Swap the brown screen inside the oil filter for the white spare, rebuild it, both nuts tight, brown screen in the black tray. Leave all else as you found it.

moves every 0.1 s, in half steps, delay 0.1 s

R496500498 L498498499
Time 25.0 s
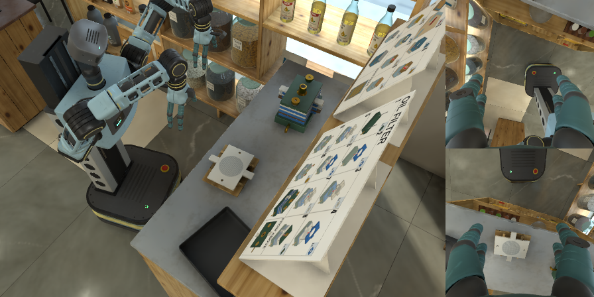C555 R456741456500600500531500595112t519434631i519566631m481566631r481434631e392702417 L472750537500600500469500405112t519566631i519434631m481434631r481566631e429722594

R498496499 L498496499
R498488499e502490501 L496488498e501488498
R498476499e502476501 L496476498e500476500
R496462498e501462498 L496462498e500462500
R496450498e502454501 L498450499e501452498
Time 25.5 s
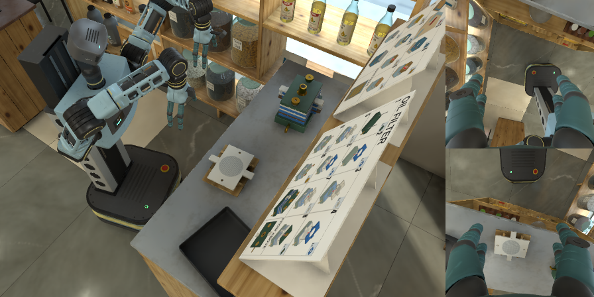C555 R456738456500600500531500595112t519434631i519566631m481566631r481434631e392699417 L472748537500600500469500405112t519566631i519434631m481434631r481566631e429719594

R496440498e501450503 L498438499e502446496
R498438499e503448503 L498436499e502444496
R498438499e503446503 L496438498e502444496
R496444498e502446501 L496444498e501444498
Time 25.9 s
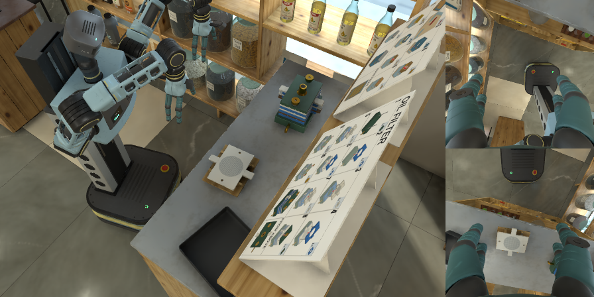C555 R456728456500600500531500595112t519434631i519566631m481566631r481434631e392690418 L472738538500600500469500405112t519566631i519434631m481434631r481566631e429710594

R496446498e500446500 L496444498e501446498
R496446498e500448500 L498444499e501446498
R496448498e502448501 L498446499e501448498
R498446499e502450501 L498448499e501448498
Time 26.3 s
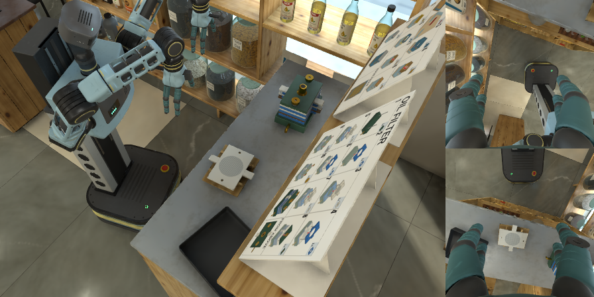C555 R456718456500600500531500595112t519434631i519566631m481566631r481434631e392681418 L472727538500600500469500405112t519566631i519434631m481434631r481566631e429700593

R498448499e503450499 L496450498e500448500
R498448499e503448499 L496448498e500448500
R496448498e501448498 L496446498e501446498
R496446498e500448500 L498446499e501446498
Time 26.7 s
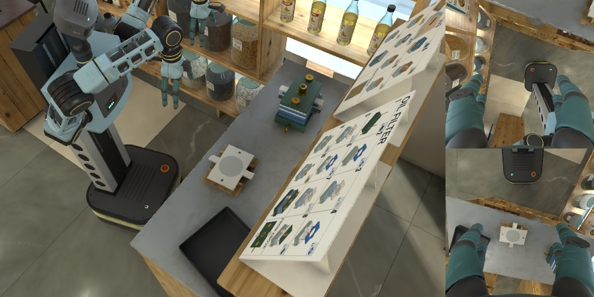C555 R456709456500600500531500595112t519434631i519566631m481566631r481434631e392672418 L472718538500600500469500405112t519566631i519434631m481434631r481566631e429692594

R496444498e502448501 L498444499e501446498
R496444498e502448501 L496444498e501446498
R496448498e502448501 L496446498e503448499
R496450498e502448501 L496448498e503448499
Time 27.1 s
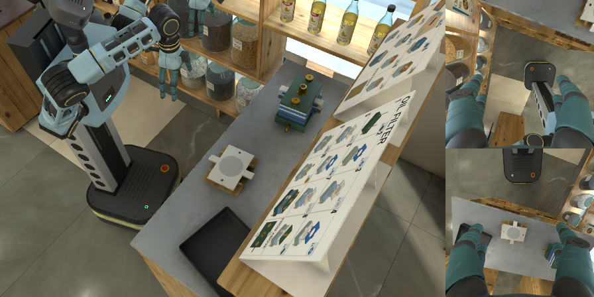C555 R456701456500600500531500595112t519434631i519566631m481566631r481434631e392663418 L472710538500600500469500405112t519566631i519434631m481434631r481566631e429682594

R496450498e503448499 L498448499e503448499
R498452499e501448498 L498452499e502448501
R498462499e502452496 L496462498e501454503
R496474498e502466496 L496474498e501468503
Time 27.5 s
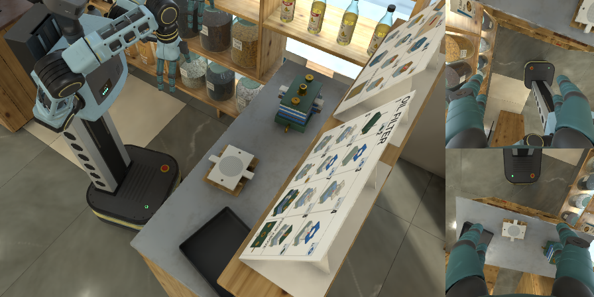C555 R456692456500600500531500595112t519434631i519566631m481566631r481434631e392654417 L472701538500600500469500405112t519566631i519434631m481434631r481566631e429674594

hold
hold
hold
hold
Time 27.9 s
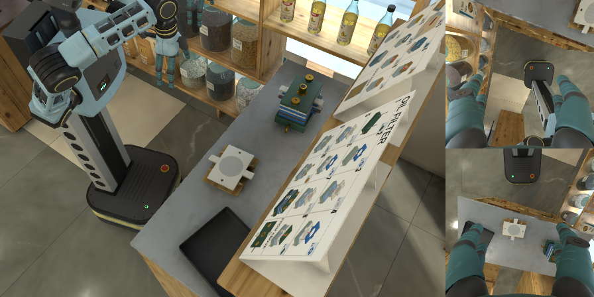C555 R456691456500600500531500595112t519434631i519566631m481566631r481434631e392652417 L472700538500600500469500405112t519566631i519434631m481434631r481566631e429672594

B502500496
B505500486
B509499475
B512498464
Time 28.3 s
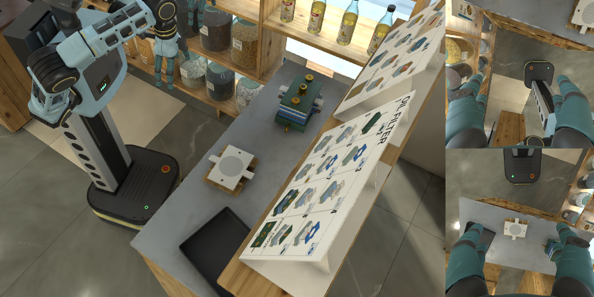C555 R455690452500600500535501594112t519434631i519566631m481566631r481434631e391652415 L475700533500600500465500406112t519566631i519434631m481434631r481566631e435672590

B516498454
B520498445
B523497437
B524496430
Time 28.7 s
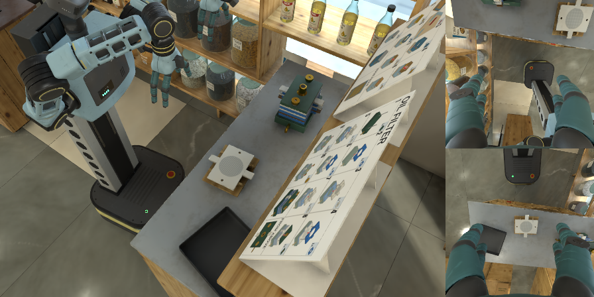C555 R455691433500600500549500587112t519434631i519566631m481566631r481434631e385652407 L487700510500600500451500413112t519566631i519434631m481434631r481566631e456672573

B525496426
R495498497 B527496423
B528496422
B527496423
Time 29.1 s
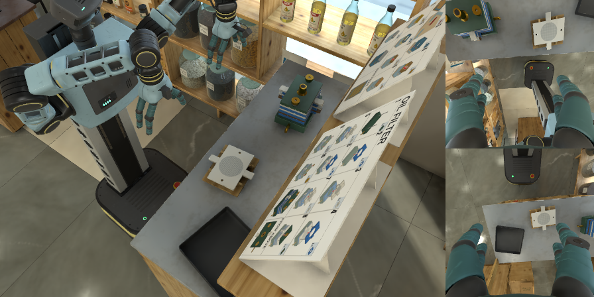C555 R448690408500600500568500573112t519434631i519566631m481566631r481434631e374652399 L497700474500600500432500427112t519566631i519434631m481434631r481566631e482672544

B526496425
B525496428
B523497434
B521498442
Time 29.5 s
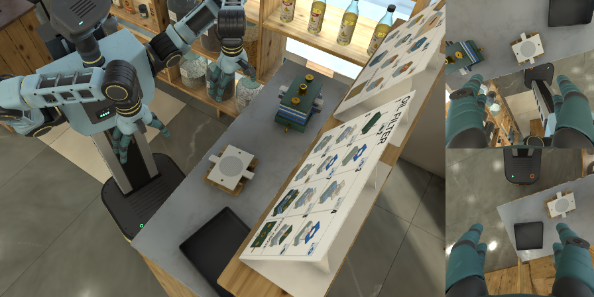C555 R435691383500600500584500555112t519434631i519566631m481566631r481434631e362651393 L499700436500600500417500445112t519566631i519434631m481434631r481566631e499672511

B518498450
B514498459
B510499470
B506499482
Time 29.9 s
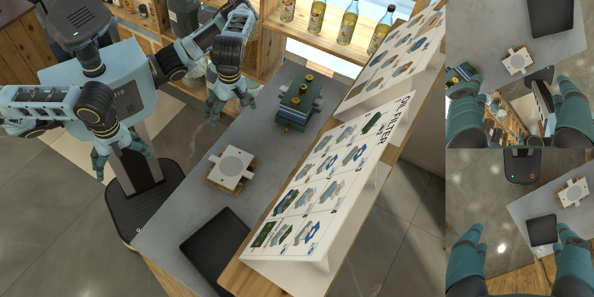C555 R428691374500600500589500546112t519434631i519566631m481566631r481434631e355651391 L497700420500600500411500454112t519566631i519434631m481434631r481566631e505672491

B503500492
hold
hold
hold
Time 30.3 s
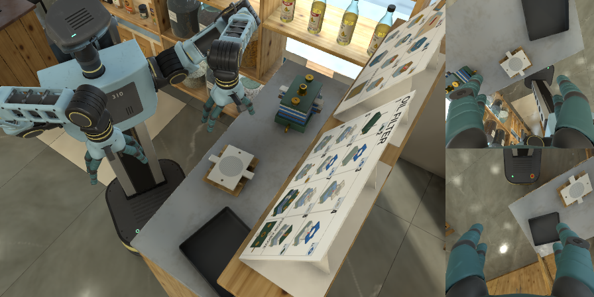C555 R427690373500600500590500545112t519434631i519566631m481566631r481434631e354651391 L496700418500600500411500455112t519566631i519434631m481434631r481566631e506672489

hold
hold
hold
hold
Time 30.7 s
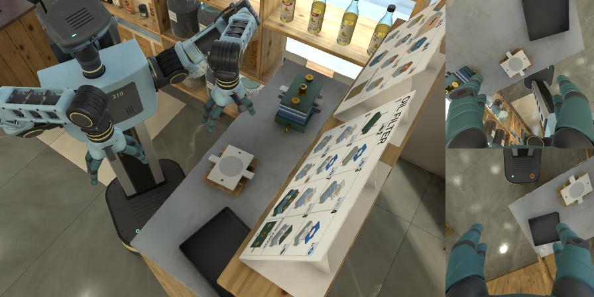C555 R427691373500600500590500545112t519434631i519566631m481566631r481434631e354652391 L496700418500600500411500455112t519566631i519434631m481434631r481566631e506672489

L511508518t500494500i500506500m500506500r500494500
L526518539t500488500i500512500m500512500r500488500e524550524
L549530566500498500500t500488500i500512500m500512500r500488500e536584541
L565538583t500489500i500511500m500511500r500489500e527588561
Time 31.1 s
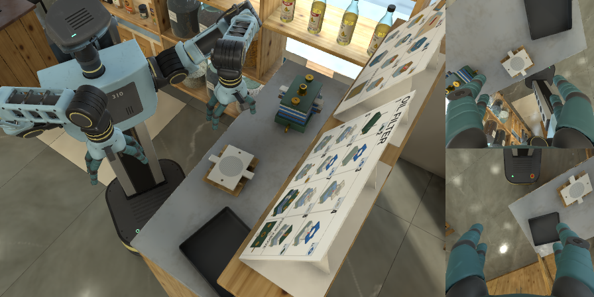C555 R427691373500600500589500545112t519434631i519566631m481566631r481434631e354652391 L500702423500600500411500455096t519556631i519443631m481443631r481557631e509679492

L557536572t500489500i500511500m500511500r500489500e513566557
L531522543t500489500i500511500m500511500r500489500e503534537
L508508517501500498500t500489500i500511500m500511500r500489500e500510513
Lt500489500i500511500m500511500r500489500
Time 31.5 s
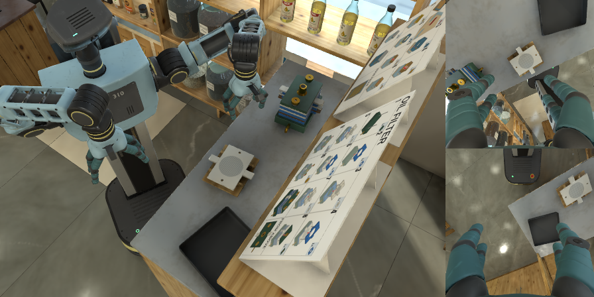C555 R427690373500600500589500545112t519434631i519566631m481566631r481434631e354652391 L508707432499600499411499454071t519543631i519455631m481455631r481545631e511688500

Lt500489500i500511500m500511500r500489500
Lt500488500i500511500m500511500r500489500
Lt500488500i500512500m500512500r500488500
Lt500488500i500512500m500512500r500488500
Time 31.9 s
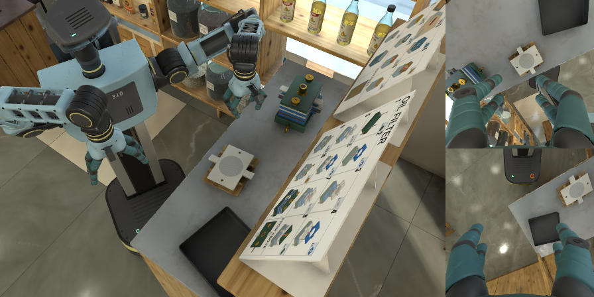C555 R427691373500600500590500545112t519434631i519566631m481566631r481434631e354651391 L508707432500600500411500454045t519529631i519468632m481468632r481532632e511688500

Lt500494500i500512500m500512500r500488500
Lt500495500i500506500m500506500r500494500
L493496501i500502499m500502499r500498499
Lt500493499i500508498m500508498r500493498
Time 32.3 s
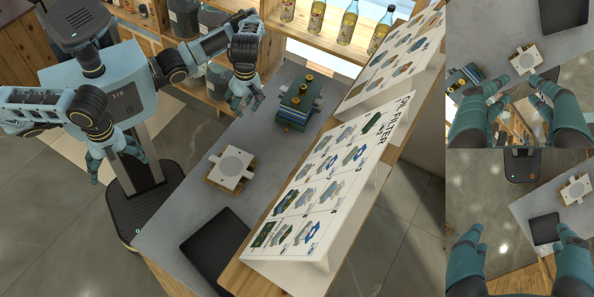C555 R427691373500600500590500545112t519434631i519566631m481566631r481434631e354651391 L508707432500600500411500454028t519521631i519477631m481477631r481523631e511687500

Lt500499500i500503500m500503500r500497500
Li500502500m500502500r500498500
hold
hold
L496522500
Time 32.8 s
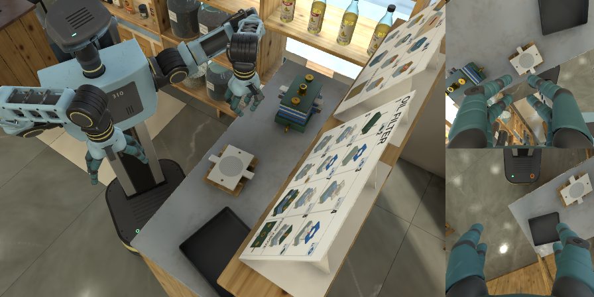C555 R427690373500600500589500545112t519434631i519566631m481566631r481434631e354651391 L507707432500600500411500454023t519520631i519480631m481480631r481520631e511687500

L497548503
L501580507500498500500e516570509
L508596512e514586513
L510582516e508576517
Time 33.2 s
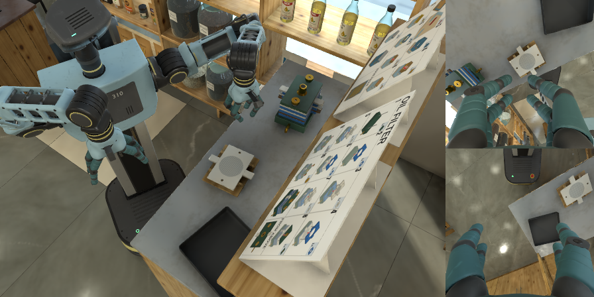C555 R427691373500600500590500545112t519434631i519566631m481566631r481434631e354652391 L508718433500600500411500454023t519520631i519480631m481480631r481520631e513697501

L510554518500498500500e505554513
L506530516
L505520513
L507516514
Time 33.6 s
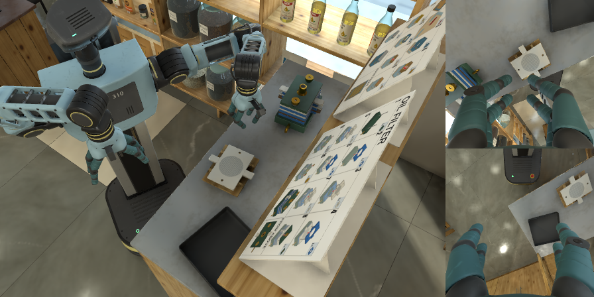C555 R427690373500600500589500545112t519434631i519566631m481566631r481434631e354651391 L510726435500600500412500453023t519520631i519480631m481480631r481520631e513705504

Re503502499 L510516516e495514515
L510516516
L510518518
L510518518501498498500
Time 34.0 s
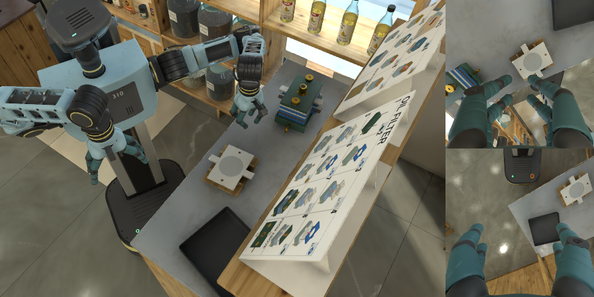C555 R427691373500600500589500545112t519434631i519566631m481566631r481434631e354651391 L512730438500600500412500453023t519520631i519480631m481480631r481520631e512708507

L508518517
L523524532
L544534558500496500500
L565538585e458534571
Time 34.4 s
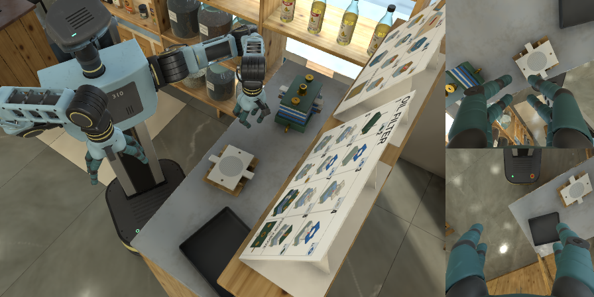C555 R427691373500600500589500545112t519434631i519566631m481566631r481434631e354651391 L516734443500600500412500452023t519520631i519480631m481480631r481520631e510712512

L576534599500494500500e451522574
L580526607e447502572
L580518607501494498500e448486564
L580516607e448474560
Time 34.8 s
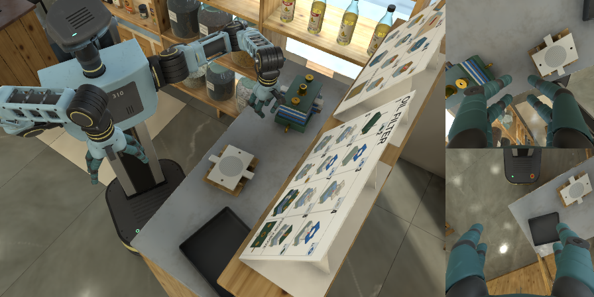C555 R427690373500600500590500545112t519434631i519566631m481566631r481434631e354651391 L529739460499600499414498449024t519520631i519480631m481480631r481520631e501714524

L582516608502494496500e454464552
Re502502501 L582516608502494496500e457452540
L584516609502494496500e464446530
L583512606e477450516
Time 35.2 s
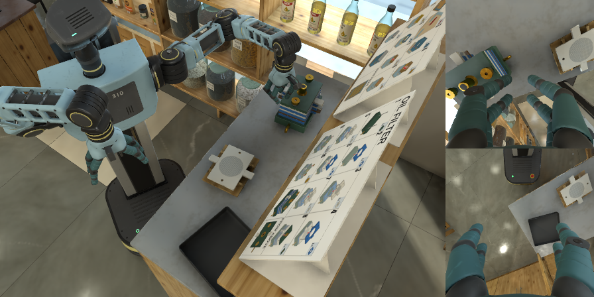C555 R427691373500600500590500545112t519434631i519566631m481566631r481434631e354652390 L544742478499600499416499446024t519520631i519480631m481480631r481520631e493707532

L583512606501496498500e488470508
L583514606501496498500
L585516607501494498500
L581518606
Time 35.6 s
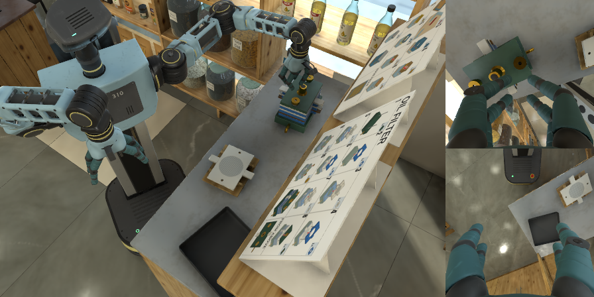C555 R427690373500600500589500545112t519434631i519566631m481566631r481434631e354652390 L560745498499600499417498444024t519520631i519480631m481480631r481520631e492703532

L580516603
L570514592502498496500
L556510574
L537508550
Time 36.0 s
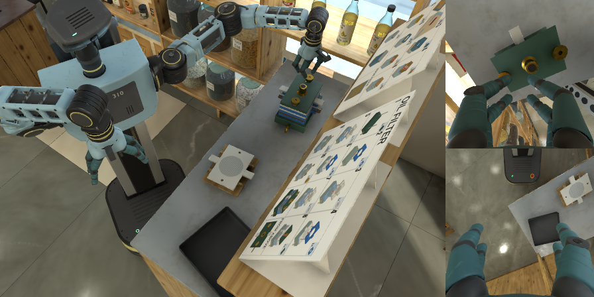C555 R427690373500600500589500545112t519434631i519566631m481566631r481434631e354652390 L571747512499600499418498443024t519520631i519480631m481480631r481520631e497703528

L520504529
hold
L502498505
hold
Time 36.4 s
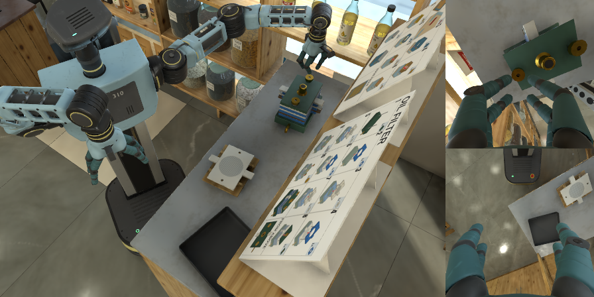C555 R427690373500600500590500545112t519434631i519566631m481566631r481434631e354652390 L574748516500600500418500443024t519520631i519480631m481480631r481520631e498703527

hold
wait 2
L498502499500506500500i500501500m500501500r500499500
L499522497500538500500e501512498
L502544496500574500500e503514497
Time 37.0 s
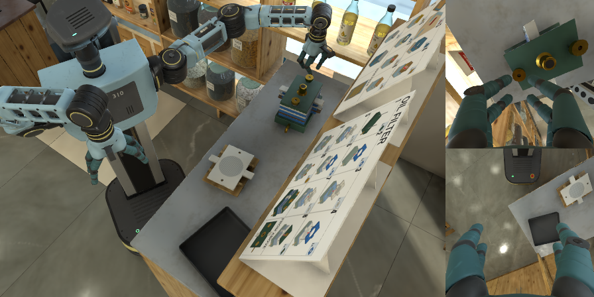C555 R427691373500600500590500545112t519434631i519566631m481566631r481434631e354652390 L574749516500600500415500448023t519520631i519481631m481481631r481520631e499703526

L502560496500592500500e503518499
L503562497500588500500
L500554500500560500500
L497542501500532500500
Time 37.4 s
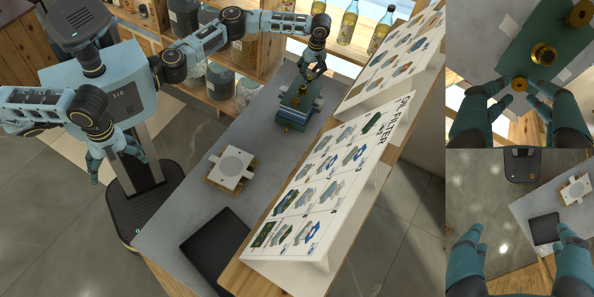C555 R427690373500600500589500545112t519434631i519566631m481566631r481434631e354651390 L575760515499600500400499495023t519520631i519481631m481481631r481519631e499705526

L497524501
L496510500
L497502501499500497500
hold
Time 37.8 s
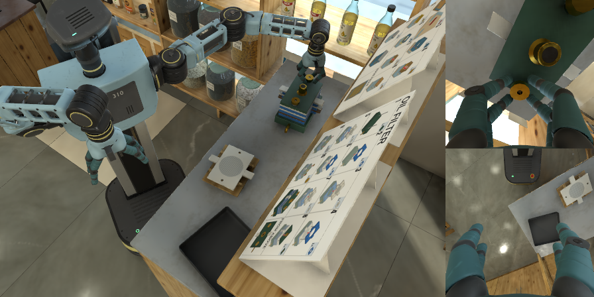C555 R427690373500600500590500545112t519434631i519566631m481566631r481434631e354651390 L575763515500600500400500500023t519520631i519481631m481481631r481519631e499706526

hold
hold
L497498501500494500500t500494500i500505500m500505500r500496500
L497498501500490500500
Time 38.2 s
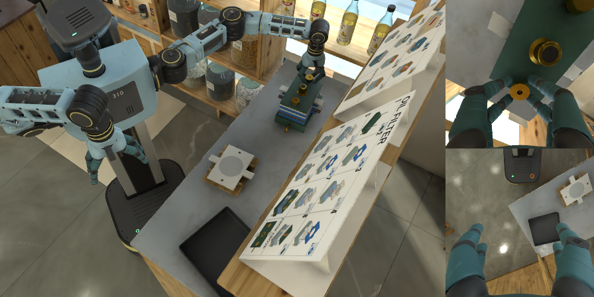C555 R427690373500600500590500545112t519434631i519566631m481566631r481434631e354651390 L575763515500600500400500499021t519519631i519482631m481482631r481519631e499706527

L497498501500482500500t500494499r500496500
L497498501500468500500t500494499i500505500m500505500r500496500
L497498501500432500500t500494500i500505500m500505500r500496500
L497498501500392500500t500501500m500502500r500496500e503504497
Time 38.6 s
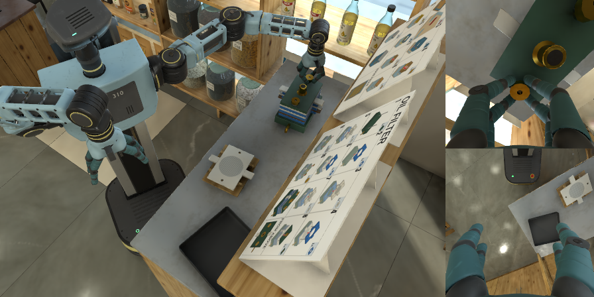C555 R427690373500600500590500545112t519434631i519566631m481566631r481434631e354651390 L575763515500600500402500480008t519512631i519488631m481487631r481514631e499705526

L497498501500366500500t500502500i500505500m500499500r500495500
L497498501500354500500i500505500r500496500
L496498500500352500500r500495500
L496498500501350498500i500506500r500494500e500496500
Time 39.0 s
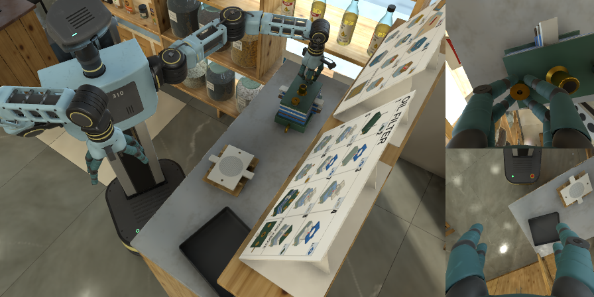C555 R427690373500600500589500545112t519434631i519566631m481566631r481434631e354652390 L575763515500600500448500415007t519514631i519490632m481486631r481511632e499705526

L496498500501350498500
L497500501500350500500t500498499i500506498m500504499r500495498
L497500501498350499500t500492497i500514493m500513495r500487493e503502499
L497500501500350500500t500487495i500521488m500520491r500479489
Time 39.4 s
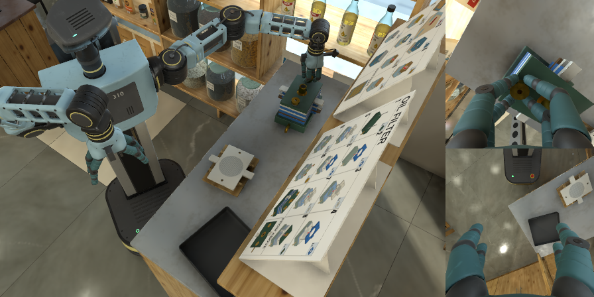C555 R427690373500600500589500545112t519434631i519566631m481566631r481434631e354652391 L575763515500600500533500405004t519512630i519492632m481489631r481510632e499705526

L497500501500350500500t500487495i500523487m500520491r500477488
L498498499500350500500m500517492e501502498
L498498499501350498500
L498498499500350500500
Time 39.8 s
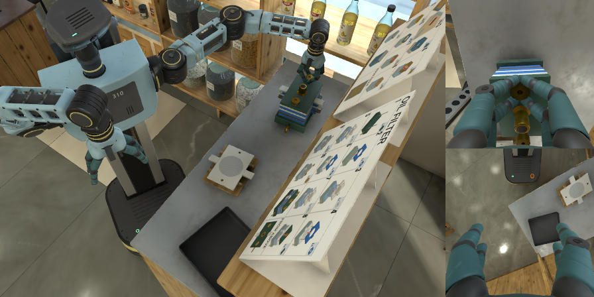C555 R427690373500600500589500545112t519434631i519566631m481566631r481434631e354652390 L575763515500600500594500465000t519508629i519494631m481492629r481507631e499705526

L497498501500350500500
L497498501500350500500e503500497
L497498501500350500500
L497498501500350500500
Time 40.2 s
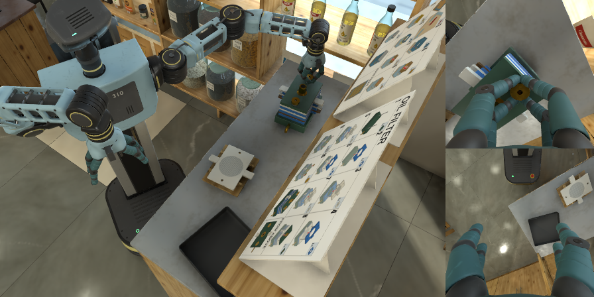C555 R427691373500600500590500545112t519434631i519566631m481566631r481434631e354652390 L575763515500600500586500550000t519508629i519494631m481492629r481507631e499704526

L497498501500350500500
L497498501500350500500e503502497
L497498501500350500500
L497498501500350500500
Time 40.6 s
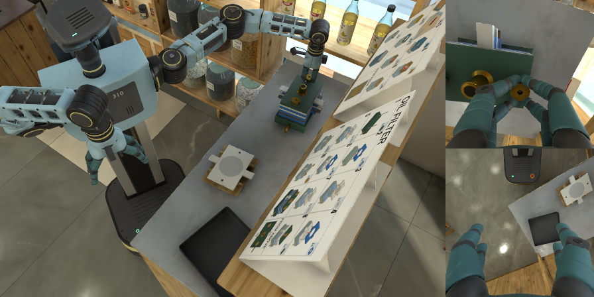C555 R427691373500600500590500545112t519434631i519566631m481566631r481434631e354652390 L575763515500600500516500599000t519508629i519494631m481493629r481507631e499704526

L497498501500350500500
L497498501500350500500e499496497
L497498501498350499500
L497498501498358499500
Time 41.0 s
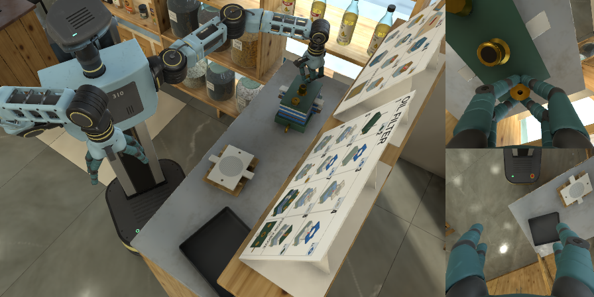C555 R427690373500600500590500545112t519434631i519566631m481566631r481434631e354652391 L575763515500600500434500575000t519508629i519494631m481493629r481507631e499703526

L496498500500400500500
L496498500500446500500
hold
hold
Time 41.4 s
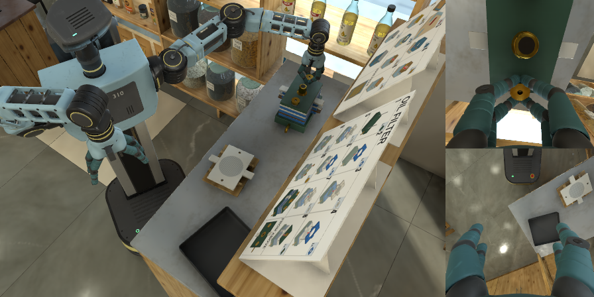C555 R427691373500600500589500545112t519434631i519566631m481566631r481434631e354652390 L575763515500600500408500539000t519508629i519494631m481492629r481507631e499702526

hold
Lm500517492
L496498500500510500500t499492496i500518490m500514493r500482490
L496498500500524500500t499500499i500507495m500504497r500494495e500508500
L496498500500556500500t499508501i500493499m500493500r500507499
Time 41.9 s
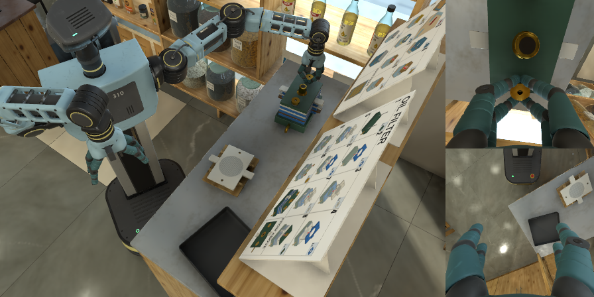C555 R427691373500600500589500545112t519434631i519566631m481566631r481434631e354652390 L575763515500600500411500546000t519508629i519493631m481492629r481508631e499702526

L496498500500596500500t499511502i500488500m500489501r500511500
L496496500500628500500t499512502i500488500m500488502r500512500
L497496501501646498500t500509502i500489501m500489502r500510501e503506499
L497498501501650498500t500503501i500496501m500494502r500504501
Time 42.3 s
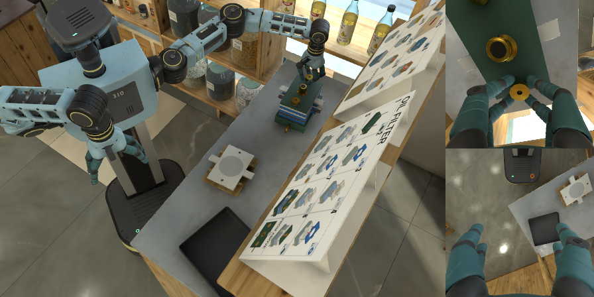C555 R427691373500600500590500545112t519434631i519566631m481566631r481434631e354652390 L575763515500600500464500593025t518521631i519480631m481480631r481520631e499702526

L499500502500652500500t500499500m500499500r500500501
L497500501500652500500i500502500m500502500e503506499
L497498501500652500500
L497498501500652500500
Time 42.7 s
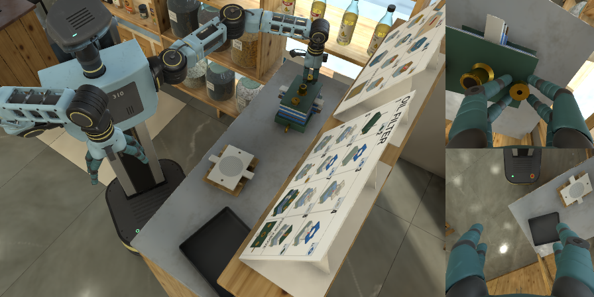C555 R427690373500600500589500545112t519434631i519566631m481566631r481434631e354652391 L575763515500600500541500591022t518519631i519481631m481480631r481519631e499703526

L497498501500652500500e501508498
L497498501500652500500
L497498501501652498500
L497498501501652498500
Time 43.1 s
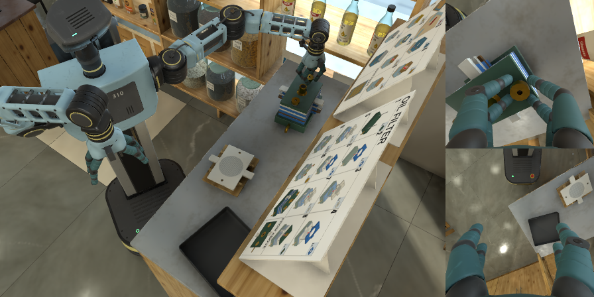C555 R427691373500600500590500545112t519434631i519566631m481566631r481434631e354652390 L575763515500600500599500514022t518519631i519481631m481481631r481519631e499704526

L497498501501652498500e502508501
L496498500500652500500
L496498498500652500500
L497498501500650500500
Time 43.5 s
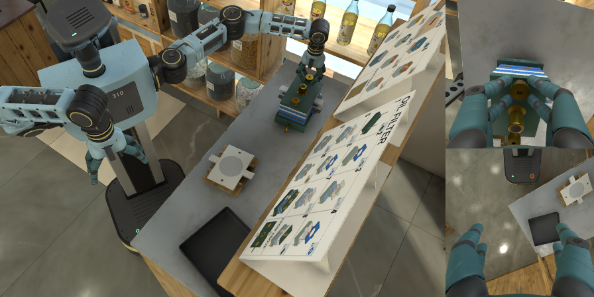C555 R427690373500600500590500545112t519434631i519566631m481566631r481434631e354651390 L575763515500600500580500440022t518519631i519481631m481481631r481519631e499705526

L497498501500650500500e501504498
L497498501500652500500
L497498501500652500500
L497498501500652500500e503508499
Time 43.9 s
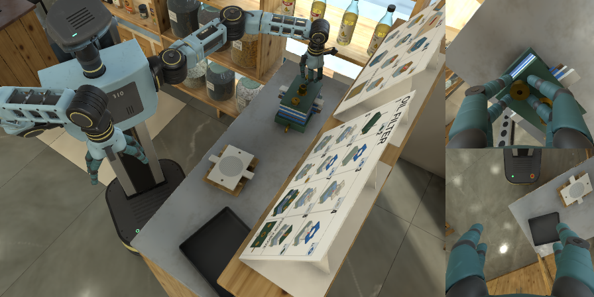C555 R427690373500600500589500545112t519434631i519566631m481566631r481434631e354652391 L575763515500600500492500400022t518519631i519481631m481481631r481519631e499705526

L497498501500652500500
L497498501498652499500
L497498501500652500500
L497498501500652500500
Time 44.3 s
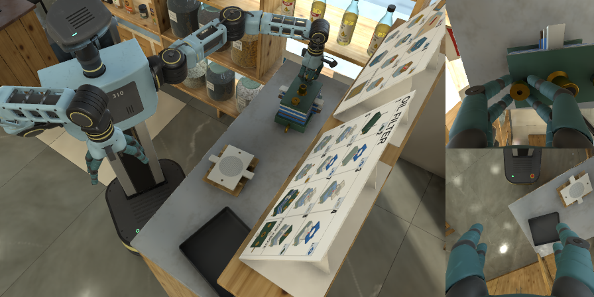C555 R427690373500600500590500545112t519434631i519566631m481566631r481434631e354652390 L575763515500600500417500444022t518519631i519481631m481481631r481519631e499705527

L497498501500652500500e503504497
L497498501500624500500
L497498501500576500500
L497498501500534500500
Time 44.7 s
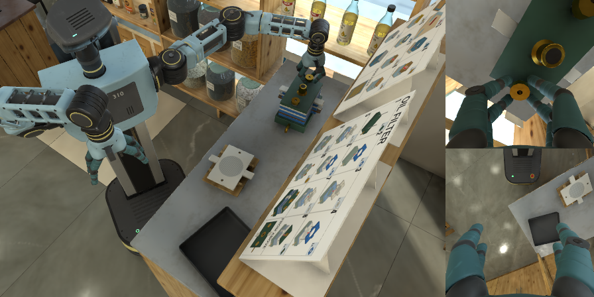C555 R427690373500600500590500545112t519434631i519566631m481566631r481434631e354652391 L575763515500600500400500503022t518519631i519481631m481481631r481519631e499706527

hold
hold
hold
L497498501500496500500t500495500i500505500m500505500r500494500
L497498501500490500500
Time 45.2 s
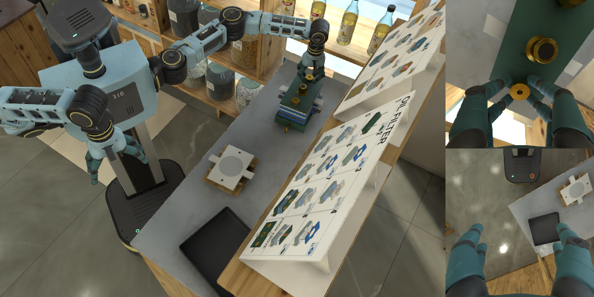C555 R427690373500600500589500545112t519434631i519566631m481566631r481434631e354652391 L575763515500600500400500508021t518519631i519481631m481481631r481519631e499706526

L497498501500480500500t500495500i500505500m500505500r500494500
L496498500500466500500t500495500i500505500m500505500r500494500
L496498500500430500500t500499500i500505500m500505500r500494500
L497498501500392500500i500505500m500501500r500494500e501502498
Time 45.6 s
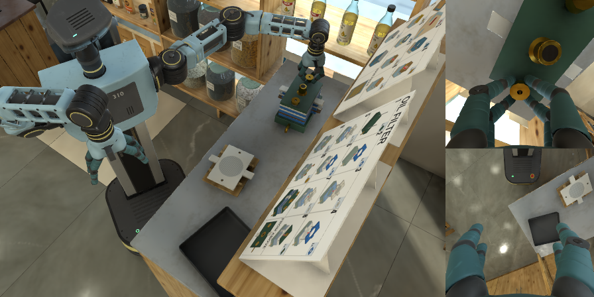C555 R427690373500600500590500545112t519434631i519566631m481566631r481434631e354652391 L575763515500600500400500494010t518514631i519487631m481487631r481512632e499705526

L497498501498364499500t500501500i500500499r500494500
L497498501498352499500t500497499i500503498m500504498r500496498
L497498501500350500500t500493497i500509496m500510496r500491495e501502498
L497498501500348500500t500489496i500514494m500515494r500486492
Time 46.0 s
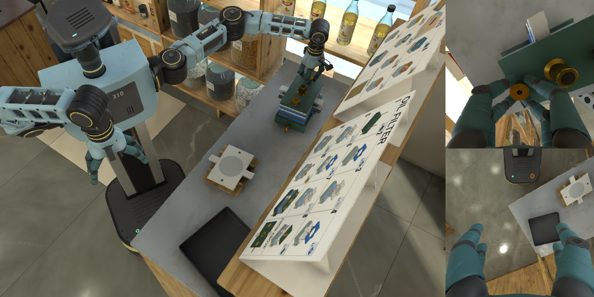C555 R427691373500600500590500545112t519434631i519566631m481566631r481434631e354652391 L575763515500600500433500426008t518513631i519489631m481488631r481509632e499705526

L497498501501348498500i500515494m500514494r500485493
L497496501501348498500r500486493e503498499
L497496501500348500500
L497496501500348500500m500512494r500486493
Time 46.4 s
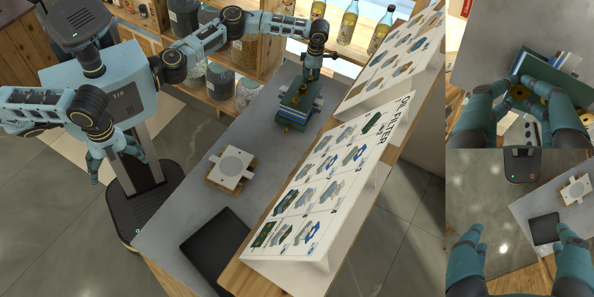C555 R427690373500600500589500545112t519434631i519566631m481566631r481434631e354652391 L575763515500600500516500401001t519509630i519492630m481492630r481507631e499705526

L497496501500348500500e503500497
L497496501500348500500
L497496501500348500500
L497496501500348500500e501502498
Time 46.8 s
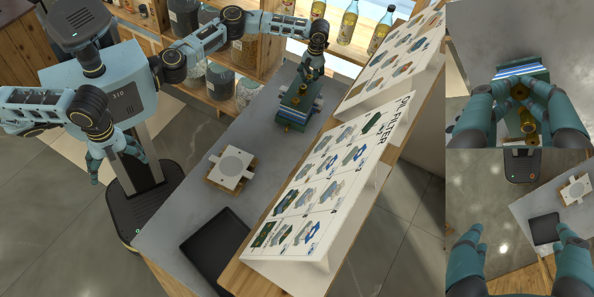C555 R427690373500600500589500545112t519434631i519566631m481566631r481434631e354651390 L575763515500600500587500451000t519508630i519492630m481492630r481507631e499704526

L497496501500348500500
L497496501500348500500
L497496501500348500500
L497496501500348500500e503500497
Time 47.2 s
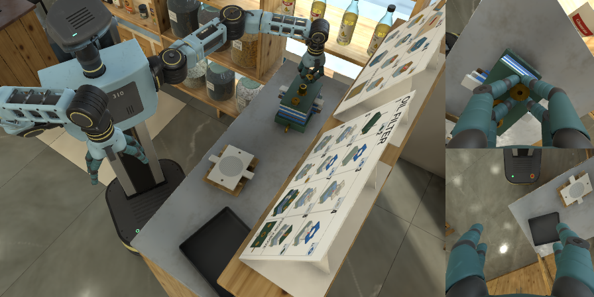C555 R427690373500600500590500545112t519434631i519566631m481566631r481434631e354652390 L575763515500600500593500537000t519508630i519492630m481492630r481507631e499704526

L497496501500348500500
L497496501500348500500
L497496501500348500500
L497496501500348500500e504498495
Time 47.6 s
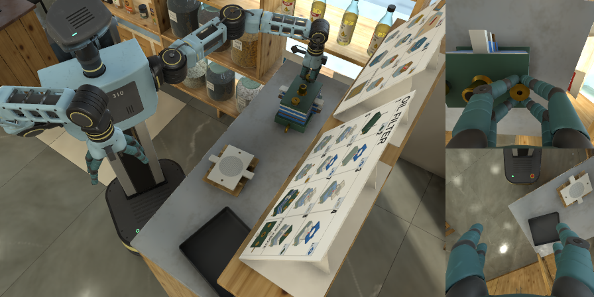C555 R427690373500600500590500545112t519434631i519566631m481566631r481434631e354651390 L575763515500600500529500596000t519508630i519492630m481492630r481507631e499703526

L497496501500348500500
L497496501498348499500
L497496501498348499500e501498498
L497496501498356499500
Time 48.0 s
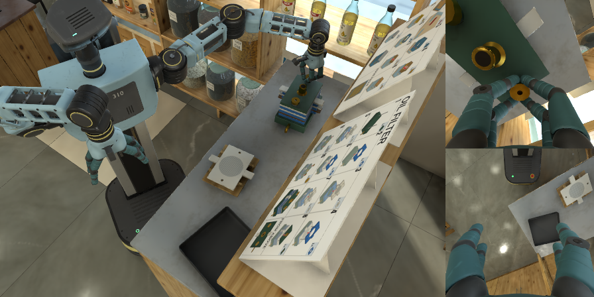C555 R427690373500600500589500545112t519434631i519566631m481566631r481434631e354652390 L575763515500600500443500582000t519508630i519492630m481492630r481507631e499702526

L497496501500396500500
hold
hold
hold
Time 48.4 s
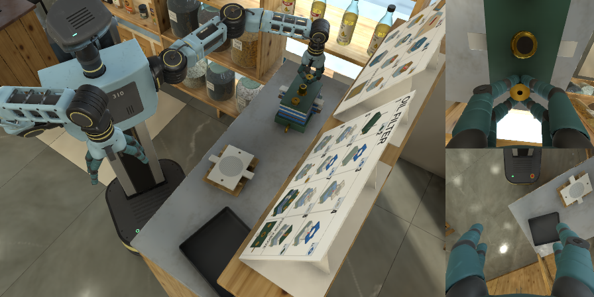C555 R427690373500600500589500545112t519434631i519566631m481566631r481434631e354652391 L575763515500600500408500540000t519508630i519492630m481492630r481507631e499702526

hold
hold
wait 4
L497494501500514500500t500495498i500511495m500510496r500488494
L497494501500536500500t500501500i500502498m500502499r500497498
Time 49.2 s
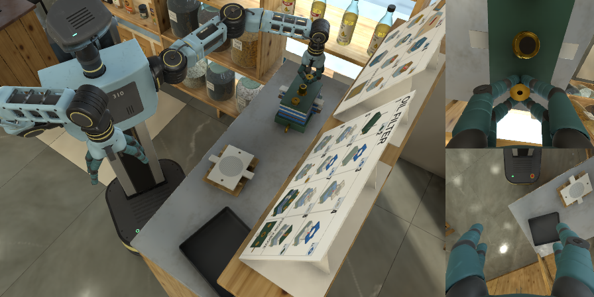C555 R427690373500600500589500545112t519434631i519566631m481566631r481434631e354652391 L575763515500600500409500541000t519508630i519492630m481492630r481507631e499702526

L497496501500576500500t499508501i500493500m500492501r500508500e503510499
L497496501500612500500t499510501i500490500m500489501r500511500
L497496501500638500500t499510501i500490500m500488501r500511500
L497498501500648500500t500507501i500493501m500490501
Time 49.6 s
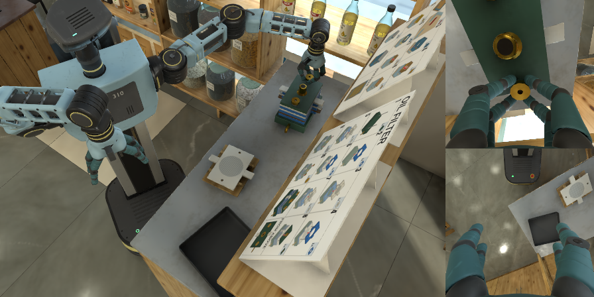C555 R427690373500600500590500545112t519434631i519566631m481566631r481434631e354652390 L575762515500600500454500589020t518519631i519482631m481482631r481518631e499703526

L497498501500652500500t500502500i500497500m500496500r500503500
L497498501500652500500m500500501e500508500
L497498501500652500500t500498500m500502500r500499500
L496498500500652500500t500499500i500501500
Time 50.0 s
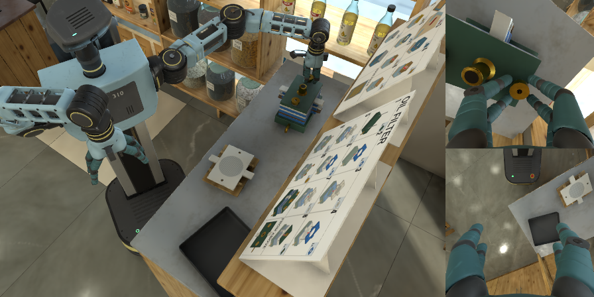C555 R427691373500600500589500545112t519434631i519566631m481566631r481434631e354652390 L575762515500600500530500595023t519520631i519481631m481480631r481520631e499704526

L497498501500652500500
L497498501500652500500e498504499
L497498501500652500500
L497498501500650500500
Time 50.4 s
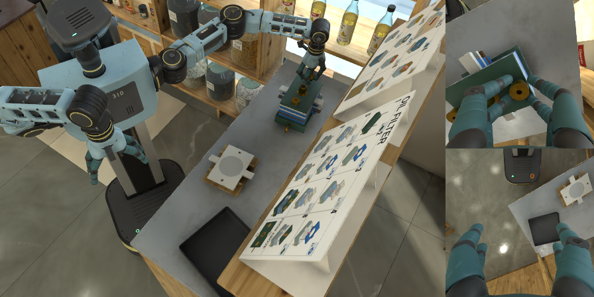C555 R427691373500600500590500545112t519434631i519566631m481566631r481434631e354652390 L575763515499600500593500536021t519519631i519481631m481481631r481519631e499704526

L497498501498650499500e500506500
L497498501498652499500
L497498501499652497500
L497498501501652498500e502508501
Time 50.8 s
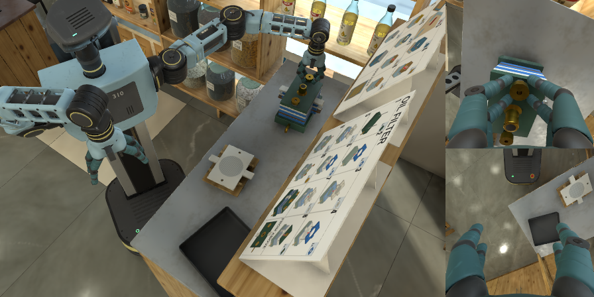C555 R427690373500600500589500545112t519434631i519566631m481566631r481434631e354652391 L575763515500600500587500450021t519519631i519482631m481481631r481519631e499704526

L497496501501652498500
L498498499500652500500
L496498500500652500500
L496498500500652500500e503506499
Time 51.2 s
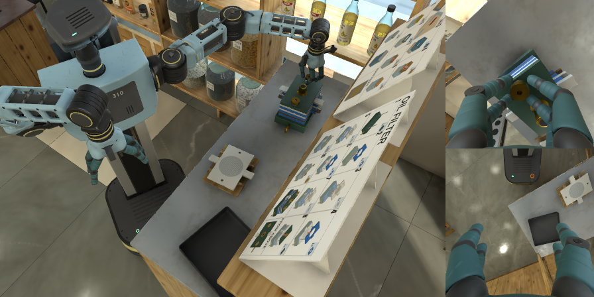C555 R427690373500600500590500545112t519434631i519566631m481566631r481434631e354651390 L575762515500600500515500401021t519519631i519482631m481481631r481519631e499705526

L497498501500650500500
L497498501500650500500
L497498501500652500500
L497498501500652500500
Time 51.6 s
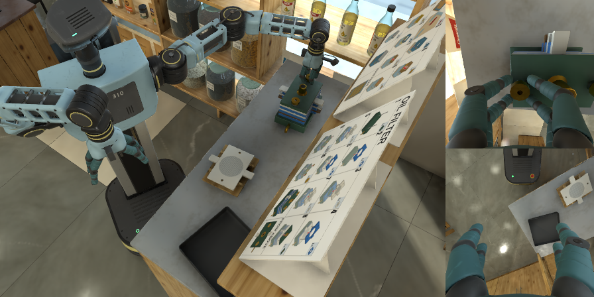C555 R427690373500600500589500545112t519434631i519566631m481566631r481434631e354652390 L575762515500600500432500426021t519519631i519482631m481481631r481519631e499705526

L497498501500652500500e501504498
L497498501500644500500
L497498501500602500500
L497498501500554500500
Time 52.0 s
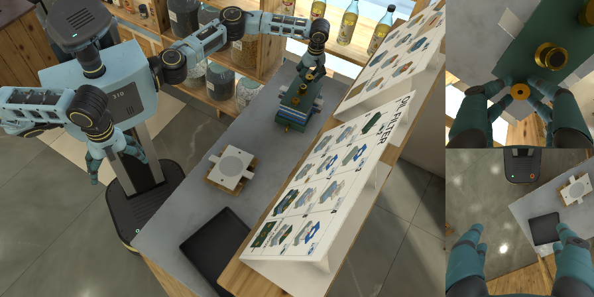C555 R427690373500600500590500545112t519434631i519566631m481566631r481434631e354652391 L575762515500600500400500499021t519519631i519482631m481481631r481519631e499705526

hold
hold
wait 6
L496498500500496500500t500495500i500504500m500505500r500496500
L496498500500490500500
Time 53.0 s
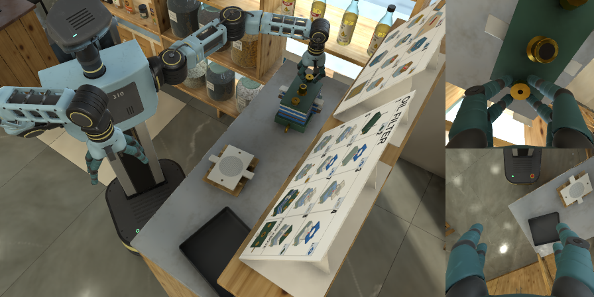C555 R427690373500600500590500545112t519434631i519566631m481566631r481434631e354652391 L575763515500600500400500507020t519518631i519482631m481482631r481518631e499705526

L497498501500482500500i500504500m500505500r500496500
L497498501500468500500t500495500i500504500m500505500r500496500
L497498501500430500500t500499500i500504500m500505500r500496500e501504498
L497498501500392500500t500501500i500504500m500505500r500496500
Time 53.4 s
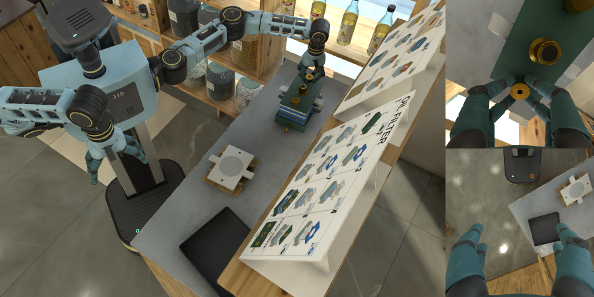C555 R427690373500600500590500545112t519434631i519566631m481566631r481434631e354652391 L575762515500600500400500493011t519514631i519486631m481487631r481514631e499705526

L497498501498364499500i500504500m500499500r500496500
L497498501500352500500t500501500i500504500m500498500r500496500e501502498
L497498501501348498500i500504500r500495500
L498498499500348500500i500505500r500495500
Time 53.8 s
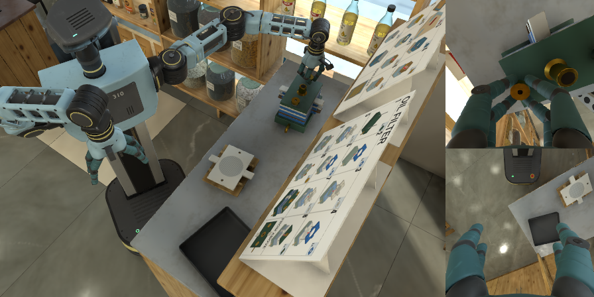C555 R427690373500600500589500545112t519434631i519566631m481566631r481434631e354652391 L575762515500600500443500418010t519515631i519489631m481487631r481511632e499705526

L497500501501348498500i500506500r500494500
L497500501500348500500i500504499m500502499r500495499e501498498
L497500501500348500500t500495498i500508496m500508497r500492496
L497500501500348500500t500492497i500513493m500513495r500486493e503504499
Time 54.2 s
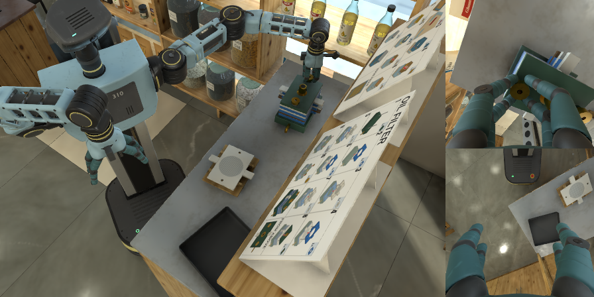C555 R427691373500600500590500545112t519434631i519566631m481566631r481434631e354652391 L575762515500600500517500401009t519515631i519490632m481487631r481510633e499705526

L497500501500348500500t500490496i500517491m500515493r500483491
L498498499501348498500i500516492m500513494
L500498500501348498500t500495498i500515493
L500498500500348500500r500485493e502498496
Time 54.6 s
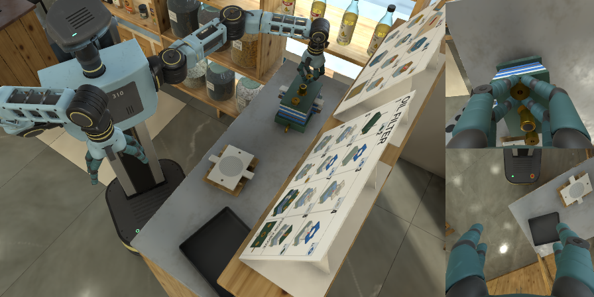C555 R427690373500600500589500545112t519434631i519566631m481566631r481434631e354652390 L575762515500600500588500452001t519509629i519492631m481492630r481508631e499704526

L499498502500348500500
L499498502500348500500e503504497
L499498502500348500500
L499498502500348500500
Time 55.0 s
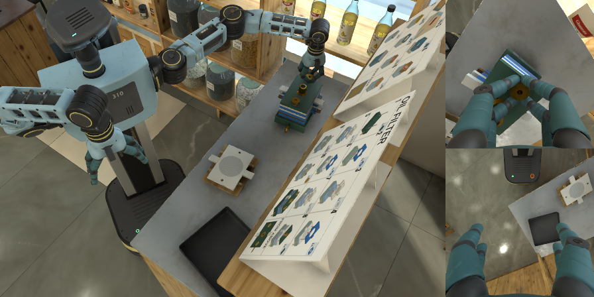C555 R427690373500600500589500545112t519434631i519566631m481566631r481434631e354652390 L575762515500600500592500538001t519509629i519492631m481492630r481508631e499704526

L499498502500348500500
L497498501500348500500e501500498
L497498501500348500500
L497498501500348500500
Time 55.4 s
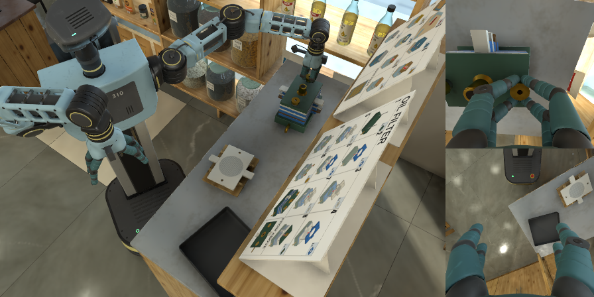C555 R427691373500600500590500545112t519434631i519566631m481566631r481434631e354652390 L575762515500600500528500596001t519509629i519492631m481492629r481507631e499703526

L497498501500348500500
L497498501500348500500e501502498
L497498501500348500500
L497498501498358499500
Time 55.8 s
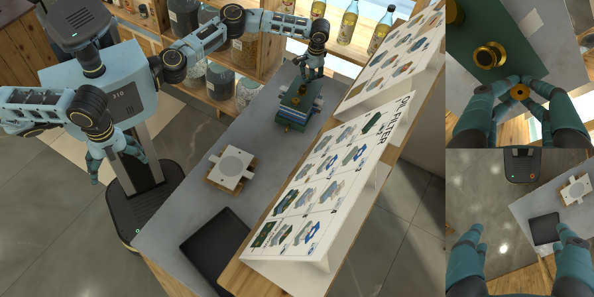C555 R427691373500600500590500545112t519434631i519566631m481566631r481434631e354652390 L575762515500600500443500582001t519509629i519492631m481492629r481508631e499703526

L497498501500398500500
hold
L497498501501480498500
hold
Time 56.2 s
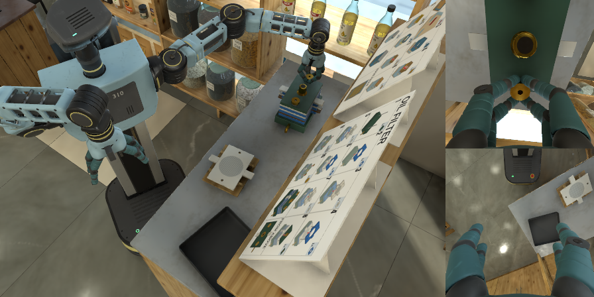C555 R427690373500600500589500545112t519434631i519566631m481566631r481434631e354652390 L575762515499600500408499540001t519509629i519493631m481492629r481508631e499702526

hold
hold
L497498501500516500500t500498499i500507497m500506498r500493497
L497498501500536500500t500501500i500499500m500499500r500499500
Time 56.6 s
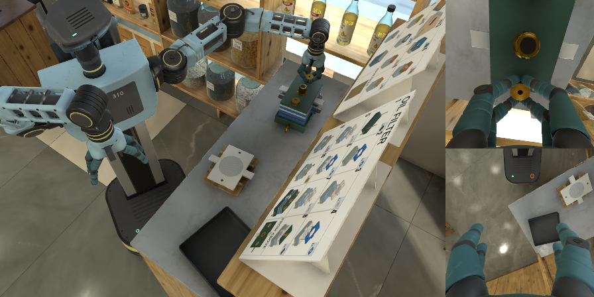C555 R427690373500600500590500545112t519434631i519566631m481566631r481434631e354652390 L575762515500600500408500539001t519509629i519493631m481492629r481508631e499702526

L497498501500576500500t500502500i500498500m500498500r500502500
L497498501500614500500t500504500i500497499m500495500r500504499e503508499
L497498501500638500500t500508501i500492499m500492500r500509499
L497500501500648500500t499510501i500491499m500490501r500510499
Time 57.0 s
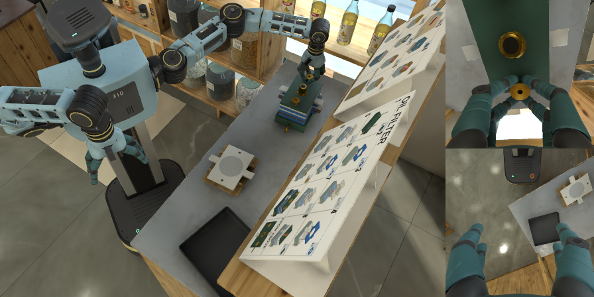C555 R427690373500600500590500545112t519434631i519566631m481566631r481434631e354652390 L575762515500600500445500583010t519513629i519487631m481488630r481513631e499703526

L497498501500652500500t499510502i500491500m500490501r500507500
L497498501500652500500t499504501i500496500m500495501r500503500e503510499
L497498501500652500500t500499501i500500501m500499501
L497498501500652500500
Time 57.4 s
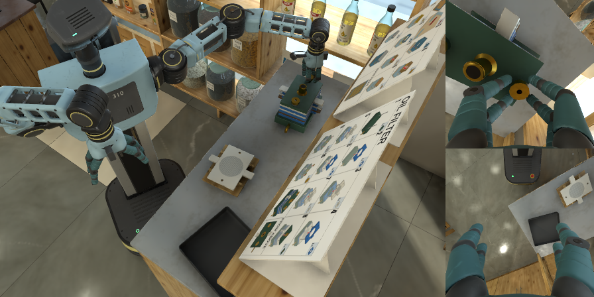C555 R427690373500600500589500545112t519434631i519566631m481566631r481434631e354651390 L575762515500600500530500595025t518521631i519480631m481480631r481519631e499704526

L497498501500652500500
L497498501501652498500e500502500
L497498501501652498500
L497498501501652498500
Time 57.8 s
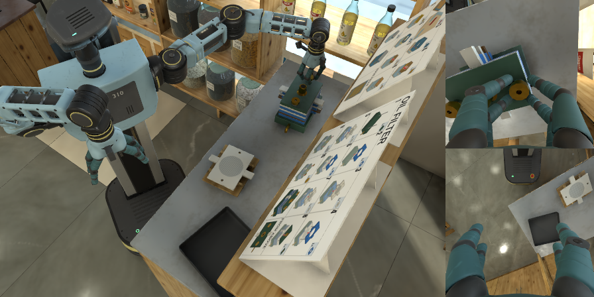C555 R427691373500600500590500545112t519434631i519566631m481566631r481434631e354652390 L575762515500600500593500536022t519519631i519481631m481481631r481519631e499704526

L496498500500652500500e503510499
L496498500500652500500
L497498501500652500500
L497498501501652498500
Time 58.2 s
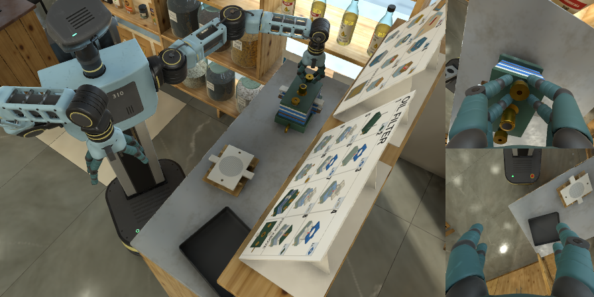C555 R427690373500600500589500545112t519434631i519566631m481566631r481434631e354652390 L575762515500600500586500449022t519519631i519481631m481481631r481519631e499705526

L497498501501652498500
L497498501500652500500e498506499
L497498501500652500500
L497498501500652500500
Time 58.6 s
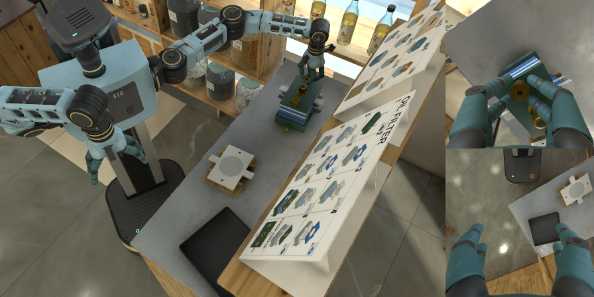C555 R427690373500600500589500545112t519434631i519566631m481566631r481434631e354652390 L575762515500600500525500403022t519519631i519481631m481481631r481519631e499705526

L497498501500652500500
L497498501500652500500e501504498
L497498501500652500500
L497498501500652500500
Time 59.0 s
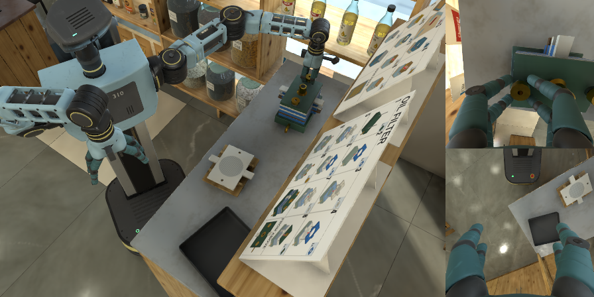C555 R427691373500600500590500545112t519434631i519566631m481566631r481434631e354652391 L575762515500600500432500427022t519519631i519481631m481481631r481519631e499705526

L497498501500652500500e503506499
L497498501500642500500
L496498498500602500500
L497500501500554500500
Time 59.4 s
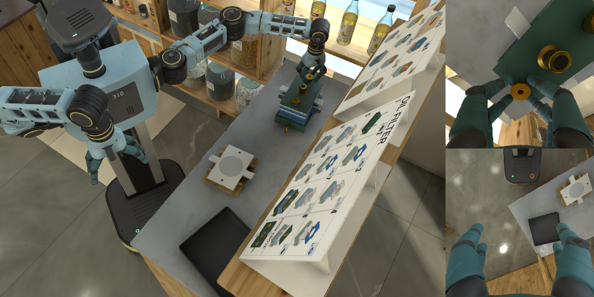C555 R427690373500600500589500545112t519434631i519566631m481566631r481434631e354652391 L575762515500600500400500493022t519519631i519481631m481481631r481519631e499706526

hold
L497498501
hold
L496498500500500500500
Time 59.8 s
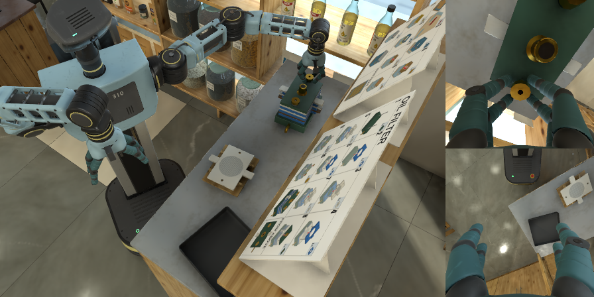C555 R427690373500600500589500545112t519434631i519566631m481566631r481434631e354652390 L575762515500600500400500508022t519519631i519481631m481481631r481519631e499706526

hold
L497498501500498500500t500495500i500506500m500505500r500496501
L497498501500492500500
L497498501500486500500t500495500i500506500m500505500r500496500
L497498501500478500500t500495500i500506500m500505500r500494500
L497498501500450500500t500495500i500506500m500505500r500494500
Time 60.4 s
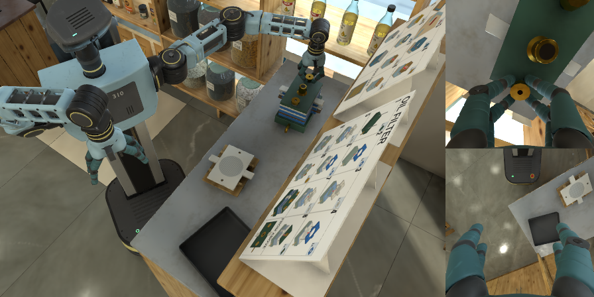C555 R427690373500600500590500545112t519434631i519566631m481566631r481434631e354652391 L575763515500600500400500503012t519514631i519486632m481486631r481516631e499705526

L497498501500410500500t500495500i500506500m500505500e503504497
L497498501500376500500t500494500i500507499m500505500r500494500
L497498501500356500500t500500499i500507499m500500499r500493500
L497498501501350498500m500500499r500492499
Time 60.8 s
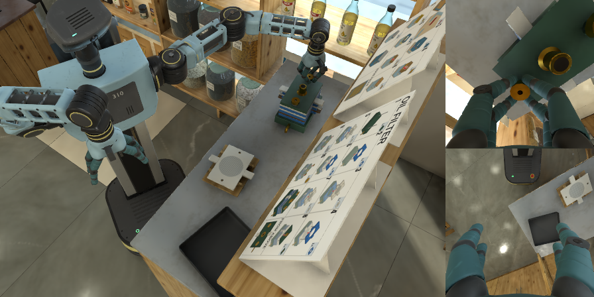C555 R427690373500600500590500545112t519434631i519566631m481566631r481434631e354652391 L575762515500600500418500442005t519510632i519489633m481489632r481512633e499705526

L497498501501348498500t500495498i500506497m500505498r500494497e500498500
L497500501501348498500t500491497i500511495m500511496r500490495
L497500501498348499500t500488496i500517492m500516494r500484492
L497498501498348499500t499489496i500519491m500516493r500482491e500500500
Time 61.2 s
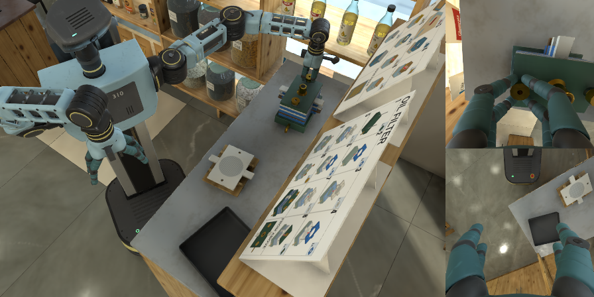C555 R427691373500600500590500545112t519434631i519566631m481566631r481434631e354652391 L575762515500600501483500402001t519508631i519491632m481491631r481511632e499705526

L497498501500348500500t499490496i500516492r500484492
L498498499500348500500
L500498500500348500500e503504497
L499496502501348498500
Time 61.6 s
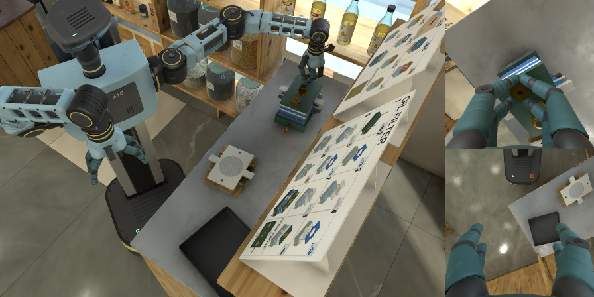C555 R427690373500600500589500545112t519434631i519566631m481566631r481434631e354652390 L575762515500600500566500425000t519507630i519493631m481493630r481508631e499704526

L499498502500348500500
L499498502500348500500
L499498502500348500500e502498496
L499498502500348500500
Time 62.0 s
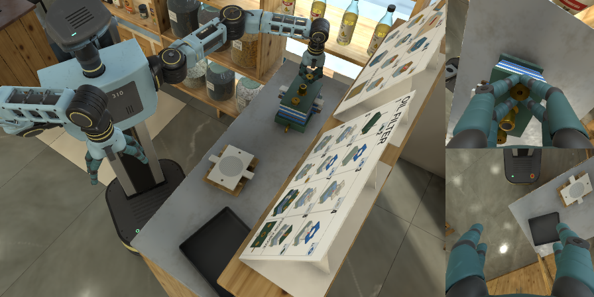C555 R427691373500600500590500545112t519434631i519566631m481566631r481434631e354651390 L575762515500600500600500504000t519506630i519492632m481493630r481508631e499704526

L499498502500346500500
L499498502500346500500e501502498
L499498502500348500500
L499498502500348500500
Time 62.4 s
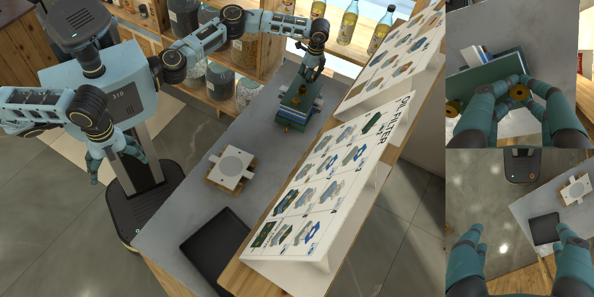C555 R427690373500600500589500545112t519434631i519566631m481566631r481434631e354652391 L575762515500600500549500587000t520506630i519492632m481493630r481508631e499704526

L499498502500348500500
L499498502500348500500e499496497
L499498502500348500500
L499498502500348500500e501502498
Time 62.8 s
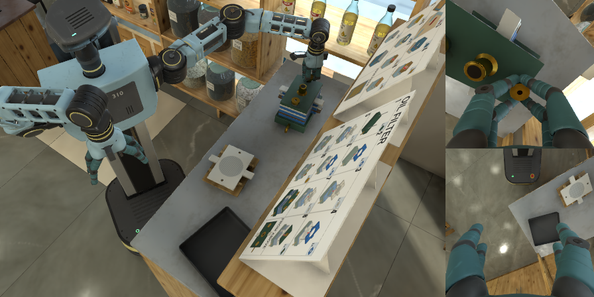C555 R427691373500600500590500545112t519434631i519566631m481566631r481434631e354652391 L575762515500600500473500596000t520506630i519492632m481493630r481508631e499703526

L497498501500348500500
L497498501501374498500
L497498501501422498500
L497498501500464500500
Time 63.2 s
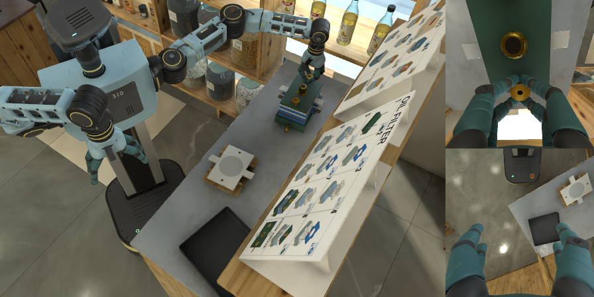C555 R427690373500600500589500545112t519434631i519566631m481566631r481434631e354652390 L575762515500600500412500547000t520506630i519493631m481493630r481508631e499702526

hold
hold
hold
L497498501501516498500t499492496
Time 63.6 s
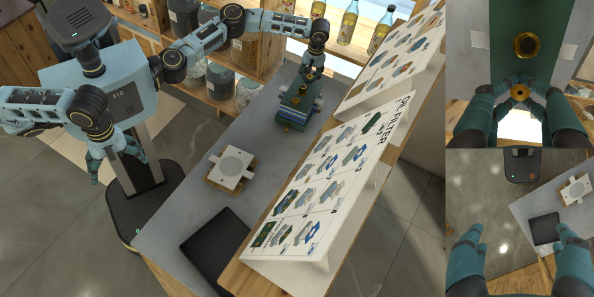C555 R427690373500600500589500545112t519434631i519566631m481566631r481434631e354652390 L575762515500600500408500538000t520506630i519493631m481493630r481508631e499702526

L497498501501538498500t499497498i500509495m500507496r500492496
L497498501500578500500t499506500i500498498m500496499r500503499
L497496501500614500500t499512501i500490500m500489501r500510501e503508499
L497496501500638500500t499512501i500489500m500488501r500511500
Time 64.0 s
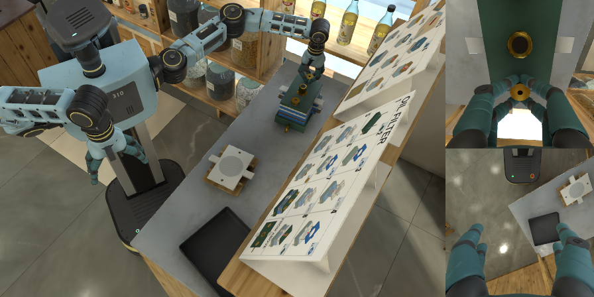C555 R427691373500600500590500545112t519434631i519566631m481566631r481434631e354652390 L575762515500600500422500563002t520509630i519491631m481492630r481510630e499702526

L497496501500648500500t499511501i500489500m500488502r500510501
L497498501500650500500t499505500i500494500m500493501r500505500
L497498501500652500500t500501500i500498500m500498500r500501500e503510499
L497498501500652500500t500498500i500501500
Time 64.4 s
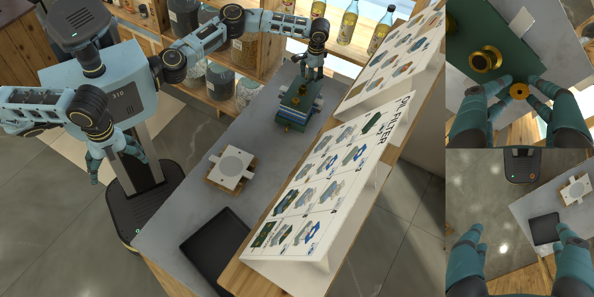C555 R427690373500600500589500545112t519434631i519566631m481566631r481434631e354652390 L575762515500600500497500600025t518521631i519480631m481480631r481520631e499703526

L497498501500652500500m500501500
L497498501500652500500m500501500
L497498501500652500500e501506498
L497498501501652498500
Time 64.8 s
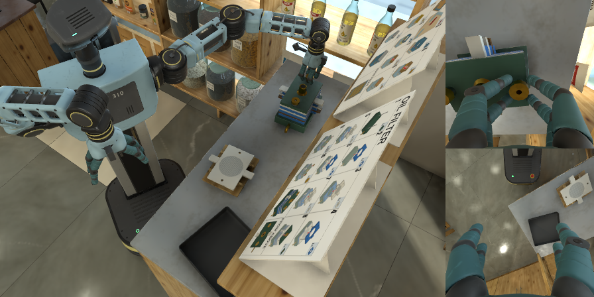C555 R427690373500600500589500545112t519434631i519566631m481566631r481434631e354652390 L575762515500600500583500556022t518519631i519481631m481481631r481519631e499704526

L497498501501652498500
L497498501501652498500
L497496501500652500500e501506498
L496496500500652500500
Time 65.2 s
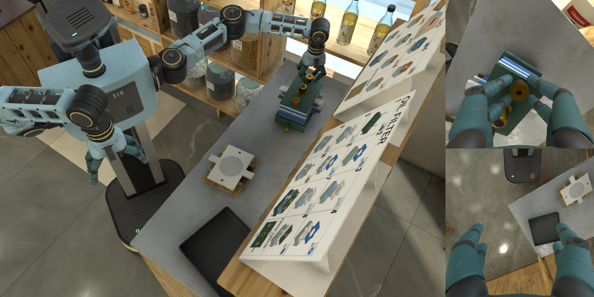C555 R427690373500600500590500545112t519434631i519566631m481566631r481434631e354651390 L575762515500600500598500481022t518519631i519481631m481481631r481519631e499704526

L497498501500652500500
L497498501500652500500
L497498501500650500500e501504498
L497498501500650500500
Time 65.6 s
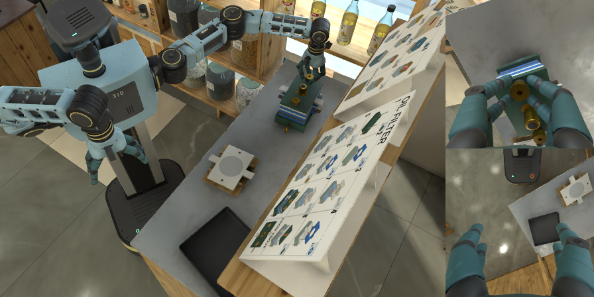C555 R427691373500600500590500545112t519434631i519566631m481566631r481434631e354652390 L575762515500600500536500407022t518519631i519481631m481481631r481519631e499704526

L497498501500652500500
L497496501500652500500e500508500
L497496501498652499500
L496498500498652499500
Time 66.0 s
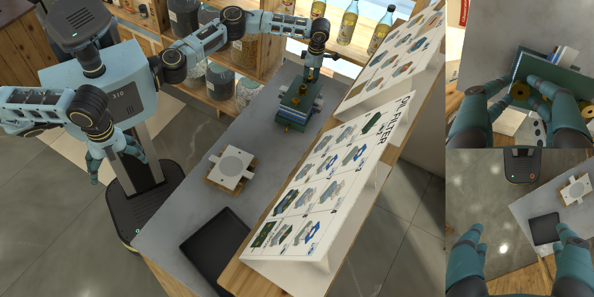C555 R427690373500600500589500545112t519434631i519566631m481566631r481434631e354651390 L575762515500600500460500408022t518519631i519481631m481481631r481519631e499705526

L497498501500652500500
L497498501500652500500e501506498
L497498501500644500500
L497498501500602500500
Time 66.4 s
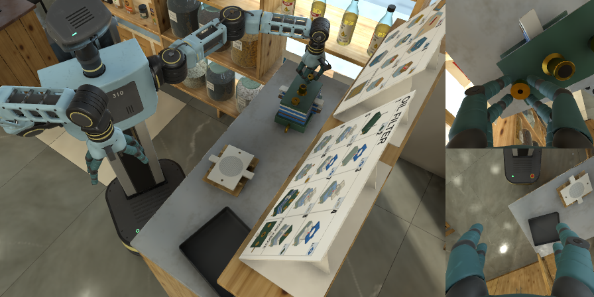C555 R427690373500600500590500545112t519434631i519566631m481566631r481434631e354651390 L575762515500600500403500474022t518519631i519481631m481481631r481519631e499706526

L497498501500554500500
hold
hold
hold
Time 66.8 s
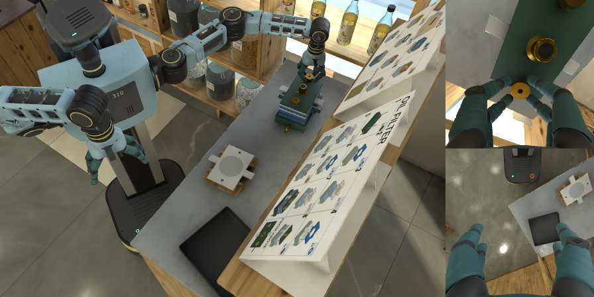C555 R427690373500600500589500545112t519434631i519566631m481566631r481434631e354651390 L575762515500600500400500508022t518519631i519481631m481481631r481519631e499706526

hold
L497498501500496500500t500495500i500505500m500505500r500495500
L497498501500490500500
L496498500500480500500t500495500i500505500m500505500r500495500
L497498501500466500500t500500499i500505500m500505500r500495500
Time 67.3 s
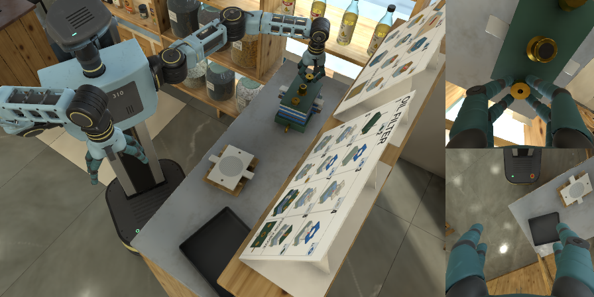C555 R427690373500600500589500545112t519434631i519566631m481566631r481434631e354651390 L575762515500600500400500504015t519515631i519485631m481485631r481516631e499706526

L497498501500430500500t500501500i500505500m500505500r500495500
L497498501500392500500t500501500i500505500m500505500r500495500
L497498501501364498500i500505500m500505500r500495500e500500500
L497498501501352498500i500505500m500506500r500494500
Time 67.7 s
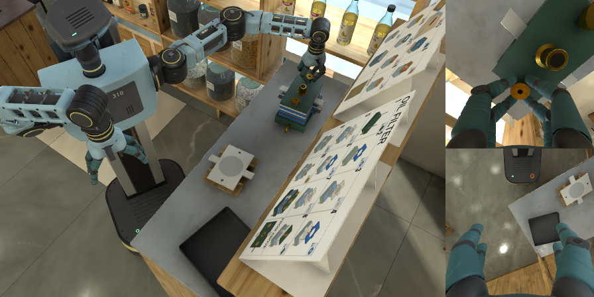C555 R427690373500600500590500545112t519434631i519566631m481566631r481434631e354651390 L575762515500600500408500461011t519516631i519489631m481489631r481512632e499705526

L497498501500350500500i500506500m500500499
L497498501498348499500t500499500i500503499m500503499r500496499e500502500
L498500499500348500500t500495498i500507496m500507496r500492496
L498500499501348498500t500494498i500509495m500510496r500490495
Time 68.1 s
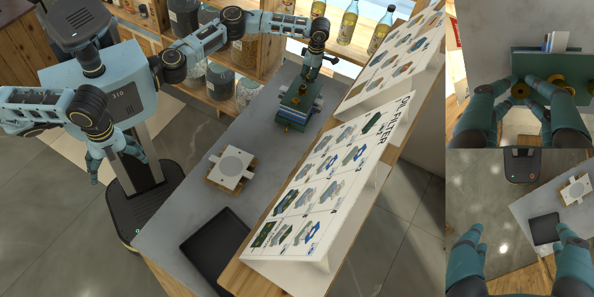C555 R427690373500600500589500545112t519434631i519566631m481566631r481434631e354652390 L575761515500600500472500404009t519515631i519490632m481490632r481511633e499705526

L498500499500348500500
L498498499501348498500r500490496e497500501
L500498500500348500500
L500498500500348500500
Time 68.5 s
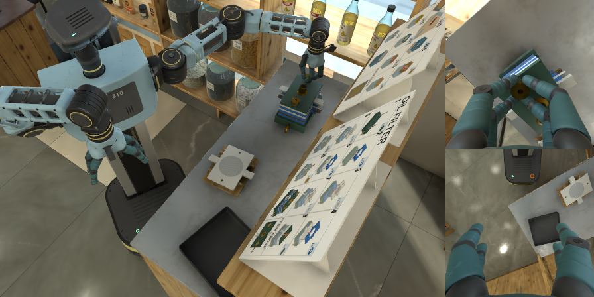C555 R427690373500600500589500545112t519434631i519566631m481566631r481434631e354652390 L575762515500600500558500418005t519511630i519491631m481492631r481510632e499705526

L500498500500348500500e499498497
L499498502501348498500
L499498502500348500500
L499498502500348500500e501500498
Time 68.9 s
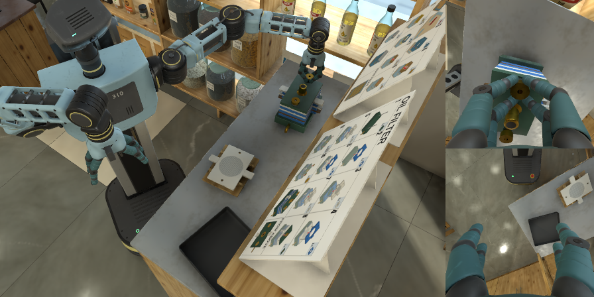C555 R427691373500600500590500545112t519434631i519566631m481566631r481434631e354652391 L575761515500600500600500494005t519511630i519490631m481492631r481510632e499704526

L499498502500348500500
L499498502500348500500t500499500
L499498502500348500500i500509497e501502498
L499496502500348500500
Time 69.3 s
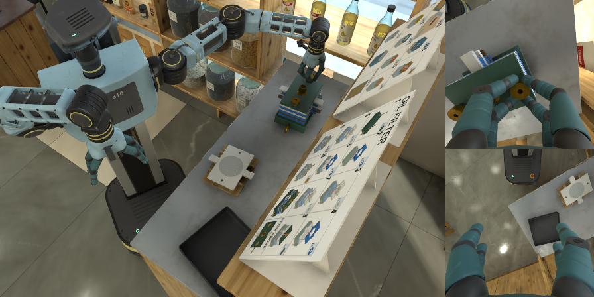C555 R427691373500600500590500545112t519434631i519566631m481566631r481434631e354652391 L575761515500600500558500581005t519511630i519490631m481492631r481509631e499703526

L499496502500348500500t500498499
L498496504500348500500m500508497
L497494503500348500500e501496498
L497494503500348500500
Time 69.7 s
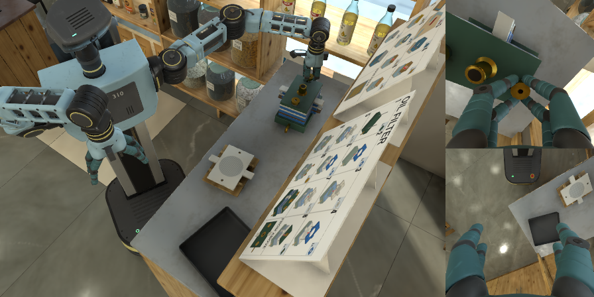C555 R427691373500600500590500545112t519434631i519566631m481566631r481434631e354652391 L575761515500600500484500599005t519511630i519490632m481493631r481509631e499703526

L497494503500348500500
L497494503500356500500e501498498
L497494503500398500500
L497496501500444500500
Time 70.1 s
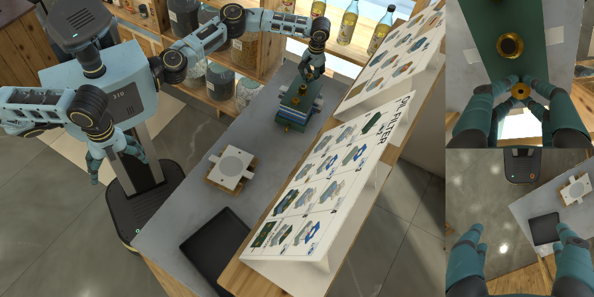C555 R427690373500600500589500545112t519434631i519566631m481566631r481434631e354652391 L575761515500600500415500552005t519511630i519491632m481493631r481509631e499702526

hold
Li500508497m500506498r500492497
Lt499499500i500507497m500505498r500494497
hold
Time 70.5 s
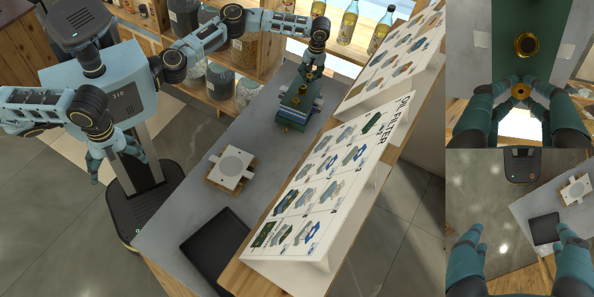C555 R427690373500600500589500545112t519434631i519566631m481566631r481434631e354652391 L575761515500600500407500538005t519512630i519491631m481493631r481509631e499702526

L495488502501514498500
L495472502501536498500
L495446506500568500500
L491422514500602500500t500498499r500492497e497494501
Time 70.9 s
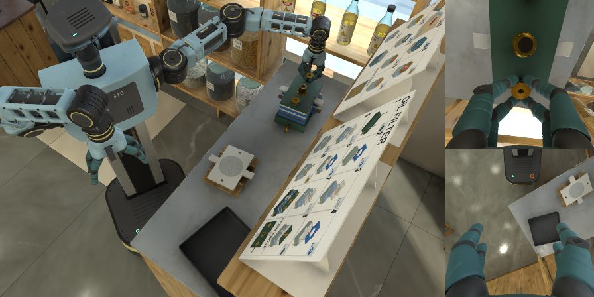C555 R427691373499600500589500545112t519434631i519566631m481566631r481434631e354652391 L575758515500600500413500549005t519512631i519491631m481494631r481510631e499701526

L483440532500624500500t500497499i500508497m500506497r500491497e489494510
L471492557500636500500i500509497m500507497e475504526
L462548577500640500500e464510536
L461580585500642500500e461520537
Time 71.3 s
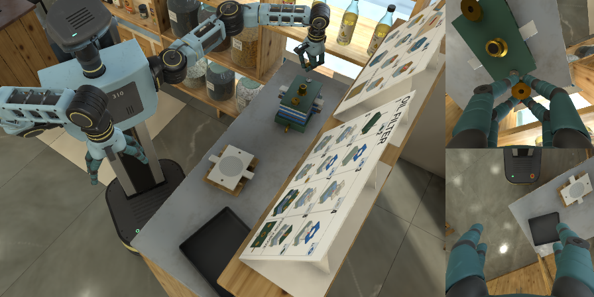C555 R427691373500600500589500545112t519434631i519566631m481566631r481434631e354652391 L572753523500600500476500597004t519512630i519492632m481494631r481510632e495701530

L461592585500642500500r500490496e465526532
L460596583502642501500e468528527
L461598581502642501500e475534521
L462600577502644501500
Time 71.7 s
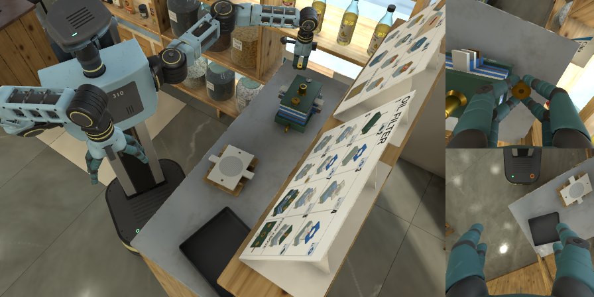C555 R427690373500600500590500545112t519434631i519566631m481566631r481434631e354652390 L565770538500600500556500583003t519512630i519493631m481495630r481509631e489706535

L467600566500644500500
L475600550501642498500
L482586534501632498500e501540498
L490568517501614498500e503536495
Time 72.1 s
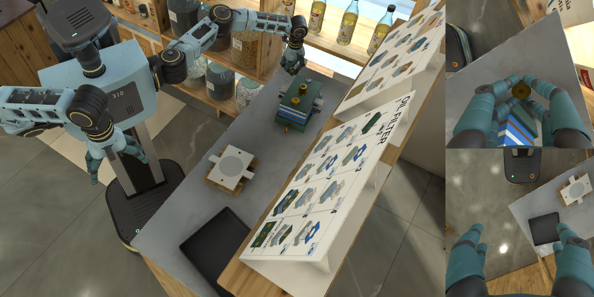C555 R427690373500600500589500545112t519434631i519566631m481566631r481434631e354652390 L561786547500600499597500524003t519512630i519493631m481495630r481509631e488713536

L495546506501584498500
L497532501501548498500
L498520499
hold
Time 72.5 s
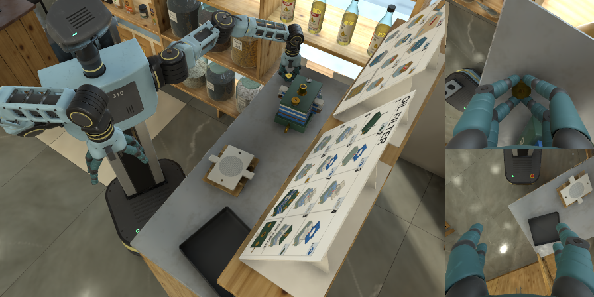C555 R427690373500600500589500545112t519434631i519566631m481566631r481434631e354652390 L561795548500600500597500478003t519512630i519493631m481495630r481509631e488716535

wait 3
L497502501i500506497m500505498r500493497
Lt499502500i500499499m500497500r500500499
Lt499507501i500490500m500488501r500508500
Lt499508501i500488500m500486501r500511500
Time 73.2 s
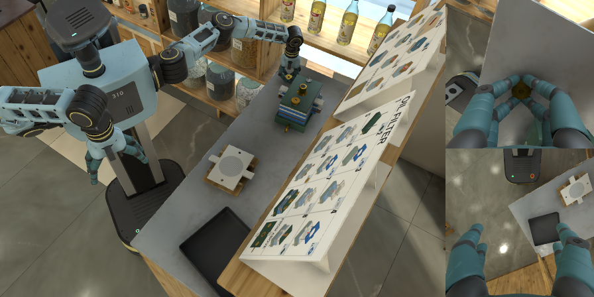C555 R427690373500600500590500545112t519434631i519566631m481566631r481434631e354652390 L561795548500600500597500477005t519513630i519492631m481494630r481510631e489716535

Lt500508501i500487500m500485501r500512500
Li500489500m500488500r500510500
Lt500504500i500492500m500491500r500507500
Li500498500m500493500r500501500
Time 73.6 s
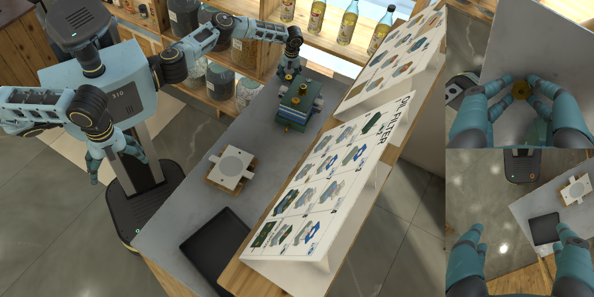C555 R427690373500600500590500545112t519434631i519566631m481566631r481434631e354652390 L561795548500600500597500477026t519520631i519478631m481478631r481522631e489716535

Li500501500m500496500r500498500
Lt500498499i500504499m500503499r500496499
L498490499t500494499i500508498m500509498r500492498
L498472499m500510498
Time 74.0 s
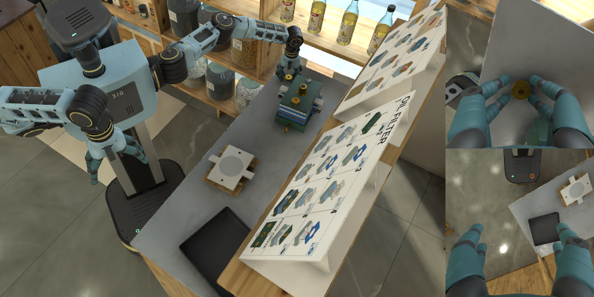C555 R427691373500600500589500545112t519434631i519566631m481566631r481434631e354652390 L561795548500600500597500477026t519521631i519479630m481476631r481521631e488716535

L498448499500522500500t500496499
L496426498500558500500t500503501i500497502m500498502r500503502
L496406489500596500500m500496502r500505502e483470512
L495390478500620500500e483468514
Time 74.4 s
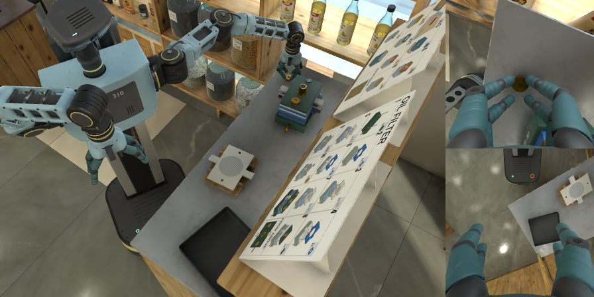C555 R427690373500600500590500545112t519434631i519566631m481566631r481434631e354652390 L561784547500600500588500452021t519519631i519482631m481482630r481518631e486712537

L496384456500632500500e482464510
L495390434500636500500i500499500e486464507
L494406412500636500500e495470502
L493426391499638502500e502478496
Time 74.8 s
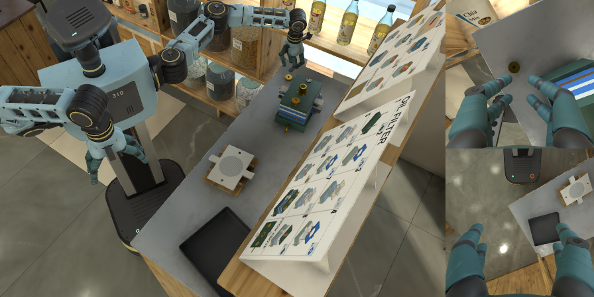C555 R427690373499600500590500545112t519434631i519566631m481566631r481434631e354652390 L560766538501600500529500404024t519520631i519480631m481480631r481520631e483706539

L494442378501638503500e513486491
L493454371501638503500e522492486
L492462369499638502500e528496482
L492466369499638502500e534504478
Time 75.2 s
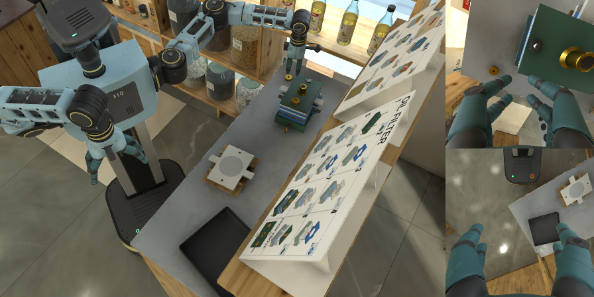C555 R427690373499600500590500545112t519434631i519566631m481566631r481434631e354652391 L560758519500600501460501409024t519520631i519480631m481480631r481520631e486704537

L492468369497638501500
L492468369497638501500
L493478382499636502500
L493490400499634502500e539506467
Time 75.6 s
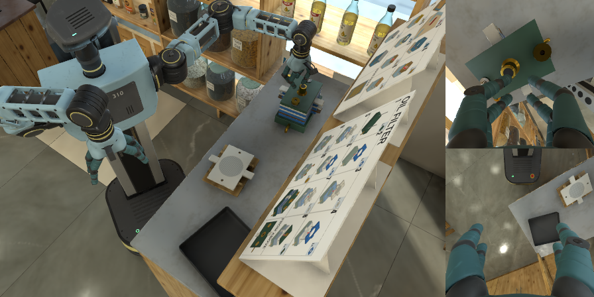C555 R427690373499600500589500545112t519434631i519566631m481566631r481434631e354652390 L559753497500600501406501467024t519520631i519480631m481480631r481520631e492704532

L495498429499608502500e529512476
L494500460498568499500e515508487
L496500485498532499500
hold
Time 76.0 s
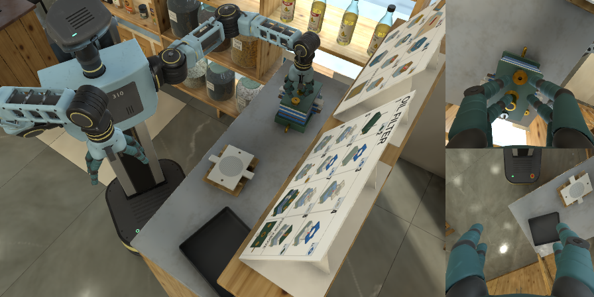C555 R427691373500600500590500545112t519434631i519566631m481566631r481434631e354652391 L559752486500600501403500524024t519520631i519480631m481480631r481520631e496705529

hold
hold
hold
L497514501500516500500t500499500i500501500m500501500r500499500
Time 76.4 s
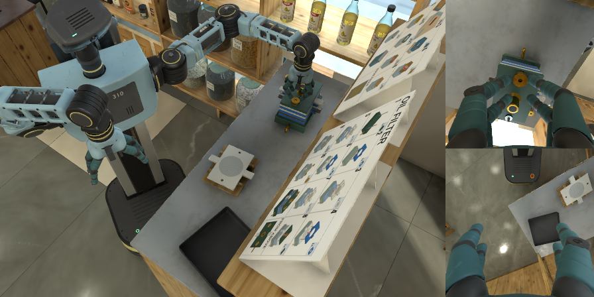C555 R427690373500600500590500545112t519434631i519566631m481566631r481434631e354652391 L559752485500600500404500526024t519520631i519480631m481480631r481520631e496705529

L496530500500532500500
L496542500500534500500
L496542500500528500500
L497538501
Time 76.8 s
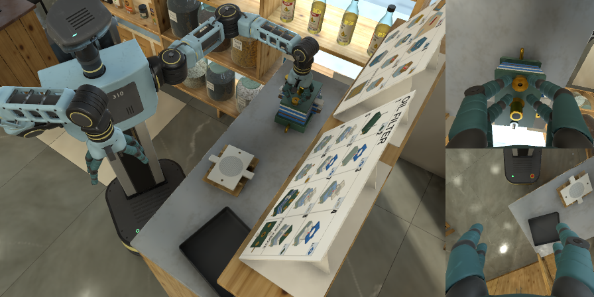C555 R427690373500600500589500545112t519434631i519566631m481566631r481434631e354652391 L558759485500600500409500542022t519519631i519481631m481481631r481519631e496705529

L497530501
L497518501
hold
hold
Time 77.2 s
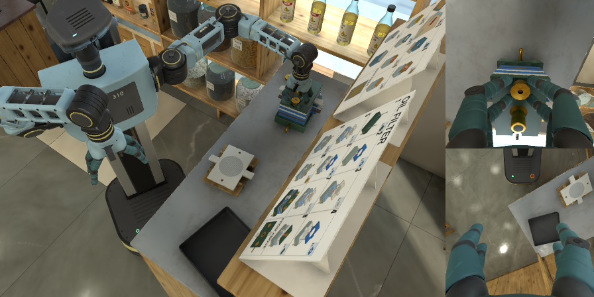C555 R427690373500600500589500545112t519434631i519566631m481566631r481434631e354652391 L558763485500600500411500545022t519519631i519481631m481481631r481519631e496705529

hold
L498498499500496500500t500495500i500505500m500505500r500495500
L498498499500490500500
L498498499500482500500t500495500i500505500m500505500r500495500
L497498501500468500500t500495500i500505500m500505500r500499500
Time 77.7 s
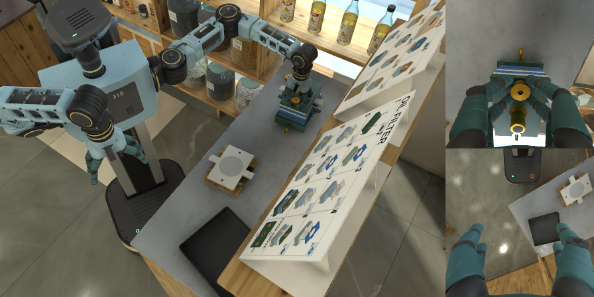C555 R427690373500600500589500545112t519434631i519566631m481566631r481434631e354652391 L559763485500600500409500541013t519514631i519485631m481485631r481516632e496705529

L497498501500432500500t500495500i500505500m500505500e500502500
L497498501500392500500t500495500i500505500m500505500
L496498500501366498500t500499500i500505500m500501500e499506502
L496498500501354498500i500505500
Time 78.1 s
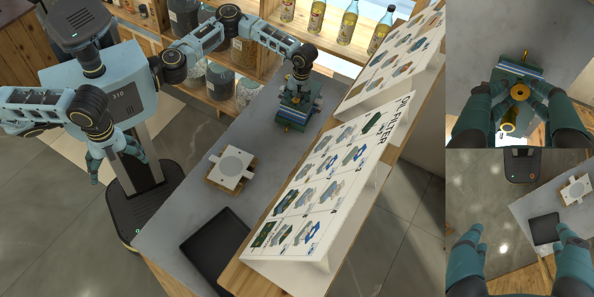C555 R427691373500600500589500545112t519434631i519566631m481566631r481434631e354652391 L559763485500600500401500489004t519510631i519490631m481486632r481516631e496705529

L496498500499352497500t500501500i500505500m500501499
L496498500498350499500t500496499i500504498m500508497r500494498
L497498501500350500500t500491496i500510494m500516493r500486494e500502500
L497498503500350500500t500486494i500515491m500524489r500480491
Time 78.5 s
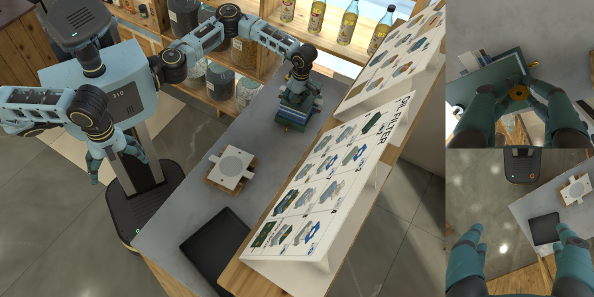C555 R427691373500600500590500545112t519434631i519566631m481566631r481434631e354651390 L559763485500600500436500423000t519509631i519495630m481486632r481514631e496704529

L495496502500350500500t500487494i500517490m500524489r500481491
L496496500500350500500i500516491m500523489
L494496499500350500500e501496498
L494496499501350498500
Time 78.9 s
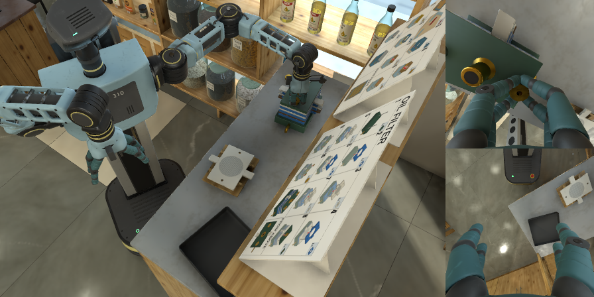C555 R427690373499600500589500545112t519434631i519566631m481566631r481434631e354651390 L559763485499600500519500402000t519507630i519496629m481489631r481511630e496704529

L495496497501350498500e500502500
L495496497501350498500
L495496497500350500500
L495496497500350500500e500502500
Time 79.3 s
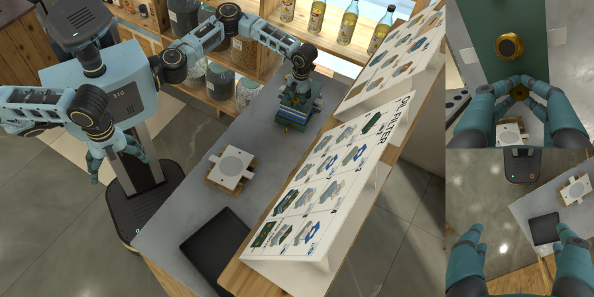C555 R427690373500600500589500545112t519434631i519566631m481566631r481434631e354652390 L559763486500600500593500463000t519507630i519496629m481489631r481511630e496703530

L495496496500350500500
L495496496500350500500
L495496496500350500500
L497496497500350500500e501496498
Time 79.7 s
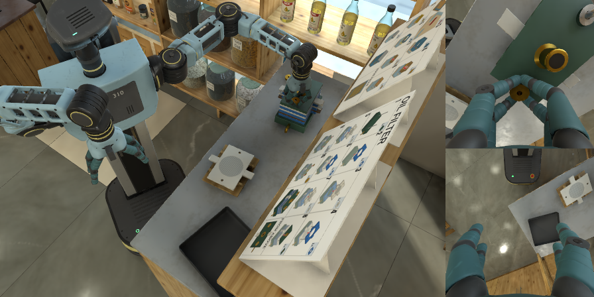C555 R427690373500600500589500545112t519434631i519566631m481566631r481434631e354652390 L558763486500600500592500538000t519507630i519496629m481489631r481511630e496703529

L498496495500350500500
L498496495498350499500e500502500
L499496497498350499500
L499496497500350500500
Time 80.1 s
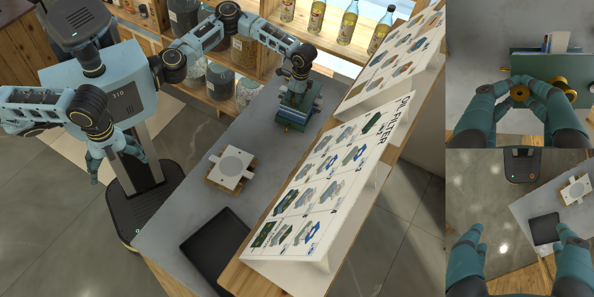C555 R427690373500600500589500545112t519434631i519566631m481566631r481434631e354652390 L558763486500600500529500596000t519507630i519496629m481489631r481512630e495702529

L499496497500350500500e503502497
L499496497500360500500
L499496497498400499500
L498496499498446499500
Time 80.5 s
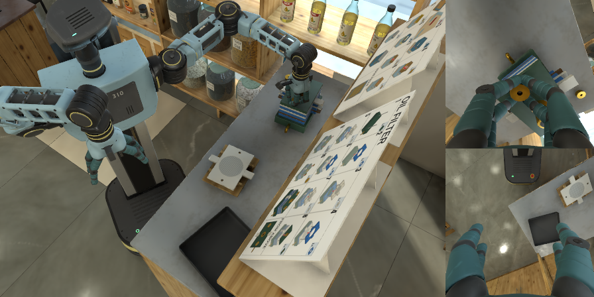C555 R427690373500600500590500545112t519434631i519566631m481566631r481434631e354652390 L558763485500600500448500585000t519507630i519496629m481489631r481512630e496702529

hold
hold
hold
hold
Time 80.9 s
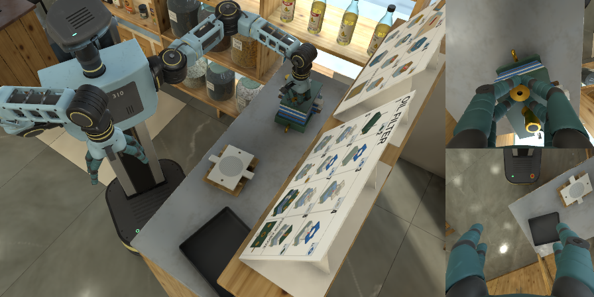C555 R427690373500600500590500545112t519434631i519566631m481566631r481434631e354652390 L558763485500600500435500576000t519507630i519496629m481489631r481512630e495702529

L498496499500516500500t499491495i500513492m500518491r500484492
L498496499500538500500t499499498i500502497m500508495r500493496
L500496500500578500500t499508500i500490501m500496499r500503500
L500496500500614500500t500511501i500486502m500492500r500506501e503504497
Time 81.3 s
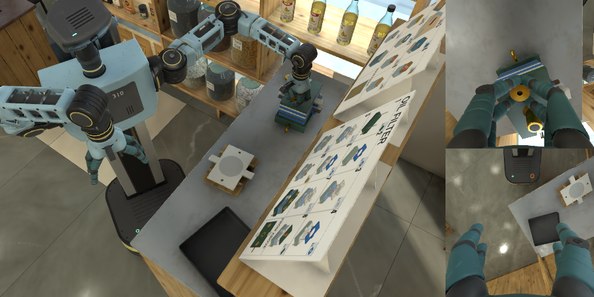C555 R427690373500600500590500545112t519434631i519566631m481566631r481434631e354652390 L558763485500600500451500587000t519509630i519494629m481489630r481514630e496702529

L498496499500638500500t500510501i500484502m500491500r500506501
L498498499500650500500t500506501i500486502m500492501r500505501
L497498501500652500500i500495501m500497501r500502501e499508502
L497498501500652500500i500500501
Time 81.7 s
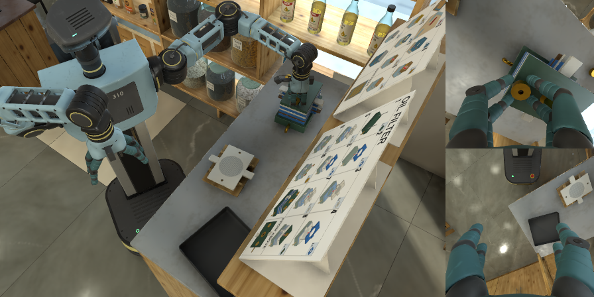C555 R427691373500600500590500545112t519434631i519566631m481566631r481434631e354652391 L558763485500600500522500598023t519519631i519479631m481481631r481519631e496702529

L497498501500652500500i500502500m500501500r500499500
L497498501500652500500e500504500
L497498501500652500500
L497498501500652500500
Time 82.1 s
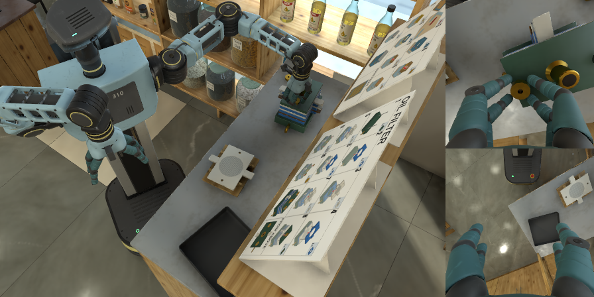C555 R427691373500600500590500545112t519434631i519566631m481566631r481434631e354652391 L558763485500600500590500544023t519519631i519480632m481481631r481519631e496703529

L497498501500652500500e499508502
L497498501498652499500
L497498501498652499500
L497498501501652498500e500502500
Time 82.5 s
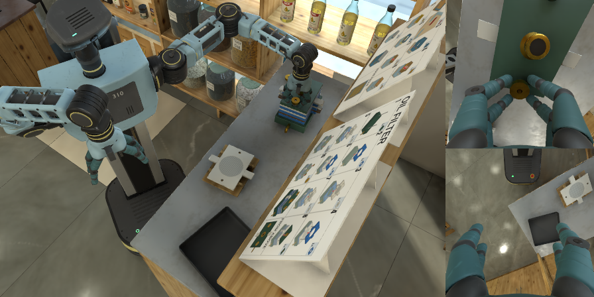C555 R427690373500600500589500545112t519434631i519566631m481566631r481434631e354651390 L558763485500600500590500457022t519519631i519481631m481481631r481519631e496704529

L497498501501652498500
L497498501500652500500e500504500
L497498501500652500500
L497498501500652500500e499510502
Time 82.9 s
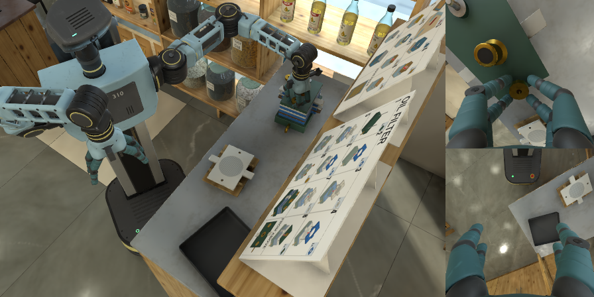C555 R427690373500600500589500545112t519434631i519566631m481566631r481434631e354652391 L558763485500600500523500403022t519519631i519481631m481481631r481519631e496704529

L497498501500652500500
L497498501500652500500
L497498501500652500500
L497498501500652500500e500504500
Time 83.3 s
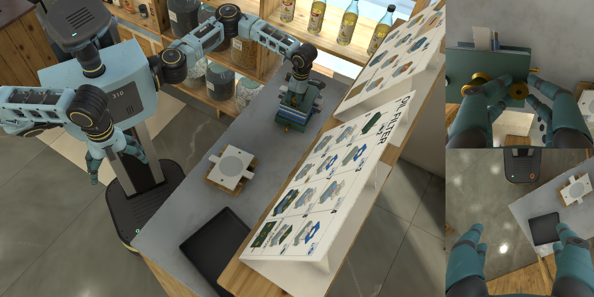C555 R427690373500600500590500545112t519434631i519566631m481566631r481434631e354651390 L558763485500600501430500429022t519519631i519481631m481481631r481519631e496704530

L497498501500652500500
L497498501500652500500
L497498501500652500500e503506499
L497498501499644502500
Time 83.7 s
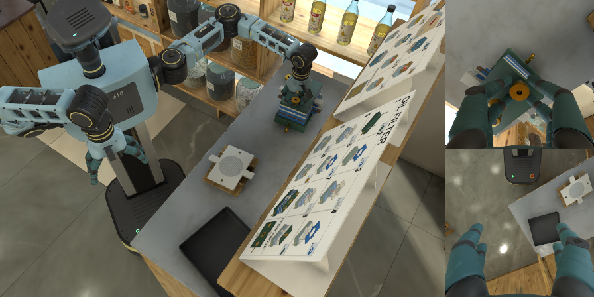C555 R427690373500600500589500545112t519434631i519566631m481566631r481434631e354652391 L558763485500600500401500510022t519519631i519481631m481481631r481519631e495705530

L498498499500602500500
L497498501500554500500
hold
L497498501
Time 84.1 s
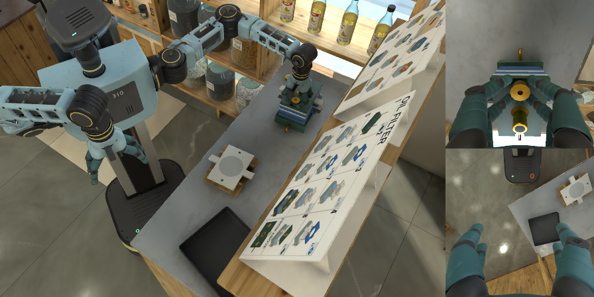C555 R427691373500600500590500545112t519434631i519566631m481566631r481434631e354651390 L558763485500600500415500552022t519519631i519481631m481481631r481519631e496705530

hold
hold
L497498501500494500500t500495500i500506500m500505500r500494500
L497498501500490500500
L497498501500482500500t500495500i500506500r500494500
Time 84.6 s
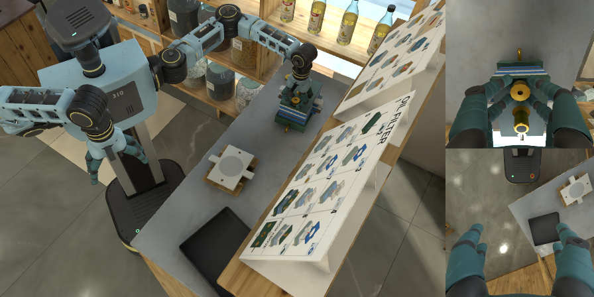C555 R427690373500600500590500545112t519434631i519566631m481566631r481434631e354651390 L558763485500600500414500551016t519516631i519484631m481484631r481516632e496705530

L497498501500468500500t500495500i500506500m500505500r500499500
L498498499500430500500t500495500i500506499m500505500
L498498499500392500500t500495500i500506500m500505500e500504500
L496498500500364500500t500495500i500506500m500501500
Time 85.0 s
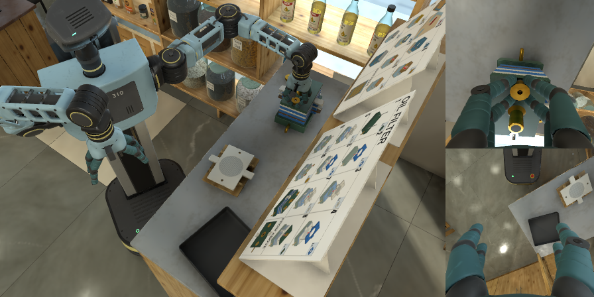C555 R427690373500600500590500545112t519434631i519566631m481566631r481434631e354651390 L558763485500600500402500518004t519511631i519490631m481487632r481515632e496705529

L497498501500352500500t500501500i500503500m500500499
L497498503500348500500t500497498i500505497m500507497r500492497e500500500
L495498502500348500500t500494497i500509495m500514495r500487495
L496496500501348498500t500491496i500513493m500519492r500483493
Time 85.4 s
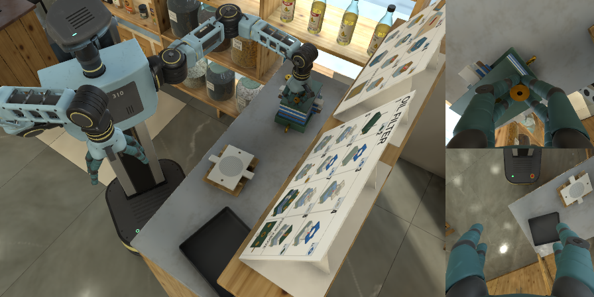C555 R427691373499600500590500545112t519434631i519566631m481566631r481434631e354651390 L559763485500600500417500445000t519509630i519493631m481486632r481514631e496705529

L496496500501348498500i500512494e500500500
L496496500501348498500t500493497m500516493
L496496500498348499500
L496494500498348499500
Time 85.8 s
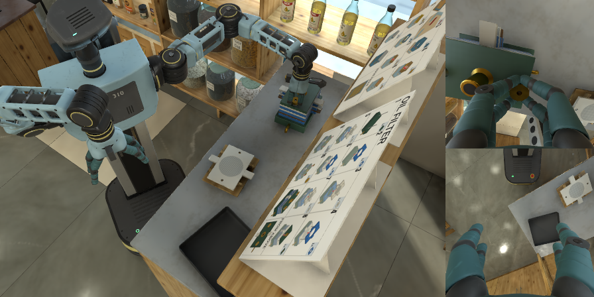C555 R427690373499600500589500545112t519434631i519566631m481566631r481434631e354651390 L559763485500600500502500400000t519507630i519495630m481490631r481510630e496704530

L496494498498348499500e500502500
L495496497500348500500
L495496497500348500500
L495496497500348500500
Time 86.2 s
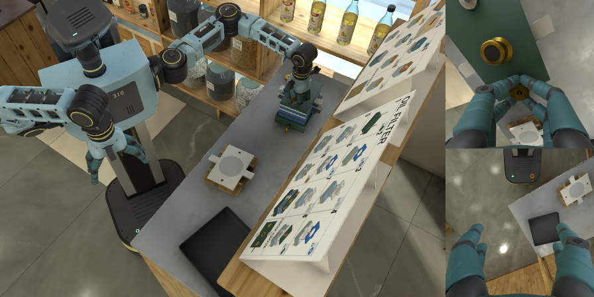C555 R427690373500600500589500545112t519434631i519566631m481566631r481434631e354652390 L559763486500600500572500431000t519507630i519495630m481490631r481510630e496704530

L496496498500348500500e503500497
L497494497500348500500
L497496497500348500500
L497496497500348500500e504496495
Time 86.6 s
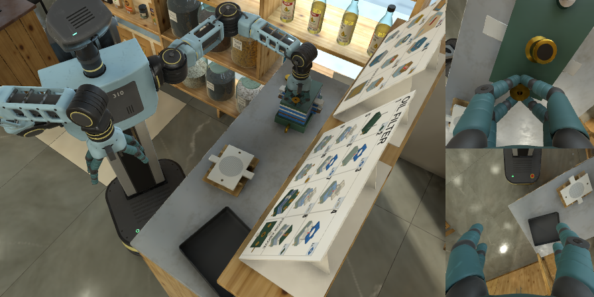C555 R427690373500600500589500545112t519434631i519566631m481566631r481434631e354651390 L558763486500600500599500513000t519507630i519495630m481490631r481510630e496703530

L497496497500348500500
L497494497500348500500e501498498
L499494497498348499500
L499494497498348499500e500500500
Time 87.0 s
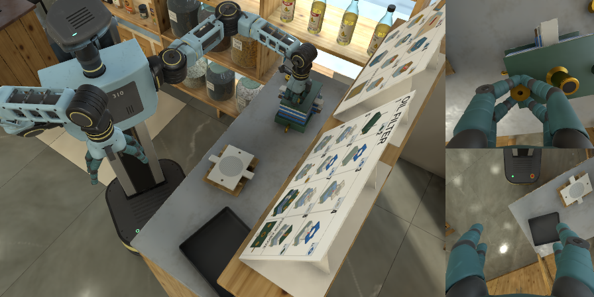C555 R427690373500600500590500545112t519434631i519566631m481566631r481434631e354652390 L558763485500600500542500591000t519506629i519496630m481491630r481510630e496702529

L498494499500348500500
L498494499500348500500
L498494499500356500500e503500497
L498494499498396499500
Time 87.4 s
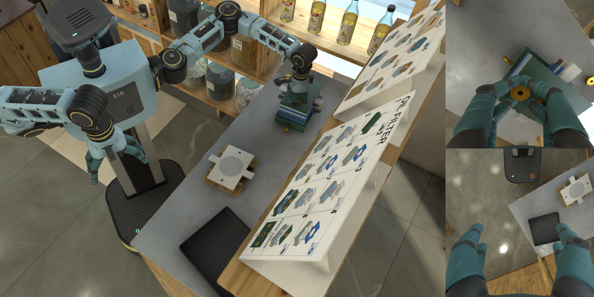C555 R427691373499600500590500545112t519434631i519566631m481566631r481434631e354652390 L558763485500600500466499594000t519506629i519496629m481491630r481510630e496702529

hold
hold
hold
L497496501500498500500
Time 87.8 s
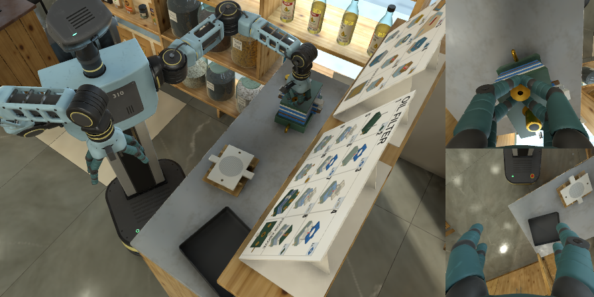C555 R427690373500600500590500545112t519434631i519566631m481566631r481434631e354652390 L558763485500600500436500577000t519506629i519496629m481491630r481510630e496702529

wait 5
L497494501
hold
hold
L497494501500516500500t499496498i500508496m500512495r500489495
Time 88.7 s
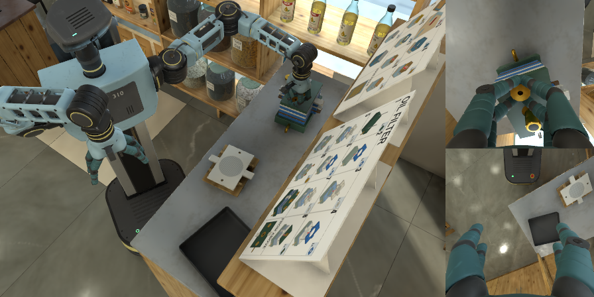C555 R427691373500600500590500545112t519434631i519566631m481566631r481434631e354652390 L558763485500600500435500576000t519505629i519496629m481491630r481510630e496702529

L497494501500538500500t499503500i500499499m500503498r500496498
L497494501500578500500t499511501i500489501m500494500r500505500
L497494501500612500500t499513502i500486502m500490501r500508501e500504500
L497494501500638500500t499512502i500485502m500490501r500508501
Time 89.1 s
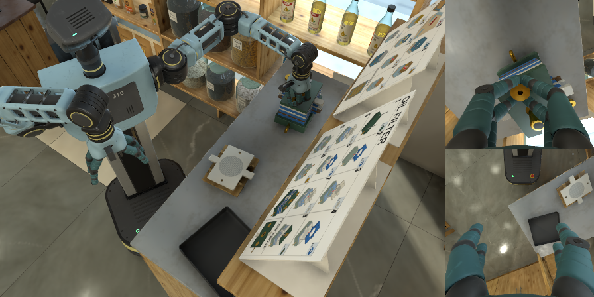C555 R427690373500600500589500545112t519434631i519566631m481566631r481434631e354652390 L558762485500600500459500591004t519511630i519491630m481489630r481513630e496702529

L497496501500648500500t500509501m500491500
L497498501500652500500t500502500i500496500m500497500e503510499
L497498501500652500500t500499500i500500499r500501500
L497498501500652500500m500501500
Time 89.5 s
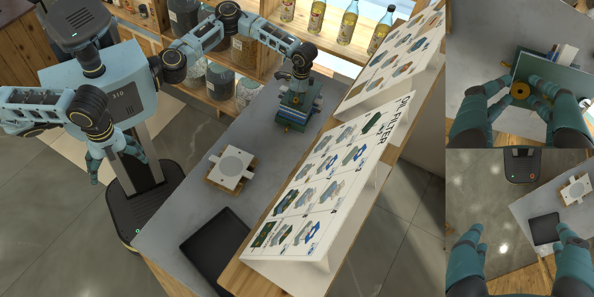C555 R427691373500600500589500545112t519434631i519566631m481566631r481434631e354652391 L558762485500600500553500585024t518520631i519480631m481480631r481519631e496703529

L497498501500652500500i500501500m500501500r500499500
L497498501500652500500e500504500
L497498501500652500500
L497498501500652500500
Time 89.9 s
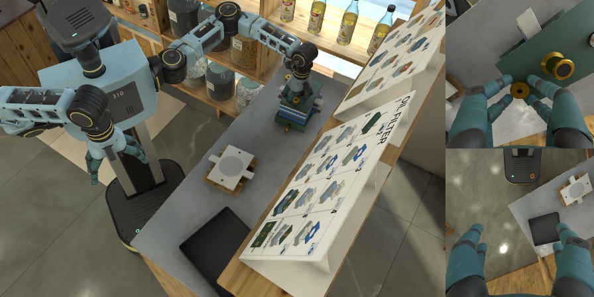C555 R427691373500600500590500545112t519434631i519566631m481566631r481434631e354652391 L558762485499600500597500523022t518519631i519481631m481481631r481519631e496703529

L498498499498652499500e499508502
L498498499498652499500
L497498501499652497500
L497500501501652498500e500504500
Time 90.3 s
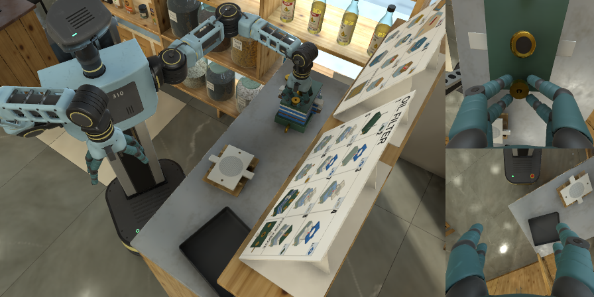C555 R427690373500600500589500545112t519434631i519566631m481566631r481434631e354651390 L559762485500600500571500430022t518519631i519481631m481481631r481518631e496704529

L497500501501652498500
L497498501500652500500
L497498501500652500500e500502500
L497498501500652500500
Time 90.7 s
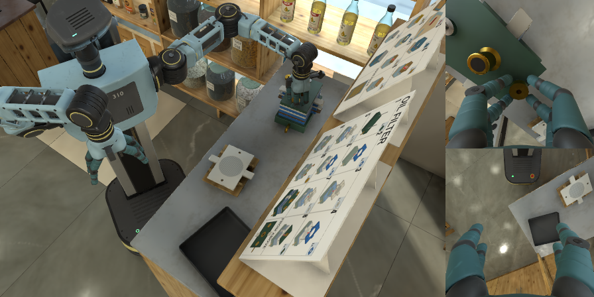C555 R427691373500600500590500545112t519434631i519566631m481566631r481434631e354652391 L558762485500600500501500400022t518519631i519481631m481481631r481518631e496704529

L497498501500652500500e499510502
L497498501500652500500
L497498501500652500500
L497498501500652500500
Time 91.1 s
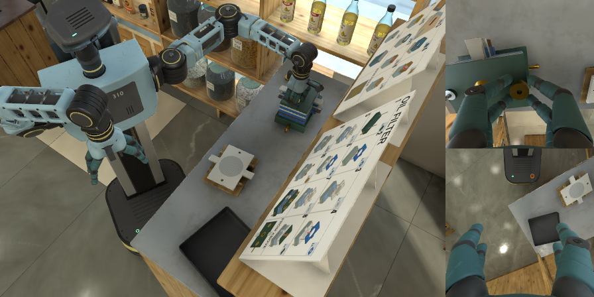C555 R427690373500600500589500545112t519434631i519566631m481566631r481434631e354651390 L558762485500600500422500437022t518519631i519481631m481481631r481518631e496705530

L497498501500652500500e500504500
L497498501500652500500
L497498501500642500500
L497498501500602500500
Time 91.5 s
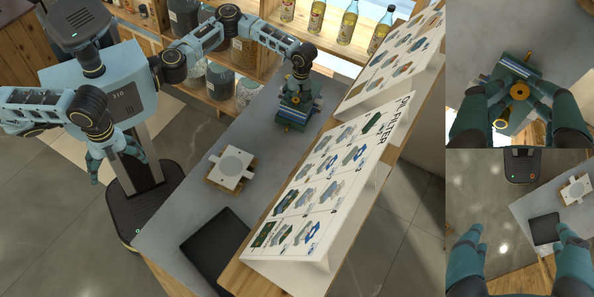C555 R427691373500600500590500545112t519434631i519566631m481566631r481434631e354652391 L558762485500600500402500521022t518519631i519481631m481481631r481518631e496705530

hold
hold
hold
hold
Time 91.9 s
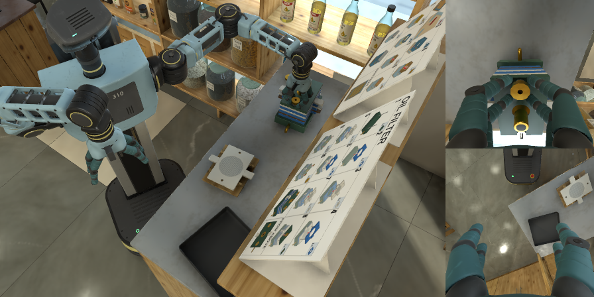C555 R427690373500600500589500545112t519434631i519566631m481566631r481434631e354652391 L558762485500600500415500553022t518519631i519481631m481481631r481518631e496705530

L497498501500500500500
hold
L497498501500498500500t500495500i500506500m500505500r500494500
L497498501500492500500
L497498501500486500500t500495500m500505500
L497498501500478500500t500495500i500506500m500505500r500494500e503508499
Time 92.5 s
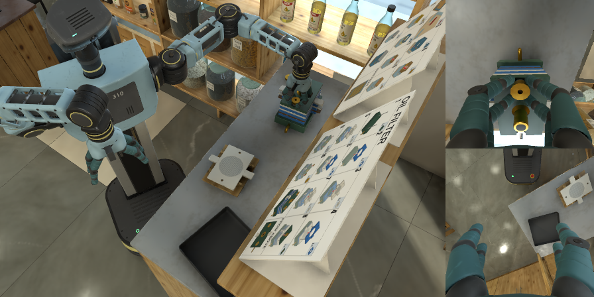C555 R427690373500600500589500545112t519434631i519566631m481566631r481434631e354652391 L558762485500600500413500549013t518515631i519486631m481485631r481514631e496705530

L497498501500452500500t500494500i500506500m500505500r500494500
L497498501500410500500t500500499m500501500r500499500
L497498501500376500500i500506500
L498498499500356500500t500500499i500504499m500501499r500499499e501498498
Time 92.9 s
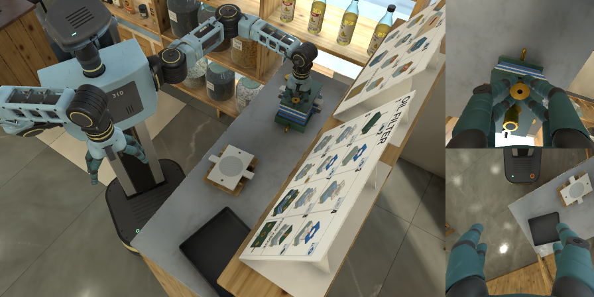C555 R427690373500600500590500545112t519434631i519566631m481566631r481434631e354651390 L558762486500600500400500508006t518513631i519491632m481487631r481511632e496705530

L496498500500350500500t500493498i500506497m500507497r500492497
L496498500501348498500t500490497i500511494m500513495r500486494e500502500
L496496498501348498500t500489496i500514492m500515493r500484492
L498496499501348498500i500514493m500513494r500485493
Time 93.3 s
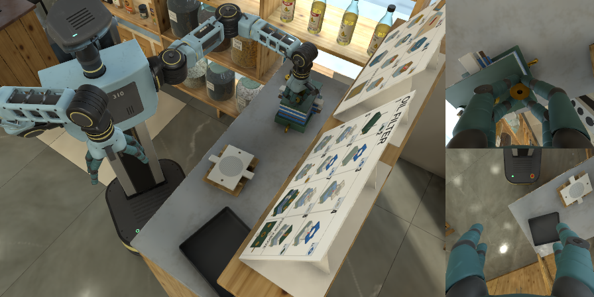C555 R427690373500600500589500545112t519434631i519566631m481566631r481434631e354652391 L558762486500600500431500428000t519508630i519492631m481491630r481508631e496705530

L498496499498348499500e500498500
L498496499498348499500m500512495
L498496499500348500500e500502500
L498496499500348500500
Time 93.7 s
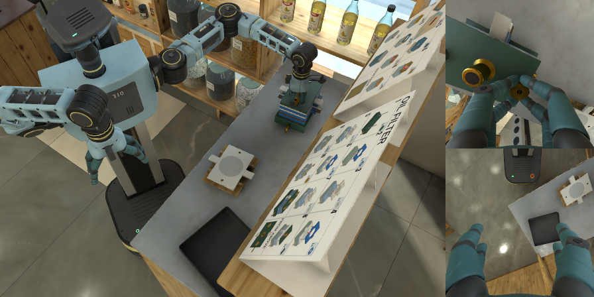C555 R427690373500600500589500545112t519434631i519566631m481566631r481434631e354652391 L558762486500600500513500401000t519507629i519493631m481491630r481508630e496704530

L498496499500348500500
L498496499501348498500e503500497
L498496499500348500500
L498496499500348500500
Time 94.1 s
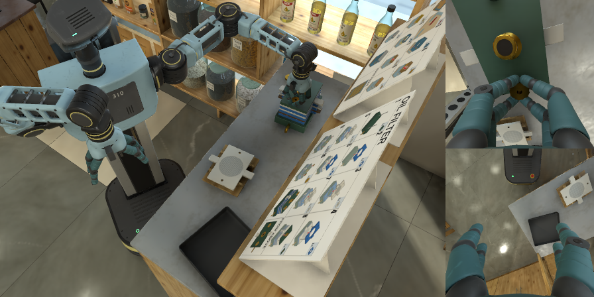C555 R427690373500600500589500545112t519434631i519566631m481566631r481434631e354652390 L558762486500600500586500448000t519507629i519493631m481491630r481507630e496704529

L498496499500348500500e500502500
L496496498500348500500
L496496498500348500500
L498496499500348500500
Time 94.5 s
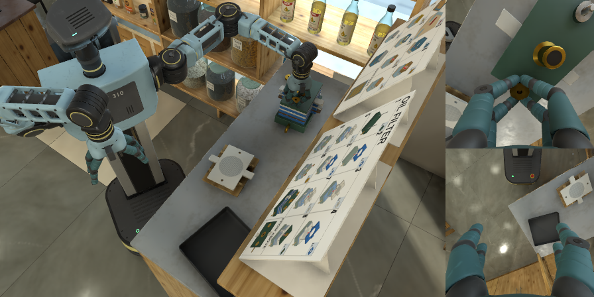C555 R427690373500600500589500545112t519434631i519566631m481566631r481434631e354652390 L558762486500600500589500545000t519507629i519493631m481492630r481508630e496703530

L498496499500348500500e501496498
L498496499500346500500
L498496499500346500500e503502497
L498496499500348500500
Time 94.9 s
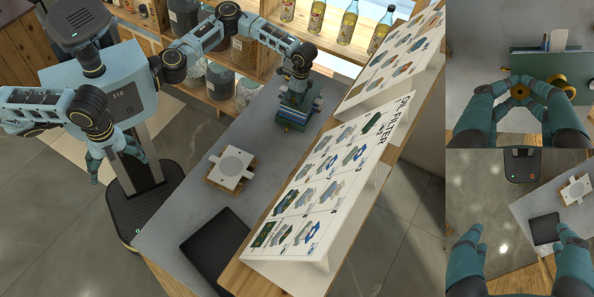C555 R427690373500600500589500545112t519434631i519566631m481566631r481434631e354652390 L558762486500600500531500595000t519507629i519493631m481492630r481508630e496702529

L498496499500348500500
L498496499500348500500e500500500
L498496499500374500500
L498496499500422500500
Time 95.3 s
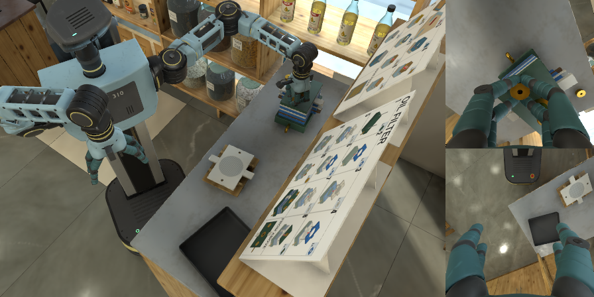C555 R427690373500600500589500545112t519434631i519566631m481566631r481434631e354651390 L558762485500600500448500585000t519508629i519493630m481492630r481508631e496702529

hold
hold
hold
hold
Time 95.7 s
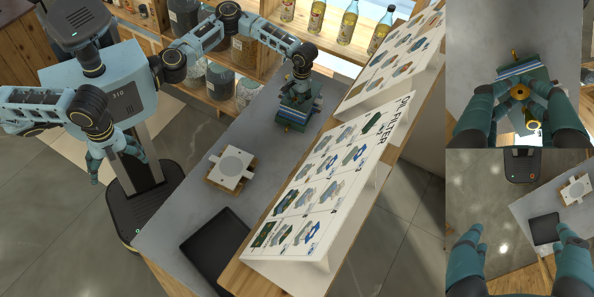C555 R427690373500600500590500545112t519434631i519566631m481566631r481434631e354651390 L558762485499600500435499576000t519508629i519493630m481492630r481508631e496702529

L497496501499516497500
L497496501499538497500t499497499i500507496m500506497r500492496
L497496501500578500500t499505501i500497499m500496500r500503499
L497496501500614500500t499511501i500490500m500490501r500510500e500504500
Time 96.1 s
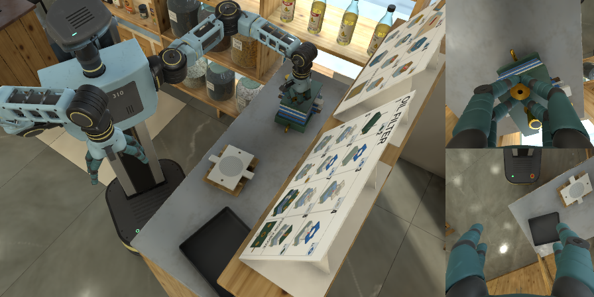C555 R427691373500600500590500545112t519434631i519566631m481566631r481434631e354651390 L558762485500600500459500591003t519509630i519491630m481491630r481510631e496702529

L498496499500638500500t499511501i500489500m500489501r500510500
L497496501500648500500t500510501i500489501m500489502r500510501
L497498501500652500500t500505501i500494501m500494501r500505501e503508499
L497498501500652500500t500501500i500498500m500498500r500501500
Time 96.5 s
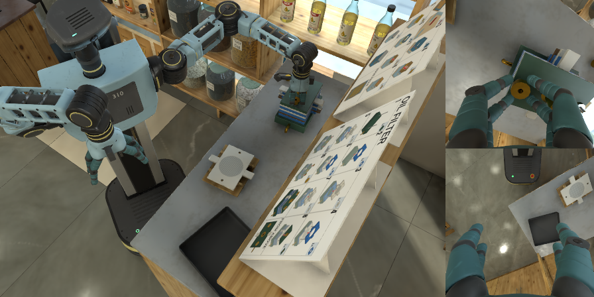C555 R427690373500600500590500545112t519434631i519566631m481566631r481434631e354652391 L558762485500600500532500595024t519520631i519480631m481481631r481520631e496702529

L497498501500652500500t500499500i500501500
L496498500501652498500t500498500m500501500e500502500
L496498500501652498500
L497498501501652498500e499510502
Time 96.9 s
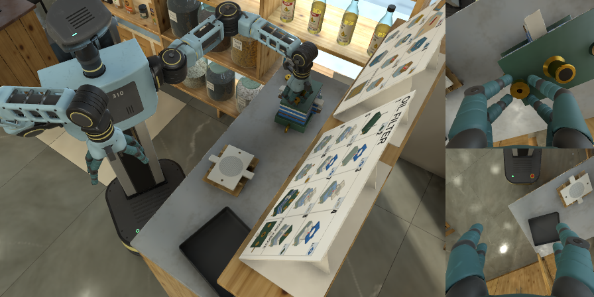C555 R427691373500600500590500545112t519434631i519566631m481566631r481434631e354652390 L558762485500600500594500534022t519519631i519481631m481481631r481519631e496703529

L497498501500652500500
L497500501500652500500
L497500501500652500500
L497498501500652500500e500504500
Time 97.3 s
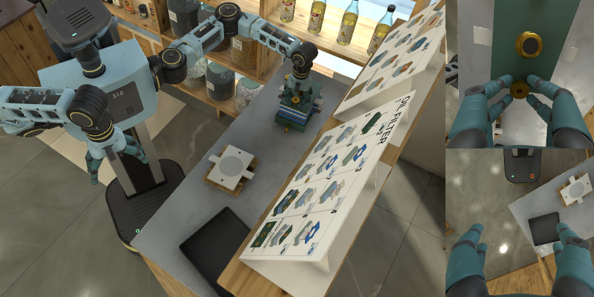C555 R427691373500600500589500545112t519434631i519566631m481566631r481434631e354651390 L558762485500600500579500438021t519519631i519481631m481481631r481519631e496703529

L497496501500652500500
L497498501500652500500
L497498501500652500500e500504500
L497498501498652499500
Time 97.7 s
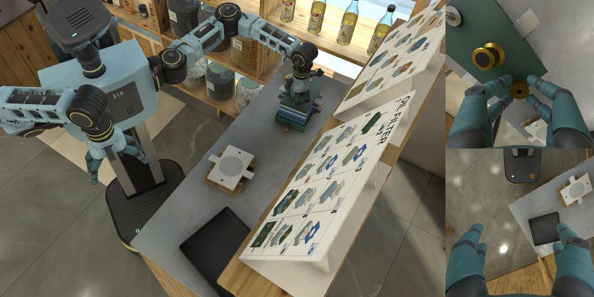C555 R427691373500600500590500545112t519434631i519566631m481566631r481434631e354652391 L558762485500600500512500401021t519519631i519481631m481481631r481519631e496704529

L497498501498652499500
L497498501500652500500e500504500
L497498501500652500500
L497498501500652500500e503510499
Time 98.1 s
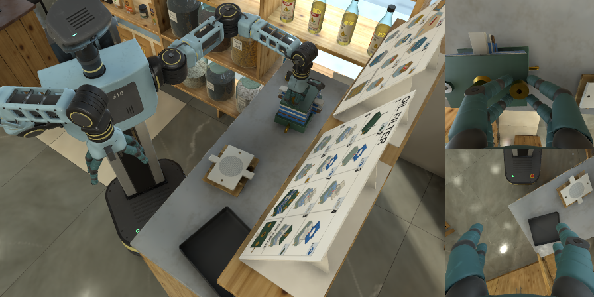C555 R427690373500600500590500545112t519434631i519566631m481566631r481434631e354652391 L558762485500600500430500429021t519519631i519481631m481481631r481519631e496704530

L497498501500652500500
L497498501500652500500
L497498501500652500500e500502500
L497498501500642500500
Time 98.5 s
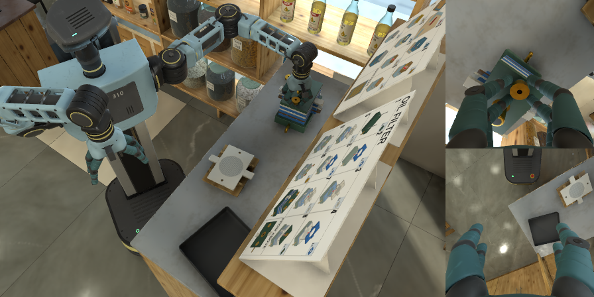C555 R427691373500600500590500545112t519434631i519566631m481566631r481434631e354652391 L558762485500600500402500521021t519519631i519481631m481481631r481519631e496705530

L497498501500602500500
hold
L497498501500520500500
hold
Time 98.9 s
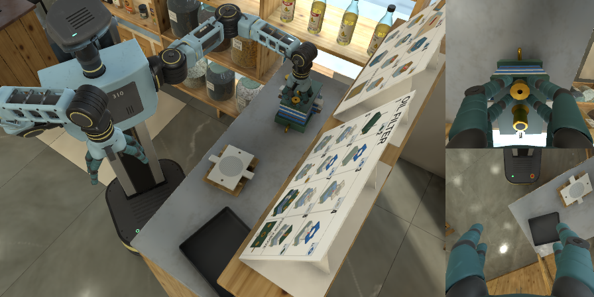C555 R427690373500600500590500545112t519434631i519566631m481566631r481434631e354652391 L558762485500600500415500553021t519519631i519481631m481481631r481519631e496705530

hold
hold
L498498499500494500500t500495500i500505500m500505500r500496500
L498498499500488500500
L497498501500480500500t500495500m500505500r500496500
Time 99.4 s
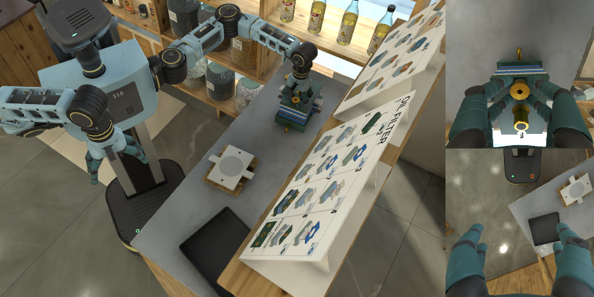C555 R427690373500600500589500545112t519434631i519566631m481566631r481434631e354652391 L558762485500600500414500551017t519517631i519483631m481483631r481518631e496705529

L497498501500468500500t500495500i500505500m500505500r500496500
L497498501500432500500t500495500i500505500m500505500r500496500e500504500
L497498501498392499500t500495500m500501500r500495500
L497498501498364499500t500494500i500505500m500499500r500495500
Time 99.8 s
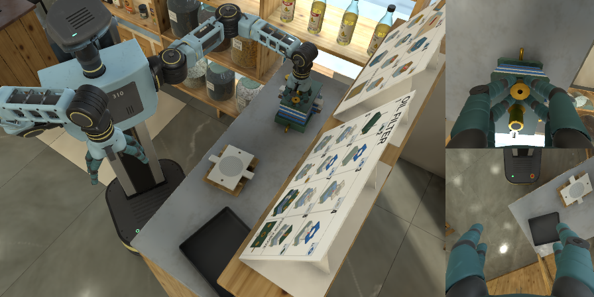C555 R427690373500600500590500545112t519434631i519566631m481566631r481434631e354652391 L558762485500600500404500527006t519511631i519488631m481488631r481514631e496705530

L497498501500352500500t500499500i500505500r500501500e500500500
L498498499500348500500i500506500
L498500499500348500500t500500499i500507499
L497500501500348500500t500493497i500505497m500507497r500491497e500500500
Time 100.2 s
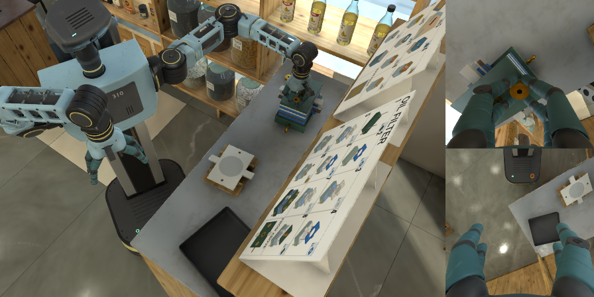C555 R427691373500600500590500545112t519434631i519566631m481566631r481434631e354652391 L559762485500600500417500445002t519510632i519492632m481485632r481514631e496704529

L495498502500348500500t500490496i500509495m500514495r500486495
L494498504501348498500t500488495i500512493m500518493r500482493
L495496502501348498500t500491496e500500500
L495496502500348500500
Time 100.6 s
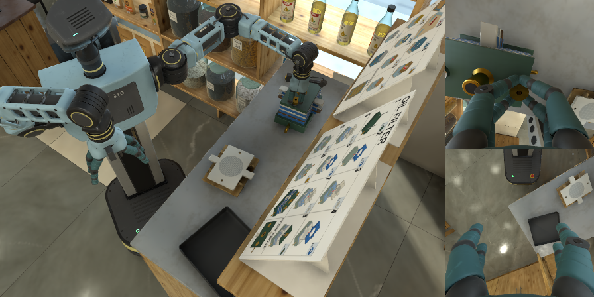C555 R427690373499600500589500545112t519434631i519566631m481566631r481434631e354652391 L559762485500600500491500400000t519505630i519493631m481487631r481511631e496704530

L494496499500348500500
L494496499500348500500e503500497
L495496497500348500500
L495496497500348500500
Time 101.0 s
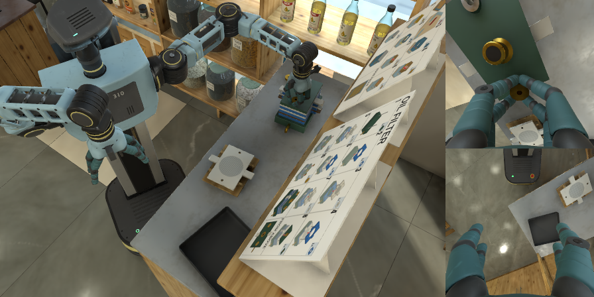C555 R427690373500600500589500545112t519434631i519566631m481566631r481434631e354652391 L559762486500600500580500440000t519505630i519493631m481487631r481511631e496704530

L495496497500348500500e503500497
L495496496500348500500
L497496497500348500500
L497496497500348500500e501496498
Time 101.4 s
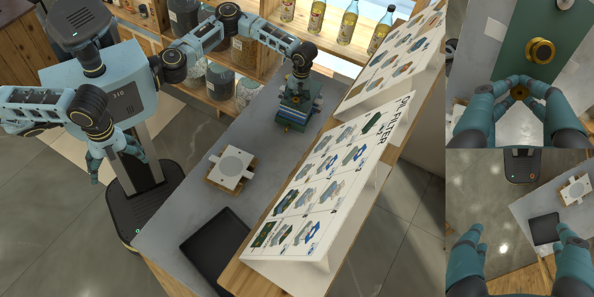C555 R427690373500600500589500545112t519434631i519566631m481566631r481434631e354652390 L558762486500600500599500514000t519505630i519493631m481487631r481511631e496703530

L497496497498348499500
L499496497498348499500e500500500
L499496497500348500500
L499496497500348500500
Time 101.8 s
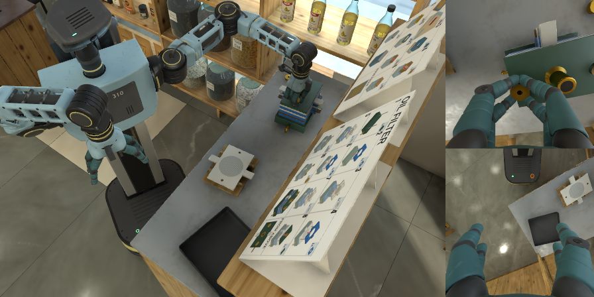C555 R427690373500600500589500545112t519434631i519566631m481566631r481434631e354652390 L558762486500600500551500586000t519505630i519493631m481487631r481511631e495703530

L501496498500348500500e504496495
L501496498500348500500
L501496498499356497500e500500500
L500496500499396497500
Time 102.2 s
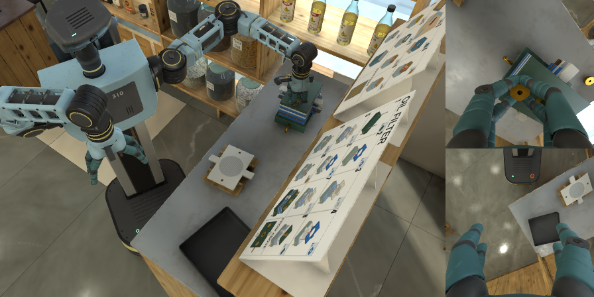C555 R427691373500600500590500545112t519434631i519566631m481566631r481434631e354652391 L558762485499600500465499594000t519505630i519493630m481488631r481511631e496702529

hold
L499496502500480500500
hold
hold
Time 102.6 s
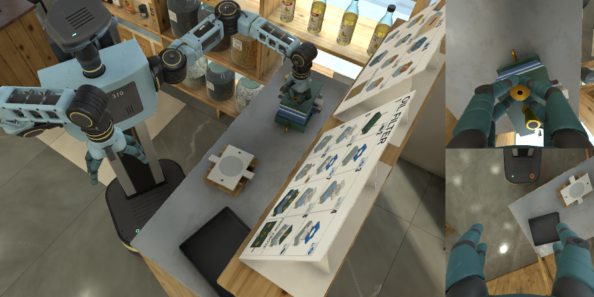C555 R427691373500600500590500545112t519434631i519566631m481566631r481434631e354652390 L558762485500600500435500576000t519505630i519493630m481488631r481512631e496702529

hold
L499496502498516499500t500494497i500510494m500513494r500487494
L499496502498538499500t500502499i500501498m500505497r500495497
L499496502500578500500t499511501i500492500m500497499r500504499
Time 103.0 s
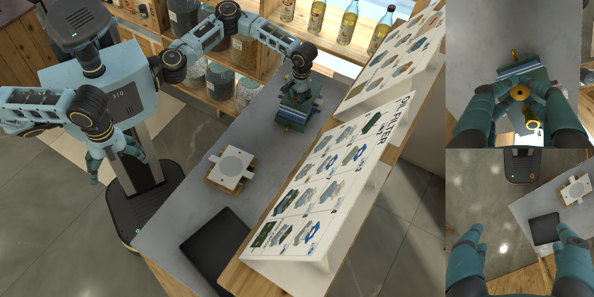C555 R427690373500600500590500545112t519434631i519566631m481566631r481434631e354652391 L558762485500600500438500579000t519505630i519493630m481488631r481512631e496702529

L499496502501614498500t499514501i500489501m500493500r500507500e503508499
L499496502501640498500t499513501i500488501m500493500r500507500
L499498502500650500500t500508501i500492501m500495501
L497498501500652500500t500502500i500497500r500502500e503508499
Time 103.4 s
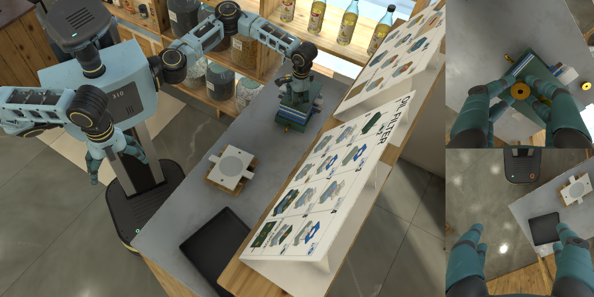C555 R427690373500600500589500545112t519434631i519566631m481566631r481434631e354652391 L558761485500600500499500600020t518518631i519483631m481482631r481518631e496702529

L497498501500652500500
L496498498500652500500t500499500r500499500
L497498501500652500500
L497498501500652500500m500501500e503504497
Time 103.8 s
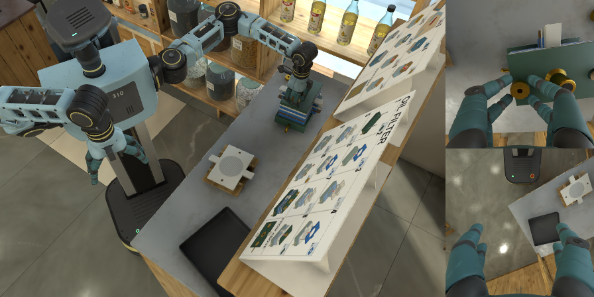C555 R427690373500600500589500545112t519434631i519566631m481566631r481434631e354651390 L558761485500600500578500563022t518519631i519481631m481481631r481519631e496703529

L497498501500652500500
L497498501501652498500e499510502
L497498501501652498500
L497498501500652500500
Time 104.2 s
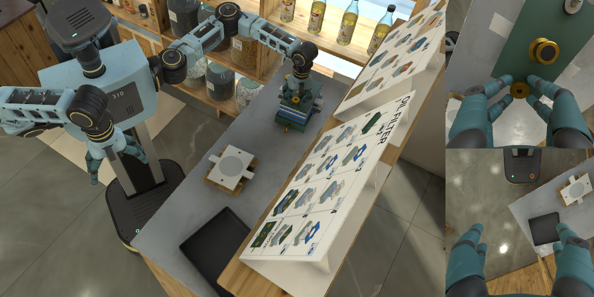C555 R427690373500600500589500545112t519434631i519566631m481566631r481434631e354652391 L558761485500600500595500468022t518519631i519481631m481481631r481519631e496704530

L497496501500652500500e500502500
L497496501500652500500
L497498501500652500500e499510502
L497498501500652500500
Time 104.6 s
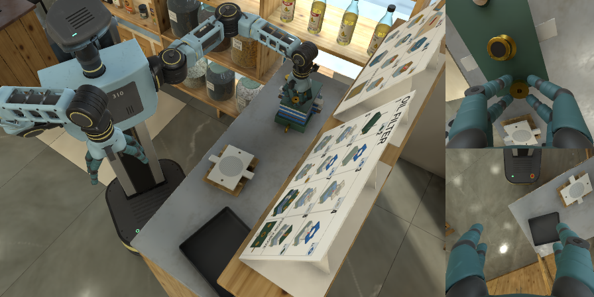C555 R427690373500600500590500545112t519434631i519566631m481566631r481434631e354652391 L558761485500600500544500410022t518519631i519481631m481482631r481519631e496704529

L497498501500652500500
L497498501500652500500
L497498501500652500500e500504500
L497498501500652500500
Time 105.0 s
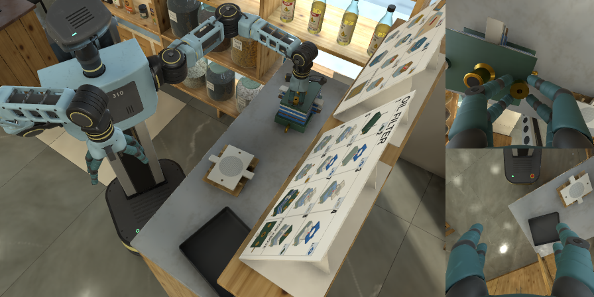C555 R427691373500600500590500545112t519434631i519566631m481566631r481434631e354651390 L558761485500600501447501415022t518519631i519481631m481482631r481519631e496704530

L497498501500652500500
L497496501500652500500e503508499
L497496501499652502500
L498498499499652502500
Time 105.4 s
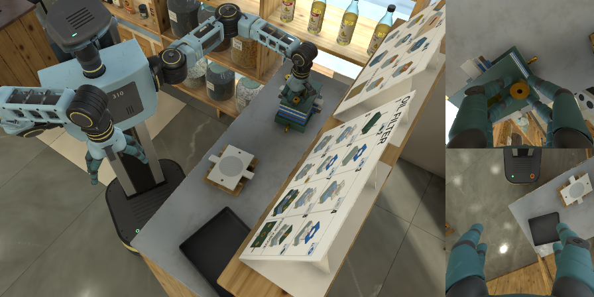C555 R427690373500600500589500545112t519434631i519566631m481566631r481434631e354651390 L558761485500600500401500488022t518519631i519481631m481482631r481519631e496705530

L498498499500642500500
L498498499500602500500
hold
L497498501500520500500
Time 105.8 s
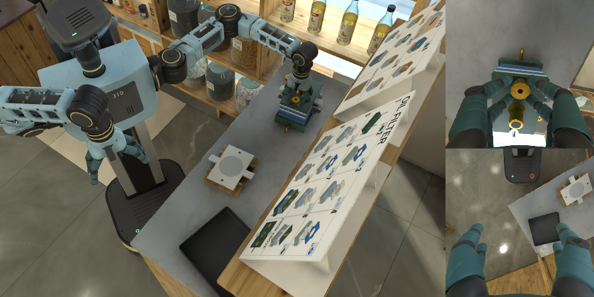C555 R427691373500600500590500545112t519434631i519566631m481566631r481434631e354651390 L558761485500600500413500549022t518519631i519481631m481482631r481519631e496705529

hold
hold
hold
L497498501500494500500t500495500i500505500m500505500r500496500
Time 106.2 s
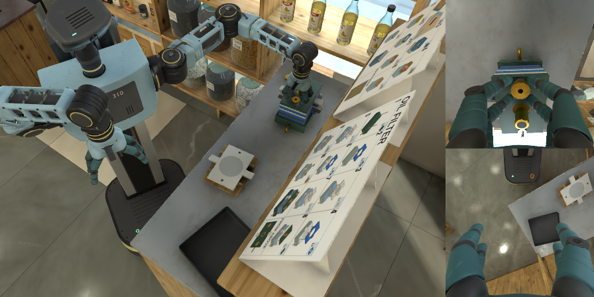C555 R427690373500600500590500545112t519434631i519566631m481566631r481434631e354651390 L558761485500600500415500553022t518519631i519481631m481482631r481519631e496705530

L497498501500488500500
L497498501500480500500t500495500m500505500r500496500e500506500
L497498501500468500500t500495500i500505500m500505500r500496500
L497498501500432500500t500495500i500505500m500505500r500496500
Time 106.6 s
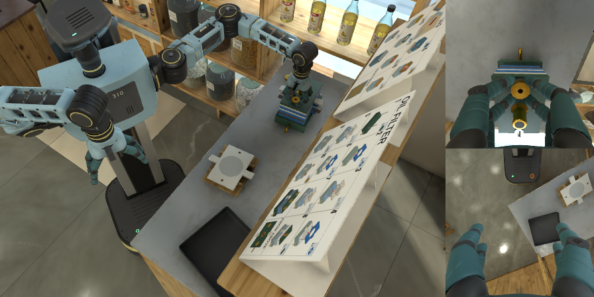C555 R427691373500600500590500545112t519434631i519566631m481566631r481434631e354652390 L558761485500600500410500544011t518513631i519486631m481487631r481515631e496705529

L497498501500392500500t500495500i500505500m500505500r500496500e500502500
L497498501500364500500t500500499i500505500m500501499r500501500
L497498501500352500500t500501499i500502500
L497498501501348498500t500495498i500504498m500508497r500495498e500500500
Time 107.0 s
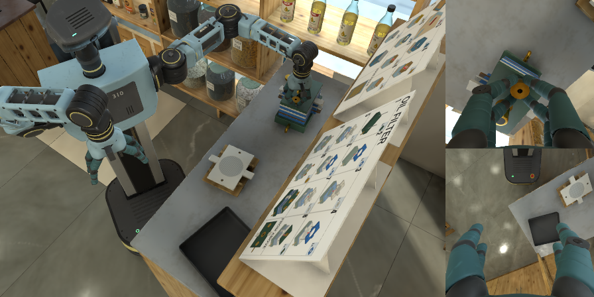C555 R427690373500600500589500545112t519434631i519566631m481566631r481434631e354652391 L559761485499600500407499465006t519513631i519491631m481486632r481514631e496705529

L496498500501348498500t500493498i500506497m500511496r500491497
L496498500499348497500
L496496500498348499500e500498500
L497496501498348499500
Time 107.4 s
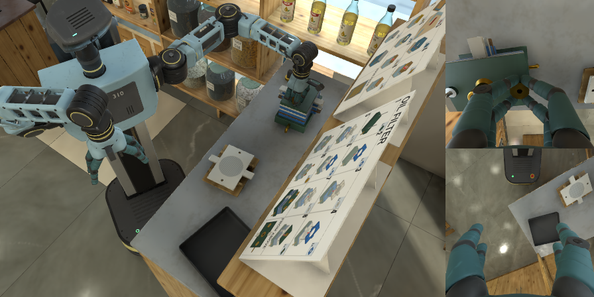C555 R427690373500600500589500545112t519434631i519566631m481566631r481434631e354652391 L558761485500600500459500409001t519508630i519492630m481490631r481511630e496704530

L497496501500348500500
L497496501500348500500e500500500
L496496498500348500500
L496496498500348500500
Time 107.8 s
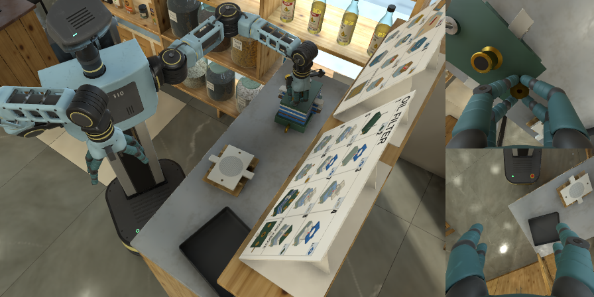C555 R427690373500600500589500545112t519434631i519566631m481566631r481434631e354652391 L558761486500600500545500411001t519508630i519492630m481490631r481511630e495704530

L496496498500348500500e503500497
L496496498500348500500
L496496498500348500500
L496496498500348500500e503500497
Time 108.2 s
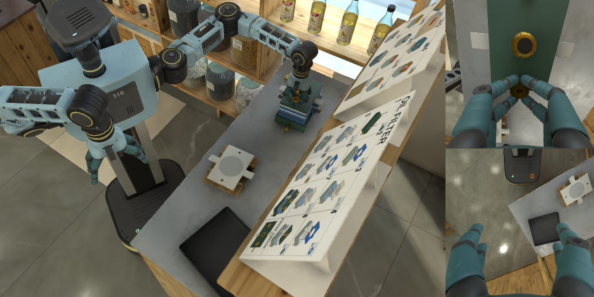C555 R427690373500600500589500545112t519434631i519566631m481566631r481434631e354652390 L558761486500600500598500480001t519508630i519492630m481490631r481510630e495703530

L498496499500348500500
L498496499500348500500
L498496499500346500500e503500497
L498494499500346500500
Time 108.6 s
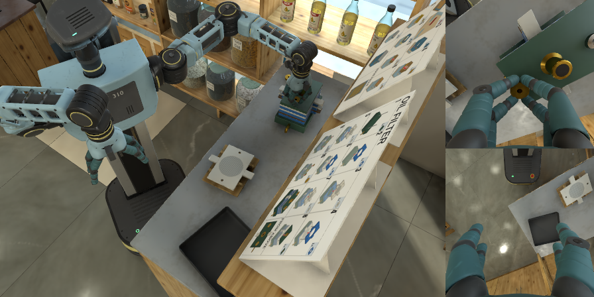C555 R427690373500600500589500545112t519434631i519566631m481566631r481434631e354652390 L558761486500600500577500564001t519508630i519492630m481490631r481510630e495703530

L498494499500348500500
L498494499500348500500
L498492499500348500500e501498498
L498492499498348499500e500502500
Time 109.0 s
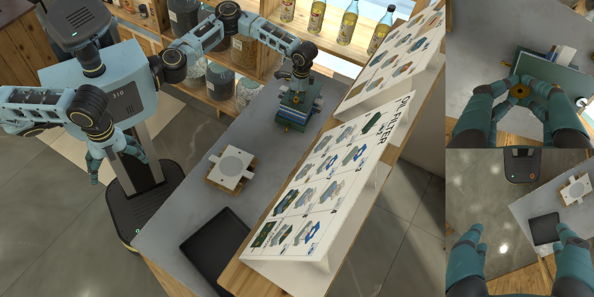C555 R427691373500600500590500545112t519434631i519566631m481566631r481434631e354651390 L558761485500600501498499600001t519509630i519492630m481491631r481510630e496702529

L498492499498356499500
L497492501498398499500
L497494501500444500500
hold
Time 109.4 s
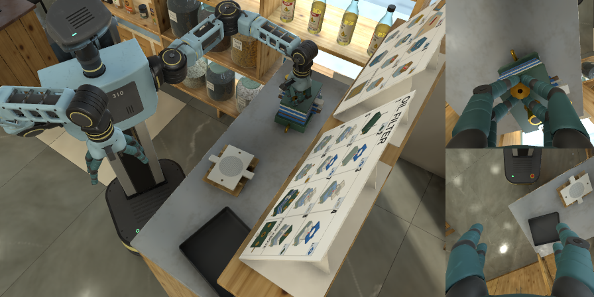C555 R427690373500600500590500545112t519434631i519566631m481566631r481434631e354651390 L558760485500600500437500578001t519509630i519492630m481491630r481510630e496702529

L497498501
hold
hold
L497480501500514500500
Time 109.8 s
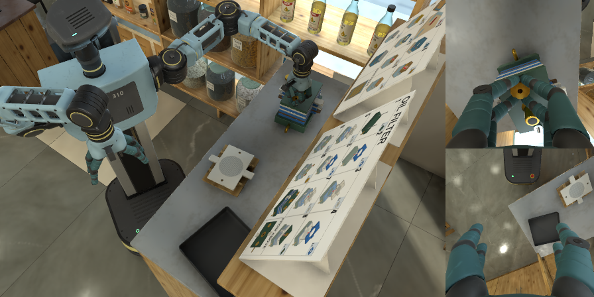C555 R427691373500600500590500545112t519434631i519566631m481566631r481434631e354651390 L558760485500600500435500576000t519509630i519492630m481491630r481510630e496702529

L496460498500524500500
L493430490500528500500
L487418476500528500500
L474450446500530500500e516504485
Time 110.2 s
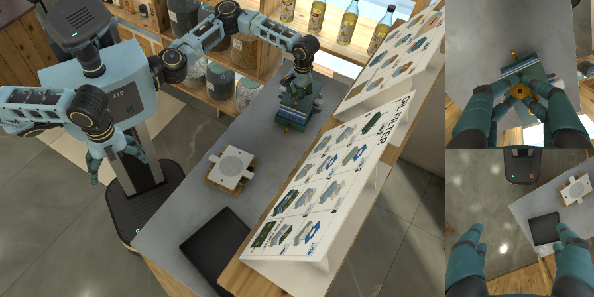C555 R427690373500600500590500545112t519434631i519566631m481566631r481434631e354651390 L558751484500600500446500584000t519509630i519492630m481491630r481510630e496701529

L461498416500538500500e523514480
L455542398500546500500e528514473
L453564391500554500500
L451572392500558500500
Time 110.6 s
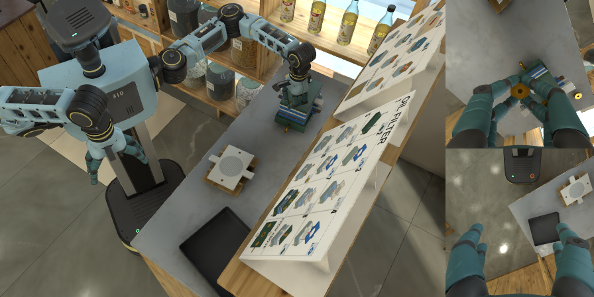C555 R427691373500600500590500545112t519434631i519566631m481566631r481434631e354652391 L552754468500600501469499595000t519509630i519492630m481491630r481510630e500703525

L451574392497562501500
L451574392497566501500
L451576392497568501500
L451576392498566499500
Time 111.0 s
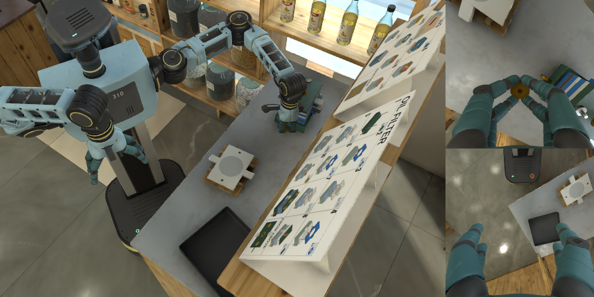C555 R427690373500600500589500545112t519434631i519566631m481566631r481434631e354652391 L543769447500600501512499599000t519509630i519492630m481491630r481510630e507705516

L451576392498564499500
L451576392498558499500
L453574392498554499500
L455574402498546499500
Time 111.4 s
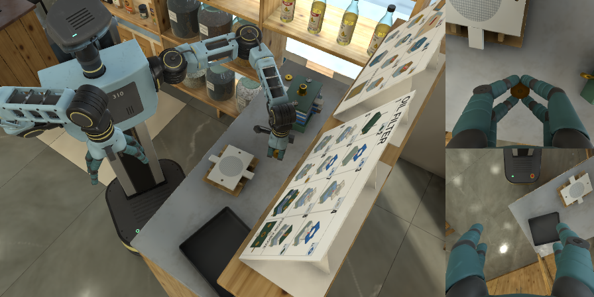C555 R427690373500600500589500545112t519434631i519566631m481566631r481434631e354652391 L536780431500600501541499591000t519509630i519492630m481491630r481510630e514711503

L462570414498536499500
L472560441498524499500
L483548466498514499500
L489538486
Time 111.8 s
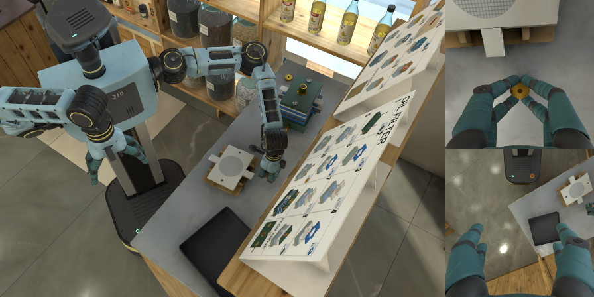C555 R427691373500600500589500545112t519434631i519566631m481566631r481434631e354652391 L531792419500600500556500583000t519509630i519492630m481491630r481510630e516717492

L494528495
L498516499
hold
L499504502500500500500
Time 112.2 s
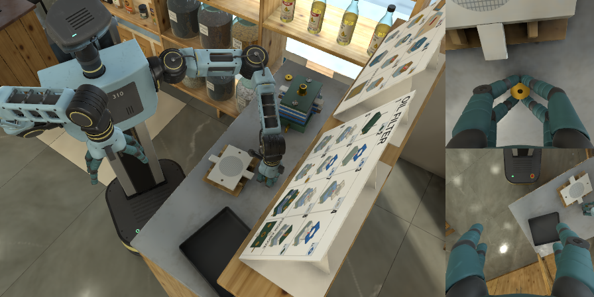C555 R426690373500600500589500545112t519434631i519566631m481566631r481434631e354652391 L531795418500600500557500582000t519508630i519492630m481492630r481510630e516718491

hold
hold
Lt500501501i500500501m500501500r500499500
Lt500523506i500477506m500478506r500522506
Lt499555502i500449503m500450503r500550503
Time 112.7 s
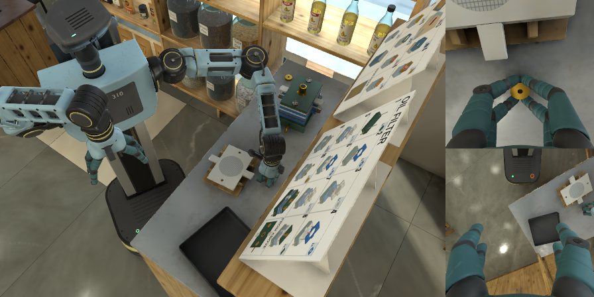C555 R427691373500600500590500545112t519434631i519566631m481566631r481434631e354652391 L531795418500600500557500582007t519513632i519489632m481489631r481513631e516718491

Lt499570490i500422486m500430492r500573488
Lt500562483i500434482m500437484r500561484
L500506500t500538480i500454479m500454479r500540482
Lt500519486i500478484m500474482r500523484
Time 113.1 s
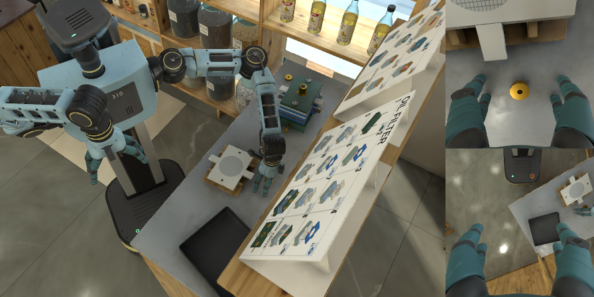C555 R427691373500600500590500545112t519434631i519566631m481566631r481434631e354652391 L531795419500600500557500582112t519581623i519421624m481424627r481578625e516718490

L496496500m500487489
hold
L497488501t500487508i500512507m500511506r500487508
L499472502i500513509m500513508
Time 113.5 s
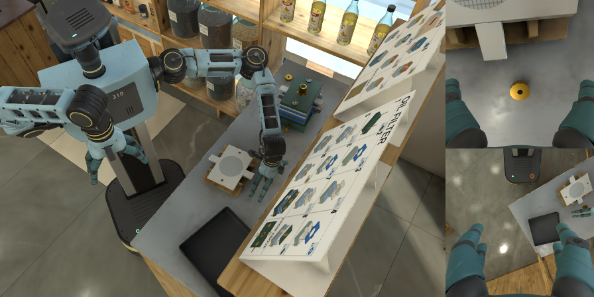C555 R427690373500600500589500545112t519434631i519566631m481566631r481434631e354652391 L531795418500600500557500582112t519592615i519408615m481406614r481592615e517718491

L503454512500502500500t500487508i500513508m500513508r500487508
L513444534500506500500t500488508i500512508m500512508r500489507
L525442565500516500500t500489507i500510506m500512508r500494504
L538444590500528500500t500495503i500506504m500510507r500495503
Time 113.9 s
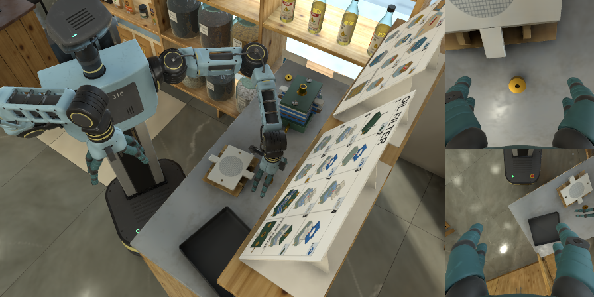C555 R427691373500600500589500545112t519434631i519566631m481566631r481434631e354652391 L532788422500600500559500581112t519575626i519423625m481422624r481577625e516715496

L546448607500542500500t500496502i500505503m500506503r500495503
L548450617502552501500t500499501i500502501m500502501r500498501
L549452619502562501500t500495502i500507503m500506502r500493503
L549452619502570501500t500499500i500503501m500502501r500498501e462474573
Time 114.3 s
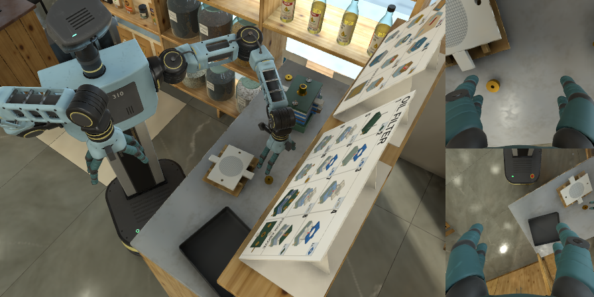C555 R427690373500600500589500545112t519434631i519566631m481566631r481434631e354652391 L541778442500600500580500560112t519569629i519430629m481430629r481572628e510707511

L550454620501576498500t500496501i500508503m500508503r500493503e459478565
L550454620501580498500t500500501i500501501m500502501r500497502
L550454620503582499500t500502500i500498500m500498500r500500501
L550454620503582499500i500496499m500496499
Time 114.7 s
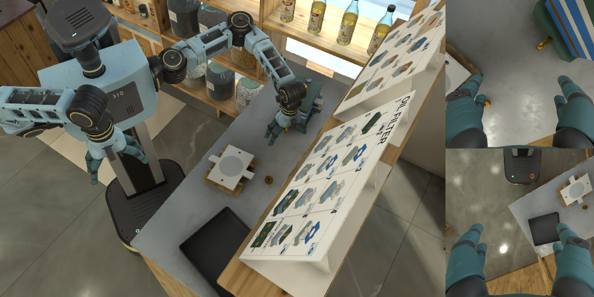C555 R427690373500600500590500545112t519434631i519566631m481566631r481434631e354652391 L549772460500600499597500524112t519567630i519434631m481434630r481567630e503703522

L549454617502578501500r500502499
L549454619500574500500i500499499
L549452619501568498500e475498526
L549454619501558498500
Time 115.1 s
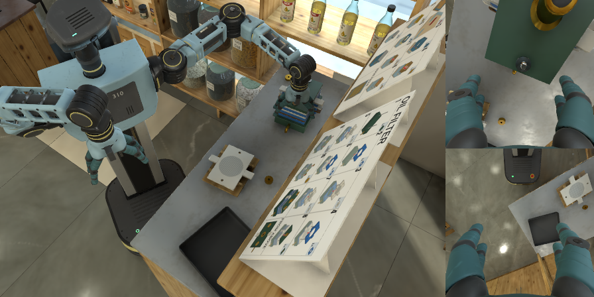C555 R427690373500600500590500545112t519434631i519566631m481566631r481434631e354652391 L558764480499600499598500479112t519570629i519431629m481431630r481569629e497701528

L543458608503546499500
L538464590503534499500
L526474563501522498500
L514484537
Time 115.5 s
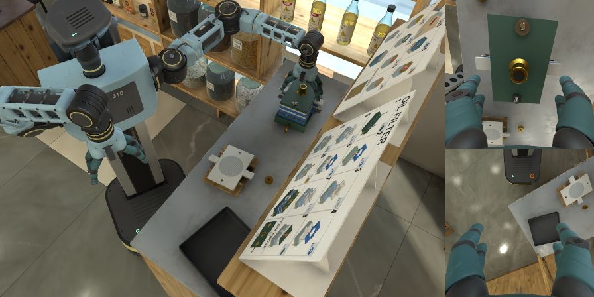C555 R427690373500600500589500545112t519434631i519566631m481566631r481434631e354652390 L566757499500600499588500453112t519570629i519431629m481431630r481569629e496701529

L505492518
hold
hold
hold
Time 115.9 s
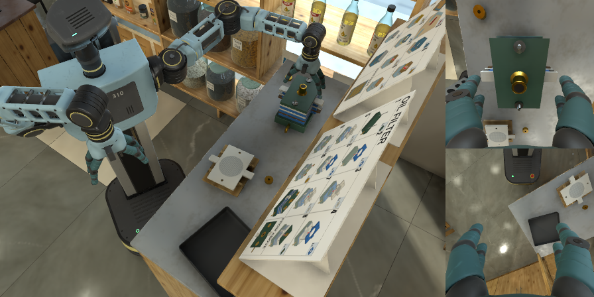C555 R427690373500600500590500545112t519434631i519566631m481566631r481434631e354652390 L567756501500600500587500451112t519570629i519431629m481431630r481569629e496701529

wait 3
L498500499
hold
hold
L496500500
hold
hold
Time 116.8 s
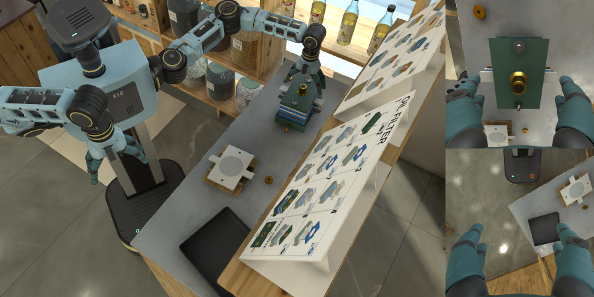C555 R427690373500600500589500545112t519434631i519566631m481566631r481434631e354652390 L567756501500600500587500451112t519570629i519431629m481431630r481569629e496701529

hold
L497514501
L496532500
L495544502
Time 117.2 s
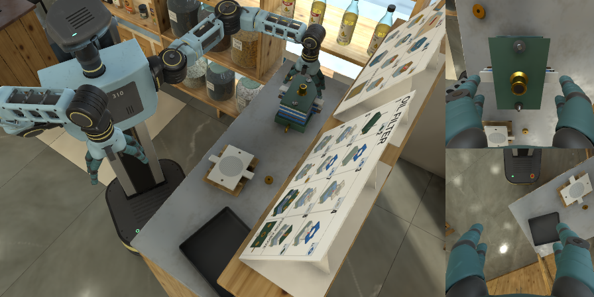C555 R427690373500600500590500545112t519434631i519566631m481566631r481434631e354652390 L567759501500600500587500451112t519570629i519431629m481431630r481569629e496701529

L497548503
L497544501
L497538501
L497524501
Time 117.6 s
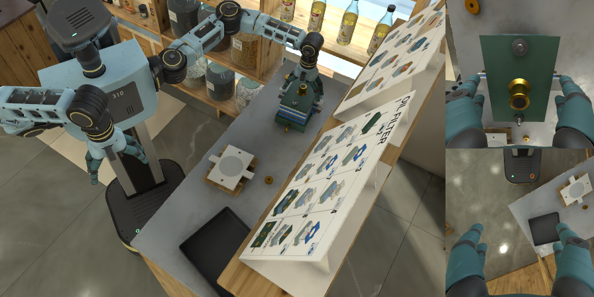C555 R427690373500600500589500545112t519434631i519566631m481566631r481434631e354652390 L567767501500600500587500451112t519570629i519431629m481431630r481569629e496702529

hold
hold
hold
Lt500493502i500505502m500506502r500495502
Li500509502r500491502
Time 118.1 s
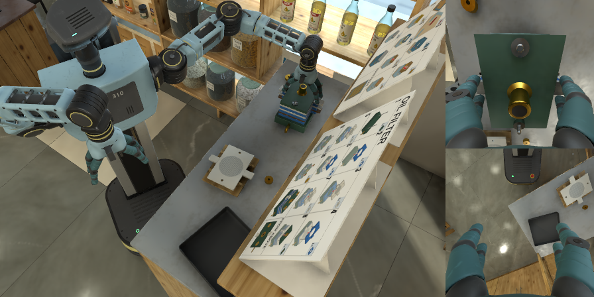C555 R427690373500600500590500545112t519434631i519566631m481566631r481434631e354652390 L567768501500600500587500451112t519567630i519432630m481433630r481567630e496702529

Lt500495501m500506501
Lt500495500m500506500
Lt500493502i500510503m500510503r500490503
Lt500484504i500525505m500524505r500476505
Lt500479504i500535504m500534505r500466504
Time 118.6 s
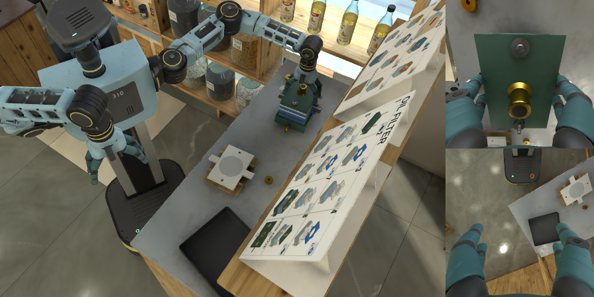C555 R427690373500600500590500545112t519434631i519566631m481566631r481434631e354652390 L567768501500600500587500451108t519562631i519438631m481437631r481561631e496702529

Lt500481504i500531504m500530505r500470504
Li500531504r500469504
Lm500530504
Lt500481503i500532504m500531504
Lt500479503i500535503m500534504r500466503
Lt500478503i500536503m500535503r500465502
L497492501
L496478500r500465503
L496462500t500480503i500534503m500534504r500467503e499502502
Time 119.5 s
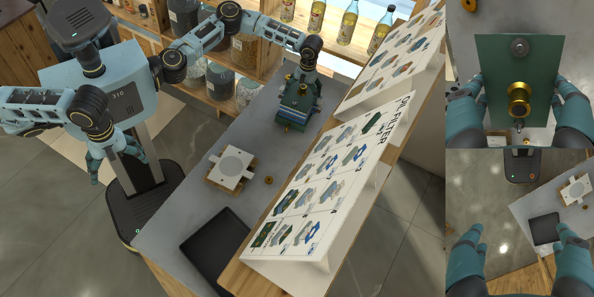C555 R427691373499600500589500545112t519434631i519566631m481566631r481434631e354652390 L567768501500600500587500451105t519560632i519439631m481438632r481560632e496702529

L496446500e499502502
L496440500t500481503i500533504m500532504r500468503
L496438500
L497450501
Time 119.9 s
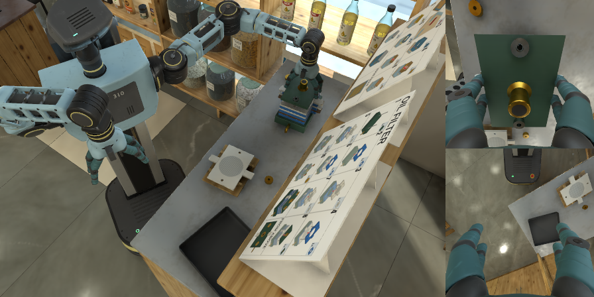C555 R427690373500600500590500545112t519434631i519566631m481566631r481434631e354652390 L567759501500600500587500451105t519560632i519439632m481438632r481560632e495701530

L497468501
hold
hold
Lt500480503i500534503m500533504
hold
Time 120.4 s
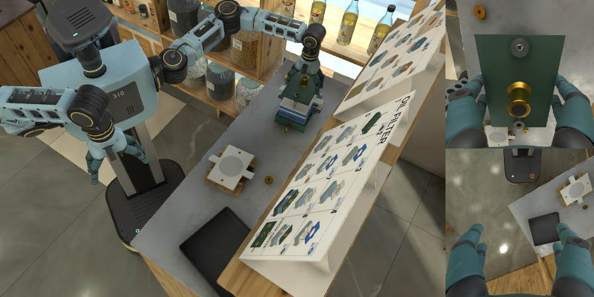C555 R427690373499600500589500545112t519434631i519566631m481566631r481434631e354652390 L567756501500600500587500451105t519560632i519439632m481438632r481560632e495701529

L492492498500502500500
L476492489500508500500
L455492477500516500500
L426492459500528500500
L403490447500542500500e462496529
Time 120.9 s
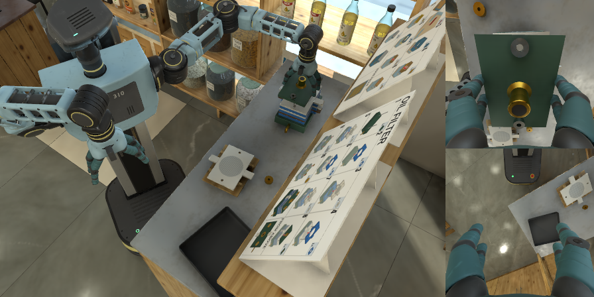C555 R427690373499600500590501545112t519434631i519566631m481566631r481434631e354652390 L561756497500600500583500444105t519560632i519439632m481438632r481560632e492700532

L386490437500556500500e457498531
L381490432499568502500e461498526
L378492431499578502500e466500522
L380494431499584502500e473502516
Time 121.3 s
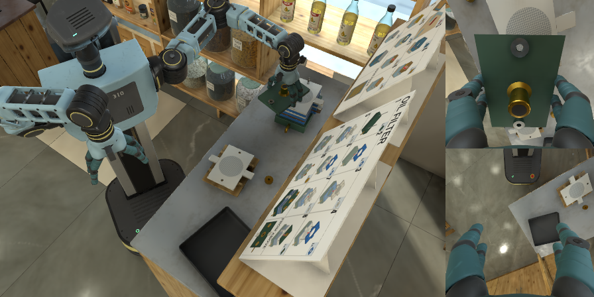C555 R427690373499600500590500545112t519434631i519566631m481566631r481434631e354652390 L540755485501600500552500415105t519560632i519439632m481438632r481560632e485699537

L381504434499588502500e479506512
L388520437499590502500e488508508
L412556453501590503500e500508500
L442590469501586503500e508504497
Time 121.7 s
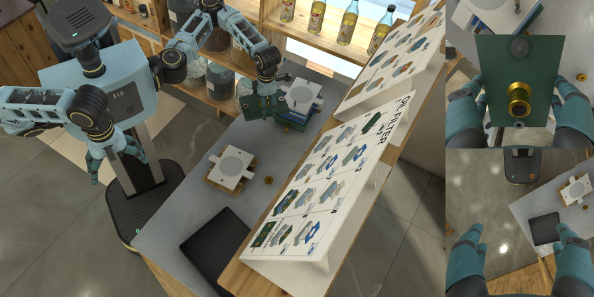C555 R427690373500600500590500545112t519434631i519566631m481566631r481434631e354652390 L523762475501600501502501400105t519560632i519439632m481438632r481560632e482700539

L470616484499580502500e518506490
L487624494499572502500e526506486
L494616499497560501500e531508481
L495602502499548502500e534508478
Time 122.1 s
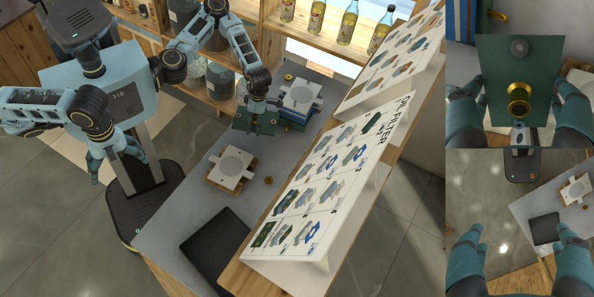C555 R427690373499600500589500545112t519434631i519566631m481566631r481434631e354652391 L521781473500600501466501406105t519560632i519439632m481438632r481560632e486701537

L495578502498530499500e525508483
L495558502498518499500
L497538503
L497526503
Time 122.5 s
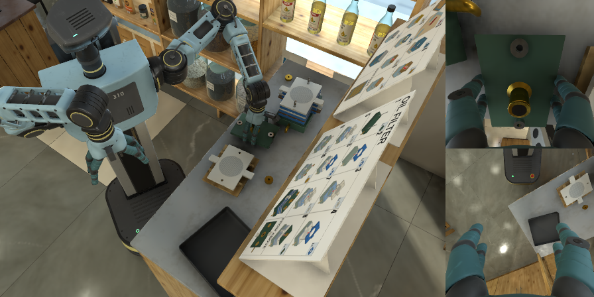C555 R427691373500600500590500545112t519434631i519566631m481566631r481434631e354652391 L521793473500600500453500412105t519560632i519439632m481438632r481560632e490702534

L497514501501500498500
hold
hold
hold
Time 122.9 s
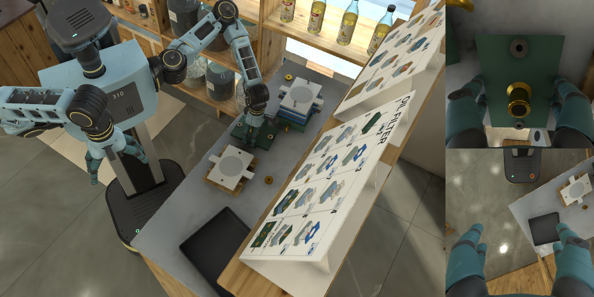C555 R427690373500600500589500545112t519434631i519566631m481566631r481434631e354652391 L521795474500600500452500412105t519560632i519439632m481438632r481560632e491702533

L497494501i500533503r500469503
hold
hold
hold
L498500499t500483503i500528504m500528504r500474503
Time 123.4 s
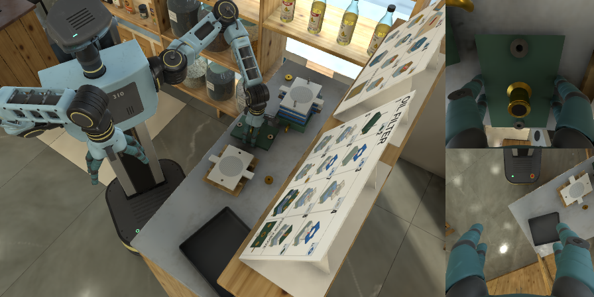C555 R427691373499600500590500545112t519434631i519566631m481566631r481434631e354652391 L521795474500600500452500412105t519560632i519439632m481438632r481560632e491702533

Lt500493502i500511503m500511503r500489503
L497502501t500501500i500499500m500499500r500501500
Lt500503500i500497500m500497500r500503500
Lt500505499i500496499m500496498r500504499
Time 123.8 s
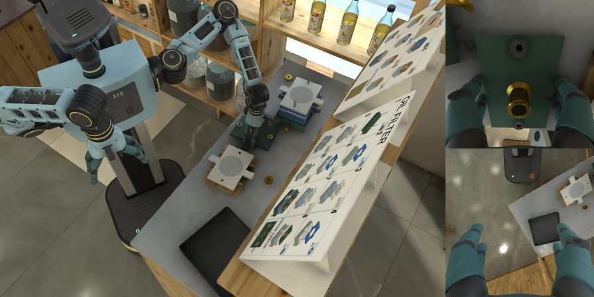C555 R427690373500600500590500545112t519434631i519566631m481566631r481434631e354652391 L521795473500600500452500412110t519562631i519436631m481435631r481562632e491702533

Lt500507498i500494498m500494497r500507498
Lt500508497m500493497r500508497
Lm500497498r500508497
Lt500502499i500499499m500499500r500504498
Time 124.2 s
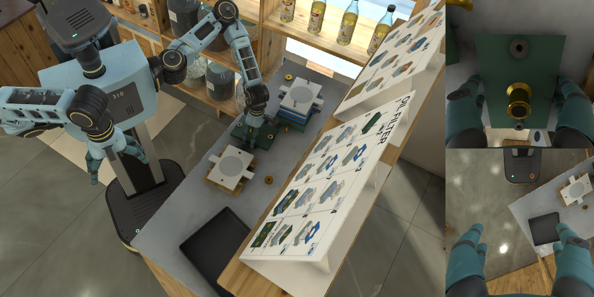C555 R427691373500600500590500545112t519434631i519566631m481566631r481434631e354652391 L521796474500600500453500412112t519571629i519430629m481430629r481571629e491702533

L498484499r500501500
L498466499t500499501r500499501
L499438502500494500500t500499500m500501500
L502416505500484500500
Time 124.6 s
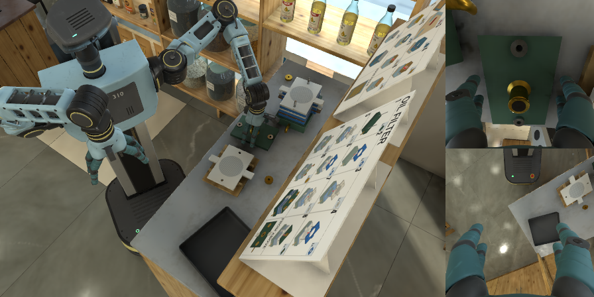C555 R427691373499600500590500545112t519434631i519566631m481566631r481434631e354652391 L521789474500600500454500411112t519570629i519431629m481430629r481570629e489701534

L512396512500468500500r500499500e462494524
L526386521500454500500e462498524
L546390534500438500500e473502516
L566402548500426500500
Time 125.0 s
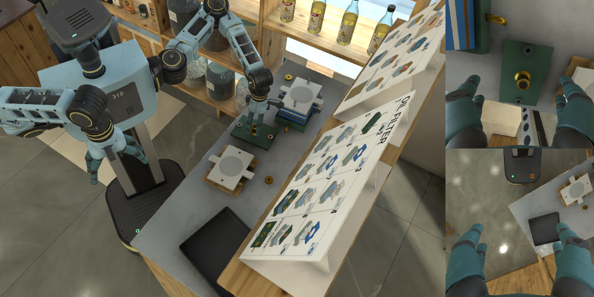C555 R427690373500600500590500545112t519434631i519566631m481566631r481434631e354652391 L525773476501600500475500403112t519569629i519431629m481431629r481570629e483700538

L582424560499416502500
L594442568499410502500
L601456573500406500500e518498489
L602464575503404499500e527500484
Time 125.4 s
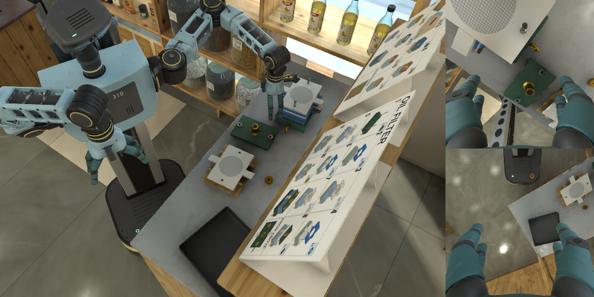C555 R427691373500600500589500545112t519434631i519566631m481566631r481434631e354652391 L540762487499600499526500403112t519569629i519431629m481431629r481570629e483699538

L604470576501406498500e534500478
L605472577501412498500e541502473
L605478577501422498500e546502466
L602484575501432498500e551508462
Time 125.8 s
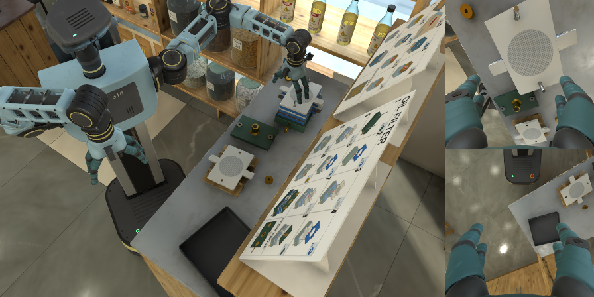C555 R427691373500600500590500545112t519434631i519566631m481566631r481434631e354652391 L559757500499600499570500429112t519569629i519431629m481431629r481570629e490700534

L585502563503446497500e549508461
L565516550503462497500e539514467
L539520531503478497500
L520512518502488496500
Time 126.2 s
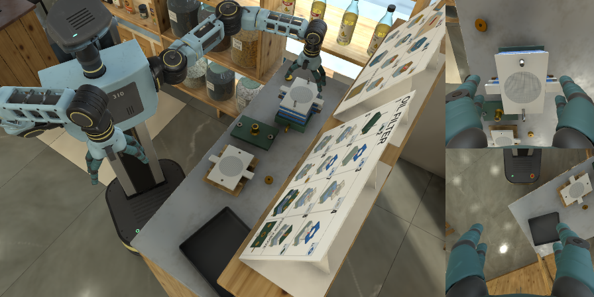C555 R427690373500600500589500545112t519434631i519566631m481566631r481434631e354652391 L571759509499600500586501449112t519569629i519431629m481431629r481570629e497702528

L507506508
hold
hold
hold
L497516501
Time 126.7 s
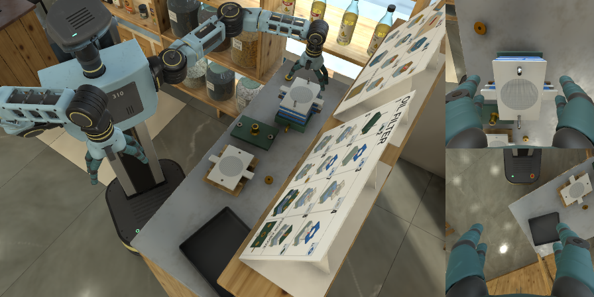C555 R427690373500600500590500545112t519434631i519566631m481566631r481434631e354652391 L572760510500600500587500451112t519569629i519431629m481431629r481570629e497702528

L499532502
L499546502
L499548502
L497544501
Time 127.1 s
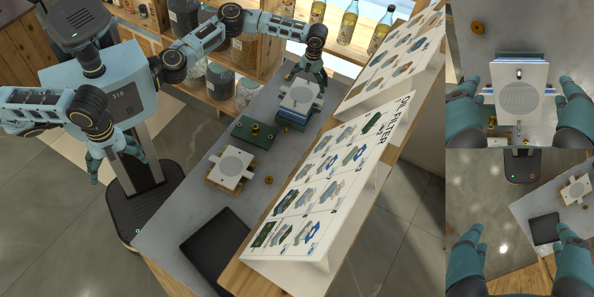C555 R427690373500600500589500545112t519434631i519566631m481566631r481434631e354652391 L573767510500600500587500451112t519569629i519431629m481431629r481570629e498703527

L497538501
L497524501
hold
hold
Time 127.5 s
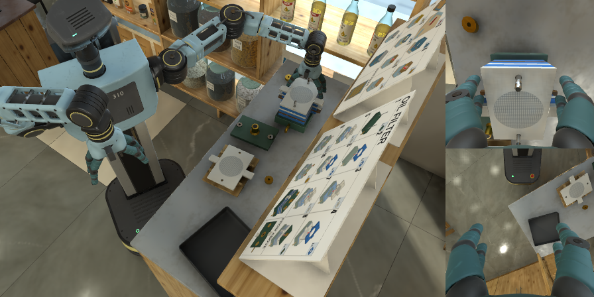C555 R427690373500600500589500545112t519434631i519566631m481566631r481434631e354652391 L573772510500600500587500451112t519569629i519431629m481431629r481570629e499704527

hold
L495498502
hold
L495498502
hold
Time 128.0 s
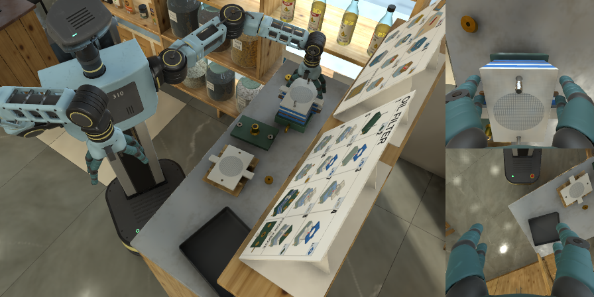C555 R427690373500600500590500545112t519434631i519566631m481566631r481434631e354652391 L572772510500600500587500451112t519569629i519431629m481431629r481570629e498704527

hold
Lt500496502i500504502m500504502r500494502
Lt500491502i500508502m500508502
Lt500492502i500508502m500508502
Lr500495501
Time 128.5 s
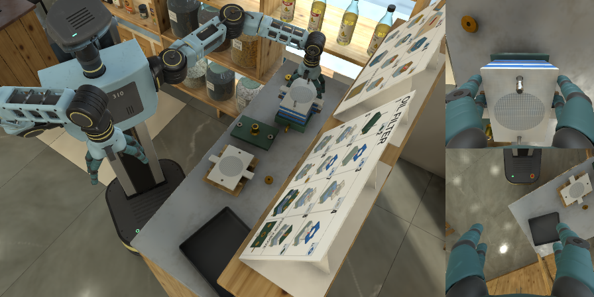C555 R427690373500600500589500545112t519434631i519566631m481566631r481434631e354652391 L572772510500600500587500451110t519563631i519437631m481437631r481564631e498703527

Lt500495502i500508503m500508503r500492503
Lt500489503i500517504m500517504r500483504
Li500516504m500516504r500485504
Lt500487503i500520504m500520504r500481504
Lt500486503i500522504m500522504r500479504
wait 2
L497478501
L497456501
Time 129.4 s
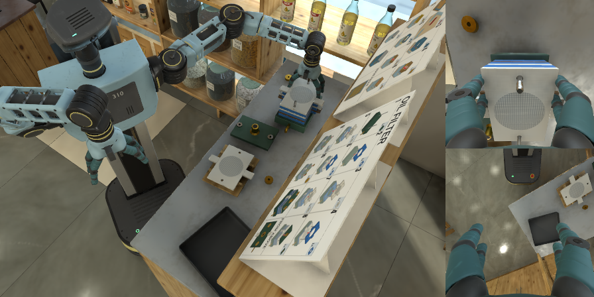C555 R427691373499600500589500545112t519434631i519566631m481566631r481434631e354652391 L572770510500600500587500451106t519561631i519439631m481439632r481562632e498703527

L497436501
L496424500t500487503i500520504m500520504r500481504
L494414493500498500500e501492498
L491410481500494500500e501496498
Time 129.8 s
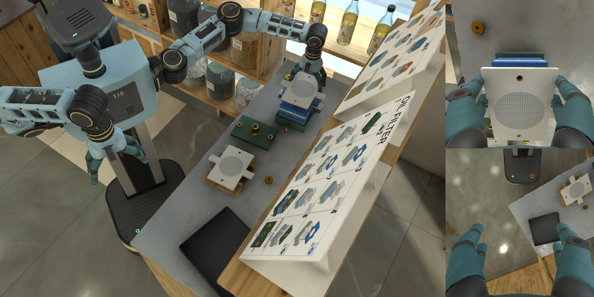C555 R427690373500600500590500545112t519434631i519566631m481566631r481434631e354652391 L572759510500600500587500451106t519561631i519439631m481439632r481562632e497701528

L483426446499486502500e505498494
L475452411499480502500t500486503i500521504m500521504r500480504
L469488386499472502500
L466516377500466500500
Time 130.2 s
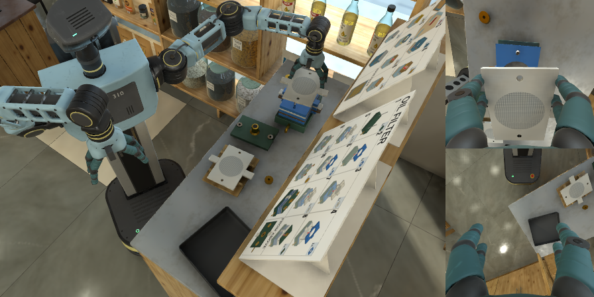C555 R427690373499600500590500545112t519434631i519566631m481566631r481434631e354652391 L569750497500600501592500461106t519561631i519438631m481439632r481561632e498701527

L467536375498462499500
L467546375498458499500
L466552377497454501500
L466556379497452501500
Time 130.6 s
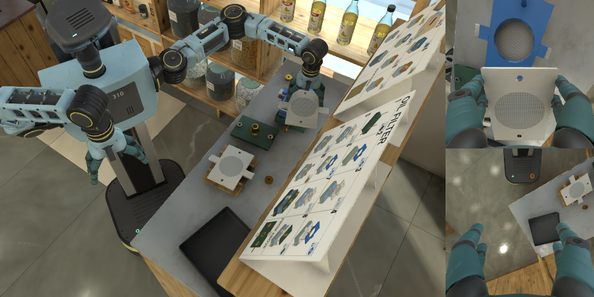C555 R427690373499600500590500545112t519434631i519566631m481566631r481434631e354652391 L564757476501600501599500484106t519561631i519438631m481439632r481561632e502702522

L469566386497454501500
L471580396497456501500
L476596414497458501500
L480610434498462499500
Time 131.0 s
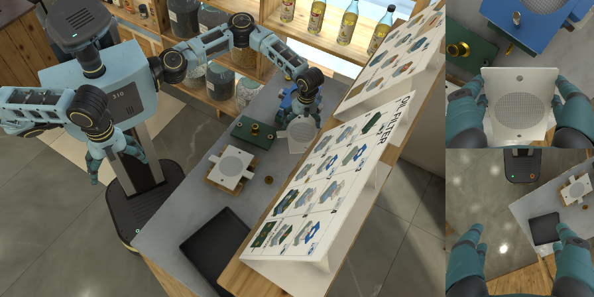C555 R427691373500600500589500545112t519434631i519566631m481566631r481434631e354652391 L560771458500600501599500511106t519561631i519438631m481439632r481561632e508705514

L484612458498468499500
L489604475498476499500
L493584490498484499500
L496562498
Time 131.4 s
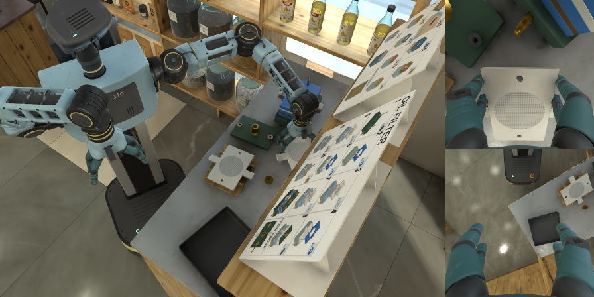C555 R427690373500600500589500545112t519434631i519566631m481566631r481434631e354652391 L558789452499600501596500527106t519561631i519438631m481439632r481561632e512709508

L497542501499496497500
L497530501
L497518501
hold
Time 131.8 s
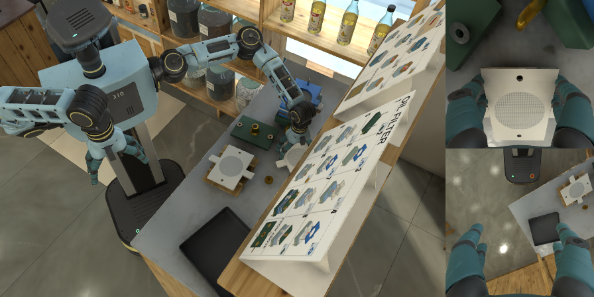C555 R427690373500600500590500545112t519434631i519566631m481566631r481434631e354652391 L558795452500600500596500529106t519561631i519438631m481439632r481561632e512711506

hold
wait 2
Lt500493502i500511503m500510503r500490503
Lt500501500i500501500m500501500r500501500
Lt500502500i500498500m500498500r500502500
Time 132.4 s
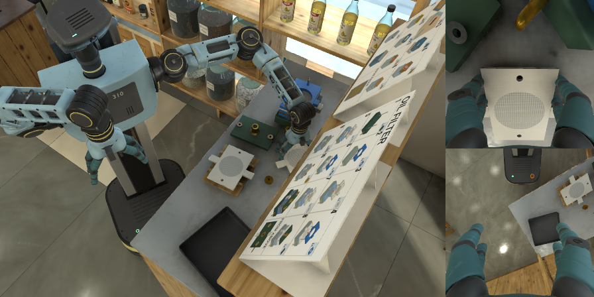C555 R427690373500600500590500545112t519434631i519566631m481566631r481434631e354652391 L558795452500600500596500529108t519562631i519438631m481438631r481562632e512711506

Lt500504500i500496500m500496500r500504499
Lt500507498i500493498m500493498r500506497
Li500493497m500493497r500508496
Li500494497m500494496
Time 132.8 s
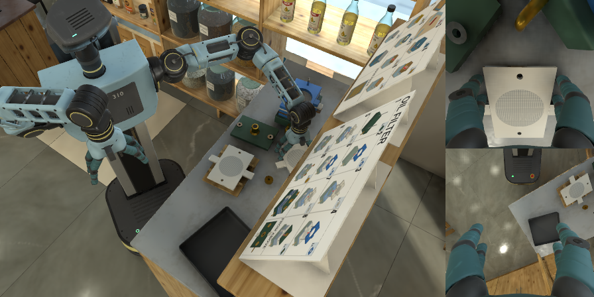C555 R427691373500600500589500545112t519434631i519566631m481566631r481434631e354652391 L558796452500600500596500529112t519569629i519431629m481431630r481569629e512711506

Li500498499m500496498r500502499
L497488501m500499500
L497472501i500501501m500501501
L498446504500502500500r500499501
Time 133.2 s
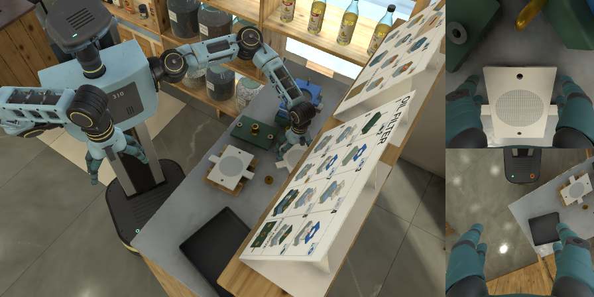C555 R427690373500600500590500545112t519434631i519566631m481566631r481434631e354652391 L558793452501600500596499529112t519570629i519430629m481429629r481570629e512710507

L500422509500508500500
L504406526500516500500
L509396548500526500500e478480543
L517402574499536502500
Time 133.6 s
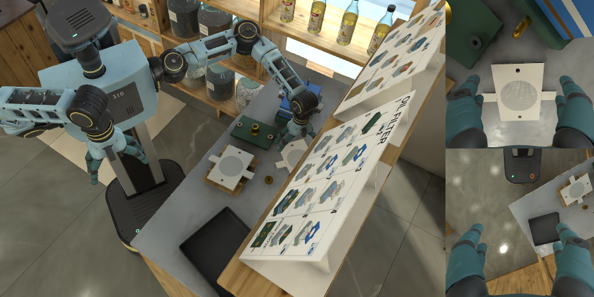C555 R427691373500600500590500545112t519434631i519566631m481566631r481434631e354652391 L559778457501600500598499518112t519570629i519430629m481430629r481570629e509706512

L521418598501544503500
L524440615501550503500
L526458624502554501500
L529468628500556500500
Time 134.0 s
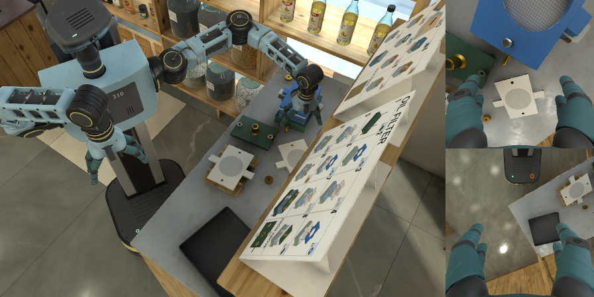C555 R427690373500600500589500545112t519434631i519566631m481566631r481434631e354652391 L564768476500600500599500489112t519570629i519430629m481430629r481570629e504703521

L530474631500554500500
L530476631501550498500
L528476630501546498500e478496523
L525478617501538498500e486502516
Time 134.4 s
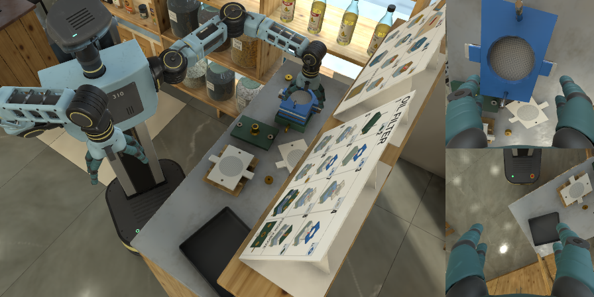C555 R427690373500600500589500545112t519434631i519566631m481566631r481434631e354652391 L569764495500600499593500463112t519570629i519430629m481430629r481570629e499700526

L520480600503528499500
L514486570503516499500
L508492541503508499500
L502496519
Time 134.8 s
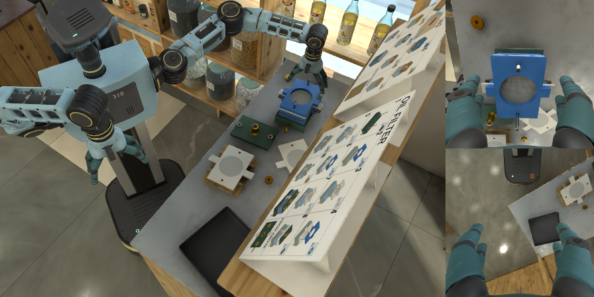C555 R427690373500600500590500545112t519434631i519566631m481566631r481434631e354652391 L572762509500600500587500452112t519570629i519430629m481430629r481570629e497701527

hold
L497498501500500500500
L497498501
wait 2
L498518499
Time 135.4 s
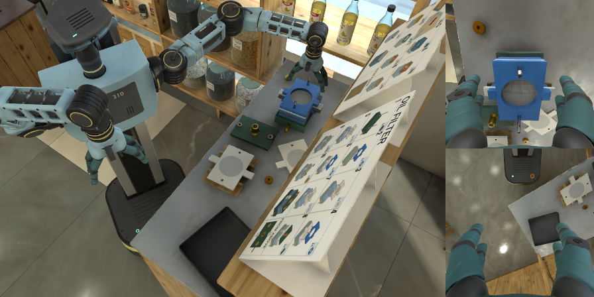C555 R427690373500600500589500545112t519434631i519566631m481566631r481434631e354652391 L572762510500600500587500451112t519570629i519430629m481430629r481570629e498701527

L498536499
L497550501
L497552501
L497548501
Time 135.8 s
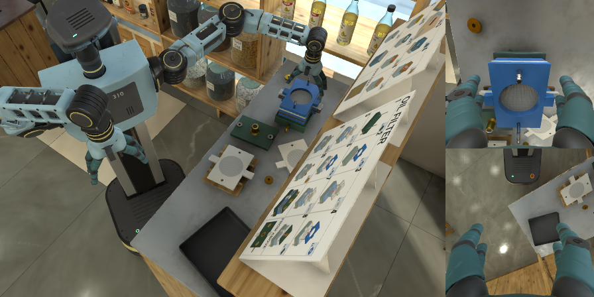C555 R427690373500600500589500545112t519434631i519566631m481566631r481434631e354652391 L572770510500600500587500451112t519570629i519430629m481430629r481570629e498702526

L496542500
L497526501
L497512501
L497502501
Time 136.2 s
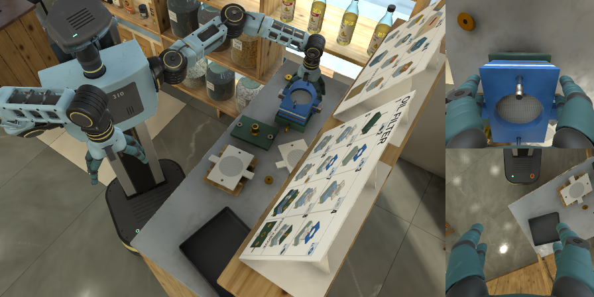C555 R427690373500600500589500545112t519434631i519566631m481566631r481434631e354652391 L572775510500600500587500451112t519570629i519430629m481430629r481570629e499703526

hold
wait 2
Lt500494502i500507502m500506502r500493502
hold
Lr500495502
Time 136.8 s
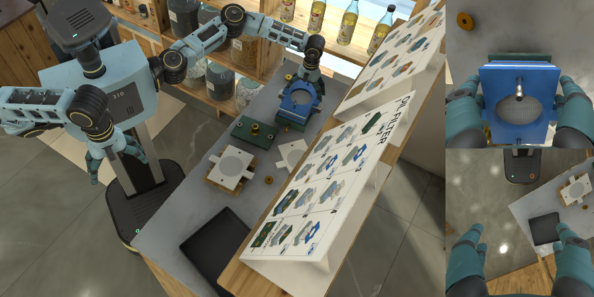C555 R427690373500600500590500545112t519434631i519566631m481566631r481434631e354652391 L572775510500600500587500451112t519566630i519434631m481433630r481566631e499703526

Lt500495501i500501501m500506501r500495501
Lt500495502i500508503m500509503r500492503
Lt500488504i500519505m500519505r500481505
Lt500482504i500531505m500529505r500471505
Lt500482503i500530504m500529505r500471504
Lt500482503
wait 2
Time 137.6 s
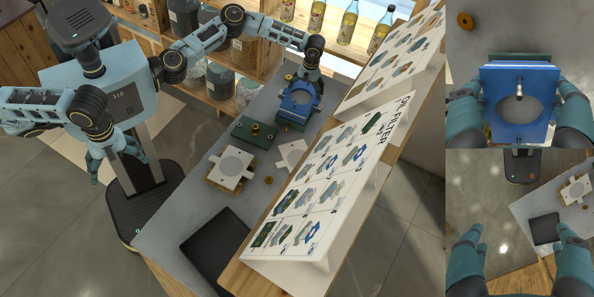C555 R427691373500600500590500545112t519434631i519566631m481566631r481434631e354652391 L572775510500600500587500451108t519561632i519437632m481437631r481561632e499703526

L497478501
L497454501
L497432501e492496507
L496422500
L495414497
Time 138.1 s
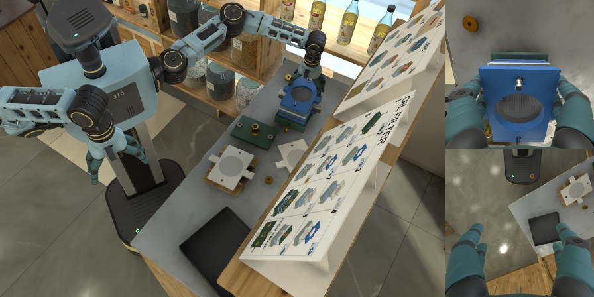C555 R427691373499600500589500545112t519434631i519566631m481566631r481434631e354652391 L572768510500600500587500451108t519561632i519437632m481437631r481561632e498701527

L494414489
L487426457500494500500
L479442417500486500500
L469470386500476500500
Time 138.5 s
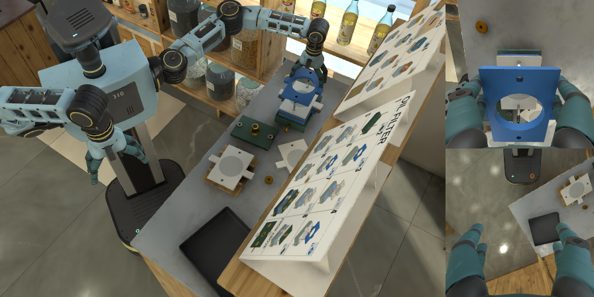C555 R427690373499600500590500545112t519434631i519566631m481566631r481434631e354652391 L571754506500600501588500453108t519561632i519437632m481437631r481561632e497699527

L464494371499468502500
L463514366497462501500
L463524364497458501500e533520467
L463530364497454501500
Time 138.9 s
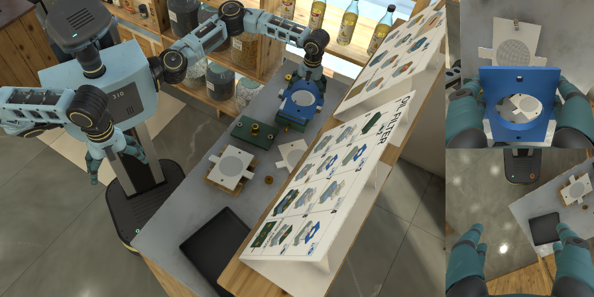C555 R427691373499600500590500545112t519434631i519566631m481566631r481434631e354652391 L566753484500600501596500471108t519561632i519437632m481437631r481561632e501700523

L464538367497452501500
L466556377497450501500
L469576391498452499500
L475598416498454499500
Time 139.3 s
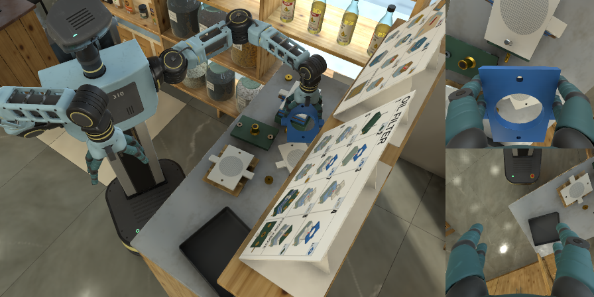C555 R427691373500600500589500545112t519434631i519566631m481566631r481434631e354652391 L561761462500600501600500499108t519561632i519437632m481437631r481561632e508704515

L481616441498458499500
L487620466497466501500
L491614485498472499500
L495592496498482499500
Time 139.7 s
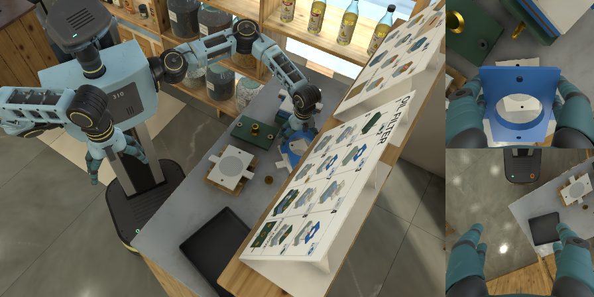C555 R427690373500600500589500545112t519434631i519566631m481566631r481434631e354652391 L558781452499600501597500523108t519561632i519437632m481437631r481561632e511708509

L497570501498490499500
L498548504
L497534503
L497518503
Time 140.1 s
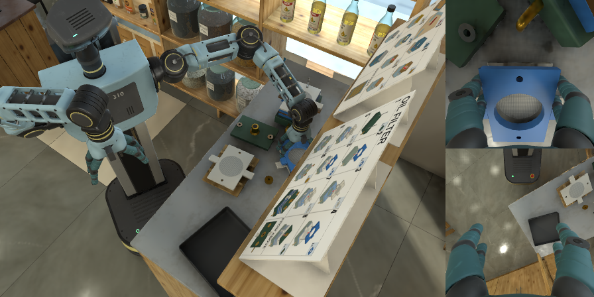C555 R427690373500600500589500545112t519434631i519566631m481566631r481434631e354652391 L558793451499600501596501529108t519561632i519437632m481437631r481561632e512711506

hold
hold
hold
L499500502
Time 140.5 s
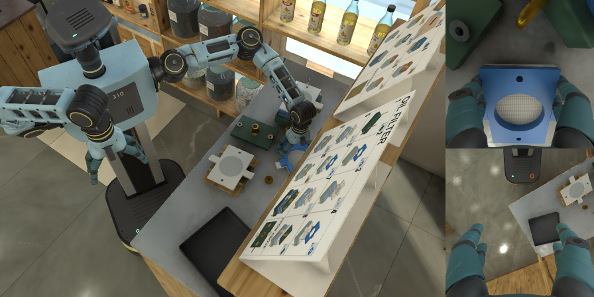C555 R427690373500600500590500545112t519434631i519566631m481566631r481434631e354652391 L558795451500600500596500529109t519562631i519437631m481437631r481562632e512711506

Lt500492502i500514503m500514503r500487503
Lt500501500i500501500m500501500r500501500
Lt500502500i500498500m500498500r500502500
L497500501t500504499i500496499m500496499r500504499
Lt500506498i500495498m500495498r500505498
Lt500506498i500495498m500495498r500506498
Lt500504499i500497499m500497499r500504499
Lm500499500r500502499
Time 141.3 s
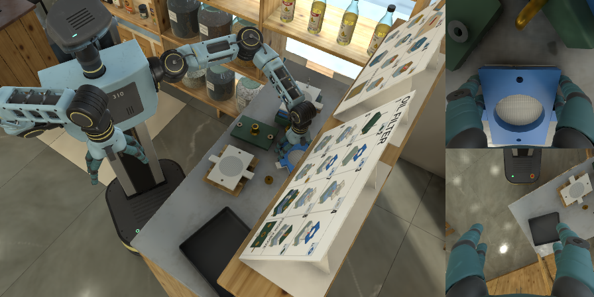C555 R427691373500600500589500545112t519434631i519566631m481566631r481434631e354652391 L558795452500600500596500529112t519569629i519431629m481431629r481569630e512711506

L497488501
L497472501
L498450504
L499430506500504500500
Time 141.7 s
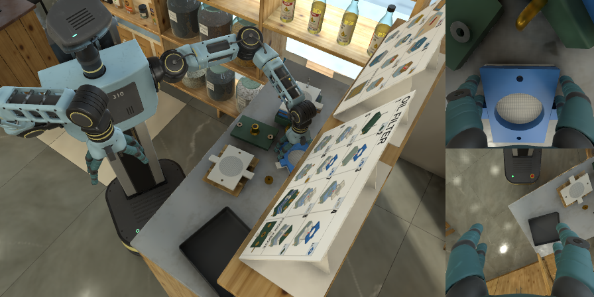C555 R427691373500600500590500545112t519434631i519566631m481566631r481434631e354652391 L558793452500600500596500529112t519570629i519430629m481430629r481569629e512710507

L504418524500512500500
L512410552500522500500
L516416580500534500500e470470550
L523430603500544500500e464472554
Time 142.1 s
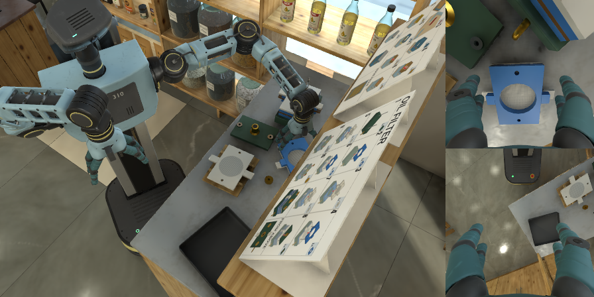C555 R427691373500600500590500545112t519434631i519566631m481566631r481434631e354652391 L559779457500600500598500521112t519570629i519430629m481430629r481569629e509705514

L525450617500550500500e463476551
L528466625500556500500
L529474628500556500500
L528476630502558501500
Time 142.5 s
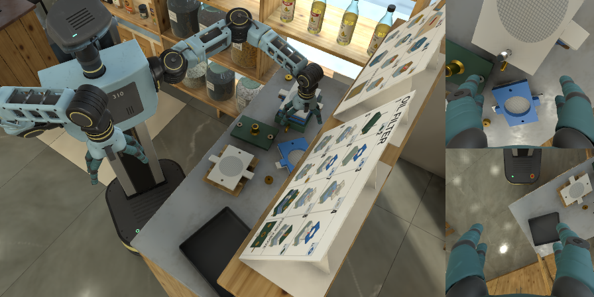C555 R427690373500600500590500545112t519434631i519566631m481566631r481434631e354652391 L565770479500600499599500487112t519570629i519430629m481430629r481570629e502701522

L529476628503554499500
L527478627503548499500
L526480615501540498500
L520482600500530500500
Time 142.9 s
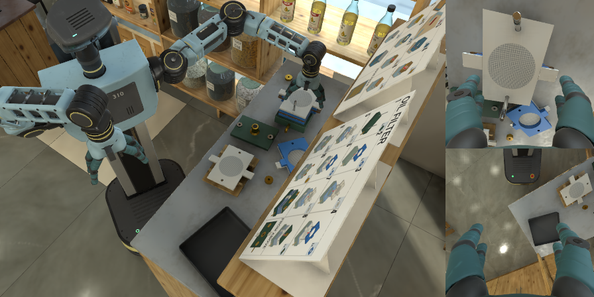C555 R427690373500600500590500545112t519434631i519566631m481566631r481434631e354652391 L569767498500600500592500461112t519570629i519430629m481430629r481570629e499699526

L514486570500518500500
L506492540
L502496519503504499500
hold
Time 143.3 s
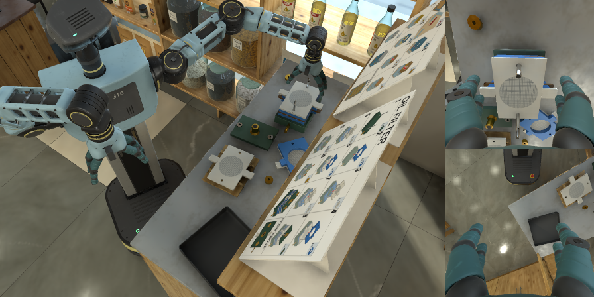C555 R427690373500600500590500545112t519434631i519566631m481566631r481434631e354652391 L572765510500600500587500451112t519570629i519430629m481430629r481570629e498699526

hold
hold
L497518503e502514501
L498538504e505518498
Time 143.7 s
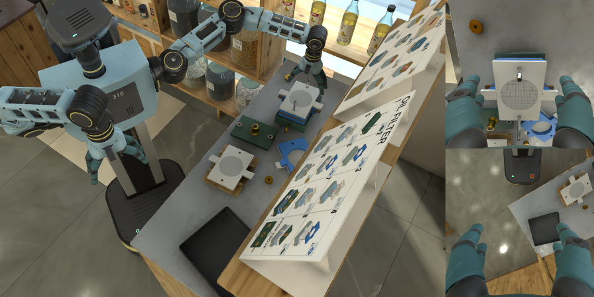C555 R427691373500600500590500545112t519434631i519566631m481566631r481434631e354652391 L572767510500600500587500451112t519570629i519430629m481430629r481570629e498699526

L498550504
L499552502
L497548501
L497542501
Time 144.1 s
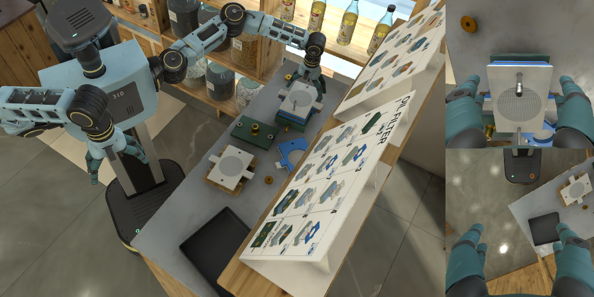C555 R427691373500600500589500545112t519434631i519566631m481566631r481434631e354652391 L573775510500600500587501451112t519570629i519430629m481430629r481570629e499702525

L496526500
L497512501
hold
hold
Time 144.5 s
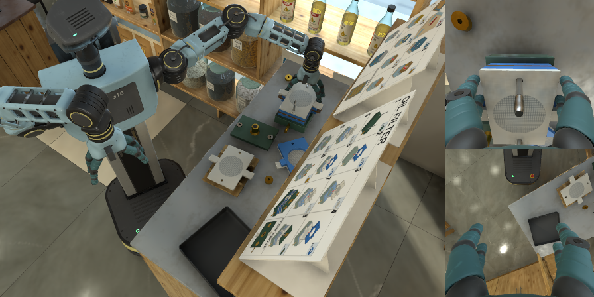C555 R427690373500600500590500545112t519434631i519566631m481566631r481434631e354652391 L572779510500600500587500451112t519570629i519430629m481430629r481570629e500702525

hold
Lt500492502i500507502m500506502r500495502
hold
Lt500494501
Lt500496500m500505501r500494501
Lt500494502i500510503m500510503r500490503
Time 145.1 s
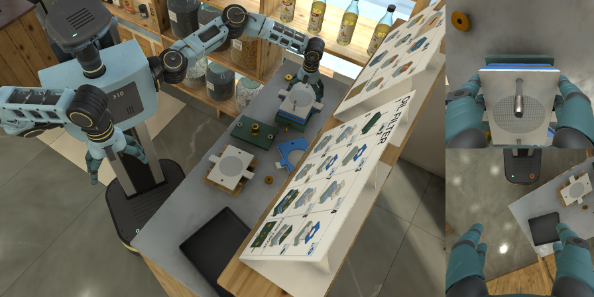C555 R427690373500600500590500545112t519434631i519566631m481566631r481434631e354652391 L572779510500600500587500451111t519563631i519436631m481436631r481563631e500702525

Lt500488504i500520505m500519505r500481505
Lt500484504i500527505m500526505r500476505
Lt500483504i500527505m500526505r500475505
hold
Lm500526504r500475504
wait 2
L497478501
L497456501
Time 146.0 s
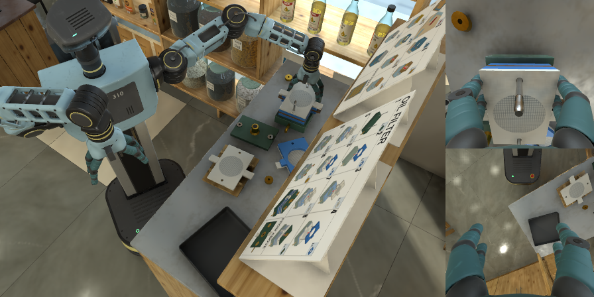C555 R427691373500600500590500545112t519434631i519566631m481566631r481434631e354652391 L572778510500600500587500451108t519561632i519437632m481438632r481562632e500702525

L497432501
L496422500
L496416500
L495418496
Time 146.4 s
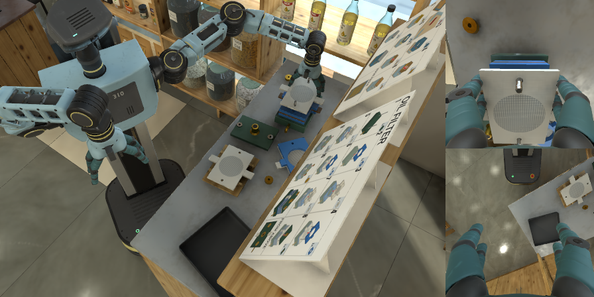C555 R427690373500600500590500545112t519434631i519566631m481566631r481434631e354652391 L572768510500600501587500451108t519561632i519437632m481438632r481562632e498699526

L491422472498496499500
L483430441498490499500e497496501
L474456409500482500500e505498494
L468484384499474502500e516506485
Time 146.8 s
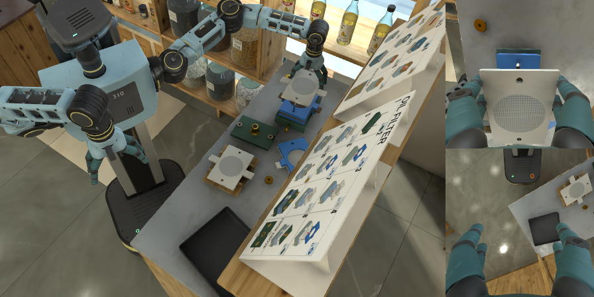C555 R427690373499600500590500545112t519434631i519566631m481566631r481434631e354652391 L570754502501600500590500455108t519561632i519437632m481438632r481562632e497697527

L464510371499464502500
L464524367497458501500
L464530367497452501500
L464534369497450501500
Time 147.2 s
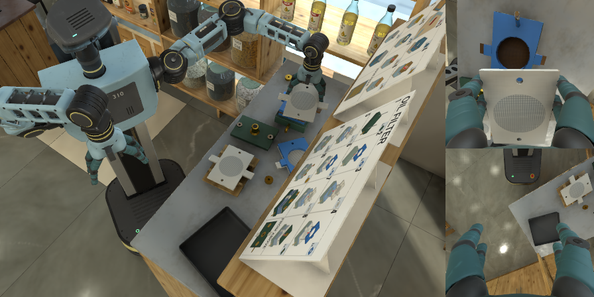C555 R427691373499600500590500545112t519434631i519566631m481566631r481434631e354652391 L566757483500600501597500474108t519561632i519437632m481438632r481562632e501698523

L464546373498448499500
L467560381498448499500
L471582396498452499500
L477600417497456501500
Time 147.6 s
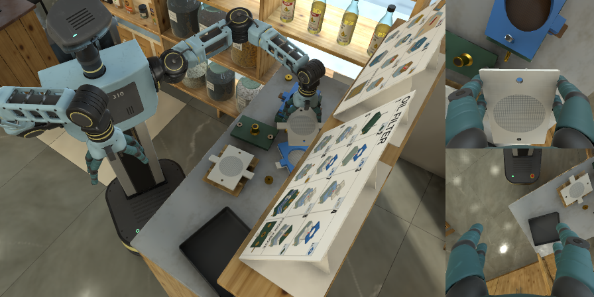C555 R427690373500600500589500545112t519434631i519566631m481566631r481434631e354652391 L560765461500600501600499504108t519561632i519437632m481438632r481562632e508703515

L482610443497462501500
L488608468498470499500
L493588486498480499500
L496566498498488499500
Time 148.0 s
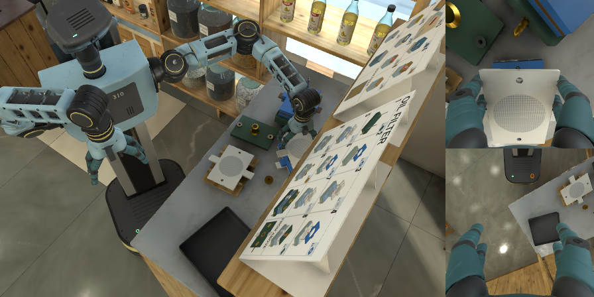C555 R427691373500600500589500545112t519434631i519566631m481566631r481434631e354652391 L558786451500600501596500527108t519561632i519437632m481438632r481562632e512708508

L497546501
L498532504
L497518501
hold
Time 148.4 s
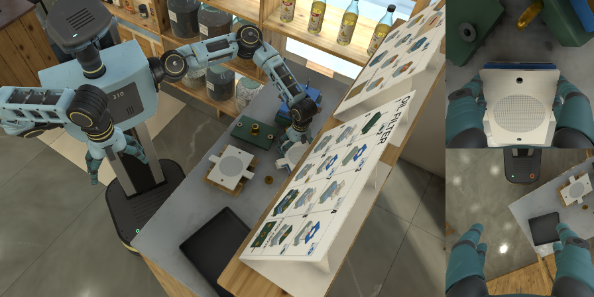C555 R427690373500600500589500545112t519434631i519566631m481566631r481434631e354652391 L558792451500600500596500529108t519561632i519437632m481438632r481562632e512710507

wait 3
Lt500492502i500513503m500513503r500488503
Lt499500500i500501500m500501500r500499500
Lt500502500i500498500m500498500r500502500
L497500501t500504499i500496499m500496499r500504499
Lt500506498i500495498m500495498r500505498
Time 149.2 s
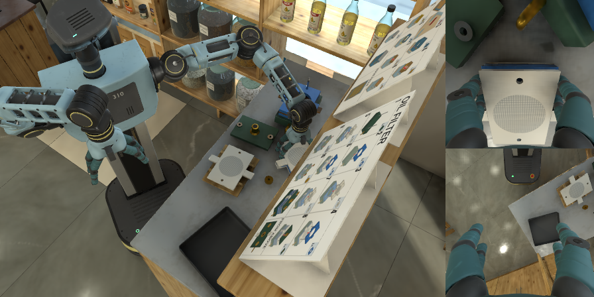C555 R427691373500600500589500545112t519434631i519566631m481566631r481434631e354652391 L558793451500600500596500529112t518565631i519434631m481434631r481565631e512710507

Lt500506498i500495498m500495498r500506498
Lt500504499i500497499m500497499r500504499
hold
L497488501
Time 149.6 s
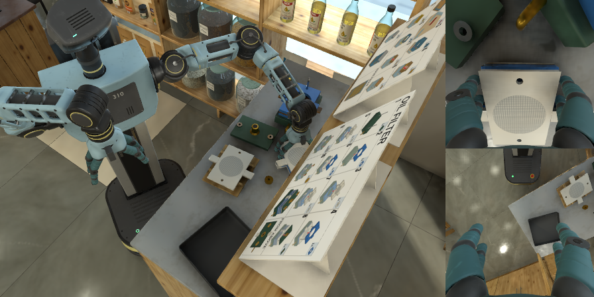C555 R427690373500600500590500545112t519434631i519566631m481566631r481434631e354652391 L558793451500600500596500529112t518570629i519430629m481430629r481570629e512710507

L497472501r500499500
L498452504500502500500
L498434508500504500500
L505426528500512500500
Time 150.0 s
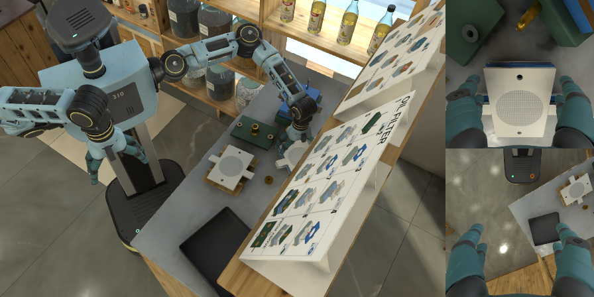C555 R427690373500600500590500545112t519434631i519566631m481566631r481434631e354652391 L558787452500600500596500528112t518570629i519430629m481430629r481569630e511708508

L511424558500522500500
L521436589500534500500e472470547
L524452610500542500500
L528466621500550500500
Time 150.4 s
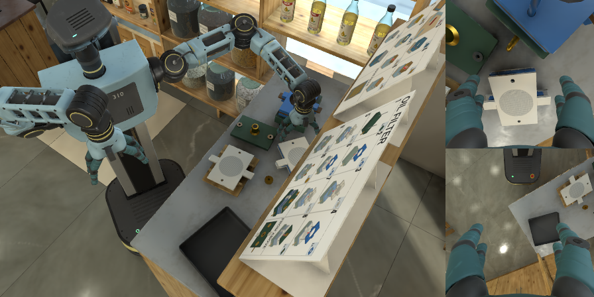C555 R427690373500600500589500545112t519434631i519566631m481566631r481434631e354652391 L561776464500600499599500511112t518570629i519430629m481430629r481569630e507702516

L528474625502554501500
L528476625502558501500
L528476625503558499500
L528476625501554498500
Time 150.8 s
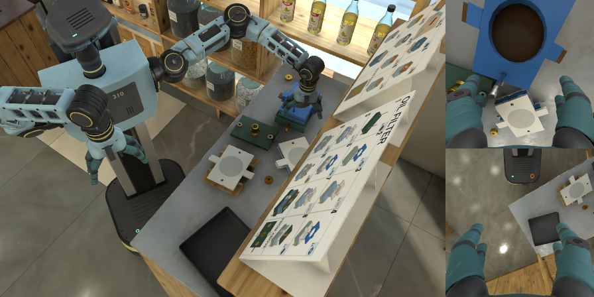C555 R427690373500600500590500545112t519434631i519566631m481566631r481434631e354652391 L567771488500600500597500474112t518570629i519430629m481430629r481569630e501698522

L526476624501548498500
L524478615500540500500
L520482595500530500500
L513486568503518499500e497508505
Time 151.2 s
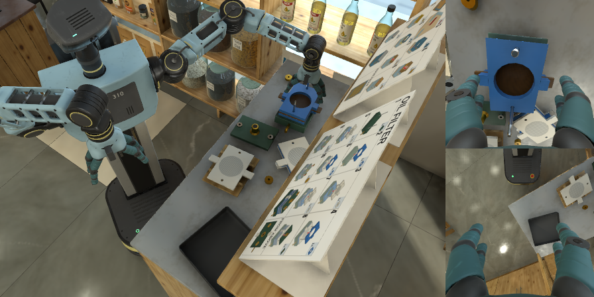C555 R427690373500600500589500545112t519434631i519566631m481566631r481434631e354652391 L571768505499600499589500455112t518570629i519430629m481430629r481569630e499697525

L507492538
L501494518503504499500
L499498506
hold
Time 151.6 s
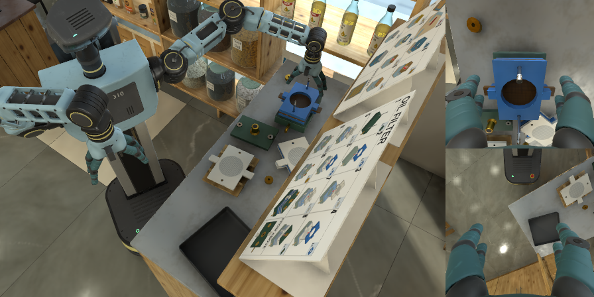C555 R427690373500600500590500545112t519434631i519566631m481566631r481434631e354652391 L572767510500600500587500451112t518570629i519430629m481430629r481569630e498698526

hold
L497498501
hold
L497500501
L497518501
L497538501
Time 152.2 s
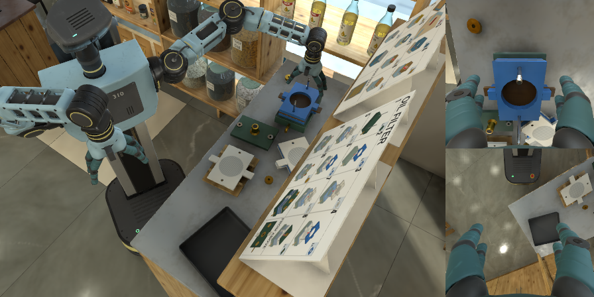C555 R427690373500600500589500545112t519434631i519566631m481566631r481434631e354652391 L572769510500600501587500451112t518570629i519430629m481430629r481569630e499698526

L497550501
L497552501
L497546501
L497540501
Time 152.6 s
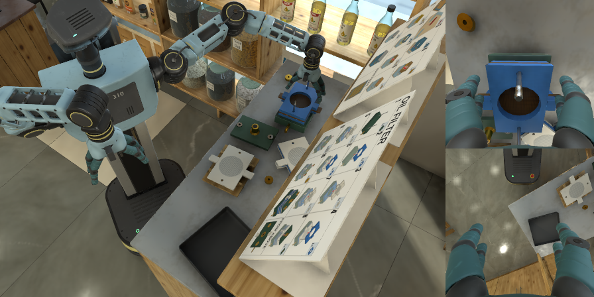C555 R427690373500600500589500545112t519434631i519566631m481566631r481434631e354652391 L572777510500600500587501451112t518570629i519430629m481430629r481569630e500700524

L497526501
hold
hold
hold
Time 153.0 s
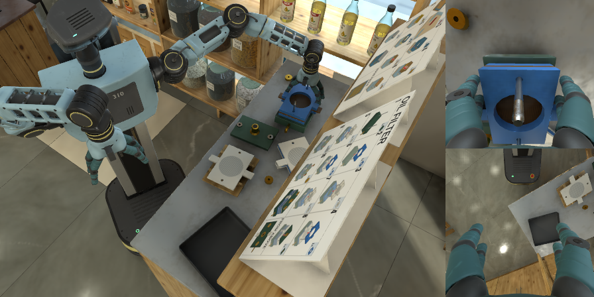C555 R427690373500600500590500545112t519434631i519566631m481566631r481434631e354652391 L572781510500600501587500451112t518570629i519430629m481430629r481569630e501701524

hold
Lt500492502i500506502m500506502r500494502
hold
Lr500495501
Lt500496500i500506500m500506500r500495500
Lt500494502i500511503m500511503r500491503
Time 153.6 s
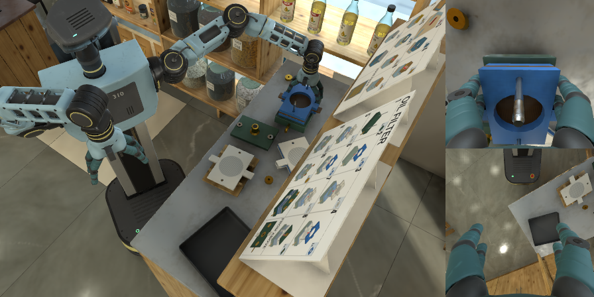C555 R427690373500600500590500545112t519434631i519566631m481566631r481434631e354652391 L572781510500600501587500451111t518563631i519436630m481436630r481563631e501701524

Lt500487503i500521505m500521505r500480505
Lt500482504i500528505m500528505r500472505
Li500527505m500527505
Lt500482504i500527505m500527505
Li500528505m500528505
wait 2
L497480501
L498458499
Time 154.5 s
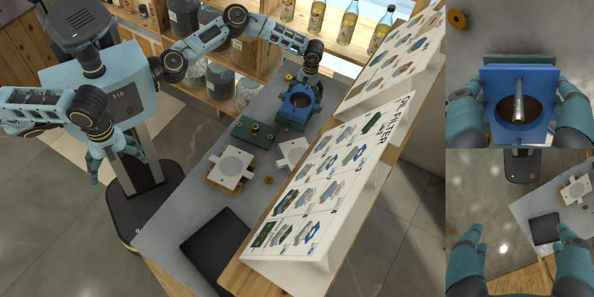C555 R427690373500600500590500545112t519434631i519566631m481566631r481434631e354652391 L572780510500600501587501451107t518561632i519438632m481438632r481562632e501701524

L497436501
L496424500498500499500
L496420500
L496418500e492492507
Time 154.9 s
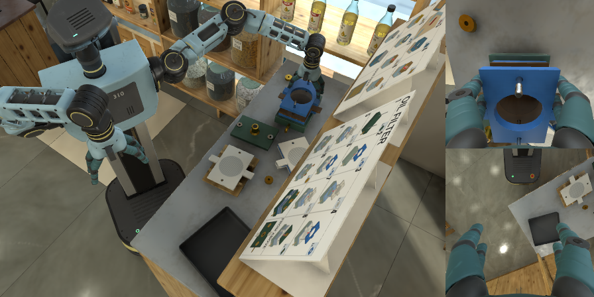C555 R427690373500600500589500545112t519434631i519566631m481566631r481434631e354652391 L572769510500600500587500451108t518561632i519437632m481438632r481561632e498697525

L497418497
L496418489500498500500
L487428457500492500500
L477446421500484500500
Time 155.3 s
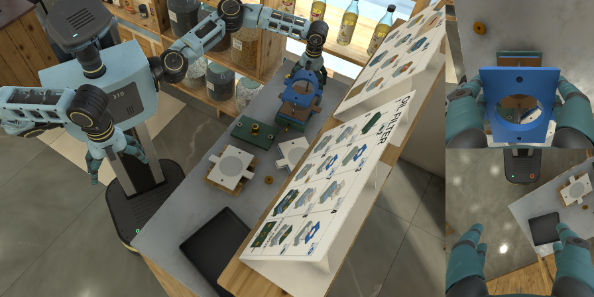C555 R427690373499600500590500545112t519434631i519566631m481566631r481434631e354652391 L572757509500600500587500451108t518561632i519437632m481438632r481561632e497695526

L471472392499476502500
L468496378497468501500
L466512372497462501500
L466522372497456501500
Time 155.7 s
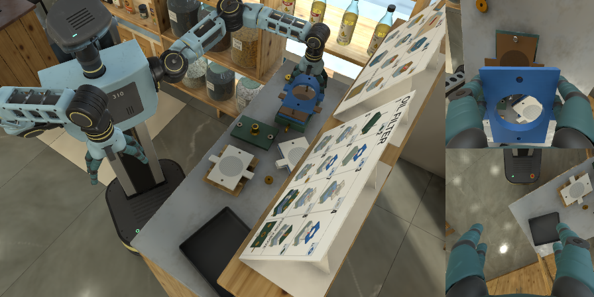C555 R427691373500600500590500545112t519434631i519566631m481566631r481434631e354652391 L568753491500600501594500465107t518561632i519437632m481438632r481561632e499694524

L464526371497452501500
L466532372497450501500e538534460
L468544378498450499500
L470560387498452499500
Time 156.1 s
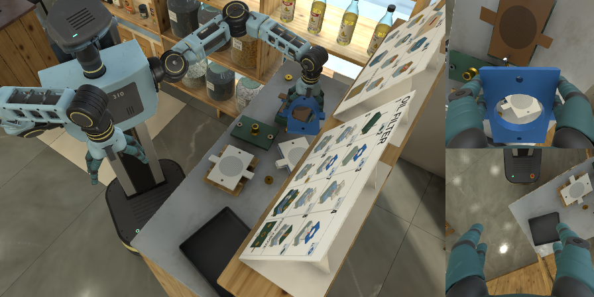C555 R427691373500600500590500545112t519434631i519566631m481566631r481434631e354652391 L563758469500600501600500493107t518561632i519437632m481438632r481561632e505699517

L473582406498456499500
L479598426497460501500
L484604453497466501500
L490600473498472499500
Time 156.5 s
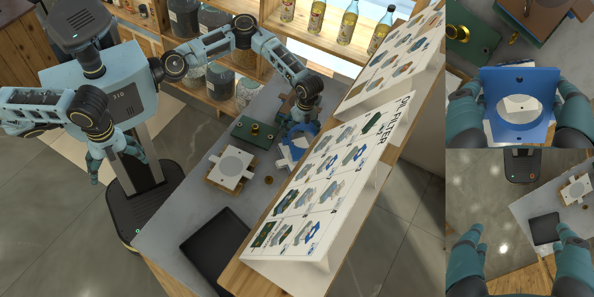C555 R427691373500600500589500545112t519434631i519566631m481566631r481434631e354652391 L559772453500600501598500519107t518561632i519437632m481438632r481561632e511706510

L494580489498482499500
L496560498
L497542503498496499500
L498530504
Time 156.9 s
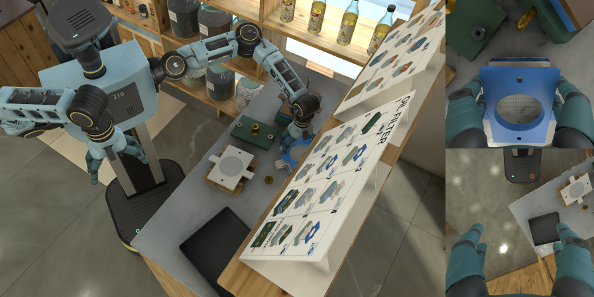C555 R427690373500600500589500545112t519434631i519566631m481566631r481434631e354652391 L558786450499600500596501529107t518561632i519437632m481438632r481561632e512709507

L497518501
hold
Lm500527504r500472504
hold
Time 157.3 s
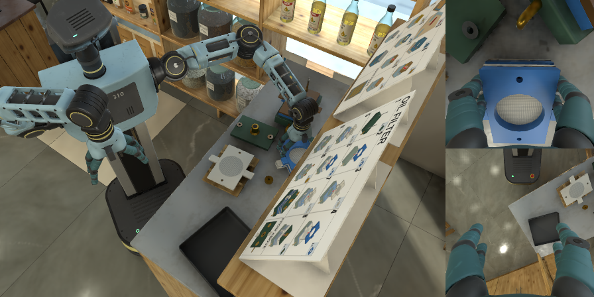C555 R427690373500600500590500545112t519434631i519566631m481566631r481434631e354652391 L558789450500600500596500530108t518561632i519437632m481438632r481561632e512709507

hold
L497498501
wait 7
Lt500487503i500519504m500519504r500481504
L497500501t500496501i500505502m500505502r500495502
Lt500501500i500499500m500499500r500501500
Lt500503500i500497500m500497500r500503500
Lt500506498i500496498m500496498r500505498
Lt500506498i500495498m500495498r500506498
Lt500505498r500505498
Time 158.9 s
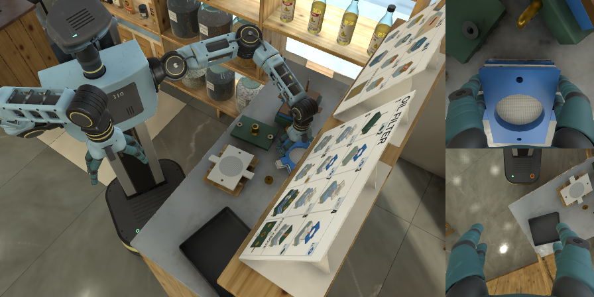C555 R427690373500600500590500545112t519434631i519566631m481566631r481434631e354652391 L558789450500600500596500530112t518566630i519433630m481433630r481566631e512709507

Li500498499m500498499r500503499
L497494501t500501500
L497480501
L498462504
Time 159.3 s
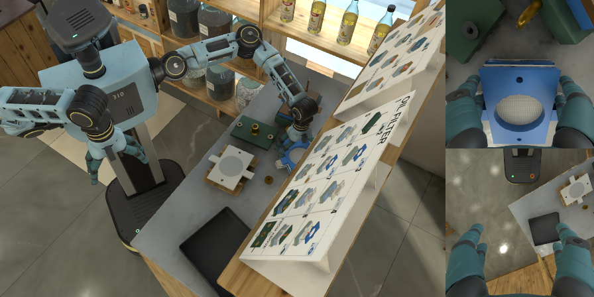C555 R427690373500600500589500545112t519434631i519566631m481566631r481434631e354652391 L558788450500600500596500529112t518570629i519430629m481431629r481570629e512709507

L499442506500504500500
L502430519500508500500
L509428548500518500500
L516438580500528500500
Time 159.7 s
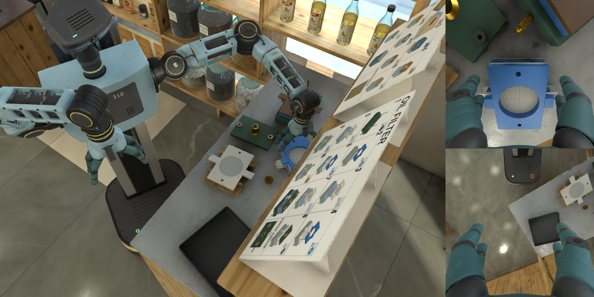C555 R427691373500600500590500545112t519434631i519566631m481566631r481434631e354652391 L559778453500600500597500525112t518570629i519430629m481431629r481570629e510705510

L521456607500540500500
L526474620500548500500
L528484625502554501500
L527488627503556499500
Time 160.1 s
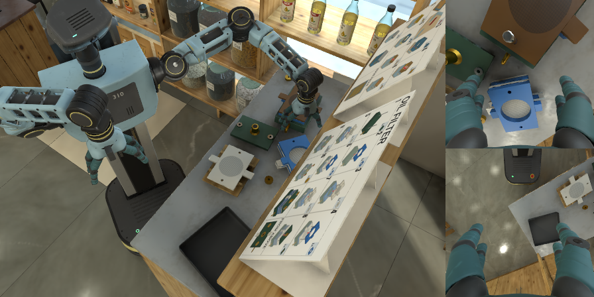C555 R427690373500600500589500545112t519434631i519566631m481566631r481434631e354652391 L563773472500600499600500499112t518570629i519430629m481431629r481570629e505697518

L527488627501558498500e475486530
L527488627501556498500
L526488624500552500500
L524490619502544501500
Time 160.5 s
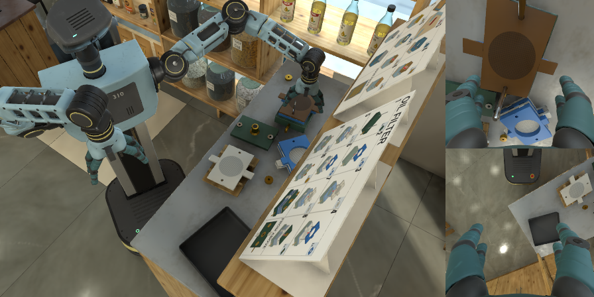C555 R427690373500600500590500545112t519434631i519566631m481566631r481434631e354652391 L569771494500600499594500467112t518570629i519430629m481431629r481570629e500695523

L521490602503534499500
L516492580501522498500
L508494550501512498500
L504496526
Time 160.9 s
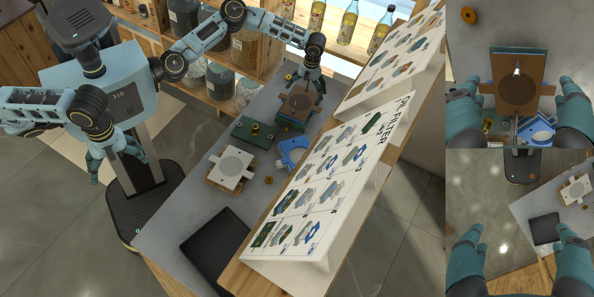C555 R427690373500600500589500545112t519434631i519566631m481566631r481434631e354652391 L572770509500600499588500452112t518570629i519430629m481431629r481570629e499695524

L499498511
hold
hold
L497500501
L498514504
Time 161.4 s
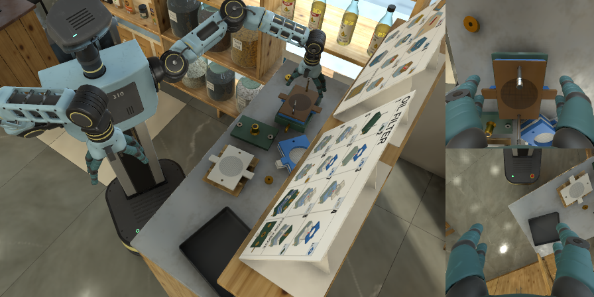C555 R427691373500600500590500545112t519434631i519566631m481566631r481434631e354652391 L572770510500600500587500452112t518570629i519430629m481431629r481570629e499695524

L501532507500502500500
L501546507
L500548504
L499546502
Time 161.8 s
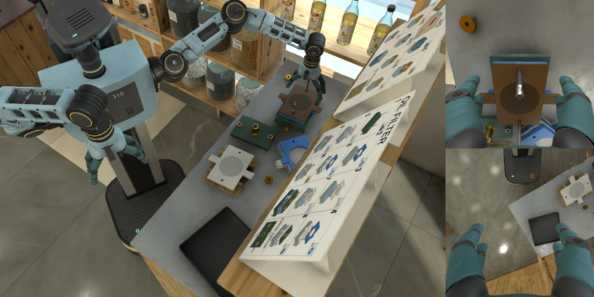C555 R427690373500600500589500545112t519434631i519566631m481566631r481434631e354652391 L573777511500600500587500451112t518570629i519430629m481431629r481570629e501697523

L497538501
L497524501
hold
hold
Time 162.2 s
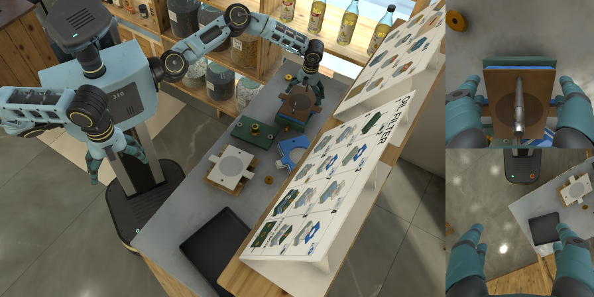C555 R427690373500600500589500545112t519434631i519566631m481566631r481434631e354652391 L573782511500600500587500451112t518570629i519430629m481431629r481570629e502699522

hold
hold
Lt500493502i500504502m500504502r500493502
hold
Li500504502m500504502
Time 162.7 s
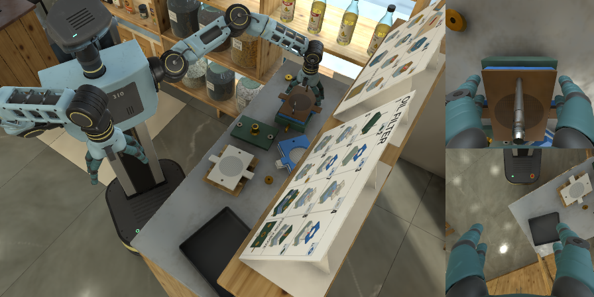C555 R427690373500600500590500545112t519434631i519566631m481566631r481434631e354652391 L573782511500600500587500451112t518565631i519433630m481433630r481566631e502699522

Lt500496500i500504501m500504501r500495500
Lt500499500i500503501m500503501r500498501
Lt500494502i500512503m500511503r500490503
Lt500487503i500521504m500521504r500480504
Lt500482504i500528505m500528505r500473504
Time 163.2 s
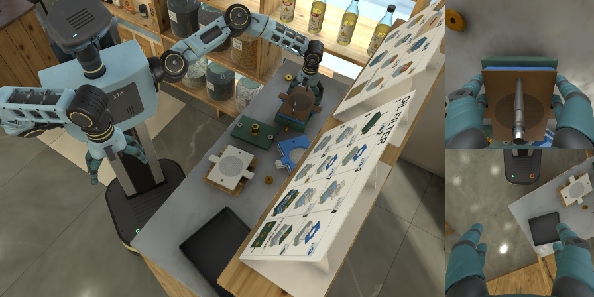C555 R427690373500600500589500545112t519434631i519566631m481566631r481434631e354652391 L573782511500600500587500451106t518561632i519438632m481438632r481561632e502699522

Lt500483503
Li500526504m500526504
hold
Lr500474503
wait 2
L497480501
L497460501
L496440500e488488512
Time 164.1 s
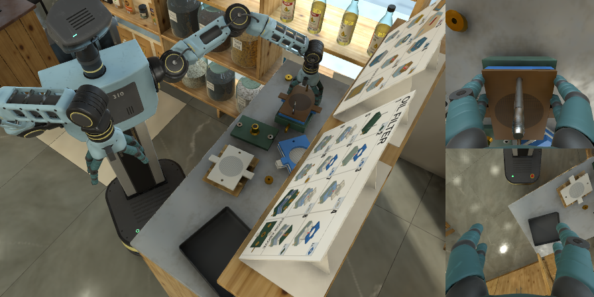C555 R427691373499600500589500545112t519434631i519566631m481566631r481434631e354652391 L573780511500600500587500451105t518560632i519438632m481438632r481560632e501698522

L496428500e485488513
L496422500
L497422501
L497432501
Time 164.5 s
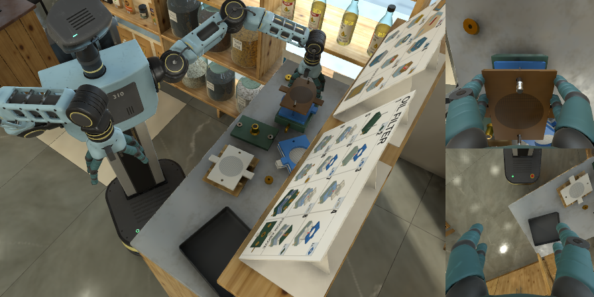C555 R427690373500600500590500545112t519434631i519566631m481566631r481434631e354652391 L573766511500600500587500451105t518560632i519438632m481438632r481560632e499695525

L497444501
L497460501
L497472501
L497482501
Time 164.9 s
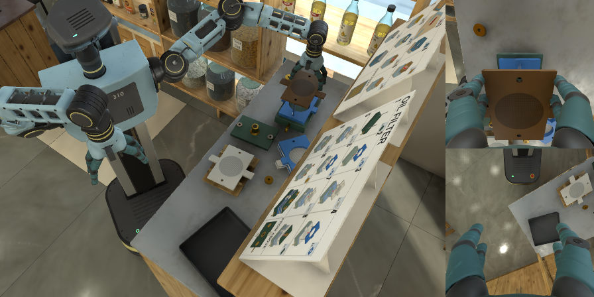C555 R427690373500600500590500545112t519434631i519566631m481566631r481434631e354652391 L573760511500600500587500451105t518560632i519438632m481438632r481560632e498693525

hold
hold
L497498501
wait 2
L492480490500522500500
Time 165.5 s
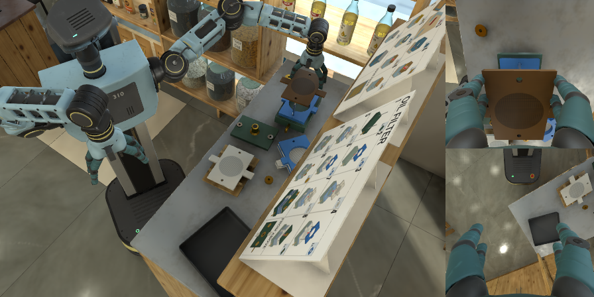C555 R427690373500600500589500545112t519434631i519566631m481566631r481434631e354652391 L573759511500600500587500451105t518560632i519438632m481438632r481560632e498693525

L486466474500544500500
L472464441500570500500
L460476411500584500500
L451492387497594501500
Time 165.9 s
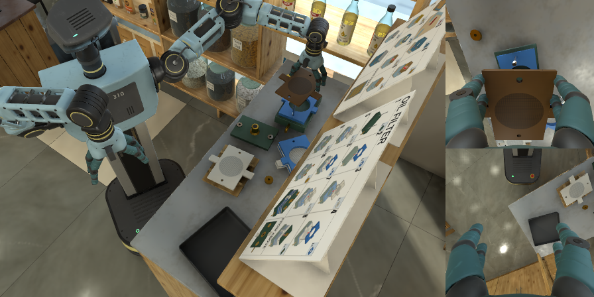C555 R427690373500600500590500545112t519434631i519566631m481566631r481434631e354652391 L569754503500600501565500424105t518560632i519438632m481438632r481560632e496691526

L446504378497596501500e505510498
L443510375497596501500e511516494
L443514375499596502500e519520487
L441514374499598502500e528522478
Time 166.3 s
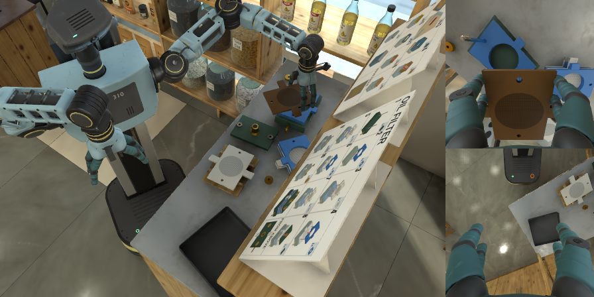C555 R427690373499600500590500545112t519434631i519566631m481566631r481434631e354652391 L559756479500600501507501400105t518560632i519438632m481438632r481560632e497693525

L443516375499598502500
L444516373497598501500
L444516373497596501500
L443516375497596501500
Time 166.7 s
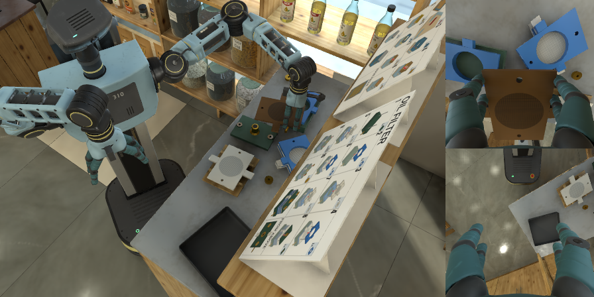C555 R427690373500600500590500545112t519434631i519566631m481566631r481434631e354652391 L550759457500600501451501413105t518560632i519438632m481438632r481560632e504697519

L443516375497596501500
L443516375497596501500
L443516375500596500500
L444522377500596500500
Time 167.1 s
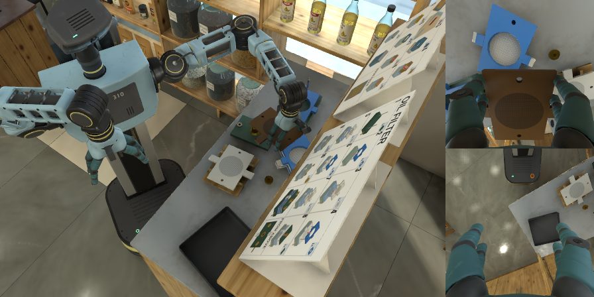C555 R427690373500600500590500545112t519434631i519566631m481566631r481434631e354652391 L541763436500600501411500454105t518560632i519438632m481438632r481560632e511706508

L447532381498596499500
L453552392497596501500
L458570410497596501500e515552425
L468578439500596500500
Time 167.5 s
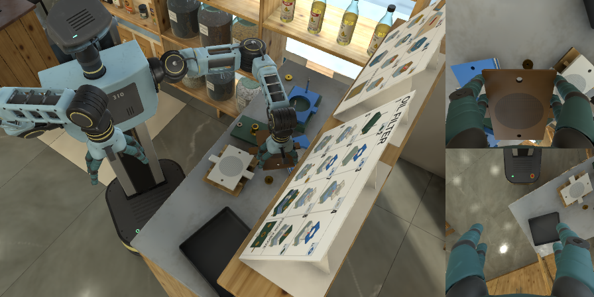C555 R427691373500600500589500545112t519434631i519566631m481566631r481434631e354652391 L535770419500600500400500502105t518560632i519438632m481438632r481560632e516718493

L481572465498592499500
L489548486498564499500
L495524497498534499500
L497506501
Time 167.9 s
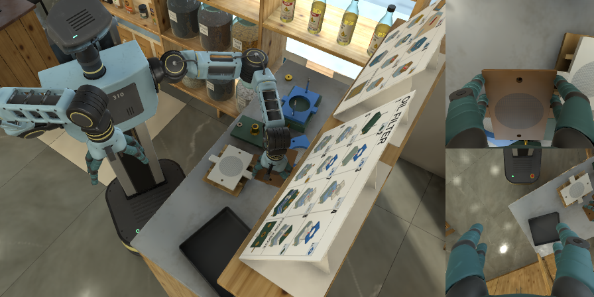C555 R427690373500600500589500545112t519434631i519566631m481566631r481434631e354652391 L532780414500600500410500543105t518560632i519438632m481438632r481560632e516721489

hold
hold
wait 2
B500500499
B503496491
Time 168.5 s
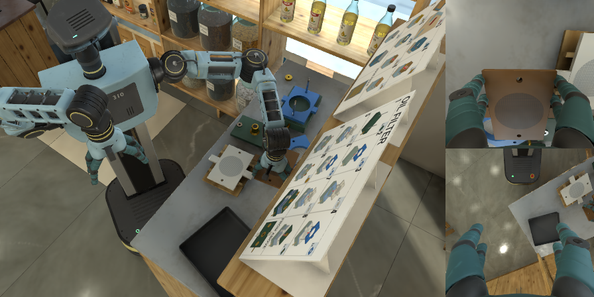C555 R427690373500600500590500545112t519434631i519566631m481566631r481434631e354652391 L532781414500600499410500544105t518560632i519438632m481438632r481560632e516721490

B509489476
L495496496503500499500 B515481459
L493496492 B519475446
B521471438
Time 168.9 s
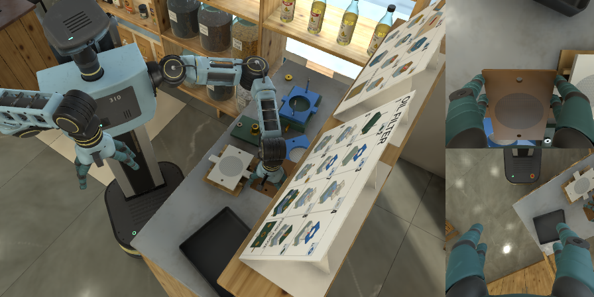C555 R415690364499600500593501536112t519434631i519566631m481566631r481434631e341652387 L524781396499600500415500552105t518560632i519438632m481438632r481560632e514721466

B522469434
B521470436
B519474444
B515480456
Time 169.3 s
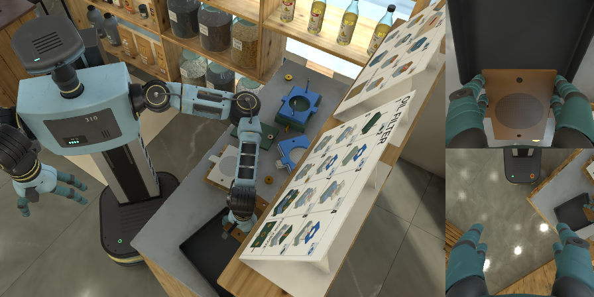C555 R383691345500600500599500516112t519434631i519566631m481566631r481434631e319652384 L496780353500600500427500569105t518560632i519438632m481438632r481560632e503721430

B510487471
B504495487
hold
hold
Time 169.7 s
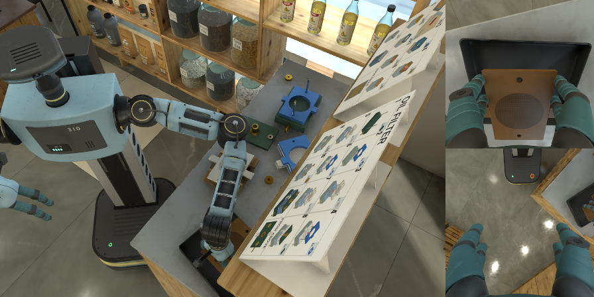C555 R374691341500600500599500511112t519434631i519566631m481566631r481434631e313652384 L488780343500600501431500573105t518560632i519438632m481438632r481560632e499721420

hold
hold
hold
hold
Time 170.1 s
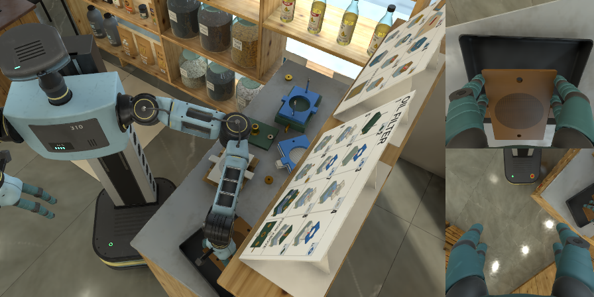C555 R375691341500600500599500511112t519434631i519566631m481566631r481434631e313652384 L488781344500600500431500573105t518560632i519438632m481438632r481560632e499721420

hold
hold
hold
hold
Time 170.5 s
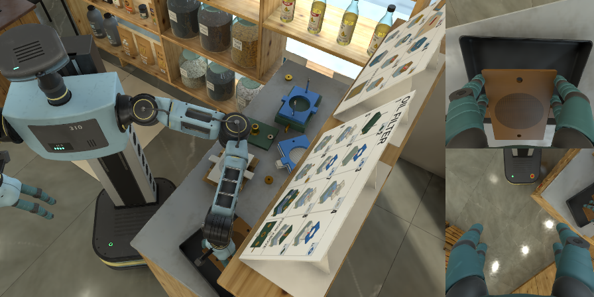C555 R375690342500600500599500511112t519434631i519566631m481566631r481434631e313652384 L489781344500600500431500573105t518560632i519438632m481438632r481560632e500721420

L485510500
L474524499498502499500
L471542500498504499500
L476552500
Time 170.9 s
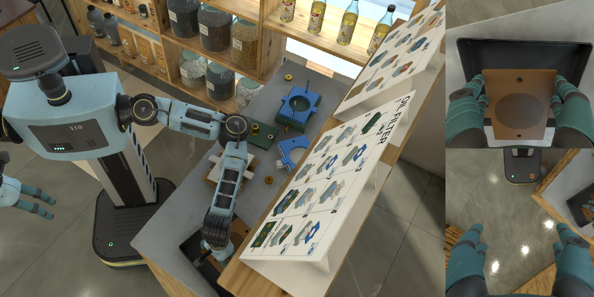C555 R375690342500600500599500511112t519434631i519566631m481566631r481434631e313652384 L486784344500600500432500573105t518560632i519438632m481438632r481560632e499722419

L485550500500504500500
L493540501
L497530501
L497524503
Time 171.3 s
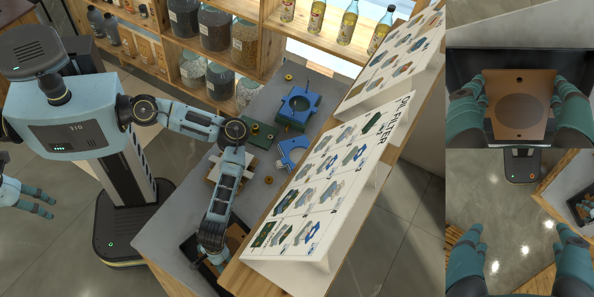C555 R375691342500600500599500511112t519434631i519566631m481566631r481434631e313652384 L484792343500600500433500574105t518560632i519438632m481438632r481560632e498725418

hold
L499506502
hold
L499498502
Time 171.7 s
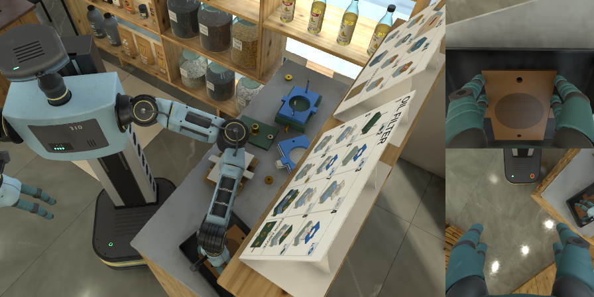C555 R375690342500600500599500511112t519434631i519566631m481566631r481434631e313652384 L484794343500600500433500574105t518560632i519438632m481438632r481560632e498726418

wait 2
Lt500492502i500513503m500513503r500487503
Lt500501500i500501500m500501500r500501500
Lt500502500i500498500m500498500r500502500
Lt500504500i500496499m500496499r500504500
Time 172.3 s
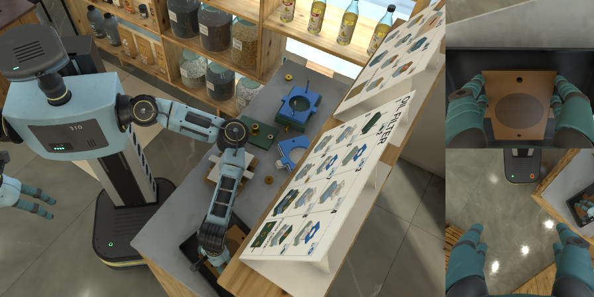C555 R375691342500600500599500511112t519434631i519566631m481566631r481434631e313652384 L484794344500600500433500574109t518562632i519437631m481437631r481562632e498726418

Lt500506498i500494498m500493498r500506498
Lt500507498r500507498
Lt500505498m500496498r500505498
hold
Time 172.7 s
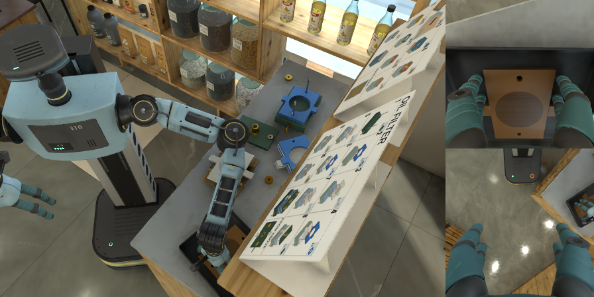C555 R375690342500600500599500511112t519434631i519566631m481566631r481434631e313652384 L484794344500600500433500574112t518568630i519432630m481431630r481568630e498726418

L497490501r500501499
L497474501
L497448503
L493424506
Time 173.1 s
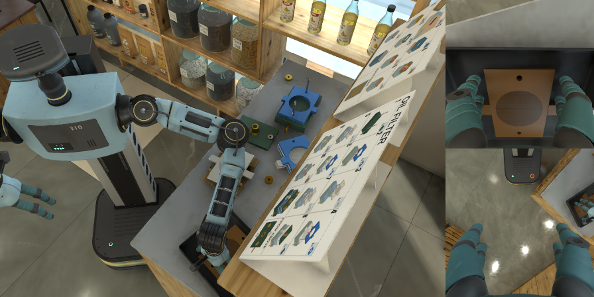C555 R375691342500600500599500511112t519434631i519566631m481566631r481434631e313652384 L484792343500600500433500574112t518570629i519431629m481430629r481569629e499725418

L476416518
L450424537
L425448553
L408476566
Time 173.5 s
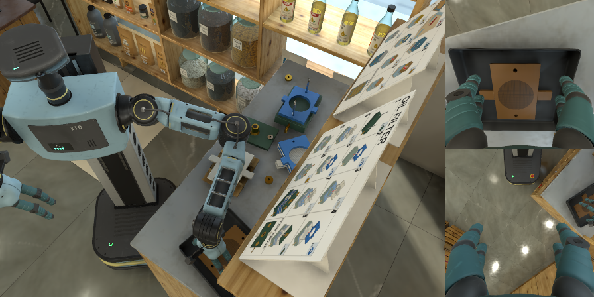C555 R375690342500600500599500511112t519434631i519566631m481566631r481434631e313652384 L477778348500600499433501574112t518570629i519431629m481430629r481569629e500720422

L399496572
L398508574
L405510568
L420510558
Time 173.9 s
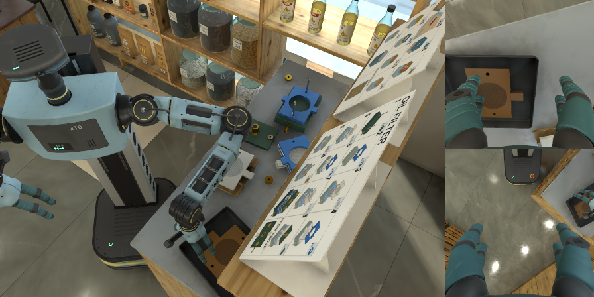C555 R375690342500600500599500511112t519434631i519566631m481566631r481434631e313652384 L463778358501600499433501574112t518570629i519431629m481430629r481569629e501719425

L441506541
L464504525
hold
L493500506
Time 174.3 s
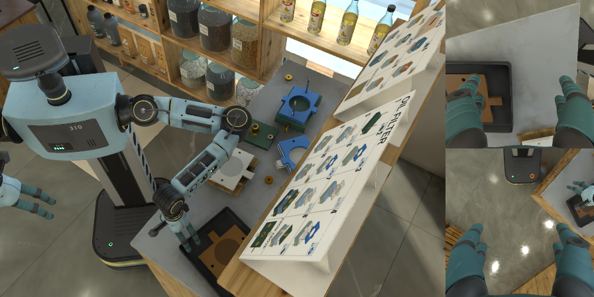C555 R375690342500600500599500511112t519434631i519566631m481566631r481434631e313652384 L454779365501600499433501574112t518570629i519431629m481430629r481569629e501719425

hold
hold
hold
B498502504
B493508517
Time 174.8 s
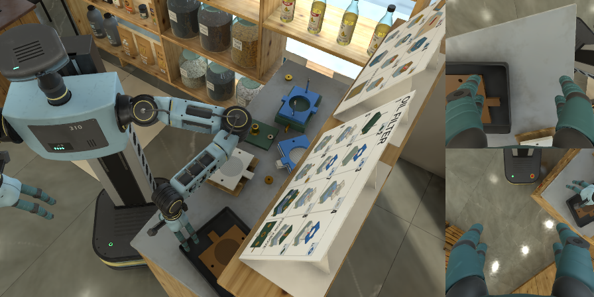C555 R375691342500600500599500511112t519434631i519566631m481566631r481434631e314652384 L454779365500600500433500574112t518570629i519431629m481430629r481569629e501719426

B486516534
B480523549
B475528560
B473531565
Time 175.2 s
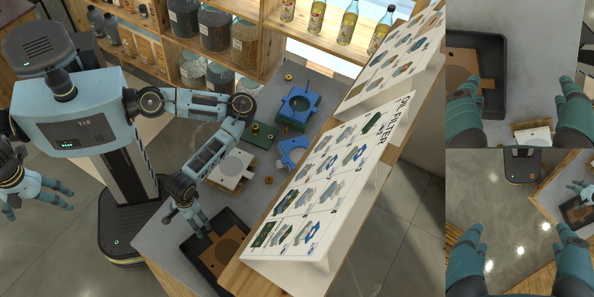C555 R393691350500600500598500522112t519434631i519566631m481566631r481434631e330652386 L468779382500600500425500566112t518570629i519431629m481430629r481569629e510719453

B473530563
B476526556
B482520545
B489513529
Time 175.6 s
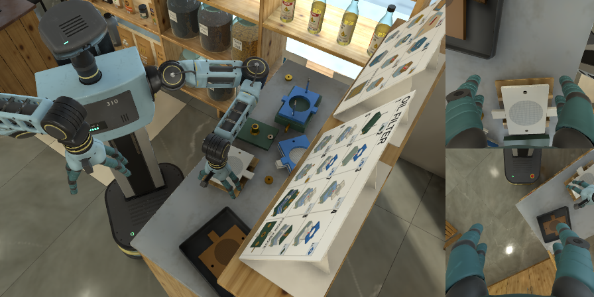C555 R421690369499600500592501539112t519434631i519566631m481566631r481434631e351652391 L489780414500600500414500552112t518570629i519431629m481430629r481569629e517720487

B495506512
hold
hold
hold
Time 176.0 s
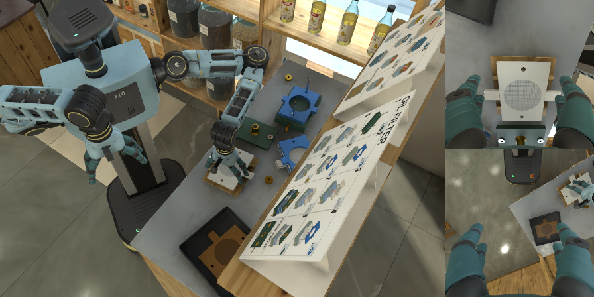C555 R425691372500600500590500543112t519434631i519566631m481566631r481434631e353652392 L492779420500600500413500549112t518570629i519431629m481430629r481569629e517720492

hold
hold
hold
hold
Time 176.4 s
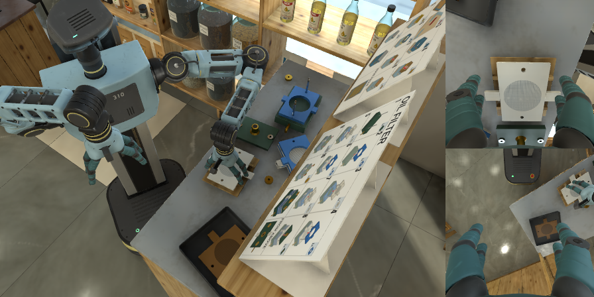C555 R426690373499600500590500543112t519434631i519566631m481566631r481434631e353652392 L492780420500600500413500549112t518570629i519431629m481430629r481569629e517719492

hold
hold
hold
L492516507
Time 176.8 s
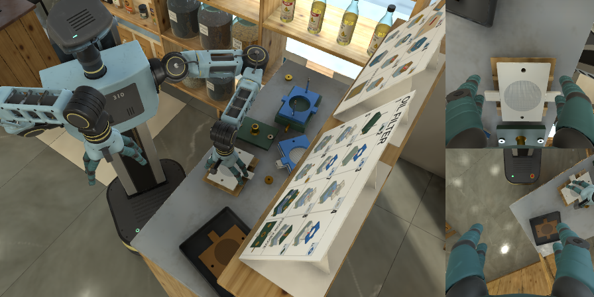C555 R426690372500600500591500543112t519434631i519566631m481566631r481434631e353652392 L492779420500600500413500549112t518570629i519431629m481430629r481569629e517719492

L489532510
L489546510
L492548507
L496546505
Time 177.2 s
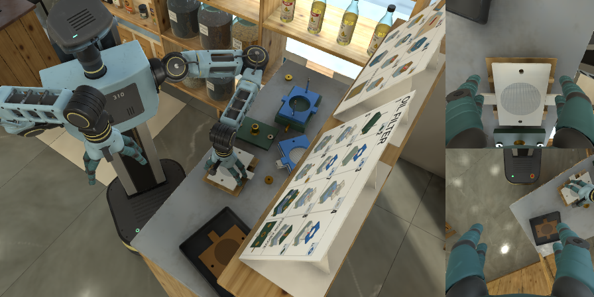C555 R426690372500600500590500543112t519434631i519566631m481566631r481434631e353652392 L491785421500600500413500549112t518570629i519431629m481430629r481569629e517721492

L497540503500502500500
L497526501
hold
hold
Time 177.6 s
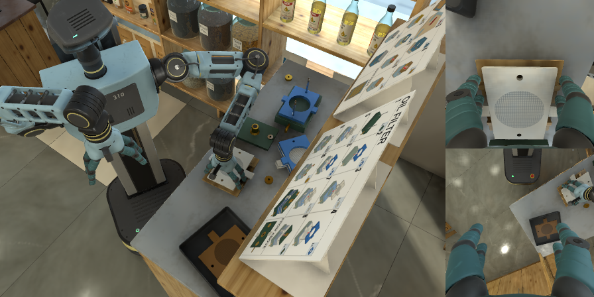C555 R426690372500600500590500543112t519434631i519566631m481566631r481434631e353652392 L491792421500600500413500549112t518570629i519431629m481430629r481569629e517723492

L497500501
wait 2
Lt500494502i500505502m500505502r500496502
hold
Lr500496502
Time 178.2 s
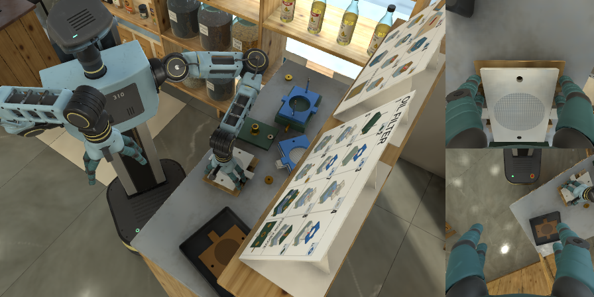C555 R426690372500600500590500543112t519434631i519566631m481566631r481434631e353652392 L491792421500600500413500549112t518567630i519433630m481432630r481568630e517723492

Lt500495501i500505501m500506501r500496501
Lt500498501i500504502m500505502r500496502
Lt500492502i500513504m500513504r500487504
Lt500486504i500523505m500522505r500478505
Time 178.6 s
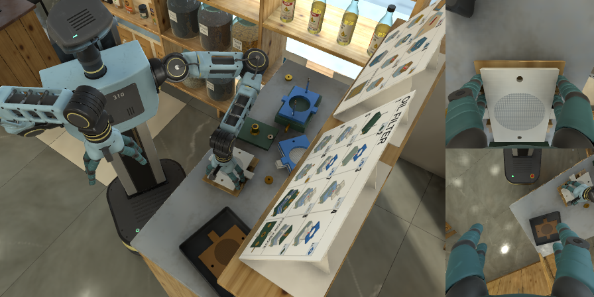C555 R426690372500600500590500543112t519434631i519566631m481566631r481434631e353652392 L491792421500600500413500549109t518562632i519437632m481438632r481563632e517723492

Lt500483504i500527505m500526505r500474505
Li500526504m500526504
Lr500475504
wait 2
L500478504500498500500
L507458510500496500500
L526438530500486500500
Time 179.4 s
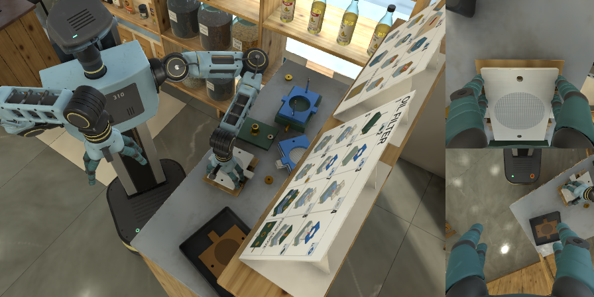C555 R426691372500600500590500543112t519434631i519566631m481566631r481434631e353652392 L491789422500600500412500548107t518561632i519438632m481438632r481562633e517721493

L546434554500476500500
L565440574500460500500
L576450588500446500500
L583458593500430500500
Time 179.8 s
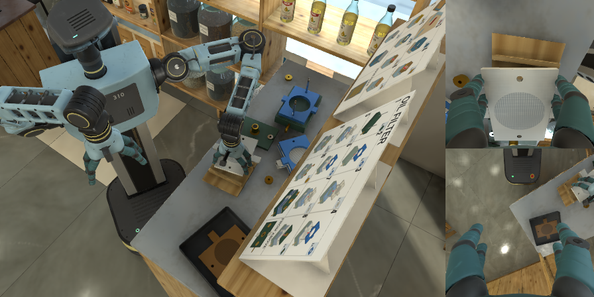C555 R426690372500600500590500543112t519434631i519566631m481566631r481434631e353652392 L501779433500600499405500530107t518561632i519438632m481439632r481562633e513706506

L585462597502416501500
L586462595503406499500e437426570
L585464597503396499500e437444561
L584462596503388499500
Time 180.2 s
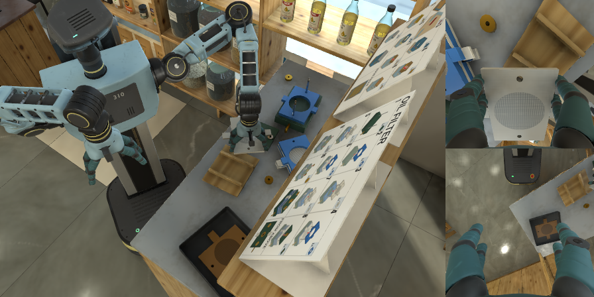C555 R426691372500600500591500543112t519434631i519566631m481566631r481434631e353652392 L518772451500600500405499469107t518561632i519438632m481439632r481562633e502692520

L585464597501382498500
L585462597501378498500
L585462597503376499500
L584462596502376501500
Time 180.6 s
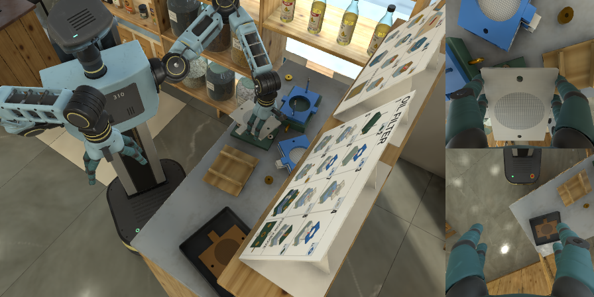C555 R426690372500600500590500543112t519434631i519566631m481566631r481434631e353653392 L533766467499600499450499414107t518561632i519438632m481439632r481562633e493685526

L584464594502376501500e477484511
L584464596503378499500e484486506
L584464596503380499500e494490499
L584462596503386499500e501490494
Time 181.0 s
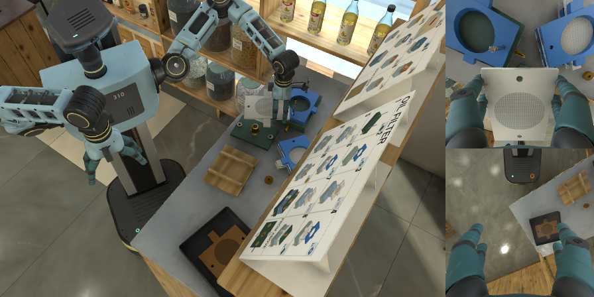C555 R426691372500600500590500543112t519434631i519566631m481566631r481434631e353652392 L548760483499600499520499402107t518561632i519438632m481439632r481562633e489682527

L584462596503394499500e509496489
L586462595501404498500
L584466594503414499500
L583478593503426499500
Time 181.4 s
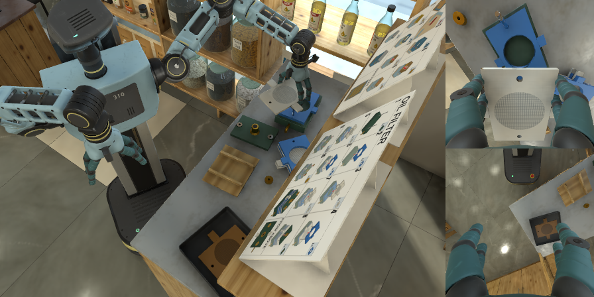C555 R426690372500600500590500543112t519434631i519566631m481566631r481434631e353653392 L561755498499600499566500425107t518561632i519438632m481439632r481562633e491682525

L575498585503438499500
L555522563501456498500
L531538538501472498500
L512536517501486498500
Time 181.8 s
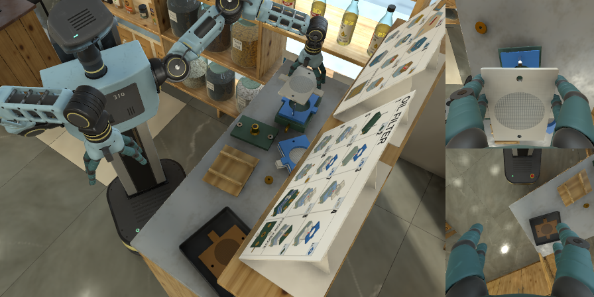C555 R426690372500600500590500543112t519434631i519566631m481566631r481434631e353653392 L572758510499600499586500449107t518561632i519438632m481439632r481562633e497686522

L502522505503494499500
L499510502
hold
L497500501501500498500
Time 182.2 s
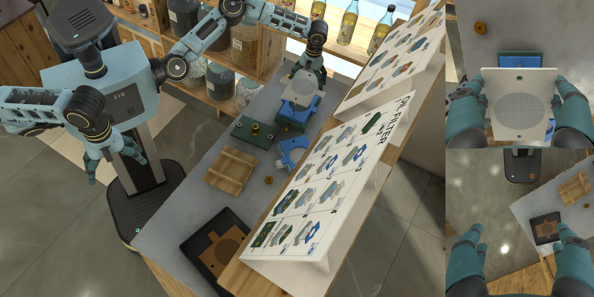C555 R426690372500600500590500543112t519434631i519566631m481566631r481434631e353653392 L572760510499600500587500451107t518561632i519438632m481439632r481562633e498687522

L497498501
hold
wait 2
L497500501
L499502502
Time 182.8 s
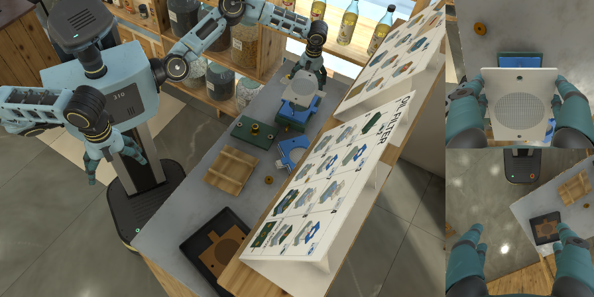C555 R426690372500600500590500543112t519434631i519566631m481566631r481434631e353653392 L572761510500600500587500451107t518561632i519438632m481439632r481562633e498687522

L499504502
L497506501
L497508501
L496510500
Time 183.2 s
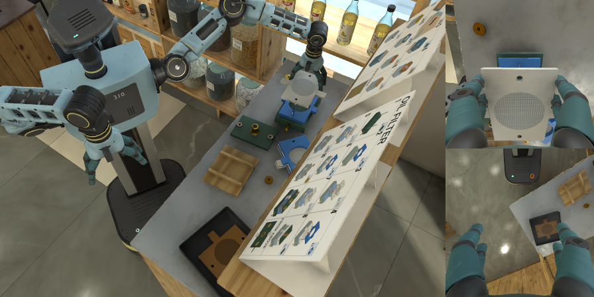C555 R426690372500600500590500543112t519434631i519566631m481566631r481434631e353653392 L572762510500600500587500451107t518561632i519438632m481439632r481562633e499688522

L497512501
L497512501
L497512501
L496510500
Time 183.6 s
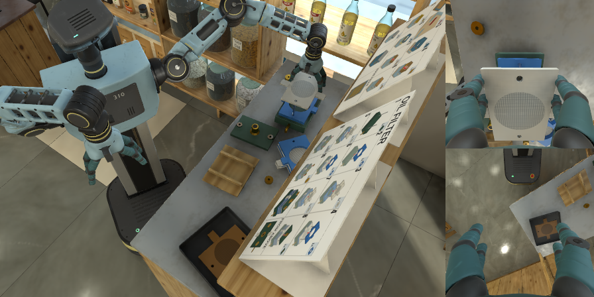C555 R426690372500600500590500543112t519434631i519566631m481566631r481434631e353653392 L572764510500600500587500451107t518561632i519438632m481439632r481562633e499688521

L496510500
L497510501
L497512501
L497510501
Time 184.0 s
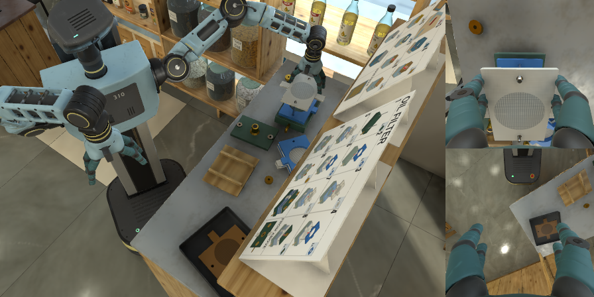C555 R426690372500600500590500543112t519434631i519566631m481566631r481434631e353653392 L572766510500600500587500451107t518561632i519438632m481439632r481562633e500689521

hold
hold
Lt500483503m500525504r500476504
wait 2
L497512501
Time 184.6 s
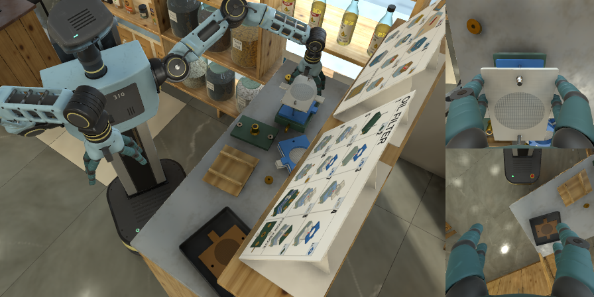C555 R426690372500600500590500543112t519434631i519566631m481566631r481434631e353653392 L572768510500600500587500451107t518561632i519438632m481438632r481562633e500689521

L497530501
L497546501
L497554501
L497552501
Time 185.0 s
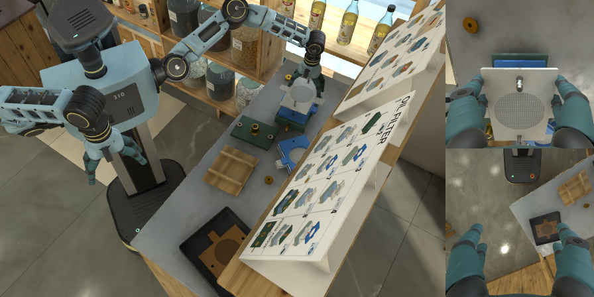C555 R426690372500600500590500543112t519434631i519566631m481566631r481434631e353653392 L572773510500600500587500451107t518561632i519438632m481438632r481561633e501692520

L496544500
L496534500
L497524501
hold
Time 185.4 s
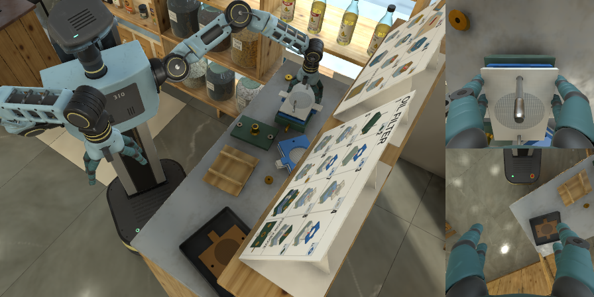C555 R426690372500600500590500543112t519434631i519566631m481566631r481434631e353653392 L572781510500600500587500451107t518561632i519438632m481438632r481561633e503694519

L497504501
hold
hold
hold
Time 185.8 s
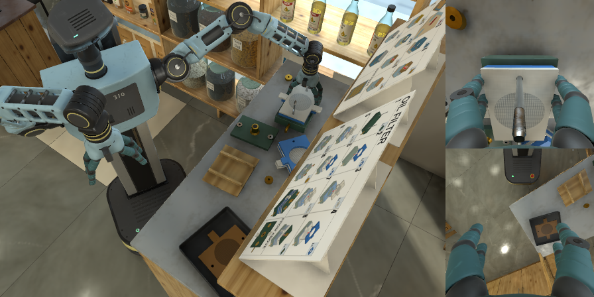C555 R426690372500600500590500543112t519434631i519566631m481566631r481434631e353653392 L572782510500600500587500451107t518561632i519438632m481438632r481562632e503694519

Lt500492502i500513503m500512503r500488503
Lt500499500i500499500m500499500r500499500
Lt500502500i500498500m500498500r500502499
Lt500504500i500496499m500496499r500504499
Lt500504499i500497499m500497499r500504498
hold
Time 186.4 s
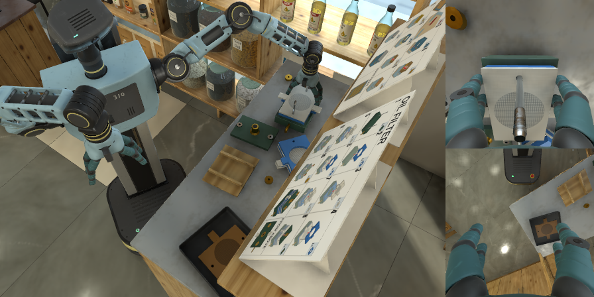C555 R426690372500600500590500543112t519434631i519566631m481566631r481434631e353653392 L572782510500600500587500451112t518565632i519434631m481434631r481565631e503694519

Lt500503498i500498499m500497499r500502499
Lt500503499i500498499m500497499r500502499
Lt500503499i500498499m500498499r500503499
hold
Li500499499m500499499
hold
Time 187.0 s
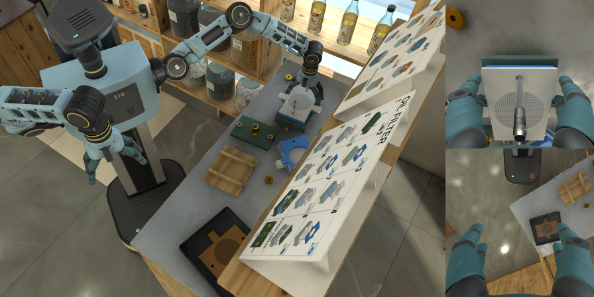C555 R426690372500600500590500543112t519434631i519566631m481566631r481434631e353653392 L572782510500600500587500451112t518569630i519431630m481431630r481569629e503694519

L497490501
L497474501
L496454494500498500500
L494434484500494500500e487482509
L487436461500486500500
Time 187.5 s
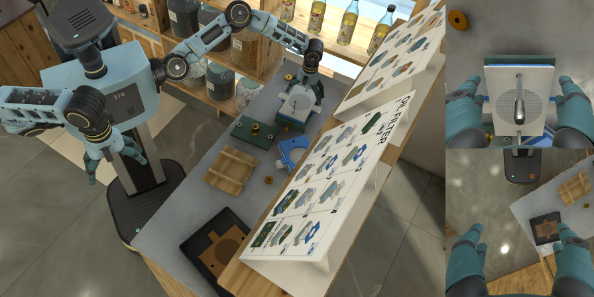C555 R426690372500600500590500543112t519434631i519566631m481566631r481434631e353653392 L572778510500600500587500451112t518569630i519431629m481431629r481569629e502692520

L480450429500476500500
L474476402499464502500
L471496385497456501500
L469508380497448501500
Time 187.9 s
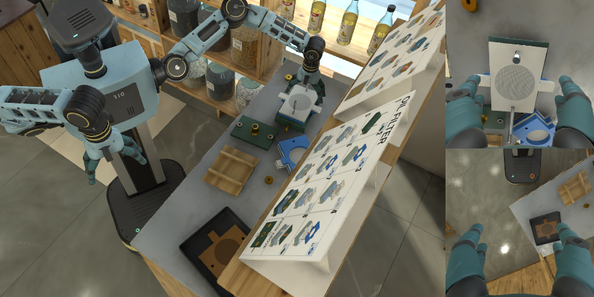C555 R425690372500600500591500543112t519434631i519566631m481566631r481434631e353653392 L569770498500600501594500466112t518569630i519431629m481431629r481569629e501688519

L468512378498444499500
L467514379500442500500
L467514379500444500500
L469516380497448501500
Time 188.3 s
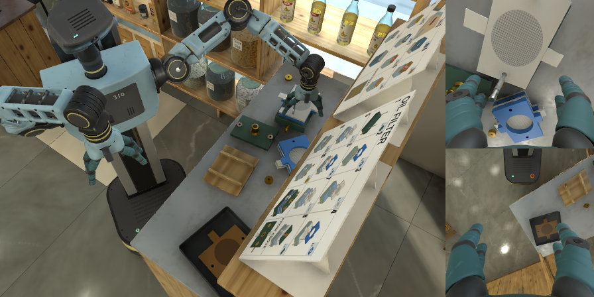C555 R426690372500600500590500543112t519434631i519566631m481566631r481434631e353653392 L565773477500600501600500497112t518569630i519431629m481431629r481569629e505689514

L468514382497452501500e534546469
L472512394497460501500
L475510411498472499500
L483506437498482499500
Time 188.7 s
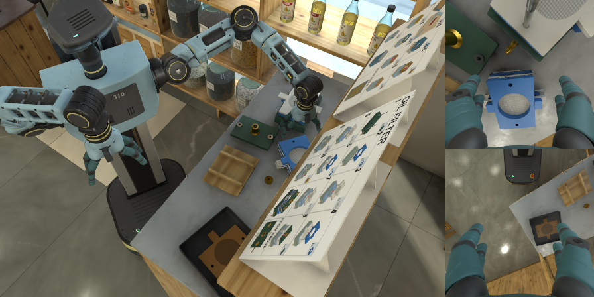C555 R426691372499600500590500543112t519434631i519566631m481566631r481434631e353652392 L560775457499600500597500524112t518569630i519431629m481431629r481569629e510696509

L488504464
L494500484
hold
hold
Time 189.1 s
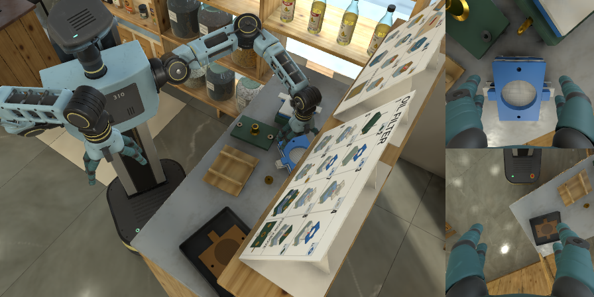C555 R426690372500600500590500543112t519434631i519566631m481566631r481434631e353652392 L559776451500600500596500530112t518569630i519431629m481431629r481569629e512699508

hold
L496518498
L495538496
L495552496
L496552498
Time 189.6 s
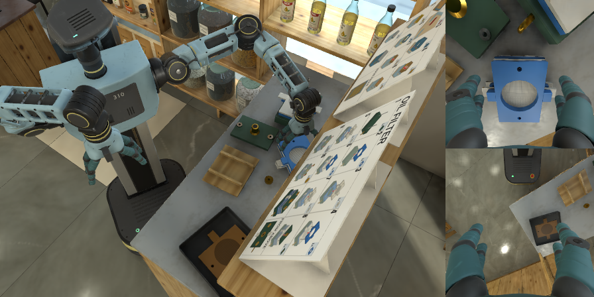C555 R426690372500600500591500543112t519434631i519566631m481566631r481434631e353652392 L558780450500600500596500530112t518569630i519431629m481431629r481569629e512701506

L497548501
L497542503
L497528501
hold
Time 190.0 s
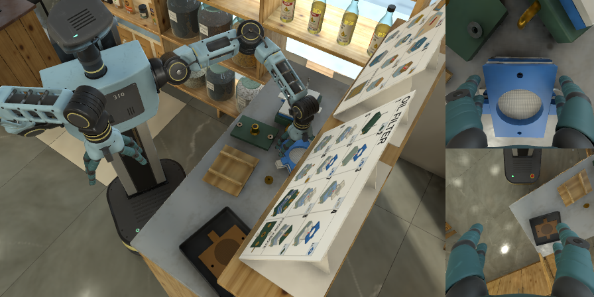C555 R426690372500600500590500543112t519434631i519566631m481566631r481434631e353652392 L558788450499600500596501530112t518569630i519431629m481431629r481569629e513705505

hold
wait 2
Lt500494502i500504502m500505502r500495502
hold
hold
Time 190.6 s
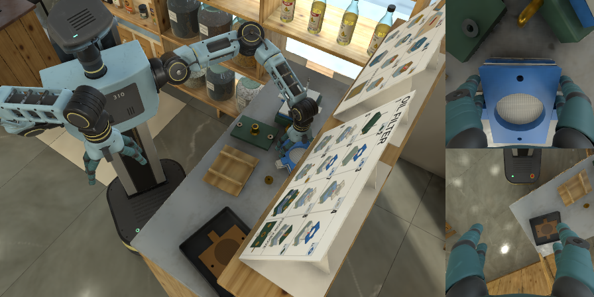C555 R426690372500600500590500543112t519434631i519566631m481566631r481434631e353652392 L558789450500600500596500530112t518565631i519433630m481433630r481567631e514705505

Li500505501m500506501r500494501
Lt500496501i500508502m500507502r500493502
Lt500489503i500518505m500517505r500483505
Lt500482504i500527505m500527505r500473505
Lt500481504i500529505m500529505r500471505
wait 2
L497476501
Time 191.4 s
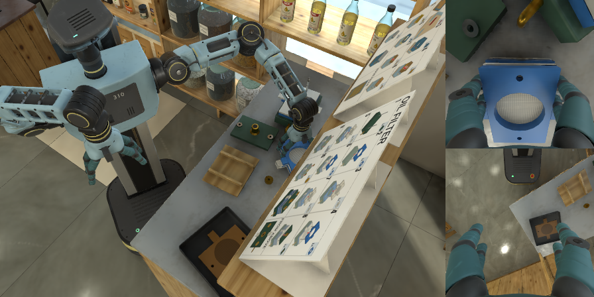C555 R426690372500600500590500543112t519434631i519566631m481566631r481434631e353652392 L558789450500600500596500530108t518562632i519437632m481438632r481562632e514705505

L497448503500502500500
L499410511500508500500
L501386522500518500500
L508378545500528500500
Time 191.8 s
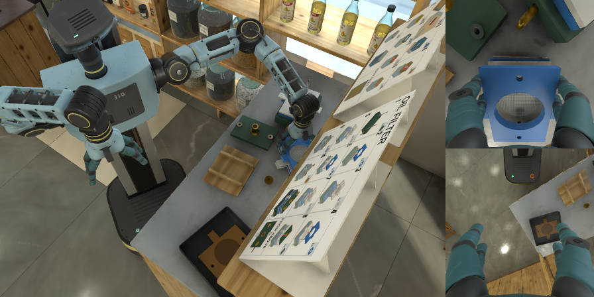C555 R426691372499600500590500543112t519434631i519566631m481566631r481434631e353652392 L559780451500600500596500527108t518561632i519437632m481438632r481562632e512699508

L514386570500536500500
L521408598500542500500
L525430617500548500500
L528452630500552500500
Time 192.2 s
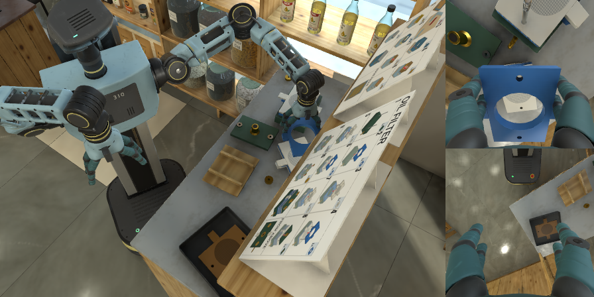C555 R426690372500600500590500543112t519434631i519566631m481566631r481434631e353652392 L561762463500600500600500506108t518561632i519437632m481438632r481562632e505688514

L529466634500554500500
L529476639500552500500e471496535
L529480639500550500500
L528486636500544500500
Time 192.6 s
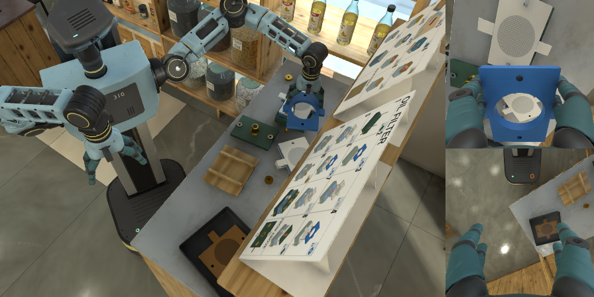C555 R426690372500600500590500543112t519434631i519566631m481566631r481434631e353653392 L567757488500600499596500471108t518561632i519437632m481438632r481562632e499686520

L526494631501538498500
L521508607501528498500
L514522579503520499500
L508522545503512499500
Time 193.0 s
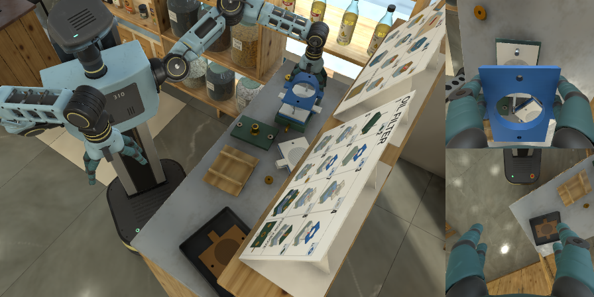C555 R426690372500600500590500543112t519434631i519566631m481566631r481434631e353653392 L571757506500600499589500454108t518561632i519437632m481438632r481562632e498688523

L503512523
hold
hold
L497498501
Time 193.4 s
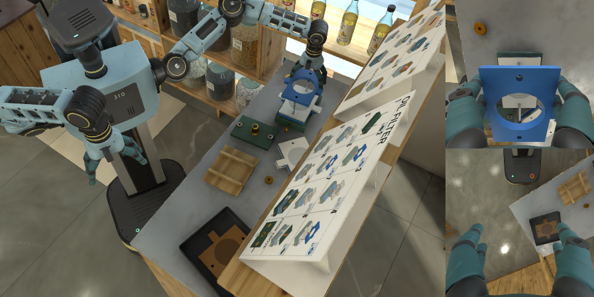C555 R426691372500600500590500543112t519434631i519566631m481566631r481434631e353653392 L572760510500600500587500451108t518561632i519437632m481438632r481562632e498689523

hold
hold
hold
L496498498
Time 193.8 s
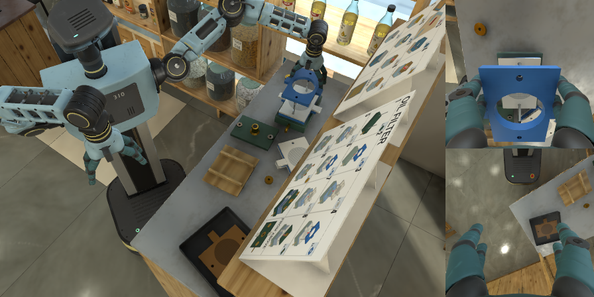C555 R426690372500600500590500543112t519434631i519566631m481566631r481434631e353653392 L572760510500600500587500451108t518561632i519437632m481438632r481562632e498689523

L495498497
L495500497
L495502497
L496504498
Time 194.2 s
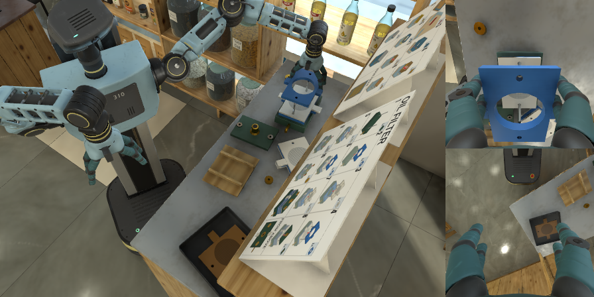C555 R426690372500600500590500543112t519434631i519566631m481566631r481434631e353653392 L572761510500600500587500451108t518561632i519437632m481438632r481562632e498689523

L498508499
L497508501
L497510501
L496510500
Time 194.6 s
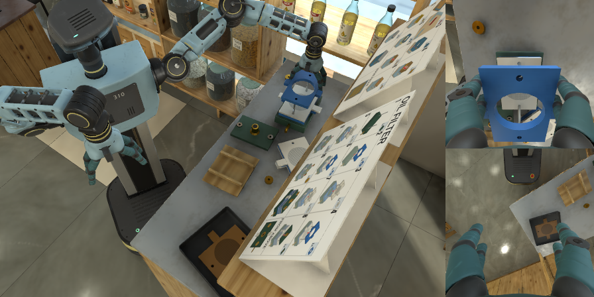C555 R426690372500600500590500543112t519434631i519566631m481566631r481434631e353653392 L572762510500600500587500451108t518561632i519437632m481438632r481562632e498689523

L496510500
L496508500
L497508501
L497508501
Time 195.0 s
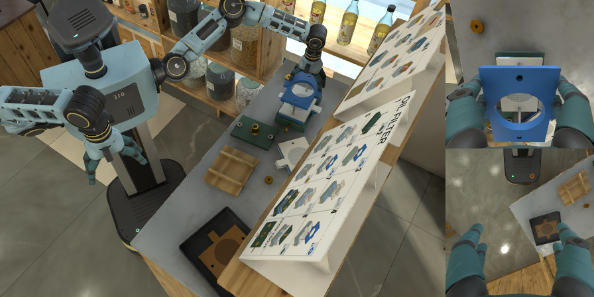C555 R426690372500600500590500543112t519434631i519566631m481566631r481434631e353653392 L572765510500600500587500451108t518561632i519437632m481438632r481562632e499690523

L497510501
L497510501
L497510501
L497506501
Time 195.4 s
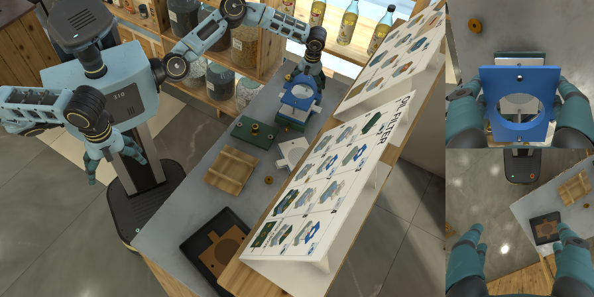C555 R426690372500600500590500543112t519434631i519566631m481566631r481434631e353653392 L572767510500600500587500451108t518561632i519437632m481438632r481562632e499690522

hold
hold
hold
L497518501
L497540501
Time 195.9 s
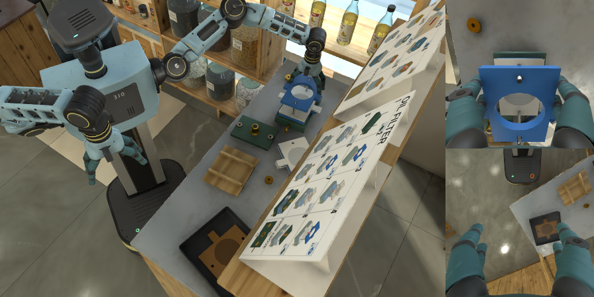C555 R426690372500600500590500543112t519434631i519566631m481566631r481434631e353653392 L572768510500600500587500451108t518561632i519437632m481438632r481562632e499691522

L497556501
L496558500
L496548500
L496536500
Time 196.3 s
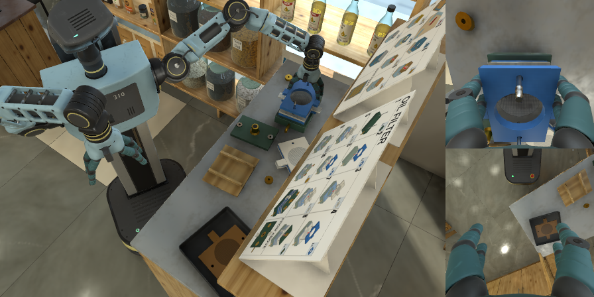C555 R426691372500600500590500543112t519434631i519566631m481566631r481434631e353653392 L572778510500600500587500451108t518561632i519437632m481438632r481562632e501694521

hold
L497506501
hold
hold
L497500501t500487503i500521504m500520504r500480504
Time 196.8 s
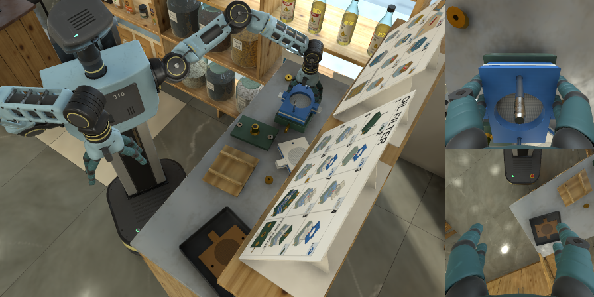C555 R426691372500600500590500543112t519434631i519566631m481566631r481434631e353653392 L572781510500600500587500451112t518563631i519435631m481436631r481564631e502695521

Lt500496501i500507502m500507502r500493502
Lt500501500i500499500m500499500r500501500
Lt500503499i500497499m500497499r500503499
Lt500505499i500495499m500496499r500505499
Li500497499r500503499
Lr500502499
Lt500502499i500499499m500498499r500501499
Lr500502499
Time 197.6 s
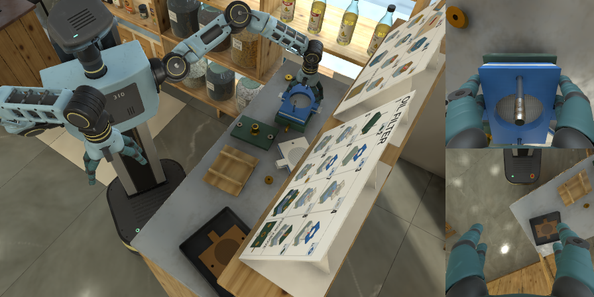C555 R426690372500600500590500543112t519434631i519566631m481566631r481434631e353653392 L572781510500600500587500451112t518569630i519431630m481431630r481568630e502695521

Li500499499
L497494501
L497480501i500499500
L497462501t500501500m500499500
L498440499500498500500e489490510
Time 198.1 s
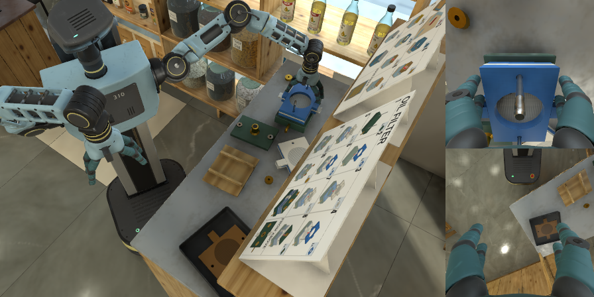C555 R426690372500600500590500543112t519434631i519566631m481566631r481434631e353653392 L572778510500600500587500451112t518569630i519430629m481431629r481569630e501694521

L496428494500492500500e487484509
L489440462500482500500
L479464426500472500500
L473492395499462502500
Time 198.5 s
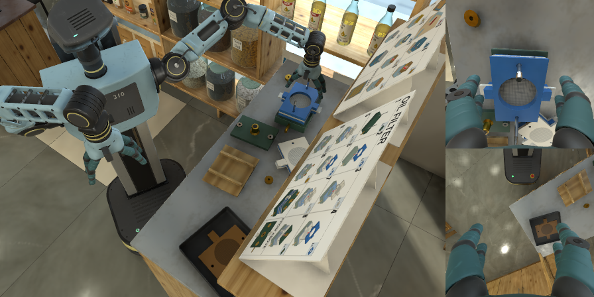C555 R425690372500600500591500543112t519434631i519566631m481566631r481434631e353652392 L570768502500600501592500461112t518570630i519430629m481430629r481569630e499690522

L468512382499454502500
L468524378497448501500
L467528375498444499500
L467528375498442499500
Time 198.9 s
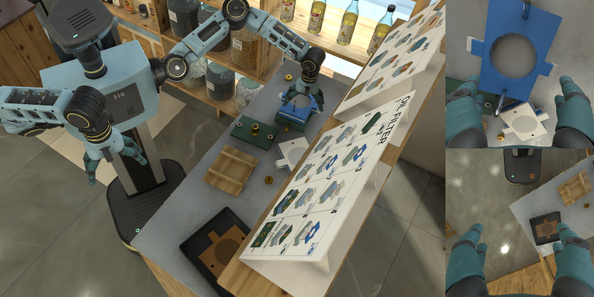C555 R426691372499600500590500543112t519434631i519566631m481566631r481434631e353652392 L566771484500600501599500487112t518570630i519430629m481430629r481569630e503690518

L465530374498442499500
L466530377497448501500
L469528380497454501500
L472524397498466499500
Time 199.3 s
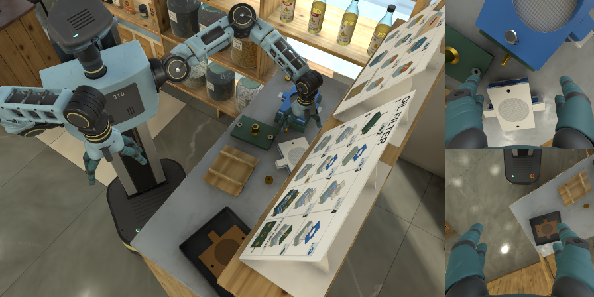C555 R426691372500600500590500543112t519434631i519566631m481566631r481434631e353652392 L561777462500600500598500518112t518570630i519430629m481430629r481569630e509695512

L478518419498476499500
L484510449498486499500
L490504473
hold
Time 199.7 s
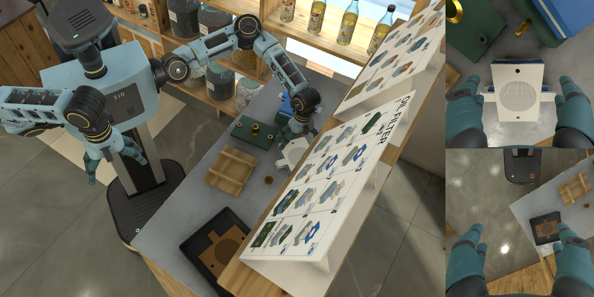C555 R426691372500600500590500543112t519434631i519566631m481566631r481434631e353652392 L558779451500600500596500529112t518570630i519430629m481430629r481569630e512701508

hold
hold
L496518498
L495536496
L495550496
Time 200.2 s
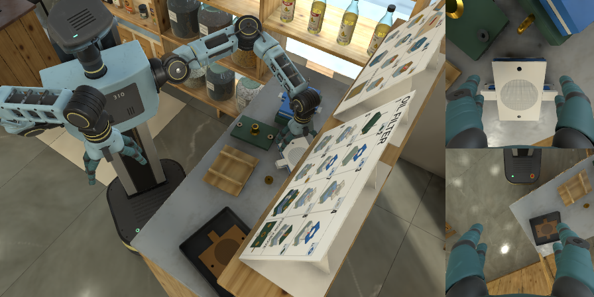C555 R426690372500600500590500543112t519434631i519566631m481566631r481434631e353652392 L558781451500600500596500529112t518570630i519430629m481430629r481569630e512702507

L496552498
L497550501
L497542503
L497528501
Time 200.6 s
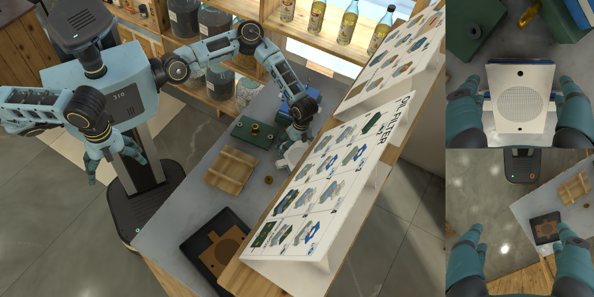C555 R426691372500600500590500543112t519434631i519566631m481566631r481434631e353652392 L558790450500600500596500529112t518570630i519430629m481430629r481569630e513706505

hold
hold
L497498501500498500500
hold
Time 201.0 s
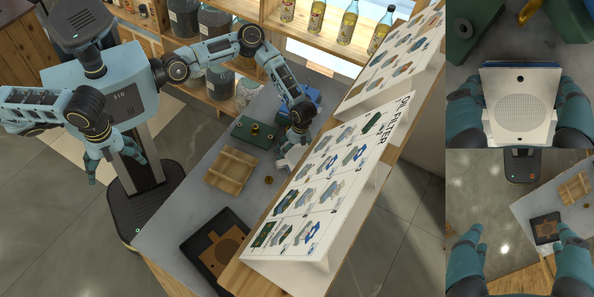C555 R426690372500600500590500543112t519434631i519566631m481566631r481434631e353652392 L558793450500600500596500529112t518570630i519430629m481430629r481569630e514706505

hold
Lt500492502i500506502m500508502r500494502
hold
Lt500494501m500506501r500495501
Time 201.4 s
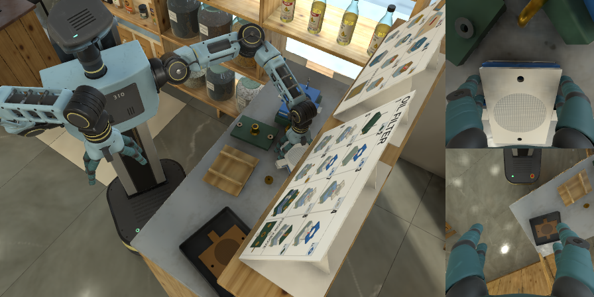C555 R426690372500600500590500543112t519434631i519566631m481566631r481434631e353652392 L558793450500600500596500530112t518566631i519432630m481433630r481567630e514707505

Lt501500500i500505500r500495500
Lt500494502i500510503m500510503r500491503
Lt500487504i500520505m500520505r500481505
Lt500481504i500527505m500528505r500473505
Li500526505r500473505
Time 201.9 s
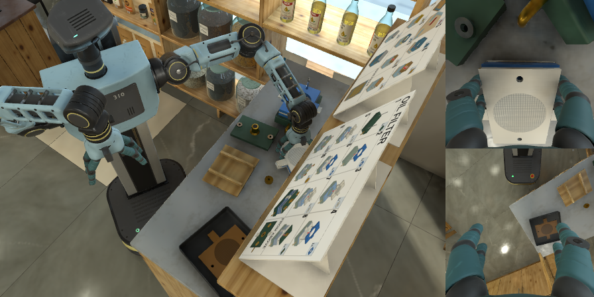C555 R426690372500600500590500543112t519434631i519566631m481566631r481434631e353652392 L558793450500600500596500530108t519561632i519437631m481438631r481562632e514706505

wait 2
L497476501
L497448503500504500500
L500410509500510500500e489470519
L502386521500518500500
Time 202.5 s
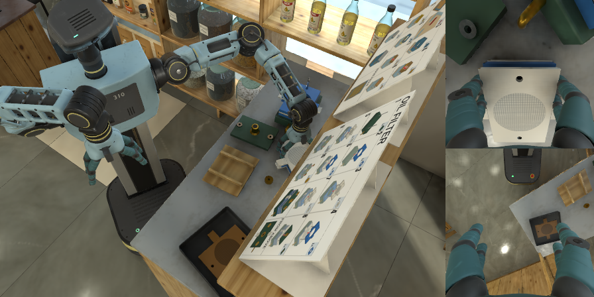C555 R426691372499600500590500543112t519434631i519566631m481566631r481434631e353652392 L558788450500600500596501528108t519561632i519437631m481438631r481562632e513703507

L508378545500526500500
L514386570500536500500
L520406595500544500500
L524428615500548500500
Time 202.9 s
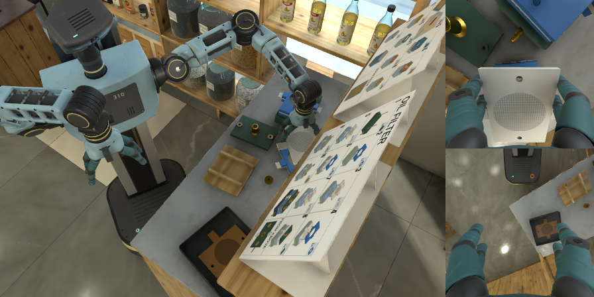C555 R426690372500600500590500543112t519434631i519566631m481566631r481434631e353652392 L560769458500600500599500512108t519561632i519437631m481438631r481562632e507694513

L529448628500552500500
L530462635500552500500
L530470637500552500500e469490534
L530476637500550500500e475502530
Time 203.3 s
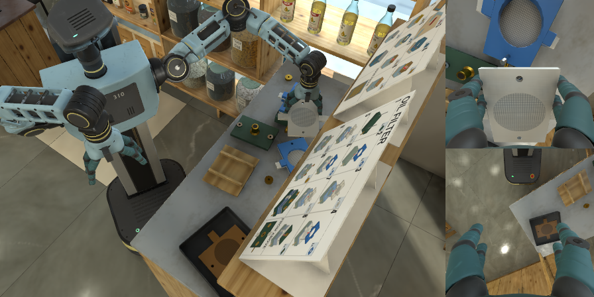C555 R426690372500600500590500543112t519434631i519566631m481566631r481434631e353652392 L565760480500600499598500482108t519561632i519437631m481438631r481562632e500688520

L530482637503546499500
L528490632503538499500
L521506607503528499500
L515520577501520498500
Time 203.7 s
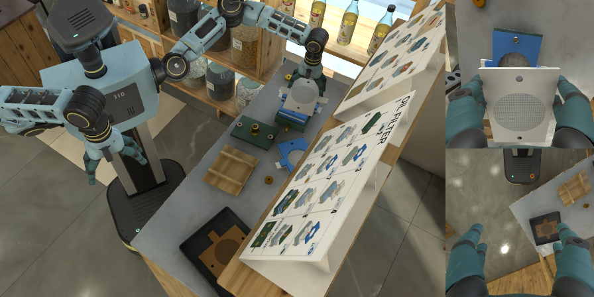C555 R426690372500600500590500543112t519434631i519566631m481566631r481434631e353652392 L570758502500600499590500457108t519561632i519437631m481438631r481562632e498689523

L508520545
L503512523
L498504508502502501500
hold
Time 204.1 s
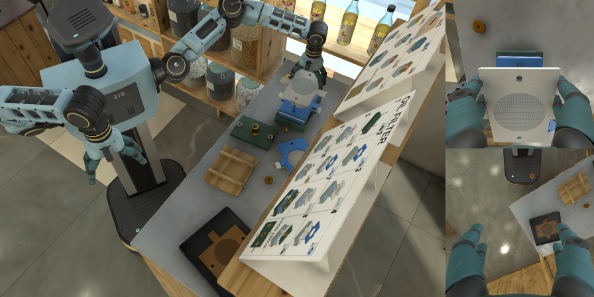C555 R426691372500600500590500543112t519434631i519566631m481566631r481434631e353652392 L572761510500600500587500451108t519561632i519437631m481438631r481562632e498691524

hold
hold
hold
L498500499
L498502499
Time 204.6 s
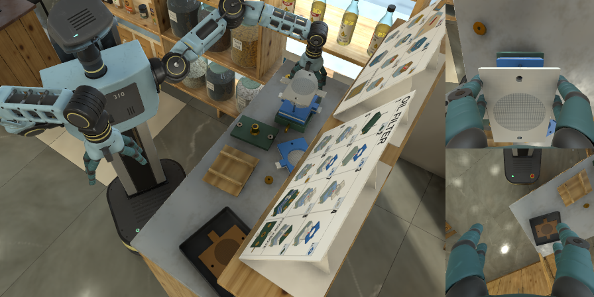C555 R426690372500600500590500543112t519434631i519566631m481566631r481434631e353652392 L572761510499600500587501451108t519561632i519437631m481438631r481562632e498691523

L498502499
L498502499498502499500
L496504500
L496508500
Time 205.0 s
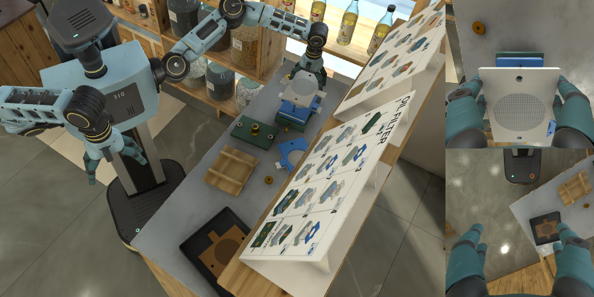C555 R426690372500600500590500543112t519434631i519566631m481566631r481434631e353652392 L572762510500600500587500450108t519561632i519437631m481438631r481562632e498691523

L497510501
L497510501
L497510501
L497510501
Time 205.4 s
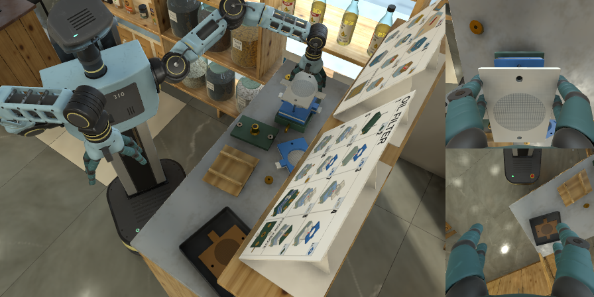C555 R426690372500600500590500543112t519434631i519566631m481566631r481434631e353652392 L572764510500600500587500450108t519561632i519437631m481438631r481562632e499692523

L497510501
L497510501
L496510500t499484503i501526504m501527504r501475504
L496510500
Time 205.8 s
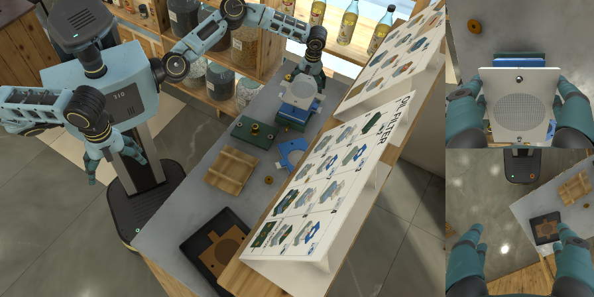C555 R426690372500600500590500543112t519434631i519566631m481566631r481434631e353652392 L572767510500600500587500450108t519561632i519437631m481438631r481562632e499692523

L497510501
L497508501
hold
hold
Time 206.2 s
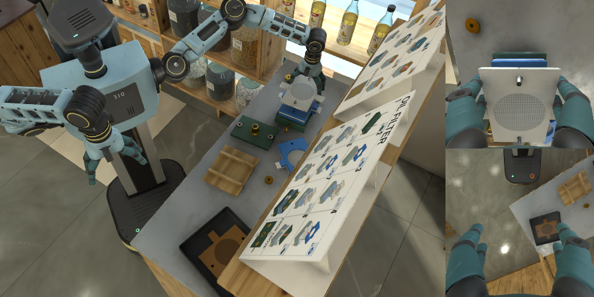C555 R426690372500600500590500543112t519434631i519566631m481566631r481434631e353652392 L572769510500600500587500450108t518561632i519438631m481438631r481562632e499693523

hold
L497498501
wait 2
L497514501
L497530501
L497542501
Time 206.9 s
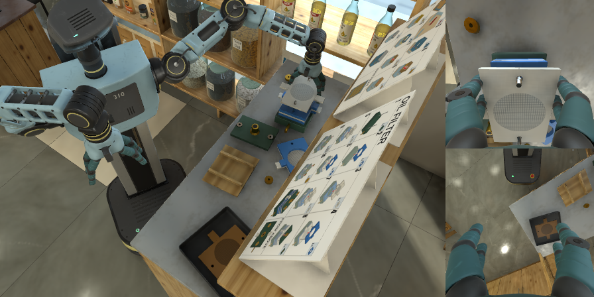C555 R426690372500600500590500543112t519434631i519566631m481566631r481434631e353652392 L572770510500600500587500450108t518561632i519438631m481438631r481562632e500693523

L497542501
L497534501
L497526501
hold
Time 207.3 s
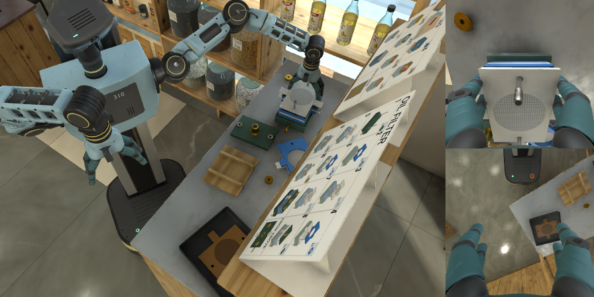C555 R426691372500600500590500543112t519434631i519566631m481566631r481434631e353652392 L572777510499600500587500450108t518561632i519437631m481438631r481562632e501695522

hold
hold
L497502501501500498500t500488503i501519504m501520504r501482504
Lt500496501i500506502m500507502r500494502
Lt500501500i500499500m500499500r500501500
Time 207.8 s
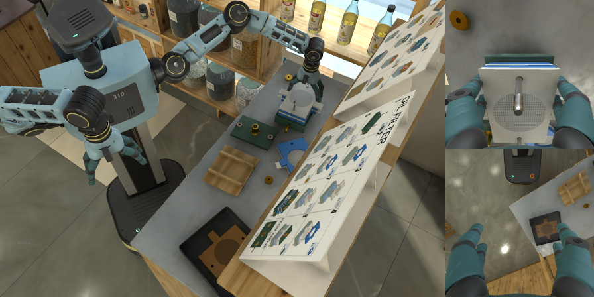C555 R426690372500600500590500543112t519434631i519566631m481566631r481434631e353652392 L572779510500600500587500450108t518561632i519437631m481438631r481562632e502696522

L497500501t500503500i500497500m500497500r500503500
Lt500505499i500496499m500496499r500504499
Lt500506498i500495498m500495498r500506497
hold
Li500498499r500503499
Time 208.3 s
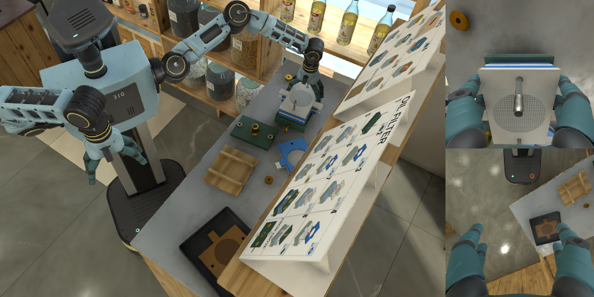C555 R426691372500600500590500543112t519434631i519566631m481566631r481434631e353652392 L572779510500600500587500450112t518568630i519432630m481432630r481568630e502696522

L497494501m500499500
L497480501
L497462501
L496440500500496500500
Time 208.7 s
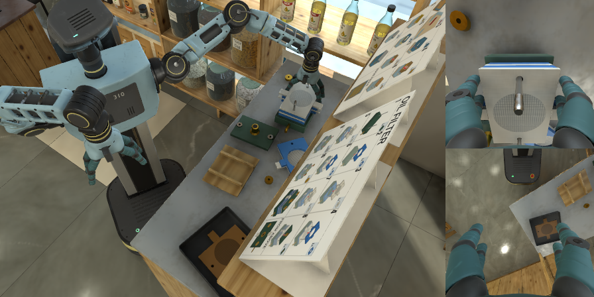C555 R426690372500600500590500543112t519434631i519566631m481566631r481434631e353652392 L572777510500600500587500450112t518570629i519430629m481430629r481570629e501695522

L494428493500492500500e488482508
L487442461500482500500e491486505
L480468425499472502500
L473500395499460502500
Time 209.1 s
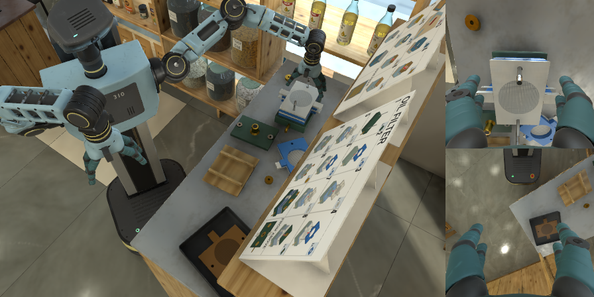C555 R425690372500600500590500543112t519434631i519566631m481566631r481434631e353652392 L571767507501600500590500456112t518570629i519430629m481430629r481570629e499691523

L468522382499452502500
L466532377500446500500
L466536377498444499500
L465536376498444499500
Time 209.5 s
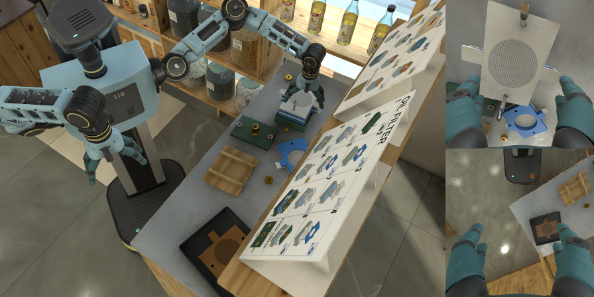C555 R426691372499600500591500543112t519434631i519566631m481566631r481434631e353652392 L567771487500600501599500483112t518570629i519430629m481430629r481570629e502691519

L464536378498444499500
L466536379497448501500
L468536382497454501500
L472530399498466499500
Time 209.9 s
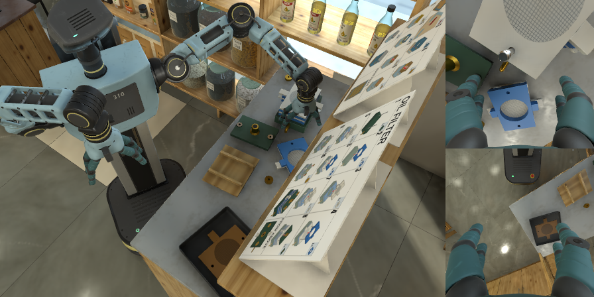C555 R426690372500600500590500543112t519434631i519566631m481566631r481434631e353652392 L561777466500600500599500515112t518570629i519430629m481430629r481570630e508697513

L476524418498476499500
L484514449498486499500
L490506473
hold
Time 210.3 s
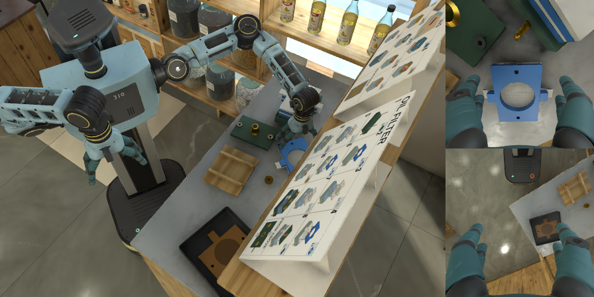C555 R426691372500600500590500543112t519434631i519566631m481566631r481434631e353652392 L558781452500600500596500528112t518570629i519430629m481430629r481570630e512702508

hold
L498498499500500500500
hold
L497498501
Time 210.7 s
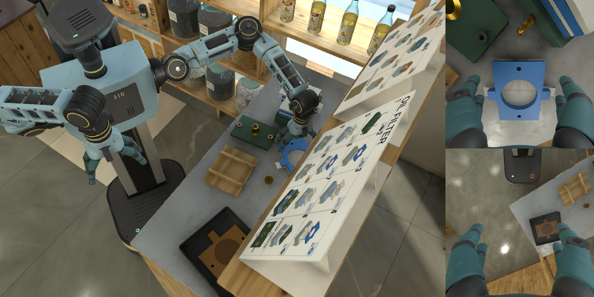C555 R426690372500600500590500543112t519434631i519566631m481566631r481434631e353652392 L558781452500600500596500529112t518570629i519430629m481430629r481570630e512702508

hold
L497510501
L496528500500498500500
L494544499
L496552500
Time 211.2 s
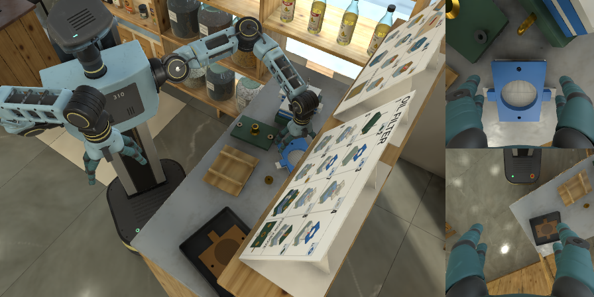C555 R426690372500600500590500543112t519434631i519566631m481566631r481434631e353652392 L558784451500600500596500529112t518570629i519430629m481430629r481570630e512704507

L496550500
L497546501
L497534501
L497520501
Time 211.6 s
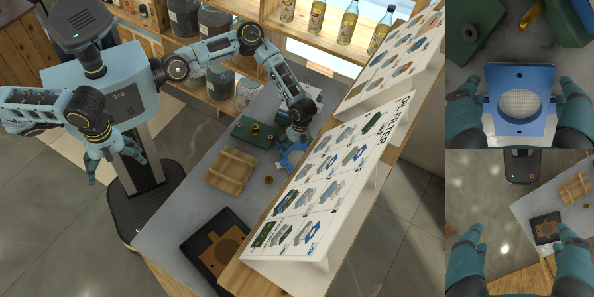C555 R426690372500600500590500543112t519434631i519566631m481566631r481434631e353652392 L558794451499600500596501530112t518570629i519430629m481430629r481570630e513707505

hold
hold
hold
Lt501495502i500505502m500506502r500492502
hold
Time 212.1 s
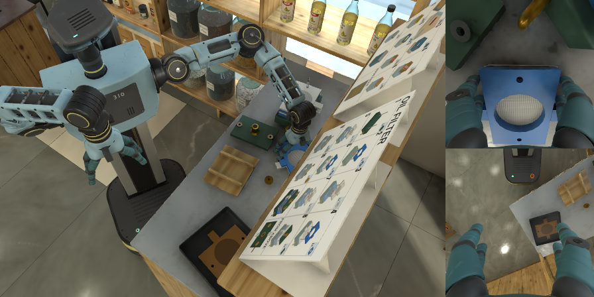C555 R426690372500600500590500543112t519434631i519566631m481566631r481434631e353652392 L557795451500600500596500530112t518570629i519430629m481430629r481570630e514707505

hold
Lt500494501i500506501m500506501r500495501
Lt500495502i500509503m500508503r500493503
Lt500488504i500519505m500519505r500482505
Lt500482504i500529505m500529505r500471505
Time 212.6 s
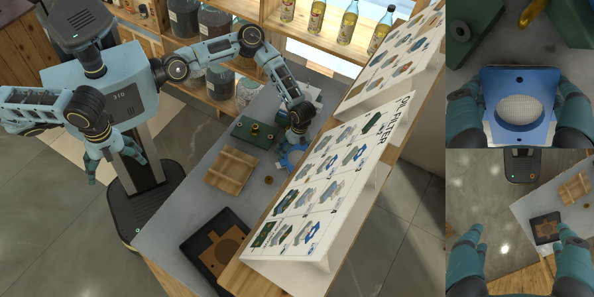C555 R426690372500600500590500543112t519434631i519566631m481566631r481434631e353652392 L558795451500600500596500530110t519563632i519437631m481437631r481563632e514707505

Lm500529505r500470505
Lr500470504
hold
Lr500472504
Li500528505r500472504
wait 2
L497478501
L497454501500502500500
L497418501500506500500
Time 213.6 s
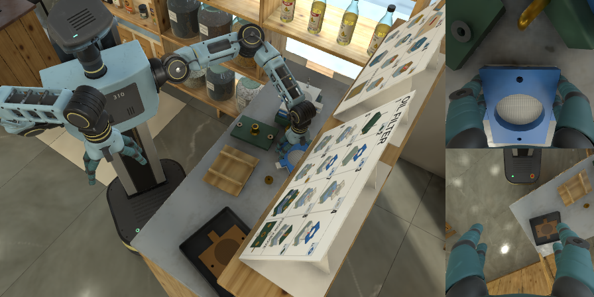C555 R426691372499600500590500543112t519434631i519566631m481566631r481434631e353652392 L558792452500600500596500529108t519562632i519437632m481438632r481562632e513706506

L498392504498514499500
L501376516498522499500e480462530
L506374534500528500500e476462533
L511386558500534500500e472464538
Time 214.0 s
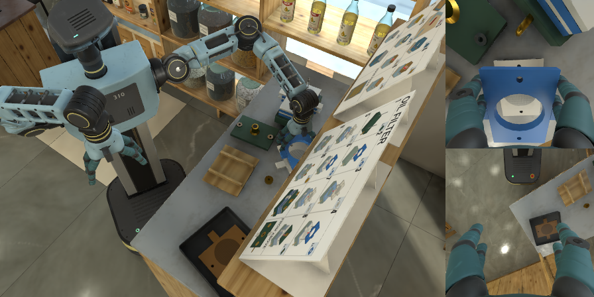C555 R426690372500600500591500543112t519434631i519566631m481566631r481434631e353652392 L558773454500600500598500519108t519561632i519437632m481438632r481562632e510699511

L518402581500540500500e466460540
L524426601500544500500
L526446615500546500500
L527464623500548500500
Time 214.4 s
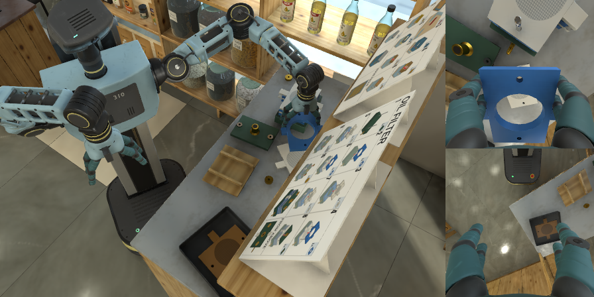C555 R426690372500600500590500543112t519434631i519566631m481566631r481434631e353652392 L561761466500600500600500497108t519561632i519437632m481437632r481562632e504692518

L527474627500546500500
L529480628500544500500
L529482628500542500500
L528490625501538498500
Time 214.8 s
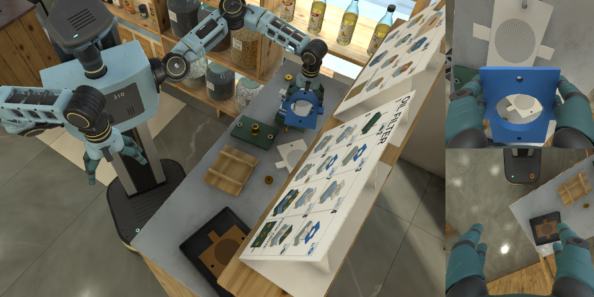C555 R426690372500600500590500543112t519434631i519566631m481566631r481434631e353653392 L567756490499600499594500467108t519561632i519437632m481437632r481562632e498690523

L526498620501532498500
L521512598503524499500
L514522570503516499500
L507520538
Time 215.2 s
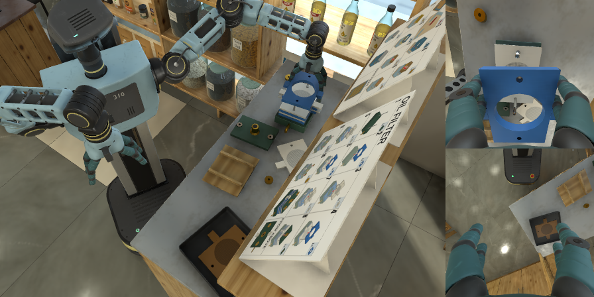C555 R426690372500600500590500543112t519434631i519566631m481566631r481434631e353653392 L571757507500600500588500453108t519561632i519437632m481437632r481562632e497691524

L502512519
hold
hold
hold
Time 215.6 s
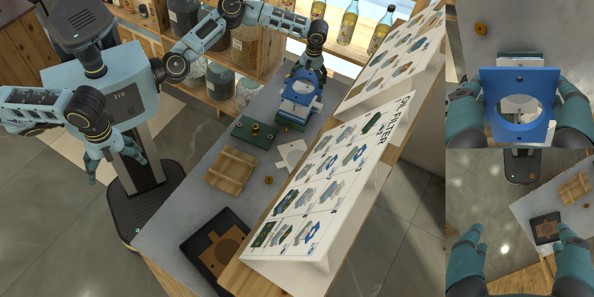C555 R426691372500600500590500543112t519434631i519566631m481566631r481434631e353653392 L572760510500600500587500451108t519561632i519437632m481438632r481562632e498691524

hold
L496500498500502500500
L496502498
L496504498
L496504500
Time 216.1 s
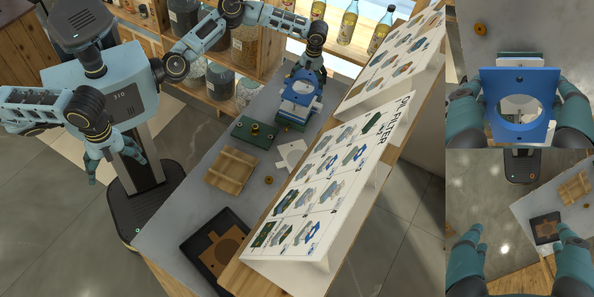C555 R426690372500600500590500543112t519434631i519566631m481566631r481434631e353653392 L572760510500600501587500450108t519561632i519437632m481438632r481562632e498692524

L496504500
L497506501
L497508501
L497510501
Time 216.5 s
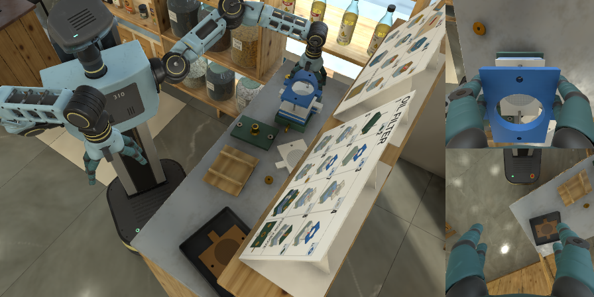C555 R426690372500600500590500543112t519434631i519566631m481566631r481434631e353653392 L572762510500600501587500450108t519561632i519437632m481438632r481562632e498692524

L497510501
L497508501
L497508501498500499500
L496508500
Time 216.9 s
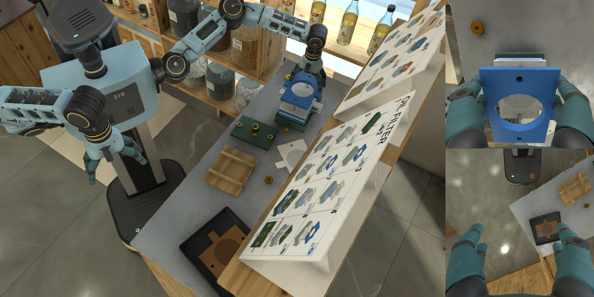C555 R426690372500600500590500543112t519434631i519566631m481566631r481434631e353653392 L572764510500600500587500450108t519561632i519437632m481438632r481562632e498692524

L496510500
L497510501
L497510501
L497508501
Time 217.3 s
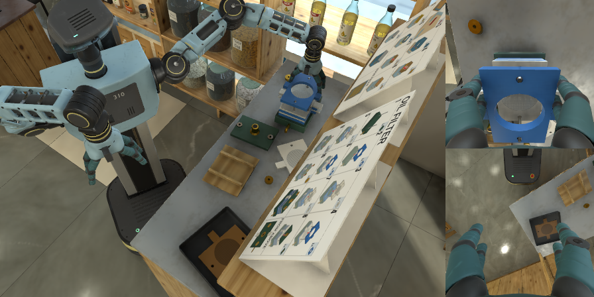C555 R426690372500600500590500543112t519434631i519566631m481566631r481434631e353653392 L572766510500600500587500450108t519561632i519437632m481438632r481562632e499693524

hold
hold
hold
L497512501e504512500
L497524501e507516499
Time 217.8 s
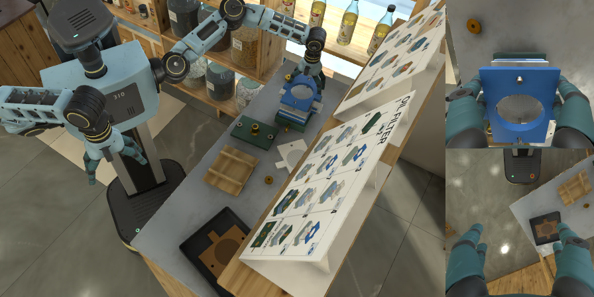C555 R426690372500600500590500543112t519434631i519566631m481566631r481434631e353653392 L572767510500600500587500450108t519561632i519437632m481437632r481562632e499693524

L497532501
L497530501
L496526500
L496520500
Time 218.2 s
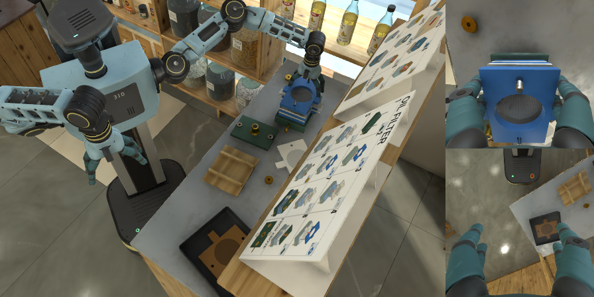C555 R426690372500600500590500543112t519434631i519566631m481566631r481434631e353653392 L572773510500600500587500450108t519561632i519437632m481438632r481562632e500696524

hold
hold
L497500501
hold
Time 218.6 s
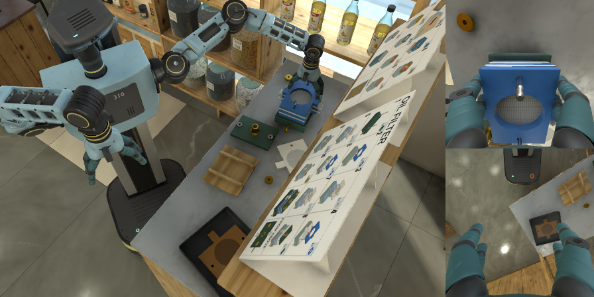C555 R426691372500600500590500543112t519434631i519566631m481566631r481434631e353652392 L572775510500600500587500451110t519562631i519436631m481437631r481563632e500696523

hold
Lt500492502i500514503m500514503r500486503
Lt501500500i500501500m500501500r500499500
Lt500502500i500498500m500498500r500502500
Lt500504499i500496499m500496499r500504499
Lt500504499i500496499m500496499r500504499
hold
Lt500502499i500499499m500499499
Lt500502499i500499499m500499499r500502499
L497490501i500499499m500499499
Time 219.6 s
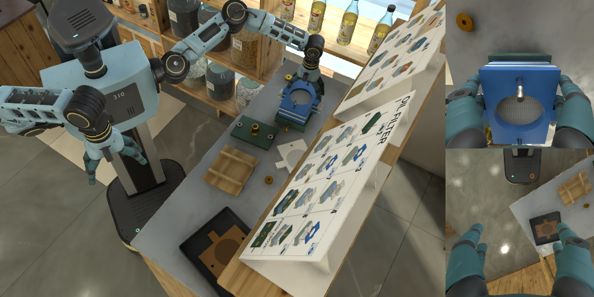C555 R426690372500600500590500543112t519434631i519566631m481566631r481434631e353653392 L572775510500600500587500450112t519568630i519432630m481432630r481567630e500696524

L497474501r500502499
L497452501
L497434501500496500500t499501500i500499500m500499500
L493434481500490500500
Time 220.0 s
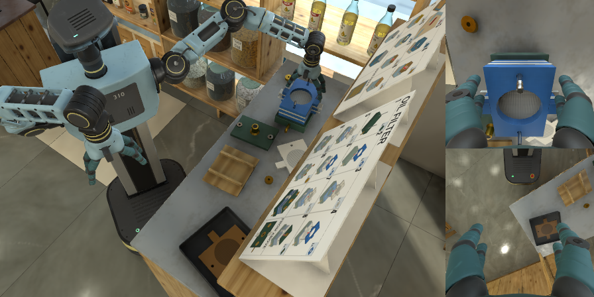C555 R426690372500600500590500543112t519434631i519566631m481566631r481434631e353653392 L572769510500600500587500451112t519569629i519431629m481431629r481569630e499694524

L484450449500482500500
L477474417500474500500
L472500394499466502500e509498489
L469518385499460502500e518510484
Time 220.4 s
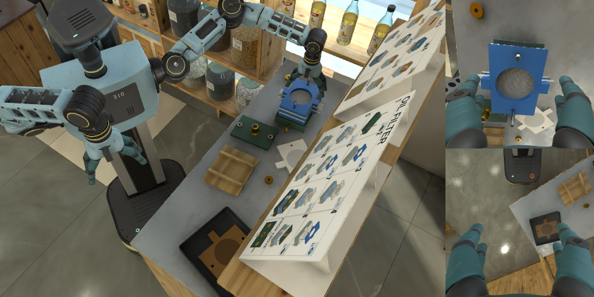C555 R426690372500600500591500543112t519434631i519566631m481566631r481434631e353652392 L569764496500600500594500466112t518570630i519430629m481430629r481569629e498691523

L467528379499454502500e523512478
L467530379500452500500
L467530379498448499500
L466530379498448499500
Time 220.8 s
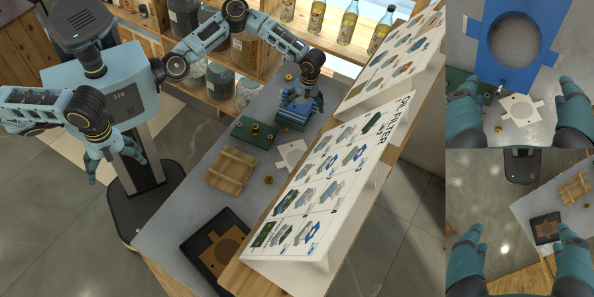C555 R426690372499600500590500543112t519434631i519566631m481566631r481434631e353652392 L564768478500600501600500491112t518570630i519430629m481430629r481569629e503693519

L466530379497450501500
L468536384497456501500
L471548396498460499500
L477556421498468499500
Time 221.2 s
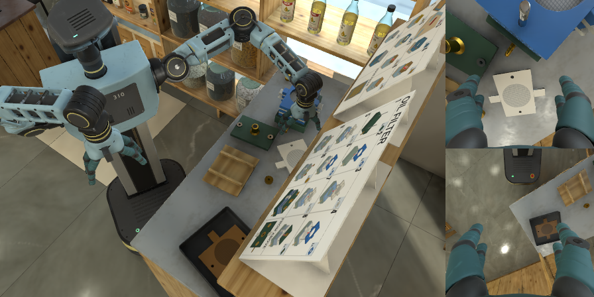C555 R426691372500600500590500543112t519434631i519566631m481566631r481434631e353652392 L559776456500600501598500521112t518570630i519430629m481430629r481569629e509699512

L486560454498478499500
L493550481498486499500
L497534497
L497518501
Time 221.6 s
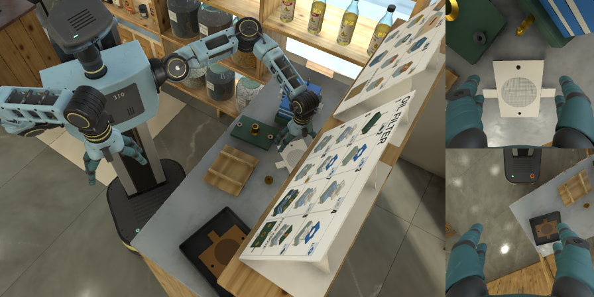C555 R426690372500600500590500543112t519434631i519566631m481566631r481434631e353652392 L558784452500600500596500528112t518570630i519430629m481430629r481569629e512704508

L497508503500498500500
hold
hold
L497498501
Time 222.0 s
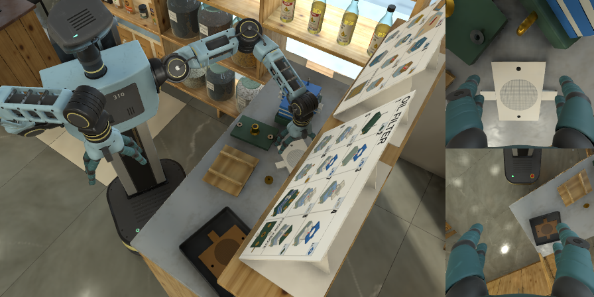C555 R426690372500600500591500543112t519434631i519566631m481566631r481434631e353652392 L558785452500600500596500529112t518570630i519430629m481430629r481569629e512704508

hold
L497500501
L496512500
L494528499
L494540499
L496546500500498500500
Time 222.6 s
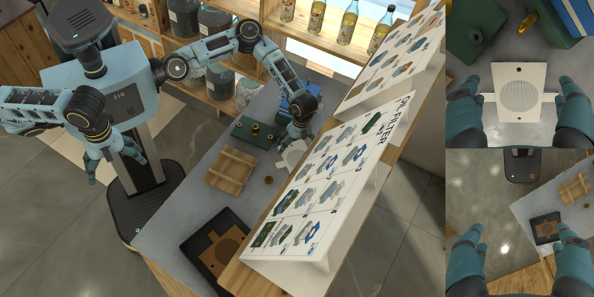C555 R426690372500600500590500543112t519434631i519566631m481566631r481434631e353652392 L558788452500600500596500529112t518570630i519430629m481430629r481569629e513705507

L497542501
L497536501
L497522501
hold
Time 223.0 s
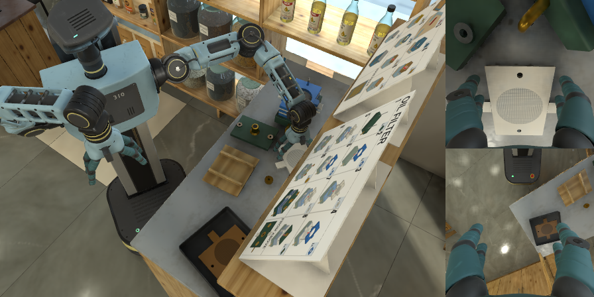C555 R426690372500600500590500543112t519434631i519566631m481566631r481434631e353652392 L557795452499600500595501530112t518570630i519430629m481430629r481569629e513708505

hold
L497500501
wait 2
Lt501493502i500506502m500506502r500495502
hold
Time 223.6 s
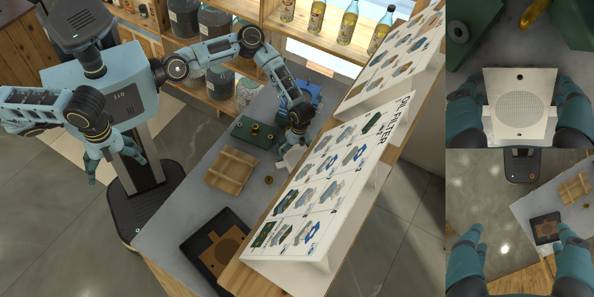C555 R426690372500600500590500543112t519434631i519566631m481566631r481434631e353652392 L557796452500600500595500530112t519567630i519432630m481432630r481569630e514708505

hold
Lt500495501m500503501r500496501
Li500505501m500505501r500495501
Lt500496502i500508503m500508503r500492503
L497502501t500489503i500518505m500518505r500482505
Lt500482504i500527505m500528505r500473505
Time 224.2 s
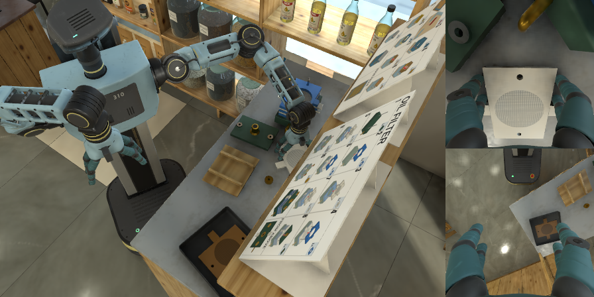C555 R425690372500600500590500543112t519434631i519566631m481566631r481434631e353652392 L557796452500600500595500530110t519563631i519437631m481437631r481563631e513708505

Lt500482503i500527504m500527504r500473504
hold
hold
L497484501
L497458501500502500500
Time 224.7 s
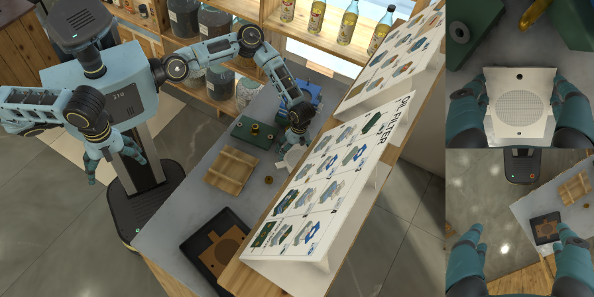C555 R426691372500600500590500543112t519434631i519566631m481566631r481434631e354652392 L557795452500600500595500530105t519560632i519439632m481439632r481560632e513708506

L499422502500508500500
L497392505500514500500
L501376518500522500500e482468529
L505374533500528500500e479468532
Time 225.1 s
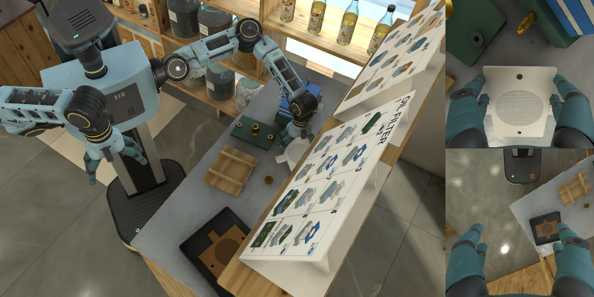C555 R425690372500600500590500543112t519434631i519566631m481566631r481434631e353652392 L558777453500600500598500521105t519560632i519439632m481439632r481560632e511702510

L512386556500536500500e472462538
L517402578500540500500
L523422599500544500500
L527442614499546502500
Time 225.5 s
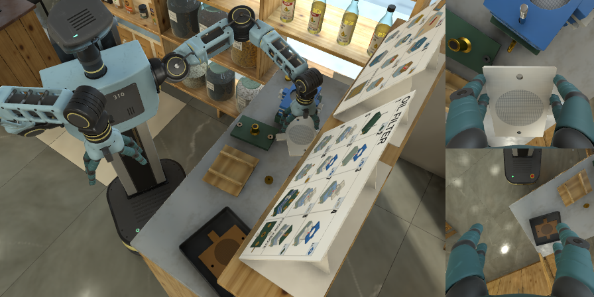C555 R426690372499600500590500543112t519434631i519566631m481566631r481434631e353652392 L561763464500600500600500501105t519560632i519439632m481439632r481560632e505695517

L527460623499548502500
L530470626500548500500
L530476626501546498500
L530478626501542498500
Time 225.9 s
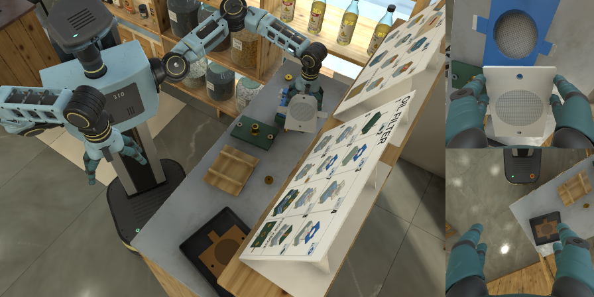C555 R426690372500600500590500543112t519434631i519566631m481566631r481434631e353652392 L567757488500600499595500470105t519560632i519439632m481439632r481560632e499691522

L528484625501536498500e485506519
L526492620500532500500
L521508598502524501500
L515522568503516499500
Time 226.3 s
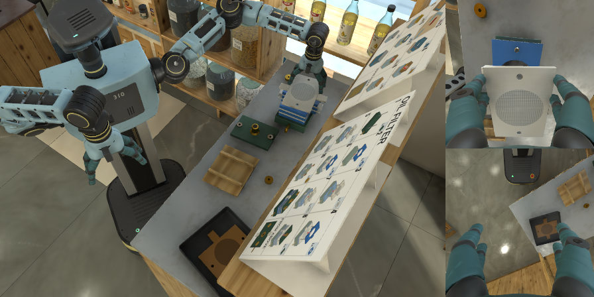C555 R426690372500600500590500543112t519434631i519566631m481566631r481434631e353652392 L571756505499600499589500454105t519560632i519439632m481439632r481560632e497692525

L508522539
L502512519501504498500
hold
hold
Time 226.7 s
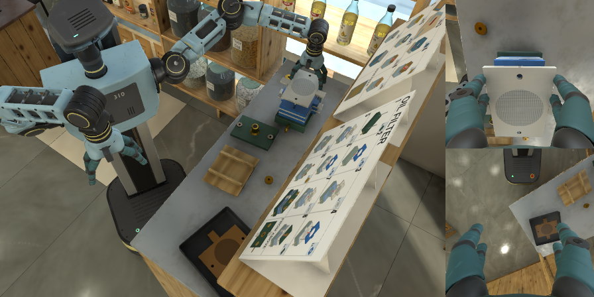C555 R426691372500600500590500543112t519434631i519566631m481566631r481434631e353653392 L572759510500600500587500451105t519560632i519439632m481439632r481560632e498693525

L497498501
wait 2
L497500501
L497504501
L497508501
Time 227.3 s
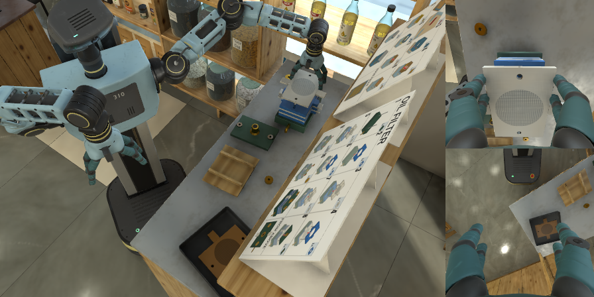C555 R426690372500600500590500543112t519434631i519566631m481566631r481434631e353652392 L572759510500600500587500451105t519560632i519439632m481439632r481560632e498693525

L497510501
L497510501
L497512501
L497512501
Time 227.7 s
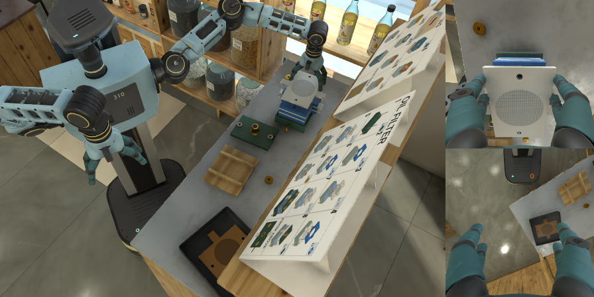C555 R426690372500600500590500543112t519434631i519566631m481566631r481434631e353652392 L572761510500600500587500451105t519560632i519439632m481439632r481560632e498694525

L497510501
L497510501
L497510501
L496512500t500483503r500476503
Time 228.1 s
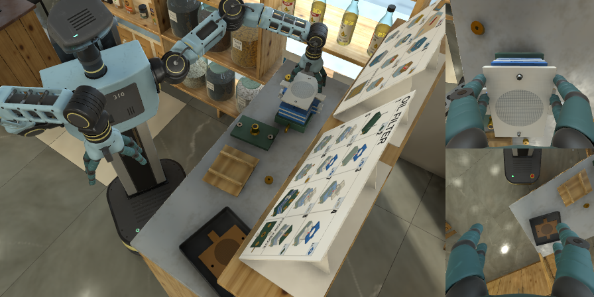C555 R426690372500600500590500543112t519434631i519566631m481566631r481434631e353652392 L572764510500600500587500451105t519560632i519439632m481439632r481560632e498694525

L497512501
L497508501
L497498501
hold
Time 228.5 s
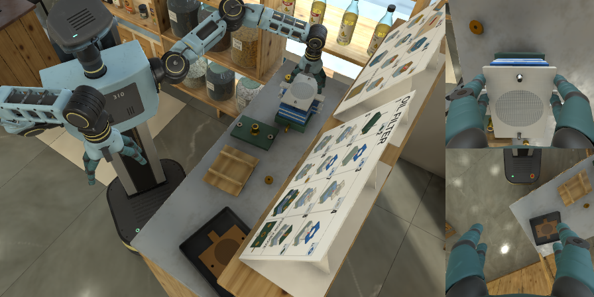C555 R425690372500600500590500543112t519434631i519566631m481566631r481434631e353652392 L572765510500600500587500451105t519560632i519439632m481439632r481560632e499694525

hold
hold
hold
hold
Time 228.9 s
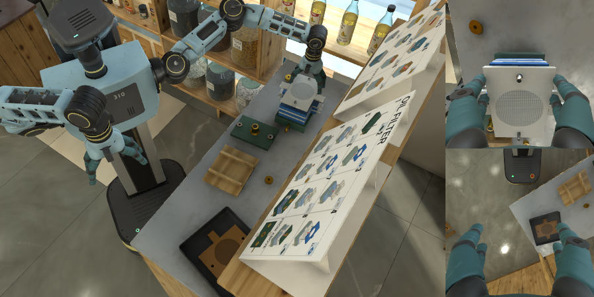C555 R426691372500600500590500543112t519434631i519566631m481566631r481434631e353653392 L572765510500600500587500451105t519560632i519439632m481439632r481560632e498694525

L497496501
hold
L496498500
L496502500500502500500
L496504500
hold
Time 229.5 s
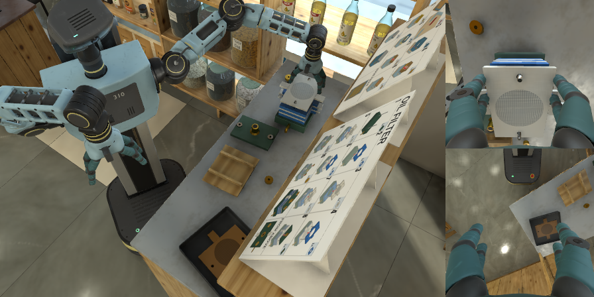C555 R426690372500600500590500543112t519434631i519566631m481566631r481434631e353652392 L572765510500600500587500451105t519560632i519439632m481439632r481560632e498694525

L497500501500500500500
hold
hold
hold
L497508501
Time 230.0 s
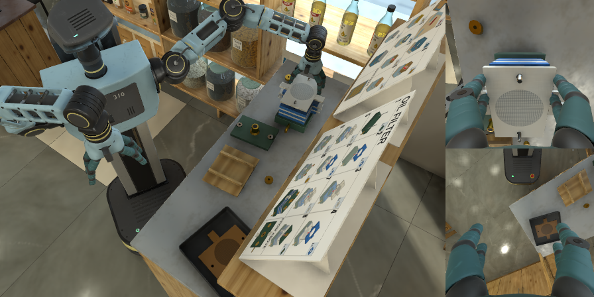C555 R426690372500600500590500543112t519434631i519566631m481566631r481434631e353652392 L572766510500600500587500451105t519560632i519439632m481439632r481560632e498694525

L497520501
L496524500
L497522501
L497512501
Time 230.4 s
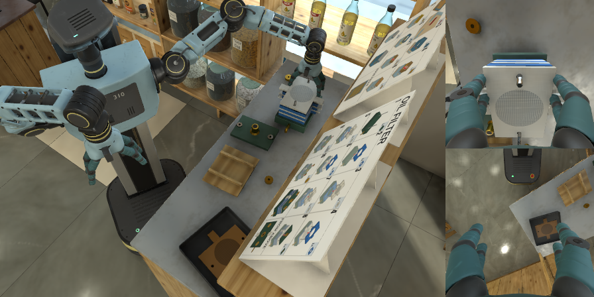C555 R426690372500600500590500543112t519434631i519566631m481566631r481434631e353652392 L572770510500600500587500451105t519560632i519439632m481439632r481560632e499695524

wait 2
L497500501t500487502i500520503m500520503r500482503
Lt500496501i500507502m500506502r500494502
Lt500501500i500499500m500499500r500501500
Lt500503501i500497500m500497500r500503500
Lt500505500i500495499m500495499r500505499
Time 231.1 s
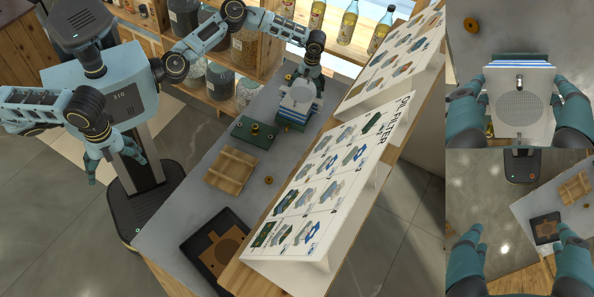C555 R426690372500600500590500543112t519434631i519566631m481566631r481434631e353652392 L572770510500600500587500451109t519562632i519437632m481437632r481562632e499695524

Lt500507497i500493497m500493497r500507497
Li500495498m500495498
Lt500504498i500497498m500497498r500504498
hold
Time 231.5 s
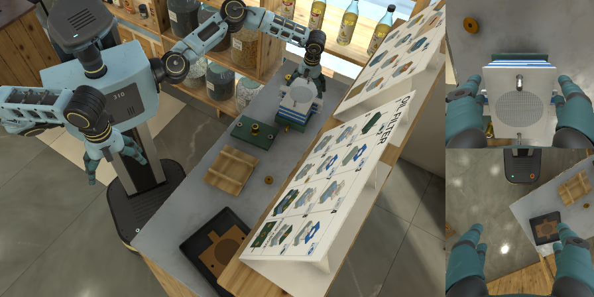C555 R426690372500600500590500543112t519434631i519566631m481566631r481434631e353652392 L572770510500600500587500450112t519570629i519431629m481431630r481569629e499695524

hold
L497494501
L497478501
L492456498500504500500
L475432486500514500500
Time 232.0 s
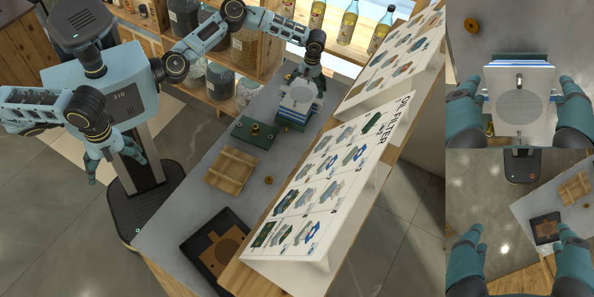C555 R426691372500600500590500543112t519434631i519566631m481566631r481434631e353652392 L572768510500600500587500450112t519570629i519431629m481431629r481569629e499694524

L454422470500528500500
L426438451500548500500
L403468433500566500500e444474536
L387498424499582502500e447486535
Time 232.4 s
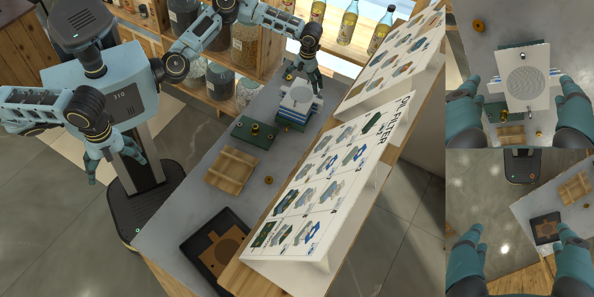C555 R425690372499600500591500543112t519434631i519566631m481566631r481434631e353653392 L562757503501600501572500431112t519570629i519431629m481431629r481569629e491688529

L383518420499594502500e453496531
L383530420498600504500e461500526
L383536420498604504500e471504520
L385542421498604504500e480504515
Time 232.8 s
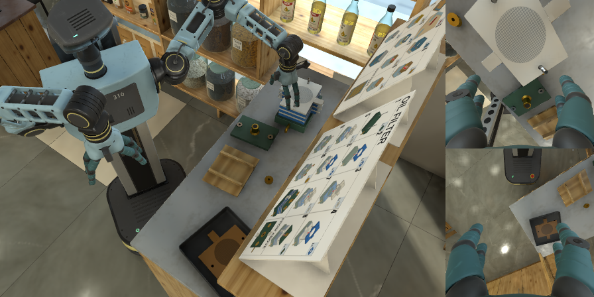C555 R426690372499600500590500543112t519434631i519566631m481566631r481434631e354652392 L543761489501600501524501403112t519570629i519431629m481431629r481569629e483687534

L387550424499600502500e492508507
L398566431498590504500
L410580441498578504500
L436586457498560504500
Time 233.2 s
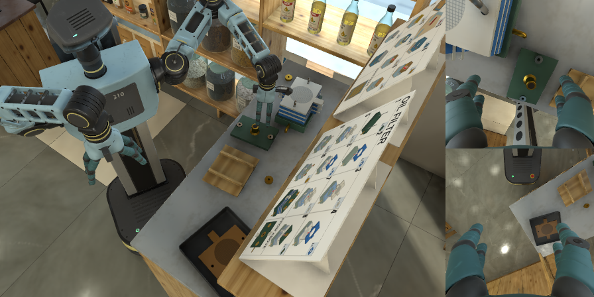C555 R425690372500600500591500543112t519434631i519566631m481566631r481434631e354652392 L526772477501600501470501405112t519570629i519431629m481431629r481569629e484689534

L461576475497542501500
L479554488497524501500
L488528497
L494510499
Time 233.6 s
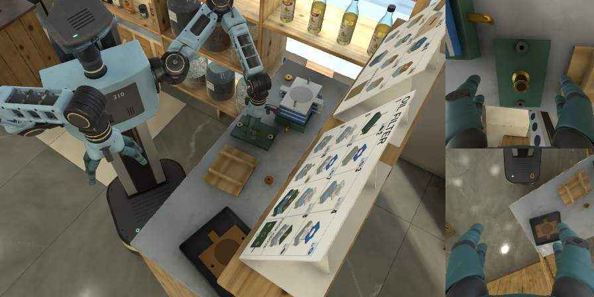C555 R426691372500600500590500543112t519434631i519566631m481566631r481434631e353652392 L521783474500600500453500412112t519570629i519431629m481431629r481569629e488690532

hold
hold
hold
L496516500
L496532500
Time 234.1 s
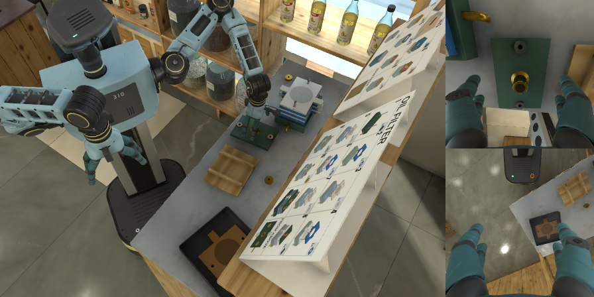C555 R426690372500600500590500543112t519434631i519566631m481566631r481434631e353652392 L521784474500600500452500412112t519570629i519431629m481431629r481569629e489690532

L496546500500502500500e523516489
L497548501e523518489
L497544501
L496538500
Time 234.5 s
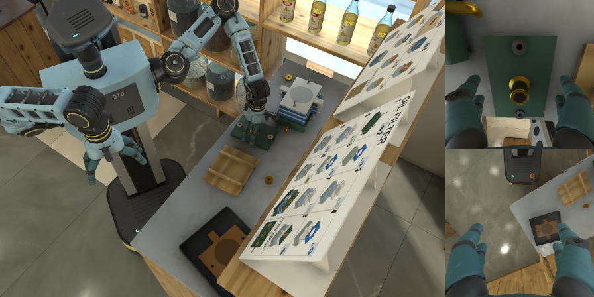C555 R426691372500600500590500543112t519434631i519566631m481566631r481434631e353652392 L521792474499600500452500413112t519570629i519431629m481431629r481569629e492693530

L497524501
hold
hold
hold
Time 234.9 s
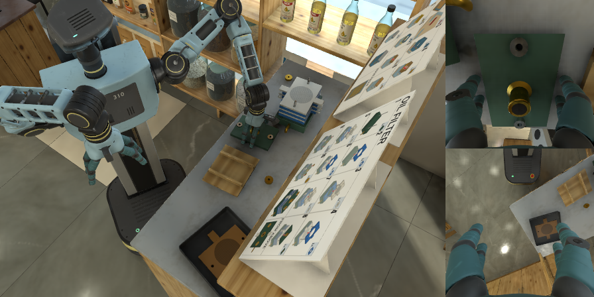C555 R426690372500600500590500543112t519434631i519566631m481566631r481434631e353652392 L521795474500600500452500413112t519570629i519431629m481431629r481569629e494694529

Lt500493502i500505502m500505502r500495502
Li500509502m500509502
hold
Lt500495500r500493501
Lt500495502i500508503m500508503r500490503
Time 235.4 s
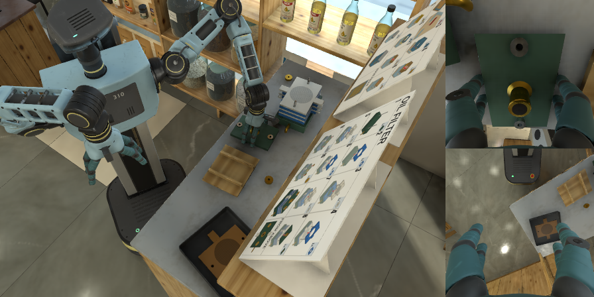C555 R426690372500600500590500543112t519434631i519566631m481566631r481434631e353652392 L521795474500600500452500413109t519562631i519438631m481438631r481563631e494694529

Lt500486504i500522505m500522505r500477505
Lt500477504i500537504m500536504r500465504
Lt500477503i500538503m500537503r500465503
Lt500477503i500539503m500539503r500464503
Lr500464503
Li500538503m500538503r500465503
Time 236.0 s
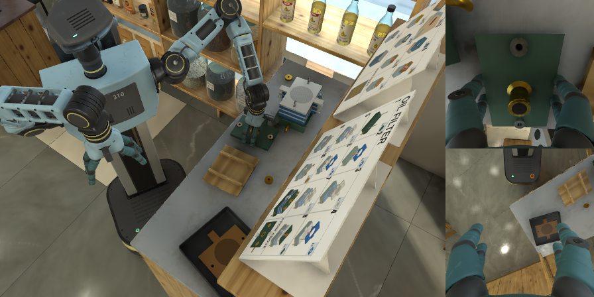C555 R426691372500600500590500543112t519434631i519566631m481566631r481434631e353652392 L521795474500600500452500413105t519560632i519439632m481439632r481560632e494694529

Li500537503m500537503
hold
L497488501
L497464501500498500500t500479503i500536503m500536503r500466503
L497428501501488498500
L498392499501474498500e451478530
L501364503501456498500
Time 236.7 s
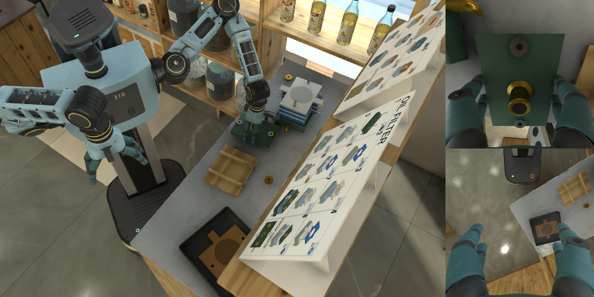C555 R426691372499600500590500543112t519434631i519566631m481566631r481434631e353652392 L521783474500600500460501408105t519560632i519439632m481439632r481560632e489691531

L507354508500440500500
L528362520500424500500
L553380533500412500500e473488510
L581408548500402500500
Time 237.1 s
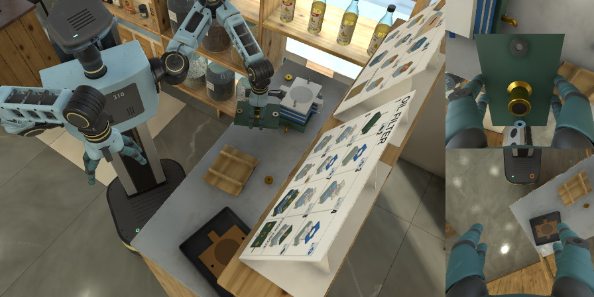C555 R426690372500600500590500543112t519434631i519566631m481566631r481434631e353653392 L525763476500600501496501400105t519560632i519439632m481439632r481560632e481687535

L600438559500398500500
L611466569500398500500
L617484571500402500500
L618494574501408498500
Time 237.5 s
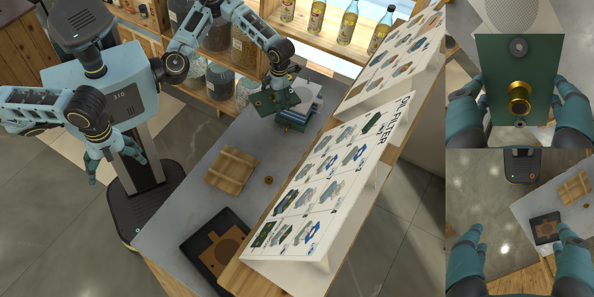C555 R426690372500600500590500543112t519434631i519566631m481566631r481434631e353653392 L544756487499600500553501415105t519560632i519439632m481439632r481560632e484686533

L616500573501418498500e553518471
L606500566502434496500e553524471
L589500556502452496500
L560498541502470496500
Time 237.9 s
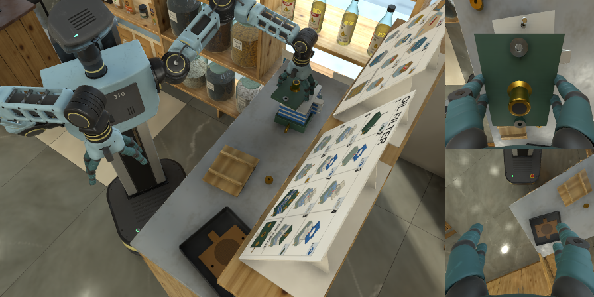C555 R426690372500600500590500543112t519434631i519566631m481566631r481434631e353652392 L564757499499600500585501447105t519560632i519439632m481439632r481560632e493689528

L533496524502484496500
hold
L503492503
Li500537503r500467503
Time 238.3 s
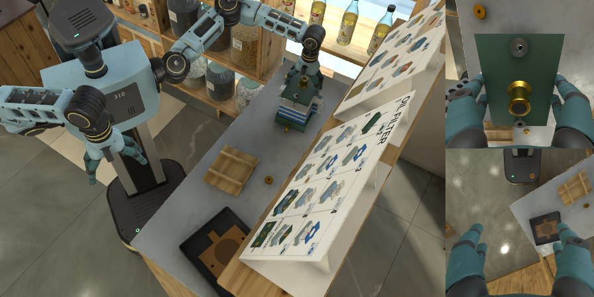C555 R426690372500600500590500543112t519434631i519566631m481566631r481434631e353652392 L567757501500600500587500451105t519560632i519439632m481439632r481560632e495691526

hold
hold
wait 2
L494494499
L495498497
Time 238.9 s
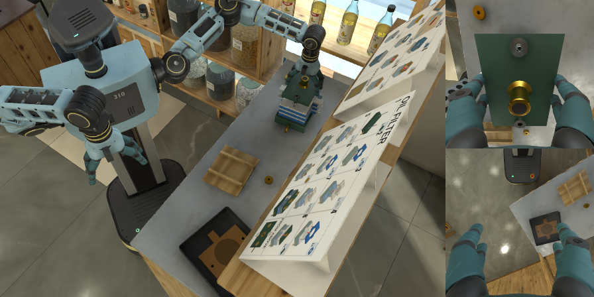C555 R426690372499600500590500543112t519434631i519566631m481566631r481434631e353652392 L567758501500600500587500451105t519560632i519439632m481439632r481560632e495691526

L495500497
L496500500
L496502500
L496504500
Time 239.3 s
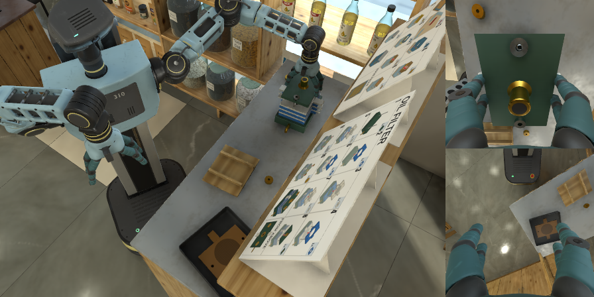C555 R426690372499600500590500543112t519434631i519566631m481566631r481434631e353652392 L567759501500600500587500451105t519560632i519439632m481439632r481560632e495691526

L496504500
L496506500
L496506500
L496506500
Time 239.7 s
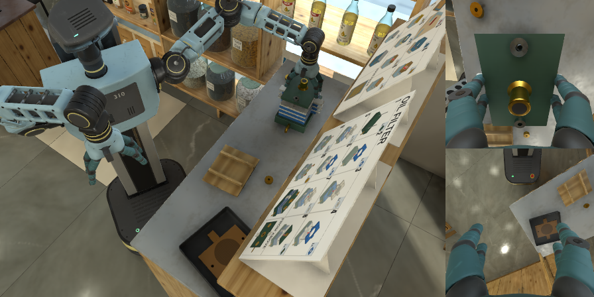C555 R426690372499600500590500543112t519434631i519566631m481566631r481434631e353652392 L567761501500600500587500451105t519560632i519439632m481439632r481560632e496691526

L496506500
L496506500
L497506501
L497504501
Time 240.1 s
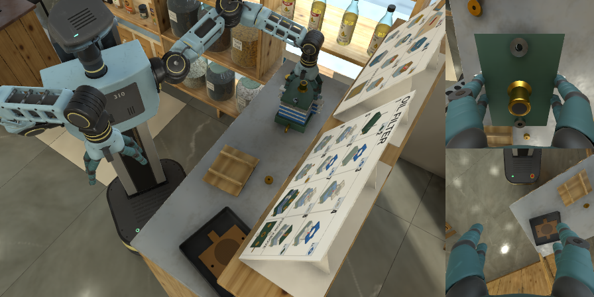C555 R426690372499600500590500543112t519434631i519566631m481566631r481434631e353652392 L567764501500600500587500451105t519560632i519439632m481439632r481560632e496692526

L497504501
L495504502
L495502502
hold
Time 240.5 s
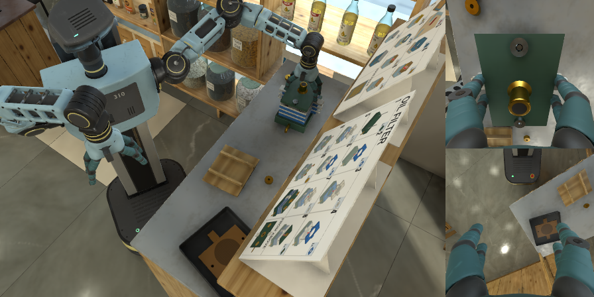C555 R426691372499600500590500543112t519434631i519566631m481566631r481434631e353652392 L567765501500600500587500451105t519560632i519439632m481439632r481560632e496692526

hold
hold
L497498501
L497504501
L497508501
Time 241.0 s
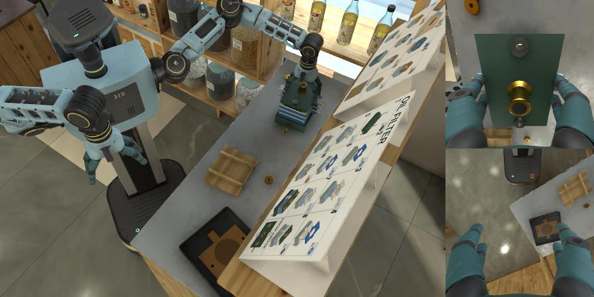C555 R426690372500600500590500543112t519434631i519566631m481566631r481434631e353652392 L567767501500600500587500451105t519560632i519439632m481439632r481560632e496692526

L496508500
hold
L496498500
hold
hold
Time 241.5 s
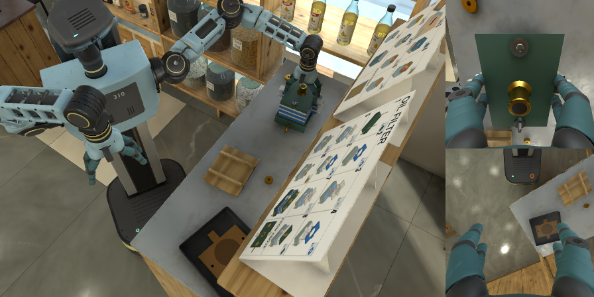C555 R426690372500600500590500543112t519434631i519566631m481566631r481434631e353652392 L567768501500600500587500451106t519560632i519438632m481439632r481561632e497692526

L497494501
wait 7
L497498501t500485503i500525504m500525504r500477504
L496500500t500496501i500507502m500507502r500494502
L496502500t500501500i500499500m500499500r500501500
Lt500503500i500497500m500497500r500503500
Lt500505499i500495499m500495499r500505499
Lt500507498i500493498m500493498r500507498
Li500495498m500495498r500506497
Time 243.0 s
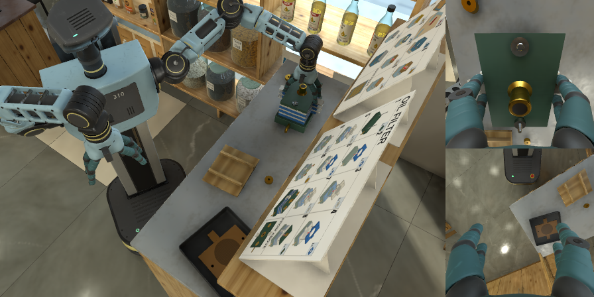C555 R426691372500600500591500543112t519434631i519566631m481566631r481434631e353652392 L567768501500600500587500451112t519565631i519435631m481435631r481566631e497693526

Lr500503498
hold
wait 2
L497492501
L497488501
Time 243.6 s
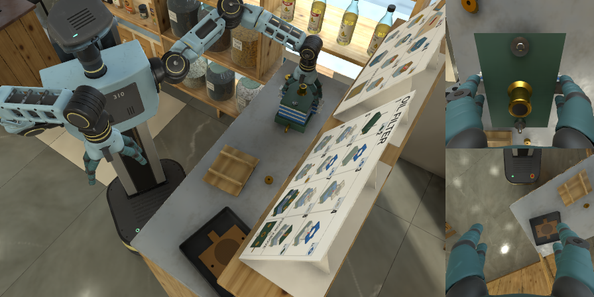C555 R426691372500600500590500543112t519434631i519566631m481566631r481434631e353652392 L567768501500600500587500451112t519570629i519430629m481431629r481569629e497692526

L497480501
L497476501
L497472501
L497472501
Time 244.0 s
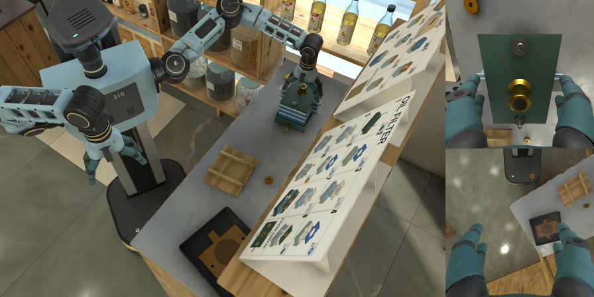C555 R426691372500600500590500543112t519434631i519566631m481566631r481434631e353652392 L567765501500600500587500451112t519570629i519430629m481431629r481569629e496692526

L497480501
hold
hold
hold
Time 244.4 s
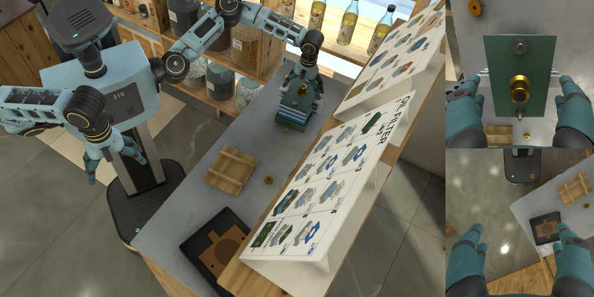C555 R426690372500600500590500543112t519434631i519566631m481566631r481434631e353652392 L567762501500600500587500451112t519570629i519430629m481431629r481569629e496691526

L498478510500492500500t500491502i500508502m500508502r500494502
L495460524500480500500t500486502i500513502m500513502r500489502
L491454558500462500500t500488501m500511501
L486462593500446500500t500488500i500513500m500513500r500486501
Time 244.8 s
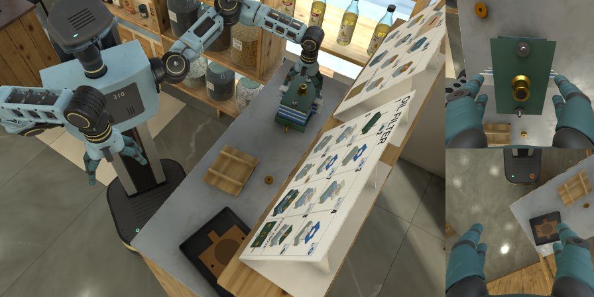C555 R426691372499600500590500543112t519434631i519566631m481566631r481434631e353652392 L566758505500600500592500460101t519558631i519441631m481441631r481561631e494689527

L483480618500430500500t500489500i500511500m500511500r500488500
L482496630500418500500t500489500i500511500m500512500r500488500e470496522
L484514631500408500500t500489500i500512500m500512500r500489500e476506520
L485530629500402500500t500489500i500511500m500511500r500488500
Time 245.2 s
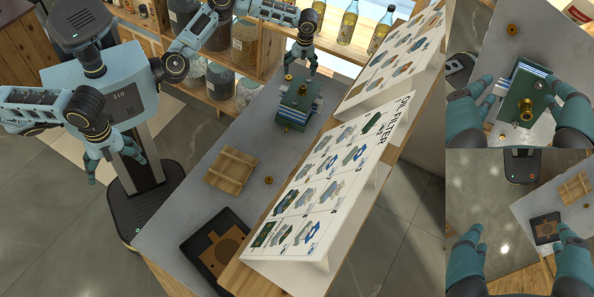C555 R426690372500600500590500543112t519434631i519566631m481566631r481434631e353652392 L564756525500600500600500504075t519545631i519453631m481454631r481548631e489688531

L484552620502402501500t500489500i500511500m500512500r500488500
L484572607503406499500t500488500i500511500m500512500r500489500
L488592583503416499500t500488500i500512500m500512500r500488500
L491604558503426499500t500488500i500512500m500512500r500488500
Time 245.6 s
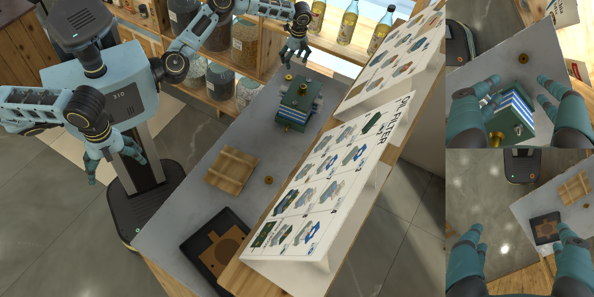C555 R426690372500600500590500543112t519434631i519566631m481566631r481434631e353652392 L562768544500600499582501557049t519531631i519466631m481467631r481535631e489692532

L494598532503444499500t500494500i500512500m500512500r500488500
L495582515503462499500t500494500i500505500m500506500r500493500
L497554505503478499500i500506500m500505500r500494500
L497530501t500496499i500505499m500504499r500496499
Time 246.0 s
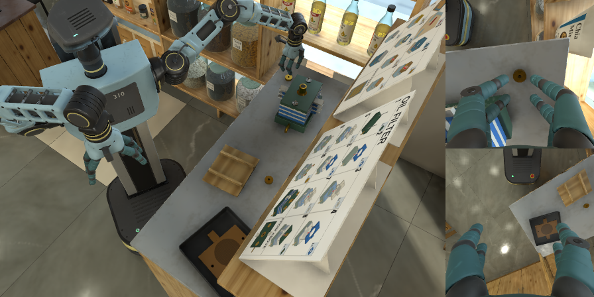C555 R426690372500600500590500543112t519434631i519566631m481566631r481434631e353652392 L561783548500600500563500577029t519522631i519476631m481477631r481524631e492698531

L497512501500496500500t500491497i500514496m500514496r500487496
Lt499500500i500502500m500501500r500498500
Lt500502501
hold
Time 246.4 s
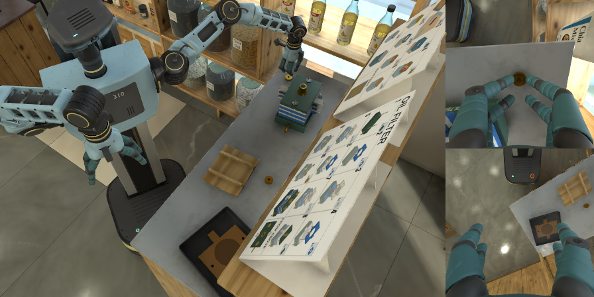C555 R426690372500600500590500543112t519434631i519566631m481566631r481434631e353652392 L561784548500600500563500578021t518519631i519482630m481482630r481519630e493699531

hold
L496514498
L496530500e504522500
L496542500
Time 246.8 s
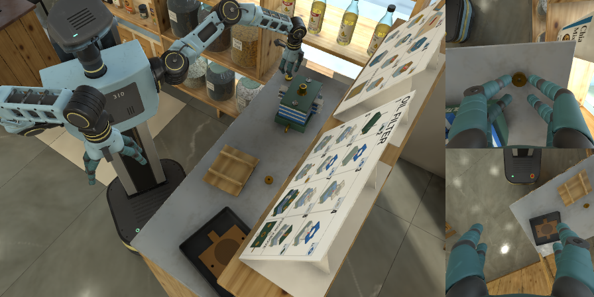C555 R425690372500600500591500543112t519434631i519566631m481566631r481434631e353652392 L561787548500600500563500578025t519521631i519480631m481479631r481521631e493700531

L497542501
L497536501
L497530501
hold
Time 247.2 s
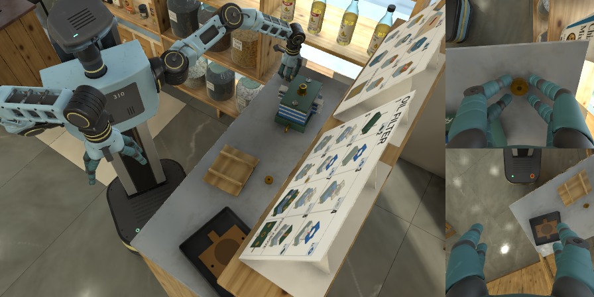C555 R426690372500600500590500543112t519434631i519566631m481566631r481434631e353652392 L561793548500600500563500578025t519521631i519479631m481479631r481521631e495704530

L497508501
hold
hold
hold
L497498501500496500500t500494500i500505500m500505500r500495500
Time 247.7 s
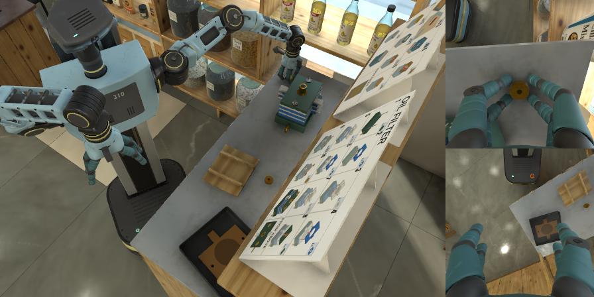C555 R426690372500600500590500543112t519434631i519566631m481566631r481434631e353652392 L561795548500600500563500578025t519521631i519479631m481479631r481521631e495705530

L497498501500492500500
L497498501500488500500t500494500i500506500m500505500r500495500
L498498499501488498500t500494500i500506500m500505500r500495500
L498498499501486498500t500494500i500506500m500505500r500495500
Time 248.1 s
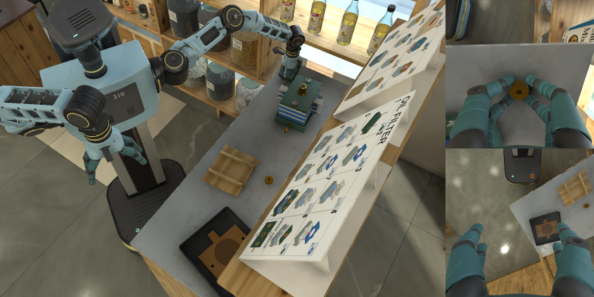C555 R426690372500600500590500543112t519434631i519566631m481566631r481434631e353652392 L561795548500600500558500581013t519514631i519485631m481484631r481516631e495704530

L497494501500486500500t500494500i500506500m500505500r500495500
L497474501500486500500t500494500i500506500m500505500r500495500
L497448501500486500500t500498499i500503499m500502499r500498499
L496412500500472500500t500495497i500507496m500507497r500493497
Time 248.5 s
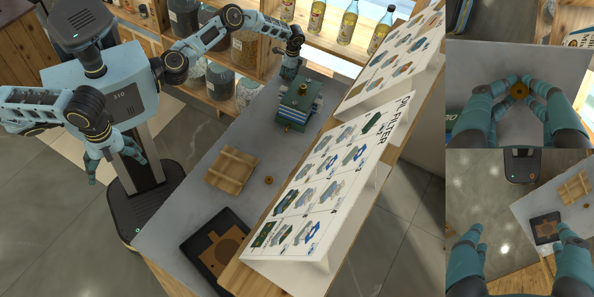C555 R426690372499600500590500543112t519434631i519566631m481566631r481434631e353652392 L561791548500600500551500586005t519509632i519488632m481487632r481512632e495702530

L498386495500454500500i500509496m500509496r500492496e475444506
L507378475500428500500
L519382449498406499500i500507497m500507497
L531396424498386499500
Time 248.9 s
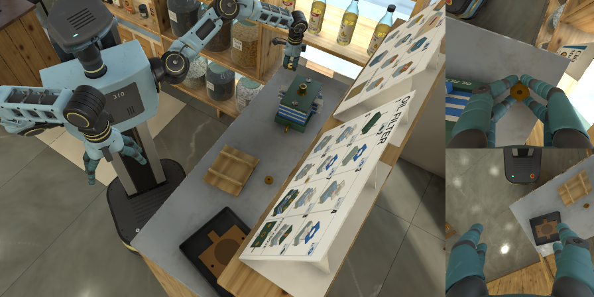C555 R425690372500600500590500543112t519434631i519566631m481566631r481434631e353652392 L563770544500600501509499600002t519508630i519490631m481488631r481512631e491691530

L537408405498376499500
L542416394497372501500
L544422390498372499500e532468449
L541440396498382499500
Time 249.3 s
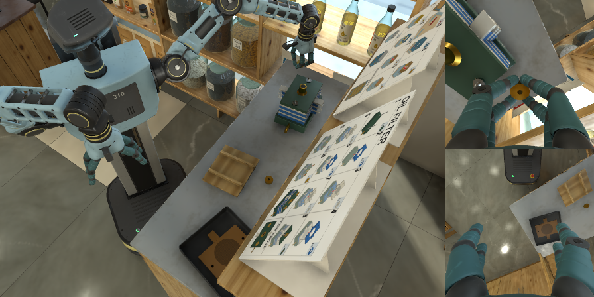C555 R426691372500600500590500543112t519434631i519566631m481566631r481434631e353652392 L571755526500600501439499579001t519508630i519491630m481488631r481512631e496682522

L536464407498396499500
L523500436496420498500
L511526466496444498500
L502532490498468499500
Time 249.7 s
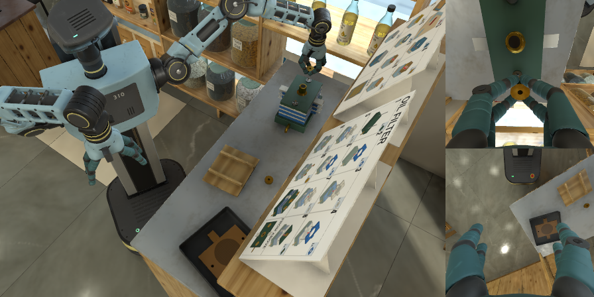C555 R426691372500600500590500543112t519434631i519566631m481566631r481434631e353652392 L575756516500600501410500545000t519507630i519491630m481488631r481512631e500681516

L498522499498484499500
hold
hold
hold
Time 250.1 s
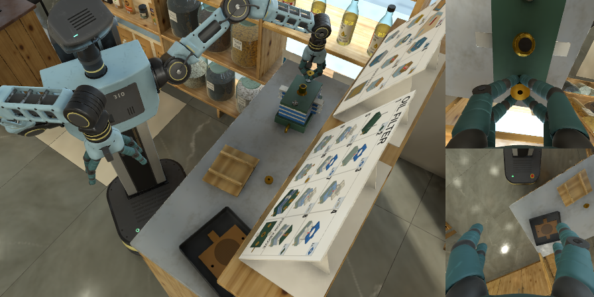C555 R426690372500600500590500543112t519434631i519566631m481566631r481434631e353652392 L575758516500600500409500540000t519507630i519491630m481488631r481512631e501682515

L497498501
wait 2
L497498501500488500500
L498500499500478500500
L496504498500478500500
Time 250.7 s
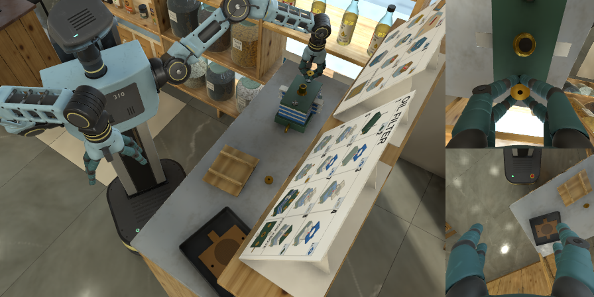C555 R426690372500600500590500543112t519434631i519566631m481566631r481434631e353652392 L575758516500600500407500537000t519507630i519491630m481488631r481512631e501682515

L496508498
L496510500
L497510501
L497508501
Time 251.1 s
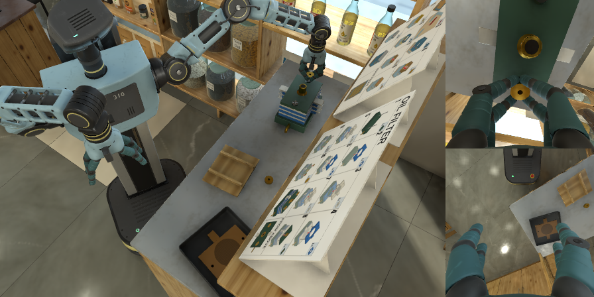C555 R426690372500600500590500543112t519434631i519566631m481566631r481434631e353652392 L575760515500600500405500530000t519507630i519491630m481488631r481512631e502683515

L497508501
L497506501
L497506501
hold
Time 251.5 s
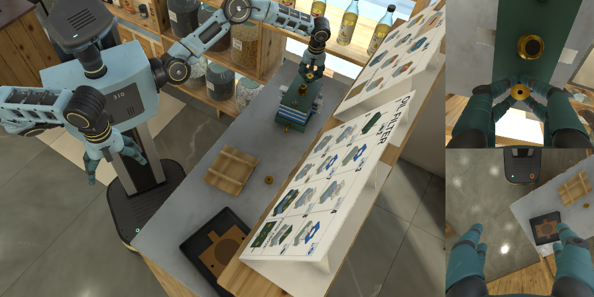C555 R426691372500600500591500543112t519434631i519566631m481566631r481434631e353652392 L575761515500600500405500530000t519507630i519491630m481489630r481512631e502683515

hold
hold
L498500504500516500500t499496499i500507497m500508497r500491497
L498500504500536500500t499493497i500513494m500514494r500486494
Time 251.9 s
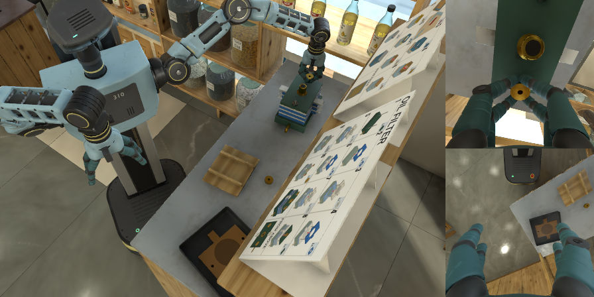C555 R425691372500600500591500543112t519434631i519566631m481566631r481434631e353652392 L575762515500600500405500532000t519507630i519491630m481489630r481511631e502683515

L498500504500576500500t499491496i500515493m500516493r500483493
L499500502500612500500r500483492
L498500504500638500500e495520520
L498500504500648500500
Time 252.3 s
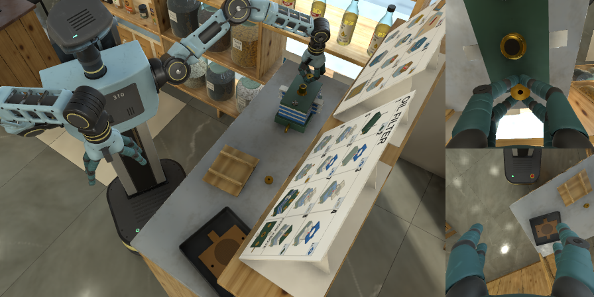C555 R425691372500600500590500543112t519434631i519566631m481566631r481434631e353652392 L575762515500600500436500577000t520505629i519492630m481490630r481511630e501685517

L498500504500650500500
L498500504500650500500
L499500502500650500500
L501500503500652500500
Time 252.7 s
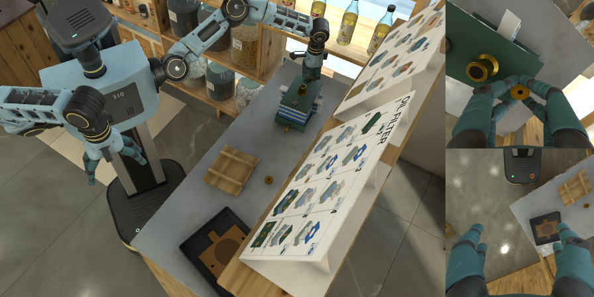C555 R425691372500600500590500543112t519434631i519566631m481566631r481434631e353652392 L575762515500600500519500598000t520505629i519492630m481490630r481511630e501688519

L501500503500652500500e501524512
L501500503500652500500
L501500503500652500500
L502500501500650500500
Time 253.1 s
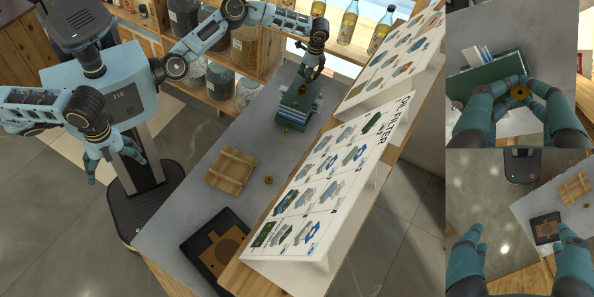C555 R425690372500600500590500543112t519434631i519566631m481566631r481434631e354652392 L575762515500600500588500548000t519505629i519492630m481489630r481511630e500691521

L500500500501650498500
L500500500501650498500
L500500500501652498500e498518510
L500500500500652500500
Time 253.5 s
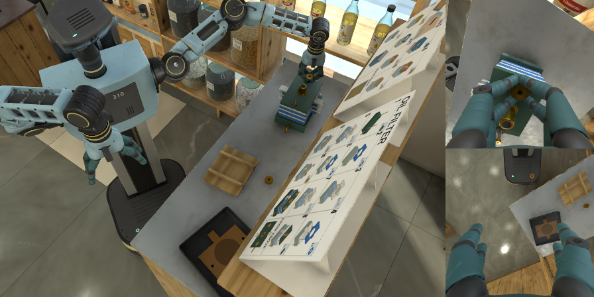C555 R426690372500600500590500543112t519434631i519566631m481566631r481434631e354652392 L575762515500600500588500453000t519505629i519492630m481490630r481511630e500693523

L500500500500652500500
L500500500500652500500
L498500499500650500500
L498500499500650500500
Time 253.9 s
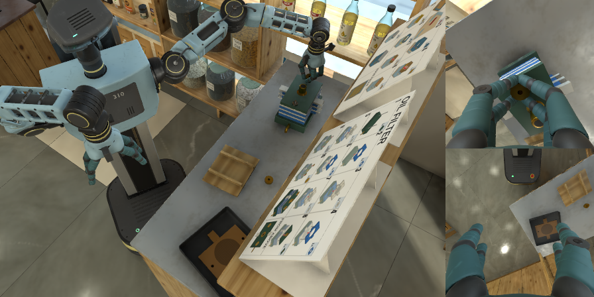C555 R426690372500600500590500543112t519434631i519566631m481566631r481434631e353652392 L575762515500600500529501404000t519505629i519492630m481490630r481511630e500695523

L498500499498650499500
L498500499498650499500e499516506
L497500501498650499500
L497500501500650500500
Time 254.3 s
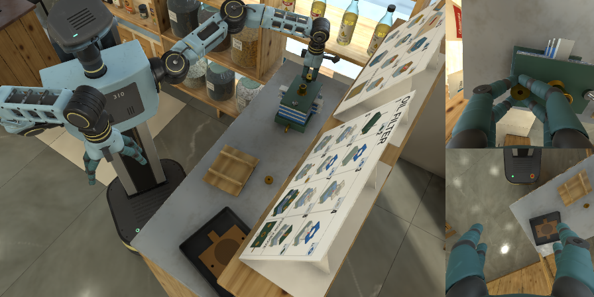C555 R426690372500600500590500543112t519434631i519566631m481566631r481434631e353652392 L575762515500600500445500417000t519505629i519492630m481490630r481511630e500697524

L497500501500650500500
L497500501500642500500
L497500501500602500500
hold
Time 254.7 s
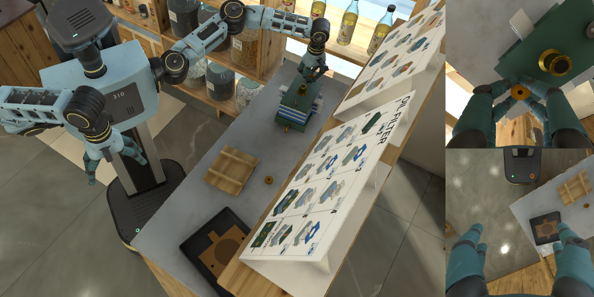C555 R425691372500600500591500543112t519434631i519566631m481566631r481434631e353652392 L575762515500600501401500486000t519505629i519492630m481490630r481511630e500698525

hold
hold
hold
hold
L497500503498484499500t499495497i500513493m500514493r500486493
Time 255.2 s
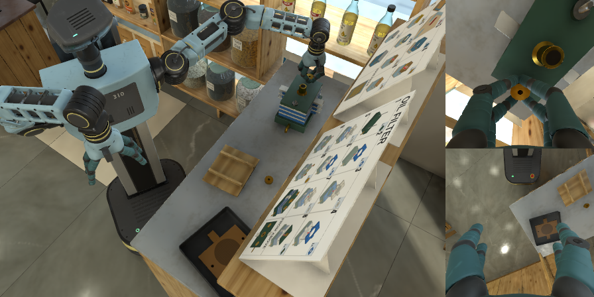C555 R426690372500600500591500543112t519434631i519566631m481566631r481434631e353652392 L575762515500600501400500491000t519505629i519492630m481490630r481511630e500698525

L497500503498462499500t499503499i500504497m500505497r500494497e502506501
L497500503500424500500t499511501i500493500m500495500r500504500
L497498503500388500500t499513502i500489502m500492501r500508501
L497498503500364500500t499513502i500487502m500492501r500510501
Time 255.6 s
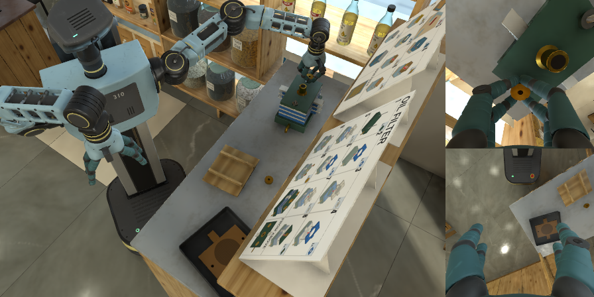C555 R426690372500600500590500543112t519434631i519566631m481566631r481434631e353652392 L575762515500600500410500456009t519513630i519488630m481486630r481513630e500698525

L497496501501354498500t499510502i500489502r500509502
L496498500501352498500t500503501i500495501m500498501r500505501e501494498
L496498500500352500500t500499500i500499500r500501500
L497498501498352499500i500502500r500499500
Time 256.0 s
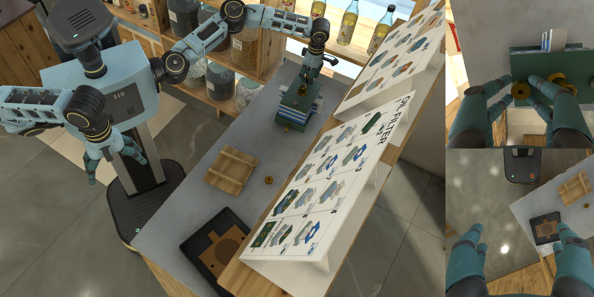C555 R426690372500600500590500543112t519434631i519566631m481566631r481434631e353652392 L575762515500600501476500403025t518521631i519479632m481481631r481521631e500696524

L497498501498352499500r500498500
L497498501501352498500
L496498500500352500500m500500499e502494496
L497498501500352500500
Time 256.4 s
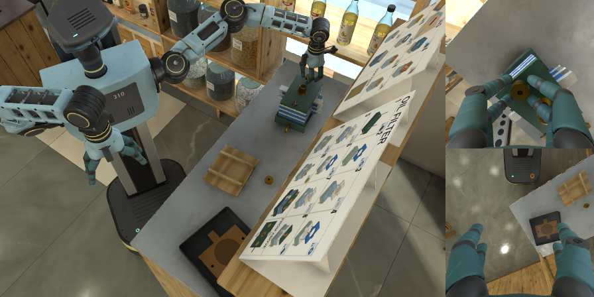C555 R426690372500600500590500543112t519434631i519566631m481566631r481434631e353652392 L575762515500600500559500419022t518519631i519481631m481481632r481519631e500694523

L497498501500352500500
L497498501500354500500
L497496501500354500500
L497496501500352500500
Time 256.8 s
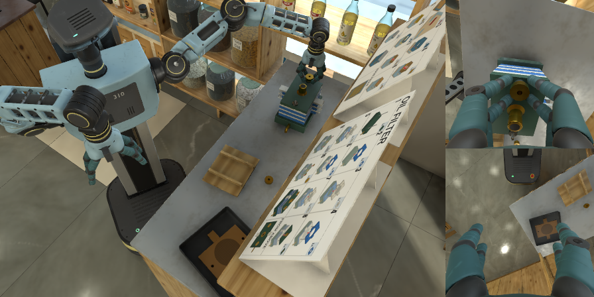C555 R426690372500600500590500543112t519434631i519566631m481566631r481434631e353652392 L575762515500600500598500482022t518519631i519481631m481481631r481519631e500692522

L497496501500352500500e502490492
L497498501500352500500
L497498501500352500500
L497498501500352500500
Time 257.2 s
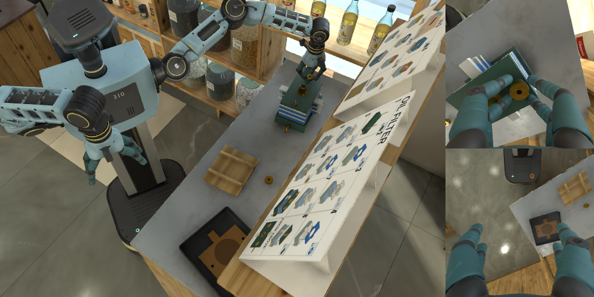C555 R426690372500600500590500543112t519434631i519566631m481566631r481434631e353652392 L575762515500600500577500564022t518519631i519481631m481481631r481519631e500690521

L497498501500352500500
L496498500500352500500e505490489
L497498501500352500500
L497498501500352500500
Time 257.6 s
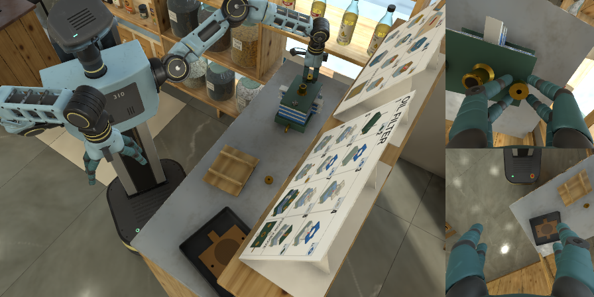C555 R426691372500600500590500543112t519434631i519566631m481566631r481434631e353652392 L575762515500600500490500599022t518519631i519481631m481481631r481519631e501687519

L497498501500352500500
L497498501500352500500
L497498501499360497500e504486486
L497498501499402497500
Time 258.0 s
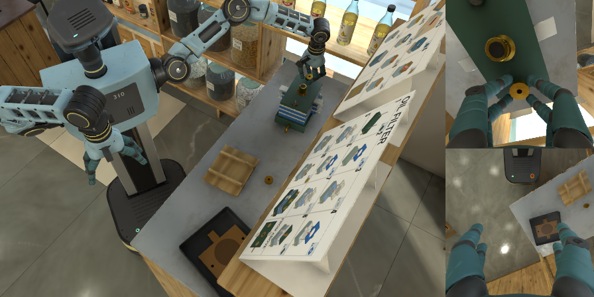C555 R426690372500600500590500543112t519434631i519566631m481566631r481434631e353652392 L575762515499600501424499565022t518519631i519481631m481481631r481519631e502684516

L497498501500448500500
L496498500500482500500
hold
L497498501
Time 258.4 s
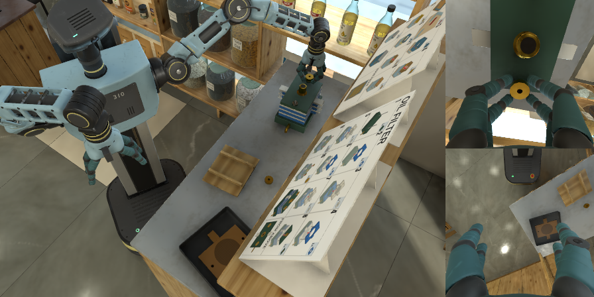C555 R426690372500600500590500543112t519434631i519566631m481566631r481434631e353652392 L575762515500600500407500536022t518519631i519481631m481481631r481519631e502683515

hold
L497498501500502500500t500495500i500506500m500504500r500494500
L497498501500508500500
L497498501500514500500t500495500m500504500r500494499
L497498501500522500500t500495500i500506499m500504500r500494499
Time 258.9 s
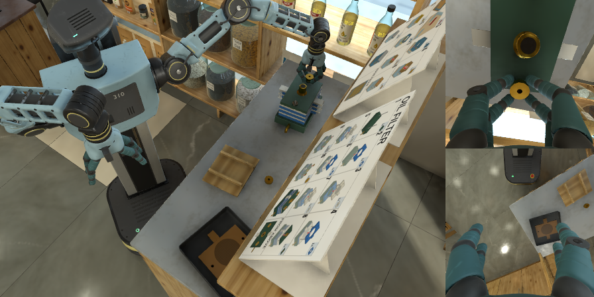C555 R426690372500600500590500543112t519434631i519566631m481566631r481434631e353652392 L575762515500600500408500539014t518515631i519485631m481484631r481514631e502683515

L497498501500548500500t500501500i500506500m500504501r500494500
L497498501500588500500t500501500i500503500m500504500
L497498501500622500500t500499500m500501500r500501500
L497500501500640500500t500493498i500508496m500506497r500494497
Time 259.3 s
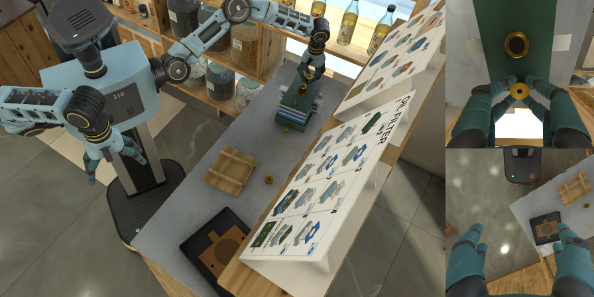C555 R426691372500600500591500543112t519434631i519566631m481566631r481434631e353652392 L575762515500600501426500568011t518515631i519487632m481488631r481511632e501685517

L497500501500646500500t500489496i500515493m500512494r500487493e496524518
L497498501500648500500t500488495i500520490m500516492r500482491
L497498501500648500500
L497496503500648500500m500513494
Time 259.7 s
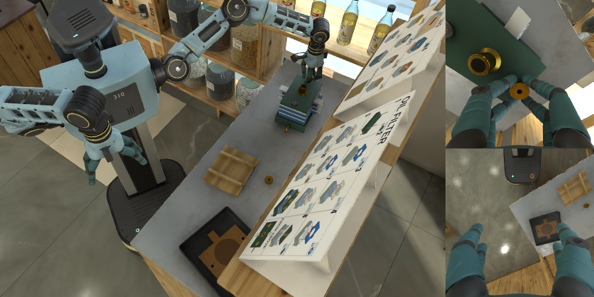C555 R426691372500600500591500543112t519434631i519566631m481566631r481434631e353652392 L575762515500600500503500600005t519510630i519489631m481491629r481508630e501688520

L497496503500648500500r500489495
L497496503500648500500i500518491r500490495
L497496503501648498500
L497496503501648498500e497518512
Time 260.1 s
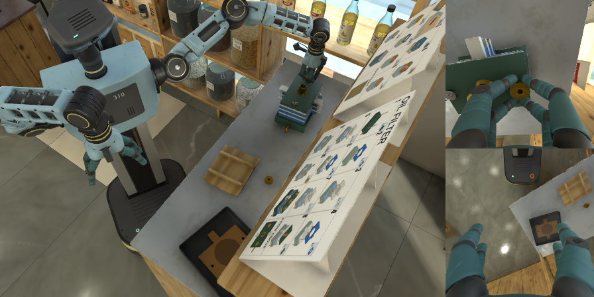C555 R426691372500600500591500543112t519434631i519566631m481566631r481434631e353652392 L575762515499600500578501562005t519510630i519489631m481492629r481506629e500690521

L498496504501650498500
L498496504500650500500
L498496504500648500500
L498496504500648500500
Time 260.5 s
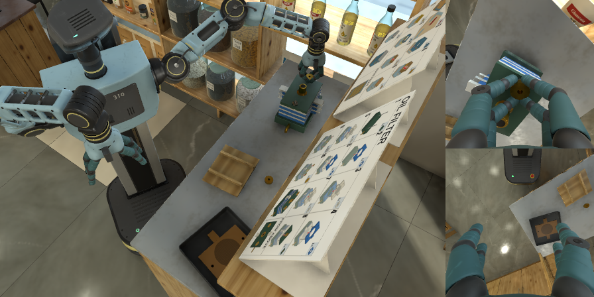C555 R426690372500600500590500543112t519434631i519566631m481566631r481434631e353652392 L575762515500600500598501479005t519510630i519489631m481492629r481506629e500693523

L498496504498648499500
L498496504498648499500i500519490
L498496504498648499500e498518508
L499496502501648498500
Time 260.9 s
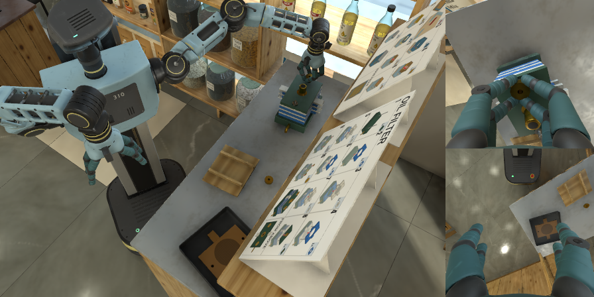C555 R426690372500600500590500543112t519434631i519566631m481566631r481434631e353652392 L575762515499600500547500412004t519510630i519489631m481493629r481506629e499695524

L499496502500648500500i501518491m501510495
L499496502500648500500
L499496502500648500500
L497496501498648499500
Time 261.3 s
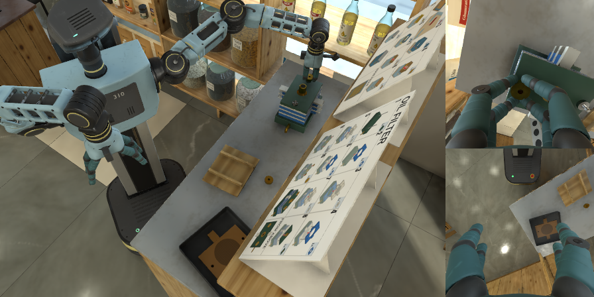C555 R426691372500600500590500543112t519434631i519566631m481566631r481434631e353652392 L575762516500600501452500412004t519510630i519489631m481493629r481506629e499697525

L497496501500648500500e501512503
L497496501500648500500
L497496501500622500500i501518491m501509496r501490496
L496496500500576500500
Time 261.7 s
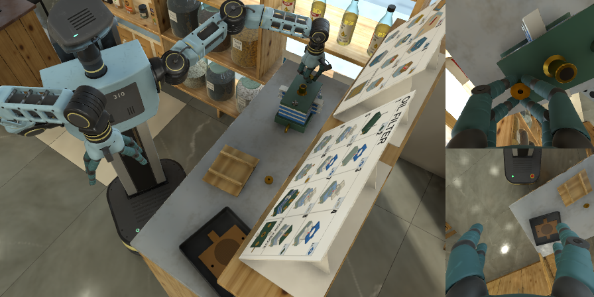C555 R426691372499600500590500543112t519434631i519566631m481566631r481434631e353652392 L575762516500600500405500469004t519510630i519489631m481493629r481506629e499698525

L496496500500534500500
hold
hold
hold
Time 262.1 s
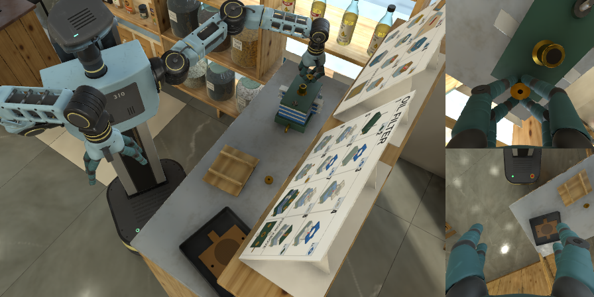C555 R426691372499600500590500543112t519434631i519566631m481566631r481434631e353652392 L575762515500600500400500492004t519510630i519489631m481493629r481506630e499698525

L496496500500484500500t499493497i501514494m501507497r501493497
L496496500500464500500t500498499i500505498m500502499r500497499
L496496500500426500500t500501500i500499500m500499500r500501500
L497496501500390500500t500503500i500497500m500497500r500504500e504500495
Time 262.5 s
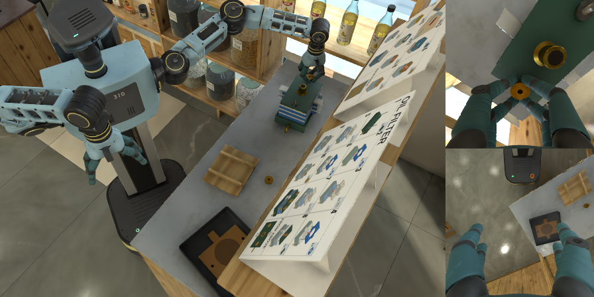C555 R426690372500600500590500543112t519434631i519566631m481566631r481434631e353652392 L575762516500600500402500479006t520510630i519488631m481492630r481506630e499698525

L497496501500366500500t500505500i500496500m500495500r500506500
L498498499500356500500t499508500i500494499m500492500r500512501
L498498499501352498500t499508501m500492501r500514502
L498498499501352498500i500497500r500514502e502494496
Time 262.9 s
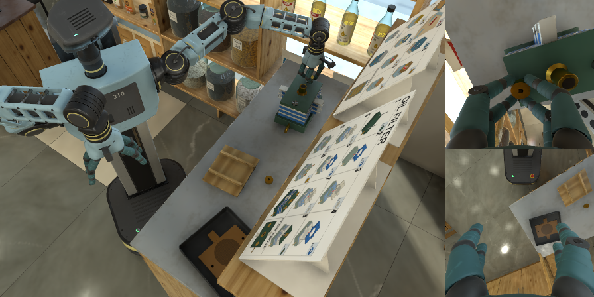C555 R426690372500600500590500543112t519434631i519566631m481566631r481434631e353652392 L575762516499600500444500417018t519517630i519483631m481486630r481513630e500697524

L497498501501352498500t499501501m500497501r500507501
L497498501498352499500t500499500r500501500
L497498501498352499500t500498500r500497500
L497498503500352500500
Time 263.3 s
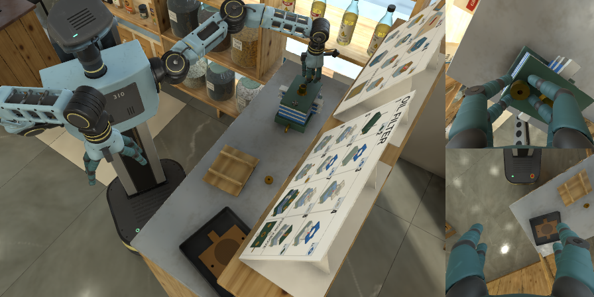C555 R426691372500600500591500543112t519434631i519566631m481566631r481434631e353652392 L575762515500600500538500408022t519519631i519481631m481482631r481521631e500695524

L496498500500352500500e503492495
L497498501500352500500
L497498501500352500500
L497496501500352500500
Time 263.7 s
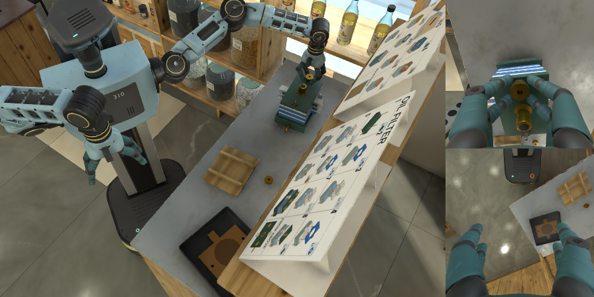C555 R426691372500600500591500543112t519434631i519566631m481566631r481434631e353652392 L575762515500600500592500460021t519519631i519481631m481482631r481519631e500693523

L497496501500352500500
L497498501500352500500e503492493
L497498501500352500500
L497498501500352500500
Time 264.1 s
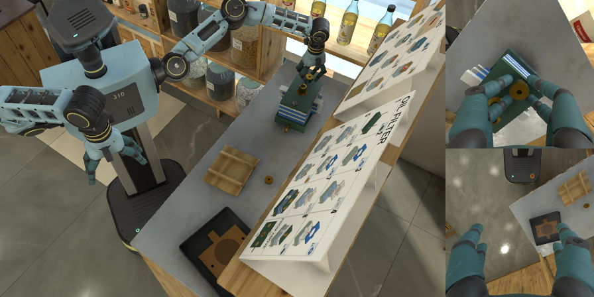C555 R426690372500600500590500543112t519434631i519566631m481566631r481434631e353652392 L575762515500600500584500554021t519519631i519481631m481482631r481519631e500691522

L497498501500352500500
L496498500500352500500
L496498500500352500500e505490489
L498498499500352500500
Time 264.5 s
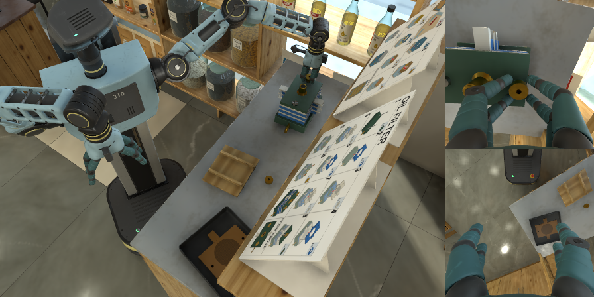C555 R426691372500600500590500543112t519434631i519566631m481566631r481434631e353652392 L575762516500600500523500597021t519519631i519481631m481482631r481519631e501688520

L497498501500352500500
L497498501500352500500
L497498501498352499500
L497498501499360497500
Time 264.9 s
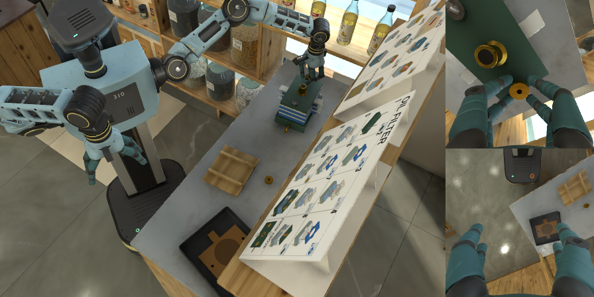C555 R426690372500600500590500543112t519434631i519566631m481566631r481434631e353652392 L575762515500600500432499573021t519519631i519481631m481482631r481519631e501685517

L497498501500400500500
L497498501500446500500
hold
hold
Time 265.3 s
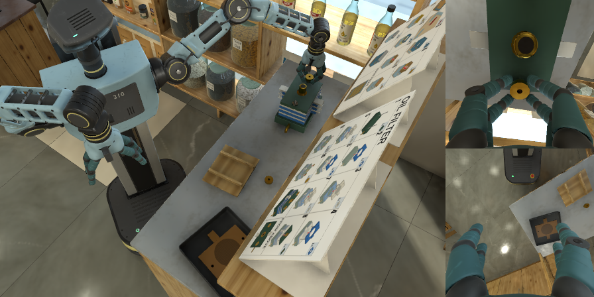C555 R426690372500600500590500543112t519434631i519566631m481566631r481434631e353652392 L575762515500600500407500537021t519519631i519481631m481482631r481519631e502684515

hold
hold
L496498500500506500500t500495500i500505500m500504500r500495500
L497498501500512500500e499508506
L497498501500520500500t500495500i500505500m500504500r500495500
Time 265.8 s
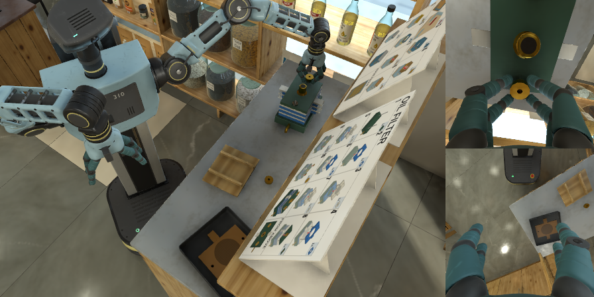C555 R426690372500600500590500543112t519434631i519566631m481566631r481434631e353652392 L575762515500600500408500538017t519516631i519483631m481483631r481517631e502684515

L497498501500532500500t500495500i500505500m500504500r500495500
L497498501500568500500t500495500i500505500m500504500r500495500
L497498501500606500500t500501500i500505500m500504500r500495500
L497498501500632500500t500502500i500500499m500504501r500499500
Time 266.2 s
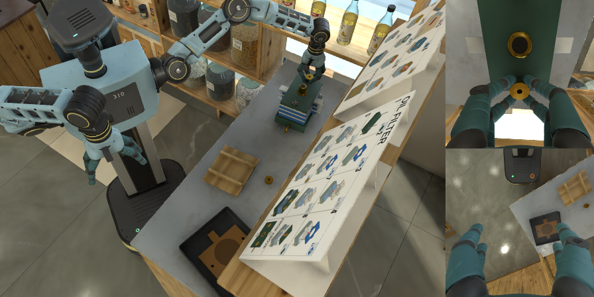C555 R426691372500600500590500543112t519434631i519566631m481566631r481434631e353652392 L575762515500600500421499561008t519511631i519487632m481488631r481512631e501685517

L497500501500644500500t500497499i500505498m500502499r500496498
L497500501500646500500t500491497i500512495m500509496r500489495e497522516
L497498501500648500500t500487495i500519492m500514493r500483492
L497498501500648500500t500488495i500519491m500514493r500483492
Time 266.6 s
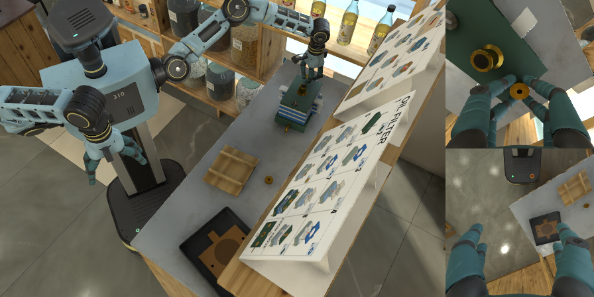C555 R426691372500600500590500543112t519434631i519566631m481566631r481434631e353652392 L575762515500600500492500600003t519509630i519489631m481492630r481509630e501688519

L497496501500648500500m500513493
L497496501500648500500i500517492m500513493
L497496503500648500500
L497496503500648500500e498520510
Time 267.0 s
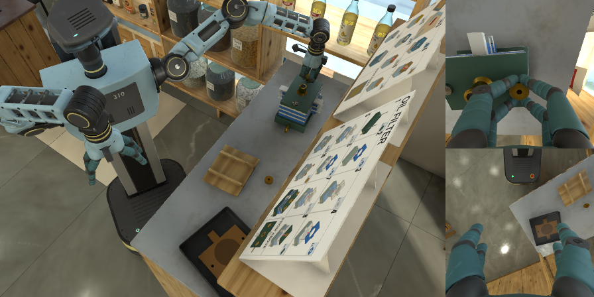C555 R426691372500600500590500543112t519434631i519566631m481566631r481434631e353652392 L575762515500600500572500570000t520506629i519491630m481493629r481506629e500690521

L497496503500648500500
L497496503500648500500
L497496503498648499500
L497496503498648499500
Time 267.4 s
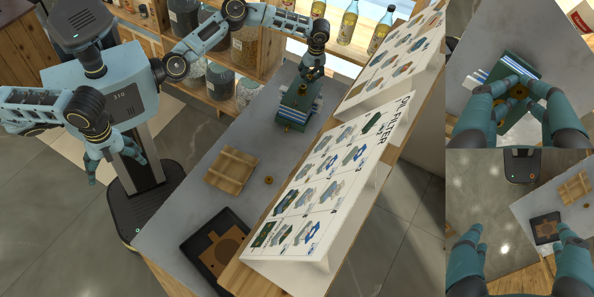C555 R426690372500600500591500543112t519434631i519566631m481566631r481434631e353652392 L575762515499600501599501490000t520506629i519491630m481493629r481506629e500693522

L497496503498648499500
L497496503500648500500e499516506
L498496504500648500500
L498496504500648500500
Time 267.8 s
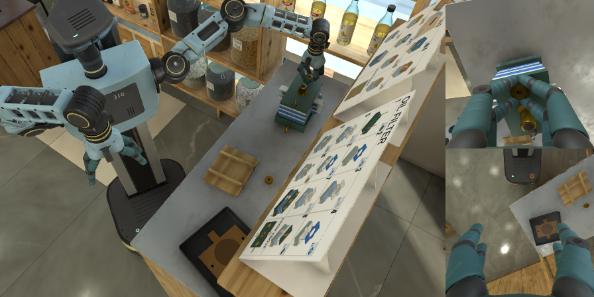C555 R426690372500600500590500543112t519434631i519566631m481566631r481434631e353652392 L575763515499600500556501417000t520506629i519491630m481493629r481506629e500695524

L498496504498648499500
L498496504498648499500
L499496502498648499500
L499496502500648500500e499514502
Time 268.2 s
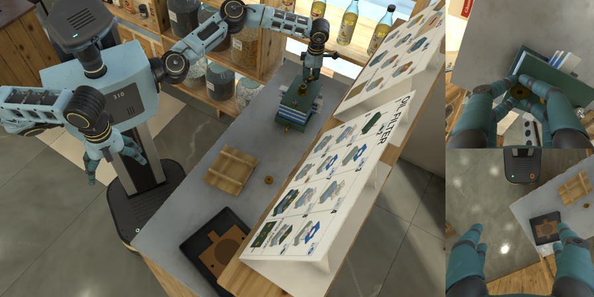C555 R426691372500600500590500543112t519434631i519566631m481566631r481434631e353652392 L575763515500600500473500404000t520506629i519492630m481494629r481507630e499696524

L497496501500648500500
L497496501500648500500
L497496501500640500500
L497496501500600500500
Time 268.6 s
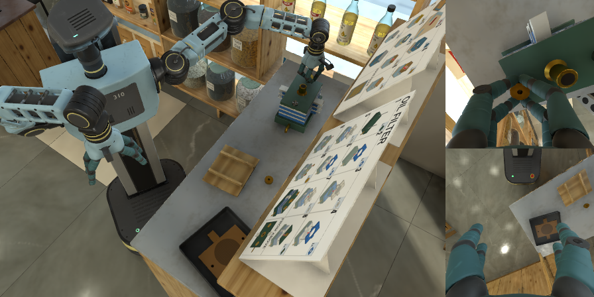C555 R426690372500600500590500543112t519434631i519566631m481566631r481434631e353652392 L575763515500600500405500468000t520506629i519492630m481494629r481507630e499698525

L497496501500554500500
hold
hold
hold
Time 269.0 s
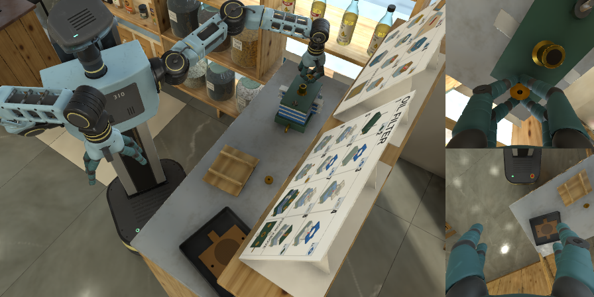C555 R426690372500600500590500543112t519434631i519566631m481566631r481434631e353652392 L575763515500600500400500491000t520506629i519492630m481494629r481507630e499698525

hold
L497496501500484500500t499494497i500514493m500510495r500488494
L497496501500464500500t499501500i500505497m500501499r500497498
L497496501501424498500t499510501i500494500m500491501r500508501e500502500
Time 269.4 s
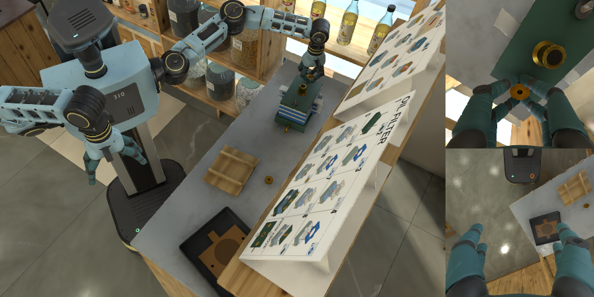C555 R426690372500600500590500543112t519434631i519566631m481566631r481434631e353652392 L575763515499600500402499479000t520507630i519491630m481492629r481507630e499698525

L497496501501388498500t499512502i500490501m500488502r500512502
L497496501501364498500t499512502i500489501m500488502r500513502
L496498500500356500500t499508501i500490501m500491501r500511501
L496498500500354500500t499502500i500495500m500497500r500505500
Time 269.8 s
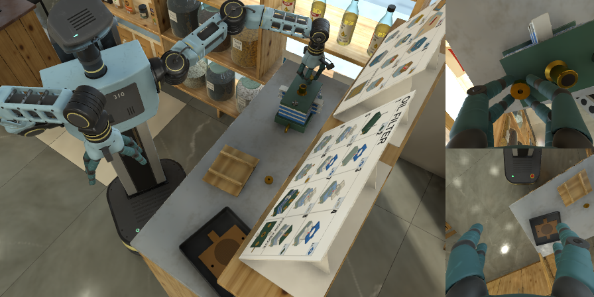C555 R426690372500600500590500543112t519434631i519566631m481566631r481434631e353652392 L575762515500600501436500423022t519520631i519481631m481481631r481519631e499697524

L496498500498352499500i500499500r500501500e501494498
L497498501501352498500i500502500m500501500r500498500
L497498501501352498500t500499500i500502500
L497498501500352500500
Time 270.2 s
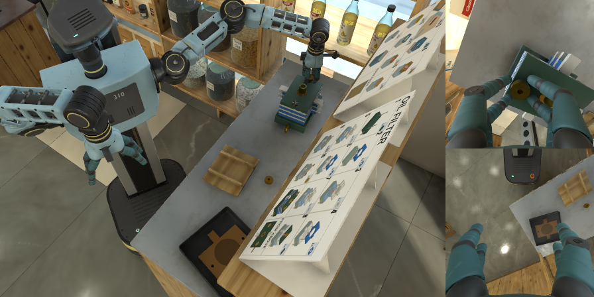C555 R426691372500600500590500543112t519434631i519566631m481566631r481434631e353652392 L575762515500600500518500402022t518519631i519481631m481481631r481520631e499695524

L496498500500352500500e500492496
L496498500500352500500
L497498501501352498500
L497498501501352498500
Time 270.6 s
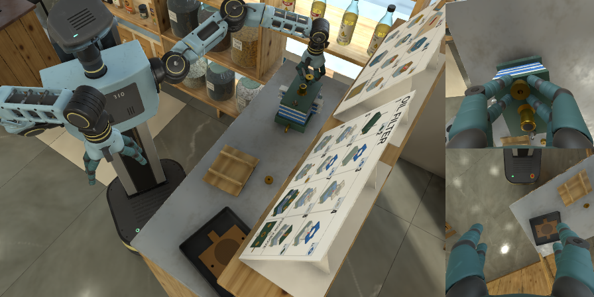C555 R426691372500600500590500543112t519434631i519566631m481566631r481434631e353652392 L575762515500600500587500451022t518519631i519481631m481481631r481519631e500694523

L497498501500352500500
L498498499498352499500e503492493
L498498499500352500500
L497498501500352500500
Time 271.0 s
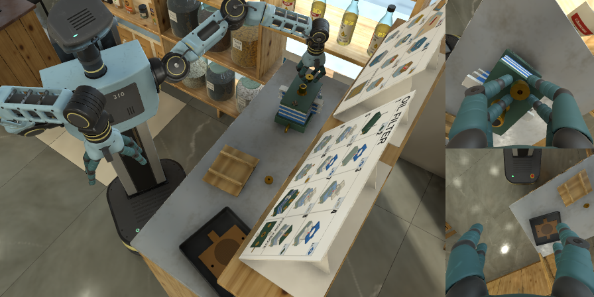C555 R426691372500600500590500543112t519434631i519566631m481566631r481434631e353652392 L575762515500600500594500535022t518519631i519481631m481481631r481519631e500691522

L497498501500352500500
L497498501500352500500e504492491
L497498501500352500500
L497498501500352500500
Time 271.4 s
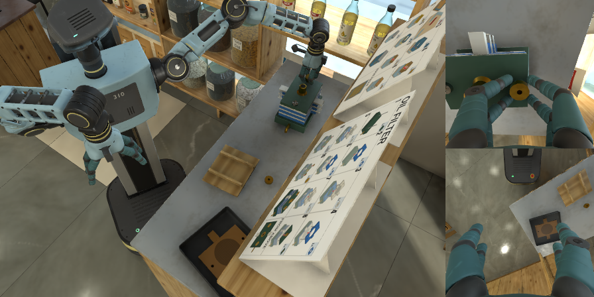C555 R426690372500600500590500543112t519434631i519566631m481566631r481434631e353652392 L575762515500600500533500594022t518519631i519481631m481481631r481519631e500689520

L497498501500352500500
L497496501498352499500
L497496501499352497500
L497498501501352498500e504486486
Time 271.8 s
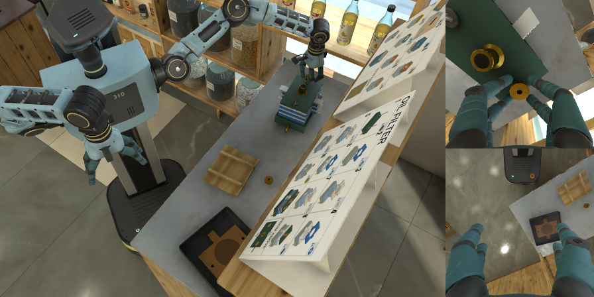C555 R426691372500600500590500543112t519434631i519566631m481566631r481434631e353652392 L575762515500600500449500586022t518519631i519481631m481481631r481519631e501686518

L496498500500360500500
L496498500500400500500
L497498501500446500500
hold
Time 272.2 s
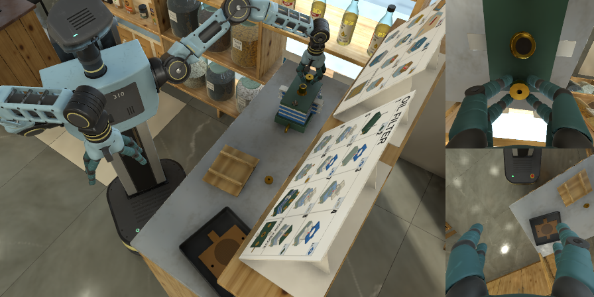C555 R426691372500600500590500543112t519434631i519566631m481566631r481434631e353652392 L575762515500600501408500538022t518519631i519481631m481481631r481519631e502684516

hold
hold
hold
L497498501498506499500t500495500i500505500m500505500r500495500
L497498501498512499500
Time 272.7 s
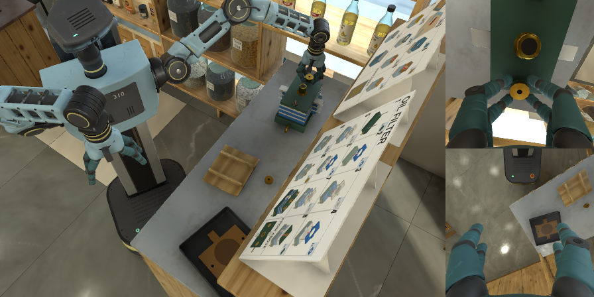C555 R426690372500600500590500543112t519434631i519566631m481566631r481434631e353652392 L575762515500600500407500537020t518518631i519482631m481482631r481518631e502684516

L497498501500520500500t500495500i500505500r500495500
L497498501500532500500t500494500i500505500m500505500r500495500
L497498501500568500500t500499500i500505500m500505500r500495500
L497498501500606500500i500505500m500499500r500495500
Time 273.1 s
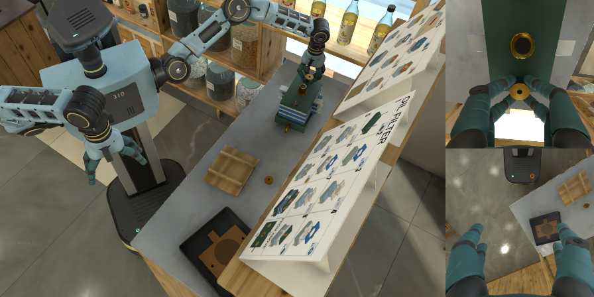C555 R426690372500600500590500543112t519434631i519566631m481566631r481434631e353652392 L575762515500600500421500561008t518513632i519488631m481487631r481512631e502685516

L497498501500634500500i500502500r500494500
L497498501500644500500t500494498i500505498m500506498r500494498e494522517
L497498501500648500500t500489496i500512494m500514495r500487494
L497500501500648500500t500486494i500518490m500520491r500482490
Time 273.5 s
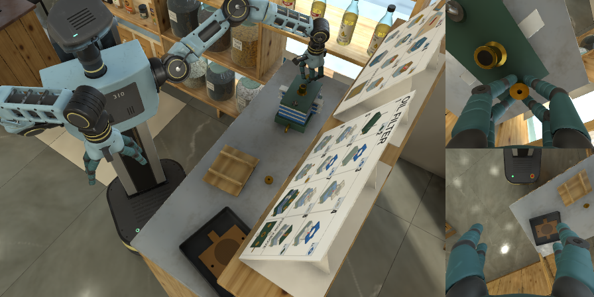C555 R426690372500600500590500543112t519434631i519566631m481566631r481434631e353652392 L575762515500600500481500598006t519511631i519489631m481488631r481510632e501687519

L497498501500648500500t500489495i500518491m500517492
L496498500500648500500
L496498500500648500500
L496498500500650500500e498518510
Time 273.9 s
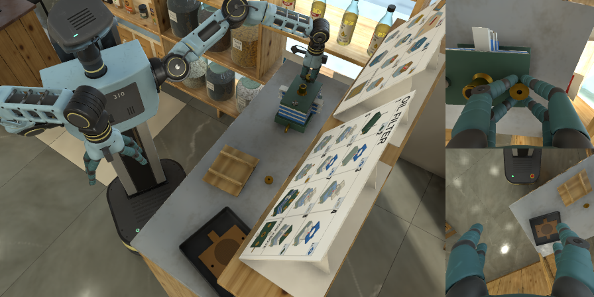C555 R426691372500600500590500543112t519434631i519566631m481566631r481434631e353652392 L575763515500600500563500577003t519509630i519490631m481490630r481510631e500690521

L496498500500650500500
L496498500500648500500
L496498500500648500500
L497496501500648500500
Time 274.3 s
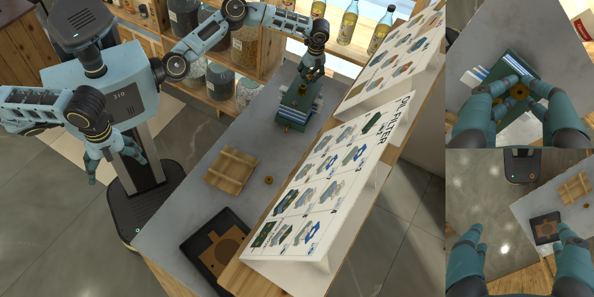C555 R426690372500600500590500543112t519434631i519566631m481566631r481434631e353652392 L575763515499600500599501490003t519509630i519490631m481490630r481510631e500692522

L497496501498650499500e498520508
L497498503498650499500
L497498503498648499500
L497498503501648498500
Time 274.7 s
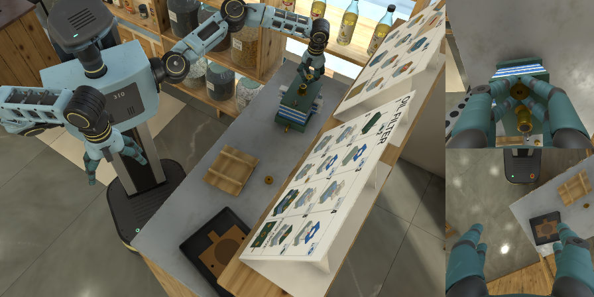C555 R426690372500600500591500543112t519434631i519566631m481566631r481434631e353652392 L575763515500600500556500417003t519509630i519490631m481490630r481510631e500695524

L497498501501648498500
L497496501500648500500
L497498501500648500500e500516504
L497498501500650500500
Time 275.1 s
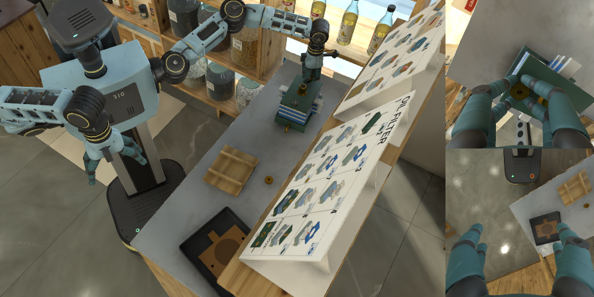C555 R426690372500600500591500543112t519434631i519566631m481566631r481434631e353652392 L575763515500600500483500402003t519509630i519490631m481490630r481510631e499696524

L497498501500650500500
L497498501500650500500
L497498501500648500500
L497498501500640500500
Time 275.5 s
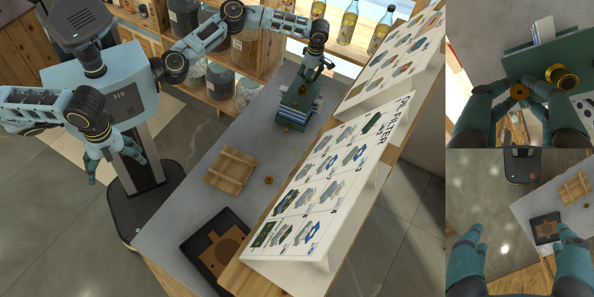C555 R426690372500600500590500543112t519434631i519566631m481566631r481434631e353652392 L575763515500600500413500451003t519509630i519490631m481490630r481510631e499698525

L497498501500600500500e502512501
L497496501500554500500
hold
hold
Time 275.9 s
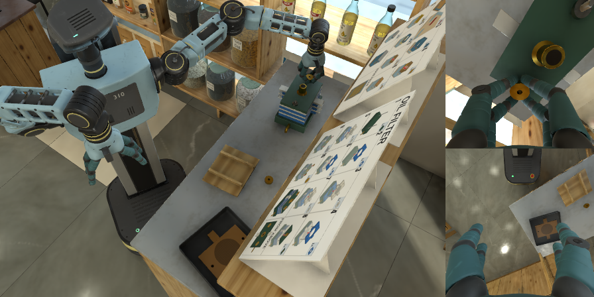C555 R426690372500600500590500543112t519434631i519566631m481566631r481434631e353653392 L575763515500600500400500493003t519509630i519490631m481490630r481510631e499699525

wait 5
L497496503
hold
hold
L497496501500484500500t499495498i501509496m501508497r501491496
L497496501500464500500t499500500i500501500m500499500r500501500
L497496501500424500500t500502500i500498500m500498500r500502500
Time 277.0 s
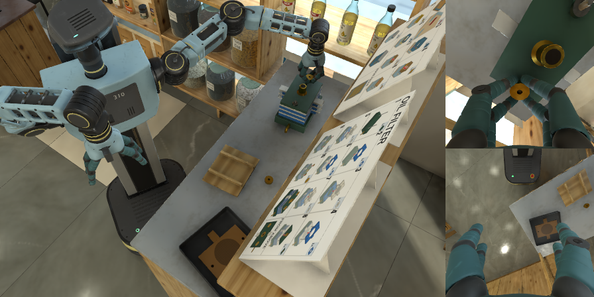C555 R426691372500600500591500543112t519434631i519566631m481566631r481434631e353652392 L575763515500600500401500488004t519510630i519490631m481490630r481510631e499699525

L497496501500390500500t500504500i500496500m500496500r500504500
L497496501500366500500t500506500i500493500m500494500r500507500
L497496501500356500500t500507500i500492500m500493500r500508500e502496496
L497498501500352500500t500506500i500494500m500495500r500505500
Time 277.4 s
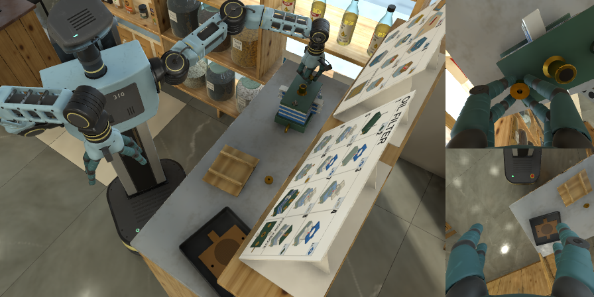C555 R426690372500600500590500543112t519434631i519566631m481566631r481434631e353652392 L575762515500600500435500424017t519517631i519483631m481483631r481517631e499697525

L497498501501352498500t500502500i500498500m500498500
L497498501501352498500
L496498500501352498500
L496498500498352499500e502492496
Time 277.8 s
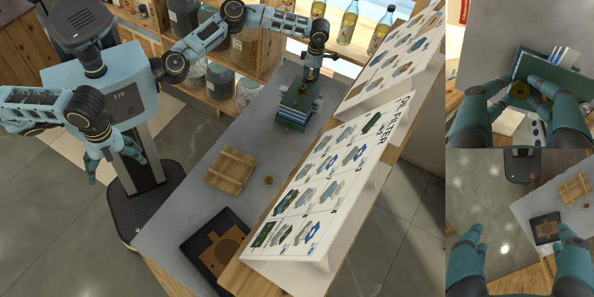C555 R426691372500600500590500543112t519434631i519566631m481566631r481434631e353652392 L575762515500600500506500400022t519519631i519481631m481481631r481519631e499695524

L497498501500352500500
L497498501500352500500
L497498501500352500500
L497498501501352498500e502494496
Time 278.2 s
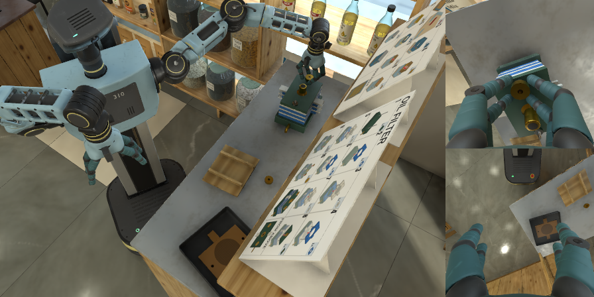C555 R426690372500600500590500543112t519434631i519566631m481566631r481434631e353652392 L575762515500600500586500449021t519519631i519481631m481481631r481519631e500693523

L497496501500352500500
L497496501500350500500
L497498501500350500500
L497498501500352500500
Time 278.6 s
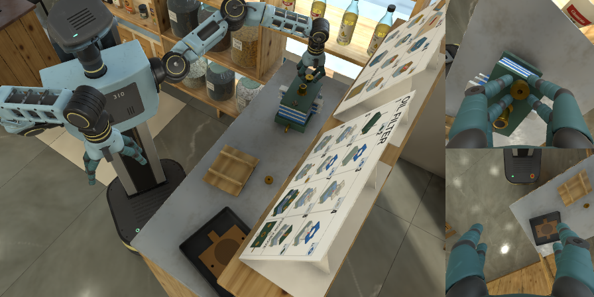C555 R426690372500600500590500543112t519434631i519566631m481566631r481434631e353652392 L575762515500600500597500524021t519519631i519481631m481481631r481519631e500692522

L497498501500352500500
L496498500500352500500e504490491
L497498501500352500500
L497498501500352500500
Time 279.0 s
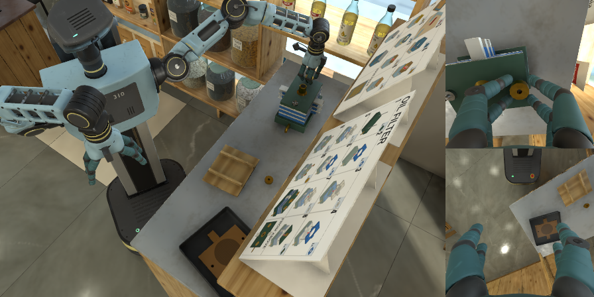C555 R426691372500600500590500543112t519434631i519566631m481566631r481434631e353652392 L575762515500600500544500590021t519519631i519481631m481481631r481519631e500689520

L497498501500352500500
L497498501500352500500
L497498501501352498500e503488488
L497496501501352498500
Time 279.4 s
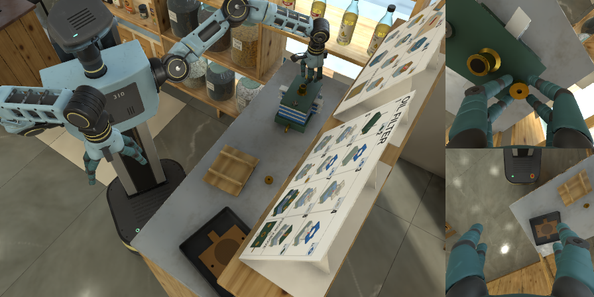C555 R426691372500600500590500543112t519434631i519566631m481566631r481434631e353652392 L575762515500600500450499586021t519519631i519481631m481481631r481519631e501686518

L497496501499360497500
L497498501498400499500
hold
hold
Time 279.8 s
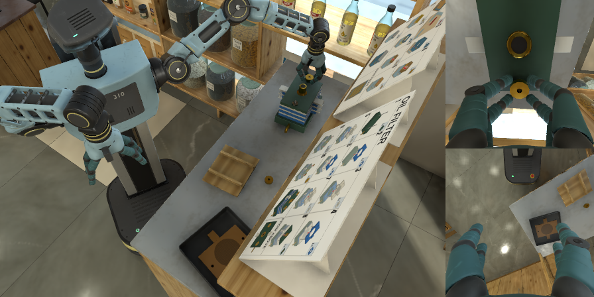C555 R426690372500600500590500543112t519434631i519566631m481566631r481434631e353652392 L575762515500600500409500541021t519519631i519481631m481481631r481519631e501684516

L497498501500496500500
hold
hold
L496498500500504500500t500496500i500505500m500504500r500495500
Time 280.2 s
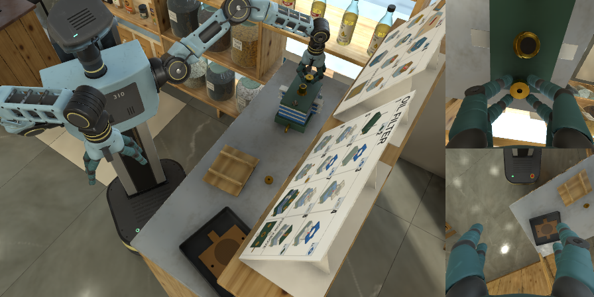C555 R426690372500600500590500543112t519434631i519566631m481566631r481434631e353652392 L575762515500600500407500538021t519519631i519481631m481481631r481519631e502684516

L496498500500510500500
L497498501500520500500i500505500m500504500r500495500
L497498501500532500500t500496500i500505500m500504500r500495500
L497498501500568500500t500496500i500505500m500504500r500495500
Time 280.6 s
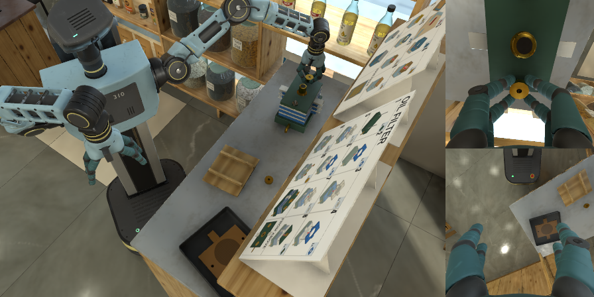C555 R426690372500600500590500543112t519434631i519566631m481566631r481434631e353652392 L575762515500600500412500547012t519514631i519486631m481485631r481514631e501685516

L497498501500606500500i500501500m500504500r500495500
L497498501500632500500t500496501i500499500m500504501r500499500
L497498501500644500500t500496500i500500499m500504500e497522516
L497498501500648500500t500499499i500507498m500503499r500494498
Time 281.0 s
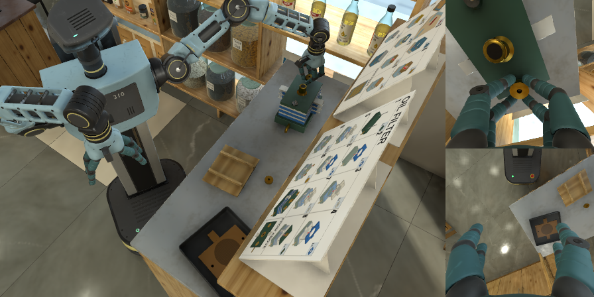C555 R426690372500600500590500543112t519434631i519566631m481566631r481434631e353652392 L575762515500600500461500592008t519510631i519486632m481490631r481512632e501687518

L497500501500648500500t499494497i500515495m500510496r500486495
L496500500500648500500t499490495i500520492m500516492r500481491
L496498500500648500500t499489495i500519491m500517491r500481491
L496498500500648500500m500516492
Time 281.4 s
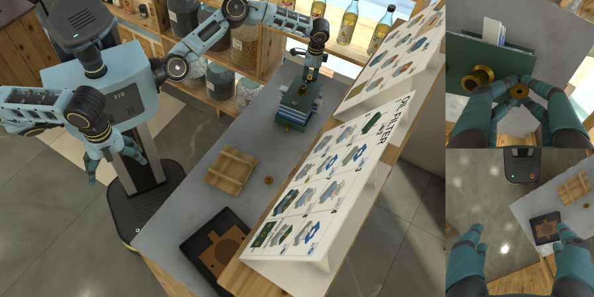C555 R426691372500600500591500543112t519434631i519566631m481566631r481434631e353652392 L575762515500600500546500589000t519507629i519492630m481492630r481507630e500689521

L497496501500648500500e499522511
L497496503500648500500
L497496503500648500500i500516492
L497496503500648500500
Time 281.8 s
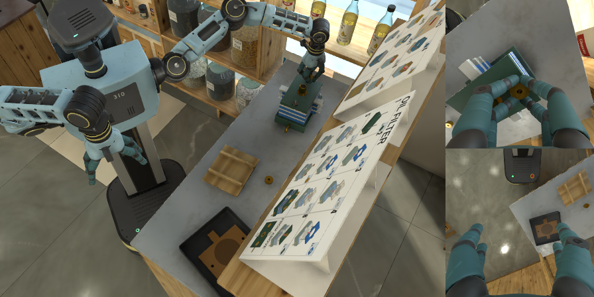C555 R426690372500600500590500543112t519434631i519566631m481566631r481434631e353652392 L575762515499600500598500522000t519507629i519492630m481492630r481507630e500692522

L497496503501648498500
L497496503501648498500
L497496503500648500500
L497496503500648500500e499518506
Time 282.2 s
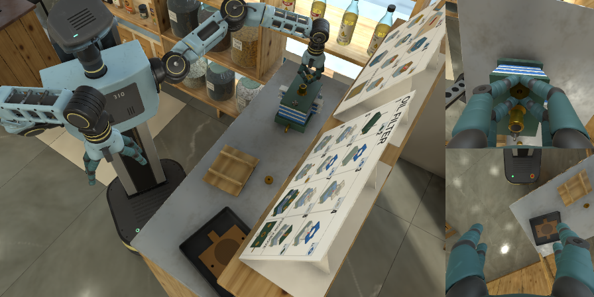C555 R426691372500600500591500543112t519434631i519566631m481566631r481434631e353652392 L575762515500600500579500439000t519507629i519492630m481493630r481507630e500694523

L497496503500648500500
L497496503498648499500
L497496503500648500500
L497496501500648500500
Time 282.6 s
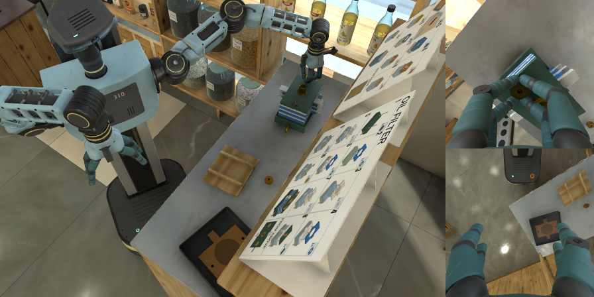C555 R426690372500600500590500543112t519434631i519566631m481566631r481434631e353652392 L575763515500600500505500400000t519507629i519492630m481493630r481507631e499696524

L497496501500648500500
L497496501500648500500e501514503
L497496501500650500500
L497496501500650500500
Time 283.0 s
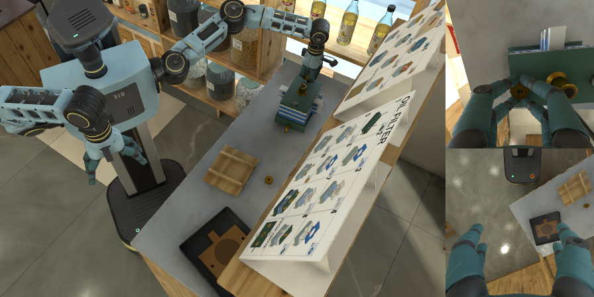C555 R426690372500600500590500543112t519434631i519566631m481566631r481434631e353652392 L575763515500600501426500432000t519507629i519492630m481493630r481507631e499698525

L497496501500642500500
L497496503500600500500
hold
Lt499496498i500511495m500509496r500488494
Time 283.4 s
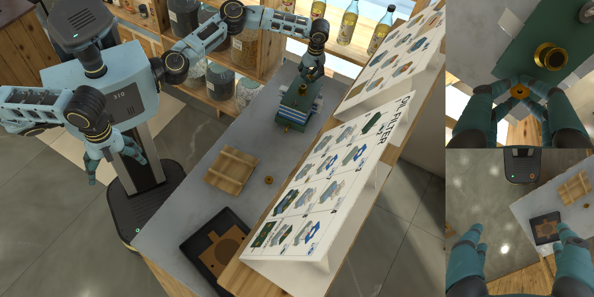C555 R426691372500600500590500543112t519434631i519566631m481566631r481434631e353652392 L575763515500600501401500490000t519506629i519492630m481493630r481507631e499698525

Lt499495498i500513494m500510495r500486493
L497496501498502499500t499493497i500515493m500512494r500484492
Lt499492497i500517492m500514493r500483491
hold
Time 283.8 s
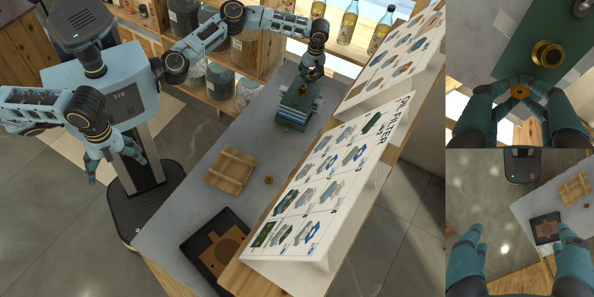C555 R426690372500600500590500543112t519434631i519566631m481566631r481434631e353652392 L575763515500600500400500492000t520506629i519491630m481493630r481507631e499698525

L497496501500500500500
L496496500500492500500t499494497i500515493m500512494r500485493
L496496500500478500500t499501499i500505497m500502498r500495497
L497496501500448500500t499510501i500494500m500492501r500507500e503502497
L497496501500412500500t499512501i500490500m500488501r500511500
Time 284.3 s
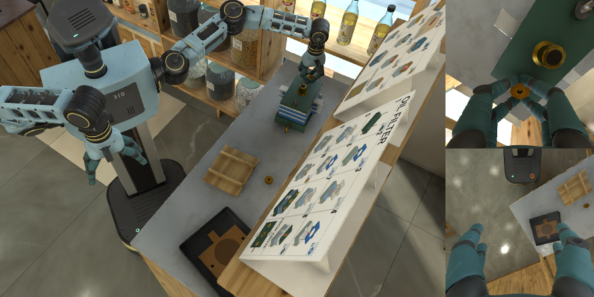C555 R426690372500600500590500543112t519434631i519566631m481566631r481434631e353652392 L575763515500600500401500484001t520508630i519491630m481492630r481508631e499698525

L496496500500384500500t499511502i500488501m500488501r500513501
L496498500500370500500t499507501i500489501r500511501
L497500501500366500500t500502500i500495500m500497500r500506500e502498496
L497500501500366500500i500499500r500501500
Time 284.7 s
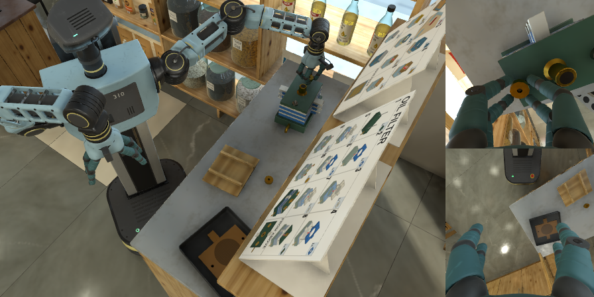C555 R426690372500600500590500543112t519434631i519566631m481566631r481434631e353652392 L575762515500600500439500420025t518520631i519479631m481480631r481521631e499697525

L497498501500364500500t500499500i500502500m500501500r500498500
L497498501501364498500
L497498501501364498500
L497498501501364498500e502494496
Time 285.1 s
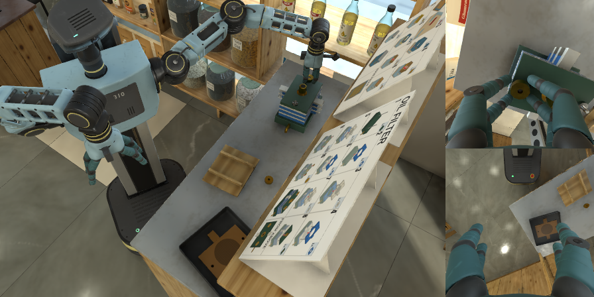C555 R426690372500600500590500543112t519434631i519566631m481566631r481434631e353652392 L575763515500600500505500400023t518519631i519481631m481481631r481519631e499696524

L497498501500364500500
L497498501500364500500
L497498501500364500500
L497498501500364500500
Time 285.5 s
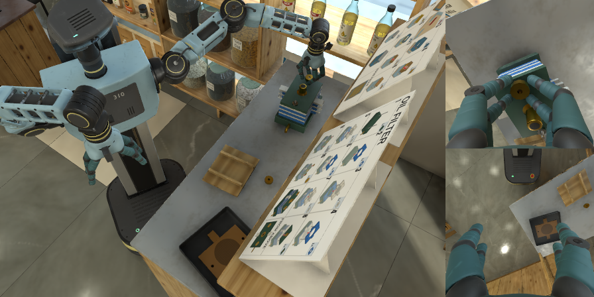C555 R426690372500600500590500543112t519434631i519566631m481566631r481434631e353653392 L575763515500600500575500434022t518519631i519481631m481481631r481519631e500694523

L496498500500364500500e502494496
L496498500500364500500
L497498501500364500500
L497498501500364500500
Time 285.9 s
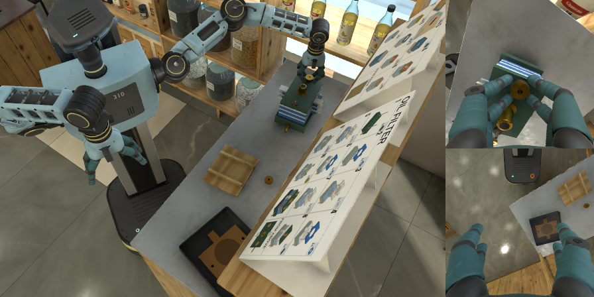C555 R426690372500600500590500543112t519434631i519566631m481566631r481434631e353652392 L575763515500600500600500509022t518519631i519481631m481481631r481519631e500692523

L497498501500388500500
L497498501500432500500
L497498501500470500500
hold
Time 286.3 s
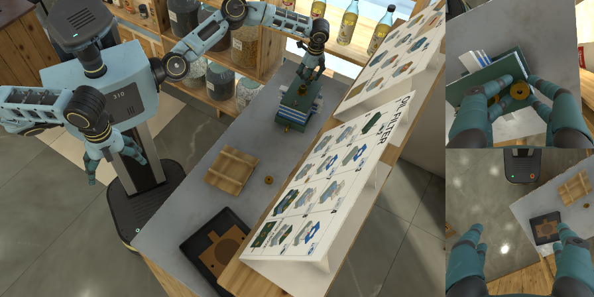C555 R426691372500600500590500543112t519434631i519566631m481566631r481434631e353652392 L575763515500600500578500562022t518519631i519481631m481481631r481519631e500691521

hold
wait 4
L497500501
hold
hold
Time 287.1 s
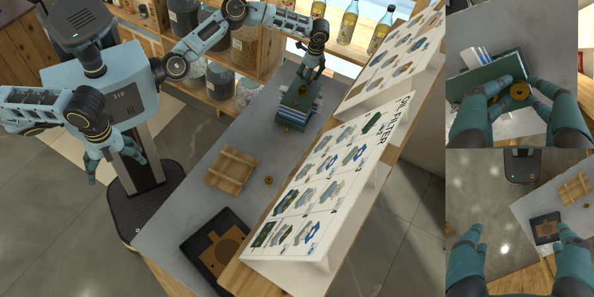C555 R426690372500600500590500543112t519434631i519566631m481566631r481434631e353652392 L575763515500600500577500564022t518519631i519481631m481481631r481519631e500691521

hold
L497498501500504500500t500495500i500505500m500505500r500495500
L497498501500510500500
L497498501501520498500t500495500m500505500r500495500
L497498501501532498500t500495500i500505500m500505500r500495500
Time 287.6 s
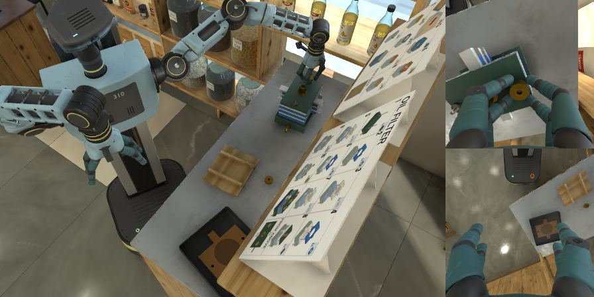C555 R426690372500600500590500543112t519434631i519566631m481566631r481434631e353652392 L575763515500600500580500559013t518515631i519485631m481485631r481514631e500691521

L496498500500566500500t500495500i500505500m500505500r500495500
L496498500500600500500t500495500m500501500r500495500e498516508
L497498501500624500500t500495500i500499500m500499500r500499500
L497498501500634500500t500497499i500506498m500506498r500492497
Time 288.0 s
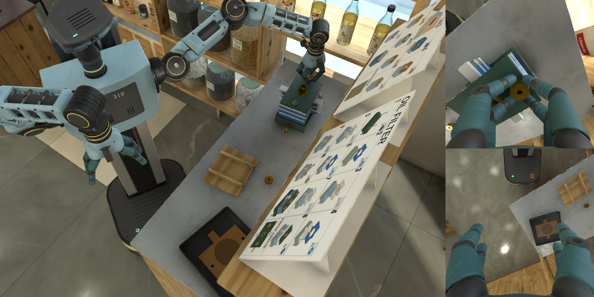C555 R426691372500600500591500543112t519434631i519566631m481566631r481434631e353652392 L575763515500600501597500523005t519510631i519488631m481488631r481513632e500693523

L497498501500638500500t500492496i500514494m500515494r500485493
L497498501500640500500t500491495i500520491m500521491r500479490
L497498501500640500500t499494497i500515494m500516493r500482492
L497496501500640500500t499497498i500511495m500512494r500485493
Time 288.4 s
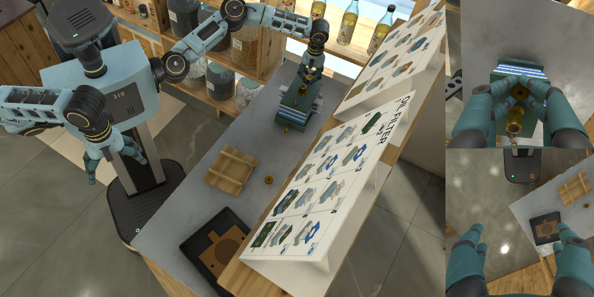C555 R426690372500600500590500543112t519434631i519566631m481566631r481434631e353652392 L575763516500600500578500438000t520504629i519491630m481491630r481512632e500694523

L497496501500640500500m500512495e500514504
L496496500500640500500i500512495r500483493
L496496500500642500500t499496498i500514494m500514494r500481492
L496496498500642500500t498495498i500515492m500513493r500481491
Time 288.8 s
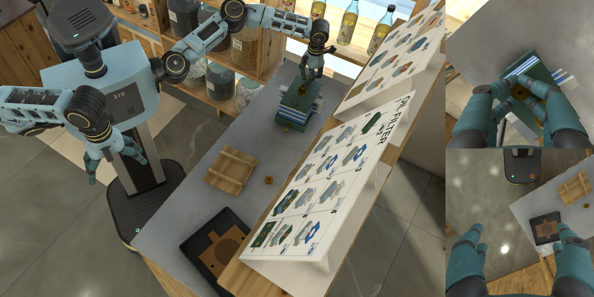C555 R426690372500600500590500543112t519434631i519566631m481566631r481434631e353652392 L575763516500600500518500402000t521502628i519491630m481495629r481510631e499696524

L497496497500642500500i500517492m500512494r500481491e501514503
L496494498500636500500t497495498
L498494499500610500500
L496494500500582500500
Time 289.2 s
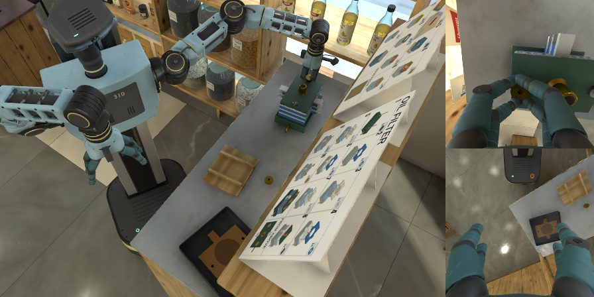C555 R426690372499600500590500543112t519434631i519566631m481566631r481434631e353652392 L575763516500600501436500423000t521499627i519491631m481500628r481509631e499698525

L496494500500560500500
L496498500500486500500
hold
L496498500
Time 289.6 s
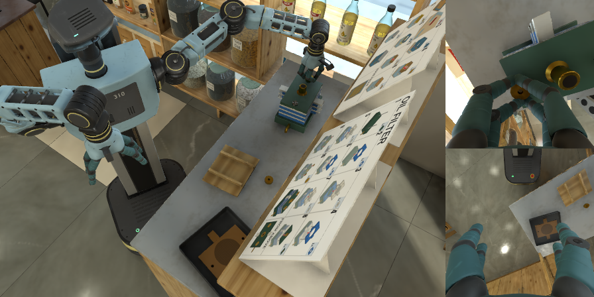C555 R426690372500600500590500543112t519434631i519566631m481566631r481434631e353652392 L575763516500600501427500432000t521499627i519491631m481502627r481508631e499697525

hold
hold
L496498500498500499500t498498498i500515492m500506496r500484492
Lt498504501i500507496m500498500r500493496
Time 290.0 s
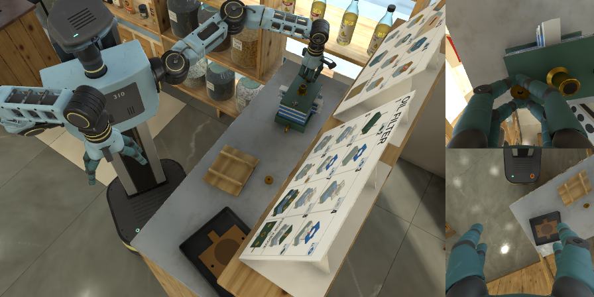C555 R426690372500600500591500543112t519434631i519566631m481566631r481434631e353652392 L575763516500600501432500427000t521500628i519492630m481501627r481507631e499697525

Lt498514503i500495499m500485503r500506499
Lt498520503i500488500m500479504r500513500
Lt498521504i500487501m500477505r500514501
L497494501t498516502i500488501m500479503r500512501
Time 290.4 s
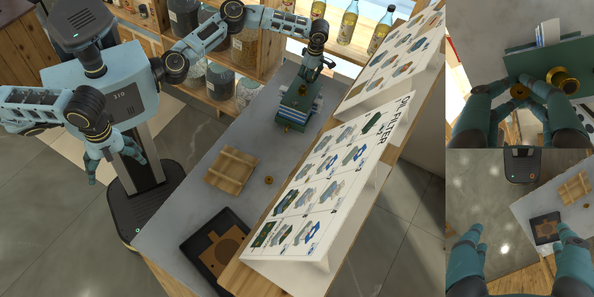C555 R425690372500600500590500543112t519434631i519566631m481566631r481434631e353652392 L575763515500600500432500427013t520514630i519485630m481489629r481514630e499697525

L499480502t499506501i500494501r500505501
L497460501t499500500i500499500m500498500r500501500
L493436492500494500500t500497500m500503500
L486422478498488499500
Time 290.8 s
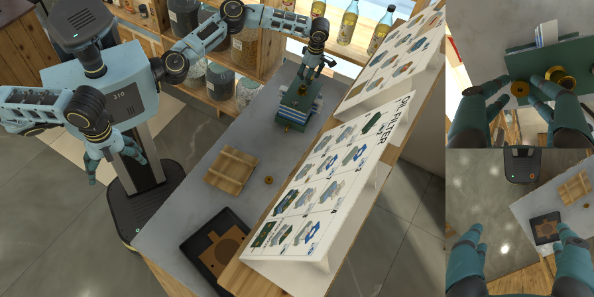C555 R426691372499600500590500543112t519434631i519566631m481566631r481434631e353652392 L575758515500600500433500426029t518523631i519478631m481476631r481522631e499696525

L472430445498476499500e485482509
L459450413500464500500
L447482390500450500500
L443510379499438502500
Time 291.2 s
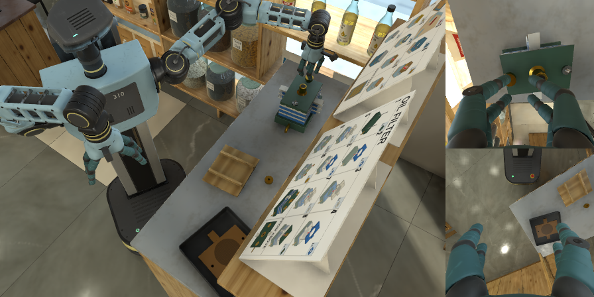C555 R425690372499600500590500543112t519434631i519566631m481566631r481434631e353652392 L569749503501600500447501415027t519521631i519478631m481479631r481521631e496692527

L440528376497426501500
L440534378497416501500
L440538378497410501500
L440538378497404501500e526508477
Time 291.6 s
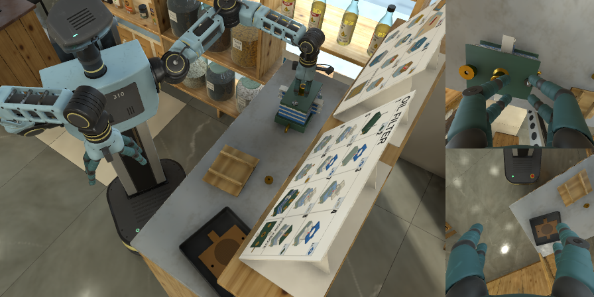C555 R426691372499600500591500543112t519434631i519566631m481566631r481434631e353652392 L561753484501600501484501401027t519521631i519478631m481479631r481521631e497690525

L440538376497400501500
L440538376497398501500
L442538377497398501500
L442540377497398501500
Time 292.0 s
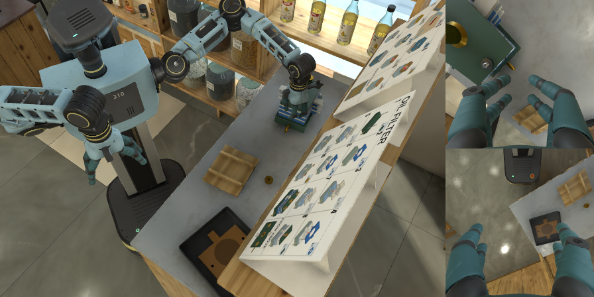C555 R426690372499600500590500543112t519434631i519566631m481566631r481434631e353652392 L552760463501600501541500409027t519521631i519478631m481479631r481521631e503693519

L441538378497402501500
L441538378498406499500
L441540380498414499500
L442544381498422499500
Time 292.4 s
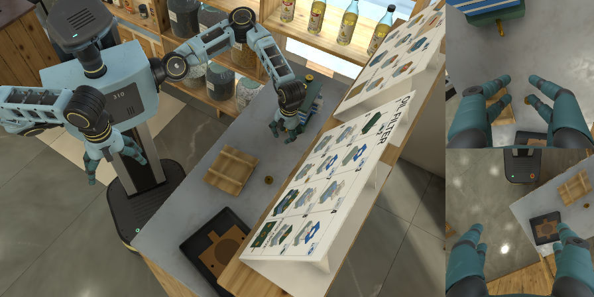C555 R426690372500600500590500543112t519434631i519566631m481566631r481434631e353652392 L542767442500600501584500446027t519521631i519478631m481479631r481521631e511702509

L444554386497432501500
L451564396498442499500
L463568423498458499500
L474564451498472499500
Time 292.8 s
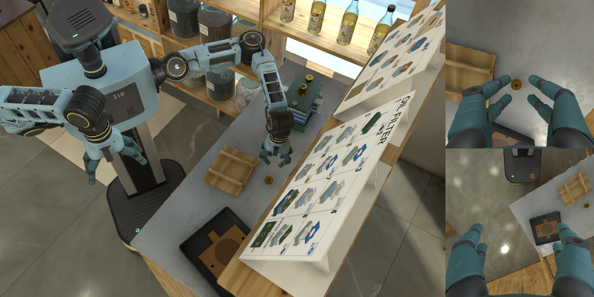C555 R426691372500600500590500543112t519434631i519566631m481566631r481434631e353652392 L534776423500600500598500482027t519521631i519478631m481479631r481521631e517716496

L485546475
L492526490498492499500
hold
hold
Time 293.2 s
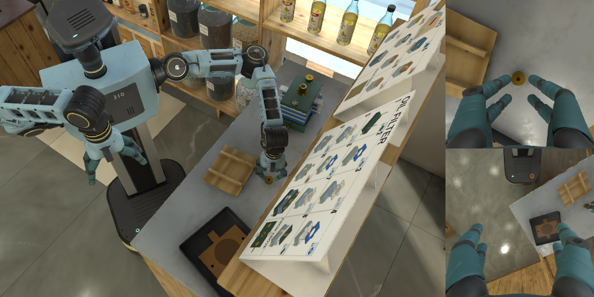C555 R426690372500600500590500543112t519434631i519566631m481566631r481434631e353652392 L532784418500600500600500491027t519521631i519478631m481479631r481521631e517720493

hold
hold
L497516503
L494532504
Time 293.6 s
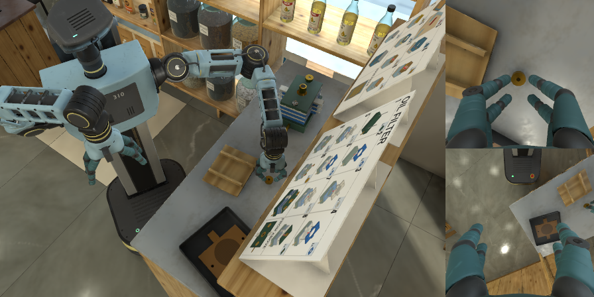C555 R426690372500600500591500543112t519434631i519566631m481566631r481434631e353652392 L532785418500600500600500492027t519521631i519478631m481479631r481521631e517720493

L494542504
L497540503
L497536503
L497532503
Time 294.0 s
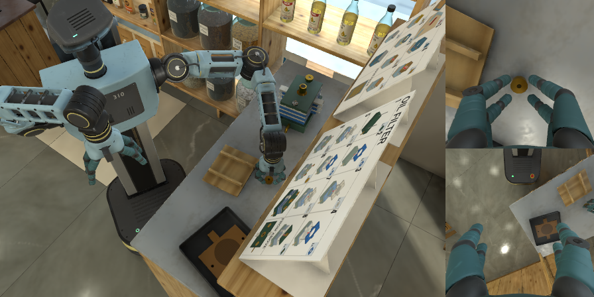C555 R426690372500600500590500543112t519434631i519566631m481566631r481434631e353652392 L531792419500600500600500492027t519521631i519478631m481479631r481521631e517722492

L497520501
L497510501
hold
hold
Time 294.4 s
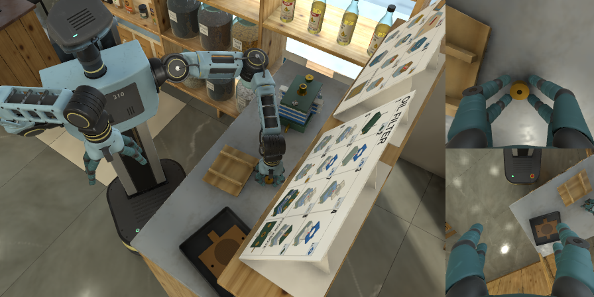C555 R426690372500600500590500543112t519434631i519566631m481566631r481434631e353652392 L531795419500600500600500492027t519521631i519478631m481479631r481521631e517723492

L497498501500496500500t500494500i500505500m500505500r500495500
L497498501500492500500
L497498501500490500500t500494500m500505500r500495500
L497498501500488500500t500494500i500505500m500505500r500495500
L497498501500486500500t500494500i500505500m500505500r500495500
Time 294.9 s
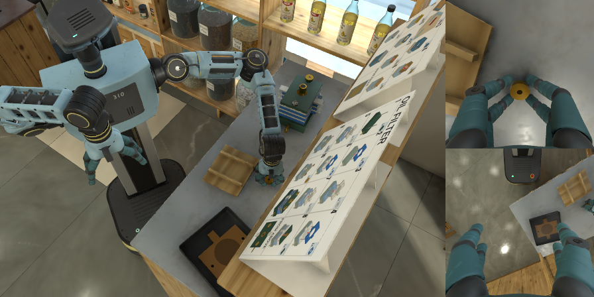C555 R426691372500600500590500543112t519434631i519566631m481566631r481434631e353652392 L531795419500600500600500497015t519515631i519483631m481484631r481516631e517723492

L499496502500486500500t500494500i500505500m500505500r500495500
L499478506500488500500t500498500i500505500m500503500r500495500
L504454515500488500500t500500499i500505500m500500499r500495500
L517436545498476499500t500498499i500501500m500502499r500499500
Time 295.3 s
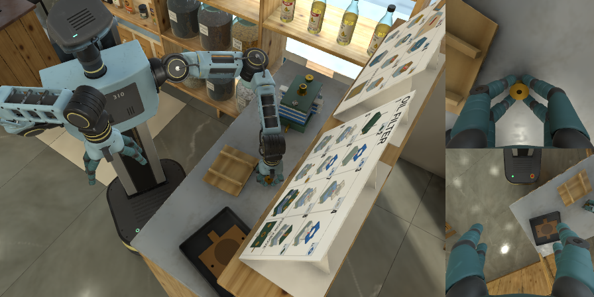C555 R426691372500600500590500543112t519434631i519566631m481566631r481434631e353652392 L531793419500600500600500504007t519511632i519488631m481486632r481512631e517721493

L527428576500462500500t500494498i500504498m500508497r500495498
L537426601500440500500t500492498i500506497m500511497r500494497
L541426611500420500500i500507497r500493497e469406576
L544426615499400502500t500495498m500508497r500493497
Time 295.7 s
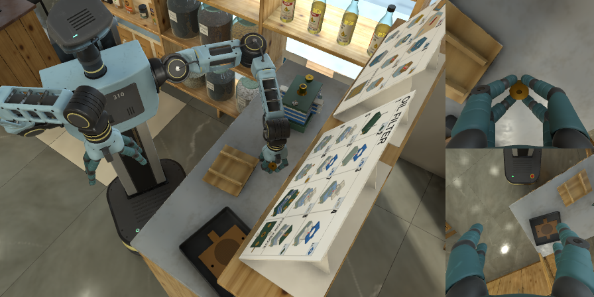C555 R426690372500600500590500543112t519434631i519566631m481566631r481434631e353652392 L536782432501600500596499528004t519509631i519489631m481488631r481511631e514706505

L544428615499386502500m500508497
L544428615499374502500
L543428617501368503500
L544426615502366501500
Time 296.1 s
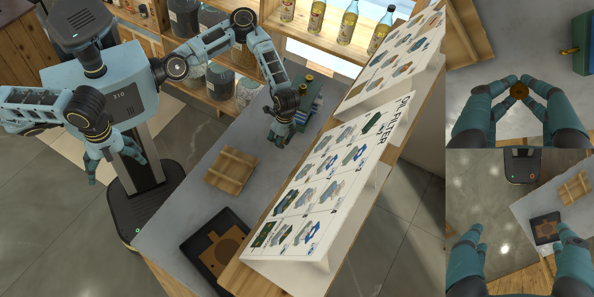C555 R426690372500600500591500543112t519434631i519566631m481566631r481434631e353652392 L545768453500600499549500587003t519508631i519489631m481488631r481511631e505692516

L544426615500366500500
L544426615500372500500e452458533
L544432615500382500500
L540448609500396500500
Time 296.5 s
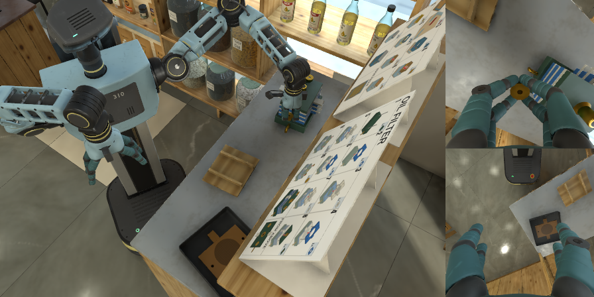C555 R426691372500600500591500543112t519434631i519566631m481566631r481434631e353652392 L552758470501600499484501599000t520507630i519491630m481488631r481511631e496684522

L536470598500412500500
L524504568502434501500
L512528536502456501500
L501532512502474501500
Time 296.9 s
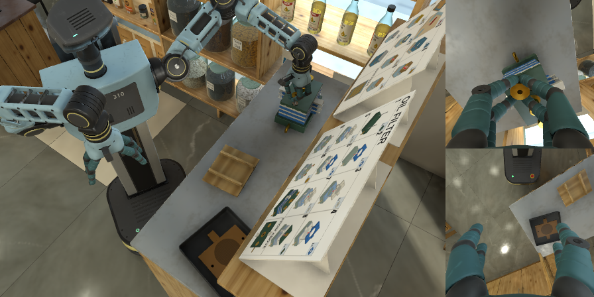C555 R426690372500600500590500543112t519434631i519566631m481566631r481434631e353652392 L558754485500600499438501579000t520507630i519491630m481488631r481511631e493681523

L497522503
L497510501501494498500
hold
hold
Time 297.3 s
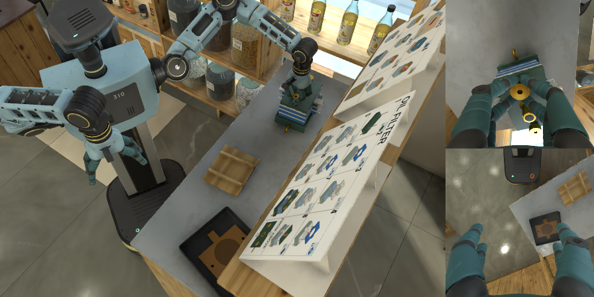C555 R426691372500600500590500543112t519434631i519566631m481566631r481434631e353652392 L558758486500600500432500573000t520507630i519491630m481488631r481511631e494682523

hold
hold
L499498497500504500500
L500500496500508500500
L499502497
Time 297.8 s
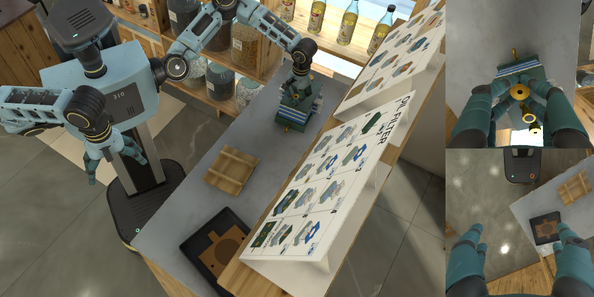C555 R426690372500600500590500543112t519434631i519566631m481566631r481434631e353652392 L558759486500600500433500574000t520507630i519491630m481488631r481511631e494682523

L498506499
L498508499
L498510499
L497510501
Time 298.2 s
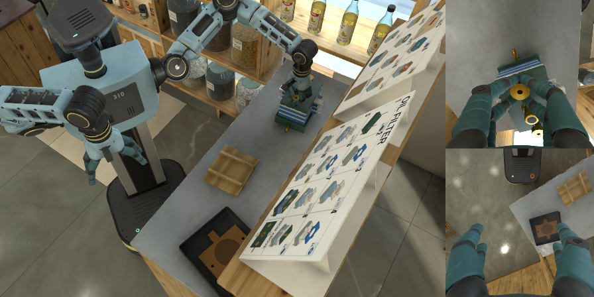C555 R426690372500600500590500543112t519434631i519566631m481566631r481434631e353652392 L558760485500600500434500575000t520507630i519491630m481488631r481511631e495682523

L497508501
L497506501
L497504501
hold
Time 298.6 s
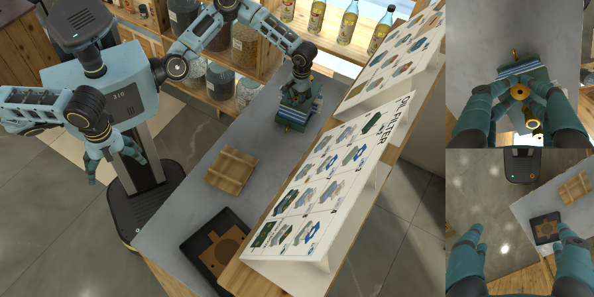C555 R425690372500600500590500543112t519434631i519566631m481566631r481434631e353652392 L558762485500600500434500575000t520507630i519491630m481489631r481511631e495683522

hold
L497502501498516499500t499496498i500506497m500509496r500492496
L497502501498536499500t499493496i500512494m500515493r500486493e501514507
L497502501500576500500t499491496i500514493m500517492r500483492
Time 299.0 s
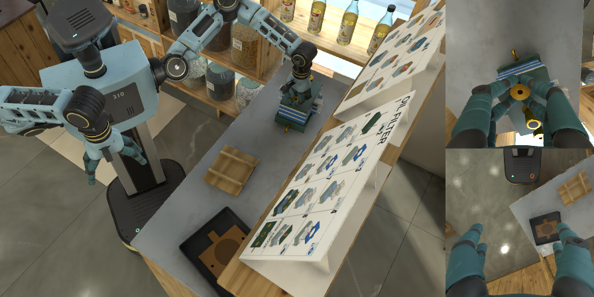C555 R426691372500600500591500543112t519434631i519566631m481566631r481434631e353652392 L558762485501600500440501580000t520506629i519491630m481489631r481510630e495683523

L497500501500612500500i500514493
L497500501500638500500
L497500501500648500500e502524510
L497500501501650498500
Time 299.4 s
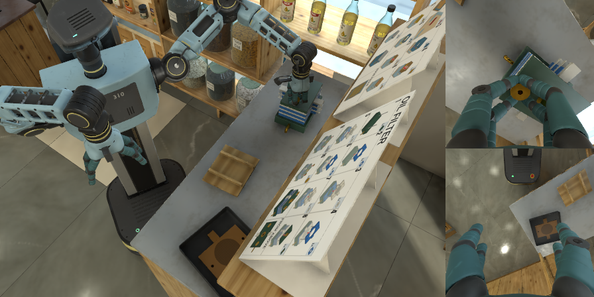C555 R426691372500600500590500543112t519434631i519566631m481566631r481434631e353652392 L558762485500600499508501600000t520504629i519492629m481490630r481510630e495686525

L497500501503650499500
L500500500503650499500
L500500500502650501500e504522506
L500500500500650500500
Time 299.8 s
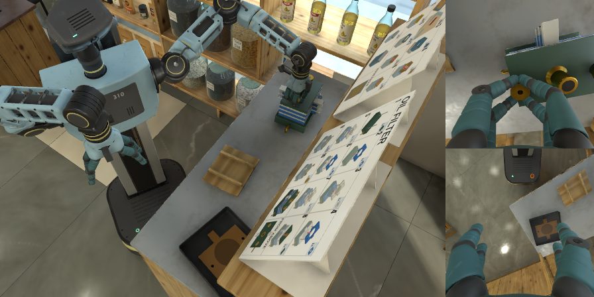C555 R425690372500600500590500543112t519434631i519566631m481566631r481434631e353652392 L558762486500600500582500557000t520504629i519492629m481490630r481510630e495689526

L500500500500650500500
L500500500501650498500
L498500499501652498500e502516505
L498500499501652498500
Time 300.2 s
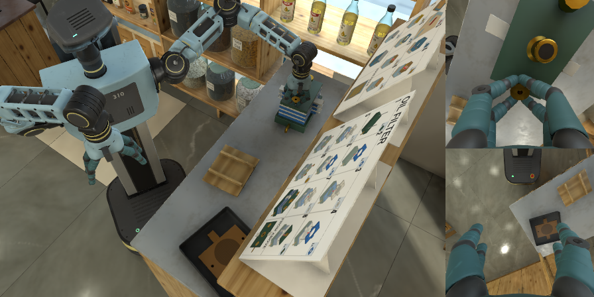C555 R425690372500600500590500543112t519434631i519566631m481566631r481434631e353652392 L558762486500600500596500472000t520504629i519492629m481490630r481510630e495692527

L498500499501650498500
L498500499501650498500e503518503
L498500499501650498500
L498500499500650500500
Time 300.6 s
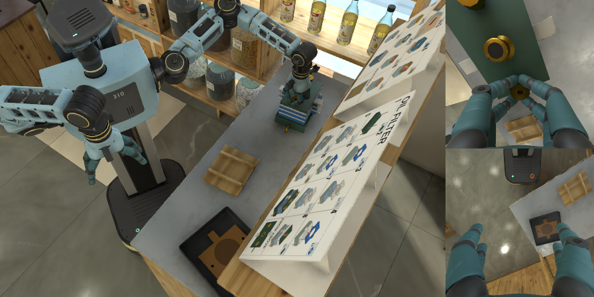C555 R426690372500600500590500543112t519434631i519566631m481566631r481434631e353652392 L558762486500600500529500404000t520504629i519492629m481490630r481510630e495694528

L498500499500650500500
L498500499500650500500
L498500499501652498500e501514503
L496500498501652498500
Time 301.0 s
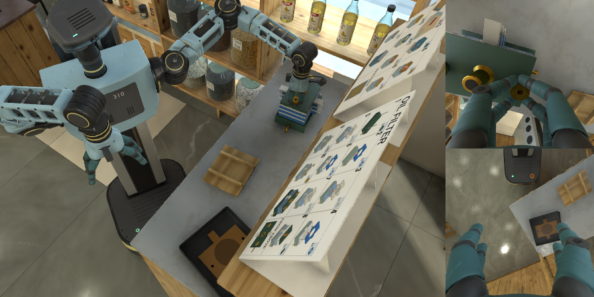C555 R426690372500600500591500543112t519434631i519566631m481566631r481434631e353652392 L558762486500600500444500417000t520504629i519492629m481490630r481510630e496696528

L496500498500650500500
L498500499500650500500
L498500499500650500500e501512503
L496500498498650499500
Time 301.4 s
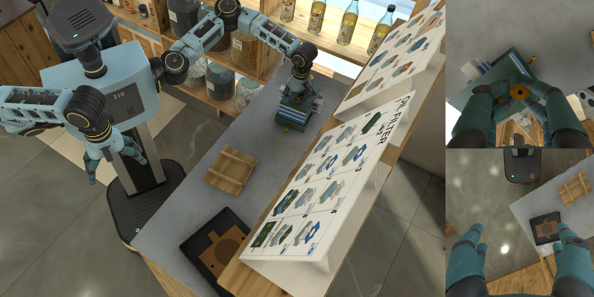C555 R426690372500600500590500543112t519434631i519566631m481566631r481434631e353652392 L559762486500600500400501491000t520504629i519492629m481490630r481510630e495697528

L496500500500642500500
L497500501500602500500
hold
hold
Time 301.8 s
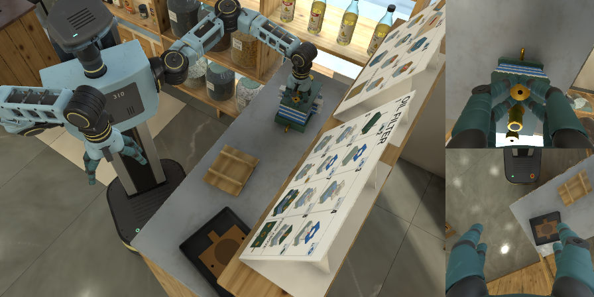C555 R426691372500600500591500543112t519434631i519566631m481566631r481434631e353652392 L558762485501600500410501543000t520504629i519492629m481490630r481510630e495698529

hold
hold
hold
L497500501500486500500t499495497i500512494m500514493r500486493
L497500501500464500500t499503500i500503498m500505497r500495497
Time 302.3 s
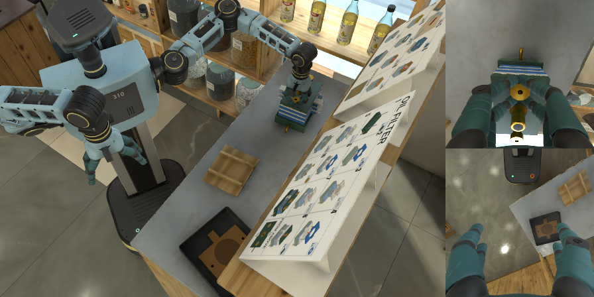C555 R426690372500600500591500543112t519434631i519566631m481566631r481434631e353652392 L558762485501600500410500543000t520504629i519492629m481490630r481510630e495698529

L497500501497424501500t499511501i500493501m500495500r500505500e500502500
L497500501497388501500t499513502i500489502m500492501r500509501
L495500502498364499500t499513502i500488502m500492501r500510502
L495498502500354500500t499509502i500490502m500493501r500509502e501494498
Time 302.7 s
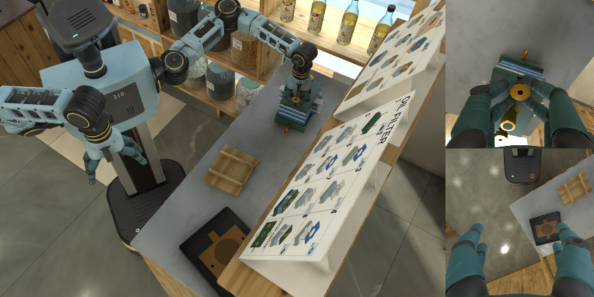C555 R426690372500600500591500543112t519434631i519566631m481566631r481434631e353652392 L559762486500600500400500499013t519515630i519485630m481485631r481514630e495698529

L496496500500352500500t500503501i500496501m500497501r500505501
L497496501500350500500t500499500i500499500m500499500r500501500
L497498503500350500500i500502500m500501500e498492499
L497498503500350500500
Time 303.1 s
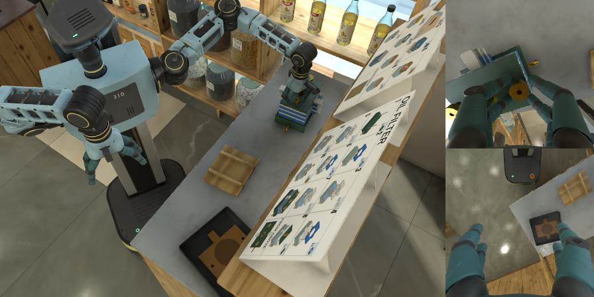C555 R426690372500600500590500543112t519434631i519566631m481566631r481434631e353652392 L558762486500600500445500416023t519519631i519480631m481481631r481520631e495696528

L497498503498350499500r500499500
L497498501498350499500e498492499
L497498501500350500500
L497498501500350500500
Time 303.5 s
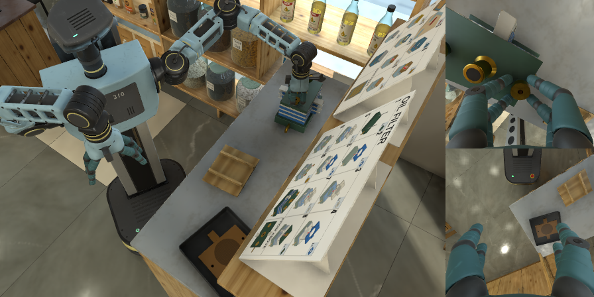C555 R426690372500600500590500543112t519434631i519566631m481566631r481434631e353652392 L558762486500600499520499402021t519519631i519481631m481481631r481519631e495694528

L497498501500350500500
L497498501500350500500e503490495
L497498501500350500500
L497498501500350500500
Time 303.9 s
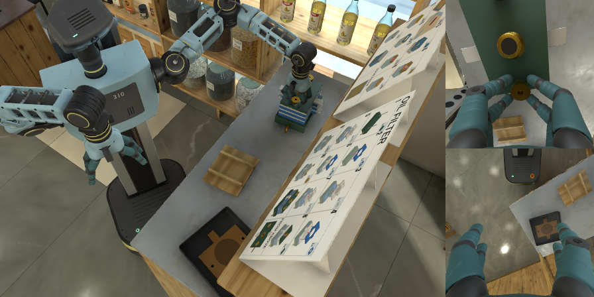C555 R426690372500600500590500543112t519434631i519566631m481566631r481434631e353652392 L558762486500600500588500453021t519519631i519481631m481481631r481519631e495692527

L497498501500350500500e503490495
L498498499498350499500
L498496499498350499500
L497496501497350501500
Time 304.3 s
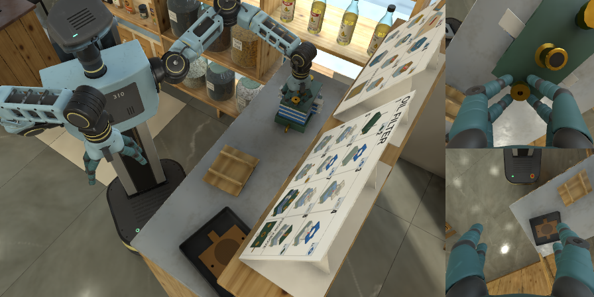C555 R426690372500600500590500543112t519434631i519566631m481566631r481434631e353652392 L558762486501600500592499539021t519519631i519481631m481481631r481519631e495690526

L497498501499350502500e502486492
L497498501499350502500
L497498501500350500500
L497498501500350500500e500484491
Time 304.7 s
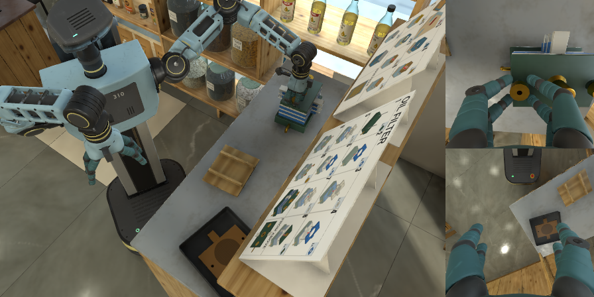C555 R426690372500600500590500543112t519434631i519566631m481566631r481434631e353652392 L558762486500600500528500596021t519519631i519481631m481481631r481519631e495686525

L497498501500352500500
L497498501498360499500
L497498501498400499500
L497498501498446499500
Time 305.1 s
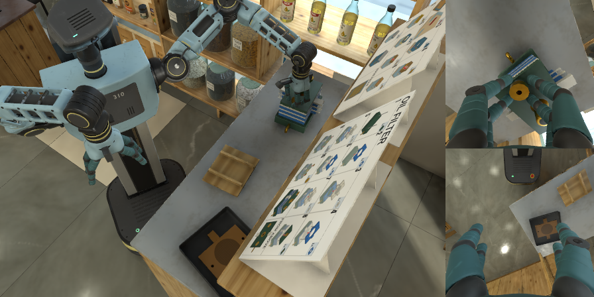C555 R426690372500600500590500543112t519434631i519566631m481566631r481434631e353652392 L558762486500600500447500585021t519519631i519481631m481481631r481519631e495683523

hold
hold
hold
L497498501500500500500
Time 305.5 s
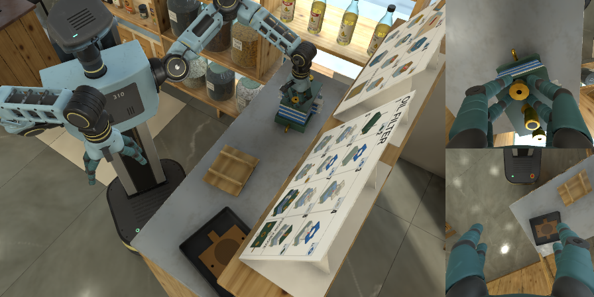C555 R426690372500600500590500543112t519434631i519566631m481566631r481434631e353652392 L558762486500600500435501576021t519519631i519481631m481481631r481519631e495683523

hold
L497498501500502500500t500495500i500506500m500506500r500494500
L497498501500508500500
L497498501500516500500t500495500i500506500r500494500
L497498501500522500500t500495500i500506500m500506500r500494500
L497498501500548500500t500495500i500506500m500506500r500494500
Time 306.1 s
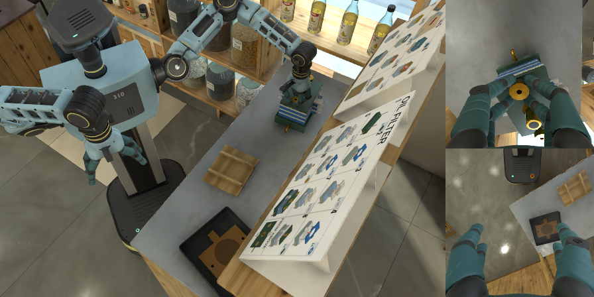C555 R426691372500600500590500543112t519434631i519566631m481566631r481434631e353652392 L558762486500600500441500581010t519513631i519487632m481487632r481513631e495683523

L497498501500588500500t500495500i500506500m500506500r500494500e503518508
L497498501500624500500t500494499i500507499m500507499r500494499
L497500503501642498500t500493499i500502499m500507499r500499499
L497500501501648498500t500496498i500508497m500507497r500494497e501524512
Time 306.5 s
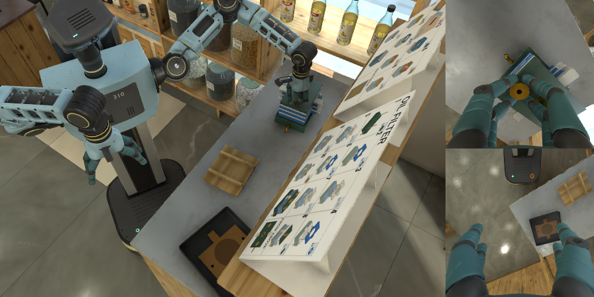C555 R426690372500600500590500543112t519434631i519566631m481566631r481434631e353652392 L558762486500600499498501600004t519509632i519489633m481489633r481510632e495686524

L495500502501650498500t499493496i500514493m500514493r500487494
L496500500503650499500t499489494i500521490m500520490r500481491
L497498503503650499500i500520490m500520490r500481491
L497498503503650499500e502520505
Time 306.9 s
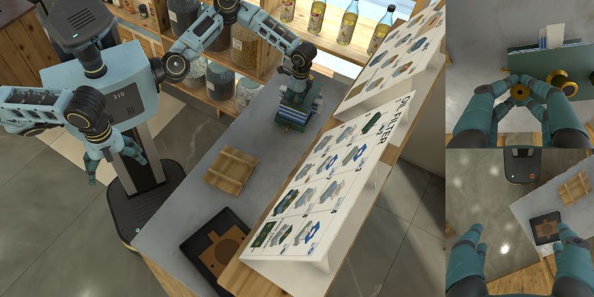C555 R426691372499600500591500543112t519434631i519566631m481566631r481434631e353652392 L558762486500600500576500565000t519506630i519492631m481493631r481508631e495689526

L497498503500650500500r500482491
L497498503500650500500
L497498503500650500500
L497496503501650498500e502516505
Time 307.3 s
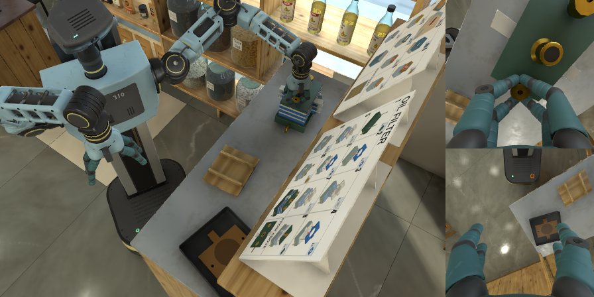C555 R426690372500600500591500543112t519434631i519566631m481566631r481434631e353652392 L558762486500600500598500482000t520506630i519493631m481493631r481508631e495692527

L497496501501650498500
L497498501501650498500
L497498501501650498500
L497496501500650500500e504516502
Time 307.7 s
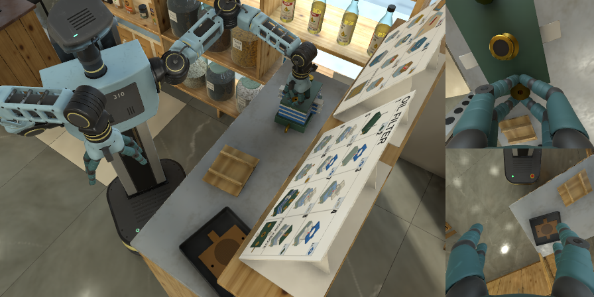C555 R426690372500600500590500543112t519434631i519566631m481566631r481434631e353652392 L558762486500600500549500413000t520506630i519493631m481494631r481508631e495694528

L497496501500650500500
L497498501500650500500
L497498501501650498500
L496496500499650497500e497512505
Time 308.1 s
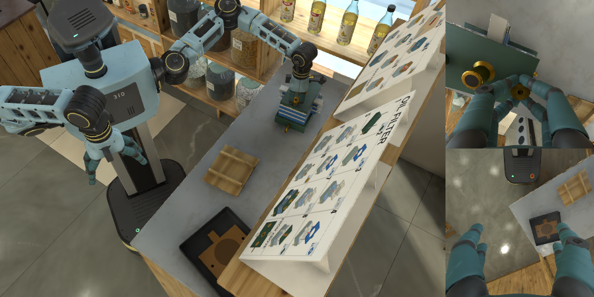C555 R426690372500600500590500543112t519434631i519566631m481566631r481434631e353652392 L558762486500600500453500412000t520506630i519493631m481494631r481508631e495696528

L495496502500650500500
L495498502500650500500
L495498502500650500500e501514503
L495496502500650500500
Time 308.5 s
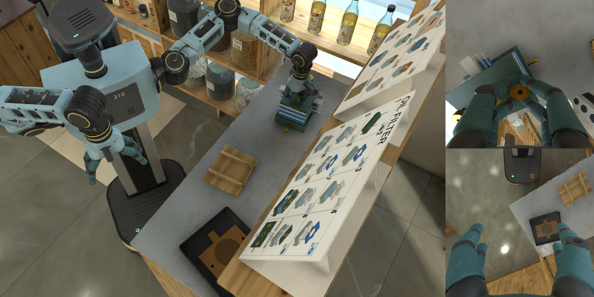C555 R426691372499600500590500543112t519434631i519566631m481566631r481434631e353652392 L558762486500600500405500469000t520506630i519493631m481494631r481508631e495697529

L495498502500650500500
L495498502500624500500
L495496502500576500500
L495496502500534500500
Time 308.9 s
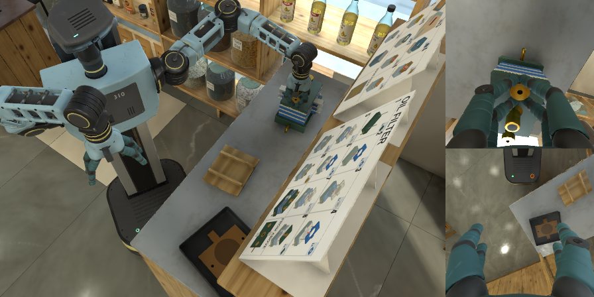C555 R426691372500600500591500543112t519434631i519566631m481566631r481434631e353652392 L558762486500600500409500541000t520505630i519493631m481494631r481508631e495698529

hold
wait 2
L497498501500500500500
hold
hold
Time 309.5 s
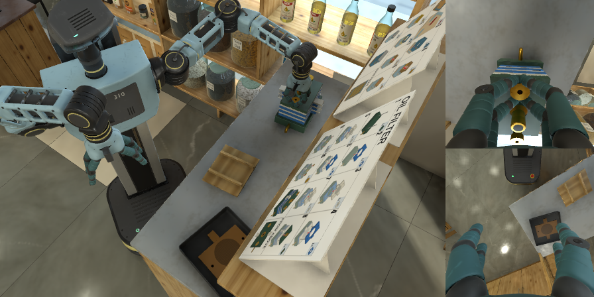C555 R426690372500600500590500543112t519434631i519566631m481566631r481434631e353652392 L558762486500600500411500546000t520506630i519493631m481494631r481508631e495698529

hold
L497498501500500500500
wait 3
L497498501500498500500t499491496r500482491
L497498503500482500500t499494497i500515493m500513493r500485493
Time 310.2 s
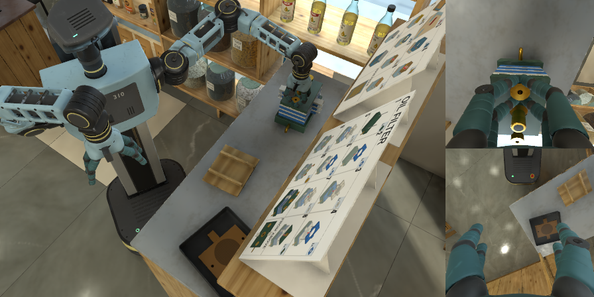C555 R426690372500600500590500543112t519434631i519566631m481566631r481434631e353652392 L558762486500600500411500545000t520505630i519493631m481494631r481508631e495698529

L495496502498462499500t499502500i500504497m500503497r500496497
L494496504498424499500t499511501i500491500m500491500r500507500
L494496504498388499500t499512501i500488500m500489500r500511500
L495496502500364500500t499513501i500488500m500488500r500512500e501494498
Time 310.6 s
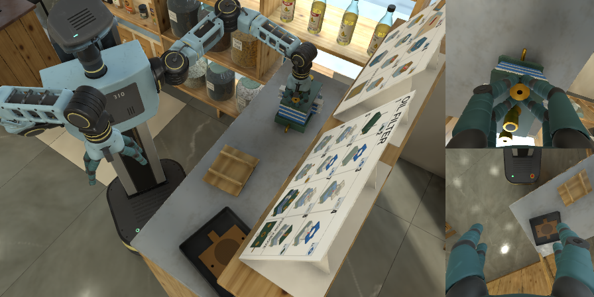C555 R426691372500600500590500543112t519434631i519566631m481566631r481434631e353652392 L558762486501600500400501499014t519516631i519485631m481486631r481514631e495697529

L497498503500354500500t499507501i500490500m500490501r500511501
L497498501500350500500t500502500i500495500m500496500r500504500
L497500501498350499500t500499500i500499500m500500501r500500501e502492496
L497498501498350499500i500502500m500502500r500498500
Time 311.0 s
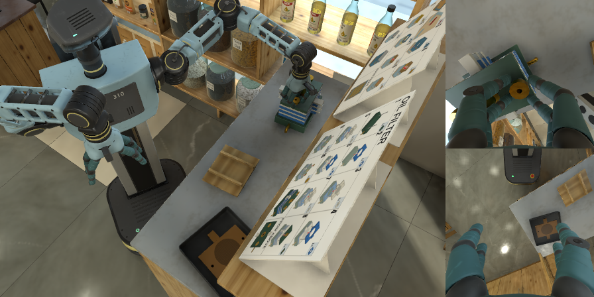C555 R426691372500600500590500543112t519434631i519566631m481566631r481434631e353652392 L558762486500600500429500430025t519520631i519479631m481480631r481520631e495696528

L497496501498350499500
L497496501500350500500e502492496
L497498501500350500500
L497498501500350500500
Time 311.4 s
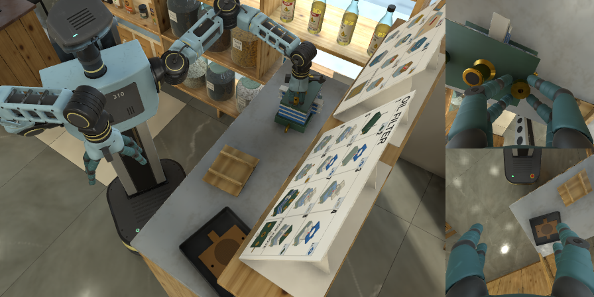C555 R426690372500600500590500543112t519434631i519566631m481566631r481434631e353652392 L558762486500600500520500402022t519519631i519481631m481481631r481519631e495694528

L497498501500350500500
L497498501498350499500e500490496
L496498500498350499500
L497498501500350500500
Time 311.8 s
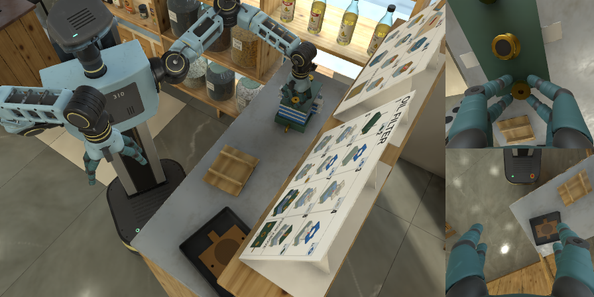C555 R426691372500600500591500543112t519434631i519566631m481566631r481434631e353652392 L558762486501600500583499444022t519519631i519481631m481481631r481519631e495692527

L497498501499350502500e503488493
L498498499499350502500
L497498501500350500500
L497498501500350500500e501486494
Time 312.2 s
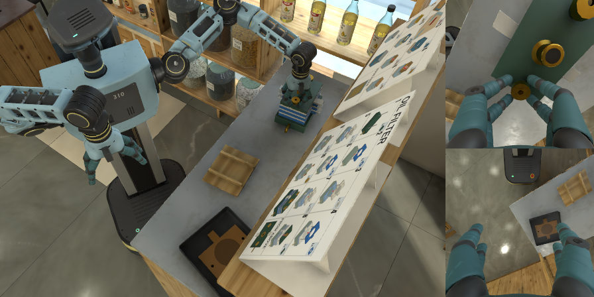C555 R426690372500600500590500543112t519434631i519566631m481566631r481434631e353652392 L558762486500600500592500539022t519519631i519481631m481481631r481519631e495689526

L497498501500350500500
L497498501498350499500
L497498501498350499500
L497498501498350499500e501482489
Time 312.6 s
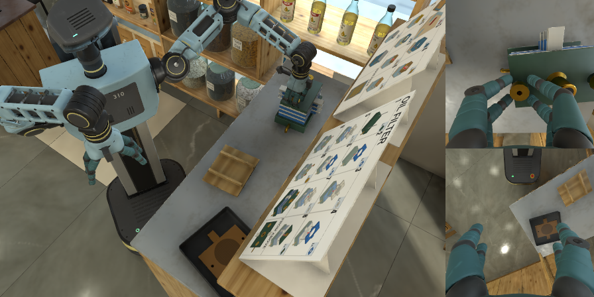C555 R426691372500600500590500543112t519434631i519566631m481566631r481434631e353652392 L558762486501600500539500592022t519519631i519481631m481481631r481519631e495686525

L497498501499350502500
L497498501499350502500
L497498501500358500500e501482487
L497498501500398500500
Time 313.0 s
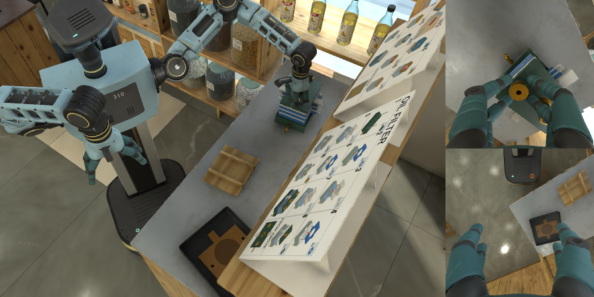C555 R426690372500600500590500543112t519434631i519566631m481566631r481434631e353652392 L558762486500600500454500589022t519519631i519481631m481481631r481519631e495682522

hold
hold
hold
hold
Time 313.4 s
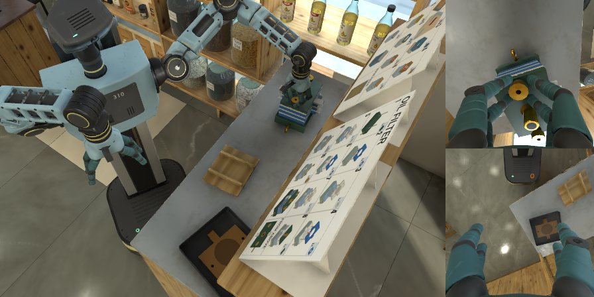C555 R426690372500600500590500543112t519434631i519566631m481566631r481434631e353652392 L558762486500600500434500575022t519519631i519481631m481481631r481519631e495681522

hold
L497498501500504500500t500495500i500505500m500505500r500495500
L497498501500510500500
L497498501498518499500t500495500m500505500r500495500
L497498501498532499500t500495500i500505500m500505500r500495500
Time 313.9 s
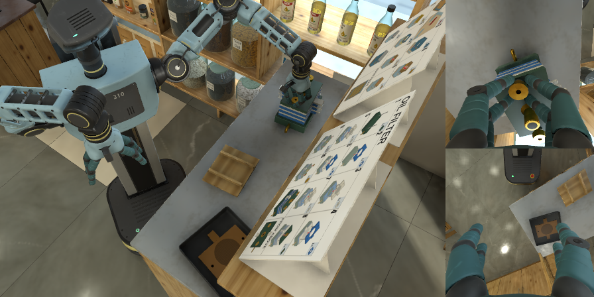C555 R426690372500600500590500543112t519434631i519566631m481566631r481434631e353652392 L558762486500600500438500579013t519514631i519485631m481485631r481515631e495682522

L497498501501568498500t500495500i500505500m500506500r500495500
L497498501501608498500t500495500i500505500m500506500r500495500
L496498500501634498500t500495500i500503500m500506500r500495500e500524513
L496498500500646500500t500494500i500500499m500507499r500497500
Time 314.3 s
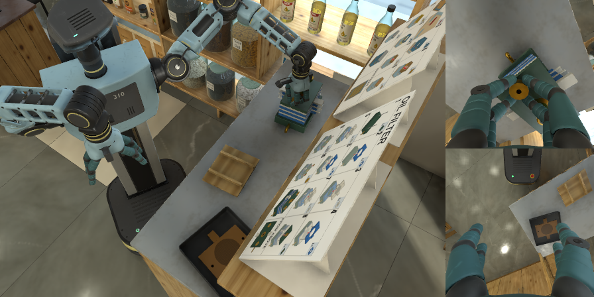C555 R426691372500600500590500543112t519434631i519566631m481566631r481434631e353652392 L558762486501600500486501599006t519510632i519488632m481488632r481510632e495684524

L496500500502650501500t500495499i500502499r500498499
L495500502502650501500t500495497i500509496m500510495r500492496
L495500502503650499500t499492495i500515494m500516492r500485493e502522510
L495500502501650498500t499489493i500519491m500520489r500481490
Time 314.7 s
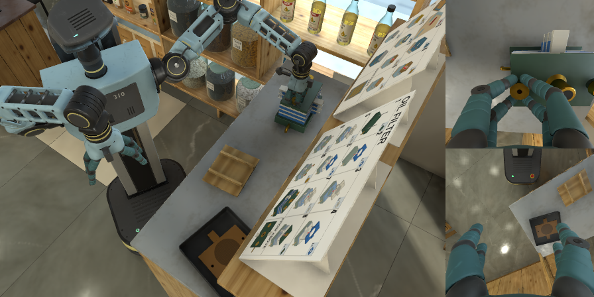C555 R426691372499600500591500543112t519434631i519566631m481566631r481434631e353652392 L558762486500600500568500574000t519507630i519491630m481490632r481510631e495687525

L495498502501650498500t499490495m500519490
L495498502500650500500r500482491
L497496503502650501500i500515493e502520505
L497496503500650500500
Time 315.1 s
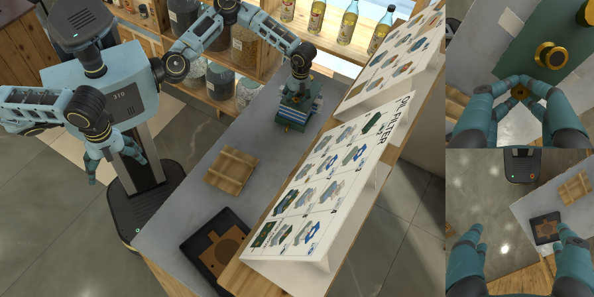C555 R426690372500600500591500543112t519434631i519566631m481566631r481434631e353652392 L558762486500600500600500494000t519505629i519493630m481493630r481509631e495690527

L497496503501650498500
L497496503501650498500
L495496502501650498500e502518505
L495496502501650498500
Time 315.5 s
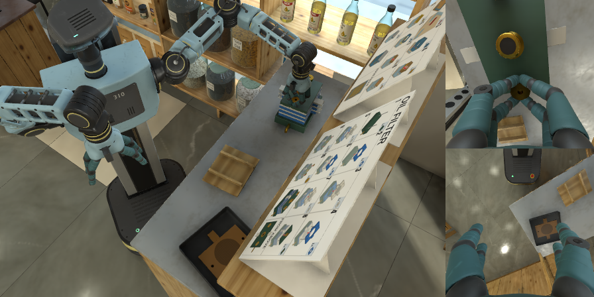C555 R426690372500600500590500543112t519434631i519566631m481566631r481434631e353652392 L558762486500600500550500413000t520506630i519493630m481493630r481509631e495693528

L495496502500650500500
L495496502500650500500
L495496502500650500500
L495496502501650498500e500516504
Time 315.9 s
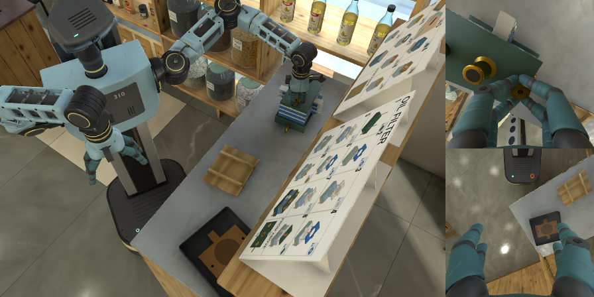C555 R426691372499600500590500543112t519434631i519566631m481566631r481434631e353652392 L558762486500600500475500403000t520505629i519493630m481494630r481508631e495694528

L495496502501650498500
L495498502500650500500
L495498502500650500500
L495496502500650500500e501514503
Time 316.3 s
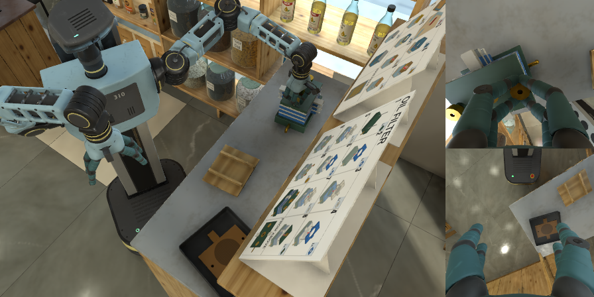C555 R426690372500600500591500543112t519434631i519566631m481566631r481434631e353652392 L558762486500600500409500458000t520505629i519493630m481494630r481508631e495696529

L495496502500650500500
L495498502500642500500
L495496502500600500500
L495496502500554500500
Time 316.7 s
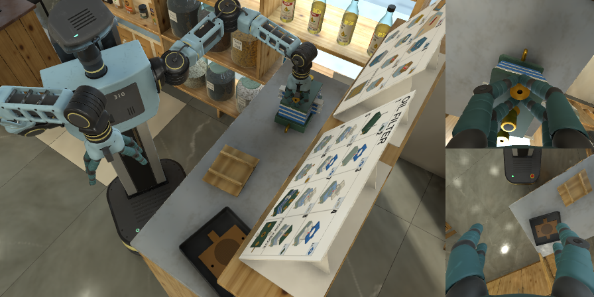C555 R426690372499600500590500543112t519434631i519566631m481566631r481434631e353652392 L558762486500600499407500536000t520505629i519493630m481493630r481508631e495698529

hold
hold
hold
hold
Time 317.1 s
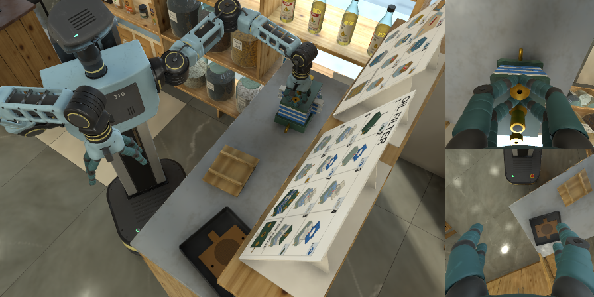C555 R426690372500600500590500543112t519434631i519566631m481566631r481434631e353652392 L558763486500600499411500545000t520505629i519493630m481493630r481508631e495698529

L497498501500500500500
hold
hold
hold
L497498501
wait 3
L495498502500484500500t499493496i500514492m500515492
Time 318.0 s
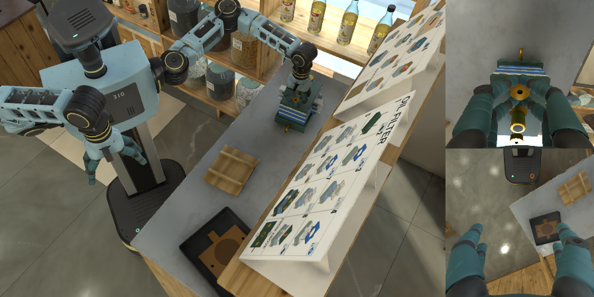C555 R426690372500600500590500543112t519434631i519566631m481566631r481434631e353652392 L558763486500600500411500545000t520505629i519493630m481493630r481508631e495698529

L494496504500462500500t499499498i500507495m500508495r500491495
L494496504500422500500t499509501i500495500m500496500r500503499
L494496504500386500500t499514502i500488502m500489501r500511501
L495496502500362500500t499514502i500487502m500489501r500512501e501494498
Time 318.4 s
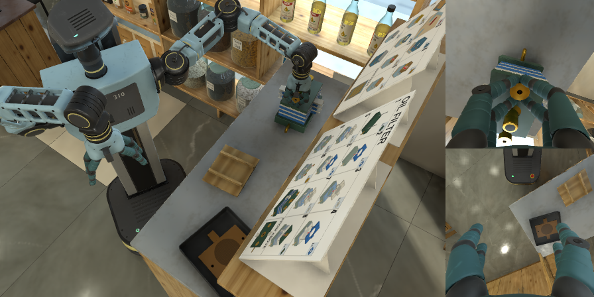C555 R426691372499600500590500543112t519434631i519566631m481566631r481434631e353652392 L558762486500600500400500509007t519512630i519489630m481489630r481510630e495697529

L495496502500352500500t499511501i500488501m500489500r500512501
L499498502500350500500t500503500m500494500r500505500
L499500502500350500500t500499500i500499500m500499500r500501500
L497500501500350500500i500502500e499492497
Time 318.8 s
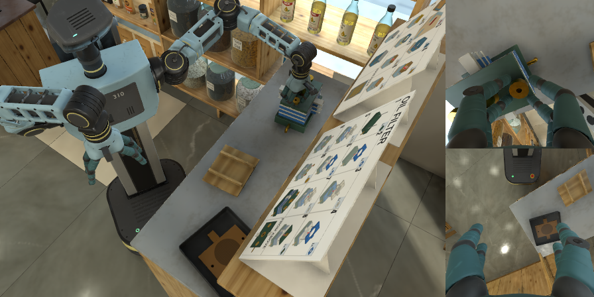C555 R426690372500600500590500543112t519434631i519566631m481566631r481434631e353652392 L558762486500600500438500422025t519520631i519479631m481480631r481520631e495695528

L496498500498350499500i500503500
L496498500498350499500r500499500
L497498501500350500500e503490495
L497498501500350500500
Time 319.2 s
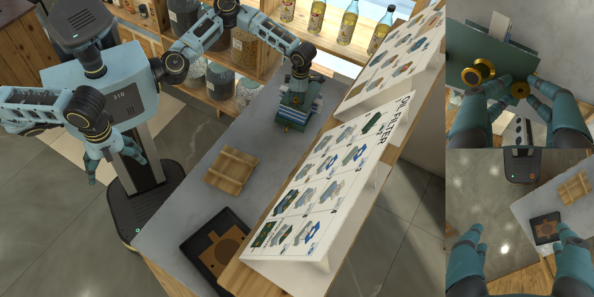C555 R426690372500600500590500543112t519434631i519566631m481566631r481434631e353652392 L558762486500600500510499401022t519519631i519481631m481481631r481519631e495693528

L498498499500350500500
L497498501500350500500e503490495
L497498501500350500500
L497498501500350500500
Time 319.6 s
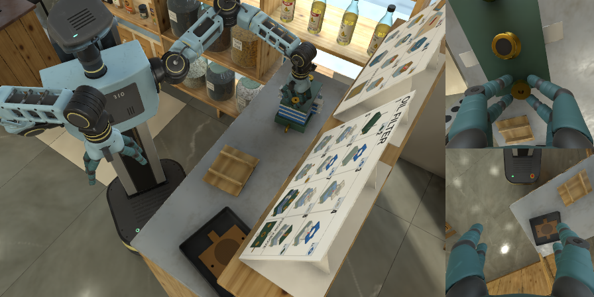C555 R426691372500600500590500543112t519434631i519566631m481566631r481434631e353652392 L558762486500600500589500455022t519519631i519481631m481481631r481519631e495691527

L497498501500352500500
L497498501500352500500e501488494
L497498501498350499500
L497498501498350499500
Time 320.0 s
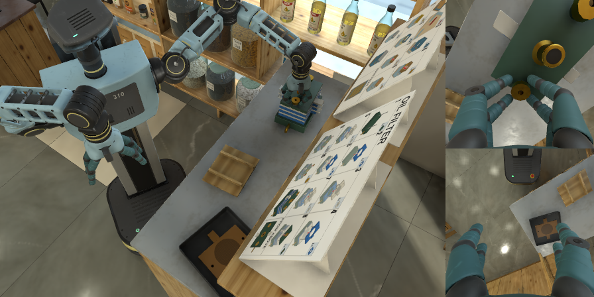C555 R426691372500600500591500543112t519434631i519566631m481566631r481434631e353652392 L558762486501600500596499529022t519519631i519481631m481481631r481519631e495688526

L497498501499350502500
L497498501499350502500e502486490
L497498501499350502500
L497498501500350500500
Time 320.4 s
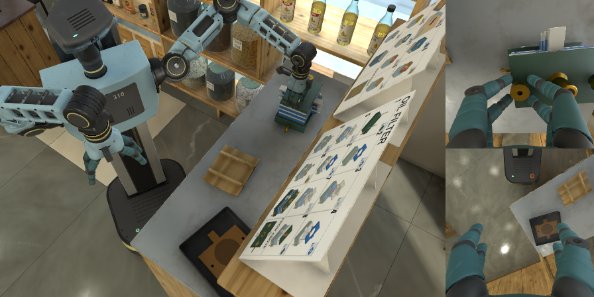C555 R426691372500600500590500543112t519434631i519566631m481566631r481434631e353652392 L558762486500600500527500596022t519519631i519481631m481481631r481519631e495685524

L499498502500350500500
L497498501498350499500e501480487
L497498501498358499500
L497498501498400499500
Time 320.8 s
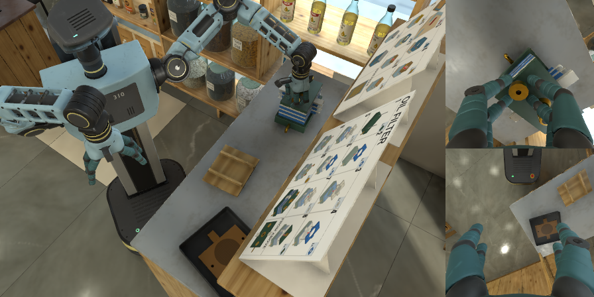C555 R426690372500600500590500543112t519434631i519566631m481566631r481434631e353652392 L558762486500600500453500588022t519519631i519481631m481481631r481519631e495681522

L497498501500446500500
hold
hold
hold
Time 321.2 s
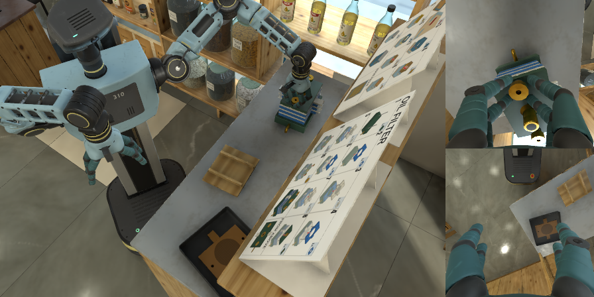C555 R426690372500600500590500543112t519434631i519566631m481566631r481434631e353652392 L558762486500600500433500575022t519519631i519481631m481481631r481519631e495680521

hold
L497498501500506500500t500495500i500505500m500505500r500495500
L497498501500512500500
L497498501500520500500t500495500i500505500
L497498501500532500500t500495500i500505500m500499500r500495500
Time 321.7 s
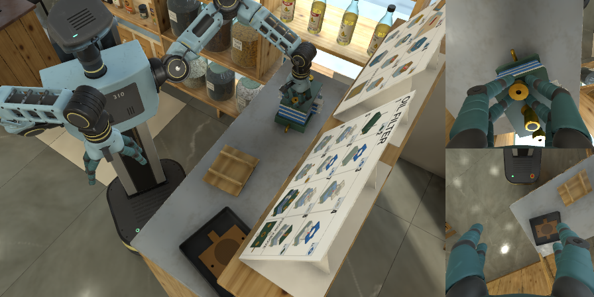C555 R426691372500600500590500543112t519434631i519566631m481566631r481434631e353652392 L558762486500600500438500578013t519514631i519485631m481484631r481515631e495680521

L497498501500568500500t500495500i500505500m500499500r500495500
L497498501500606500500t500495500i500505500r500495500e500522513
L497498501500634500500t500495500i500499500r500495500
L497498501501646498500t500495500r500500499
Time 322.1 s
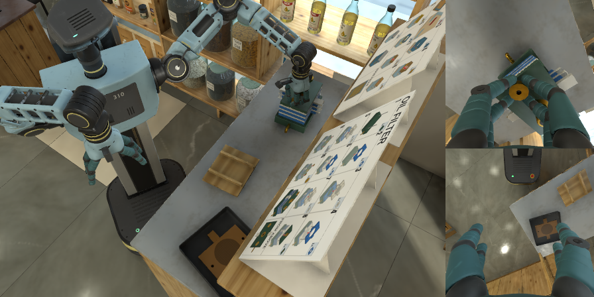C555 R425690372500600500590500543112t519434631i519566631m481566631r481434631e353652392 L558762486500600500486500599005t519509631i519488632m481483631r481512632e495683523

L498500499501650498500t500499500i500503499m500502500r500497499
L498500499500650500500t500497498i500510496m500508497r500490496e501524512
L496498498500650500500t500493496i500517493m500515494r500483493
L496498500500650500500t500491495i500518492m500518492r500480491
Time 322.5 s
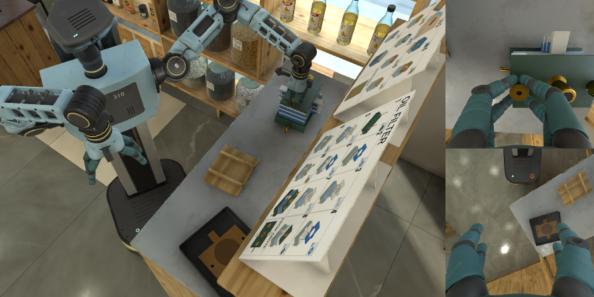C555 R426691372500600500590500543112t519434631i519566631m481566631r481434631e353652392 L558763486500600500567500574000t519505630i519491630m481486630r481511631e495687525

L496498500501650498500e499522511
L496496500501650498500
L496496500501650498500
L496496500500650500500m500514494
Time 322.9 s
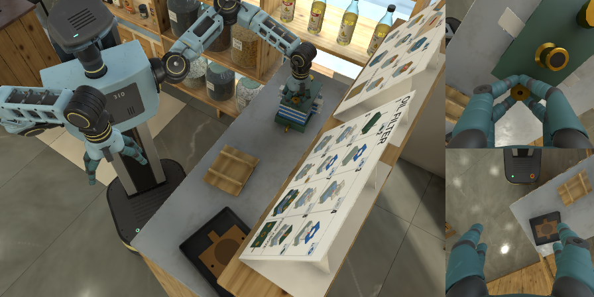C555 R426690372499600500590500543112t519434631i519566631m481566631r481434631e353652392 L558763486500600500600500495000t519505629i519493630m481488630r481510631e495690526

L496496500500650500500
L496496500501650498500e502518505
L496496500501650498500
L496496500501650498500
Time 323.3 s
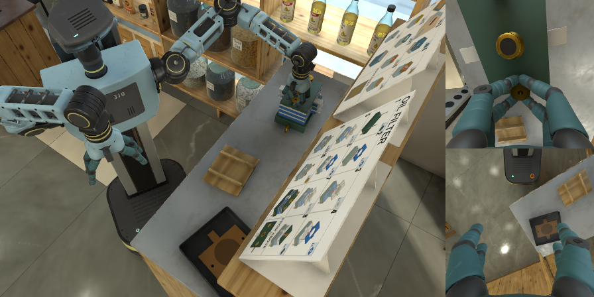C555 R426691372499600500590500543112t519434631i519566631m481566631r481434631e353652392 L558763486500600500560499420000t520505629i519493630m481489630r481510631e495692527

L495496502500650500500
L495496502500650500500e500514504
L495496502500650500500
L493496501501650498500
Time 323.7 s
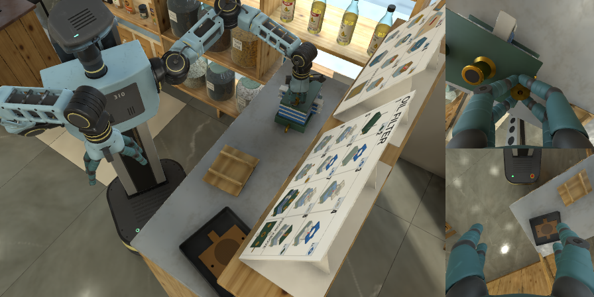C555 R426691372499600500591500543112t519434631i519566631m481566631r481434631e353652392 L558763486500600500465500406000t520505629i519493630m481489630r481509631e495694528

L493496501501650498500e501512503
L495496502501650498500
L494496504500650500500
L494496504500650500500e504516502
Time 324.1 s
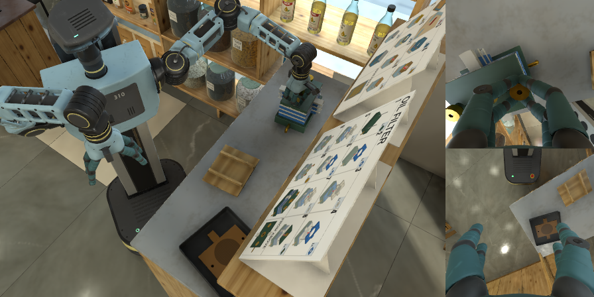C555 R426691372500600500591500543112t519434631i519566631m481566631r481434631e353652392 L558763485501600499405500468000t520505629i519492630m481490629r481508631e495696529

L494496504502650501500
L497496503501642498500
L497496503500600500500
L497496503500554500500
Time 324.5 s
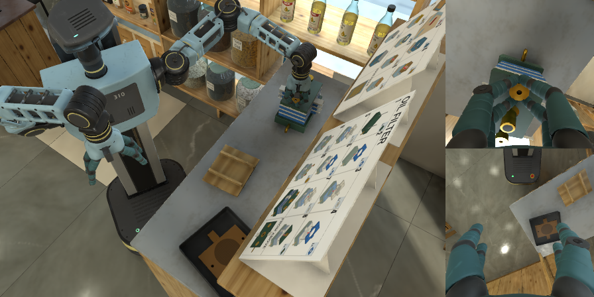C555 R426690372500600500590500543112t519434631i519566631m481566631r481434631e353652392 L558763486501600499407501536000t520505629i519492630m481490629r481508631e495698529

hold
hold
hold
hold
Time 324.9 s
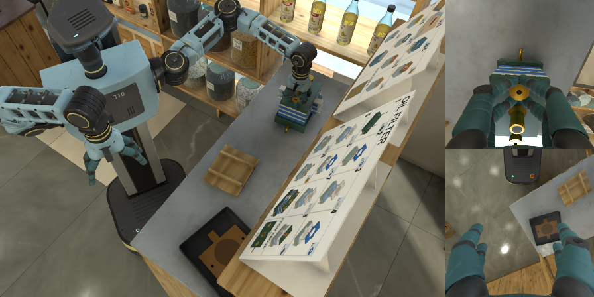C555 R426691372500600500590500543112t519434631i519566631m481566631r481434631e353652392 L558763486500600499410500544000t520505629i519492630m481490629r481508631e495698529

L497496503500482500500t499495497i500513493m500510495r500487493
L497496503500462500500t499502499i500504497m500503498r500496496
L497496503500422500500t499511501i500493500m500495501r500507500e503500497
L497496503500386500500t499513502i500489501m500492502r500511501
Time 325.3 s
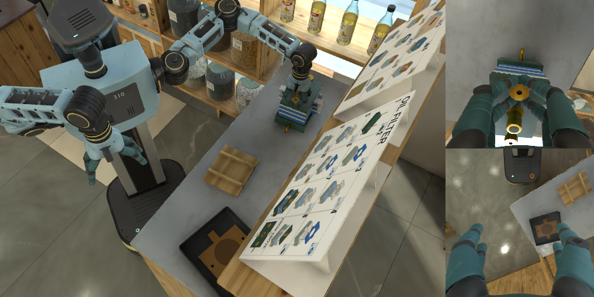C555 R426691372500600500590500543112t519434631i519566631m481566631r481434631e353652392 L558763486500600500402500518004t519510630i519490630m481487630r481510630e495697529

L494496504500362500500t499513502i500487502m500491502r500511501
L497498503500352500500i500489501m500493501r500510501e502492496
L497498501500350500500t500502500i500493501m500497500r500504500
L500498500500350500500i500499500r500501500
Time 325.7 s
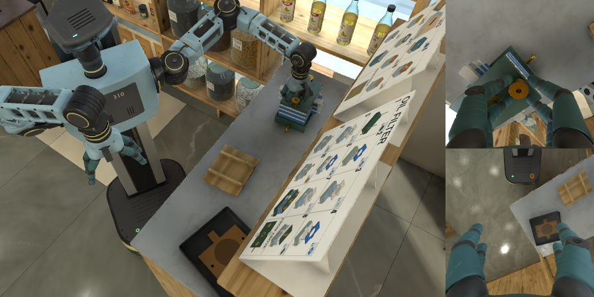C555 R426690372500600500590500543112t519434631i519566631m481566631r481434631e353652392 L558763486500600500416500446025t518520631i519479631m481480631r481520631e495696529

L497498501500350500500i500502500m500501500r500498500e502492496
L497498501500350500500t500499500
L496498500500350500500i500502500
L497498501500350500500e499490497
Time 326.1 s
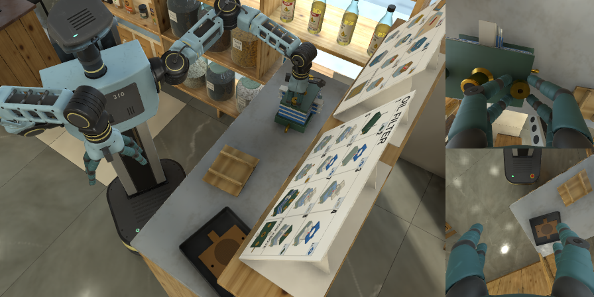C555 R426691372500600500590500543112t519434631i519566631m481566631r481434631e353652392 L558763486500600500488500401022t518519631i519481631m481481631r481519631e495694528

L497498501500350500500
L497498501498350499500
L497498501500350500500e500488496
L497498501500350500500
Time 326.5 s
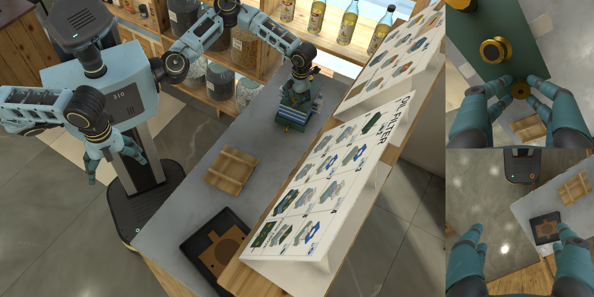C555 R426691372500600500590500543112t519434631i519566631m481566631r481434631e353652392 L558763486500600500577500436022t518519631i519481631m481481631r481519631e495692527

L497498501500350500500
L497498501500350500500e501488494
L497498501500352500500
L497498501500352500500
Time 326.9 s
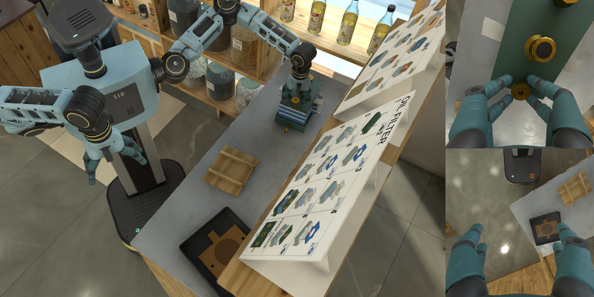C555 R426691372500600500591500543112t519434631i519566631m481566631r481434631e353652392 L558763486500600500598500519022t518519631i519481631m481481631r481519631e495689526

L497498501500350500500
L497498501500350500500e502486492
L498496499498350499500
L497498501498350499500
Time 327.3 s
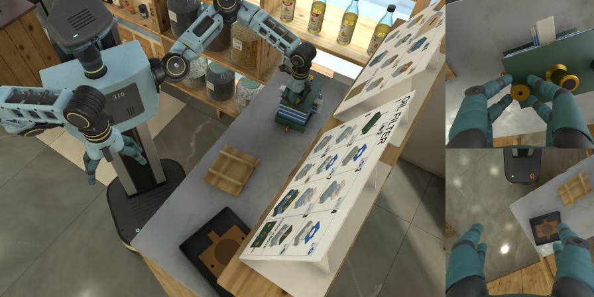C555 R426690372500600500590500543112t519434631i519566631m481566631r481434631e353652392 L558763486501600500557500582022t518519631i519481631m481481631r481519631e495686525

L497498501497350501500
L497498501497350501500e503482488
L497496501499350502500
L497498501500358500500
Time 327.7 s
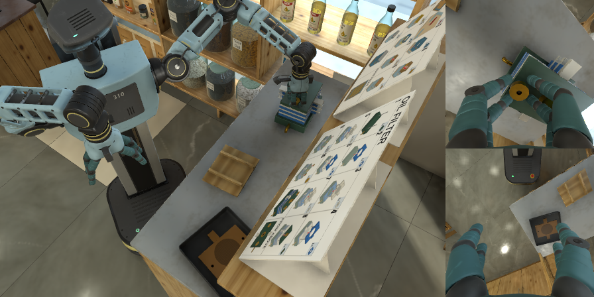C555 R426690372500600500590500543112t519434631i519566631m481566631r481434631e353652392 L558762486500600500472500596022t518519631i519481631m481481631r481519631e495683523

L497498501500400500500
L497498501500446500500
hold
hold
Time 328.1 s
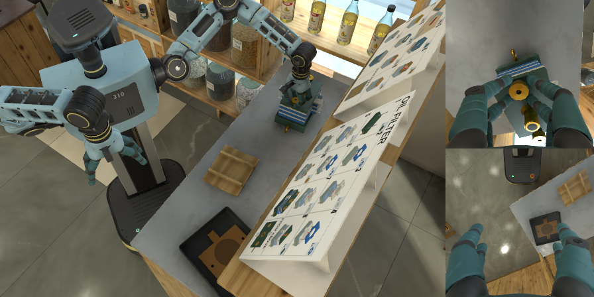C555 R426691372500600500590500543112t519434631i519566631m481566631r481434631e353652392 L558762486500600500433500575022t518519631i519481631m481481631r481519631e495680521

hold
hold
L497498501500506500500t500495500i500505500m500505500r500495500
L497498501500512500500
L497498501500520500500i500505500m500505500r500495500e499510506
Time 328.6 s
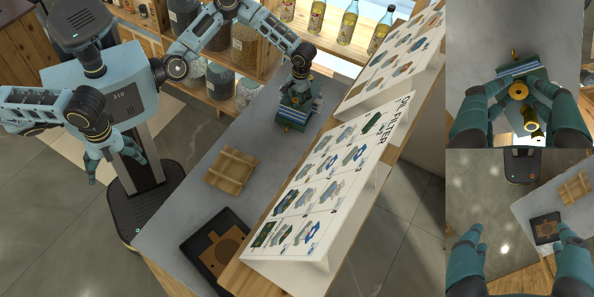C555 R426690372500600500590500543112t519434631i519566631m481566631r481434631e353652392 L558762486500600500435500576015t518515631i519484631m481484631r481516631e495680521

L497498501498532499500t500495500i500505500m500505500r500495500
L497498501498568499500t500495500i500505500m500505500r500495500
L496500500501608498500i500505500m500505500r500495500
L496500500501634498500t500495500i500503500m500506500r500495500
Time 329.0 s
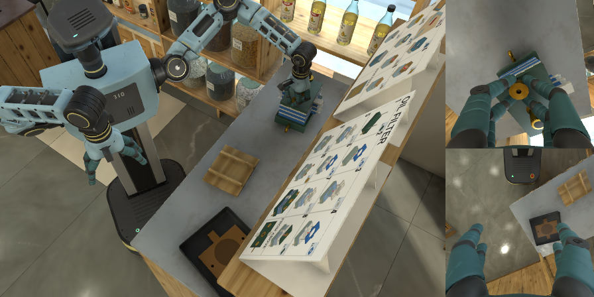C555 R426690372500600500590500543112t519434631i519566631m481566631r481434631e353652392 L558762486500600499466501594007t519511631i519488632m481487632r481511631e495682523

L496500500501646498500t500494500i500501500m500506500r500499500e503526512
L496500500502648501500i500500499m500507499
L496500500502650501500t500498499i500504499m500505498r500497499
L495500502502650501500t500494497i500510496m500511495r500489496
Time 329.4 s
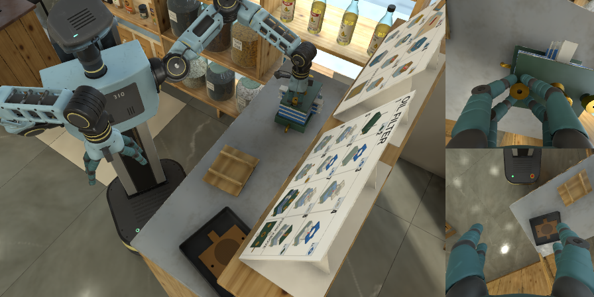C555 R426691372500600500590500543112t519434631i519566631m481566631r481434631e353652392 L558762486500600500549500587004t519508632i519488631m481489632r481511632e495686525

L495500502500650500500t499490494i500517493m500517491r500483492e499522511
L495500502501650498500t499488494i500519491m500520490r500480490
L497498503501650498500r500480490
L497498503501650498500t499490495
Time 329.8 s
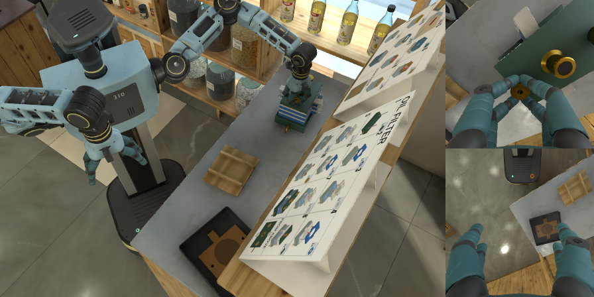C555 R426690372500600500590500543112t519434631i519566631m481566631r481434631e353652392 L558763486500600499598500517000t519506630i519493630m481493630r481509631e495689526

L497498503501650498500e501520507
L497498503501650498500
L497496503501650498500
L497496503502650501500
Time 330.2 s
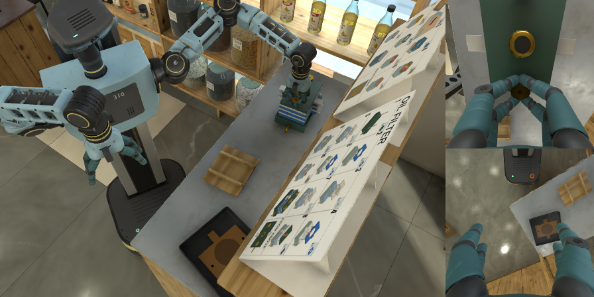C555 R426690372500600500590500543112t519434631i519566631m481566631r481434631e353652392 L558763486500600500576499435000t520505630i519493630m481494630r481509631e495692527

L497496501500650500500e503516503
L496496500501650498500
L496496500501650498500
L496496500501650498500e501512503
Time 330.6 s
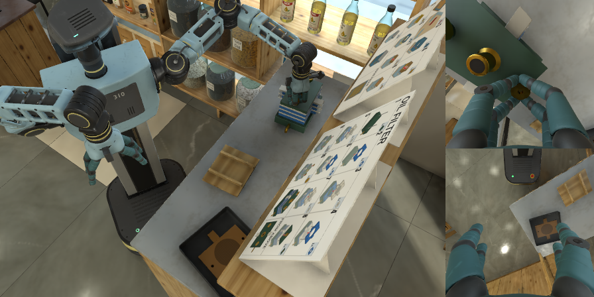C555 R426690372499600500590500543112t519434631i519566631m481566631r481434631e353652392 L558763486500600500498500400000t520505630i519493630m481494630r481509631e495694528

L496496500500650500500
L495496502500650500500
L493496501500652500500e501512503
L493496501500652500500
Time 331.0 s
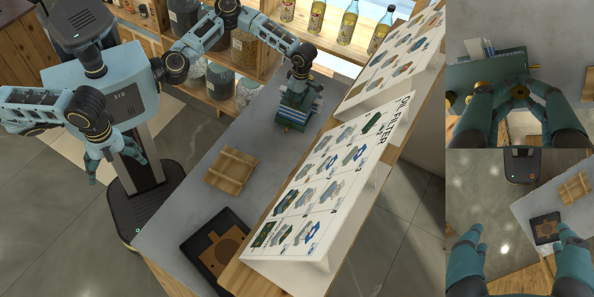C555 R426691372499600500590500543112t519434631i519566631m481566631r481434631e353652392 L558763486500600500421500438000t520504629i519492631m481495630r481509631e495696528

L493496501500652500500
L495496502500650500500e501514503
L495496502500642500500
L495496502500602500500
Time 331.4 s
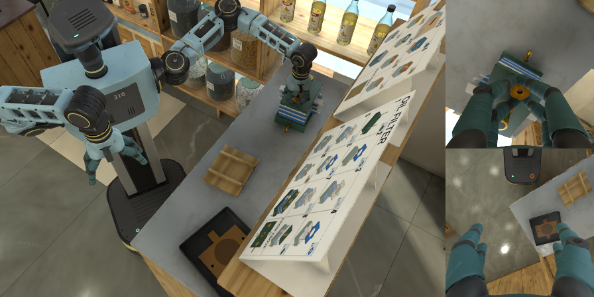C555 R426691372499600500591500543112t519434631i519566631m481566631r481434631e353652392 L558763486500600500402500521000t520502628i519491631m481495630r481509631e495698529

L495496502500556500500
Lt498498499
L496498500500492500500
hold
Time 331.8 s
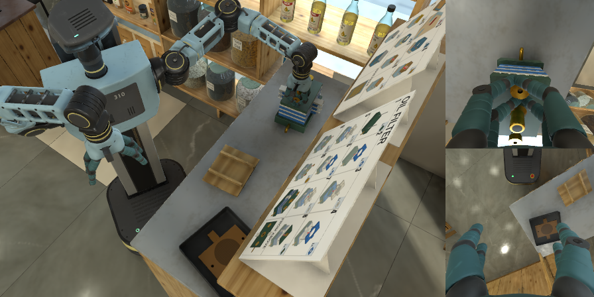C555 R426691372499600500590500543112t519434631i519566631m481566631r481434631e353652392 L559763486500600500409500541000t520497626i519490631m481497630r481509631e495698529

hold
hold
hold
L497498501
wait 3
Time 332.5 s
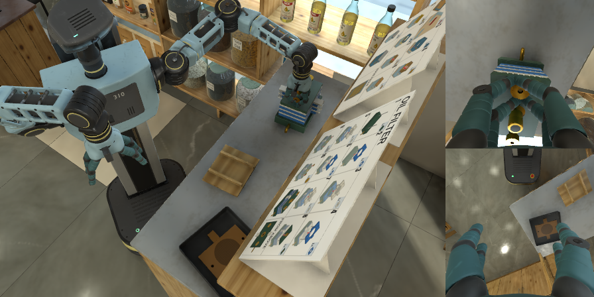C555 R426691372500600500590500543112t519434631i519566631m481566631r481434631e353652392 L559763486500600500407500538000t521498626i519491631m481497630r481509631e495698529

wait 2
Lt497499499i500518491
Lt497500498i500517491
Lt499501499i500516492m500512493r500482491
Lt499506501i500510495m500506496r500488494
L495496502t499516504i500497499m500493500r500500498
Lt499523505i500486501m500484502r500510500
L493496501501500498500t499525505i500484502m500482502r500511500
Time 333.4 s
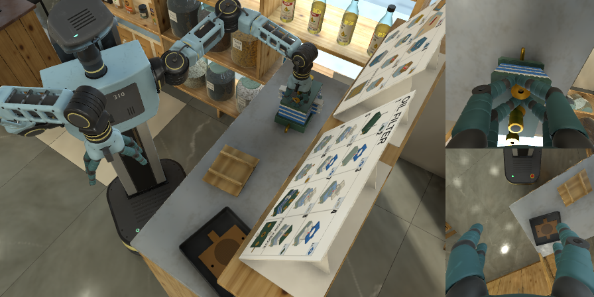C555 R426691372499600500591500543112t519434631i519566631m481566631r481434631e353652392 L559763486500600500407500537000t521502625i519488630m481494629r481512631e495698529

L492486503501490498500t498527506i500487501m500481502r500511500
L494474504500480500500t498514503i500495501m500490501r500506500
L497458501500480500500t498501501i500500499m500497500r500502500
L500446500t499495500i500502500m500501500r500499500
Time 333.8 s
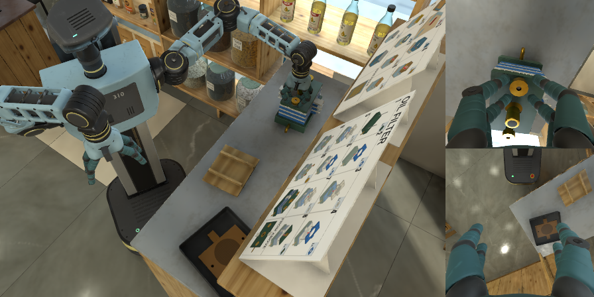C555 R426690372500600500590500543112t519434631i519566631m481566631r481434631e353652392 L558758486500600500404500529033t519526632i519477632m481477631r481522631e495697529

L498456499m500502500
Lt500496499m500502500
Li500501500
L497496501
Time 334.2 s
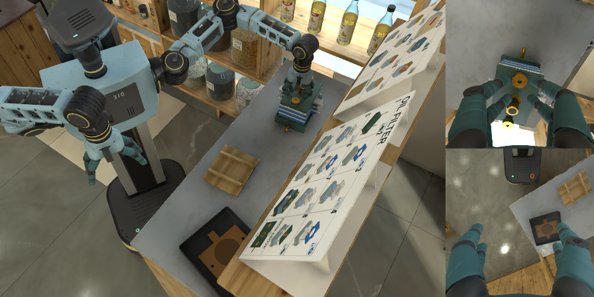C555 R425690372500600500590500543112t519434631i519566631m481566631r481434631e353652392 L558754486501600500404500528027t518521631i519478632m481479631r481521631e495696529

Lt500499500
Li500502499
L497498501
L495496502500496500500t500505500i500496499m500495500r500505500
L484490501500474500500t500517500i500483500m500483500r500517500
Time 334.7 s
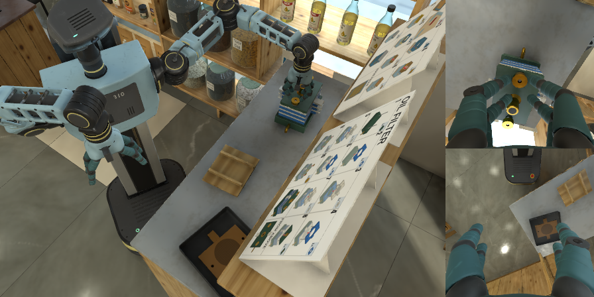C555 R426691372500600500590500543112t519434631i519566631m481566631r481434631e353652392 L558754486500600500404500528025t518521631i519480631m481480631r481521631e495696529

L470480499500446500500t500528500i500471500m500471500r500528500
L447468495498424499500t500536500i500463500m500463500r500536500e471488520
L428456493498414499500t500530500i500467500m500467500r500533500
L420452492498412499500t500519499r500522499
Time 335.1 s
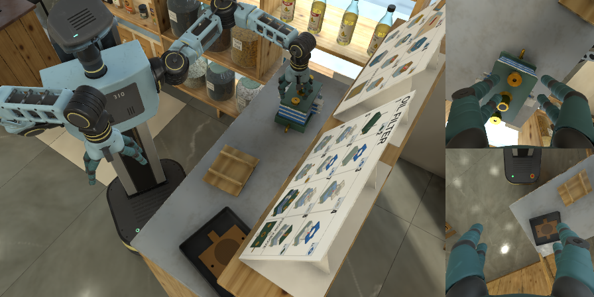C555 R426691372499600500590500543112t519434631i519566631m481566631r481434631e353652392 L551749485501600500401501490098t518558632i519444632m481444632r481555632e490694532

L422452493499412502500m500490499
L436462495499412502500i500497499m500497499
L452472495499416502500
L470482497499438502500
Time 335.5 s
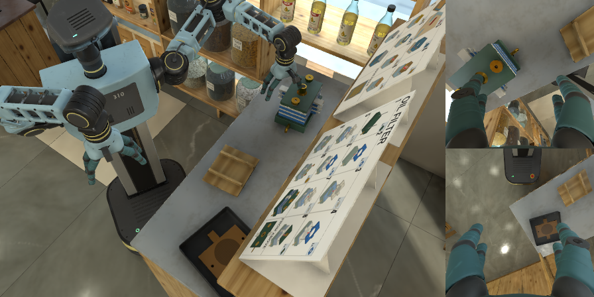C555 R425690372500600500591500543112t519434631i519566631m481566631r481434631e354652392 L541743484501600500415501447112t518566631i519434631m481434631r481566631e483689535

L485490500499466502500
hold
hold
hold
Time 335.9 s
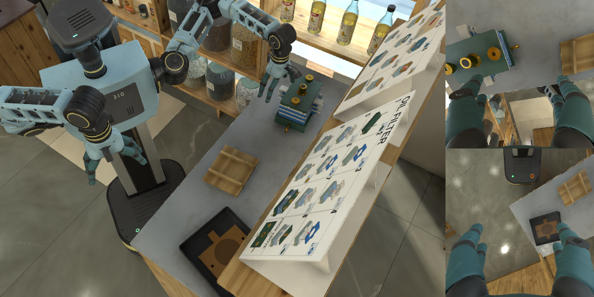C555 R426691372500600500590500543112t519434631i519566631m481566631r481434631e354652392 L539742484501600500428501431112t518566631i519434631m481434631r481566631e482688535

hold
hold
hold
hold
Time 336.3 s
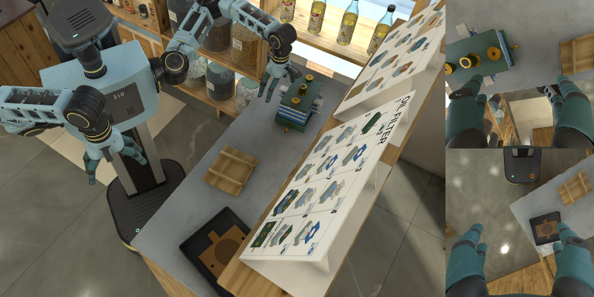C555 R426690372500600500590500543112t519434631i519566631m481566631r481434631e353652392 L539742484500600500428500431112t518566631i519434631m481434631r481566631e482688535

hold
hold
hold
hold
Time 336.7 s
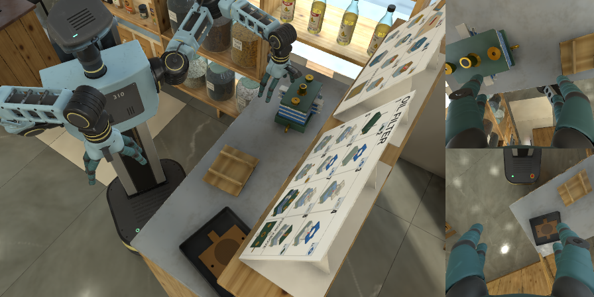C555 R426690372500600500590500543112t519434631i519566631m481566631r481434631e353652392 L539742484500600500428500431112t518566631i519434631m481434631r481566631e482688535

done
